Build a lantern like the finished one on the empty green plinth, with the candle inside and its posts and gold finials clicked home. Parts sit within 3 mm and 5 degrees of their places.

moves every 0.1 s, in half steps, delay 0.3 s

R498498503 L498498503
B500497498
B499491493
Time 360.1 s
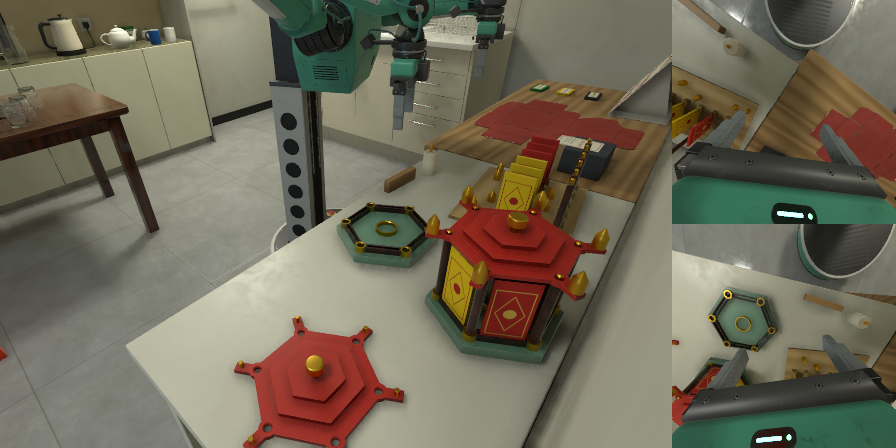C534 R533570453500600500534500594110e446484448 L598564531500600500534500594110e623524619

B499482487
B498472480
R496500495 B497463474
B496456468
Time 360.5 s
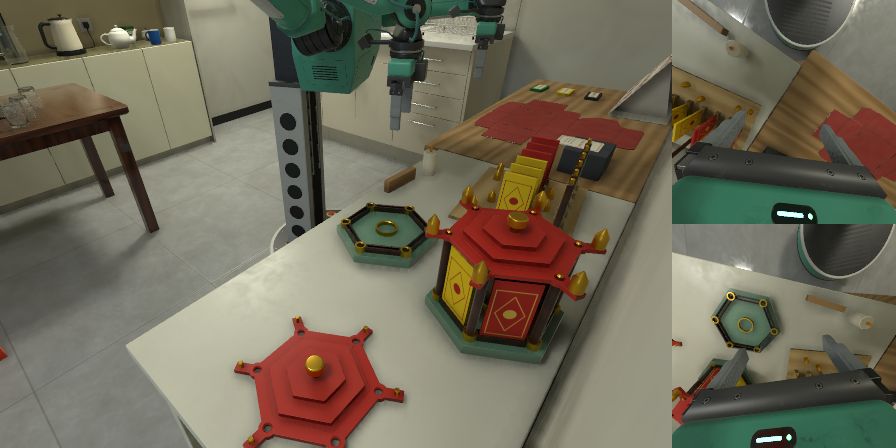C534 R530570451500600500535500594110e444484447 L597564528500600500536500593110e623524617

B495450463
B494444459
B494439456
B493436453
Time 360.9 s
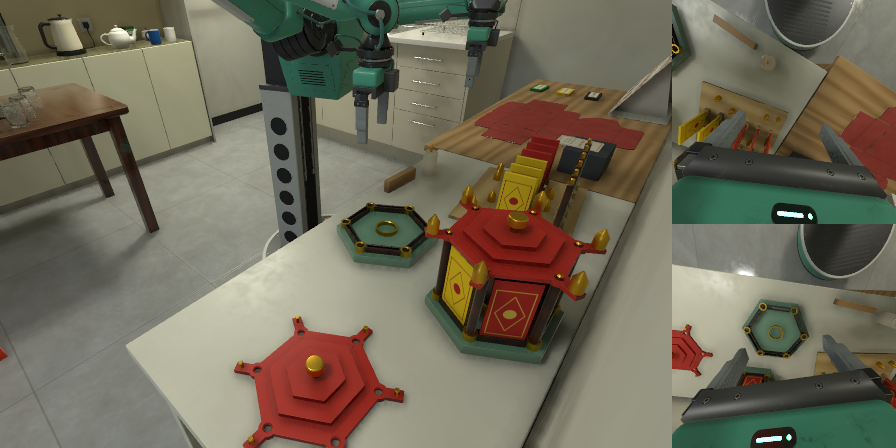C534 R511570432500600500543500590110e427484437 L584564503500600500543500590110e618524593

B493435452
B493435452
B493435452
B493437454
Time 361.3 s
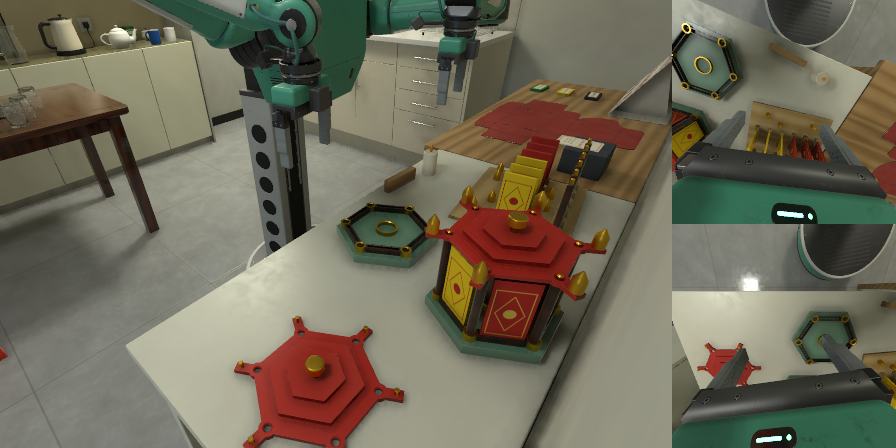C534 R477570407500600500555500584110e395484424 L559564467500600500555500583110e605524553

B494441457
B495447461
B495452465
B496459470
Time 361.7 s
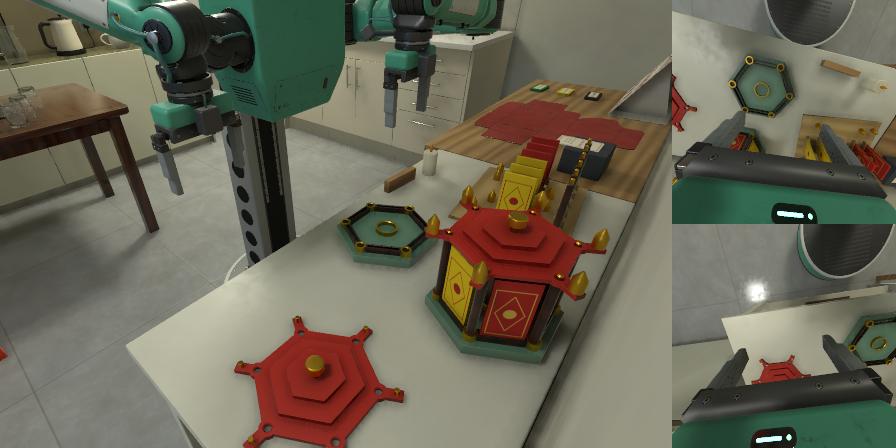C534 R438570385500600500566500575110e359484414 L527564434500600500566500575110e586524512

B497467475
B498476482
B499485489
hold
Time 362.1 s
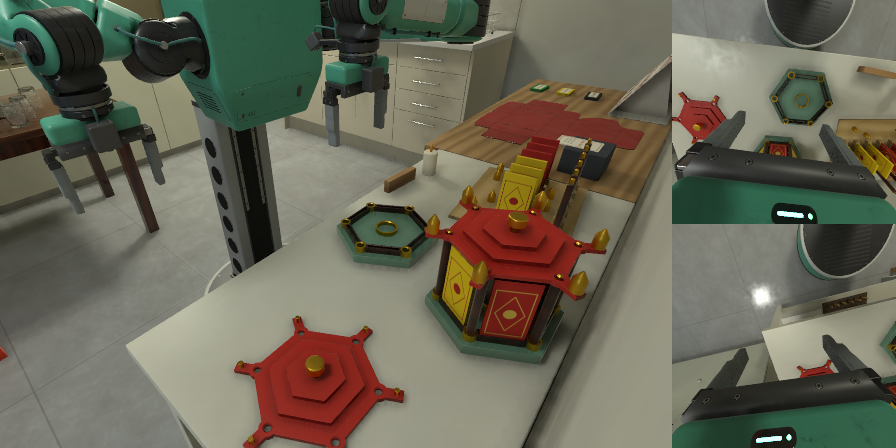C534 R409570374500600500573500568110e332484409 L503564413500600500574500568110e568524483

hold
hold
hold
hold
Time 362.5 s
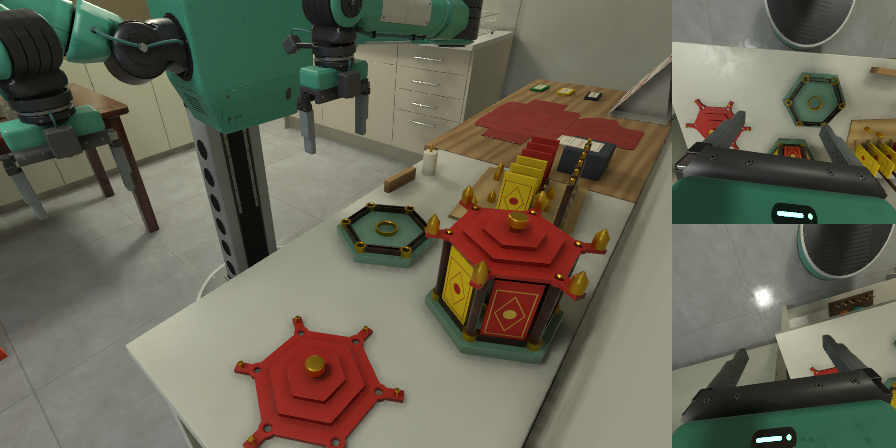C534 R401570371500600500575500566110e322484409 L496564407500600500575500566110e561524474

hold
hold
L502498504
hold
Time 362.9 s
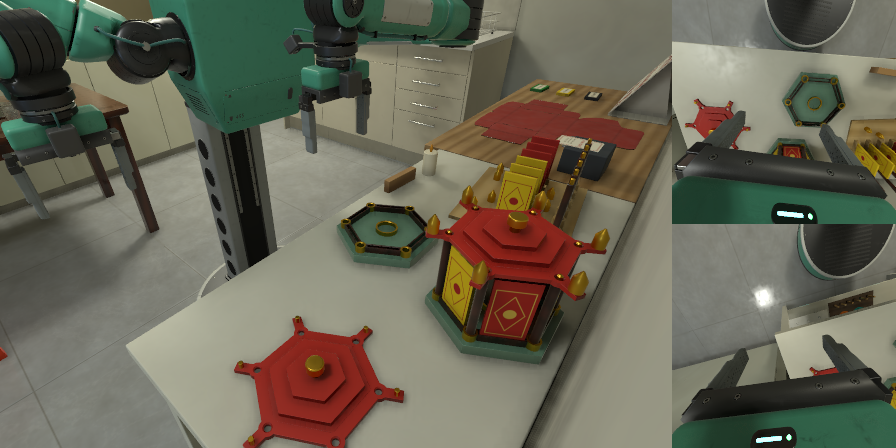C534 R401570371500600500575500566110e322484409 L496564408500600500575500566110e560524473

hold
L511498518500496500460
L523498536500494500460
L541498561500492500466
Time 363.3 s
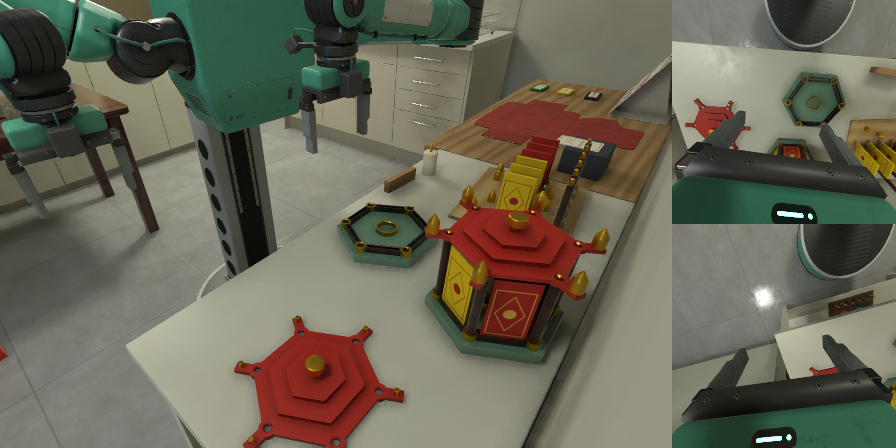C534 R402570371500600500575500566110e322484409 L496564408500600500575500566110e561524473

L553498576500490500500
L560500585500490500500
L560502588500492500500
L560502588500492500500
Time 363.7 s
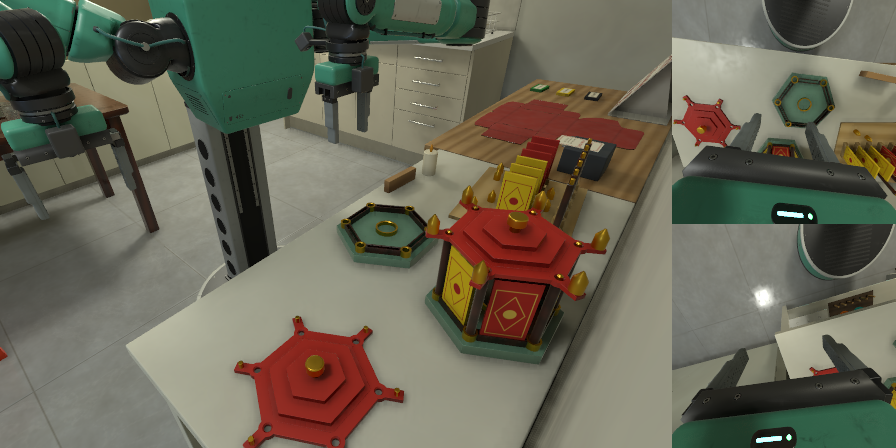C534 R401570371500600500575500566110e322484409 L502564417500600500572500569066e566524480

L560504588500492500500
L560506588500492500500
L560506588500492500500
L560508588502492501500e528508608
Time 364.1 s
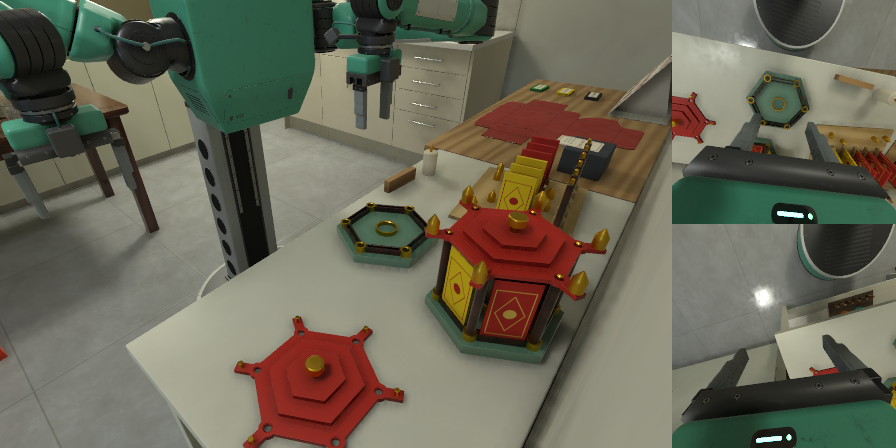C534 R401570371500600500575500566110e322484409 L516565435500600499567500574066e578526499

L560512588503494499500e524506615
L560514588501494498500
L560516588500492500500
L560520588500492500500
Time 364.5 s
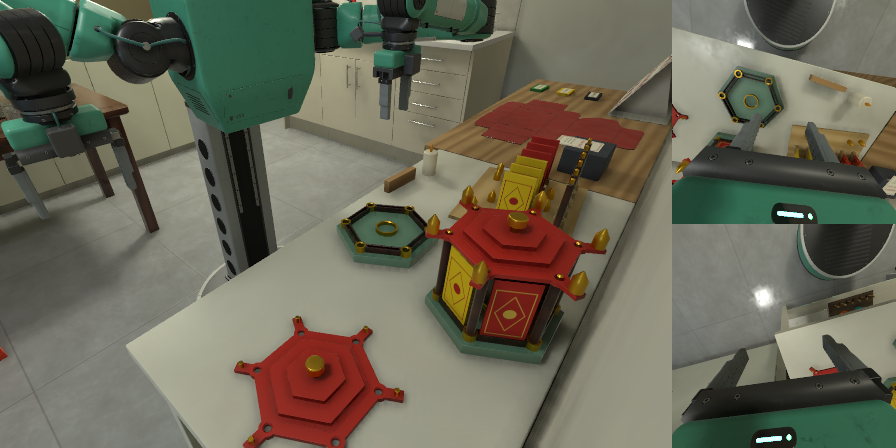C534 R402570371500600500575500566110e322484409 L529567453500600500563501578066e586529522

L559524587501492498500
L558528584501492498500
L557532581500492500500
L555540580502492501500
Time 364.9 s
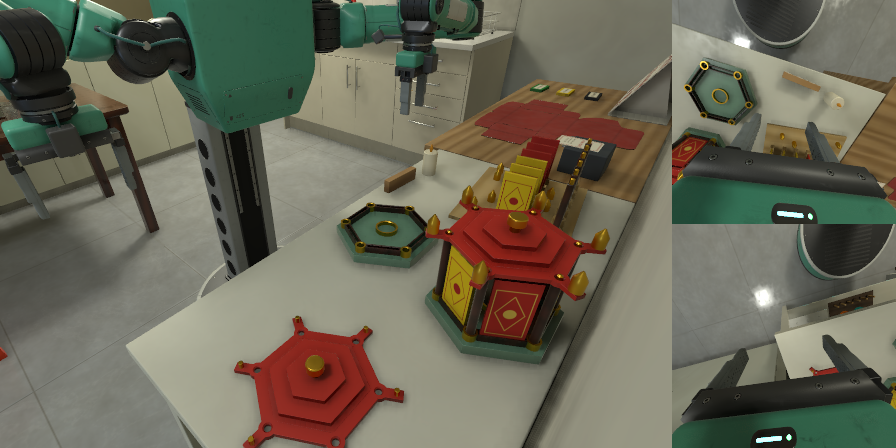C534 R402570371500600500575500566110e322484409 L542571472500600499559501581066e587532549

L553550576503492499500
L548562569501494498500
L540570560498494499500
L528576544500494500500
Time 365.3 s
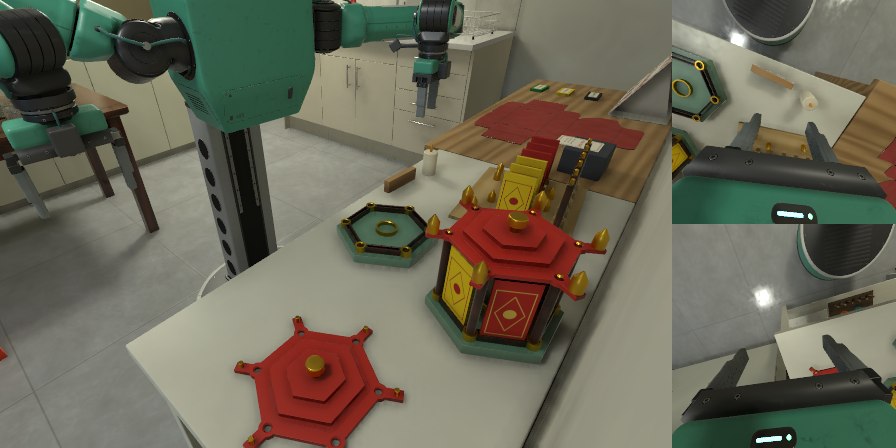C534 R402570371500600500575500566110e322484409 L554579489500600500553500585066e582535575

L519574527501494498500
L509558512
L501536505
L498516503
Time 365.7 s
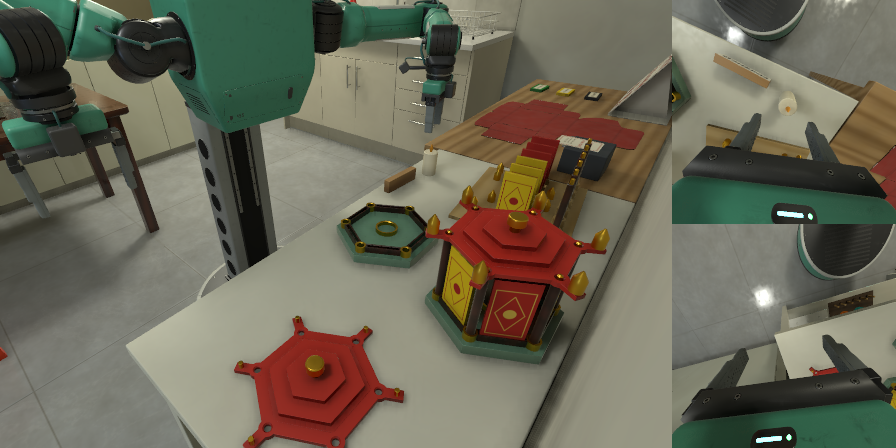C534 R402570372500600500575500566110e322484409 L562595500500600500549500587066e574537592

L499504502
L499500502
hold
hold
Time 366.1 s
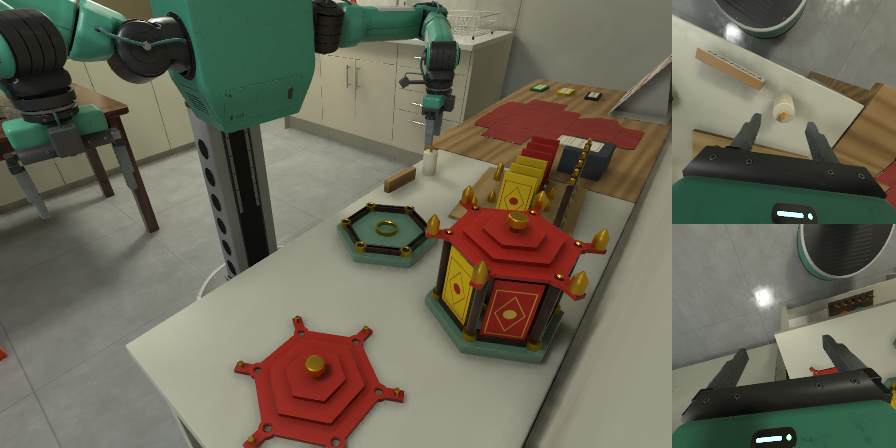C534 R402570371500600500575500566110e322484409 L563602501501600500549500587066e573538593

hold
hold
hold
hold
L497498501
hold
L499498502
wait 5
L499512502
L500528500
L500544500499500502500
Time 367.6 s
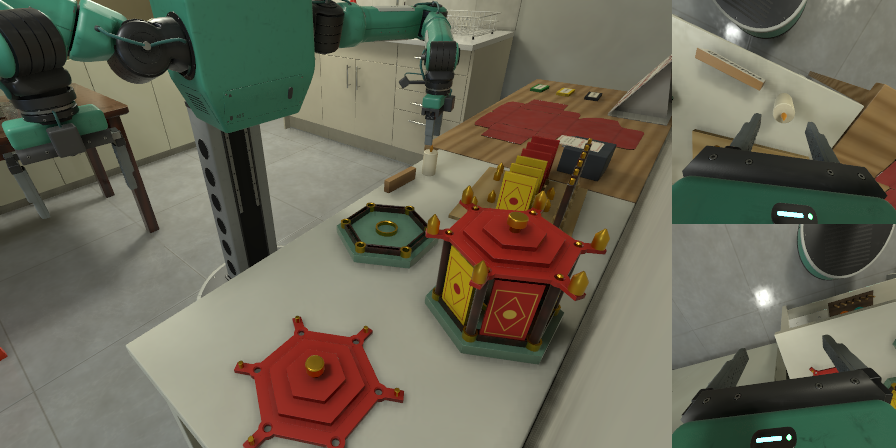C534 R402570371500600500575500566110e322484409 L563602501501600500549500587066e573538593

L500552500
L499550502e505506491
L499544502e505506491
L499532502e503508490
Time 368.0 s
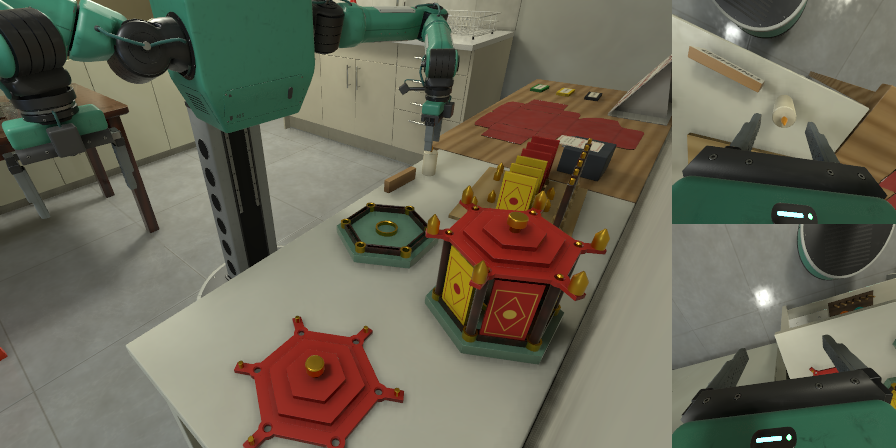C534 R402570371500600500575500566110e322484409 L563608501500600500548500587066e573539593

L499522502e503504495
L499510502
hold
hold
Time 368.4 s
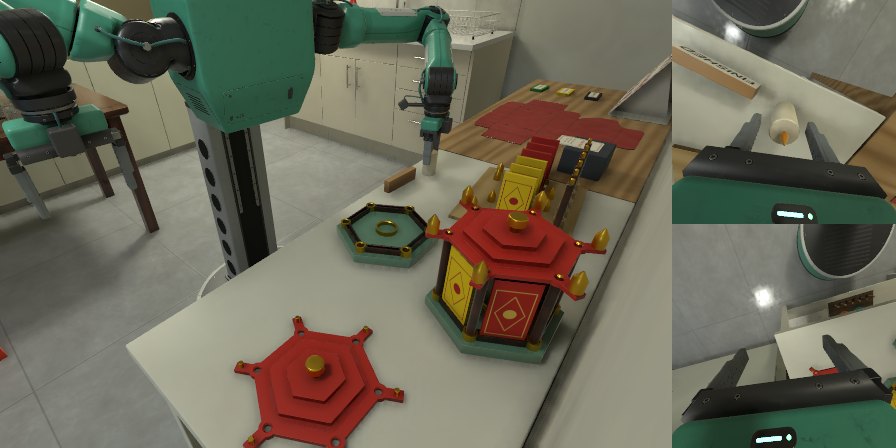C534 R402570371500600500575500566110e322484409 L563618501500600500549501587066e574541591

hold
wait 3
L499498502500500500460
L499498502500500500460
L500500500500500500460
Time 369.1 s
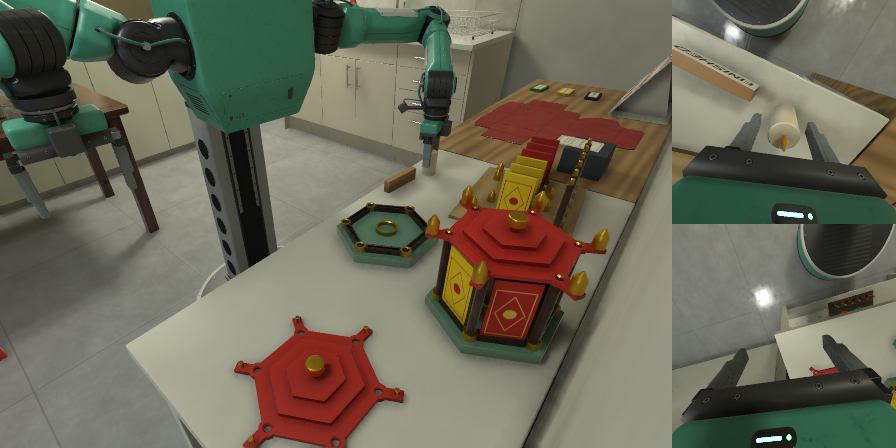C534 R402570371500600500575500566110e322484409 L563619501500600499548501587066e574541591

L500500500500500500460
L499500502500500500490
L499500502500500500490
L499490502500500500490
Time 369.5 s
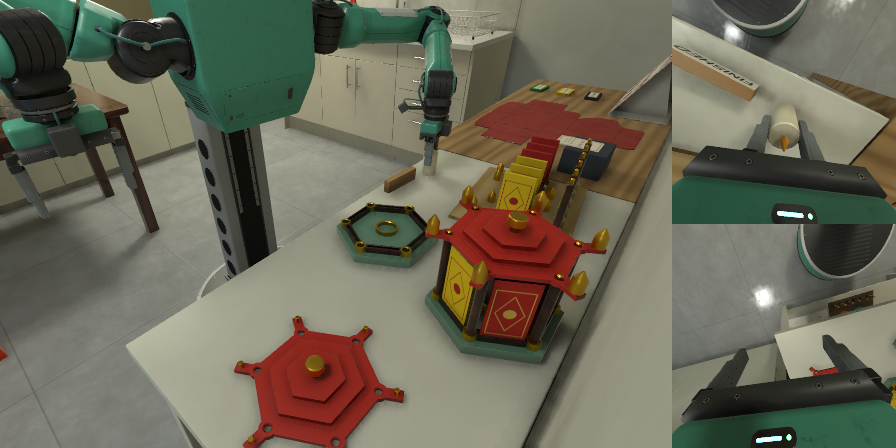C534 R402570371500600500575500566110e322484409 L563619501500600500548500587039e574541591

L499470502
L498444496
L492420491
L482412471
L469422445
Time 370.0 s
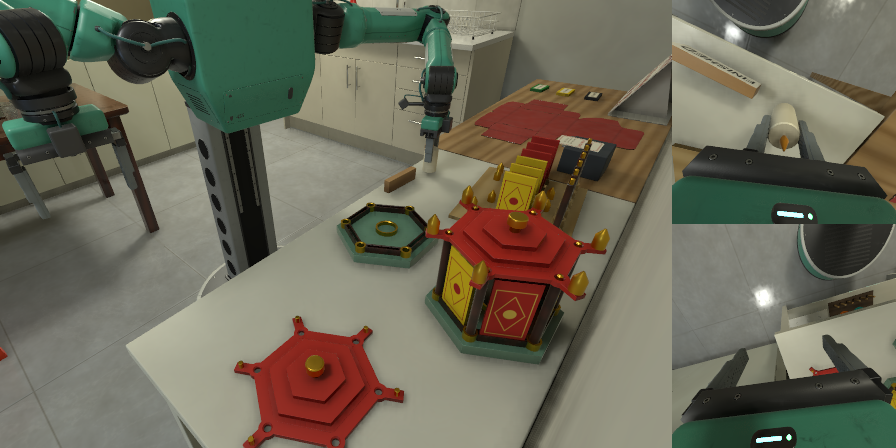C534 R402570371500600500575500566110e322484409 L563615501500600500548500587039e574540591

L460440422500500500500
L453460409e546508388
L449476404e541506376
L447486403
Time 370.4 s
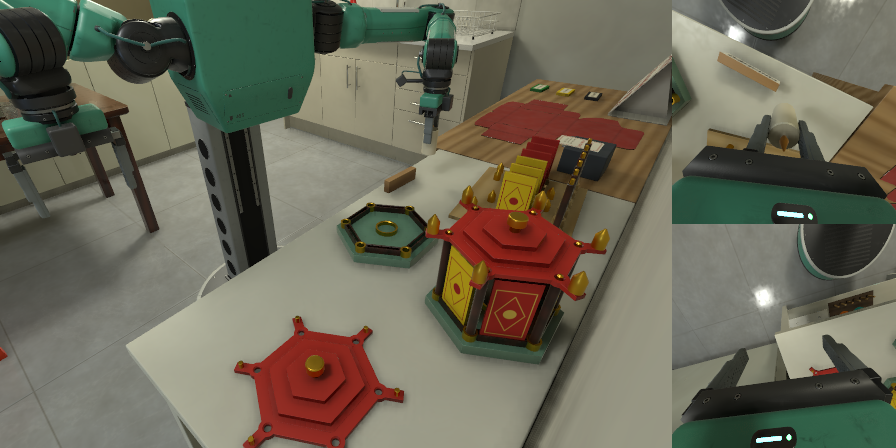C534 R402570372500600500575500566110e322484409 L559598492500600500549500587039e577539586

L447494403
L448496401
L448498401
L447500403
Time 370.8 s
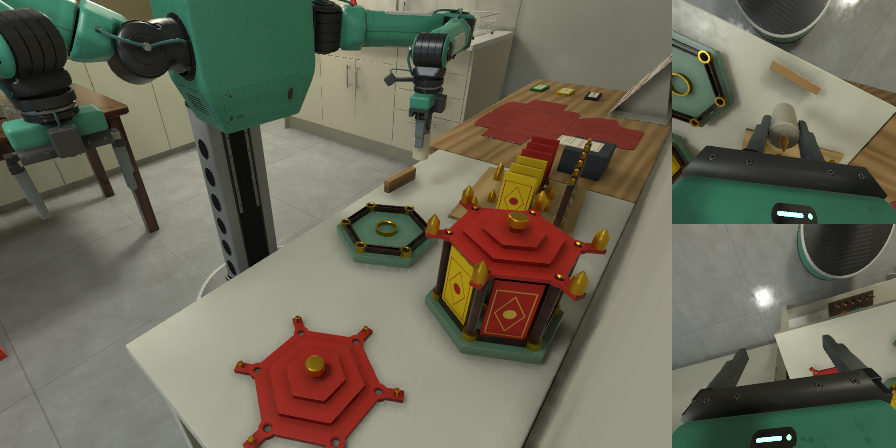C534 R402570371500600500575500566110e322484409 L548593471500600500548500587039e586541559

L447500403
L447498403e478502381
L447502403e472500387
L449510404
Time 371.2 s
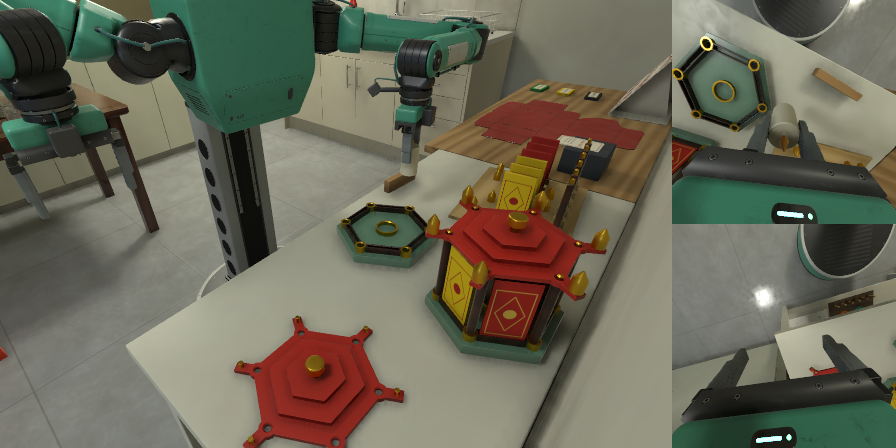C534 R402570371500600500575500566110e322484409 L537593449500600500548500587039e587544531

L455528417
L469548438
L483552465
L494542487
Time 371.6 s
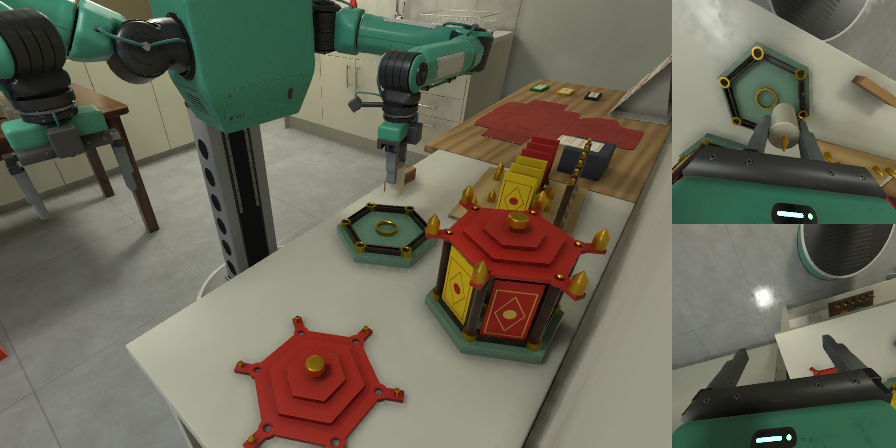C534 R401570371500600500575500566110e322484409 L525595428500600500549500587039e581545506

L500528500
L500514504
L501504503
hold
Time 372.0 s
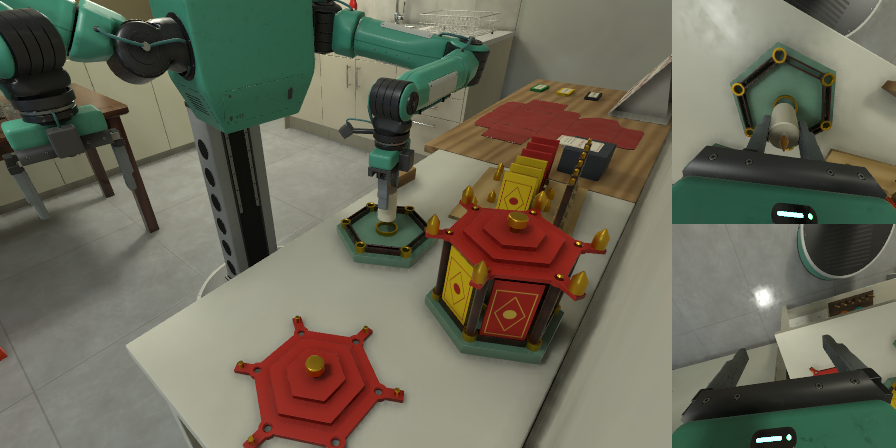C534 R402570371500600500575500566110e322484409 L522605421500600500548500587039e576550497

L501498503
hold
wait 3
L502498504
hold
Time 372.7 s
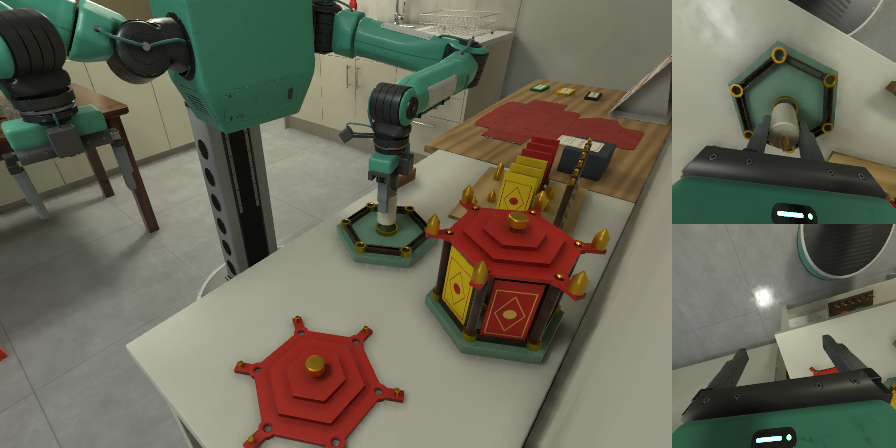C534 R401570371500600500575500566110e322484409 L522607421500600500548500587039e576551497

L500498504
hold
hold
hold
hold
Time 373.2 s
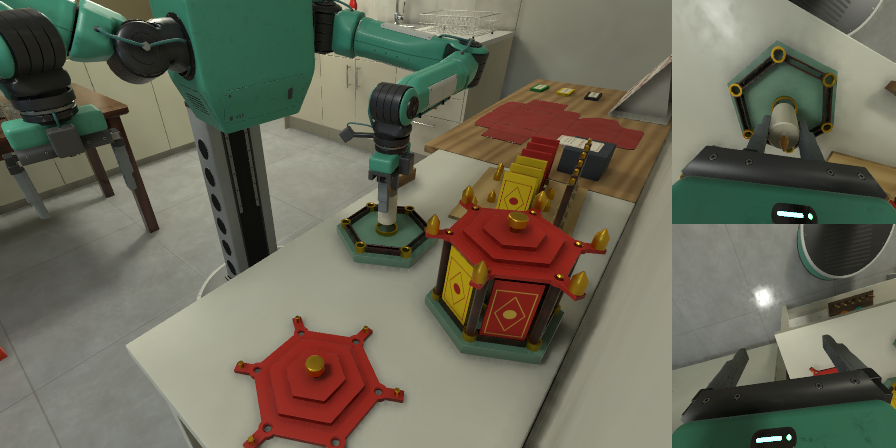C534 R402570371500600500575500566110e322484409 L522607421500600500548500587039e576551497

hold
L501500503
L502504504
L502506504
L501508503
L501508503
L501508503
L501510503
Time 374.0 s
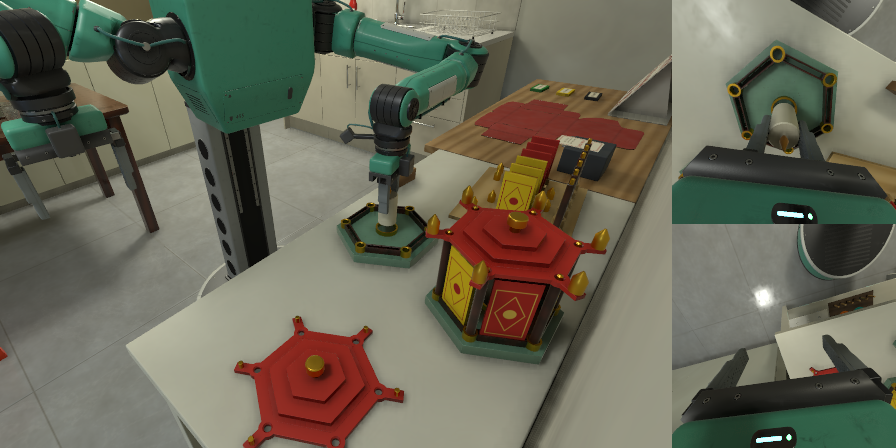C534 R401570371500600500575500566110e322484409 L522608421500600500548500587039e576552498

L499510502
L499508502
L501508503
L501508503
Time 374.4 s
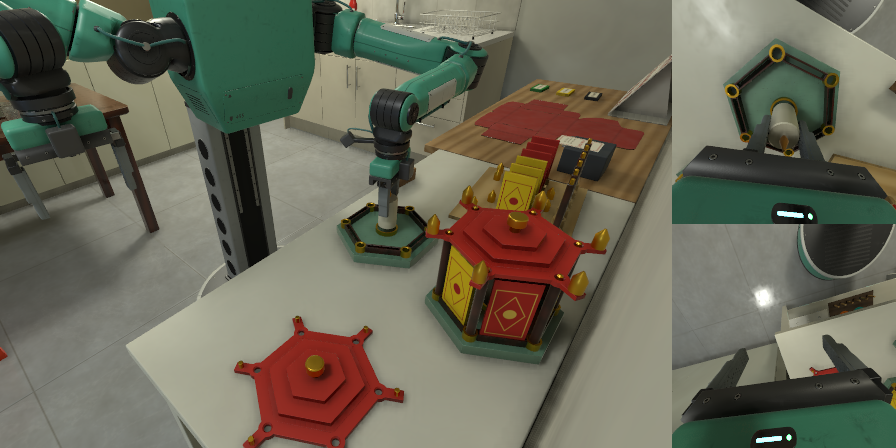C534 R401570371500600500575500566110e322484409 L522610421500600500548500587039e576553498

L501508503
L499508502
L499508502
L501506503
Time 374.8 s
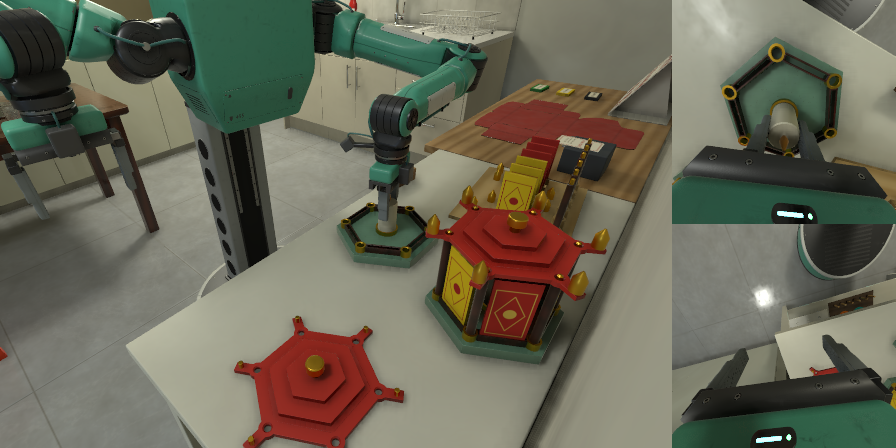C534 R401570371500600500575500566110e322484409 L522612421500600500548500587039e575554498

hold
L501498503
hold
hold
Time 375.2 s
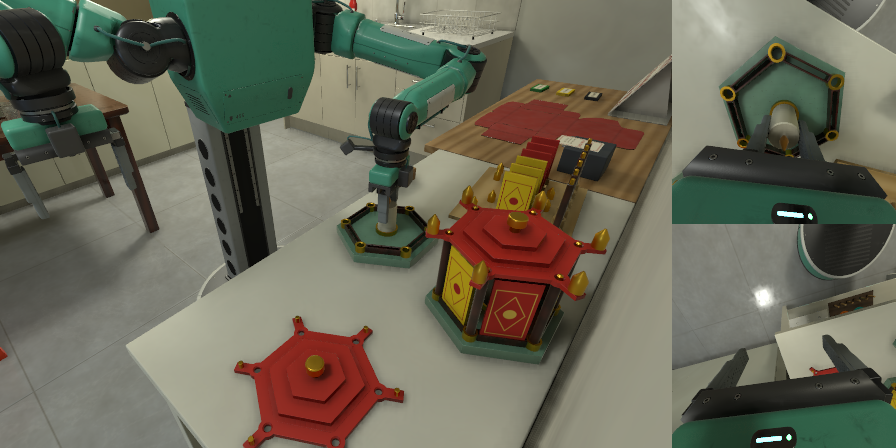C534 R401570371500600500575500566110e322484409 L522613421500600500548500587039e575555498

hold
hold
hold
L501498503500500500521
hold
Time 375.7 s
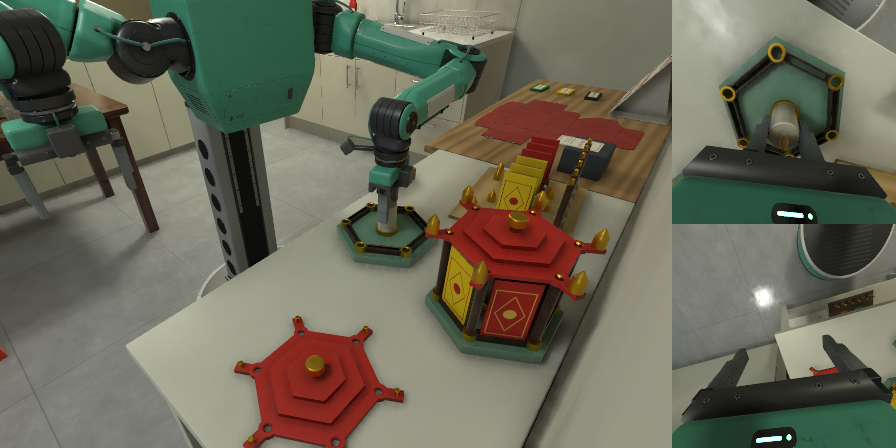C534 R401570371500600500575500566110e322484409 L522613421500600500548500587039e575555498

hold
hold
hold
L499488502
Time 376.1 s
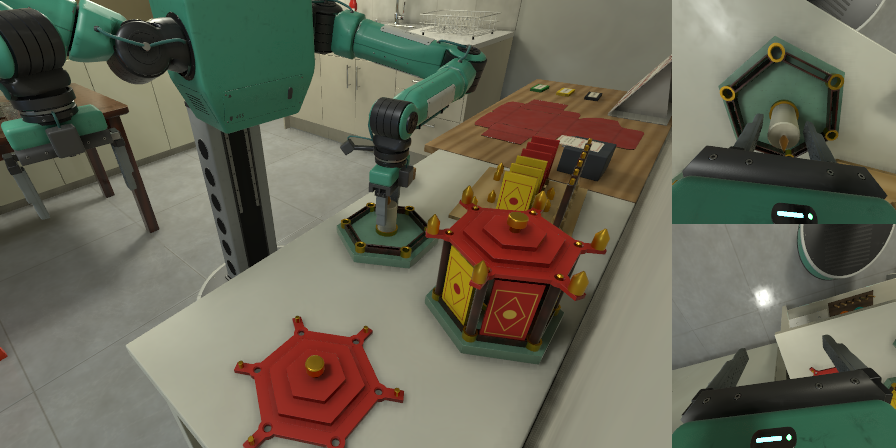C534 R401570371500600500575500566110e322484409 L522613421500600500548500587060e575555498

L499470502
L499446502
L501428503
L510412503
L522402501500498500500
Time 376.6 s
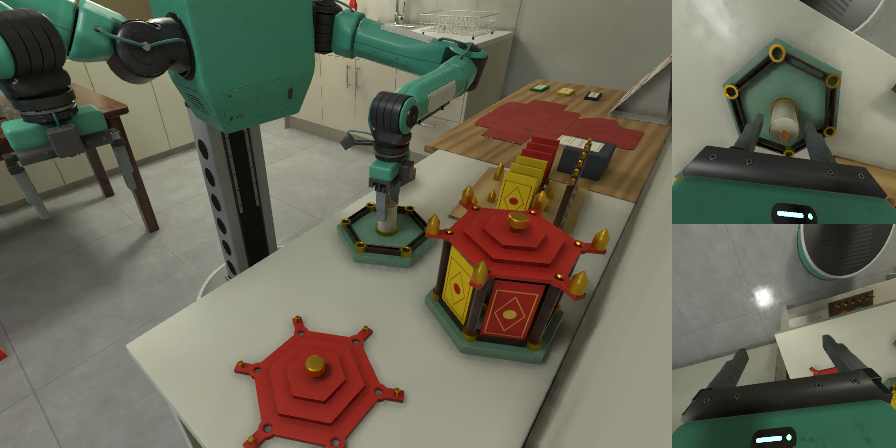C534 R402570371500600500575500566110e322484409 L522609421500600500548500587060e575553498

L549410498500496500500
L575426497500496500500
L593446495500496500500
L601462496500496500500
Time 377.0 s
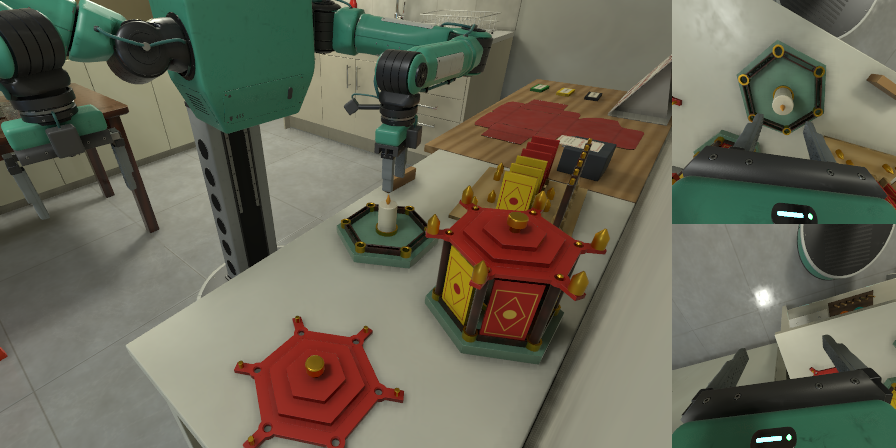C534 R401570371500600500575500566110e322484409 L526590421500600500548500588060e577544498

L606472496500496500500
L607480494500496500500
L609486495501496498500
L609490495499496497500
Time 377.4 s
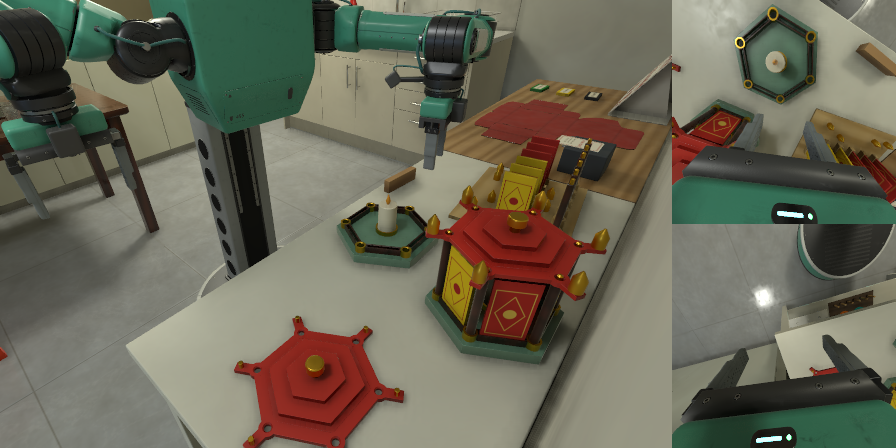C534 R402570371500600500575500566110e322484409 L546579419500600500545500589060e581537504

L611494495498496499500
L611496495498496499500
L609498495499496497500
L609498495501496498500
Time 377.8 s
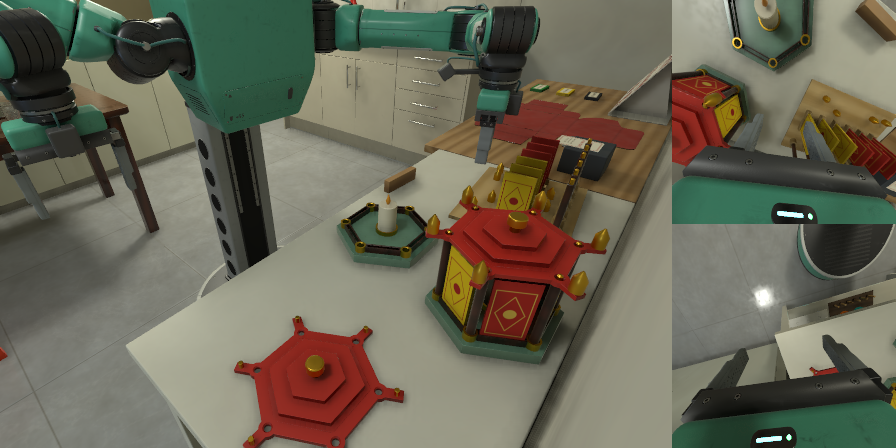C534 R401570371500600500575500566110e322484409 L570577417500600500542500591060e582535509

L608500493500496500500
L608502493498496499500
L593516495499496497500
L571532497499496497500
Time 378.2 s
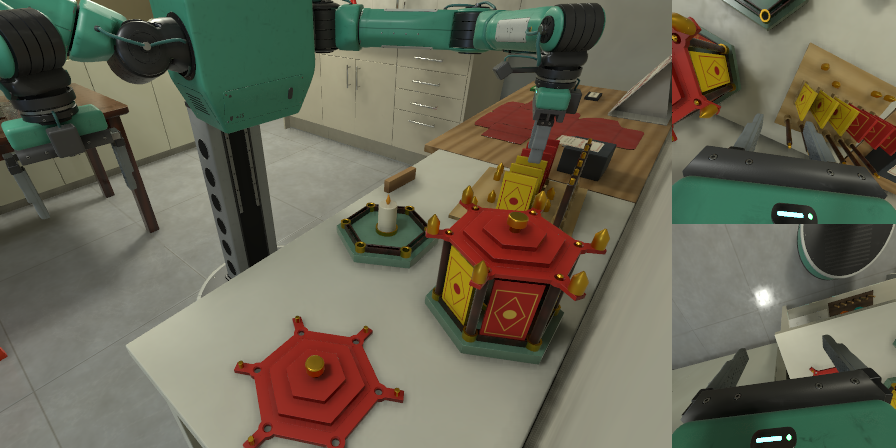C534 R402570371500600500575500566110e322484409 L594576416500600500540500592060e582534508

L542538499
L518534501
L503524502
L499510502
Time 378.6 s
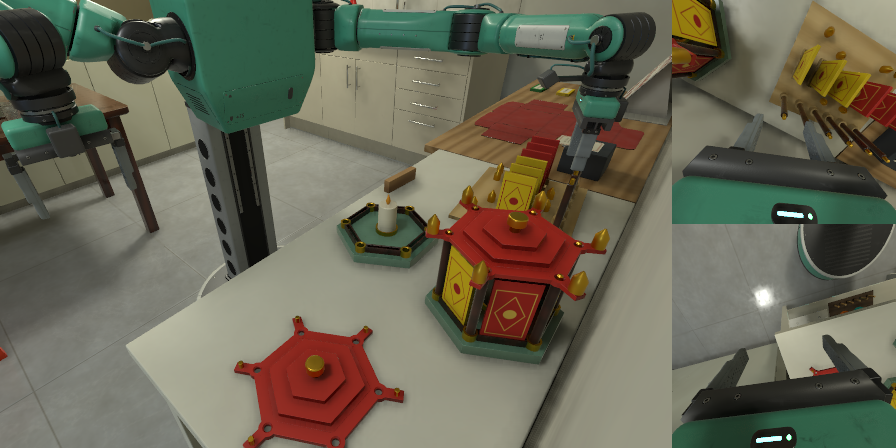C534 R402570371500600500575500566110e322484409 L612581414500600500537500593060e580534502

L499502502
hold
hold
hold
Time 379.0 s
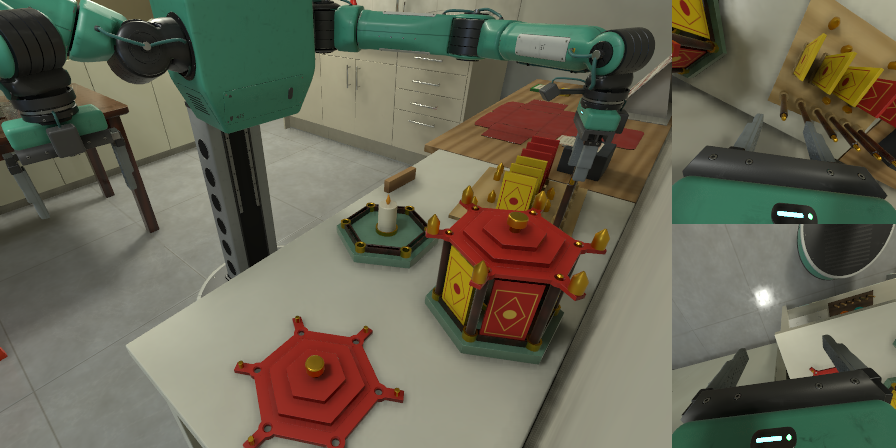C534 R402570371500600500575500566110e322484409 L613586414500600499537500593060e579536502

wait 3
L498512503500498500474
L499528502
L501542503
L501550503
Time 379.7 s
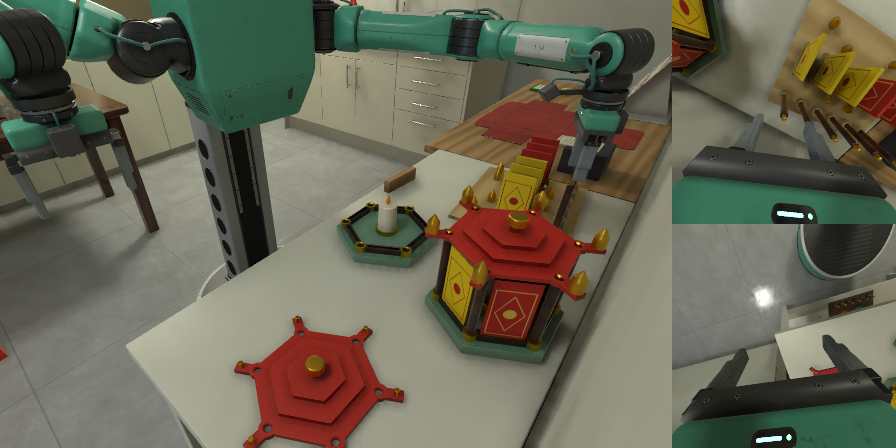C534 R402570371500600500575500566110e322484409 L613586414500600499537500593060e579536502

L498550503
L498544503
L499534502
L499522502
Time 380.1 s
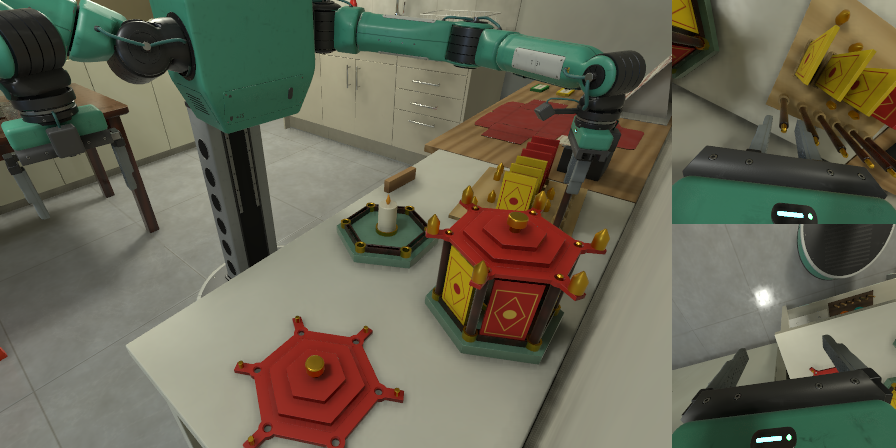C534 R402570371500600500575500566110e322484409 L613596414500600500536500593034e579540501

L499510502
hold
hold
hold
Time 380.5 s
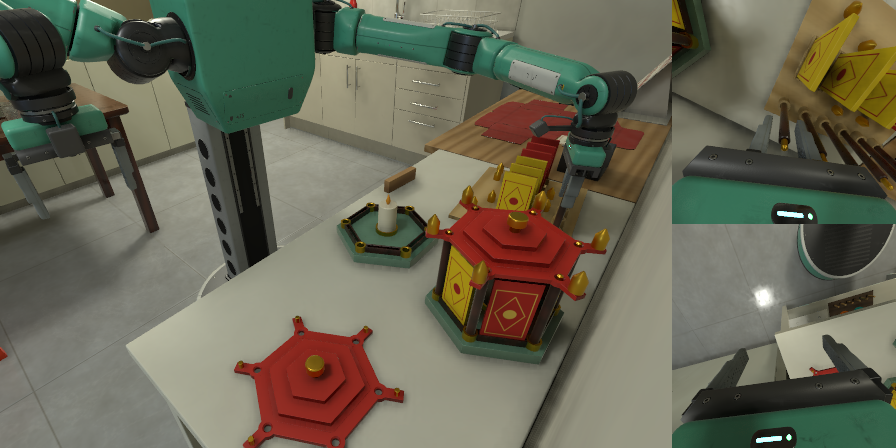C534 R402570371500600500575500566110e322484409 L613603414500600500536500593034e579544501

hold
hold
L498498503500500500466
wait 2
L501498503
L501490503
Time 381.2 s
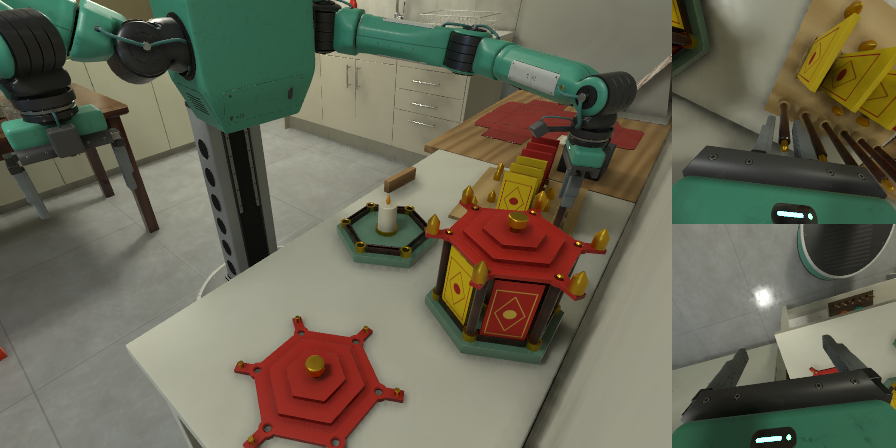C534 R402570371500600500575500566110e322484409 L613603414500600500536500593015e579544501

L499474502
L496454502
L494434503
L478426501
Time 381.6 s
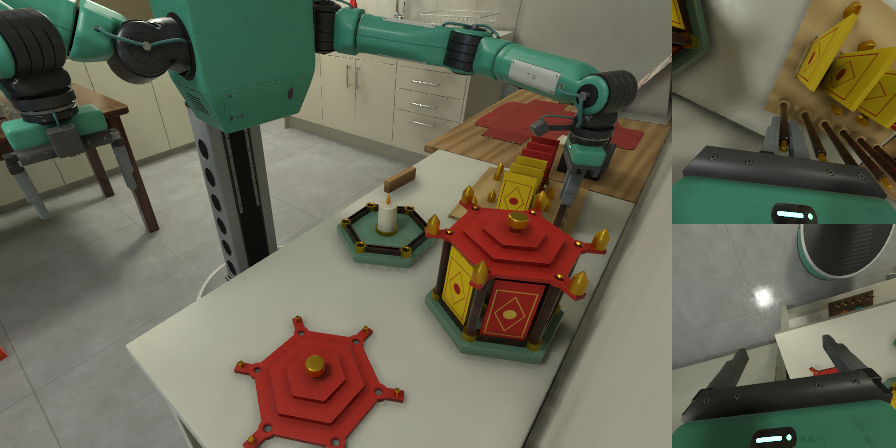C534 R402570371500600500575500566110e322484409 L613601414500600500536500593013e579544501

L451430497
L425442494
L405458492
L397474491
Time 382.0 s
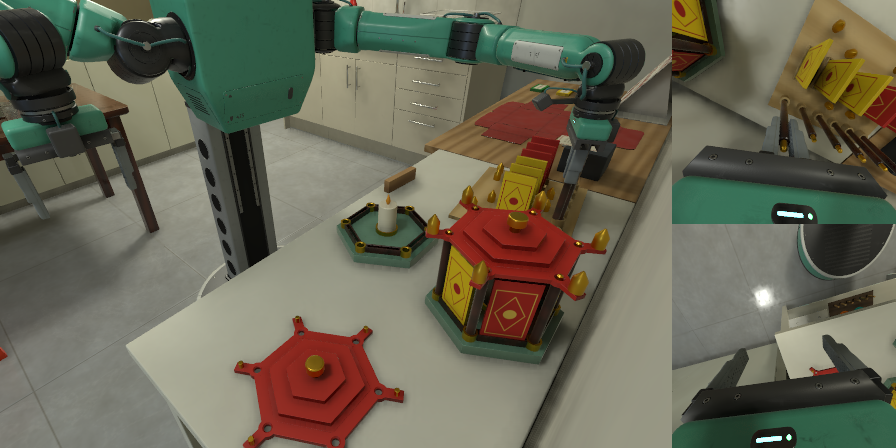C534 R402570371500600500575500566110e322484409 L610588414501600500536500593013e580538502

L394488492
L392494491
L392498491
L392498491
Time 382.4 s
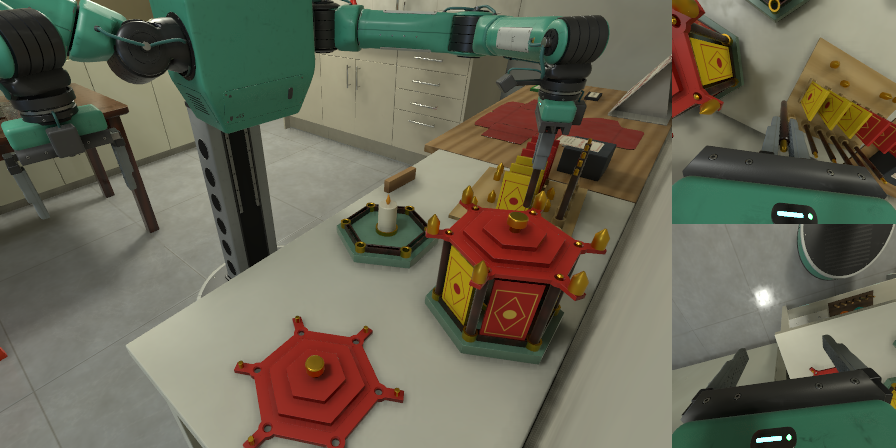C534 R401570371500600500575500566110e322484409 L589580412501600500536500593013e581535505

L392500491
L394498492
L394498492
L394498492
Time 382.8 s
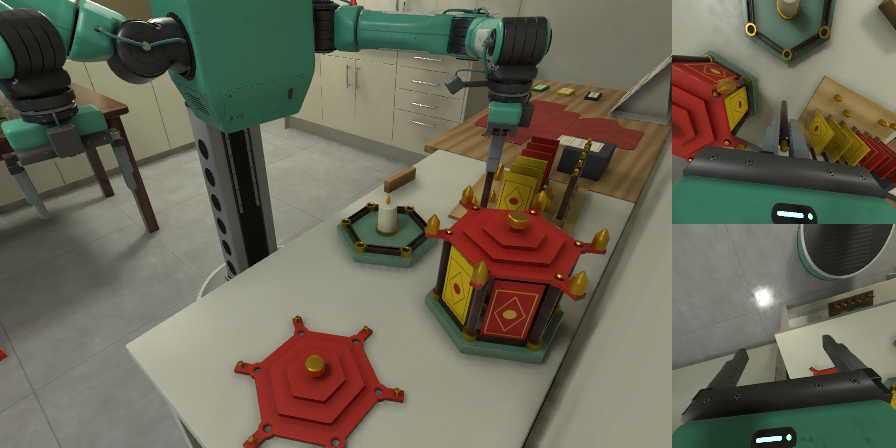C534 R402570371500600500575500566110e322484409 L566580409501600500536500593013e580536502

L392500491
L392500491
L394500492
L394504492
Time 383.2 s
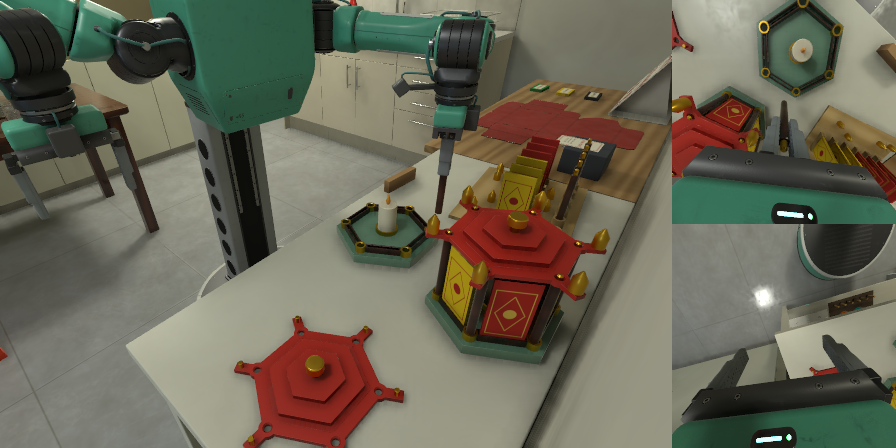C534 R401570371500600500575500566110e322484409 L543580407501600500536500593013e576537495

L396514493
L409530494
L431548495
L459550499
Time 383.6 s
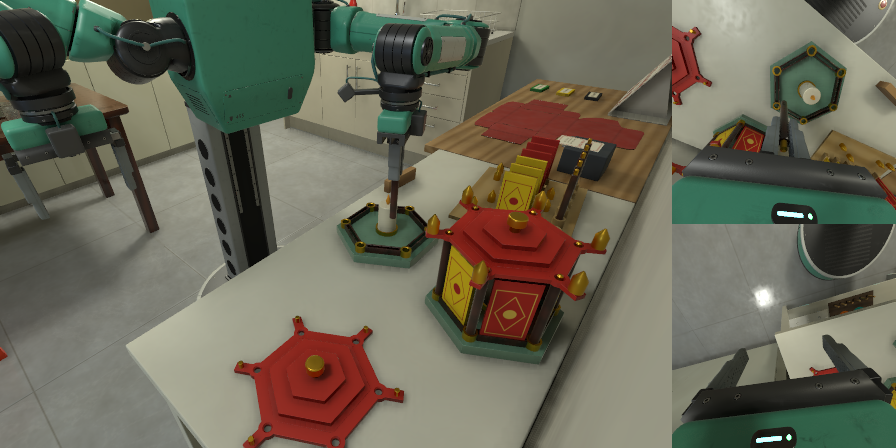C534 R401570371500600500575500566110e322484409 L519581405501600500536499593013e570538484

L483540502
L496524502
L501512503
hold
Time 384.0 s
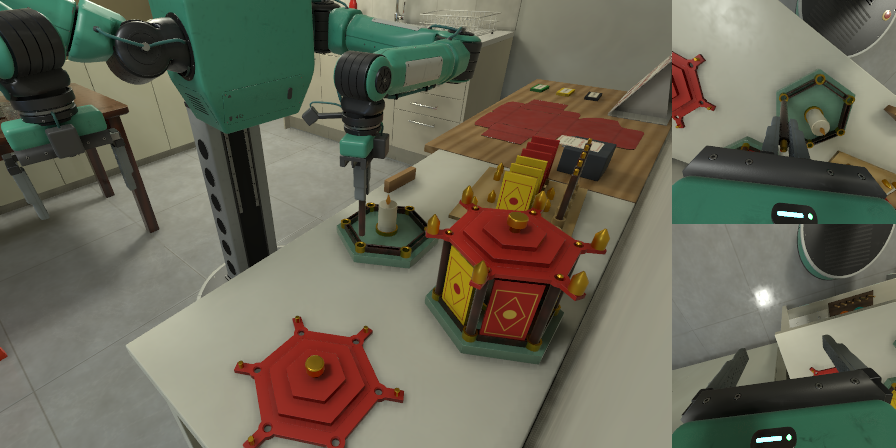C534 R401570371500600500575500566110e322484409 L506591404501600500536499593013e564543477

hold
hold
hold
hold
hold
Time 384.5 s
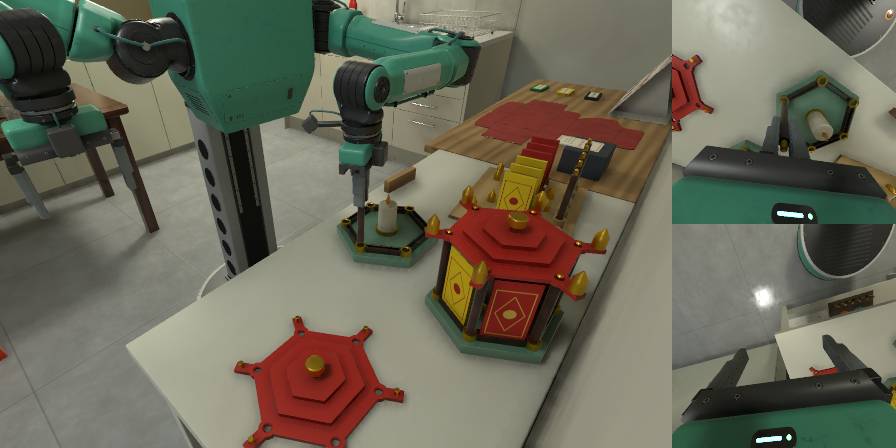C534 R401570371500600500575500566110e322484409 L506594404500600500536500593013e564545477

L500504504
L500508504
L501512503497500501500
L501514503
L501514503500500500500
L501514503
L501514503
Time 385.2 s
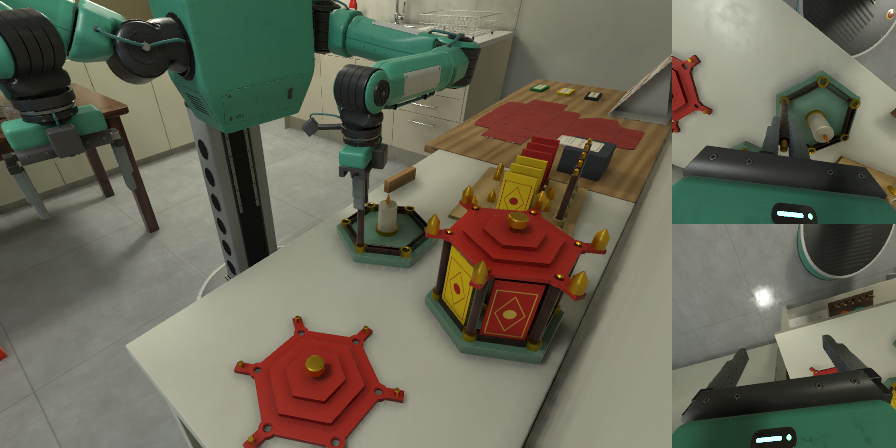C534 R401570371500600500575500566110e322484409 L506595404500600500536500593013e564546478

L501514503
L501514503
L501516503
L501522503
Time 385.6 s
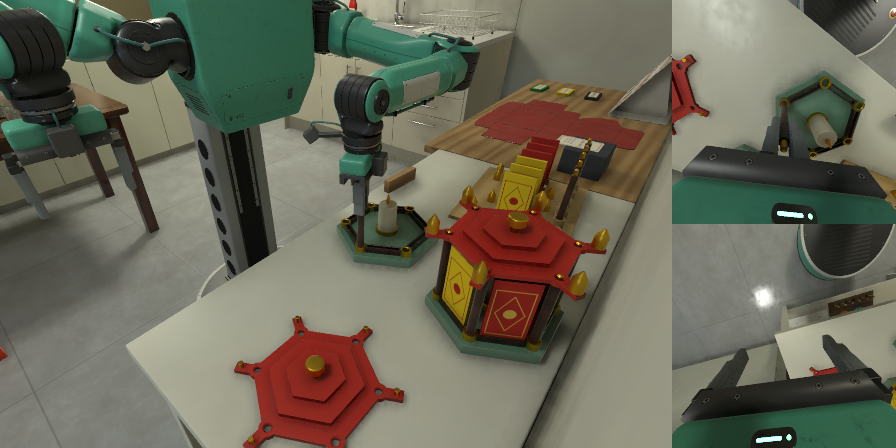C534 R401570371500600500575500566110e322484409 L507599404500600500536500593013e564548478

L501524503
hold
hold
L501516503
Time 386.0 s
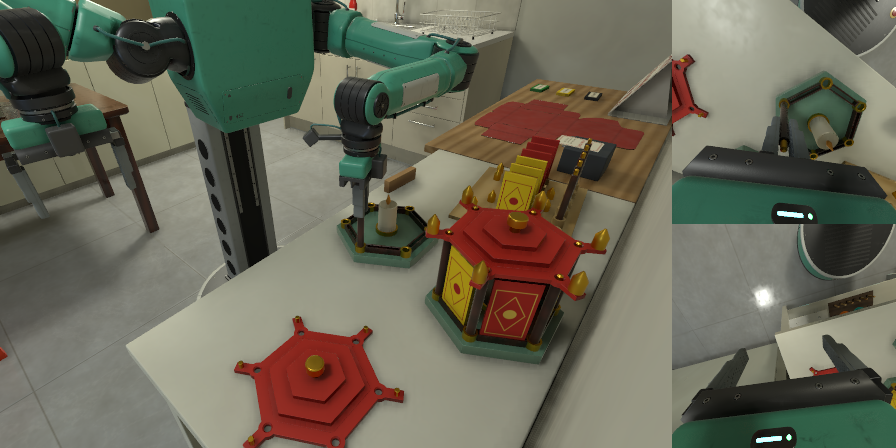C534 R401570372500600500575500566110e322484409 L506600404500600499536500593013e563548478

L501506503
L501500503
L501496503
L501494503
hold
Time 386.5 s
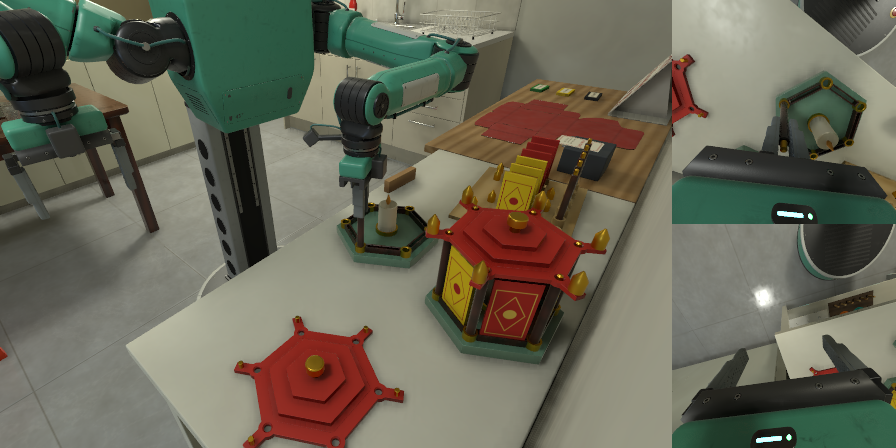C534 R401570371500600500575500566110e323484408 L506600404500600500536500593013e563548478

hold
L501498503
hold
hold
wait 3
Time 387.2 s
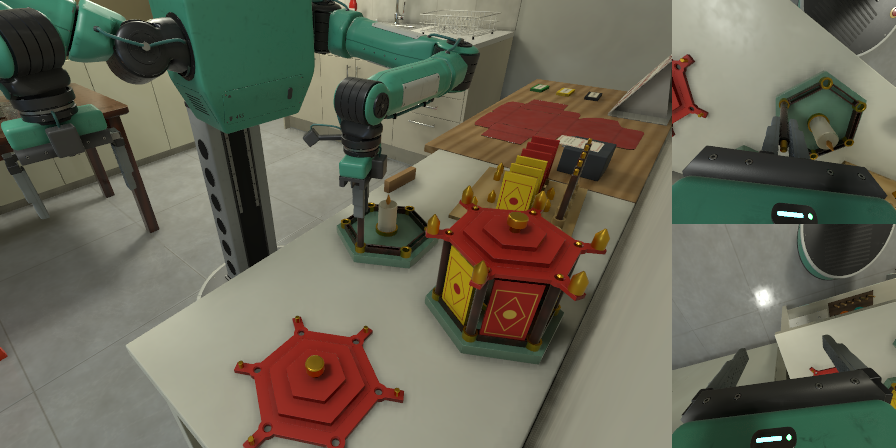C534 R401570371500600500575500566110e322484409 L506600404500600500536500593013e564548478

hold
hold
L501498503500500500521
L501496503
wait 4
L501498503
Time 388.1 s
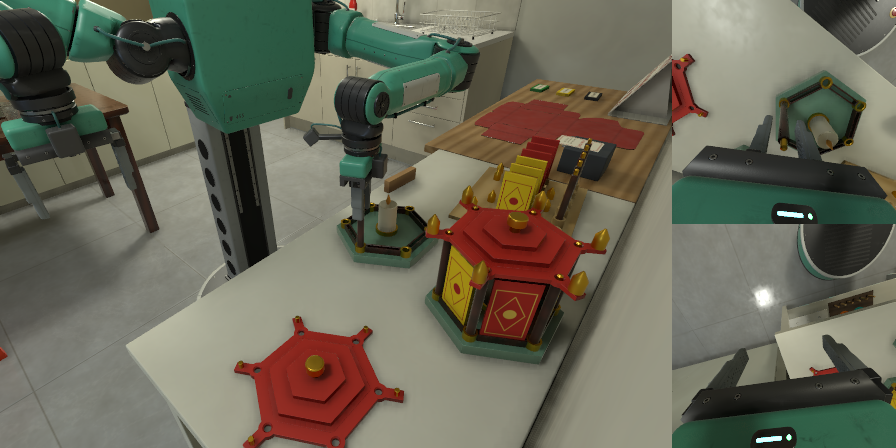C534 R401570371500600500575500566110e322484409 L507600404500600500536500593034e564548478

hold
L501494503
L500480504
L498462503
L499442502
L503426502
L513422505
L530426508
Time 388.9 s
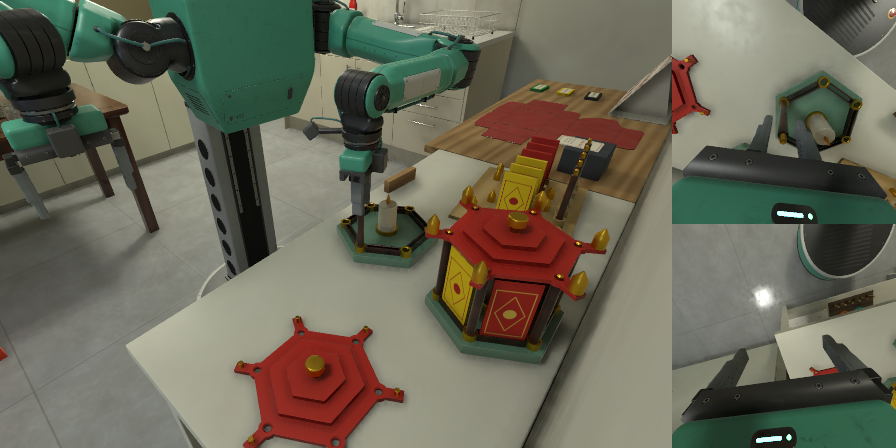C534 R402570371500600500575500566110e322484409 L507596404500600500536500593034e564546478

L559442513
L586460519
L601478521
L605488521
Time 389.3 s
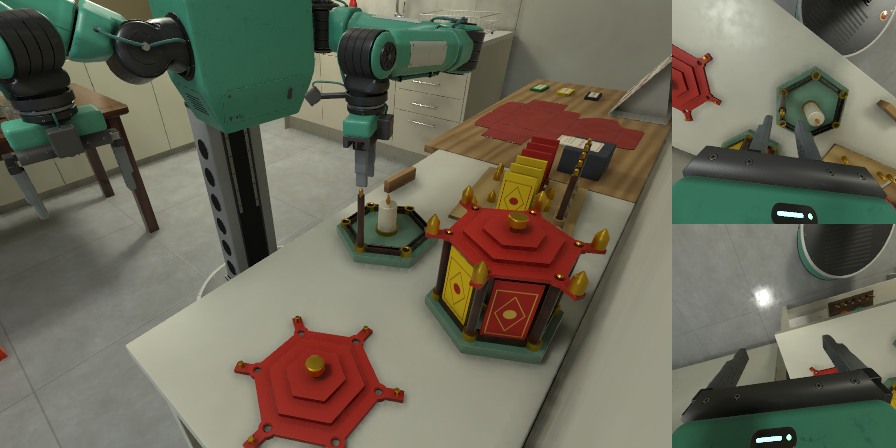C534 R401570371500600500575500566110e322484409 L509580404500600500536500593034e565537478

L605494521
L604498523
L604500523
L604500523
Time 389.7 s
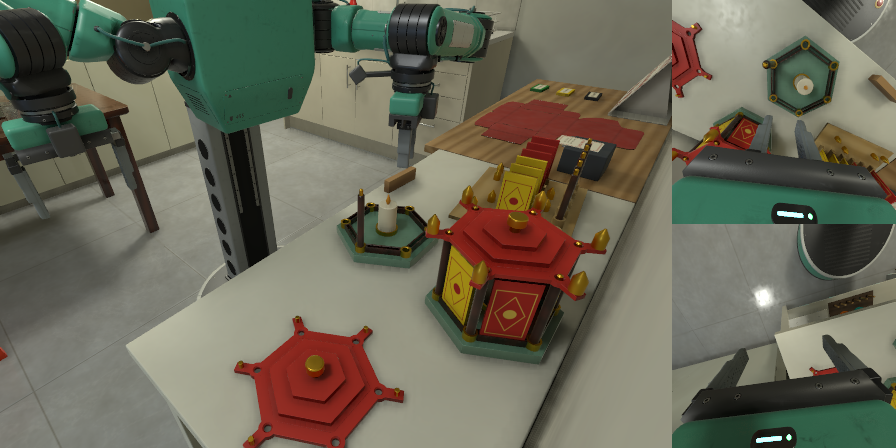C534 R402570371500600500575500566110e322484409 L530574408500600500536500593034e573534490

L605498521
L605498521
L604498523
L604498523
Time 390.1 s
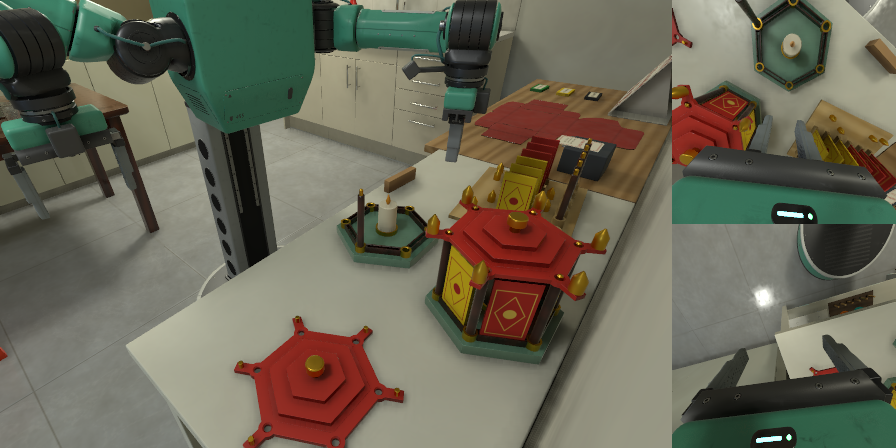C534 R401570371500600500575500566110e322484409 L553574412500600500536500593034e579534501

L605498521
L605498521
L603498522
L604500523
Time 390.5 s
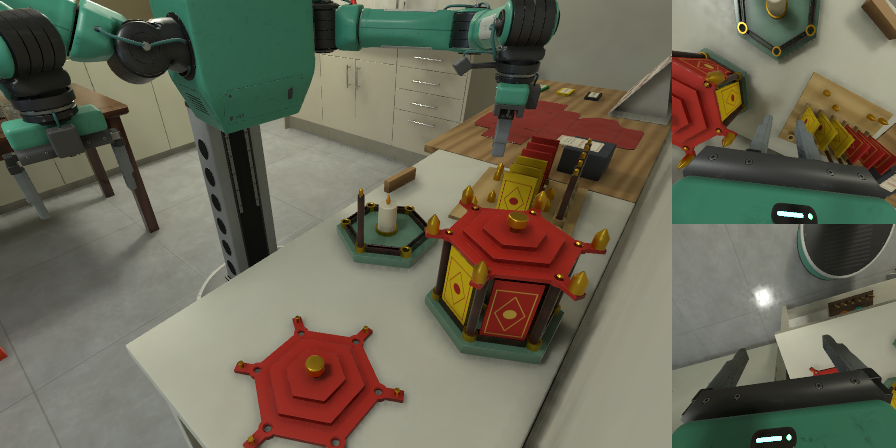C534 R402570371500600500575500566110e322484409 L575574416500600499536501593034e582534509

L604504523
L601514521
L590530517
L573550514
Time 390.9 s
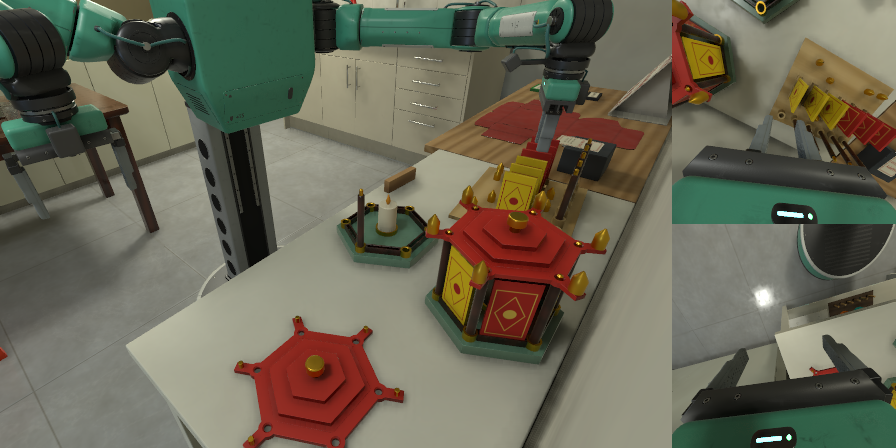C534 R402570371500600500575500566110e322484409 L598574420500600499536501593034e583533512

L545572510
L519586506
L505584503501500498500
L499570502
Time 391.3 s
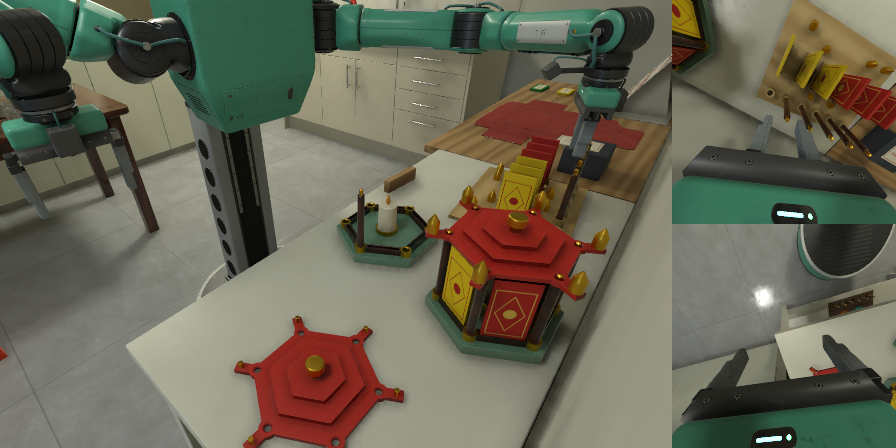C534 R402570371500600500575500566110e322484409 L618581424500600499536501593034e583535510

L497548501
L497528501
L499512502
L499504502
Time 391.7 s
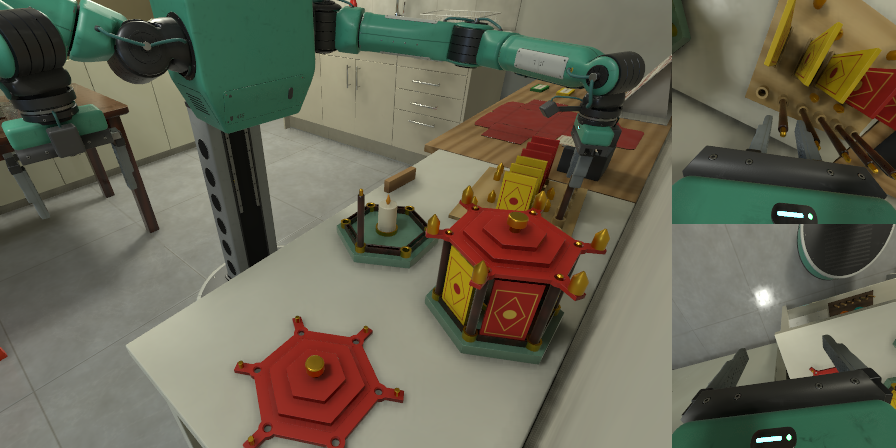C534 R402570371500600500575500566110e322484409 L621598424500600500536500593034e582543509

hold
hold
hold
hold
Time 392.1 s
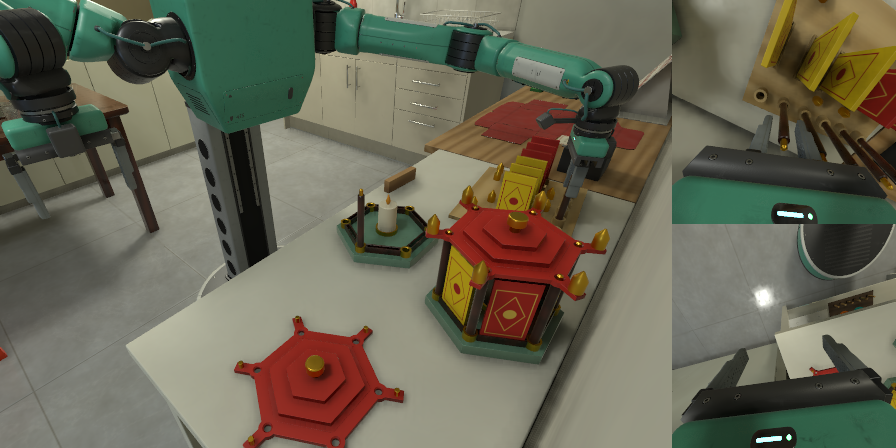C534 R402570371500600500575500566110e322484409 L621603424500600500536500593034e582545509

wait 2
L498498503500500500466
hold
L501498503
hold
L499488502
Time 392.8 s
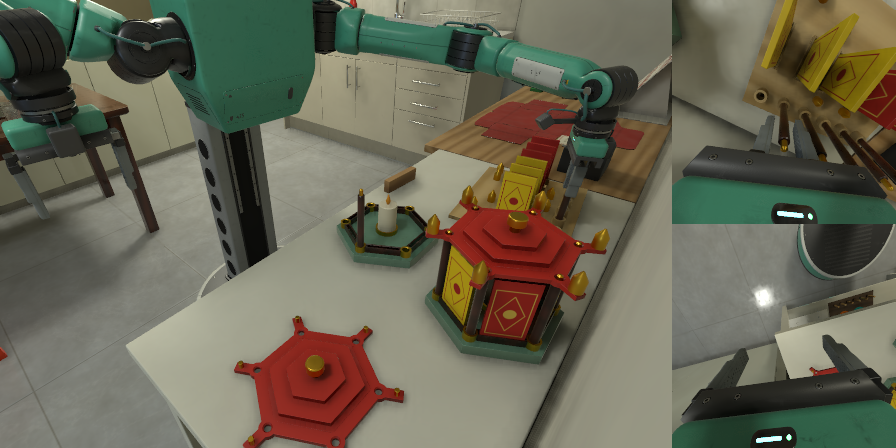C534 R402570371500600500575500566110e322484409 L621603424500600500536500593017e582545509

L499472502
L499450502
L498426503
L494408503
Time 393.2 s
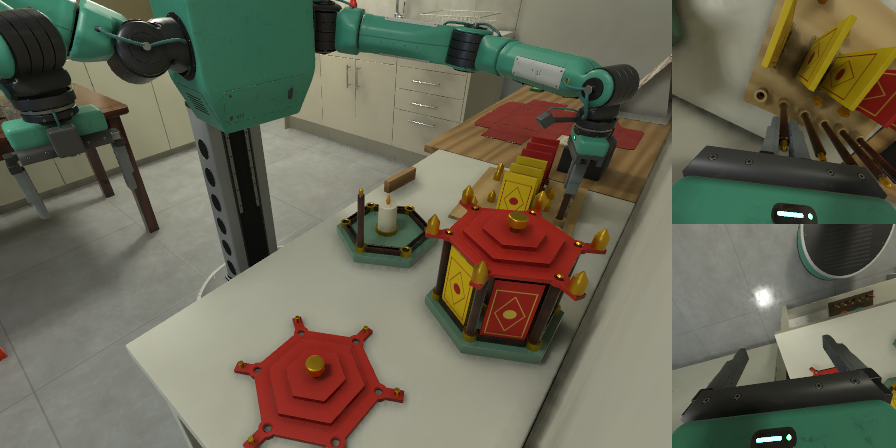C534 R402570371500600500575500566110e322484409 L621601424500600500536500593013e582544509

L482396503
L462398501
L441408503
L421426505
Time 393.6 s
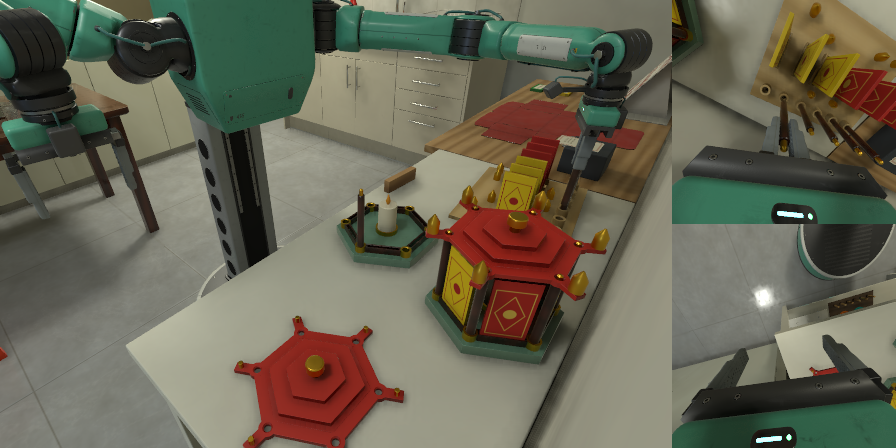C534 R402570371500600500575500566110e322484409 L620585424501600500536500593013e583538510

L403444504
L394464504
L390480504
L388490503
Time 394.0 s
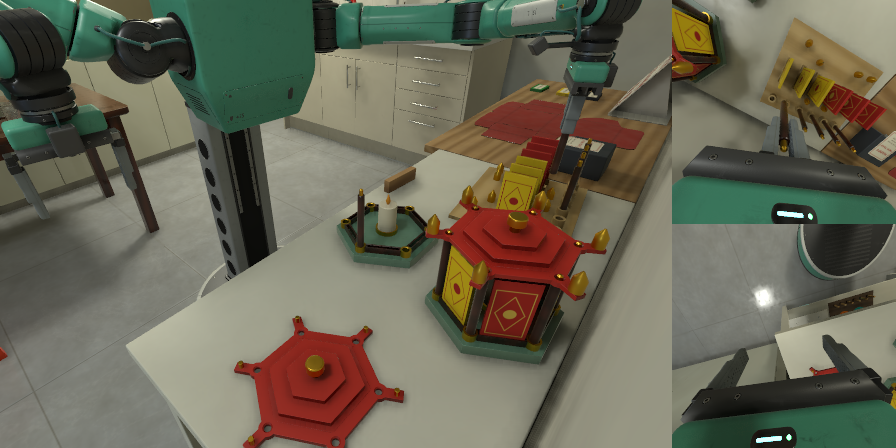C534 R402570371500600500575500566110e322484409 L606567425501600500536500593013e584530513

L385498503
L383502502e497502489
L385504503499500502500e496480491
L385506503e495478485
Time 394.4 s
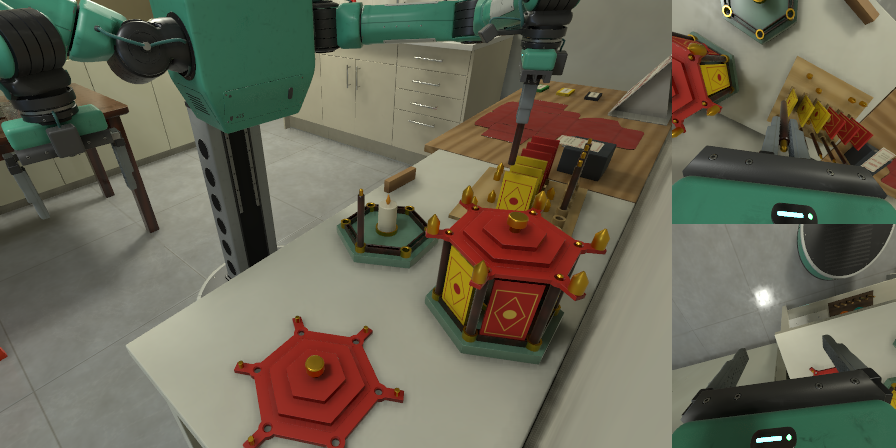C534 R402570371500600500575500566110e322484409 L582562425501600500536499593013e584529516

L385508503
L385512503
L388514503
L388516503
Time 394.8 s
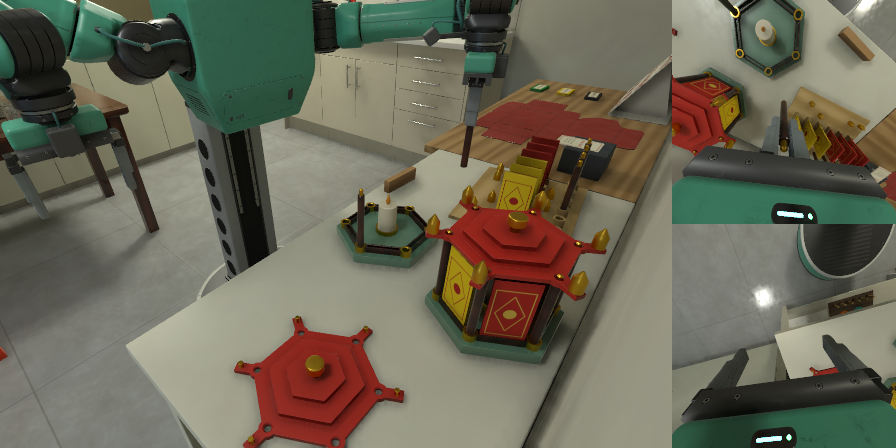C534 R401570371500600500575500566110e322484409 L557564426501600500536500593013e584526514

L388520503499500502500
L390526504
L393532506
L399540504
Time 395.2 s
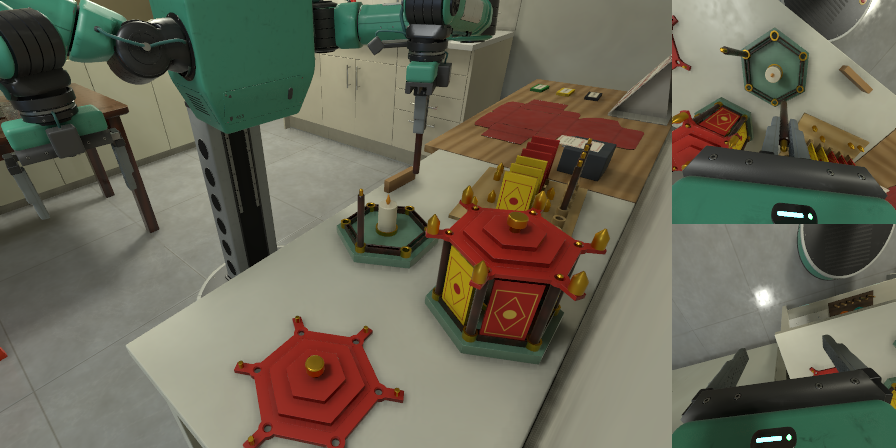C534 R402570371500600500575500566110e322484409 L533567426501600500536500593013e581527506

L404554503
L419568504
L442576504
L467570504e486534480
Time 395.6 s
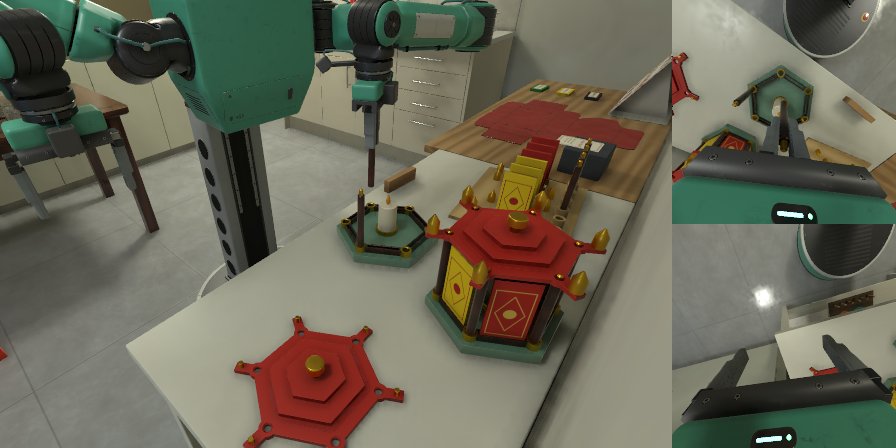C534 R401570371500600500575500566110e322484409 L510575426501600500536500593013e576530494

L486550504
L498528503
L501512503
L501504503
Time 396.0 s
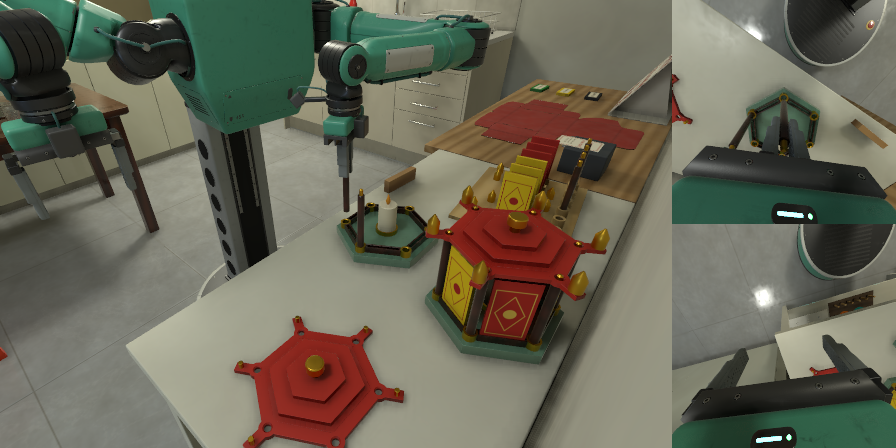C534 R402570371500600500575500566110e322484409 L499591426501600500536500593013e571538486

hold
hold
hold
hold
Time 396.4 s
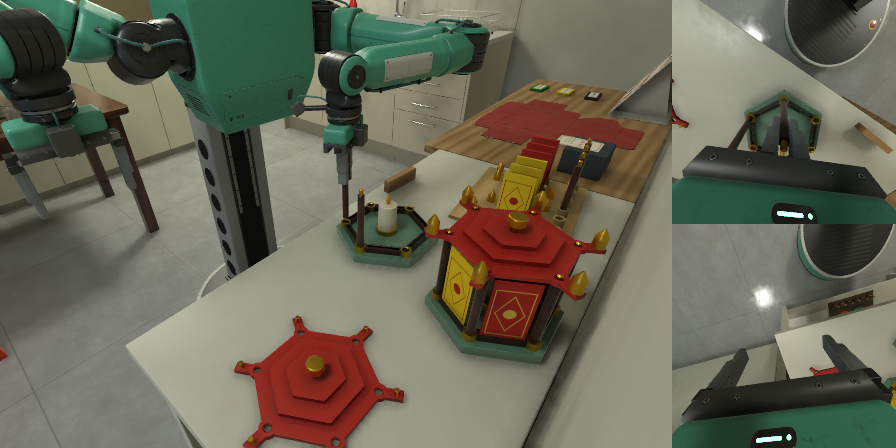C534 R401570371500600500575500566110e322484409 L499594426500600500536500593013e571540486

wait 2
L501502503
L501508503
L501512503
L499514502
L499514502
L501514503
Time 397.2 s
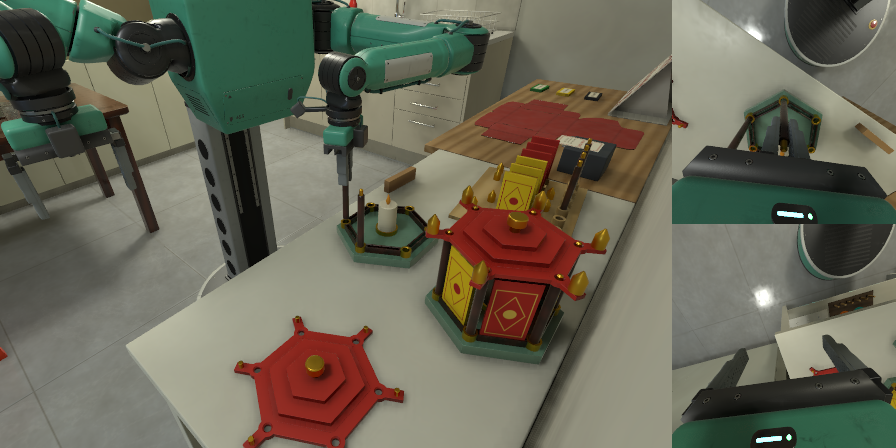C534 R401570371500600500575500566110e322484409 L499595426500600500536500593013e571541486

L501516503
L501516503
L501514503
L501516503
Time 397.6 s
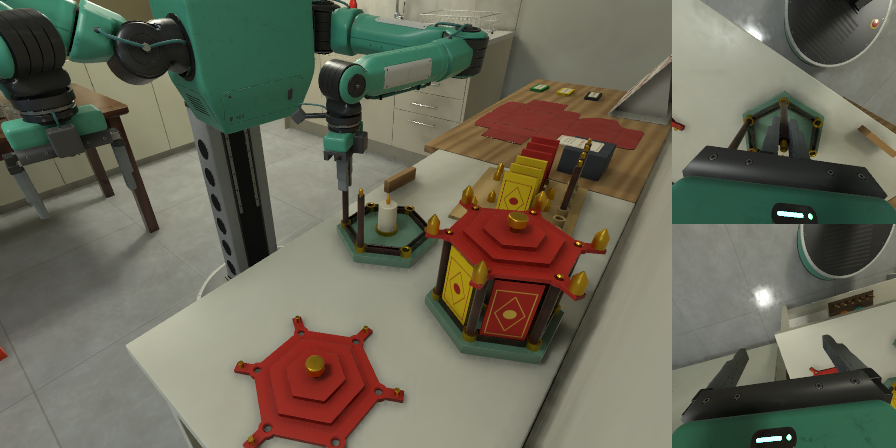C534 R401570371500600500575500566110e322484409 L499598426500600500536500593013e571542486

L501522503
L501526503
hold
hold
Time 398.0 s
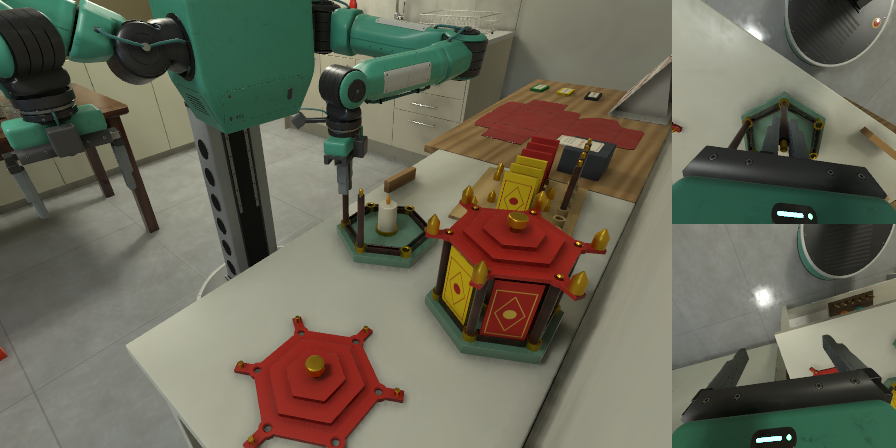C534 R401570371500600500575500566110e322484409 L499600426500600500536500593013e571544486

L501522503
hold
hold
L501514503
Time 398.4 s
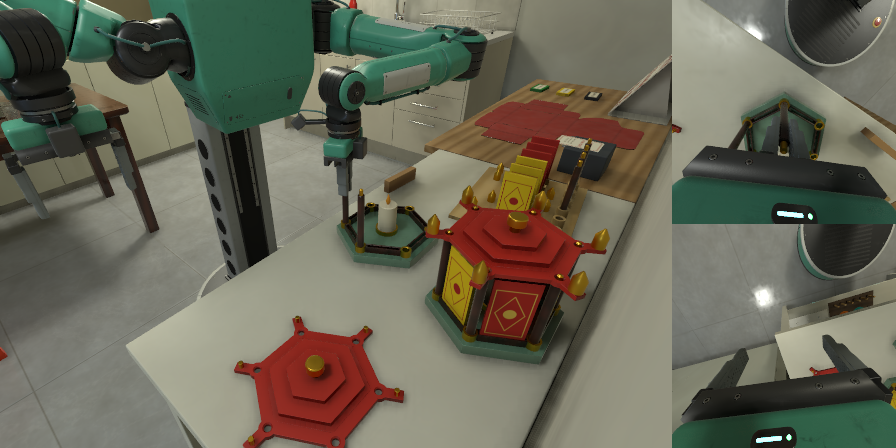C534 R401570371500600500575500566110e323484409 L499600426501600500536500593013e570544486

L501506503
L501500503
L501494503
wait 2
L500498504
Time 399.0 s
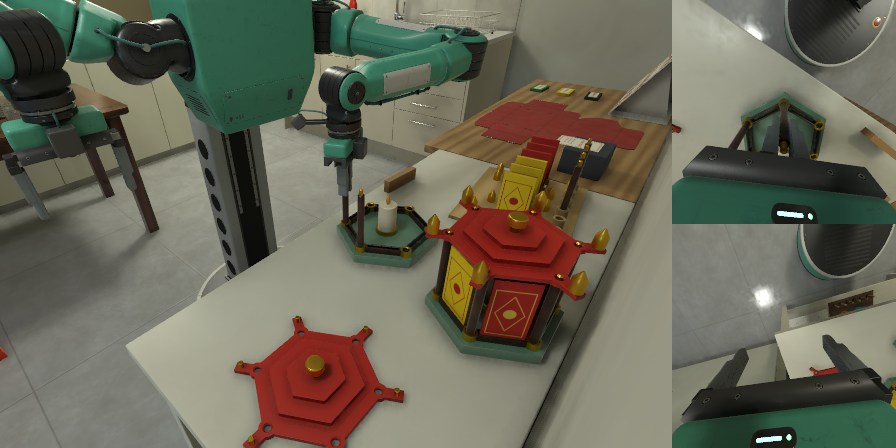C534 R402570371500600500575500566110e322484409 L499600426501600500536500593013e571544486

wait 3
L501498503500500500521
L501496503
hold
L501496503
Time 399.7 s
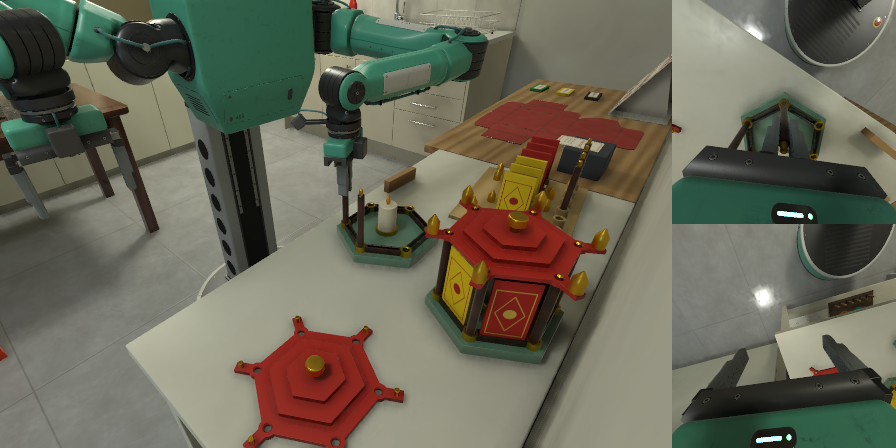C534 R401570371500600500575500566110e322484409 L499600426501600499536500593013e571544486

hold
hold
hold
hold
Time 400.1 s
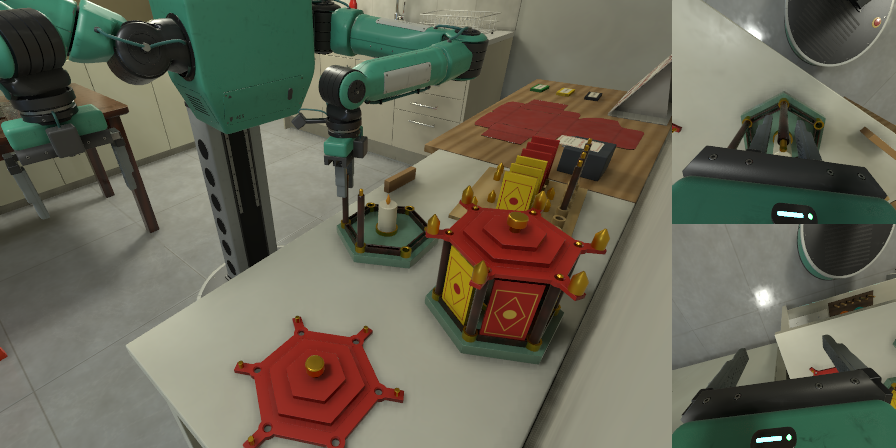C534 R401570371500600500575500566110e322484409 L500600426501600500536500593034e571544486

L499492502
L499478502
L501458503
L501438503
L503424502
L514416503
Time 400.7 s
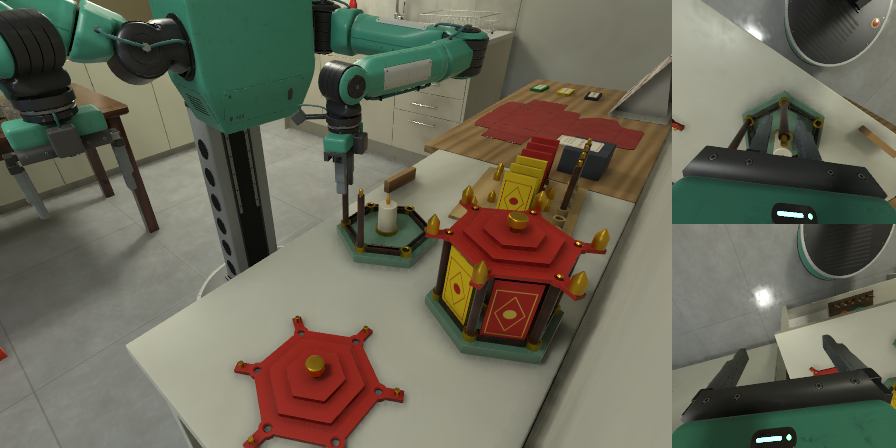C534 R402570371500600500575500566110e322484409 L499597426501600500536500593034e571542486

L534424505
L565444507
L589466510
L602484510
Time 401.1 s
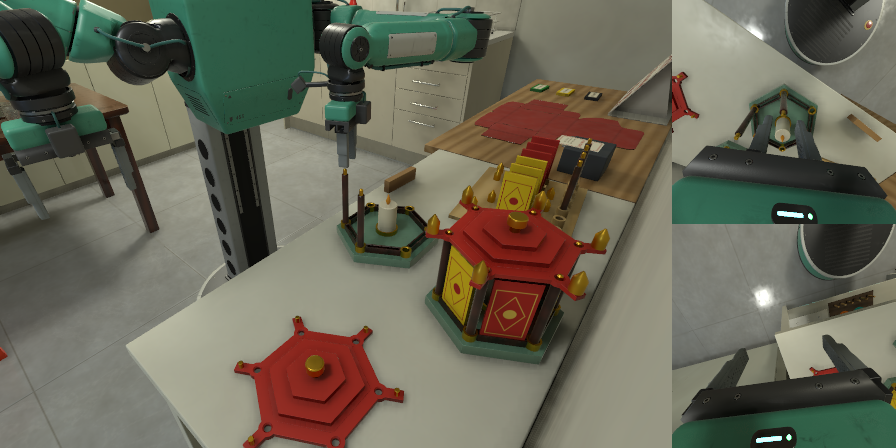C534 R401570371500600500575500566110e322484409 L502580426501600499536500593034e571534487

L607496511
L608500509
L608500509500500500500
L607498511
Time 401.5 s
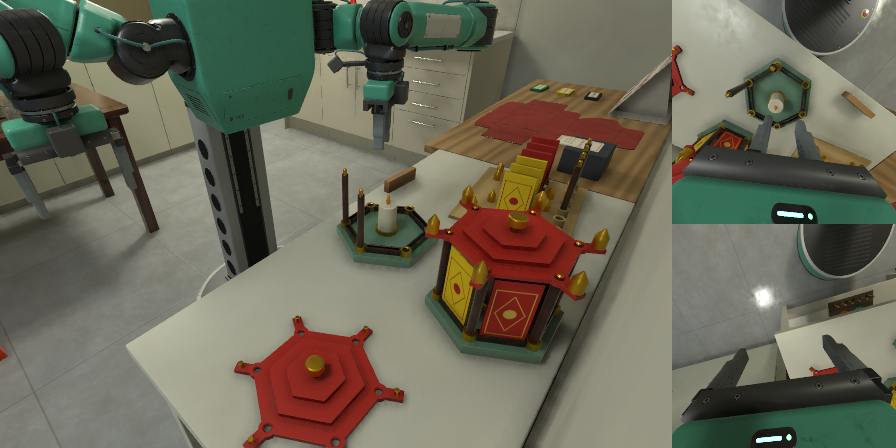C534 R402570371500600500575500566110e322484409 L521574428500600499536500593034e578531498

L609498512
L609500512
L607500511
L606498508
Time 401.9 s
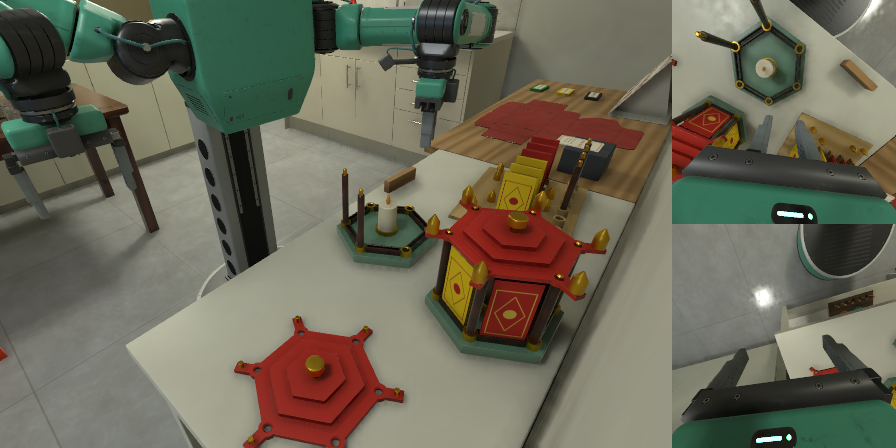C534 R401570371500600500575500566110e322484409 L544574429500600500536501593034e583532512

L606498508
L607498511
L607498511
L607498511
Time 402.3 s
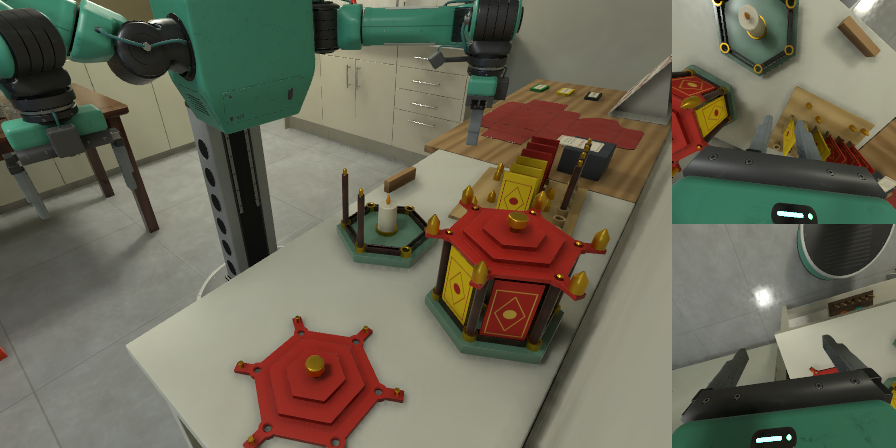C534 R402570371500600500575500566110e322484409 L568574430500600500536501593034e586532521

L606498508e500490500
L606498508
L608502509
L607510511501500498500
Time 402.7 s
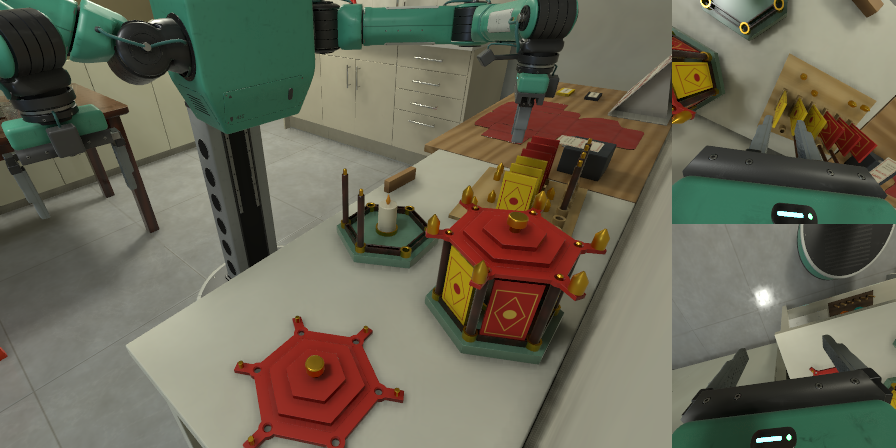C534 R402570371500600500575500566110e322484409 L591574432499600499536501593034e586533525

L601518509
L590534508
L573554505
L542574503
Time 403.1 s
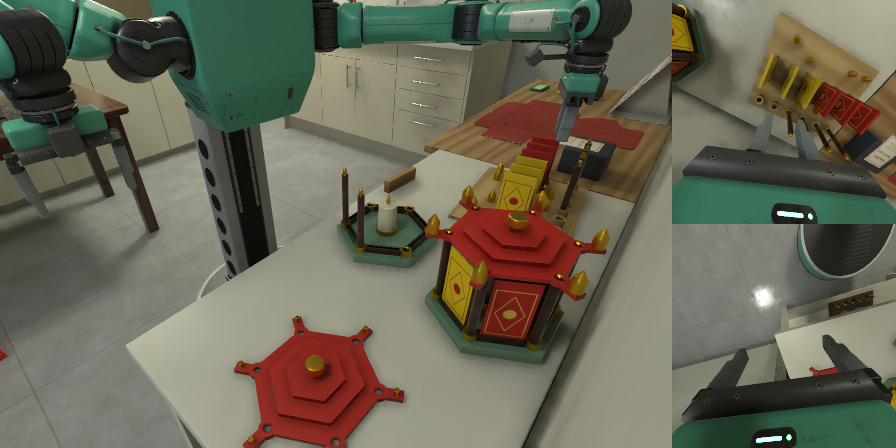C534 R402570371500600500575500566110e322484409 L615575434499600500536501593034e586531523

L516584500
L503582502
L499566502
L499544502
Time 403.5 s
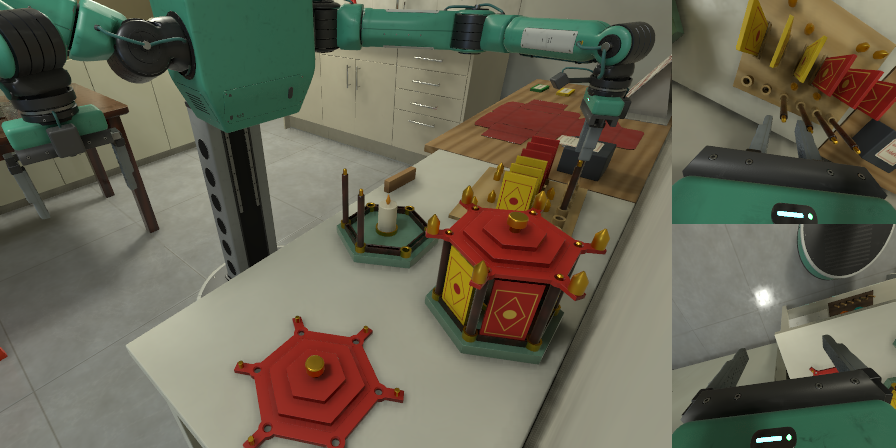C534 R402570371500600500575500566110e322483409 L628589434500600500536500593034e585535518

L497526501
L497512501
hold
hold
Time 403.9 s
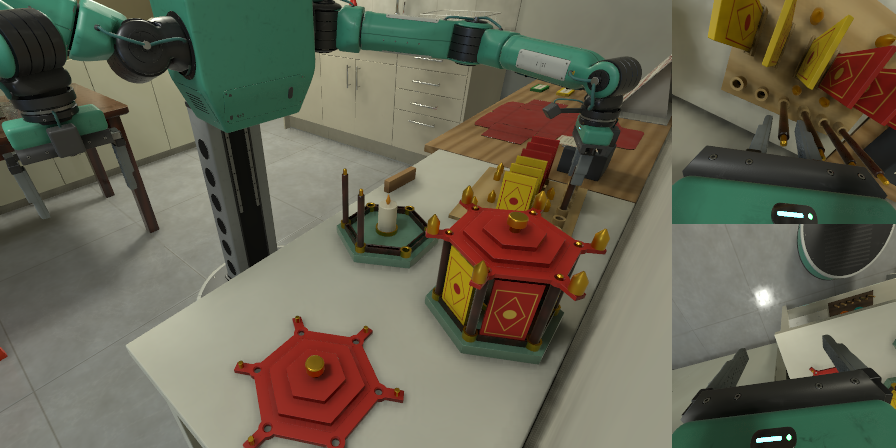C534 R402570371500600500575500566110e322483409 L628601434500600500536500593034e584542517

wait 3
L500498504500500500466
hold
L499498502
hold
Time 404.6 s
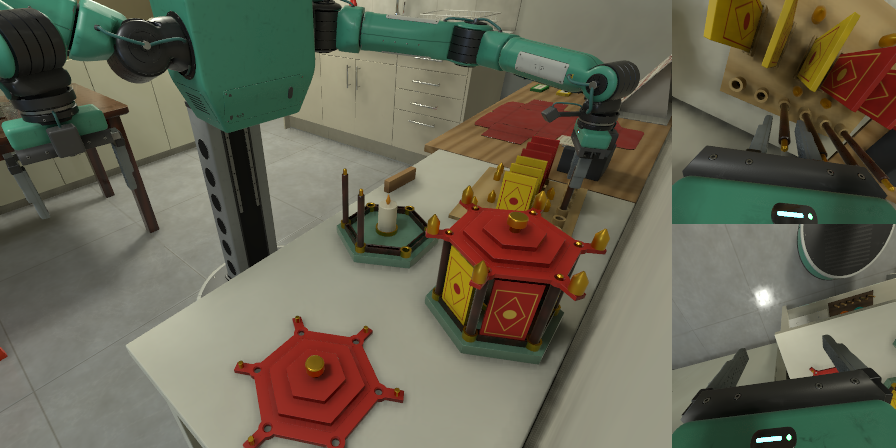C534 R402570371500600500575500566110e322483409 L628603434500600500536500593034e584543517

hold
hold
L499490502
L499474502
L498452503
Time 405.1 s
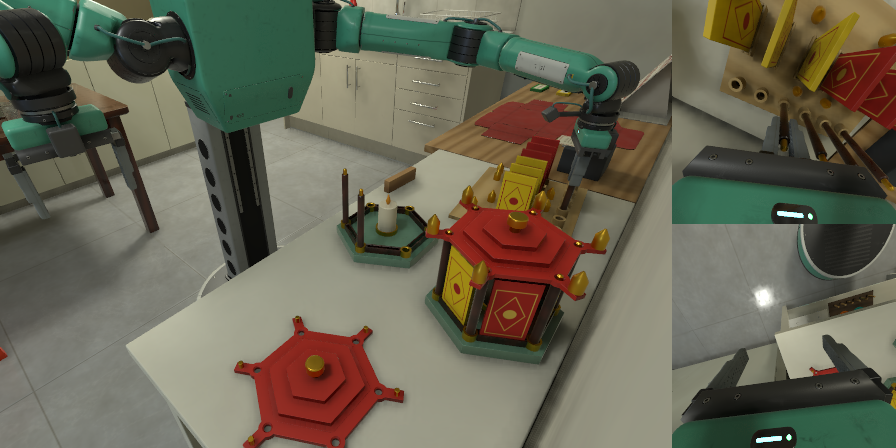C534 R402570371500600500575500566110e322483409 L628603434500600500536500593013e584543517

L498432503
L491412499
L480400495
L465400489
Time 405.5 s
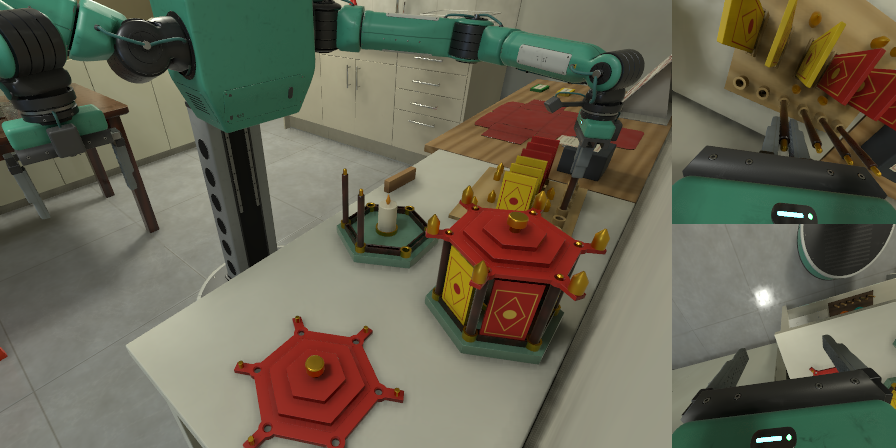C534 R402570371500600500575500566110e322483409 L628596434500600500536500593013e584540517

L447408484
L428426477
L413444471
L406464467
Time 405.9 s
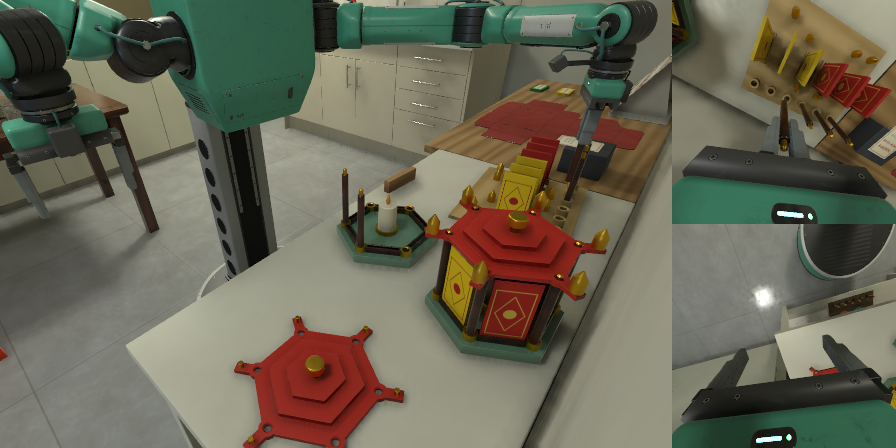C534 R402570371500600500575500566110e322483409 L623575432500600500536500593013e585532518

L402480467
L398492465
L396498464
L397502466
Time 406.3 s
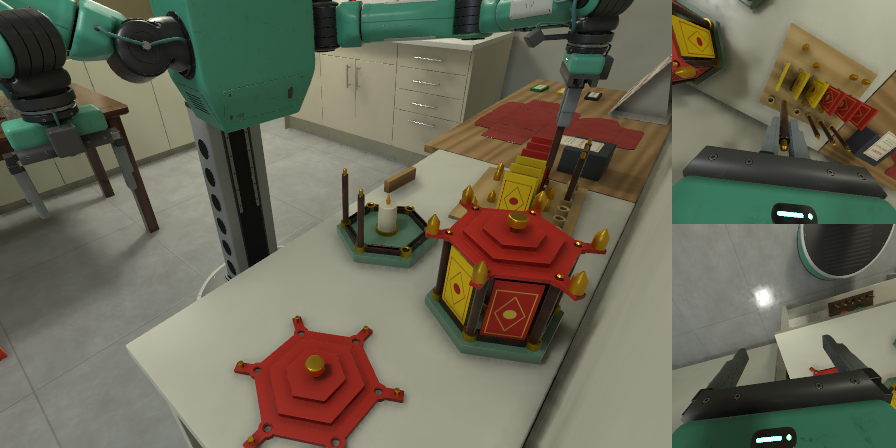C534 R402570371500600500575500566110e322483409 L604565426501600500536500593013e584527516

L397504466e487498463
L398506465
L398508465
L400512466
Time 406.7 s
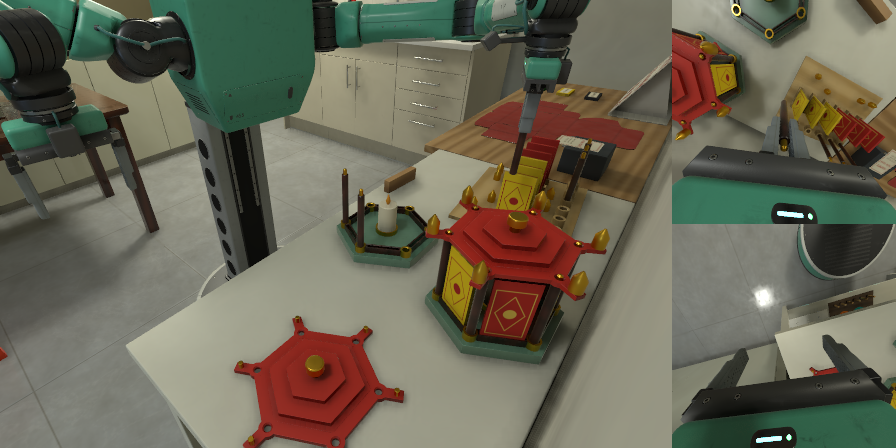C534 R402570371500600500575500566110e322483409 L581565418501600500536500593013e583527511

L400518466
L402524467
L403532468
L408542471
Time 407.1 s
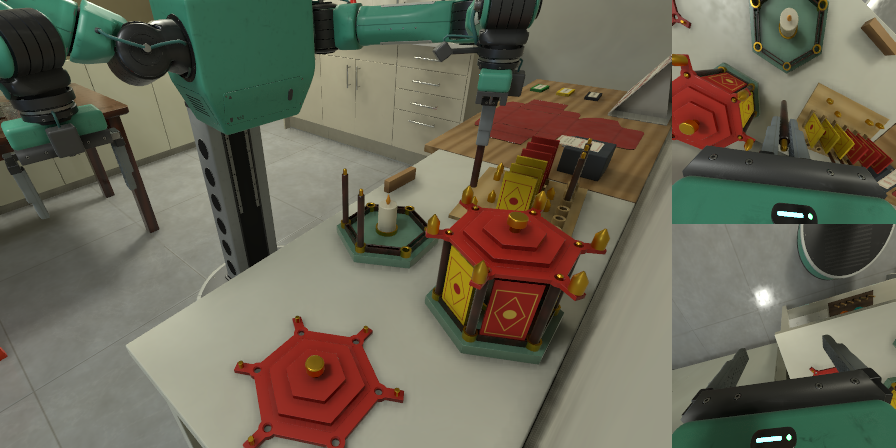C534 R401570371500600500575500566110e322484409 L560568410501600500536500593013e579527501

L415554472
L430566478
L451574486497500501500
L473568494
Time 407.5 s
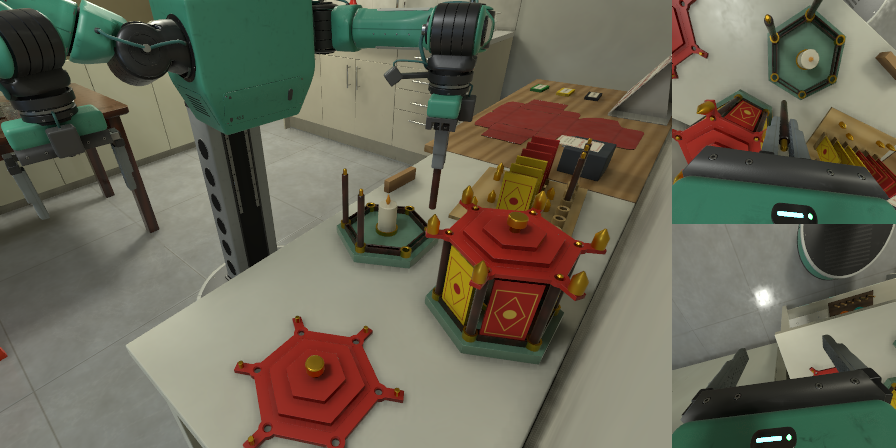C534 R401570371500600500575500566110e322484409 L539576402500600500536499593013e573531490

L491548499
L499526502
L501512503
hold
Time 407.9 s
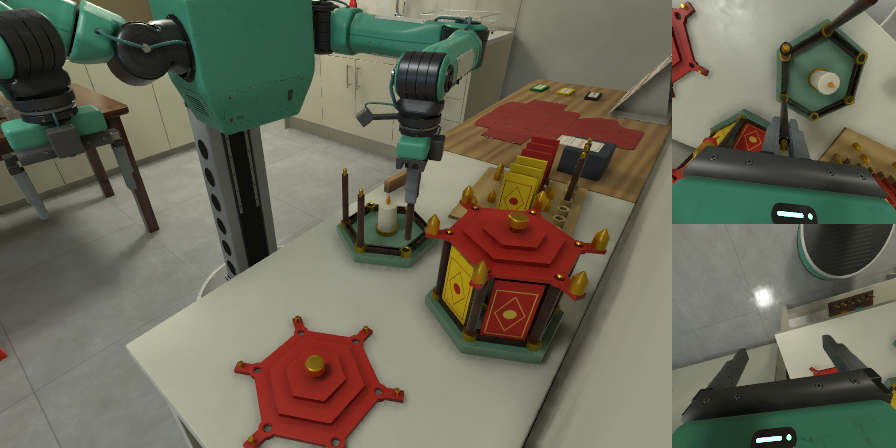C534 R402570371500600500575500566110e322484409 L530591399500600500536500593013e569539484

hold
hold
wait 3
L501502503
L501508503
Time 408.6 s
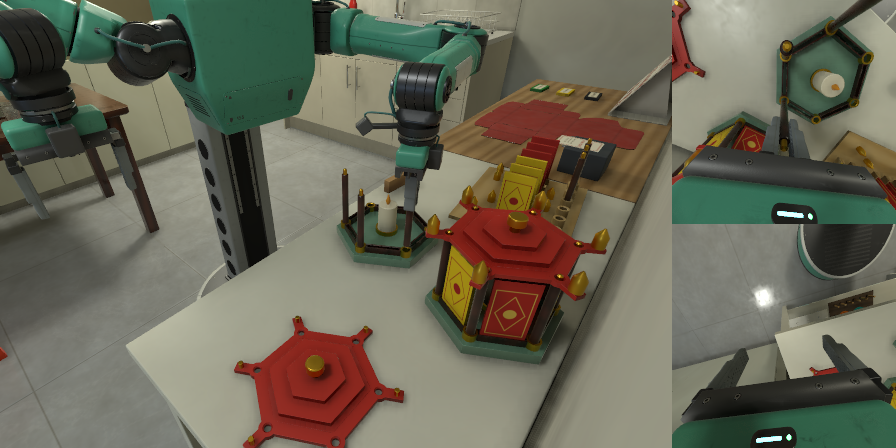C534 R401570371500600500575500566110e322484409 L530593399500600499536501593013e569541484

L498512503
L498514503
L499514502
L501514503502500501500
L501514503
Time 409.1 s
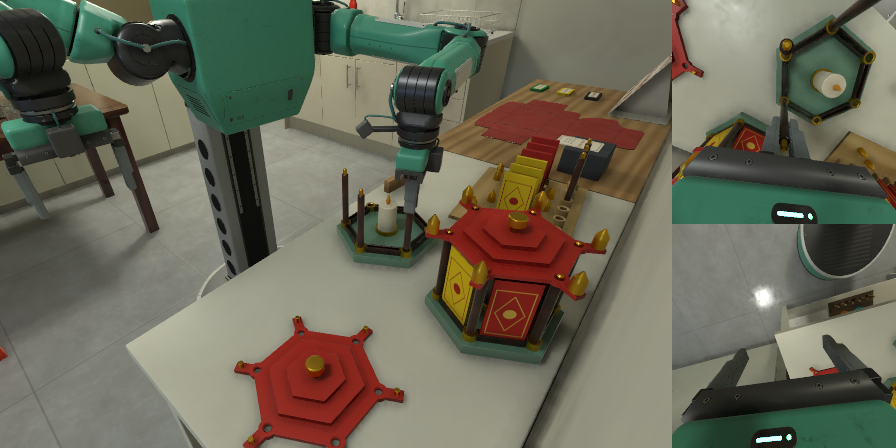C534 R401570371500600500575500566110e322484409 L530595399500600499536500593013e569542484

L501514503500500500500
L500514504
L500514504
L501520503
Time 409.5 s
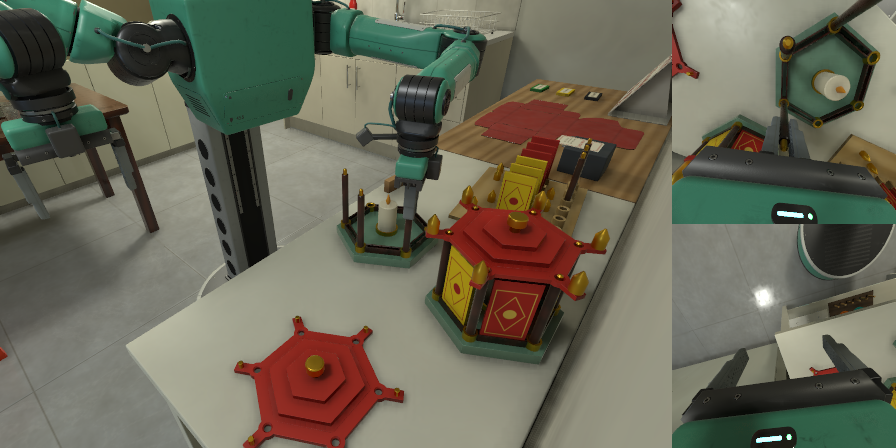C534 R401570371500600500575500566110e322484409 L530599399500600500536500593013e569543483

L501524503
L501524503
hold
hold
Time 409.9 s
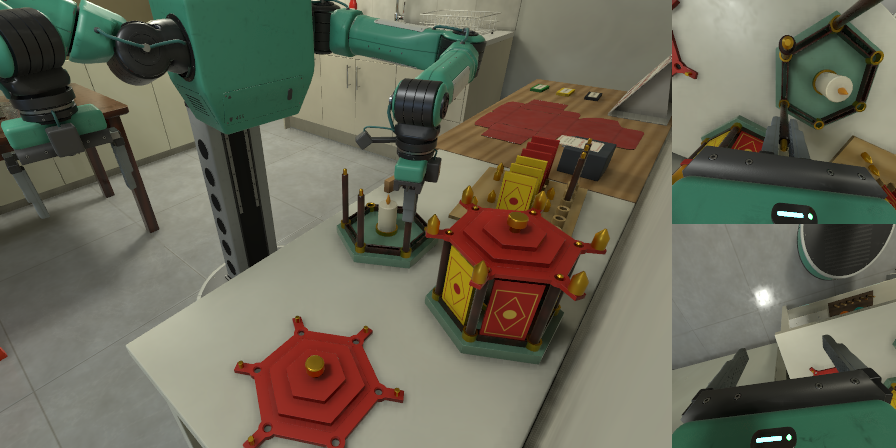C534 R401570372500600500575500566110e322484409 L529600399500600500536500593013e569544483

L501514503
L501506503
L500500504
L500496504
L501494503
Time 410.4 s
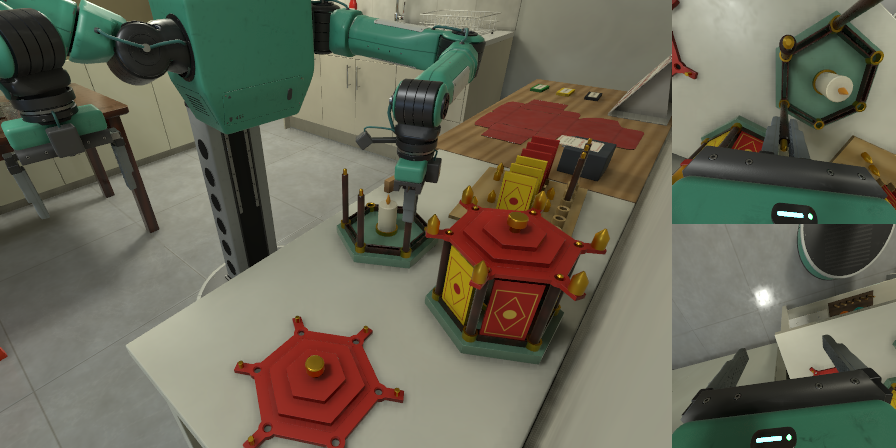C534 R401570371500600500575500566110e322485409 L529600399500600500536500593013e569544483

hold
hold
hold
L501498503
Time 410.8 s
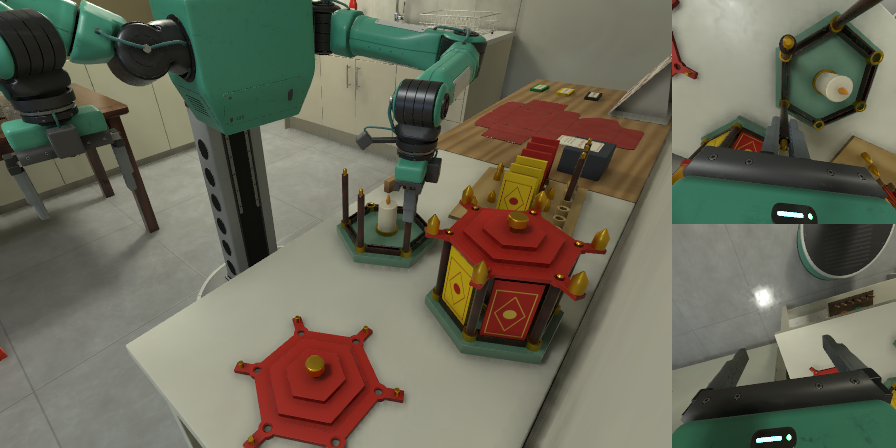C534 R402570371500600500575500566110e322484409 L529600399500600500536500593013e569544484

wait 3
L501498503500500500521
L501496503
hold
hold
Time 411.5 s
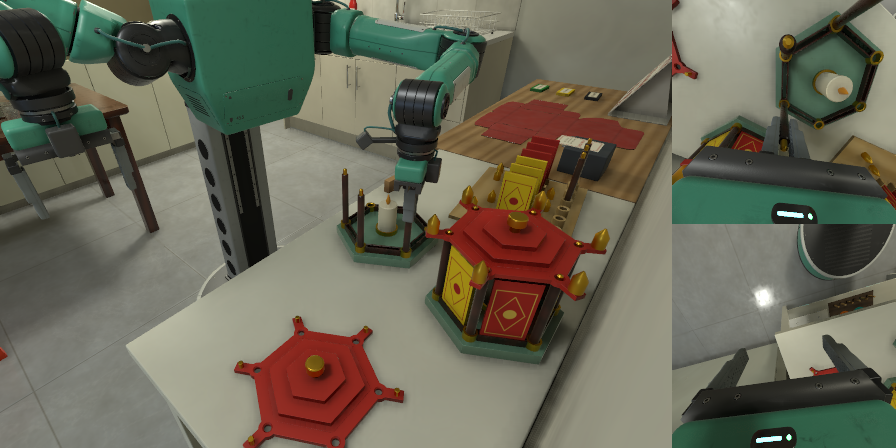C534 R401570371500600500575500566110e322484409 L529600399500600500536500593013e569544484

hold
L500498504
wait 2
L499496502
L499484502
L501470503
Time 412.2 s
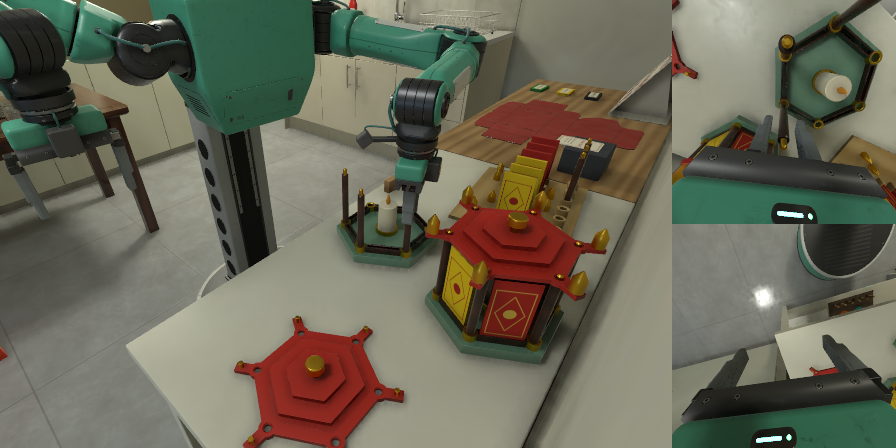C534 R401570371500600500575500566110e322484409 L530599399500600500536500593034e569544484

L501448503
L501430503
L508420507
L521424512
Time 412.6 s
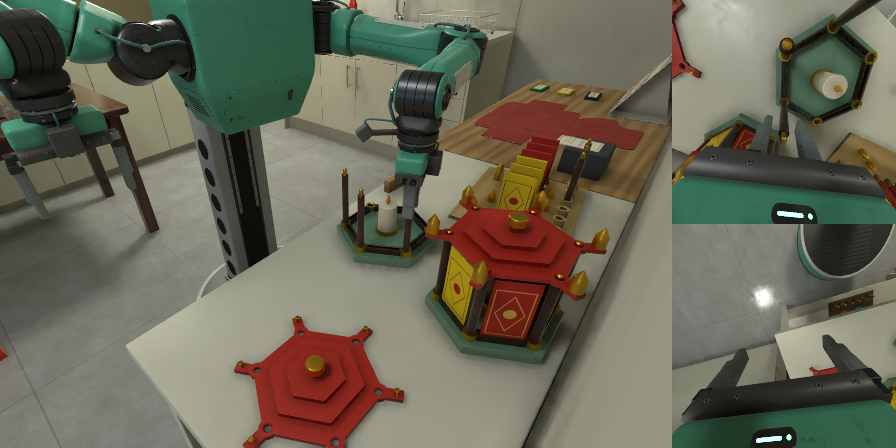C534 R401570371500600500575500566110e322484409 L530595399500600500536500593034e569542484

L547436522
L572452535
L591470543
L597484544
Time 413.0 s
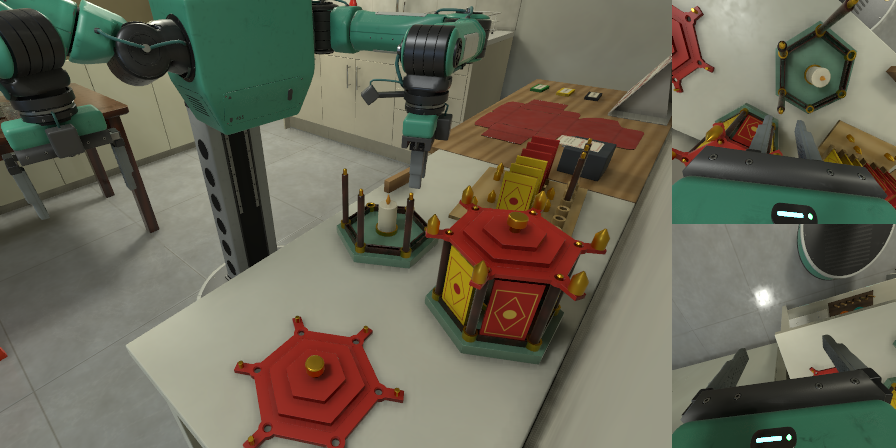C534 R401570371500600500575500566110e322484409 L533579400500600500536500593034e570534485

L597494544
L596498546
L596500546
L599500545
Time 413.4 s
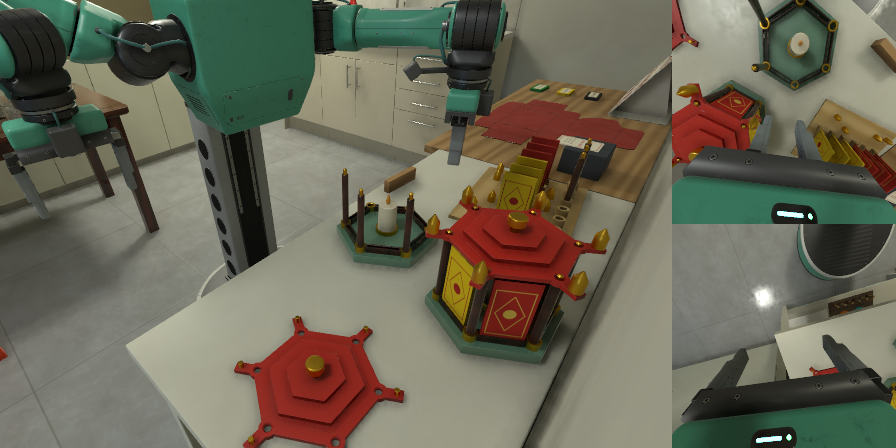C534 R402570371500600500575500566110e322484409 L552574408500600500536500593034e577531496

L599498545
L596498546
L596498546
L599498545
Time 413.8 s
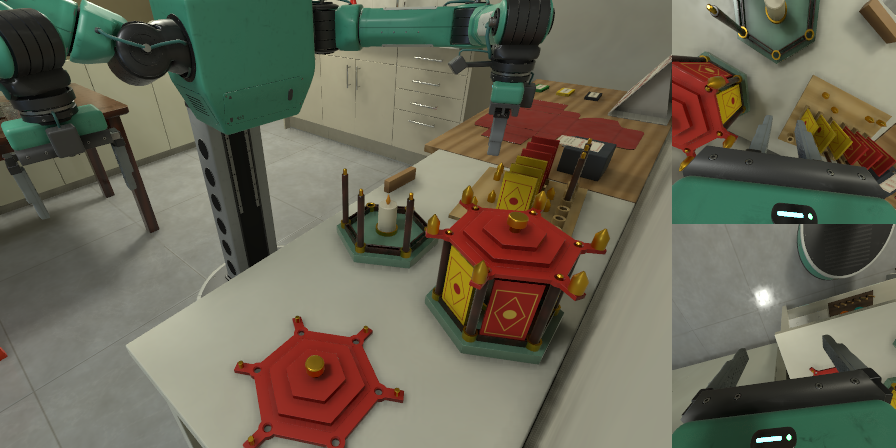C534 R401570371500600500575500566110e322484409 L574574418500600500536500593034e582532509

L599498545
L597498544
L597498544
L597500544
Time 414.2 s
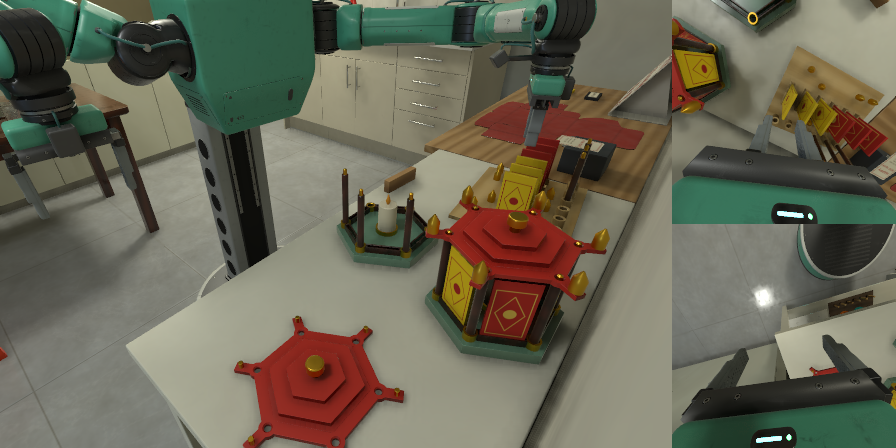C534 R402570371500600500575500566110e322484409 L595574427500600500536500593034e585532518

L596504546
L594510545
L586528540
L573546533
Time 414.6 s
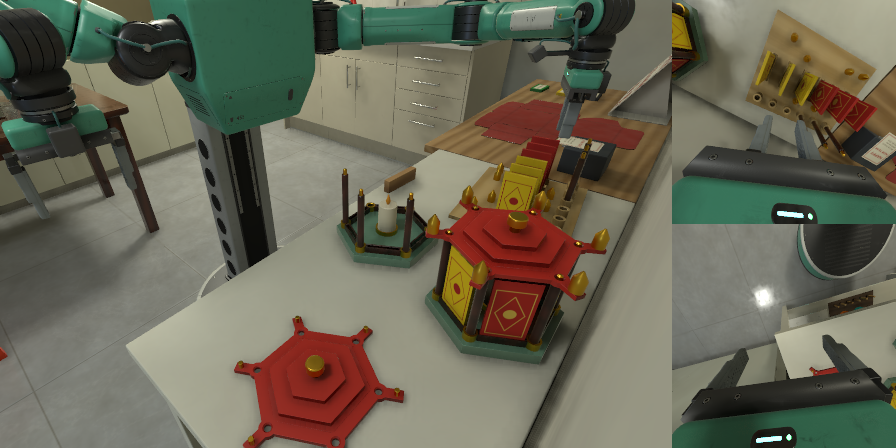C534 R402570371500600500575500566110e322484409 L616574436499600500536501593034e586532523

L549570523
L523586513
L506586506
L501574503
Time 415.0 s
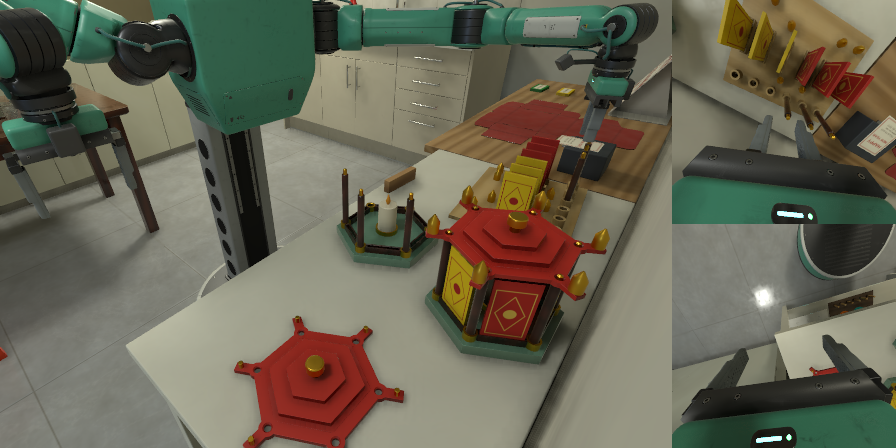C534 R402570371500600500575500566110e322484409 L634581443499600499536501593034e586534524

L499554502
L497534501
L497516501
hold
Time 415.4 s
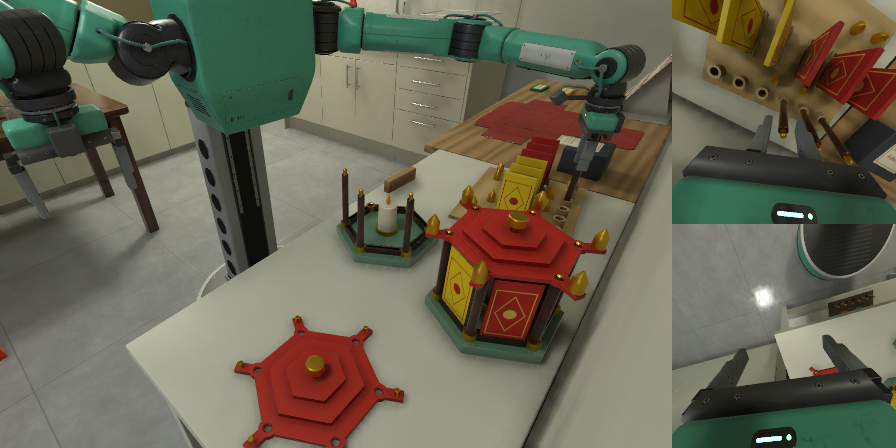C534 R402570371500600500575500566110e322484409 L636599444500600500536500593034e586541524

L499500502
hold
hold
hold
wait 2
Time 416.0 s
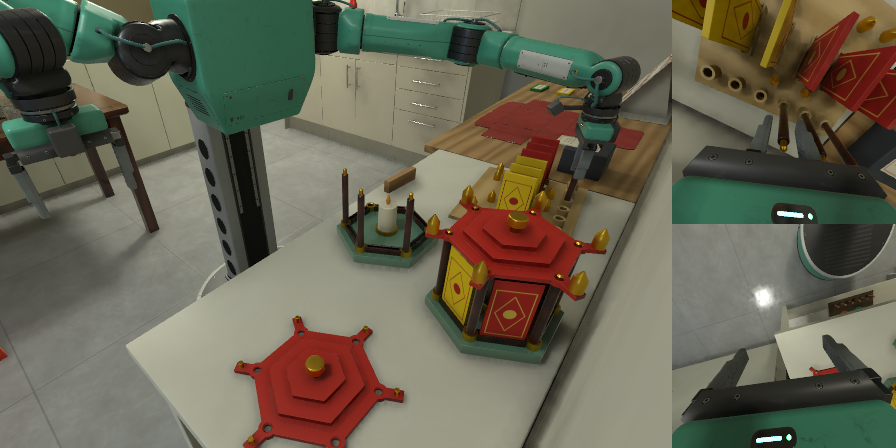C534 R402570371500600500575500566110e322484409 L636603444500600499536500593034e586544524

hold
L497498501
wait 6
L499498502500500500466
hold
hold
hold
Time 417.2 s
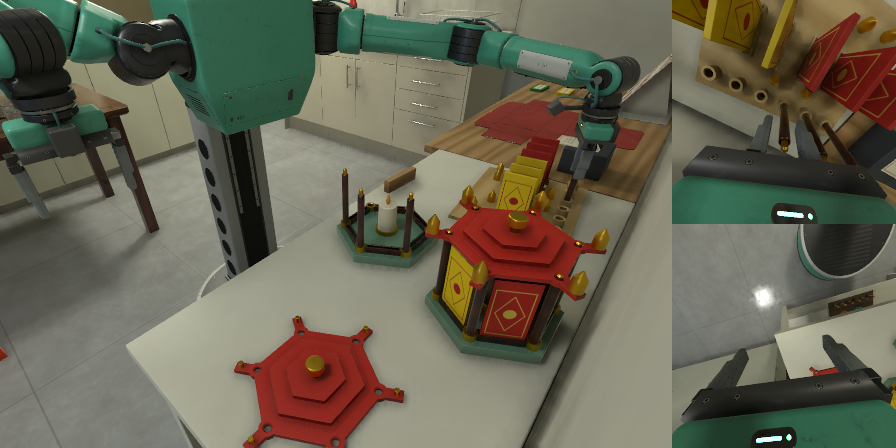C534 R402570371500600500575500566110e322484409 L635603444500600499536500593034e586544524

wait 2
L499488502
L498472503
L498450503
L498428503
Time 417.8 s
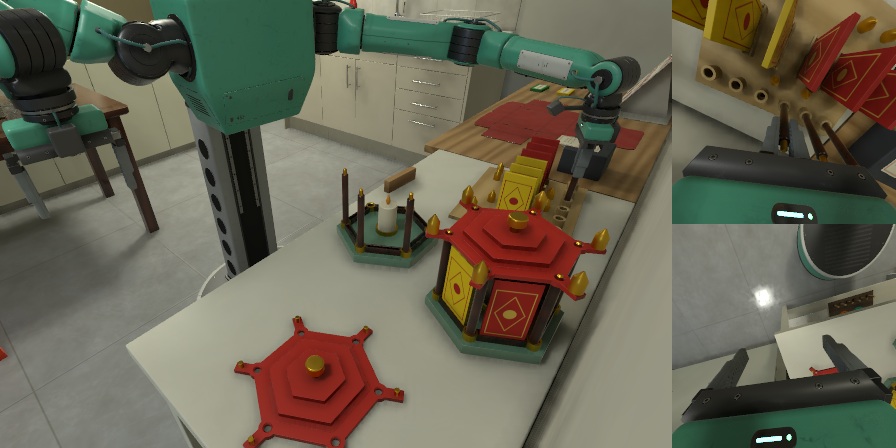C534 R402570371500600500575500566110e322484409 L635603444500600500536500593013e586544523

L492408502
L481396501
L465396501
L444404500
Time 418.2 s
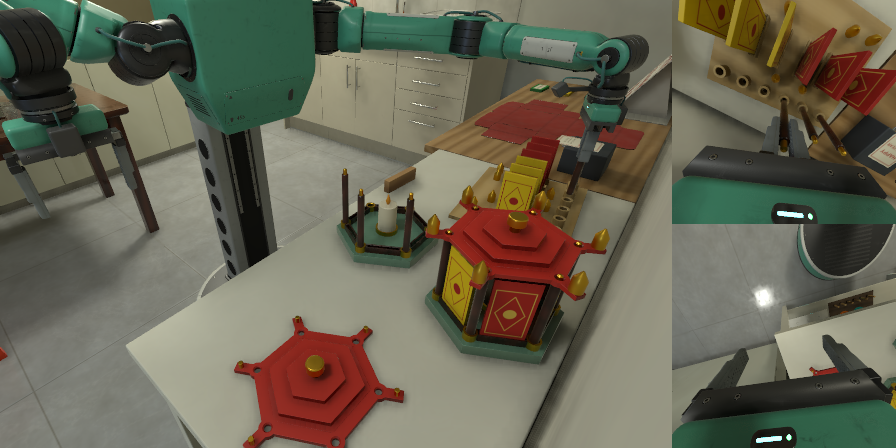C534 R402570371500600500575500566110e322484409 L635591444500600499536501593013e586539524

L426424501e501466526
L407448502
L395470502
L389488501
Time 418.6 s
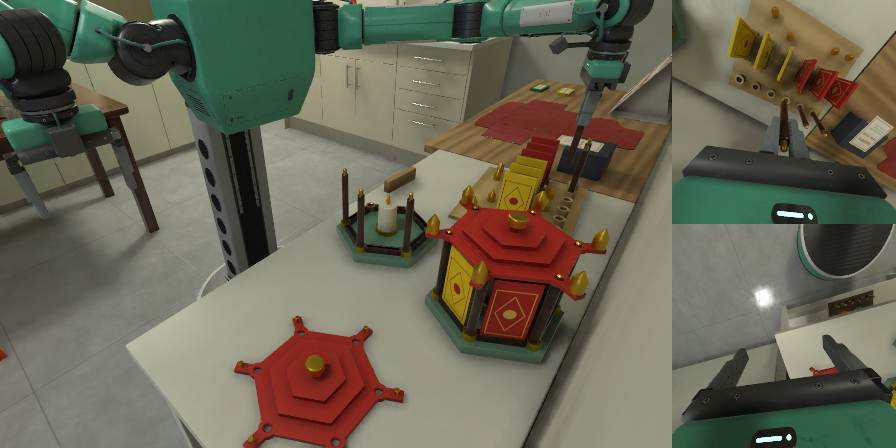C534 R402570371500600500575500566110e322484409 L626570444501600499536500593013e587531527

L387498500
L385502499
L384504501
L384504501
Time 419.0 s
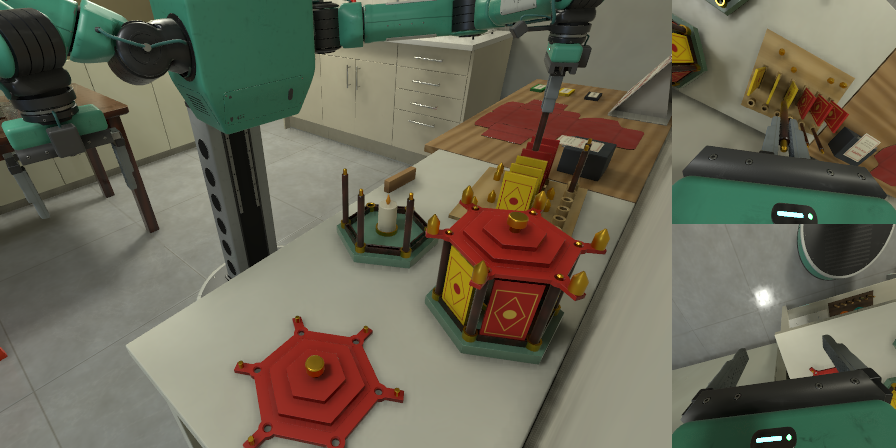C534 R402570371500600500575500566110e322484409 L604564444501600500536500593013e587528534

L385506499
L387508500
L387510500e498500476
L387512500e496496470
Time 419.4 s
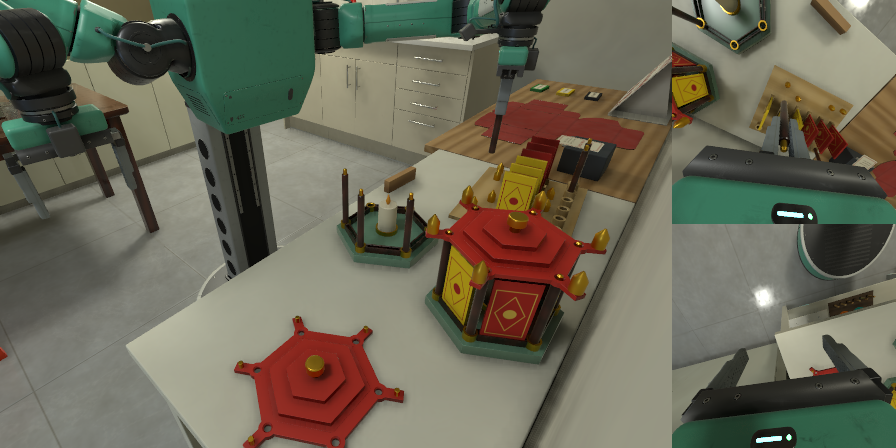C534 R402570371500600500575500566110e322484409 L579565444501600500536500593013e587529536

L387514500
L387518500
L390524499
L392532500
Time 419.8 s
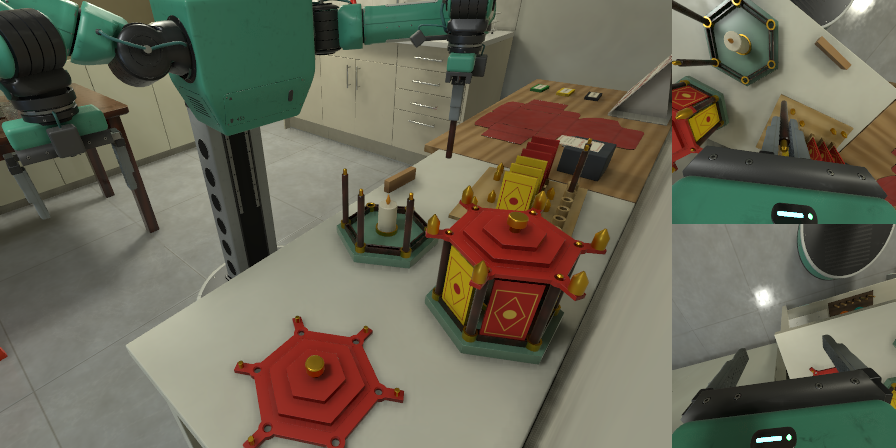C534 R402570371500600500575500566110e322485409 L555567444501600500536500593013e587529531

L398540501
L402550502
L418562502
L442574501
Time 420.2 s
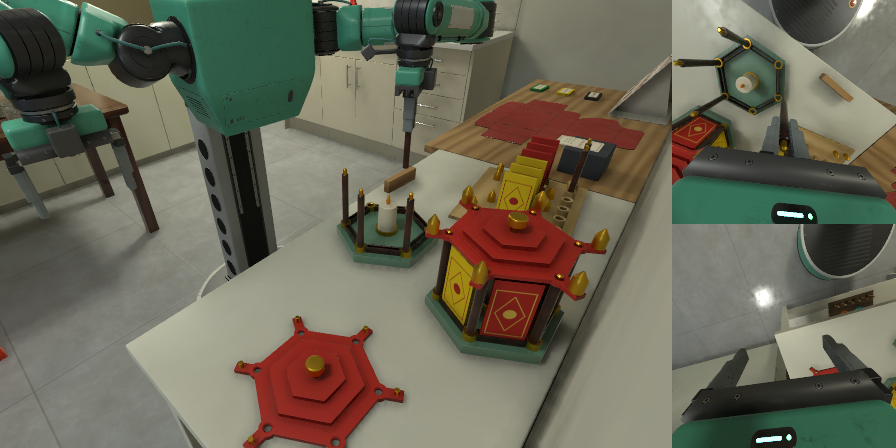C534 R402570371500600500575500566110e322485410 L532573444501600500536500593013e585530520

L466570503
L485550503
L496528502
L501512503
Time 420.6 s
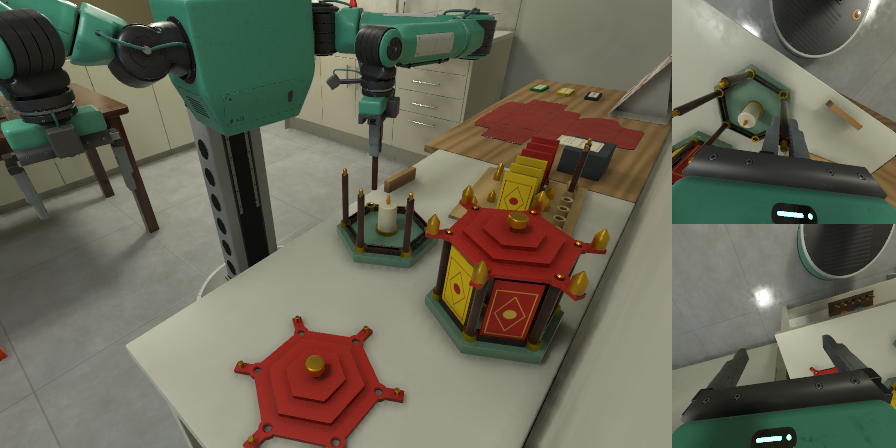C534 R401570371500600500575500566110e322485410 L516588443500600501536499593013e582537509

hold
L501500503
hold
hold
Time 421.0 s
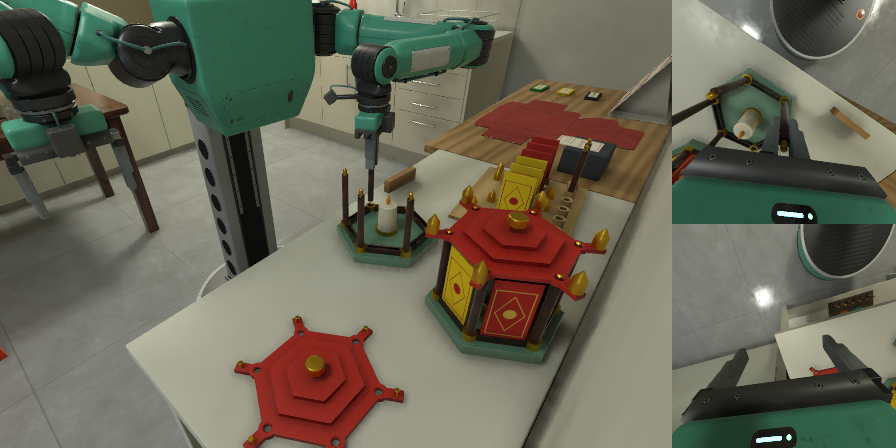C534 R401570371500600500575500566110e322485410 L515594444500600500536500593013e582542508

hold
hold
hold
L502498504
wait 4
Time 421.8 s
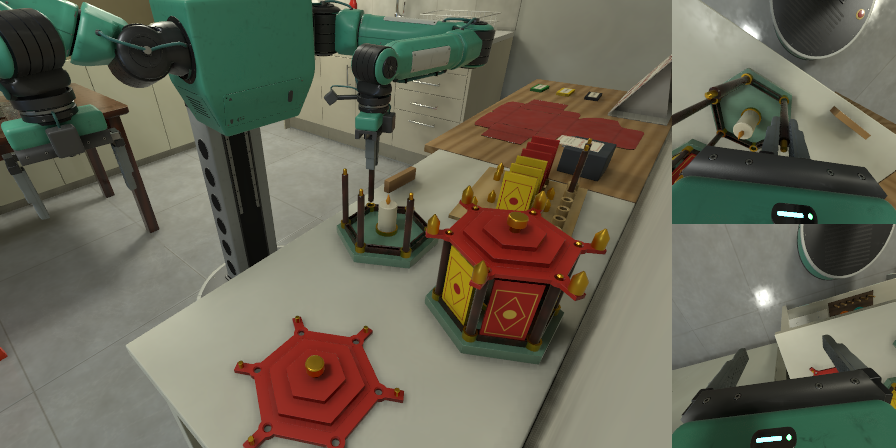C534 R401570371500600500575500566110e322485410 L515594444500600500536500593013e582542508

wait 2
Re503492490 L498504503
L498508503
L501512503
L501516503
L501514503
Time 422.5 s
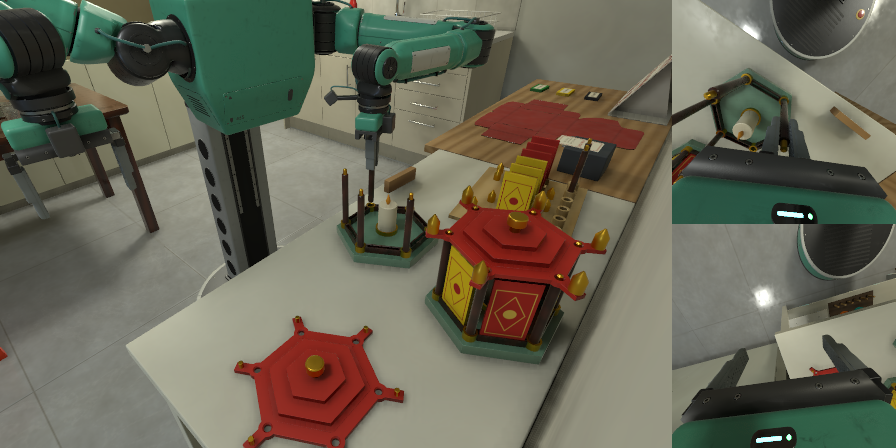C534 R401570371500600500575500566110e322484409 L515594444500600500536500593013e582541508

L499514502
L499514502
L501514503
L501516503
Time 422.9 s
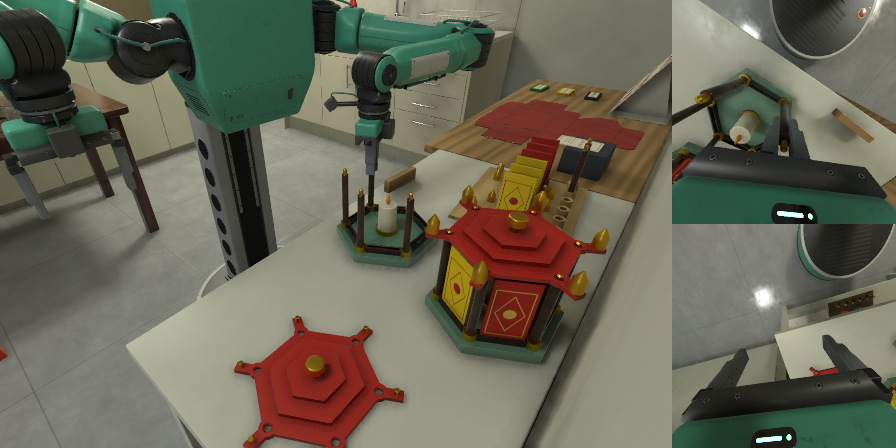C534 R401570371500600500575500566110e322484409 L515598444500600500536500593013e582543509

L501516503
L501520503
L501524503
L501526503
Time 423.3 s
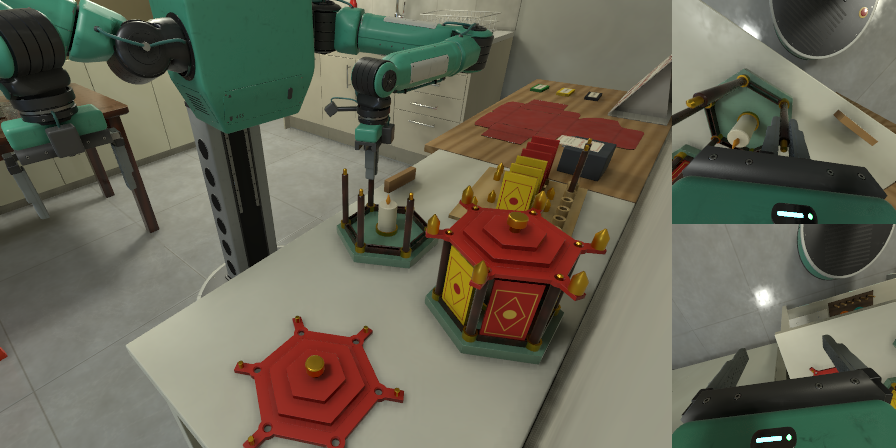C534 R401570371500600500575500566110e322484409 L515600444500600500536500593013e582545509

hold
hold
hold
L500514504
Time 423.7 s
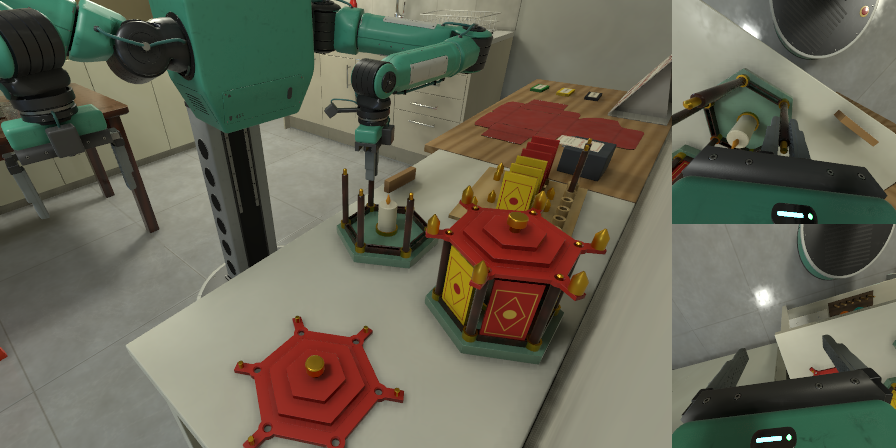C534 R401570371500600500575500566110e323484409 L515601444500600500536500593013e582545509

L500506504
L501500503499500502500
L499496502
L498494503
hold
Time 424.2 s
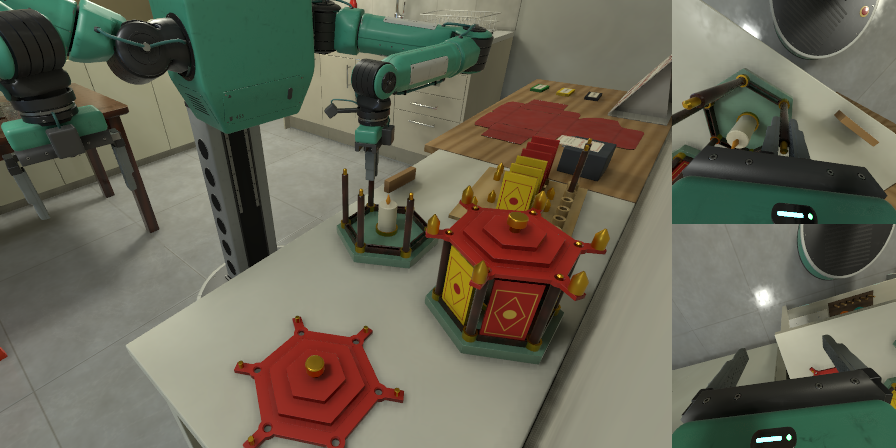C534 R402570371500600500575500566110e323484409 L515601444500600500536500593013e582545509

hold
L499498502500500500500
hold
hold
hold
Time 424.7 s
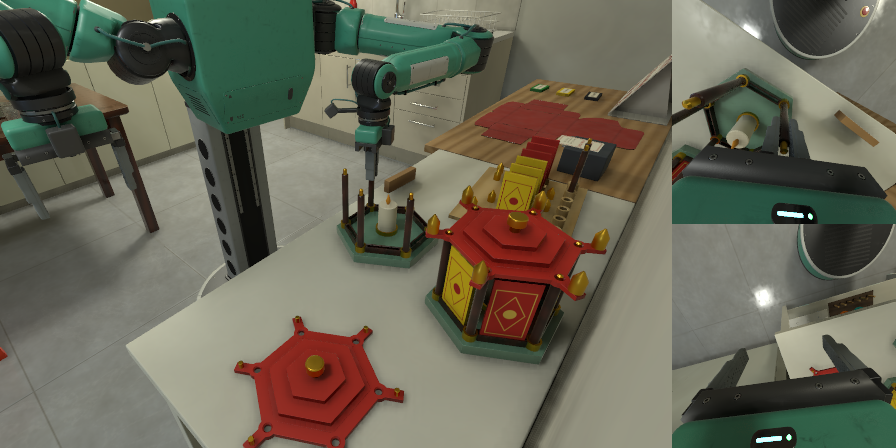C534 R402570371500600500575500566110e322484409 L515601444500600500536500593013e582545509

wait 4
L501498503500500500521
hold
L499496502
L499496502499500502500
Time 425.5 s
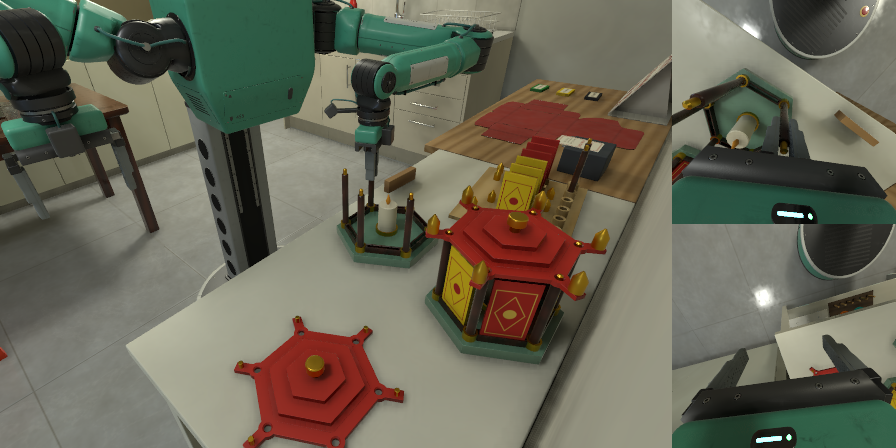C534 R402570371500600500575500566110e322484409 L515601444500600500536500593013e582545509

hold
hold
hold
hold
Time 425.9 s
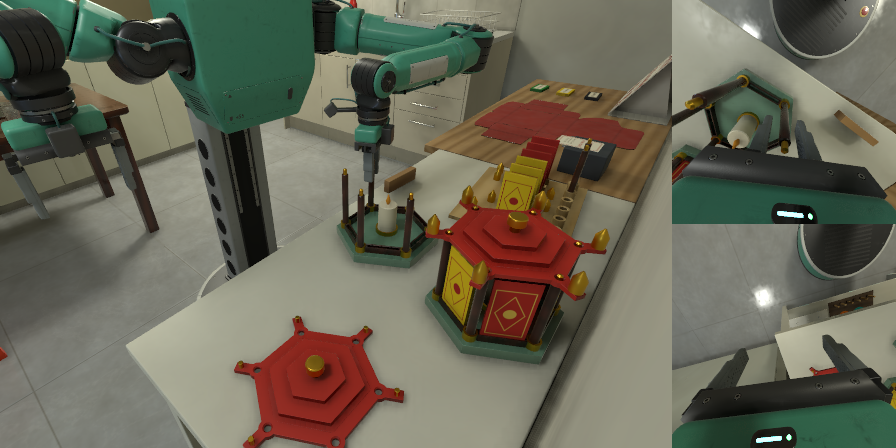C534 R401570371500600500575500566110e322484409 L515600443500600500536500593034e582545509

L500496504
L500482504
L501462503
L499440502
L501426503
L511418504
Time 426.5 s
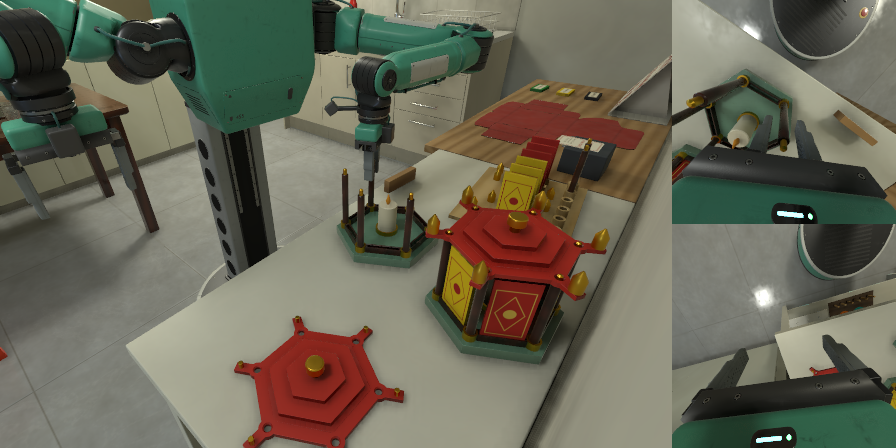C534 R402570371500600500575500566110e322484409 L515599444500600500536500593034e582544509

L528420504
L556438507
L584460511
L601480512
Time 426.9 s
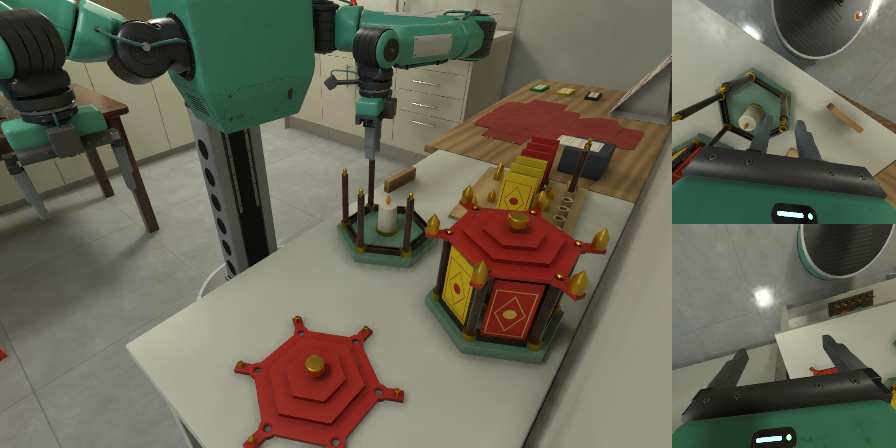C534 R401570371500600500575500566110e322484409 L516584444500600499536501593034e582536509

L606494512
L608500513
L608500513e507498560
L607498511e505496551
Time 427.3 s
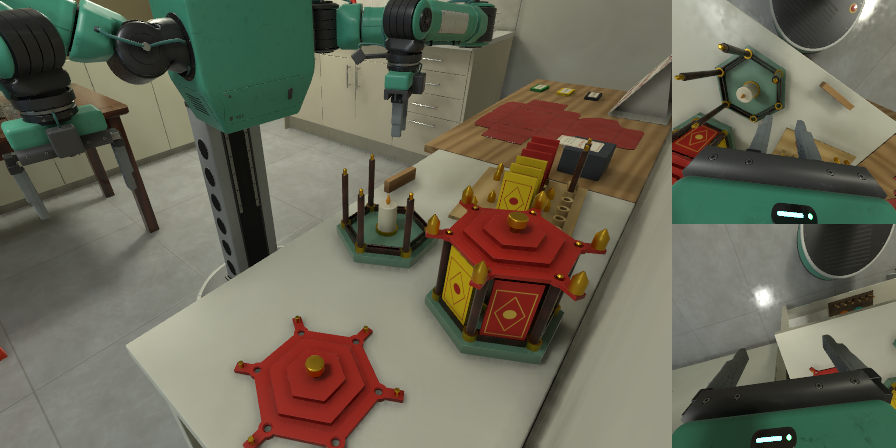C534 R402570371500600500575500566110e322484409 L532574445499600499536501593034e586532521

L607498511e503498543
L608500513
L608498513
L606498512
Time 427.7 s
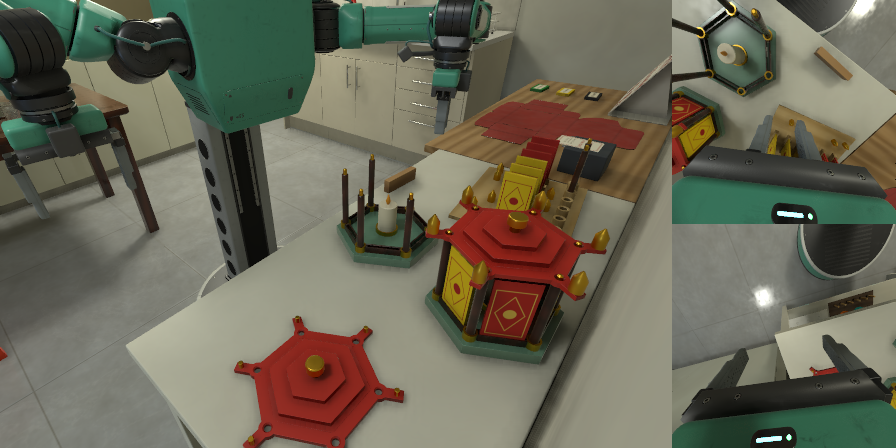C534 R402570371500600500575500566110e322484409 L555574447499600499536501593034e587532534

L607500511
L607500511
L606498512
L606498512
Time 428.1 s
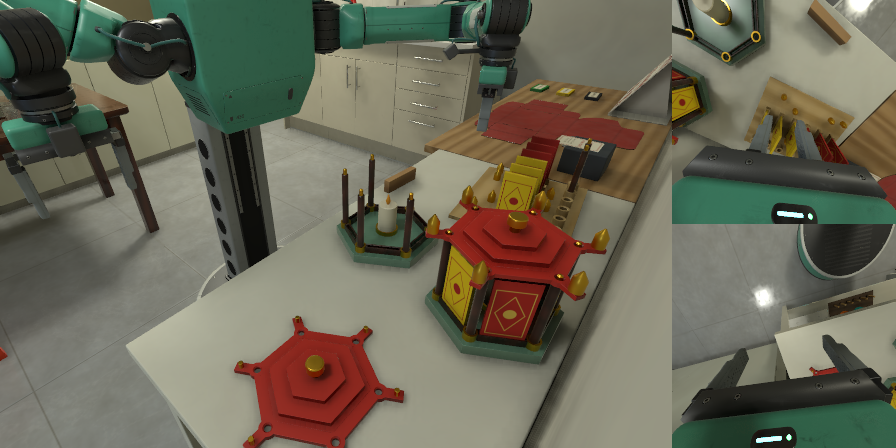C534 R402570371500600500575500566110e322484409 L579574449499600499536501593034e588533542

L605498510
L605498510
L605498510
L605504510
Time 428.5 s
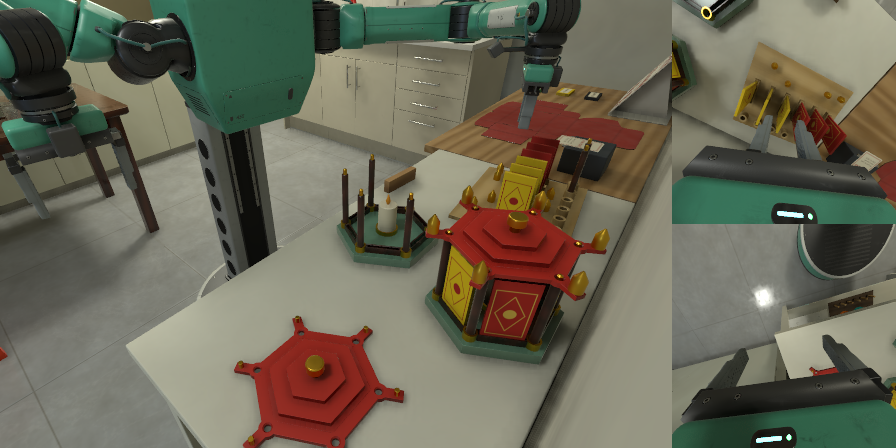C534 R402570371500600500575500566110e322484409 L602574451499600499536501593034e588533543

L602514510
L594532510
L577550507
L546570504502500497500
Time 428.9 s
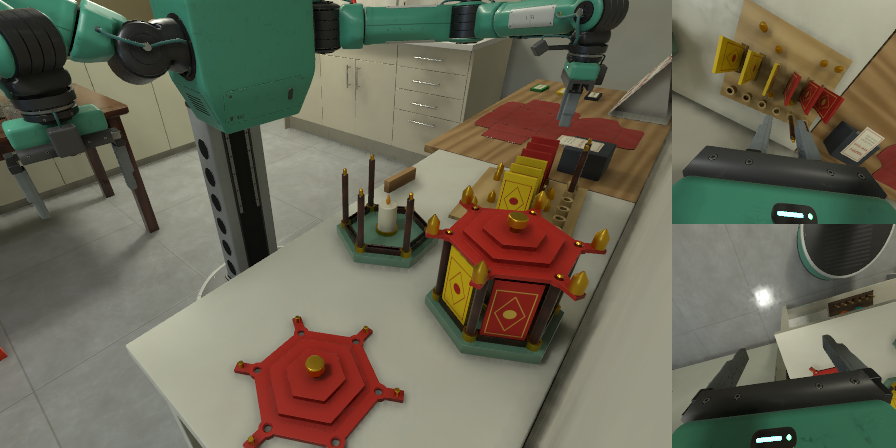C534 R402570371500600500575500566110e322484409 L626575453499600499536501593034e588533538

L520582502
L504582500499500497500
L500570500
L497550501
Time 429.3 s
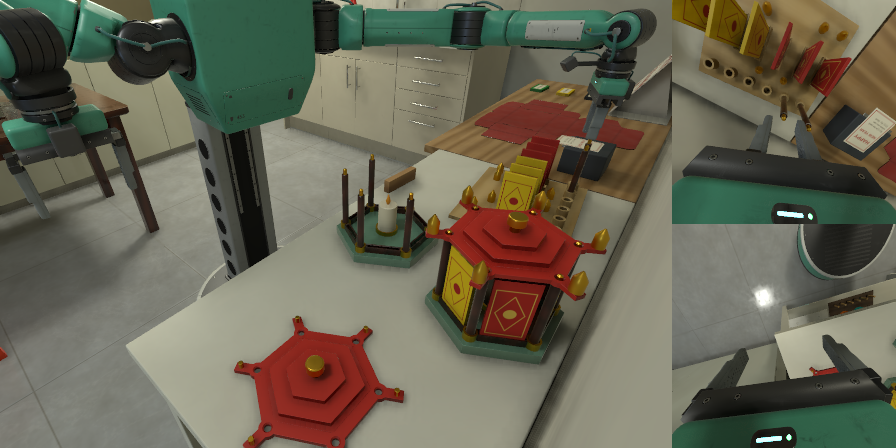C534 R402570371500600500575500566110e322484409 L642585455499600500536501593034e587536530

L497528501
L497512501
L499504502
L499500502
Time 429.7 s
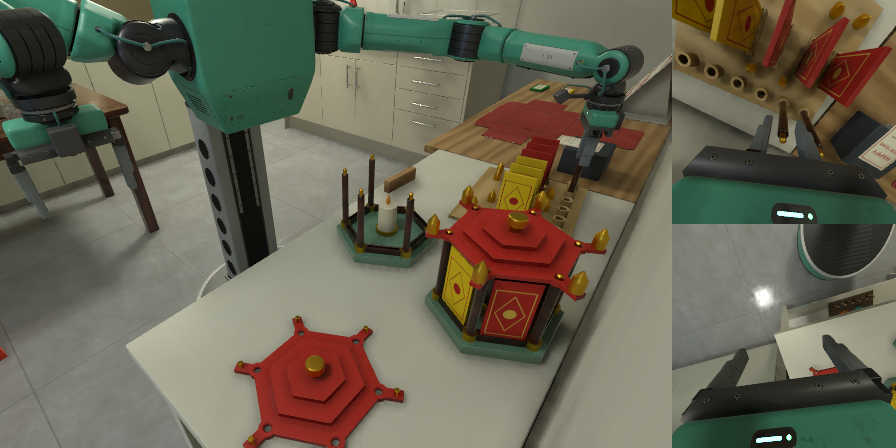C534 R402570371500600500575500566110e322484409 L643601454500600499536500593034e587543529

hold
hold
hold
hold
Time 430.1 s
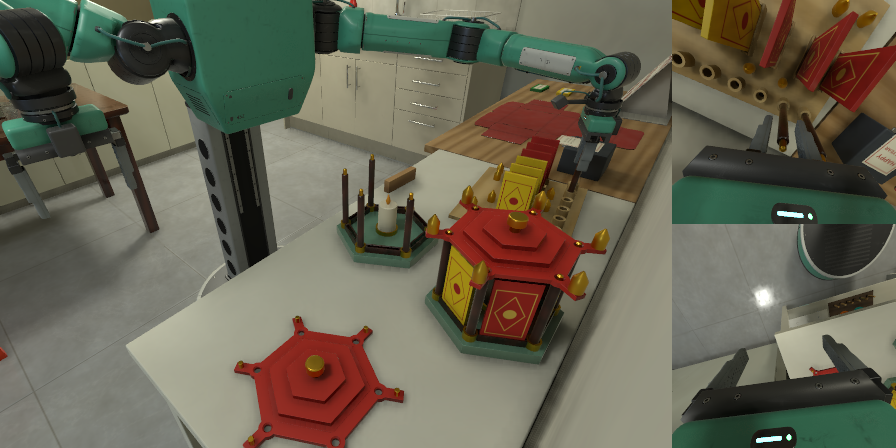C534 R402570371500600500575500566110e322484409 L643603454500600499536500593034e586543529

L497498501
hold
L497498501
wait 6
L499498502500500500466
hold
hold
hold
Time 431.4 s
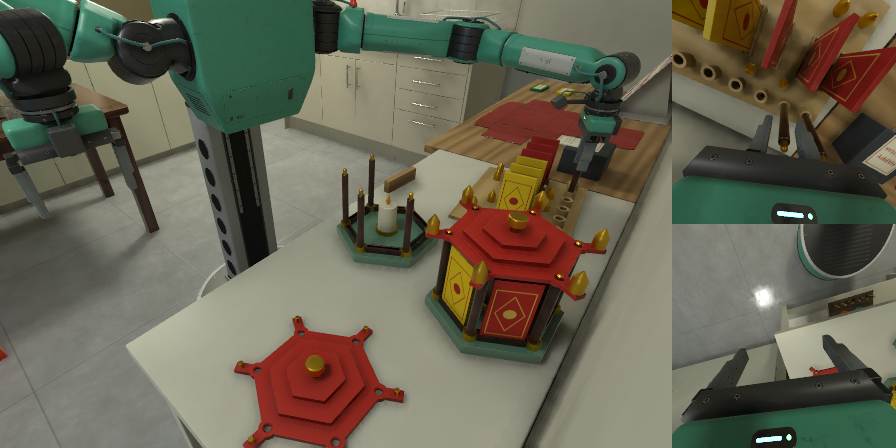C534 R402570371500600500575500566110e322484409 L643603454500600499536500593034e586543529

L499488502
L499474502
L497452501e502472497
L495430501e503466495
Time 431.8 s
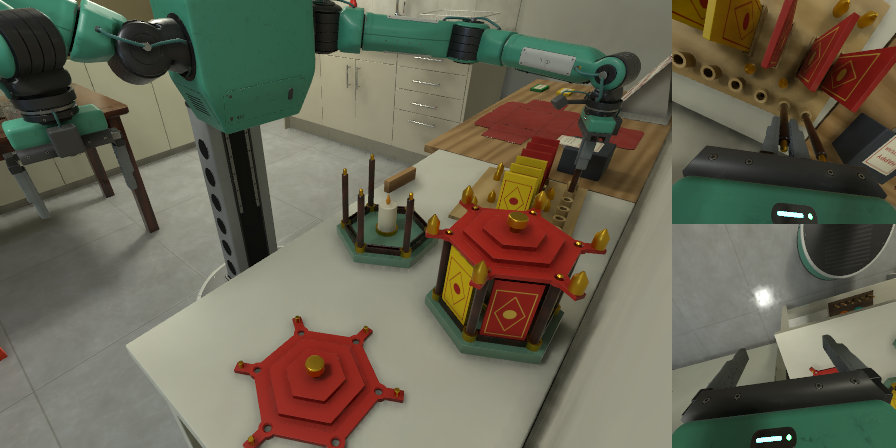C534 R402570371500600500575500566110e322484409 L643603454500600500536500593013e586543529

L489412499e502466497
L476406493e503460499
L460406486e501462498
L441412478
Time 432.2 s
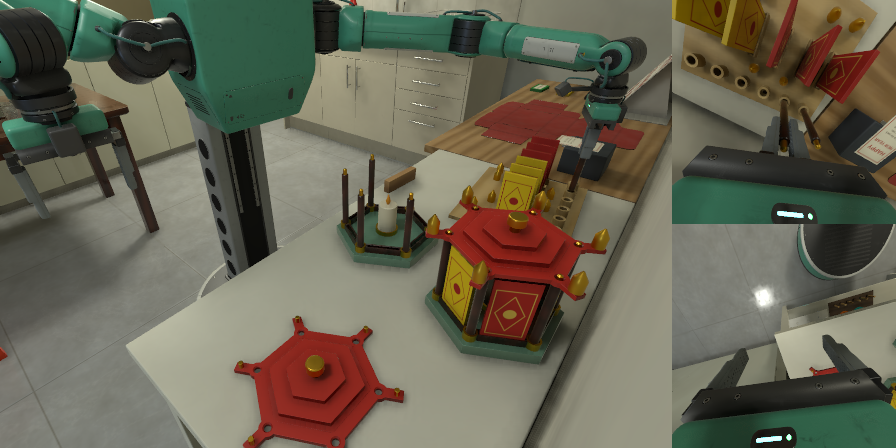C534 R402570371500600500575500566110e322483409 L643593454500600499536500593013e587538530

L424430472
L412446468
L405462464
L401476464
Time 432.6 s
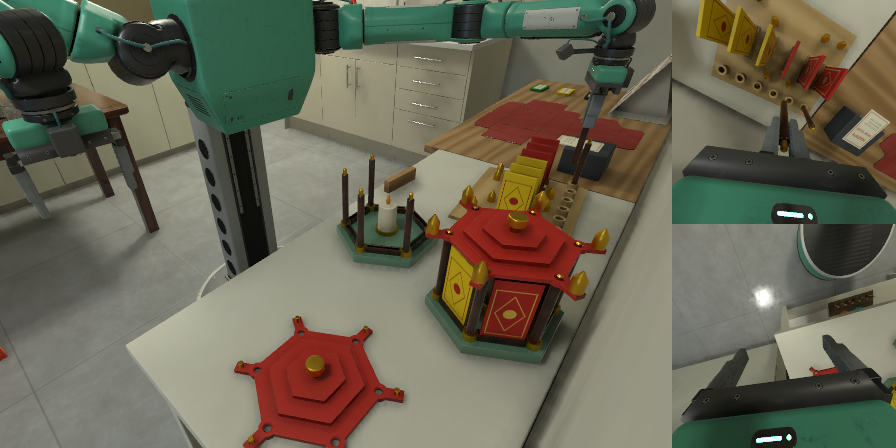C534 R402570371500600500575500566110e322484409 L635574451501600500536500593013e587531531

L397486462
L397492462
L398498460
L398502460
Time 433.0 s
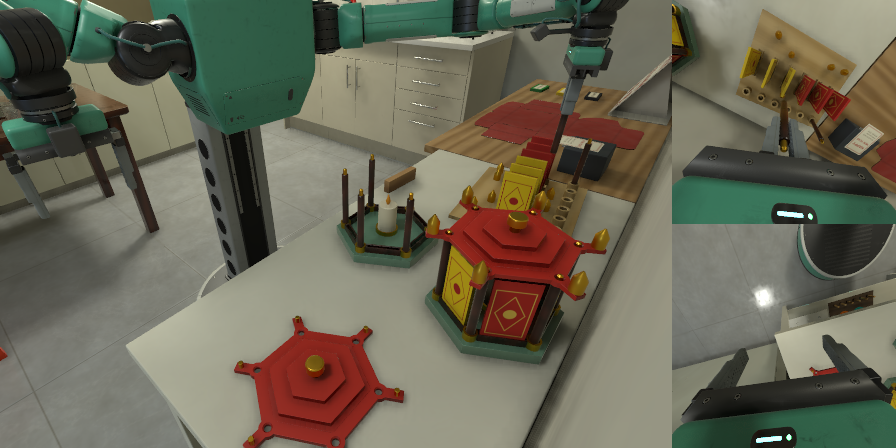C534 R402570371500600500575500566110e322484409 L615565443501600500536500593013e587528531

L397506462
L399508463
L401512464
L401516464e489502450
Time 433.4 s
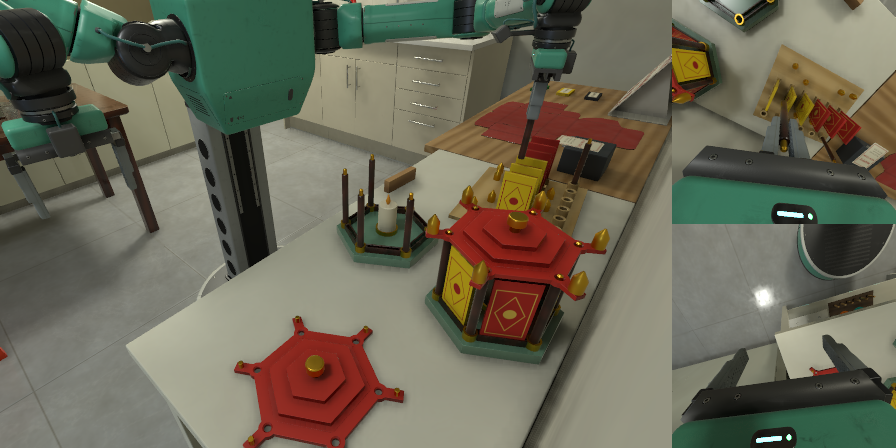C534 R402570371500600500575500566110e322484409 L592565435501600500536500593013e586528526

L403524465e487504446
L405532464
L410544467
L418554469
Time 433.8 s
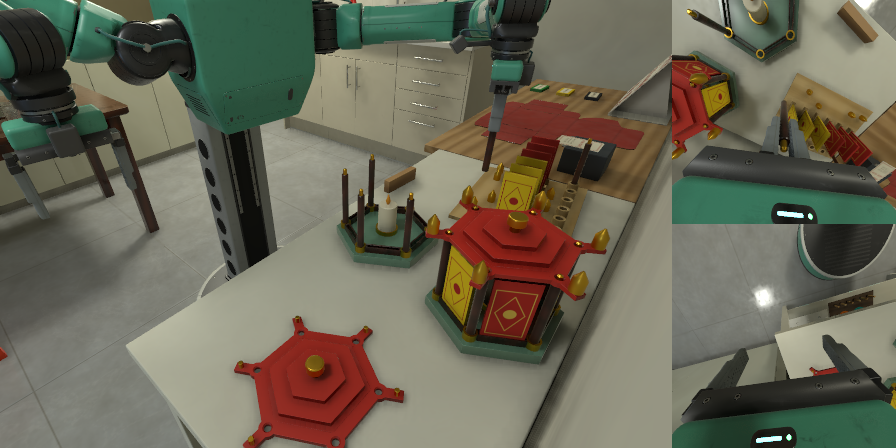C534 R402570371500600500575500566110e322484409 L571568426501600500536500593013e585529517

L435570477
L455578486
L476568493
L491548499
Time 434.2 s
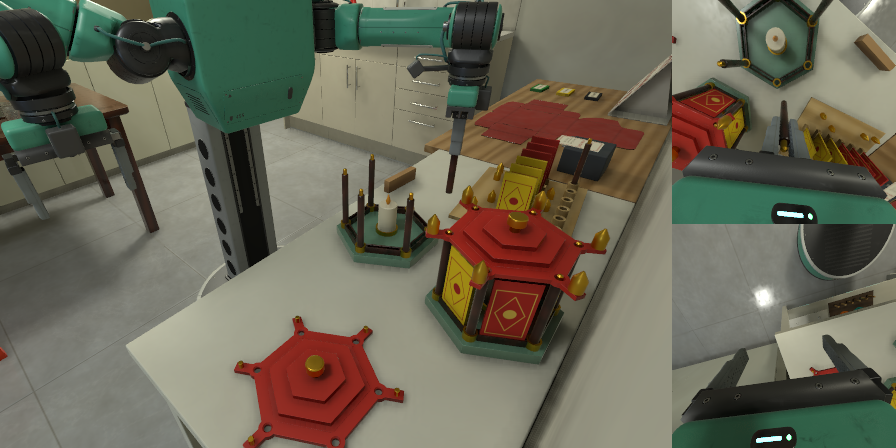C534 R401570371500600500575500566110e322484409 L551577418501600500536500593013e581533506

L498526503
L501510503
L501502503
hold
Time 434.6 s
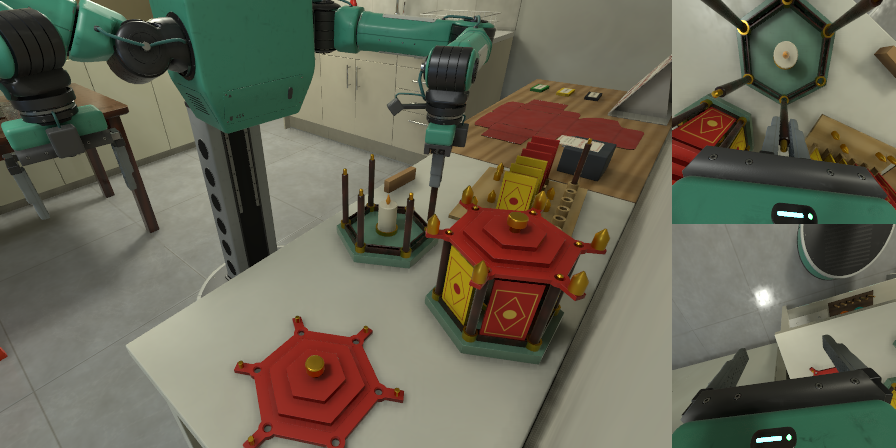C534 R402570371500600500575500566110e322484409 L545592416500600500536500593013e580540502

hold
hold
hold
L501498503
L502498504
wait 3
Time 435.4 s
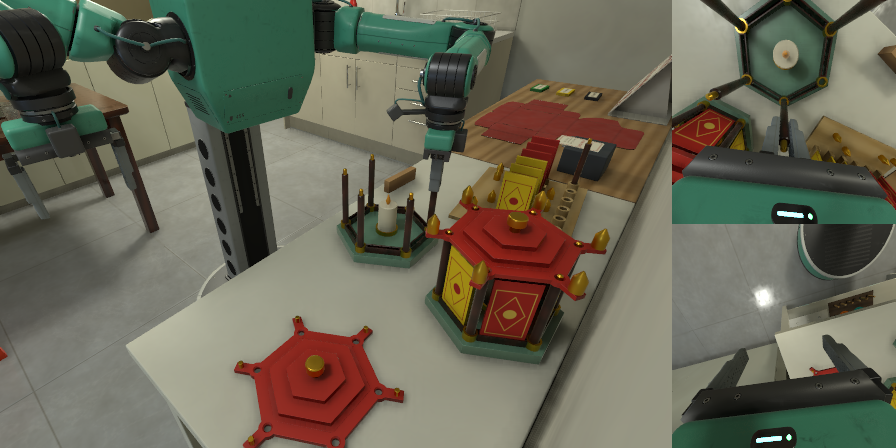C534 R401570371500600500575500566110e322484409 L545593416500600500536500593013e580541503

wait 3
L499504502
L499508502
L501512503
L501514503
L500514504
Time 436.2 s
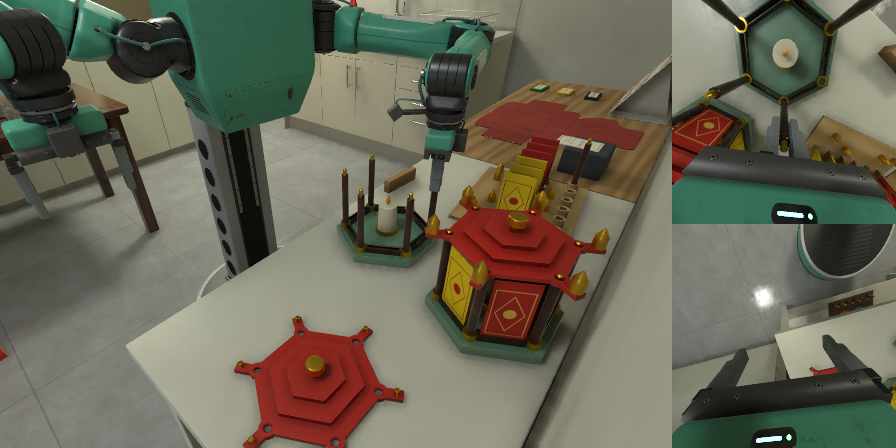C534 R401570371500600500575500566110e322484409 L545594416500600500536500593013e580542503

L500514504
L501516503
L501516503
L499514502
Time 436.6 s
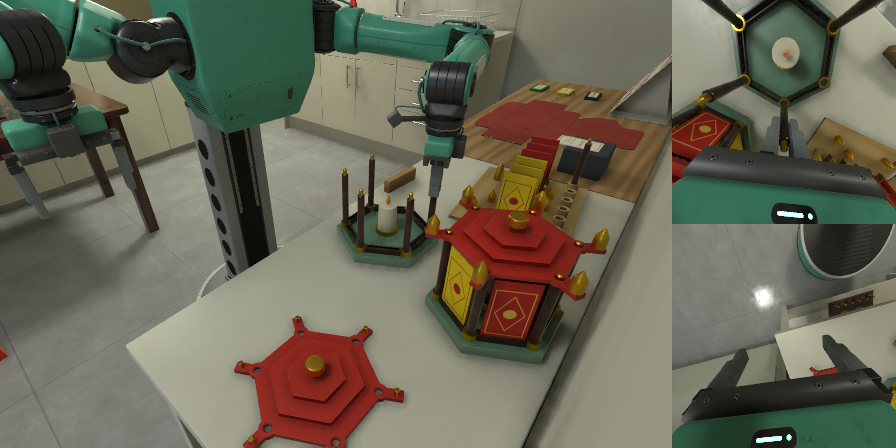C534 R402570371500600500575500566110e322484409 L545597416500600500536500593013e579543503

L499514502
L501518503
L501522503
hold
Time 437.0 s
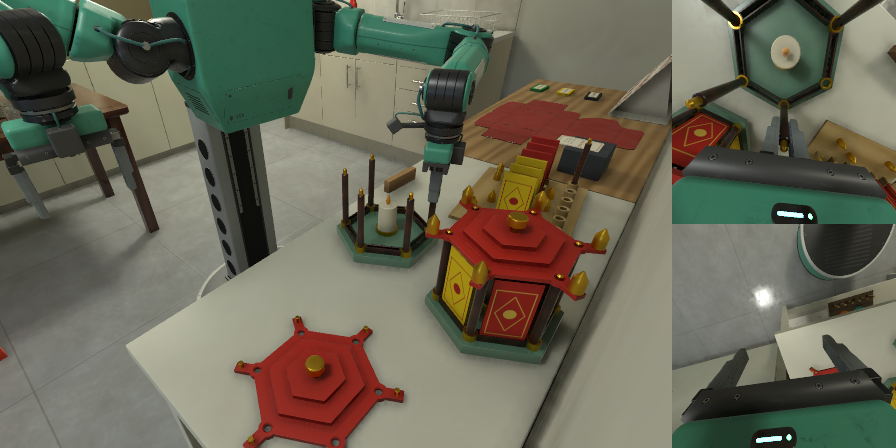C534 R401570371500600500575500566110e322484409 L545600416500600500536500593013e579545503

hold
L500514504
L500506504
L500500504
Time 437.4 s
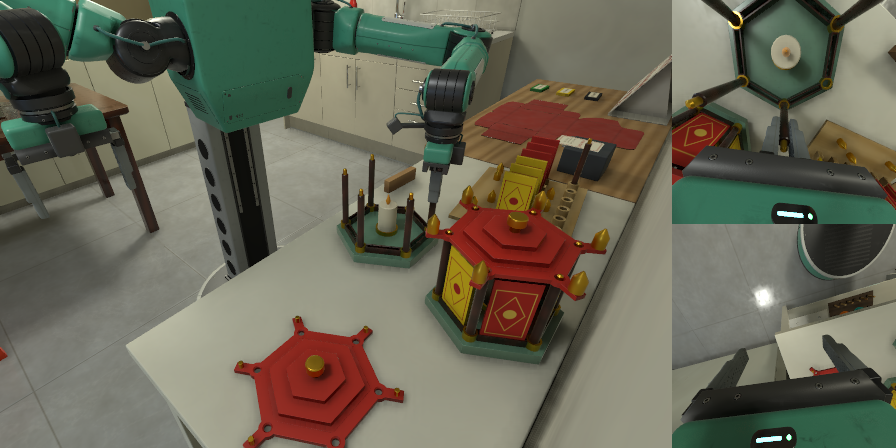C534 R401570371500600500575500566110e323484409 L545600416500600500536500593013e579545503

L498496503
L498494503
hold
hold
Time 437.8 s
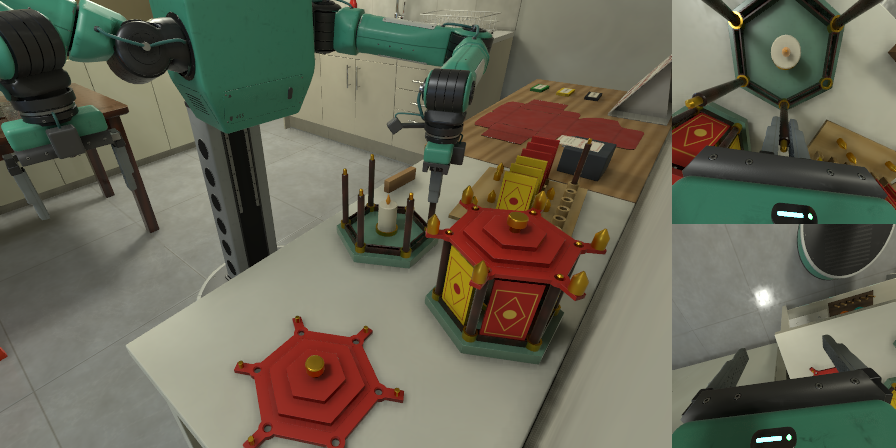C534 R402570371500600500575500566110e322484409 L545600416500600500536500593013e579545503

L498498503
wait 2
L501498503500500500500
L500498504500500500521
L498496503
L501496503
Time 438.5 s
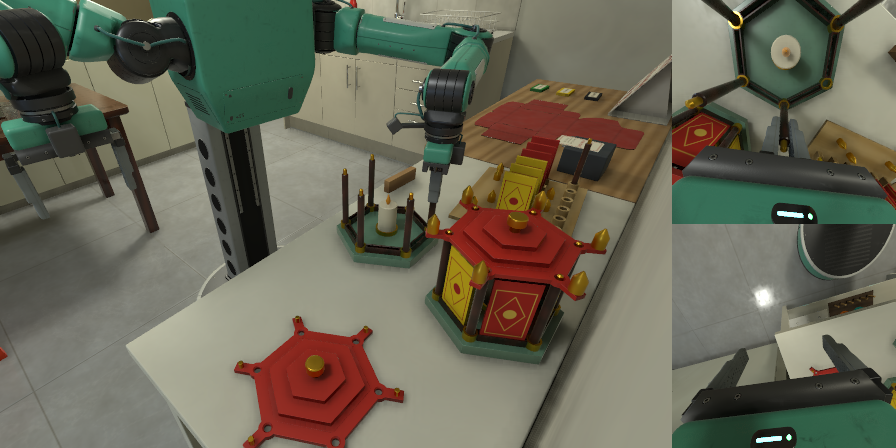C534 R402570371500600500575500566110e322484409 L545600416500600500536500593013e579545503

hold
hold
hold
hold
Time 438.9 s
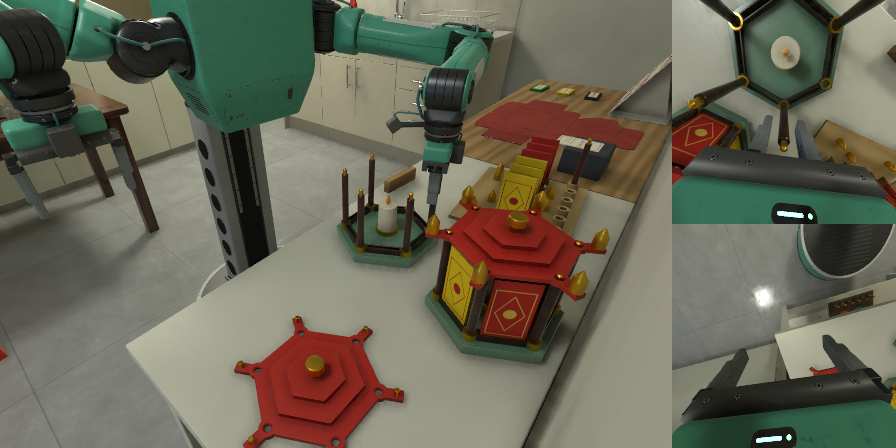C534 R401570371500600500575500566110e322484409 L545599416500600500536500593034e579544503

hold
L499496502
L499484502
L501470503
L501448503
L501430503
L508420507
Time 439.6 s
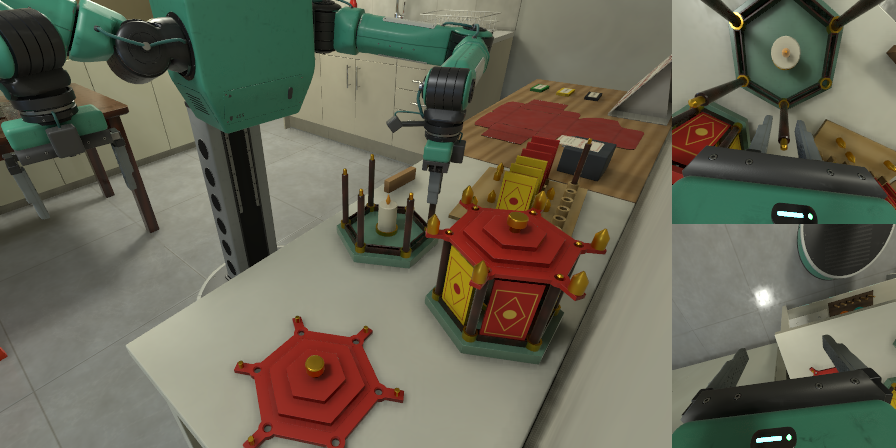C534 R402570371500600500575500566110e322484409 L545598416500600500536500593034e579544503

L520422514
L546436524
L571452536
L590472544
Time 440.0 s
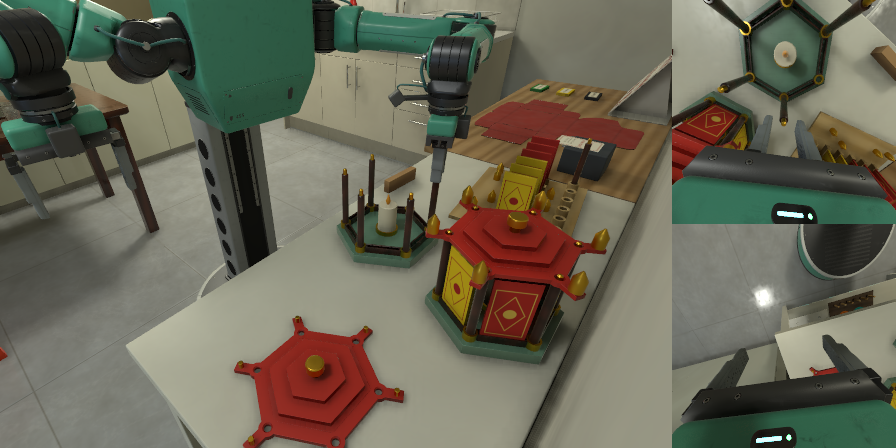C534 R401570371500600500575500566110e322484409 L546585416500600500536500593034e580537503

L596484546
L598494547
L597498548
L597500548
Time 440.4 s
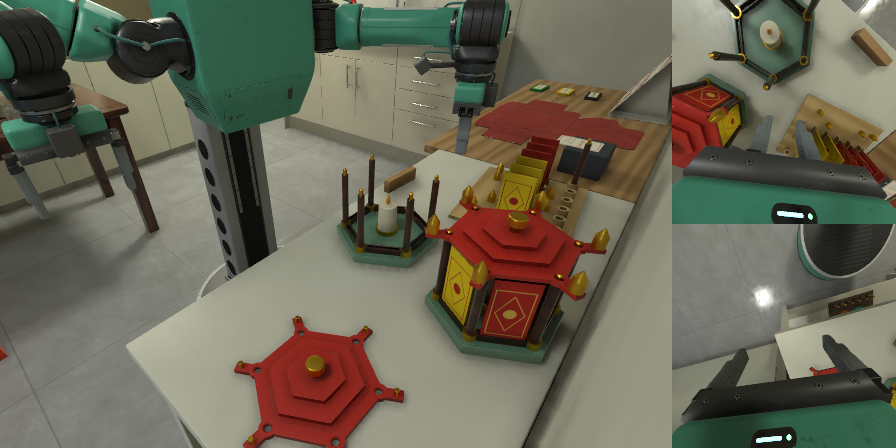C534 R402570371500600500575500566110e322484409 L560574423500600500536500593034e583533513

L597498548
L595498547
L597498548
L598498547
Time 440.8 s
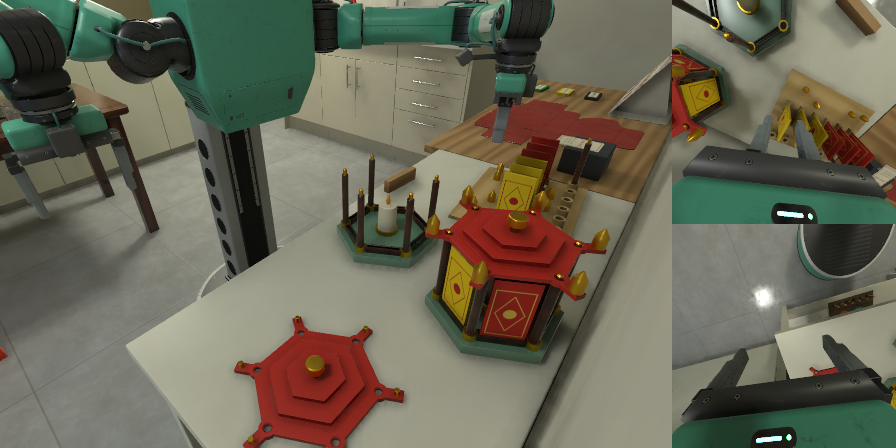C534 R402570371500600500575500566110e322484409 L581574433500600500536500593034e586533525

L596498546
L595498547
L597498548
L598498547
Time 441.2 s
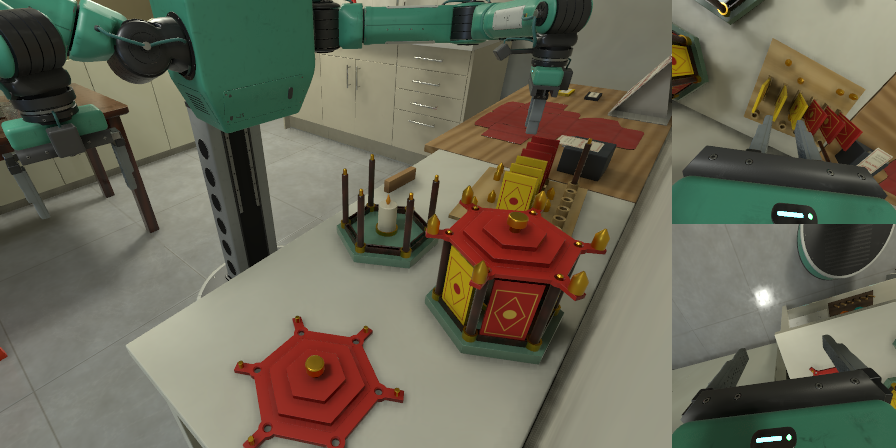C534 R402570371500600500575500566110e322484409 L602574442500600500536501593034e587533534

L596498546
L594504545
L593510546
L585528542
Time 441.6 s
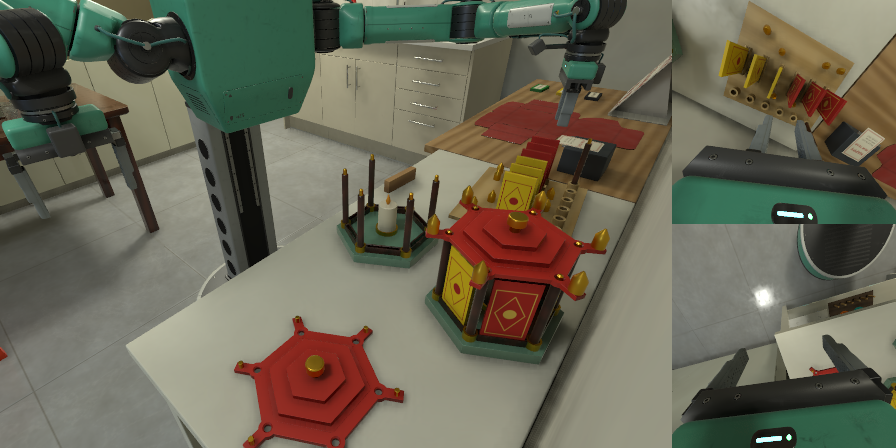C534 R402570371500600500575500566110e322484409 L623574452500600499536501593034e588533538

L572546535
L549568523
L524586511
L507588504
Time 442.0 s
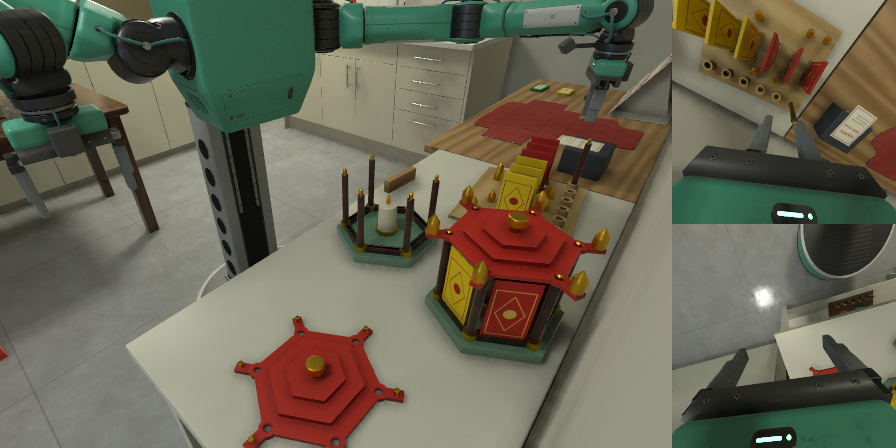C534 R402570371500600500575500566110e322484409 L643576461500600499536501593034e588533536

L499576502
L497554501
L497534501
L499516502
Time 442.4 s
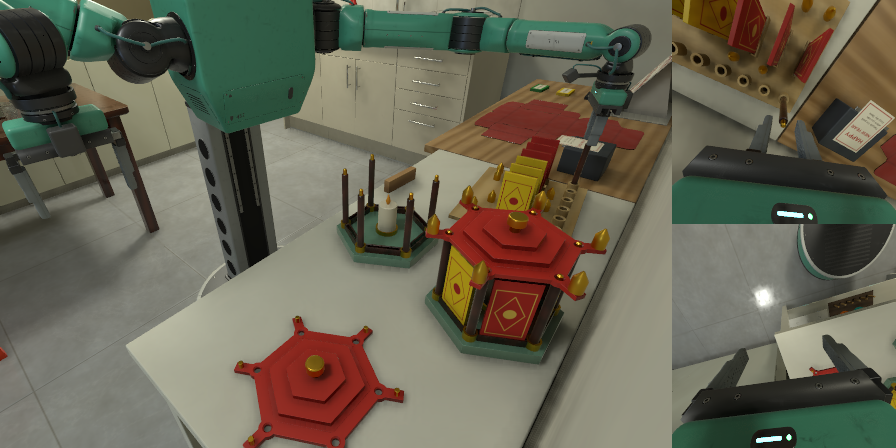C534 R402570371500600500575500566110e322484409 L651593464500600499536501593034e587539534

L499506502
hold
hold
hold
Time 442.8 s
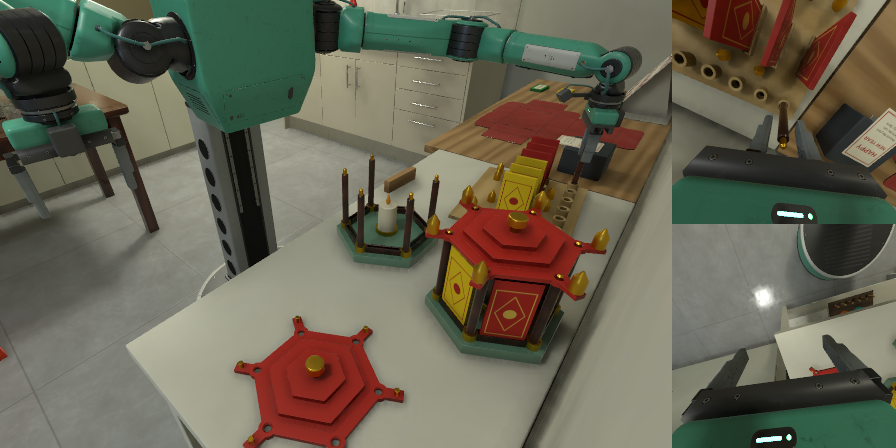C534 R402570371500600500575500566110e322484409 L651602464500600499536501593034e587543533

hold
L497498501
L496498500
hold
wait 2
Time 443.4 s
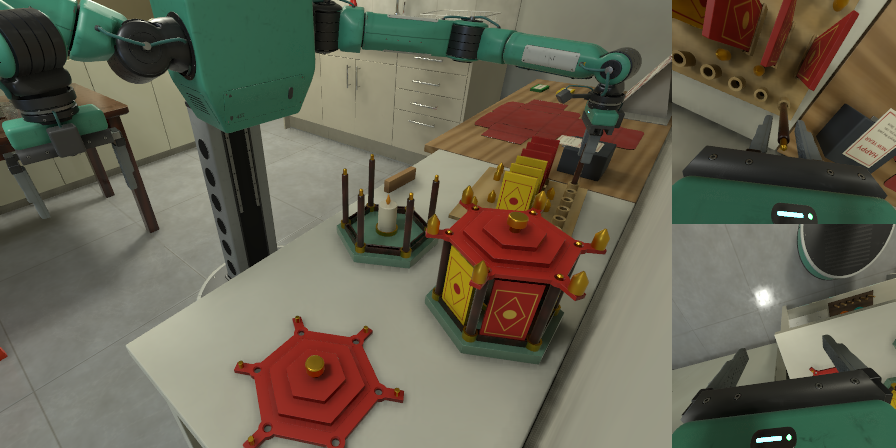C534 R402570371500600500575500566110e322484409 L651603464500600499536501593034e587543533

hold
hold
L499498502500500500466
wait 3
L499490502
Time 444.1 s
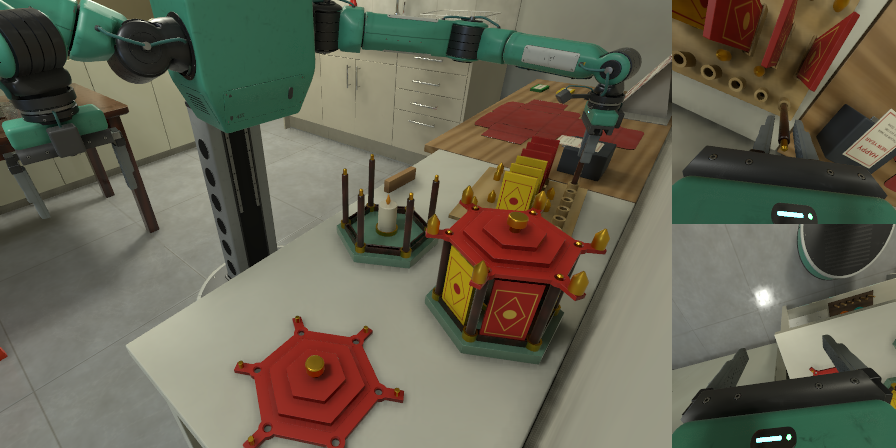C534 R402570371500600500575500566110e322484409 L650603464500600499536501593017e587543533

L499474502
L496452502
L495432501e503466499
L490416497
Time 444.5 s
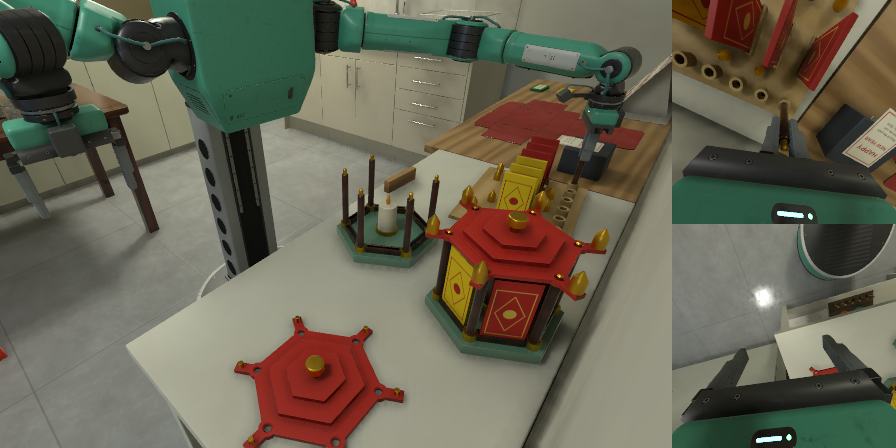C534 R402570371500600500575500566110e322484409 L651602464500600499536501593013e587543533

L479402493
L462404485
L446412478
L429428471
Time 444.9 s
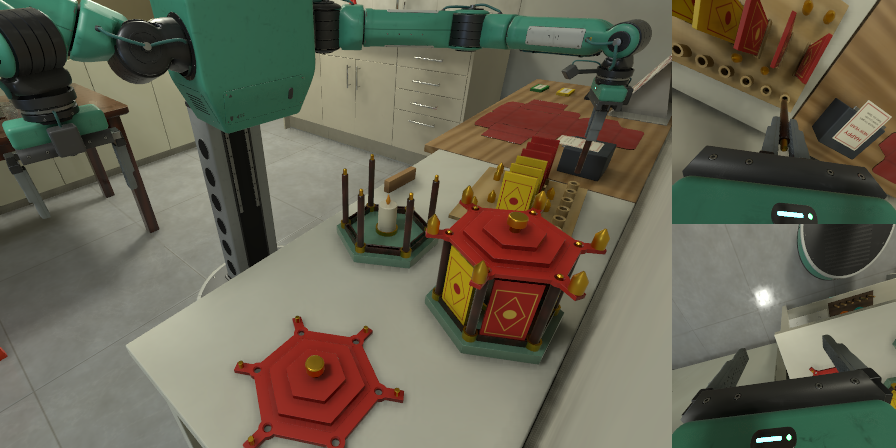C534 R402570371500600500575500566110e322484409 L649586464500600499536501593013e587537534

L415446467
L407464465
L401478464
L397490466
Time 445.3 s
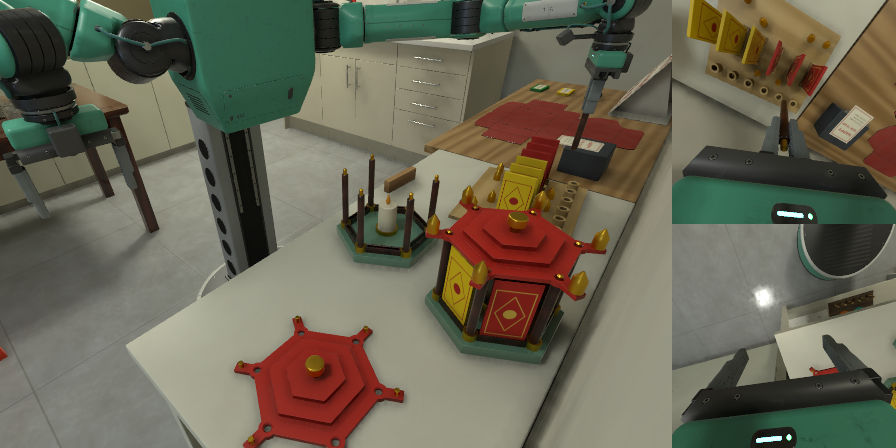C534 R402570371500600500575500566110e322484409 L636569458501600499536500593013e588530537

L396498468
L397500471
L396502473
L395504474e499498486
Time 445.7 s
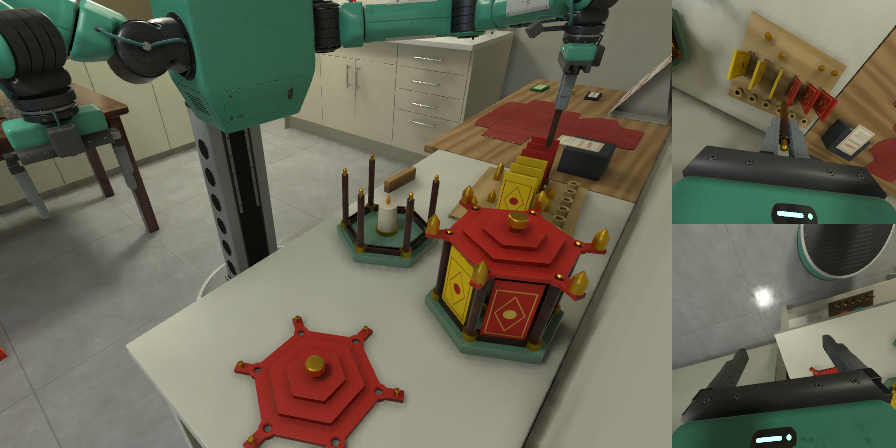C534 R402570371500600500575500566110e322484409 L615565451501600500536500593013e588529538

L394508476
L393508478
L394510481
L395514486
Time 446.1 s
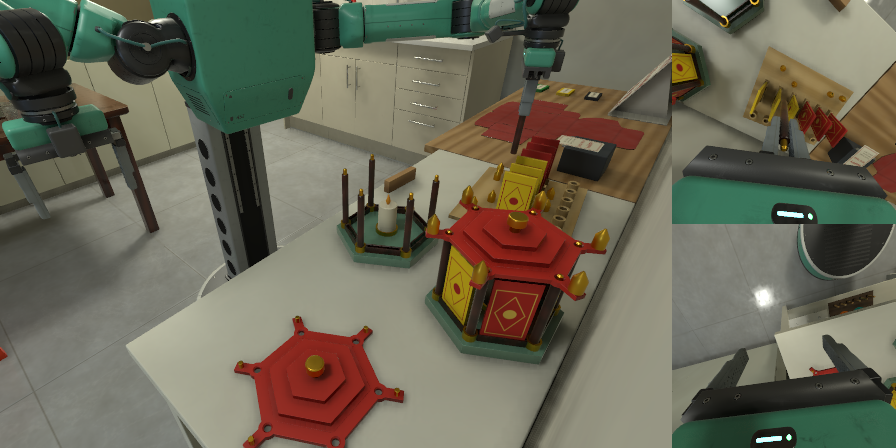C534 R402570371500600500575500566110e322484409 L593566445501600500536500593013e587529537

L394518488
L396524489
L398530490
L404538495
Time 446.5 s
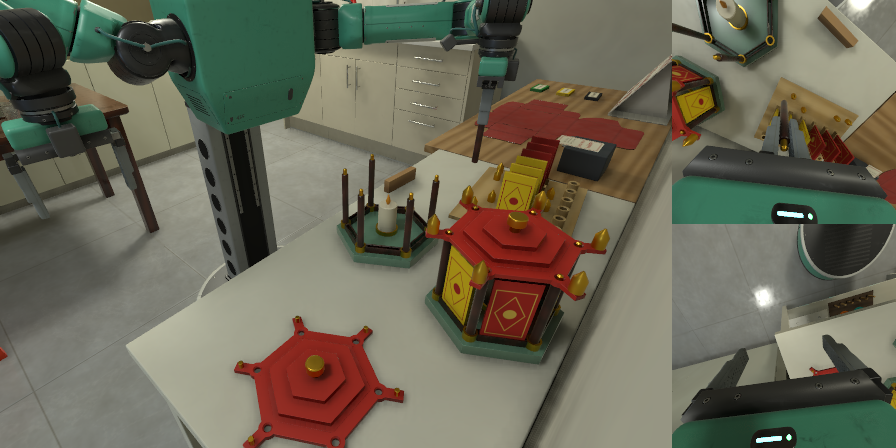C534 R402570371500600500575500566110e322484409 L570569441501600500536500593013e587530532

L409550498
L424562500
L444570500e493530475
L468564500
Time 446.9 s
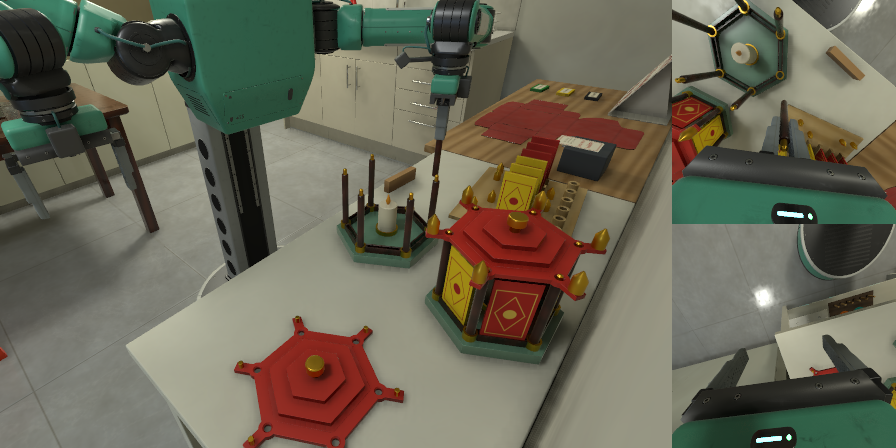C534 R401570371500600500575500566110e322484409 L548577439501600500536500593013e586534524

L487546502
L498528503
L501510503
L501502503
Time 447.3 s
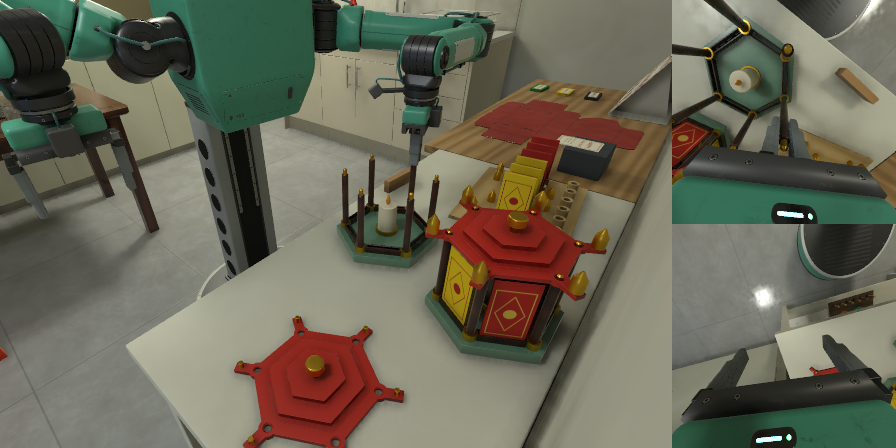C534 R401570371500600500575500566110e322484409 L538591438500600500536500593013e585540519

hold
hold
hold
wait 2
L501498503
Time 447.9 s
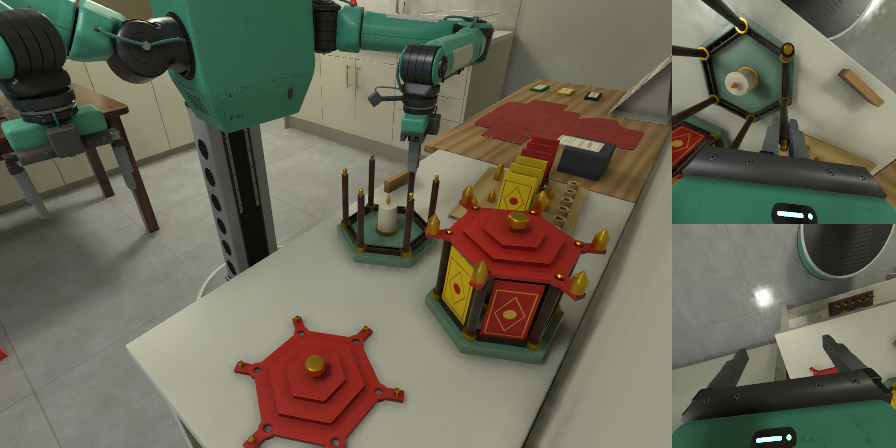C534 R401570371500600500575500566110e322484409 L538593438500600500536500593013e585542519

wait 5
L502504504
L502508504
L501512503
L501514503
L501516503
L501514503
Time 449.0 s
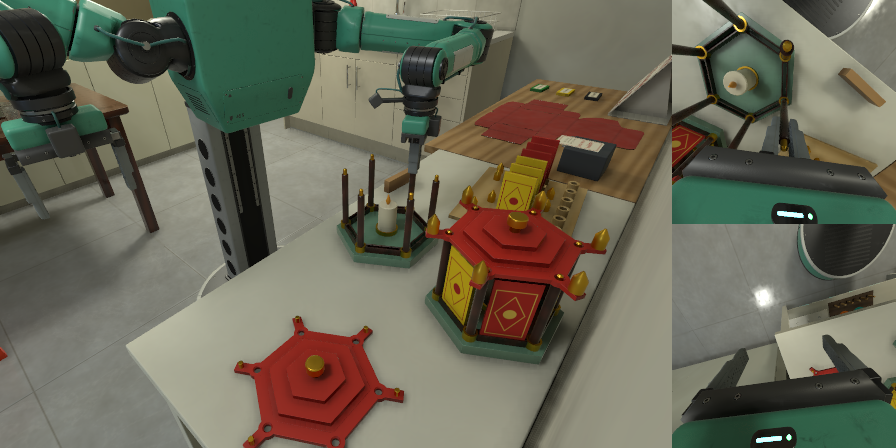C534 R402570371500600500575500566110e322484409 L538595438500600500536500593013e585542519

L501514503
L501514503
L500514504
L498514503
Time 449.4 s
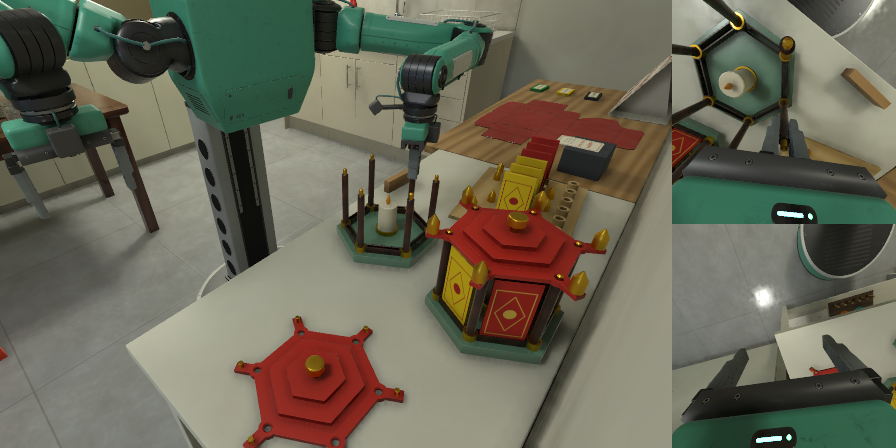C534 R402570371500600500575500566110e322484409 L538598438500600500536500593013e585544519

L499520502
L501524503
L500526504
L500526504500500500500
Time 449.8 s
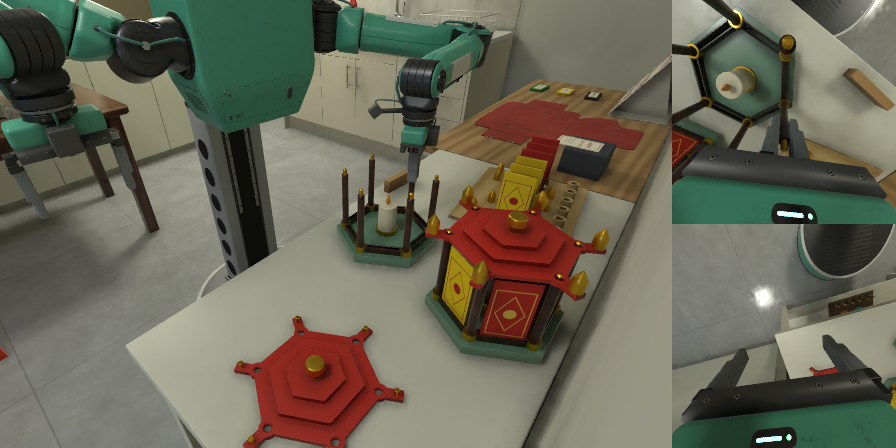C534 R401570371500600500575500566110e322484409 L538600438501600500536500593013e585545520

hold
hold
L500514504
L500506504
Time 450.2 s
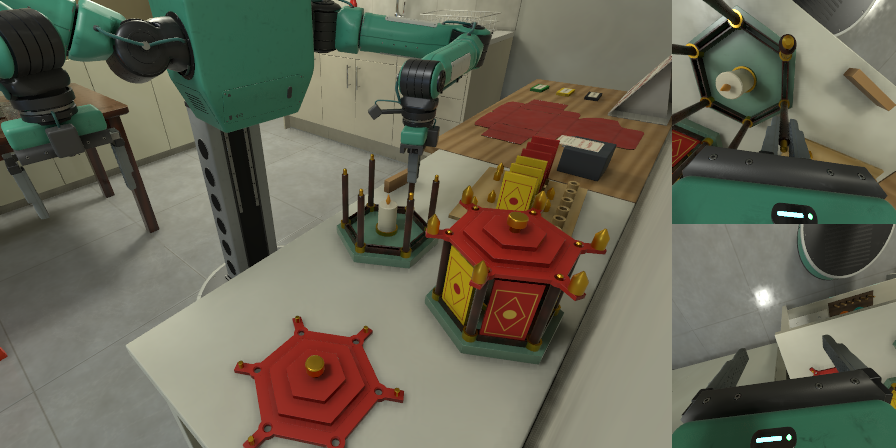C534 R401570371500600500575500566110e323484408 L538600438501600499536500593013e584545519

L501500503
L500496504
L498494503
hold
hold
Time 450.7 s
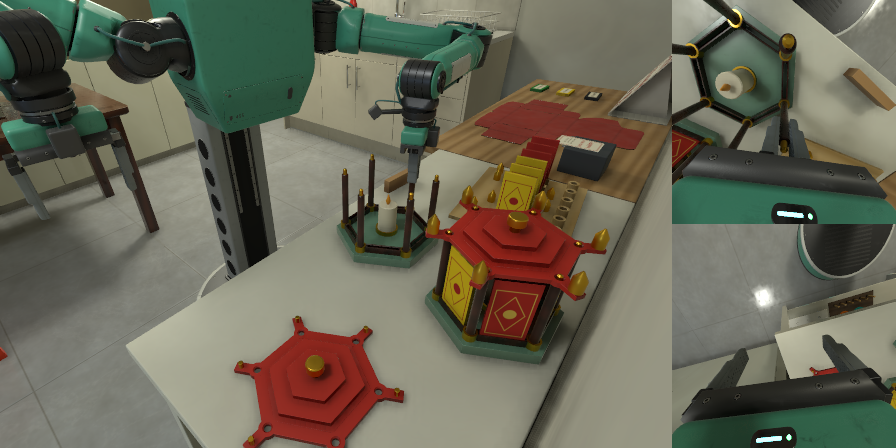C534 R402570371500600500575500566110e322484409 L538600438501600500536500593013e585545520

L498498503500500500500
hold
hold
hold
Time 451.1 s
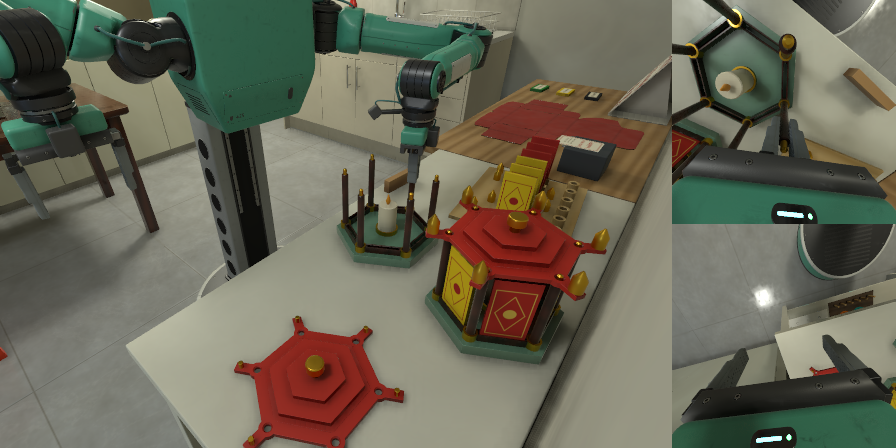C534 R402570371500600500575500566110e322484409 L538600438501600499536500593013e584545519

L499498502
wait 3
L501498503500500500521
hold
L501496503499500502500
hold
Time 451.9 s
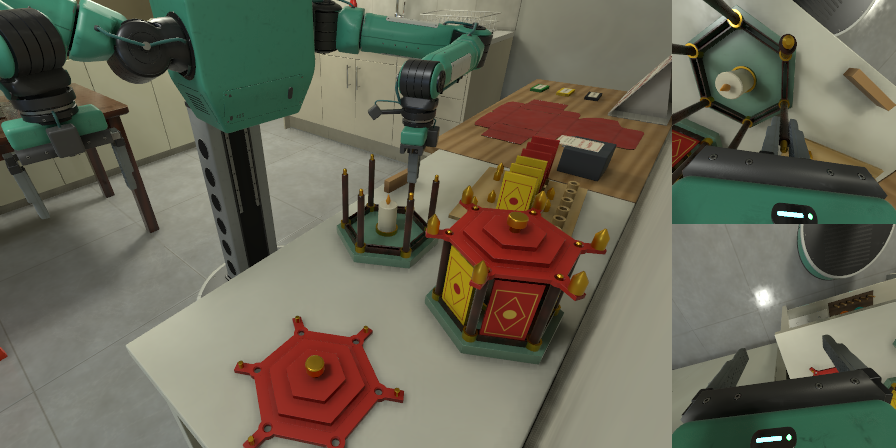C534 R402570371500600500575500566110e322484409 L538600438501600499536500593013e584545519

hold
hold
hold
hold
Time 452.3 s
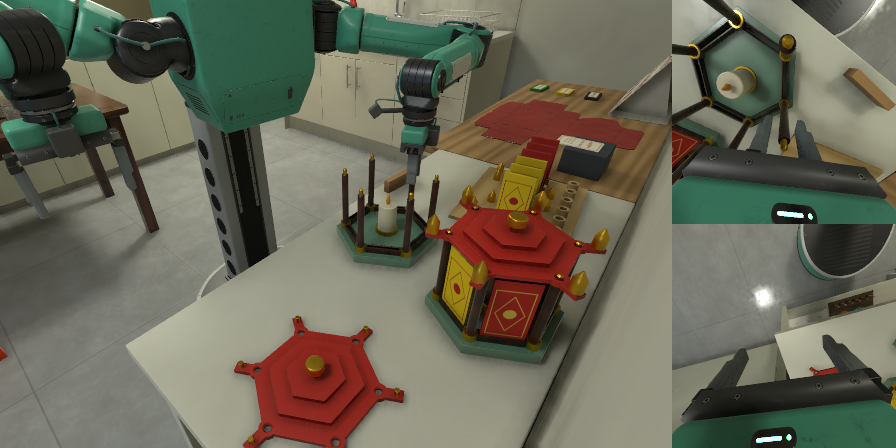C534 R401570371500600500575500566110e322484409 L538600438500600499536501593034e585545520

L498498503
L498488503
L501474503
L501454503
L499436502
L504422500500502500500
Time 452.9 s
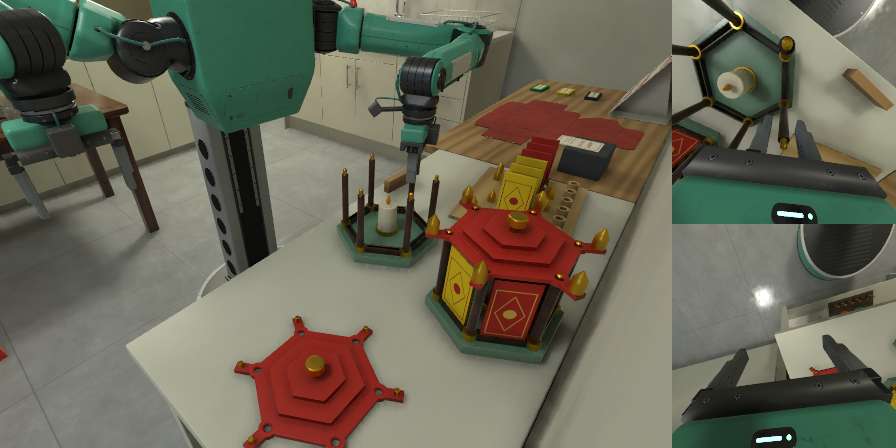C534 R402570371500600500575500566110e322484409 L538598439500600499536501593034e585545520

L513418501500504500500
L537426496500506500500
L565446491500510500500
L588468488500512500500
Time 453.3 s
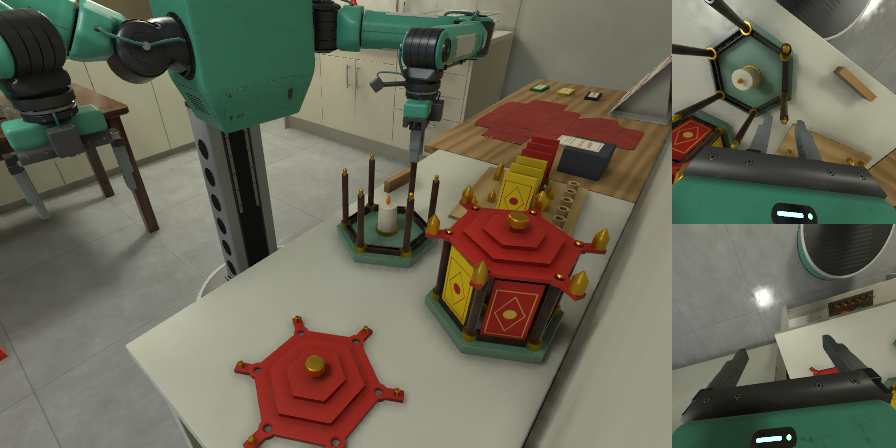C534 R401570371500600500575500566110e322484409 L539584438500600499537501593034e585539519

L598486485500512500500
L602498482500512500500
L604504483501512498500
L603512485501512498500
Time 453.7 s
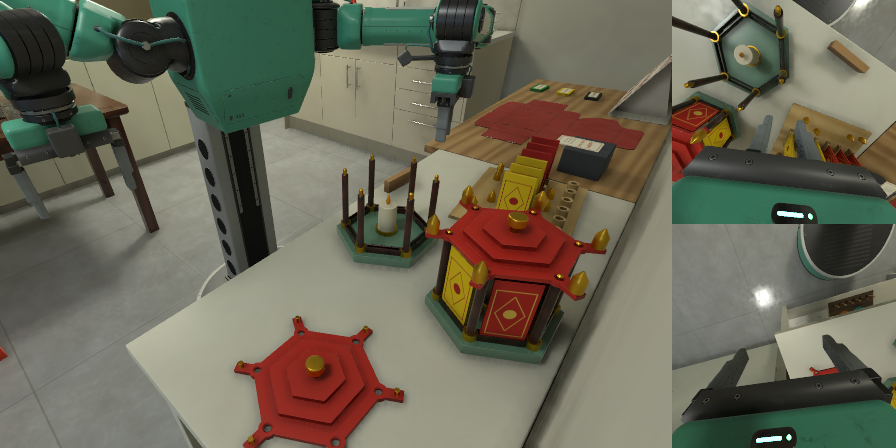C534 R402570371500600500575500566110e322484409 L554574436500600499544501590034e586534522

L600520486500512500500
L594534485498510499500
L587548485499510497500
L568566490499510497500
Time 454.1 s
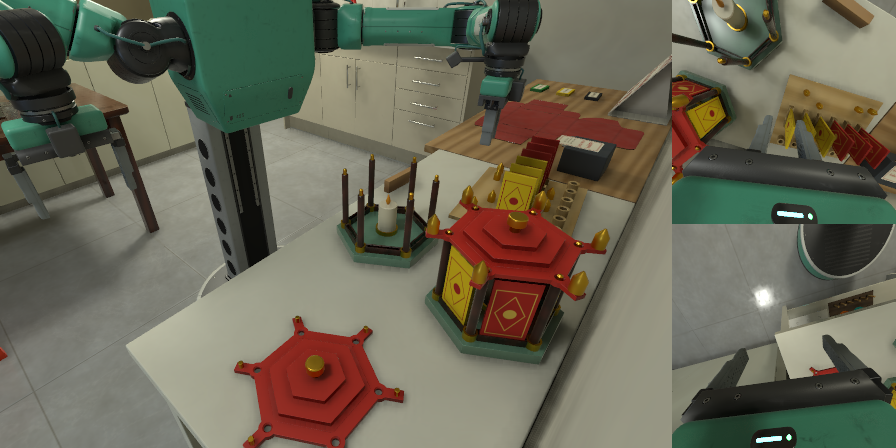C534 R402570371500600500575500566110e322484409 L576576431500600500552500585034e586534524

L540582495499508497500
L517584498500506500500e496532495
L504576500e497524494
L499556502e497524498
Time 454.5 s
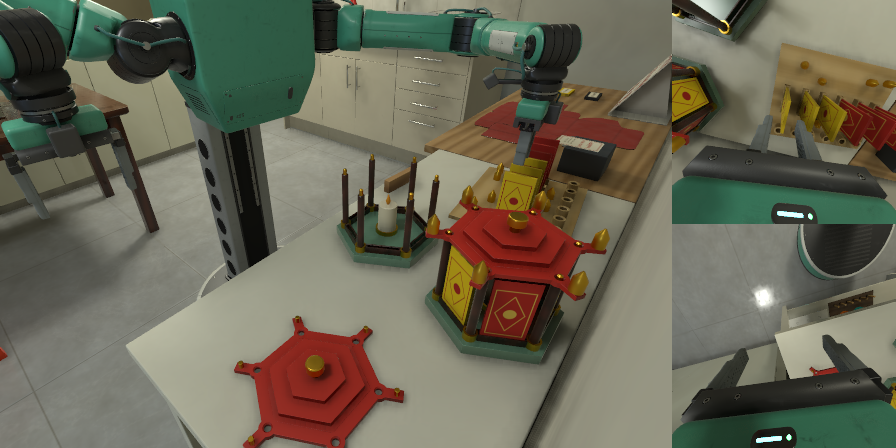C534 R402570371500600500575500566110e322484409 L593588428500600500558500581034e586538522

L498538503e497520501
L499518502
L501508503
L499500502
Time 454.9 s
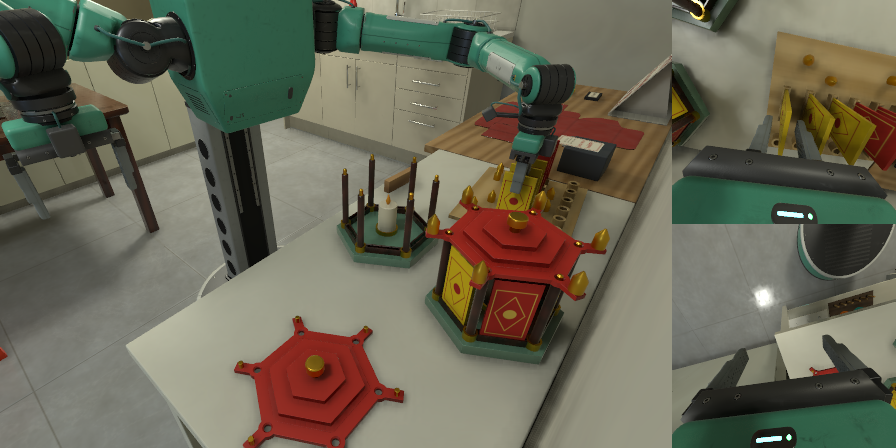C534 R402570371500600500575500566110e322484409 L594602428499600500560501580034e585544521

L499500502
hold
hold
hold
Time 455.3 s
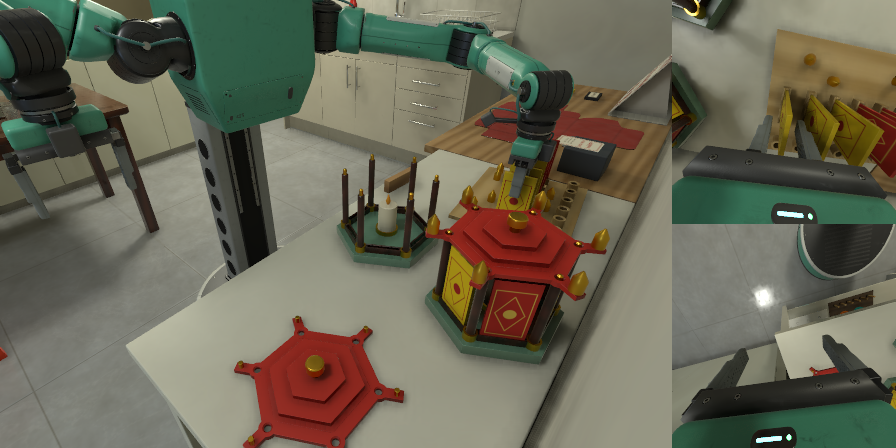C534 R402570371500600500575500566110e322484409 L594604428500600500560500580034e585545521

hold
hold
hold
L499498502498500499466
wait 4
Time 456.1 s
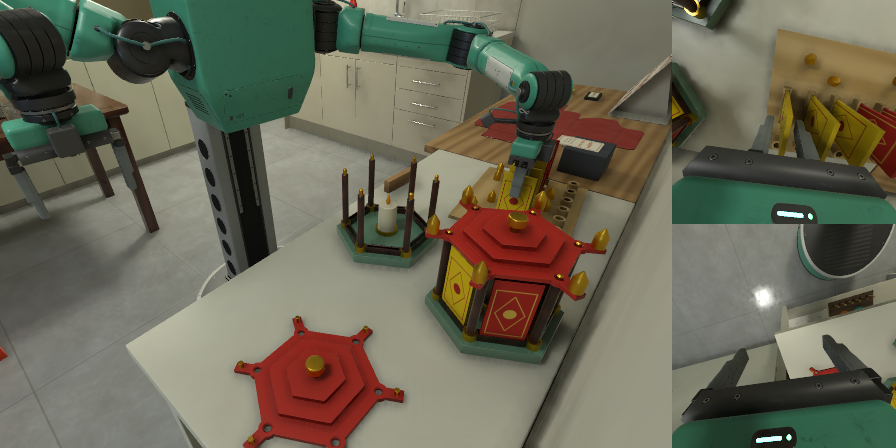C534 R402570371500600500575500566110e322484409 L594604428500600499560501580019e585545521

hold
L501490503
L501474503
L498452503
L496432502500502500500
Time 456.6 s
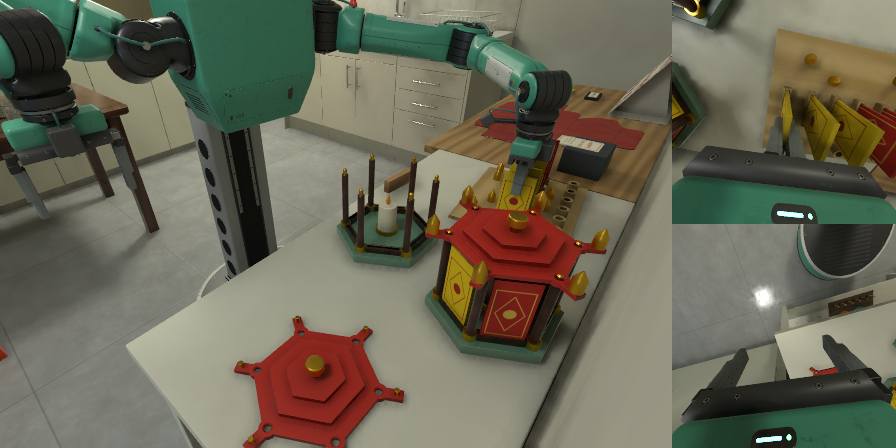C534 R402570371500600500575500566110e322484409 L594604428500600499560501580005e585545521

L491414499500504500500
L482402499502508501500
L467398497502510501500
L452404495500512500500
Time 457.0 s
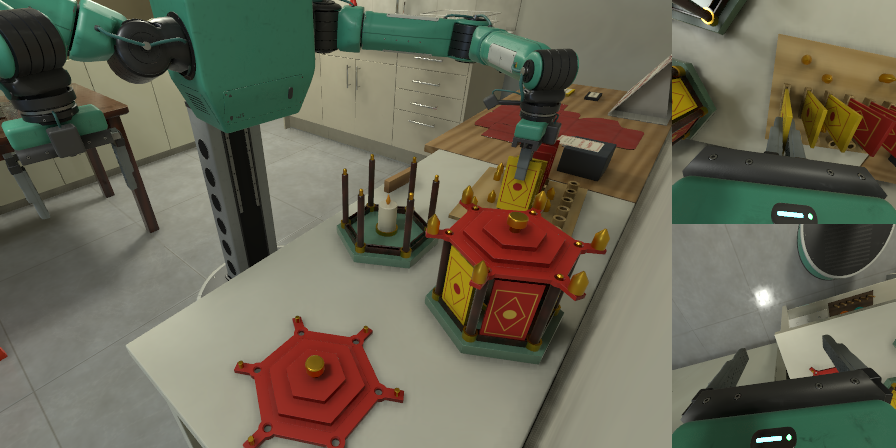C534 R402570371500600500575500566110e322484409 L594593428500600499560501580005e585541522

L435416493500514500500
L422428492500516500500
L411444490500516500500
L403456488500516500500
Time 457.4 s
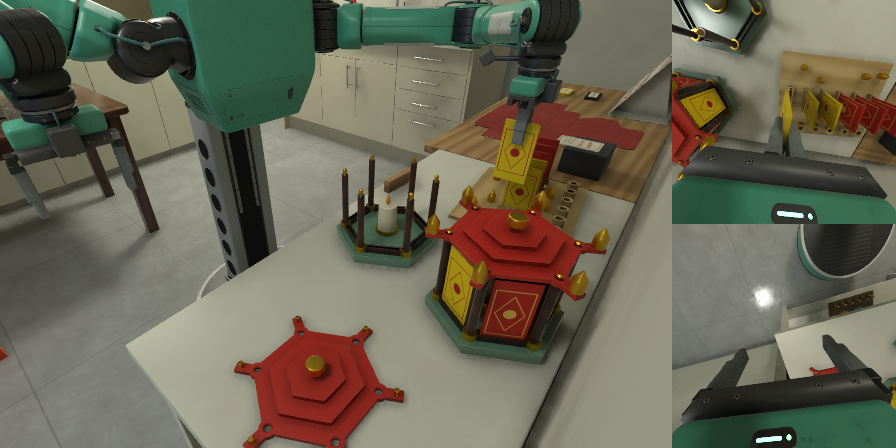C534 R402570371500600500575500566110e322484409 L586572427500600499567500575005e585533520

L400470486502516501500
L395480486502518501500e485480457
L395490486499518502500e483462461
L394496488499518502500e481468457
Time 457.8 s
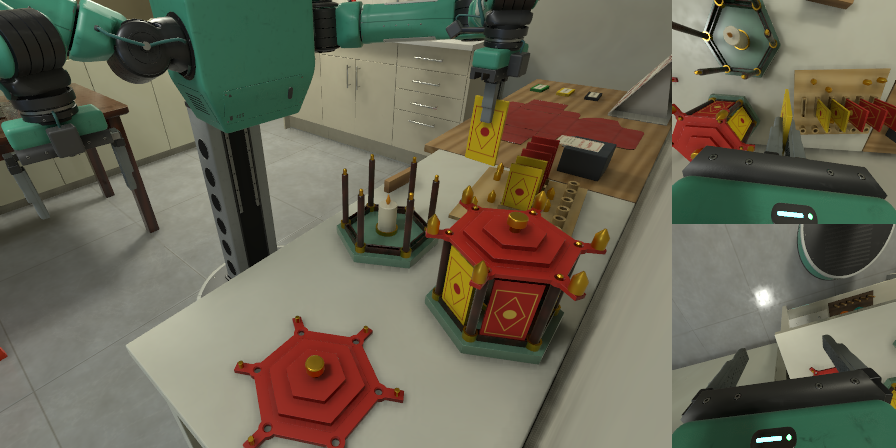C534 R402570371500600500575500566110e322484409 L566561424501600500575500566005e584527515

L394502488499516502500
L394510488499516502500
L397518487500518500500
L399526488500518500500
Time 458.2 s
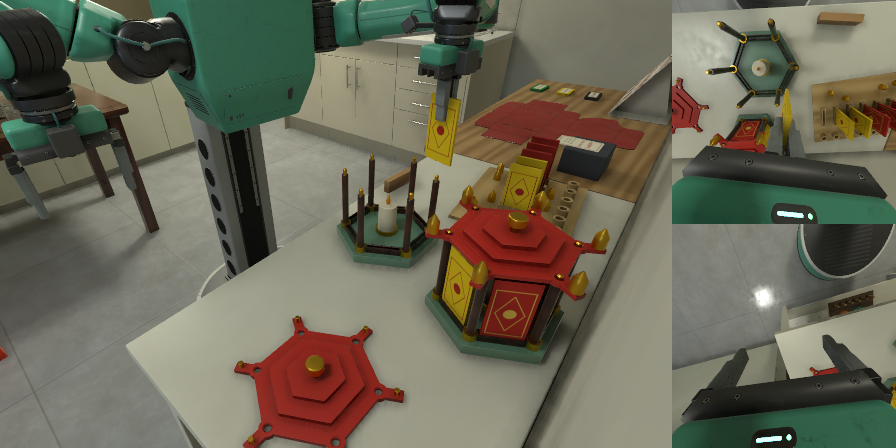C534 R401570371500600500575500566110e322484409 L543560421500600500583500555005e581521506

L403540488500518500500
L411554490499516502500
L424568491499516502500
L439582493499514502500
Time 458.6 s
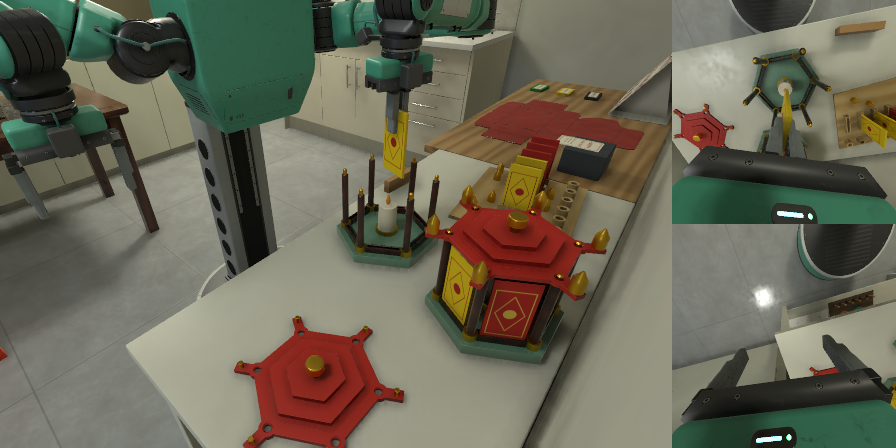C534 R401570371500600500575500566110e322484409 L521565418501600500590499544005e575522494

L458590497500512500500
L475588499500510500500e490540485
L487572502e492536491
L496548502e498528499
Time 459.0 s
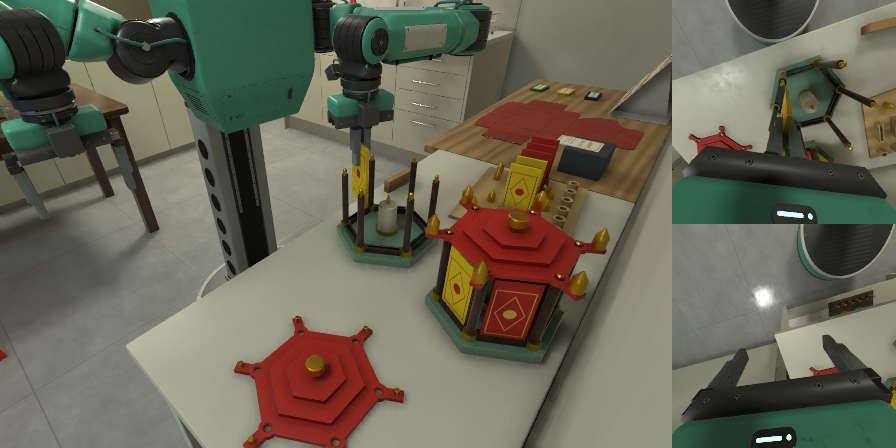C534 R401570371500600500575500566110e322484409 L505581415500600500594500534005e570530484

L501526503500502500500
L501512503
hold
hold
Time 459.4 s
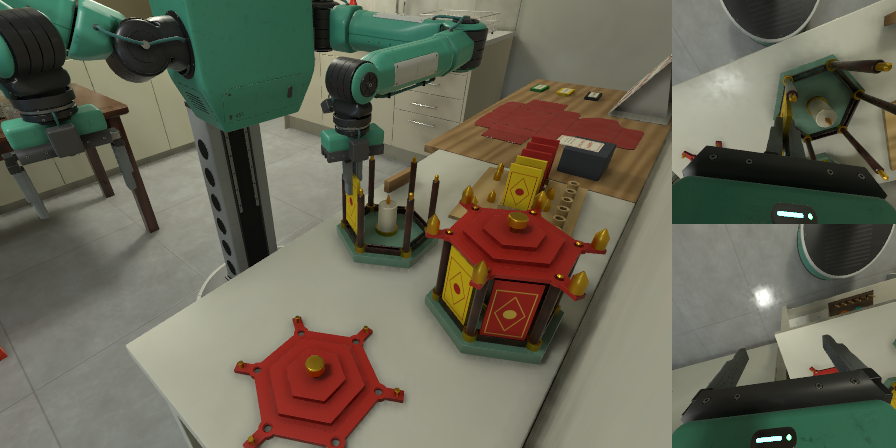C534 R402570371500600500575500566110e323483409 L503595415500600501595500530005e568538482

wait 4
L501500503
L500504504497500501500
L500508504
L501510503
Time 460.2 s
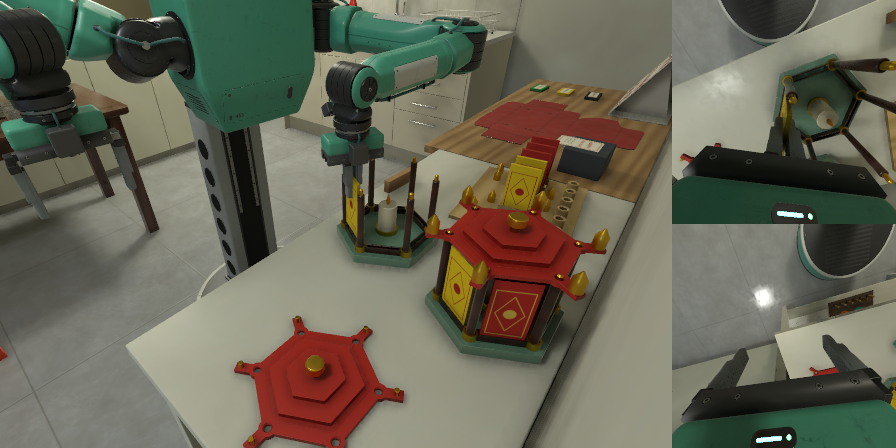C534 R401570371500600500575500566110e322483409 L503596415500600501596500530005e568539482

L501510503
L501510503
L501510503
L501510503
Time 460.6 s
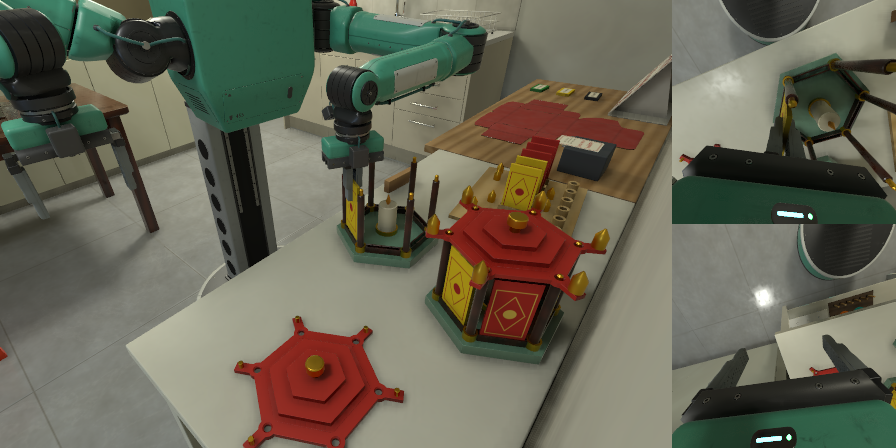C534 R401570371500600500575500566110e322483409 L503598415500600500596500530005e568540482

L501510503
L501510503
L499506502
L499502502
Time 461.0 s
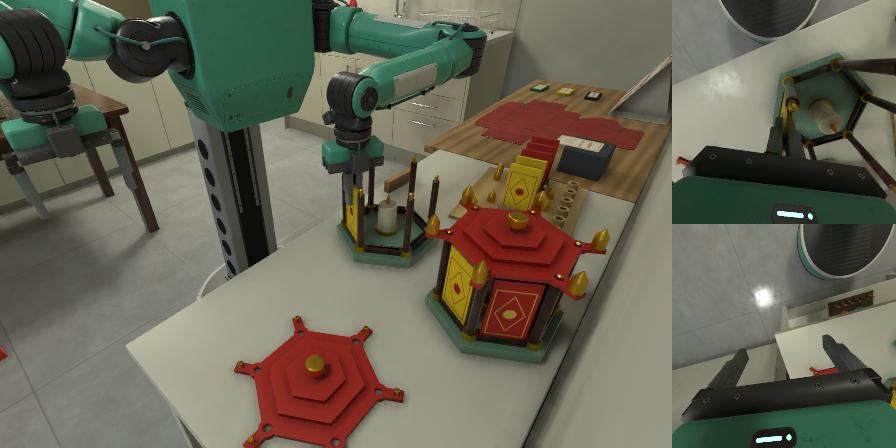C534 R401570371500600500575500566110e322483409 L503601415500600500596500530005e568541482

hold
L501502503
hold
L501498503
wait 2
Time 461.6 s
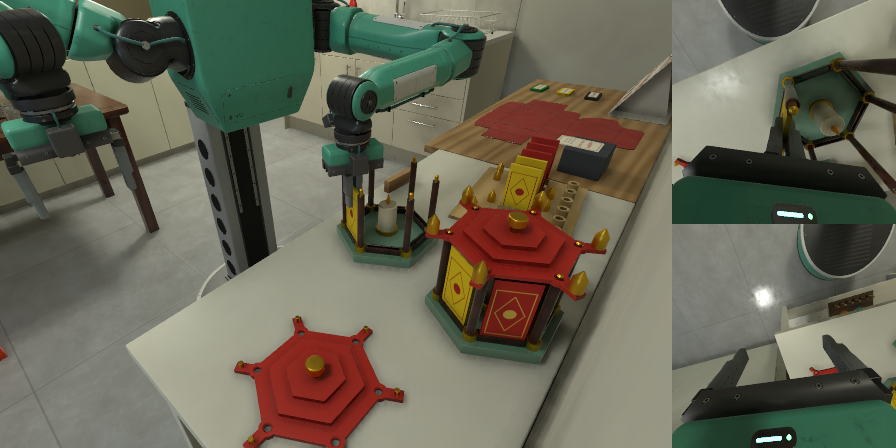C534 R401570371500600500575500566110e322483409 L503602415500600500595500530005e568542482

hold
L499498502500500500510
L499498502500500500508
hold
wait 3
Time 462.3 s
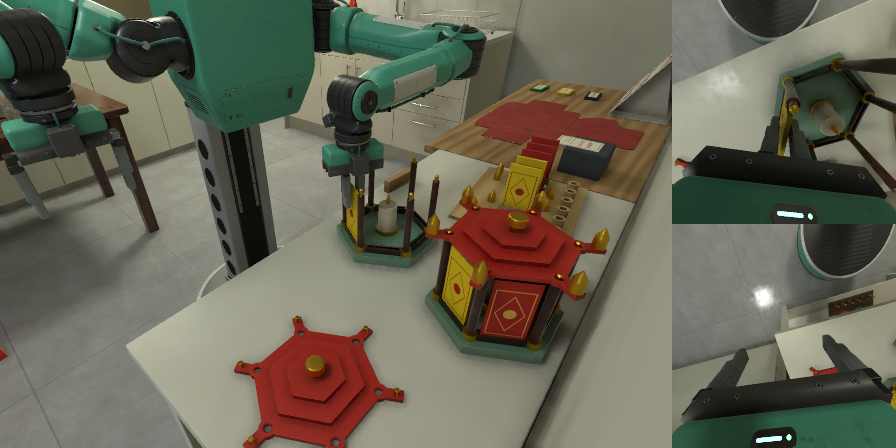C534 R401570371500600500575500566110e322483409 L503602415500600500595500530014e568542482

hold
hold
hold
hold
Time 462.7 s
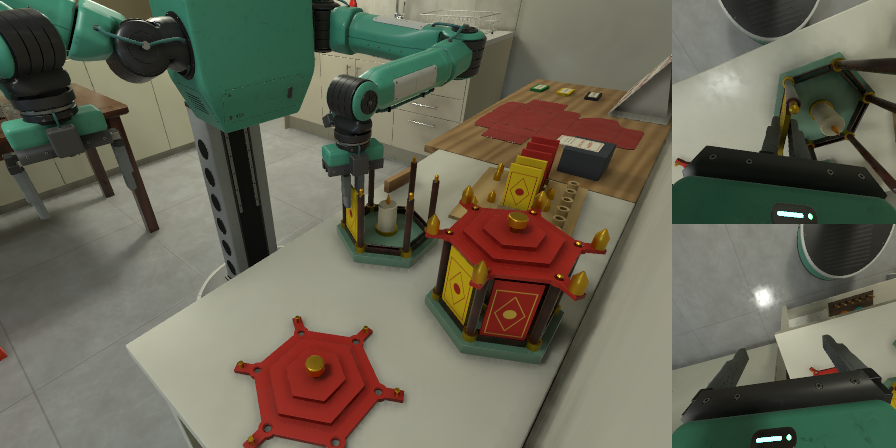C534 R401570371500600500575500566110e322483409 L503602415500600500595500530013e568542482

hold
hold
hold
hold
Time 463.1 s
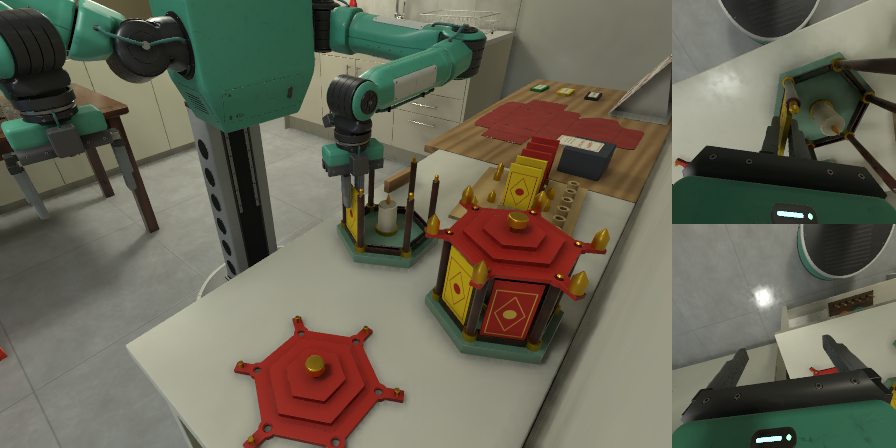C534 R401570371500600500575500566110e322483409 L503602415500600500596500530013e568542482

L501484503500500500515
L500466504
L500444504
L504430505500498500500
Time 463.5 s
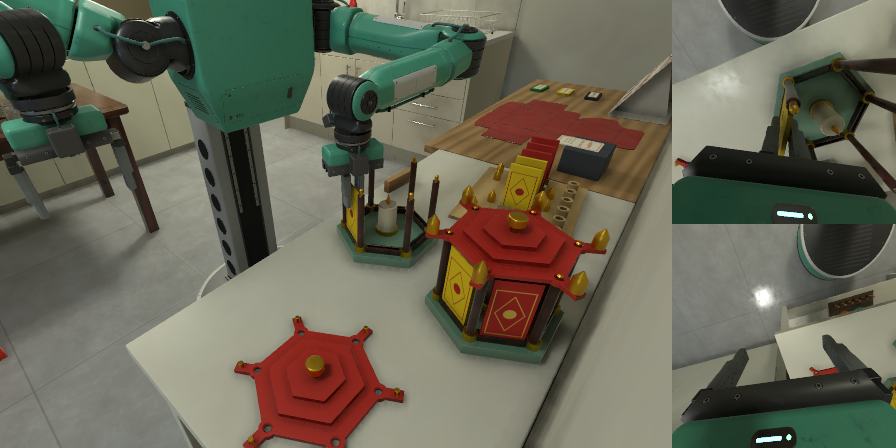C534 R401570371500600500575500566110e322483409 L503602415500600500596500530013e568542482

L519426506500492500500
L541434512500486500500
L571452520500482500500
L593470526500482500500
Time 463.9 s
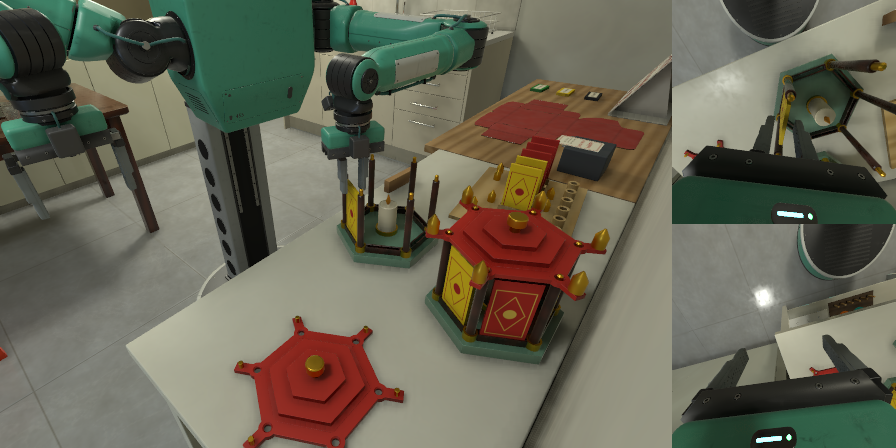C534 R401570371500600500575500566110e322483409 L503591415500600500595500530028e568536482

L604486527500482500500
L606494528500482500500
L606498528500484500500
L606500528500484500500
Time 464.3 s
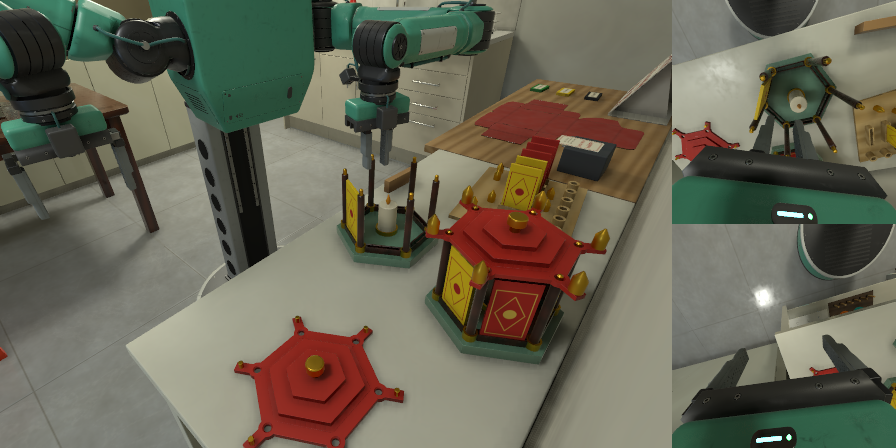C534 R401570371500600500575500566110e322483409 L517580419500600500591500541028e575531492

L604500527501484498500
L604498527501484498500
L606498528498484499500
L606498528498484499500e512494551
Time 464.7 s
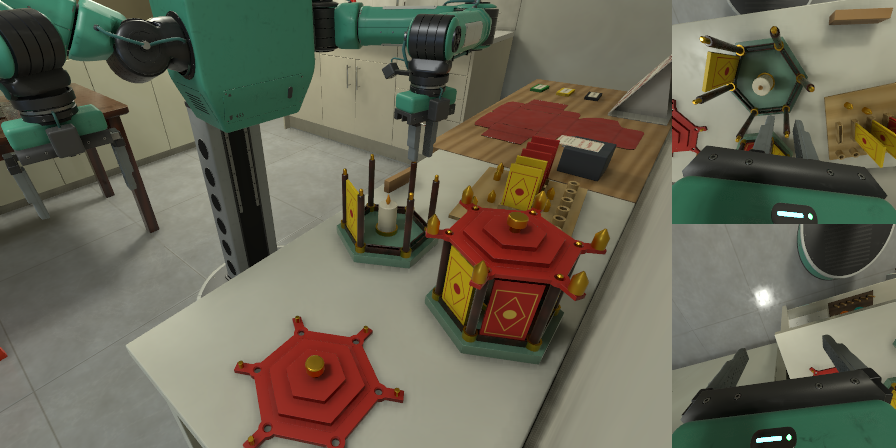C534 R401570371500600500575500566110e322483409 L540580424499600500585501553028e582531508

L606498528501484498500
L606498528501482498500
L604500527500482500500
L604504527498482499500
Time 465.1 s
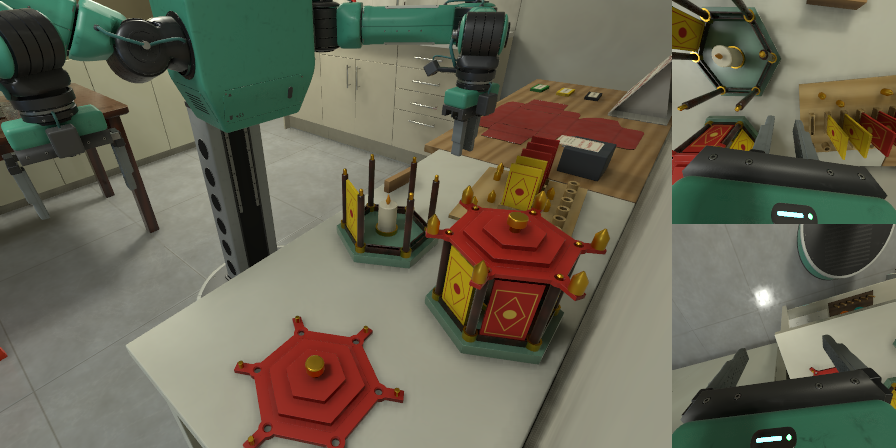C534 R402570371500600500575500566110e322483409 L563580429500600499578501562028e585531520

L601516525499482497500
L590532524501482498500
L565556519500484500500
L538574510498488499500
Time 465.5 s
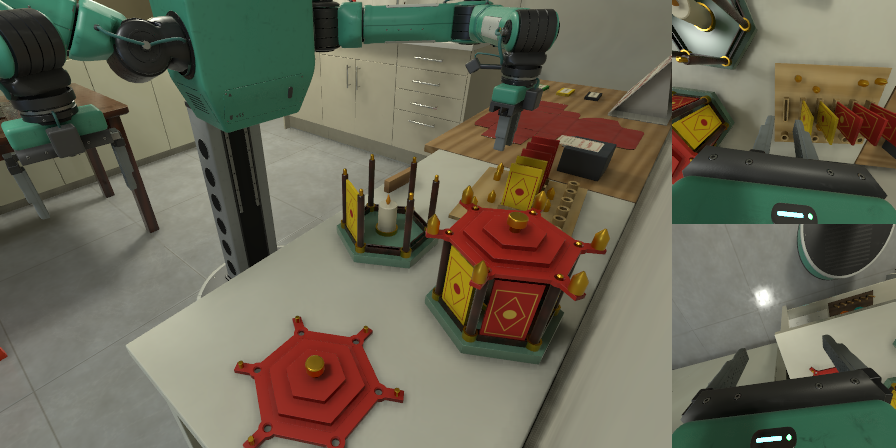C534 R402570371500600500575500566110e322483409 L586580435500600499569501572028e587531528

L516578504
L503570502
L497550501
L497532501
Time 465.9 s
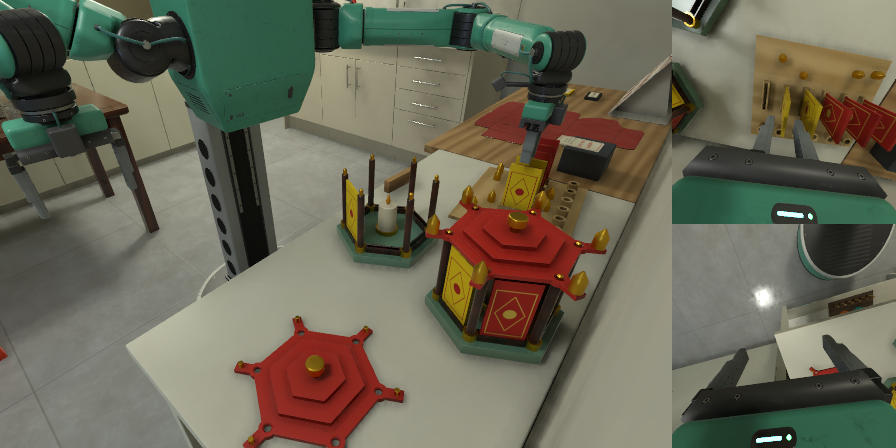C534 R402570371500600500575500566110e322483409 L601592438500600500560500580028e587536531

L499514502
L499506502500498500500
hold
hold
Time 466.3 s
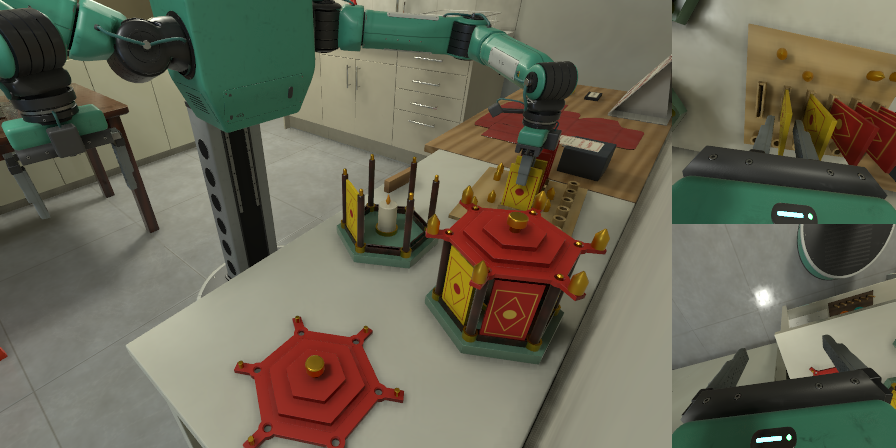C534 R402570371500600500575500566110e322483409 L601603438500600499560500580028e587541531

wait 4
L498498503500500500472
hold
hold
hold
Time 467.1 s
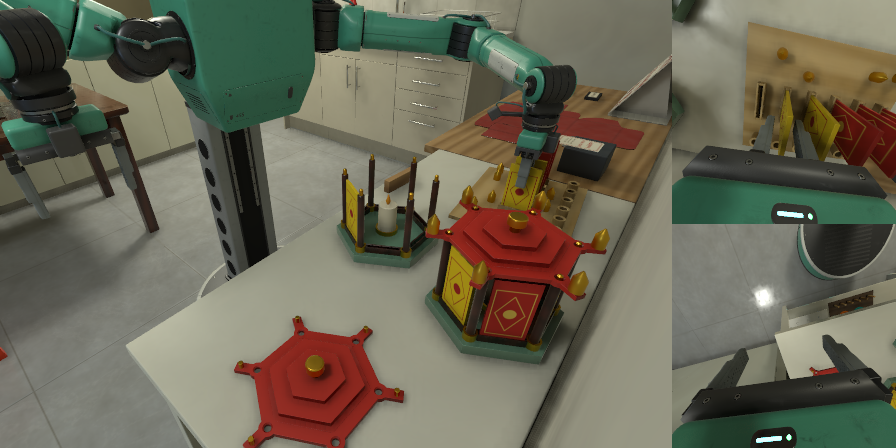C534 R402570371500600500575500566110e322483409 L601604438500600499559500581028e587542531

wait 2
L501490503
L501474503
L498454499500496500500
L494436494500488500500e501470491
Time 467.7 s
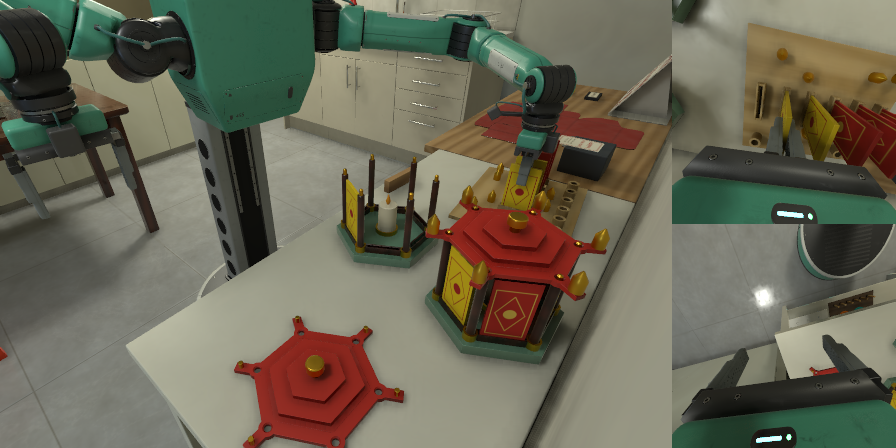C534 R402570371500600500575500566110e322483409 L601604438500600500559500581005e587542531

L488430481500480500500
L477438464500470500500
L469452450500464500500
L461464443500464500500
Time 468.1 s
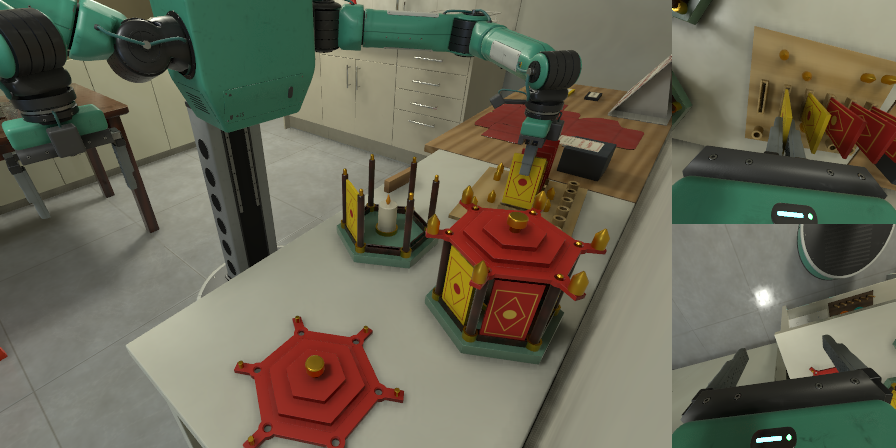C534 R402570371500600500575500566110e322483409 L601596438500600499556500583005e587538530

L455476442498464499500
L449484443498464499500
L445488448498464499500
L442492453500464500500
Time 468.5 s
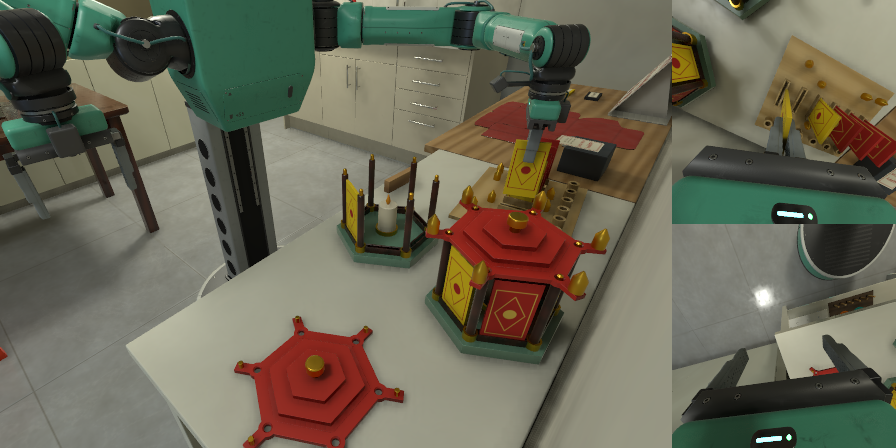C534 R402570371500600500575500566110e322483408 L595585428500600500534500594005e586533521

L439496458499462502500
L435498460497462501500
L433498468498464499500
L429498475500464500500e487496463
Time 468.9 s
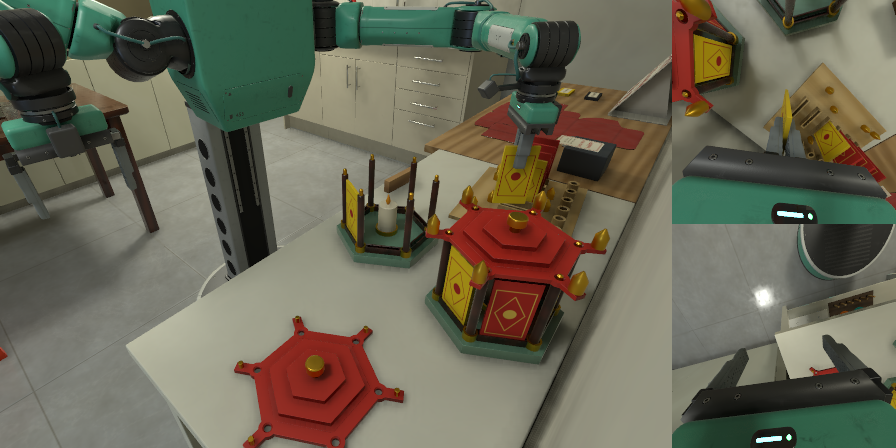C534 R402570371500600500575500566110e322483409 L583583416501600500507500600005e582533509

L426498481499464502500e487498467
L425500487499464502500e485498470
L425502494499464502500e489502475
L425504498500462500500
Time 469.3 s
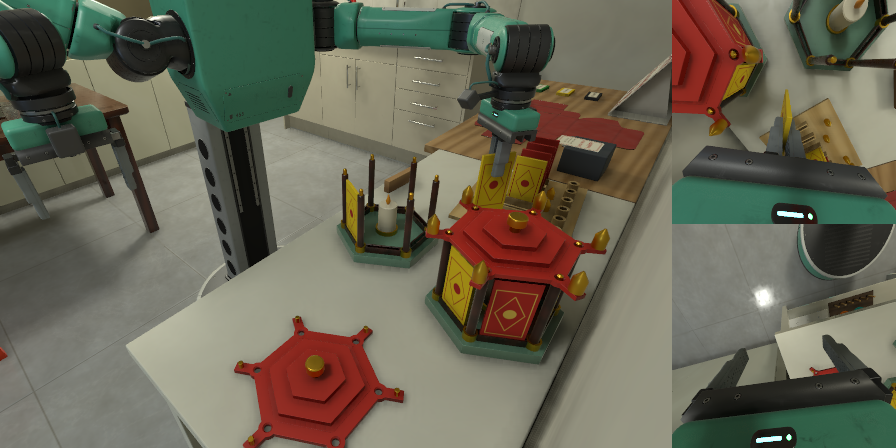C534 R402570371500600500575500566110e322483409 L568583408501600500479500598005e579532501

L426512504500462500500
L429518508500462500500
L438528511499464502500
L452538512499468502500
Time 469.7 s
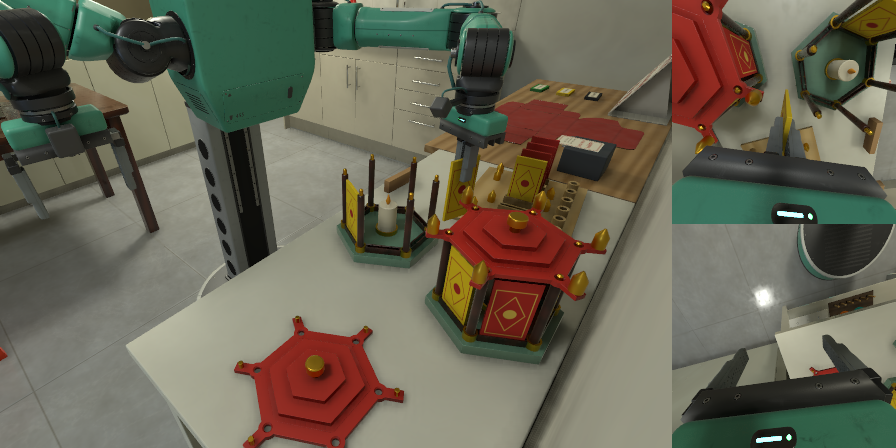C534 R401570371500600500575500566110e322483409 L552583406501600500453500588005e577532496

L470542508499476502500
L486536504500486500500
L498522503500492500500
L500510504
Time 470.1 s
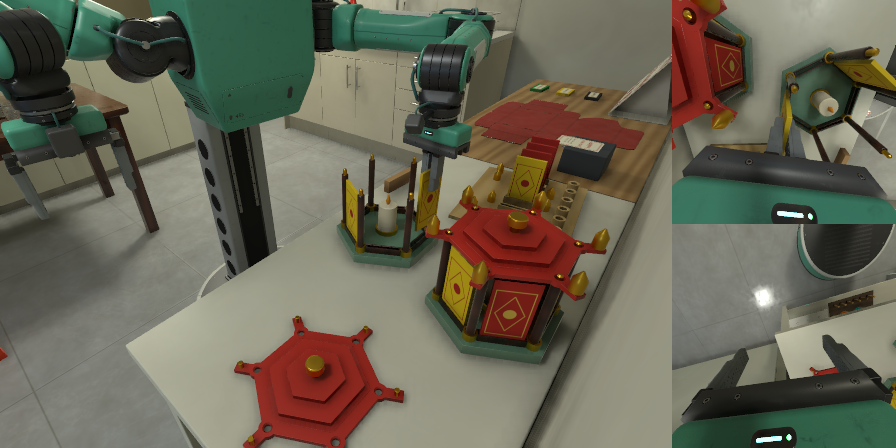C534 R401570371500600500575500566110e322483409 L539590407500600500432500573005e575536493

L501502503
L501500503
hold
hold
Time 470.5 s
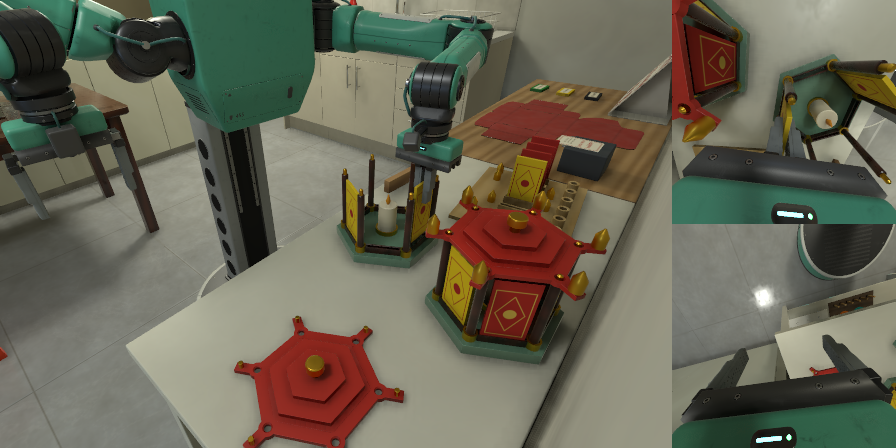C534 R402570371500600500575500566110e322483409 L537595407500600500426500568005e575539493

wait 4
L499500502
L499504502
L501506503
L501508503
L501510503
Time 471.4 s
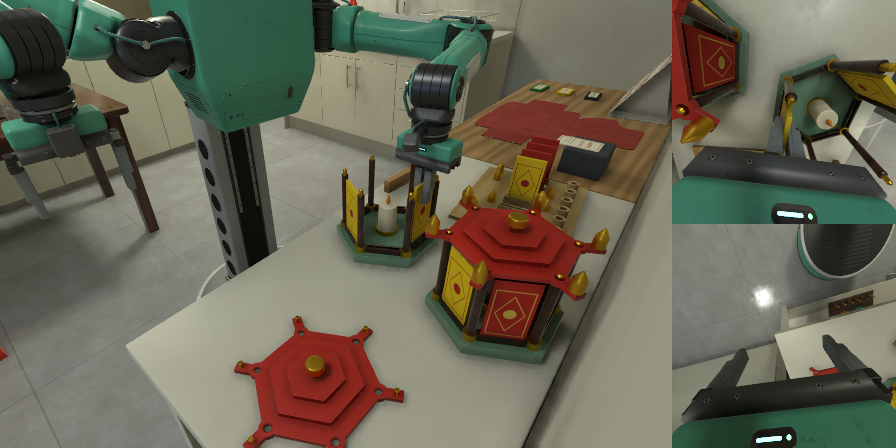C534 R401570371500600500575500566110e322483409 L537596407500600500426500568005e575539493

L501510503
L501510503
L499510502
L499510502
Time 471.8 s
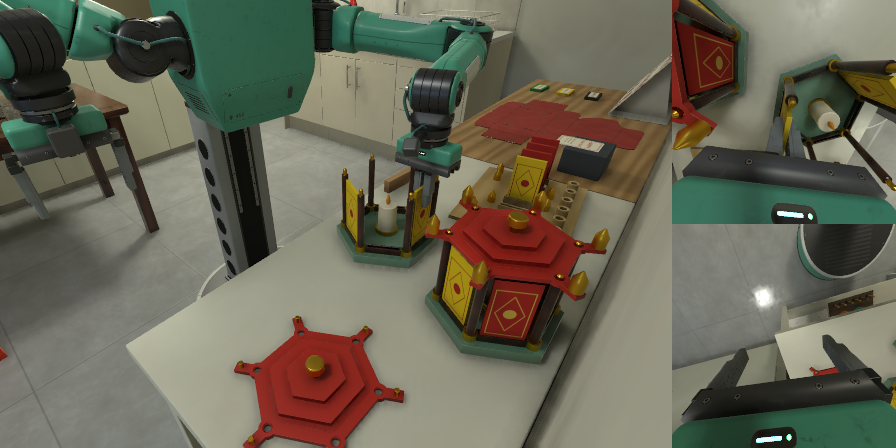C534 R401570371500600500575500566110e322483409 L537598407500600500426500568005e575540493

L500510504
L500508504
hold
hold
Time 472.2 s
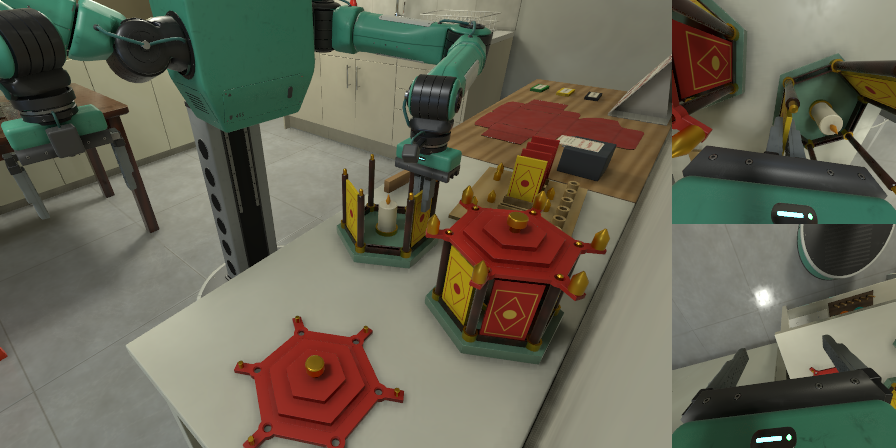C534 R401570371500600500575500566110e322483409 L537600407500600500426500568005e575542493

L501498503
hold
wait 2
L499498502500500500510
L499498502500500500508
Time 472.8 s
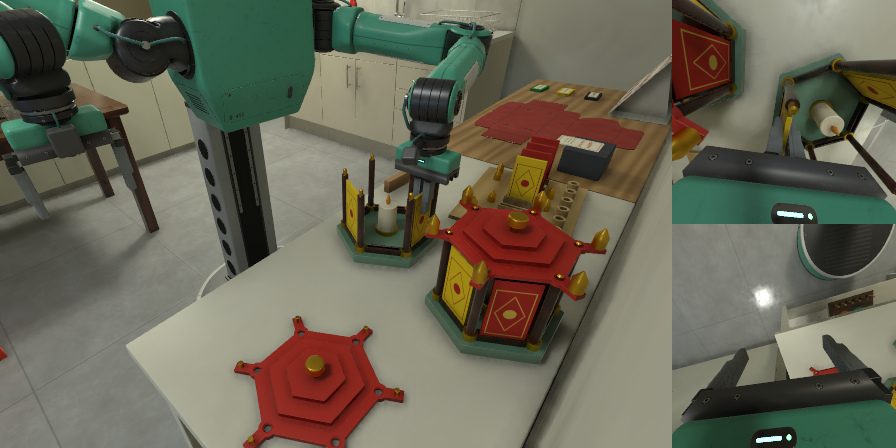C534 R402570371500600500575500566110e322483409 L537601407500600500426500568005e575542493

hold
hold
hold
hold
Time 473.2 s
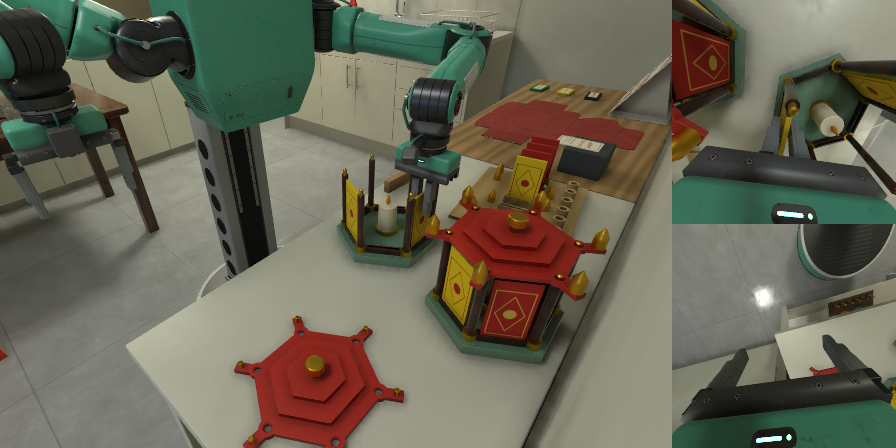C534 R401570371500600500575500566110e322483409 L537601407500600500426500568013e575542493

hold
hold
hold
L501484503500500500515
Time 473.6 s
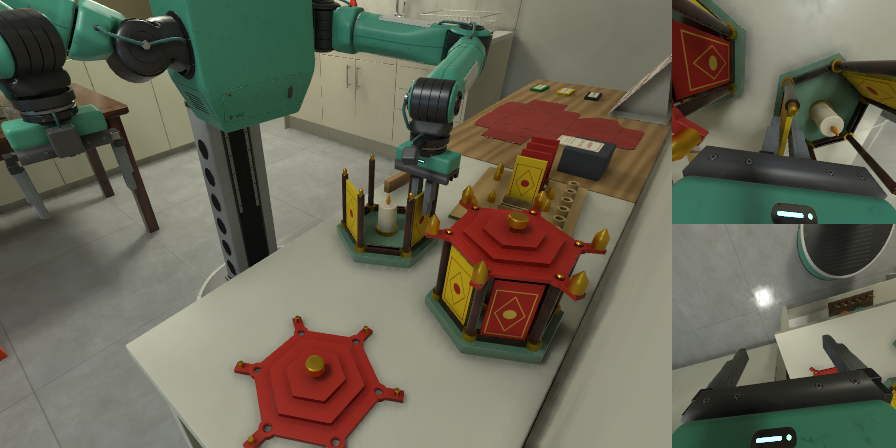C534 R401570371500600500575500566110e322483409 L537601407500600500426500568013e575542493

L501466503
L501444503500502500500
L501430505500504500500
L513426510500516500500
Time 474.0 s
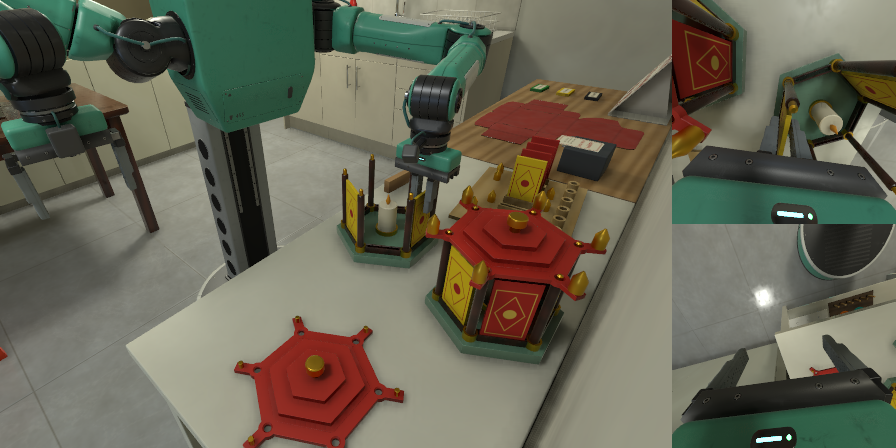C534 R402570371500600500575500566110e322483409 L537599407500600500426500568027e575541493

L527436518500528500500
L542454527500534500500
L555470534500536500500
L563484539500536500500
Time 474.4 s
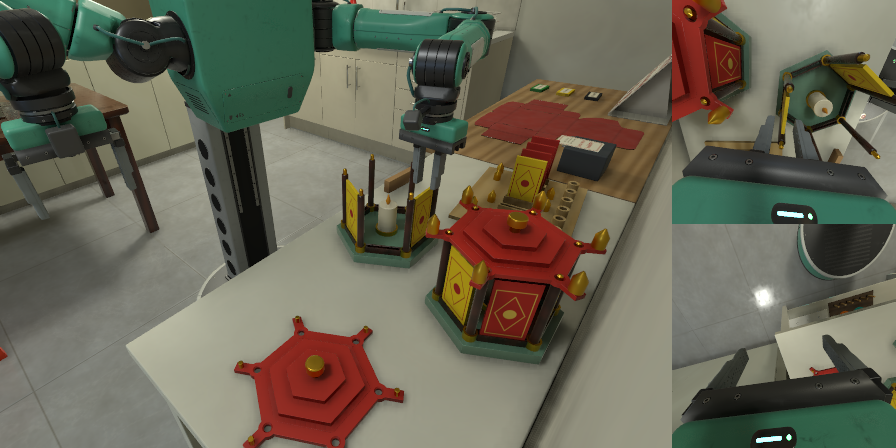C534 R401570371500600500575500566110e322483409 L539585408500600500432500574028e576535494

L564492541500536500500
L567498543500536500500
L571500545500536500500
L574500544500536500500
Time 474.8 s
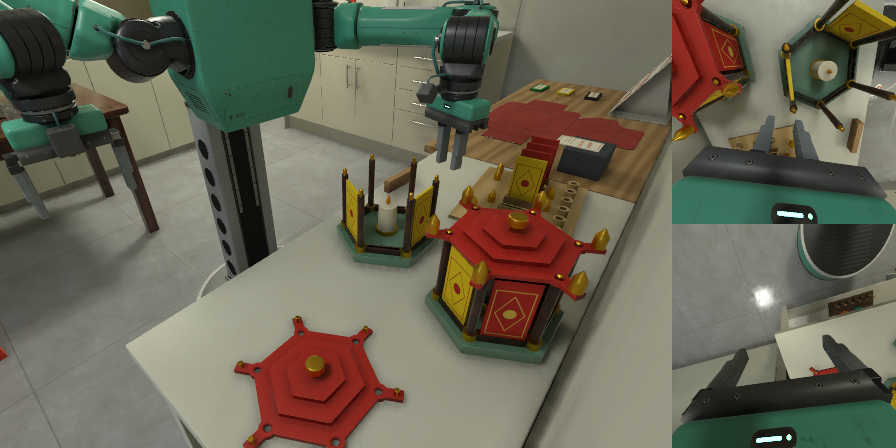C534 R402570371500600500575500566110e322483409 L551580415500600500454500589028e580531502

L574498544500536500500
L574498544501536498500
L575498545501536498500
L575498545500536500500
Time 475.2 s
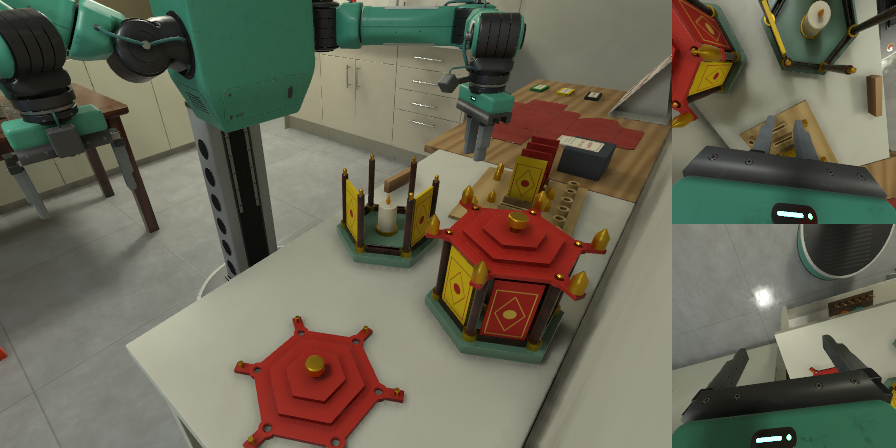C534 R402570371500600500575500566110e322483409 L566580424500600499480501598028e584532514

L573498546500536500500
L571500545500536500500
L570502542501536498500
L568506541501536498500
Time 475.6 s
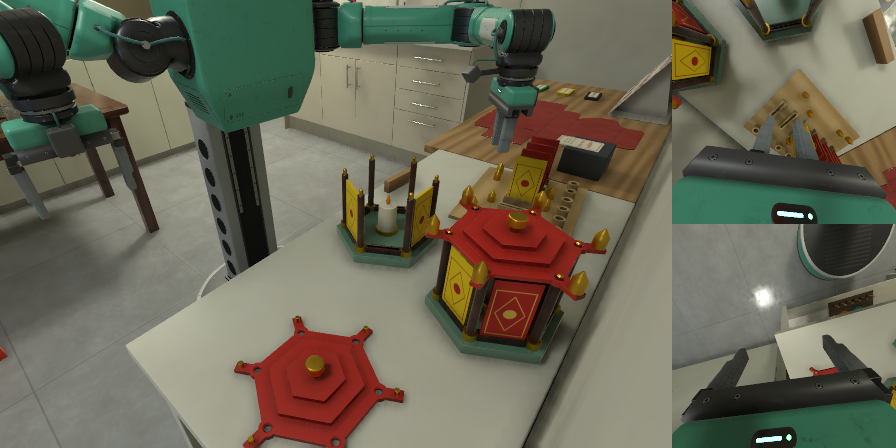C534 R402570371500600500575500566110e322483409 L583580433500600499507501600028e586532526

L565512540500536500500e503500527
L560522537500536500500e501502526
L553530533500534500500
L539550525500532500500
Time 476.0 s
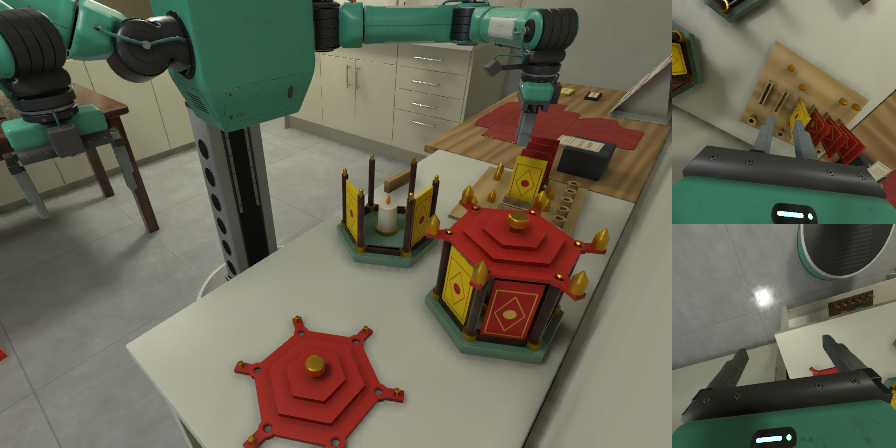C534 R402570371500600500575500566110e322483409 L598581442500600500534500594028e587533534

L523568516501526498500
L511574509501516498500
L502568504
L499548502
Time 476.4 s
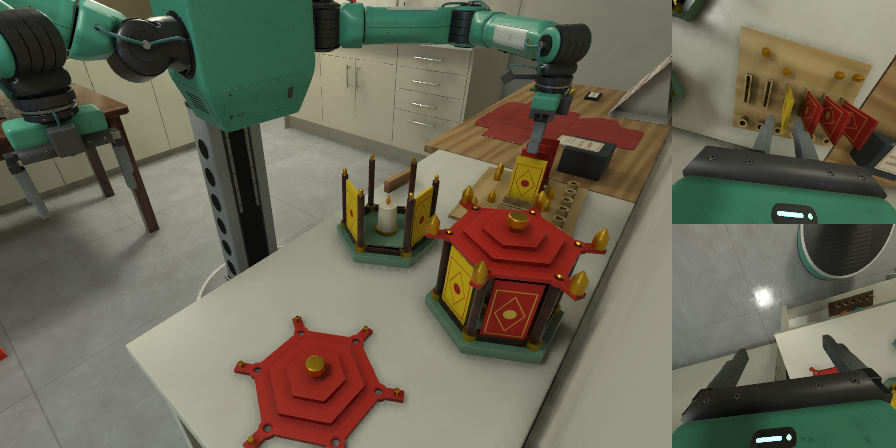C534 R402570371500600500575500566110e322483409 L608590448500600500556500583028e588535539

L497530501
L499514502
hold
L499498502
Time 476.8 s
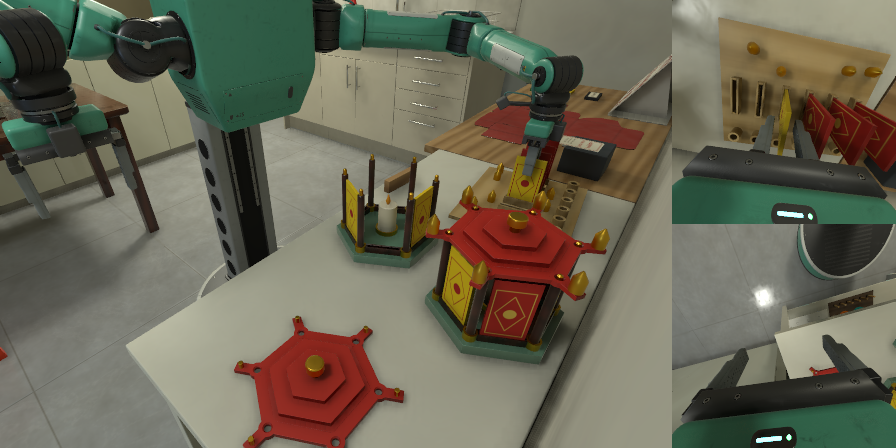C534 R402570371500600500575500566110e322483409 L609603448500600500560500580028e587541539

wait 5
L499500502500500500472
hold
L499498502
hold
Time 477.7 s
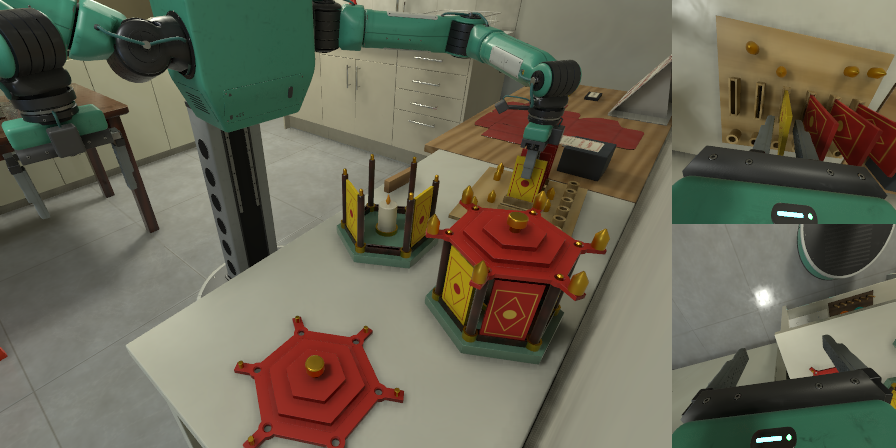C534 R402570371500600500575500566110e322483409 L609604448500600500560500580028e587541539

hold
hold
L499490502
L499474502
L497452501
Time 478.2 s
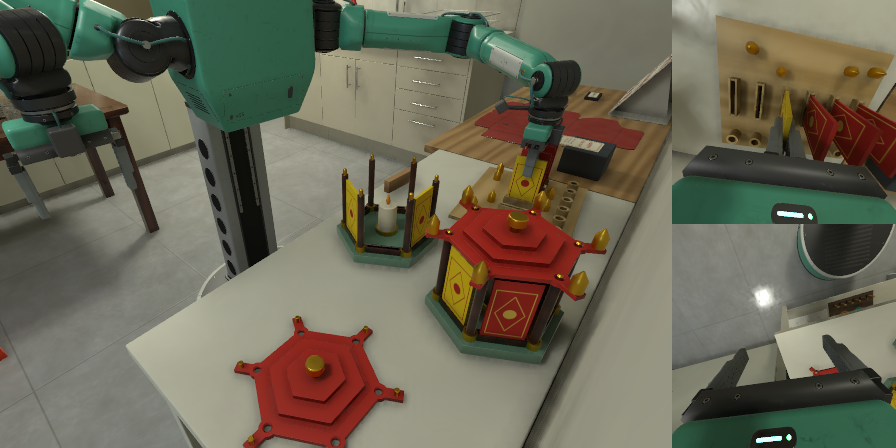C534 R402570371500600500575500566110e322483409 L609604448500600500560500580005e587541539

L495430501500498500500
L486412501500496500500
L472402500500494500500
L455402497500492500500
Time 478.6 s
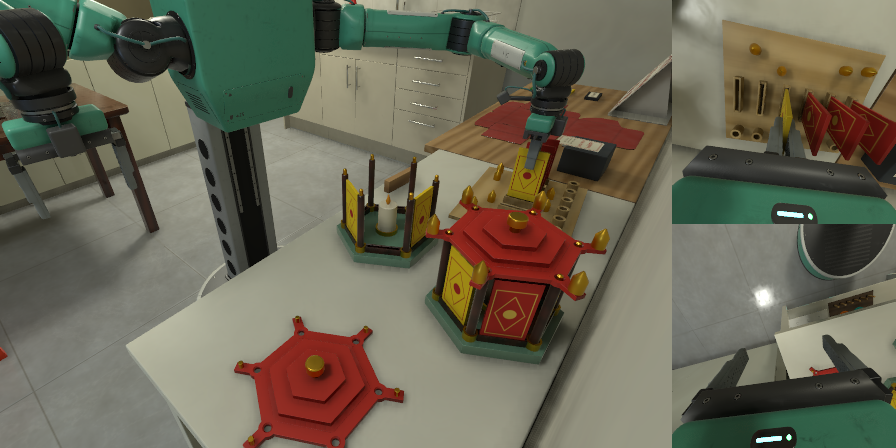C534 R402570371500600500575500566110e322483409 L609597448500600500559500580005e587540539

L438410495500490500500e499462497
L423424493499488502500
L412438493499488502500
L404450494500488500500
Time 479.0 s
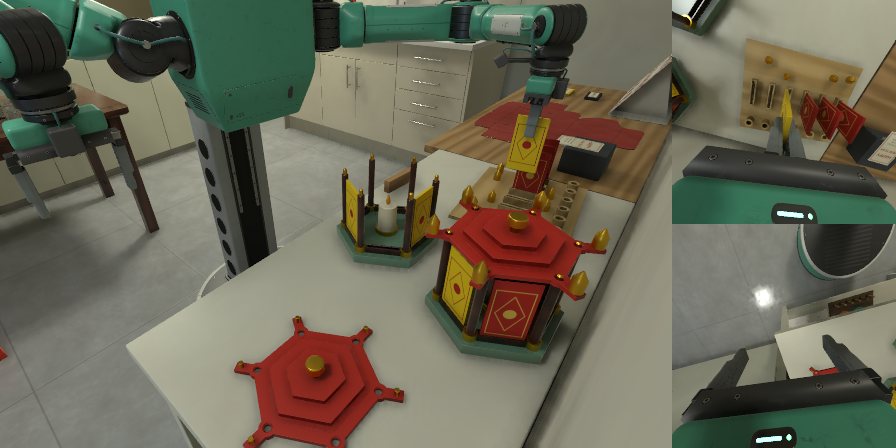C534 R402570371500600500575500566110e322483409 L602577448501600500555500583005e588532540

L398458492500488500500
L396468493501488503500
L394476492501488503500
L392482491500486500500e496484463
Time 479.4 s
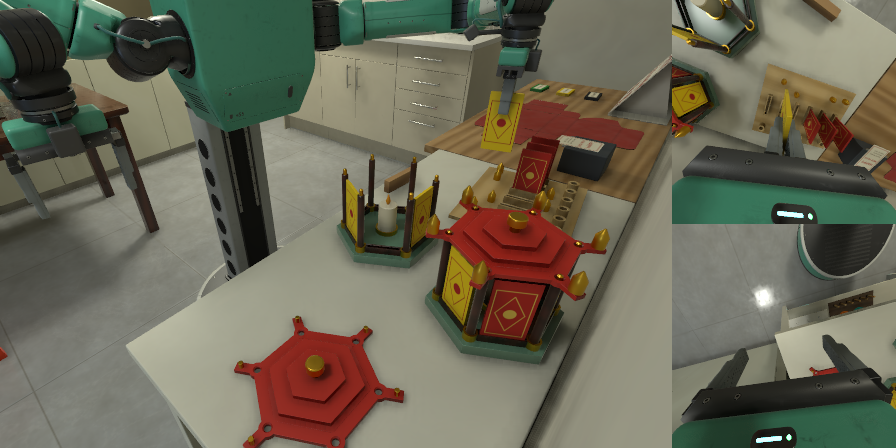C534 R402570371500600500575500566110e322483408 L582564446501600499547500588005e587526539

L389488492500486500500e495484460
L391492493499488502500e492484454
L392494491499488502500
L396502493499486502500
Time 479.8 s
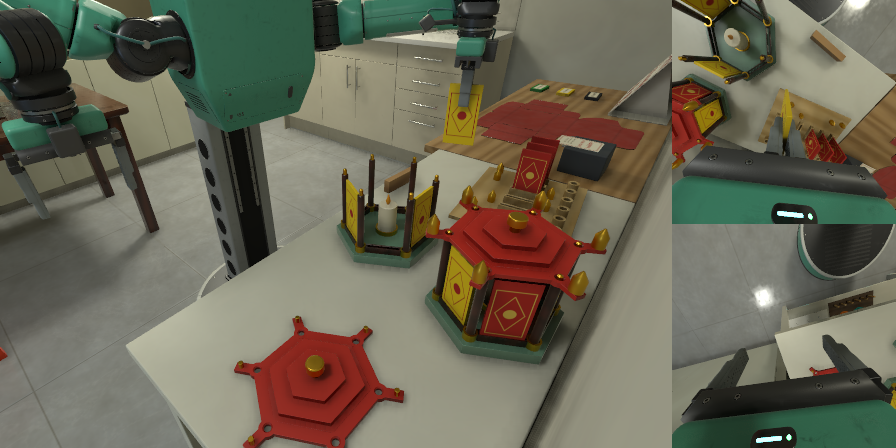C534 R402570371500600500575500566110e322483408 L559560444501600500538500592005e587523532

L400510493499484502500
L420530495499486502500
L448556498500490500500
L475582499499494502500
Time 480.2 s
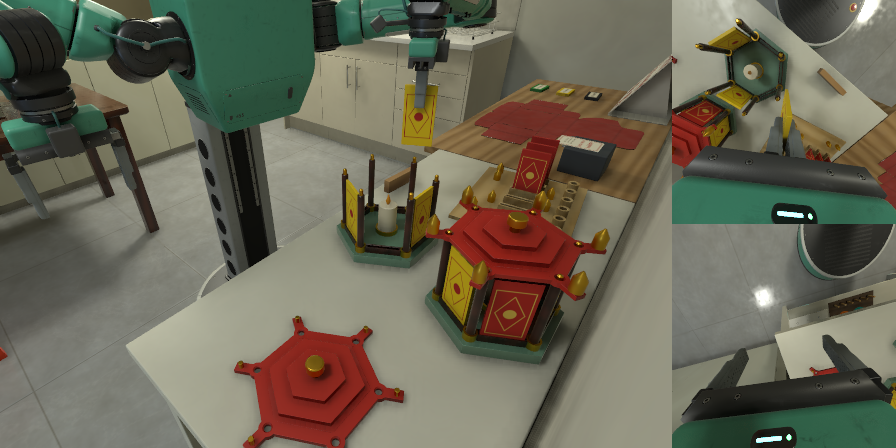C534 R401570371500600500575500566110e322484409 L536560442501600500529500596005e585520522

L492598502
L501602505e502550501
L502596504500500500500e500542500
L501576503
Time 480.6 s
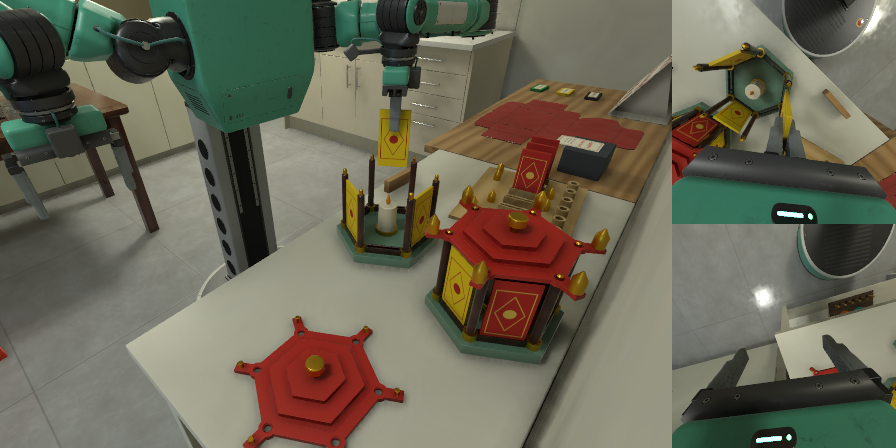C534 R401570371500600500575500566110e322484409 L526574441500600500522500597005e584525514

L499550502
L499526502
L501512503
hold
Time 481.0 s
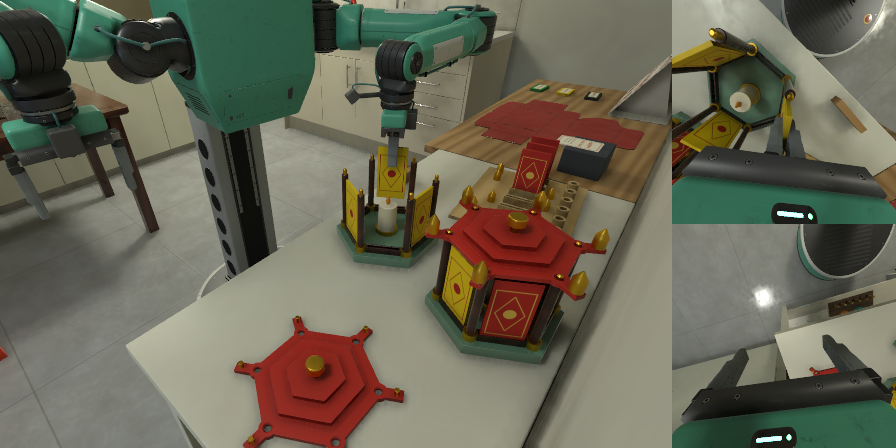C534 R402570371500600500575500566110e322484409 L526593441500600500522500597005e584535514

hold
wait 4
L501502503
L501506503
L501508503500498500500
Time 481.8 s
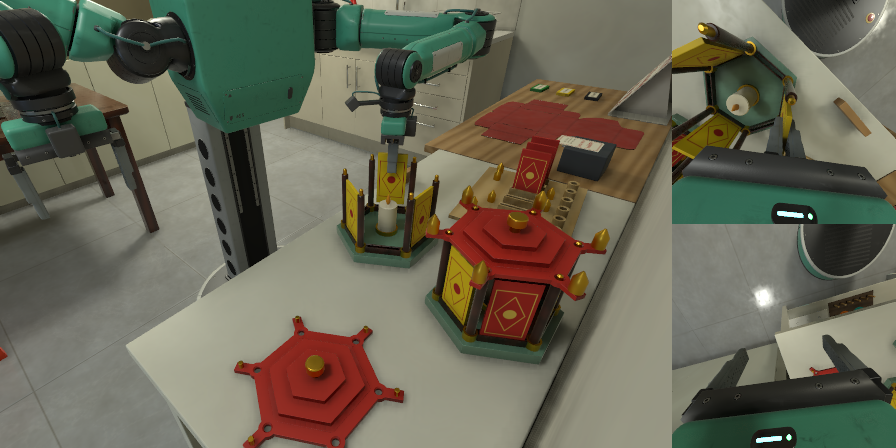C534 R401570371500600500575500566110e322484409 L526596441500600500522500597005e584537515

L501508503
L499508502
L499508502
L499506502
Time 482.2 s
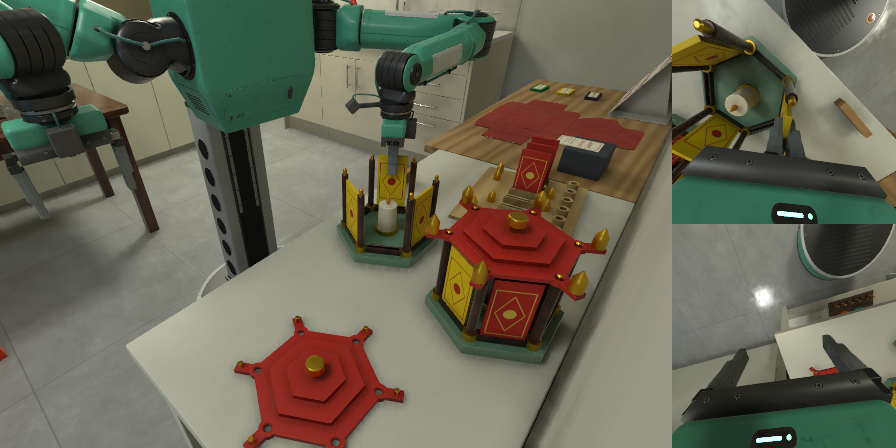C534 R401570371500600500575500566110e322484409 L527597441500600500521500598005e584538515

L501506503
L501508503
L501508503
L501508503
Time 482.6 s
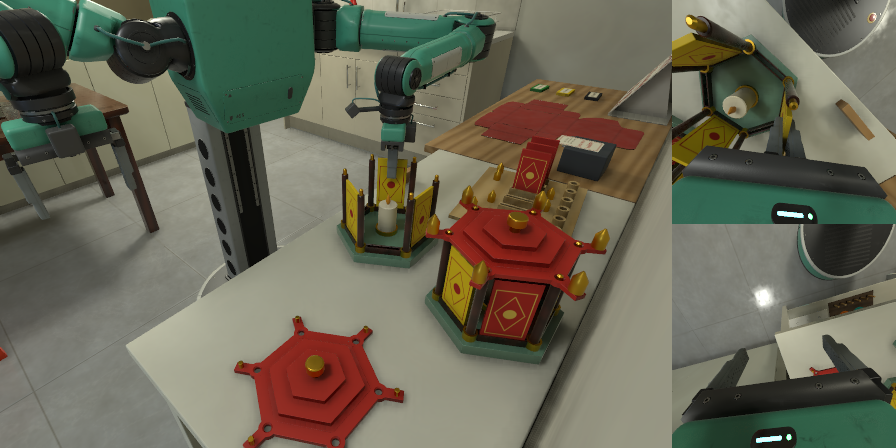C534 R401570371500600500575500566110e322484409 L526599441500600500521500598005e584539514

L501508503
L501506503
hold
hold
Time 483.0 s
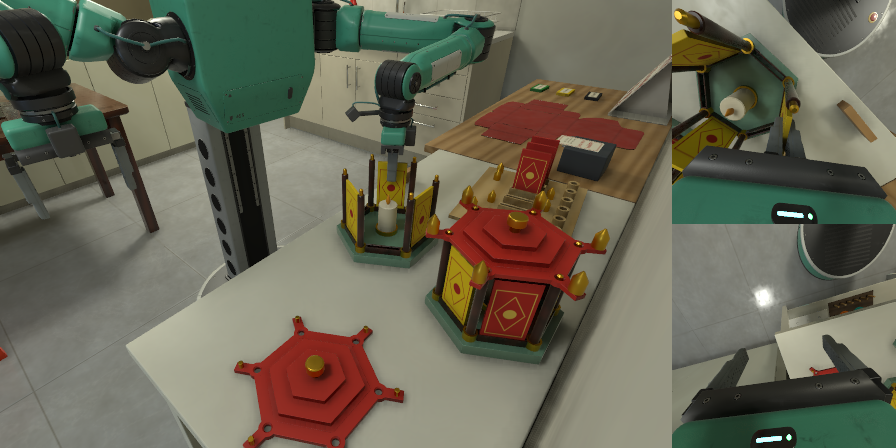C534 R401570371500600500575500566110e322484409 L527601441500600500521500598005e584540515

L498500503500500500510
L498500503500500500508
hold
hold
hold
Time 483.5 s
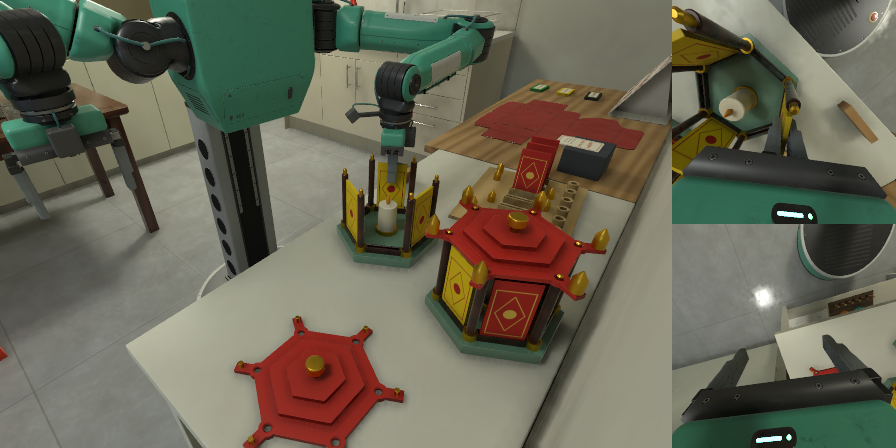C534 R401570371500600500575500566110e322484409 L526602441500600500521500598014e584540514

hold
L501482503500500500515
L501462503
L501440503
L503426502498502499500
L522426506500506500500
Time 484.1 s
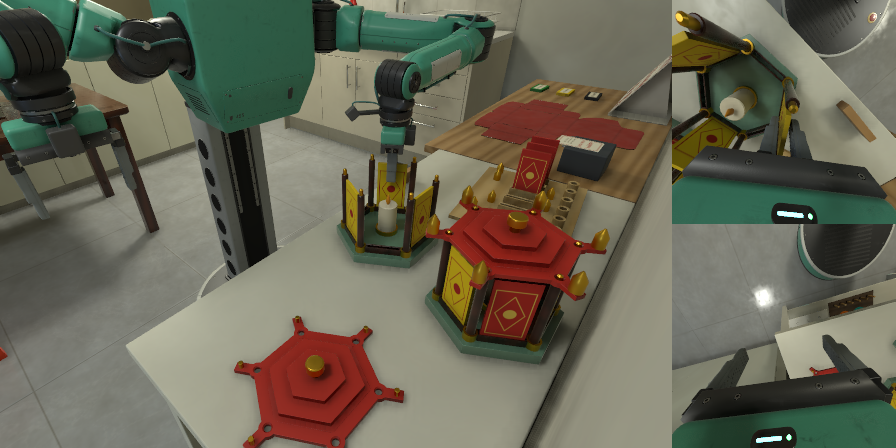C534 R402570371500600500575500566110e322484409 L526599441500600500521500598027e584540514

L546436512500510500500
L575454518500512500500
L597474523500514500500
L606488524500514500500e510490568
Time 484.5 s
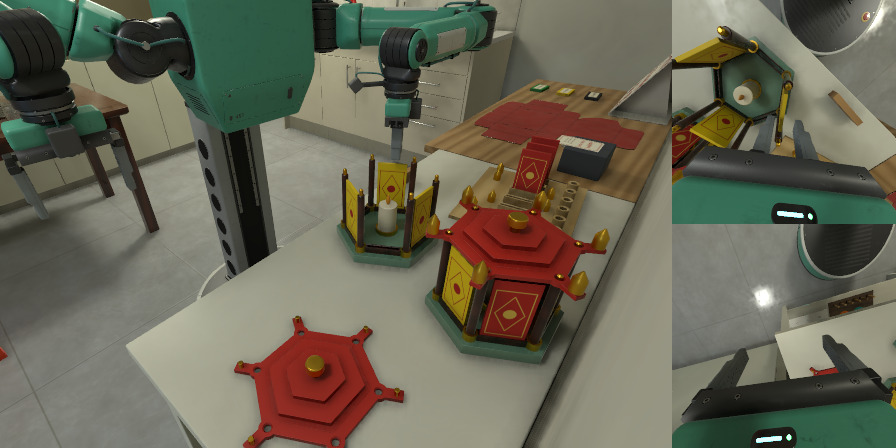C534 R401570371500600500575500566110e322484409 L530585442500600500524500597028e584533516

L609496523500512500500
L607498522500512500500
L606498524501512498500
L608498525501512498500
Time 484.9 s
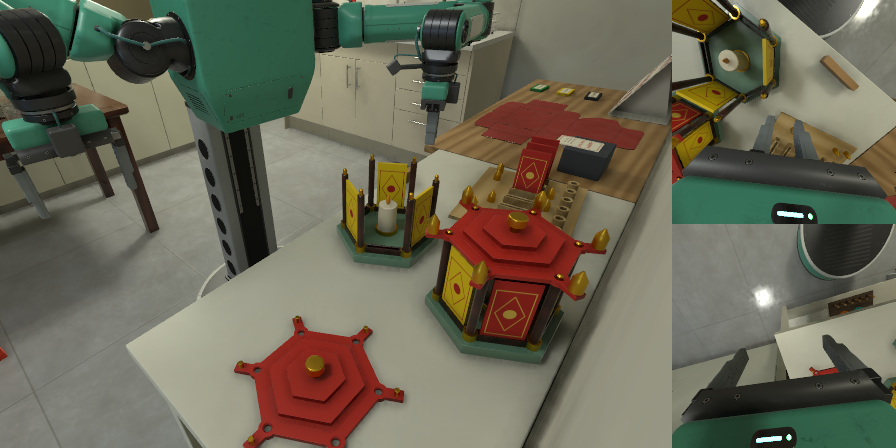C534 R402570371500600500575500566110e322484409 L550580446500600500534500594028e587530530

L609500523500512500500
L607500522498512499500
L606498524499512497500
L606498524501512498500e499494513
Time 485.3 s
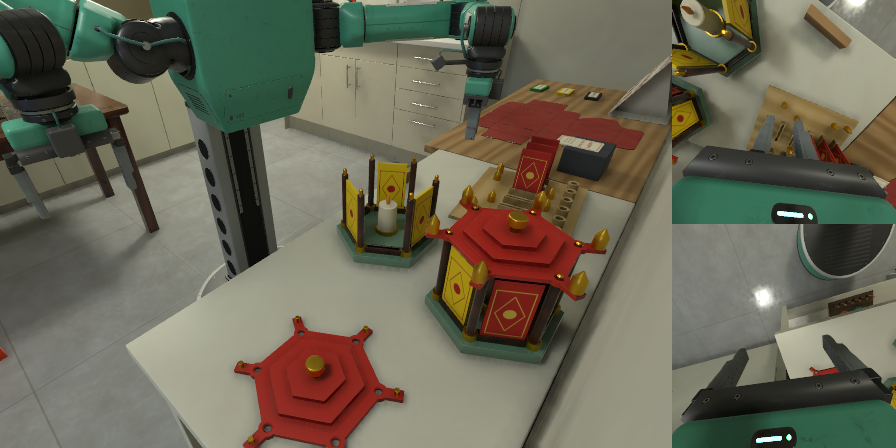C534 R402570371500600500575500566110e322484409 L574580450500600500543500591028e588531541

L607502522500512500500
L604512520498514499500
L594530521499514497500
L567554515501512498500
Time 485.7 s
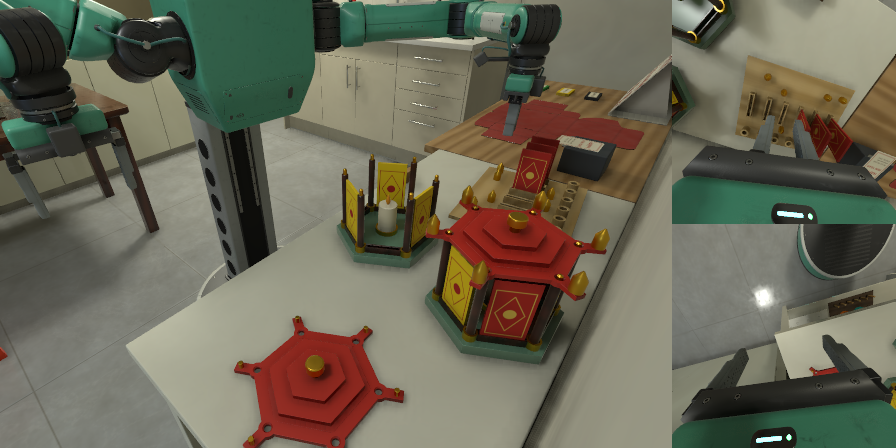C534 R402570371500600500575500566110e322483409 L597580455500600500551500586028e587531547

L539576508500508500500
L516582504
L502574504499502497500
L497552501
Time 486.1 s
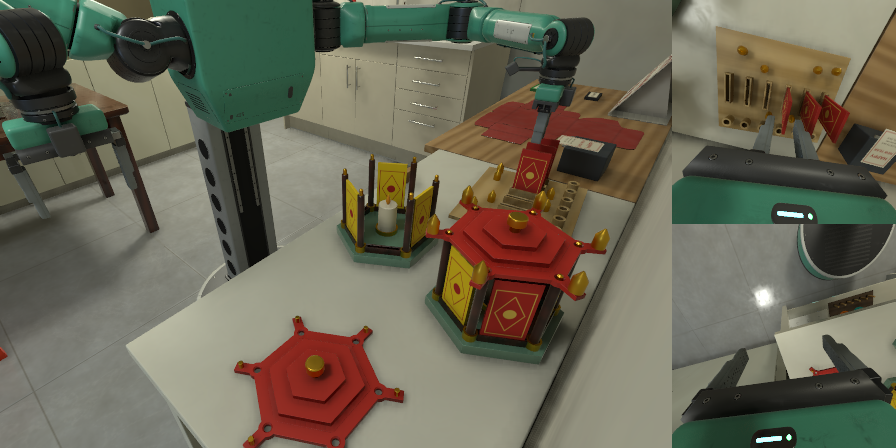C534 R402570371500600500575500566110e322483409 L615589458499600500558501581028e587533548

L497532501
L497514501
L499506502
hold
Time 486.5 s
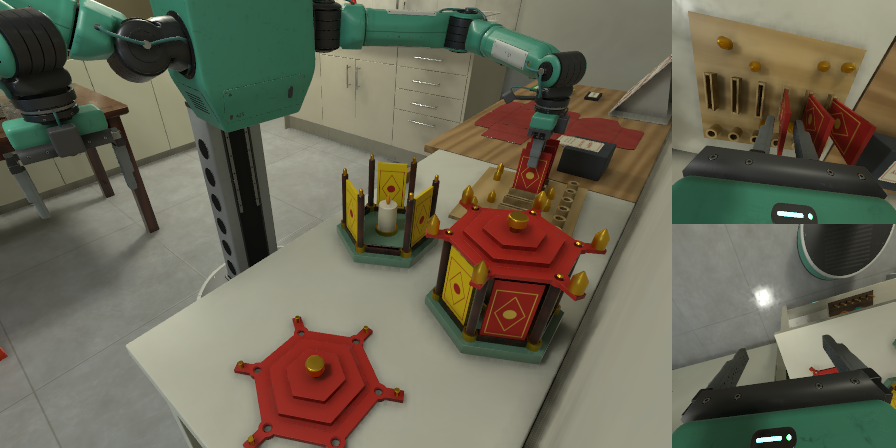C534 R402570371500600500575500566110e322483409 L616603458500600499560500580028e587539547

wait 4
L497498501
hold
L497498501
hold
hold
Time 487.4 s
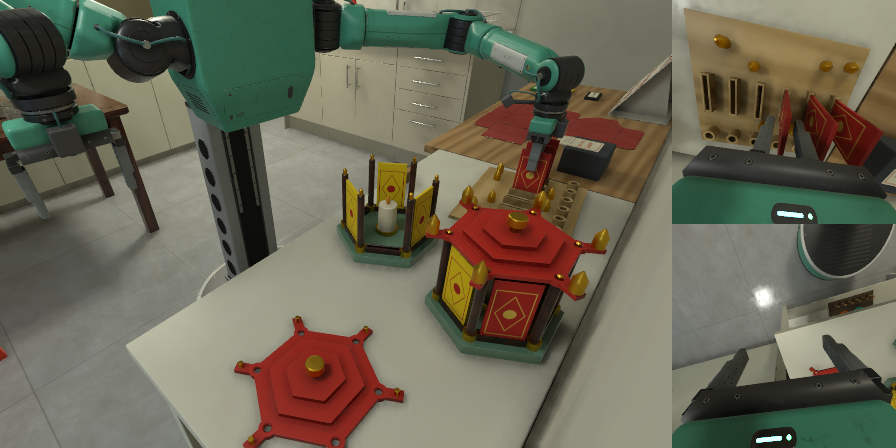C534 R402570371500600500575500566110e322483409 L616604458500600499559500580028e587540547

hold
hold
hold
L499498502500500500472
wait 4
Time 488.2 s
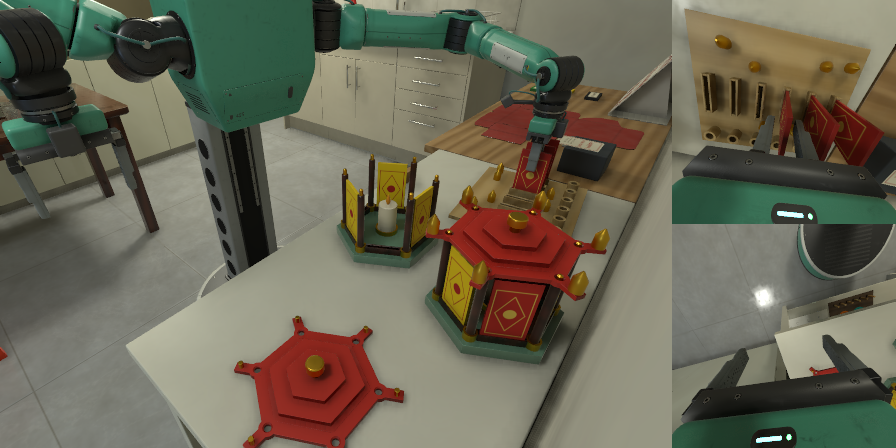C534 R402570371500600500575500566110e322483409 L616604458500600499559500580027e587540547

hold
L499488502
L499472502
L497450501
L495430501500498500500e501470503
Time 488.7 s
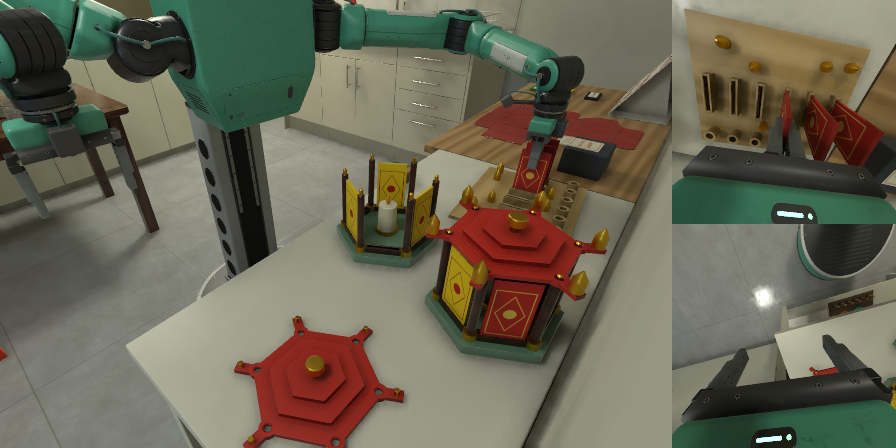C534 R402570371500600500575500566110e322483409 L616604458500600499560500580005e587540547

L484414504500496500500
L467404506500494500500
L448406507500494500500
L432416507500494500500
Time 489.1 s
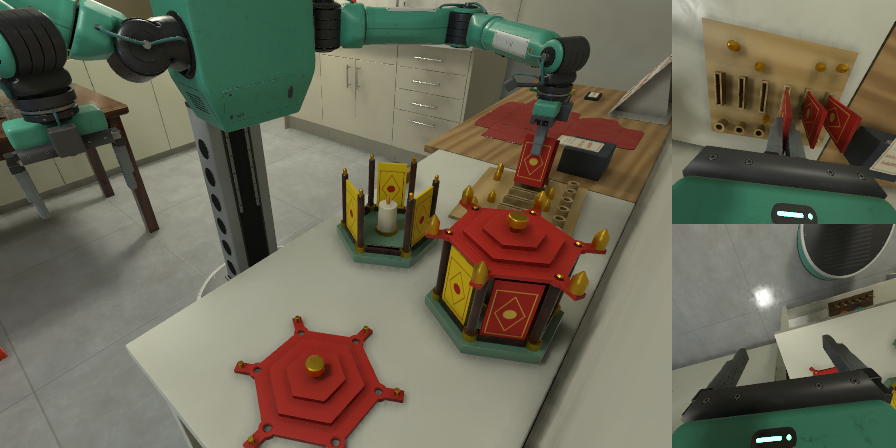C534 R402570371500600500575500566110e322483409 L615593458500600499559500581005e587536548

L416428505502492501500
L407440502501490503500
L401450496499492502500
L398460492500492500500e500478488
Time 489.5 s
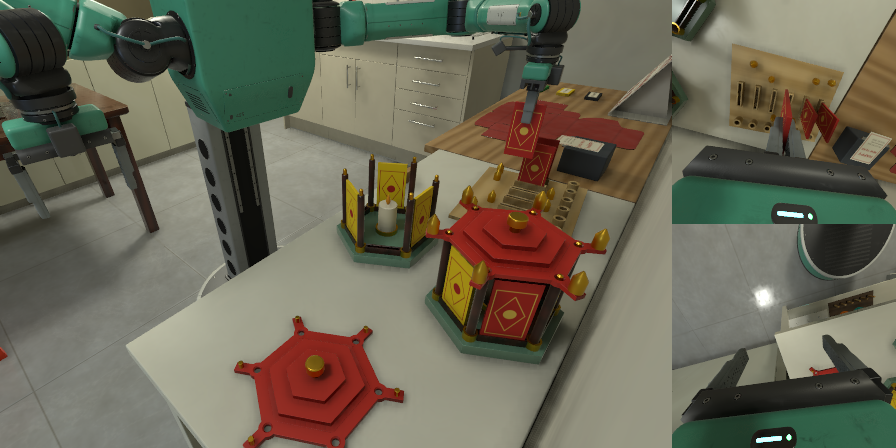C534 R402570371500600500575500566110e322483409 L603574460501600499555500584005e587530551

L395468486500490500500
L394474481501490503500
L394480472501492503500
L397486462500492500500
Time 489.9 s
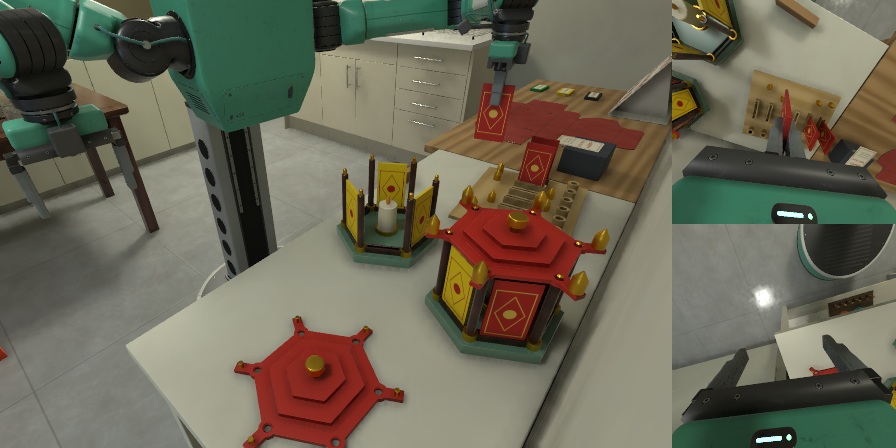C534 R402570371500600500575500566110e322483409 L582564459501600499549500587005e587525551

L400490454500490500500
L404492447499490502500e494482418
L409496441499490502500e487478410
L413500434499492502500
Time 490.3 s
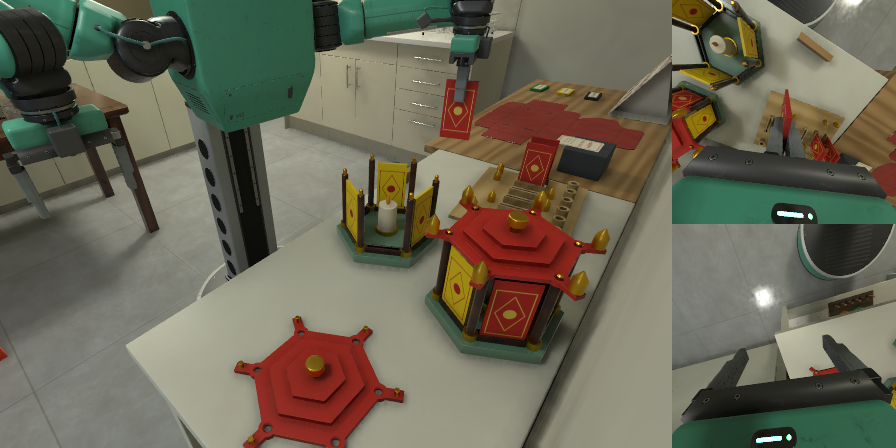C534 R402570371500600500575500566110e322483409 L560560451501600500543499590005e587522541

L419506428500492500500
L426510423498490499500
L434520418497490501500
L441528418497492501500
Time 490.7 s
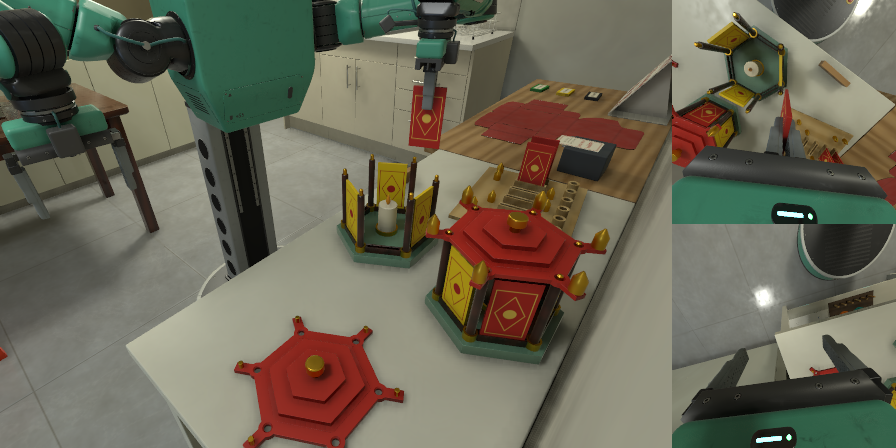C534 R402570371500600500575500566110e322483409 L540560438500600500537500593005e585519521

L447540419500492500500
L455550421498492499500
L463566428497492501500e462528430
L473578438497492501500
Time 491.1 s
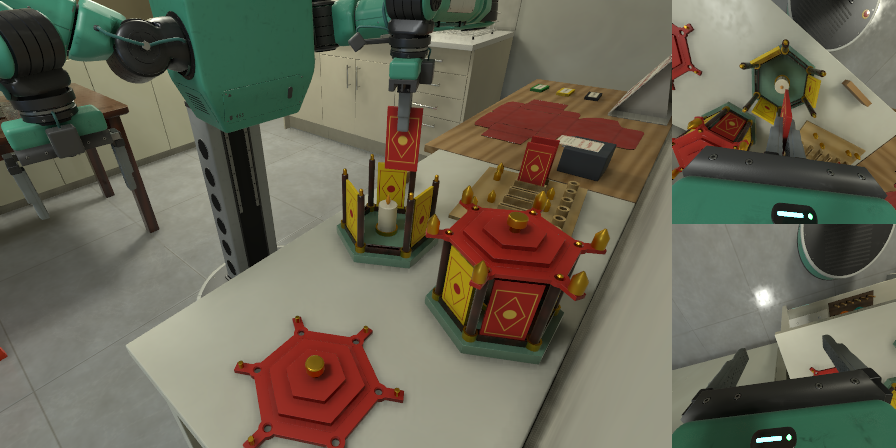C534 R401570371500600500575500566110e322483409 L526565420501600500530500595005e578519500

L482588455498494499500
L490590473498496499500
L497576489
L501550498499498502500
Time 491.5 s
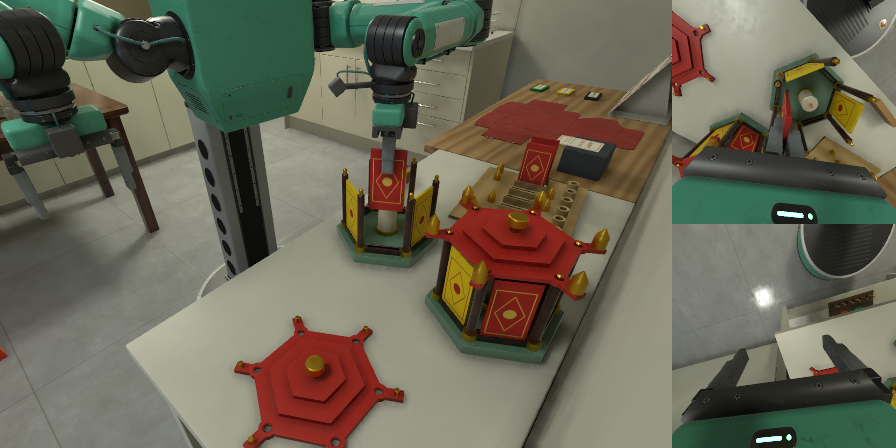C534 R401570371500600500575500566110e322483409 L518580404501600500524500597005e569525484

L501526503
L501512503
L501504503
hold
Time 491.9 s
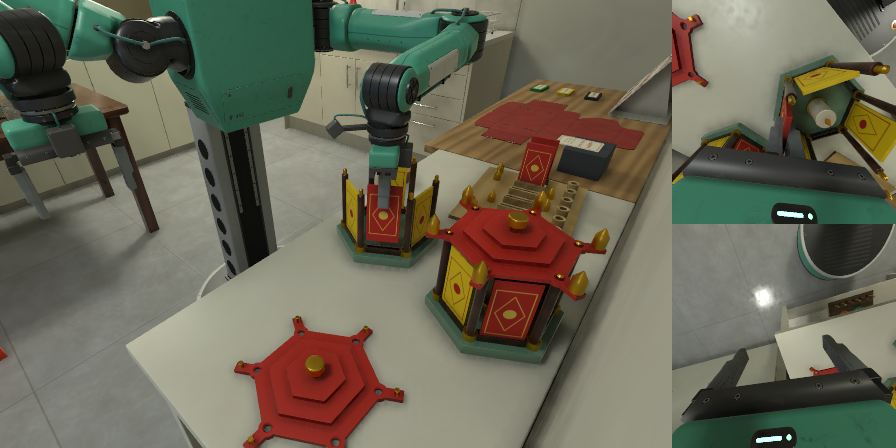C534 R402570371500600500575500566110e322483409 L517595401500600500522500598005e567534480

hold
hold
hold
L501498505
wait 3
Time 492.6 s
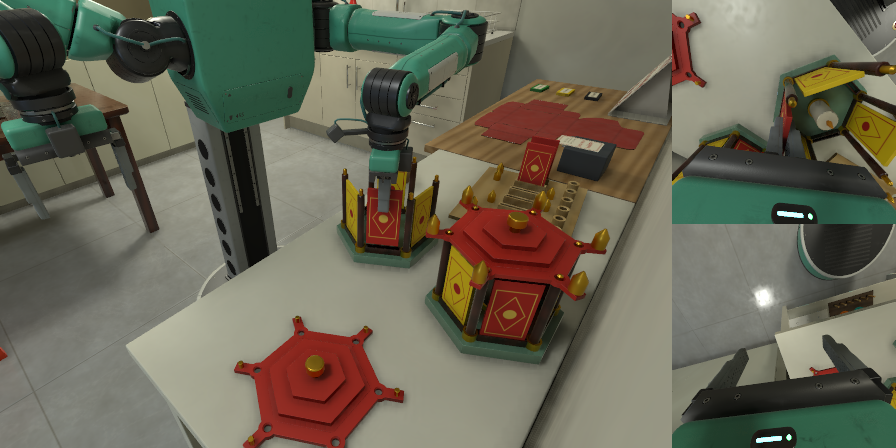C534 R401570371500600500575500566110e322483409 L517596401500600500522500598005e567535480

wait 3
L501500503
L502504501498500499500
L502508501
L501508503
L501508503
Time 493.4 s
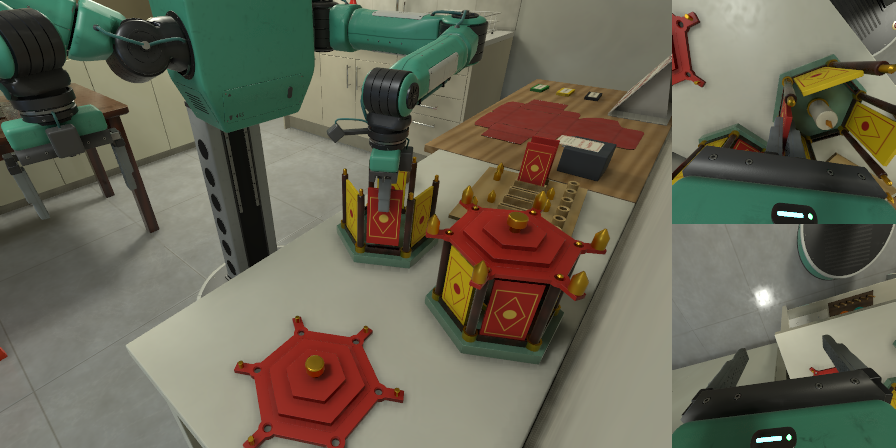C534 R401570371500600500575500566110e322483409 L517596402500600500522500598005e567535481

L501510503
L501510503
L501508503
L501508503
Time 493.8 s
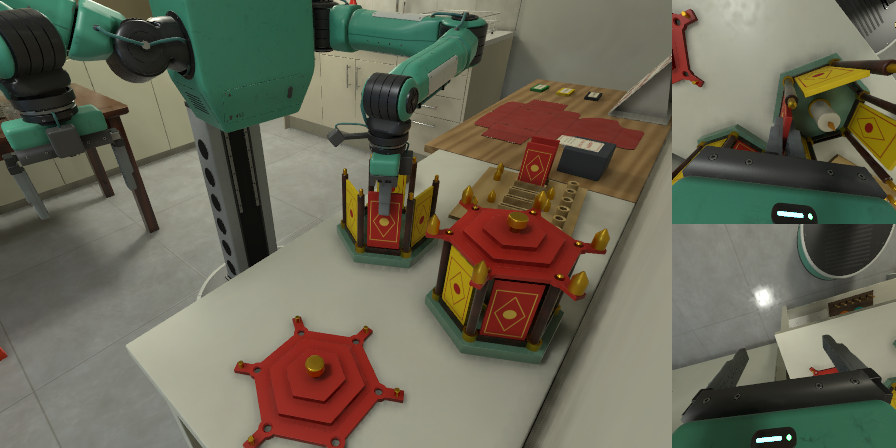C534 R401570371500600500575500566110e322483409 L518598401500600499522500598005e567536481

L499510502
L499506502
hold
L500500504
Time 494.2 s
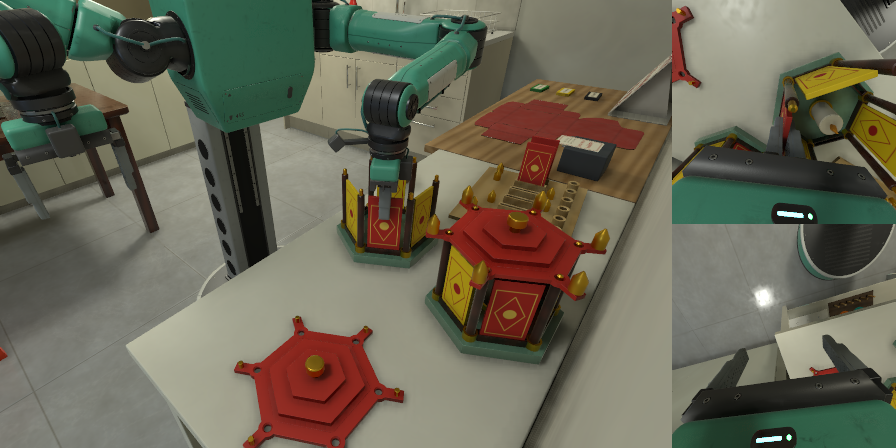C534 R401570371500600500575500566110e322483409 L518601401500600499522501598005e567537481

hold
hold
hold
hold
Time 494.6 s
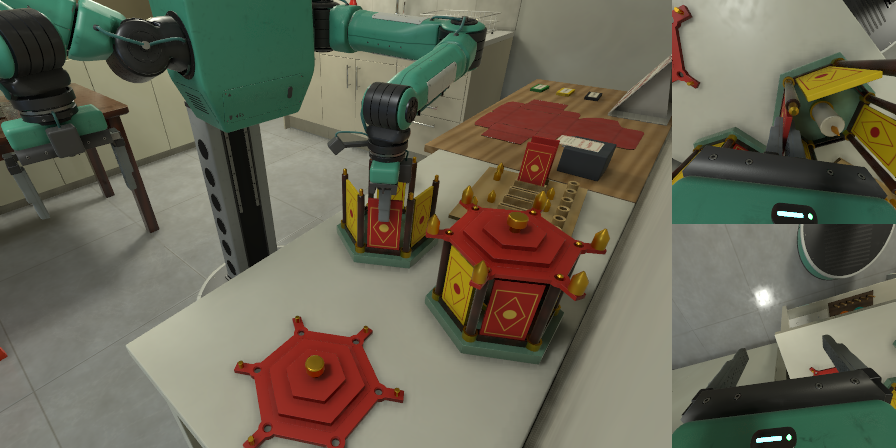C534 R401570371500600500575500566110e322483409 L518601401500600499522501598005e567538481

L501500503501500498510
L501500503501500498508
hold
hold
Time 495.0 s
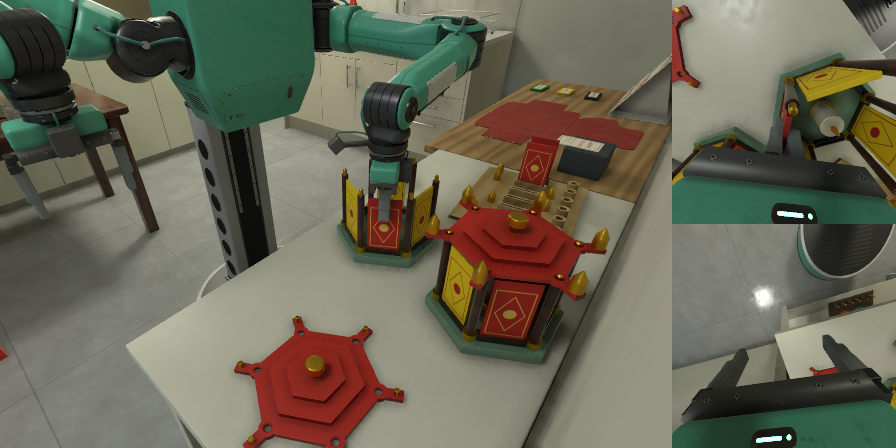C534 R401570371500600500575500566110e322483409 L518601401500600499522501598005e567538481

hold
hold
hold
hold
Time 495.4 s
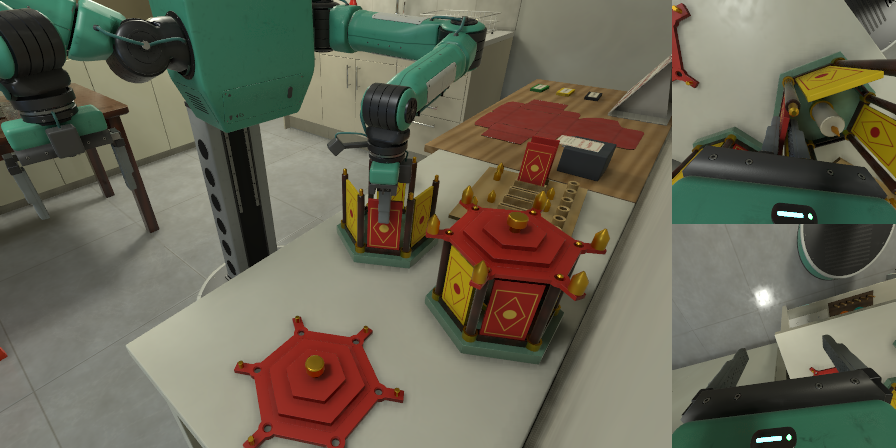C534 R401570371500600500575500566110e322483409 L518602401501600500522500598013e567538480

hold
L499482502500500500515
L499464502
L499442502
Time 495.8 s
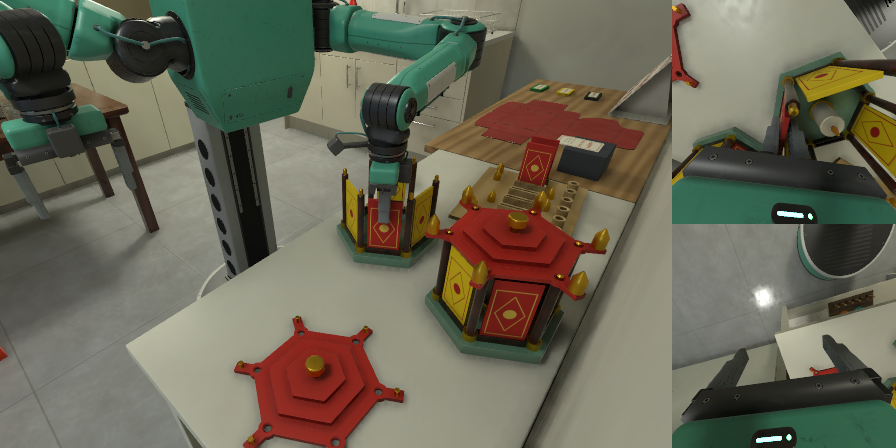C534 R401570371500600500575500566110e322483409 L518602401501600500522500598013e567538480

L503426506
L519424515500504500500
L538430526499508502500
L561448542499510502500
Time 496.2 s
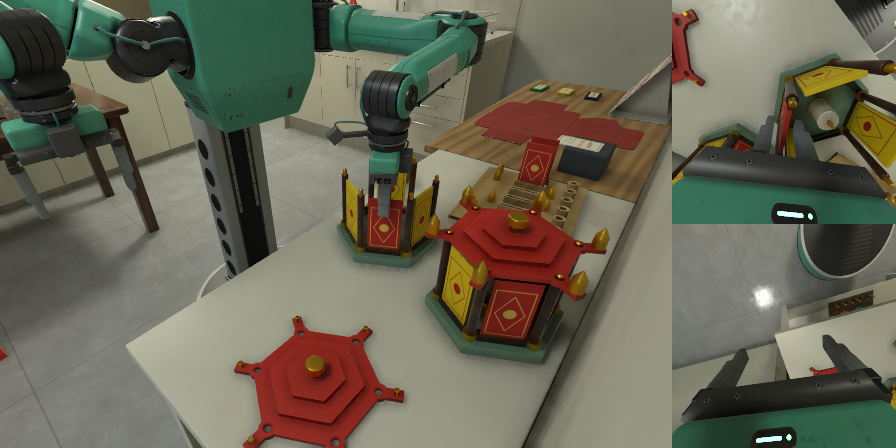C534 R401570371500600500575500566110e322483409 L518595401501600500522500598028e567534480

L581466556500510500500
L590482561502510501500
L591490562502510501500
L591496562500510500500
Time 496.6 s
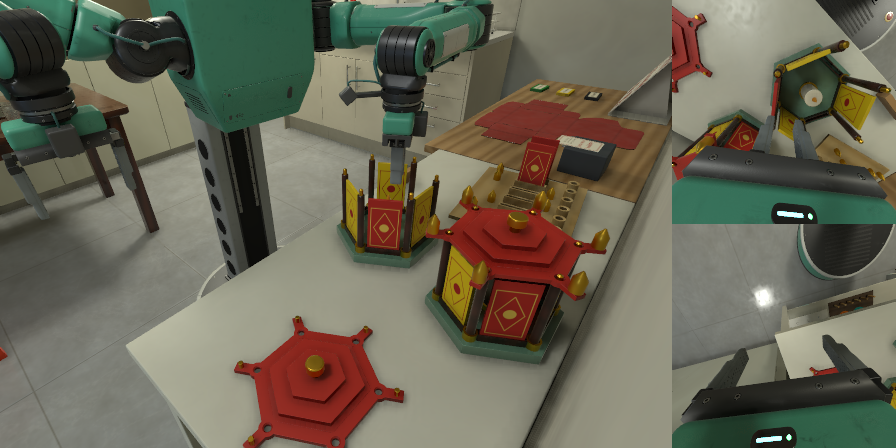C534 R401570371500600500575500566110e322483409 L525581406501600499527501596028e572527488

L591498562501510498500e531498582
L591500562501508498500e525498577
L592498560500508500500e521500576
L591500562500508500500
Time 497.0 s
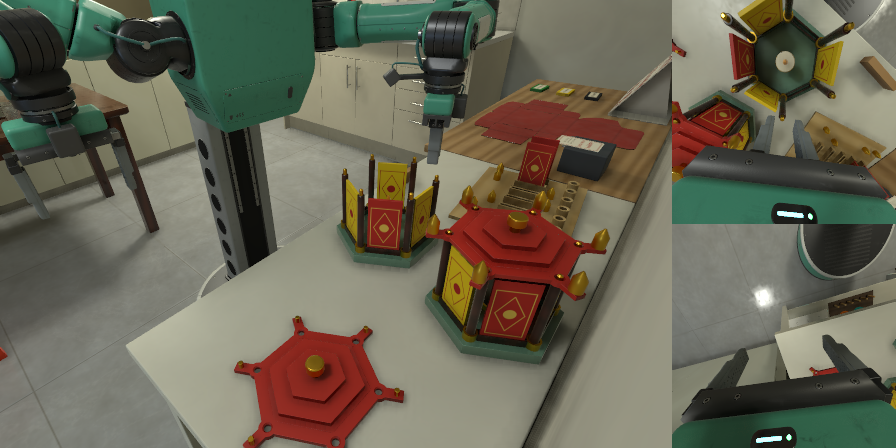C534 R402570371500600500575500566110e322483409 L545578419500600499534501594028e581527506

L591498562500508500500
L591498562502508501500
L592500560503508499500
L592500560501510498500
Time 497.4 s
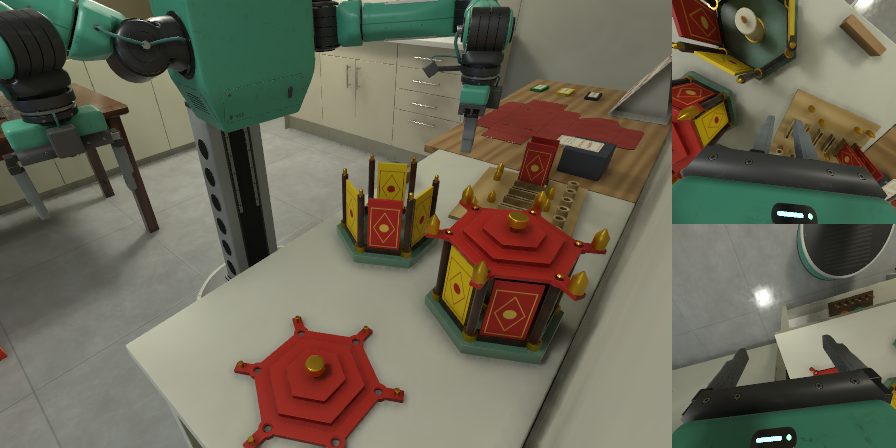C534 R402570371500600500575500566110e322483409 L565578432500600499540501592028e586527523

L592498560498510499500
L591496562500508500500
L590498561500508500500e498494547
L591502559500508500500e498496540
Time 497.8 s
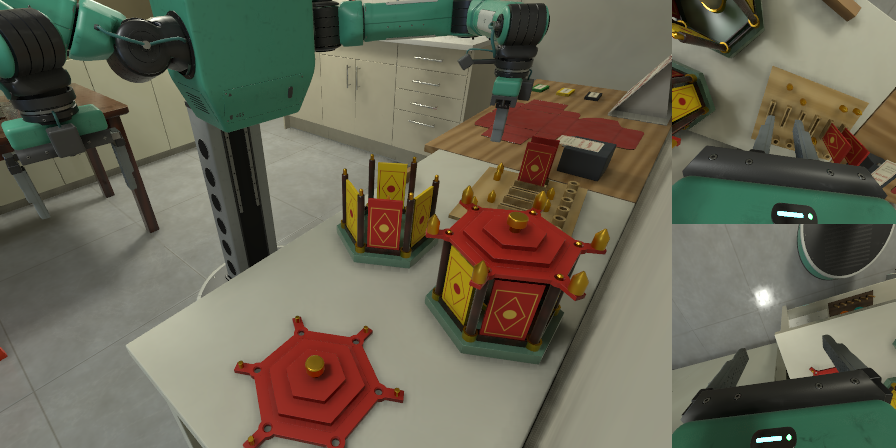C534 R402570371500600500575500566110e322483409 L585578444500600500546500589028e587528538

L591506559501510498500
L587522557501510498500
L579538552500510500500
L556558539500508500500
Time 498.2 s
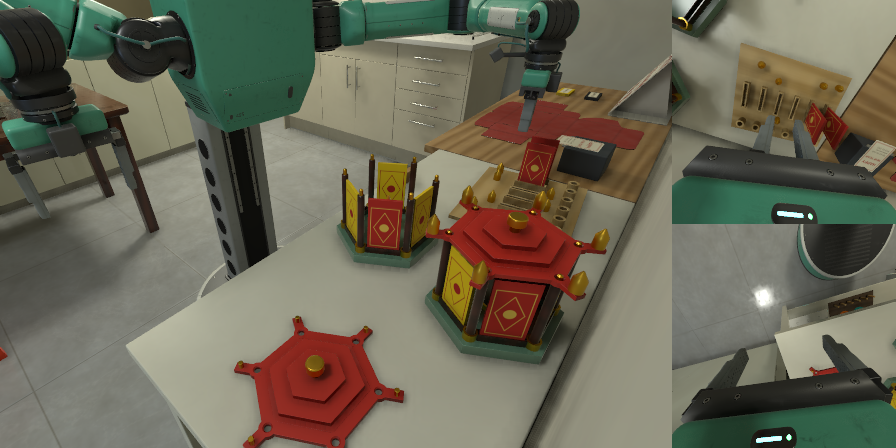C534 R402570371500600500575500566110e322483409 L605578457500600499552501586028e587528549

L533576523501508498500
L515580511
L502572504
L497550501
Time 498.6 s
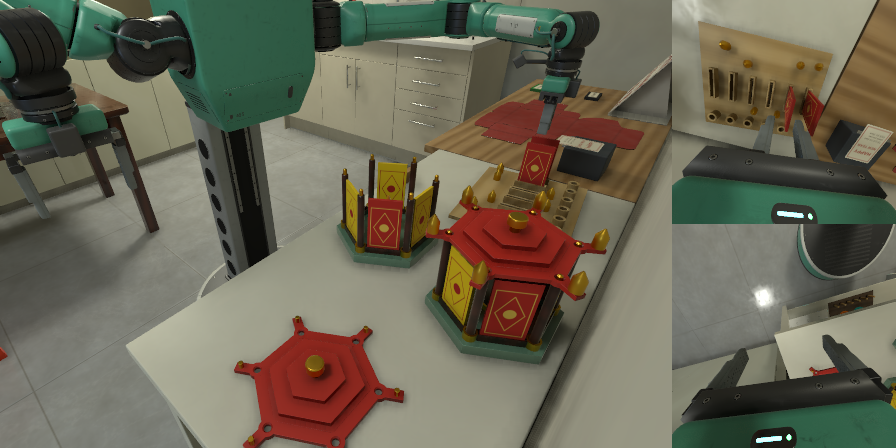C534 R402570371500600500575500566110e322483409 L622587467499600499558501582028e587532554

L497530501
L499514502
L499506502
hold
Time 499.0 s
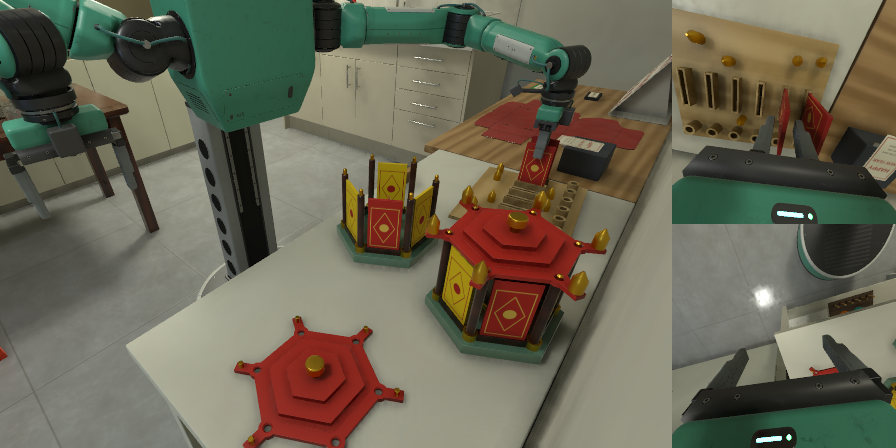C534 R402570371500600500575500566110e322483409 L624602468500600500560500580028e587537554

hold
hold
hold
L497498501
hold
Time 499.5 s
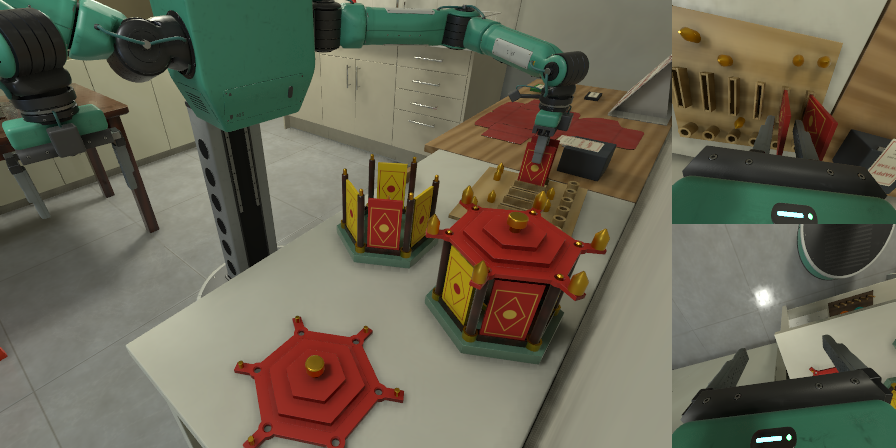C534 R402570371500600500575500566110e322483409 L624604468500600500560500580028e587538554

L498498499
hold
L497498501
hold
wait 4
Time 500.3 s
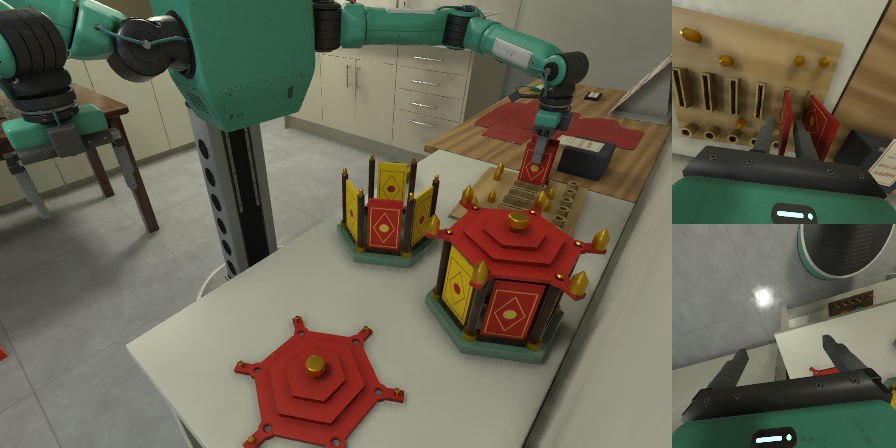C534 R402570371500600500575500566110e322483409 L624604468500600500560500580028e587538554

L499498502500500500472
hold
hold
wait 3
L499490502
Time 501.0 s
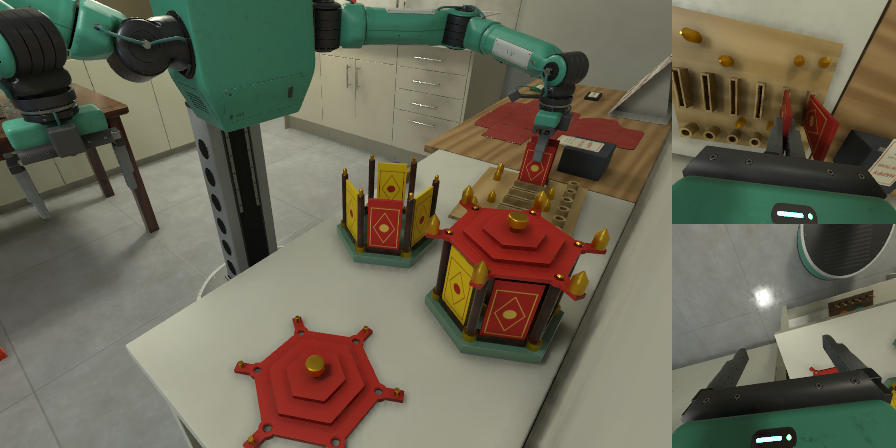C534 R402570371500600500575500566110e322483409 L624604468500600500560500580005e587538554

L499474502
L497450501498498499500
L493430500500494500500e501470503
L483412497500486500500
L467404493500478500500
L448408486500474500500
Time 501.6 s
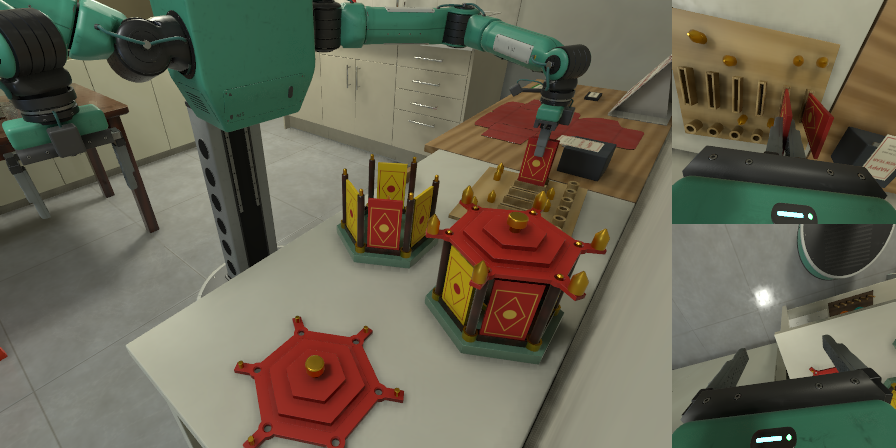C534 R402570371500600500575500566110e322483409 L624599468500600500559500581005e587536554

L432418482500472500500
L419430477499470502500
L410442476501468503500
L405452473502468501500
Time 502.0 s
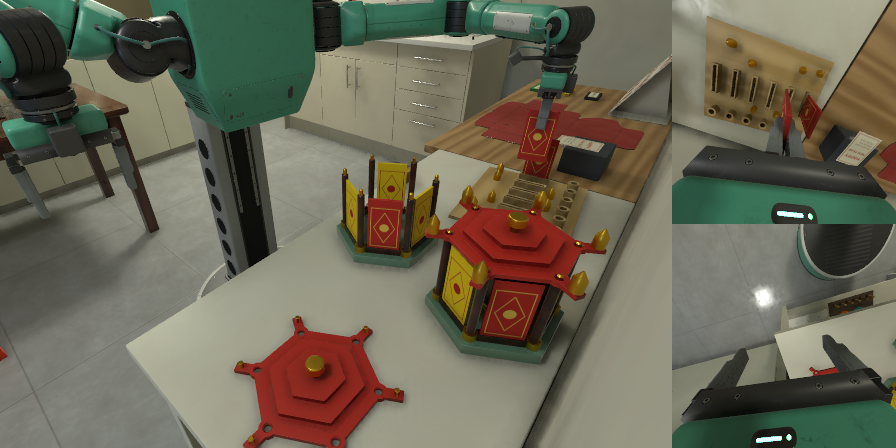C534 R402570371500600500575500566110e322483409 L617580466501600499547500588005e587529555

L400462473500470500500e501480478
L397468471499470502500e501476475
L398472474499468502500e501484466
L396478473499468502500e501488462
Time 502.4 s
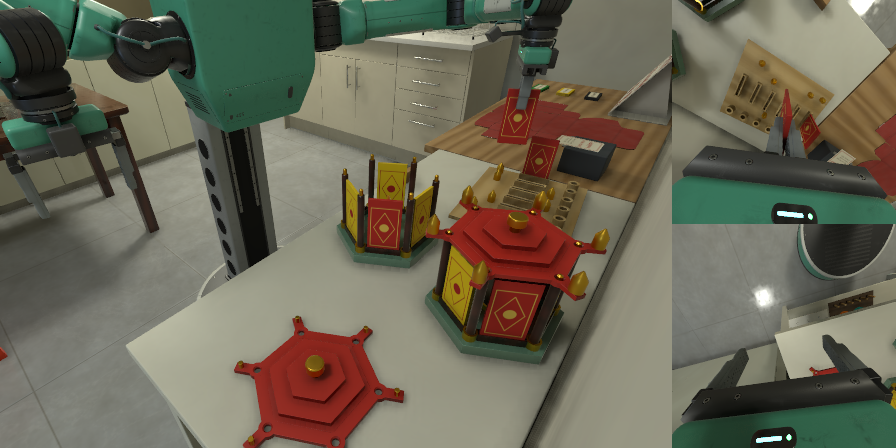C534 R402570371500600500575500566110e322483409 L598567461500600500525500597005e587525553

L397482471499470502500e500482456
L395484470500470500500
L394486472500468500500
L394490472499468502500
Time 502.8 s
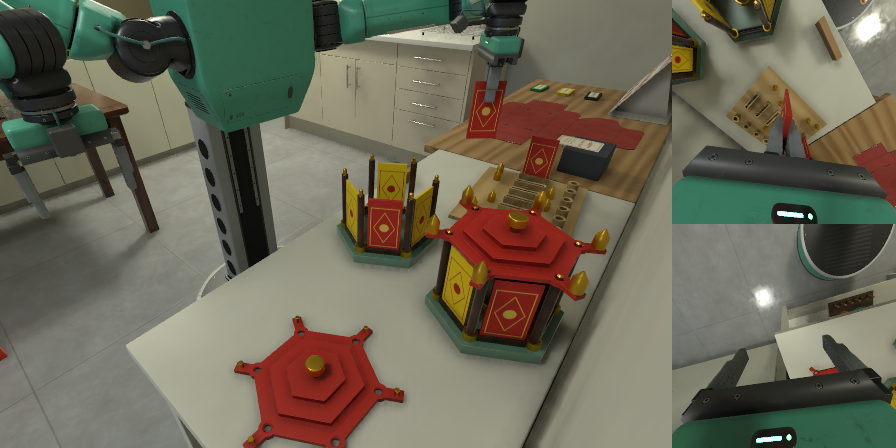C534 R402570371500600500575500566110e322483409 L576561455500600500502500600005e587521547

L396492473499468502500
L397494471500468500500
L397496471500468500500e484474424
L394498472499466502500
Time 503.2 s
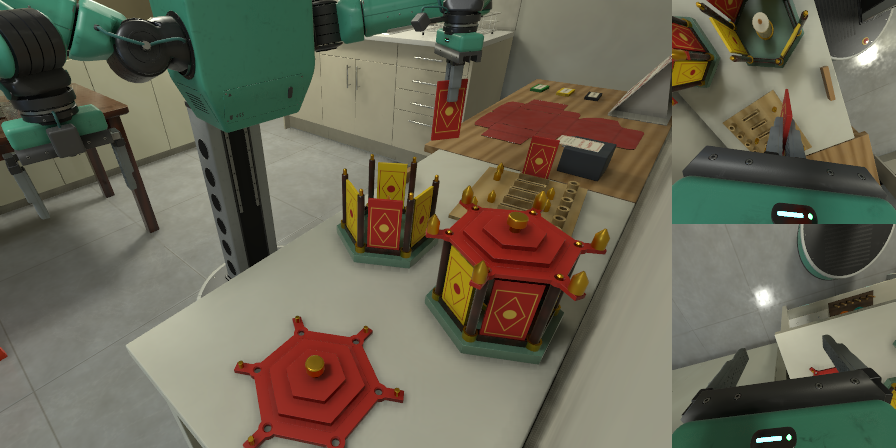C534 R402570371500600500575500566110e322483409 L553559448500600500479500598005e586517535

L394498472497466501500
L399504475499464502500
L406514476499464502500
L423534481500466500500
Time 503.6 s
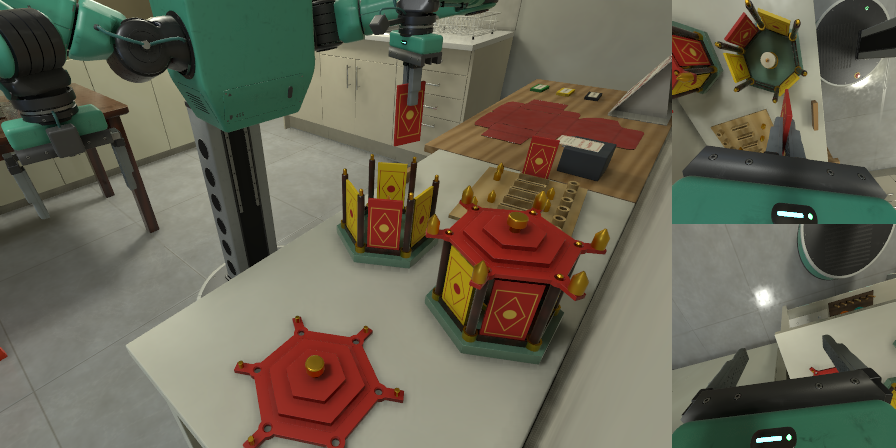C534 R402570371500600500575500566110e323483409 L531558442500600500456500590005e583512518

L447560488500468500500e480512450
L471582495499476502500e494530471
L491598499e501548482
L501602503
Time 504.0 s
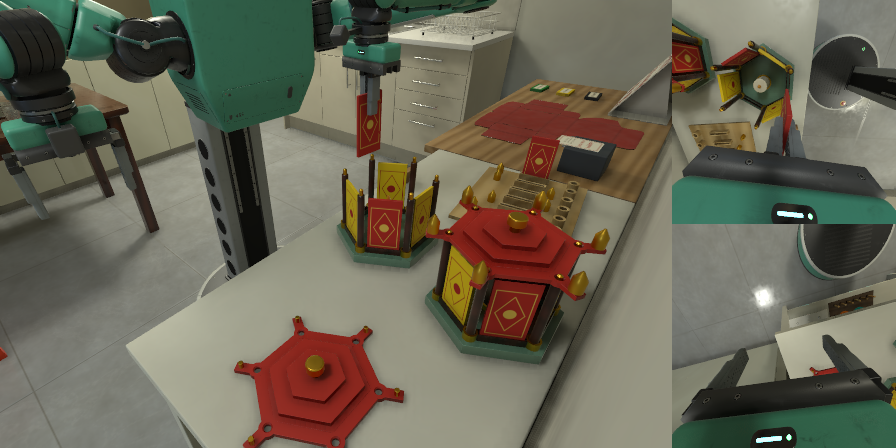C534 R401570371500600500575500566110e323483409 L511562436501600500434500575005e577510501

L502596504498500499500
L501576503
L498550503
L501526503
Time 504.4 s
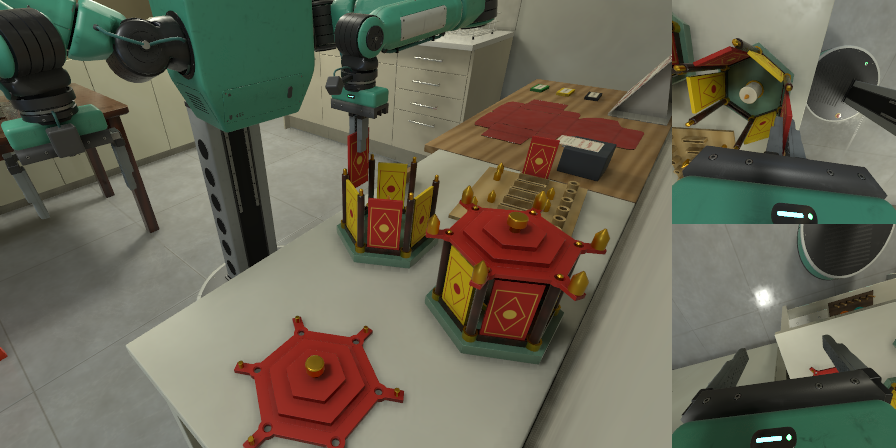C534 R402570371500600500575500566110e323483409 L507582435500600500426500568005e576519497

L501512503
hold
hold
L501498503
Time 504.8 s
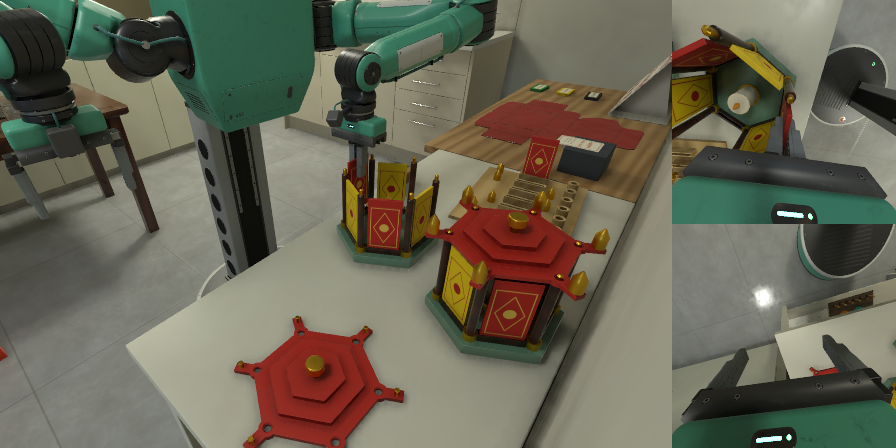C534 R401570371500600500575500566110e322483409 L507595435500600500426500568005e576526495

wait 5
L502498504
hold
hold
hold
hold
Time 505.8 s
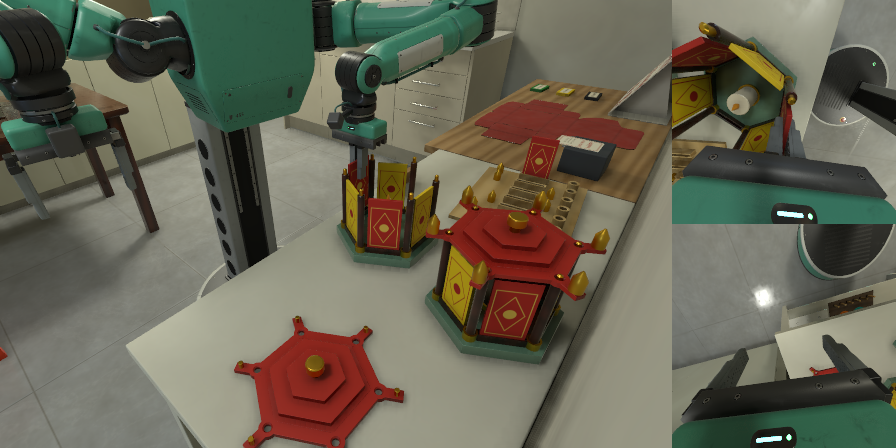C534 R401570371500600500575500566110e322483409 L507596435500600500426501568005e576526496

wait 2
L498502503
L498506503
L501508503
L501506503
L501506503
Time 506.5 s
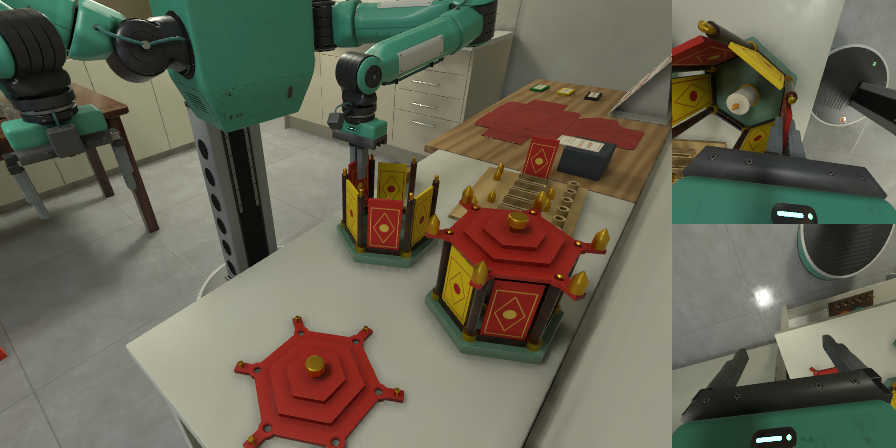C534 R401570371500600500575500566110e322483409 L507596435500600500426501568005e577527496

L501508503
L501508503
L499508502
L499508502
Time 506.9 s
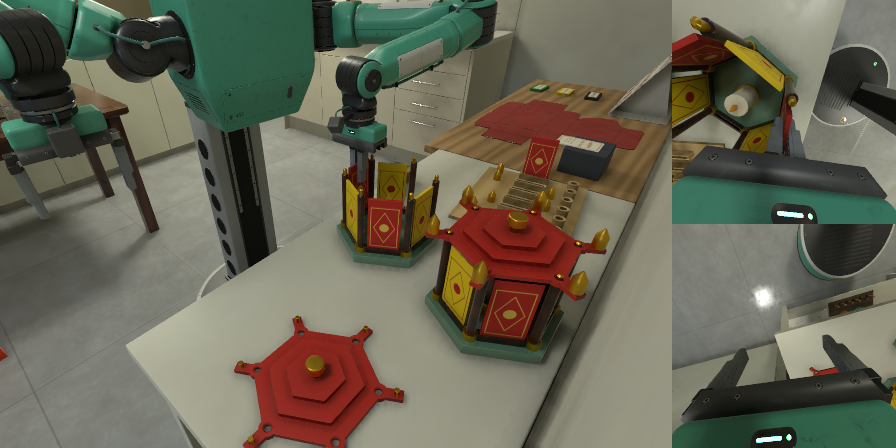C534 R401570371500600500575500566110e322483409 L507598435500600500426500568005e577528496

L501508503
L500508504
L500508504
L499506502
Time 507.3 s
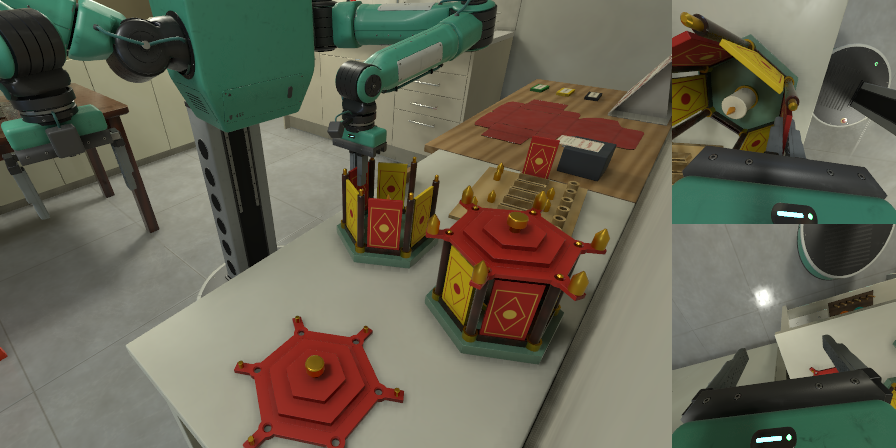C534 R401570371500600500575500566110e322483409 L507600435500600500426500568005e576529495

hold
hold
L501498503
hold
hold
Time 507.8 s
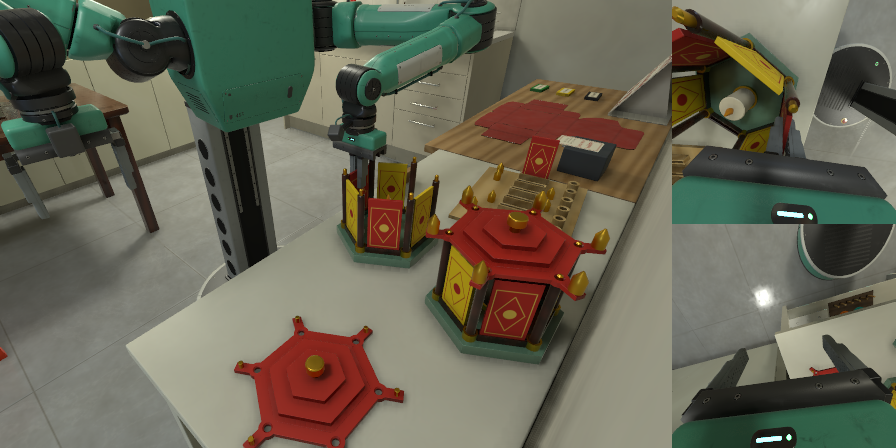C534 R401570371500600500575500566110e322483409 L507601435500600500426500568005e576530495

hold
L499498502500500500510
L499498502500500500508
hold
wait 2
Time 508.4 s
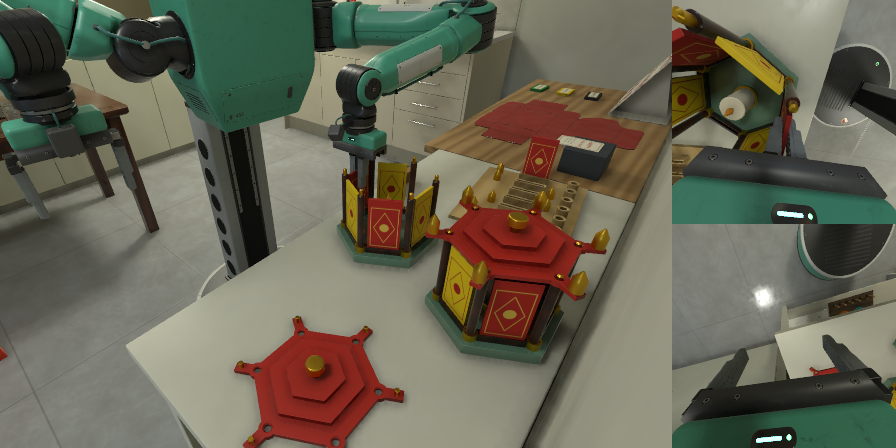C534 R401570371500600500575500566110e322483409 L507601435500600500426500568015e576530495

hold
hold
L501484503499500502515
L501464503
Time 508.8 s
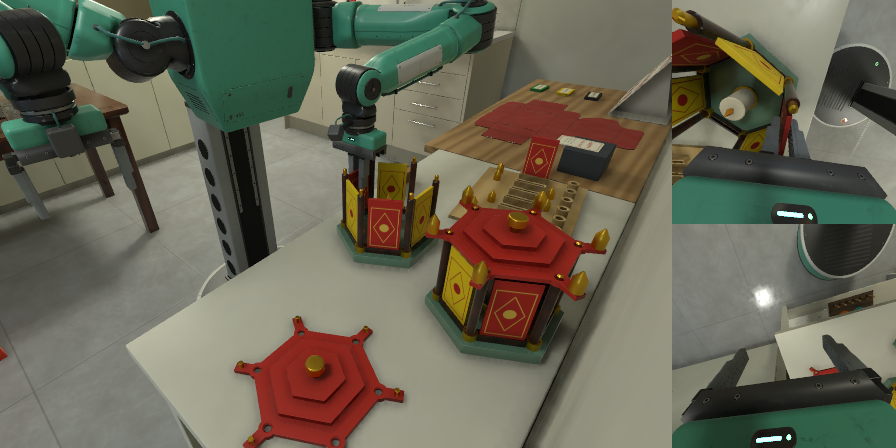C534 R401570371500600500575500566110e322483409 L507601435500600500426500568013e576530495

L501442503500502500500
L504426505500506500500
L524424511500516500500
L549432519500528500500
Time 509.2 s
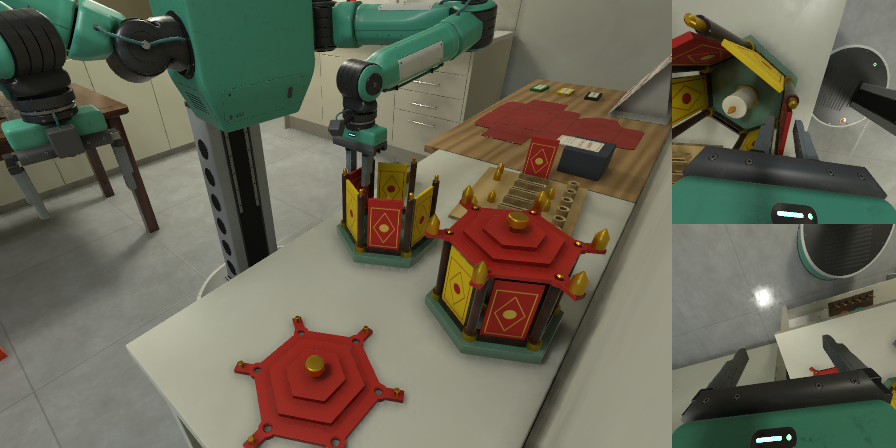C534 R402570371500600500575500566110e322483409 L507598435500600500426500568028e577528496

L575450529500534500500
L595468539500536500500
L603484541500534500500e529498598
L606492540501534498500
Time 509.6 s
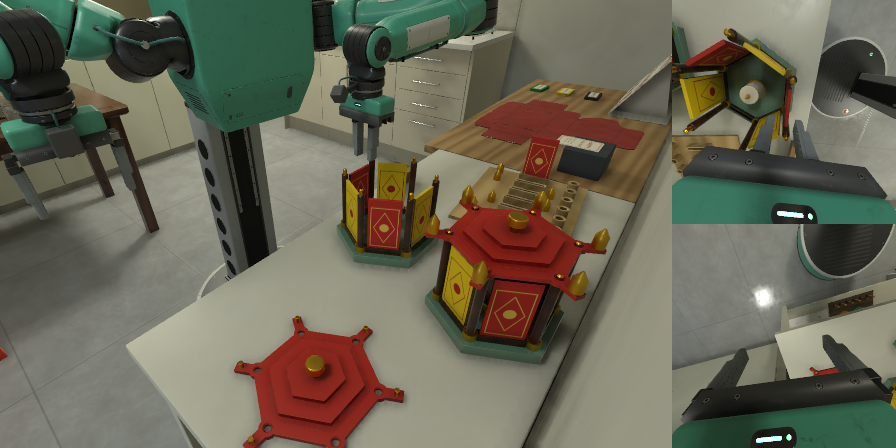C534 R401570371500600500575500566110e322483409 L512583437500600500435500576028e579521502

L606496540501532498500
L604498539501532498500
L606500540501532498500
L606500540500530500500
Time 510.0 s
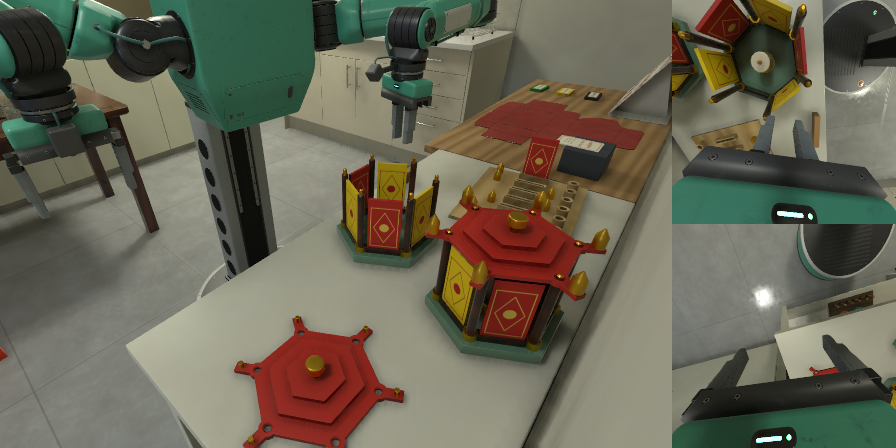C534 R402570371500600500575500566110e322483409 L534578445500600500457500590028e585520523

L606498540500530500500
L606498540501530498500e498502564
L606500540501530498500
L604498539500530500500
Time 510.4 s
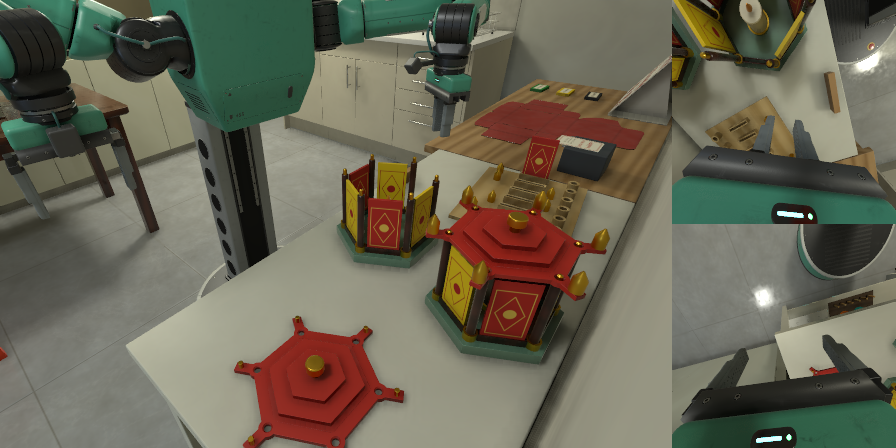C534 R402570371500600500575500566110e322483409 L557578453500600500479500598028e587524541

L604498539500530500500
L604498539499530497500
L604498539499530497500
L604500539500532500500e496498519
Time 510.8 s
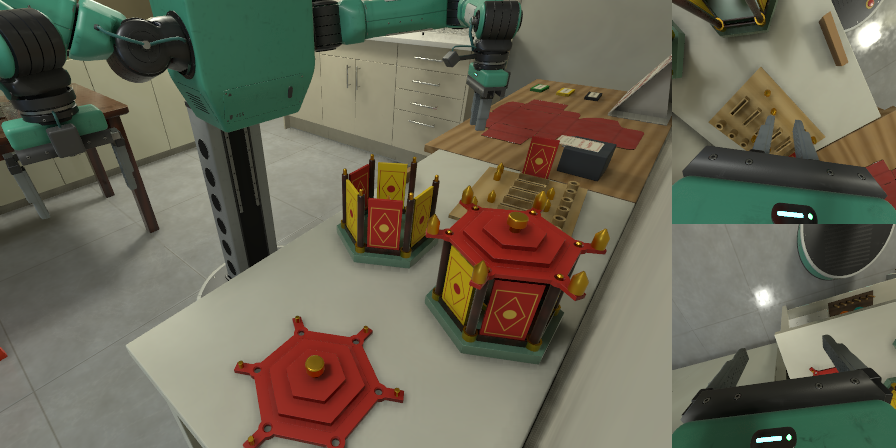C534 R402570371500600500575500566110e322483409 L580578461499600500501500600028e587525554

L604502539500534500500
L604506539499534497500
L601518537499534497500
L593534535501536498500
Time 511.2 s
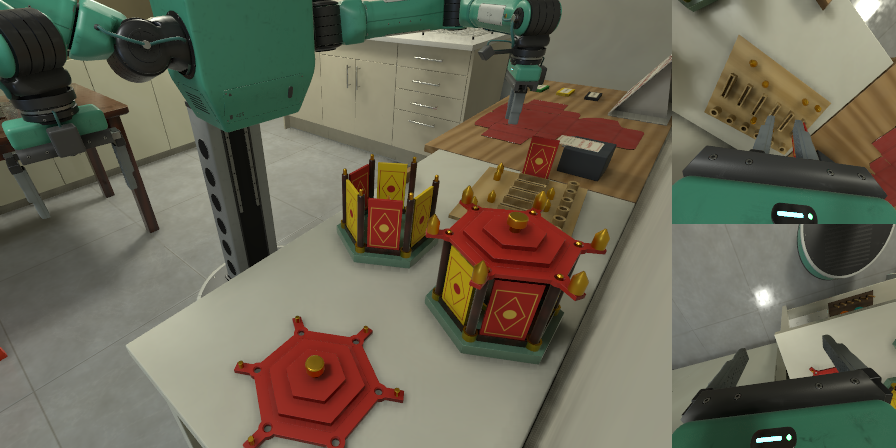C534 R402570371500600500575500566110e322483409 L603578469499600500524501597028e586526561

L568556525501534498500
L542574515501528498500
L519582506499516497500
L503576502
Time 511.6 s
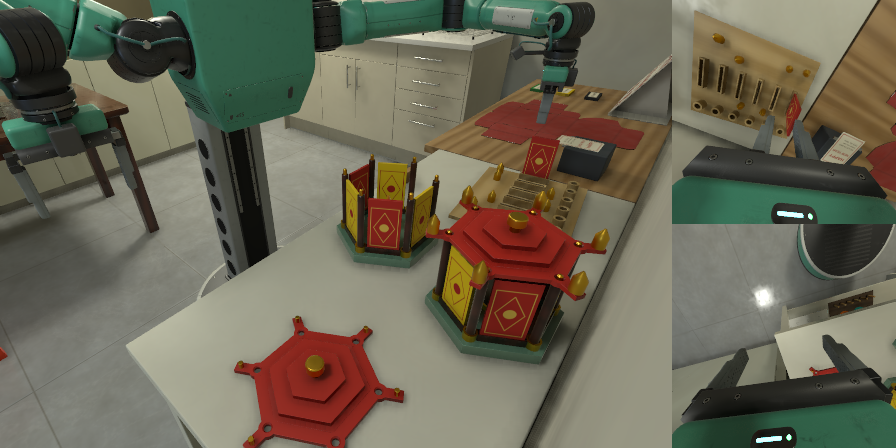C534 R402570371500600500575500566110e322483409 L625582477499600499548501588028e586528561

L497556501
L497534501500500500500e501502494
Re499504497 L499516502e502498492
hold
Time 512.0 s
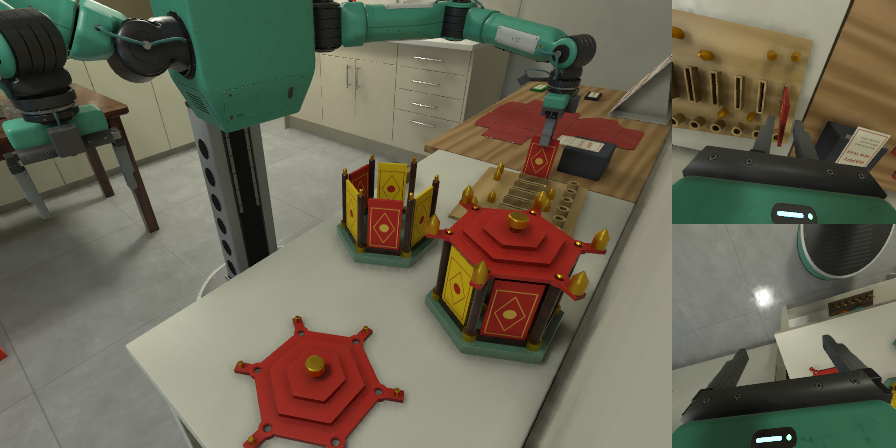C534 R402570371500600500575500566110e322483409 L631599479500600499559501581028e586534560

L497500501
hold
hold
hold
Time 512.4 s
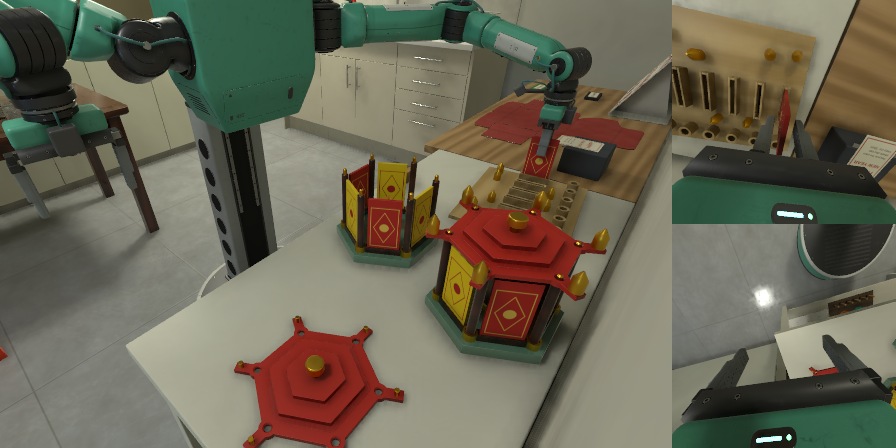C534 R402570371500600500575500566110e322484409 L631604479500600499559501581028e586534559

hold
hold
L497496501
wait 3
L498498499
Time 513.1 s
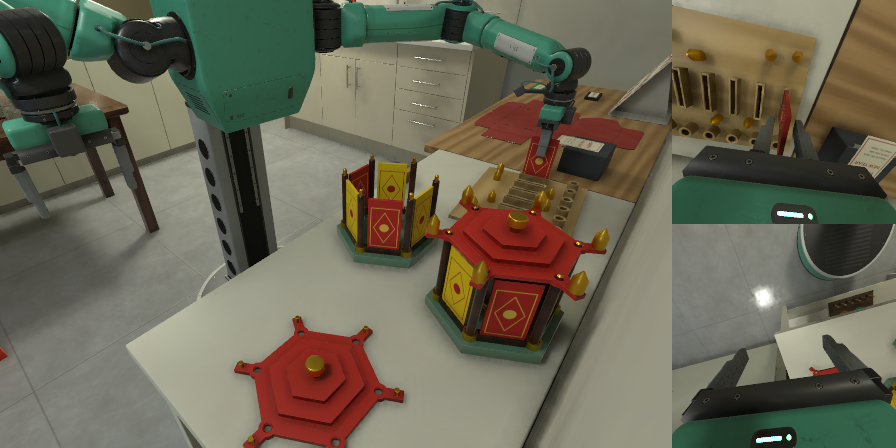C534 R402570371500600500575500566110e322484409 L631604478500600499559501581028e586534559

hold
hold
hold
L499498502500500500472
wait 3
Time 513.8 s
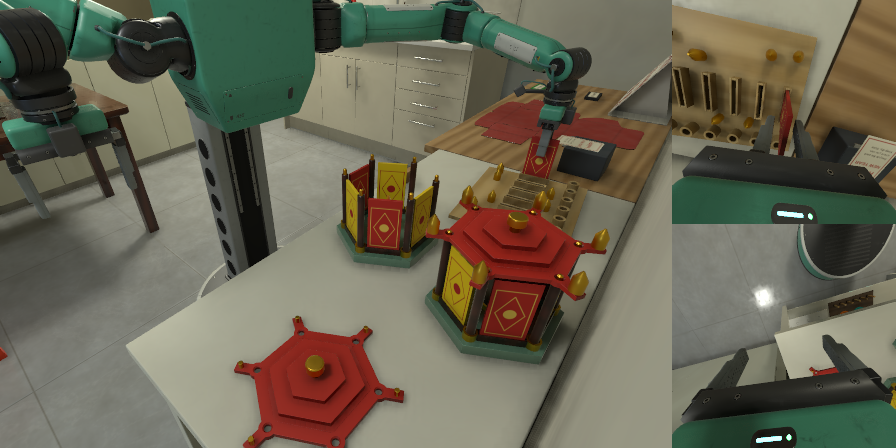C534 R402570371500600500575500566110e322484409 L631604478500600499559501581028e586534559

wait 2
L497488501
L497472501
L496452500500502500500
L489434496500506500500
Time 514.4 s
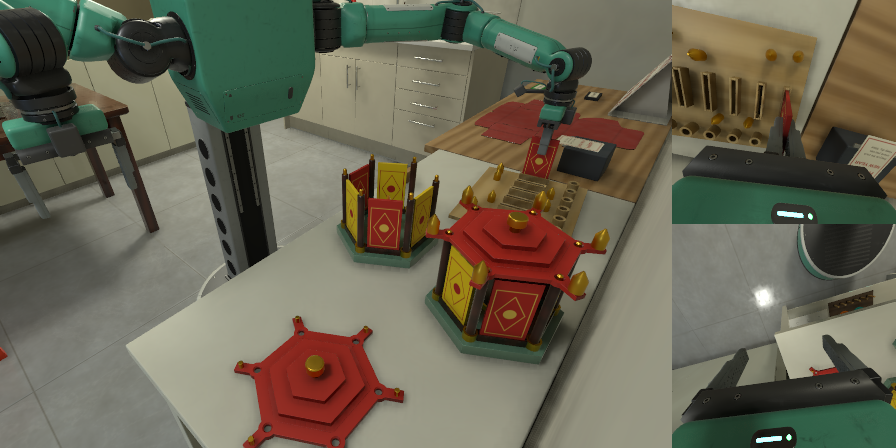C534 R402570371500600500575500566110e322484409 L631604478500600499559501581005e586534559

L470428485500510500500
L443436470500514500500
L421452457500518500500
L409468450500520500500
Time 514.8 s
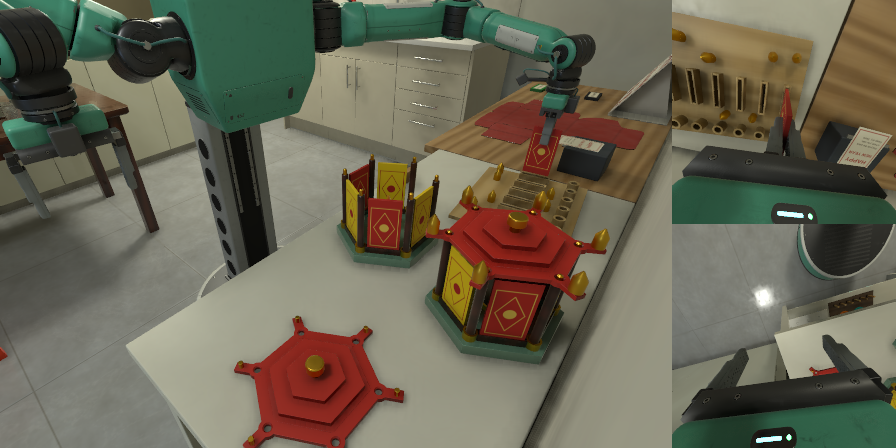C534 R402570371500600500575500566110e322484409 L630595478500600499561500579005e586532560

L404482447500518500500
L403492444499516502500e504490468
L402496446499516502500
L402498446500518500500
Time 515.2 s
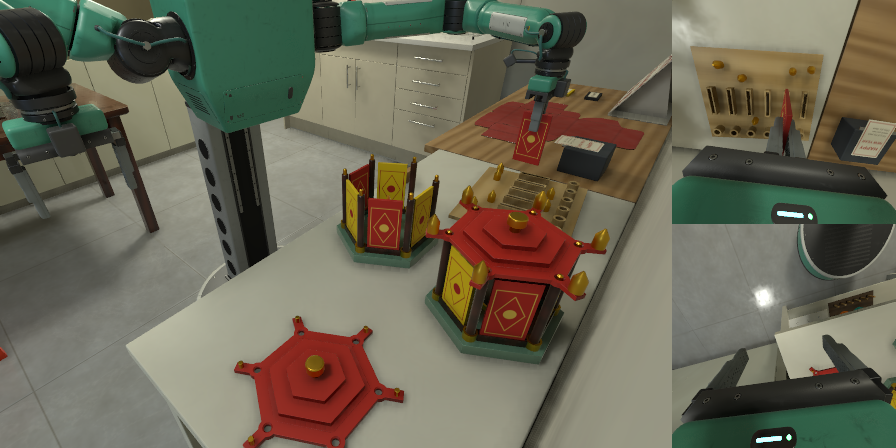C534 R402570371500600500575500566110e322484409 L615585469501600500570500571005e586529559

L402500446500516500500
L402498446499516502500
L404498447499516502500e501494434
L404498447500516500500e499492433
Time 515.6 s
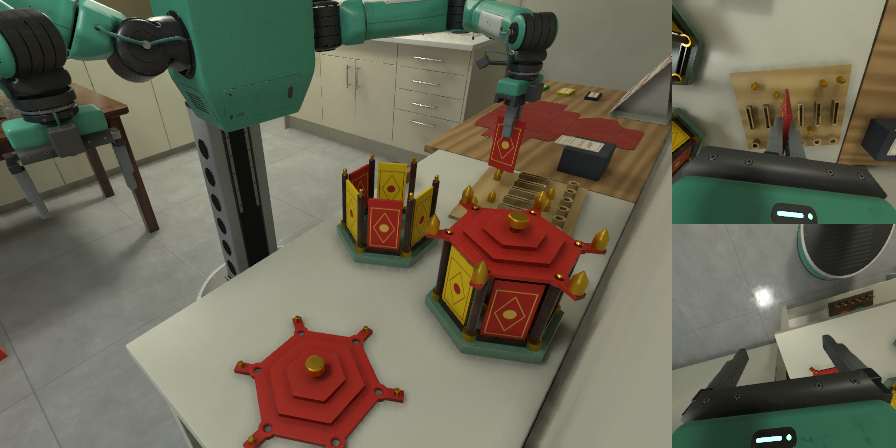C534 R402570371500600500575500566110e322483408 L594584457501600500579500561005e587527551

L402498446500516500500e497494429
L402498446500518500500e494500423
L405502445500518500500e489498418
L404508447500518500500
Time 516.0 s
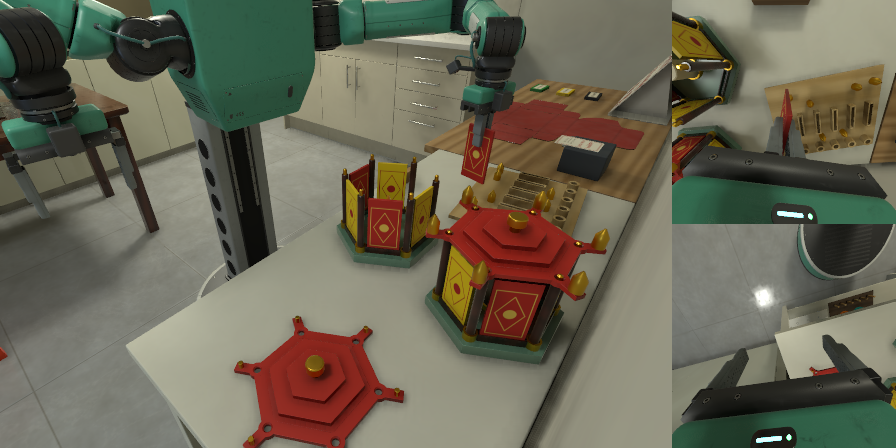C534 R402570371500600500575500566110e322483408 L573584445500600500586500552005e587526538

L414522453499518502500
L431538463499518502500
L456544477499514502500
L482538492500508500500
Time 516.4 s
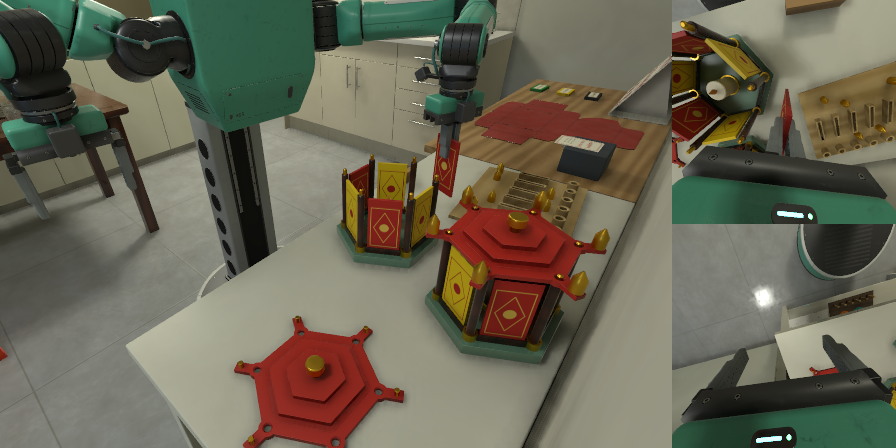C534 R402570371500600500575500566110e322483408 L552585433501600500592499540005e585526520

L497526501
L500514504
hold
hold
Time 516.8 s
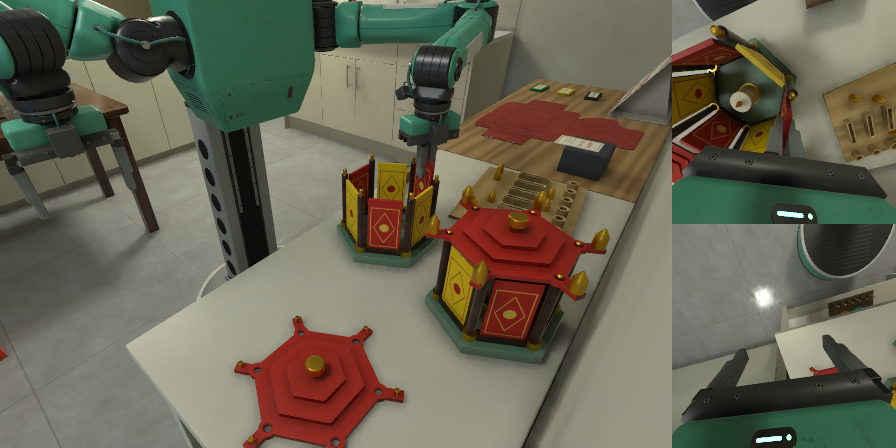C534 R401570371500600500575500566110e322483409 L541593427500600500595500530005e583530510

hold
hold
hold
L502498504
hold
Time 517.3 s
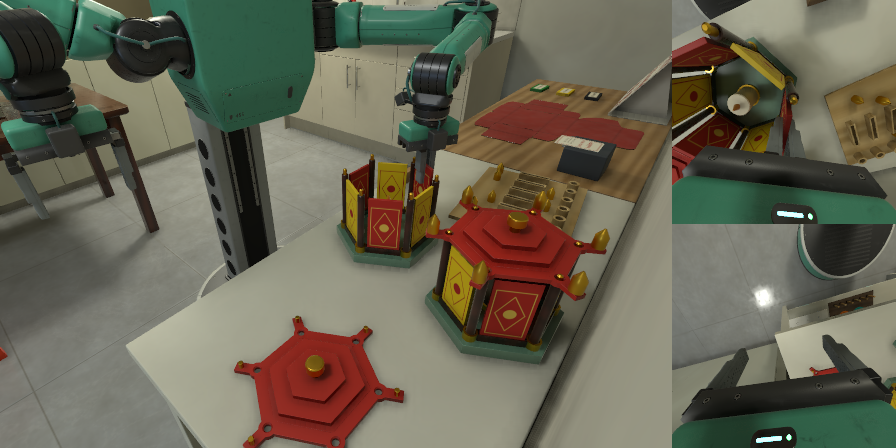C534 R401570371500600500575500566110e322483409 L541595427500600500595500530005e583531510

hold
hold
L501500503
hold
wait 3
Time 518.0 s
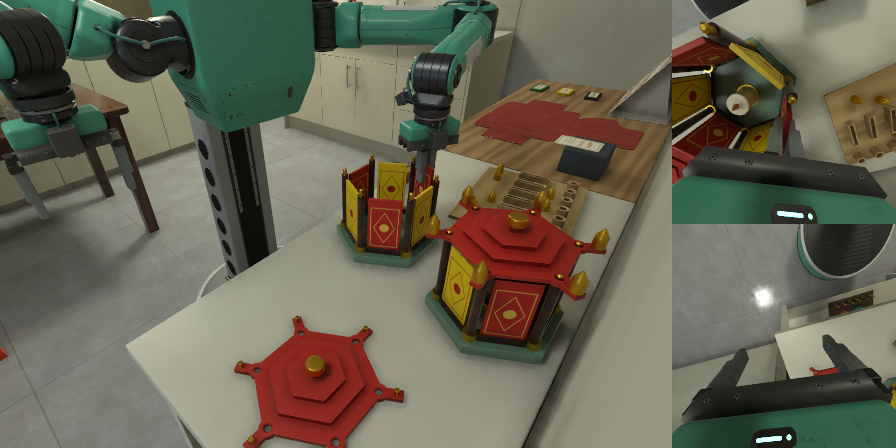C534 R401570371500600500575500566110e322483409 L542595427500600500595500530005e583531510

L501504503497500501500
L499508502
L499510502
L499510502
L501510503
L501510503
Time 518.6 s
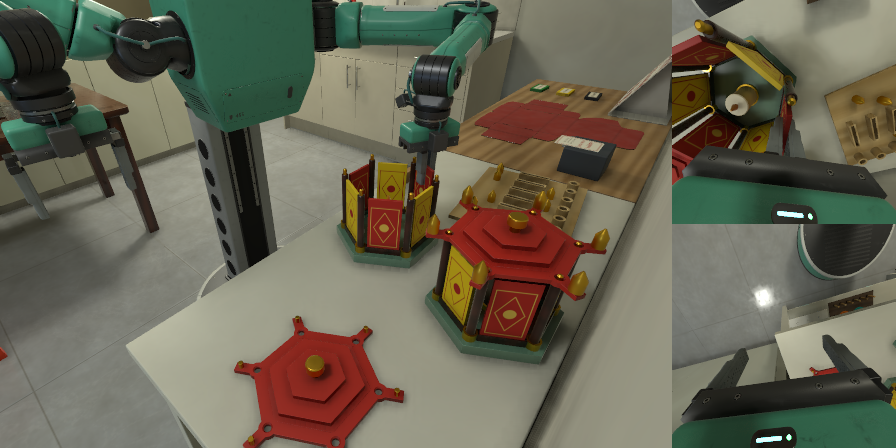C534 R401570371500600500575500566110e322483409 L542597427500600499595500530005e583532511

L501510503
L501510503
L501510503
L499506502
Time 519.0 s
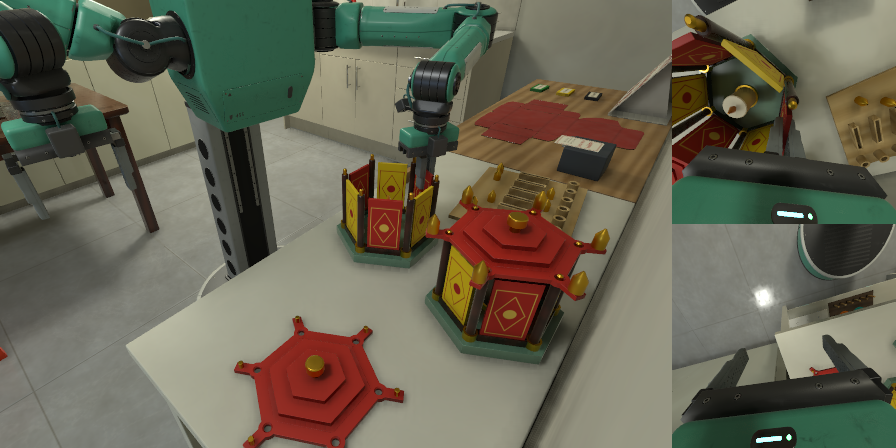C534 R401570371500600500575500566110e322483409 L542599427500600499595500530005e583534511

hold
L500500504
hold
hold
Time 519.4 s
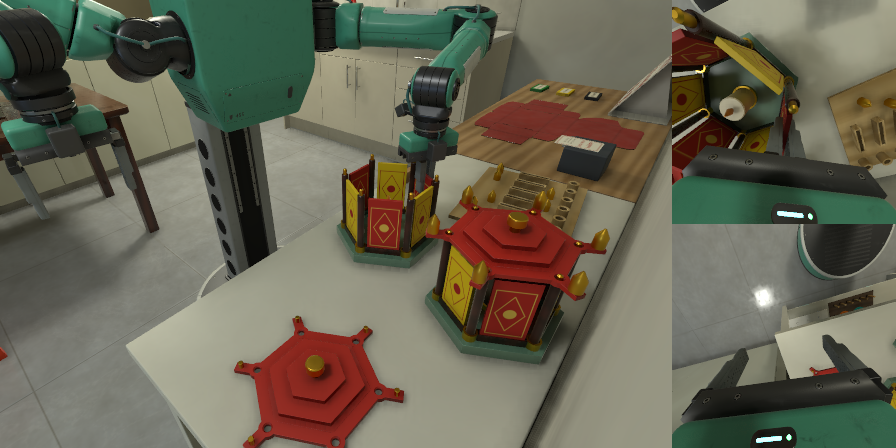C534 R401570371500600500575500566110e322483409 L542601427500600499595500530005e583535511

hold
R500498500
R500498496499502497500e496512495
R499498490499506495500e490524494
R499500486500508493500e486532492
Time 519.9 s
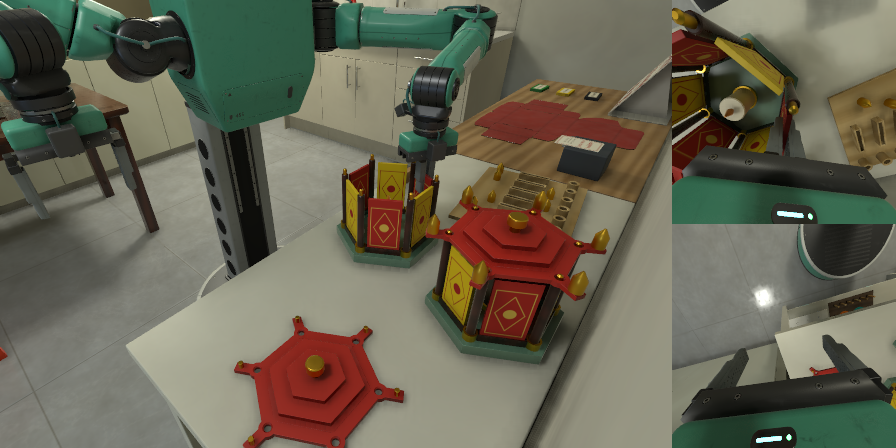C534 R401570371500600500575500566110e322483409 L542601427500600499595500530005e583535511

R500502479500508493500e484540488
R502502476501510491500e483550486
R504504472500512488500e481558485
R506506469501512487500e483566481
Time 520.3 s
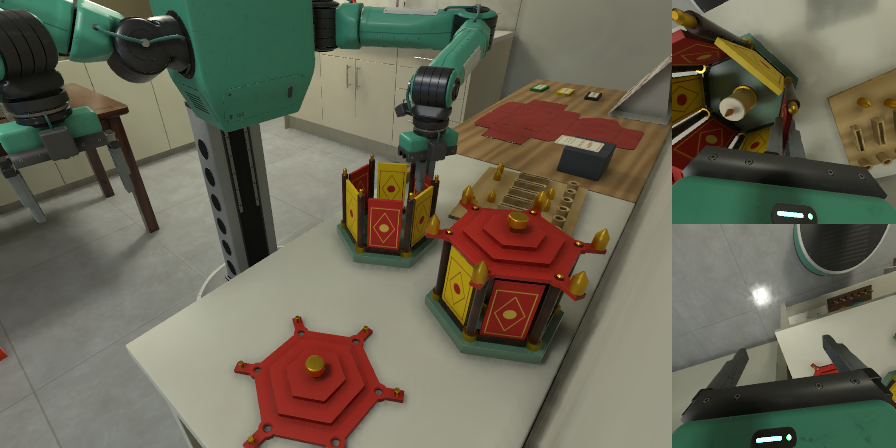C534 R401570369504600500577497563110e320487408 L542601427500600499595500530005e583535511

R511508465502512488500e486572476
R515512462502512488500e491578472
R522514462502512488500e499584465
R529514461502510488500e507588460
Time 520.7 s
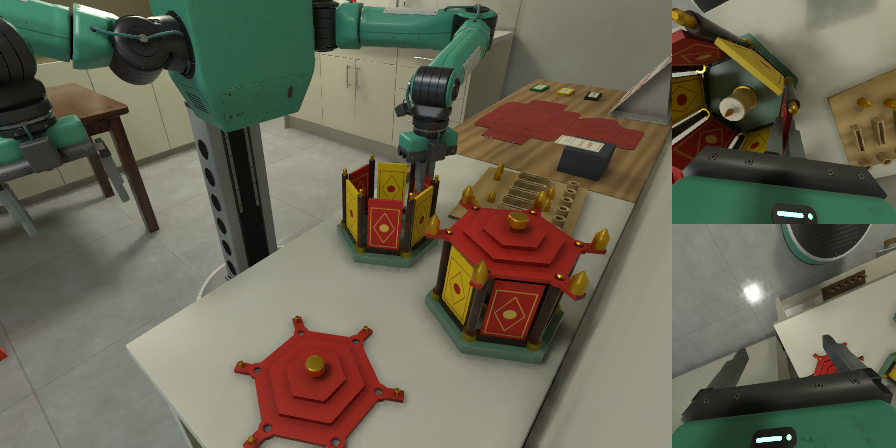C534 R402572362512599500582490557110e316499406 L542601427500600499595500530005e583535511

R539514460502510488500e516584456
R549514459504508489500e527582449
R558512459505506491500e542580443
R569510461504504493500e553574440
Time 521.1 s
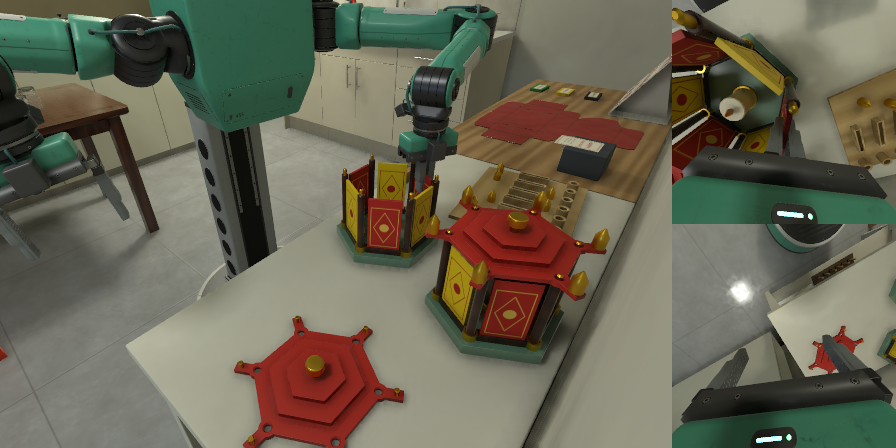C534 R407575353522598501585480549110e315516399 L542601427500600499595500530005e583535511

R576508468504502493500
R586506471505498496500
R593504475505496499500e584528433
R599504480504492500500e590500436
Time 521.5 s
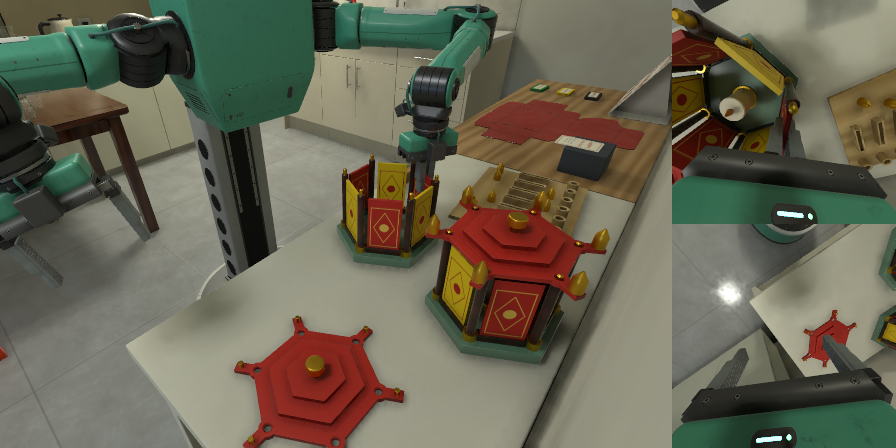C534 R419578344529596504585473544110e323532388 L542601427500600499595500530005e583535511

R608498484503488502500e602492434
R615498488504486505500e613490436
R602496494502486508500e609482447
R591490499500486512500e603472457
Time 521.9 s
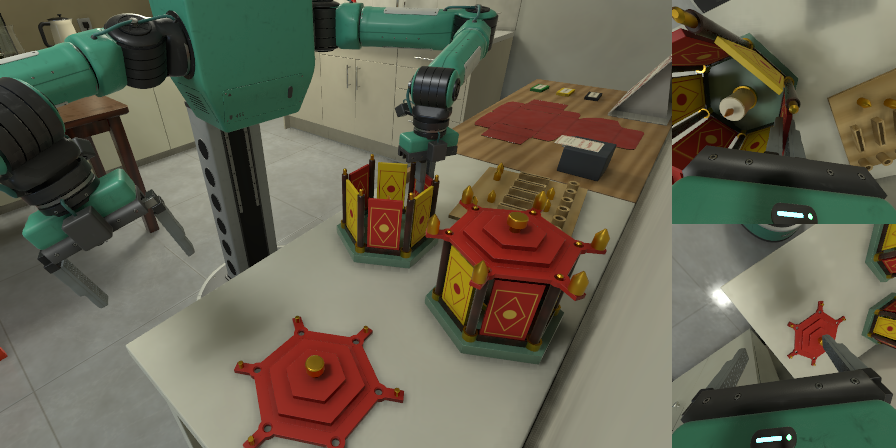C534 R437580338531595509584469545110e339541375 L542601427500600500595500530005e583535511

R583484499498486512500e601460464
R577480498496486511500e597456472 Le499496495
R569474496493488512500e589454482
R560470495490490513500e583448488
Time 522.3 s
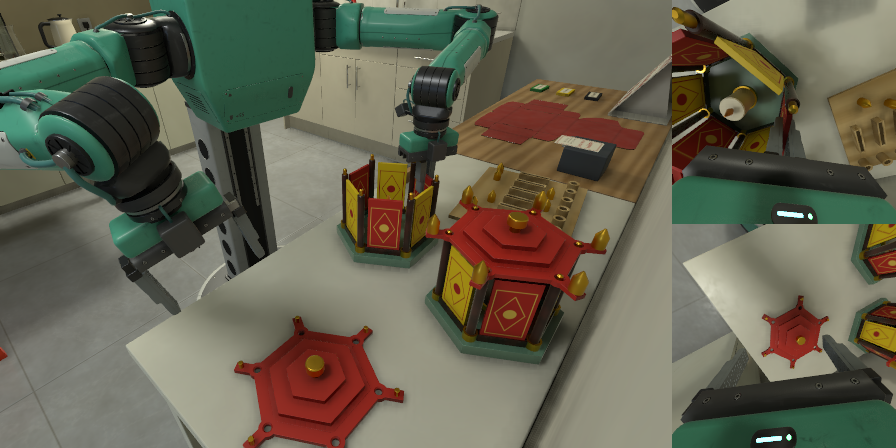C534 R460579335523596515580473553110e362537364 L542601427500600499595500530005e583535511

R551466492489492512500e577446494
R543464493489494512500e567448499
R534464492489496512500e561452503
R529466494490496510500e553456505
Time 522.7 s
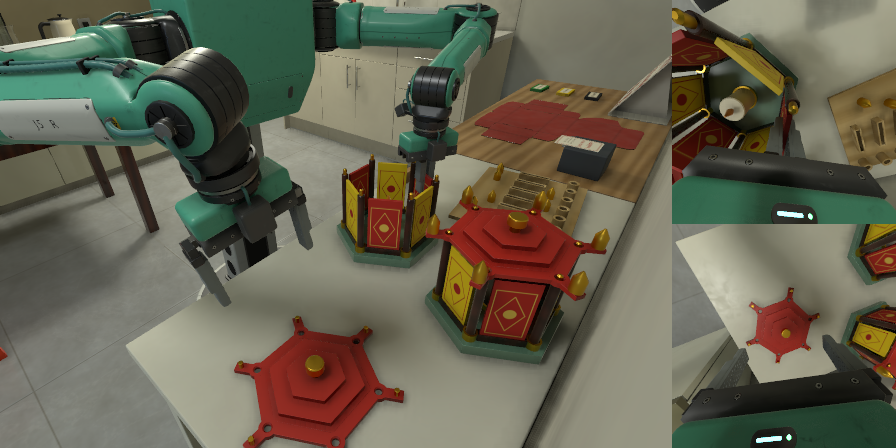C534 R475575334513598512577483561110e381527359 L542601427500600499595500530005e583534511

R522470494492498507500e541466505
R516474496493498505500e532476504
R511482497494498503500e526484503
R505488499496500502500e517492503
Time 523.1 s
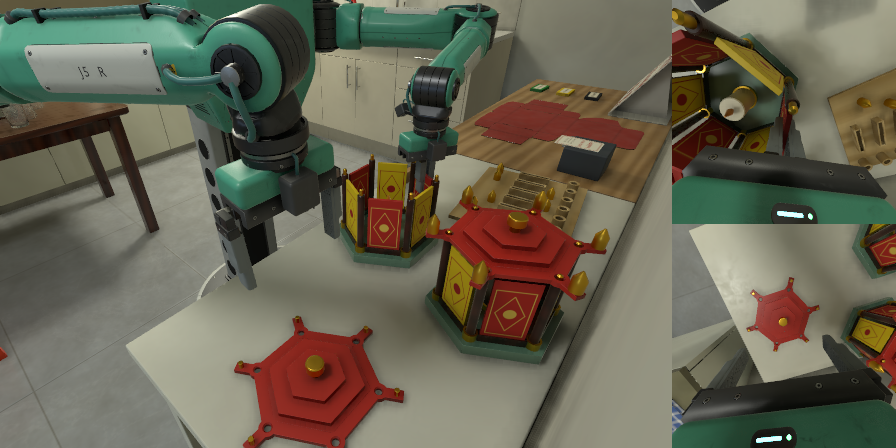C534 R483568332504600505576494565110e393516360 L542601427500600499595500530005e583534511

R502492501e513498501
Re509500501
hold
hold
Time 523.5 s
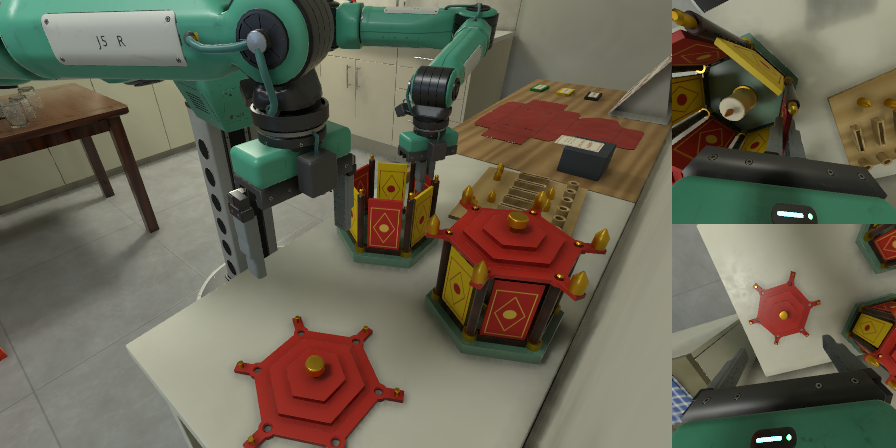C534 R486564330501600501575499566110e397512360 L542601427500600499595500530005e583534511

hold
hold
R500498504
R499496506
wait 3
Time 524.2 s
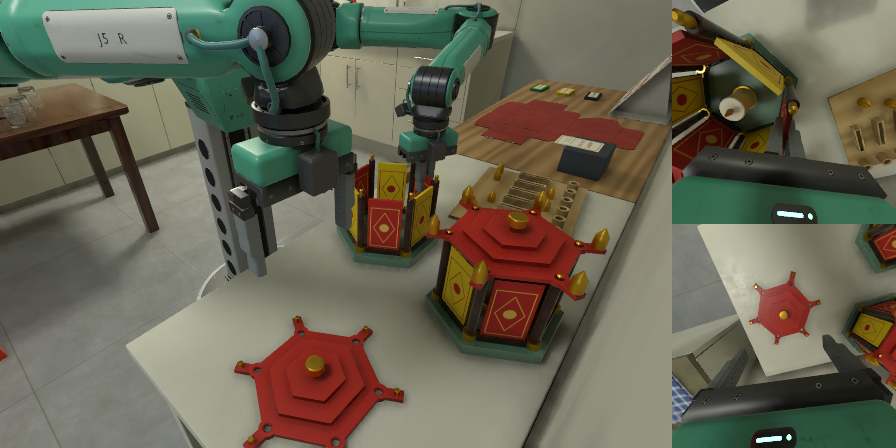C534 R486564331501600501575499566110e398511360 L542601427500600499595500530005e583534511

L499498502
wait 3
L501498503500500500510
L501498503500500500508
hold
L499498502
hold
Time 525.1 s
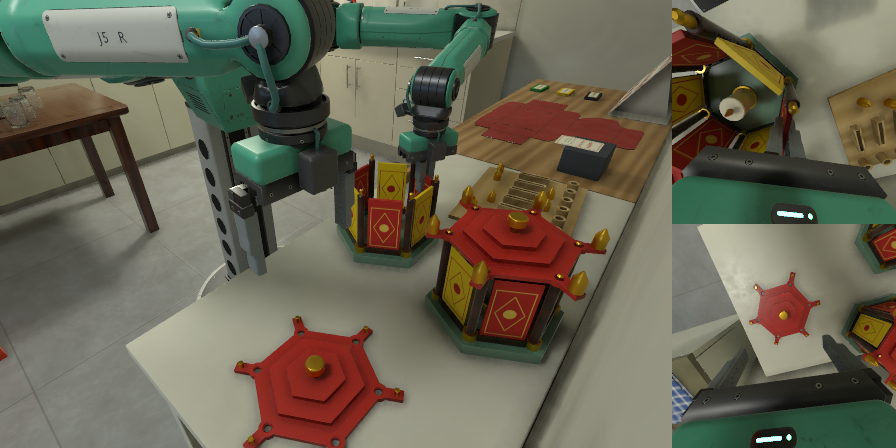C534 R486563331501600501575499566110e397511360 L542601427500600499595500530013e583534511

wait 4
L497500501
hold
L499498502
hold
R499498502498500499460 L499498502500500500522
R499498502498500499460 L499490502
R499498502500500500460 L499476502
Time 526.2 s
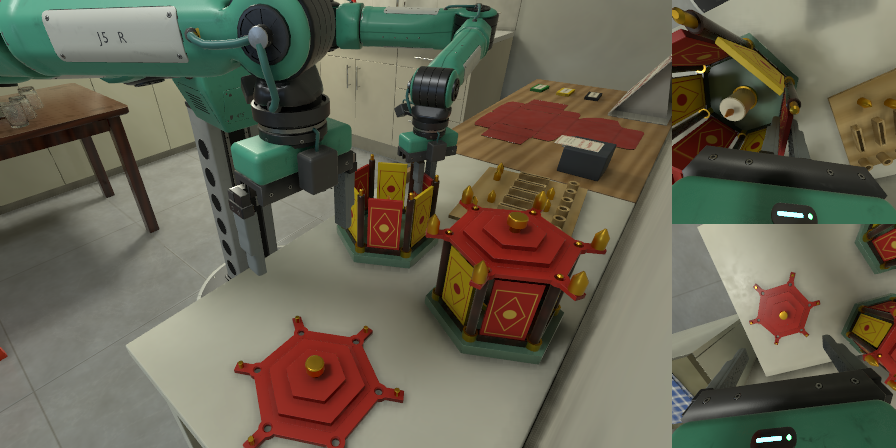C534 R486563331501600501575499566110e397511360 L542601427500600499595500530013e583534511

R499498502500500500469 L499456502
L498440503
L508436507500494500500
L523444516500484500500
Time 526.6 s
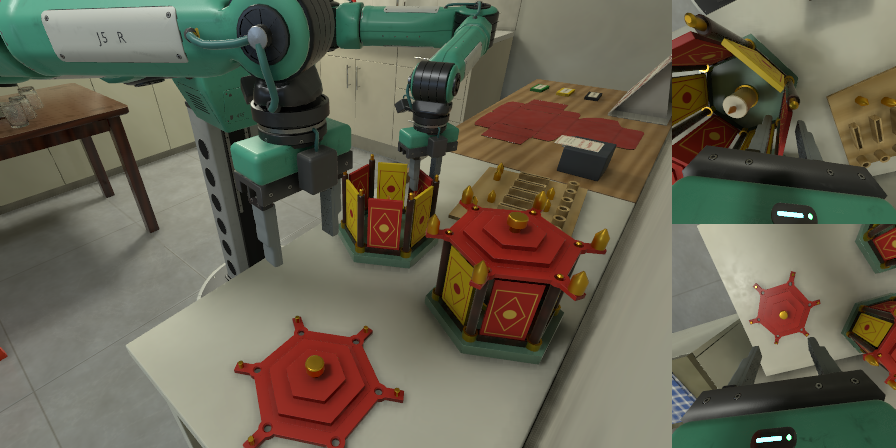C534 R486563331501600500575499566059e397511360 L542598427500600499595500530035e583533511

R501510503 L545464526500474500500
R501530503 L568482539500468500500
R501558503 L582500547500466500500
R499582502 L589512551500464500500e513506570
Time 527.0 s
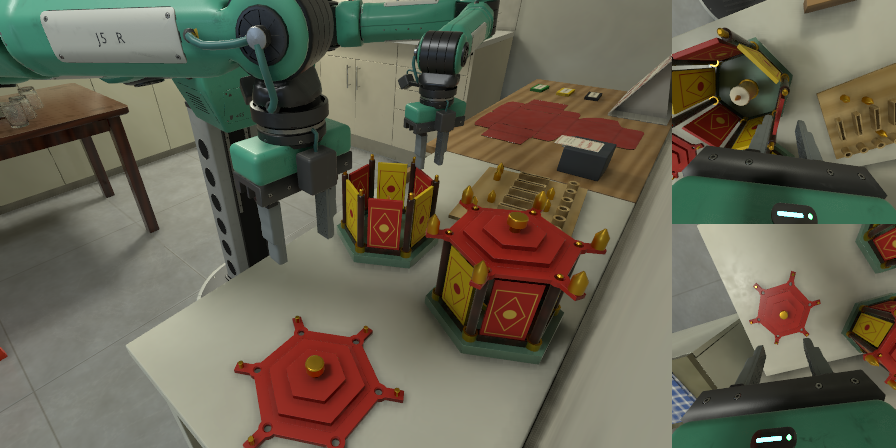C534 R486564331501600500575499566056e397511360 L545586429500600499593500537035e584527513

R499598502 L587526550500464500500e509508565
R498602499e512540495 L582540547500466500500
R498604499 L571558541500470500500
R500600500 L559574534500474500500
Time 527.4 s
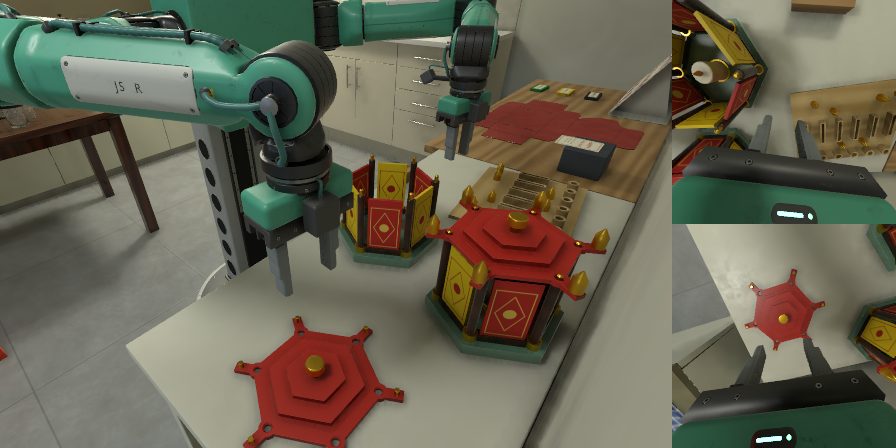C534 R486578331501600500575499566056e397517359 L563587439500600499580500560035e587527527

R497596501 L541586526501480498500
R498578499 L526584515501484498500
R498554499e516524500 L511568509500490500500
R499532502 L501544505498494499500
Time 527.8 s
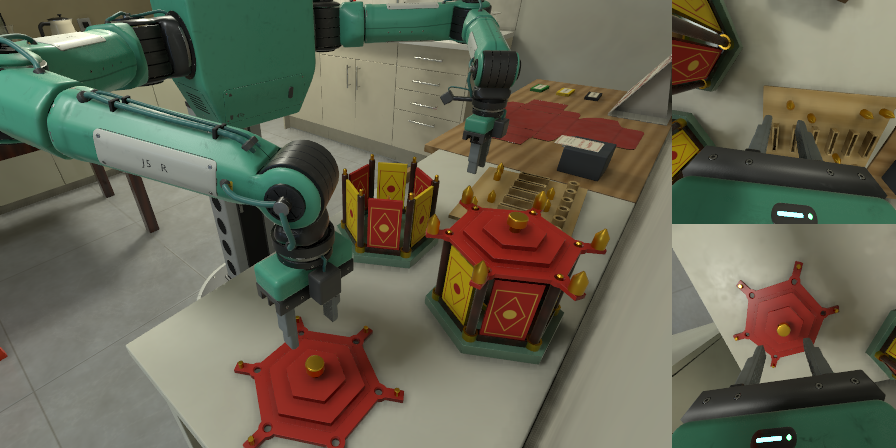C534 R486601330501600500575499566056e399526358 L577601447499600500565501576035e588532538

R498516503 L499522502
L497510501
R499500502
R500498500
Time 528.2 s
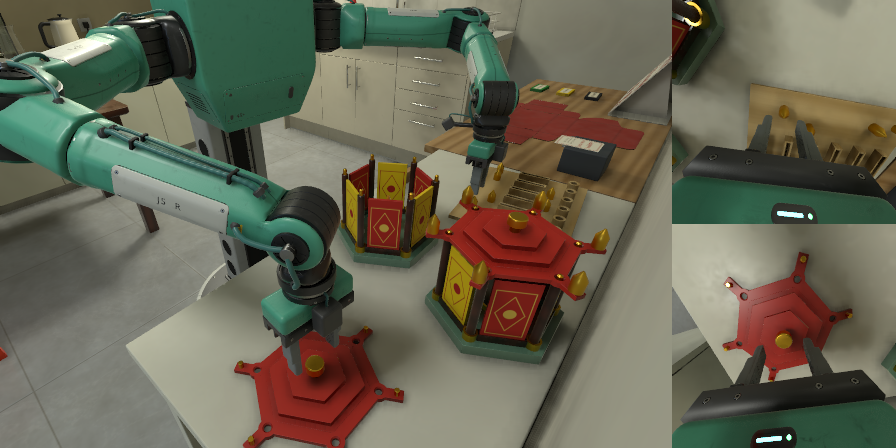C534 R486612330501600500575499566056e400532358 L580614448500600499559500580035e588538539

hold
hold
L499498502
hold
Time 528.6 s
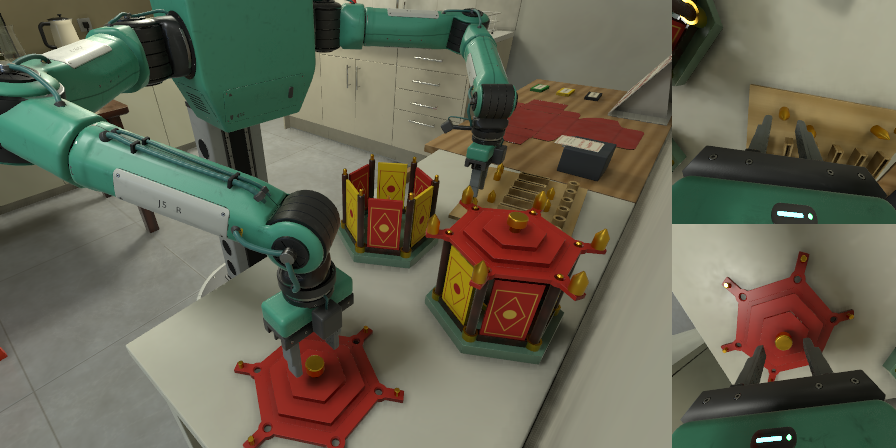C534 R486613330501600500575499566056e401532358 L580615448500600499559500580035e587539539

hold
R497498501
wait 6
R499516502
R498534503
R496538502499500502500
R497528501
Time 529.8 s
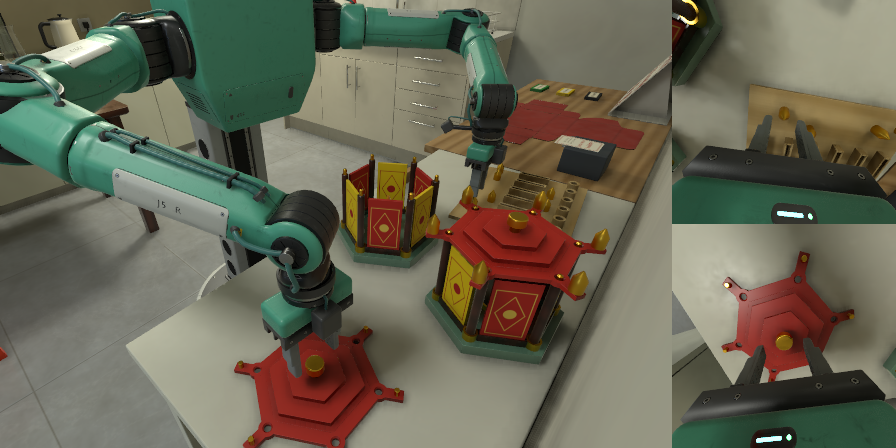C534 R486613330501600500575499566056e400532358 L580615448500600499559500580035e587538539

R499514502
hold
hold
hold
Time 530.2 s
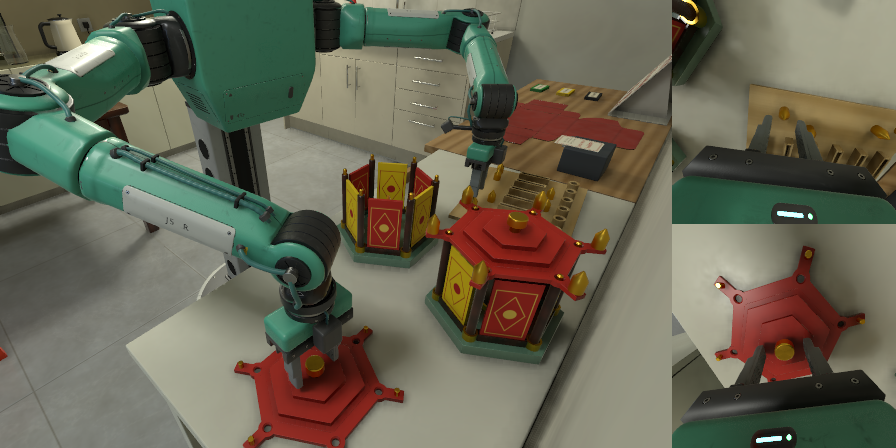C534 R486620330500600500575500566056e402536358 L580615448500600499559500580035e587538539

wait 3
R499498502500500500460
R499498502500500500460
R499498502500500500460
R497498501500500500473
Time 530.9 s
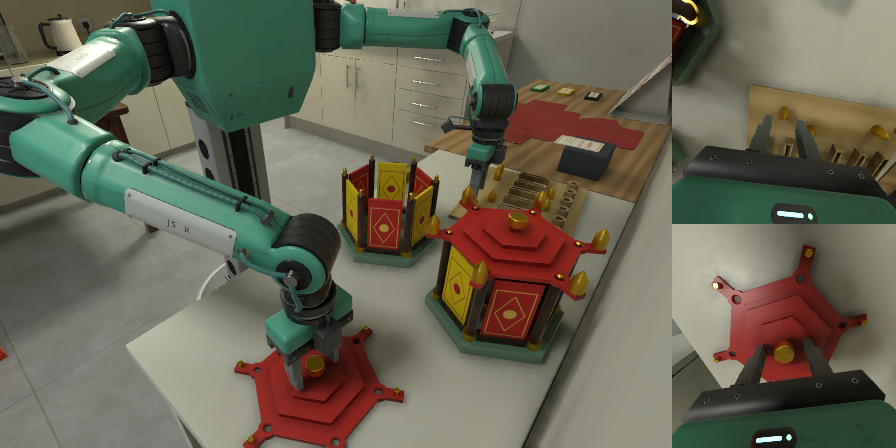C534 R486620330500600500575500566056e402536358 L580615448500600499559500580035e587538539

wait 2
R499488502
R499470502
R501438503e497470498
R500408504e493454500
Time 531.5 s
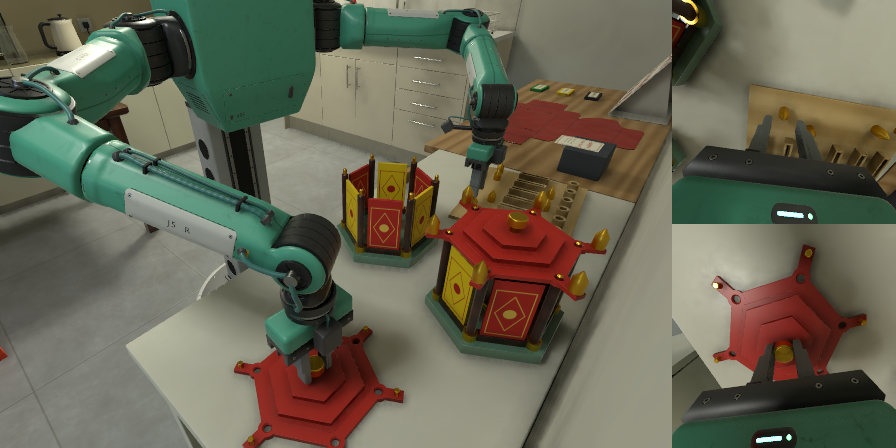C534 R486620330500600500575500566027e402536358 L580615448500600499559501580035e587538539

R502390513e493452500
R507388525e496452502
R514390536
R518398549
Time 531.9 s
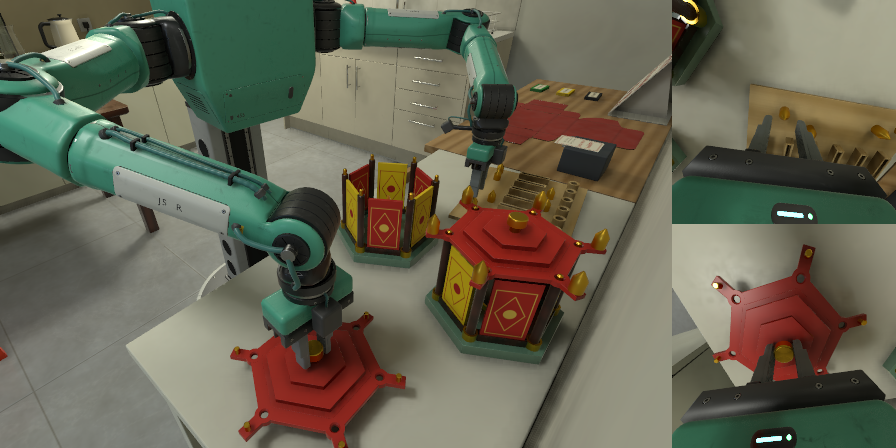C534 R486609330500600500575500566027e400530358 L580615448500600499559500580035e587539539

R523406561
R527416573e517460507
R532430585e526464508
R535438592e532468509
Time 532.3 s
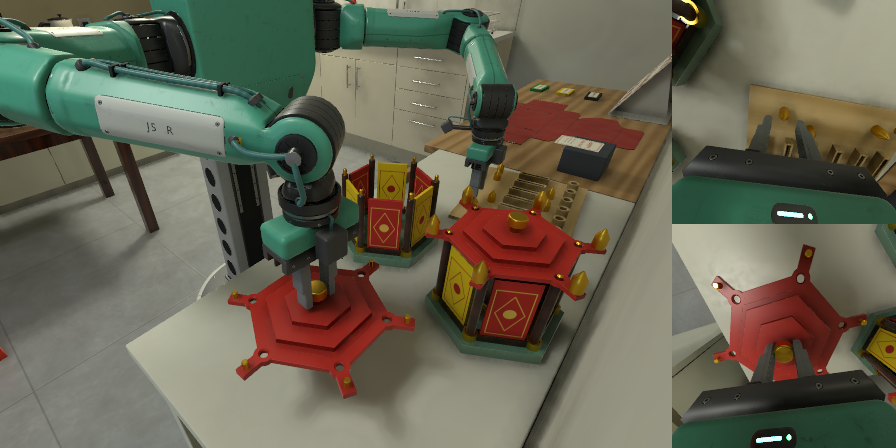C534 R488586337500600500575500566027e399520359 L580615448500600499559500580035e587539539

R538450595e538472510
R538460598e542476510
R538468602e549478512
R539472605e554478515
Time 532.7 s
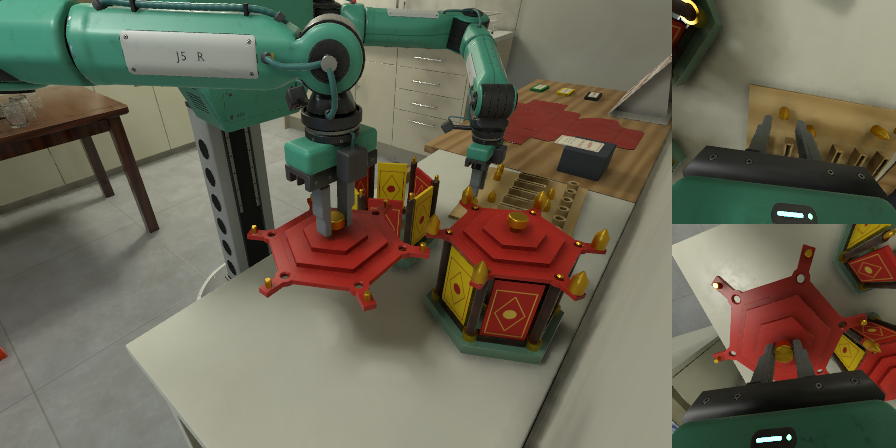C534 R495571355500600500575500566027e403512361 L580615448500600499559500580035e587539539

R540478603e557480517
R539484605e562484520
R539490605e568488523
R541492606e568488525
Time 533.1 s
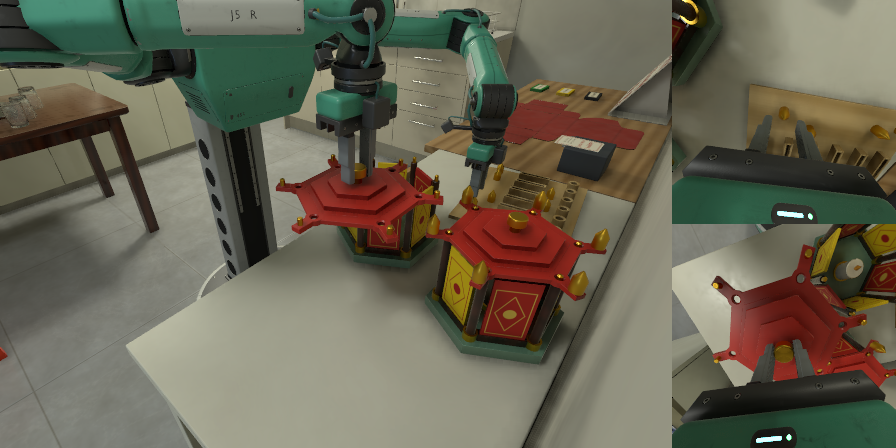C534 R504564376500600500575500566027e412506363 L580615448500600499559500580035e587538539

R542498604e571490529
R540508603501500498500e572496532
R533524591e566506529
R525542572e556518523
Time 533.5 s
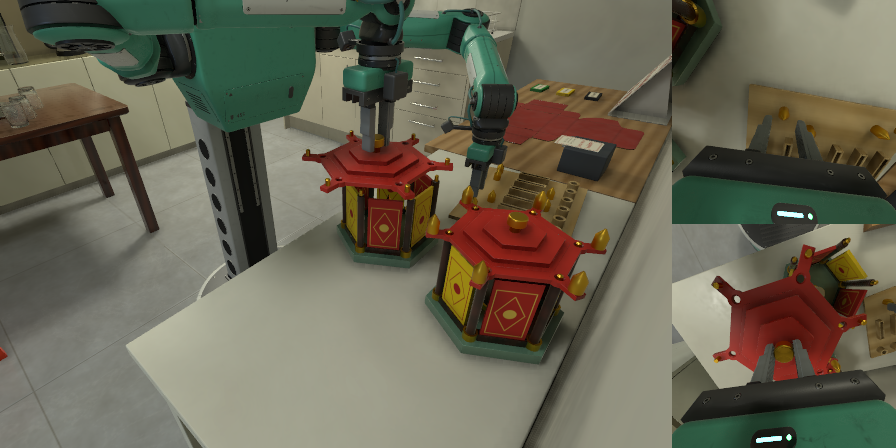C534 R513562399499600500575501566027e426503368 L580615448500600499559501580035e587538539

R515548546e540524514
R503540518e520522505
R498524503
R496512500
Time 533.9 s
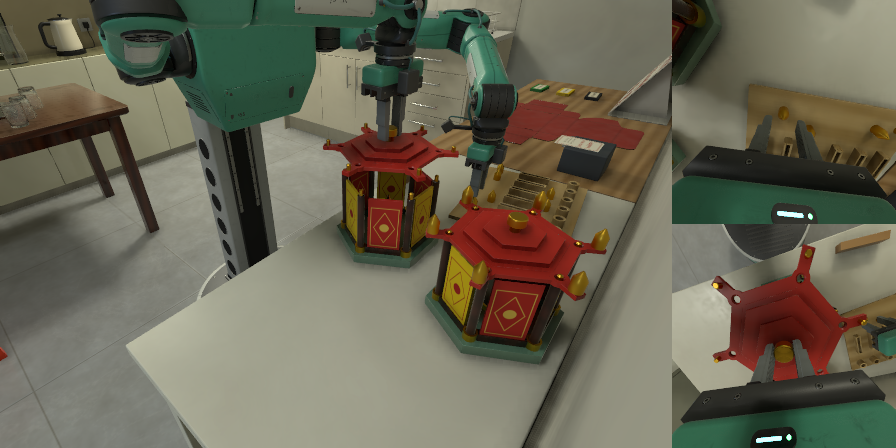C534 R521567419500600500575500566027e441503375 L580615448500600499559501580035e587538539

hold
R497498501
hold
hold
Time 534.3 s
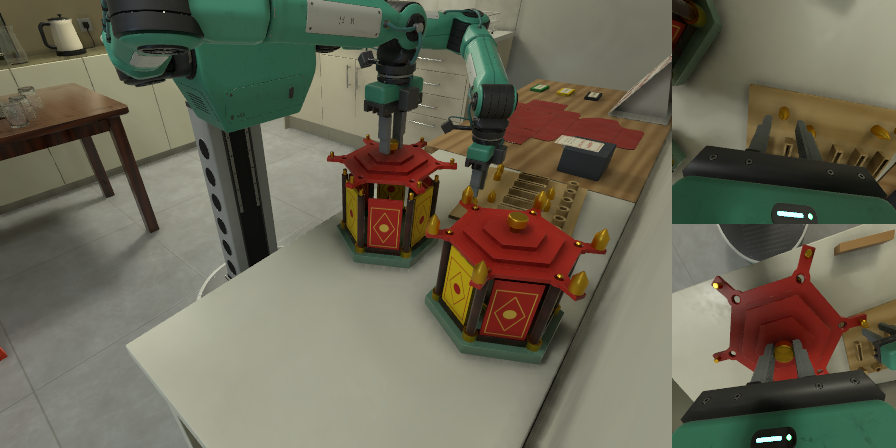C534 R522574421500600500575500566027e443506375 L580615448500600499559501580035e587539539

hold
hold
hold
R496496500
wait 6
R497500498
R498504496498498499500
R498506496
R498510499
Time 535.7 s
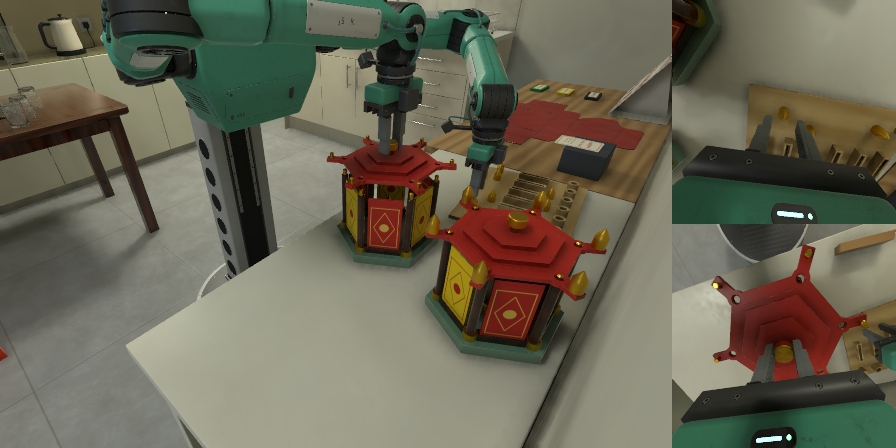C534 R522574421500600500575500566027e443506375 L580615448500600499559501580035e587539539

R497512501
R497512501
R497510501
R497512501
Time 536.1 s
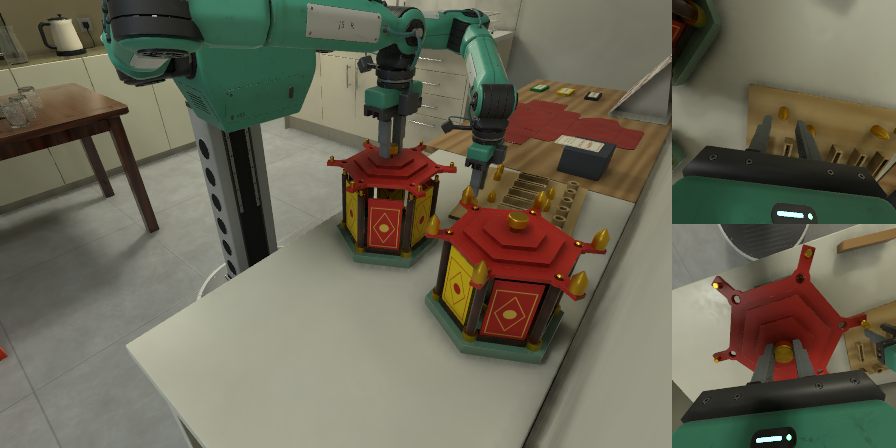C534 R522577420500600499575500566027e443507375 L580615448500600499559501580035e587539539

R496512500
R496512500500500500500
R497508501
hold
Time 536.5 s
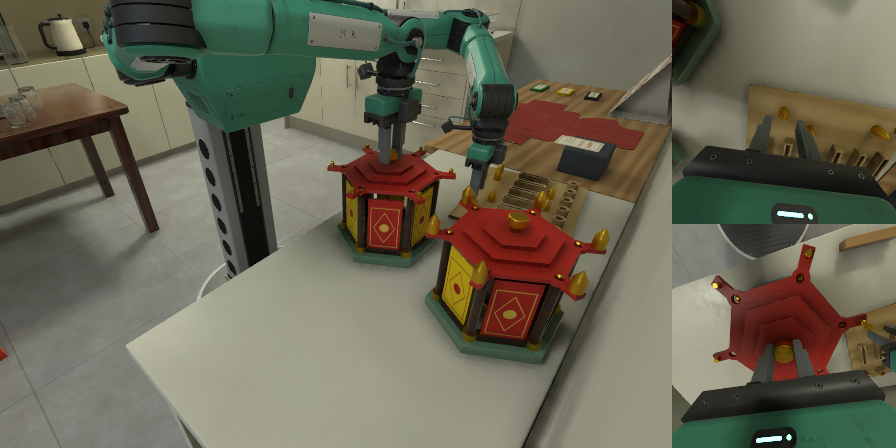C534 R522580420500600499575500566027e444509375 L580615448500600499559501580035e587539539

hold
hold
hold
hold
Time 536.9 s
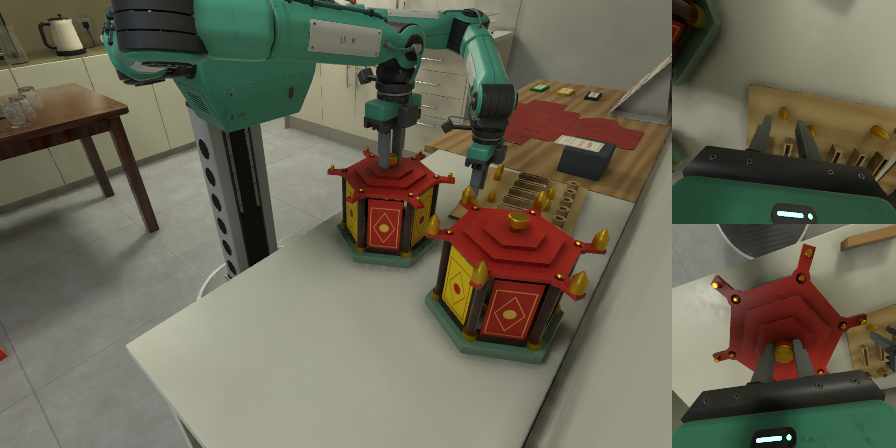C534 R522582420500600499575500566027e444510374 L580615448500600499559501580035e587539539

hold
R497496501
hold
hold
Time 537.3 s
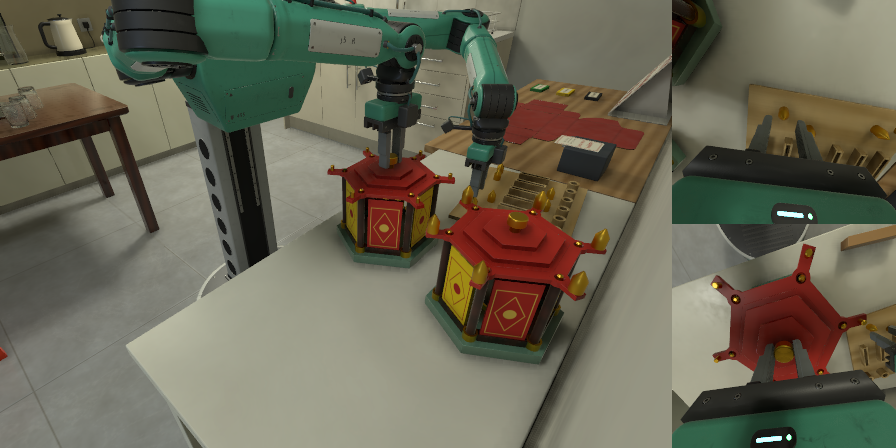C534 R522582420500600499575500566027e444510374 L580615448500600499559501580035e587539539

hold
R497498501500500500523
hold
hold
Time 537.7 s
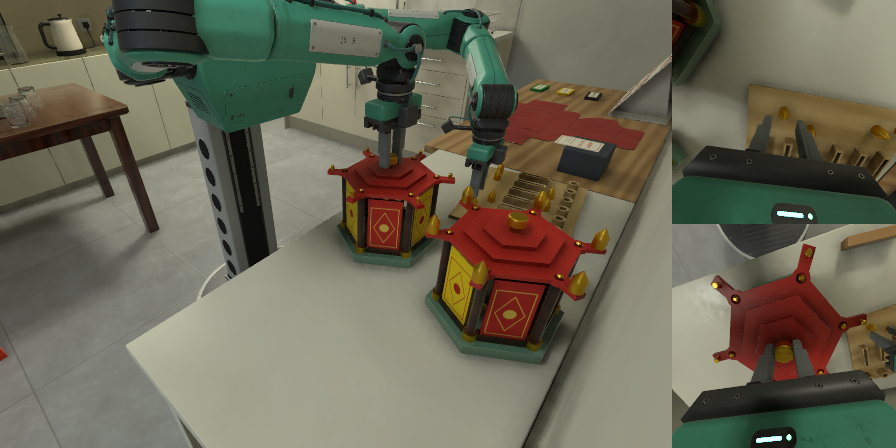C534 R522582420500600499575500566027e444510374 L580615448500600499559501580035e587539539

hold
hold
R496490500
R496476500
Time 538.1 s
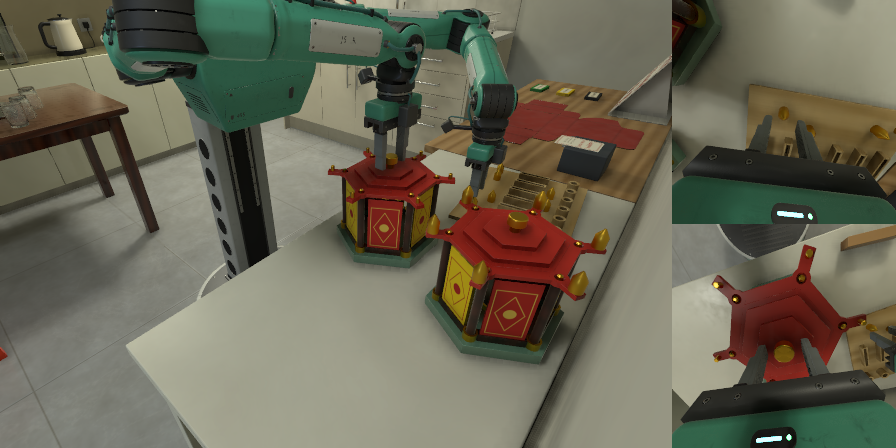C534 R522582420500600499575501566050e444510375 L580615448500600499559501580035e587539539

R493458496
R489444491
R474448473
R453462453e444482477
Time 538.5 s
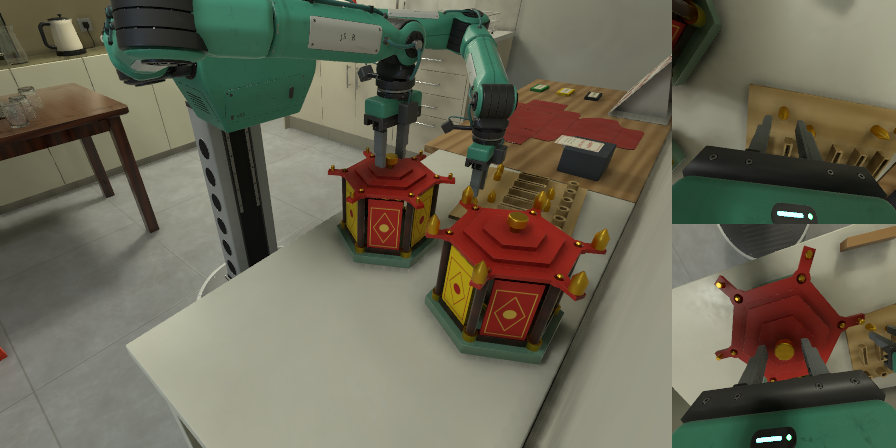C534 R522579420500600499575500566050e444509375 L580615448500600499559501580035e587539539

R437480434
R430490425
R427496422
R426498423e408508471
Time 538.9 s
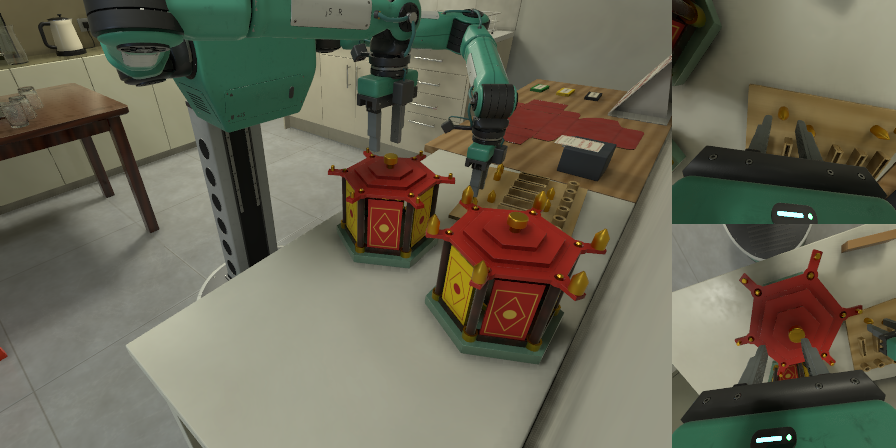C534 R517570415500600499575500566050e436504372 L580615448500600499559501580035e587539539

R426500423e410508476
R428498424e411510482
R427500422
R427498422
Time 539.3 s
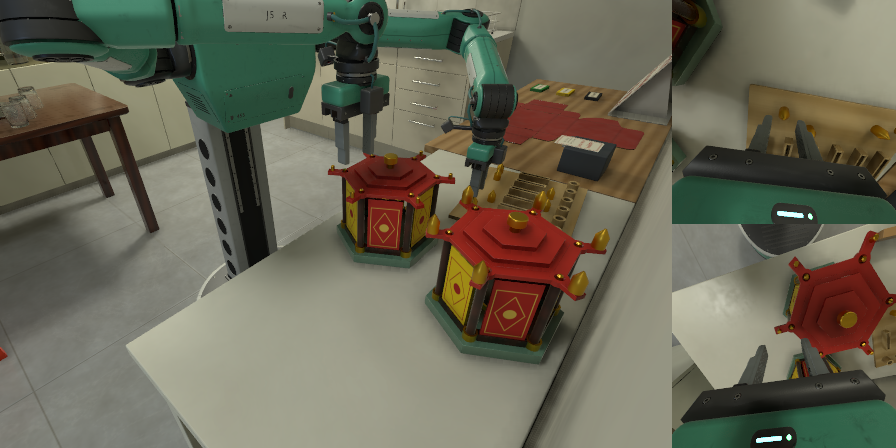C534 R502568398500600500575500566050e416506364 L580615448500600499559501580035e587539539

R426498423
R428498424e420514498
R428498424e425512503 L499506502
R428498424e430514506 L499520502502500501500
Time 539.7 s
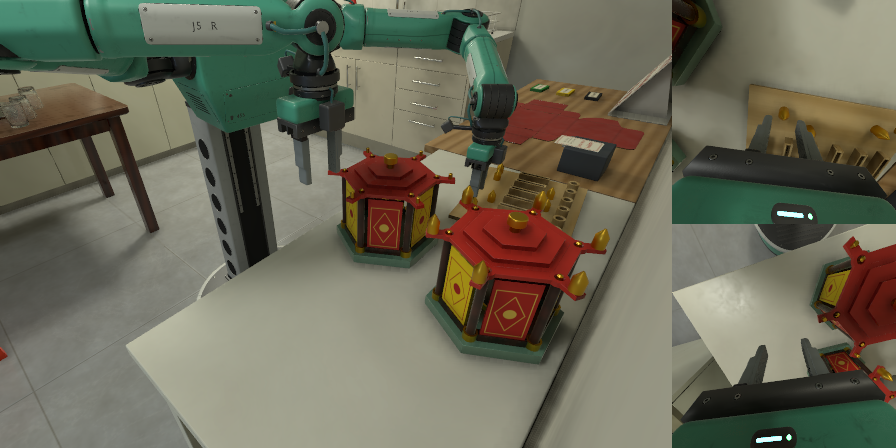C534 R487569381501600500575500566050e396509361 L580615448500600499559501580035e587539539

R433500427e436516507 L499530502
R439498433e445514508 L499534502
R453498450 L498530503
R469498470500500500500 L499520502
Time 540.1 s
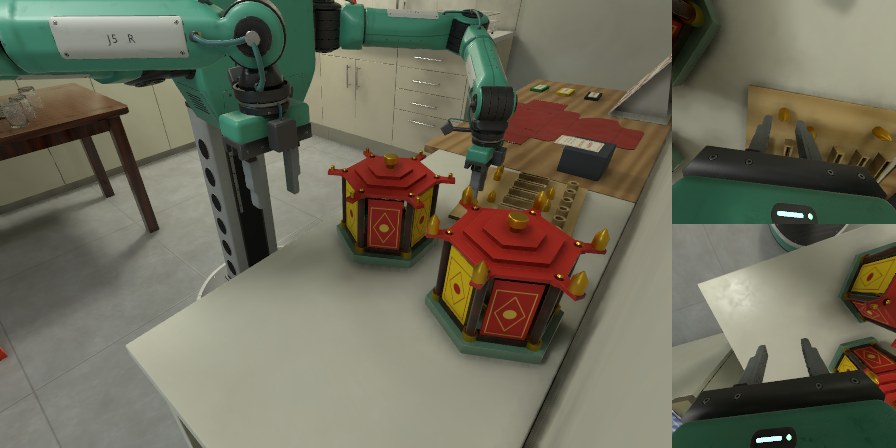C534 R471569365501600500575500566050e378512362 L580617448500600500559500580035e587540539

R483498486 L499512502
R494498494
R498498499 L499500502
hold
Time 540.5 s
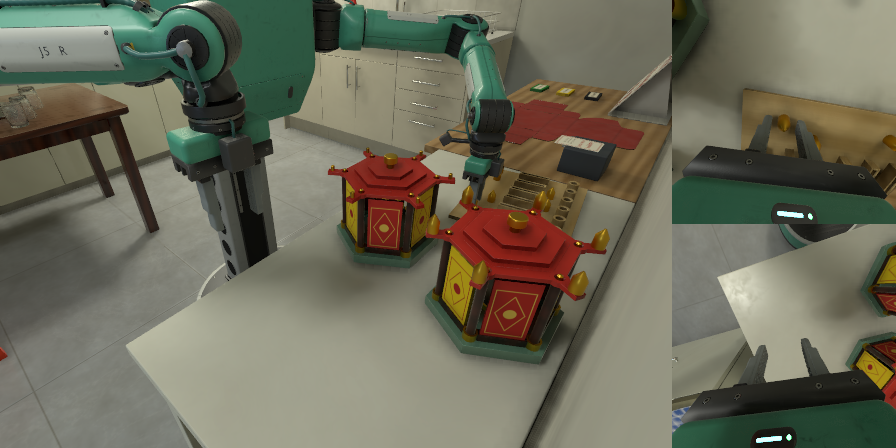C534 R461569353501600500575499566050e368515363 L580623448500600500559500580035e587542537

hold
hold
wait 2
R502498504
hold
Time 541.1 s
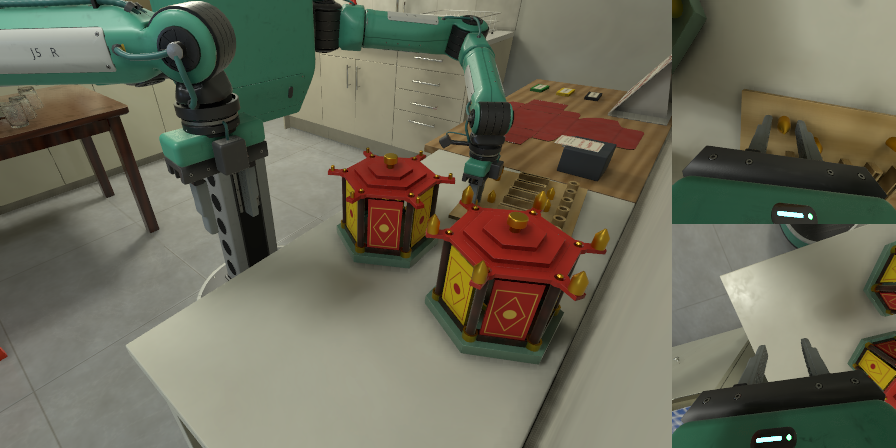C534 R460569352501600500575499566050e368515363 L580624448500600500559500580035e587543537

hold
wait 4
L499498502500500500465
hold
hold
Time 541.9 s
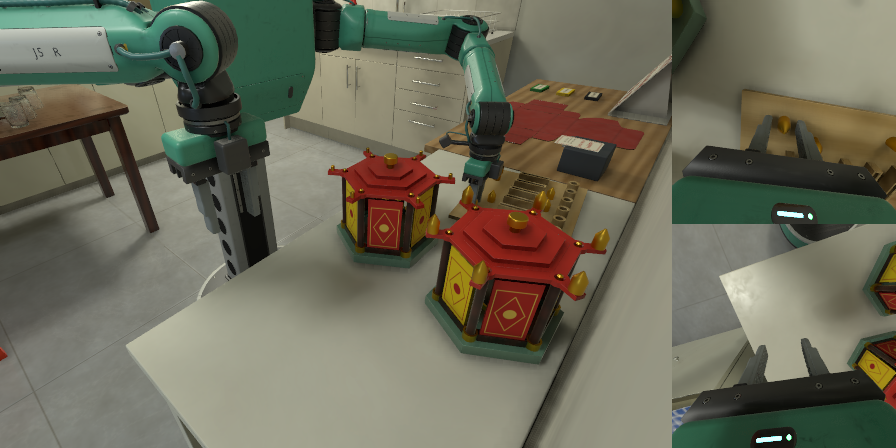C534 R460569352501600500575499566050e368515363 L580624448500600500559500580035e587542537

hold
L499490502
L499474502
L497452501
L496432500500498500500
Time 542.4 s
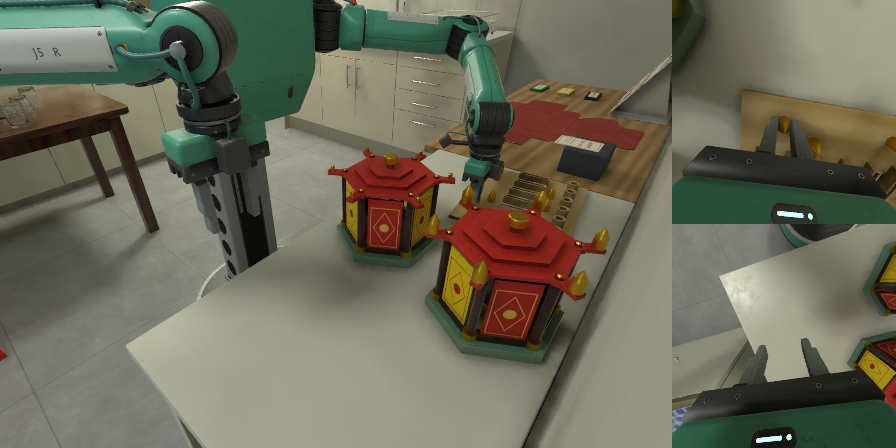C534 R460569352501600500575499566050e368515363 L580624448500600500559500580018e587542537

L492414498500496500500
L484402491500494500500
L472398484500492500500
L460402477500490500500e499458474
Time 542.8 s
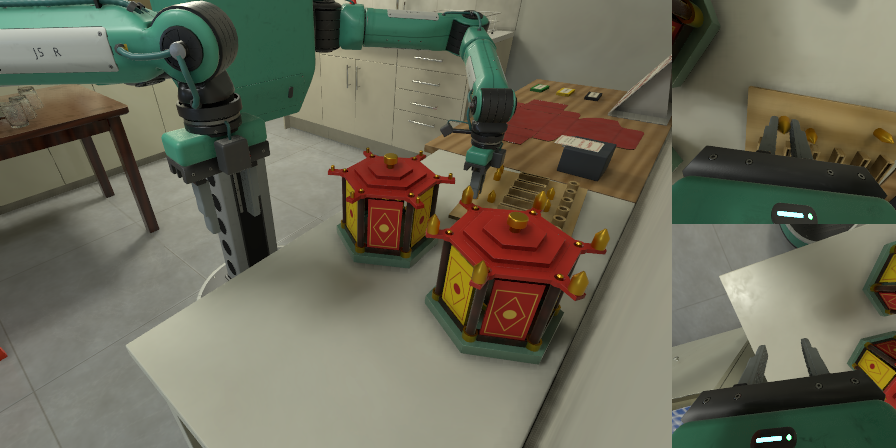C534 R461569352501600500575499566050e368515363 L579615448500600500559500581018e587539539

L448412470500490500500e497456461
L439420462500488500500e495466449
L430432458500486500500e491470439
L423442454500488500500
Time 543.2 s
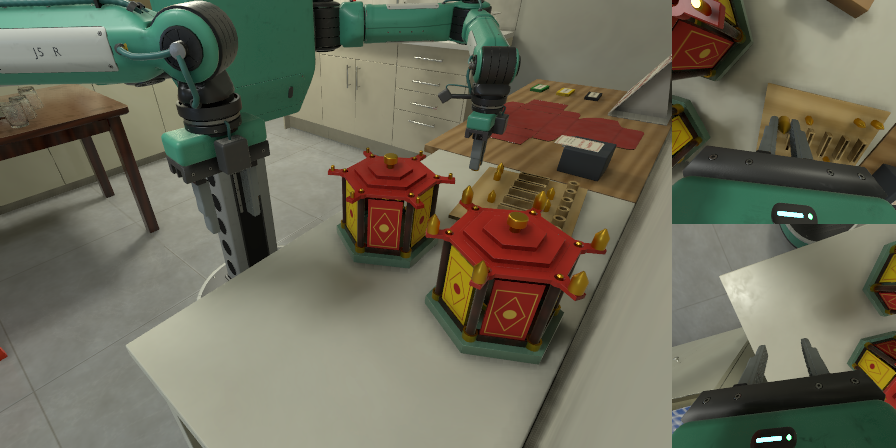C534 R461569352501600500575499566050e368515363 L574594444500600500554500584018e588531537

L418452451500488500500
L414460449499486502500
L412470448499486502500
L411476447500486500500
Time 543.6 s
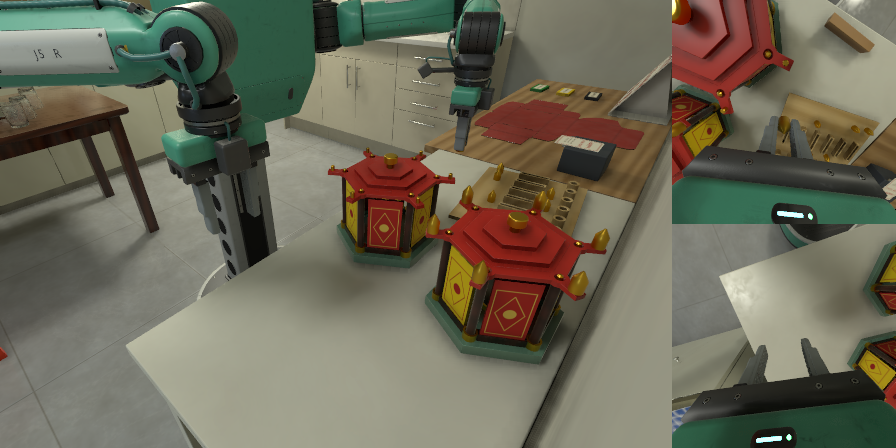C534 R460569352501600500575499566050e368516363 L559579435500600500546500589018e586523525

L409480446500486500500
L409486446500486500500e463484416
L411490447497486501500e456486415
L412494445497484501500e453490418
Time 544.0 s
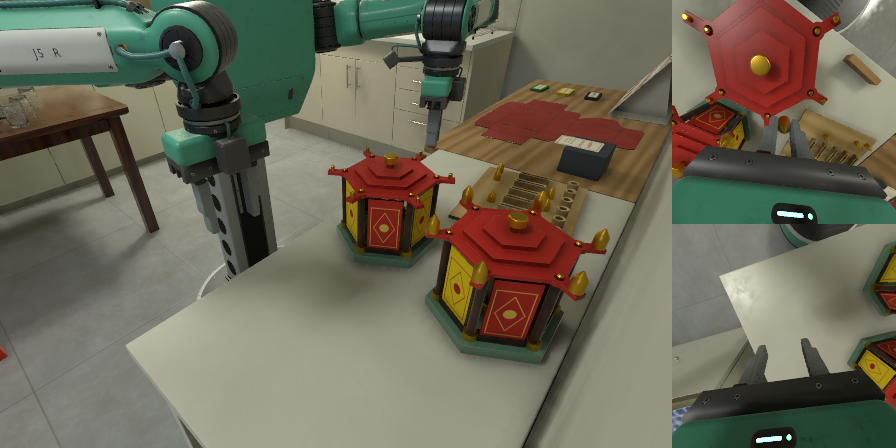C534 R460569352501600500575499566050e368515363 L541572424500600500537500593018e581519508

L411498447499484502500
L409500446500484500500
L421510453498484499500
L438526464498484499500
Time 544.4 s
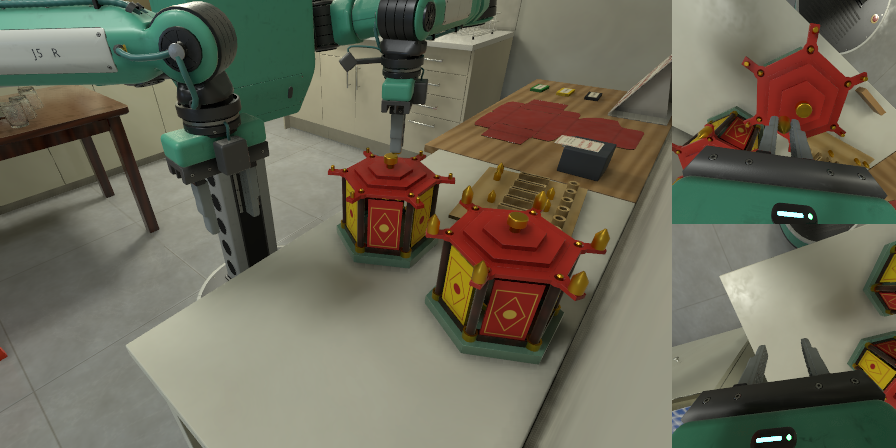C534 R460569352501600500575499566050e368515363 L521570411500600500526500597018e572516489

L464536479499488502500
L485534494499494502500
L497522501
L499510502
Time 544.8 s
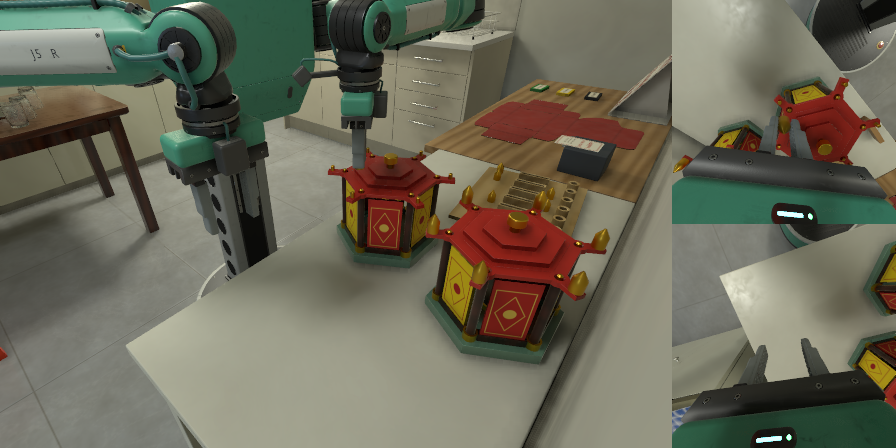C534 R460569352501600500575499566050e368515363 L504573400501600501514499599018e560516475

L499504502
hold
hold
hold
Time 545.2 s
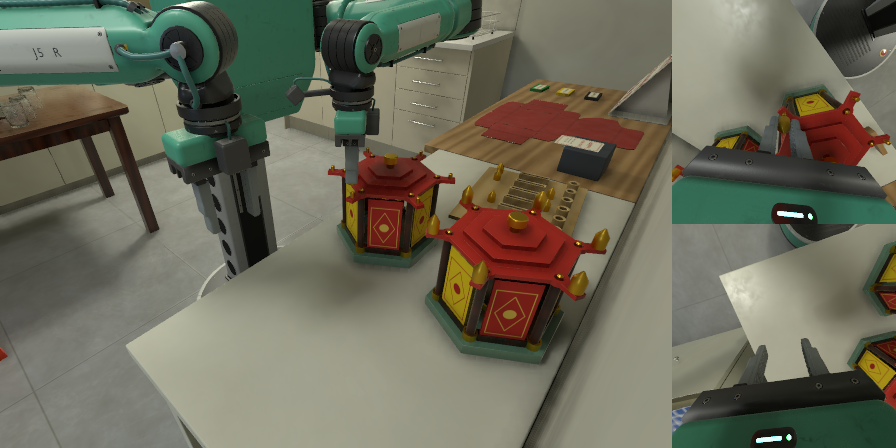C534 R461569352501600500575499566050e368515363 L502578399500600500511500599018e559519473

hold
L500498504
L501498505
hold
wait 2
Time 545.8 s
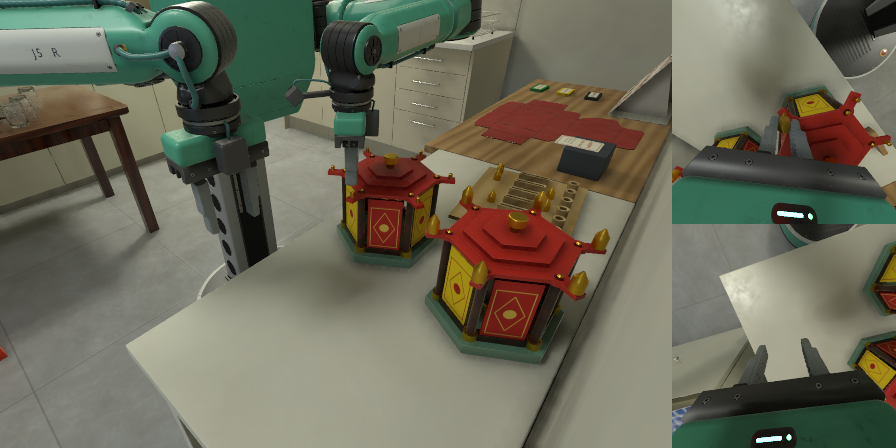C534 R460569352501600500575499566050e368515363 L502579399500600500511500599018e559519472

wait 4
L499504502
L499508502
L499508502
L501508503
L500508504
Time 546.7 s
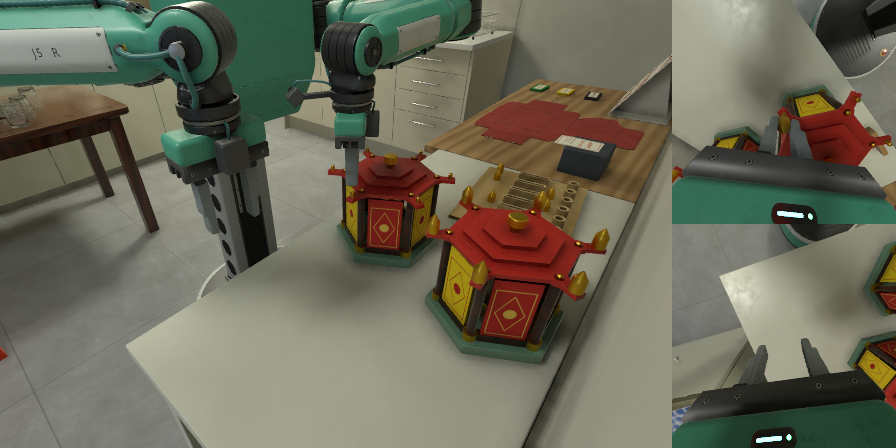C534 R460569352501600500575499566050e368515363 L502580399500600500511500599018e559520473

L500508504
L501508503
L501508503
L501508503
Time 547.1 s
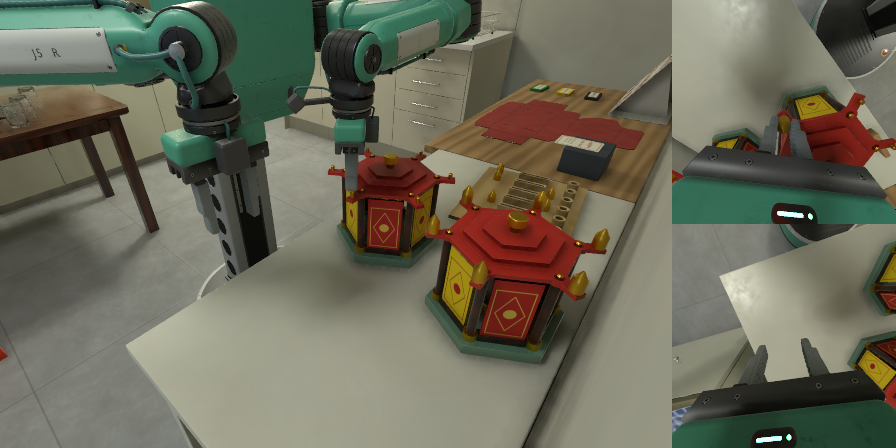C534 R460569352501600500575499566050e368515363 L502582399500600500511500599018e559521472

L499510502
L499510502
L499506502
hold
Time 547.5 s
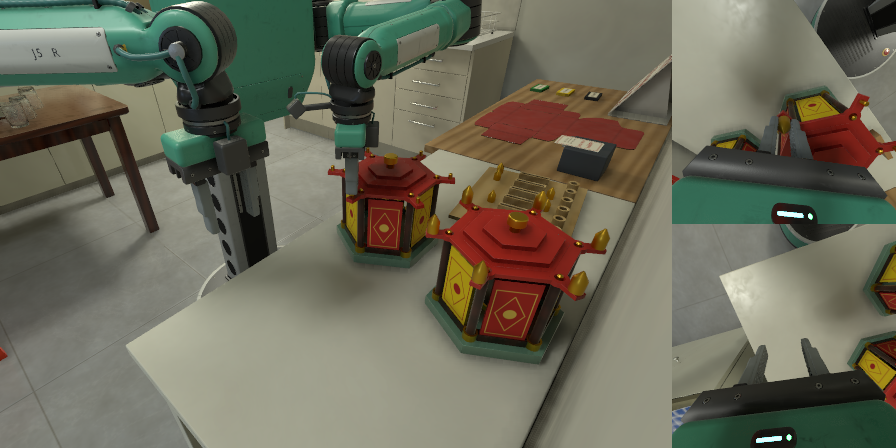C534 R460569352501600500575499566050e368515363 L502584399500600500511500599018e559522472

hold
L501500503497500501517
hold
L500498504500500500500
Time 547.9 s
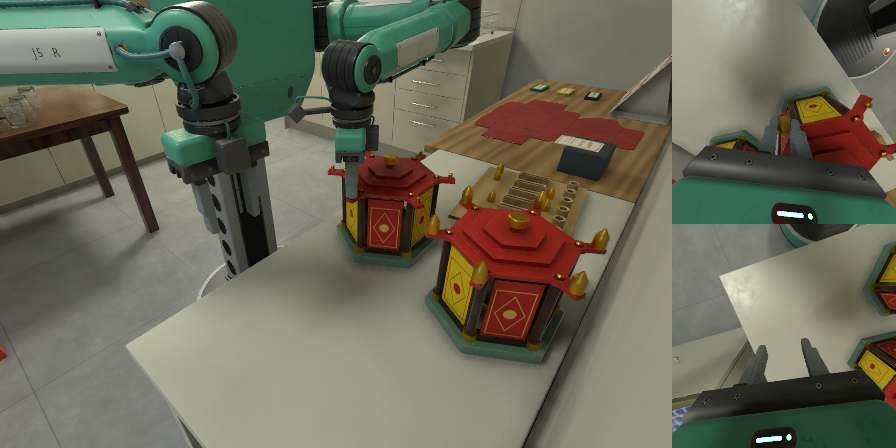C534 R460569352501600500575499566050e368515363 L502585399500600500511500599018e559523472

hold
L499496502
L501482503
L501464503
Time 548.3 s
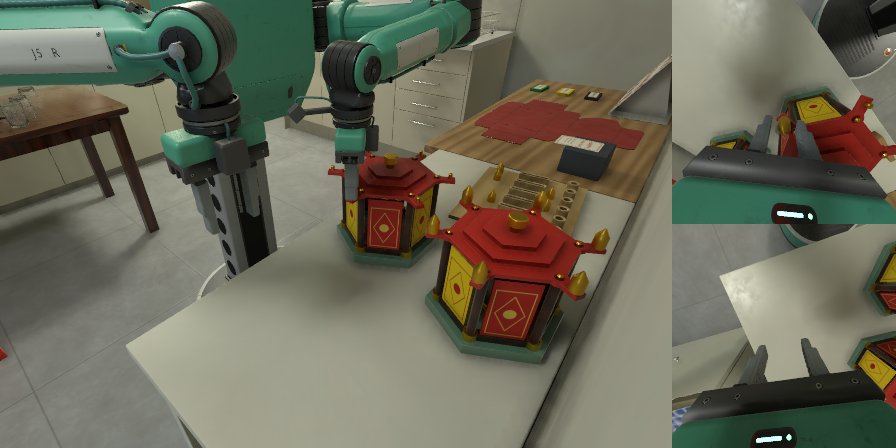C534 R460569352501600500575499566050e368515363 L502585399500600500511500599035e560523472

L504448505
L513440510
L538448526
L563462543
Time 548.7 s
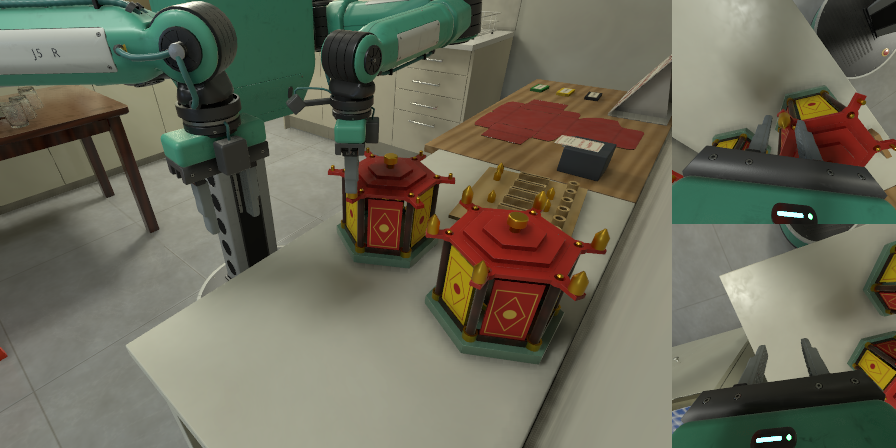C534 R460569352501600500575499566050e368515363 L502581399500600500511500599035e559521473

L582480554
L589492558
L591500559
L591502559
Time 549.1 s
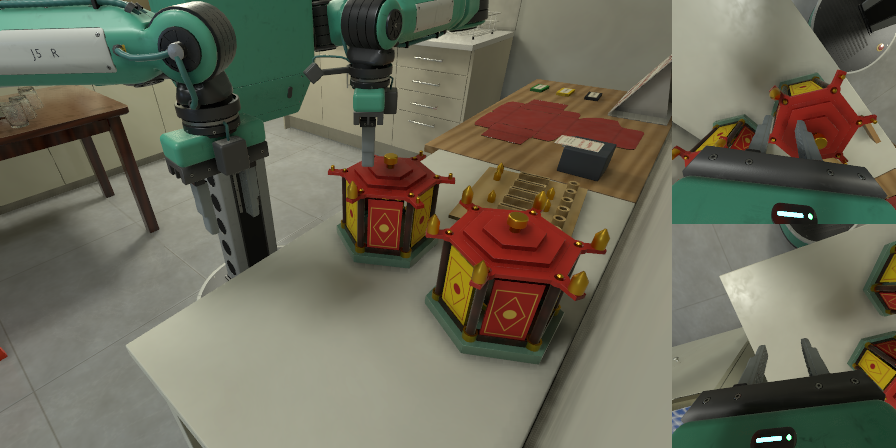C534 R460569352501600500575499566050e368515363 L512571405500600500511500599035e565516480

L592504560
L593504558e534506577
L592508557e530504580
L591510559
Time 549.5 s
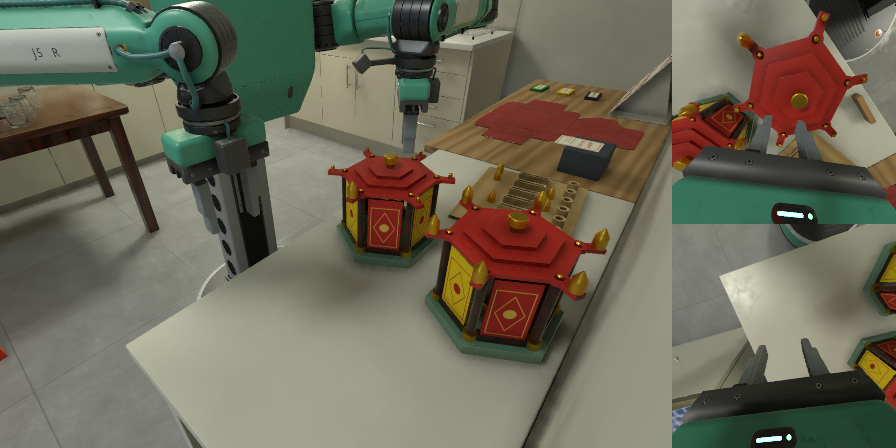C534 R460569352501600500575499566050e368515363 L532571417500600500512500599035e576518497

L591514559
L589520558
L588524555
L588528555
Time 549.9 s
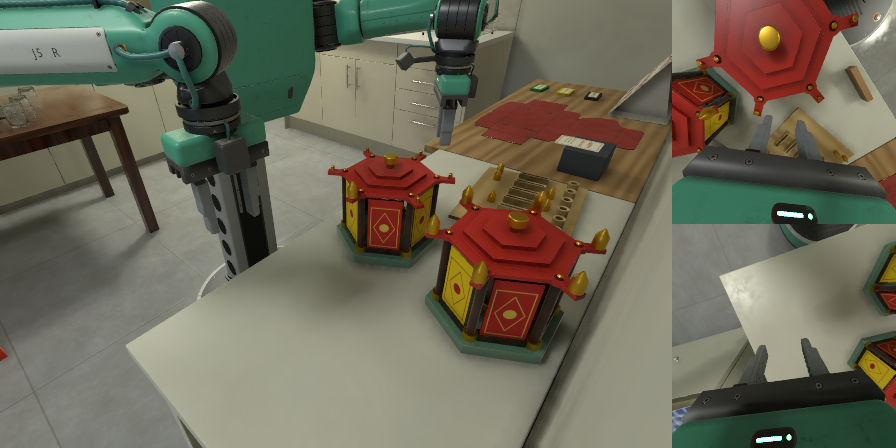C534 R460569352501600500575499566050e368515363 L552573429500600499512501599035e583519515

L586538556
L582546554e505518556
L576554548
L569564544
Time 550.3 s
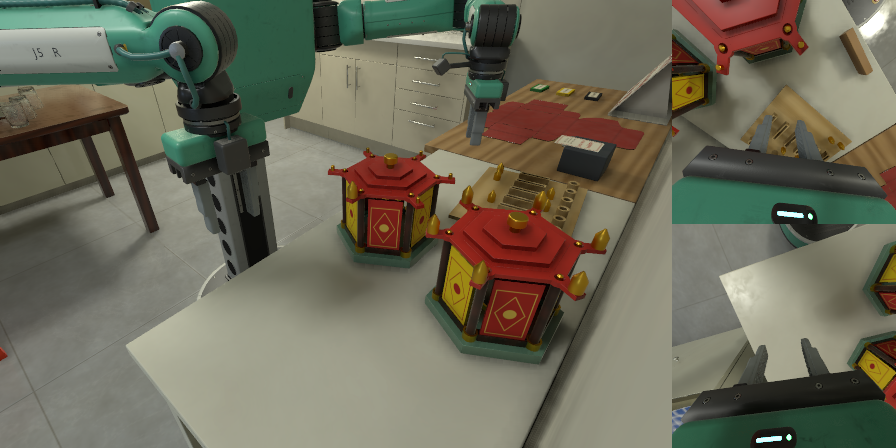C534 R460569352501600500575499566050e368515363 L571579441500600500511501599035e587524532

L559578538
L549586531
L534588522
L518582513
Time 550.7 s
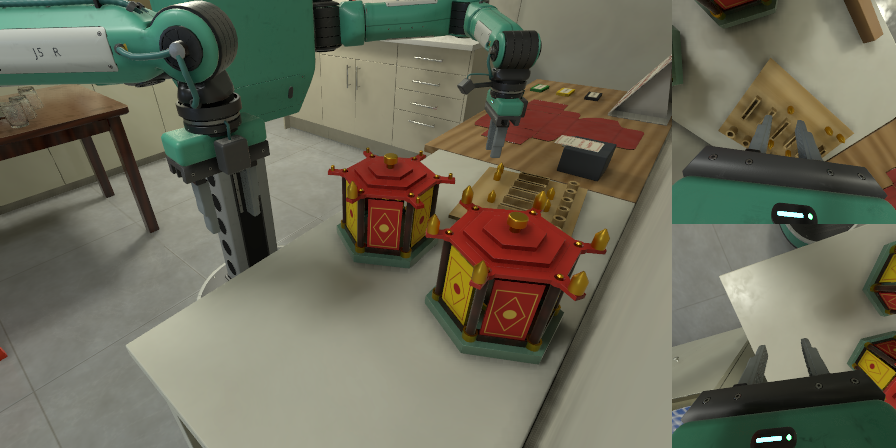C534 R460569352501600500575499566050e368515363 L587592451499600500511500599035e588529543

L506560506
L501536503
L499516502
L499506502
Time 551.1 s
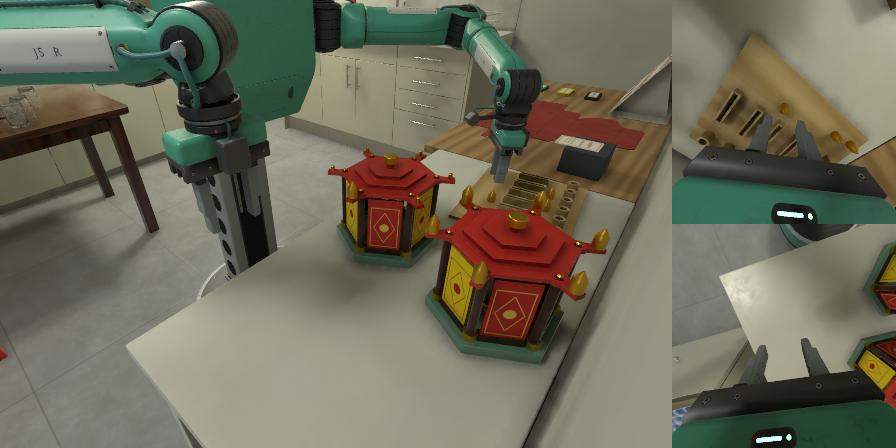C534 R461569352501600500575499566050e368515363 L594611455499600500511500599035e587537546

hold
hold
hold
hold
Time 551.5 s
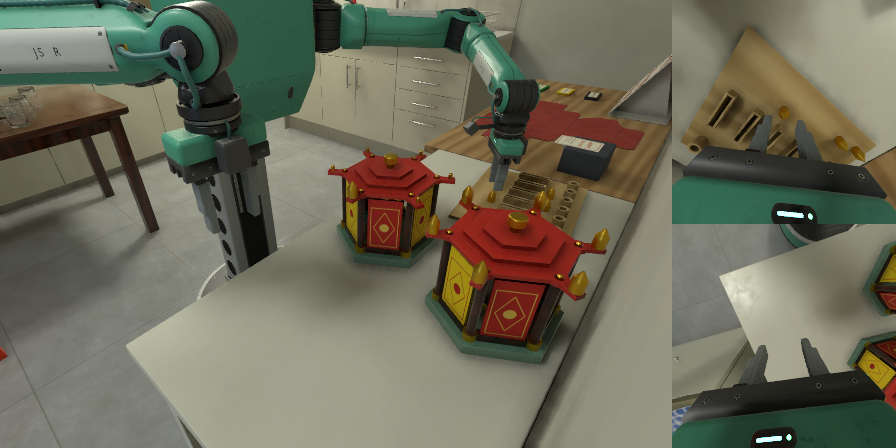C534 R461569352501600500575499566050e368515363 L594615455500600500511501599035e587539546

L497498501
L496498500
hold
hold
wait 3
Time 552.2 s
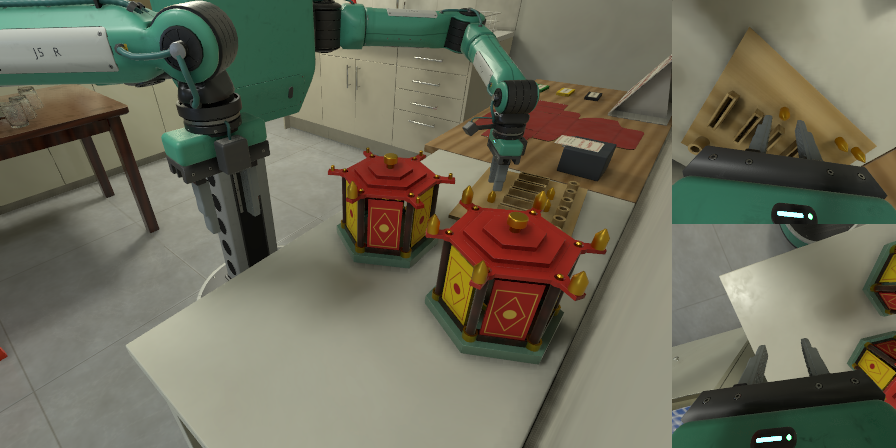C534 R461569352501600500575499566050e368515363 L594615454500600499511501599035e587539546

hold
L499510502
L499524502e500506488
L499532502e500510488
L501534503e500512488
L499528502
L499518502
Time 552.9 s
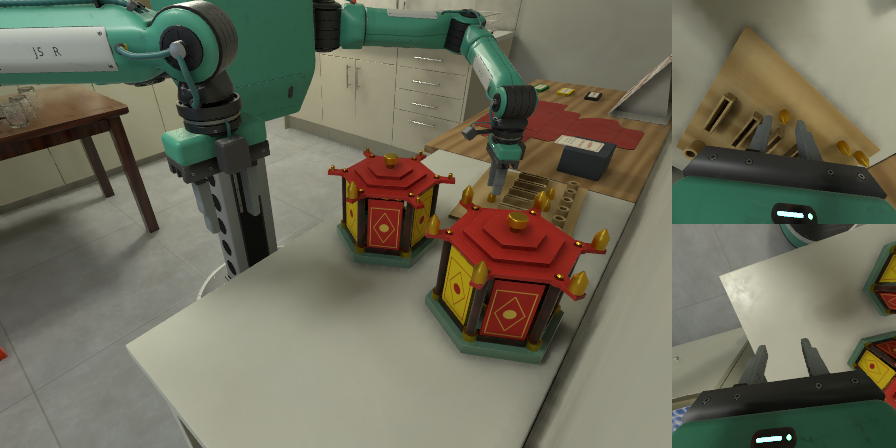C534 R461569352501600500575499566050e368515363 L593618454500600500511500599035e587540545

hold
hold
L498498499
hold
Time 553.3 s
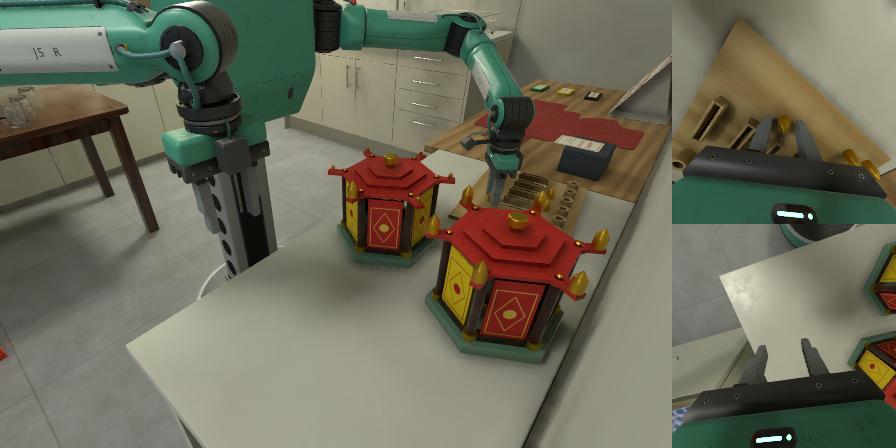C534 R461569352501600500575499566050e368515363 L594624455500600500511500599035e587541544

hold
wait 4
L499498502501500498465
hold
L499498502500500500500
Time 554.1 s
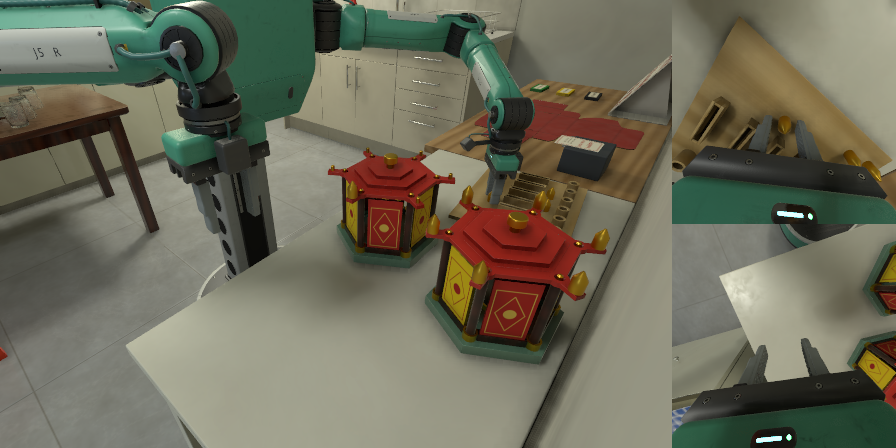C534 R461569352501600500575499566050e368515363 L594624454500600499511501599035e587542544

hold
L499490502
L499474502
L497452501
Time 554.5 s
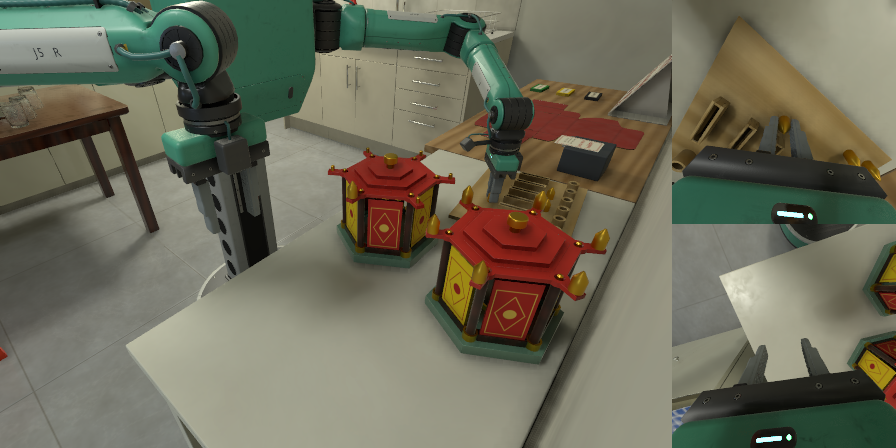C534 R461569352501600500575499566050e368515363 L594624454500600500511500599018e587542544

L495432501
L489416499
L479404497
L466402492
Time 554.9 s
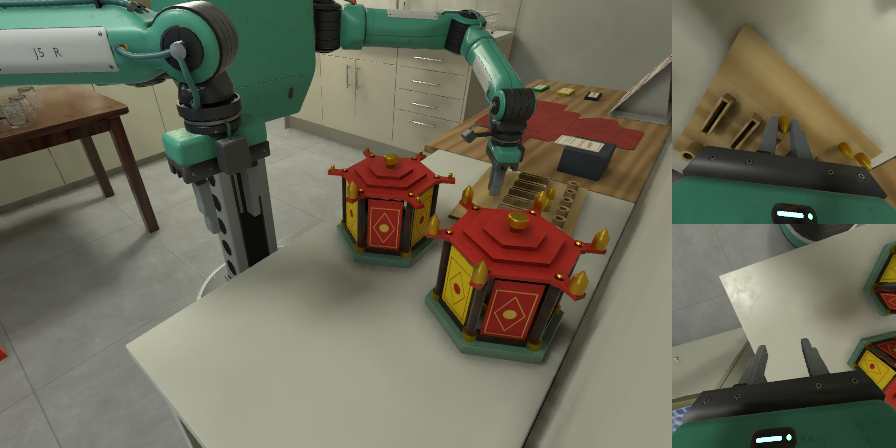C534 R461569352501600500575499566050e368515363 L593617454500600500511500599018e587540545

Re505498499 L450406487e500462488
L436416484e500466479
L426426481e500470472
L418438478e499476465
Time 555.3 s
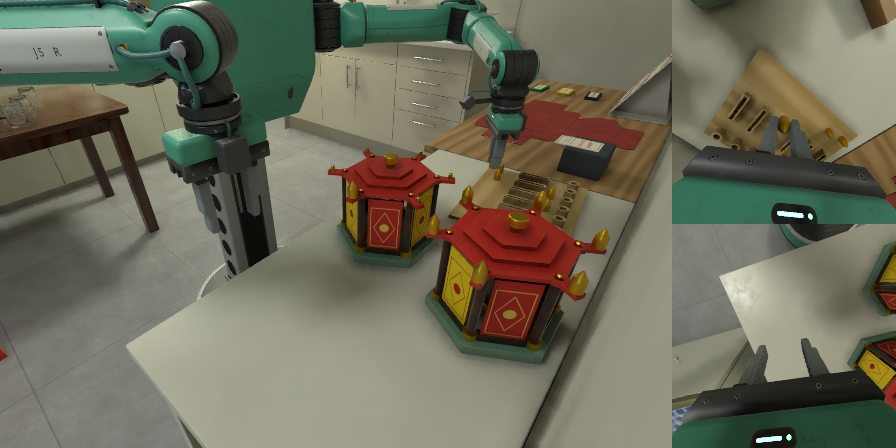C534 R461569352501600500575499566050e368515363 L588597453500600500511500599018e588533547

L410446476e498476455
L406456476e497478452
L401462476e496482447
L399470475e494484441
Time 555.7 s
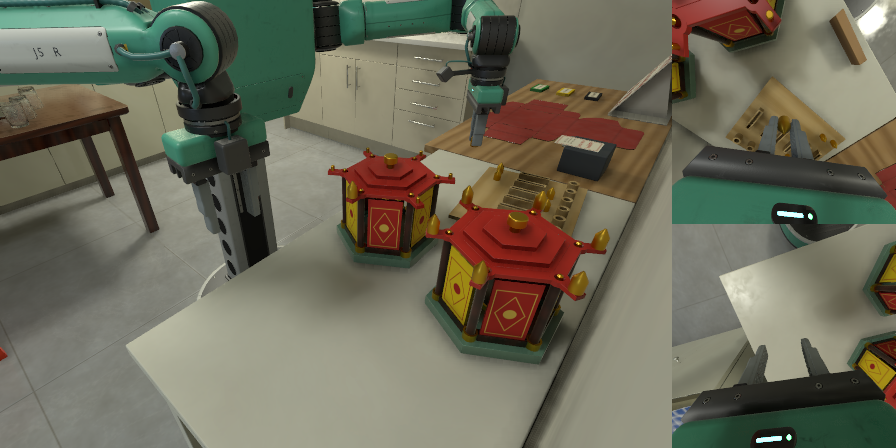C534 R460569352501600500575499566050e368515363 L571582449501600500511500599019e587526542

L399474475e491484435
L399480475e487482430
L398486474499500502500e483484426
L396488473
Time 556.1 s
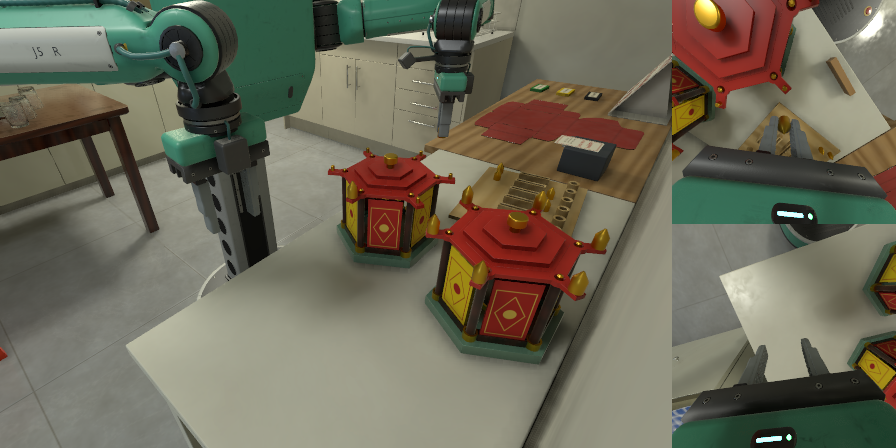C534 R461569352501600500575499566050e368515363 L550575443501600500511500599018e586521531

L398490474
L398494474
L397496475
L397498475e459490414
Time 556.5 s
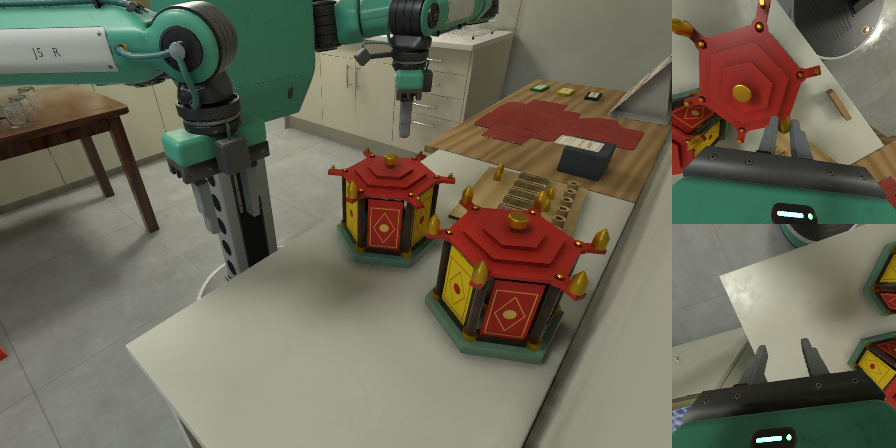C534 R460569352501600500575499566050e368515363 L528572437500600500511500599018e583517515

L399502475e454488416
L412514477
L431530484
L457538491
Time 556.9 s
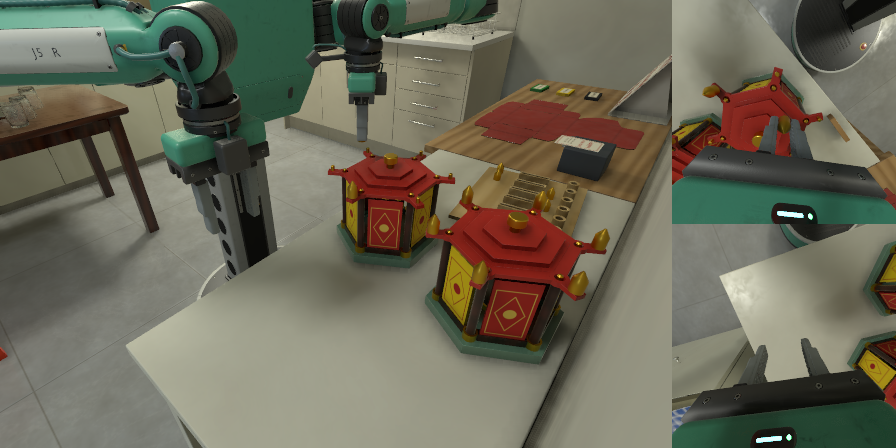C534 R460569352501600500575499566050e368515363 L506572431501600500511500599018e575515496

L482534499
L498522503
L500512504
hold
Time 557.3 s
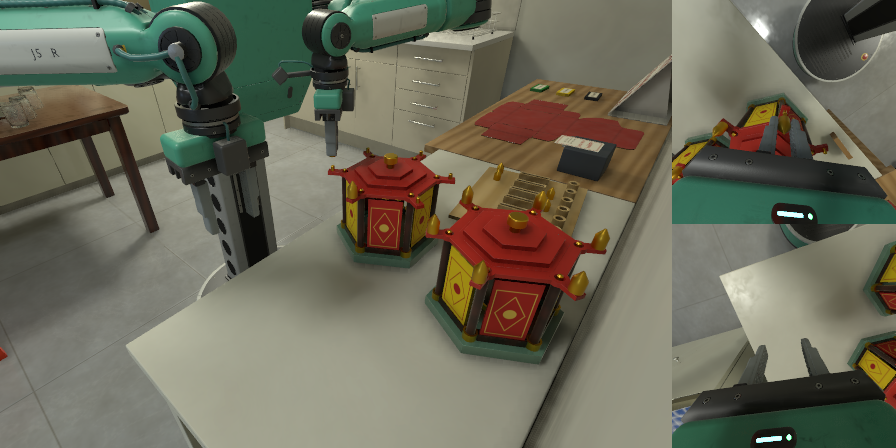C534 R460569352501600500575499566050e368515363 L493578427500600500511500599018e567516483

hold
hold
hold
hold
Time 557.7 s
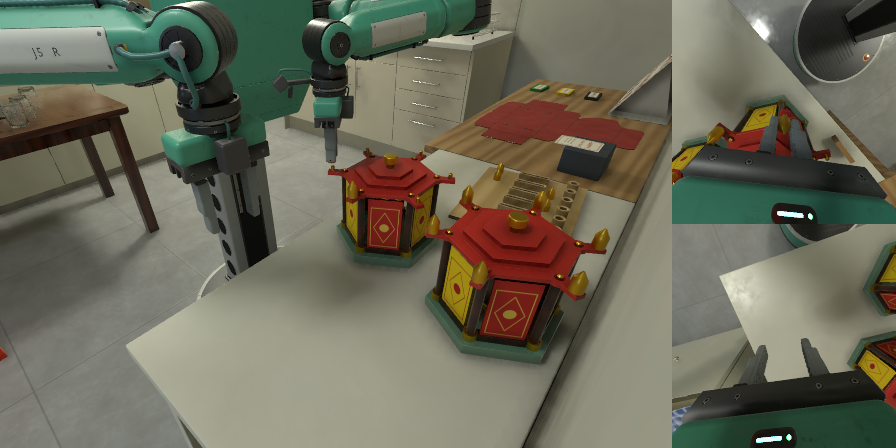C534 R460569352501600500575499566050e368515363 L493581427500600500511500599018e567519482

hold
L502498504
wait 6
L500502504
L500506504
L501508505
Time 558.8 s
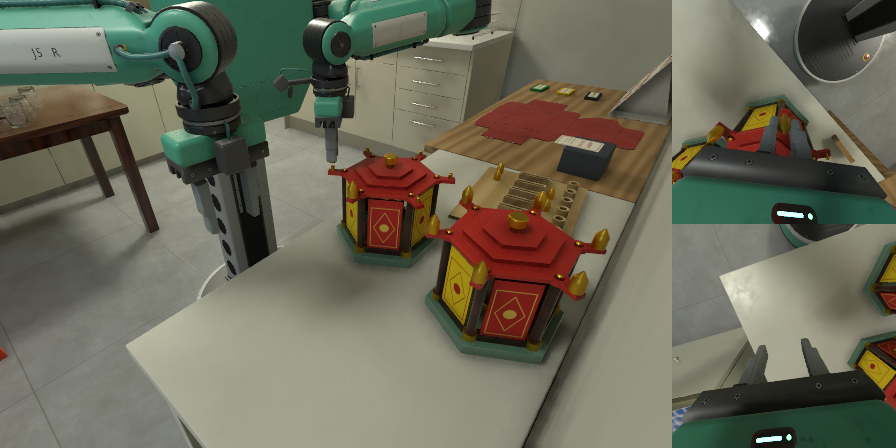C534 R460569352501600500575499566050e368515363 L493581428500600500511500599018e568519483

L501508503
L501506503
L501506503
L500508504
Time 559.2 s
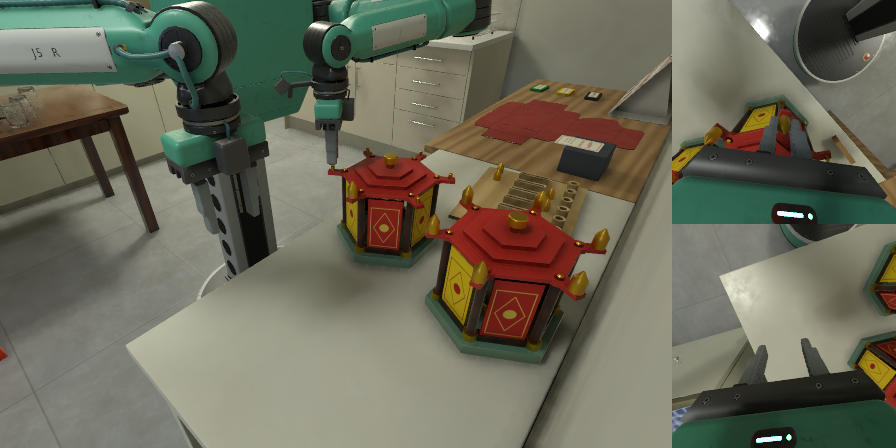C534 R460569352501600500575499566050e368515363 L493582428500600500511500599018e568519483

L500508504
L501508503
L499508502
L499506502
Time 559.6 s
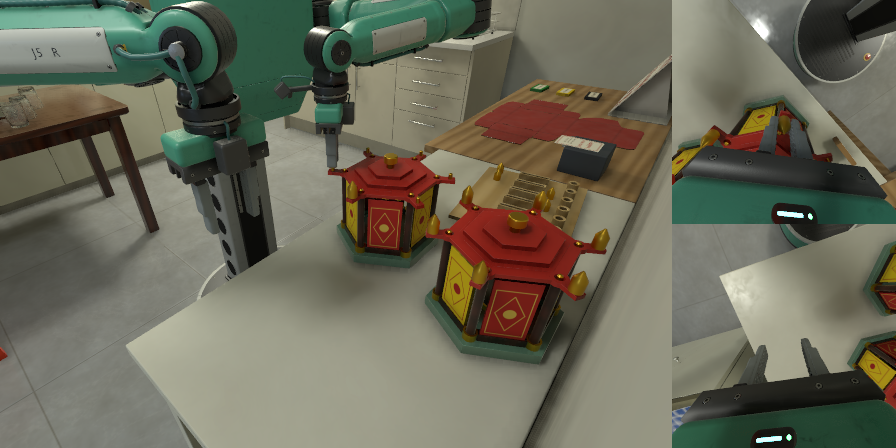C534 R460569352501600500575499566050e368515363 L493584428500600500511500599018e568520483

hold
hold
L501500503498500499517
hold
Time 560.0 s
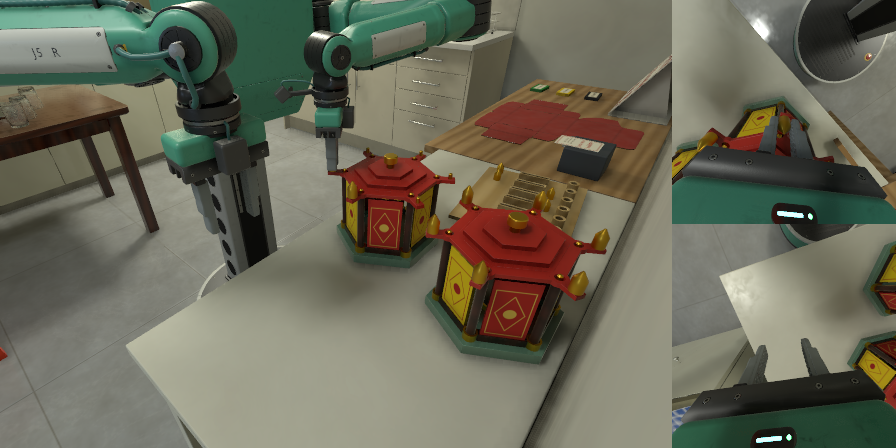C534 R460569352501600500575499566050e368515363 L493586428500600500511500599018e568521482

L501498503500500500500
hold
L501490503
L500474504
L501456503
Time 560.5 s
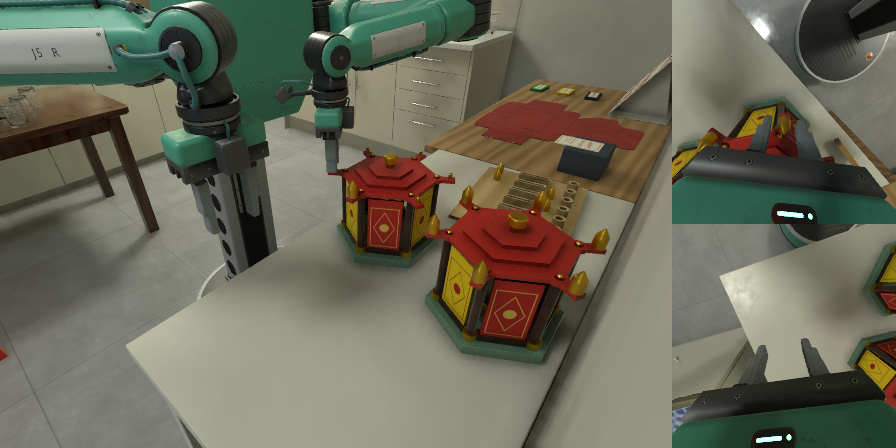C534 R460569352501600500575499566050e368515363 L493586428501600500511500599035e568521482

L505440503500502500500
L525436505500504500500
L554444510500506500500
L580464513500508500500
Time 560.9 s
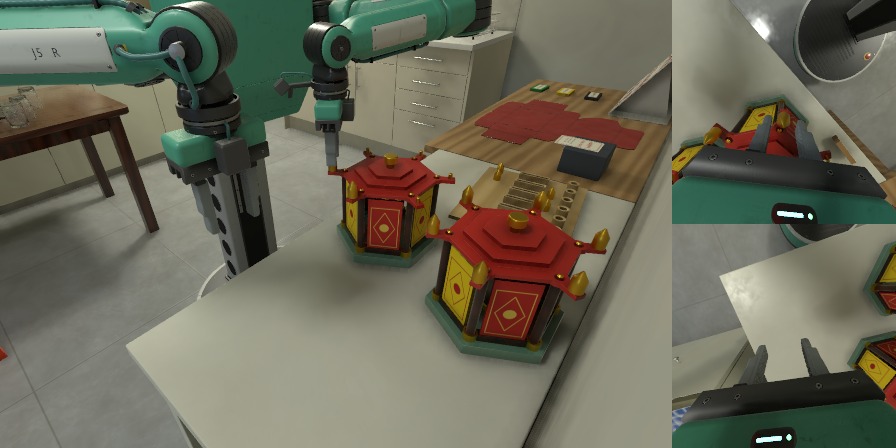C534 R460569352501600500575499566050e368515363 L493581428501600500511500599035e568519483

L598482514500508500500
L605494514500508500500
L607498515500508500500
L607500515500508500500e529508570
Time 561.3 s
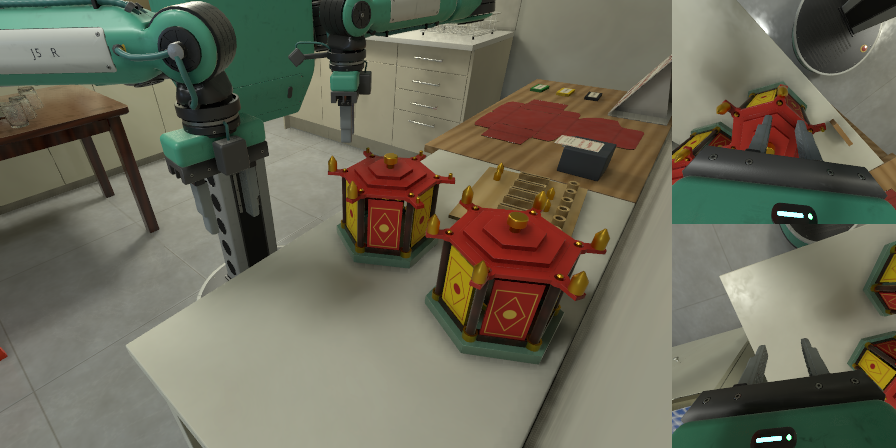C534 R460569352501600500575499566050e368515363 L504570429501600500516500599035e573514492

L607502515500508500500
L607502515501506498500
L607504515501506498500
L605506514500506500500
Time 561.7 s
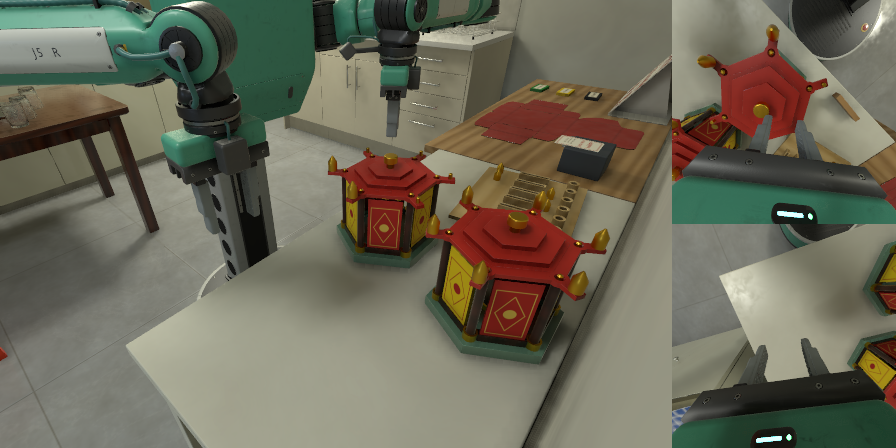C534 R460569352501600500575499566050e368515363 L527569432500600500522500598035e581517508

L605508514498506499500
L605510514499508497500
L605512514501508498500
L605516514500506500500e505510531
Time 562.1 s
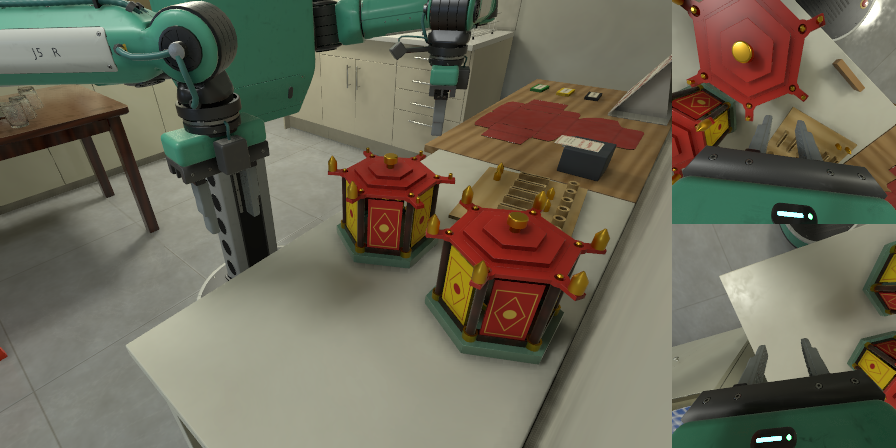C534 R460569352501600500575499566050e368515363 L550570434499600500527500596035e585520521

L605520514500506500500e504508525
L602524515499506497500
L600528514499506497500
L599534513500506500500
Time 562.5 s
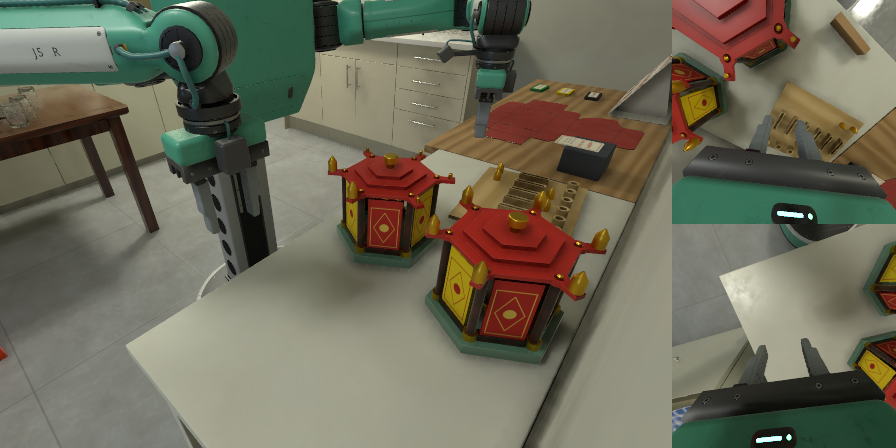C534 R460569352501600500575499566050e368515363 L573573437500600500532500595035e586523529

L598540514500506500500
L593550514499508497500
L587558513499508497500
L577568510500506500500
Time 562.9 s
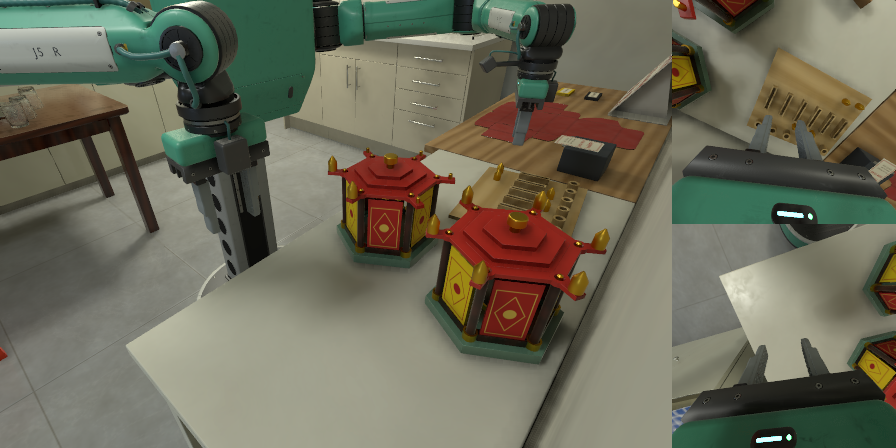C534 R460569352501600500575499566050e368515363 L595580439500600500536500593035e587526532

L565580507500506500500
L547586506499506497500
L529586505499504497500
L515572502
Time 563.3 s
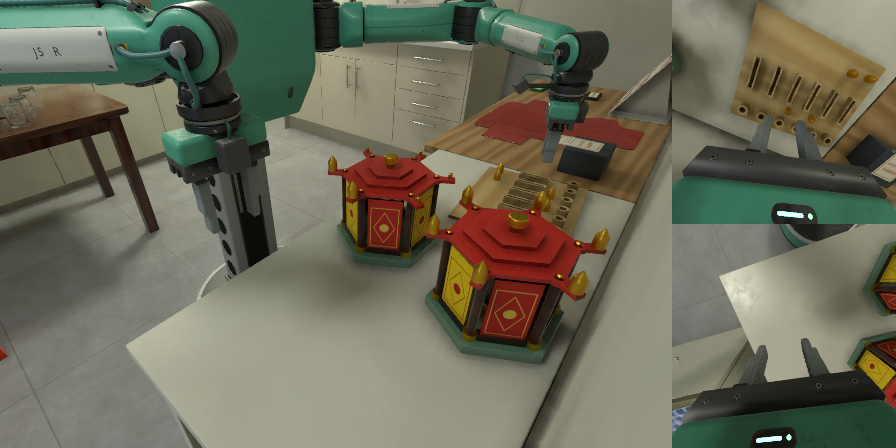C534 R461569352501600500575499566050e368515363 L615592441499600500541500591035e587532531

L504550500498502499500
L500526500
L499510502
hold
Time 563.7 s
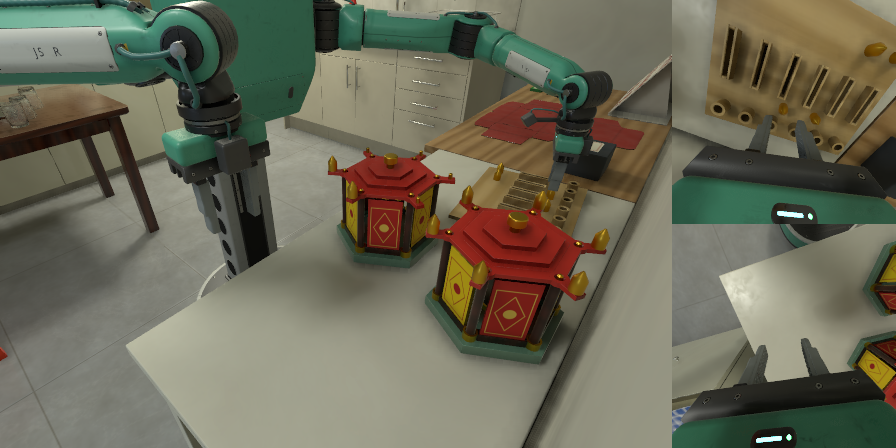C534 R461569352501600500575499566050e368515363 L623610442500600500544500590035e586540528

hold
hold
hold
L497498501
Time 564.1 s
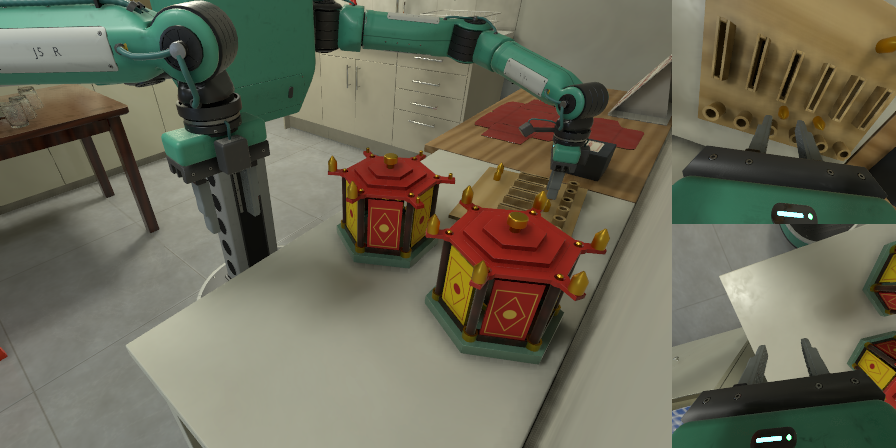C534 R461569352501600500575499566050e368515363 L623614442500600499544501590035e586542527

L496498500
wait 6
L499510502
L499524502502500501500
L499534502
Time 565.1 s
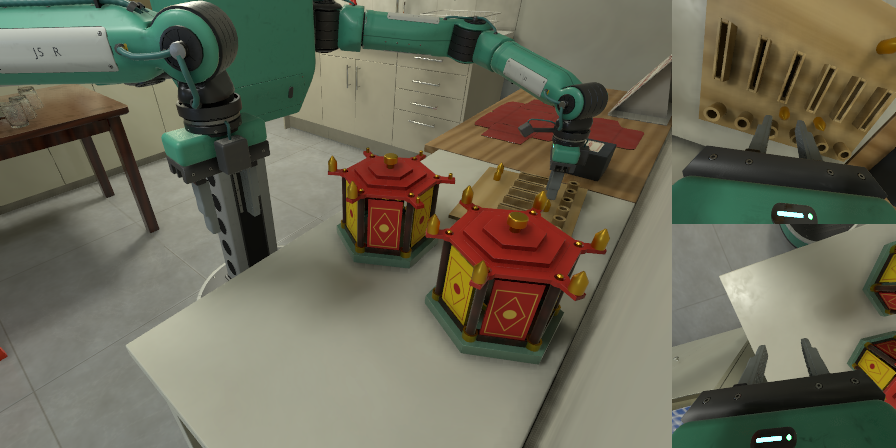C534 R461569352501600500575499566050e368515363 L622614442500600499544501590035e586542527

L500534500
L499528502
L498518503
L499508502
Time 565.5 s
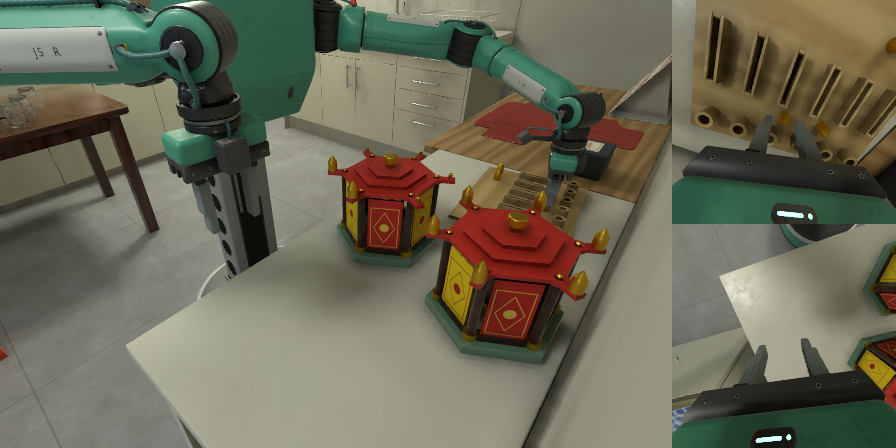C534 R461569352501600500575499566050e368515363 L623620442500600500544500590035e586544526

hold
hold
hold
hold
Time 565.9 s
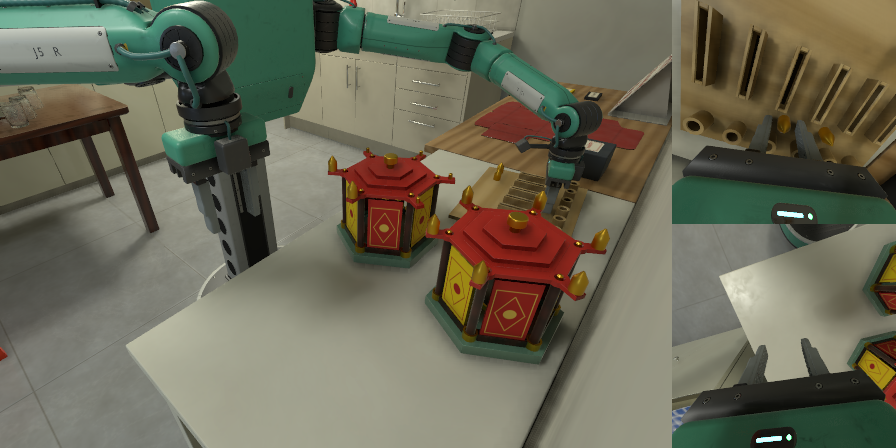C534 R461569352501600500575499566050e368515363 L623624442500600500544500590035e585547525

hold
hold
L499498502500500500465
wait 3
L499490502e500490493
L497474501
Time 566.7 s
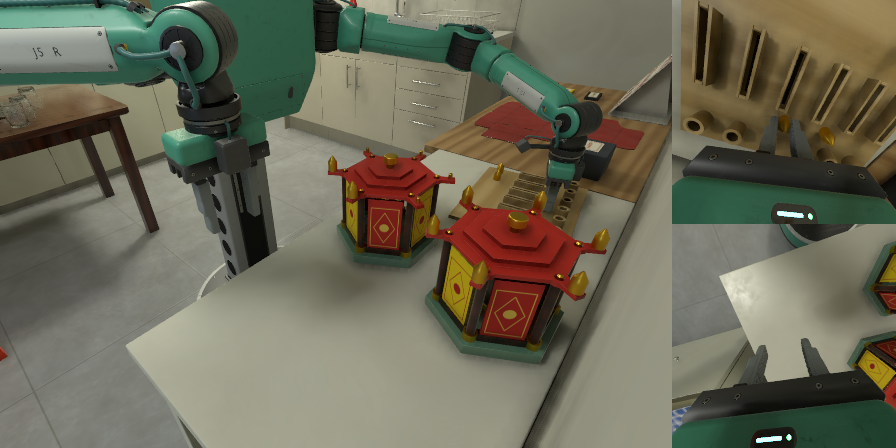C534 R461569352501600500575499566050e368515363 L623624442500600500544500590018e585547525

L497452501
L495432501
L490414497
L482404492
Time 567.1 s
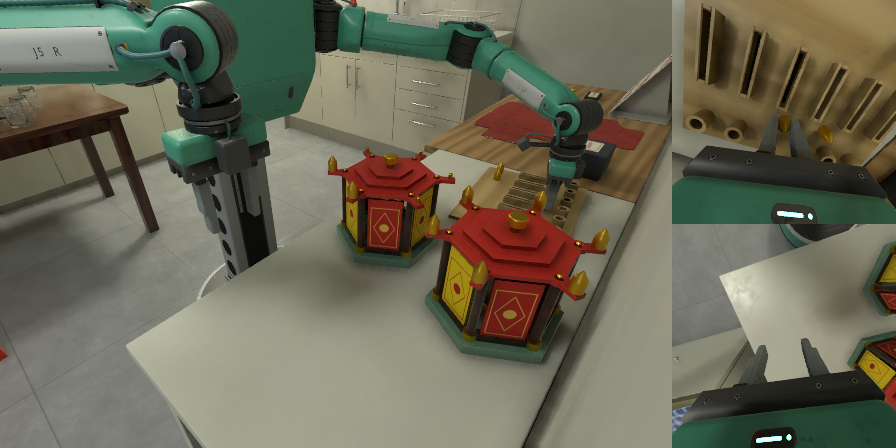C534 R461569352501600500575499566050e368515363 L623622442500600500544500590018e586544525

L468402484
L453406478
L441416471
L433426464
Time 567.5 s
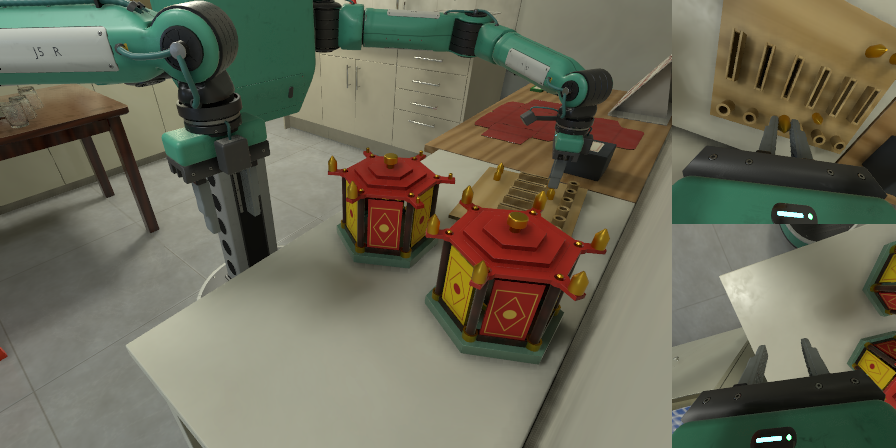C534 R461569352501600500575499566050e368515363 L621605441500600500544500590018e587537527

L426436460
L418446458
L413456455
L411464454e488480456
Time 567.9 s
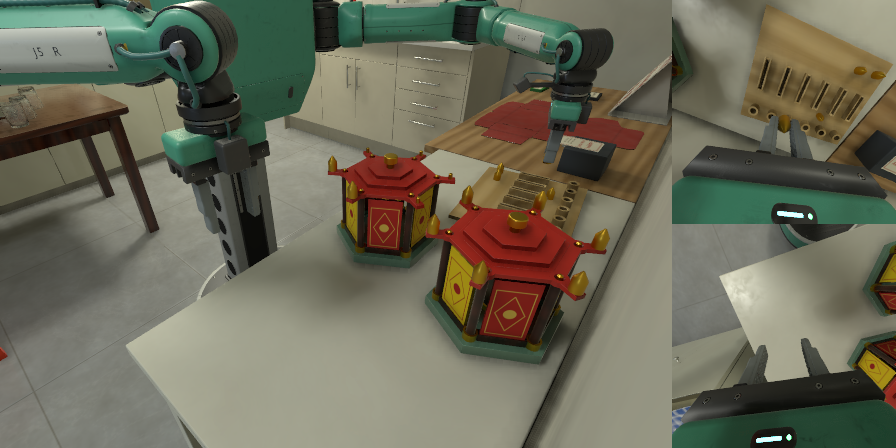C534 R460569352501600500575499566050e368515363 L609587434500600500545500590018e586530525

L409470453e486478453
L408474452
L408480452
L408484452
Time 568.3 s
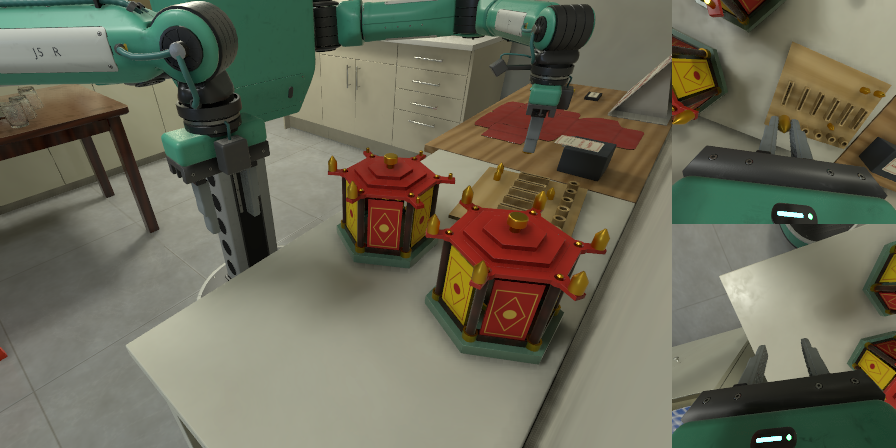C534 R460569352501600500575499566050e368515363 L591577425500600500545500590018e585525518

L408488452
L408490452
L406492451
L406496451
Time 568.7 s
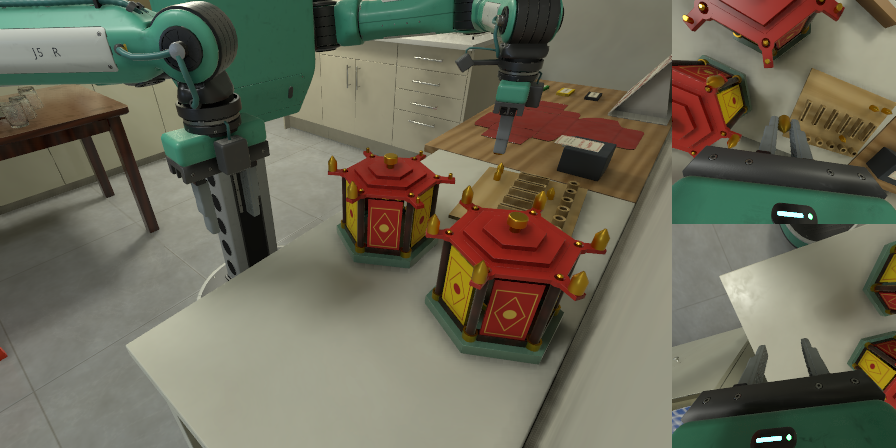C534 R460569352501600500575499566050e368515363 L571573414500600501545499590018e581522507

L408498452497500501500
L408502452
L418512458e459498439
L437528469e466508451
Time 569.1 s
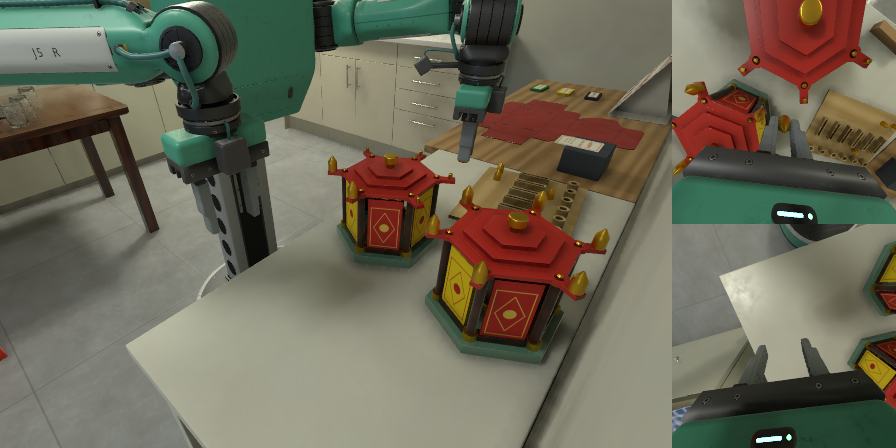C534 R460569352501600500575499566050e368515363 L550571403500600501545499590018e574521493

L462534483
L484534496
L499522502
L500512504
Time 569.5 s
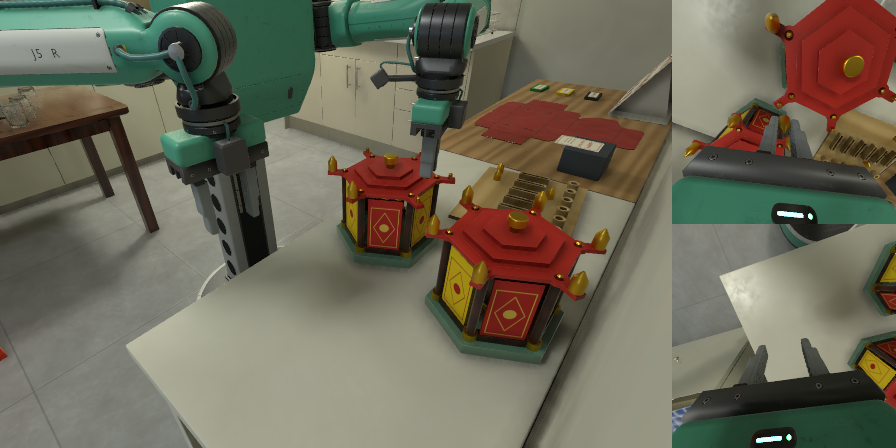C534 R460569352501600500575499566050e368515363 L533574393500600500544500590018e566521481

hold
hold
hold
hold
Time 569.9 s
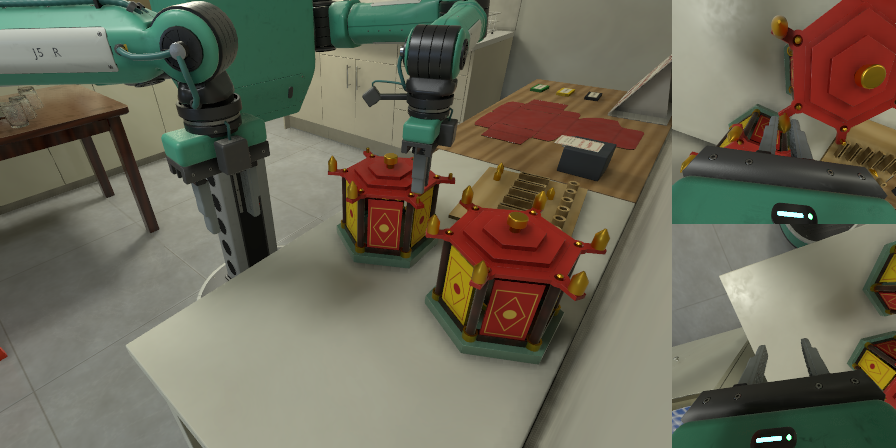C534 R461569352501600500575499566050e368515363 L531580392500600500544500590018e566524479

L501498503
hold
L501498503
hold
L502498504
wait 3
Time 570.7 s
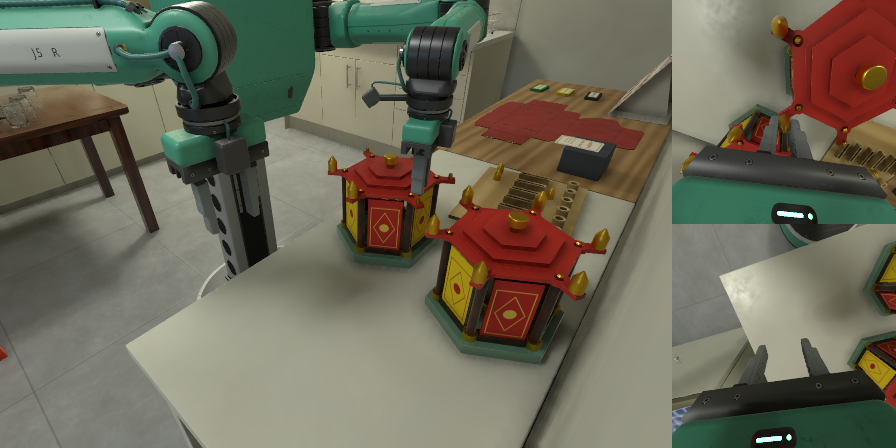C534 R460569352501600500575499566050e368515363 L531580392500600500544500590018e566524479

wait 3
L500500504
L500504504
L501508503
L501508503501500498500
L501508503
L500508504
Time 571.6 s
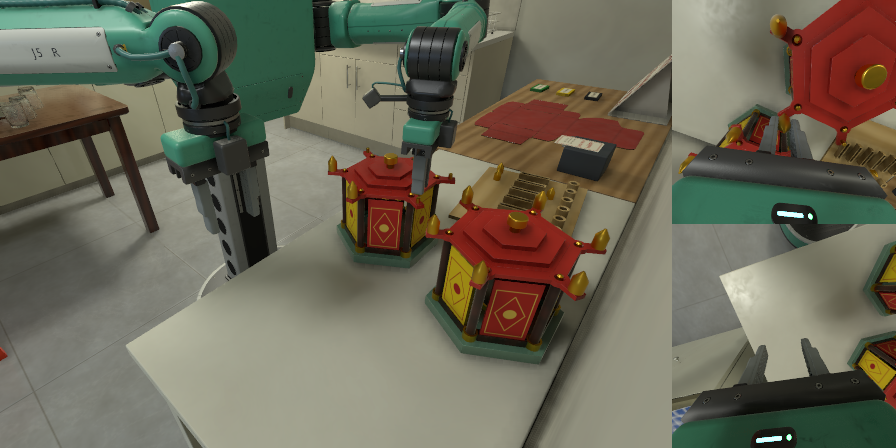C534 R460569352501600500575499566050e368515363 L531581392500600500544500590018e566524480

L500508504
L501508503
L501508503
L500512504
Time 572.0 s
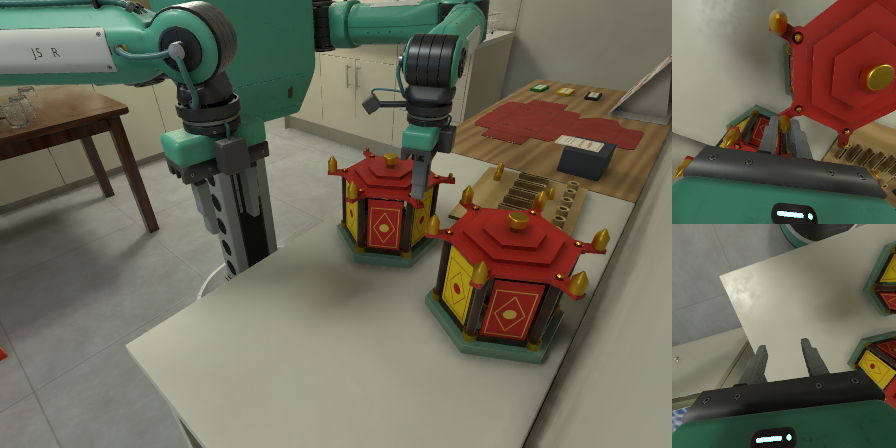C534 R460569352501600500575499566050e368515363 L531583392500600500545500590018e566525479

L499510502
hold
hold
L498498503499500502517
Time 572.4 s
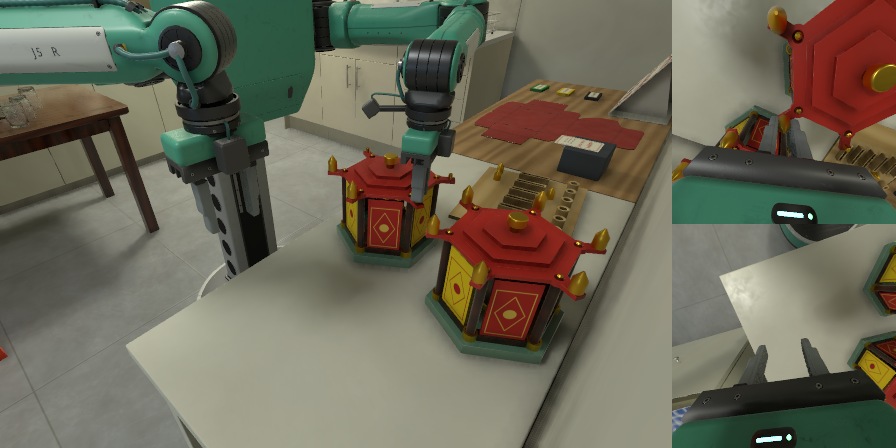C534 R460569352501600500575499566050e368515363 L531585392501600500544499590018e566526479

hold
L501498503
hold
L501496503
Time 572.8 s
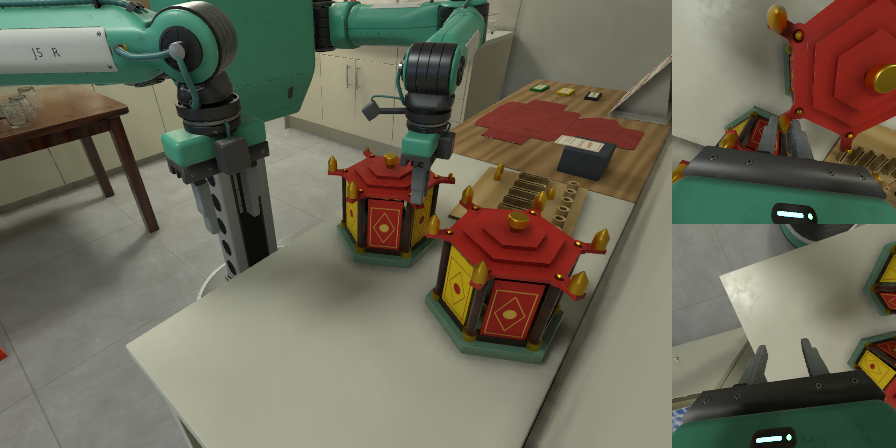C534 R460569352501600500575499566050e368515363 L531585392500600500544500590030e566527479

L501482503
L500464504
L502446508498498499500
L508436514498494499500
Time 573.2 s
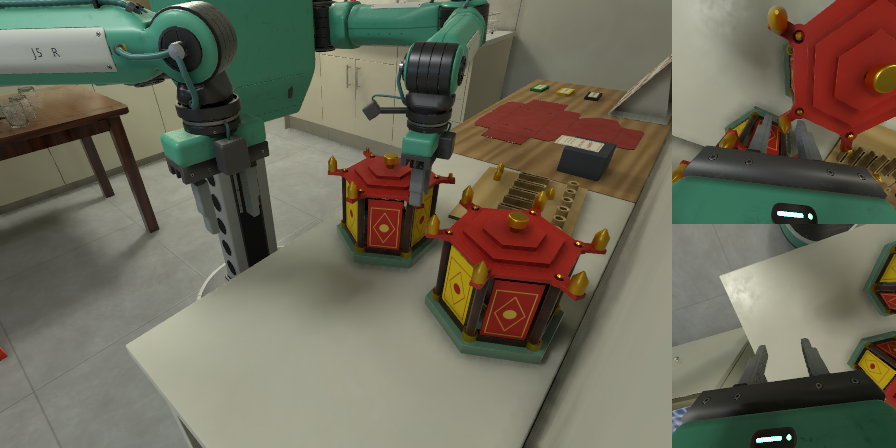C534 R460569352501600500575499566050e368515363 L531585392500600500544500590035e566527479

L527438534500488500500
L546454556502484501500
L559474573500482500500
L568490583500482500500
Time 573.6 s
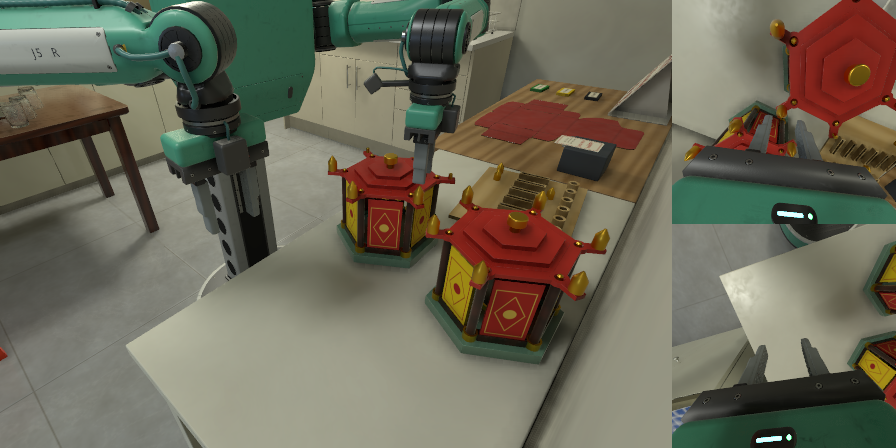C534 R460569352501600500575499566050e368515363 L533574394500600500542500591035e567522481

L570496586500482500500
L569498585500484500500
L569502585500484500500
L569504585500484500500e528502588
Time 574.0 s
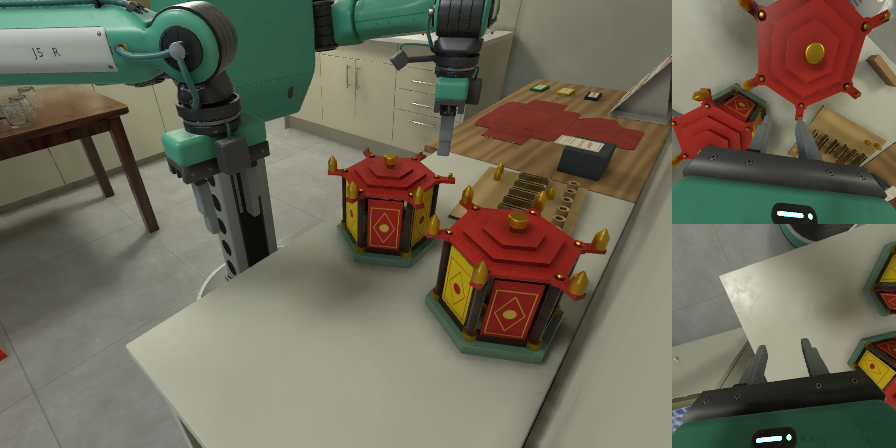C534 R460569352501600500575499566050e368515363 L546569410500600500529500596035e576519496

L569506585502486501500
L569506585502486501500
L569512585500484500500
L570514584501484498500
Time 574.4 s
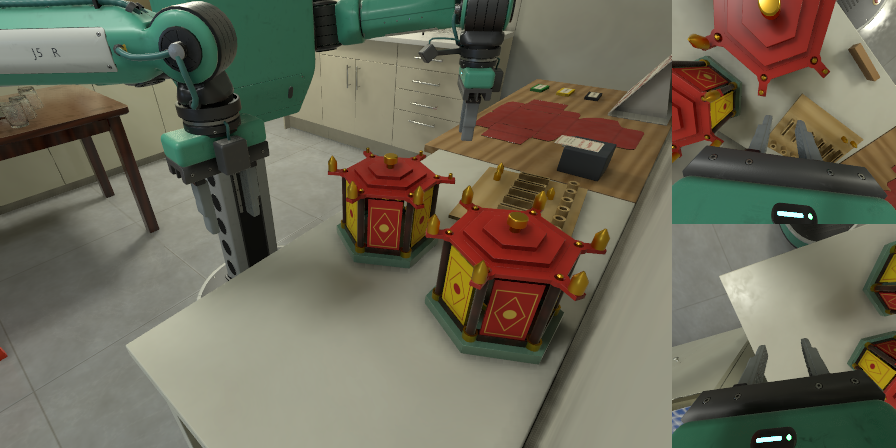C534 R460569352501600500575499566050e368515363 L561570428500600499518501598035e584520516

L568516583501486498500
L568520583500486500500e501512579
L565526583500486500500e497512581
L564530581500486500500e494514575
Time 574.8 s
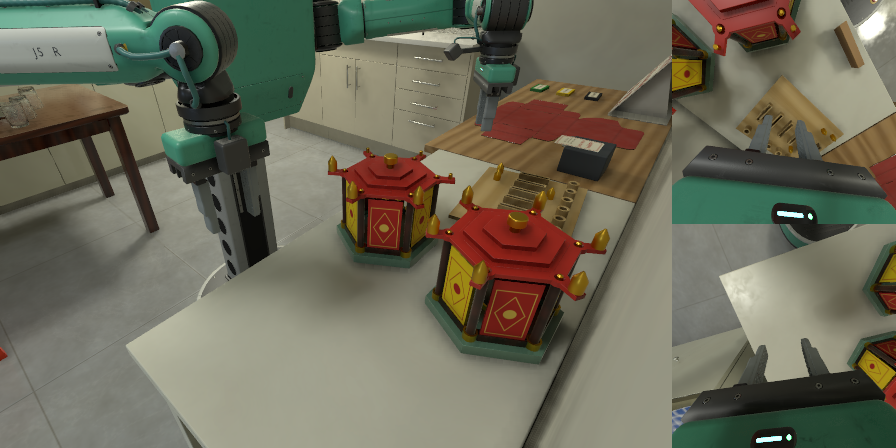C534 R460569352501600500575499566050e368515363 L576572446500600500506500600035e587522536

L564538578502484501500
L563544575500484500500
L558556572501486498500
L552566567501486498500
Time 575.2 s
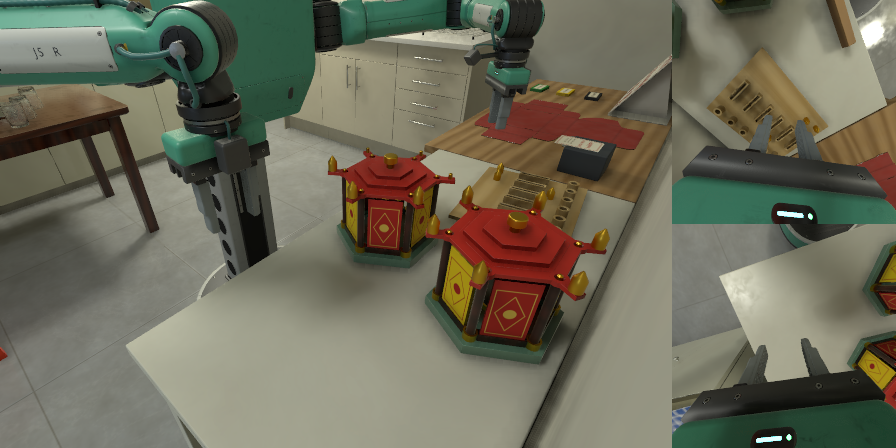C534 R460569352501600500575499566050e368515363 L591579463500600499496501600035e586525555

L544576555500486500500
L536584546500488500500
L523588532501490498500
L514582520501492498500e500514500
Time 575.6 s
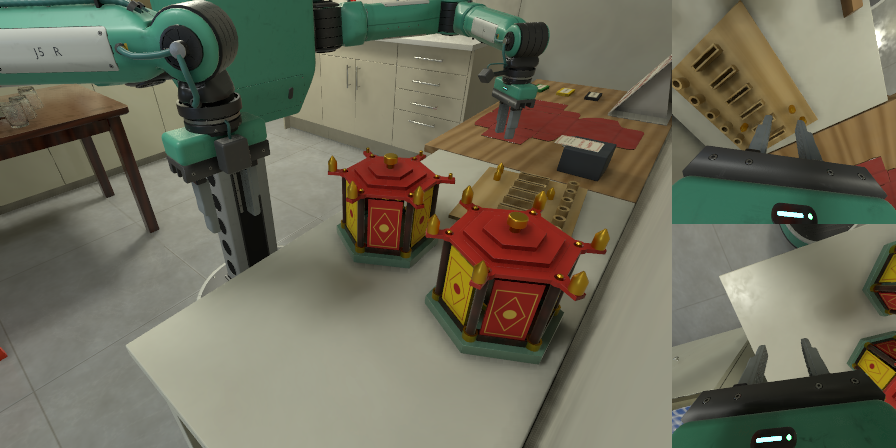C534 R461569352501600500575499566050e368515363 L603592477500600500484500599035e584531568

L507560508498494499500
L501536503
L497518501
L497506501
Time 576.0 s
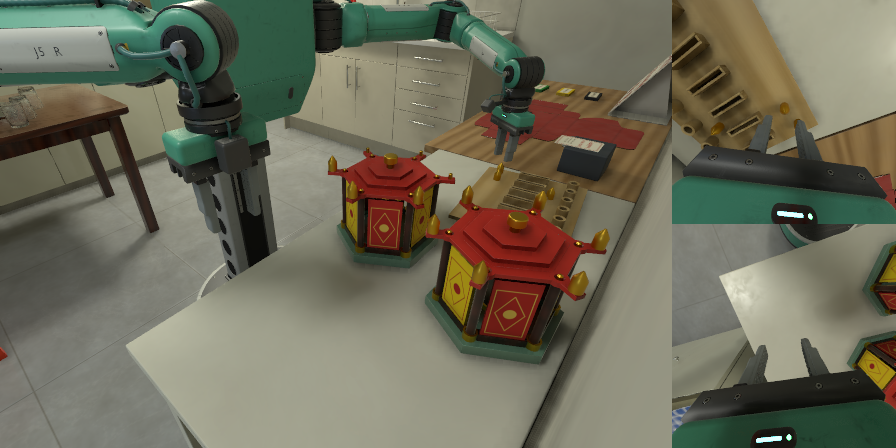C534 R461569352501600500575499566050e368515363 L608611484500600500477500597035e583535571

hold
hold
hold
hold
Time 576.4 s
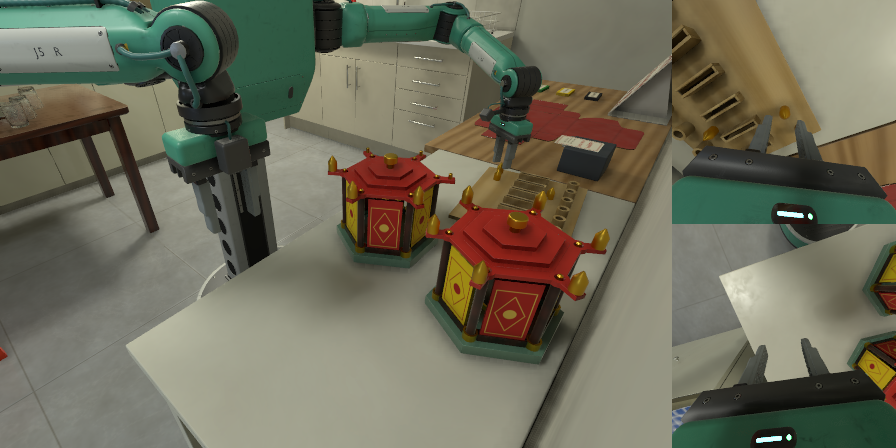C534 R461569352501600500575499566050e368515363 L608615484500600499477501597035e583537571

hold
L498496499
L497496498
hold
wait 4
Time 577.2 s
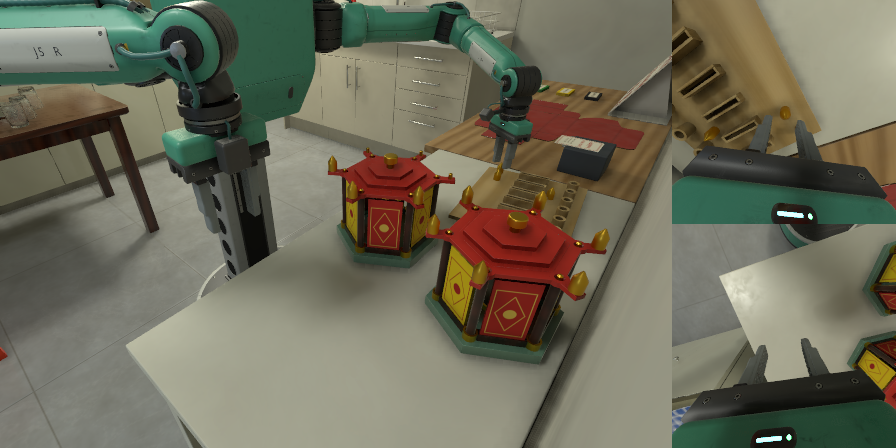C534 R461569352501600500575499566050e368515363 L608614483500600499477501597035e583537571

hold
L498512503
L498526503502500501500
L498534503
L497536501
L499530502
L499520502
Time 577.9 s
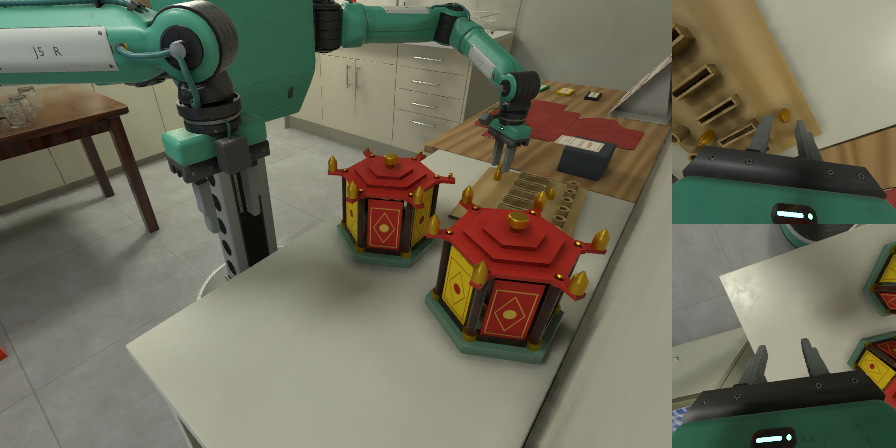C534 R461569352501600500575499566050e368515363 L608618483500600500477500597035e583537570

hold
L497500501
hold
hold
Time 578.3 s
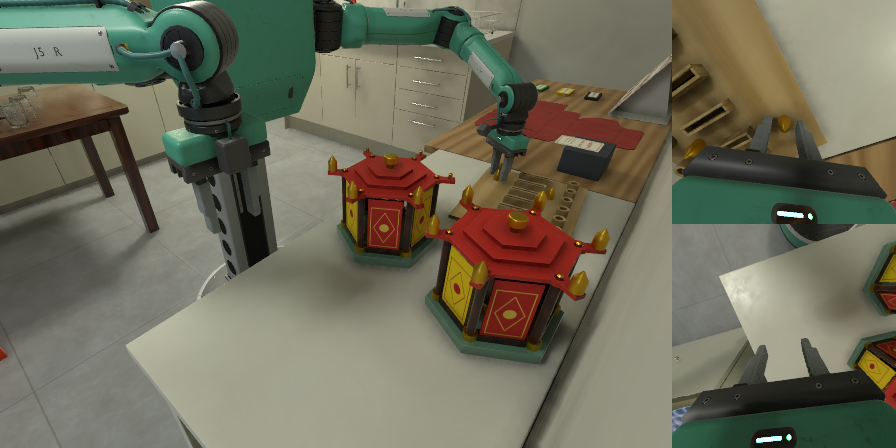C534 R461569352501600500575499566050e368515363 L608624484500600500477500597035e584540569

hold
hold
hold
L499498502500500500465
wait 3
L497490501
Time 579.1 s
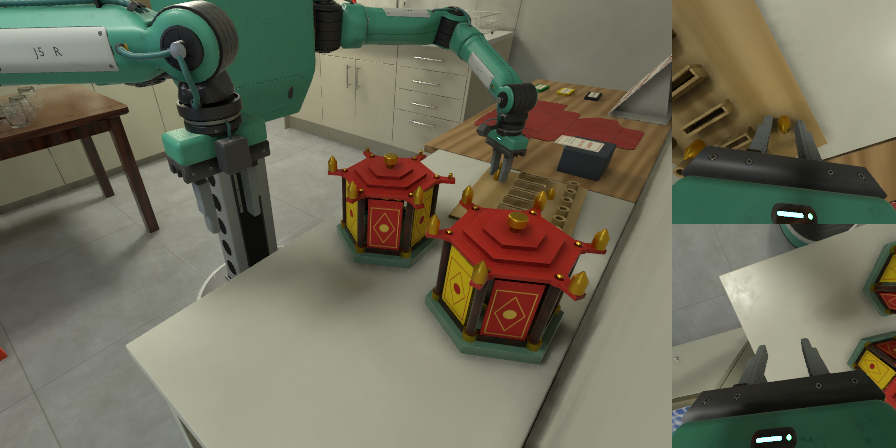C534 R461569352501600500575499566050e368515363 L608624484500600500477500597022e584540569

L497474501
L497452501
L498432499
L494416494
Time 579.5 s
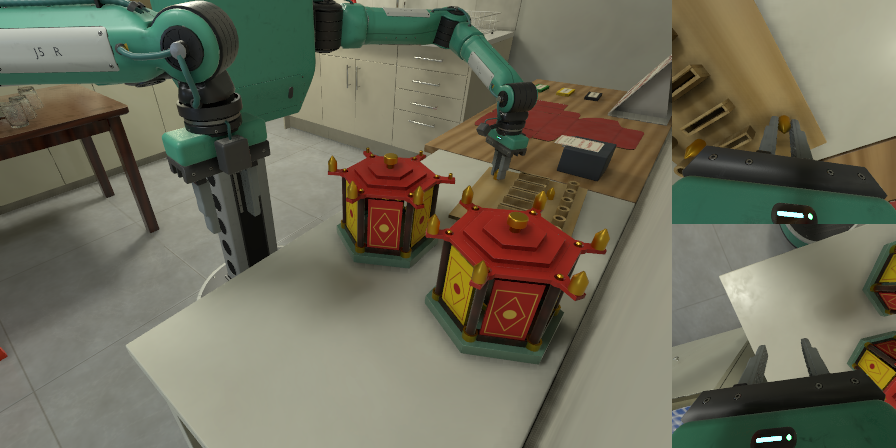C534 R461569352501600500575499566050e368515363 L608623484500600500477500597017e583540569

L486402488
Re505500499 L478400478e504470489
L471402467e507468476
L461410455
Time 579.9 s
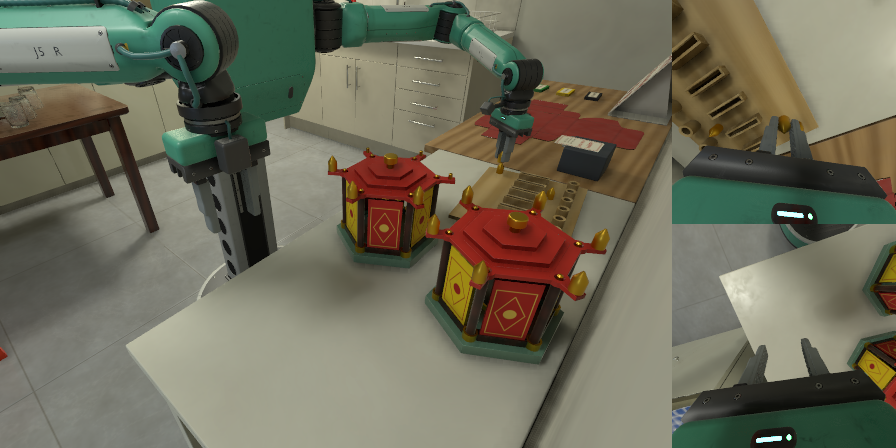C534 R461569352501600500575499566050e368515363 L607608483500600500477500597017e583536571

R497498501 L453420445
L448432438
L442442432
L438452428
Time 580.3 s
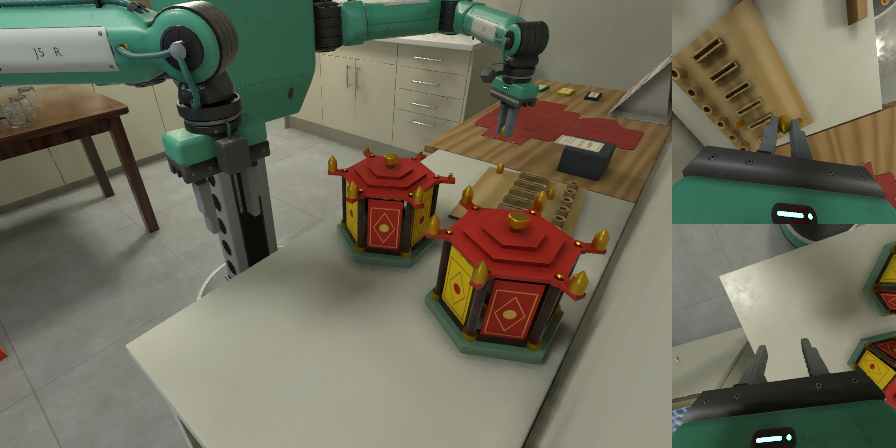C534 R461569352501600500575500566050e368515363 L600588475500600500477500597017e584530568

L435460424e508476422
L435470421
L433476420498500499500
L433482420
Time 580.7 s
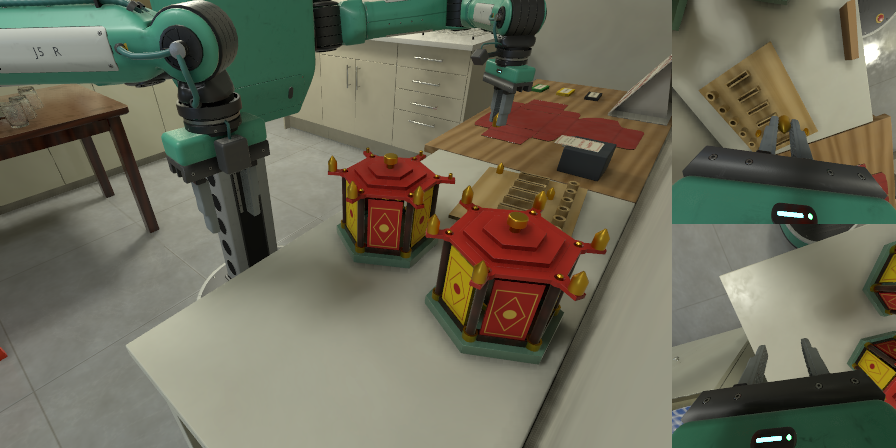C534 R460569352501600500575499566050e368515363 L588576460500600501477499597017e587526555

L433486420
L433490420
L433492420e484486408
L433496420
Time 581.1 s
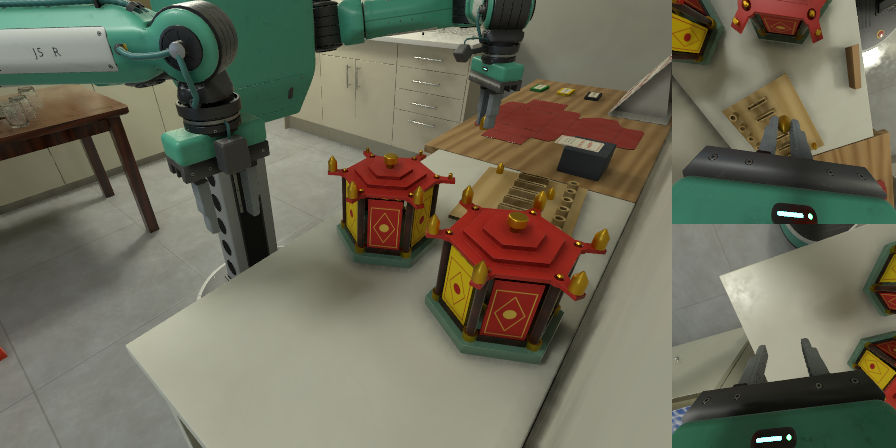C534 R460569352501600500575499566050e368515363 L574571442500600500477500597017e587522537

L432502422
L442516432
L459534451
L478540474
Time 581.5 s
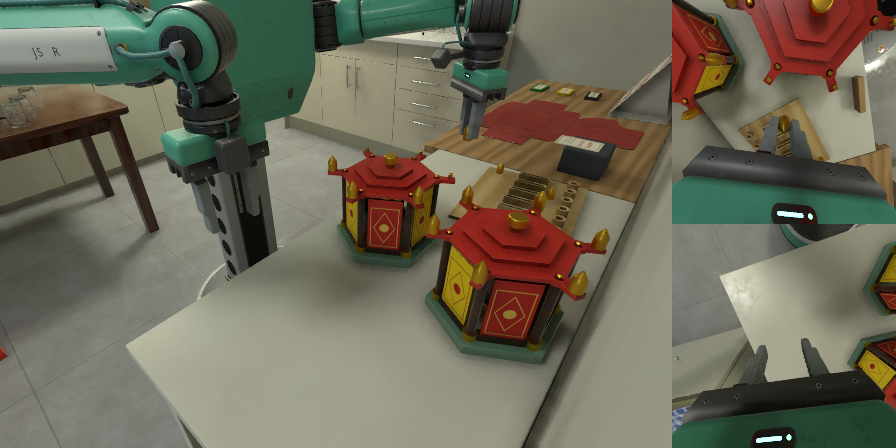C534 R460569352501600500575499566050e368515363 L559570424500600501477499597017e584519517

L491536492
L497524501
L500512504
hold
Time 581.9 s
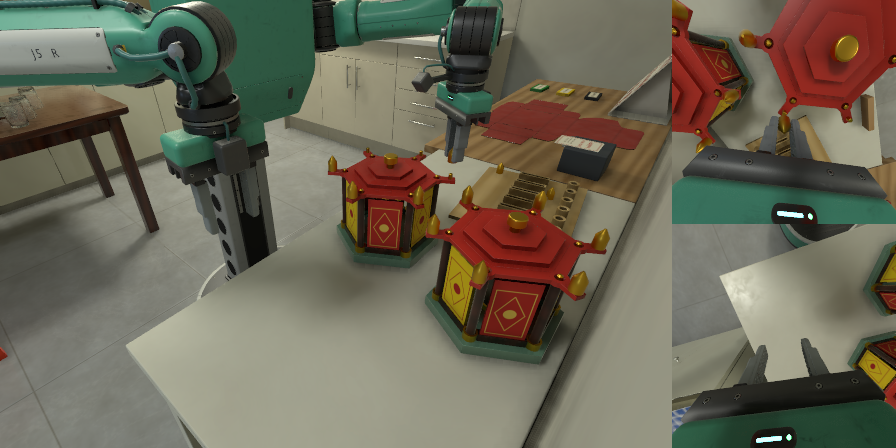C534 R460569352501600500575499566050e368515363 L551577414500600500477500597017e580522504

hold
hold
hold
L501498503
L502500504
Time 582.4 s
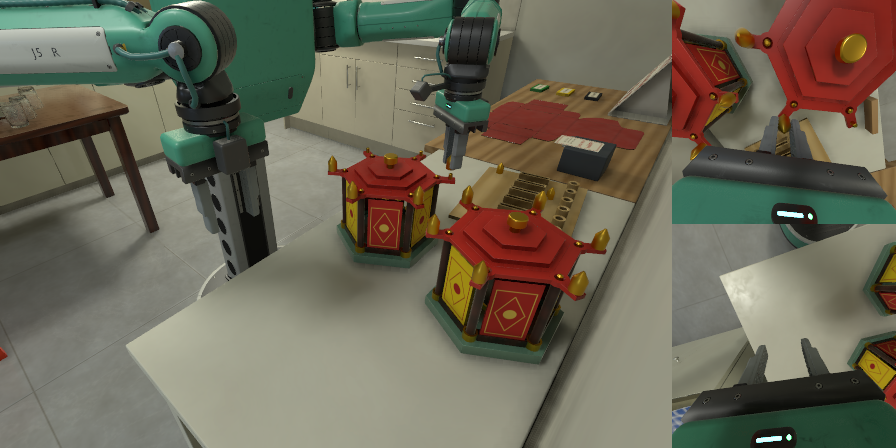C534 R460569352501600500575499566050e368515363 L551580414500600500477500597017e580524503

hold
hold
L500498504
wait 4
L499498502
hold
hold
hold
L501500503
L501504503
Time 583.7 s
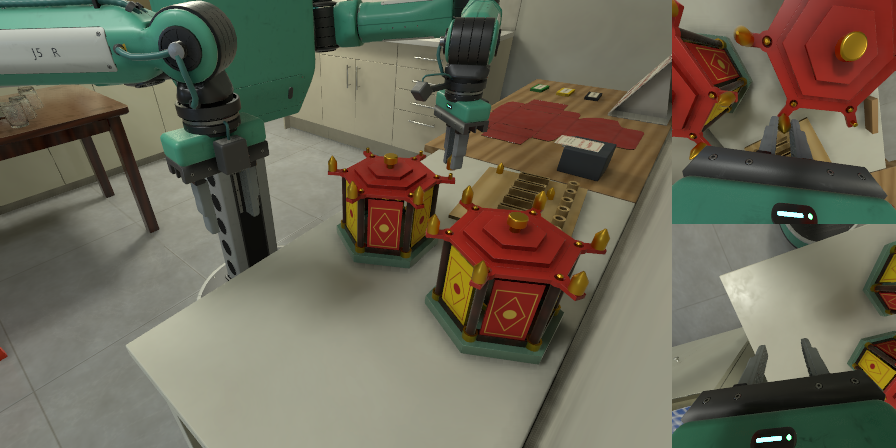C534 R460569352501600500575499566050e368515363 L551580415500600500477500597017e580524504

L501508503
L501508503
L501508503
L501508503
L500508504
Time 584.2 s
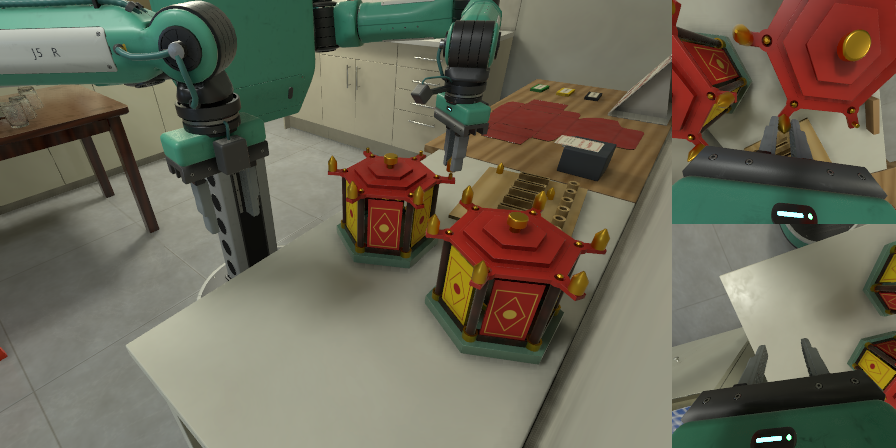C534 R460569352501600500575499566050e368515363 L552582415500600500477500597017e580525504

L500506504
L499506502
L499508502
hold
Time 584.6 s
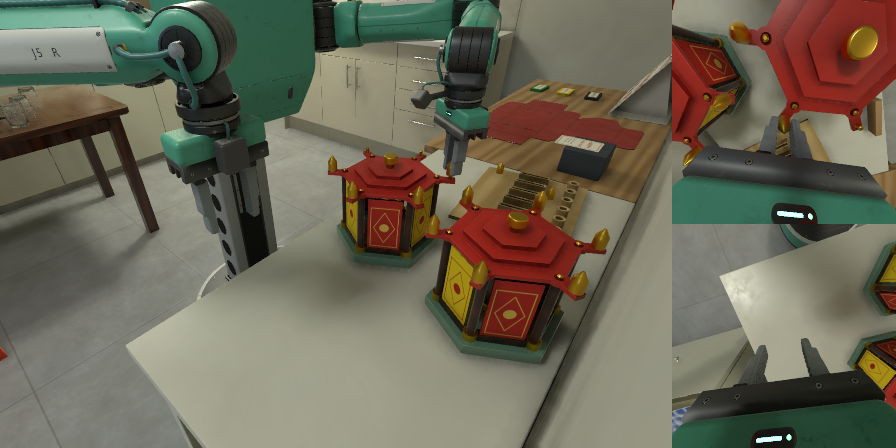C534 R460569352501600500575499566050e368515363 L552584415500600500477500597017e580526504

hold
hold
L501500503499500502517
hold
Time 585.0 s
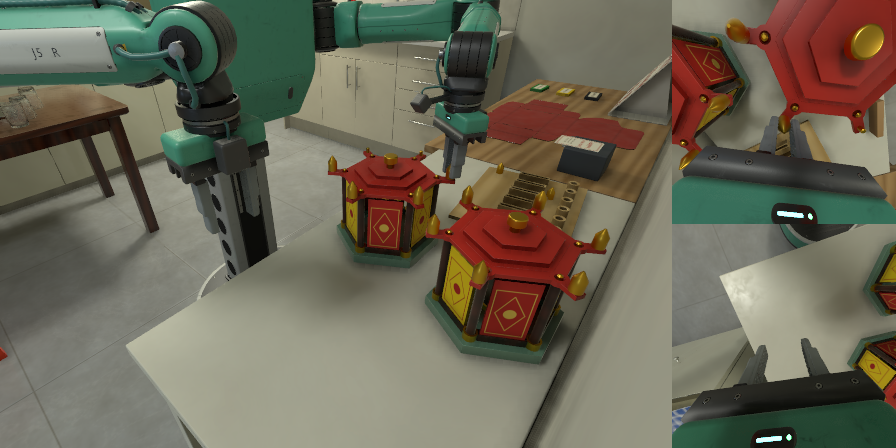C534 R460569352501600500575499566050e368515363 L552585415500600500477500597017e580527504

hold
hold
L498490503
L498474503
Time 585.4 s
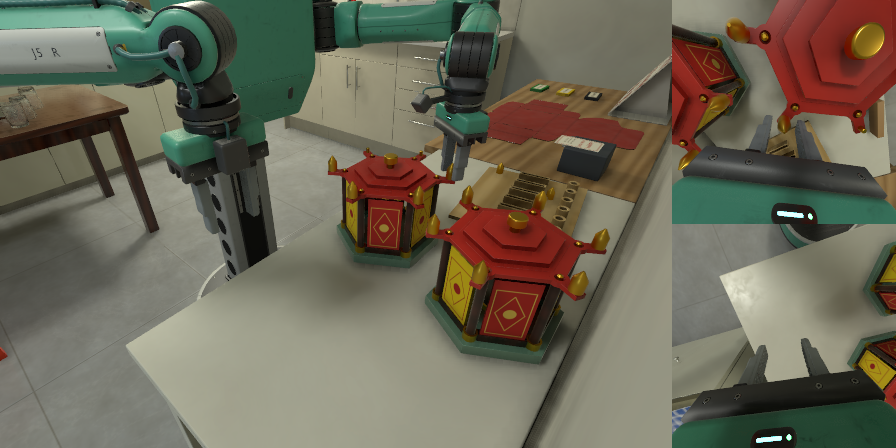C534 R460569352501600500575499566050e368515363 L552585415500600500477500597034e580527504

L501458503498502499500
L506446506500504500500
L522448515500510500500
L549460528500516500500
L572476539500520500500
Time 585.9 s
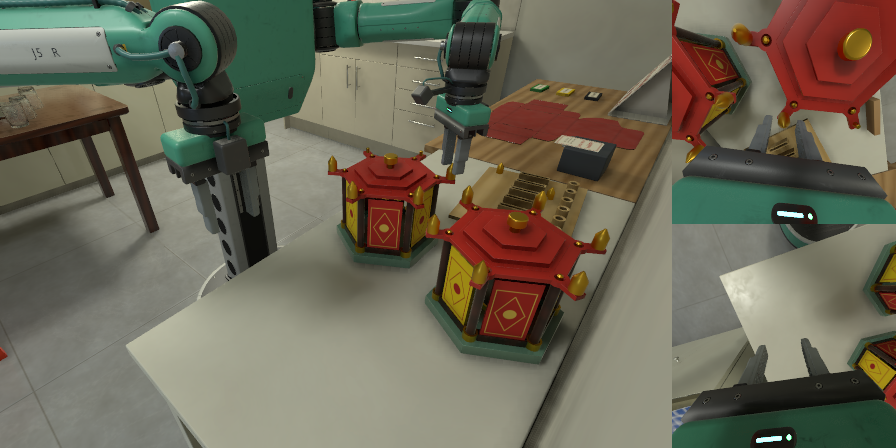C534 R460569352501600500575499566050e368515363 L552581415500600500477500597034e580525504

L586488547500522500500
L592498548500522500500
L594502549500520500500e513504549
L591504550501520498500e511500550
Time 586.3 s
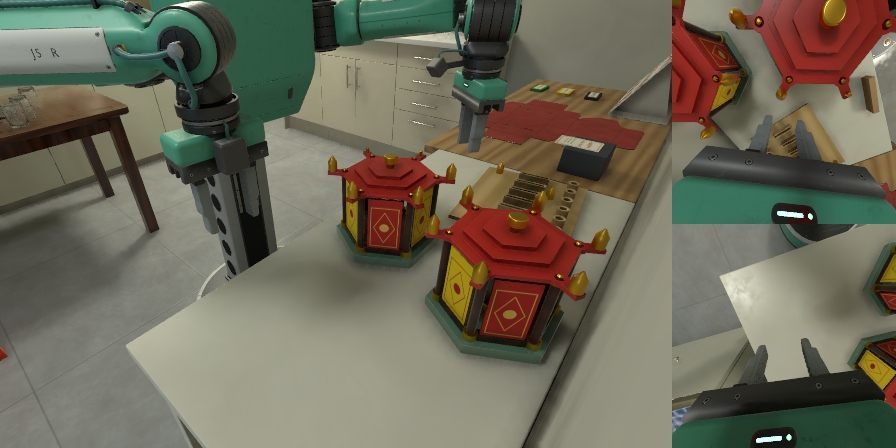C534 R460569352501600500575499566050e368515363 L561572419500600500488500599034e582522511

L591506550501518498500
L591510550500518500500
L592514548500518500500
L591520547501518498500
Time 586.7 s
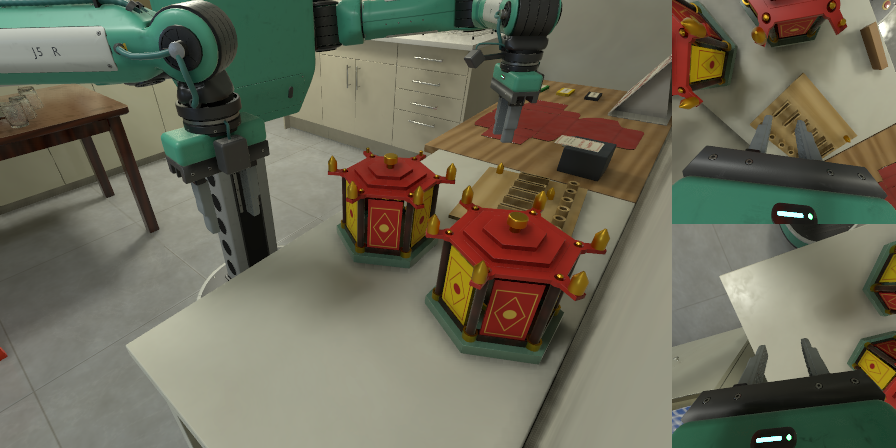C534 R460569352501600500575499566050e368515363 L581572430500600500504500600034e585522523

L589526546501520498500
L586532547500520500500
L584540546498518499500
L577550542499516497500
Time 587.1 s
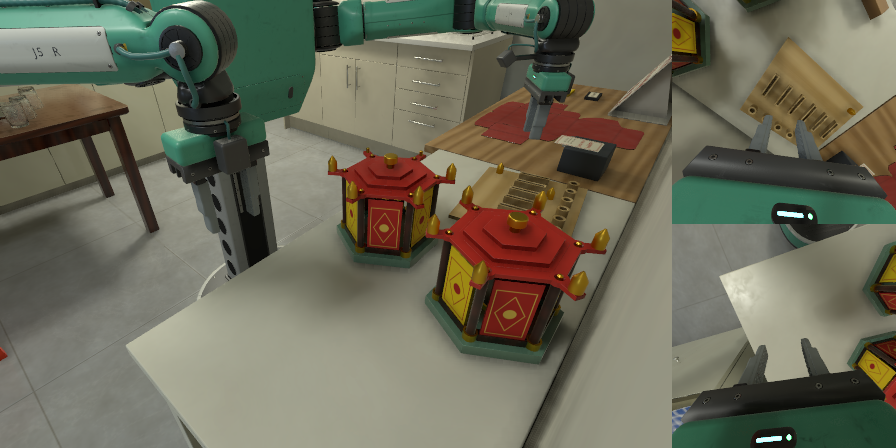C534 R460569352501600500575499566050e368515363 L601576440500600500517500598034e587525532

L570562538501516498500
L562572533500516500500
L551582527500516500500
L536586521501514498500
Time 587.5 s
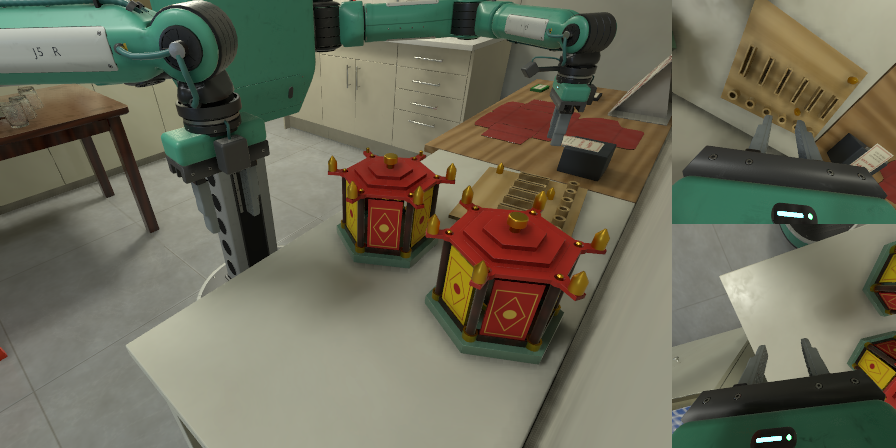C534 R460569352501600500575499566050e368515363 L620585449500600500531500595034e588530537

L521584512499510497500e498530483
L509568508498506499500
L502544504
L499524502
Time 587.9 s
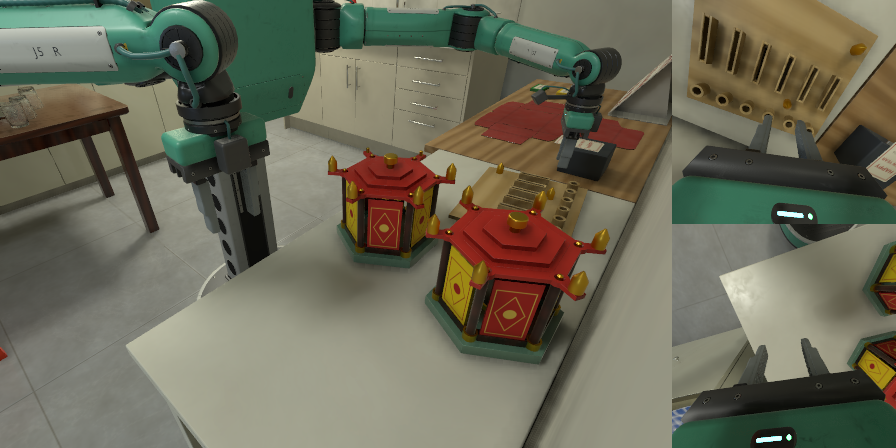C534 R461569352501600500575499566050e368515363 L632603455500600500542500591034e587537537

L497510501
hold
L497498501
L499498502500502500500
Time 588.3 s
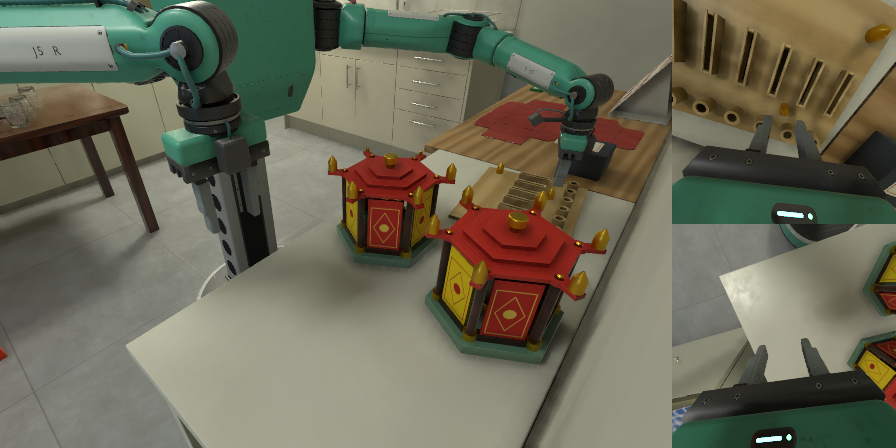C534 R460569352501600500575499566050e368514363 L633614455500600499544501590034e587541535

L499498502
hold
hold
hold
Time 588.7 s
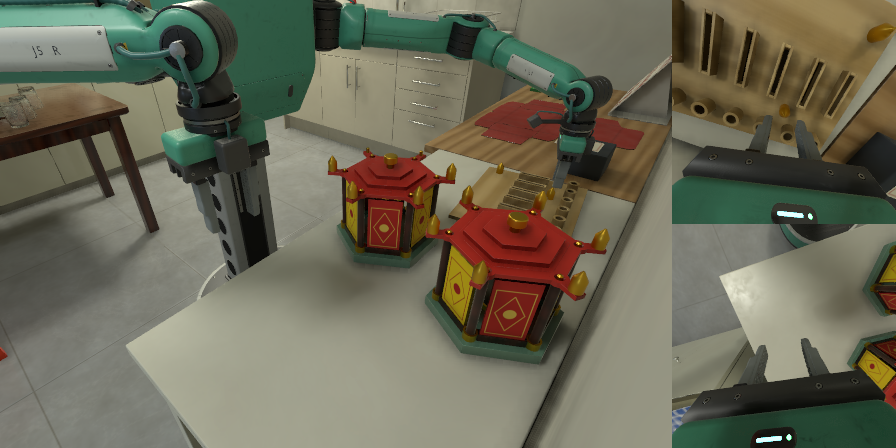C534 R460569352501600500575499566050e368514363 L633615455500600500545500589034e587541535

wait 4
L496496500
hold
hold
hold
Re507506500 L499512502
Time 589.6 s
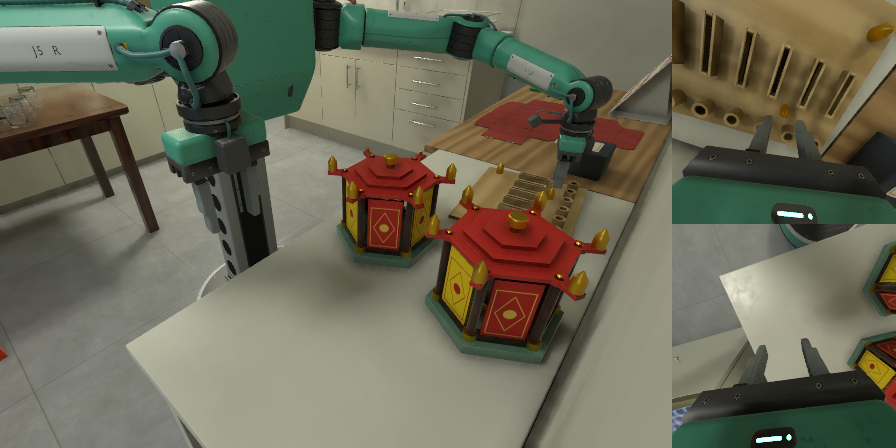C534 R460569352501600500575499566050e368514363 L633614455500600500545501589034e587541535

L499524502
L499534502
L497532501
L496530502
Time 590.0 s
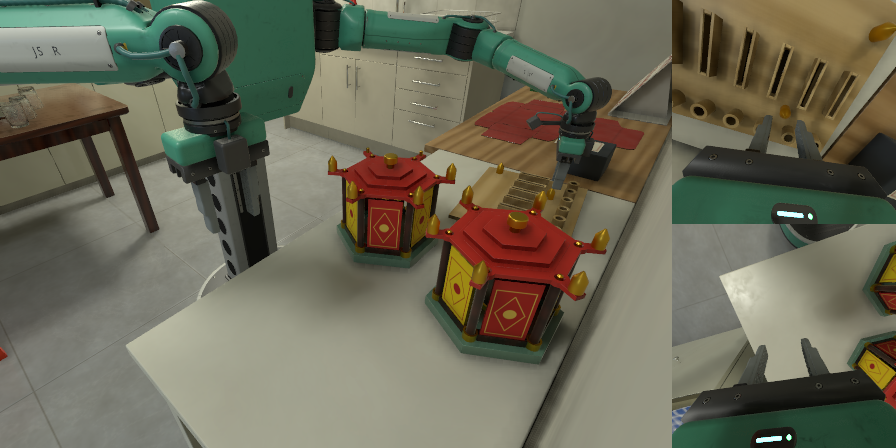C534 R460569352501600500575499566050e368514363 L633617455500600500545500589034e587542535

L499518502
L500508500499498497500
hold
L498498503500500500500
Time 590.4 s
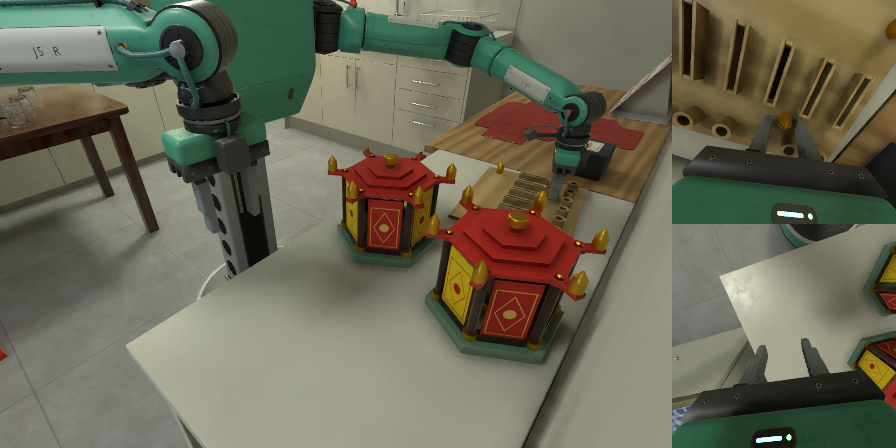C534 R460569352501600500575499566050e368515363 L633623455500600500545500589034e587546534

hold
hold
hold
hold
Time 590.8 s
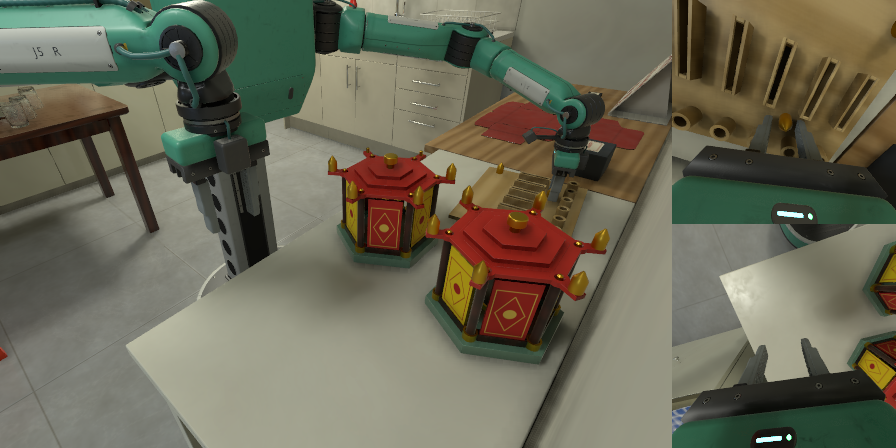C534 R460569352501600500575499566050e368515363 L633624455500600499544500590034e587546534

hold
L497498501500500500465
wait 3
L499490502
L499474502
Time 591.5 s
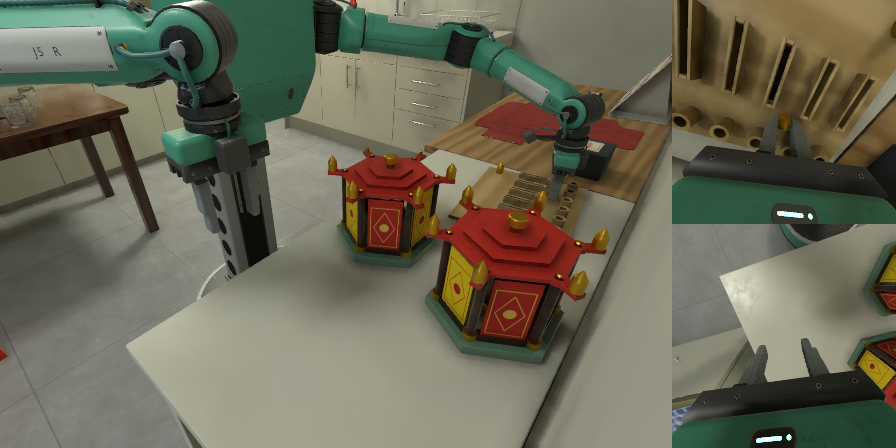C534 R460569352501600500575499566050e368515363 L633624455500600500544500590018e587546534

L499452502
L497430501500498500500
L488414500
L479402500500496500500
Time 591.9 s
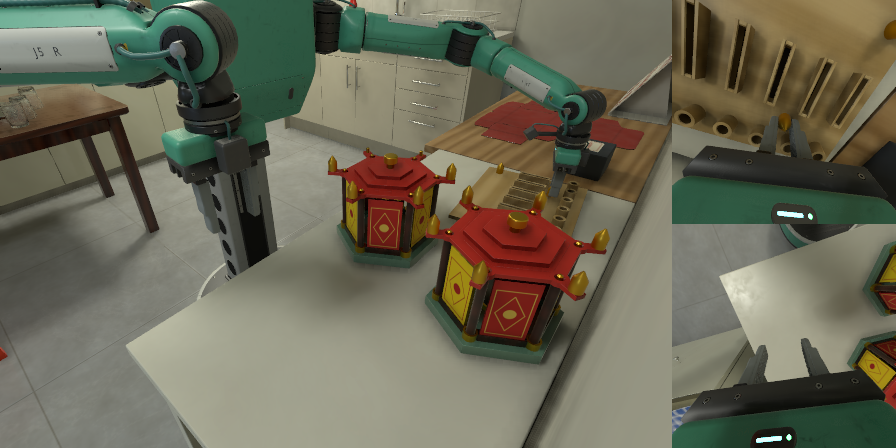C534 R461569352501600500575499566050e368515363 L633621455500600500544500590018e587546535

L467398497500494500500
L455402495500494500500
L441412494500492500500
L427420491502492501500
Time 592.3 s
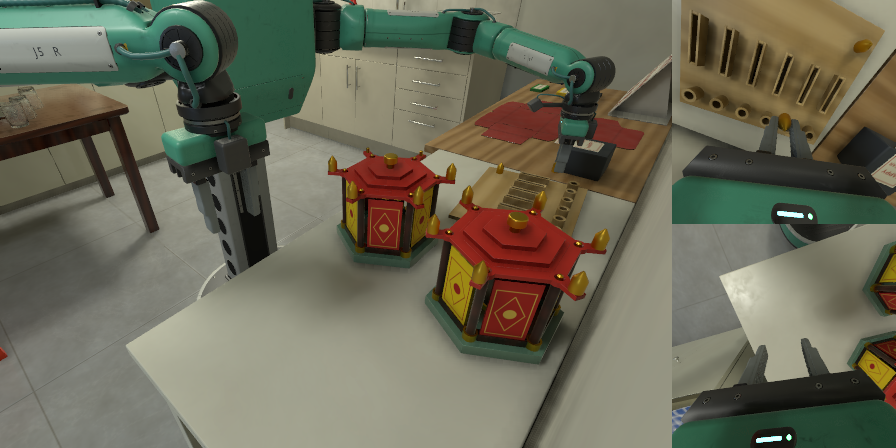C534 R460569352501600500575499566050e368515363 L630602455501600499542500591018e587538538

L418432490501492503500e499466506
L410442488499492502500e499472506
L404452487500490500500
L400462486502490501500
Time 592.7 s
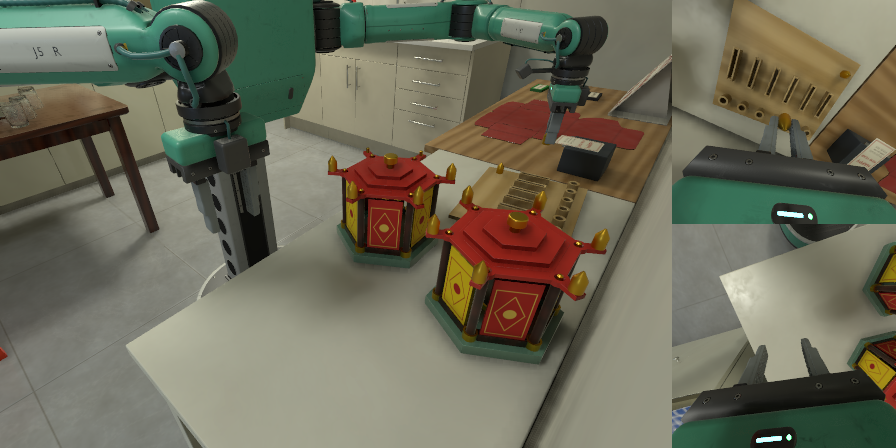C534 R460569352501600500575499566050e368515363 L616584453501600500537500593018e588531542

L398470485501492503500
L395476486499492502500
L393482485499490502500
L392486487499490502500
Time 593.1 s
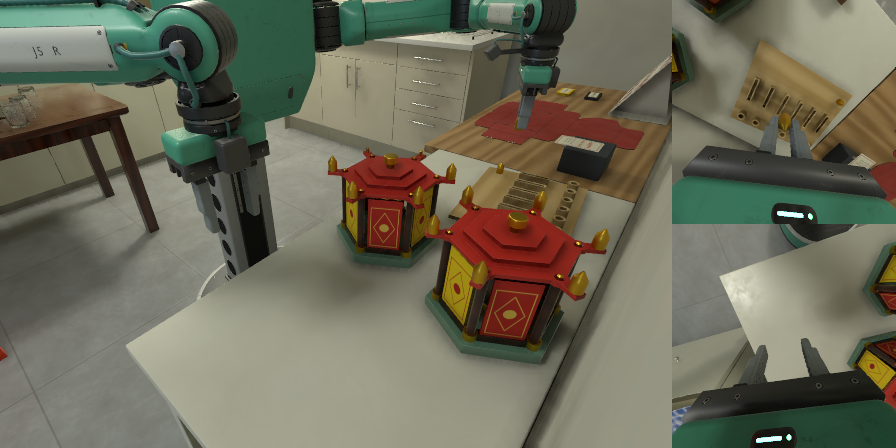C534 R460569352501600500575499566050e368515363 L596574450501600500531500595018e587526544

L393490485499490502500e498486464
L393494485500490500500
L395498486500490500500
L397502487499488502500
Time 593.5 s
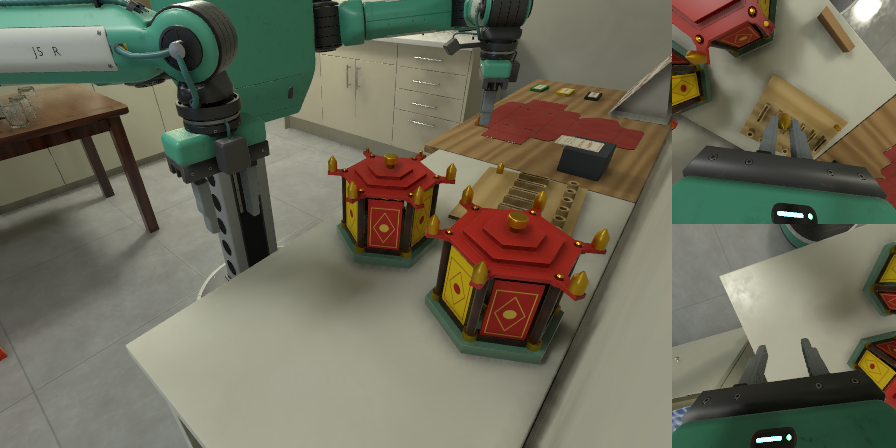C534 R460569352501600500575499566050e368515363 L573571447501600500524500597018e587525540

L409514490499488502500
L432534493499490502500
L460542498
L484538500500498500500
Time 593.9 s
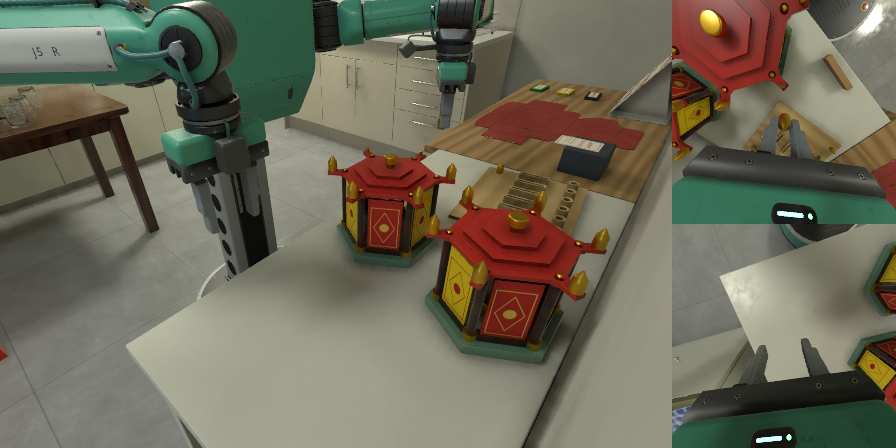C534 R460569352501600500575499566050e368515363 L551571444501600500515500599018e587522531

L496524502500498500500
L501512503
hold
hold
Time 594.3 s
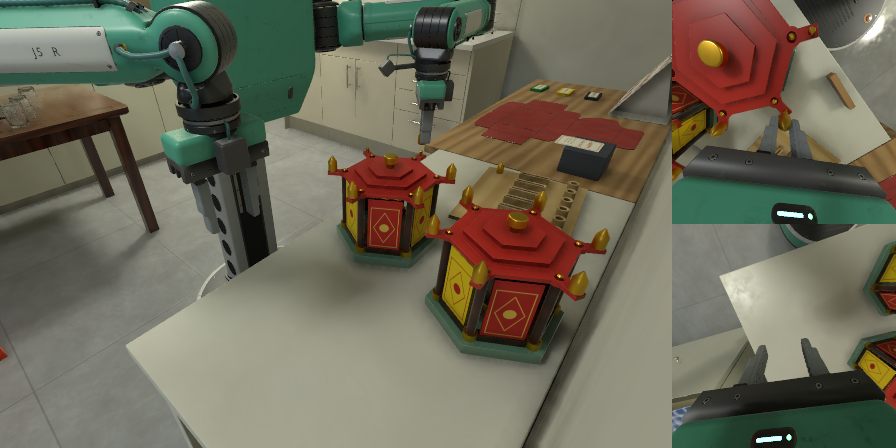C534 R460569352501600500575499566050e368515363 L543579443501600500512500599018e586526526

L499498502
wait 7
L501500503
hold
hold
hold
L501500503
L500504504
L500506504
L500508504
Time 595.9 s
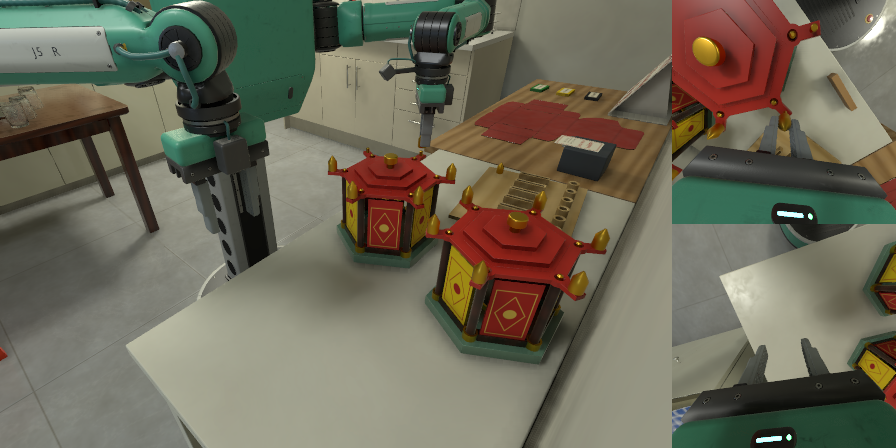C534 R460569352501600500575499566050e368515363 L544581443500600500511500599018e586527526

L501508503
L499508502
L499508502
L499508502
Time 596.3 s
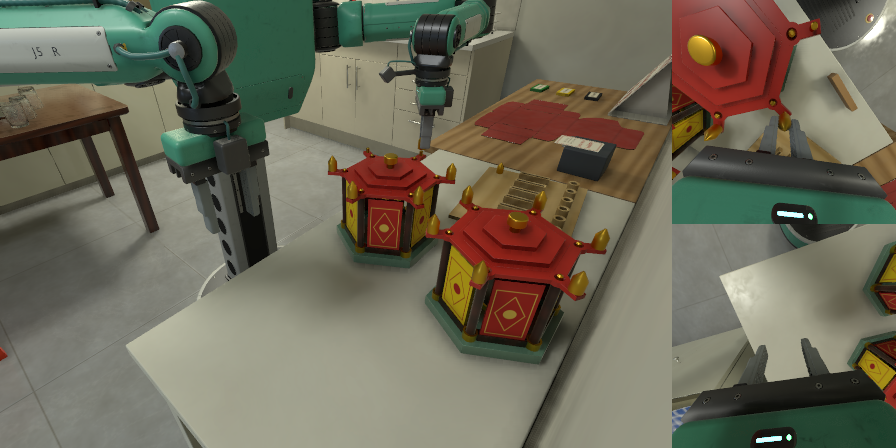C534 R460569352501600500575499566050e368515363 L544582443500600500511500599018e586527527

L499508502
L501510503
L501506503
hold
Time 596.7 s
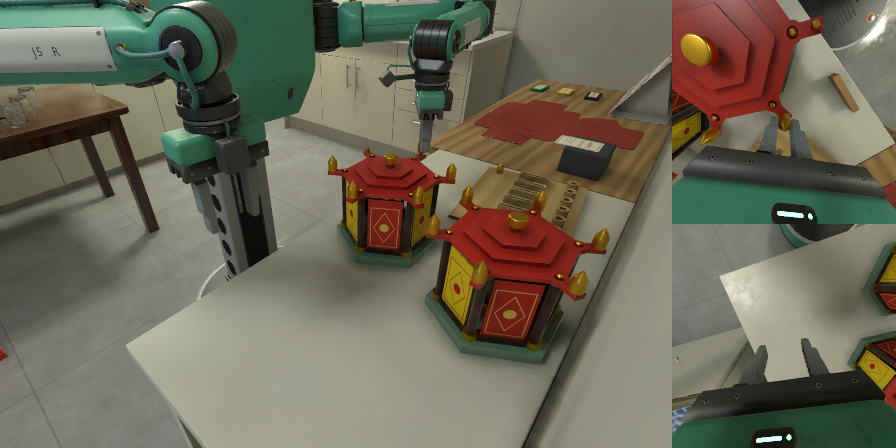C534 R460569352501600500575499566050e368515363 L544584443500600500511500599018e586528526

hold
L499500502500500500517
hold
hold
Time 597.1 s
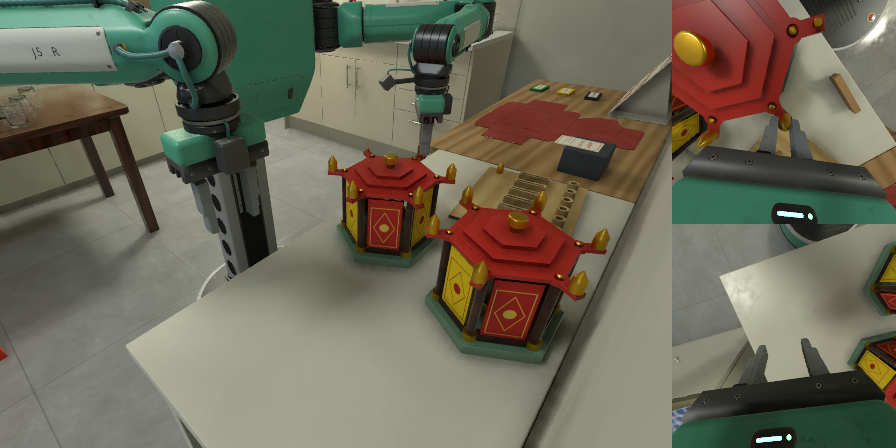C534 R460569352501600500575499566050e368515363 L544586443500600500511500599018e586529526

hold
L501494503
L501480503
L500464504
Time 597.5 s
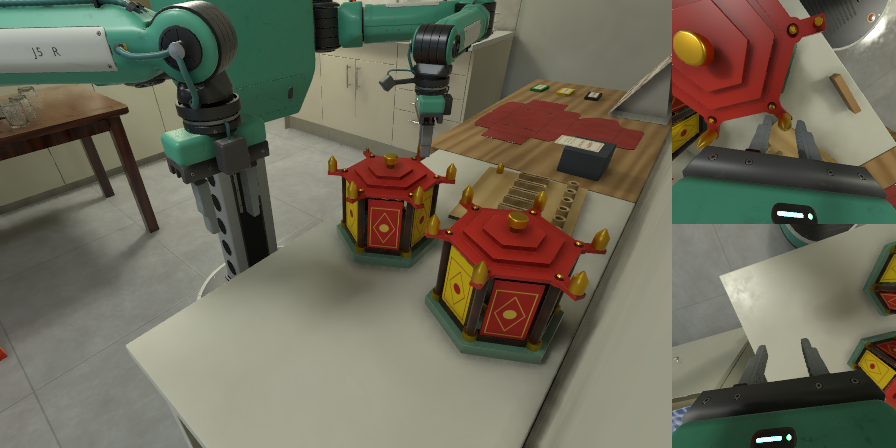C534 R460569352501600500575499566050e368515363 L544586443500600500511500599035e586529526

L503448506
L512440511
L535450527
L561468546
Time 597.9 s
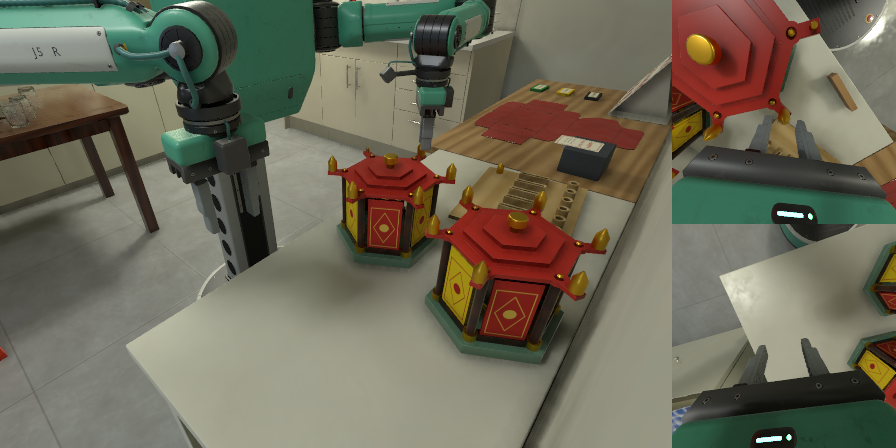C534 R460569352501600500575499566050e368515363 L544581444500600500511500599035e586528527

L580486562
L588496569
L589502567e496506583
L589504567e493506581
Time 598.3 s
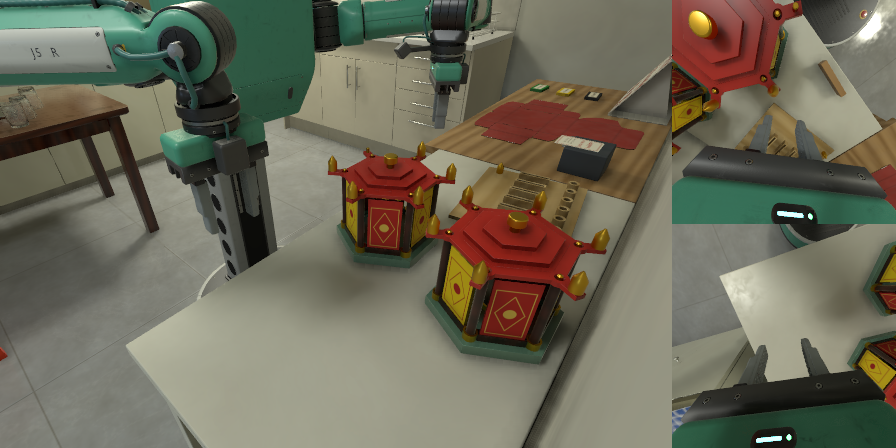C534 R460569352501600500575499566050e368515363 L553572450500600500511500599035e587524535

L587508566e490510577
L587516566e488512569
L587522566
L585526565
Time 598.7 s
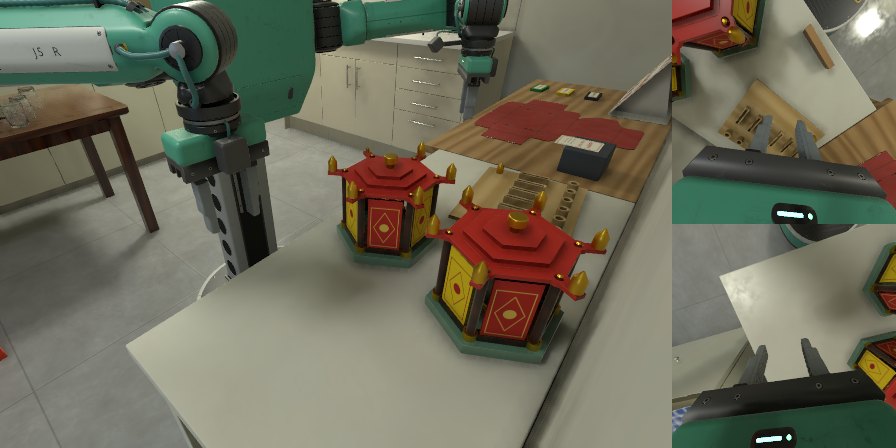C534 R460569352501600500575499566050e368515363 L573572464500600499511501599035e587526555

L582536563
L578546561
L574556556
L566568549
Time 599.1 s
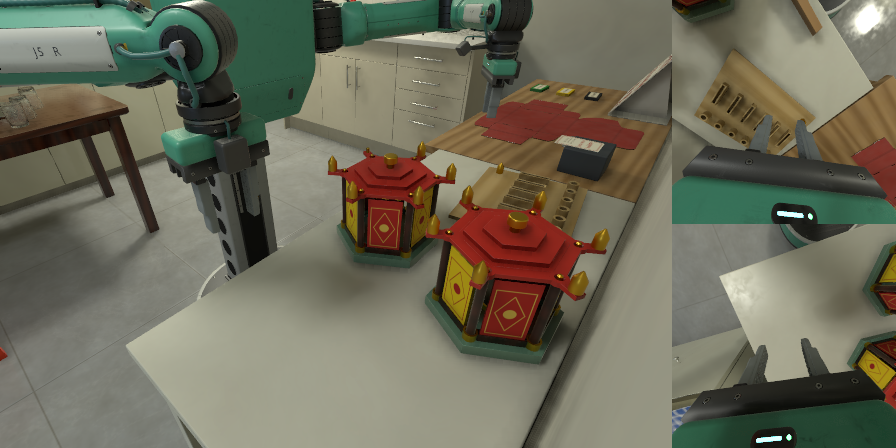C534 R460569352501600500575499566050e368515363 L592578478500600499511501599035e583529570

L554582542
L543590534e499512506
L528592523
L515584513
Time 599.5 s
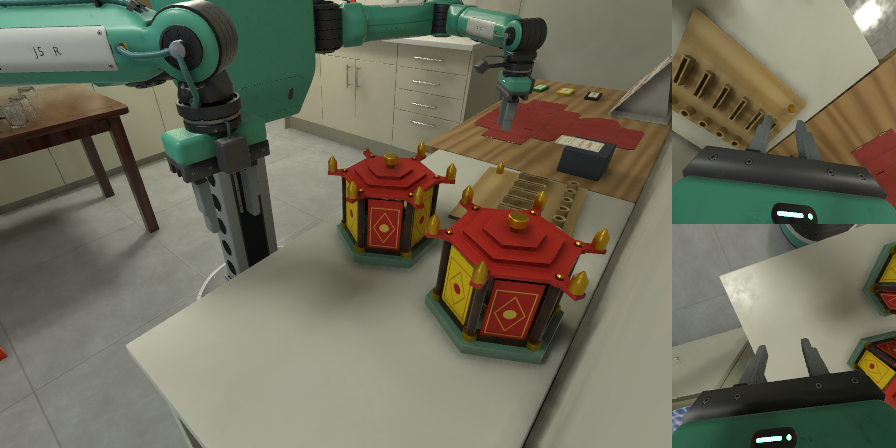C534 R460569352501600500575499566050e368515363 L608592489499600499511501599035e580533579

L506564506
L502538501
L499518502
L497506501
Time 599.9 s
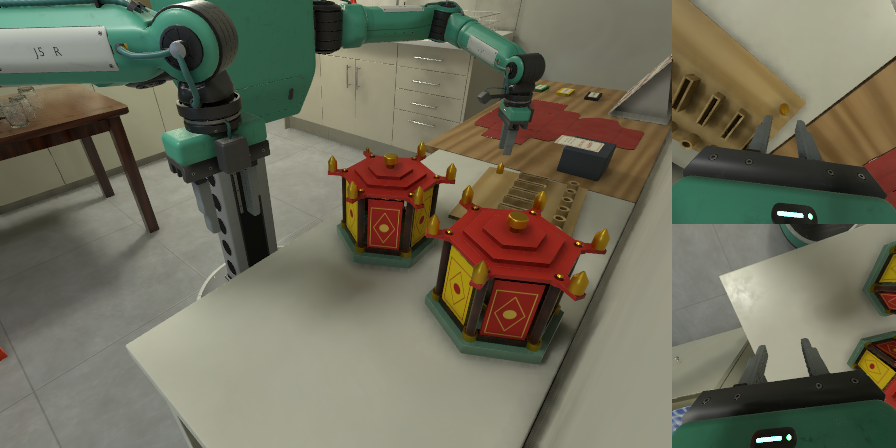C534 R461569352501600500575499566050e368515363 L613611494499600499511501599035e580537580

L497500501
hold
hold
hold
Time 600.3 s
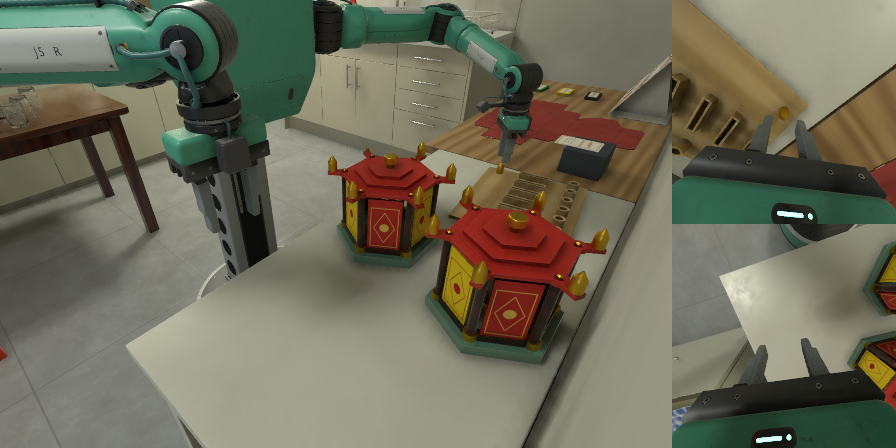C534 R461569352501600500575499566050e368515363 L614615494500600499511501599035e580538579

hold
L497496501
hold
hold
L498498499
hold
L497498501
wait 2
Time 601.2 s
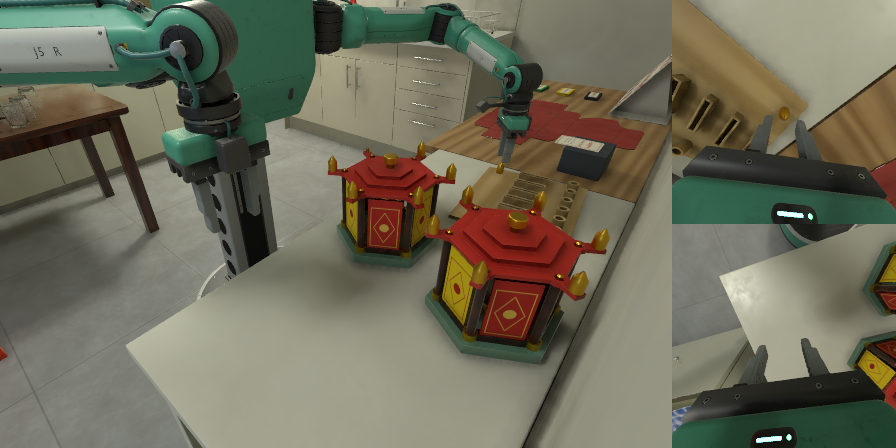C534 R461569352501600500575499566050e368515363 L614615494500600499511501599035e580538579

hold
L499510502
L497524501
L497534501
L499534502
L499528502
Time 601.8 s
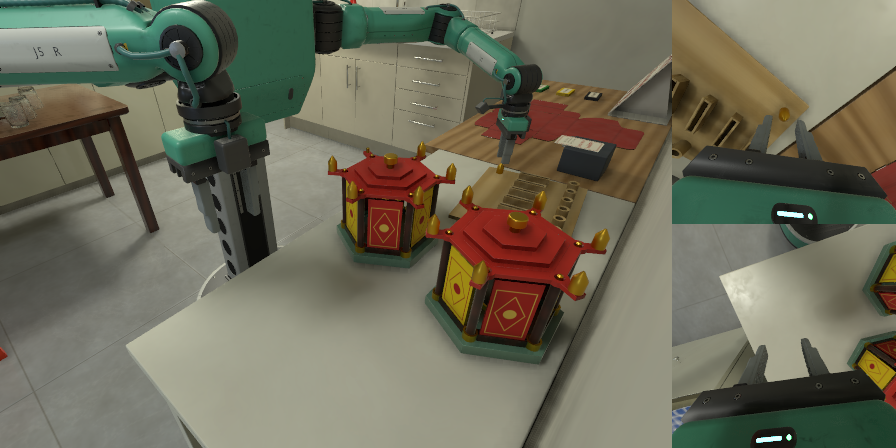C534 R460569352501600500575499566050e368515363 L613617494500600499511501599035e580538579

L499518502
hold
L497500501
hold
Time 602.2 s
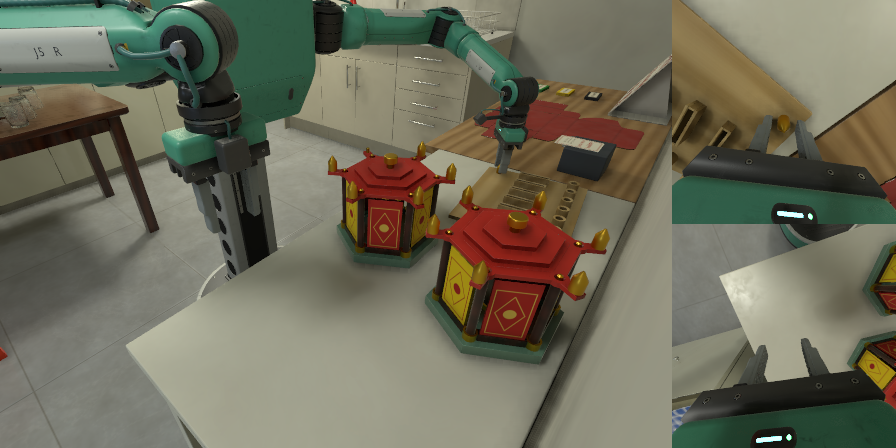C534 R461569352501600500575499566050e368515363 L613624494500600499511501599035e581540577

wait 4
L497498501500500500465
hold
hold
hold
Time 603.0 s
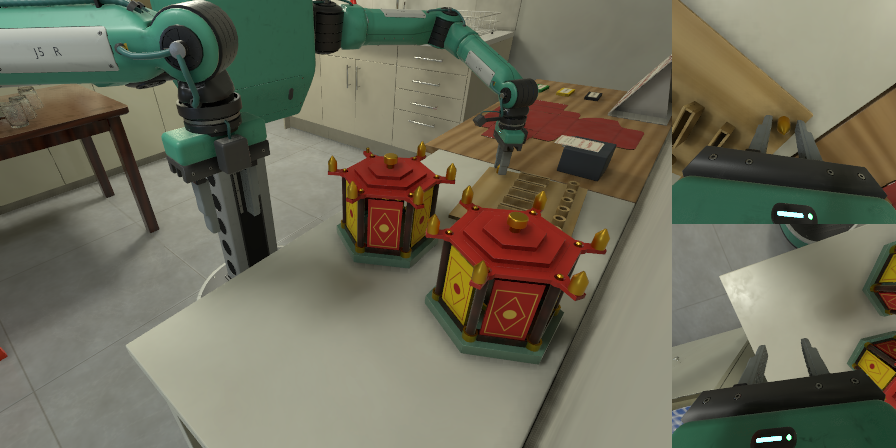C534 R461569352501600500575499566050e368515363 L613624494500600499511501599035e581541577

L500488500
L500472500
L498450499
L494428499
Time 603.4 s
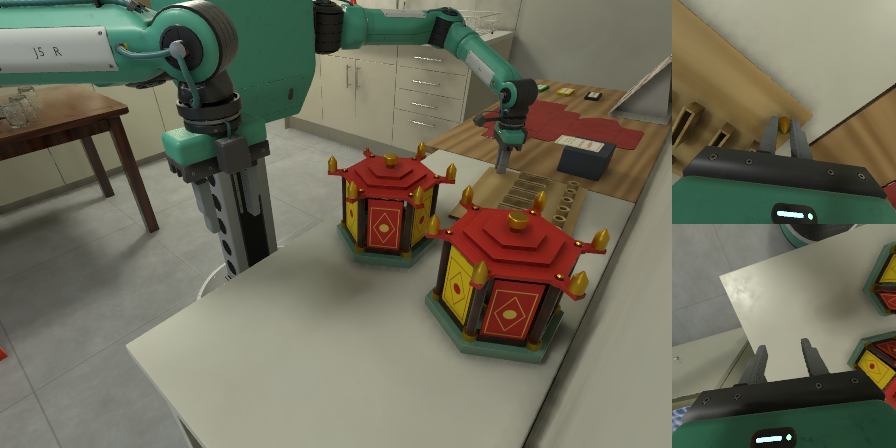C534 R461569352501600500575499566050e368515363 L613624494500600499511501599018e581541577

L486412497
L477400492500502500500
L462400485502504501500e502474501
L447404479502504501500
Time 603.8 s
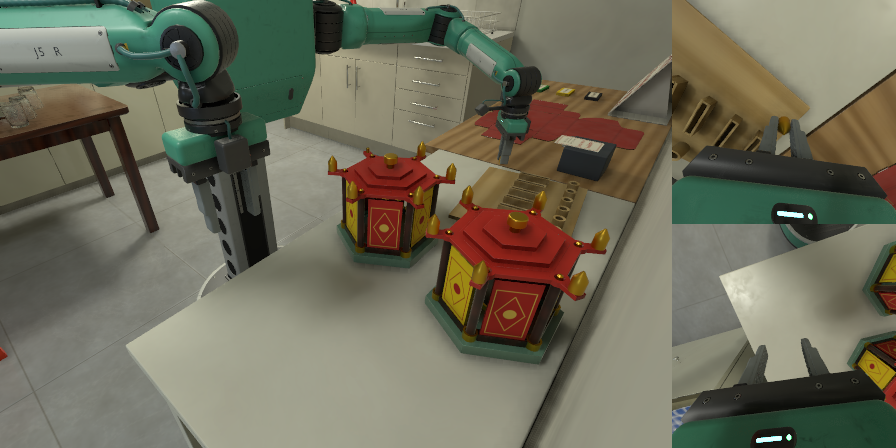C534 R461569352501600500575499566050e368515363 L613615493500600499511501599018e580539579

L434414471500504500500
L424426468500504500500
L417438464
L410448460502504501500
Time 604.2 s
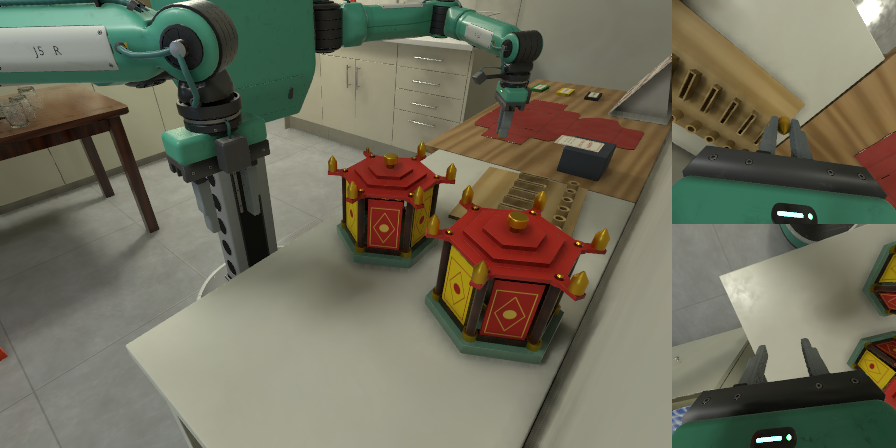C534 R461568352501600500575499566050e368515363 L606594490500600499513500599018e580534581

L406456460502504501500e515482458
L404462459499504502500
L402470458499504502500
L399476458499504502500
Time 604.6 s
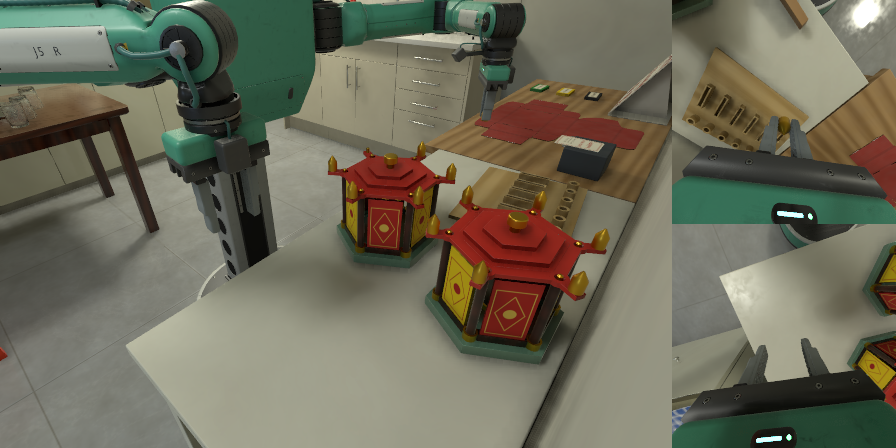C534 R460569352501600500575499566050e368515363 L588580483501600500516500599018e581531576

L400480457500504500500
L400484457500504500500e514484423
L399488456499506502500e511482416
L398490457e506482409
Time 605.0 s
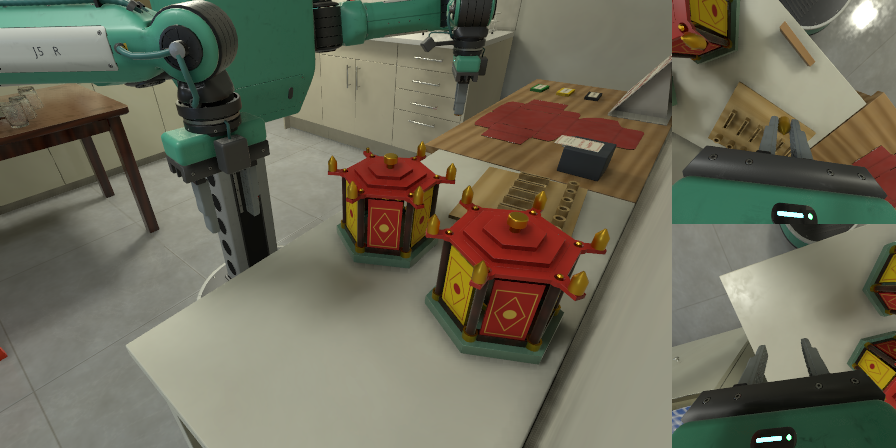C534 R460569352501600500575499566050e368515363 L567573474500600500519500598018e585528565

L398494457499504502500e504484405
L398496457500504500500e499484398
L399500456500506500500
L399504456500506500500
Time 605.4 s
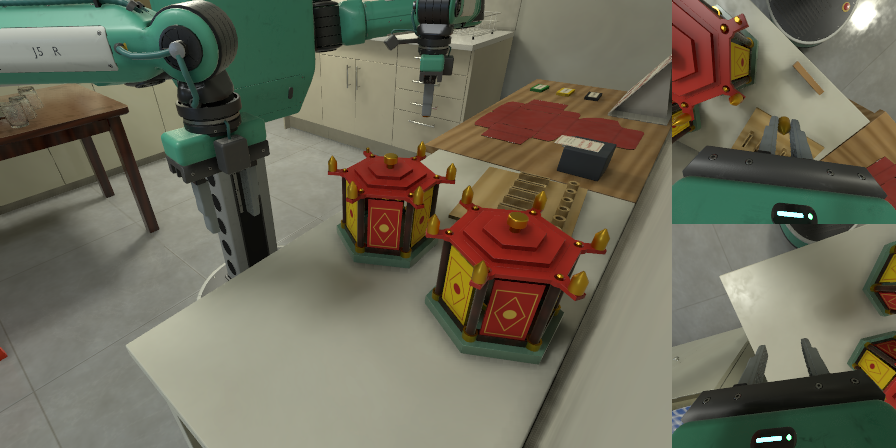C534 R460569352501600500575499566050e368515363 L545571464500600500522500598018e587524547

L411514463499504502500
L431532472499504502500
L456542484499504502500
L481538496e496518479
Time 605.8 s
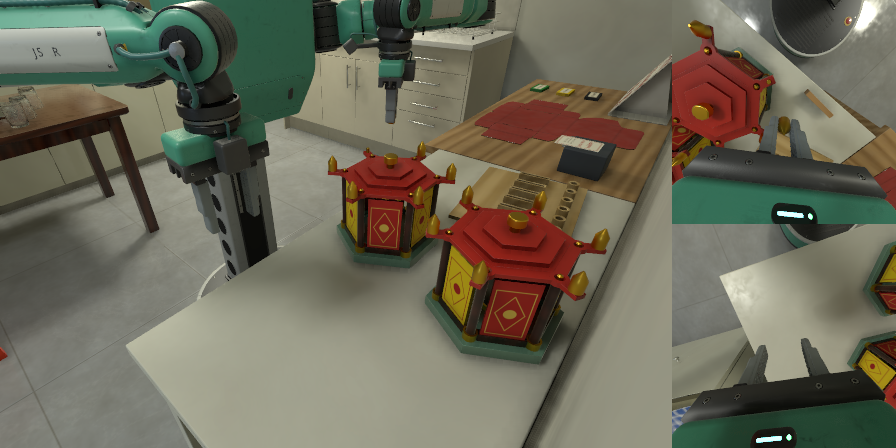C534 R460569352501600500575499566050e368515363 L523571454501600501526499597018e585521523

L496524502e501508498
L501512503
hold
hold
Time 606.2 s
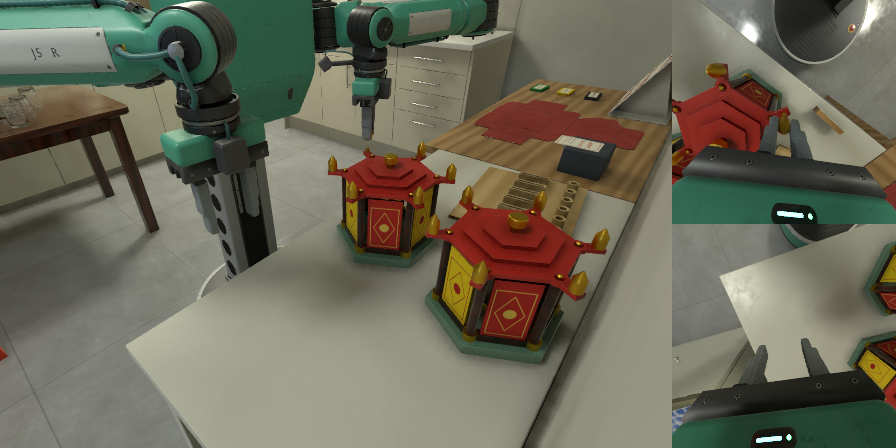C534 R460569352501600500575499566050e368515363 L513579450500600501528499596018e583524511

hold
hold
hold
L501500505
hold
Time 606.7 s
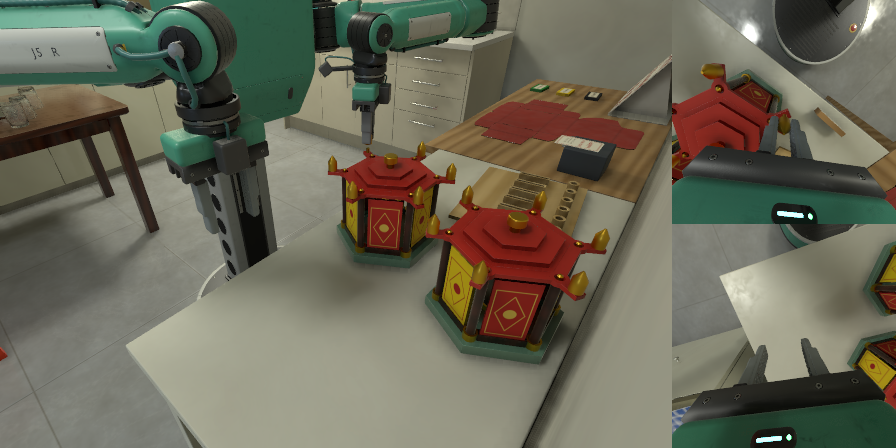C534 R460569352501600500575499566050e368515363 L513581450500600500528500596018e583525511

hold
L501498503
hold
hold
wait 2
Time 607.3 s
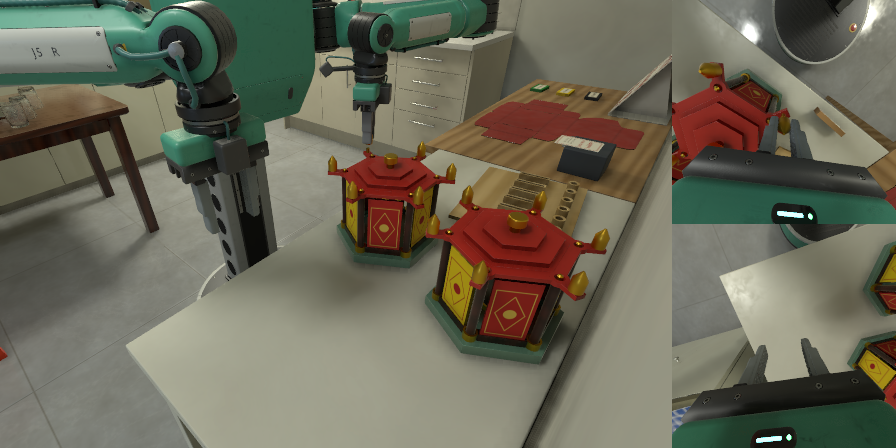C534 R460569352501600500575499566050e368515363 L513581450500600500528500596018e583525512

hold
L499502502
L499504502498500499500
L499506502
L498508503
L498510503
L499508502
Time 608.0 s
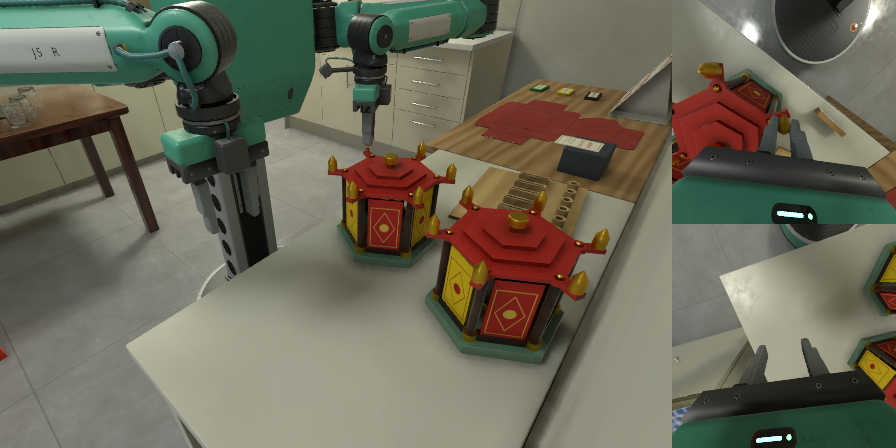C534 R460569352501600500575499566050e368515363 L513582450500600500528500596018e583525512

L501508503
L501508503
L501508503
L501508503
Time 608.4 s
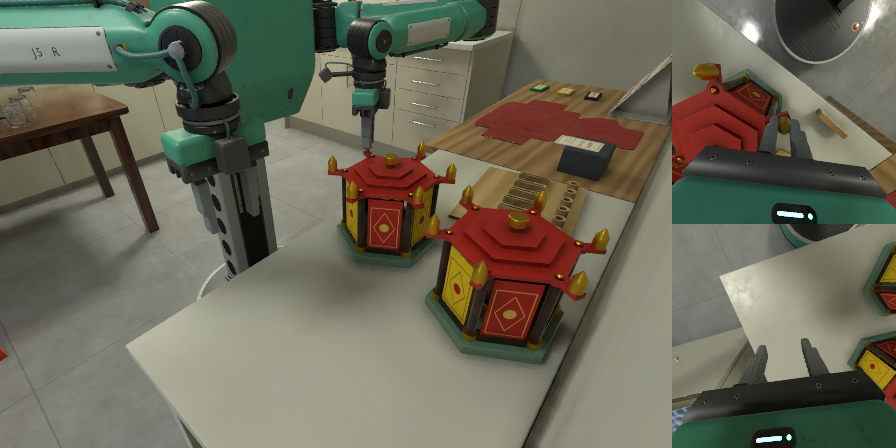C534 R460569352501600500575499566050e368515363 L513584450500600500528500596018e583526511

L501506503
hold
hold
hold
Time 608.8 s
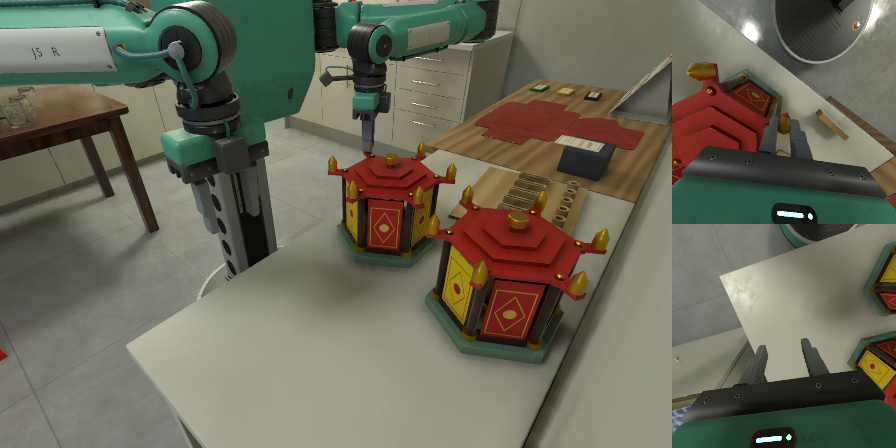C534 R460569352501600500575499566050e368515363 L513586450500600500528500596018e583527511

R501498503500500500460 L498498503500500500512
R501498503500500500460
R500498504500500500460
R498498503500500500471
hold
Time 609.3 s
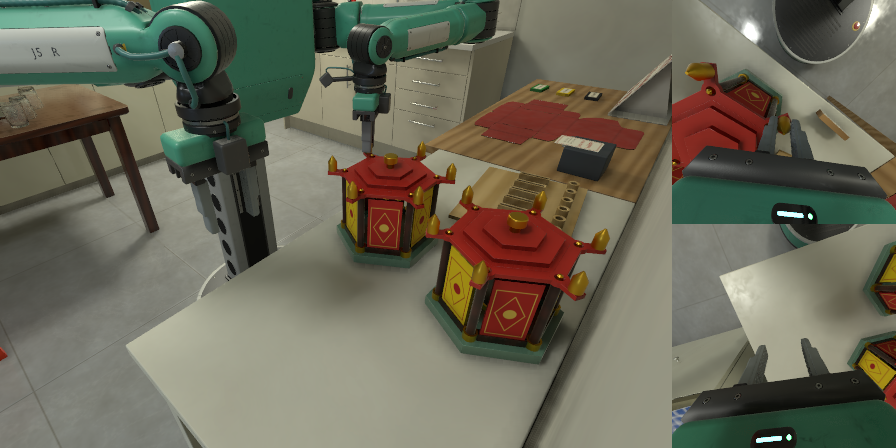C534 R460569352501600500575499566050e368515363 L513586450500600500528500596029e583528511

hold
R509498508 L501494503
R527498518 L501482503
R551498532 L501470503
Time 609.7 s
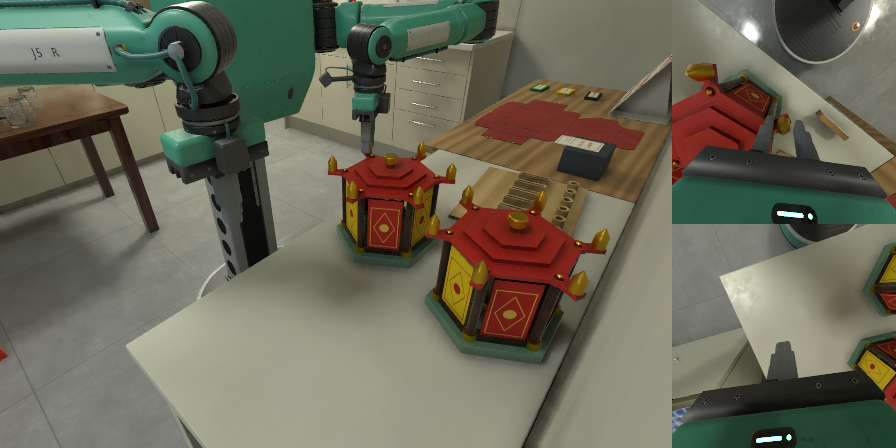C534 R460569352501600500575499566000e368515363 L513586450500600500528500596030e583528511

R574496544 L501464503
R588496552 L501466503
R593498555e596484493 L501474503
R594500556e600486498 L499484502
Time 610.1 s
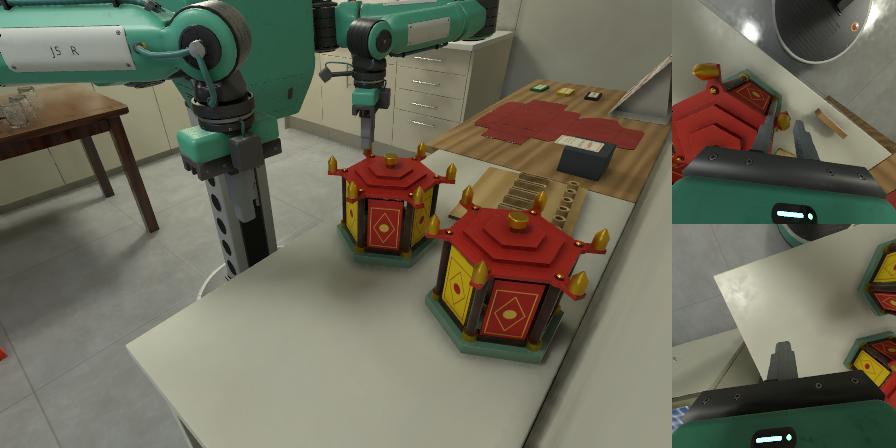C534 R466569355501600500575499566000e373514362 L513582450500600500528500596030e583526512

R594498556e602488503
R592498557e602492508
R591498554e599494513
R591498554e600496518
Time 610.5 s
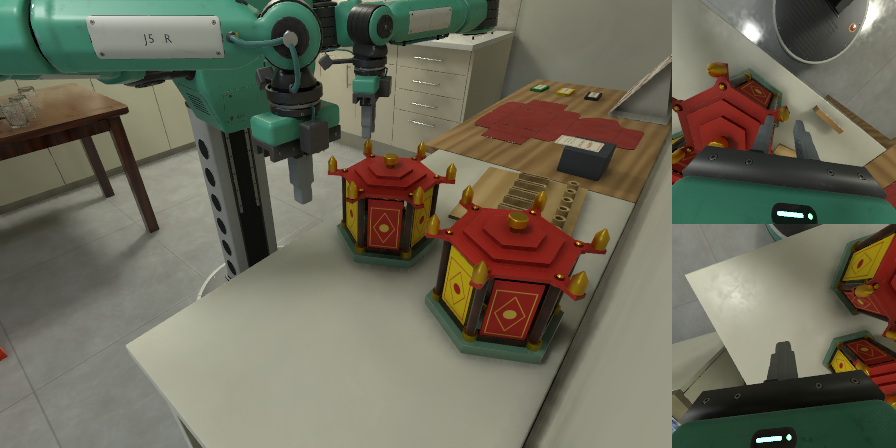C534 R486569366500600500575500566000e393511361 L513577450500600500528500596030e583523512

R593498555e600498523
R593498555e601500528
R591500554e598504533
R581508548e587510534
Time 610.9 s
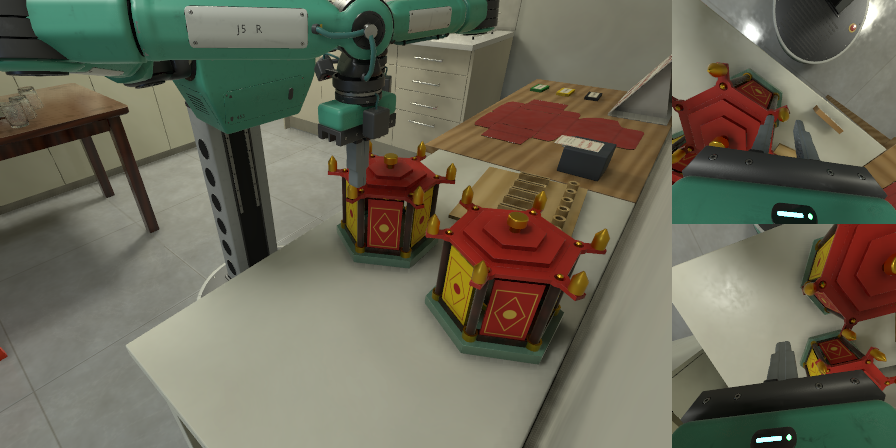C534 R506569378500600500575500566000e415509363 L513577450500600500528500596030e583523512

R563522539e569516528
R541530526e547520518
R516530512e524520507
R503522502e511516501
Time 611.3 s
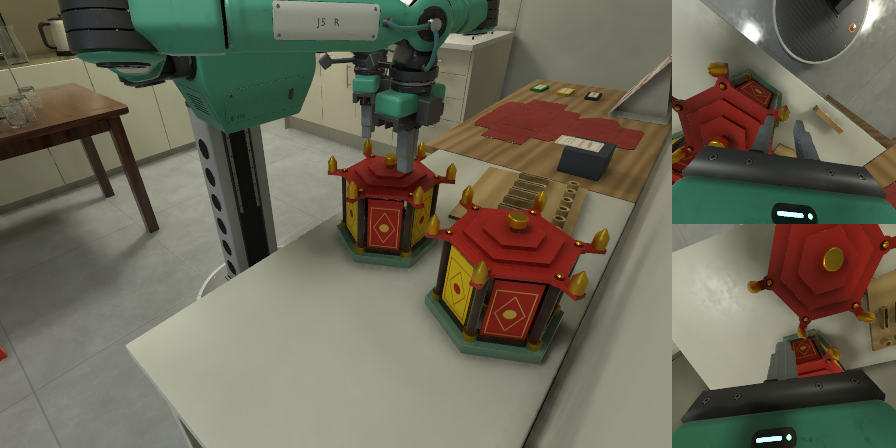C534 R526569389500600500575500566000e435509370 L513577450500600500528500596030e583523512

R498512499e503512499 L497498501
R497504501e500504500
hold
hold
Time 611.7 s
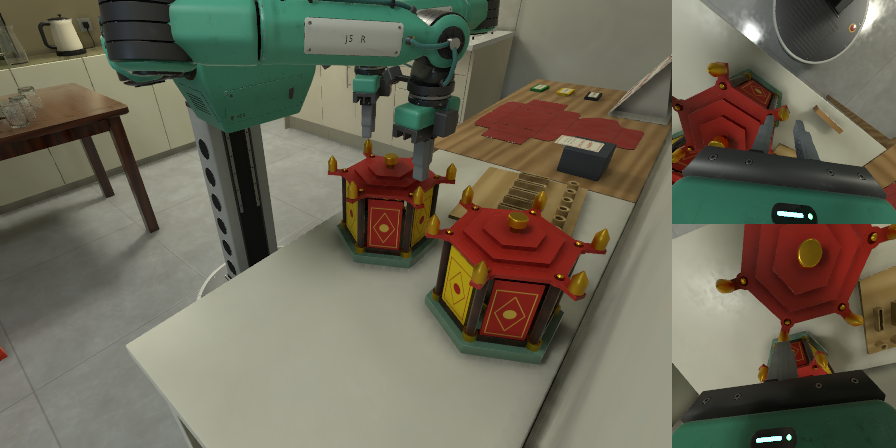C534 R532576392500600500575500566000e441512372 L513577450500600500528500596030e583523512

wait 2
L496498500
R496498500
L497500498
hold
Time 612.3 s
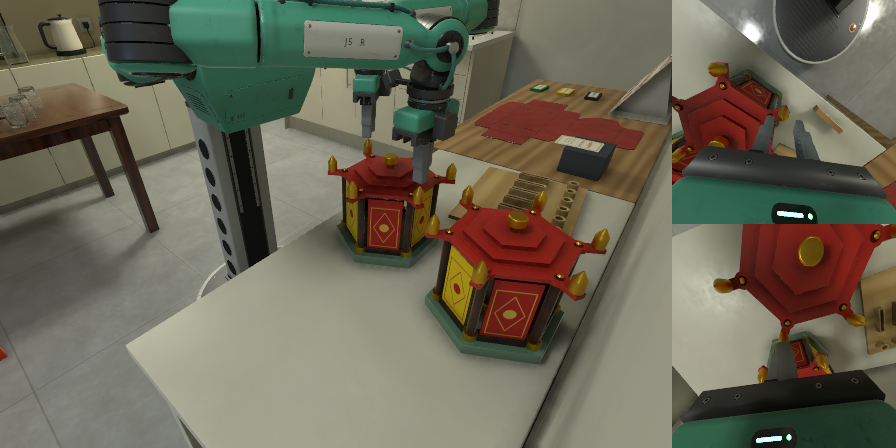C534 R532576392501600500575500566000e441512372 L513577450500600500528500596030e583523512

hold
hold
R499498502
hold
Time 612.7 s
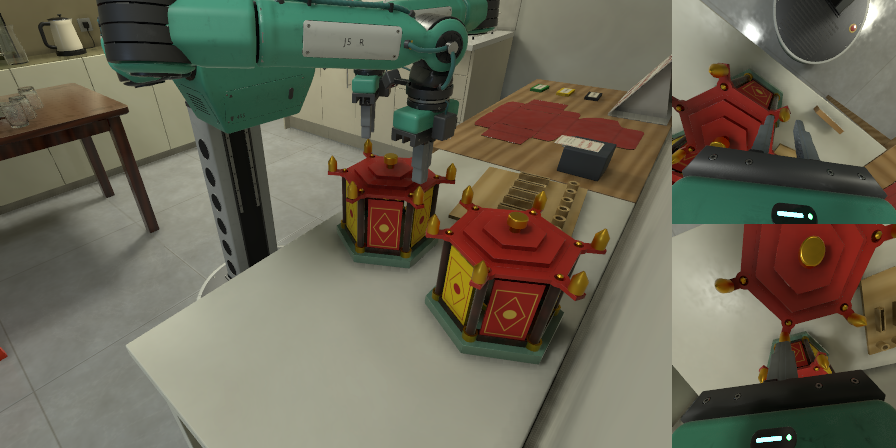C534 R531576392500600500575500566000e441512372 L513577450500600500528500596030e582523511

hold
hold
L499498502500500500470
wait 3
L497498501
hold
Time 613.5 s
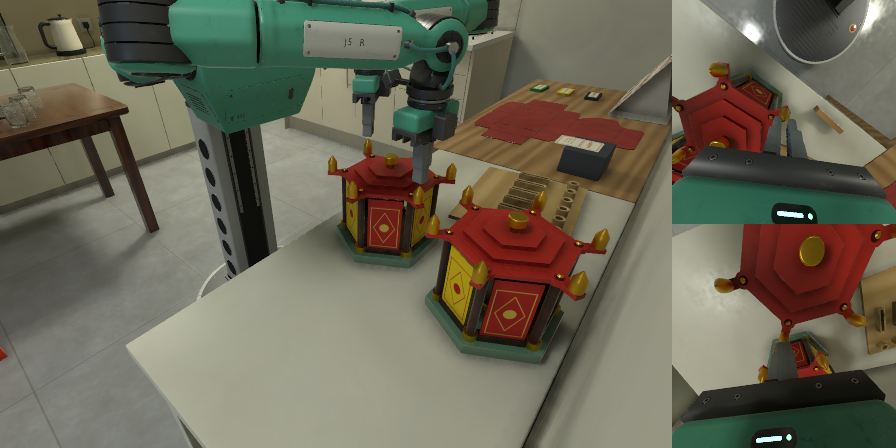C534 R531576392500600500575500566000e441512372 L513577450500600500528500596000e583523511

R498502499 L497502501
R500510500 L499510502
R500516500 L501516503
R499514502 L502516501
R499512502 L499512502
R497514501 L497516501
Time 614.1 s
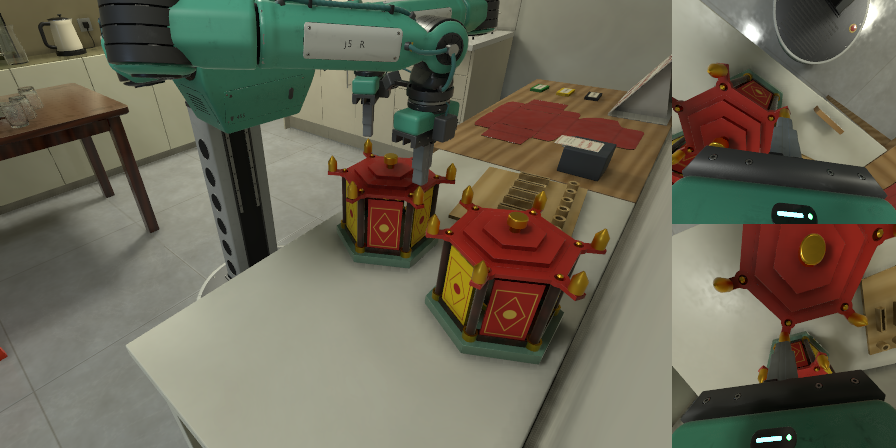C534 R531578392500600500575500566000e441513372 L513578450500600500528500596000e583524511

R498518499 L500520500
R498522499 L500522500
R500524500 L500524500
hold
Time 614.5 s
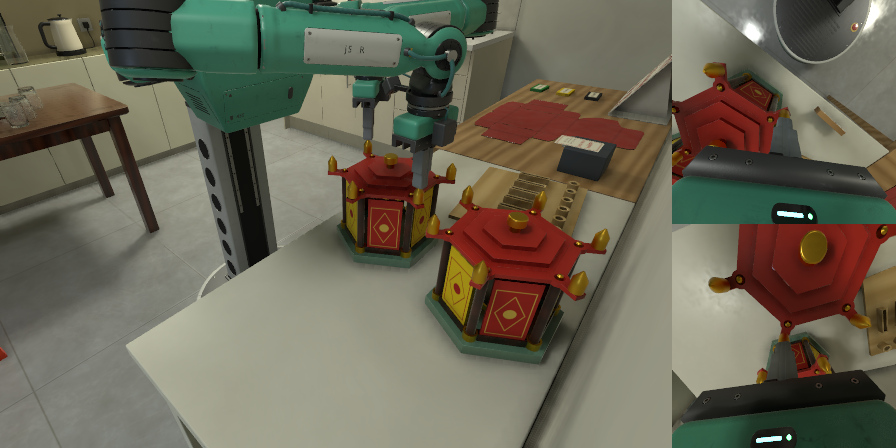C534 R532579392501600500575499566000e442514372 L513580450500600499528501596000e583525511

hold
R497524498
hold
hold
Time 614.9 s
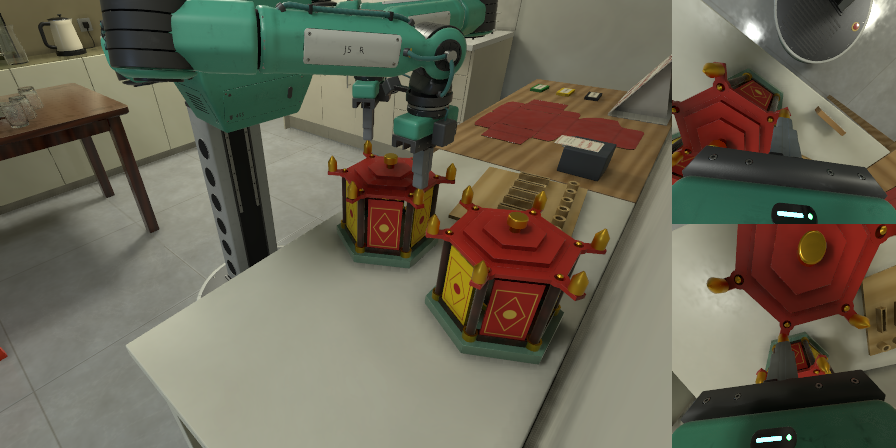C534 R532579392501600500575499566000e442515372 L513580450500600499528501596000e583525511

hold
R497526501
R497530501 L499526502
R497532501 L499528502
R497534501
R497536501
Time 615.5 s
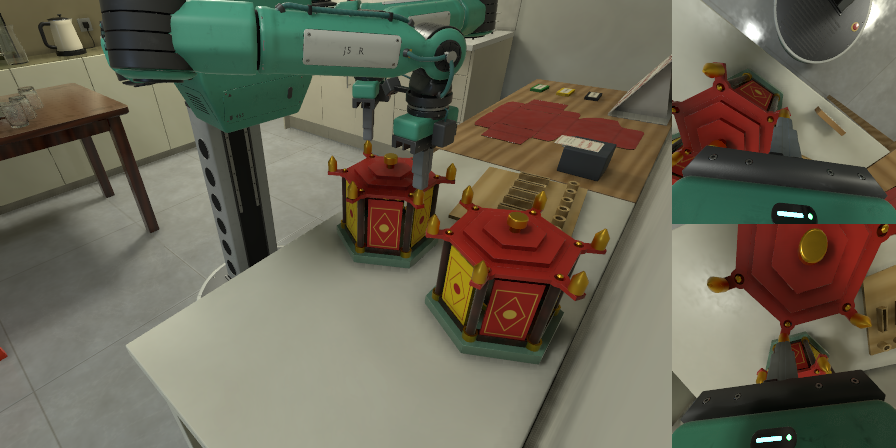C534 R532579392502600500575499566000e442515372 L513580450500600499528501596000e583525511

hold
L500530500
hold
R497538501
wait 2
R497540501 L499532502
R497544501 L499534502
R497546501 L500538500
R497548501
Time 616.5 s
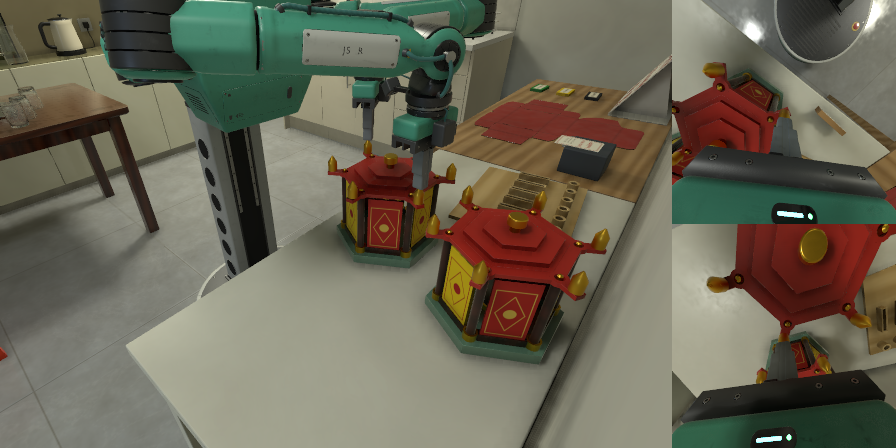C534 R532579392502600499575499566000e442515372 L513580450501600499528501596000e583525511

hold
R497550501 L500540500
hold
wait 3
R497528501 L499522502
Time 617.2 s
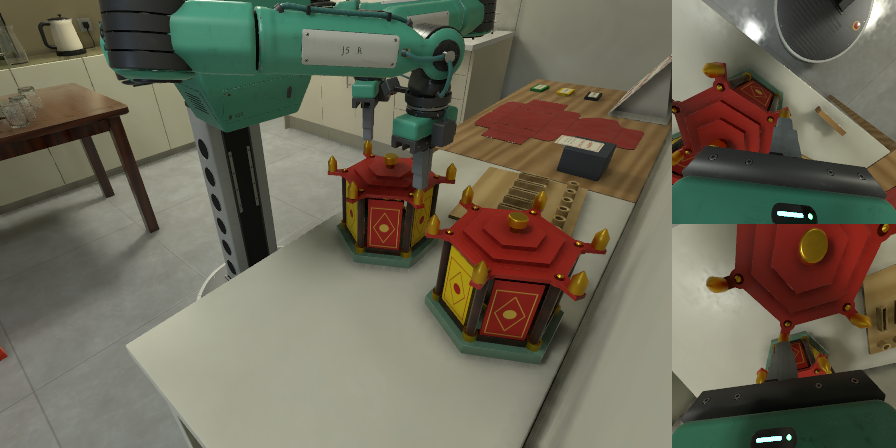C534 R532579392502600499575499566000e442515372 L513580450501600498528501596000e583525511

R497506501 L500504500
R497484501 L500488500
R489464503 L502470501
R461446512 L515454502
R432446519500500500500e448464482 L534452497
R409468522e432476475 L560464488
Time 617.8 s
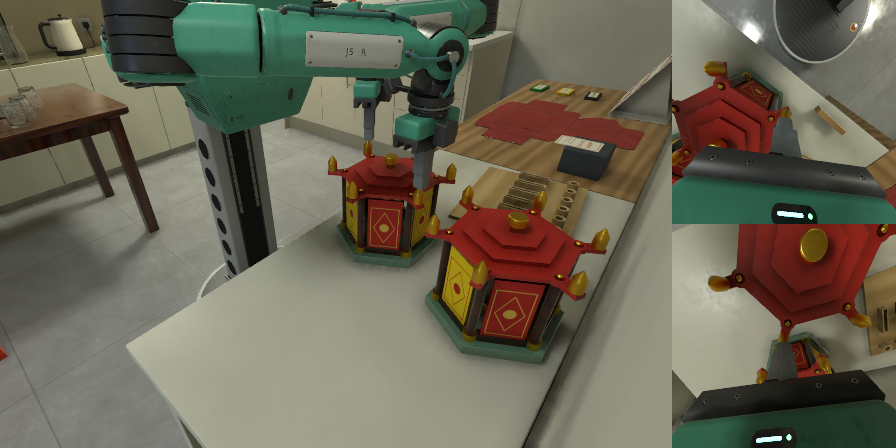C534 R532579391500600500575500566000e442515372 L514579449500600500528500596000e583525511

R399492520e422490471 L580482481
R404518519502500504500e425502473 L590498480
R419534516 L587510481
R451540513 L568526486
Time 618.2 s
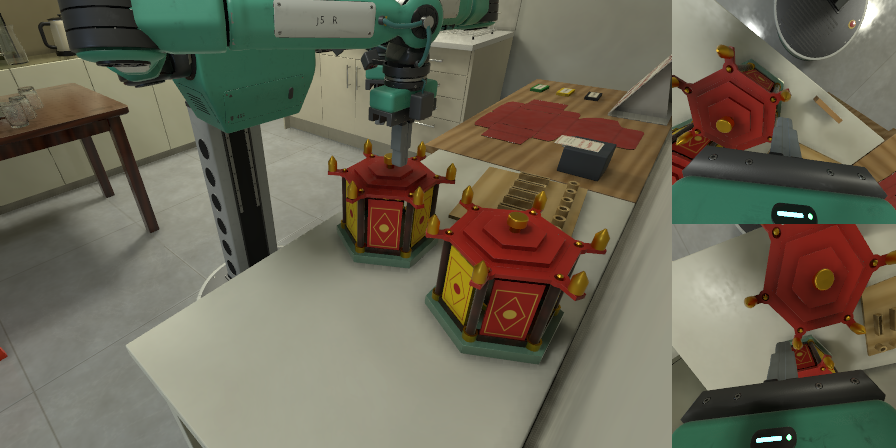C534 R519569395501600500575500566000e431508368 L522570448500600500528500596000e584521517

R478538506 L546538492
R494524503 L525538496
R497508501 L507530500
R497504501 L499522502
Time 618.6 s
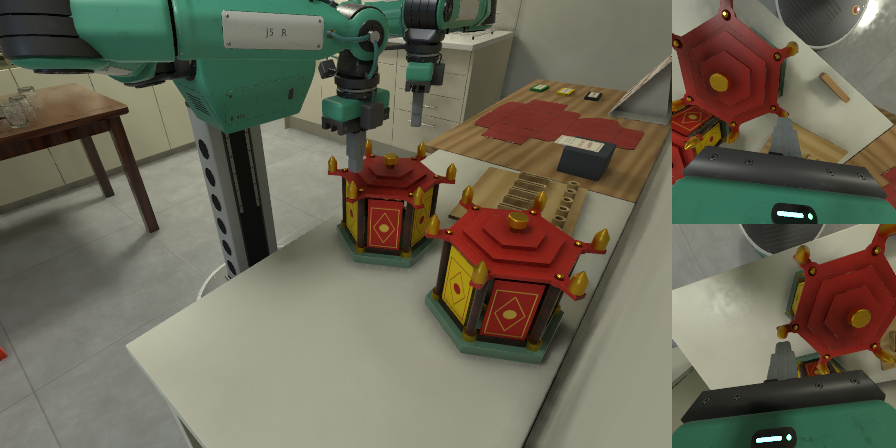C534 R503574398499600501575500566000e418510364 L539572444500600500528500596000e586524525

R497510501 L497514501
R499514502 L497512501
R499514502 L497514501
R497514501 L499516502
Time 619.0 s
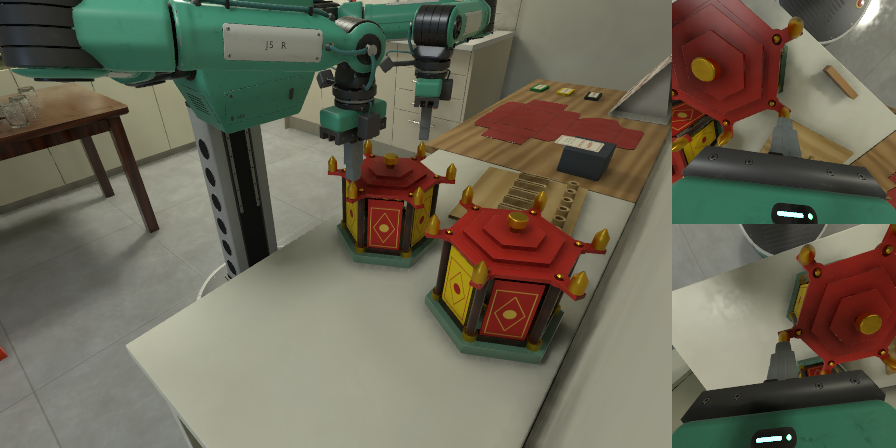C534 R502578398499600501575500566000e418511364 L543578443500600500528500596000e586527526

R497520501 L499522502e499502497
R498526499 L500524500e499506495
R498530499 L500526500
hold
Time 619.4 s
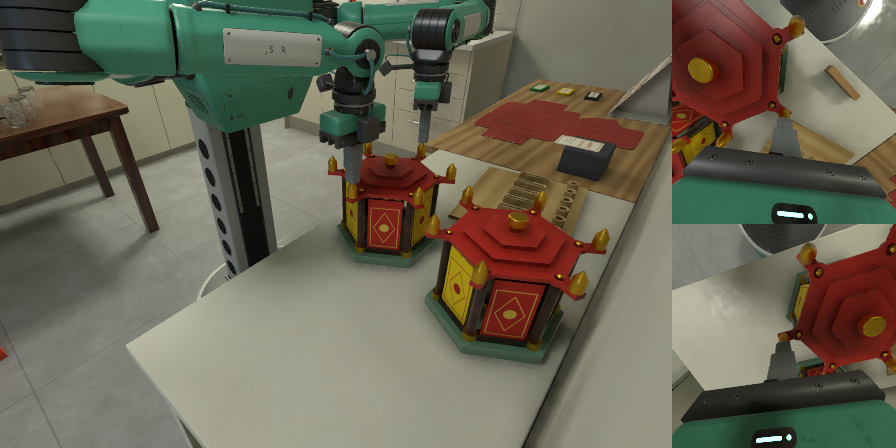C534 R502579398499600501575500566000e418512363 L543579443500600499528501596000e586528526

R500530500
hold
hold
hold
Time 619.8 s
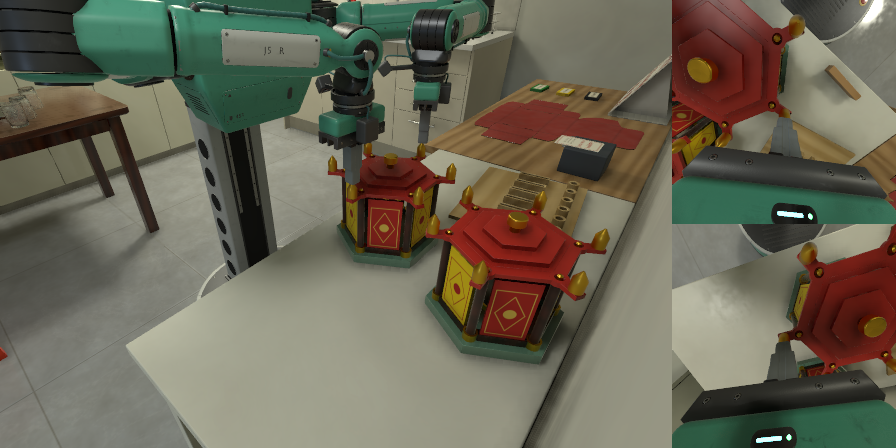C534 R502579398500600500575500566000e418513363 L543580443501600499528501596000e586528526

R497516501 L499516502
R499500502 L500502500
R498480503502502501500e501486503 L499482497
R496460511500506500500e495470504 L501462491
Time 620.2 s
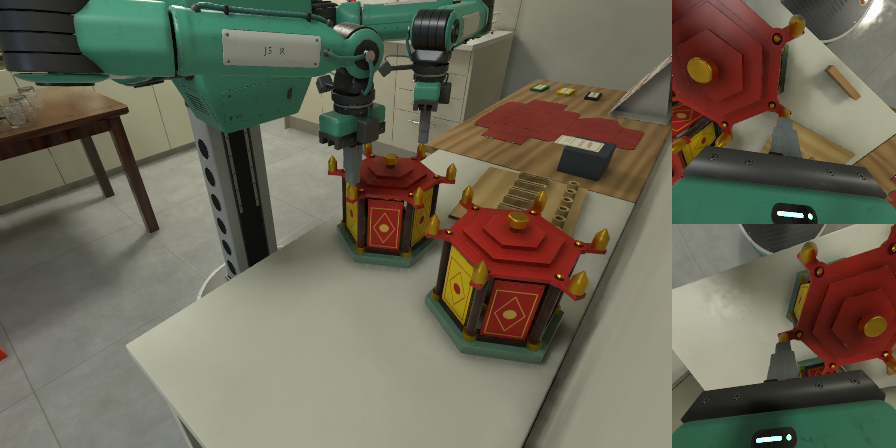C534 R502579398500600500575500566000e418513363 L543580443500600499528501596000e586528526

R485446538498514499500 L505448471
R477450565498520499500 L513450445
R469470586500526500500 L524470417
R468492597502530501500 L529492401
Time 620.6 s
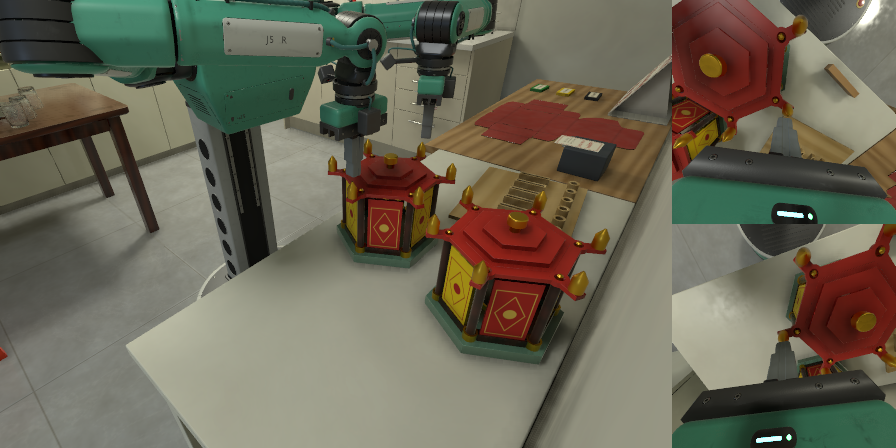C534 R502574400499600501577500564000e418510364 L544575441500600500528500596000e586526525

R471516592500528500500e528486511 L528518407
R474534577500526500500e531494511 L524534426
R481540549500518500500e525510505 L513540457
R490536522500508500500e514516499 L504538484
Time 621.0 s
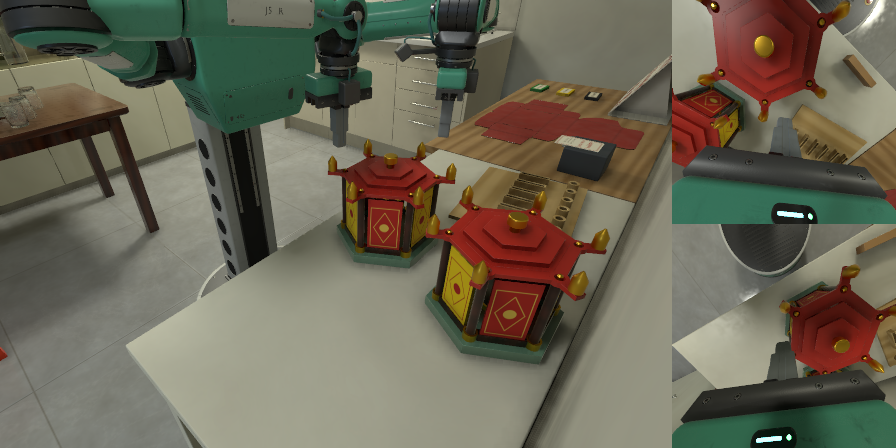C534 R496569418499600501588501547000e420504366 L549570423500600500528500596000e583523512

R496526507 L500526496
R499516502 L498516499
R500512500 L497514501
R497512501 L498514503
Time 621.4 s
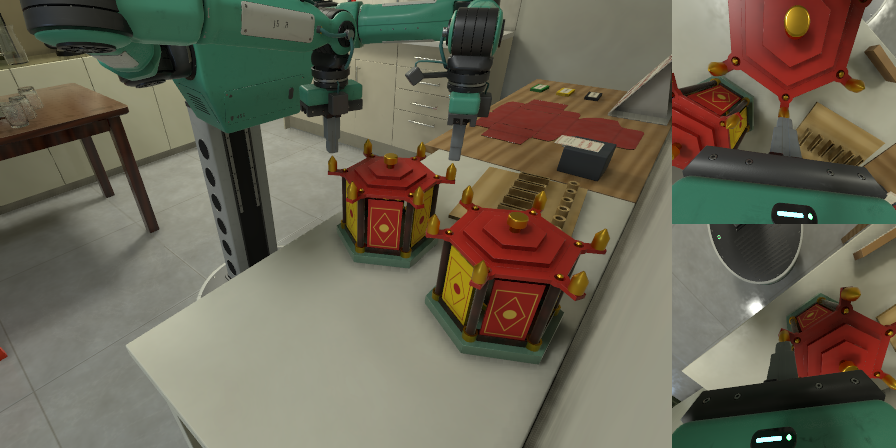C534 R493577427499600500593501537000e425504368 L552578415500600500528500596000e580526504

R497514501 L498516503
R498518499502502501500 L499522502
R498522499 L500524500
R498526499 L499528502
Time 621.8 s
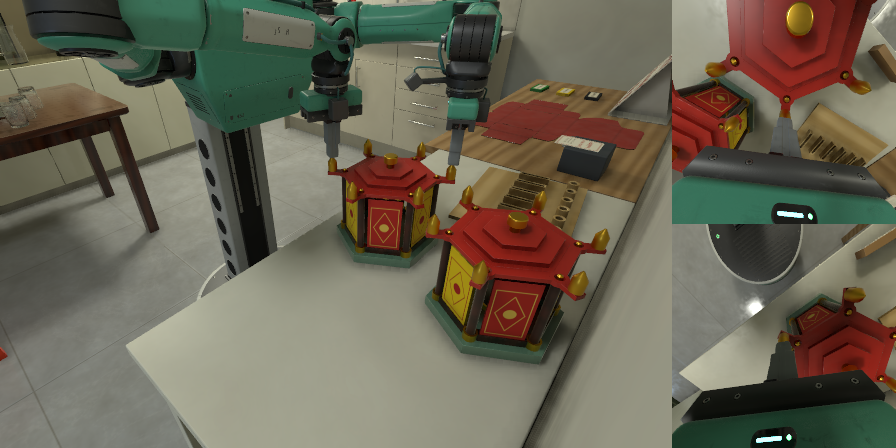C534 R493579427499600501593501537000e426505367 L552579414500600499528501596000e580528504

R498528499
hold
hold
R498514499 L499516502
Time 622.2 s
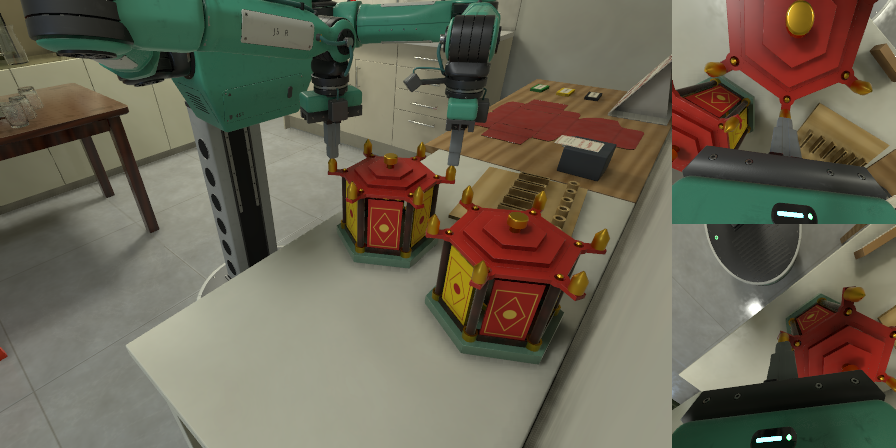C534 R493580427500600501593500537000e426506367 L552580414501600498528501596000e580528503

R498502499 L499506502
R498496499 L499500502
R497490501 L498494503
hold
L498494503
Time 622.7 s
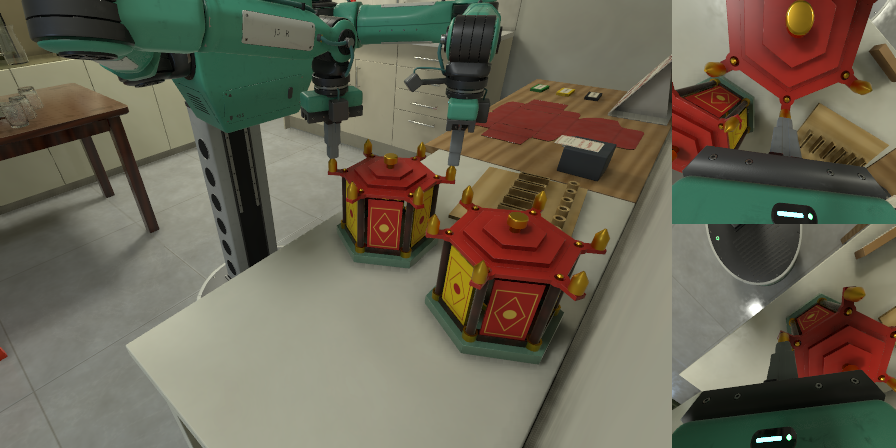C534 R493579427499600501593501537000e426506367 L552579414500600499528501596000e580528503

hold
R499498502
hold
hold
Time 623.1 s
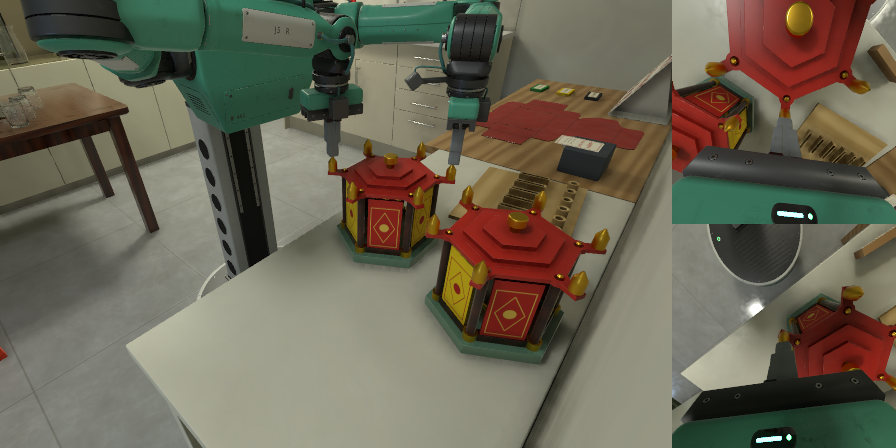C534 R493578426499600501593501537000e425505367 L552579414500600500528500596000e580527504

hold
R499500502
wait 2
R496490491500498500536 L500488512500500500536
R496480475500494500500 L502480529
R500482444498490499500 L498482559
R505492420498488499500e456512484 L491492585
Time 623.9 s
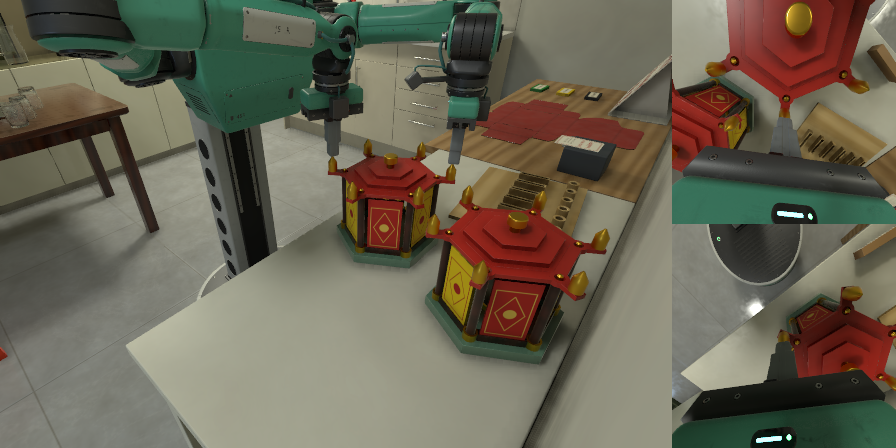C534 R493578426498600501593501537000e425505367 L552579415500600500528500596000e580527504

R519500407500486500500e466516487 L478496595e521496572
R537500408500484500500e488518493 L461498595e517494567
R555500416500484500500e514518499 L443500587
R570500427500484500500e538516506 L428500577
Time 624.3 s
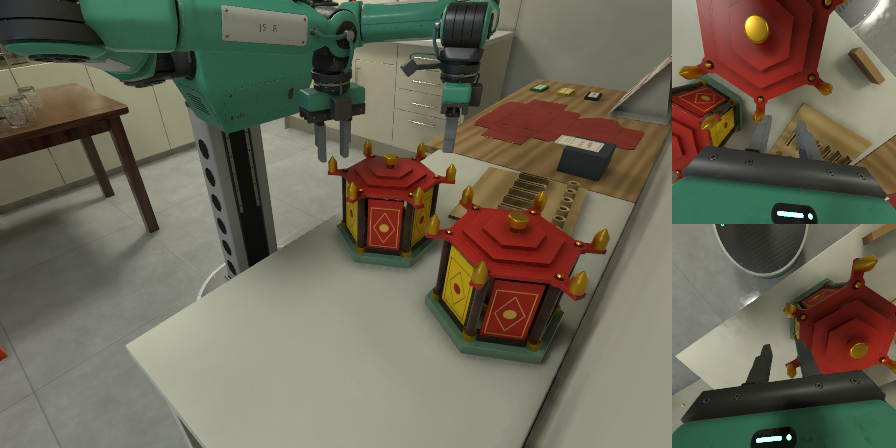C534 R494575413499600501590501544036e418506365 L551576429500600499528501596036e584526514

R583502444498482499500e559514513 L414500561
R592502460498482499500 L405498545
R594500480498484499500 L402498527
R590500496498486499500 L406500511
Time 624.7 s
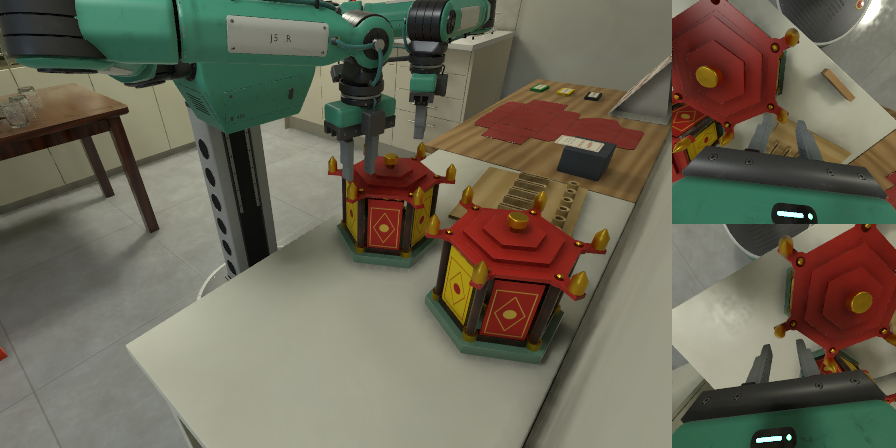C534 R507575395499600502584500555036e420509364 L539576446500600499528501596036e586525526

R570504506499490497500 L425504498500502500500
R550510510499492497500 L447510495
R526526510 L470526497
R509538508e518518505 L488540498
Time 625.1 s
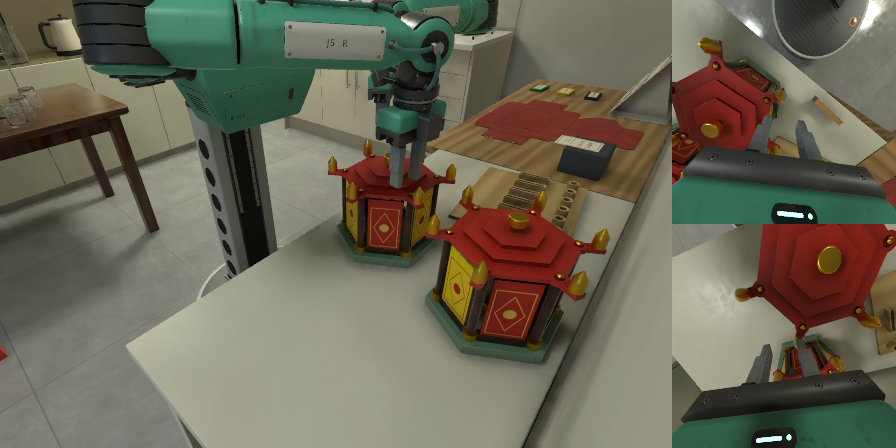C534 R527576391498600501577500564036e436512370 L519576451501600500528500596036e585524518

R501538503500500500500 L496538500
R499526502 L497526501
R499514502 L497514501
R496504502 L497506501
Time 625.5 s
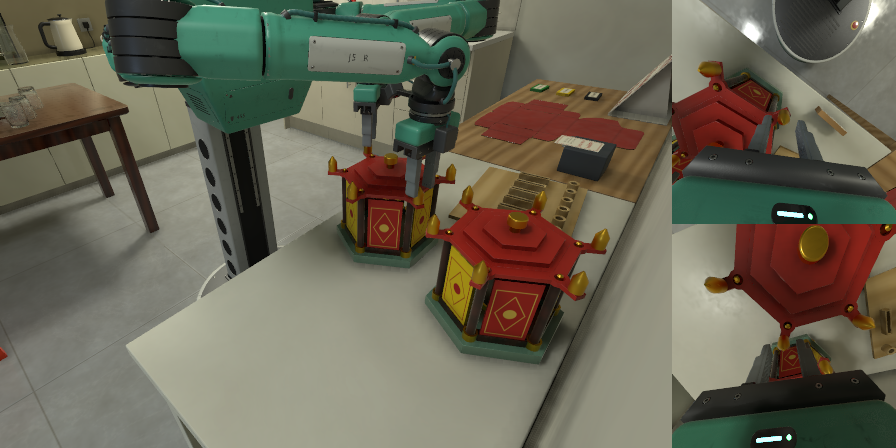C534 R532582392499600501575500566036e442516372 L514583450500600500529500596036e583527512

R496500502
hold
hold
hold
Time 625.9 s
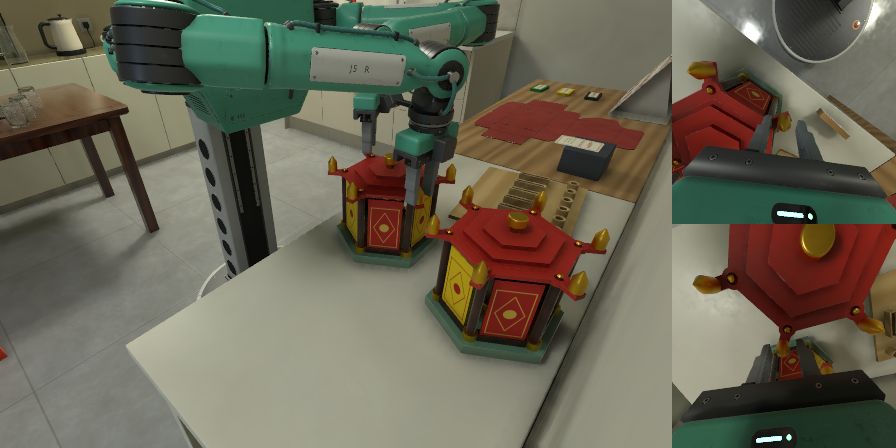C534 R532585392499600501575500566036e443518372 L514586450500600500529500596036e583529511

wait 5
R497496501
hold
R497498501
hold
R497498501500500500464 L499498502500500500464
R497498501
hold
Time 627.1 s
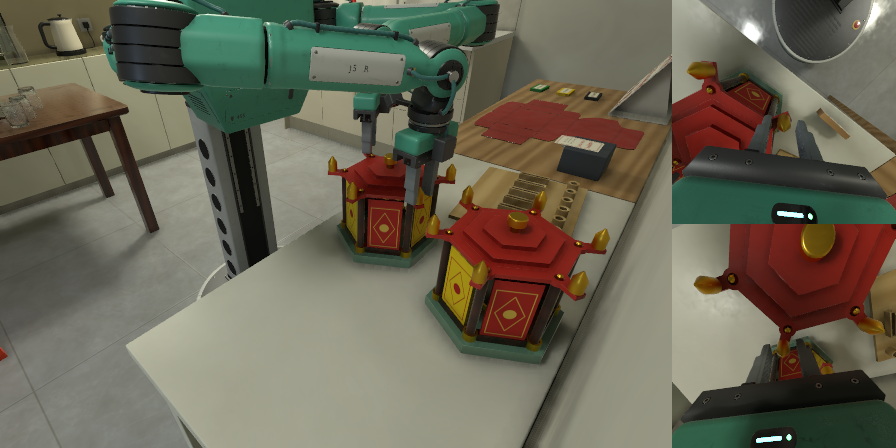C534 R532585392499600501575500566036e443518372 L514586450500600499529500596036e583529511

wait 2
L497498501
R498498499
R498494499 L497494501
R497492501 L497492501
R497492501 L497492501
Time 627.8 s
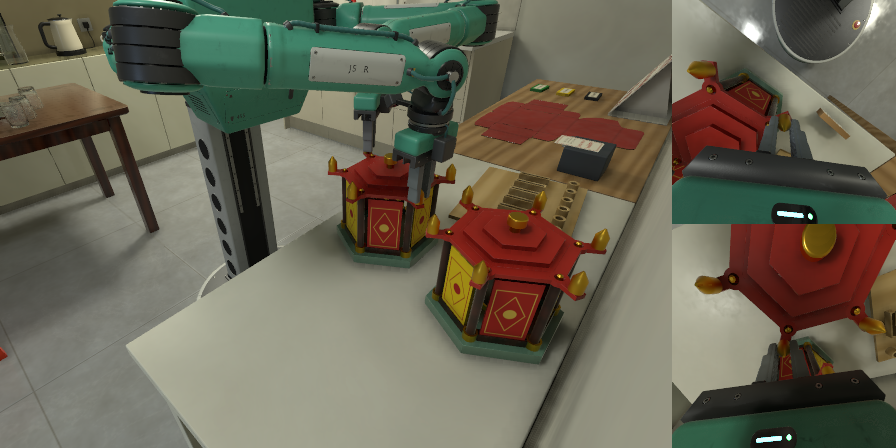C534 R532585392499600501575500566018e443518372 L514586450500600500529500596018e583529511

hold
hold
L499498502
hold
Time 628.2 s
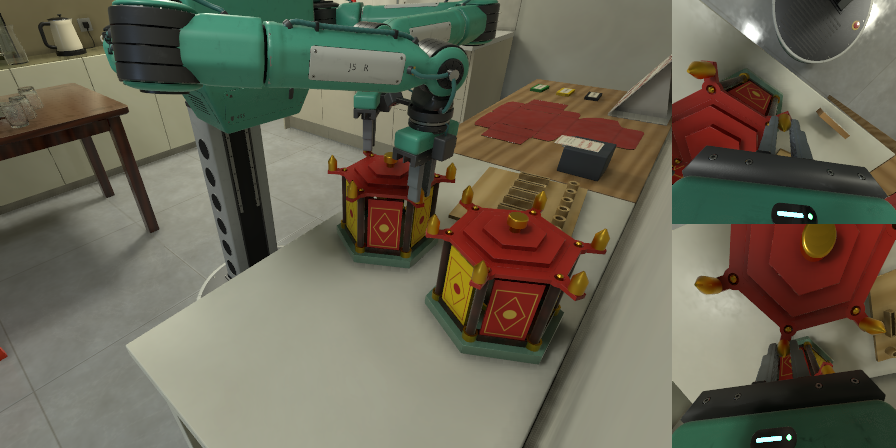C534 R532585392499600501575500566018e443517372 L514585450500600500529500596018e583529511

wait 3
R498500499 L496500502
L496502502
R498502499498500499500 L496502502
hold
L496500502
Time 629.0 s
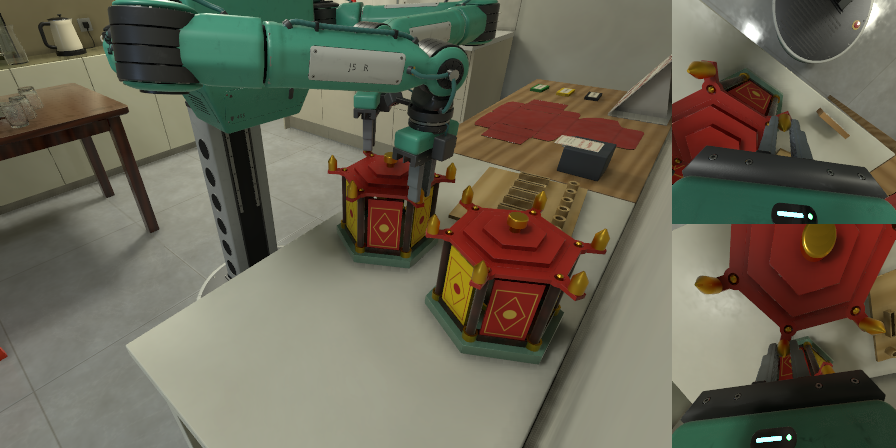C534 R532585392499600502575500566018e443517372 L514585450500600499529500596018e583529511

hold
hold
R498498499498500499526 L496498502500500500526
hold
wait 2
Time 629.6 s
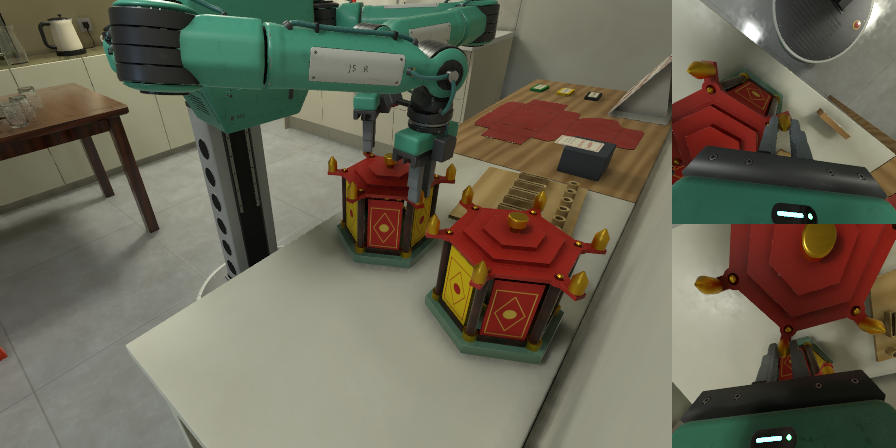C534 R532585392499600501575500566018e443518372 L514586450500600499529500596018e583529511

R496490502 L500490500
R497476501 L500474500
R496454500 L499454502e497472501
R493432500 L502434504e497460505
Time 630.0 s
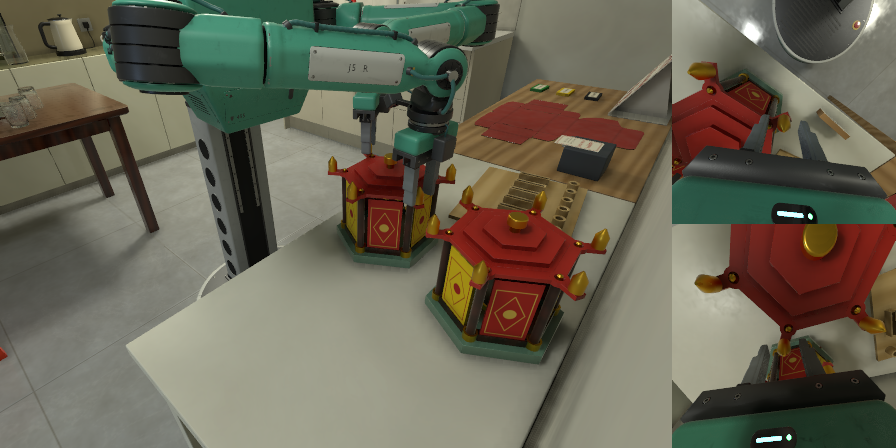C534 R532585392499600501575500566044e442518372 L514585450500600499529500596044e583529511

R477420500 L516420512e502460524
R454418496502500501500 L540418523e508464551
R430428494 L564430532e513476574
R413442491 L579446539e516492590
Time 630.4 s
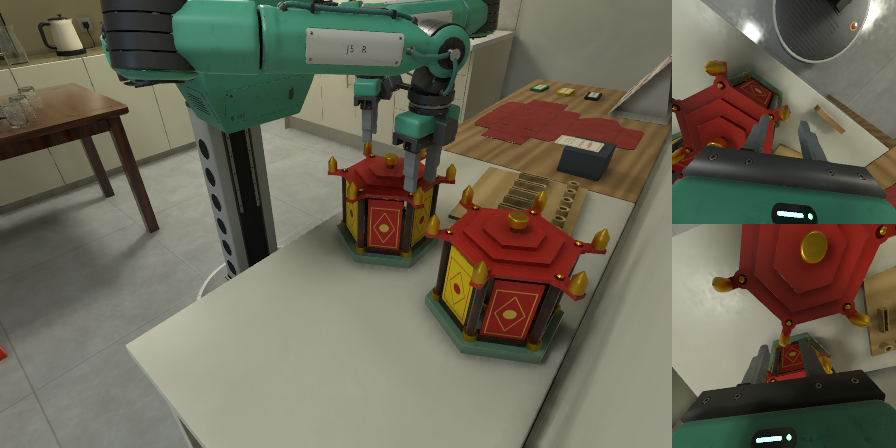C534 R531576392499600501575500566044e441513372 L514576450500600499529500596044e583523512

R402458490 L588460543e511498594
R396470489 L591470545
R391478488e404492479 L593480546
R391484488e401494485 L595486547
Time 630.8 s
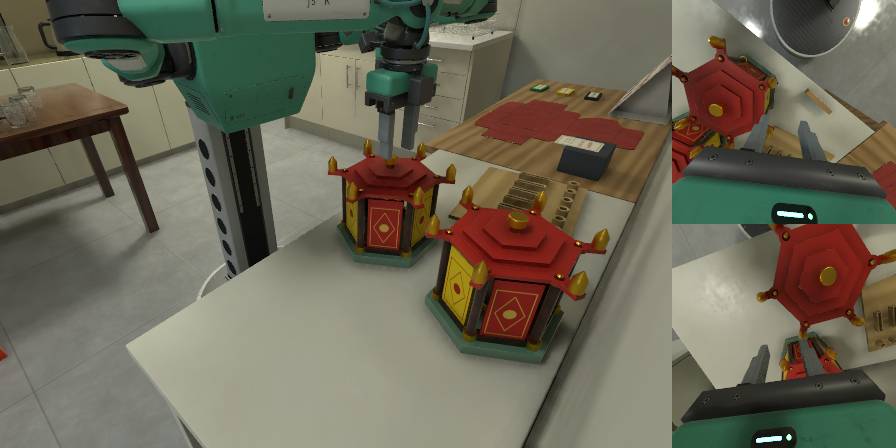C534 R518561390499600501575500566044e428505368 L527562456500600499529501596044e586518528

R390490490e401504487 L591490545
R390494490e399510491 L585494542
R393498489e401512496 L568498534
R402500490 L546498524
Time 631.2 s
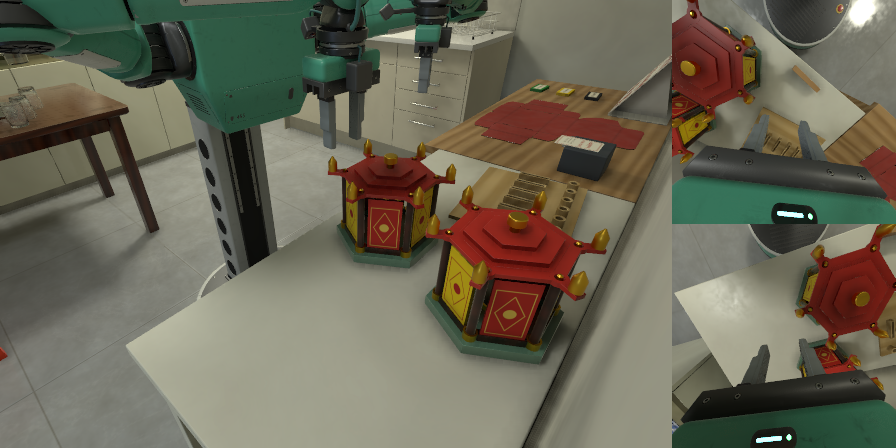C534 R495556388499600501575500566044e406503364 L548557466500600499529501596044e586520549

R420500491 L525498512
R444498493 L510498506
R469498498501500503500
R488500500
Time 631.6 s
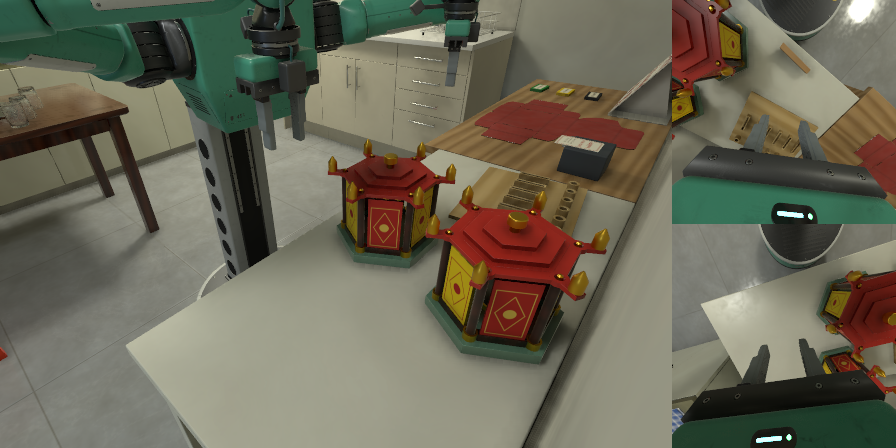C534 R473555386499600501575500566044e384505363 L563556473500600499529501596044e585523562

R497500501
hold
hold
hold
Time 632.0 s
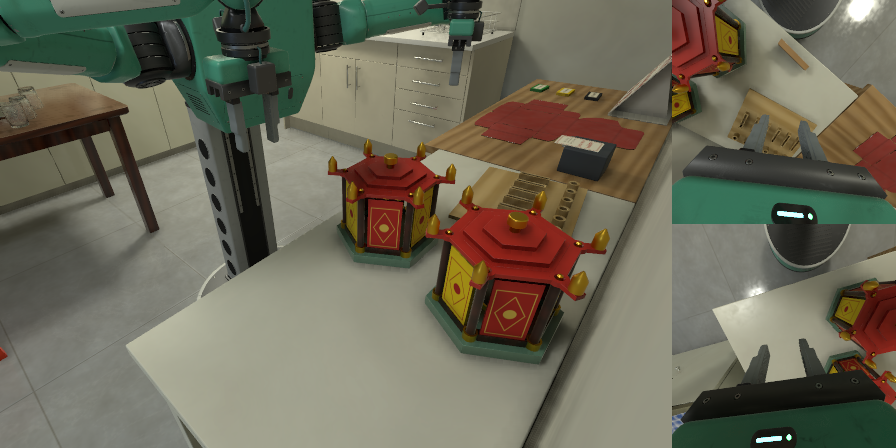C534 R465555385498600502575500566044e376507363 L564556474500600499529501596044e585523563

hold
R499498502
hold
hold
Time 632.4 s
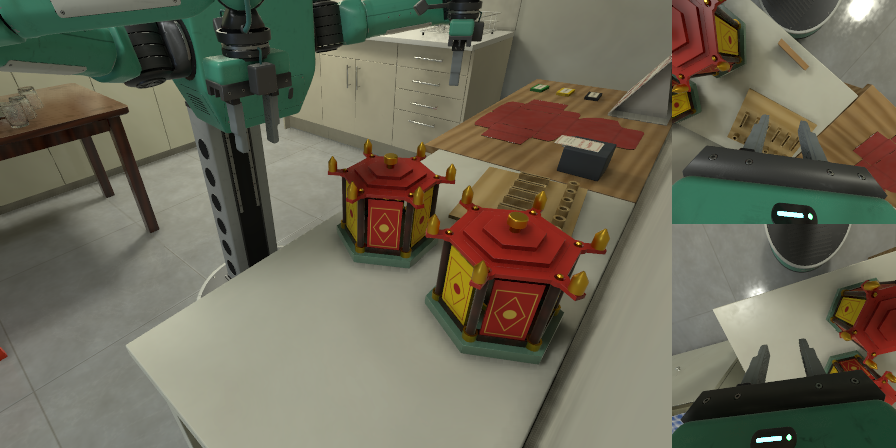C534 R465555385498600502575500566044e376507363 L564556474500600499529501596044e585523563

hold
hold
hold
hold
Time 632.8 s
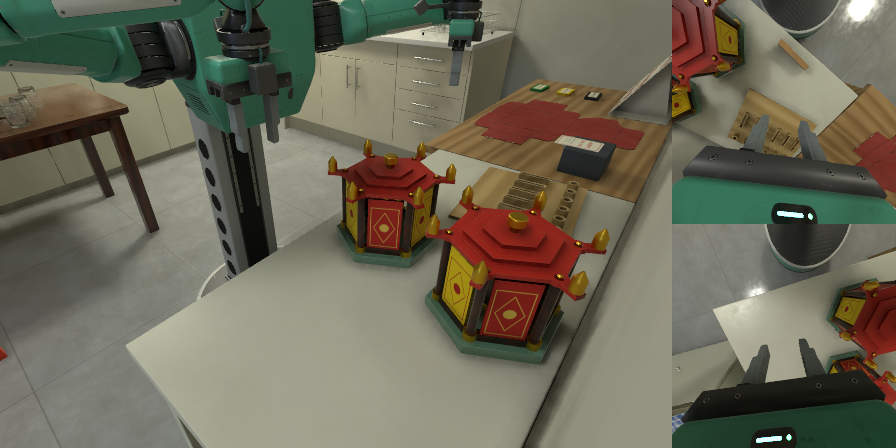C534 R465555385498600502575500566044e376507363 L564556474500600499529501596044e585523563

done
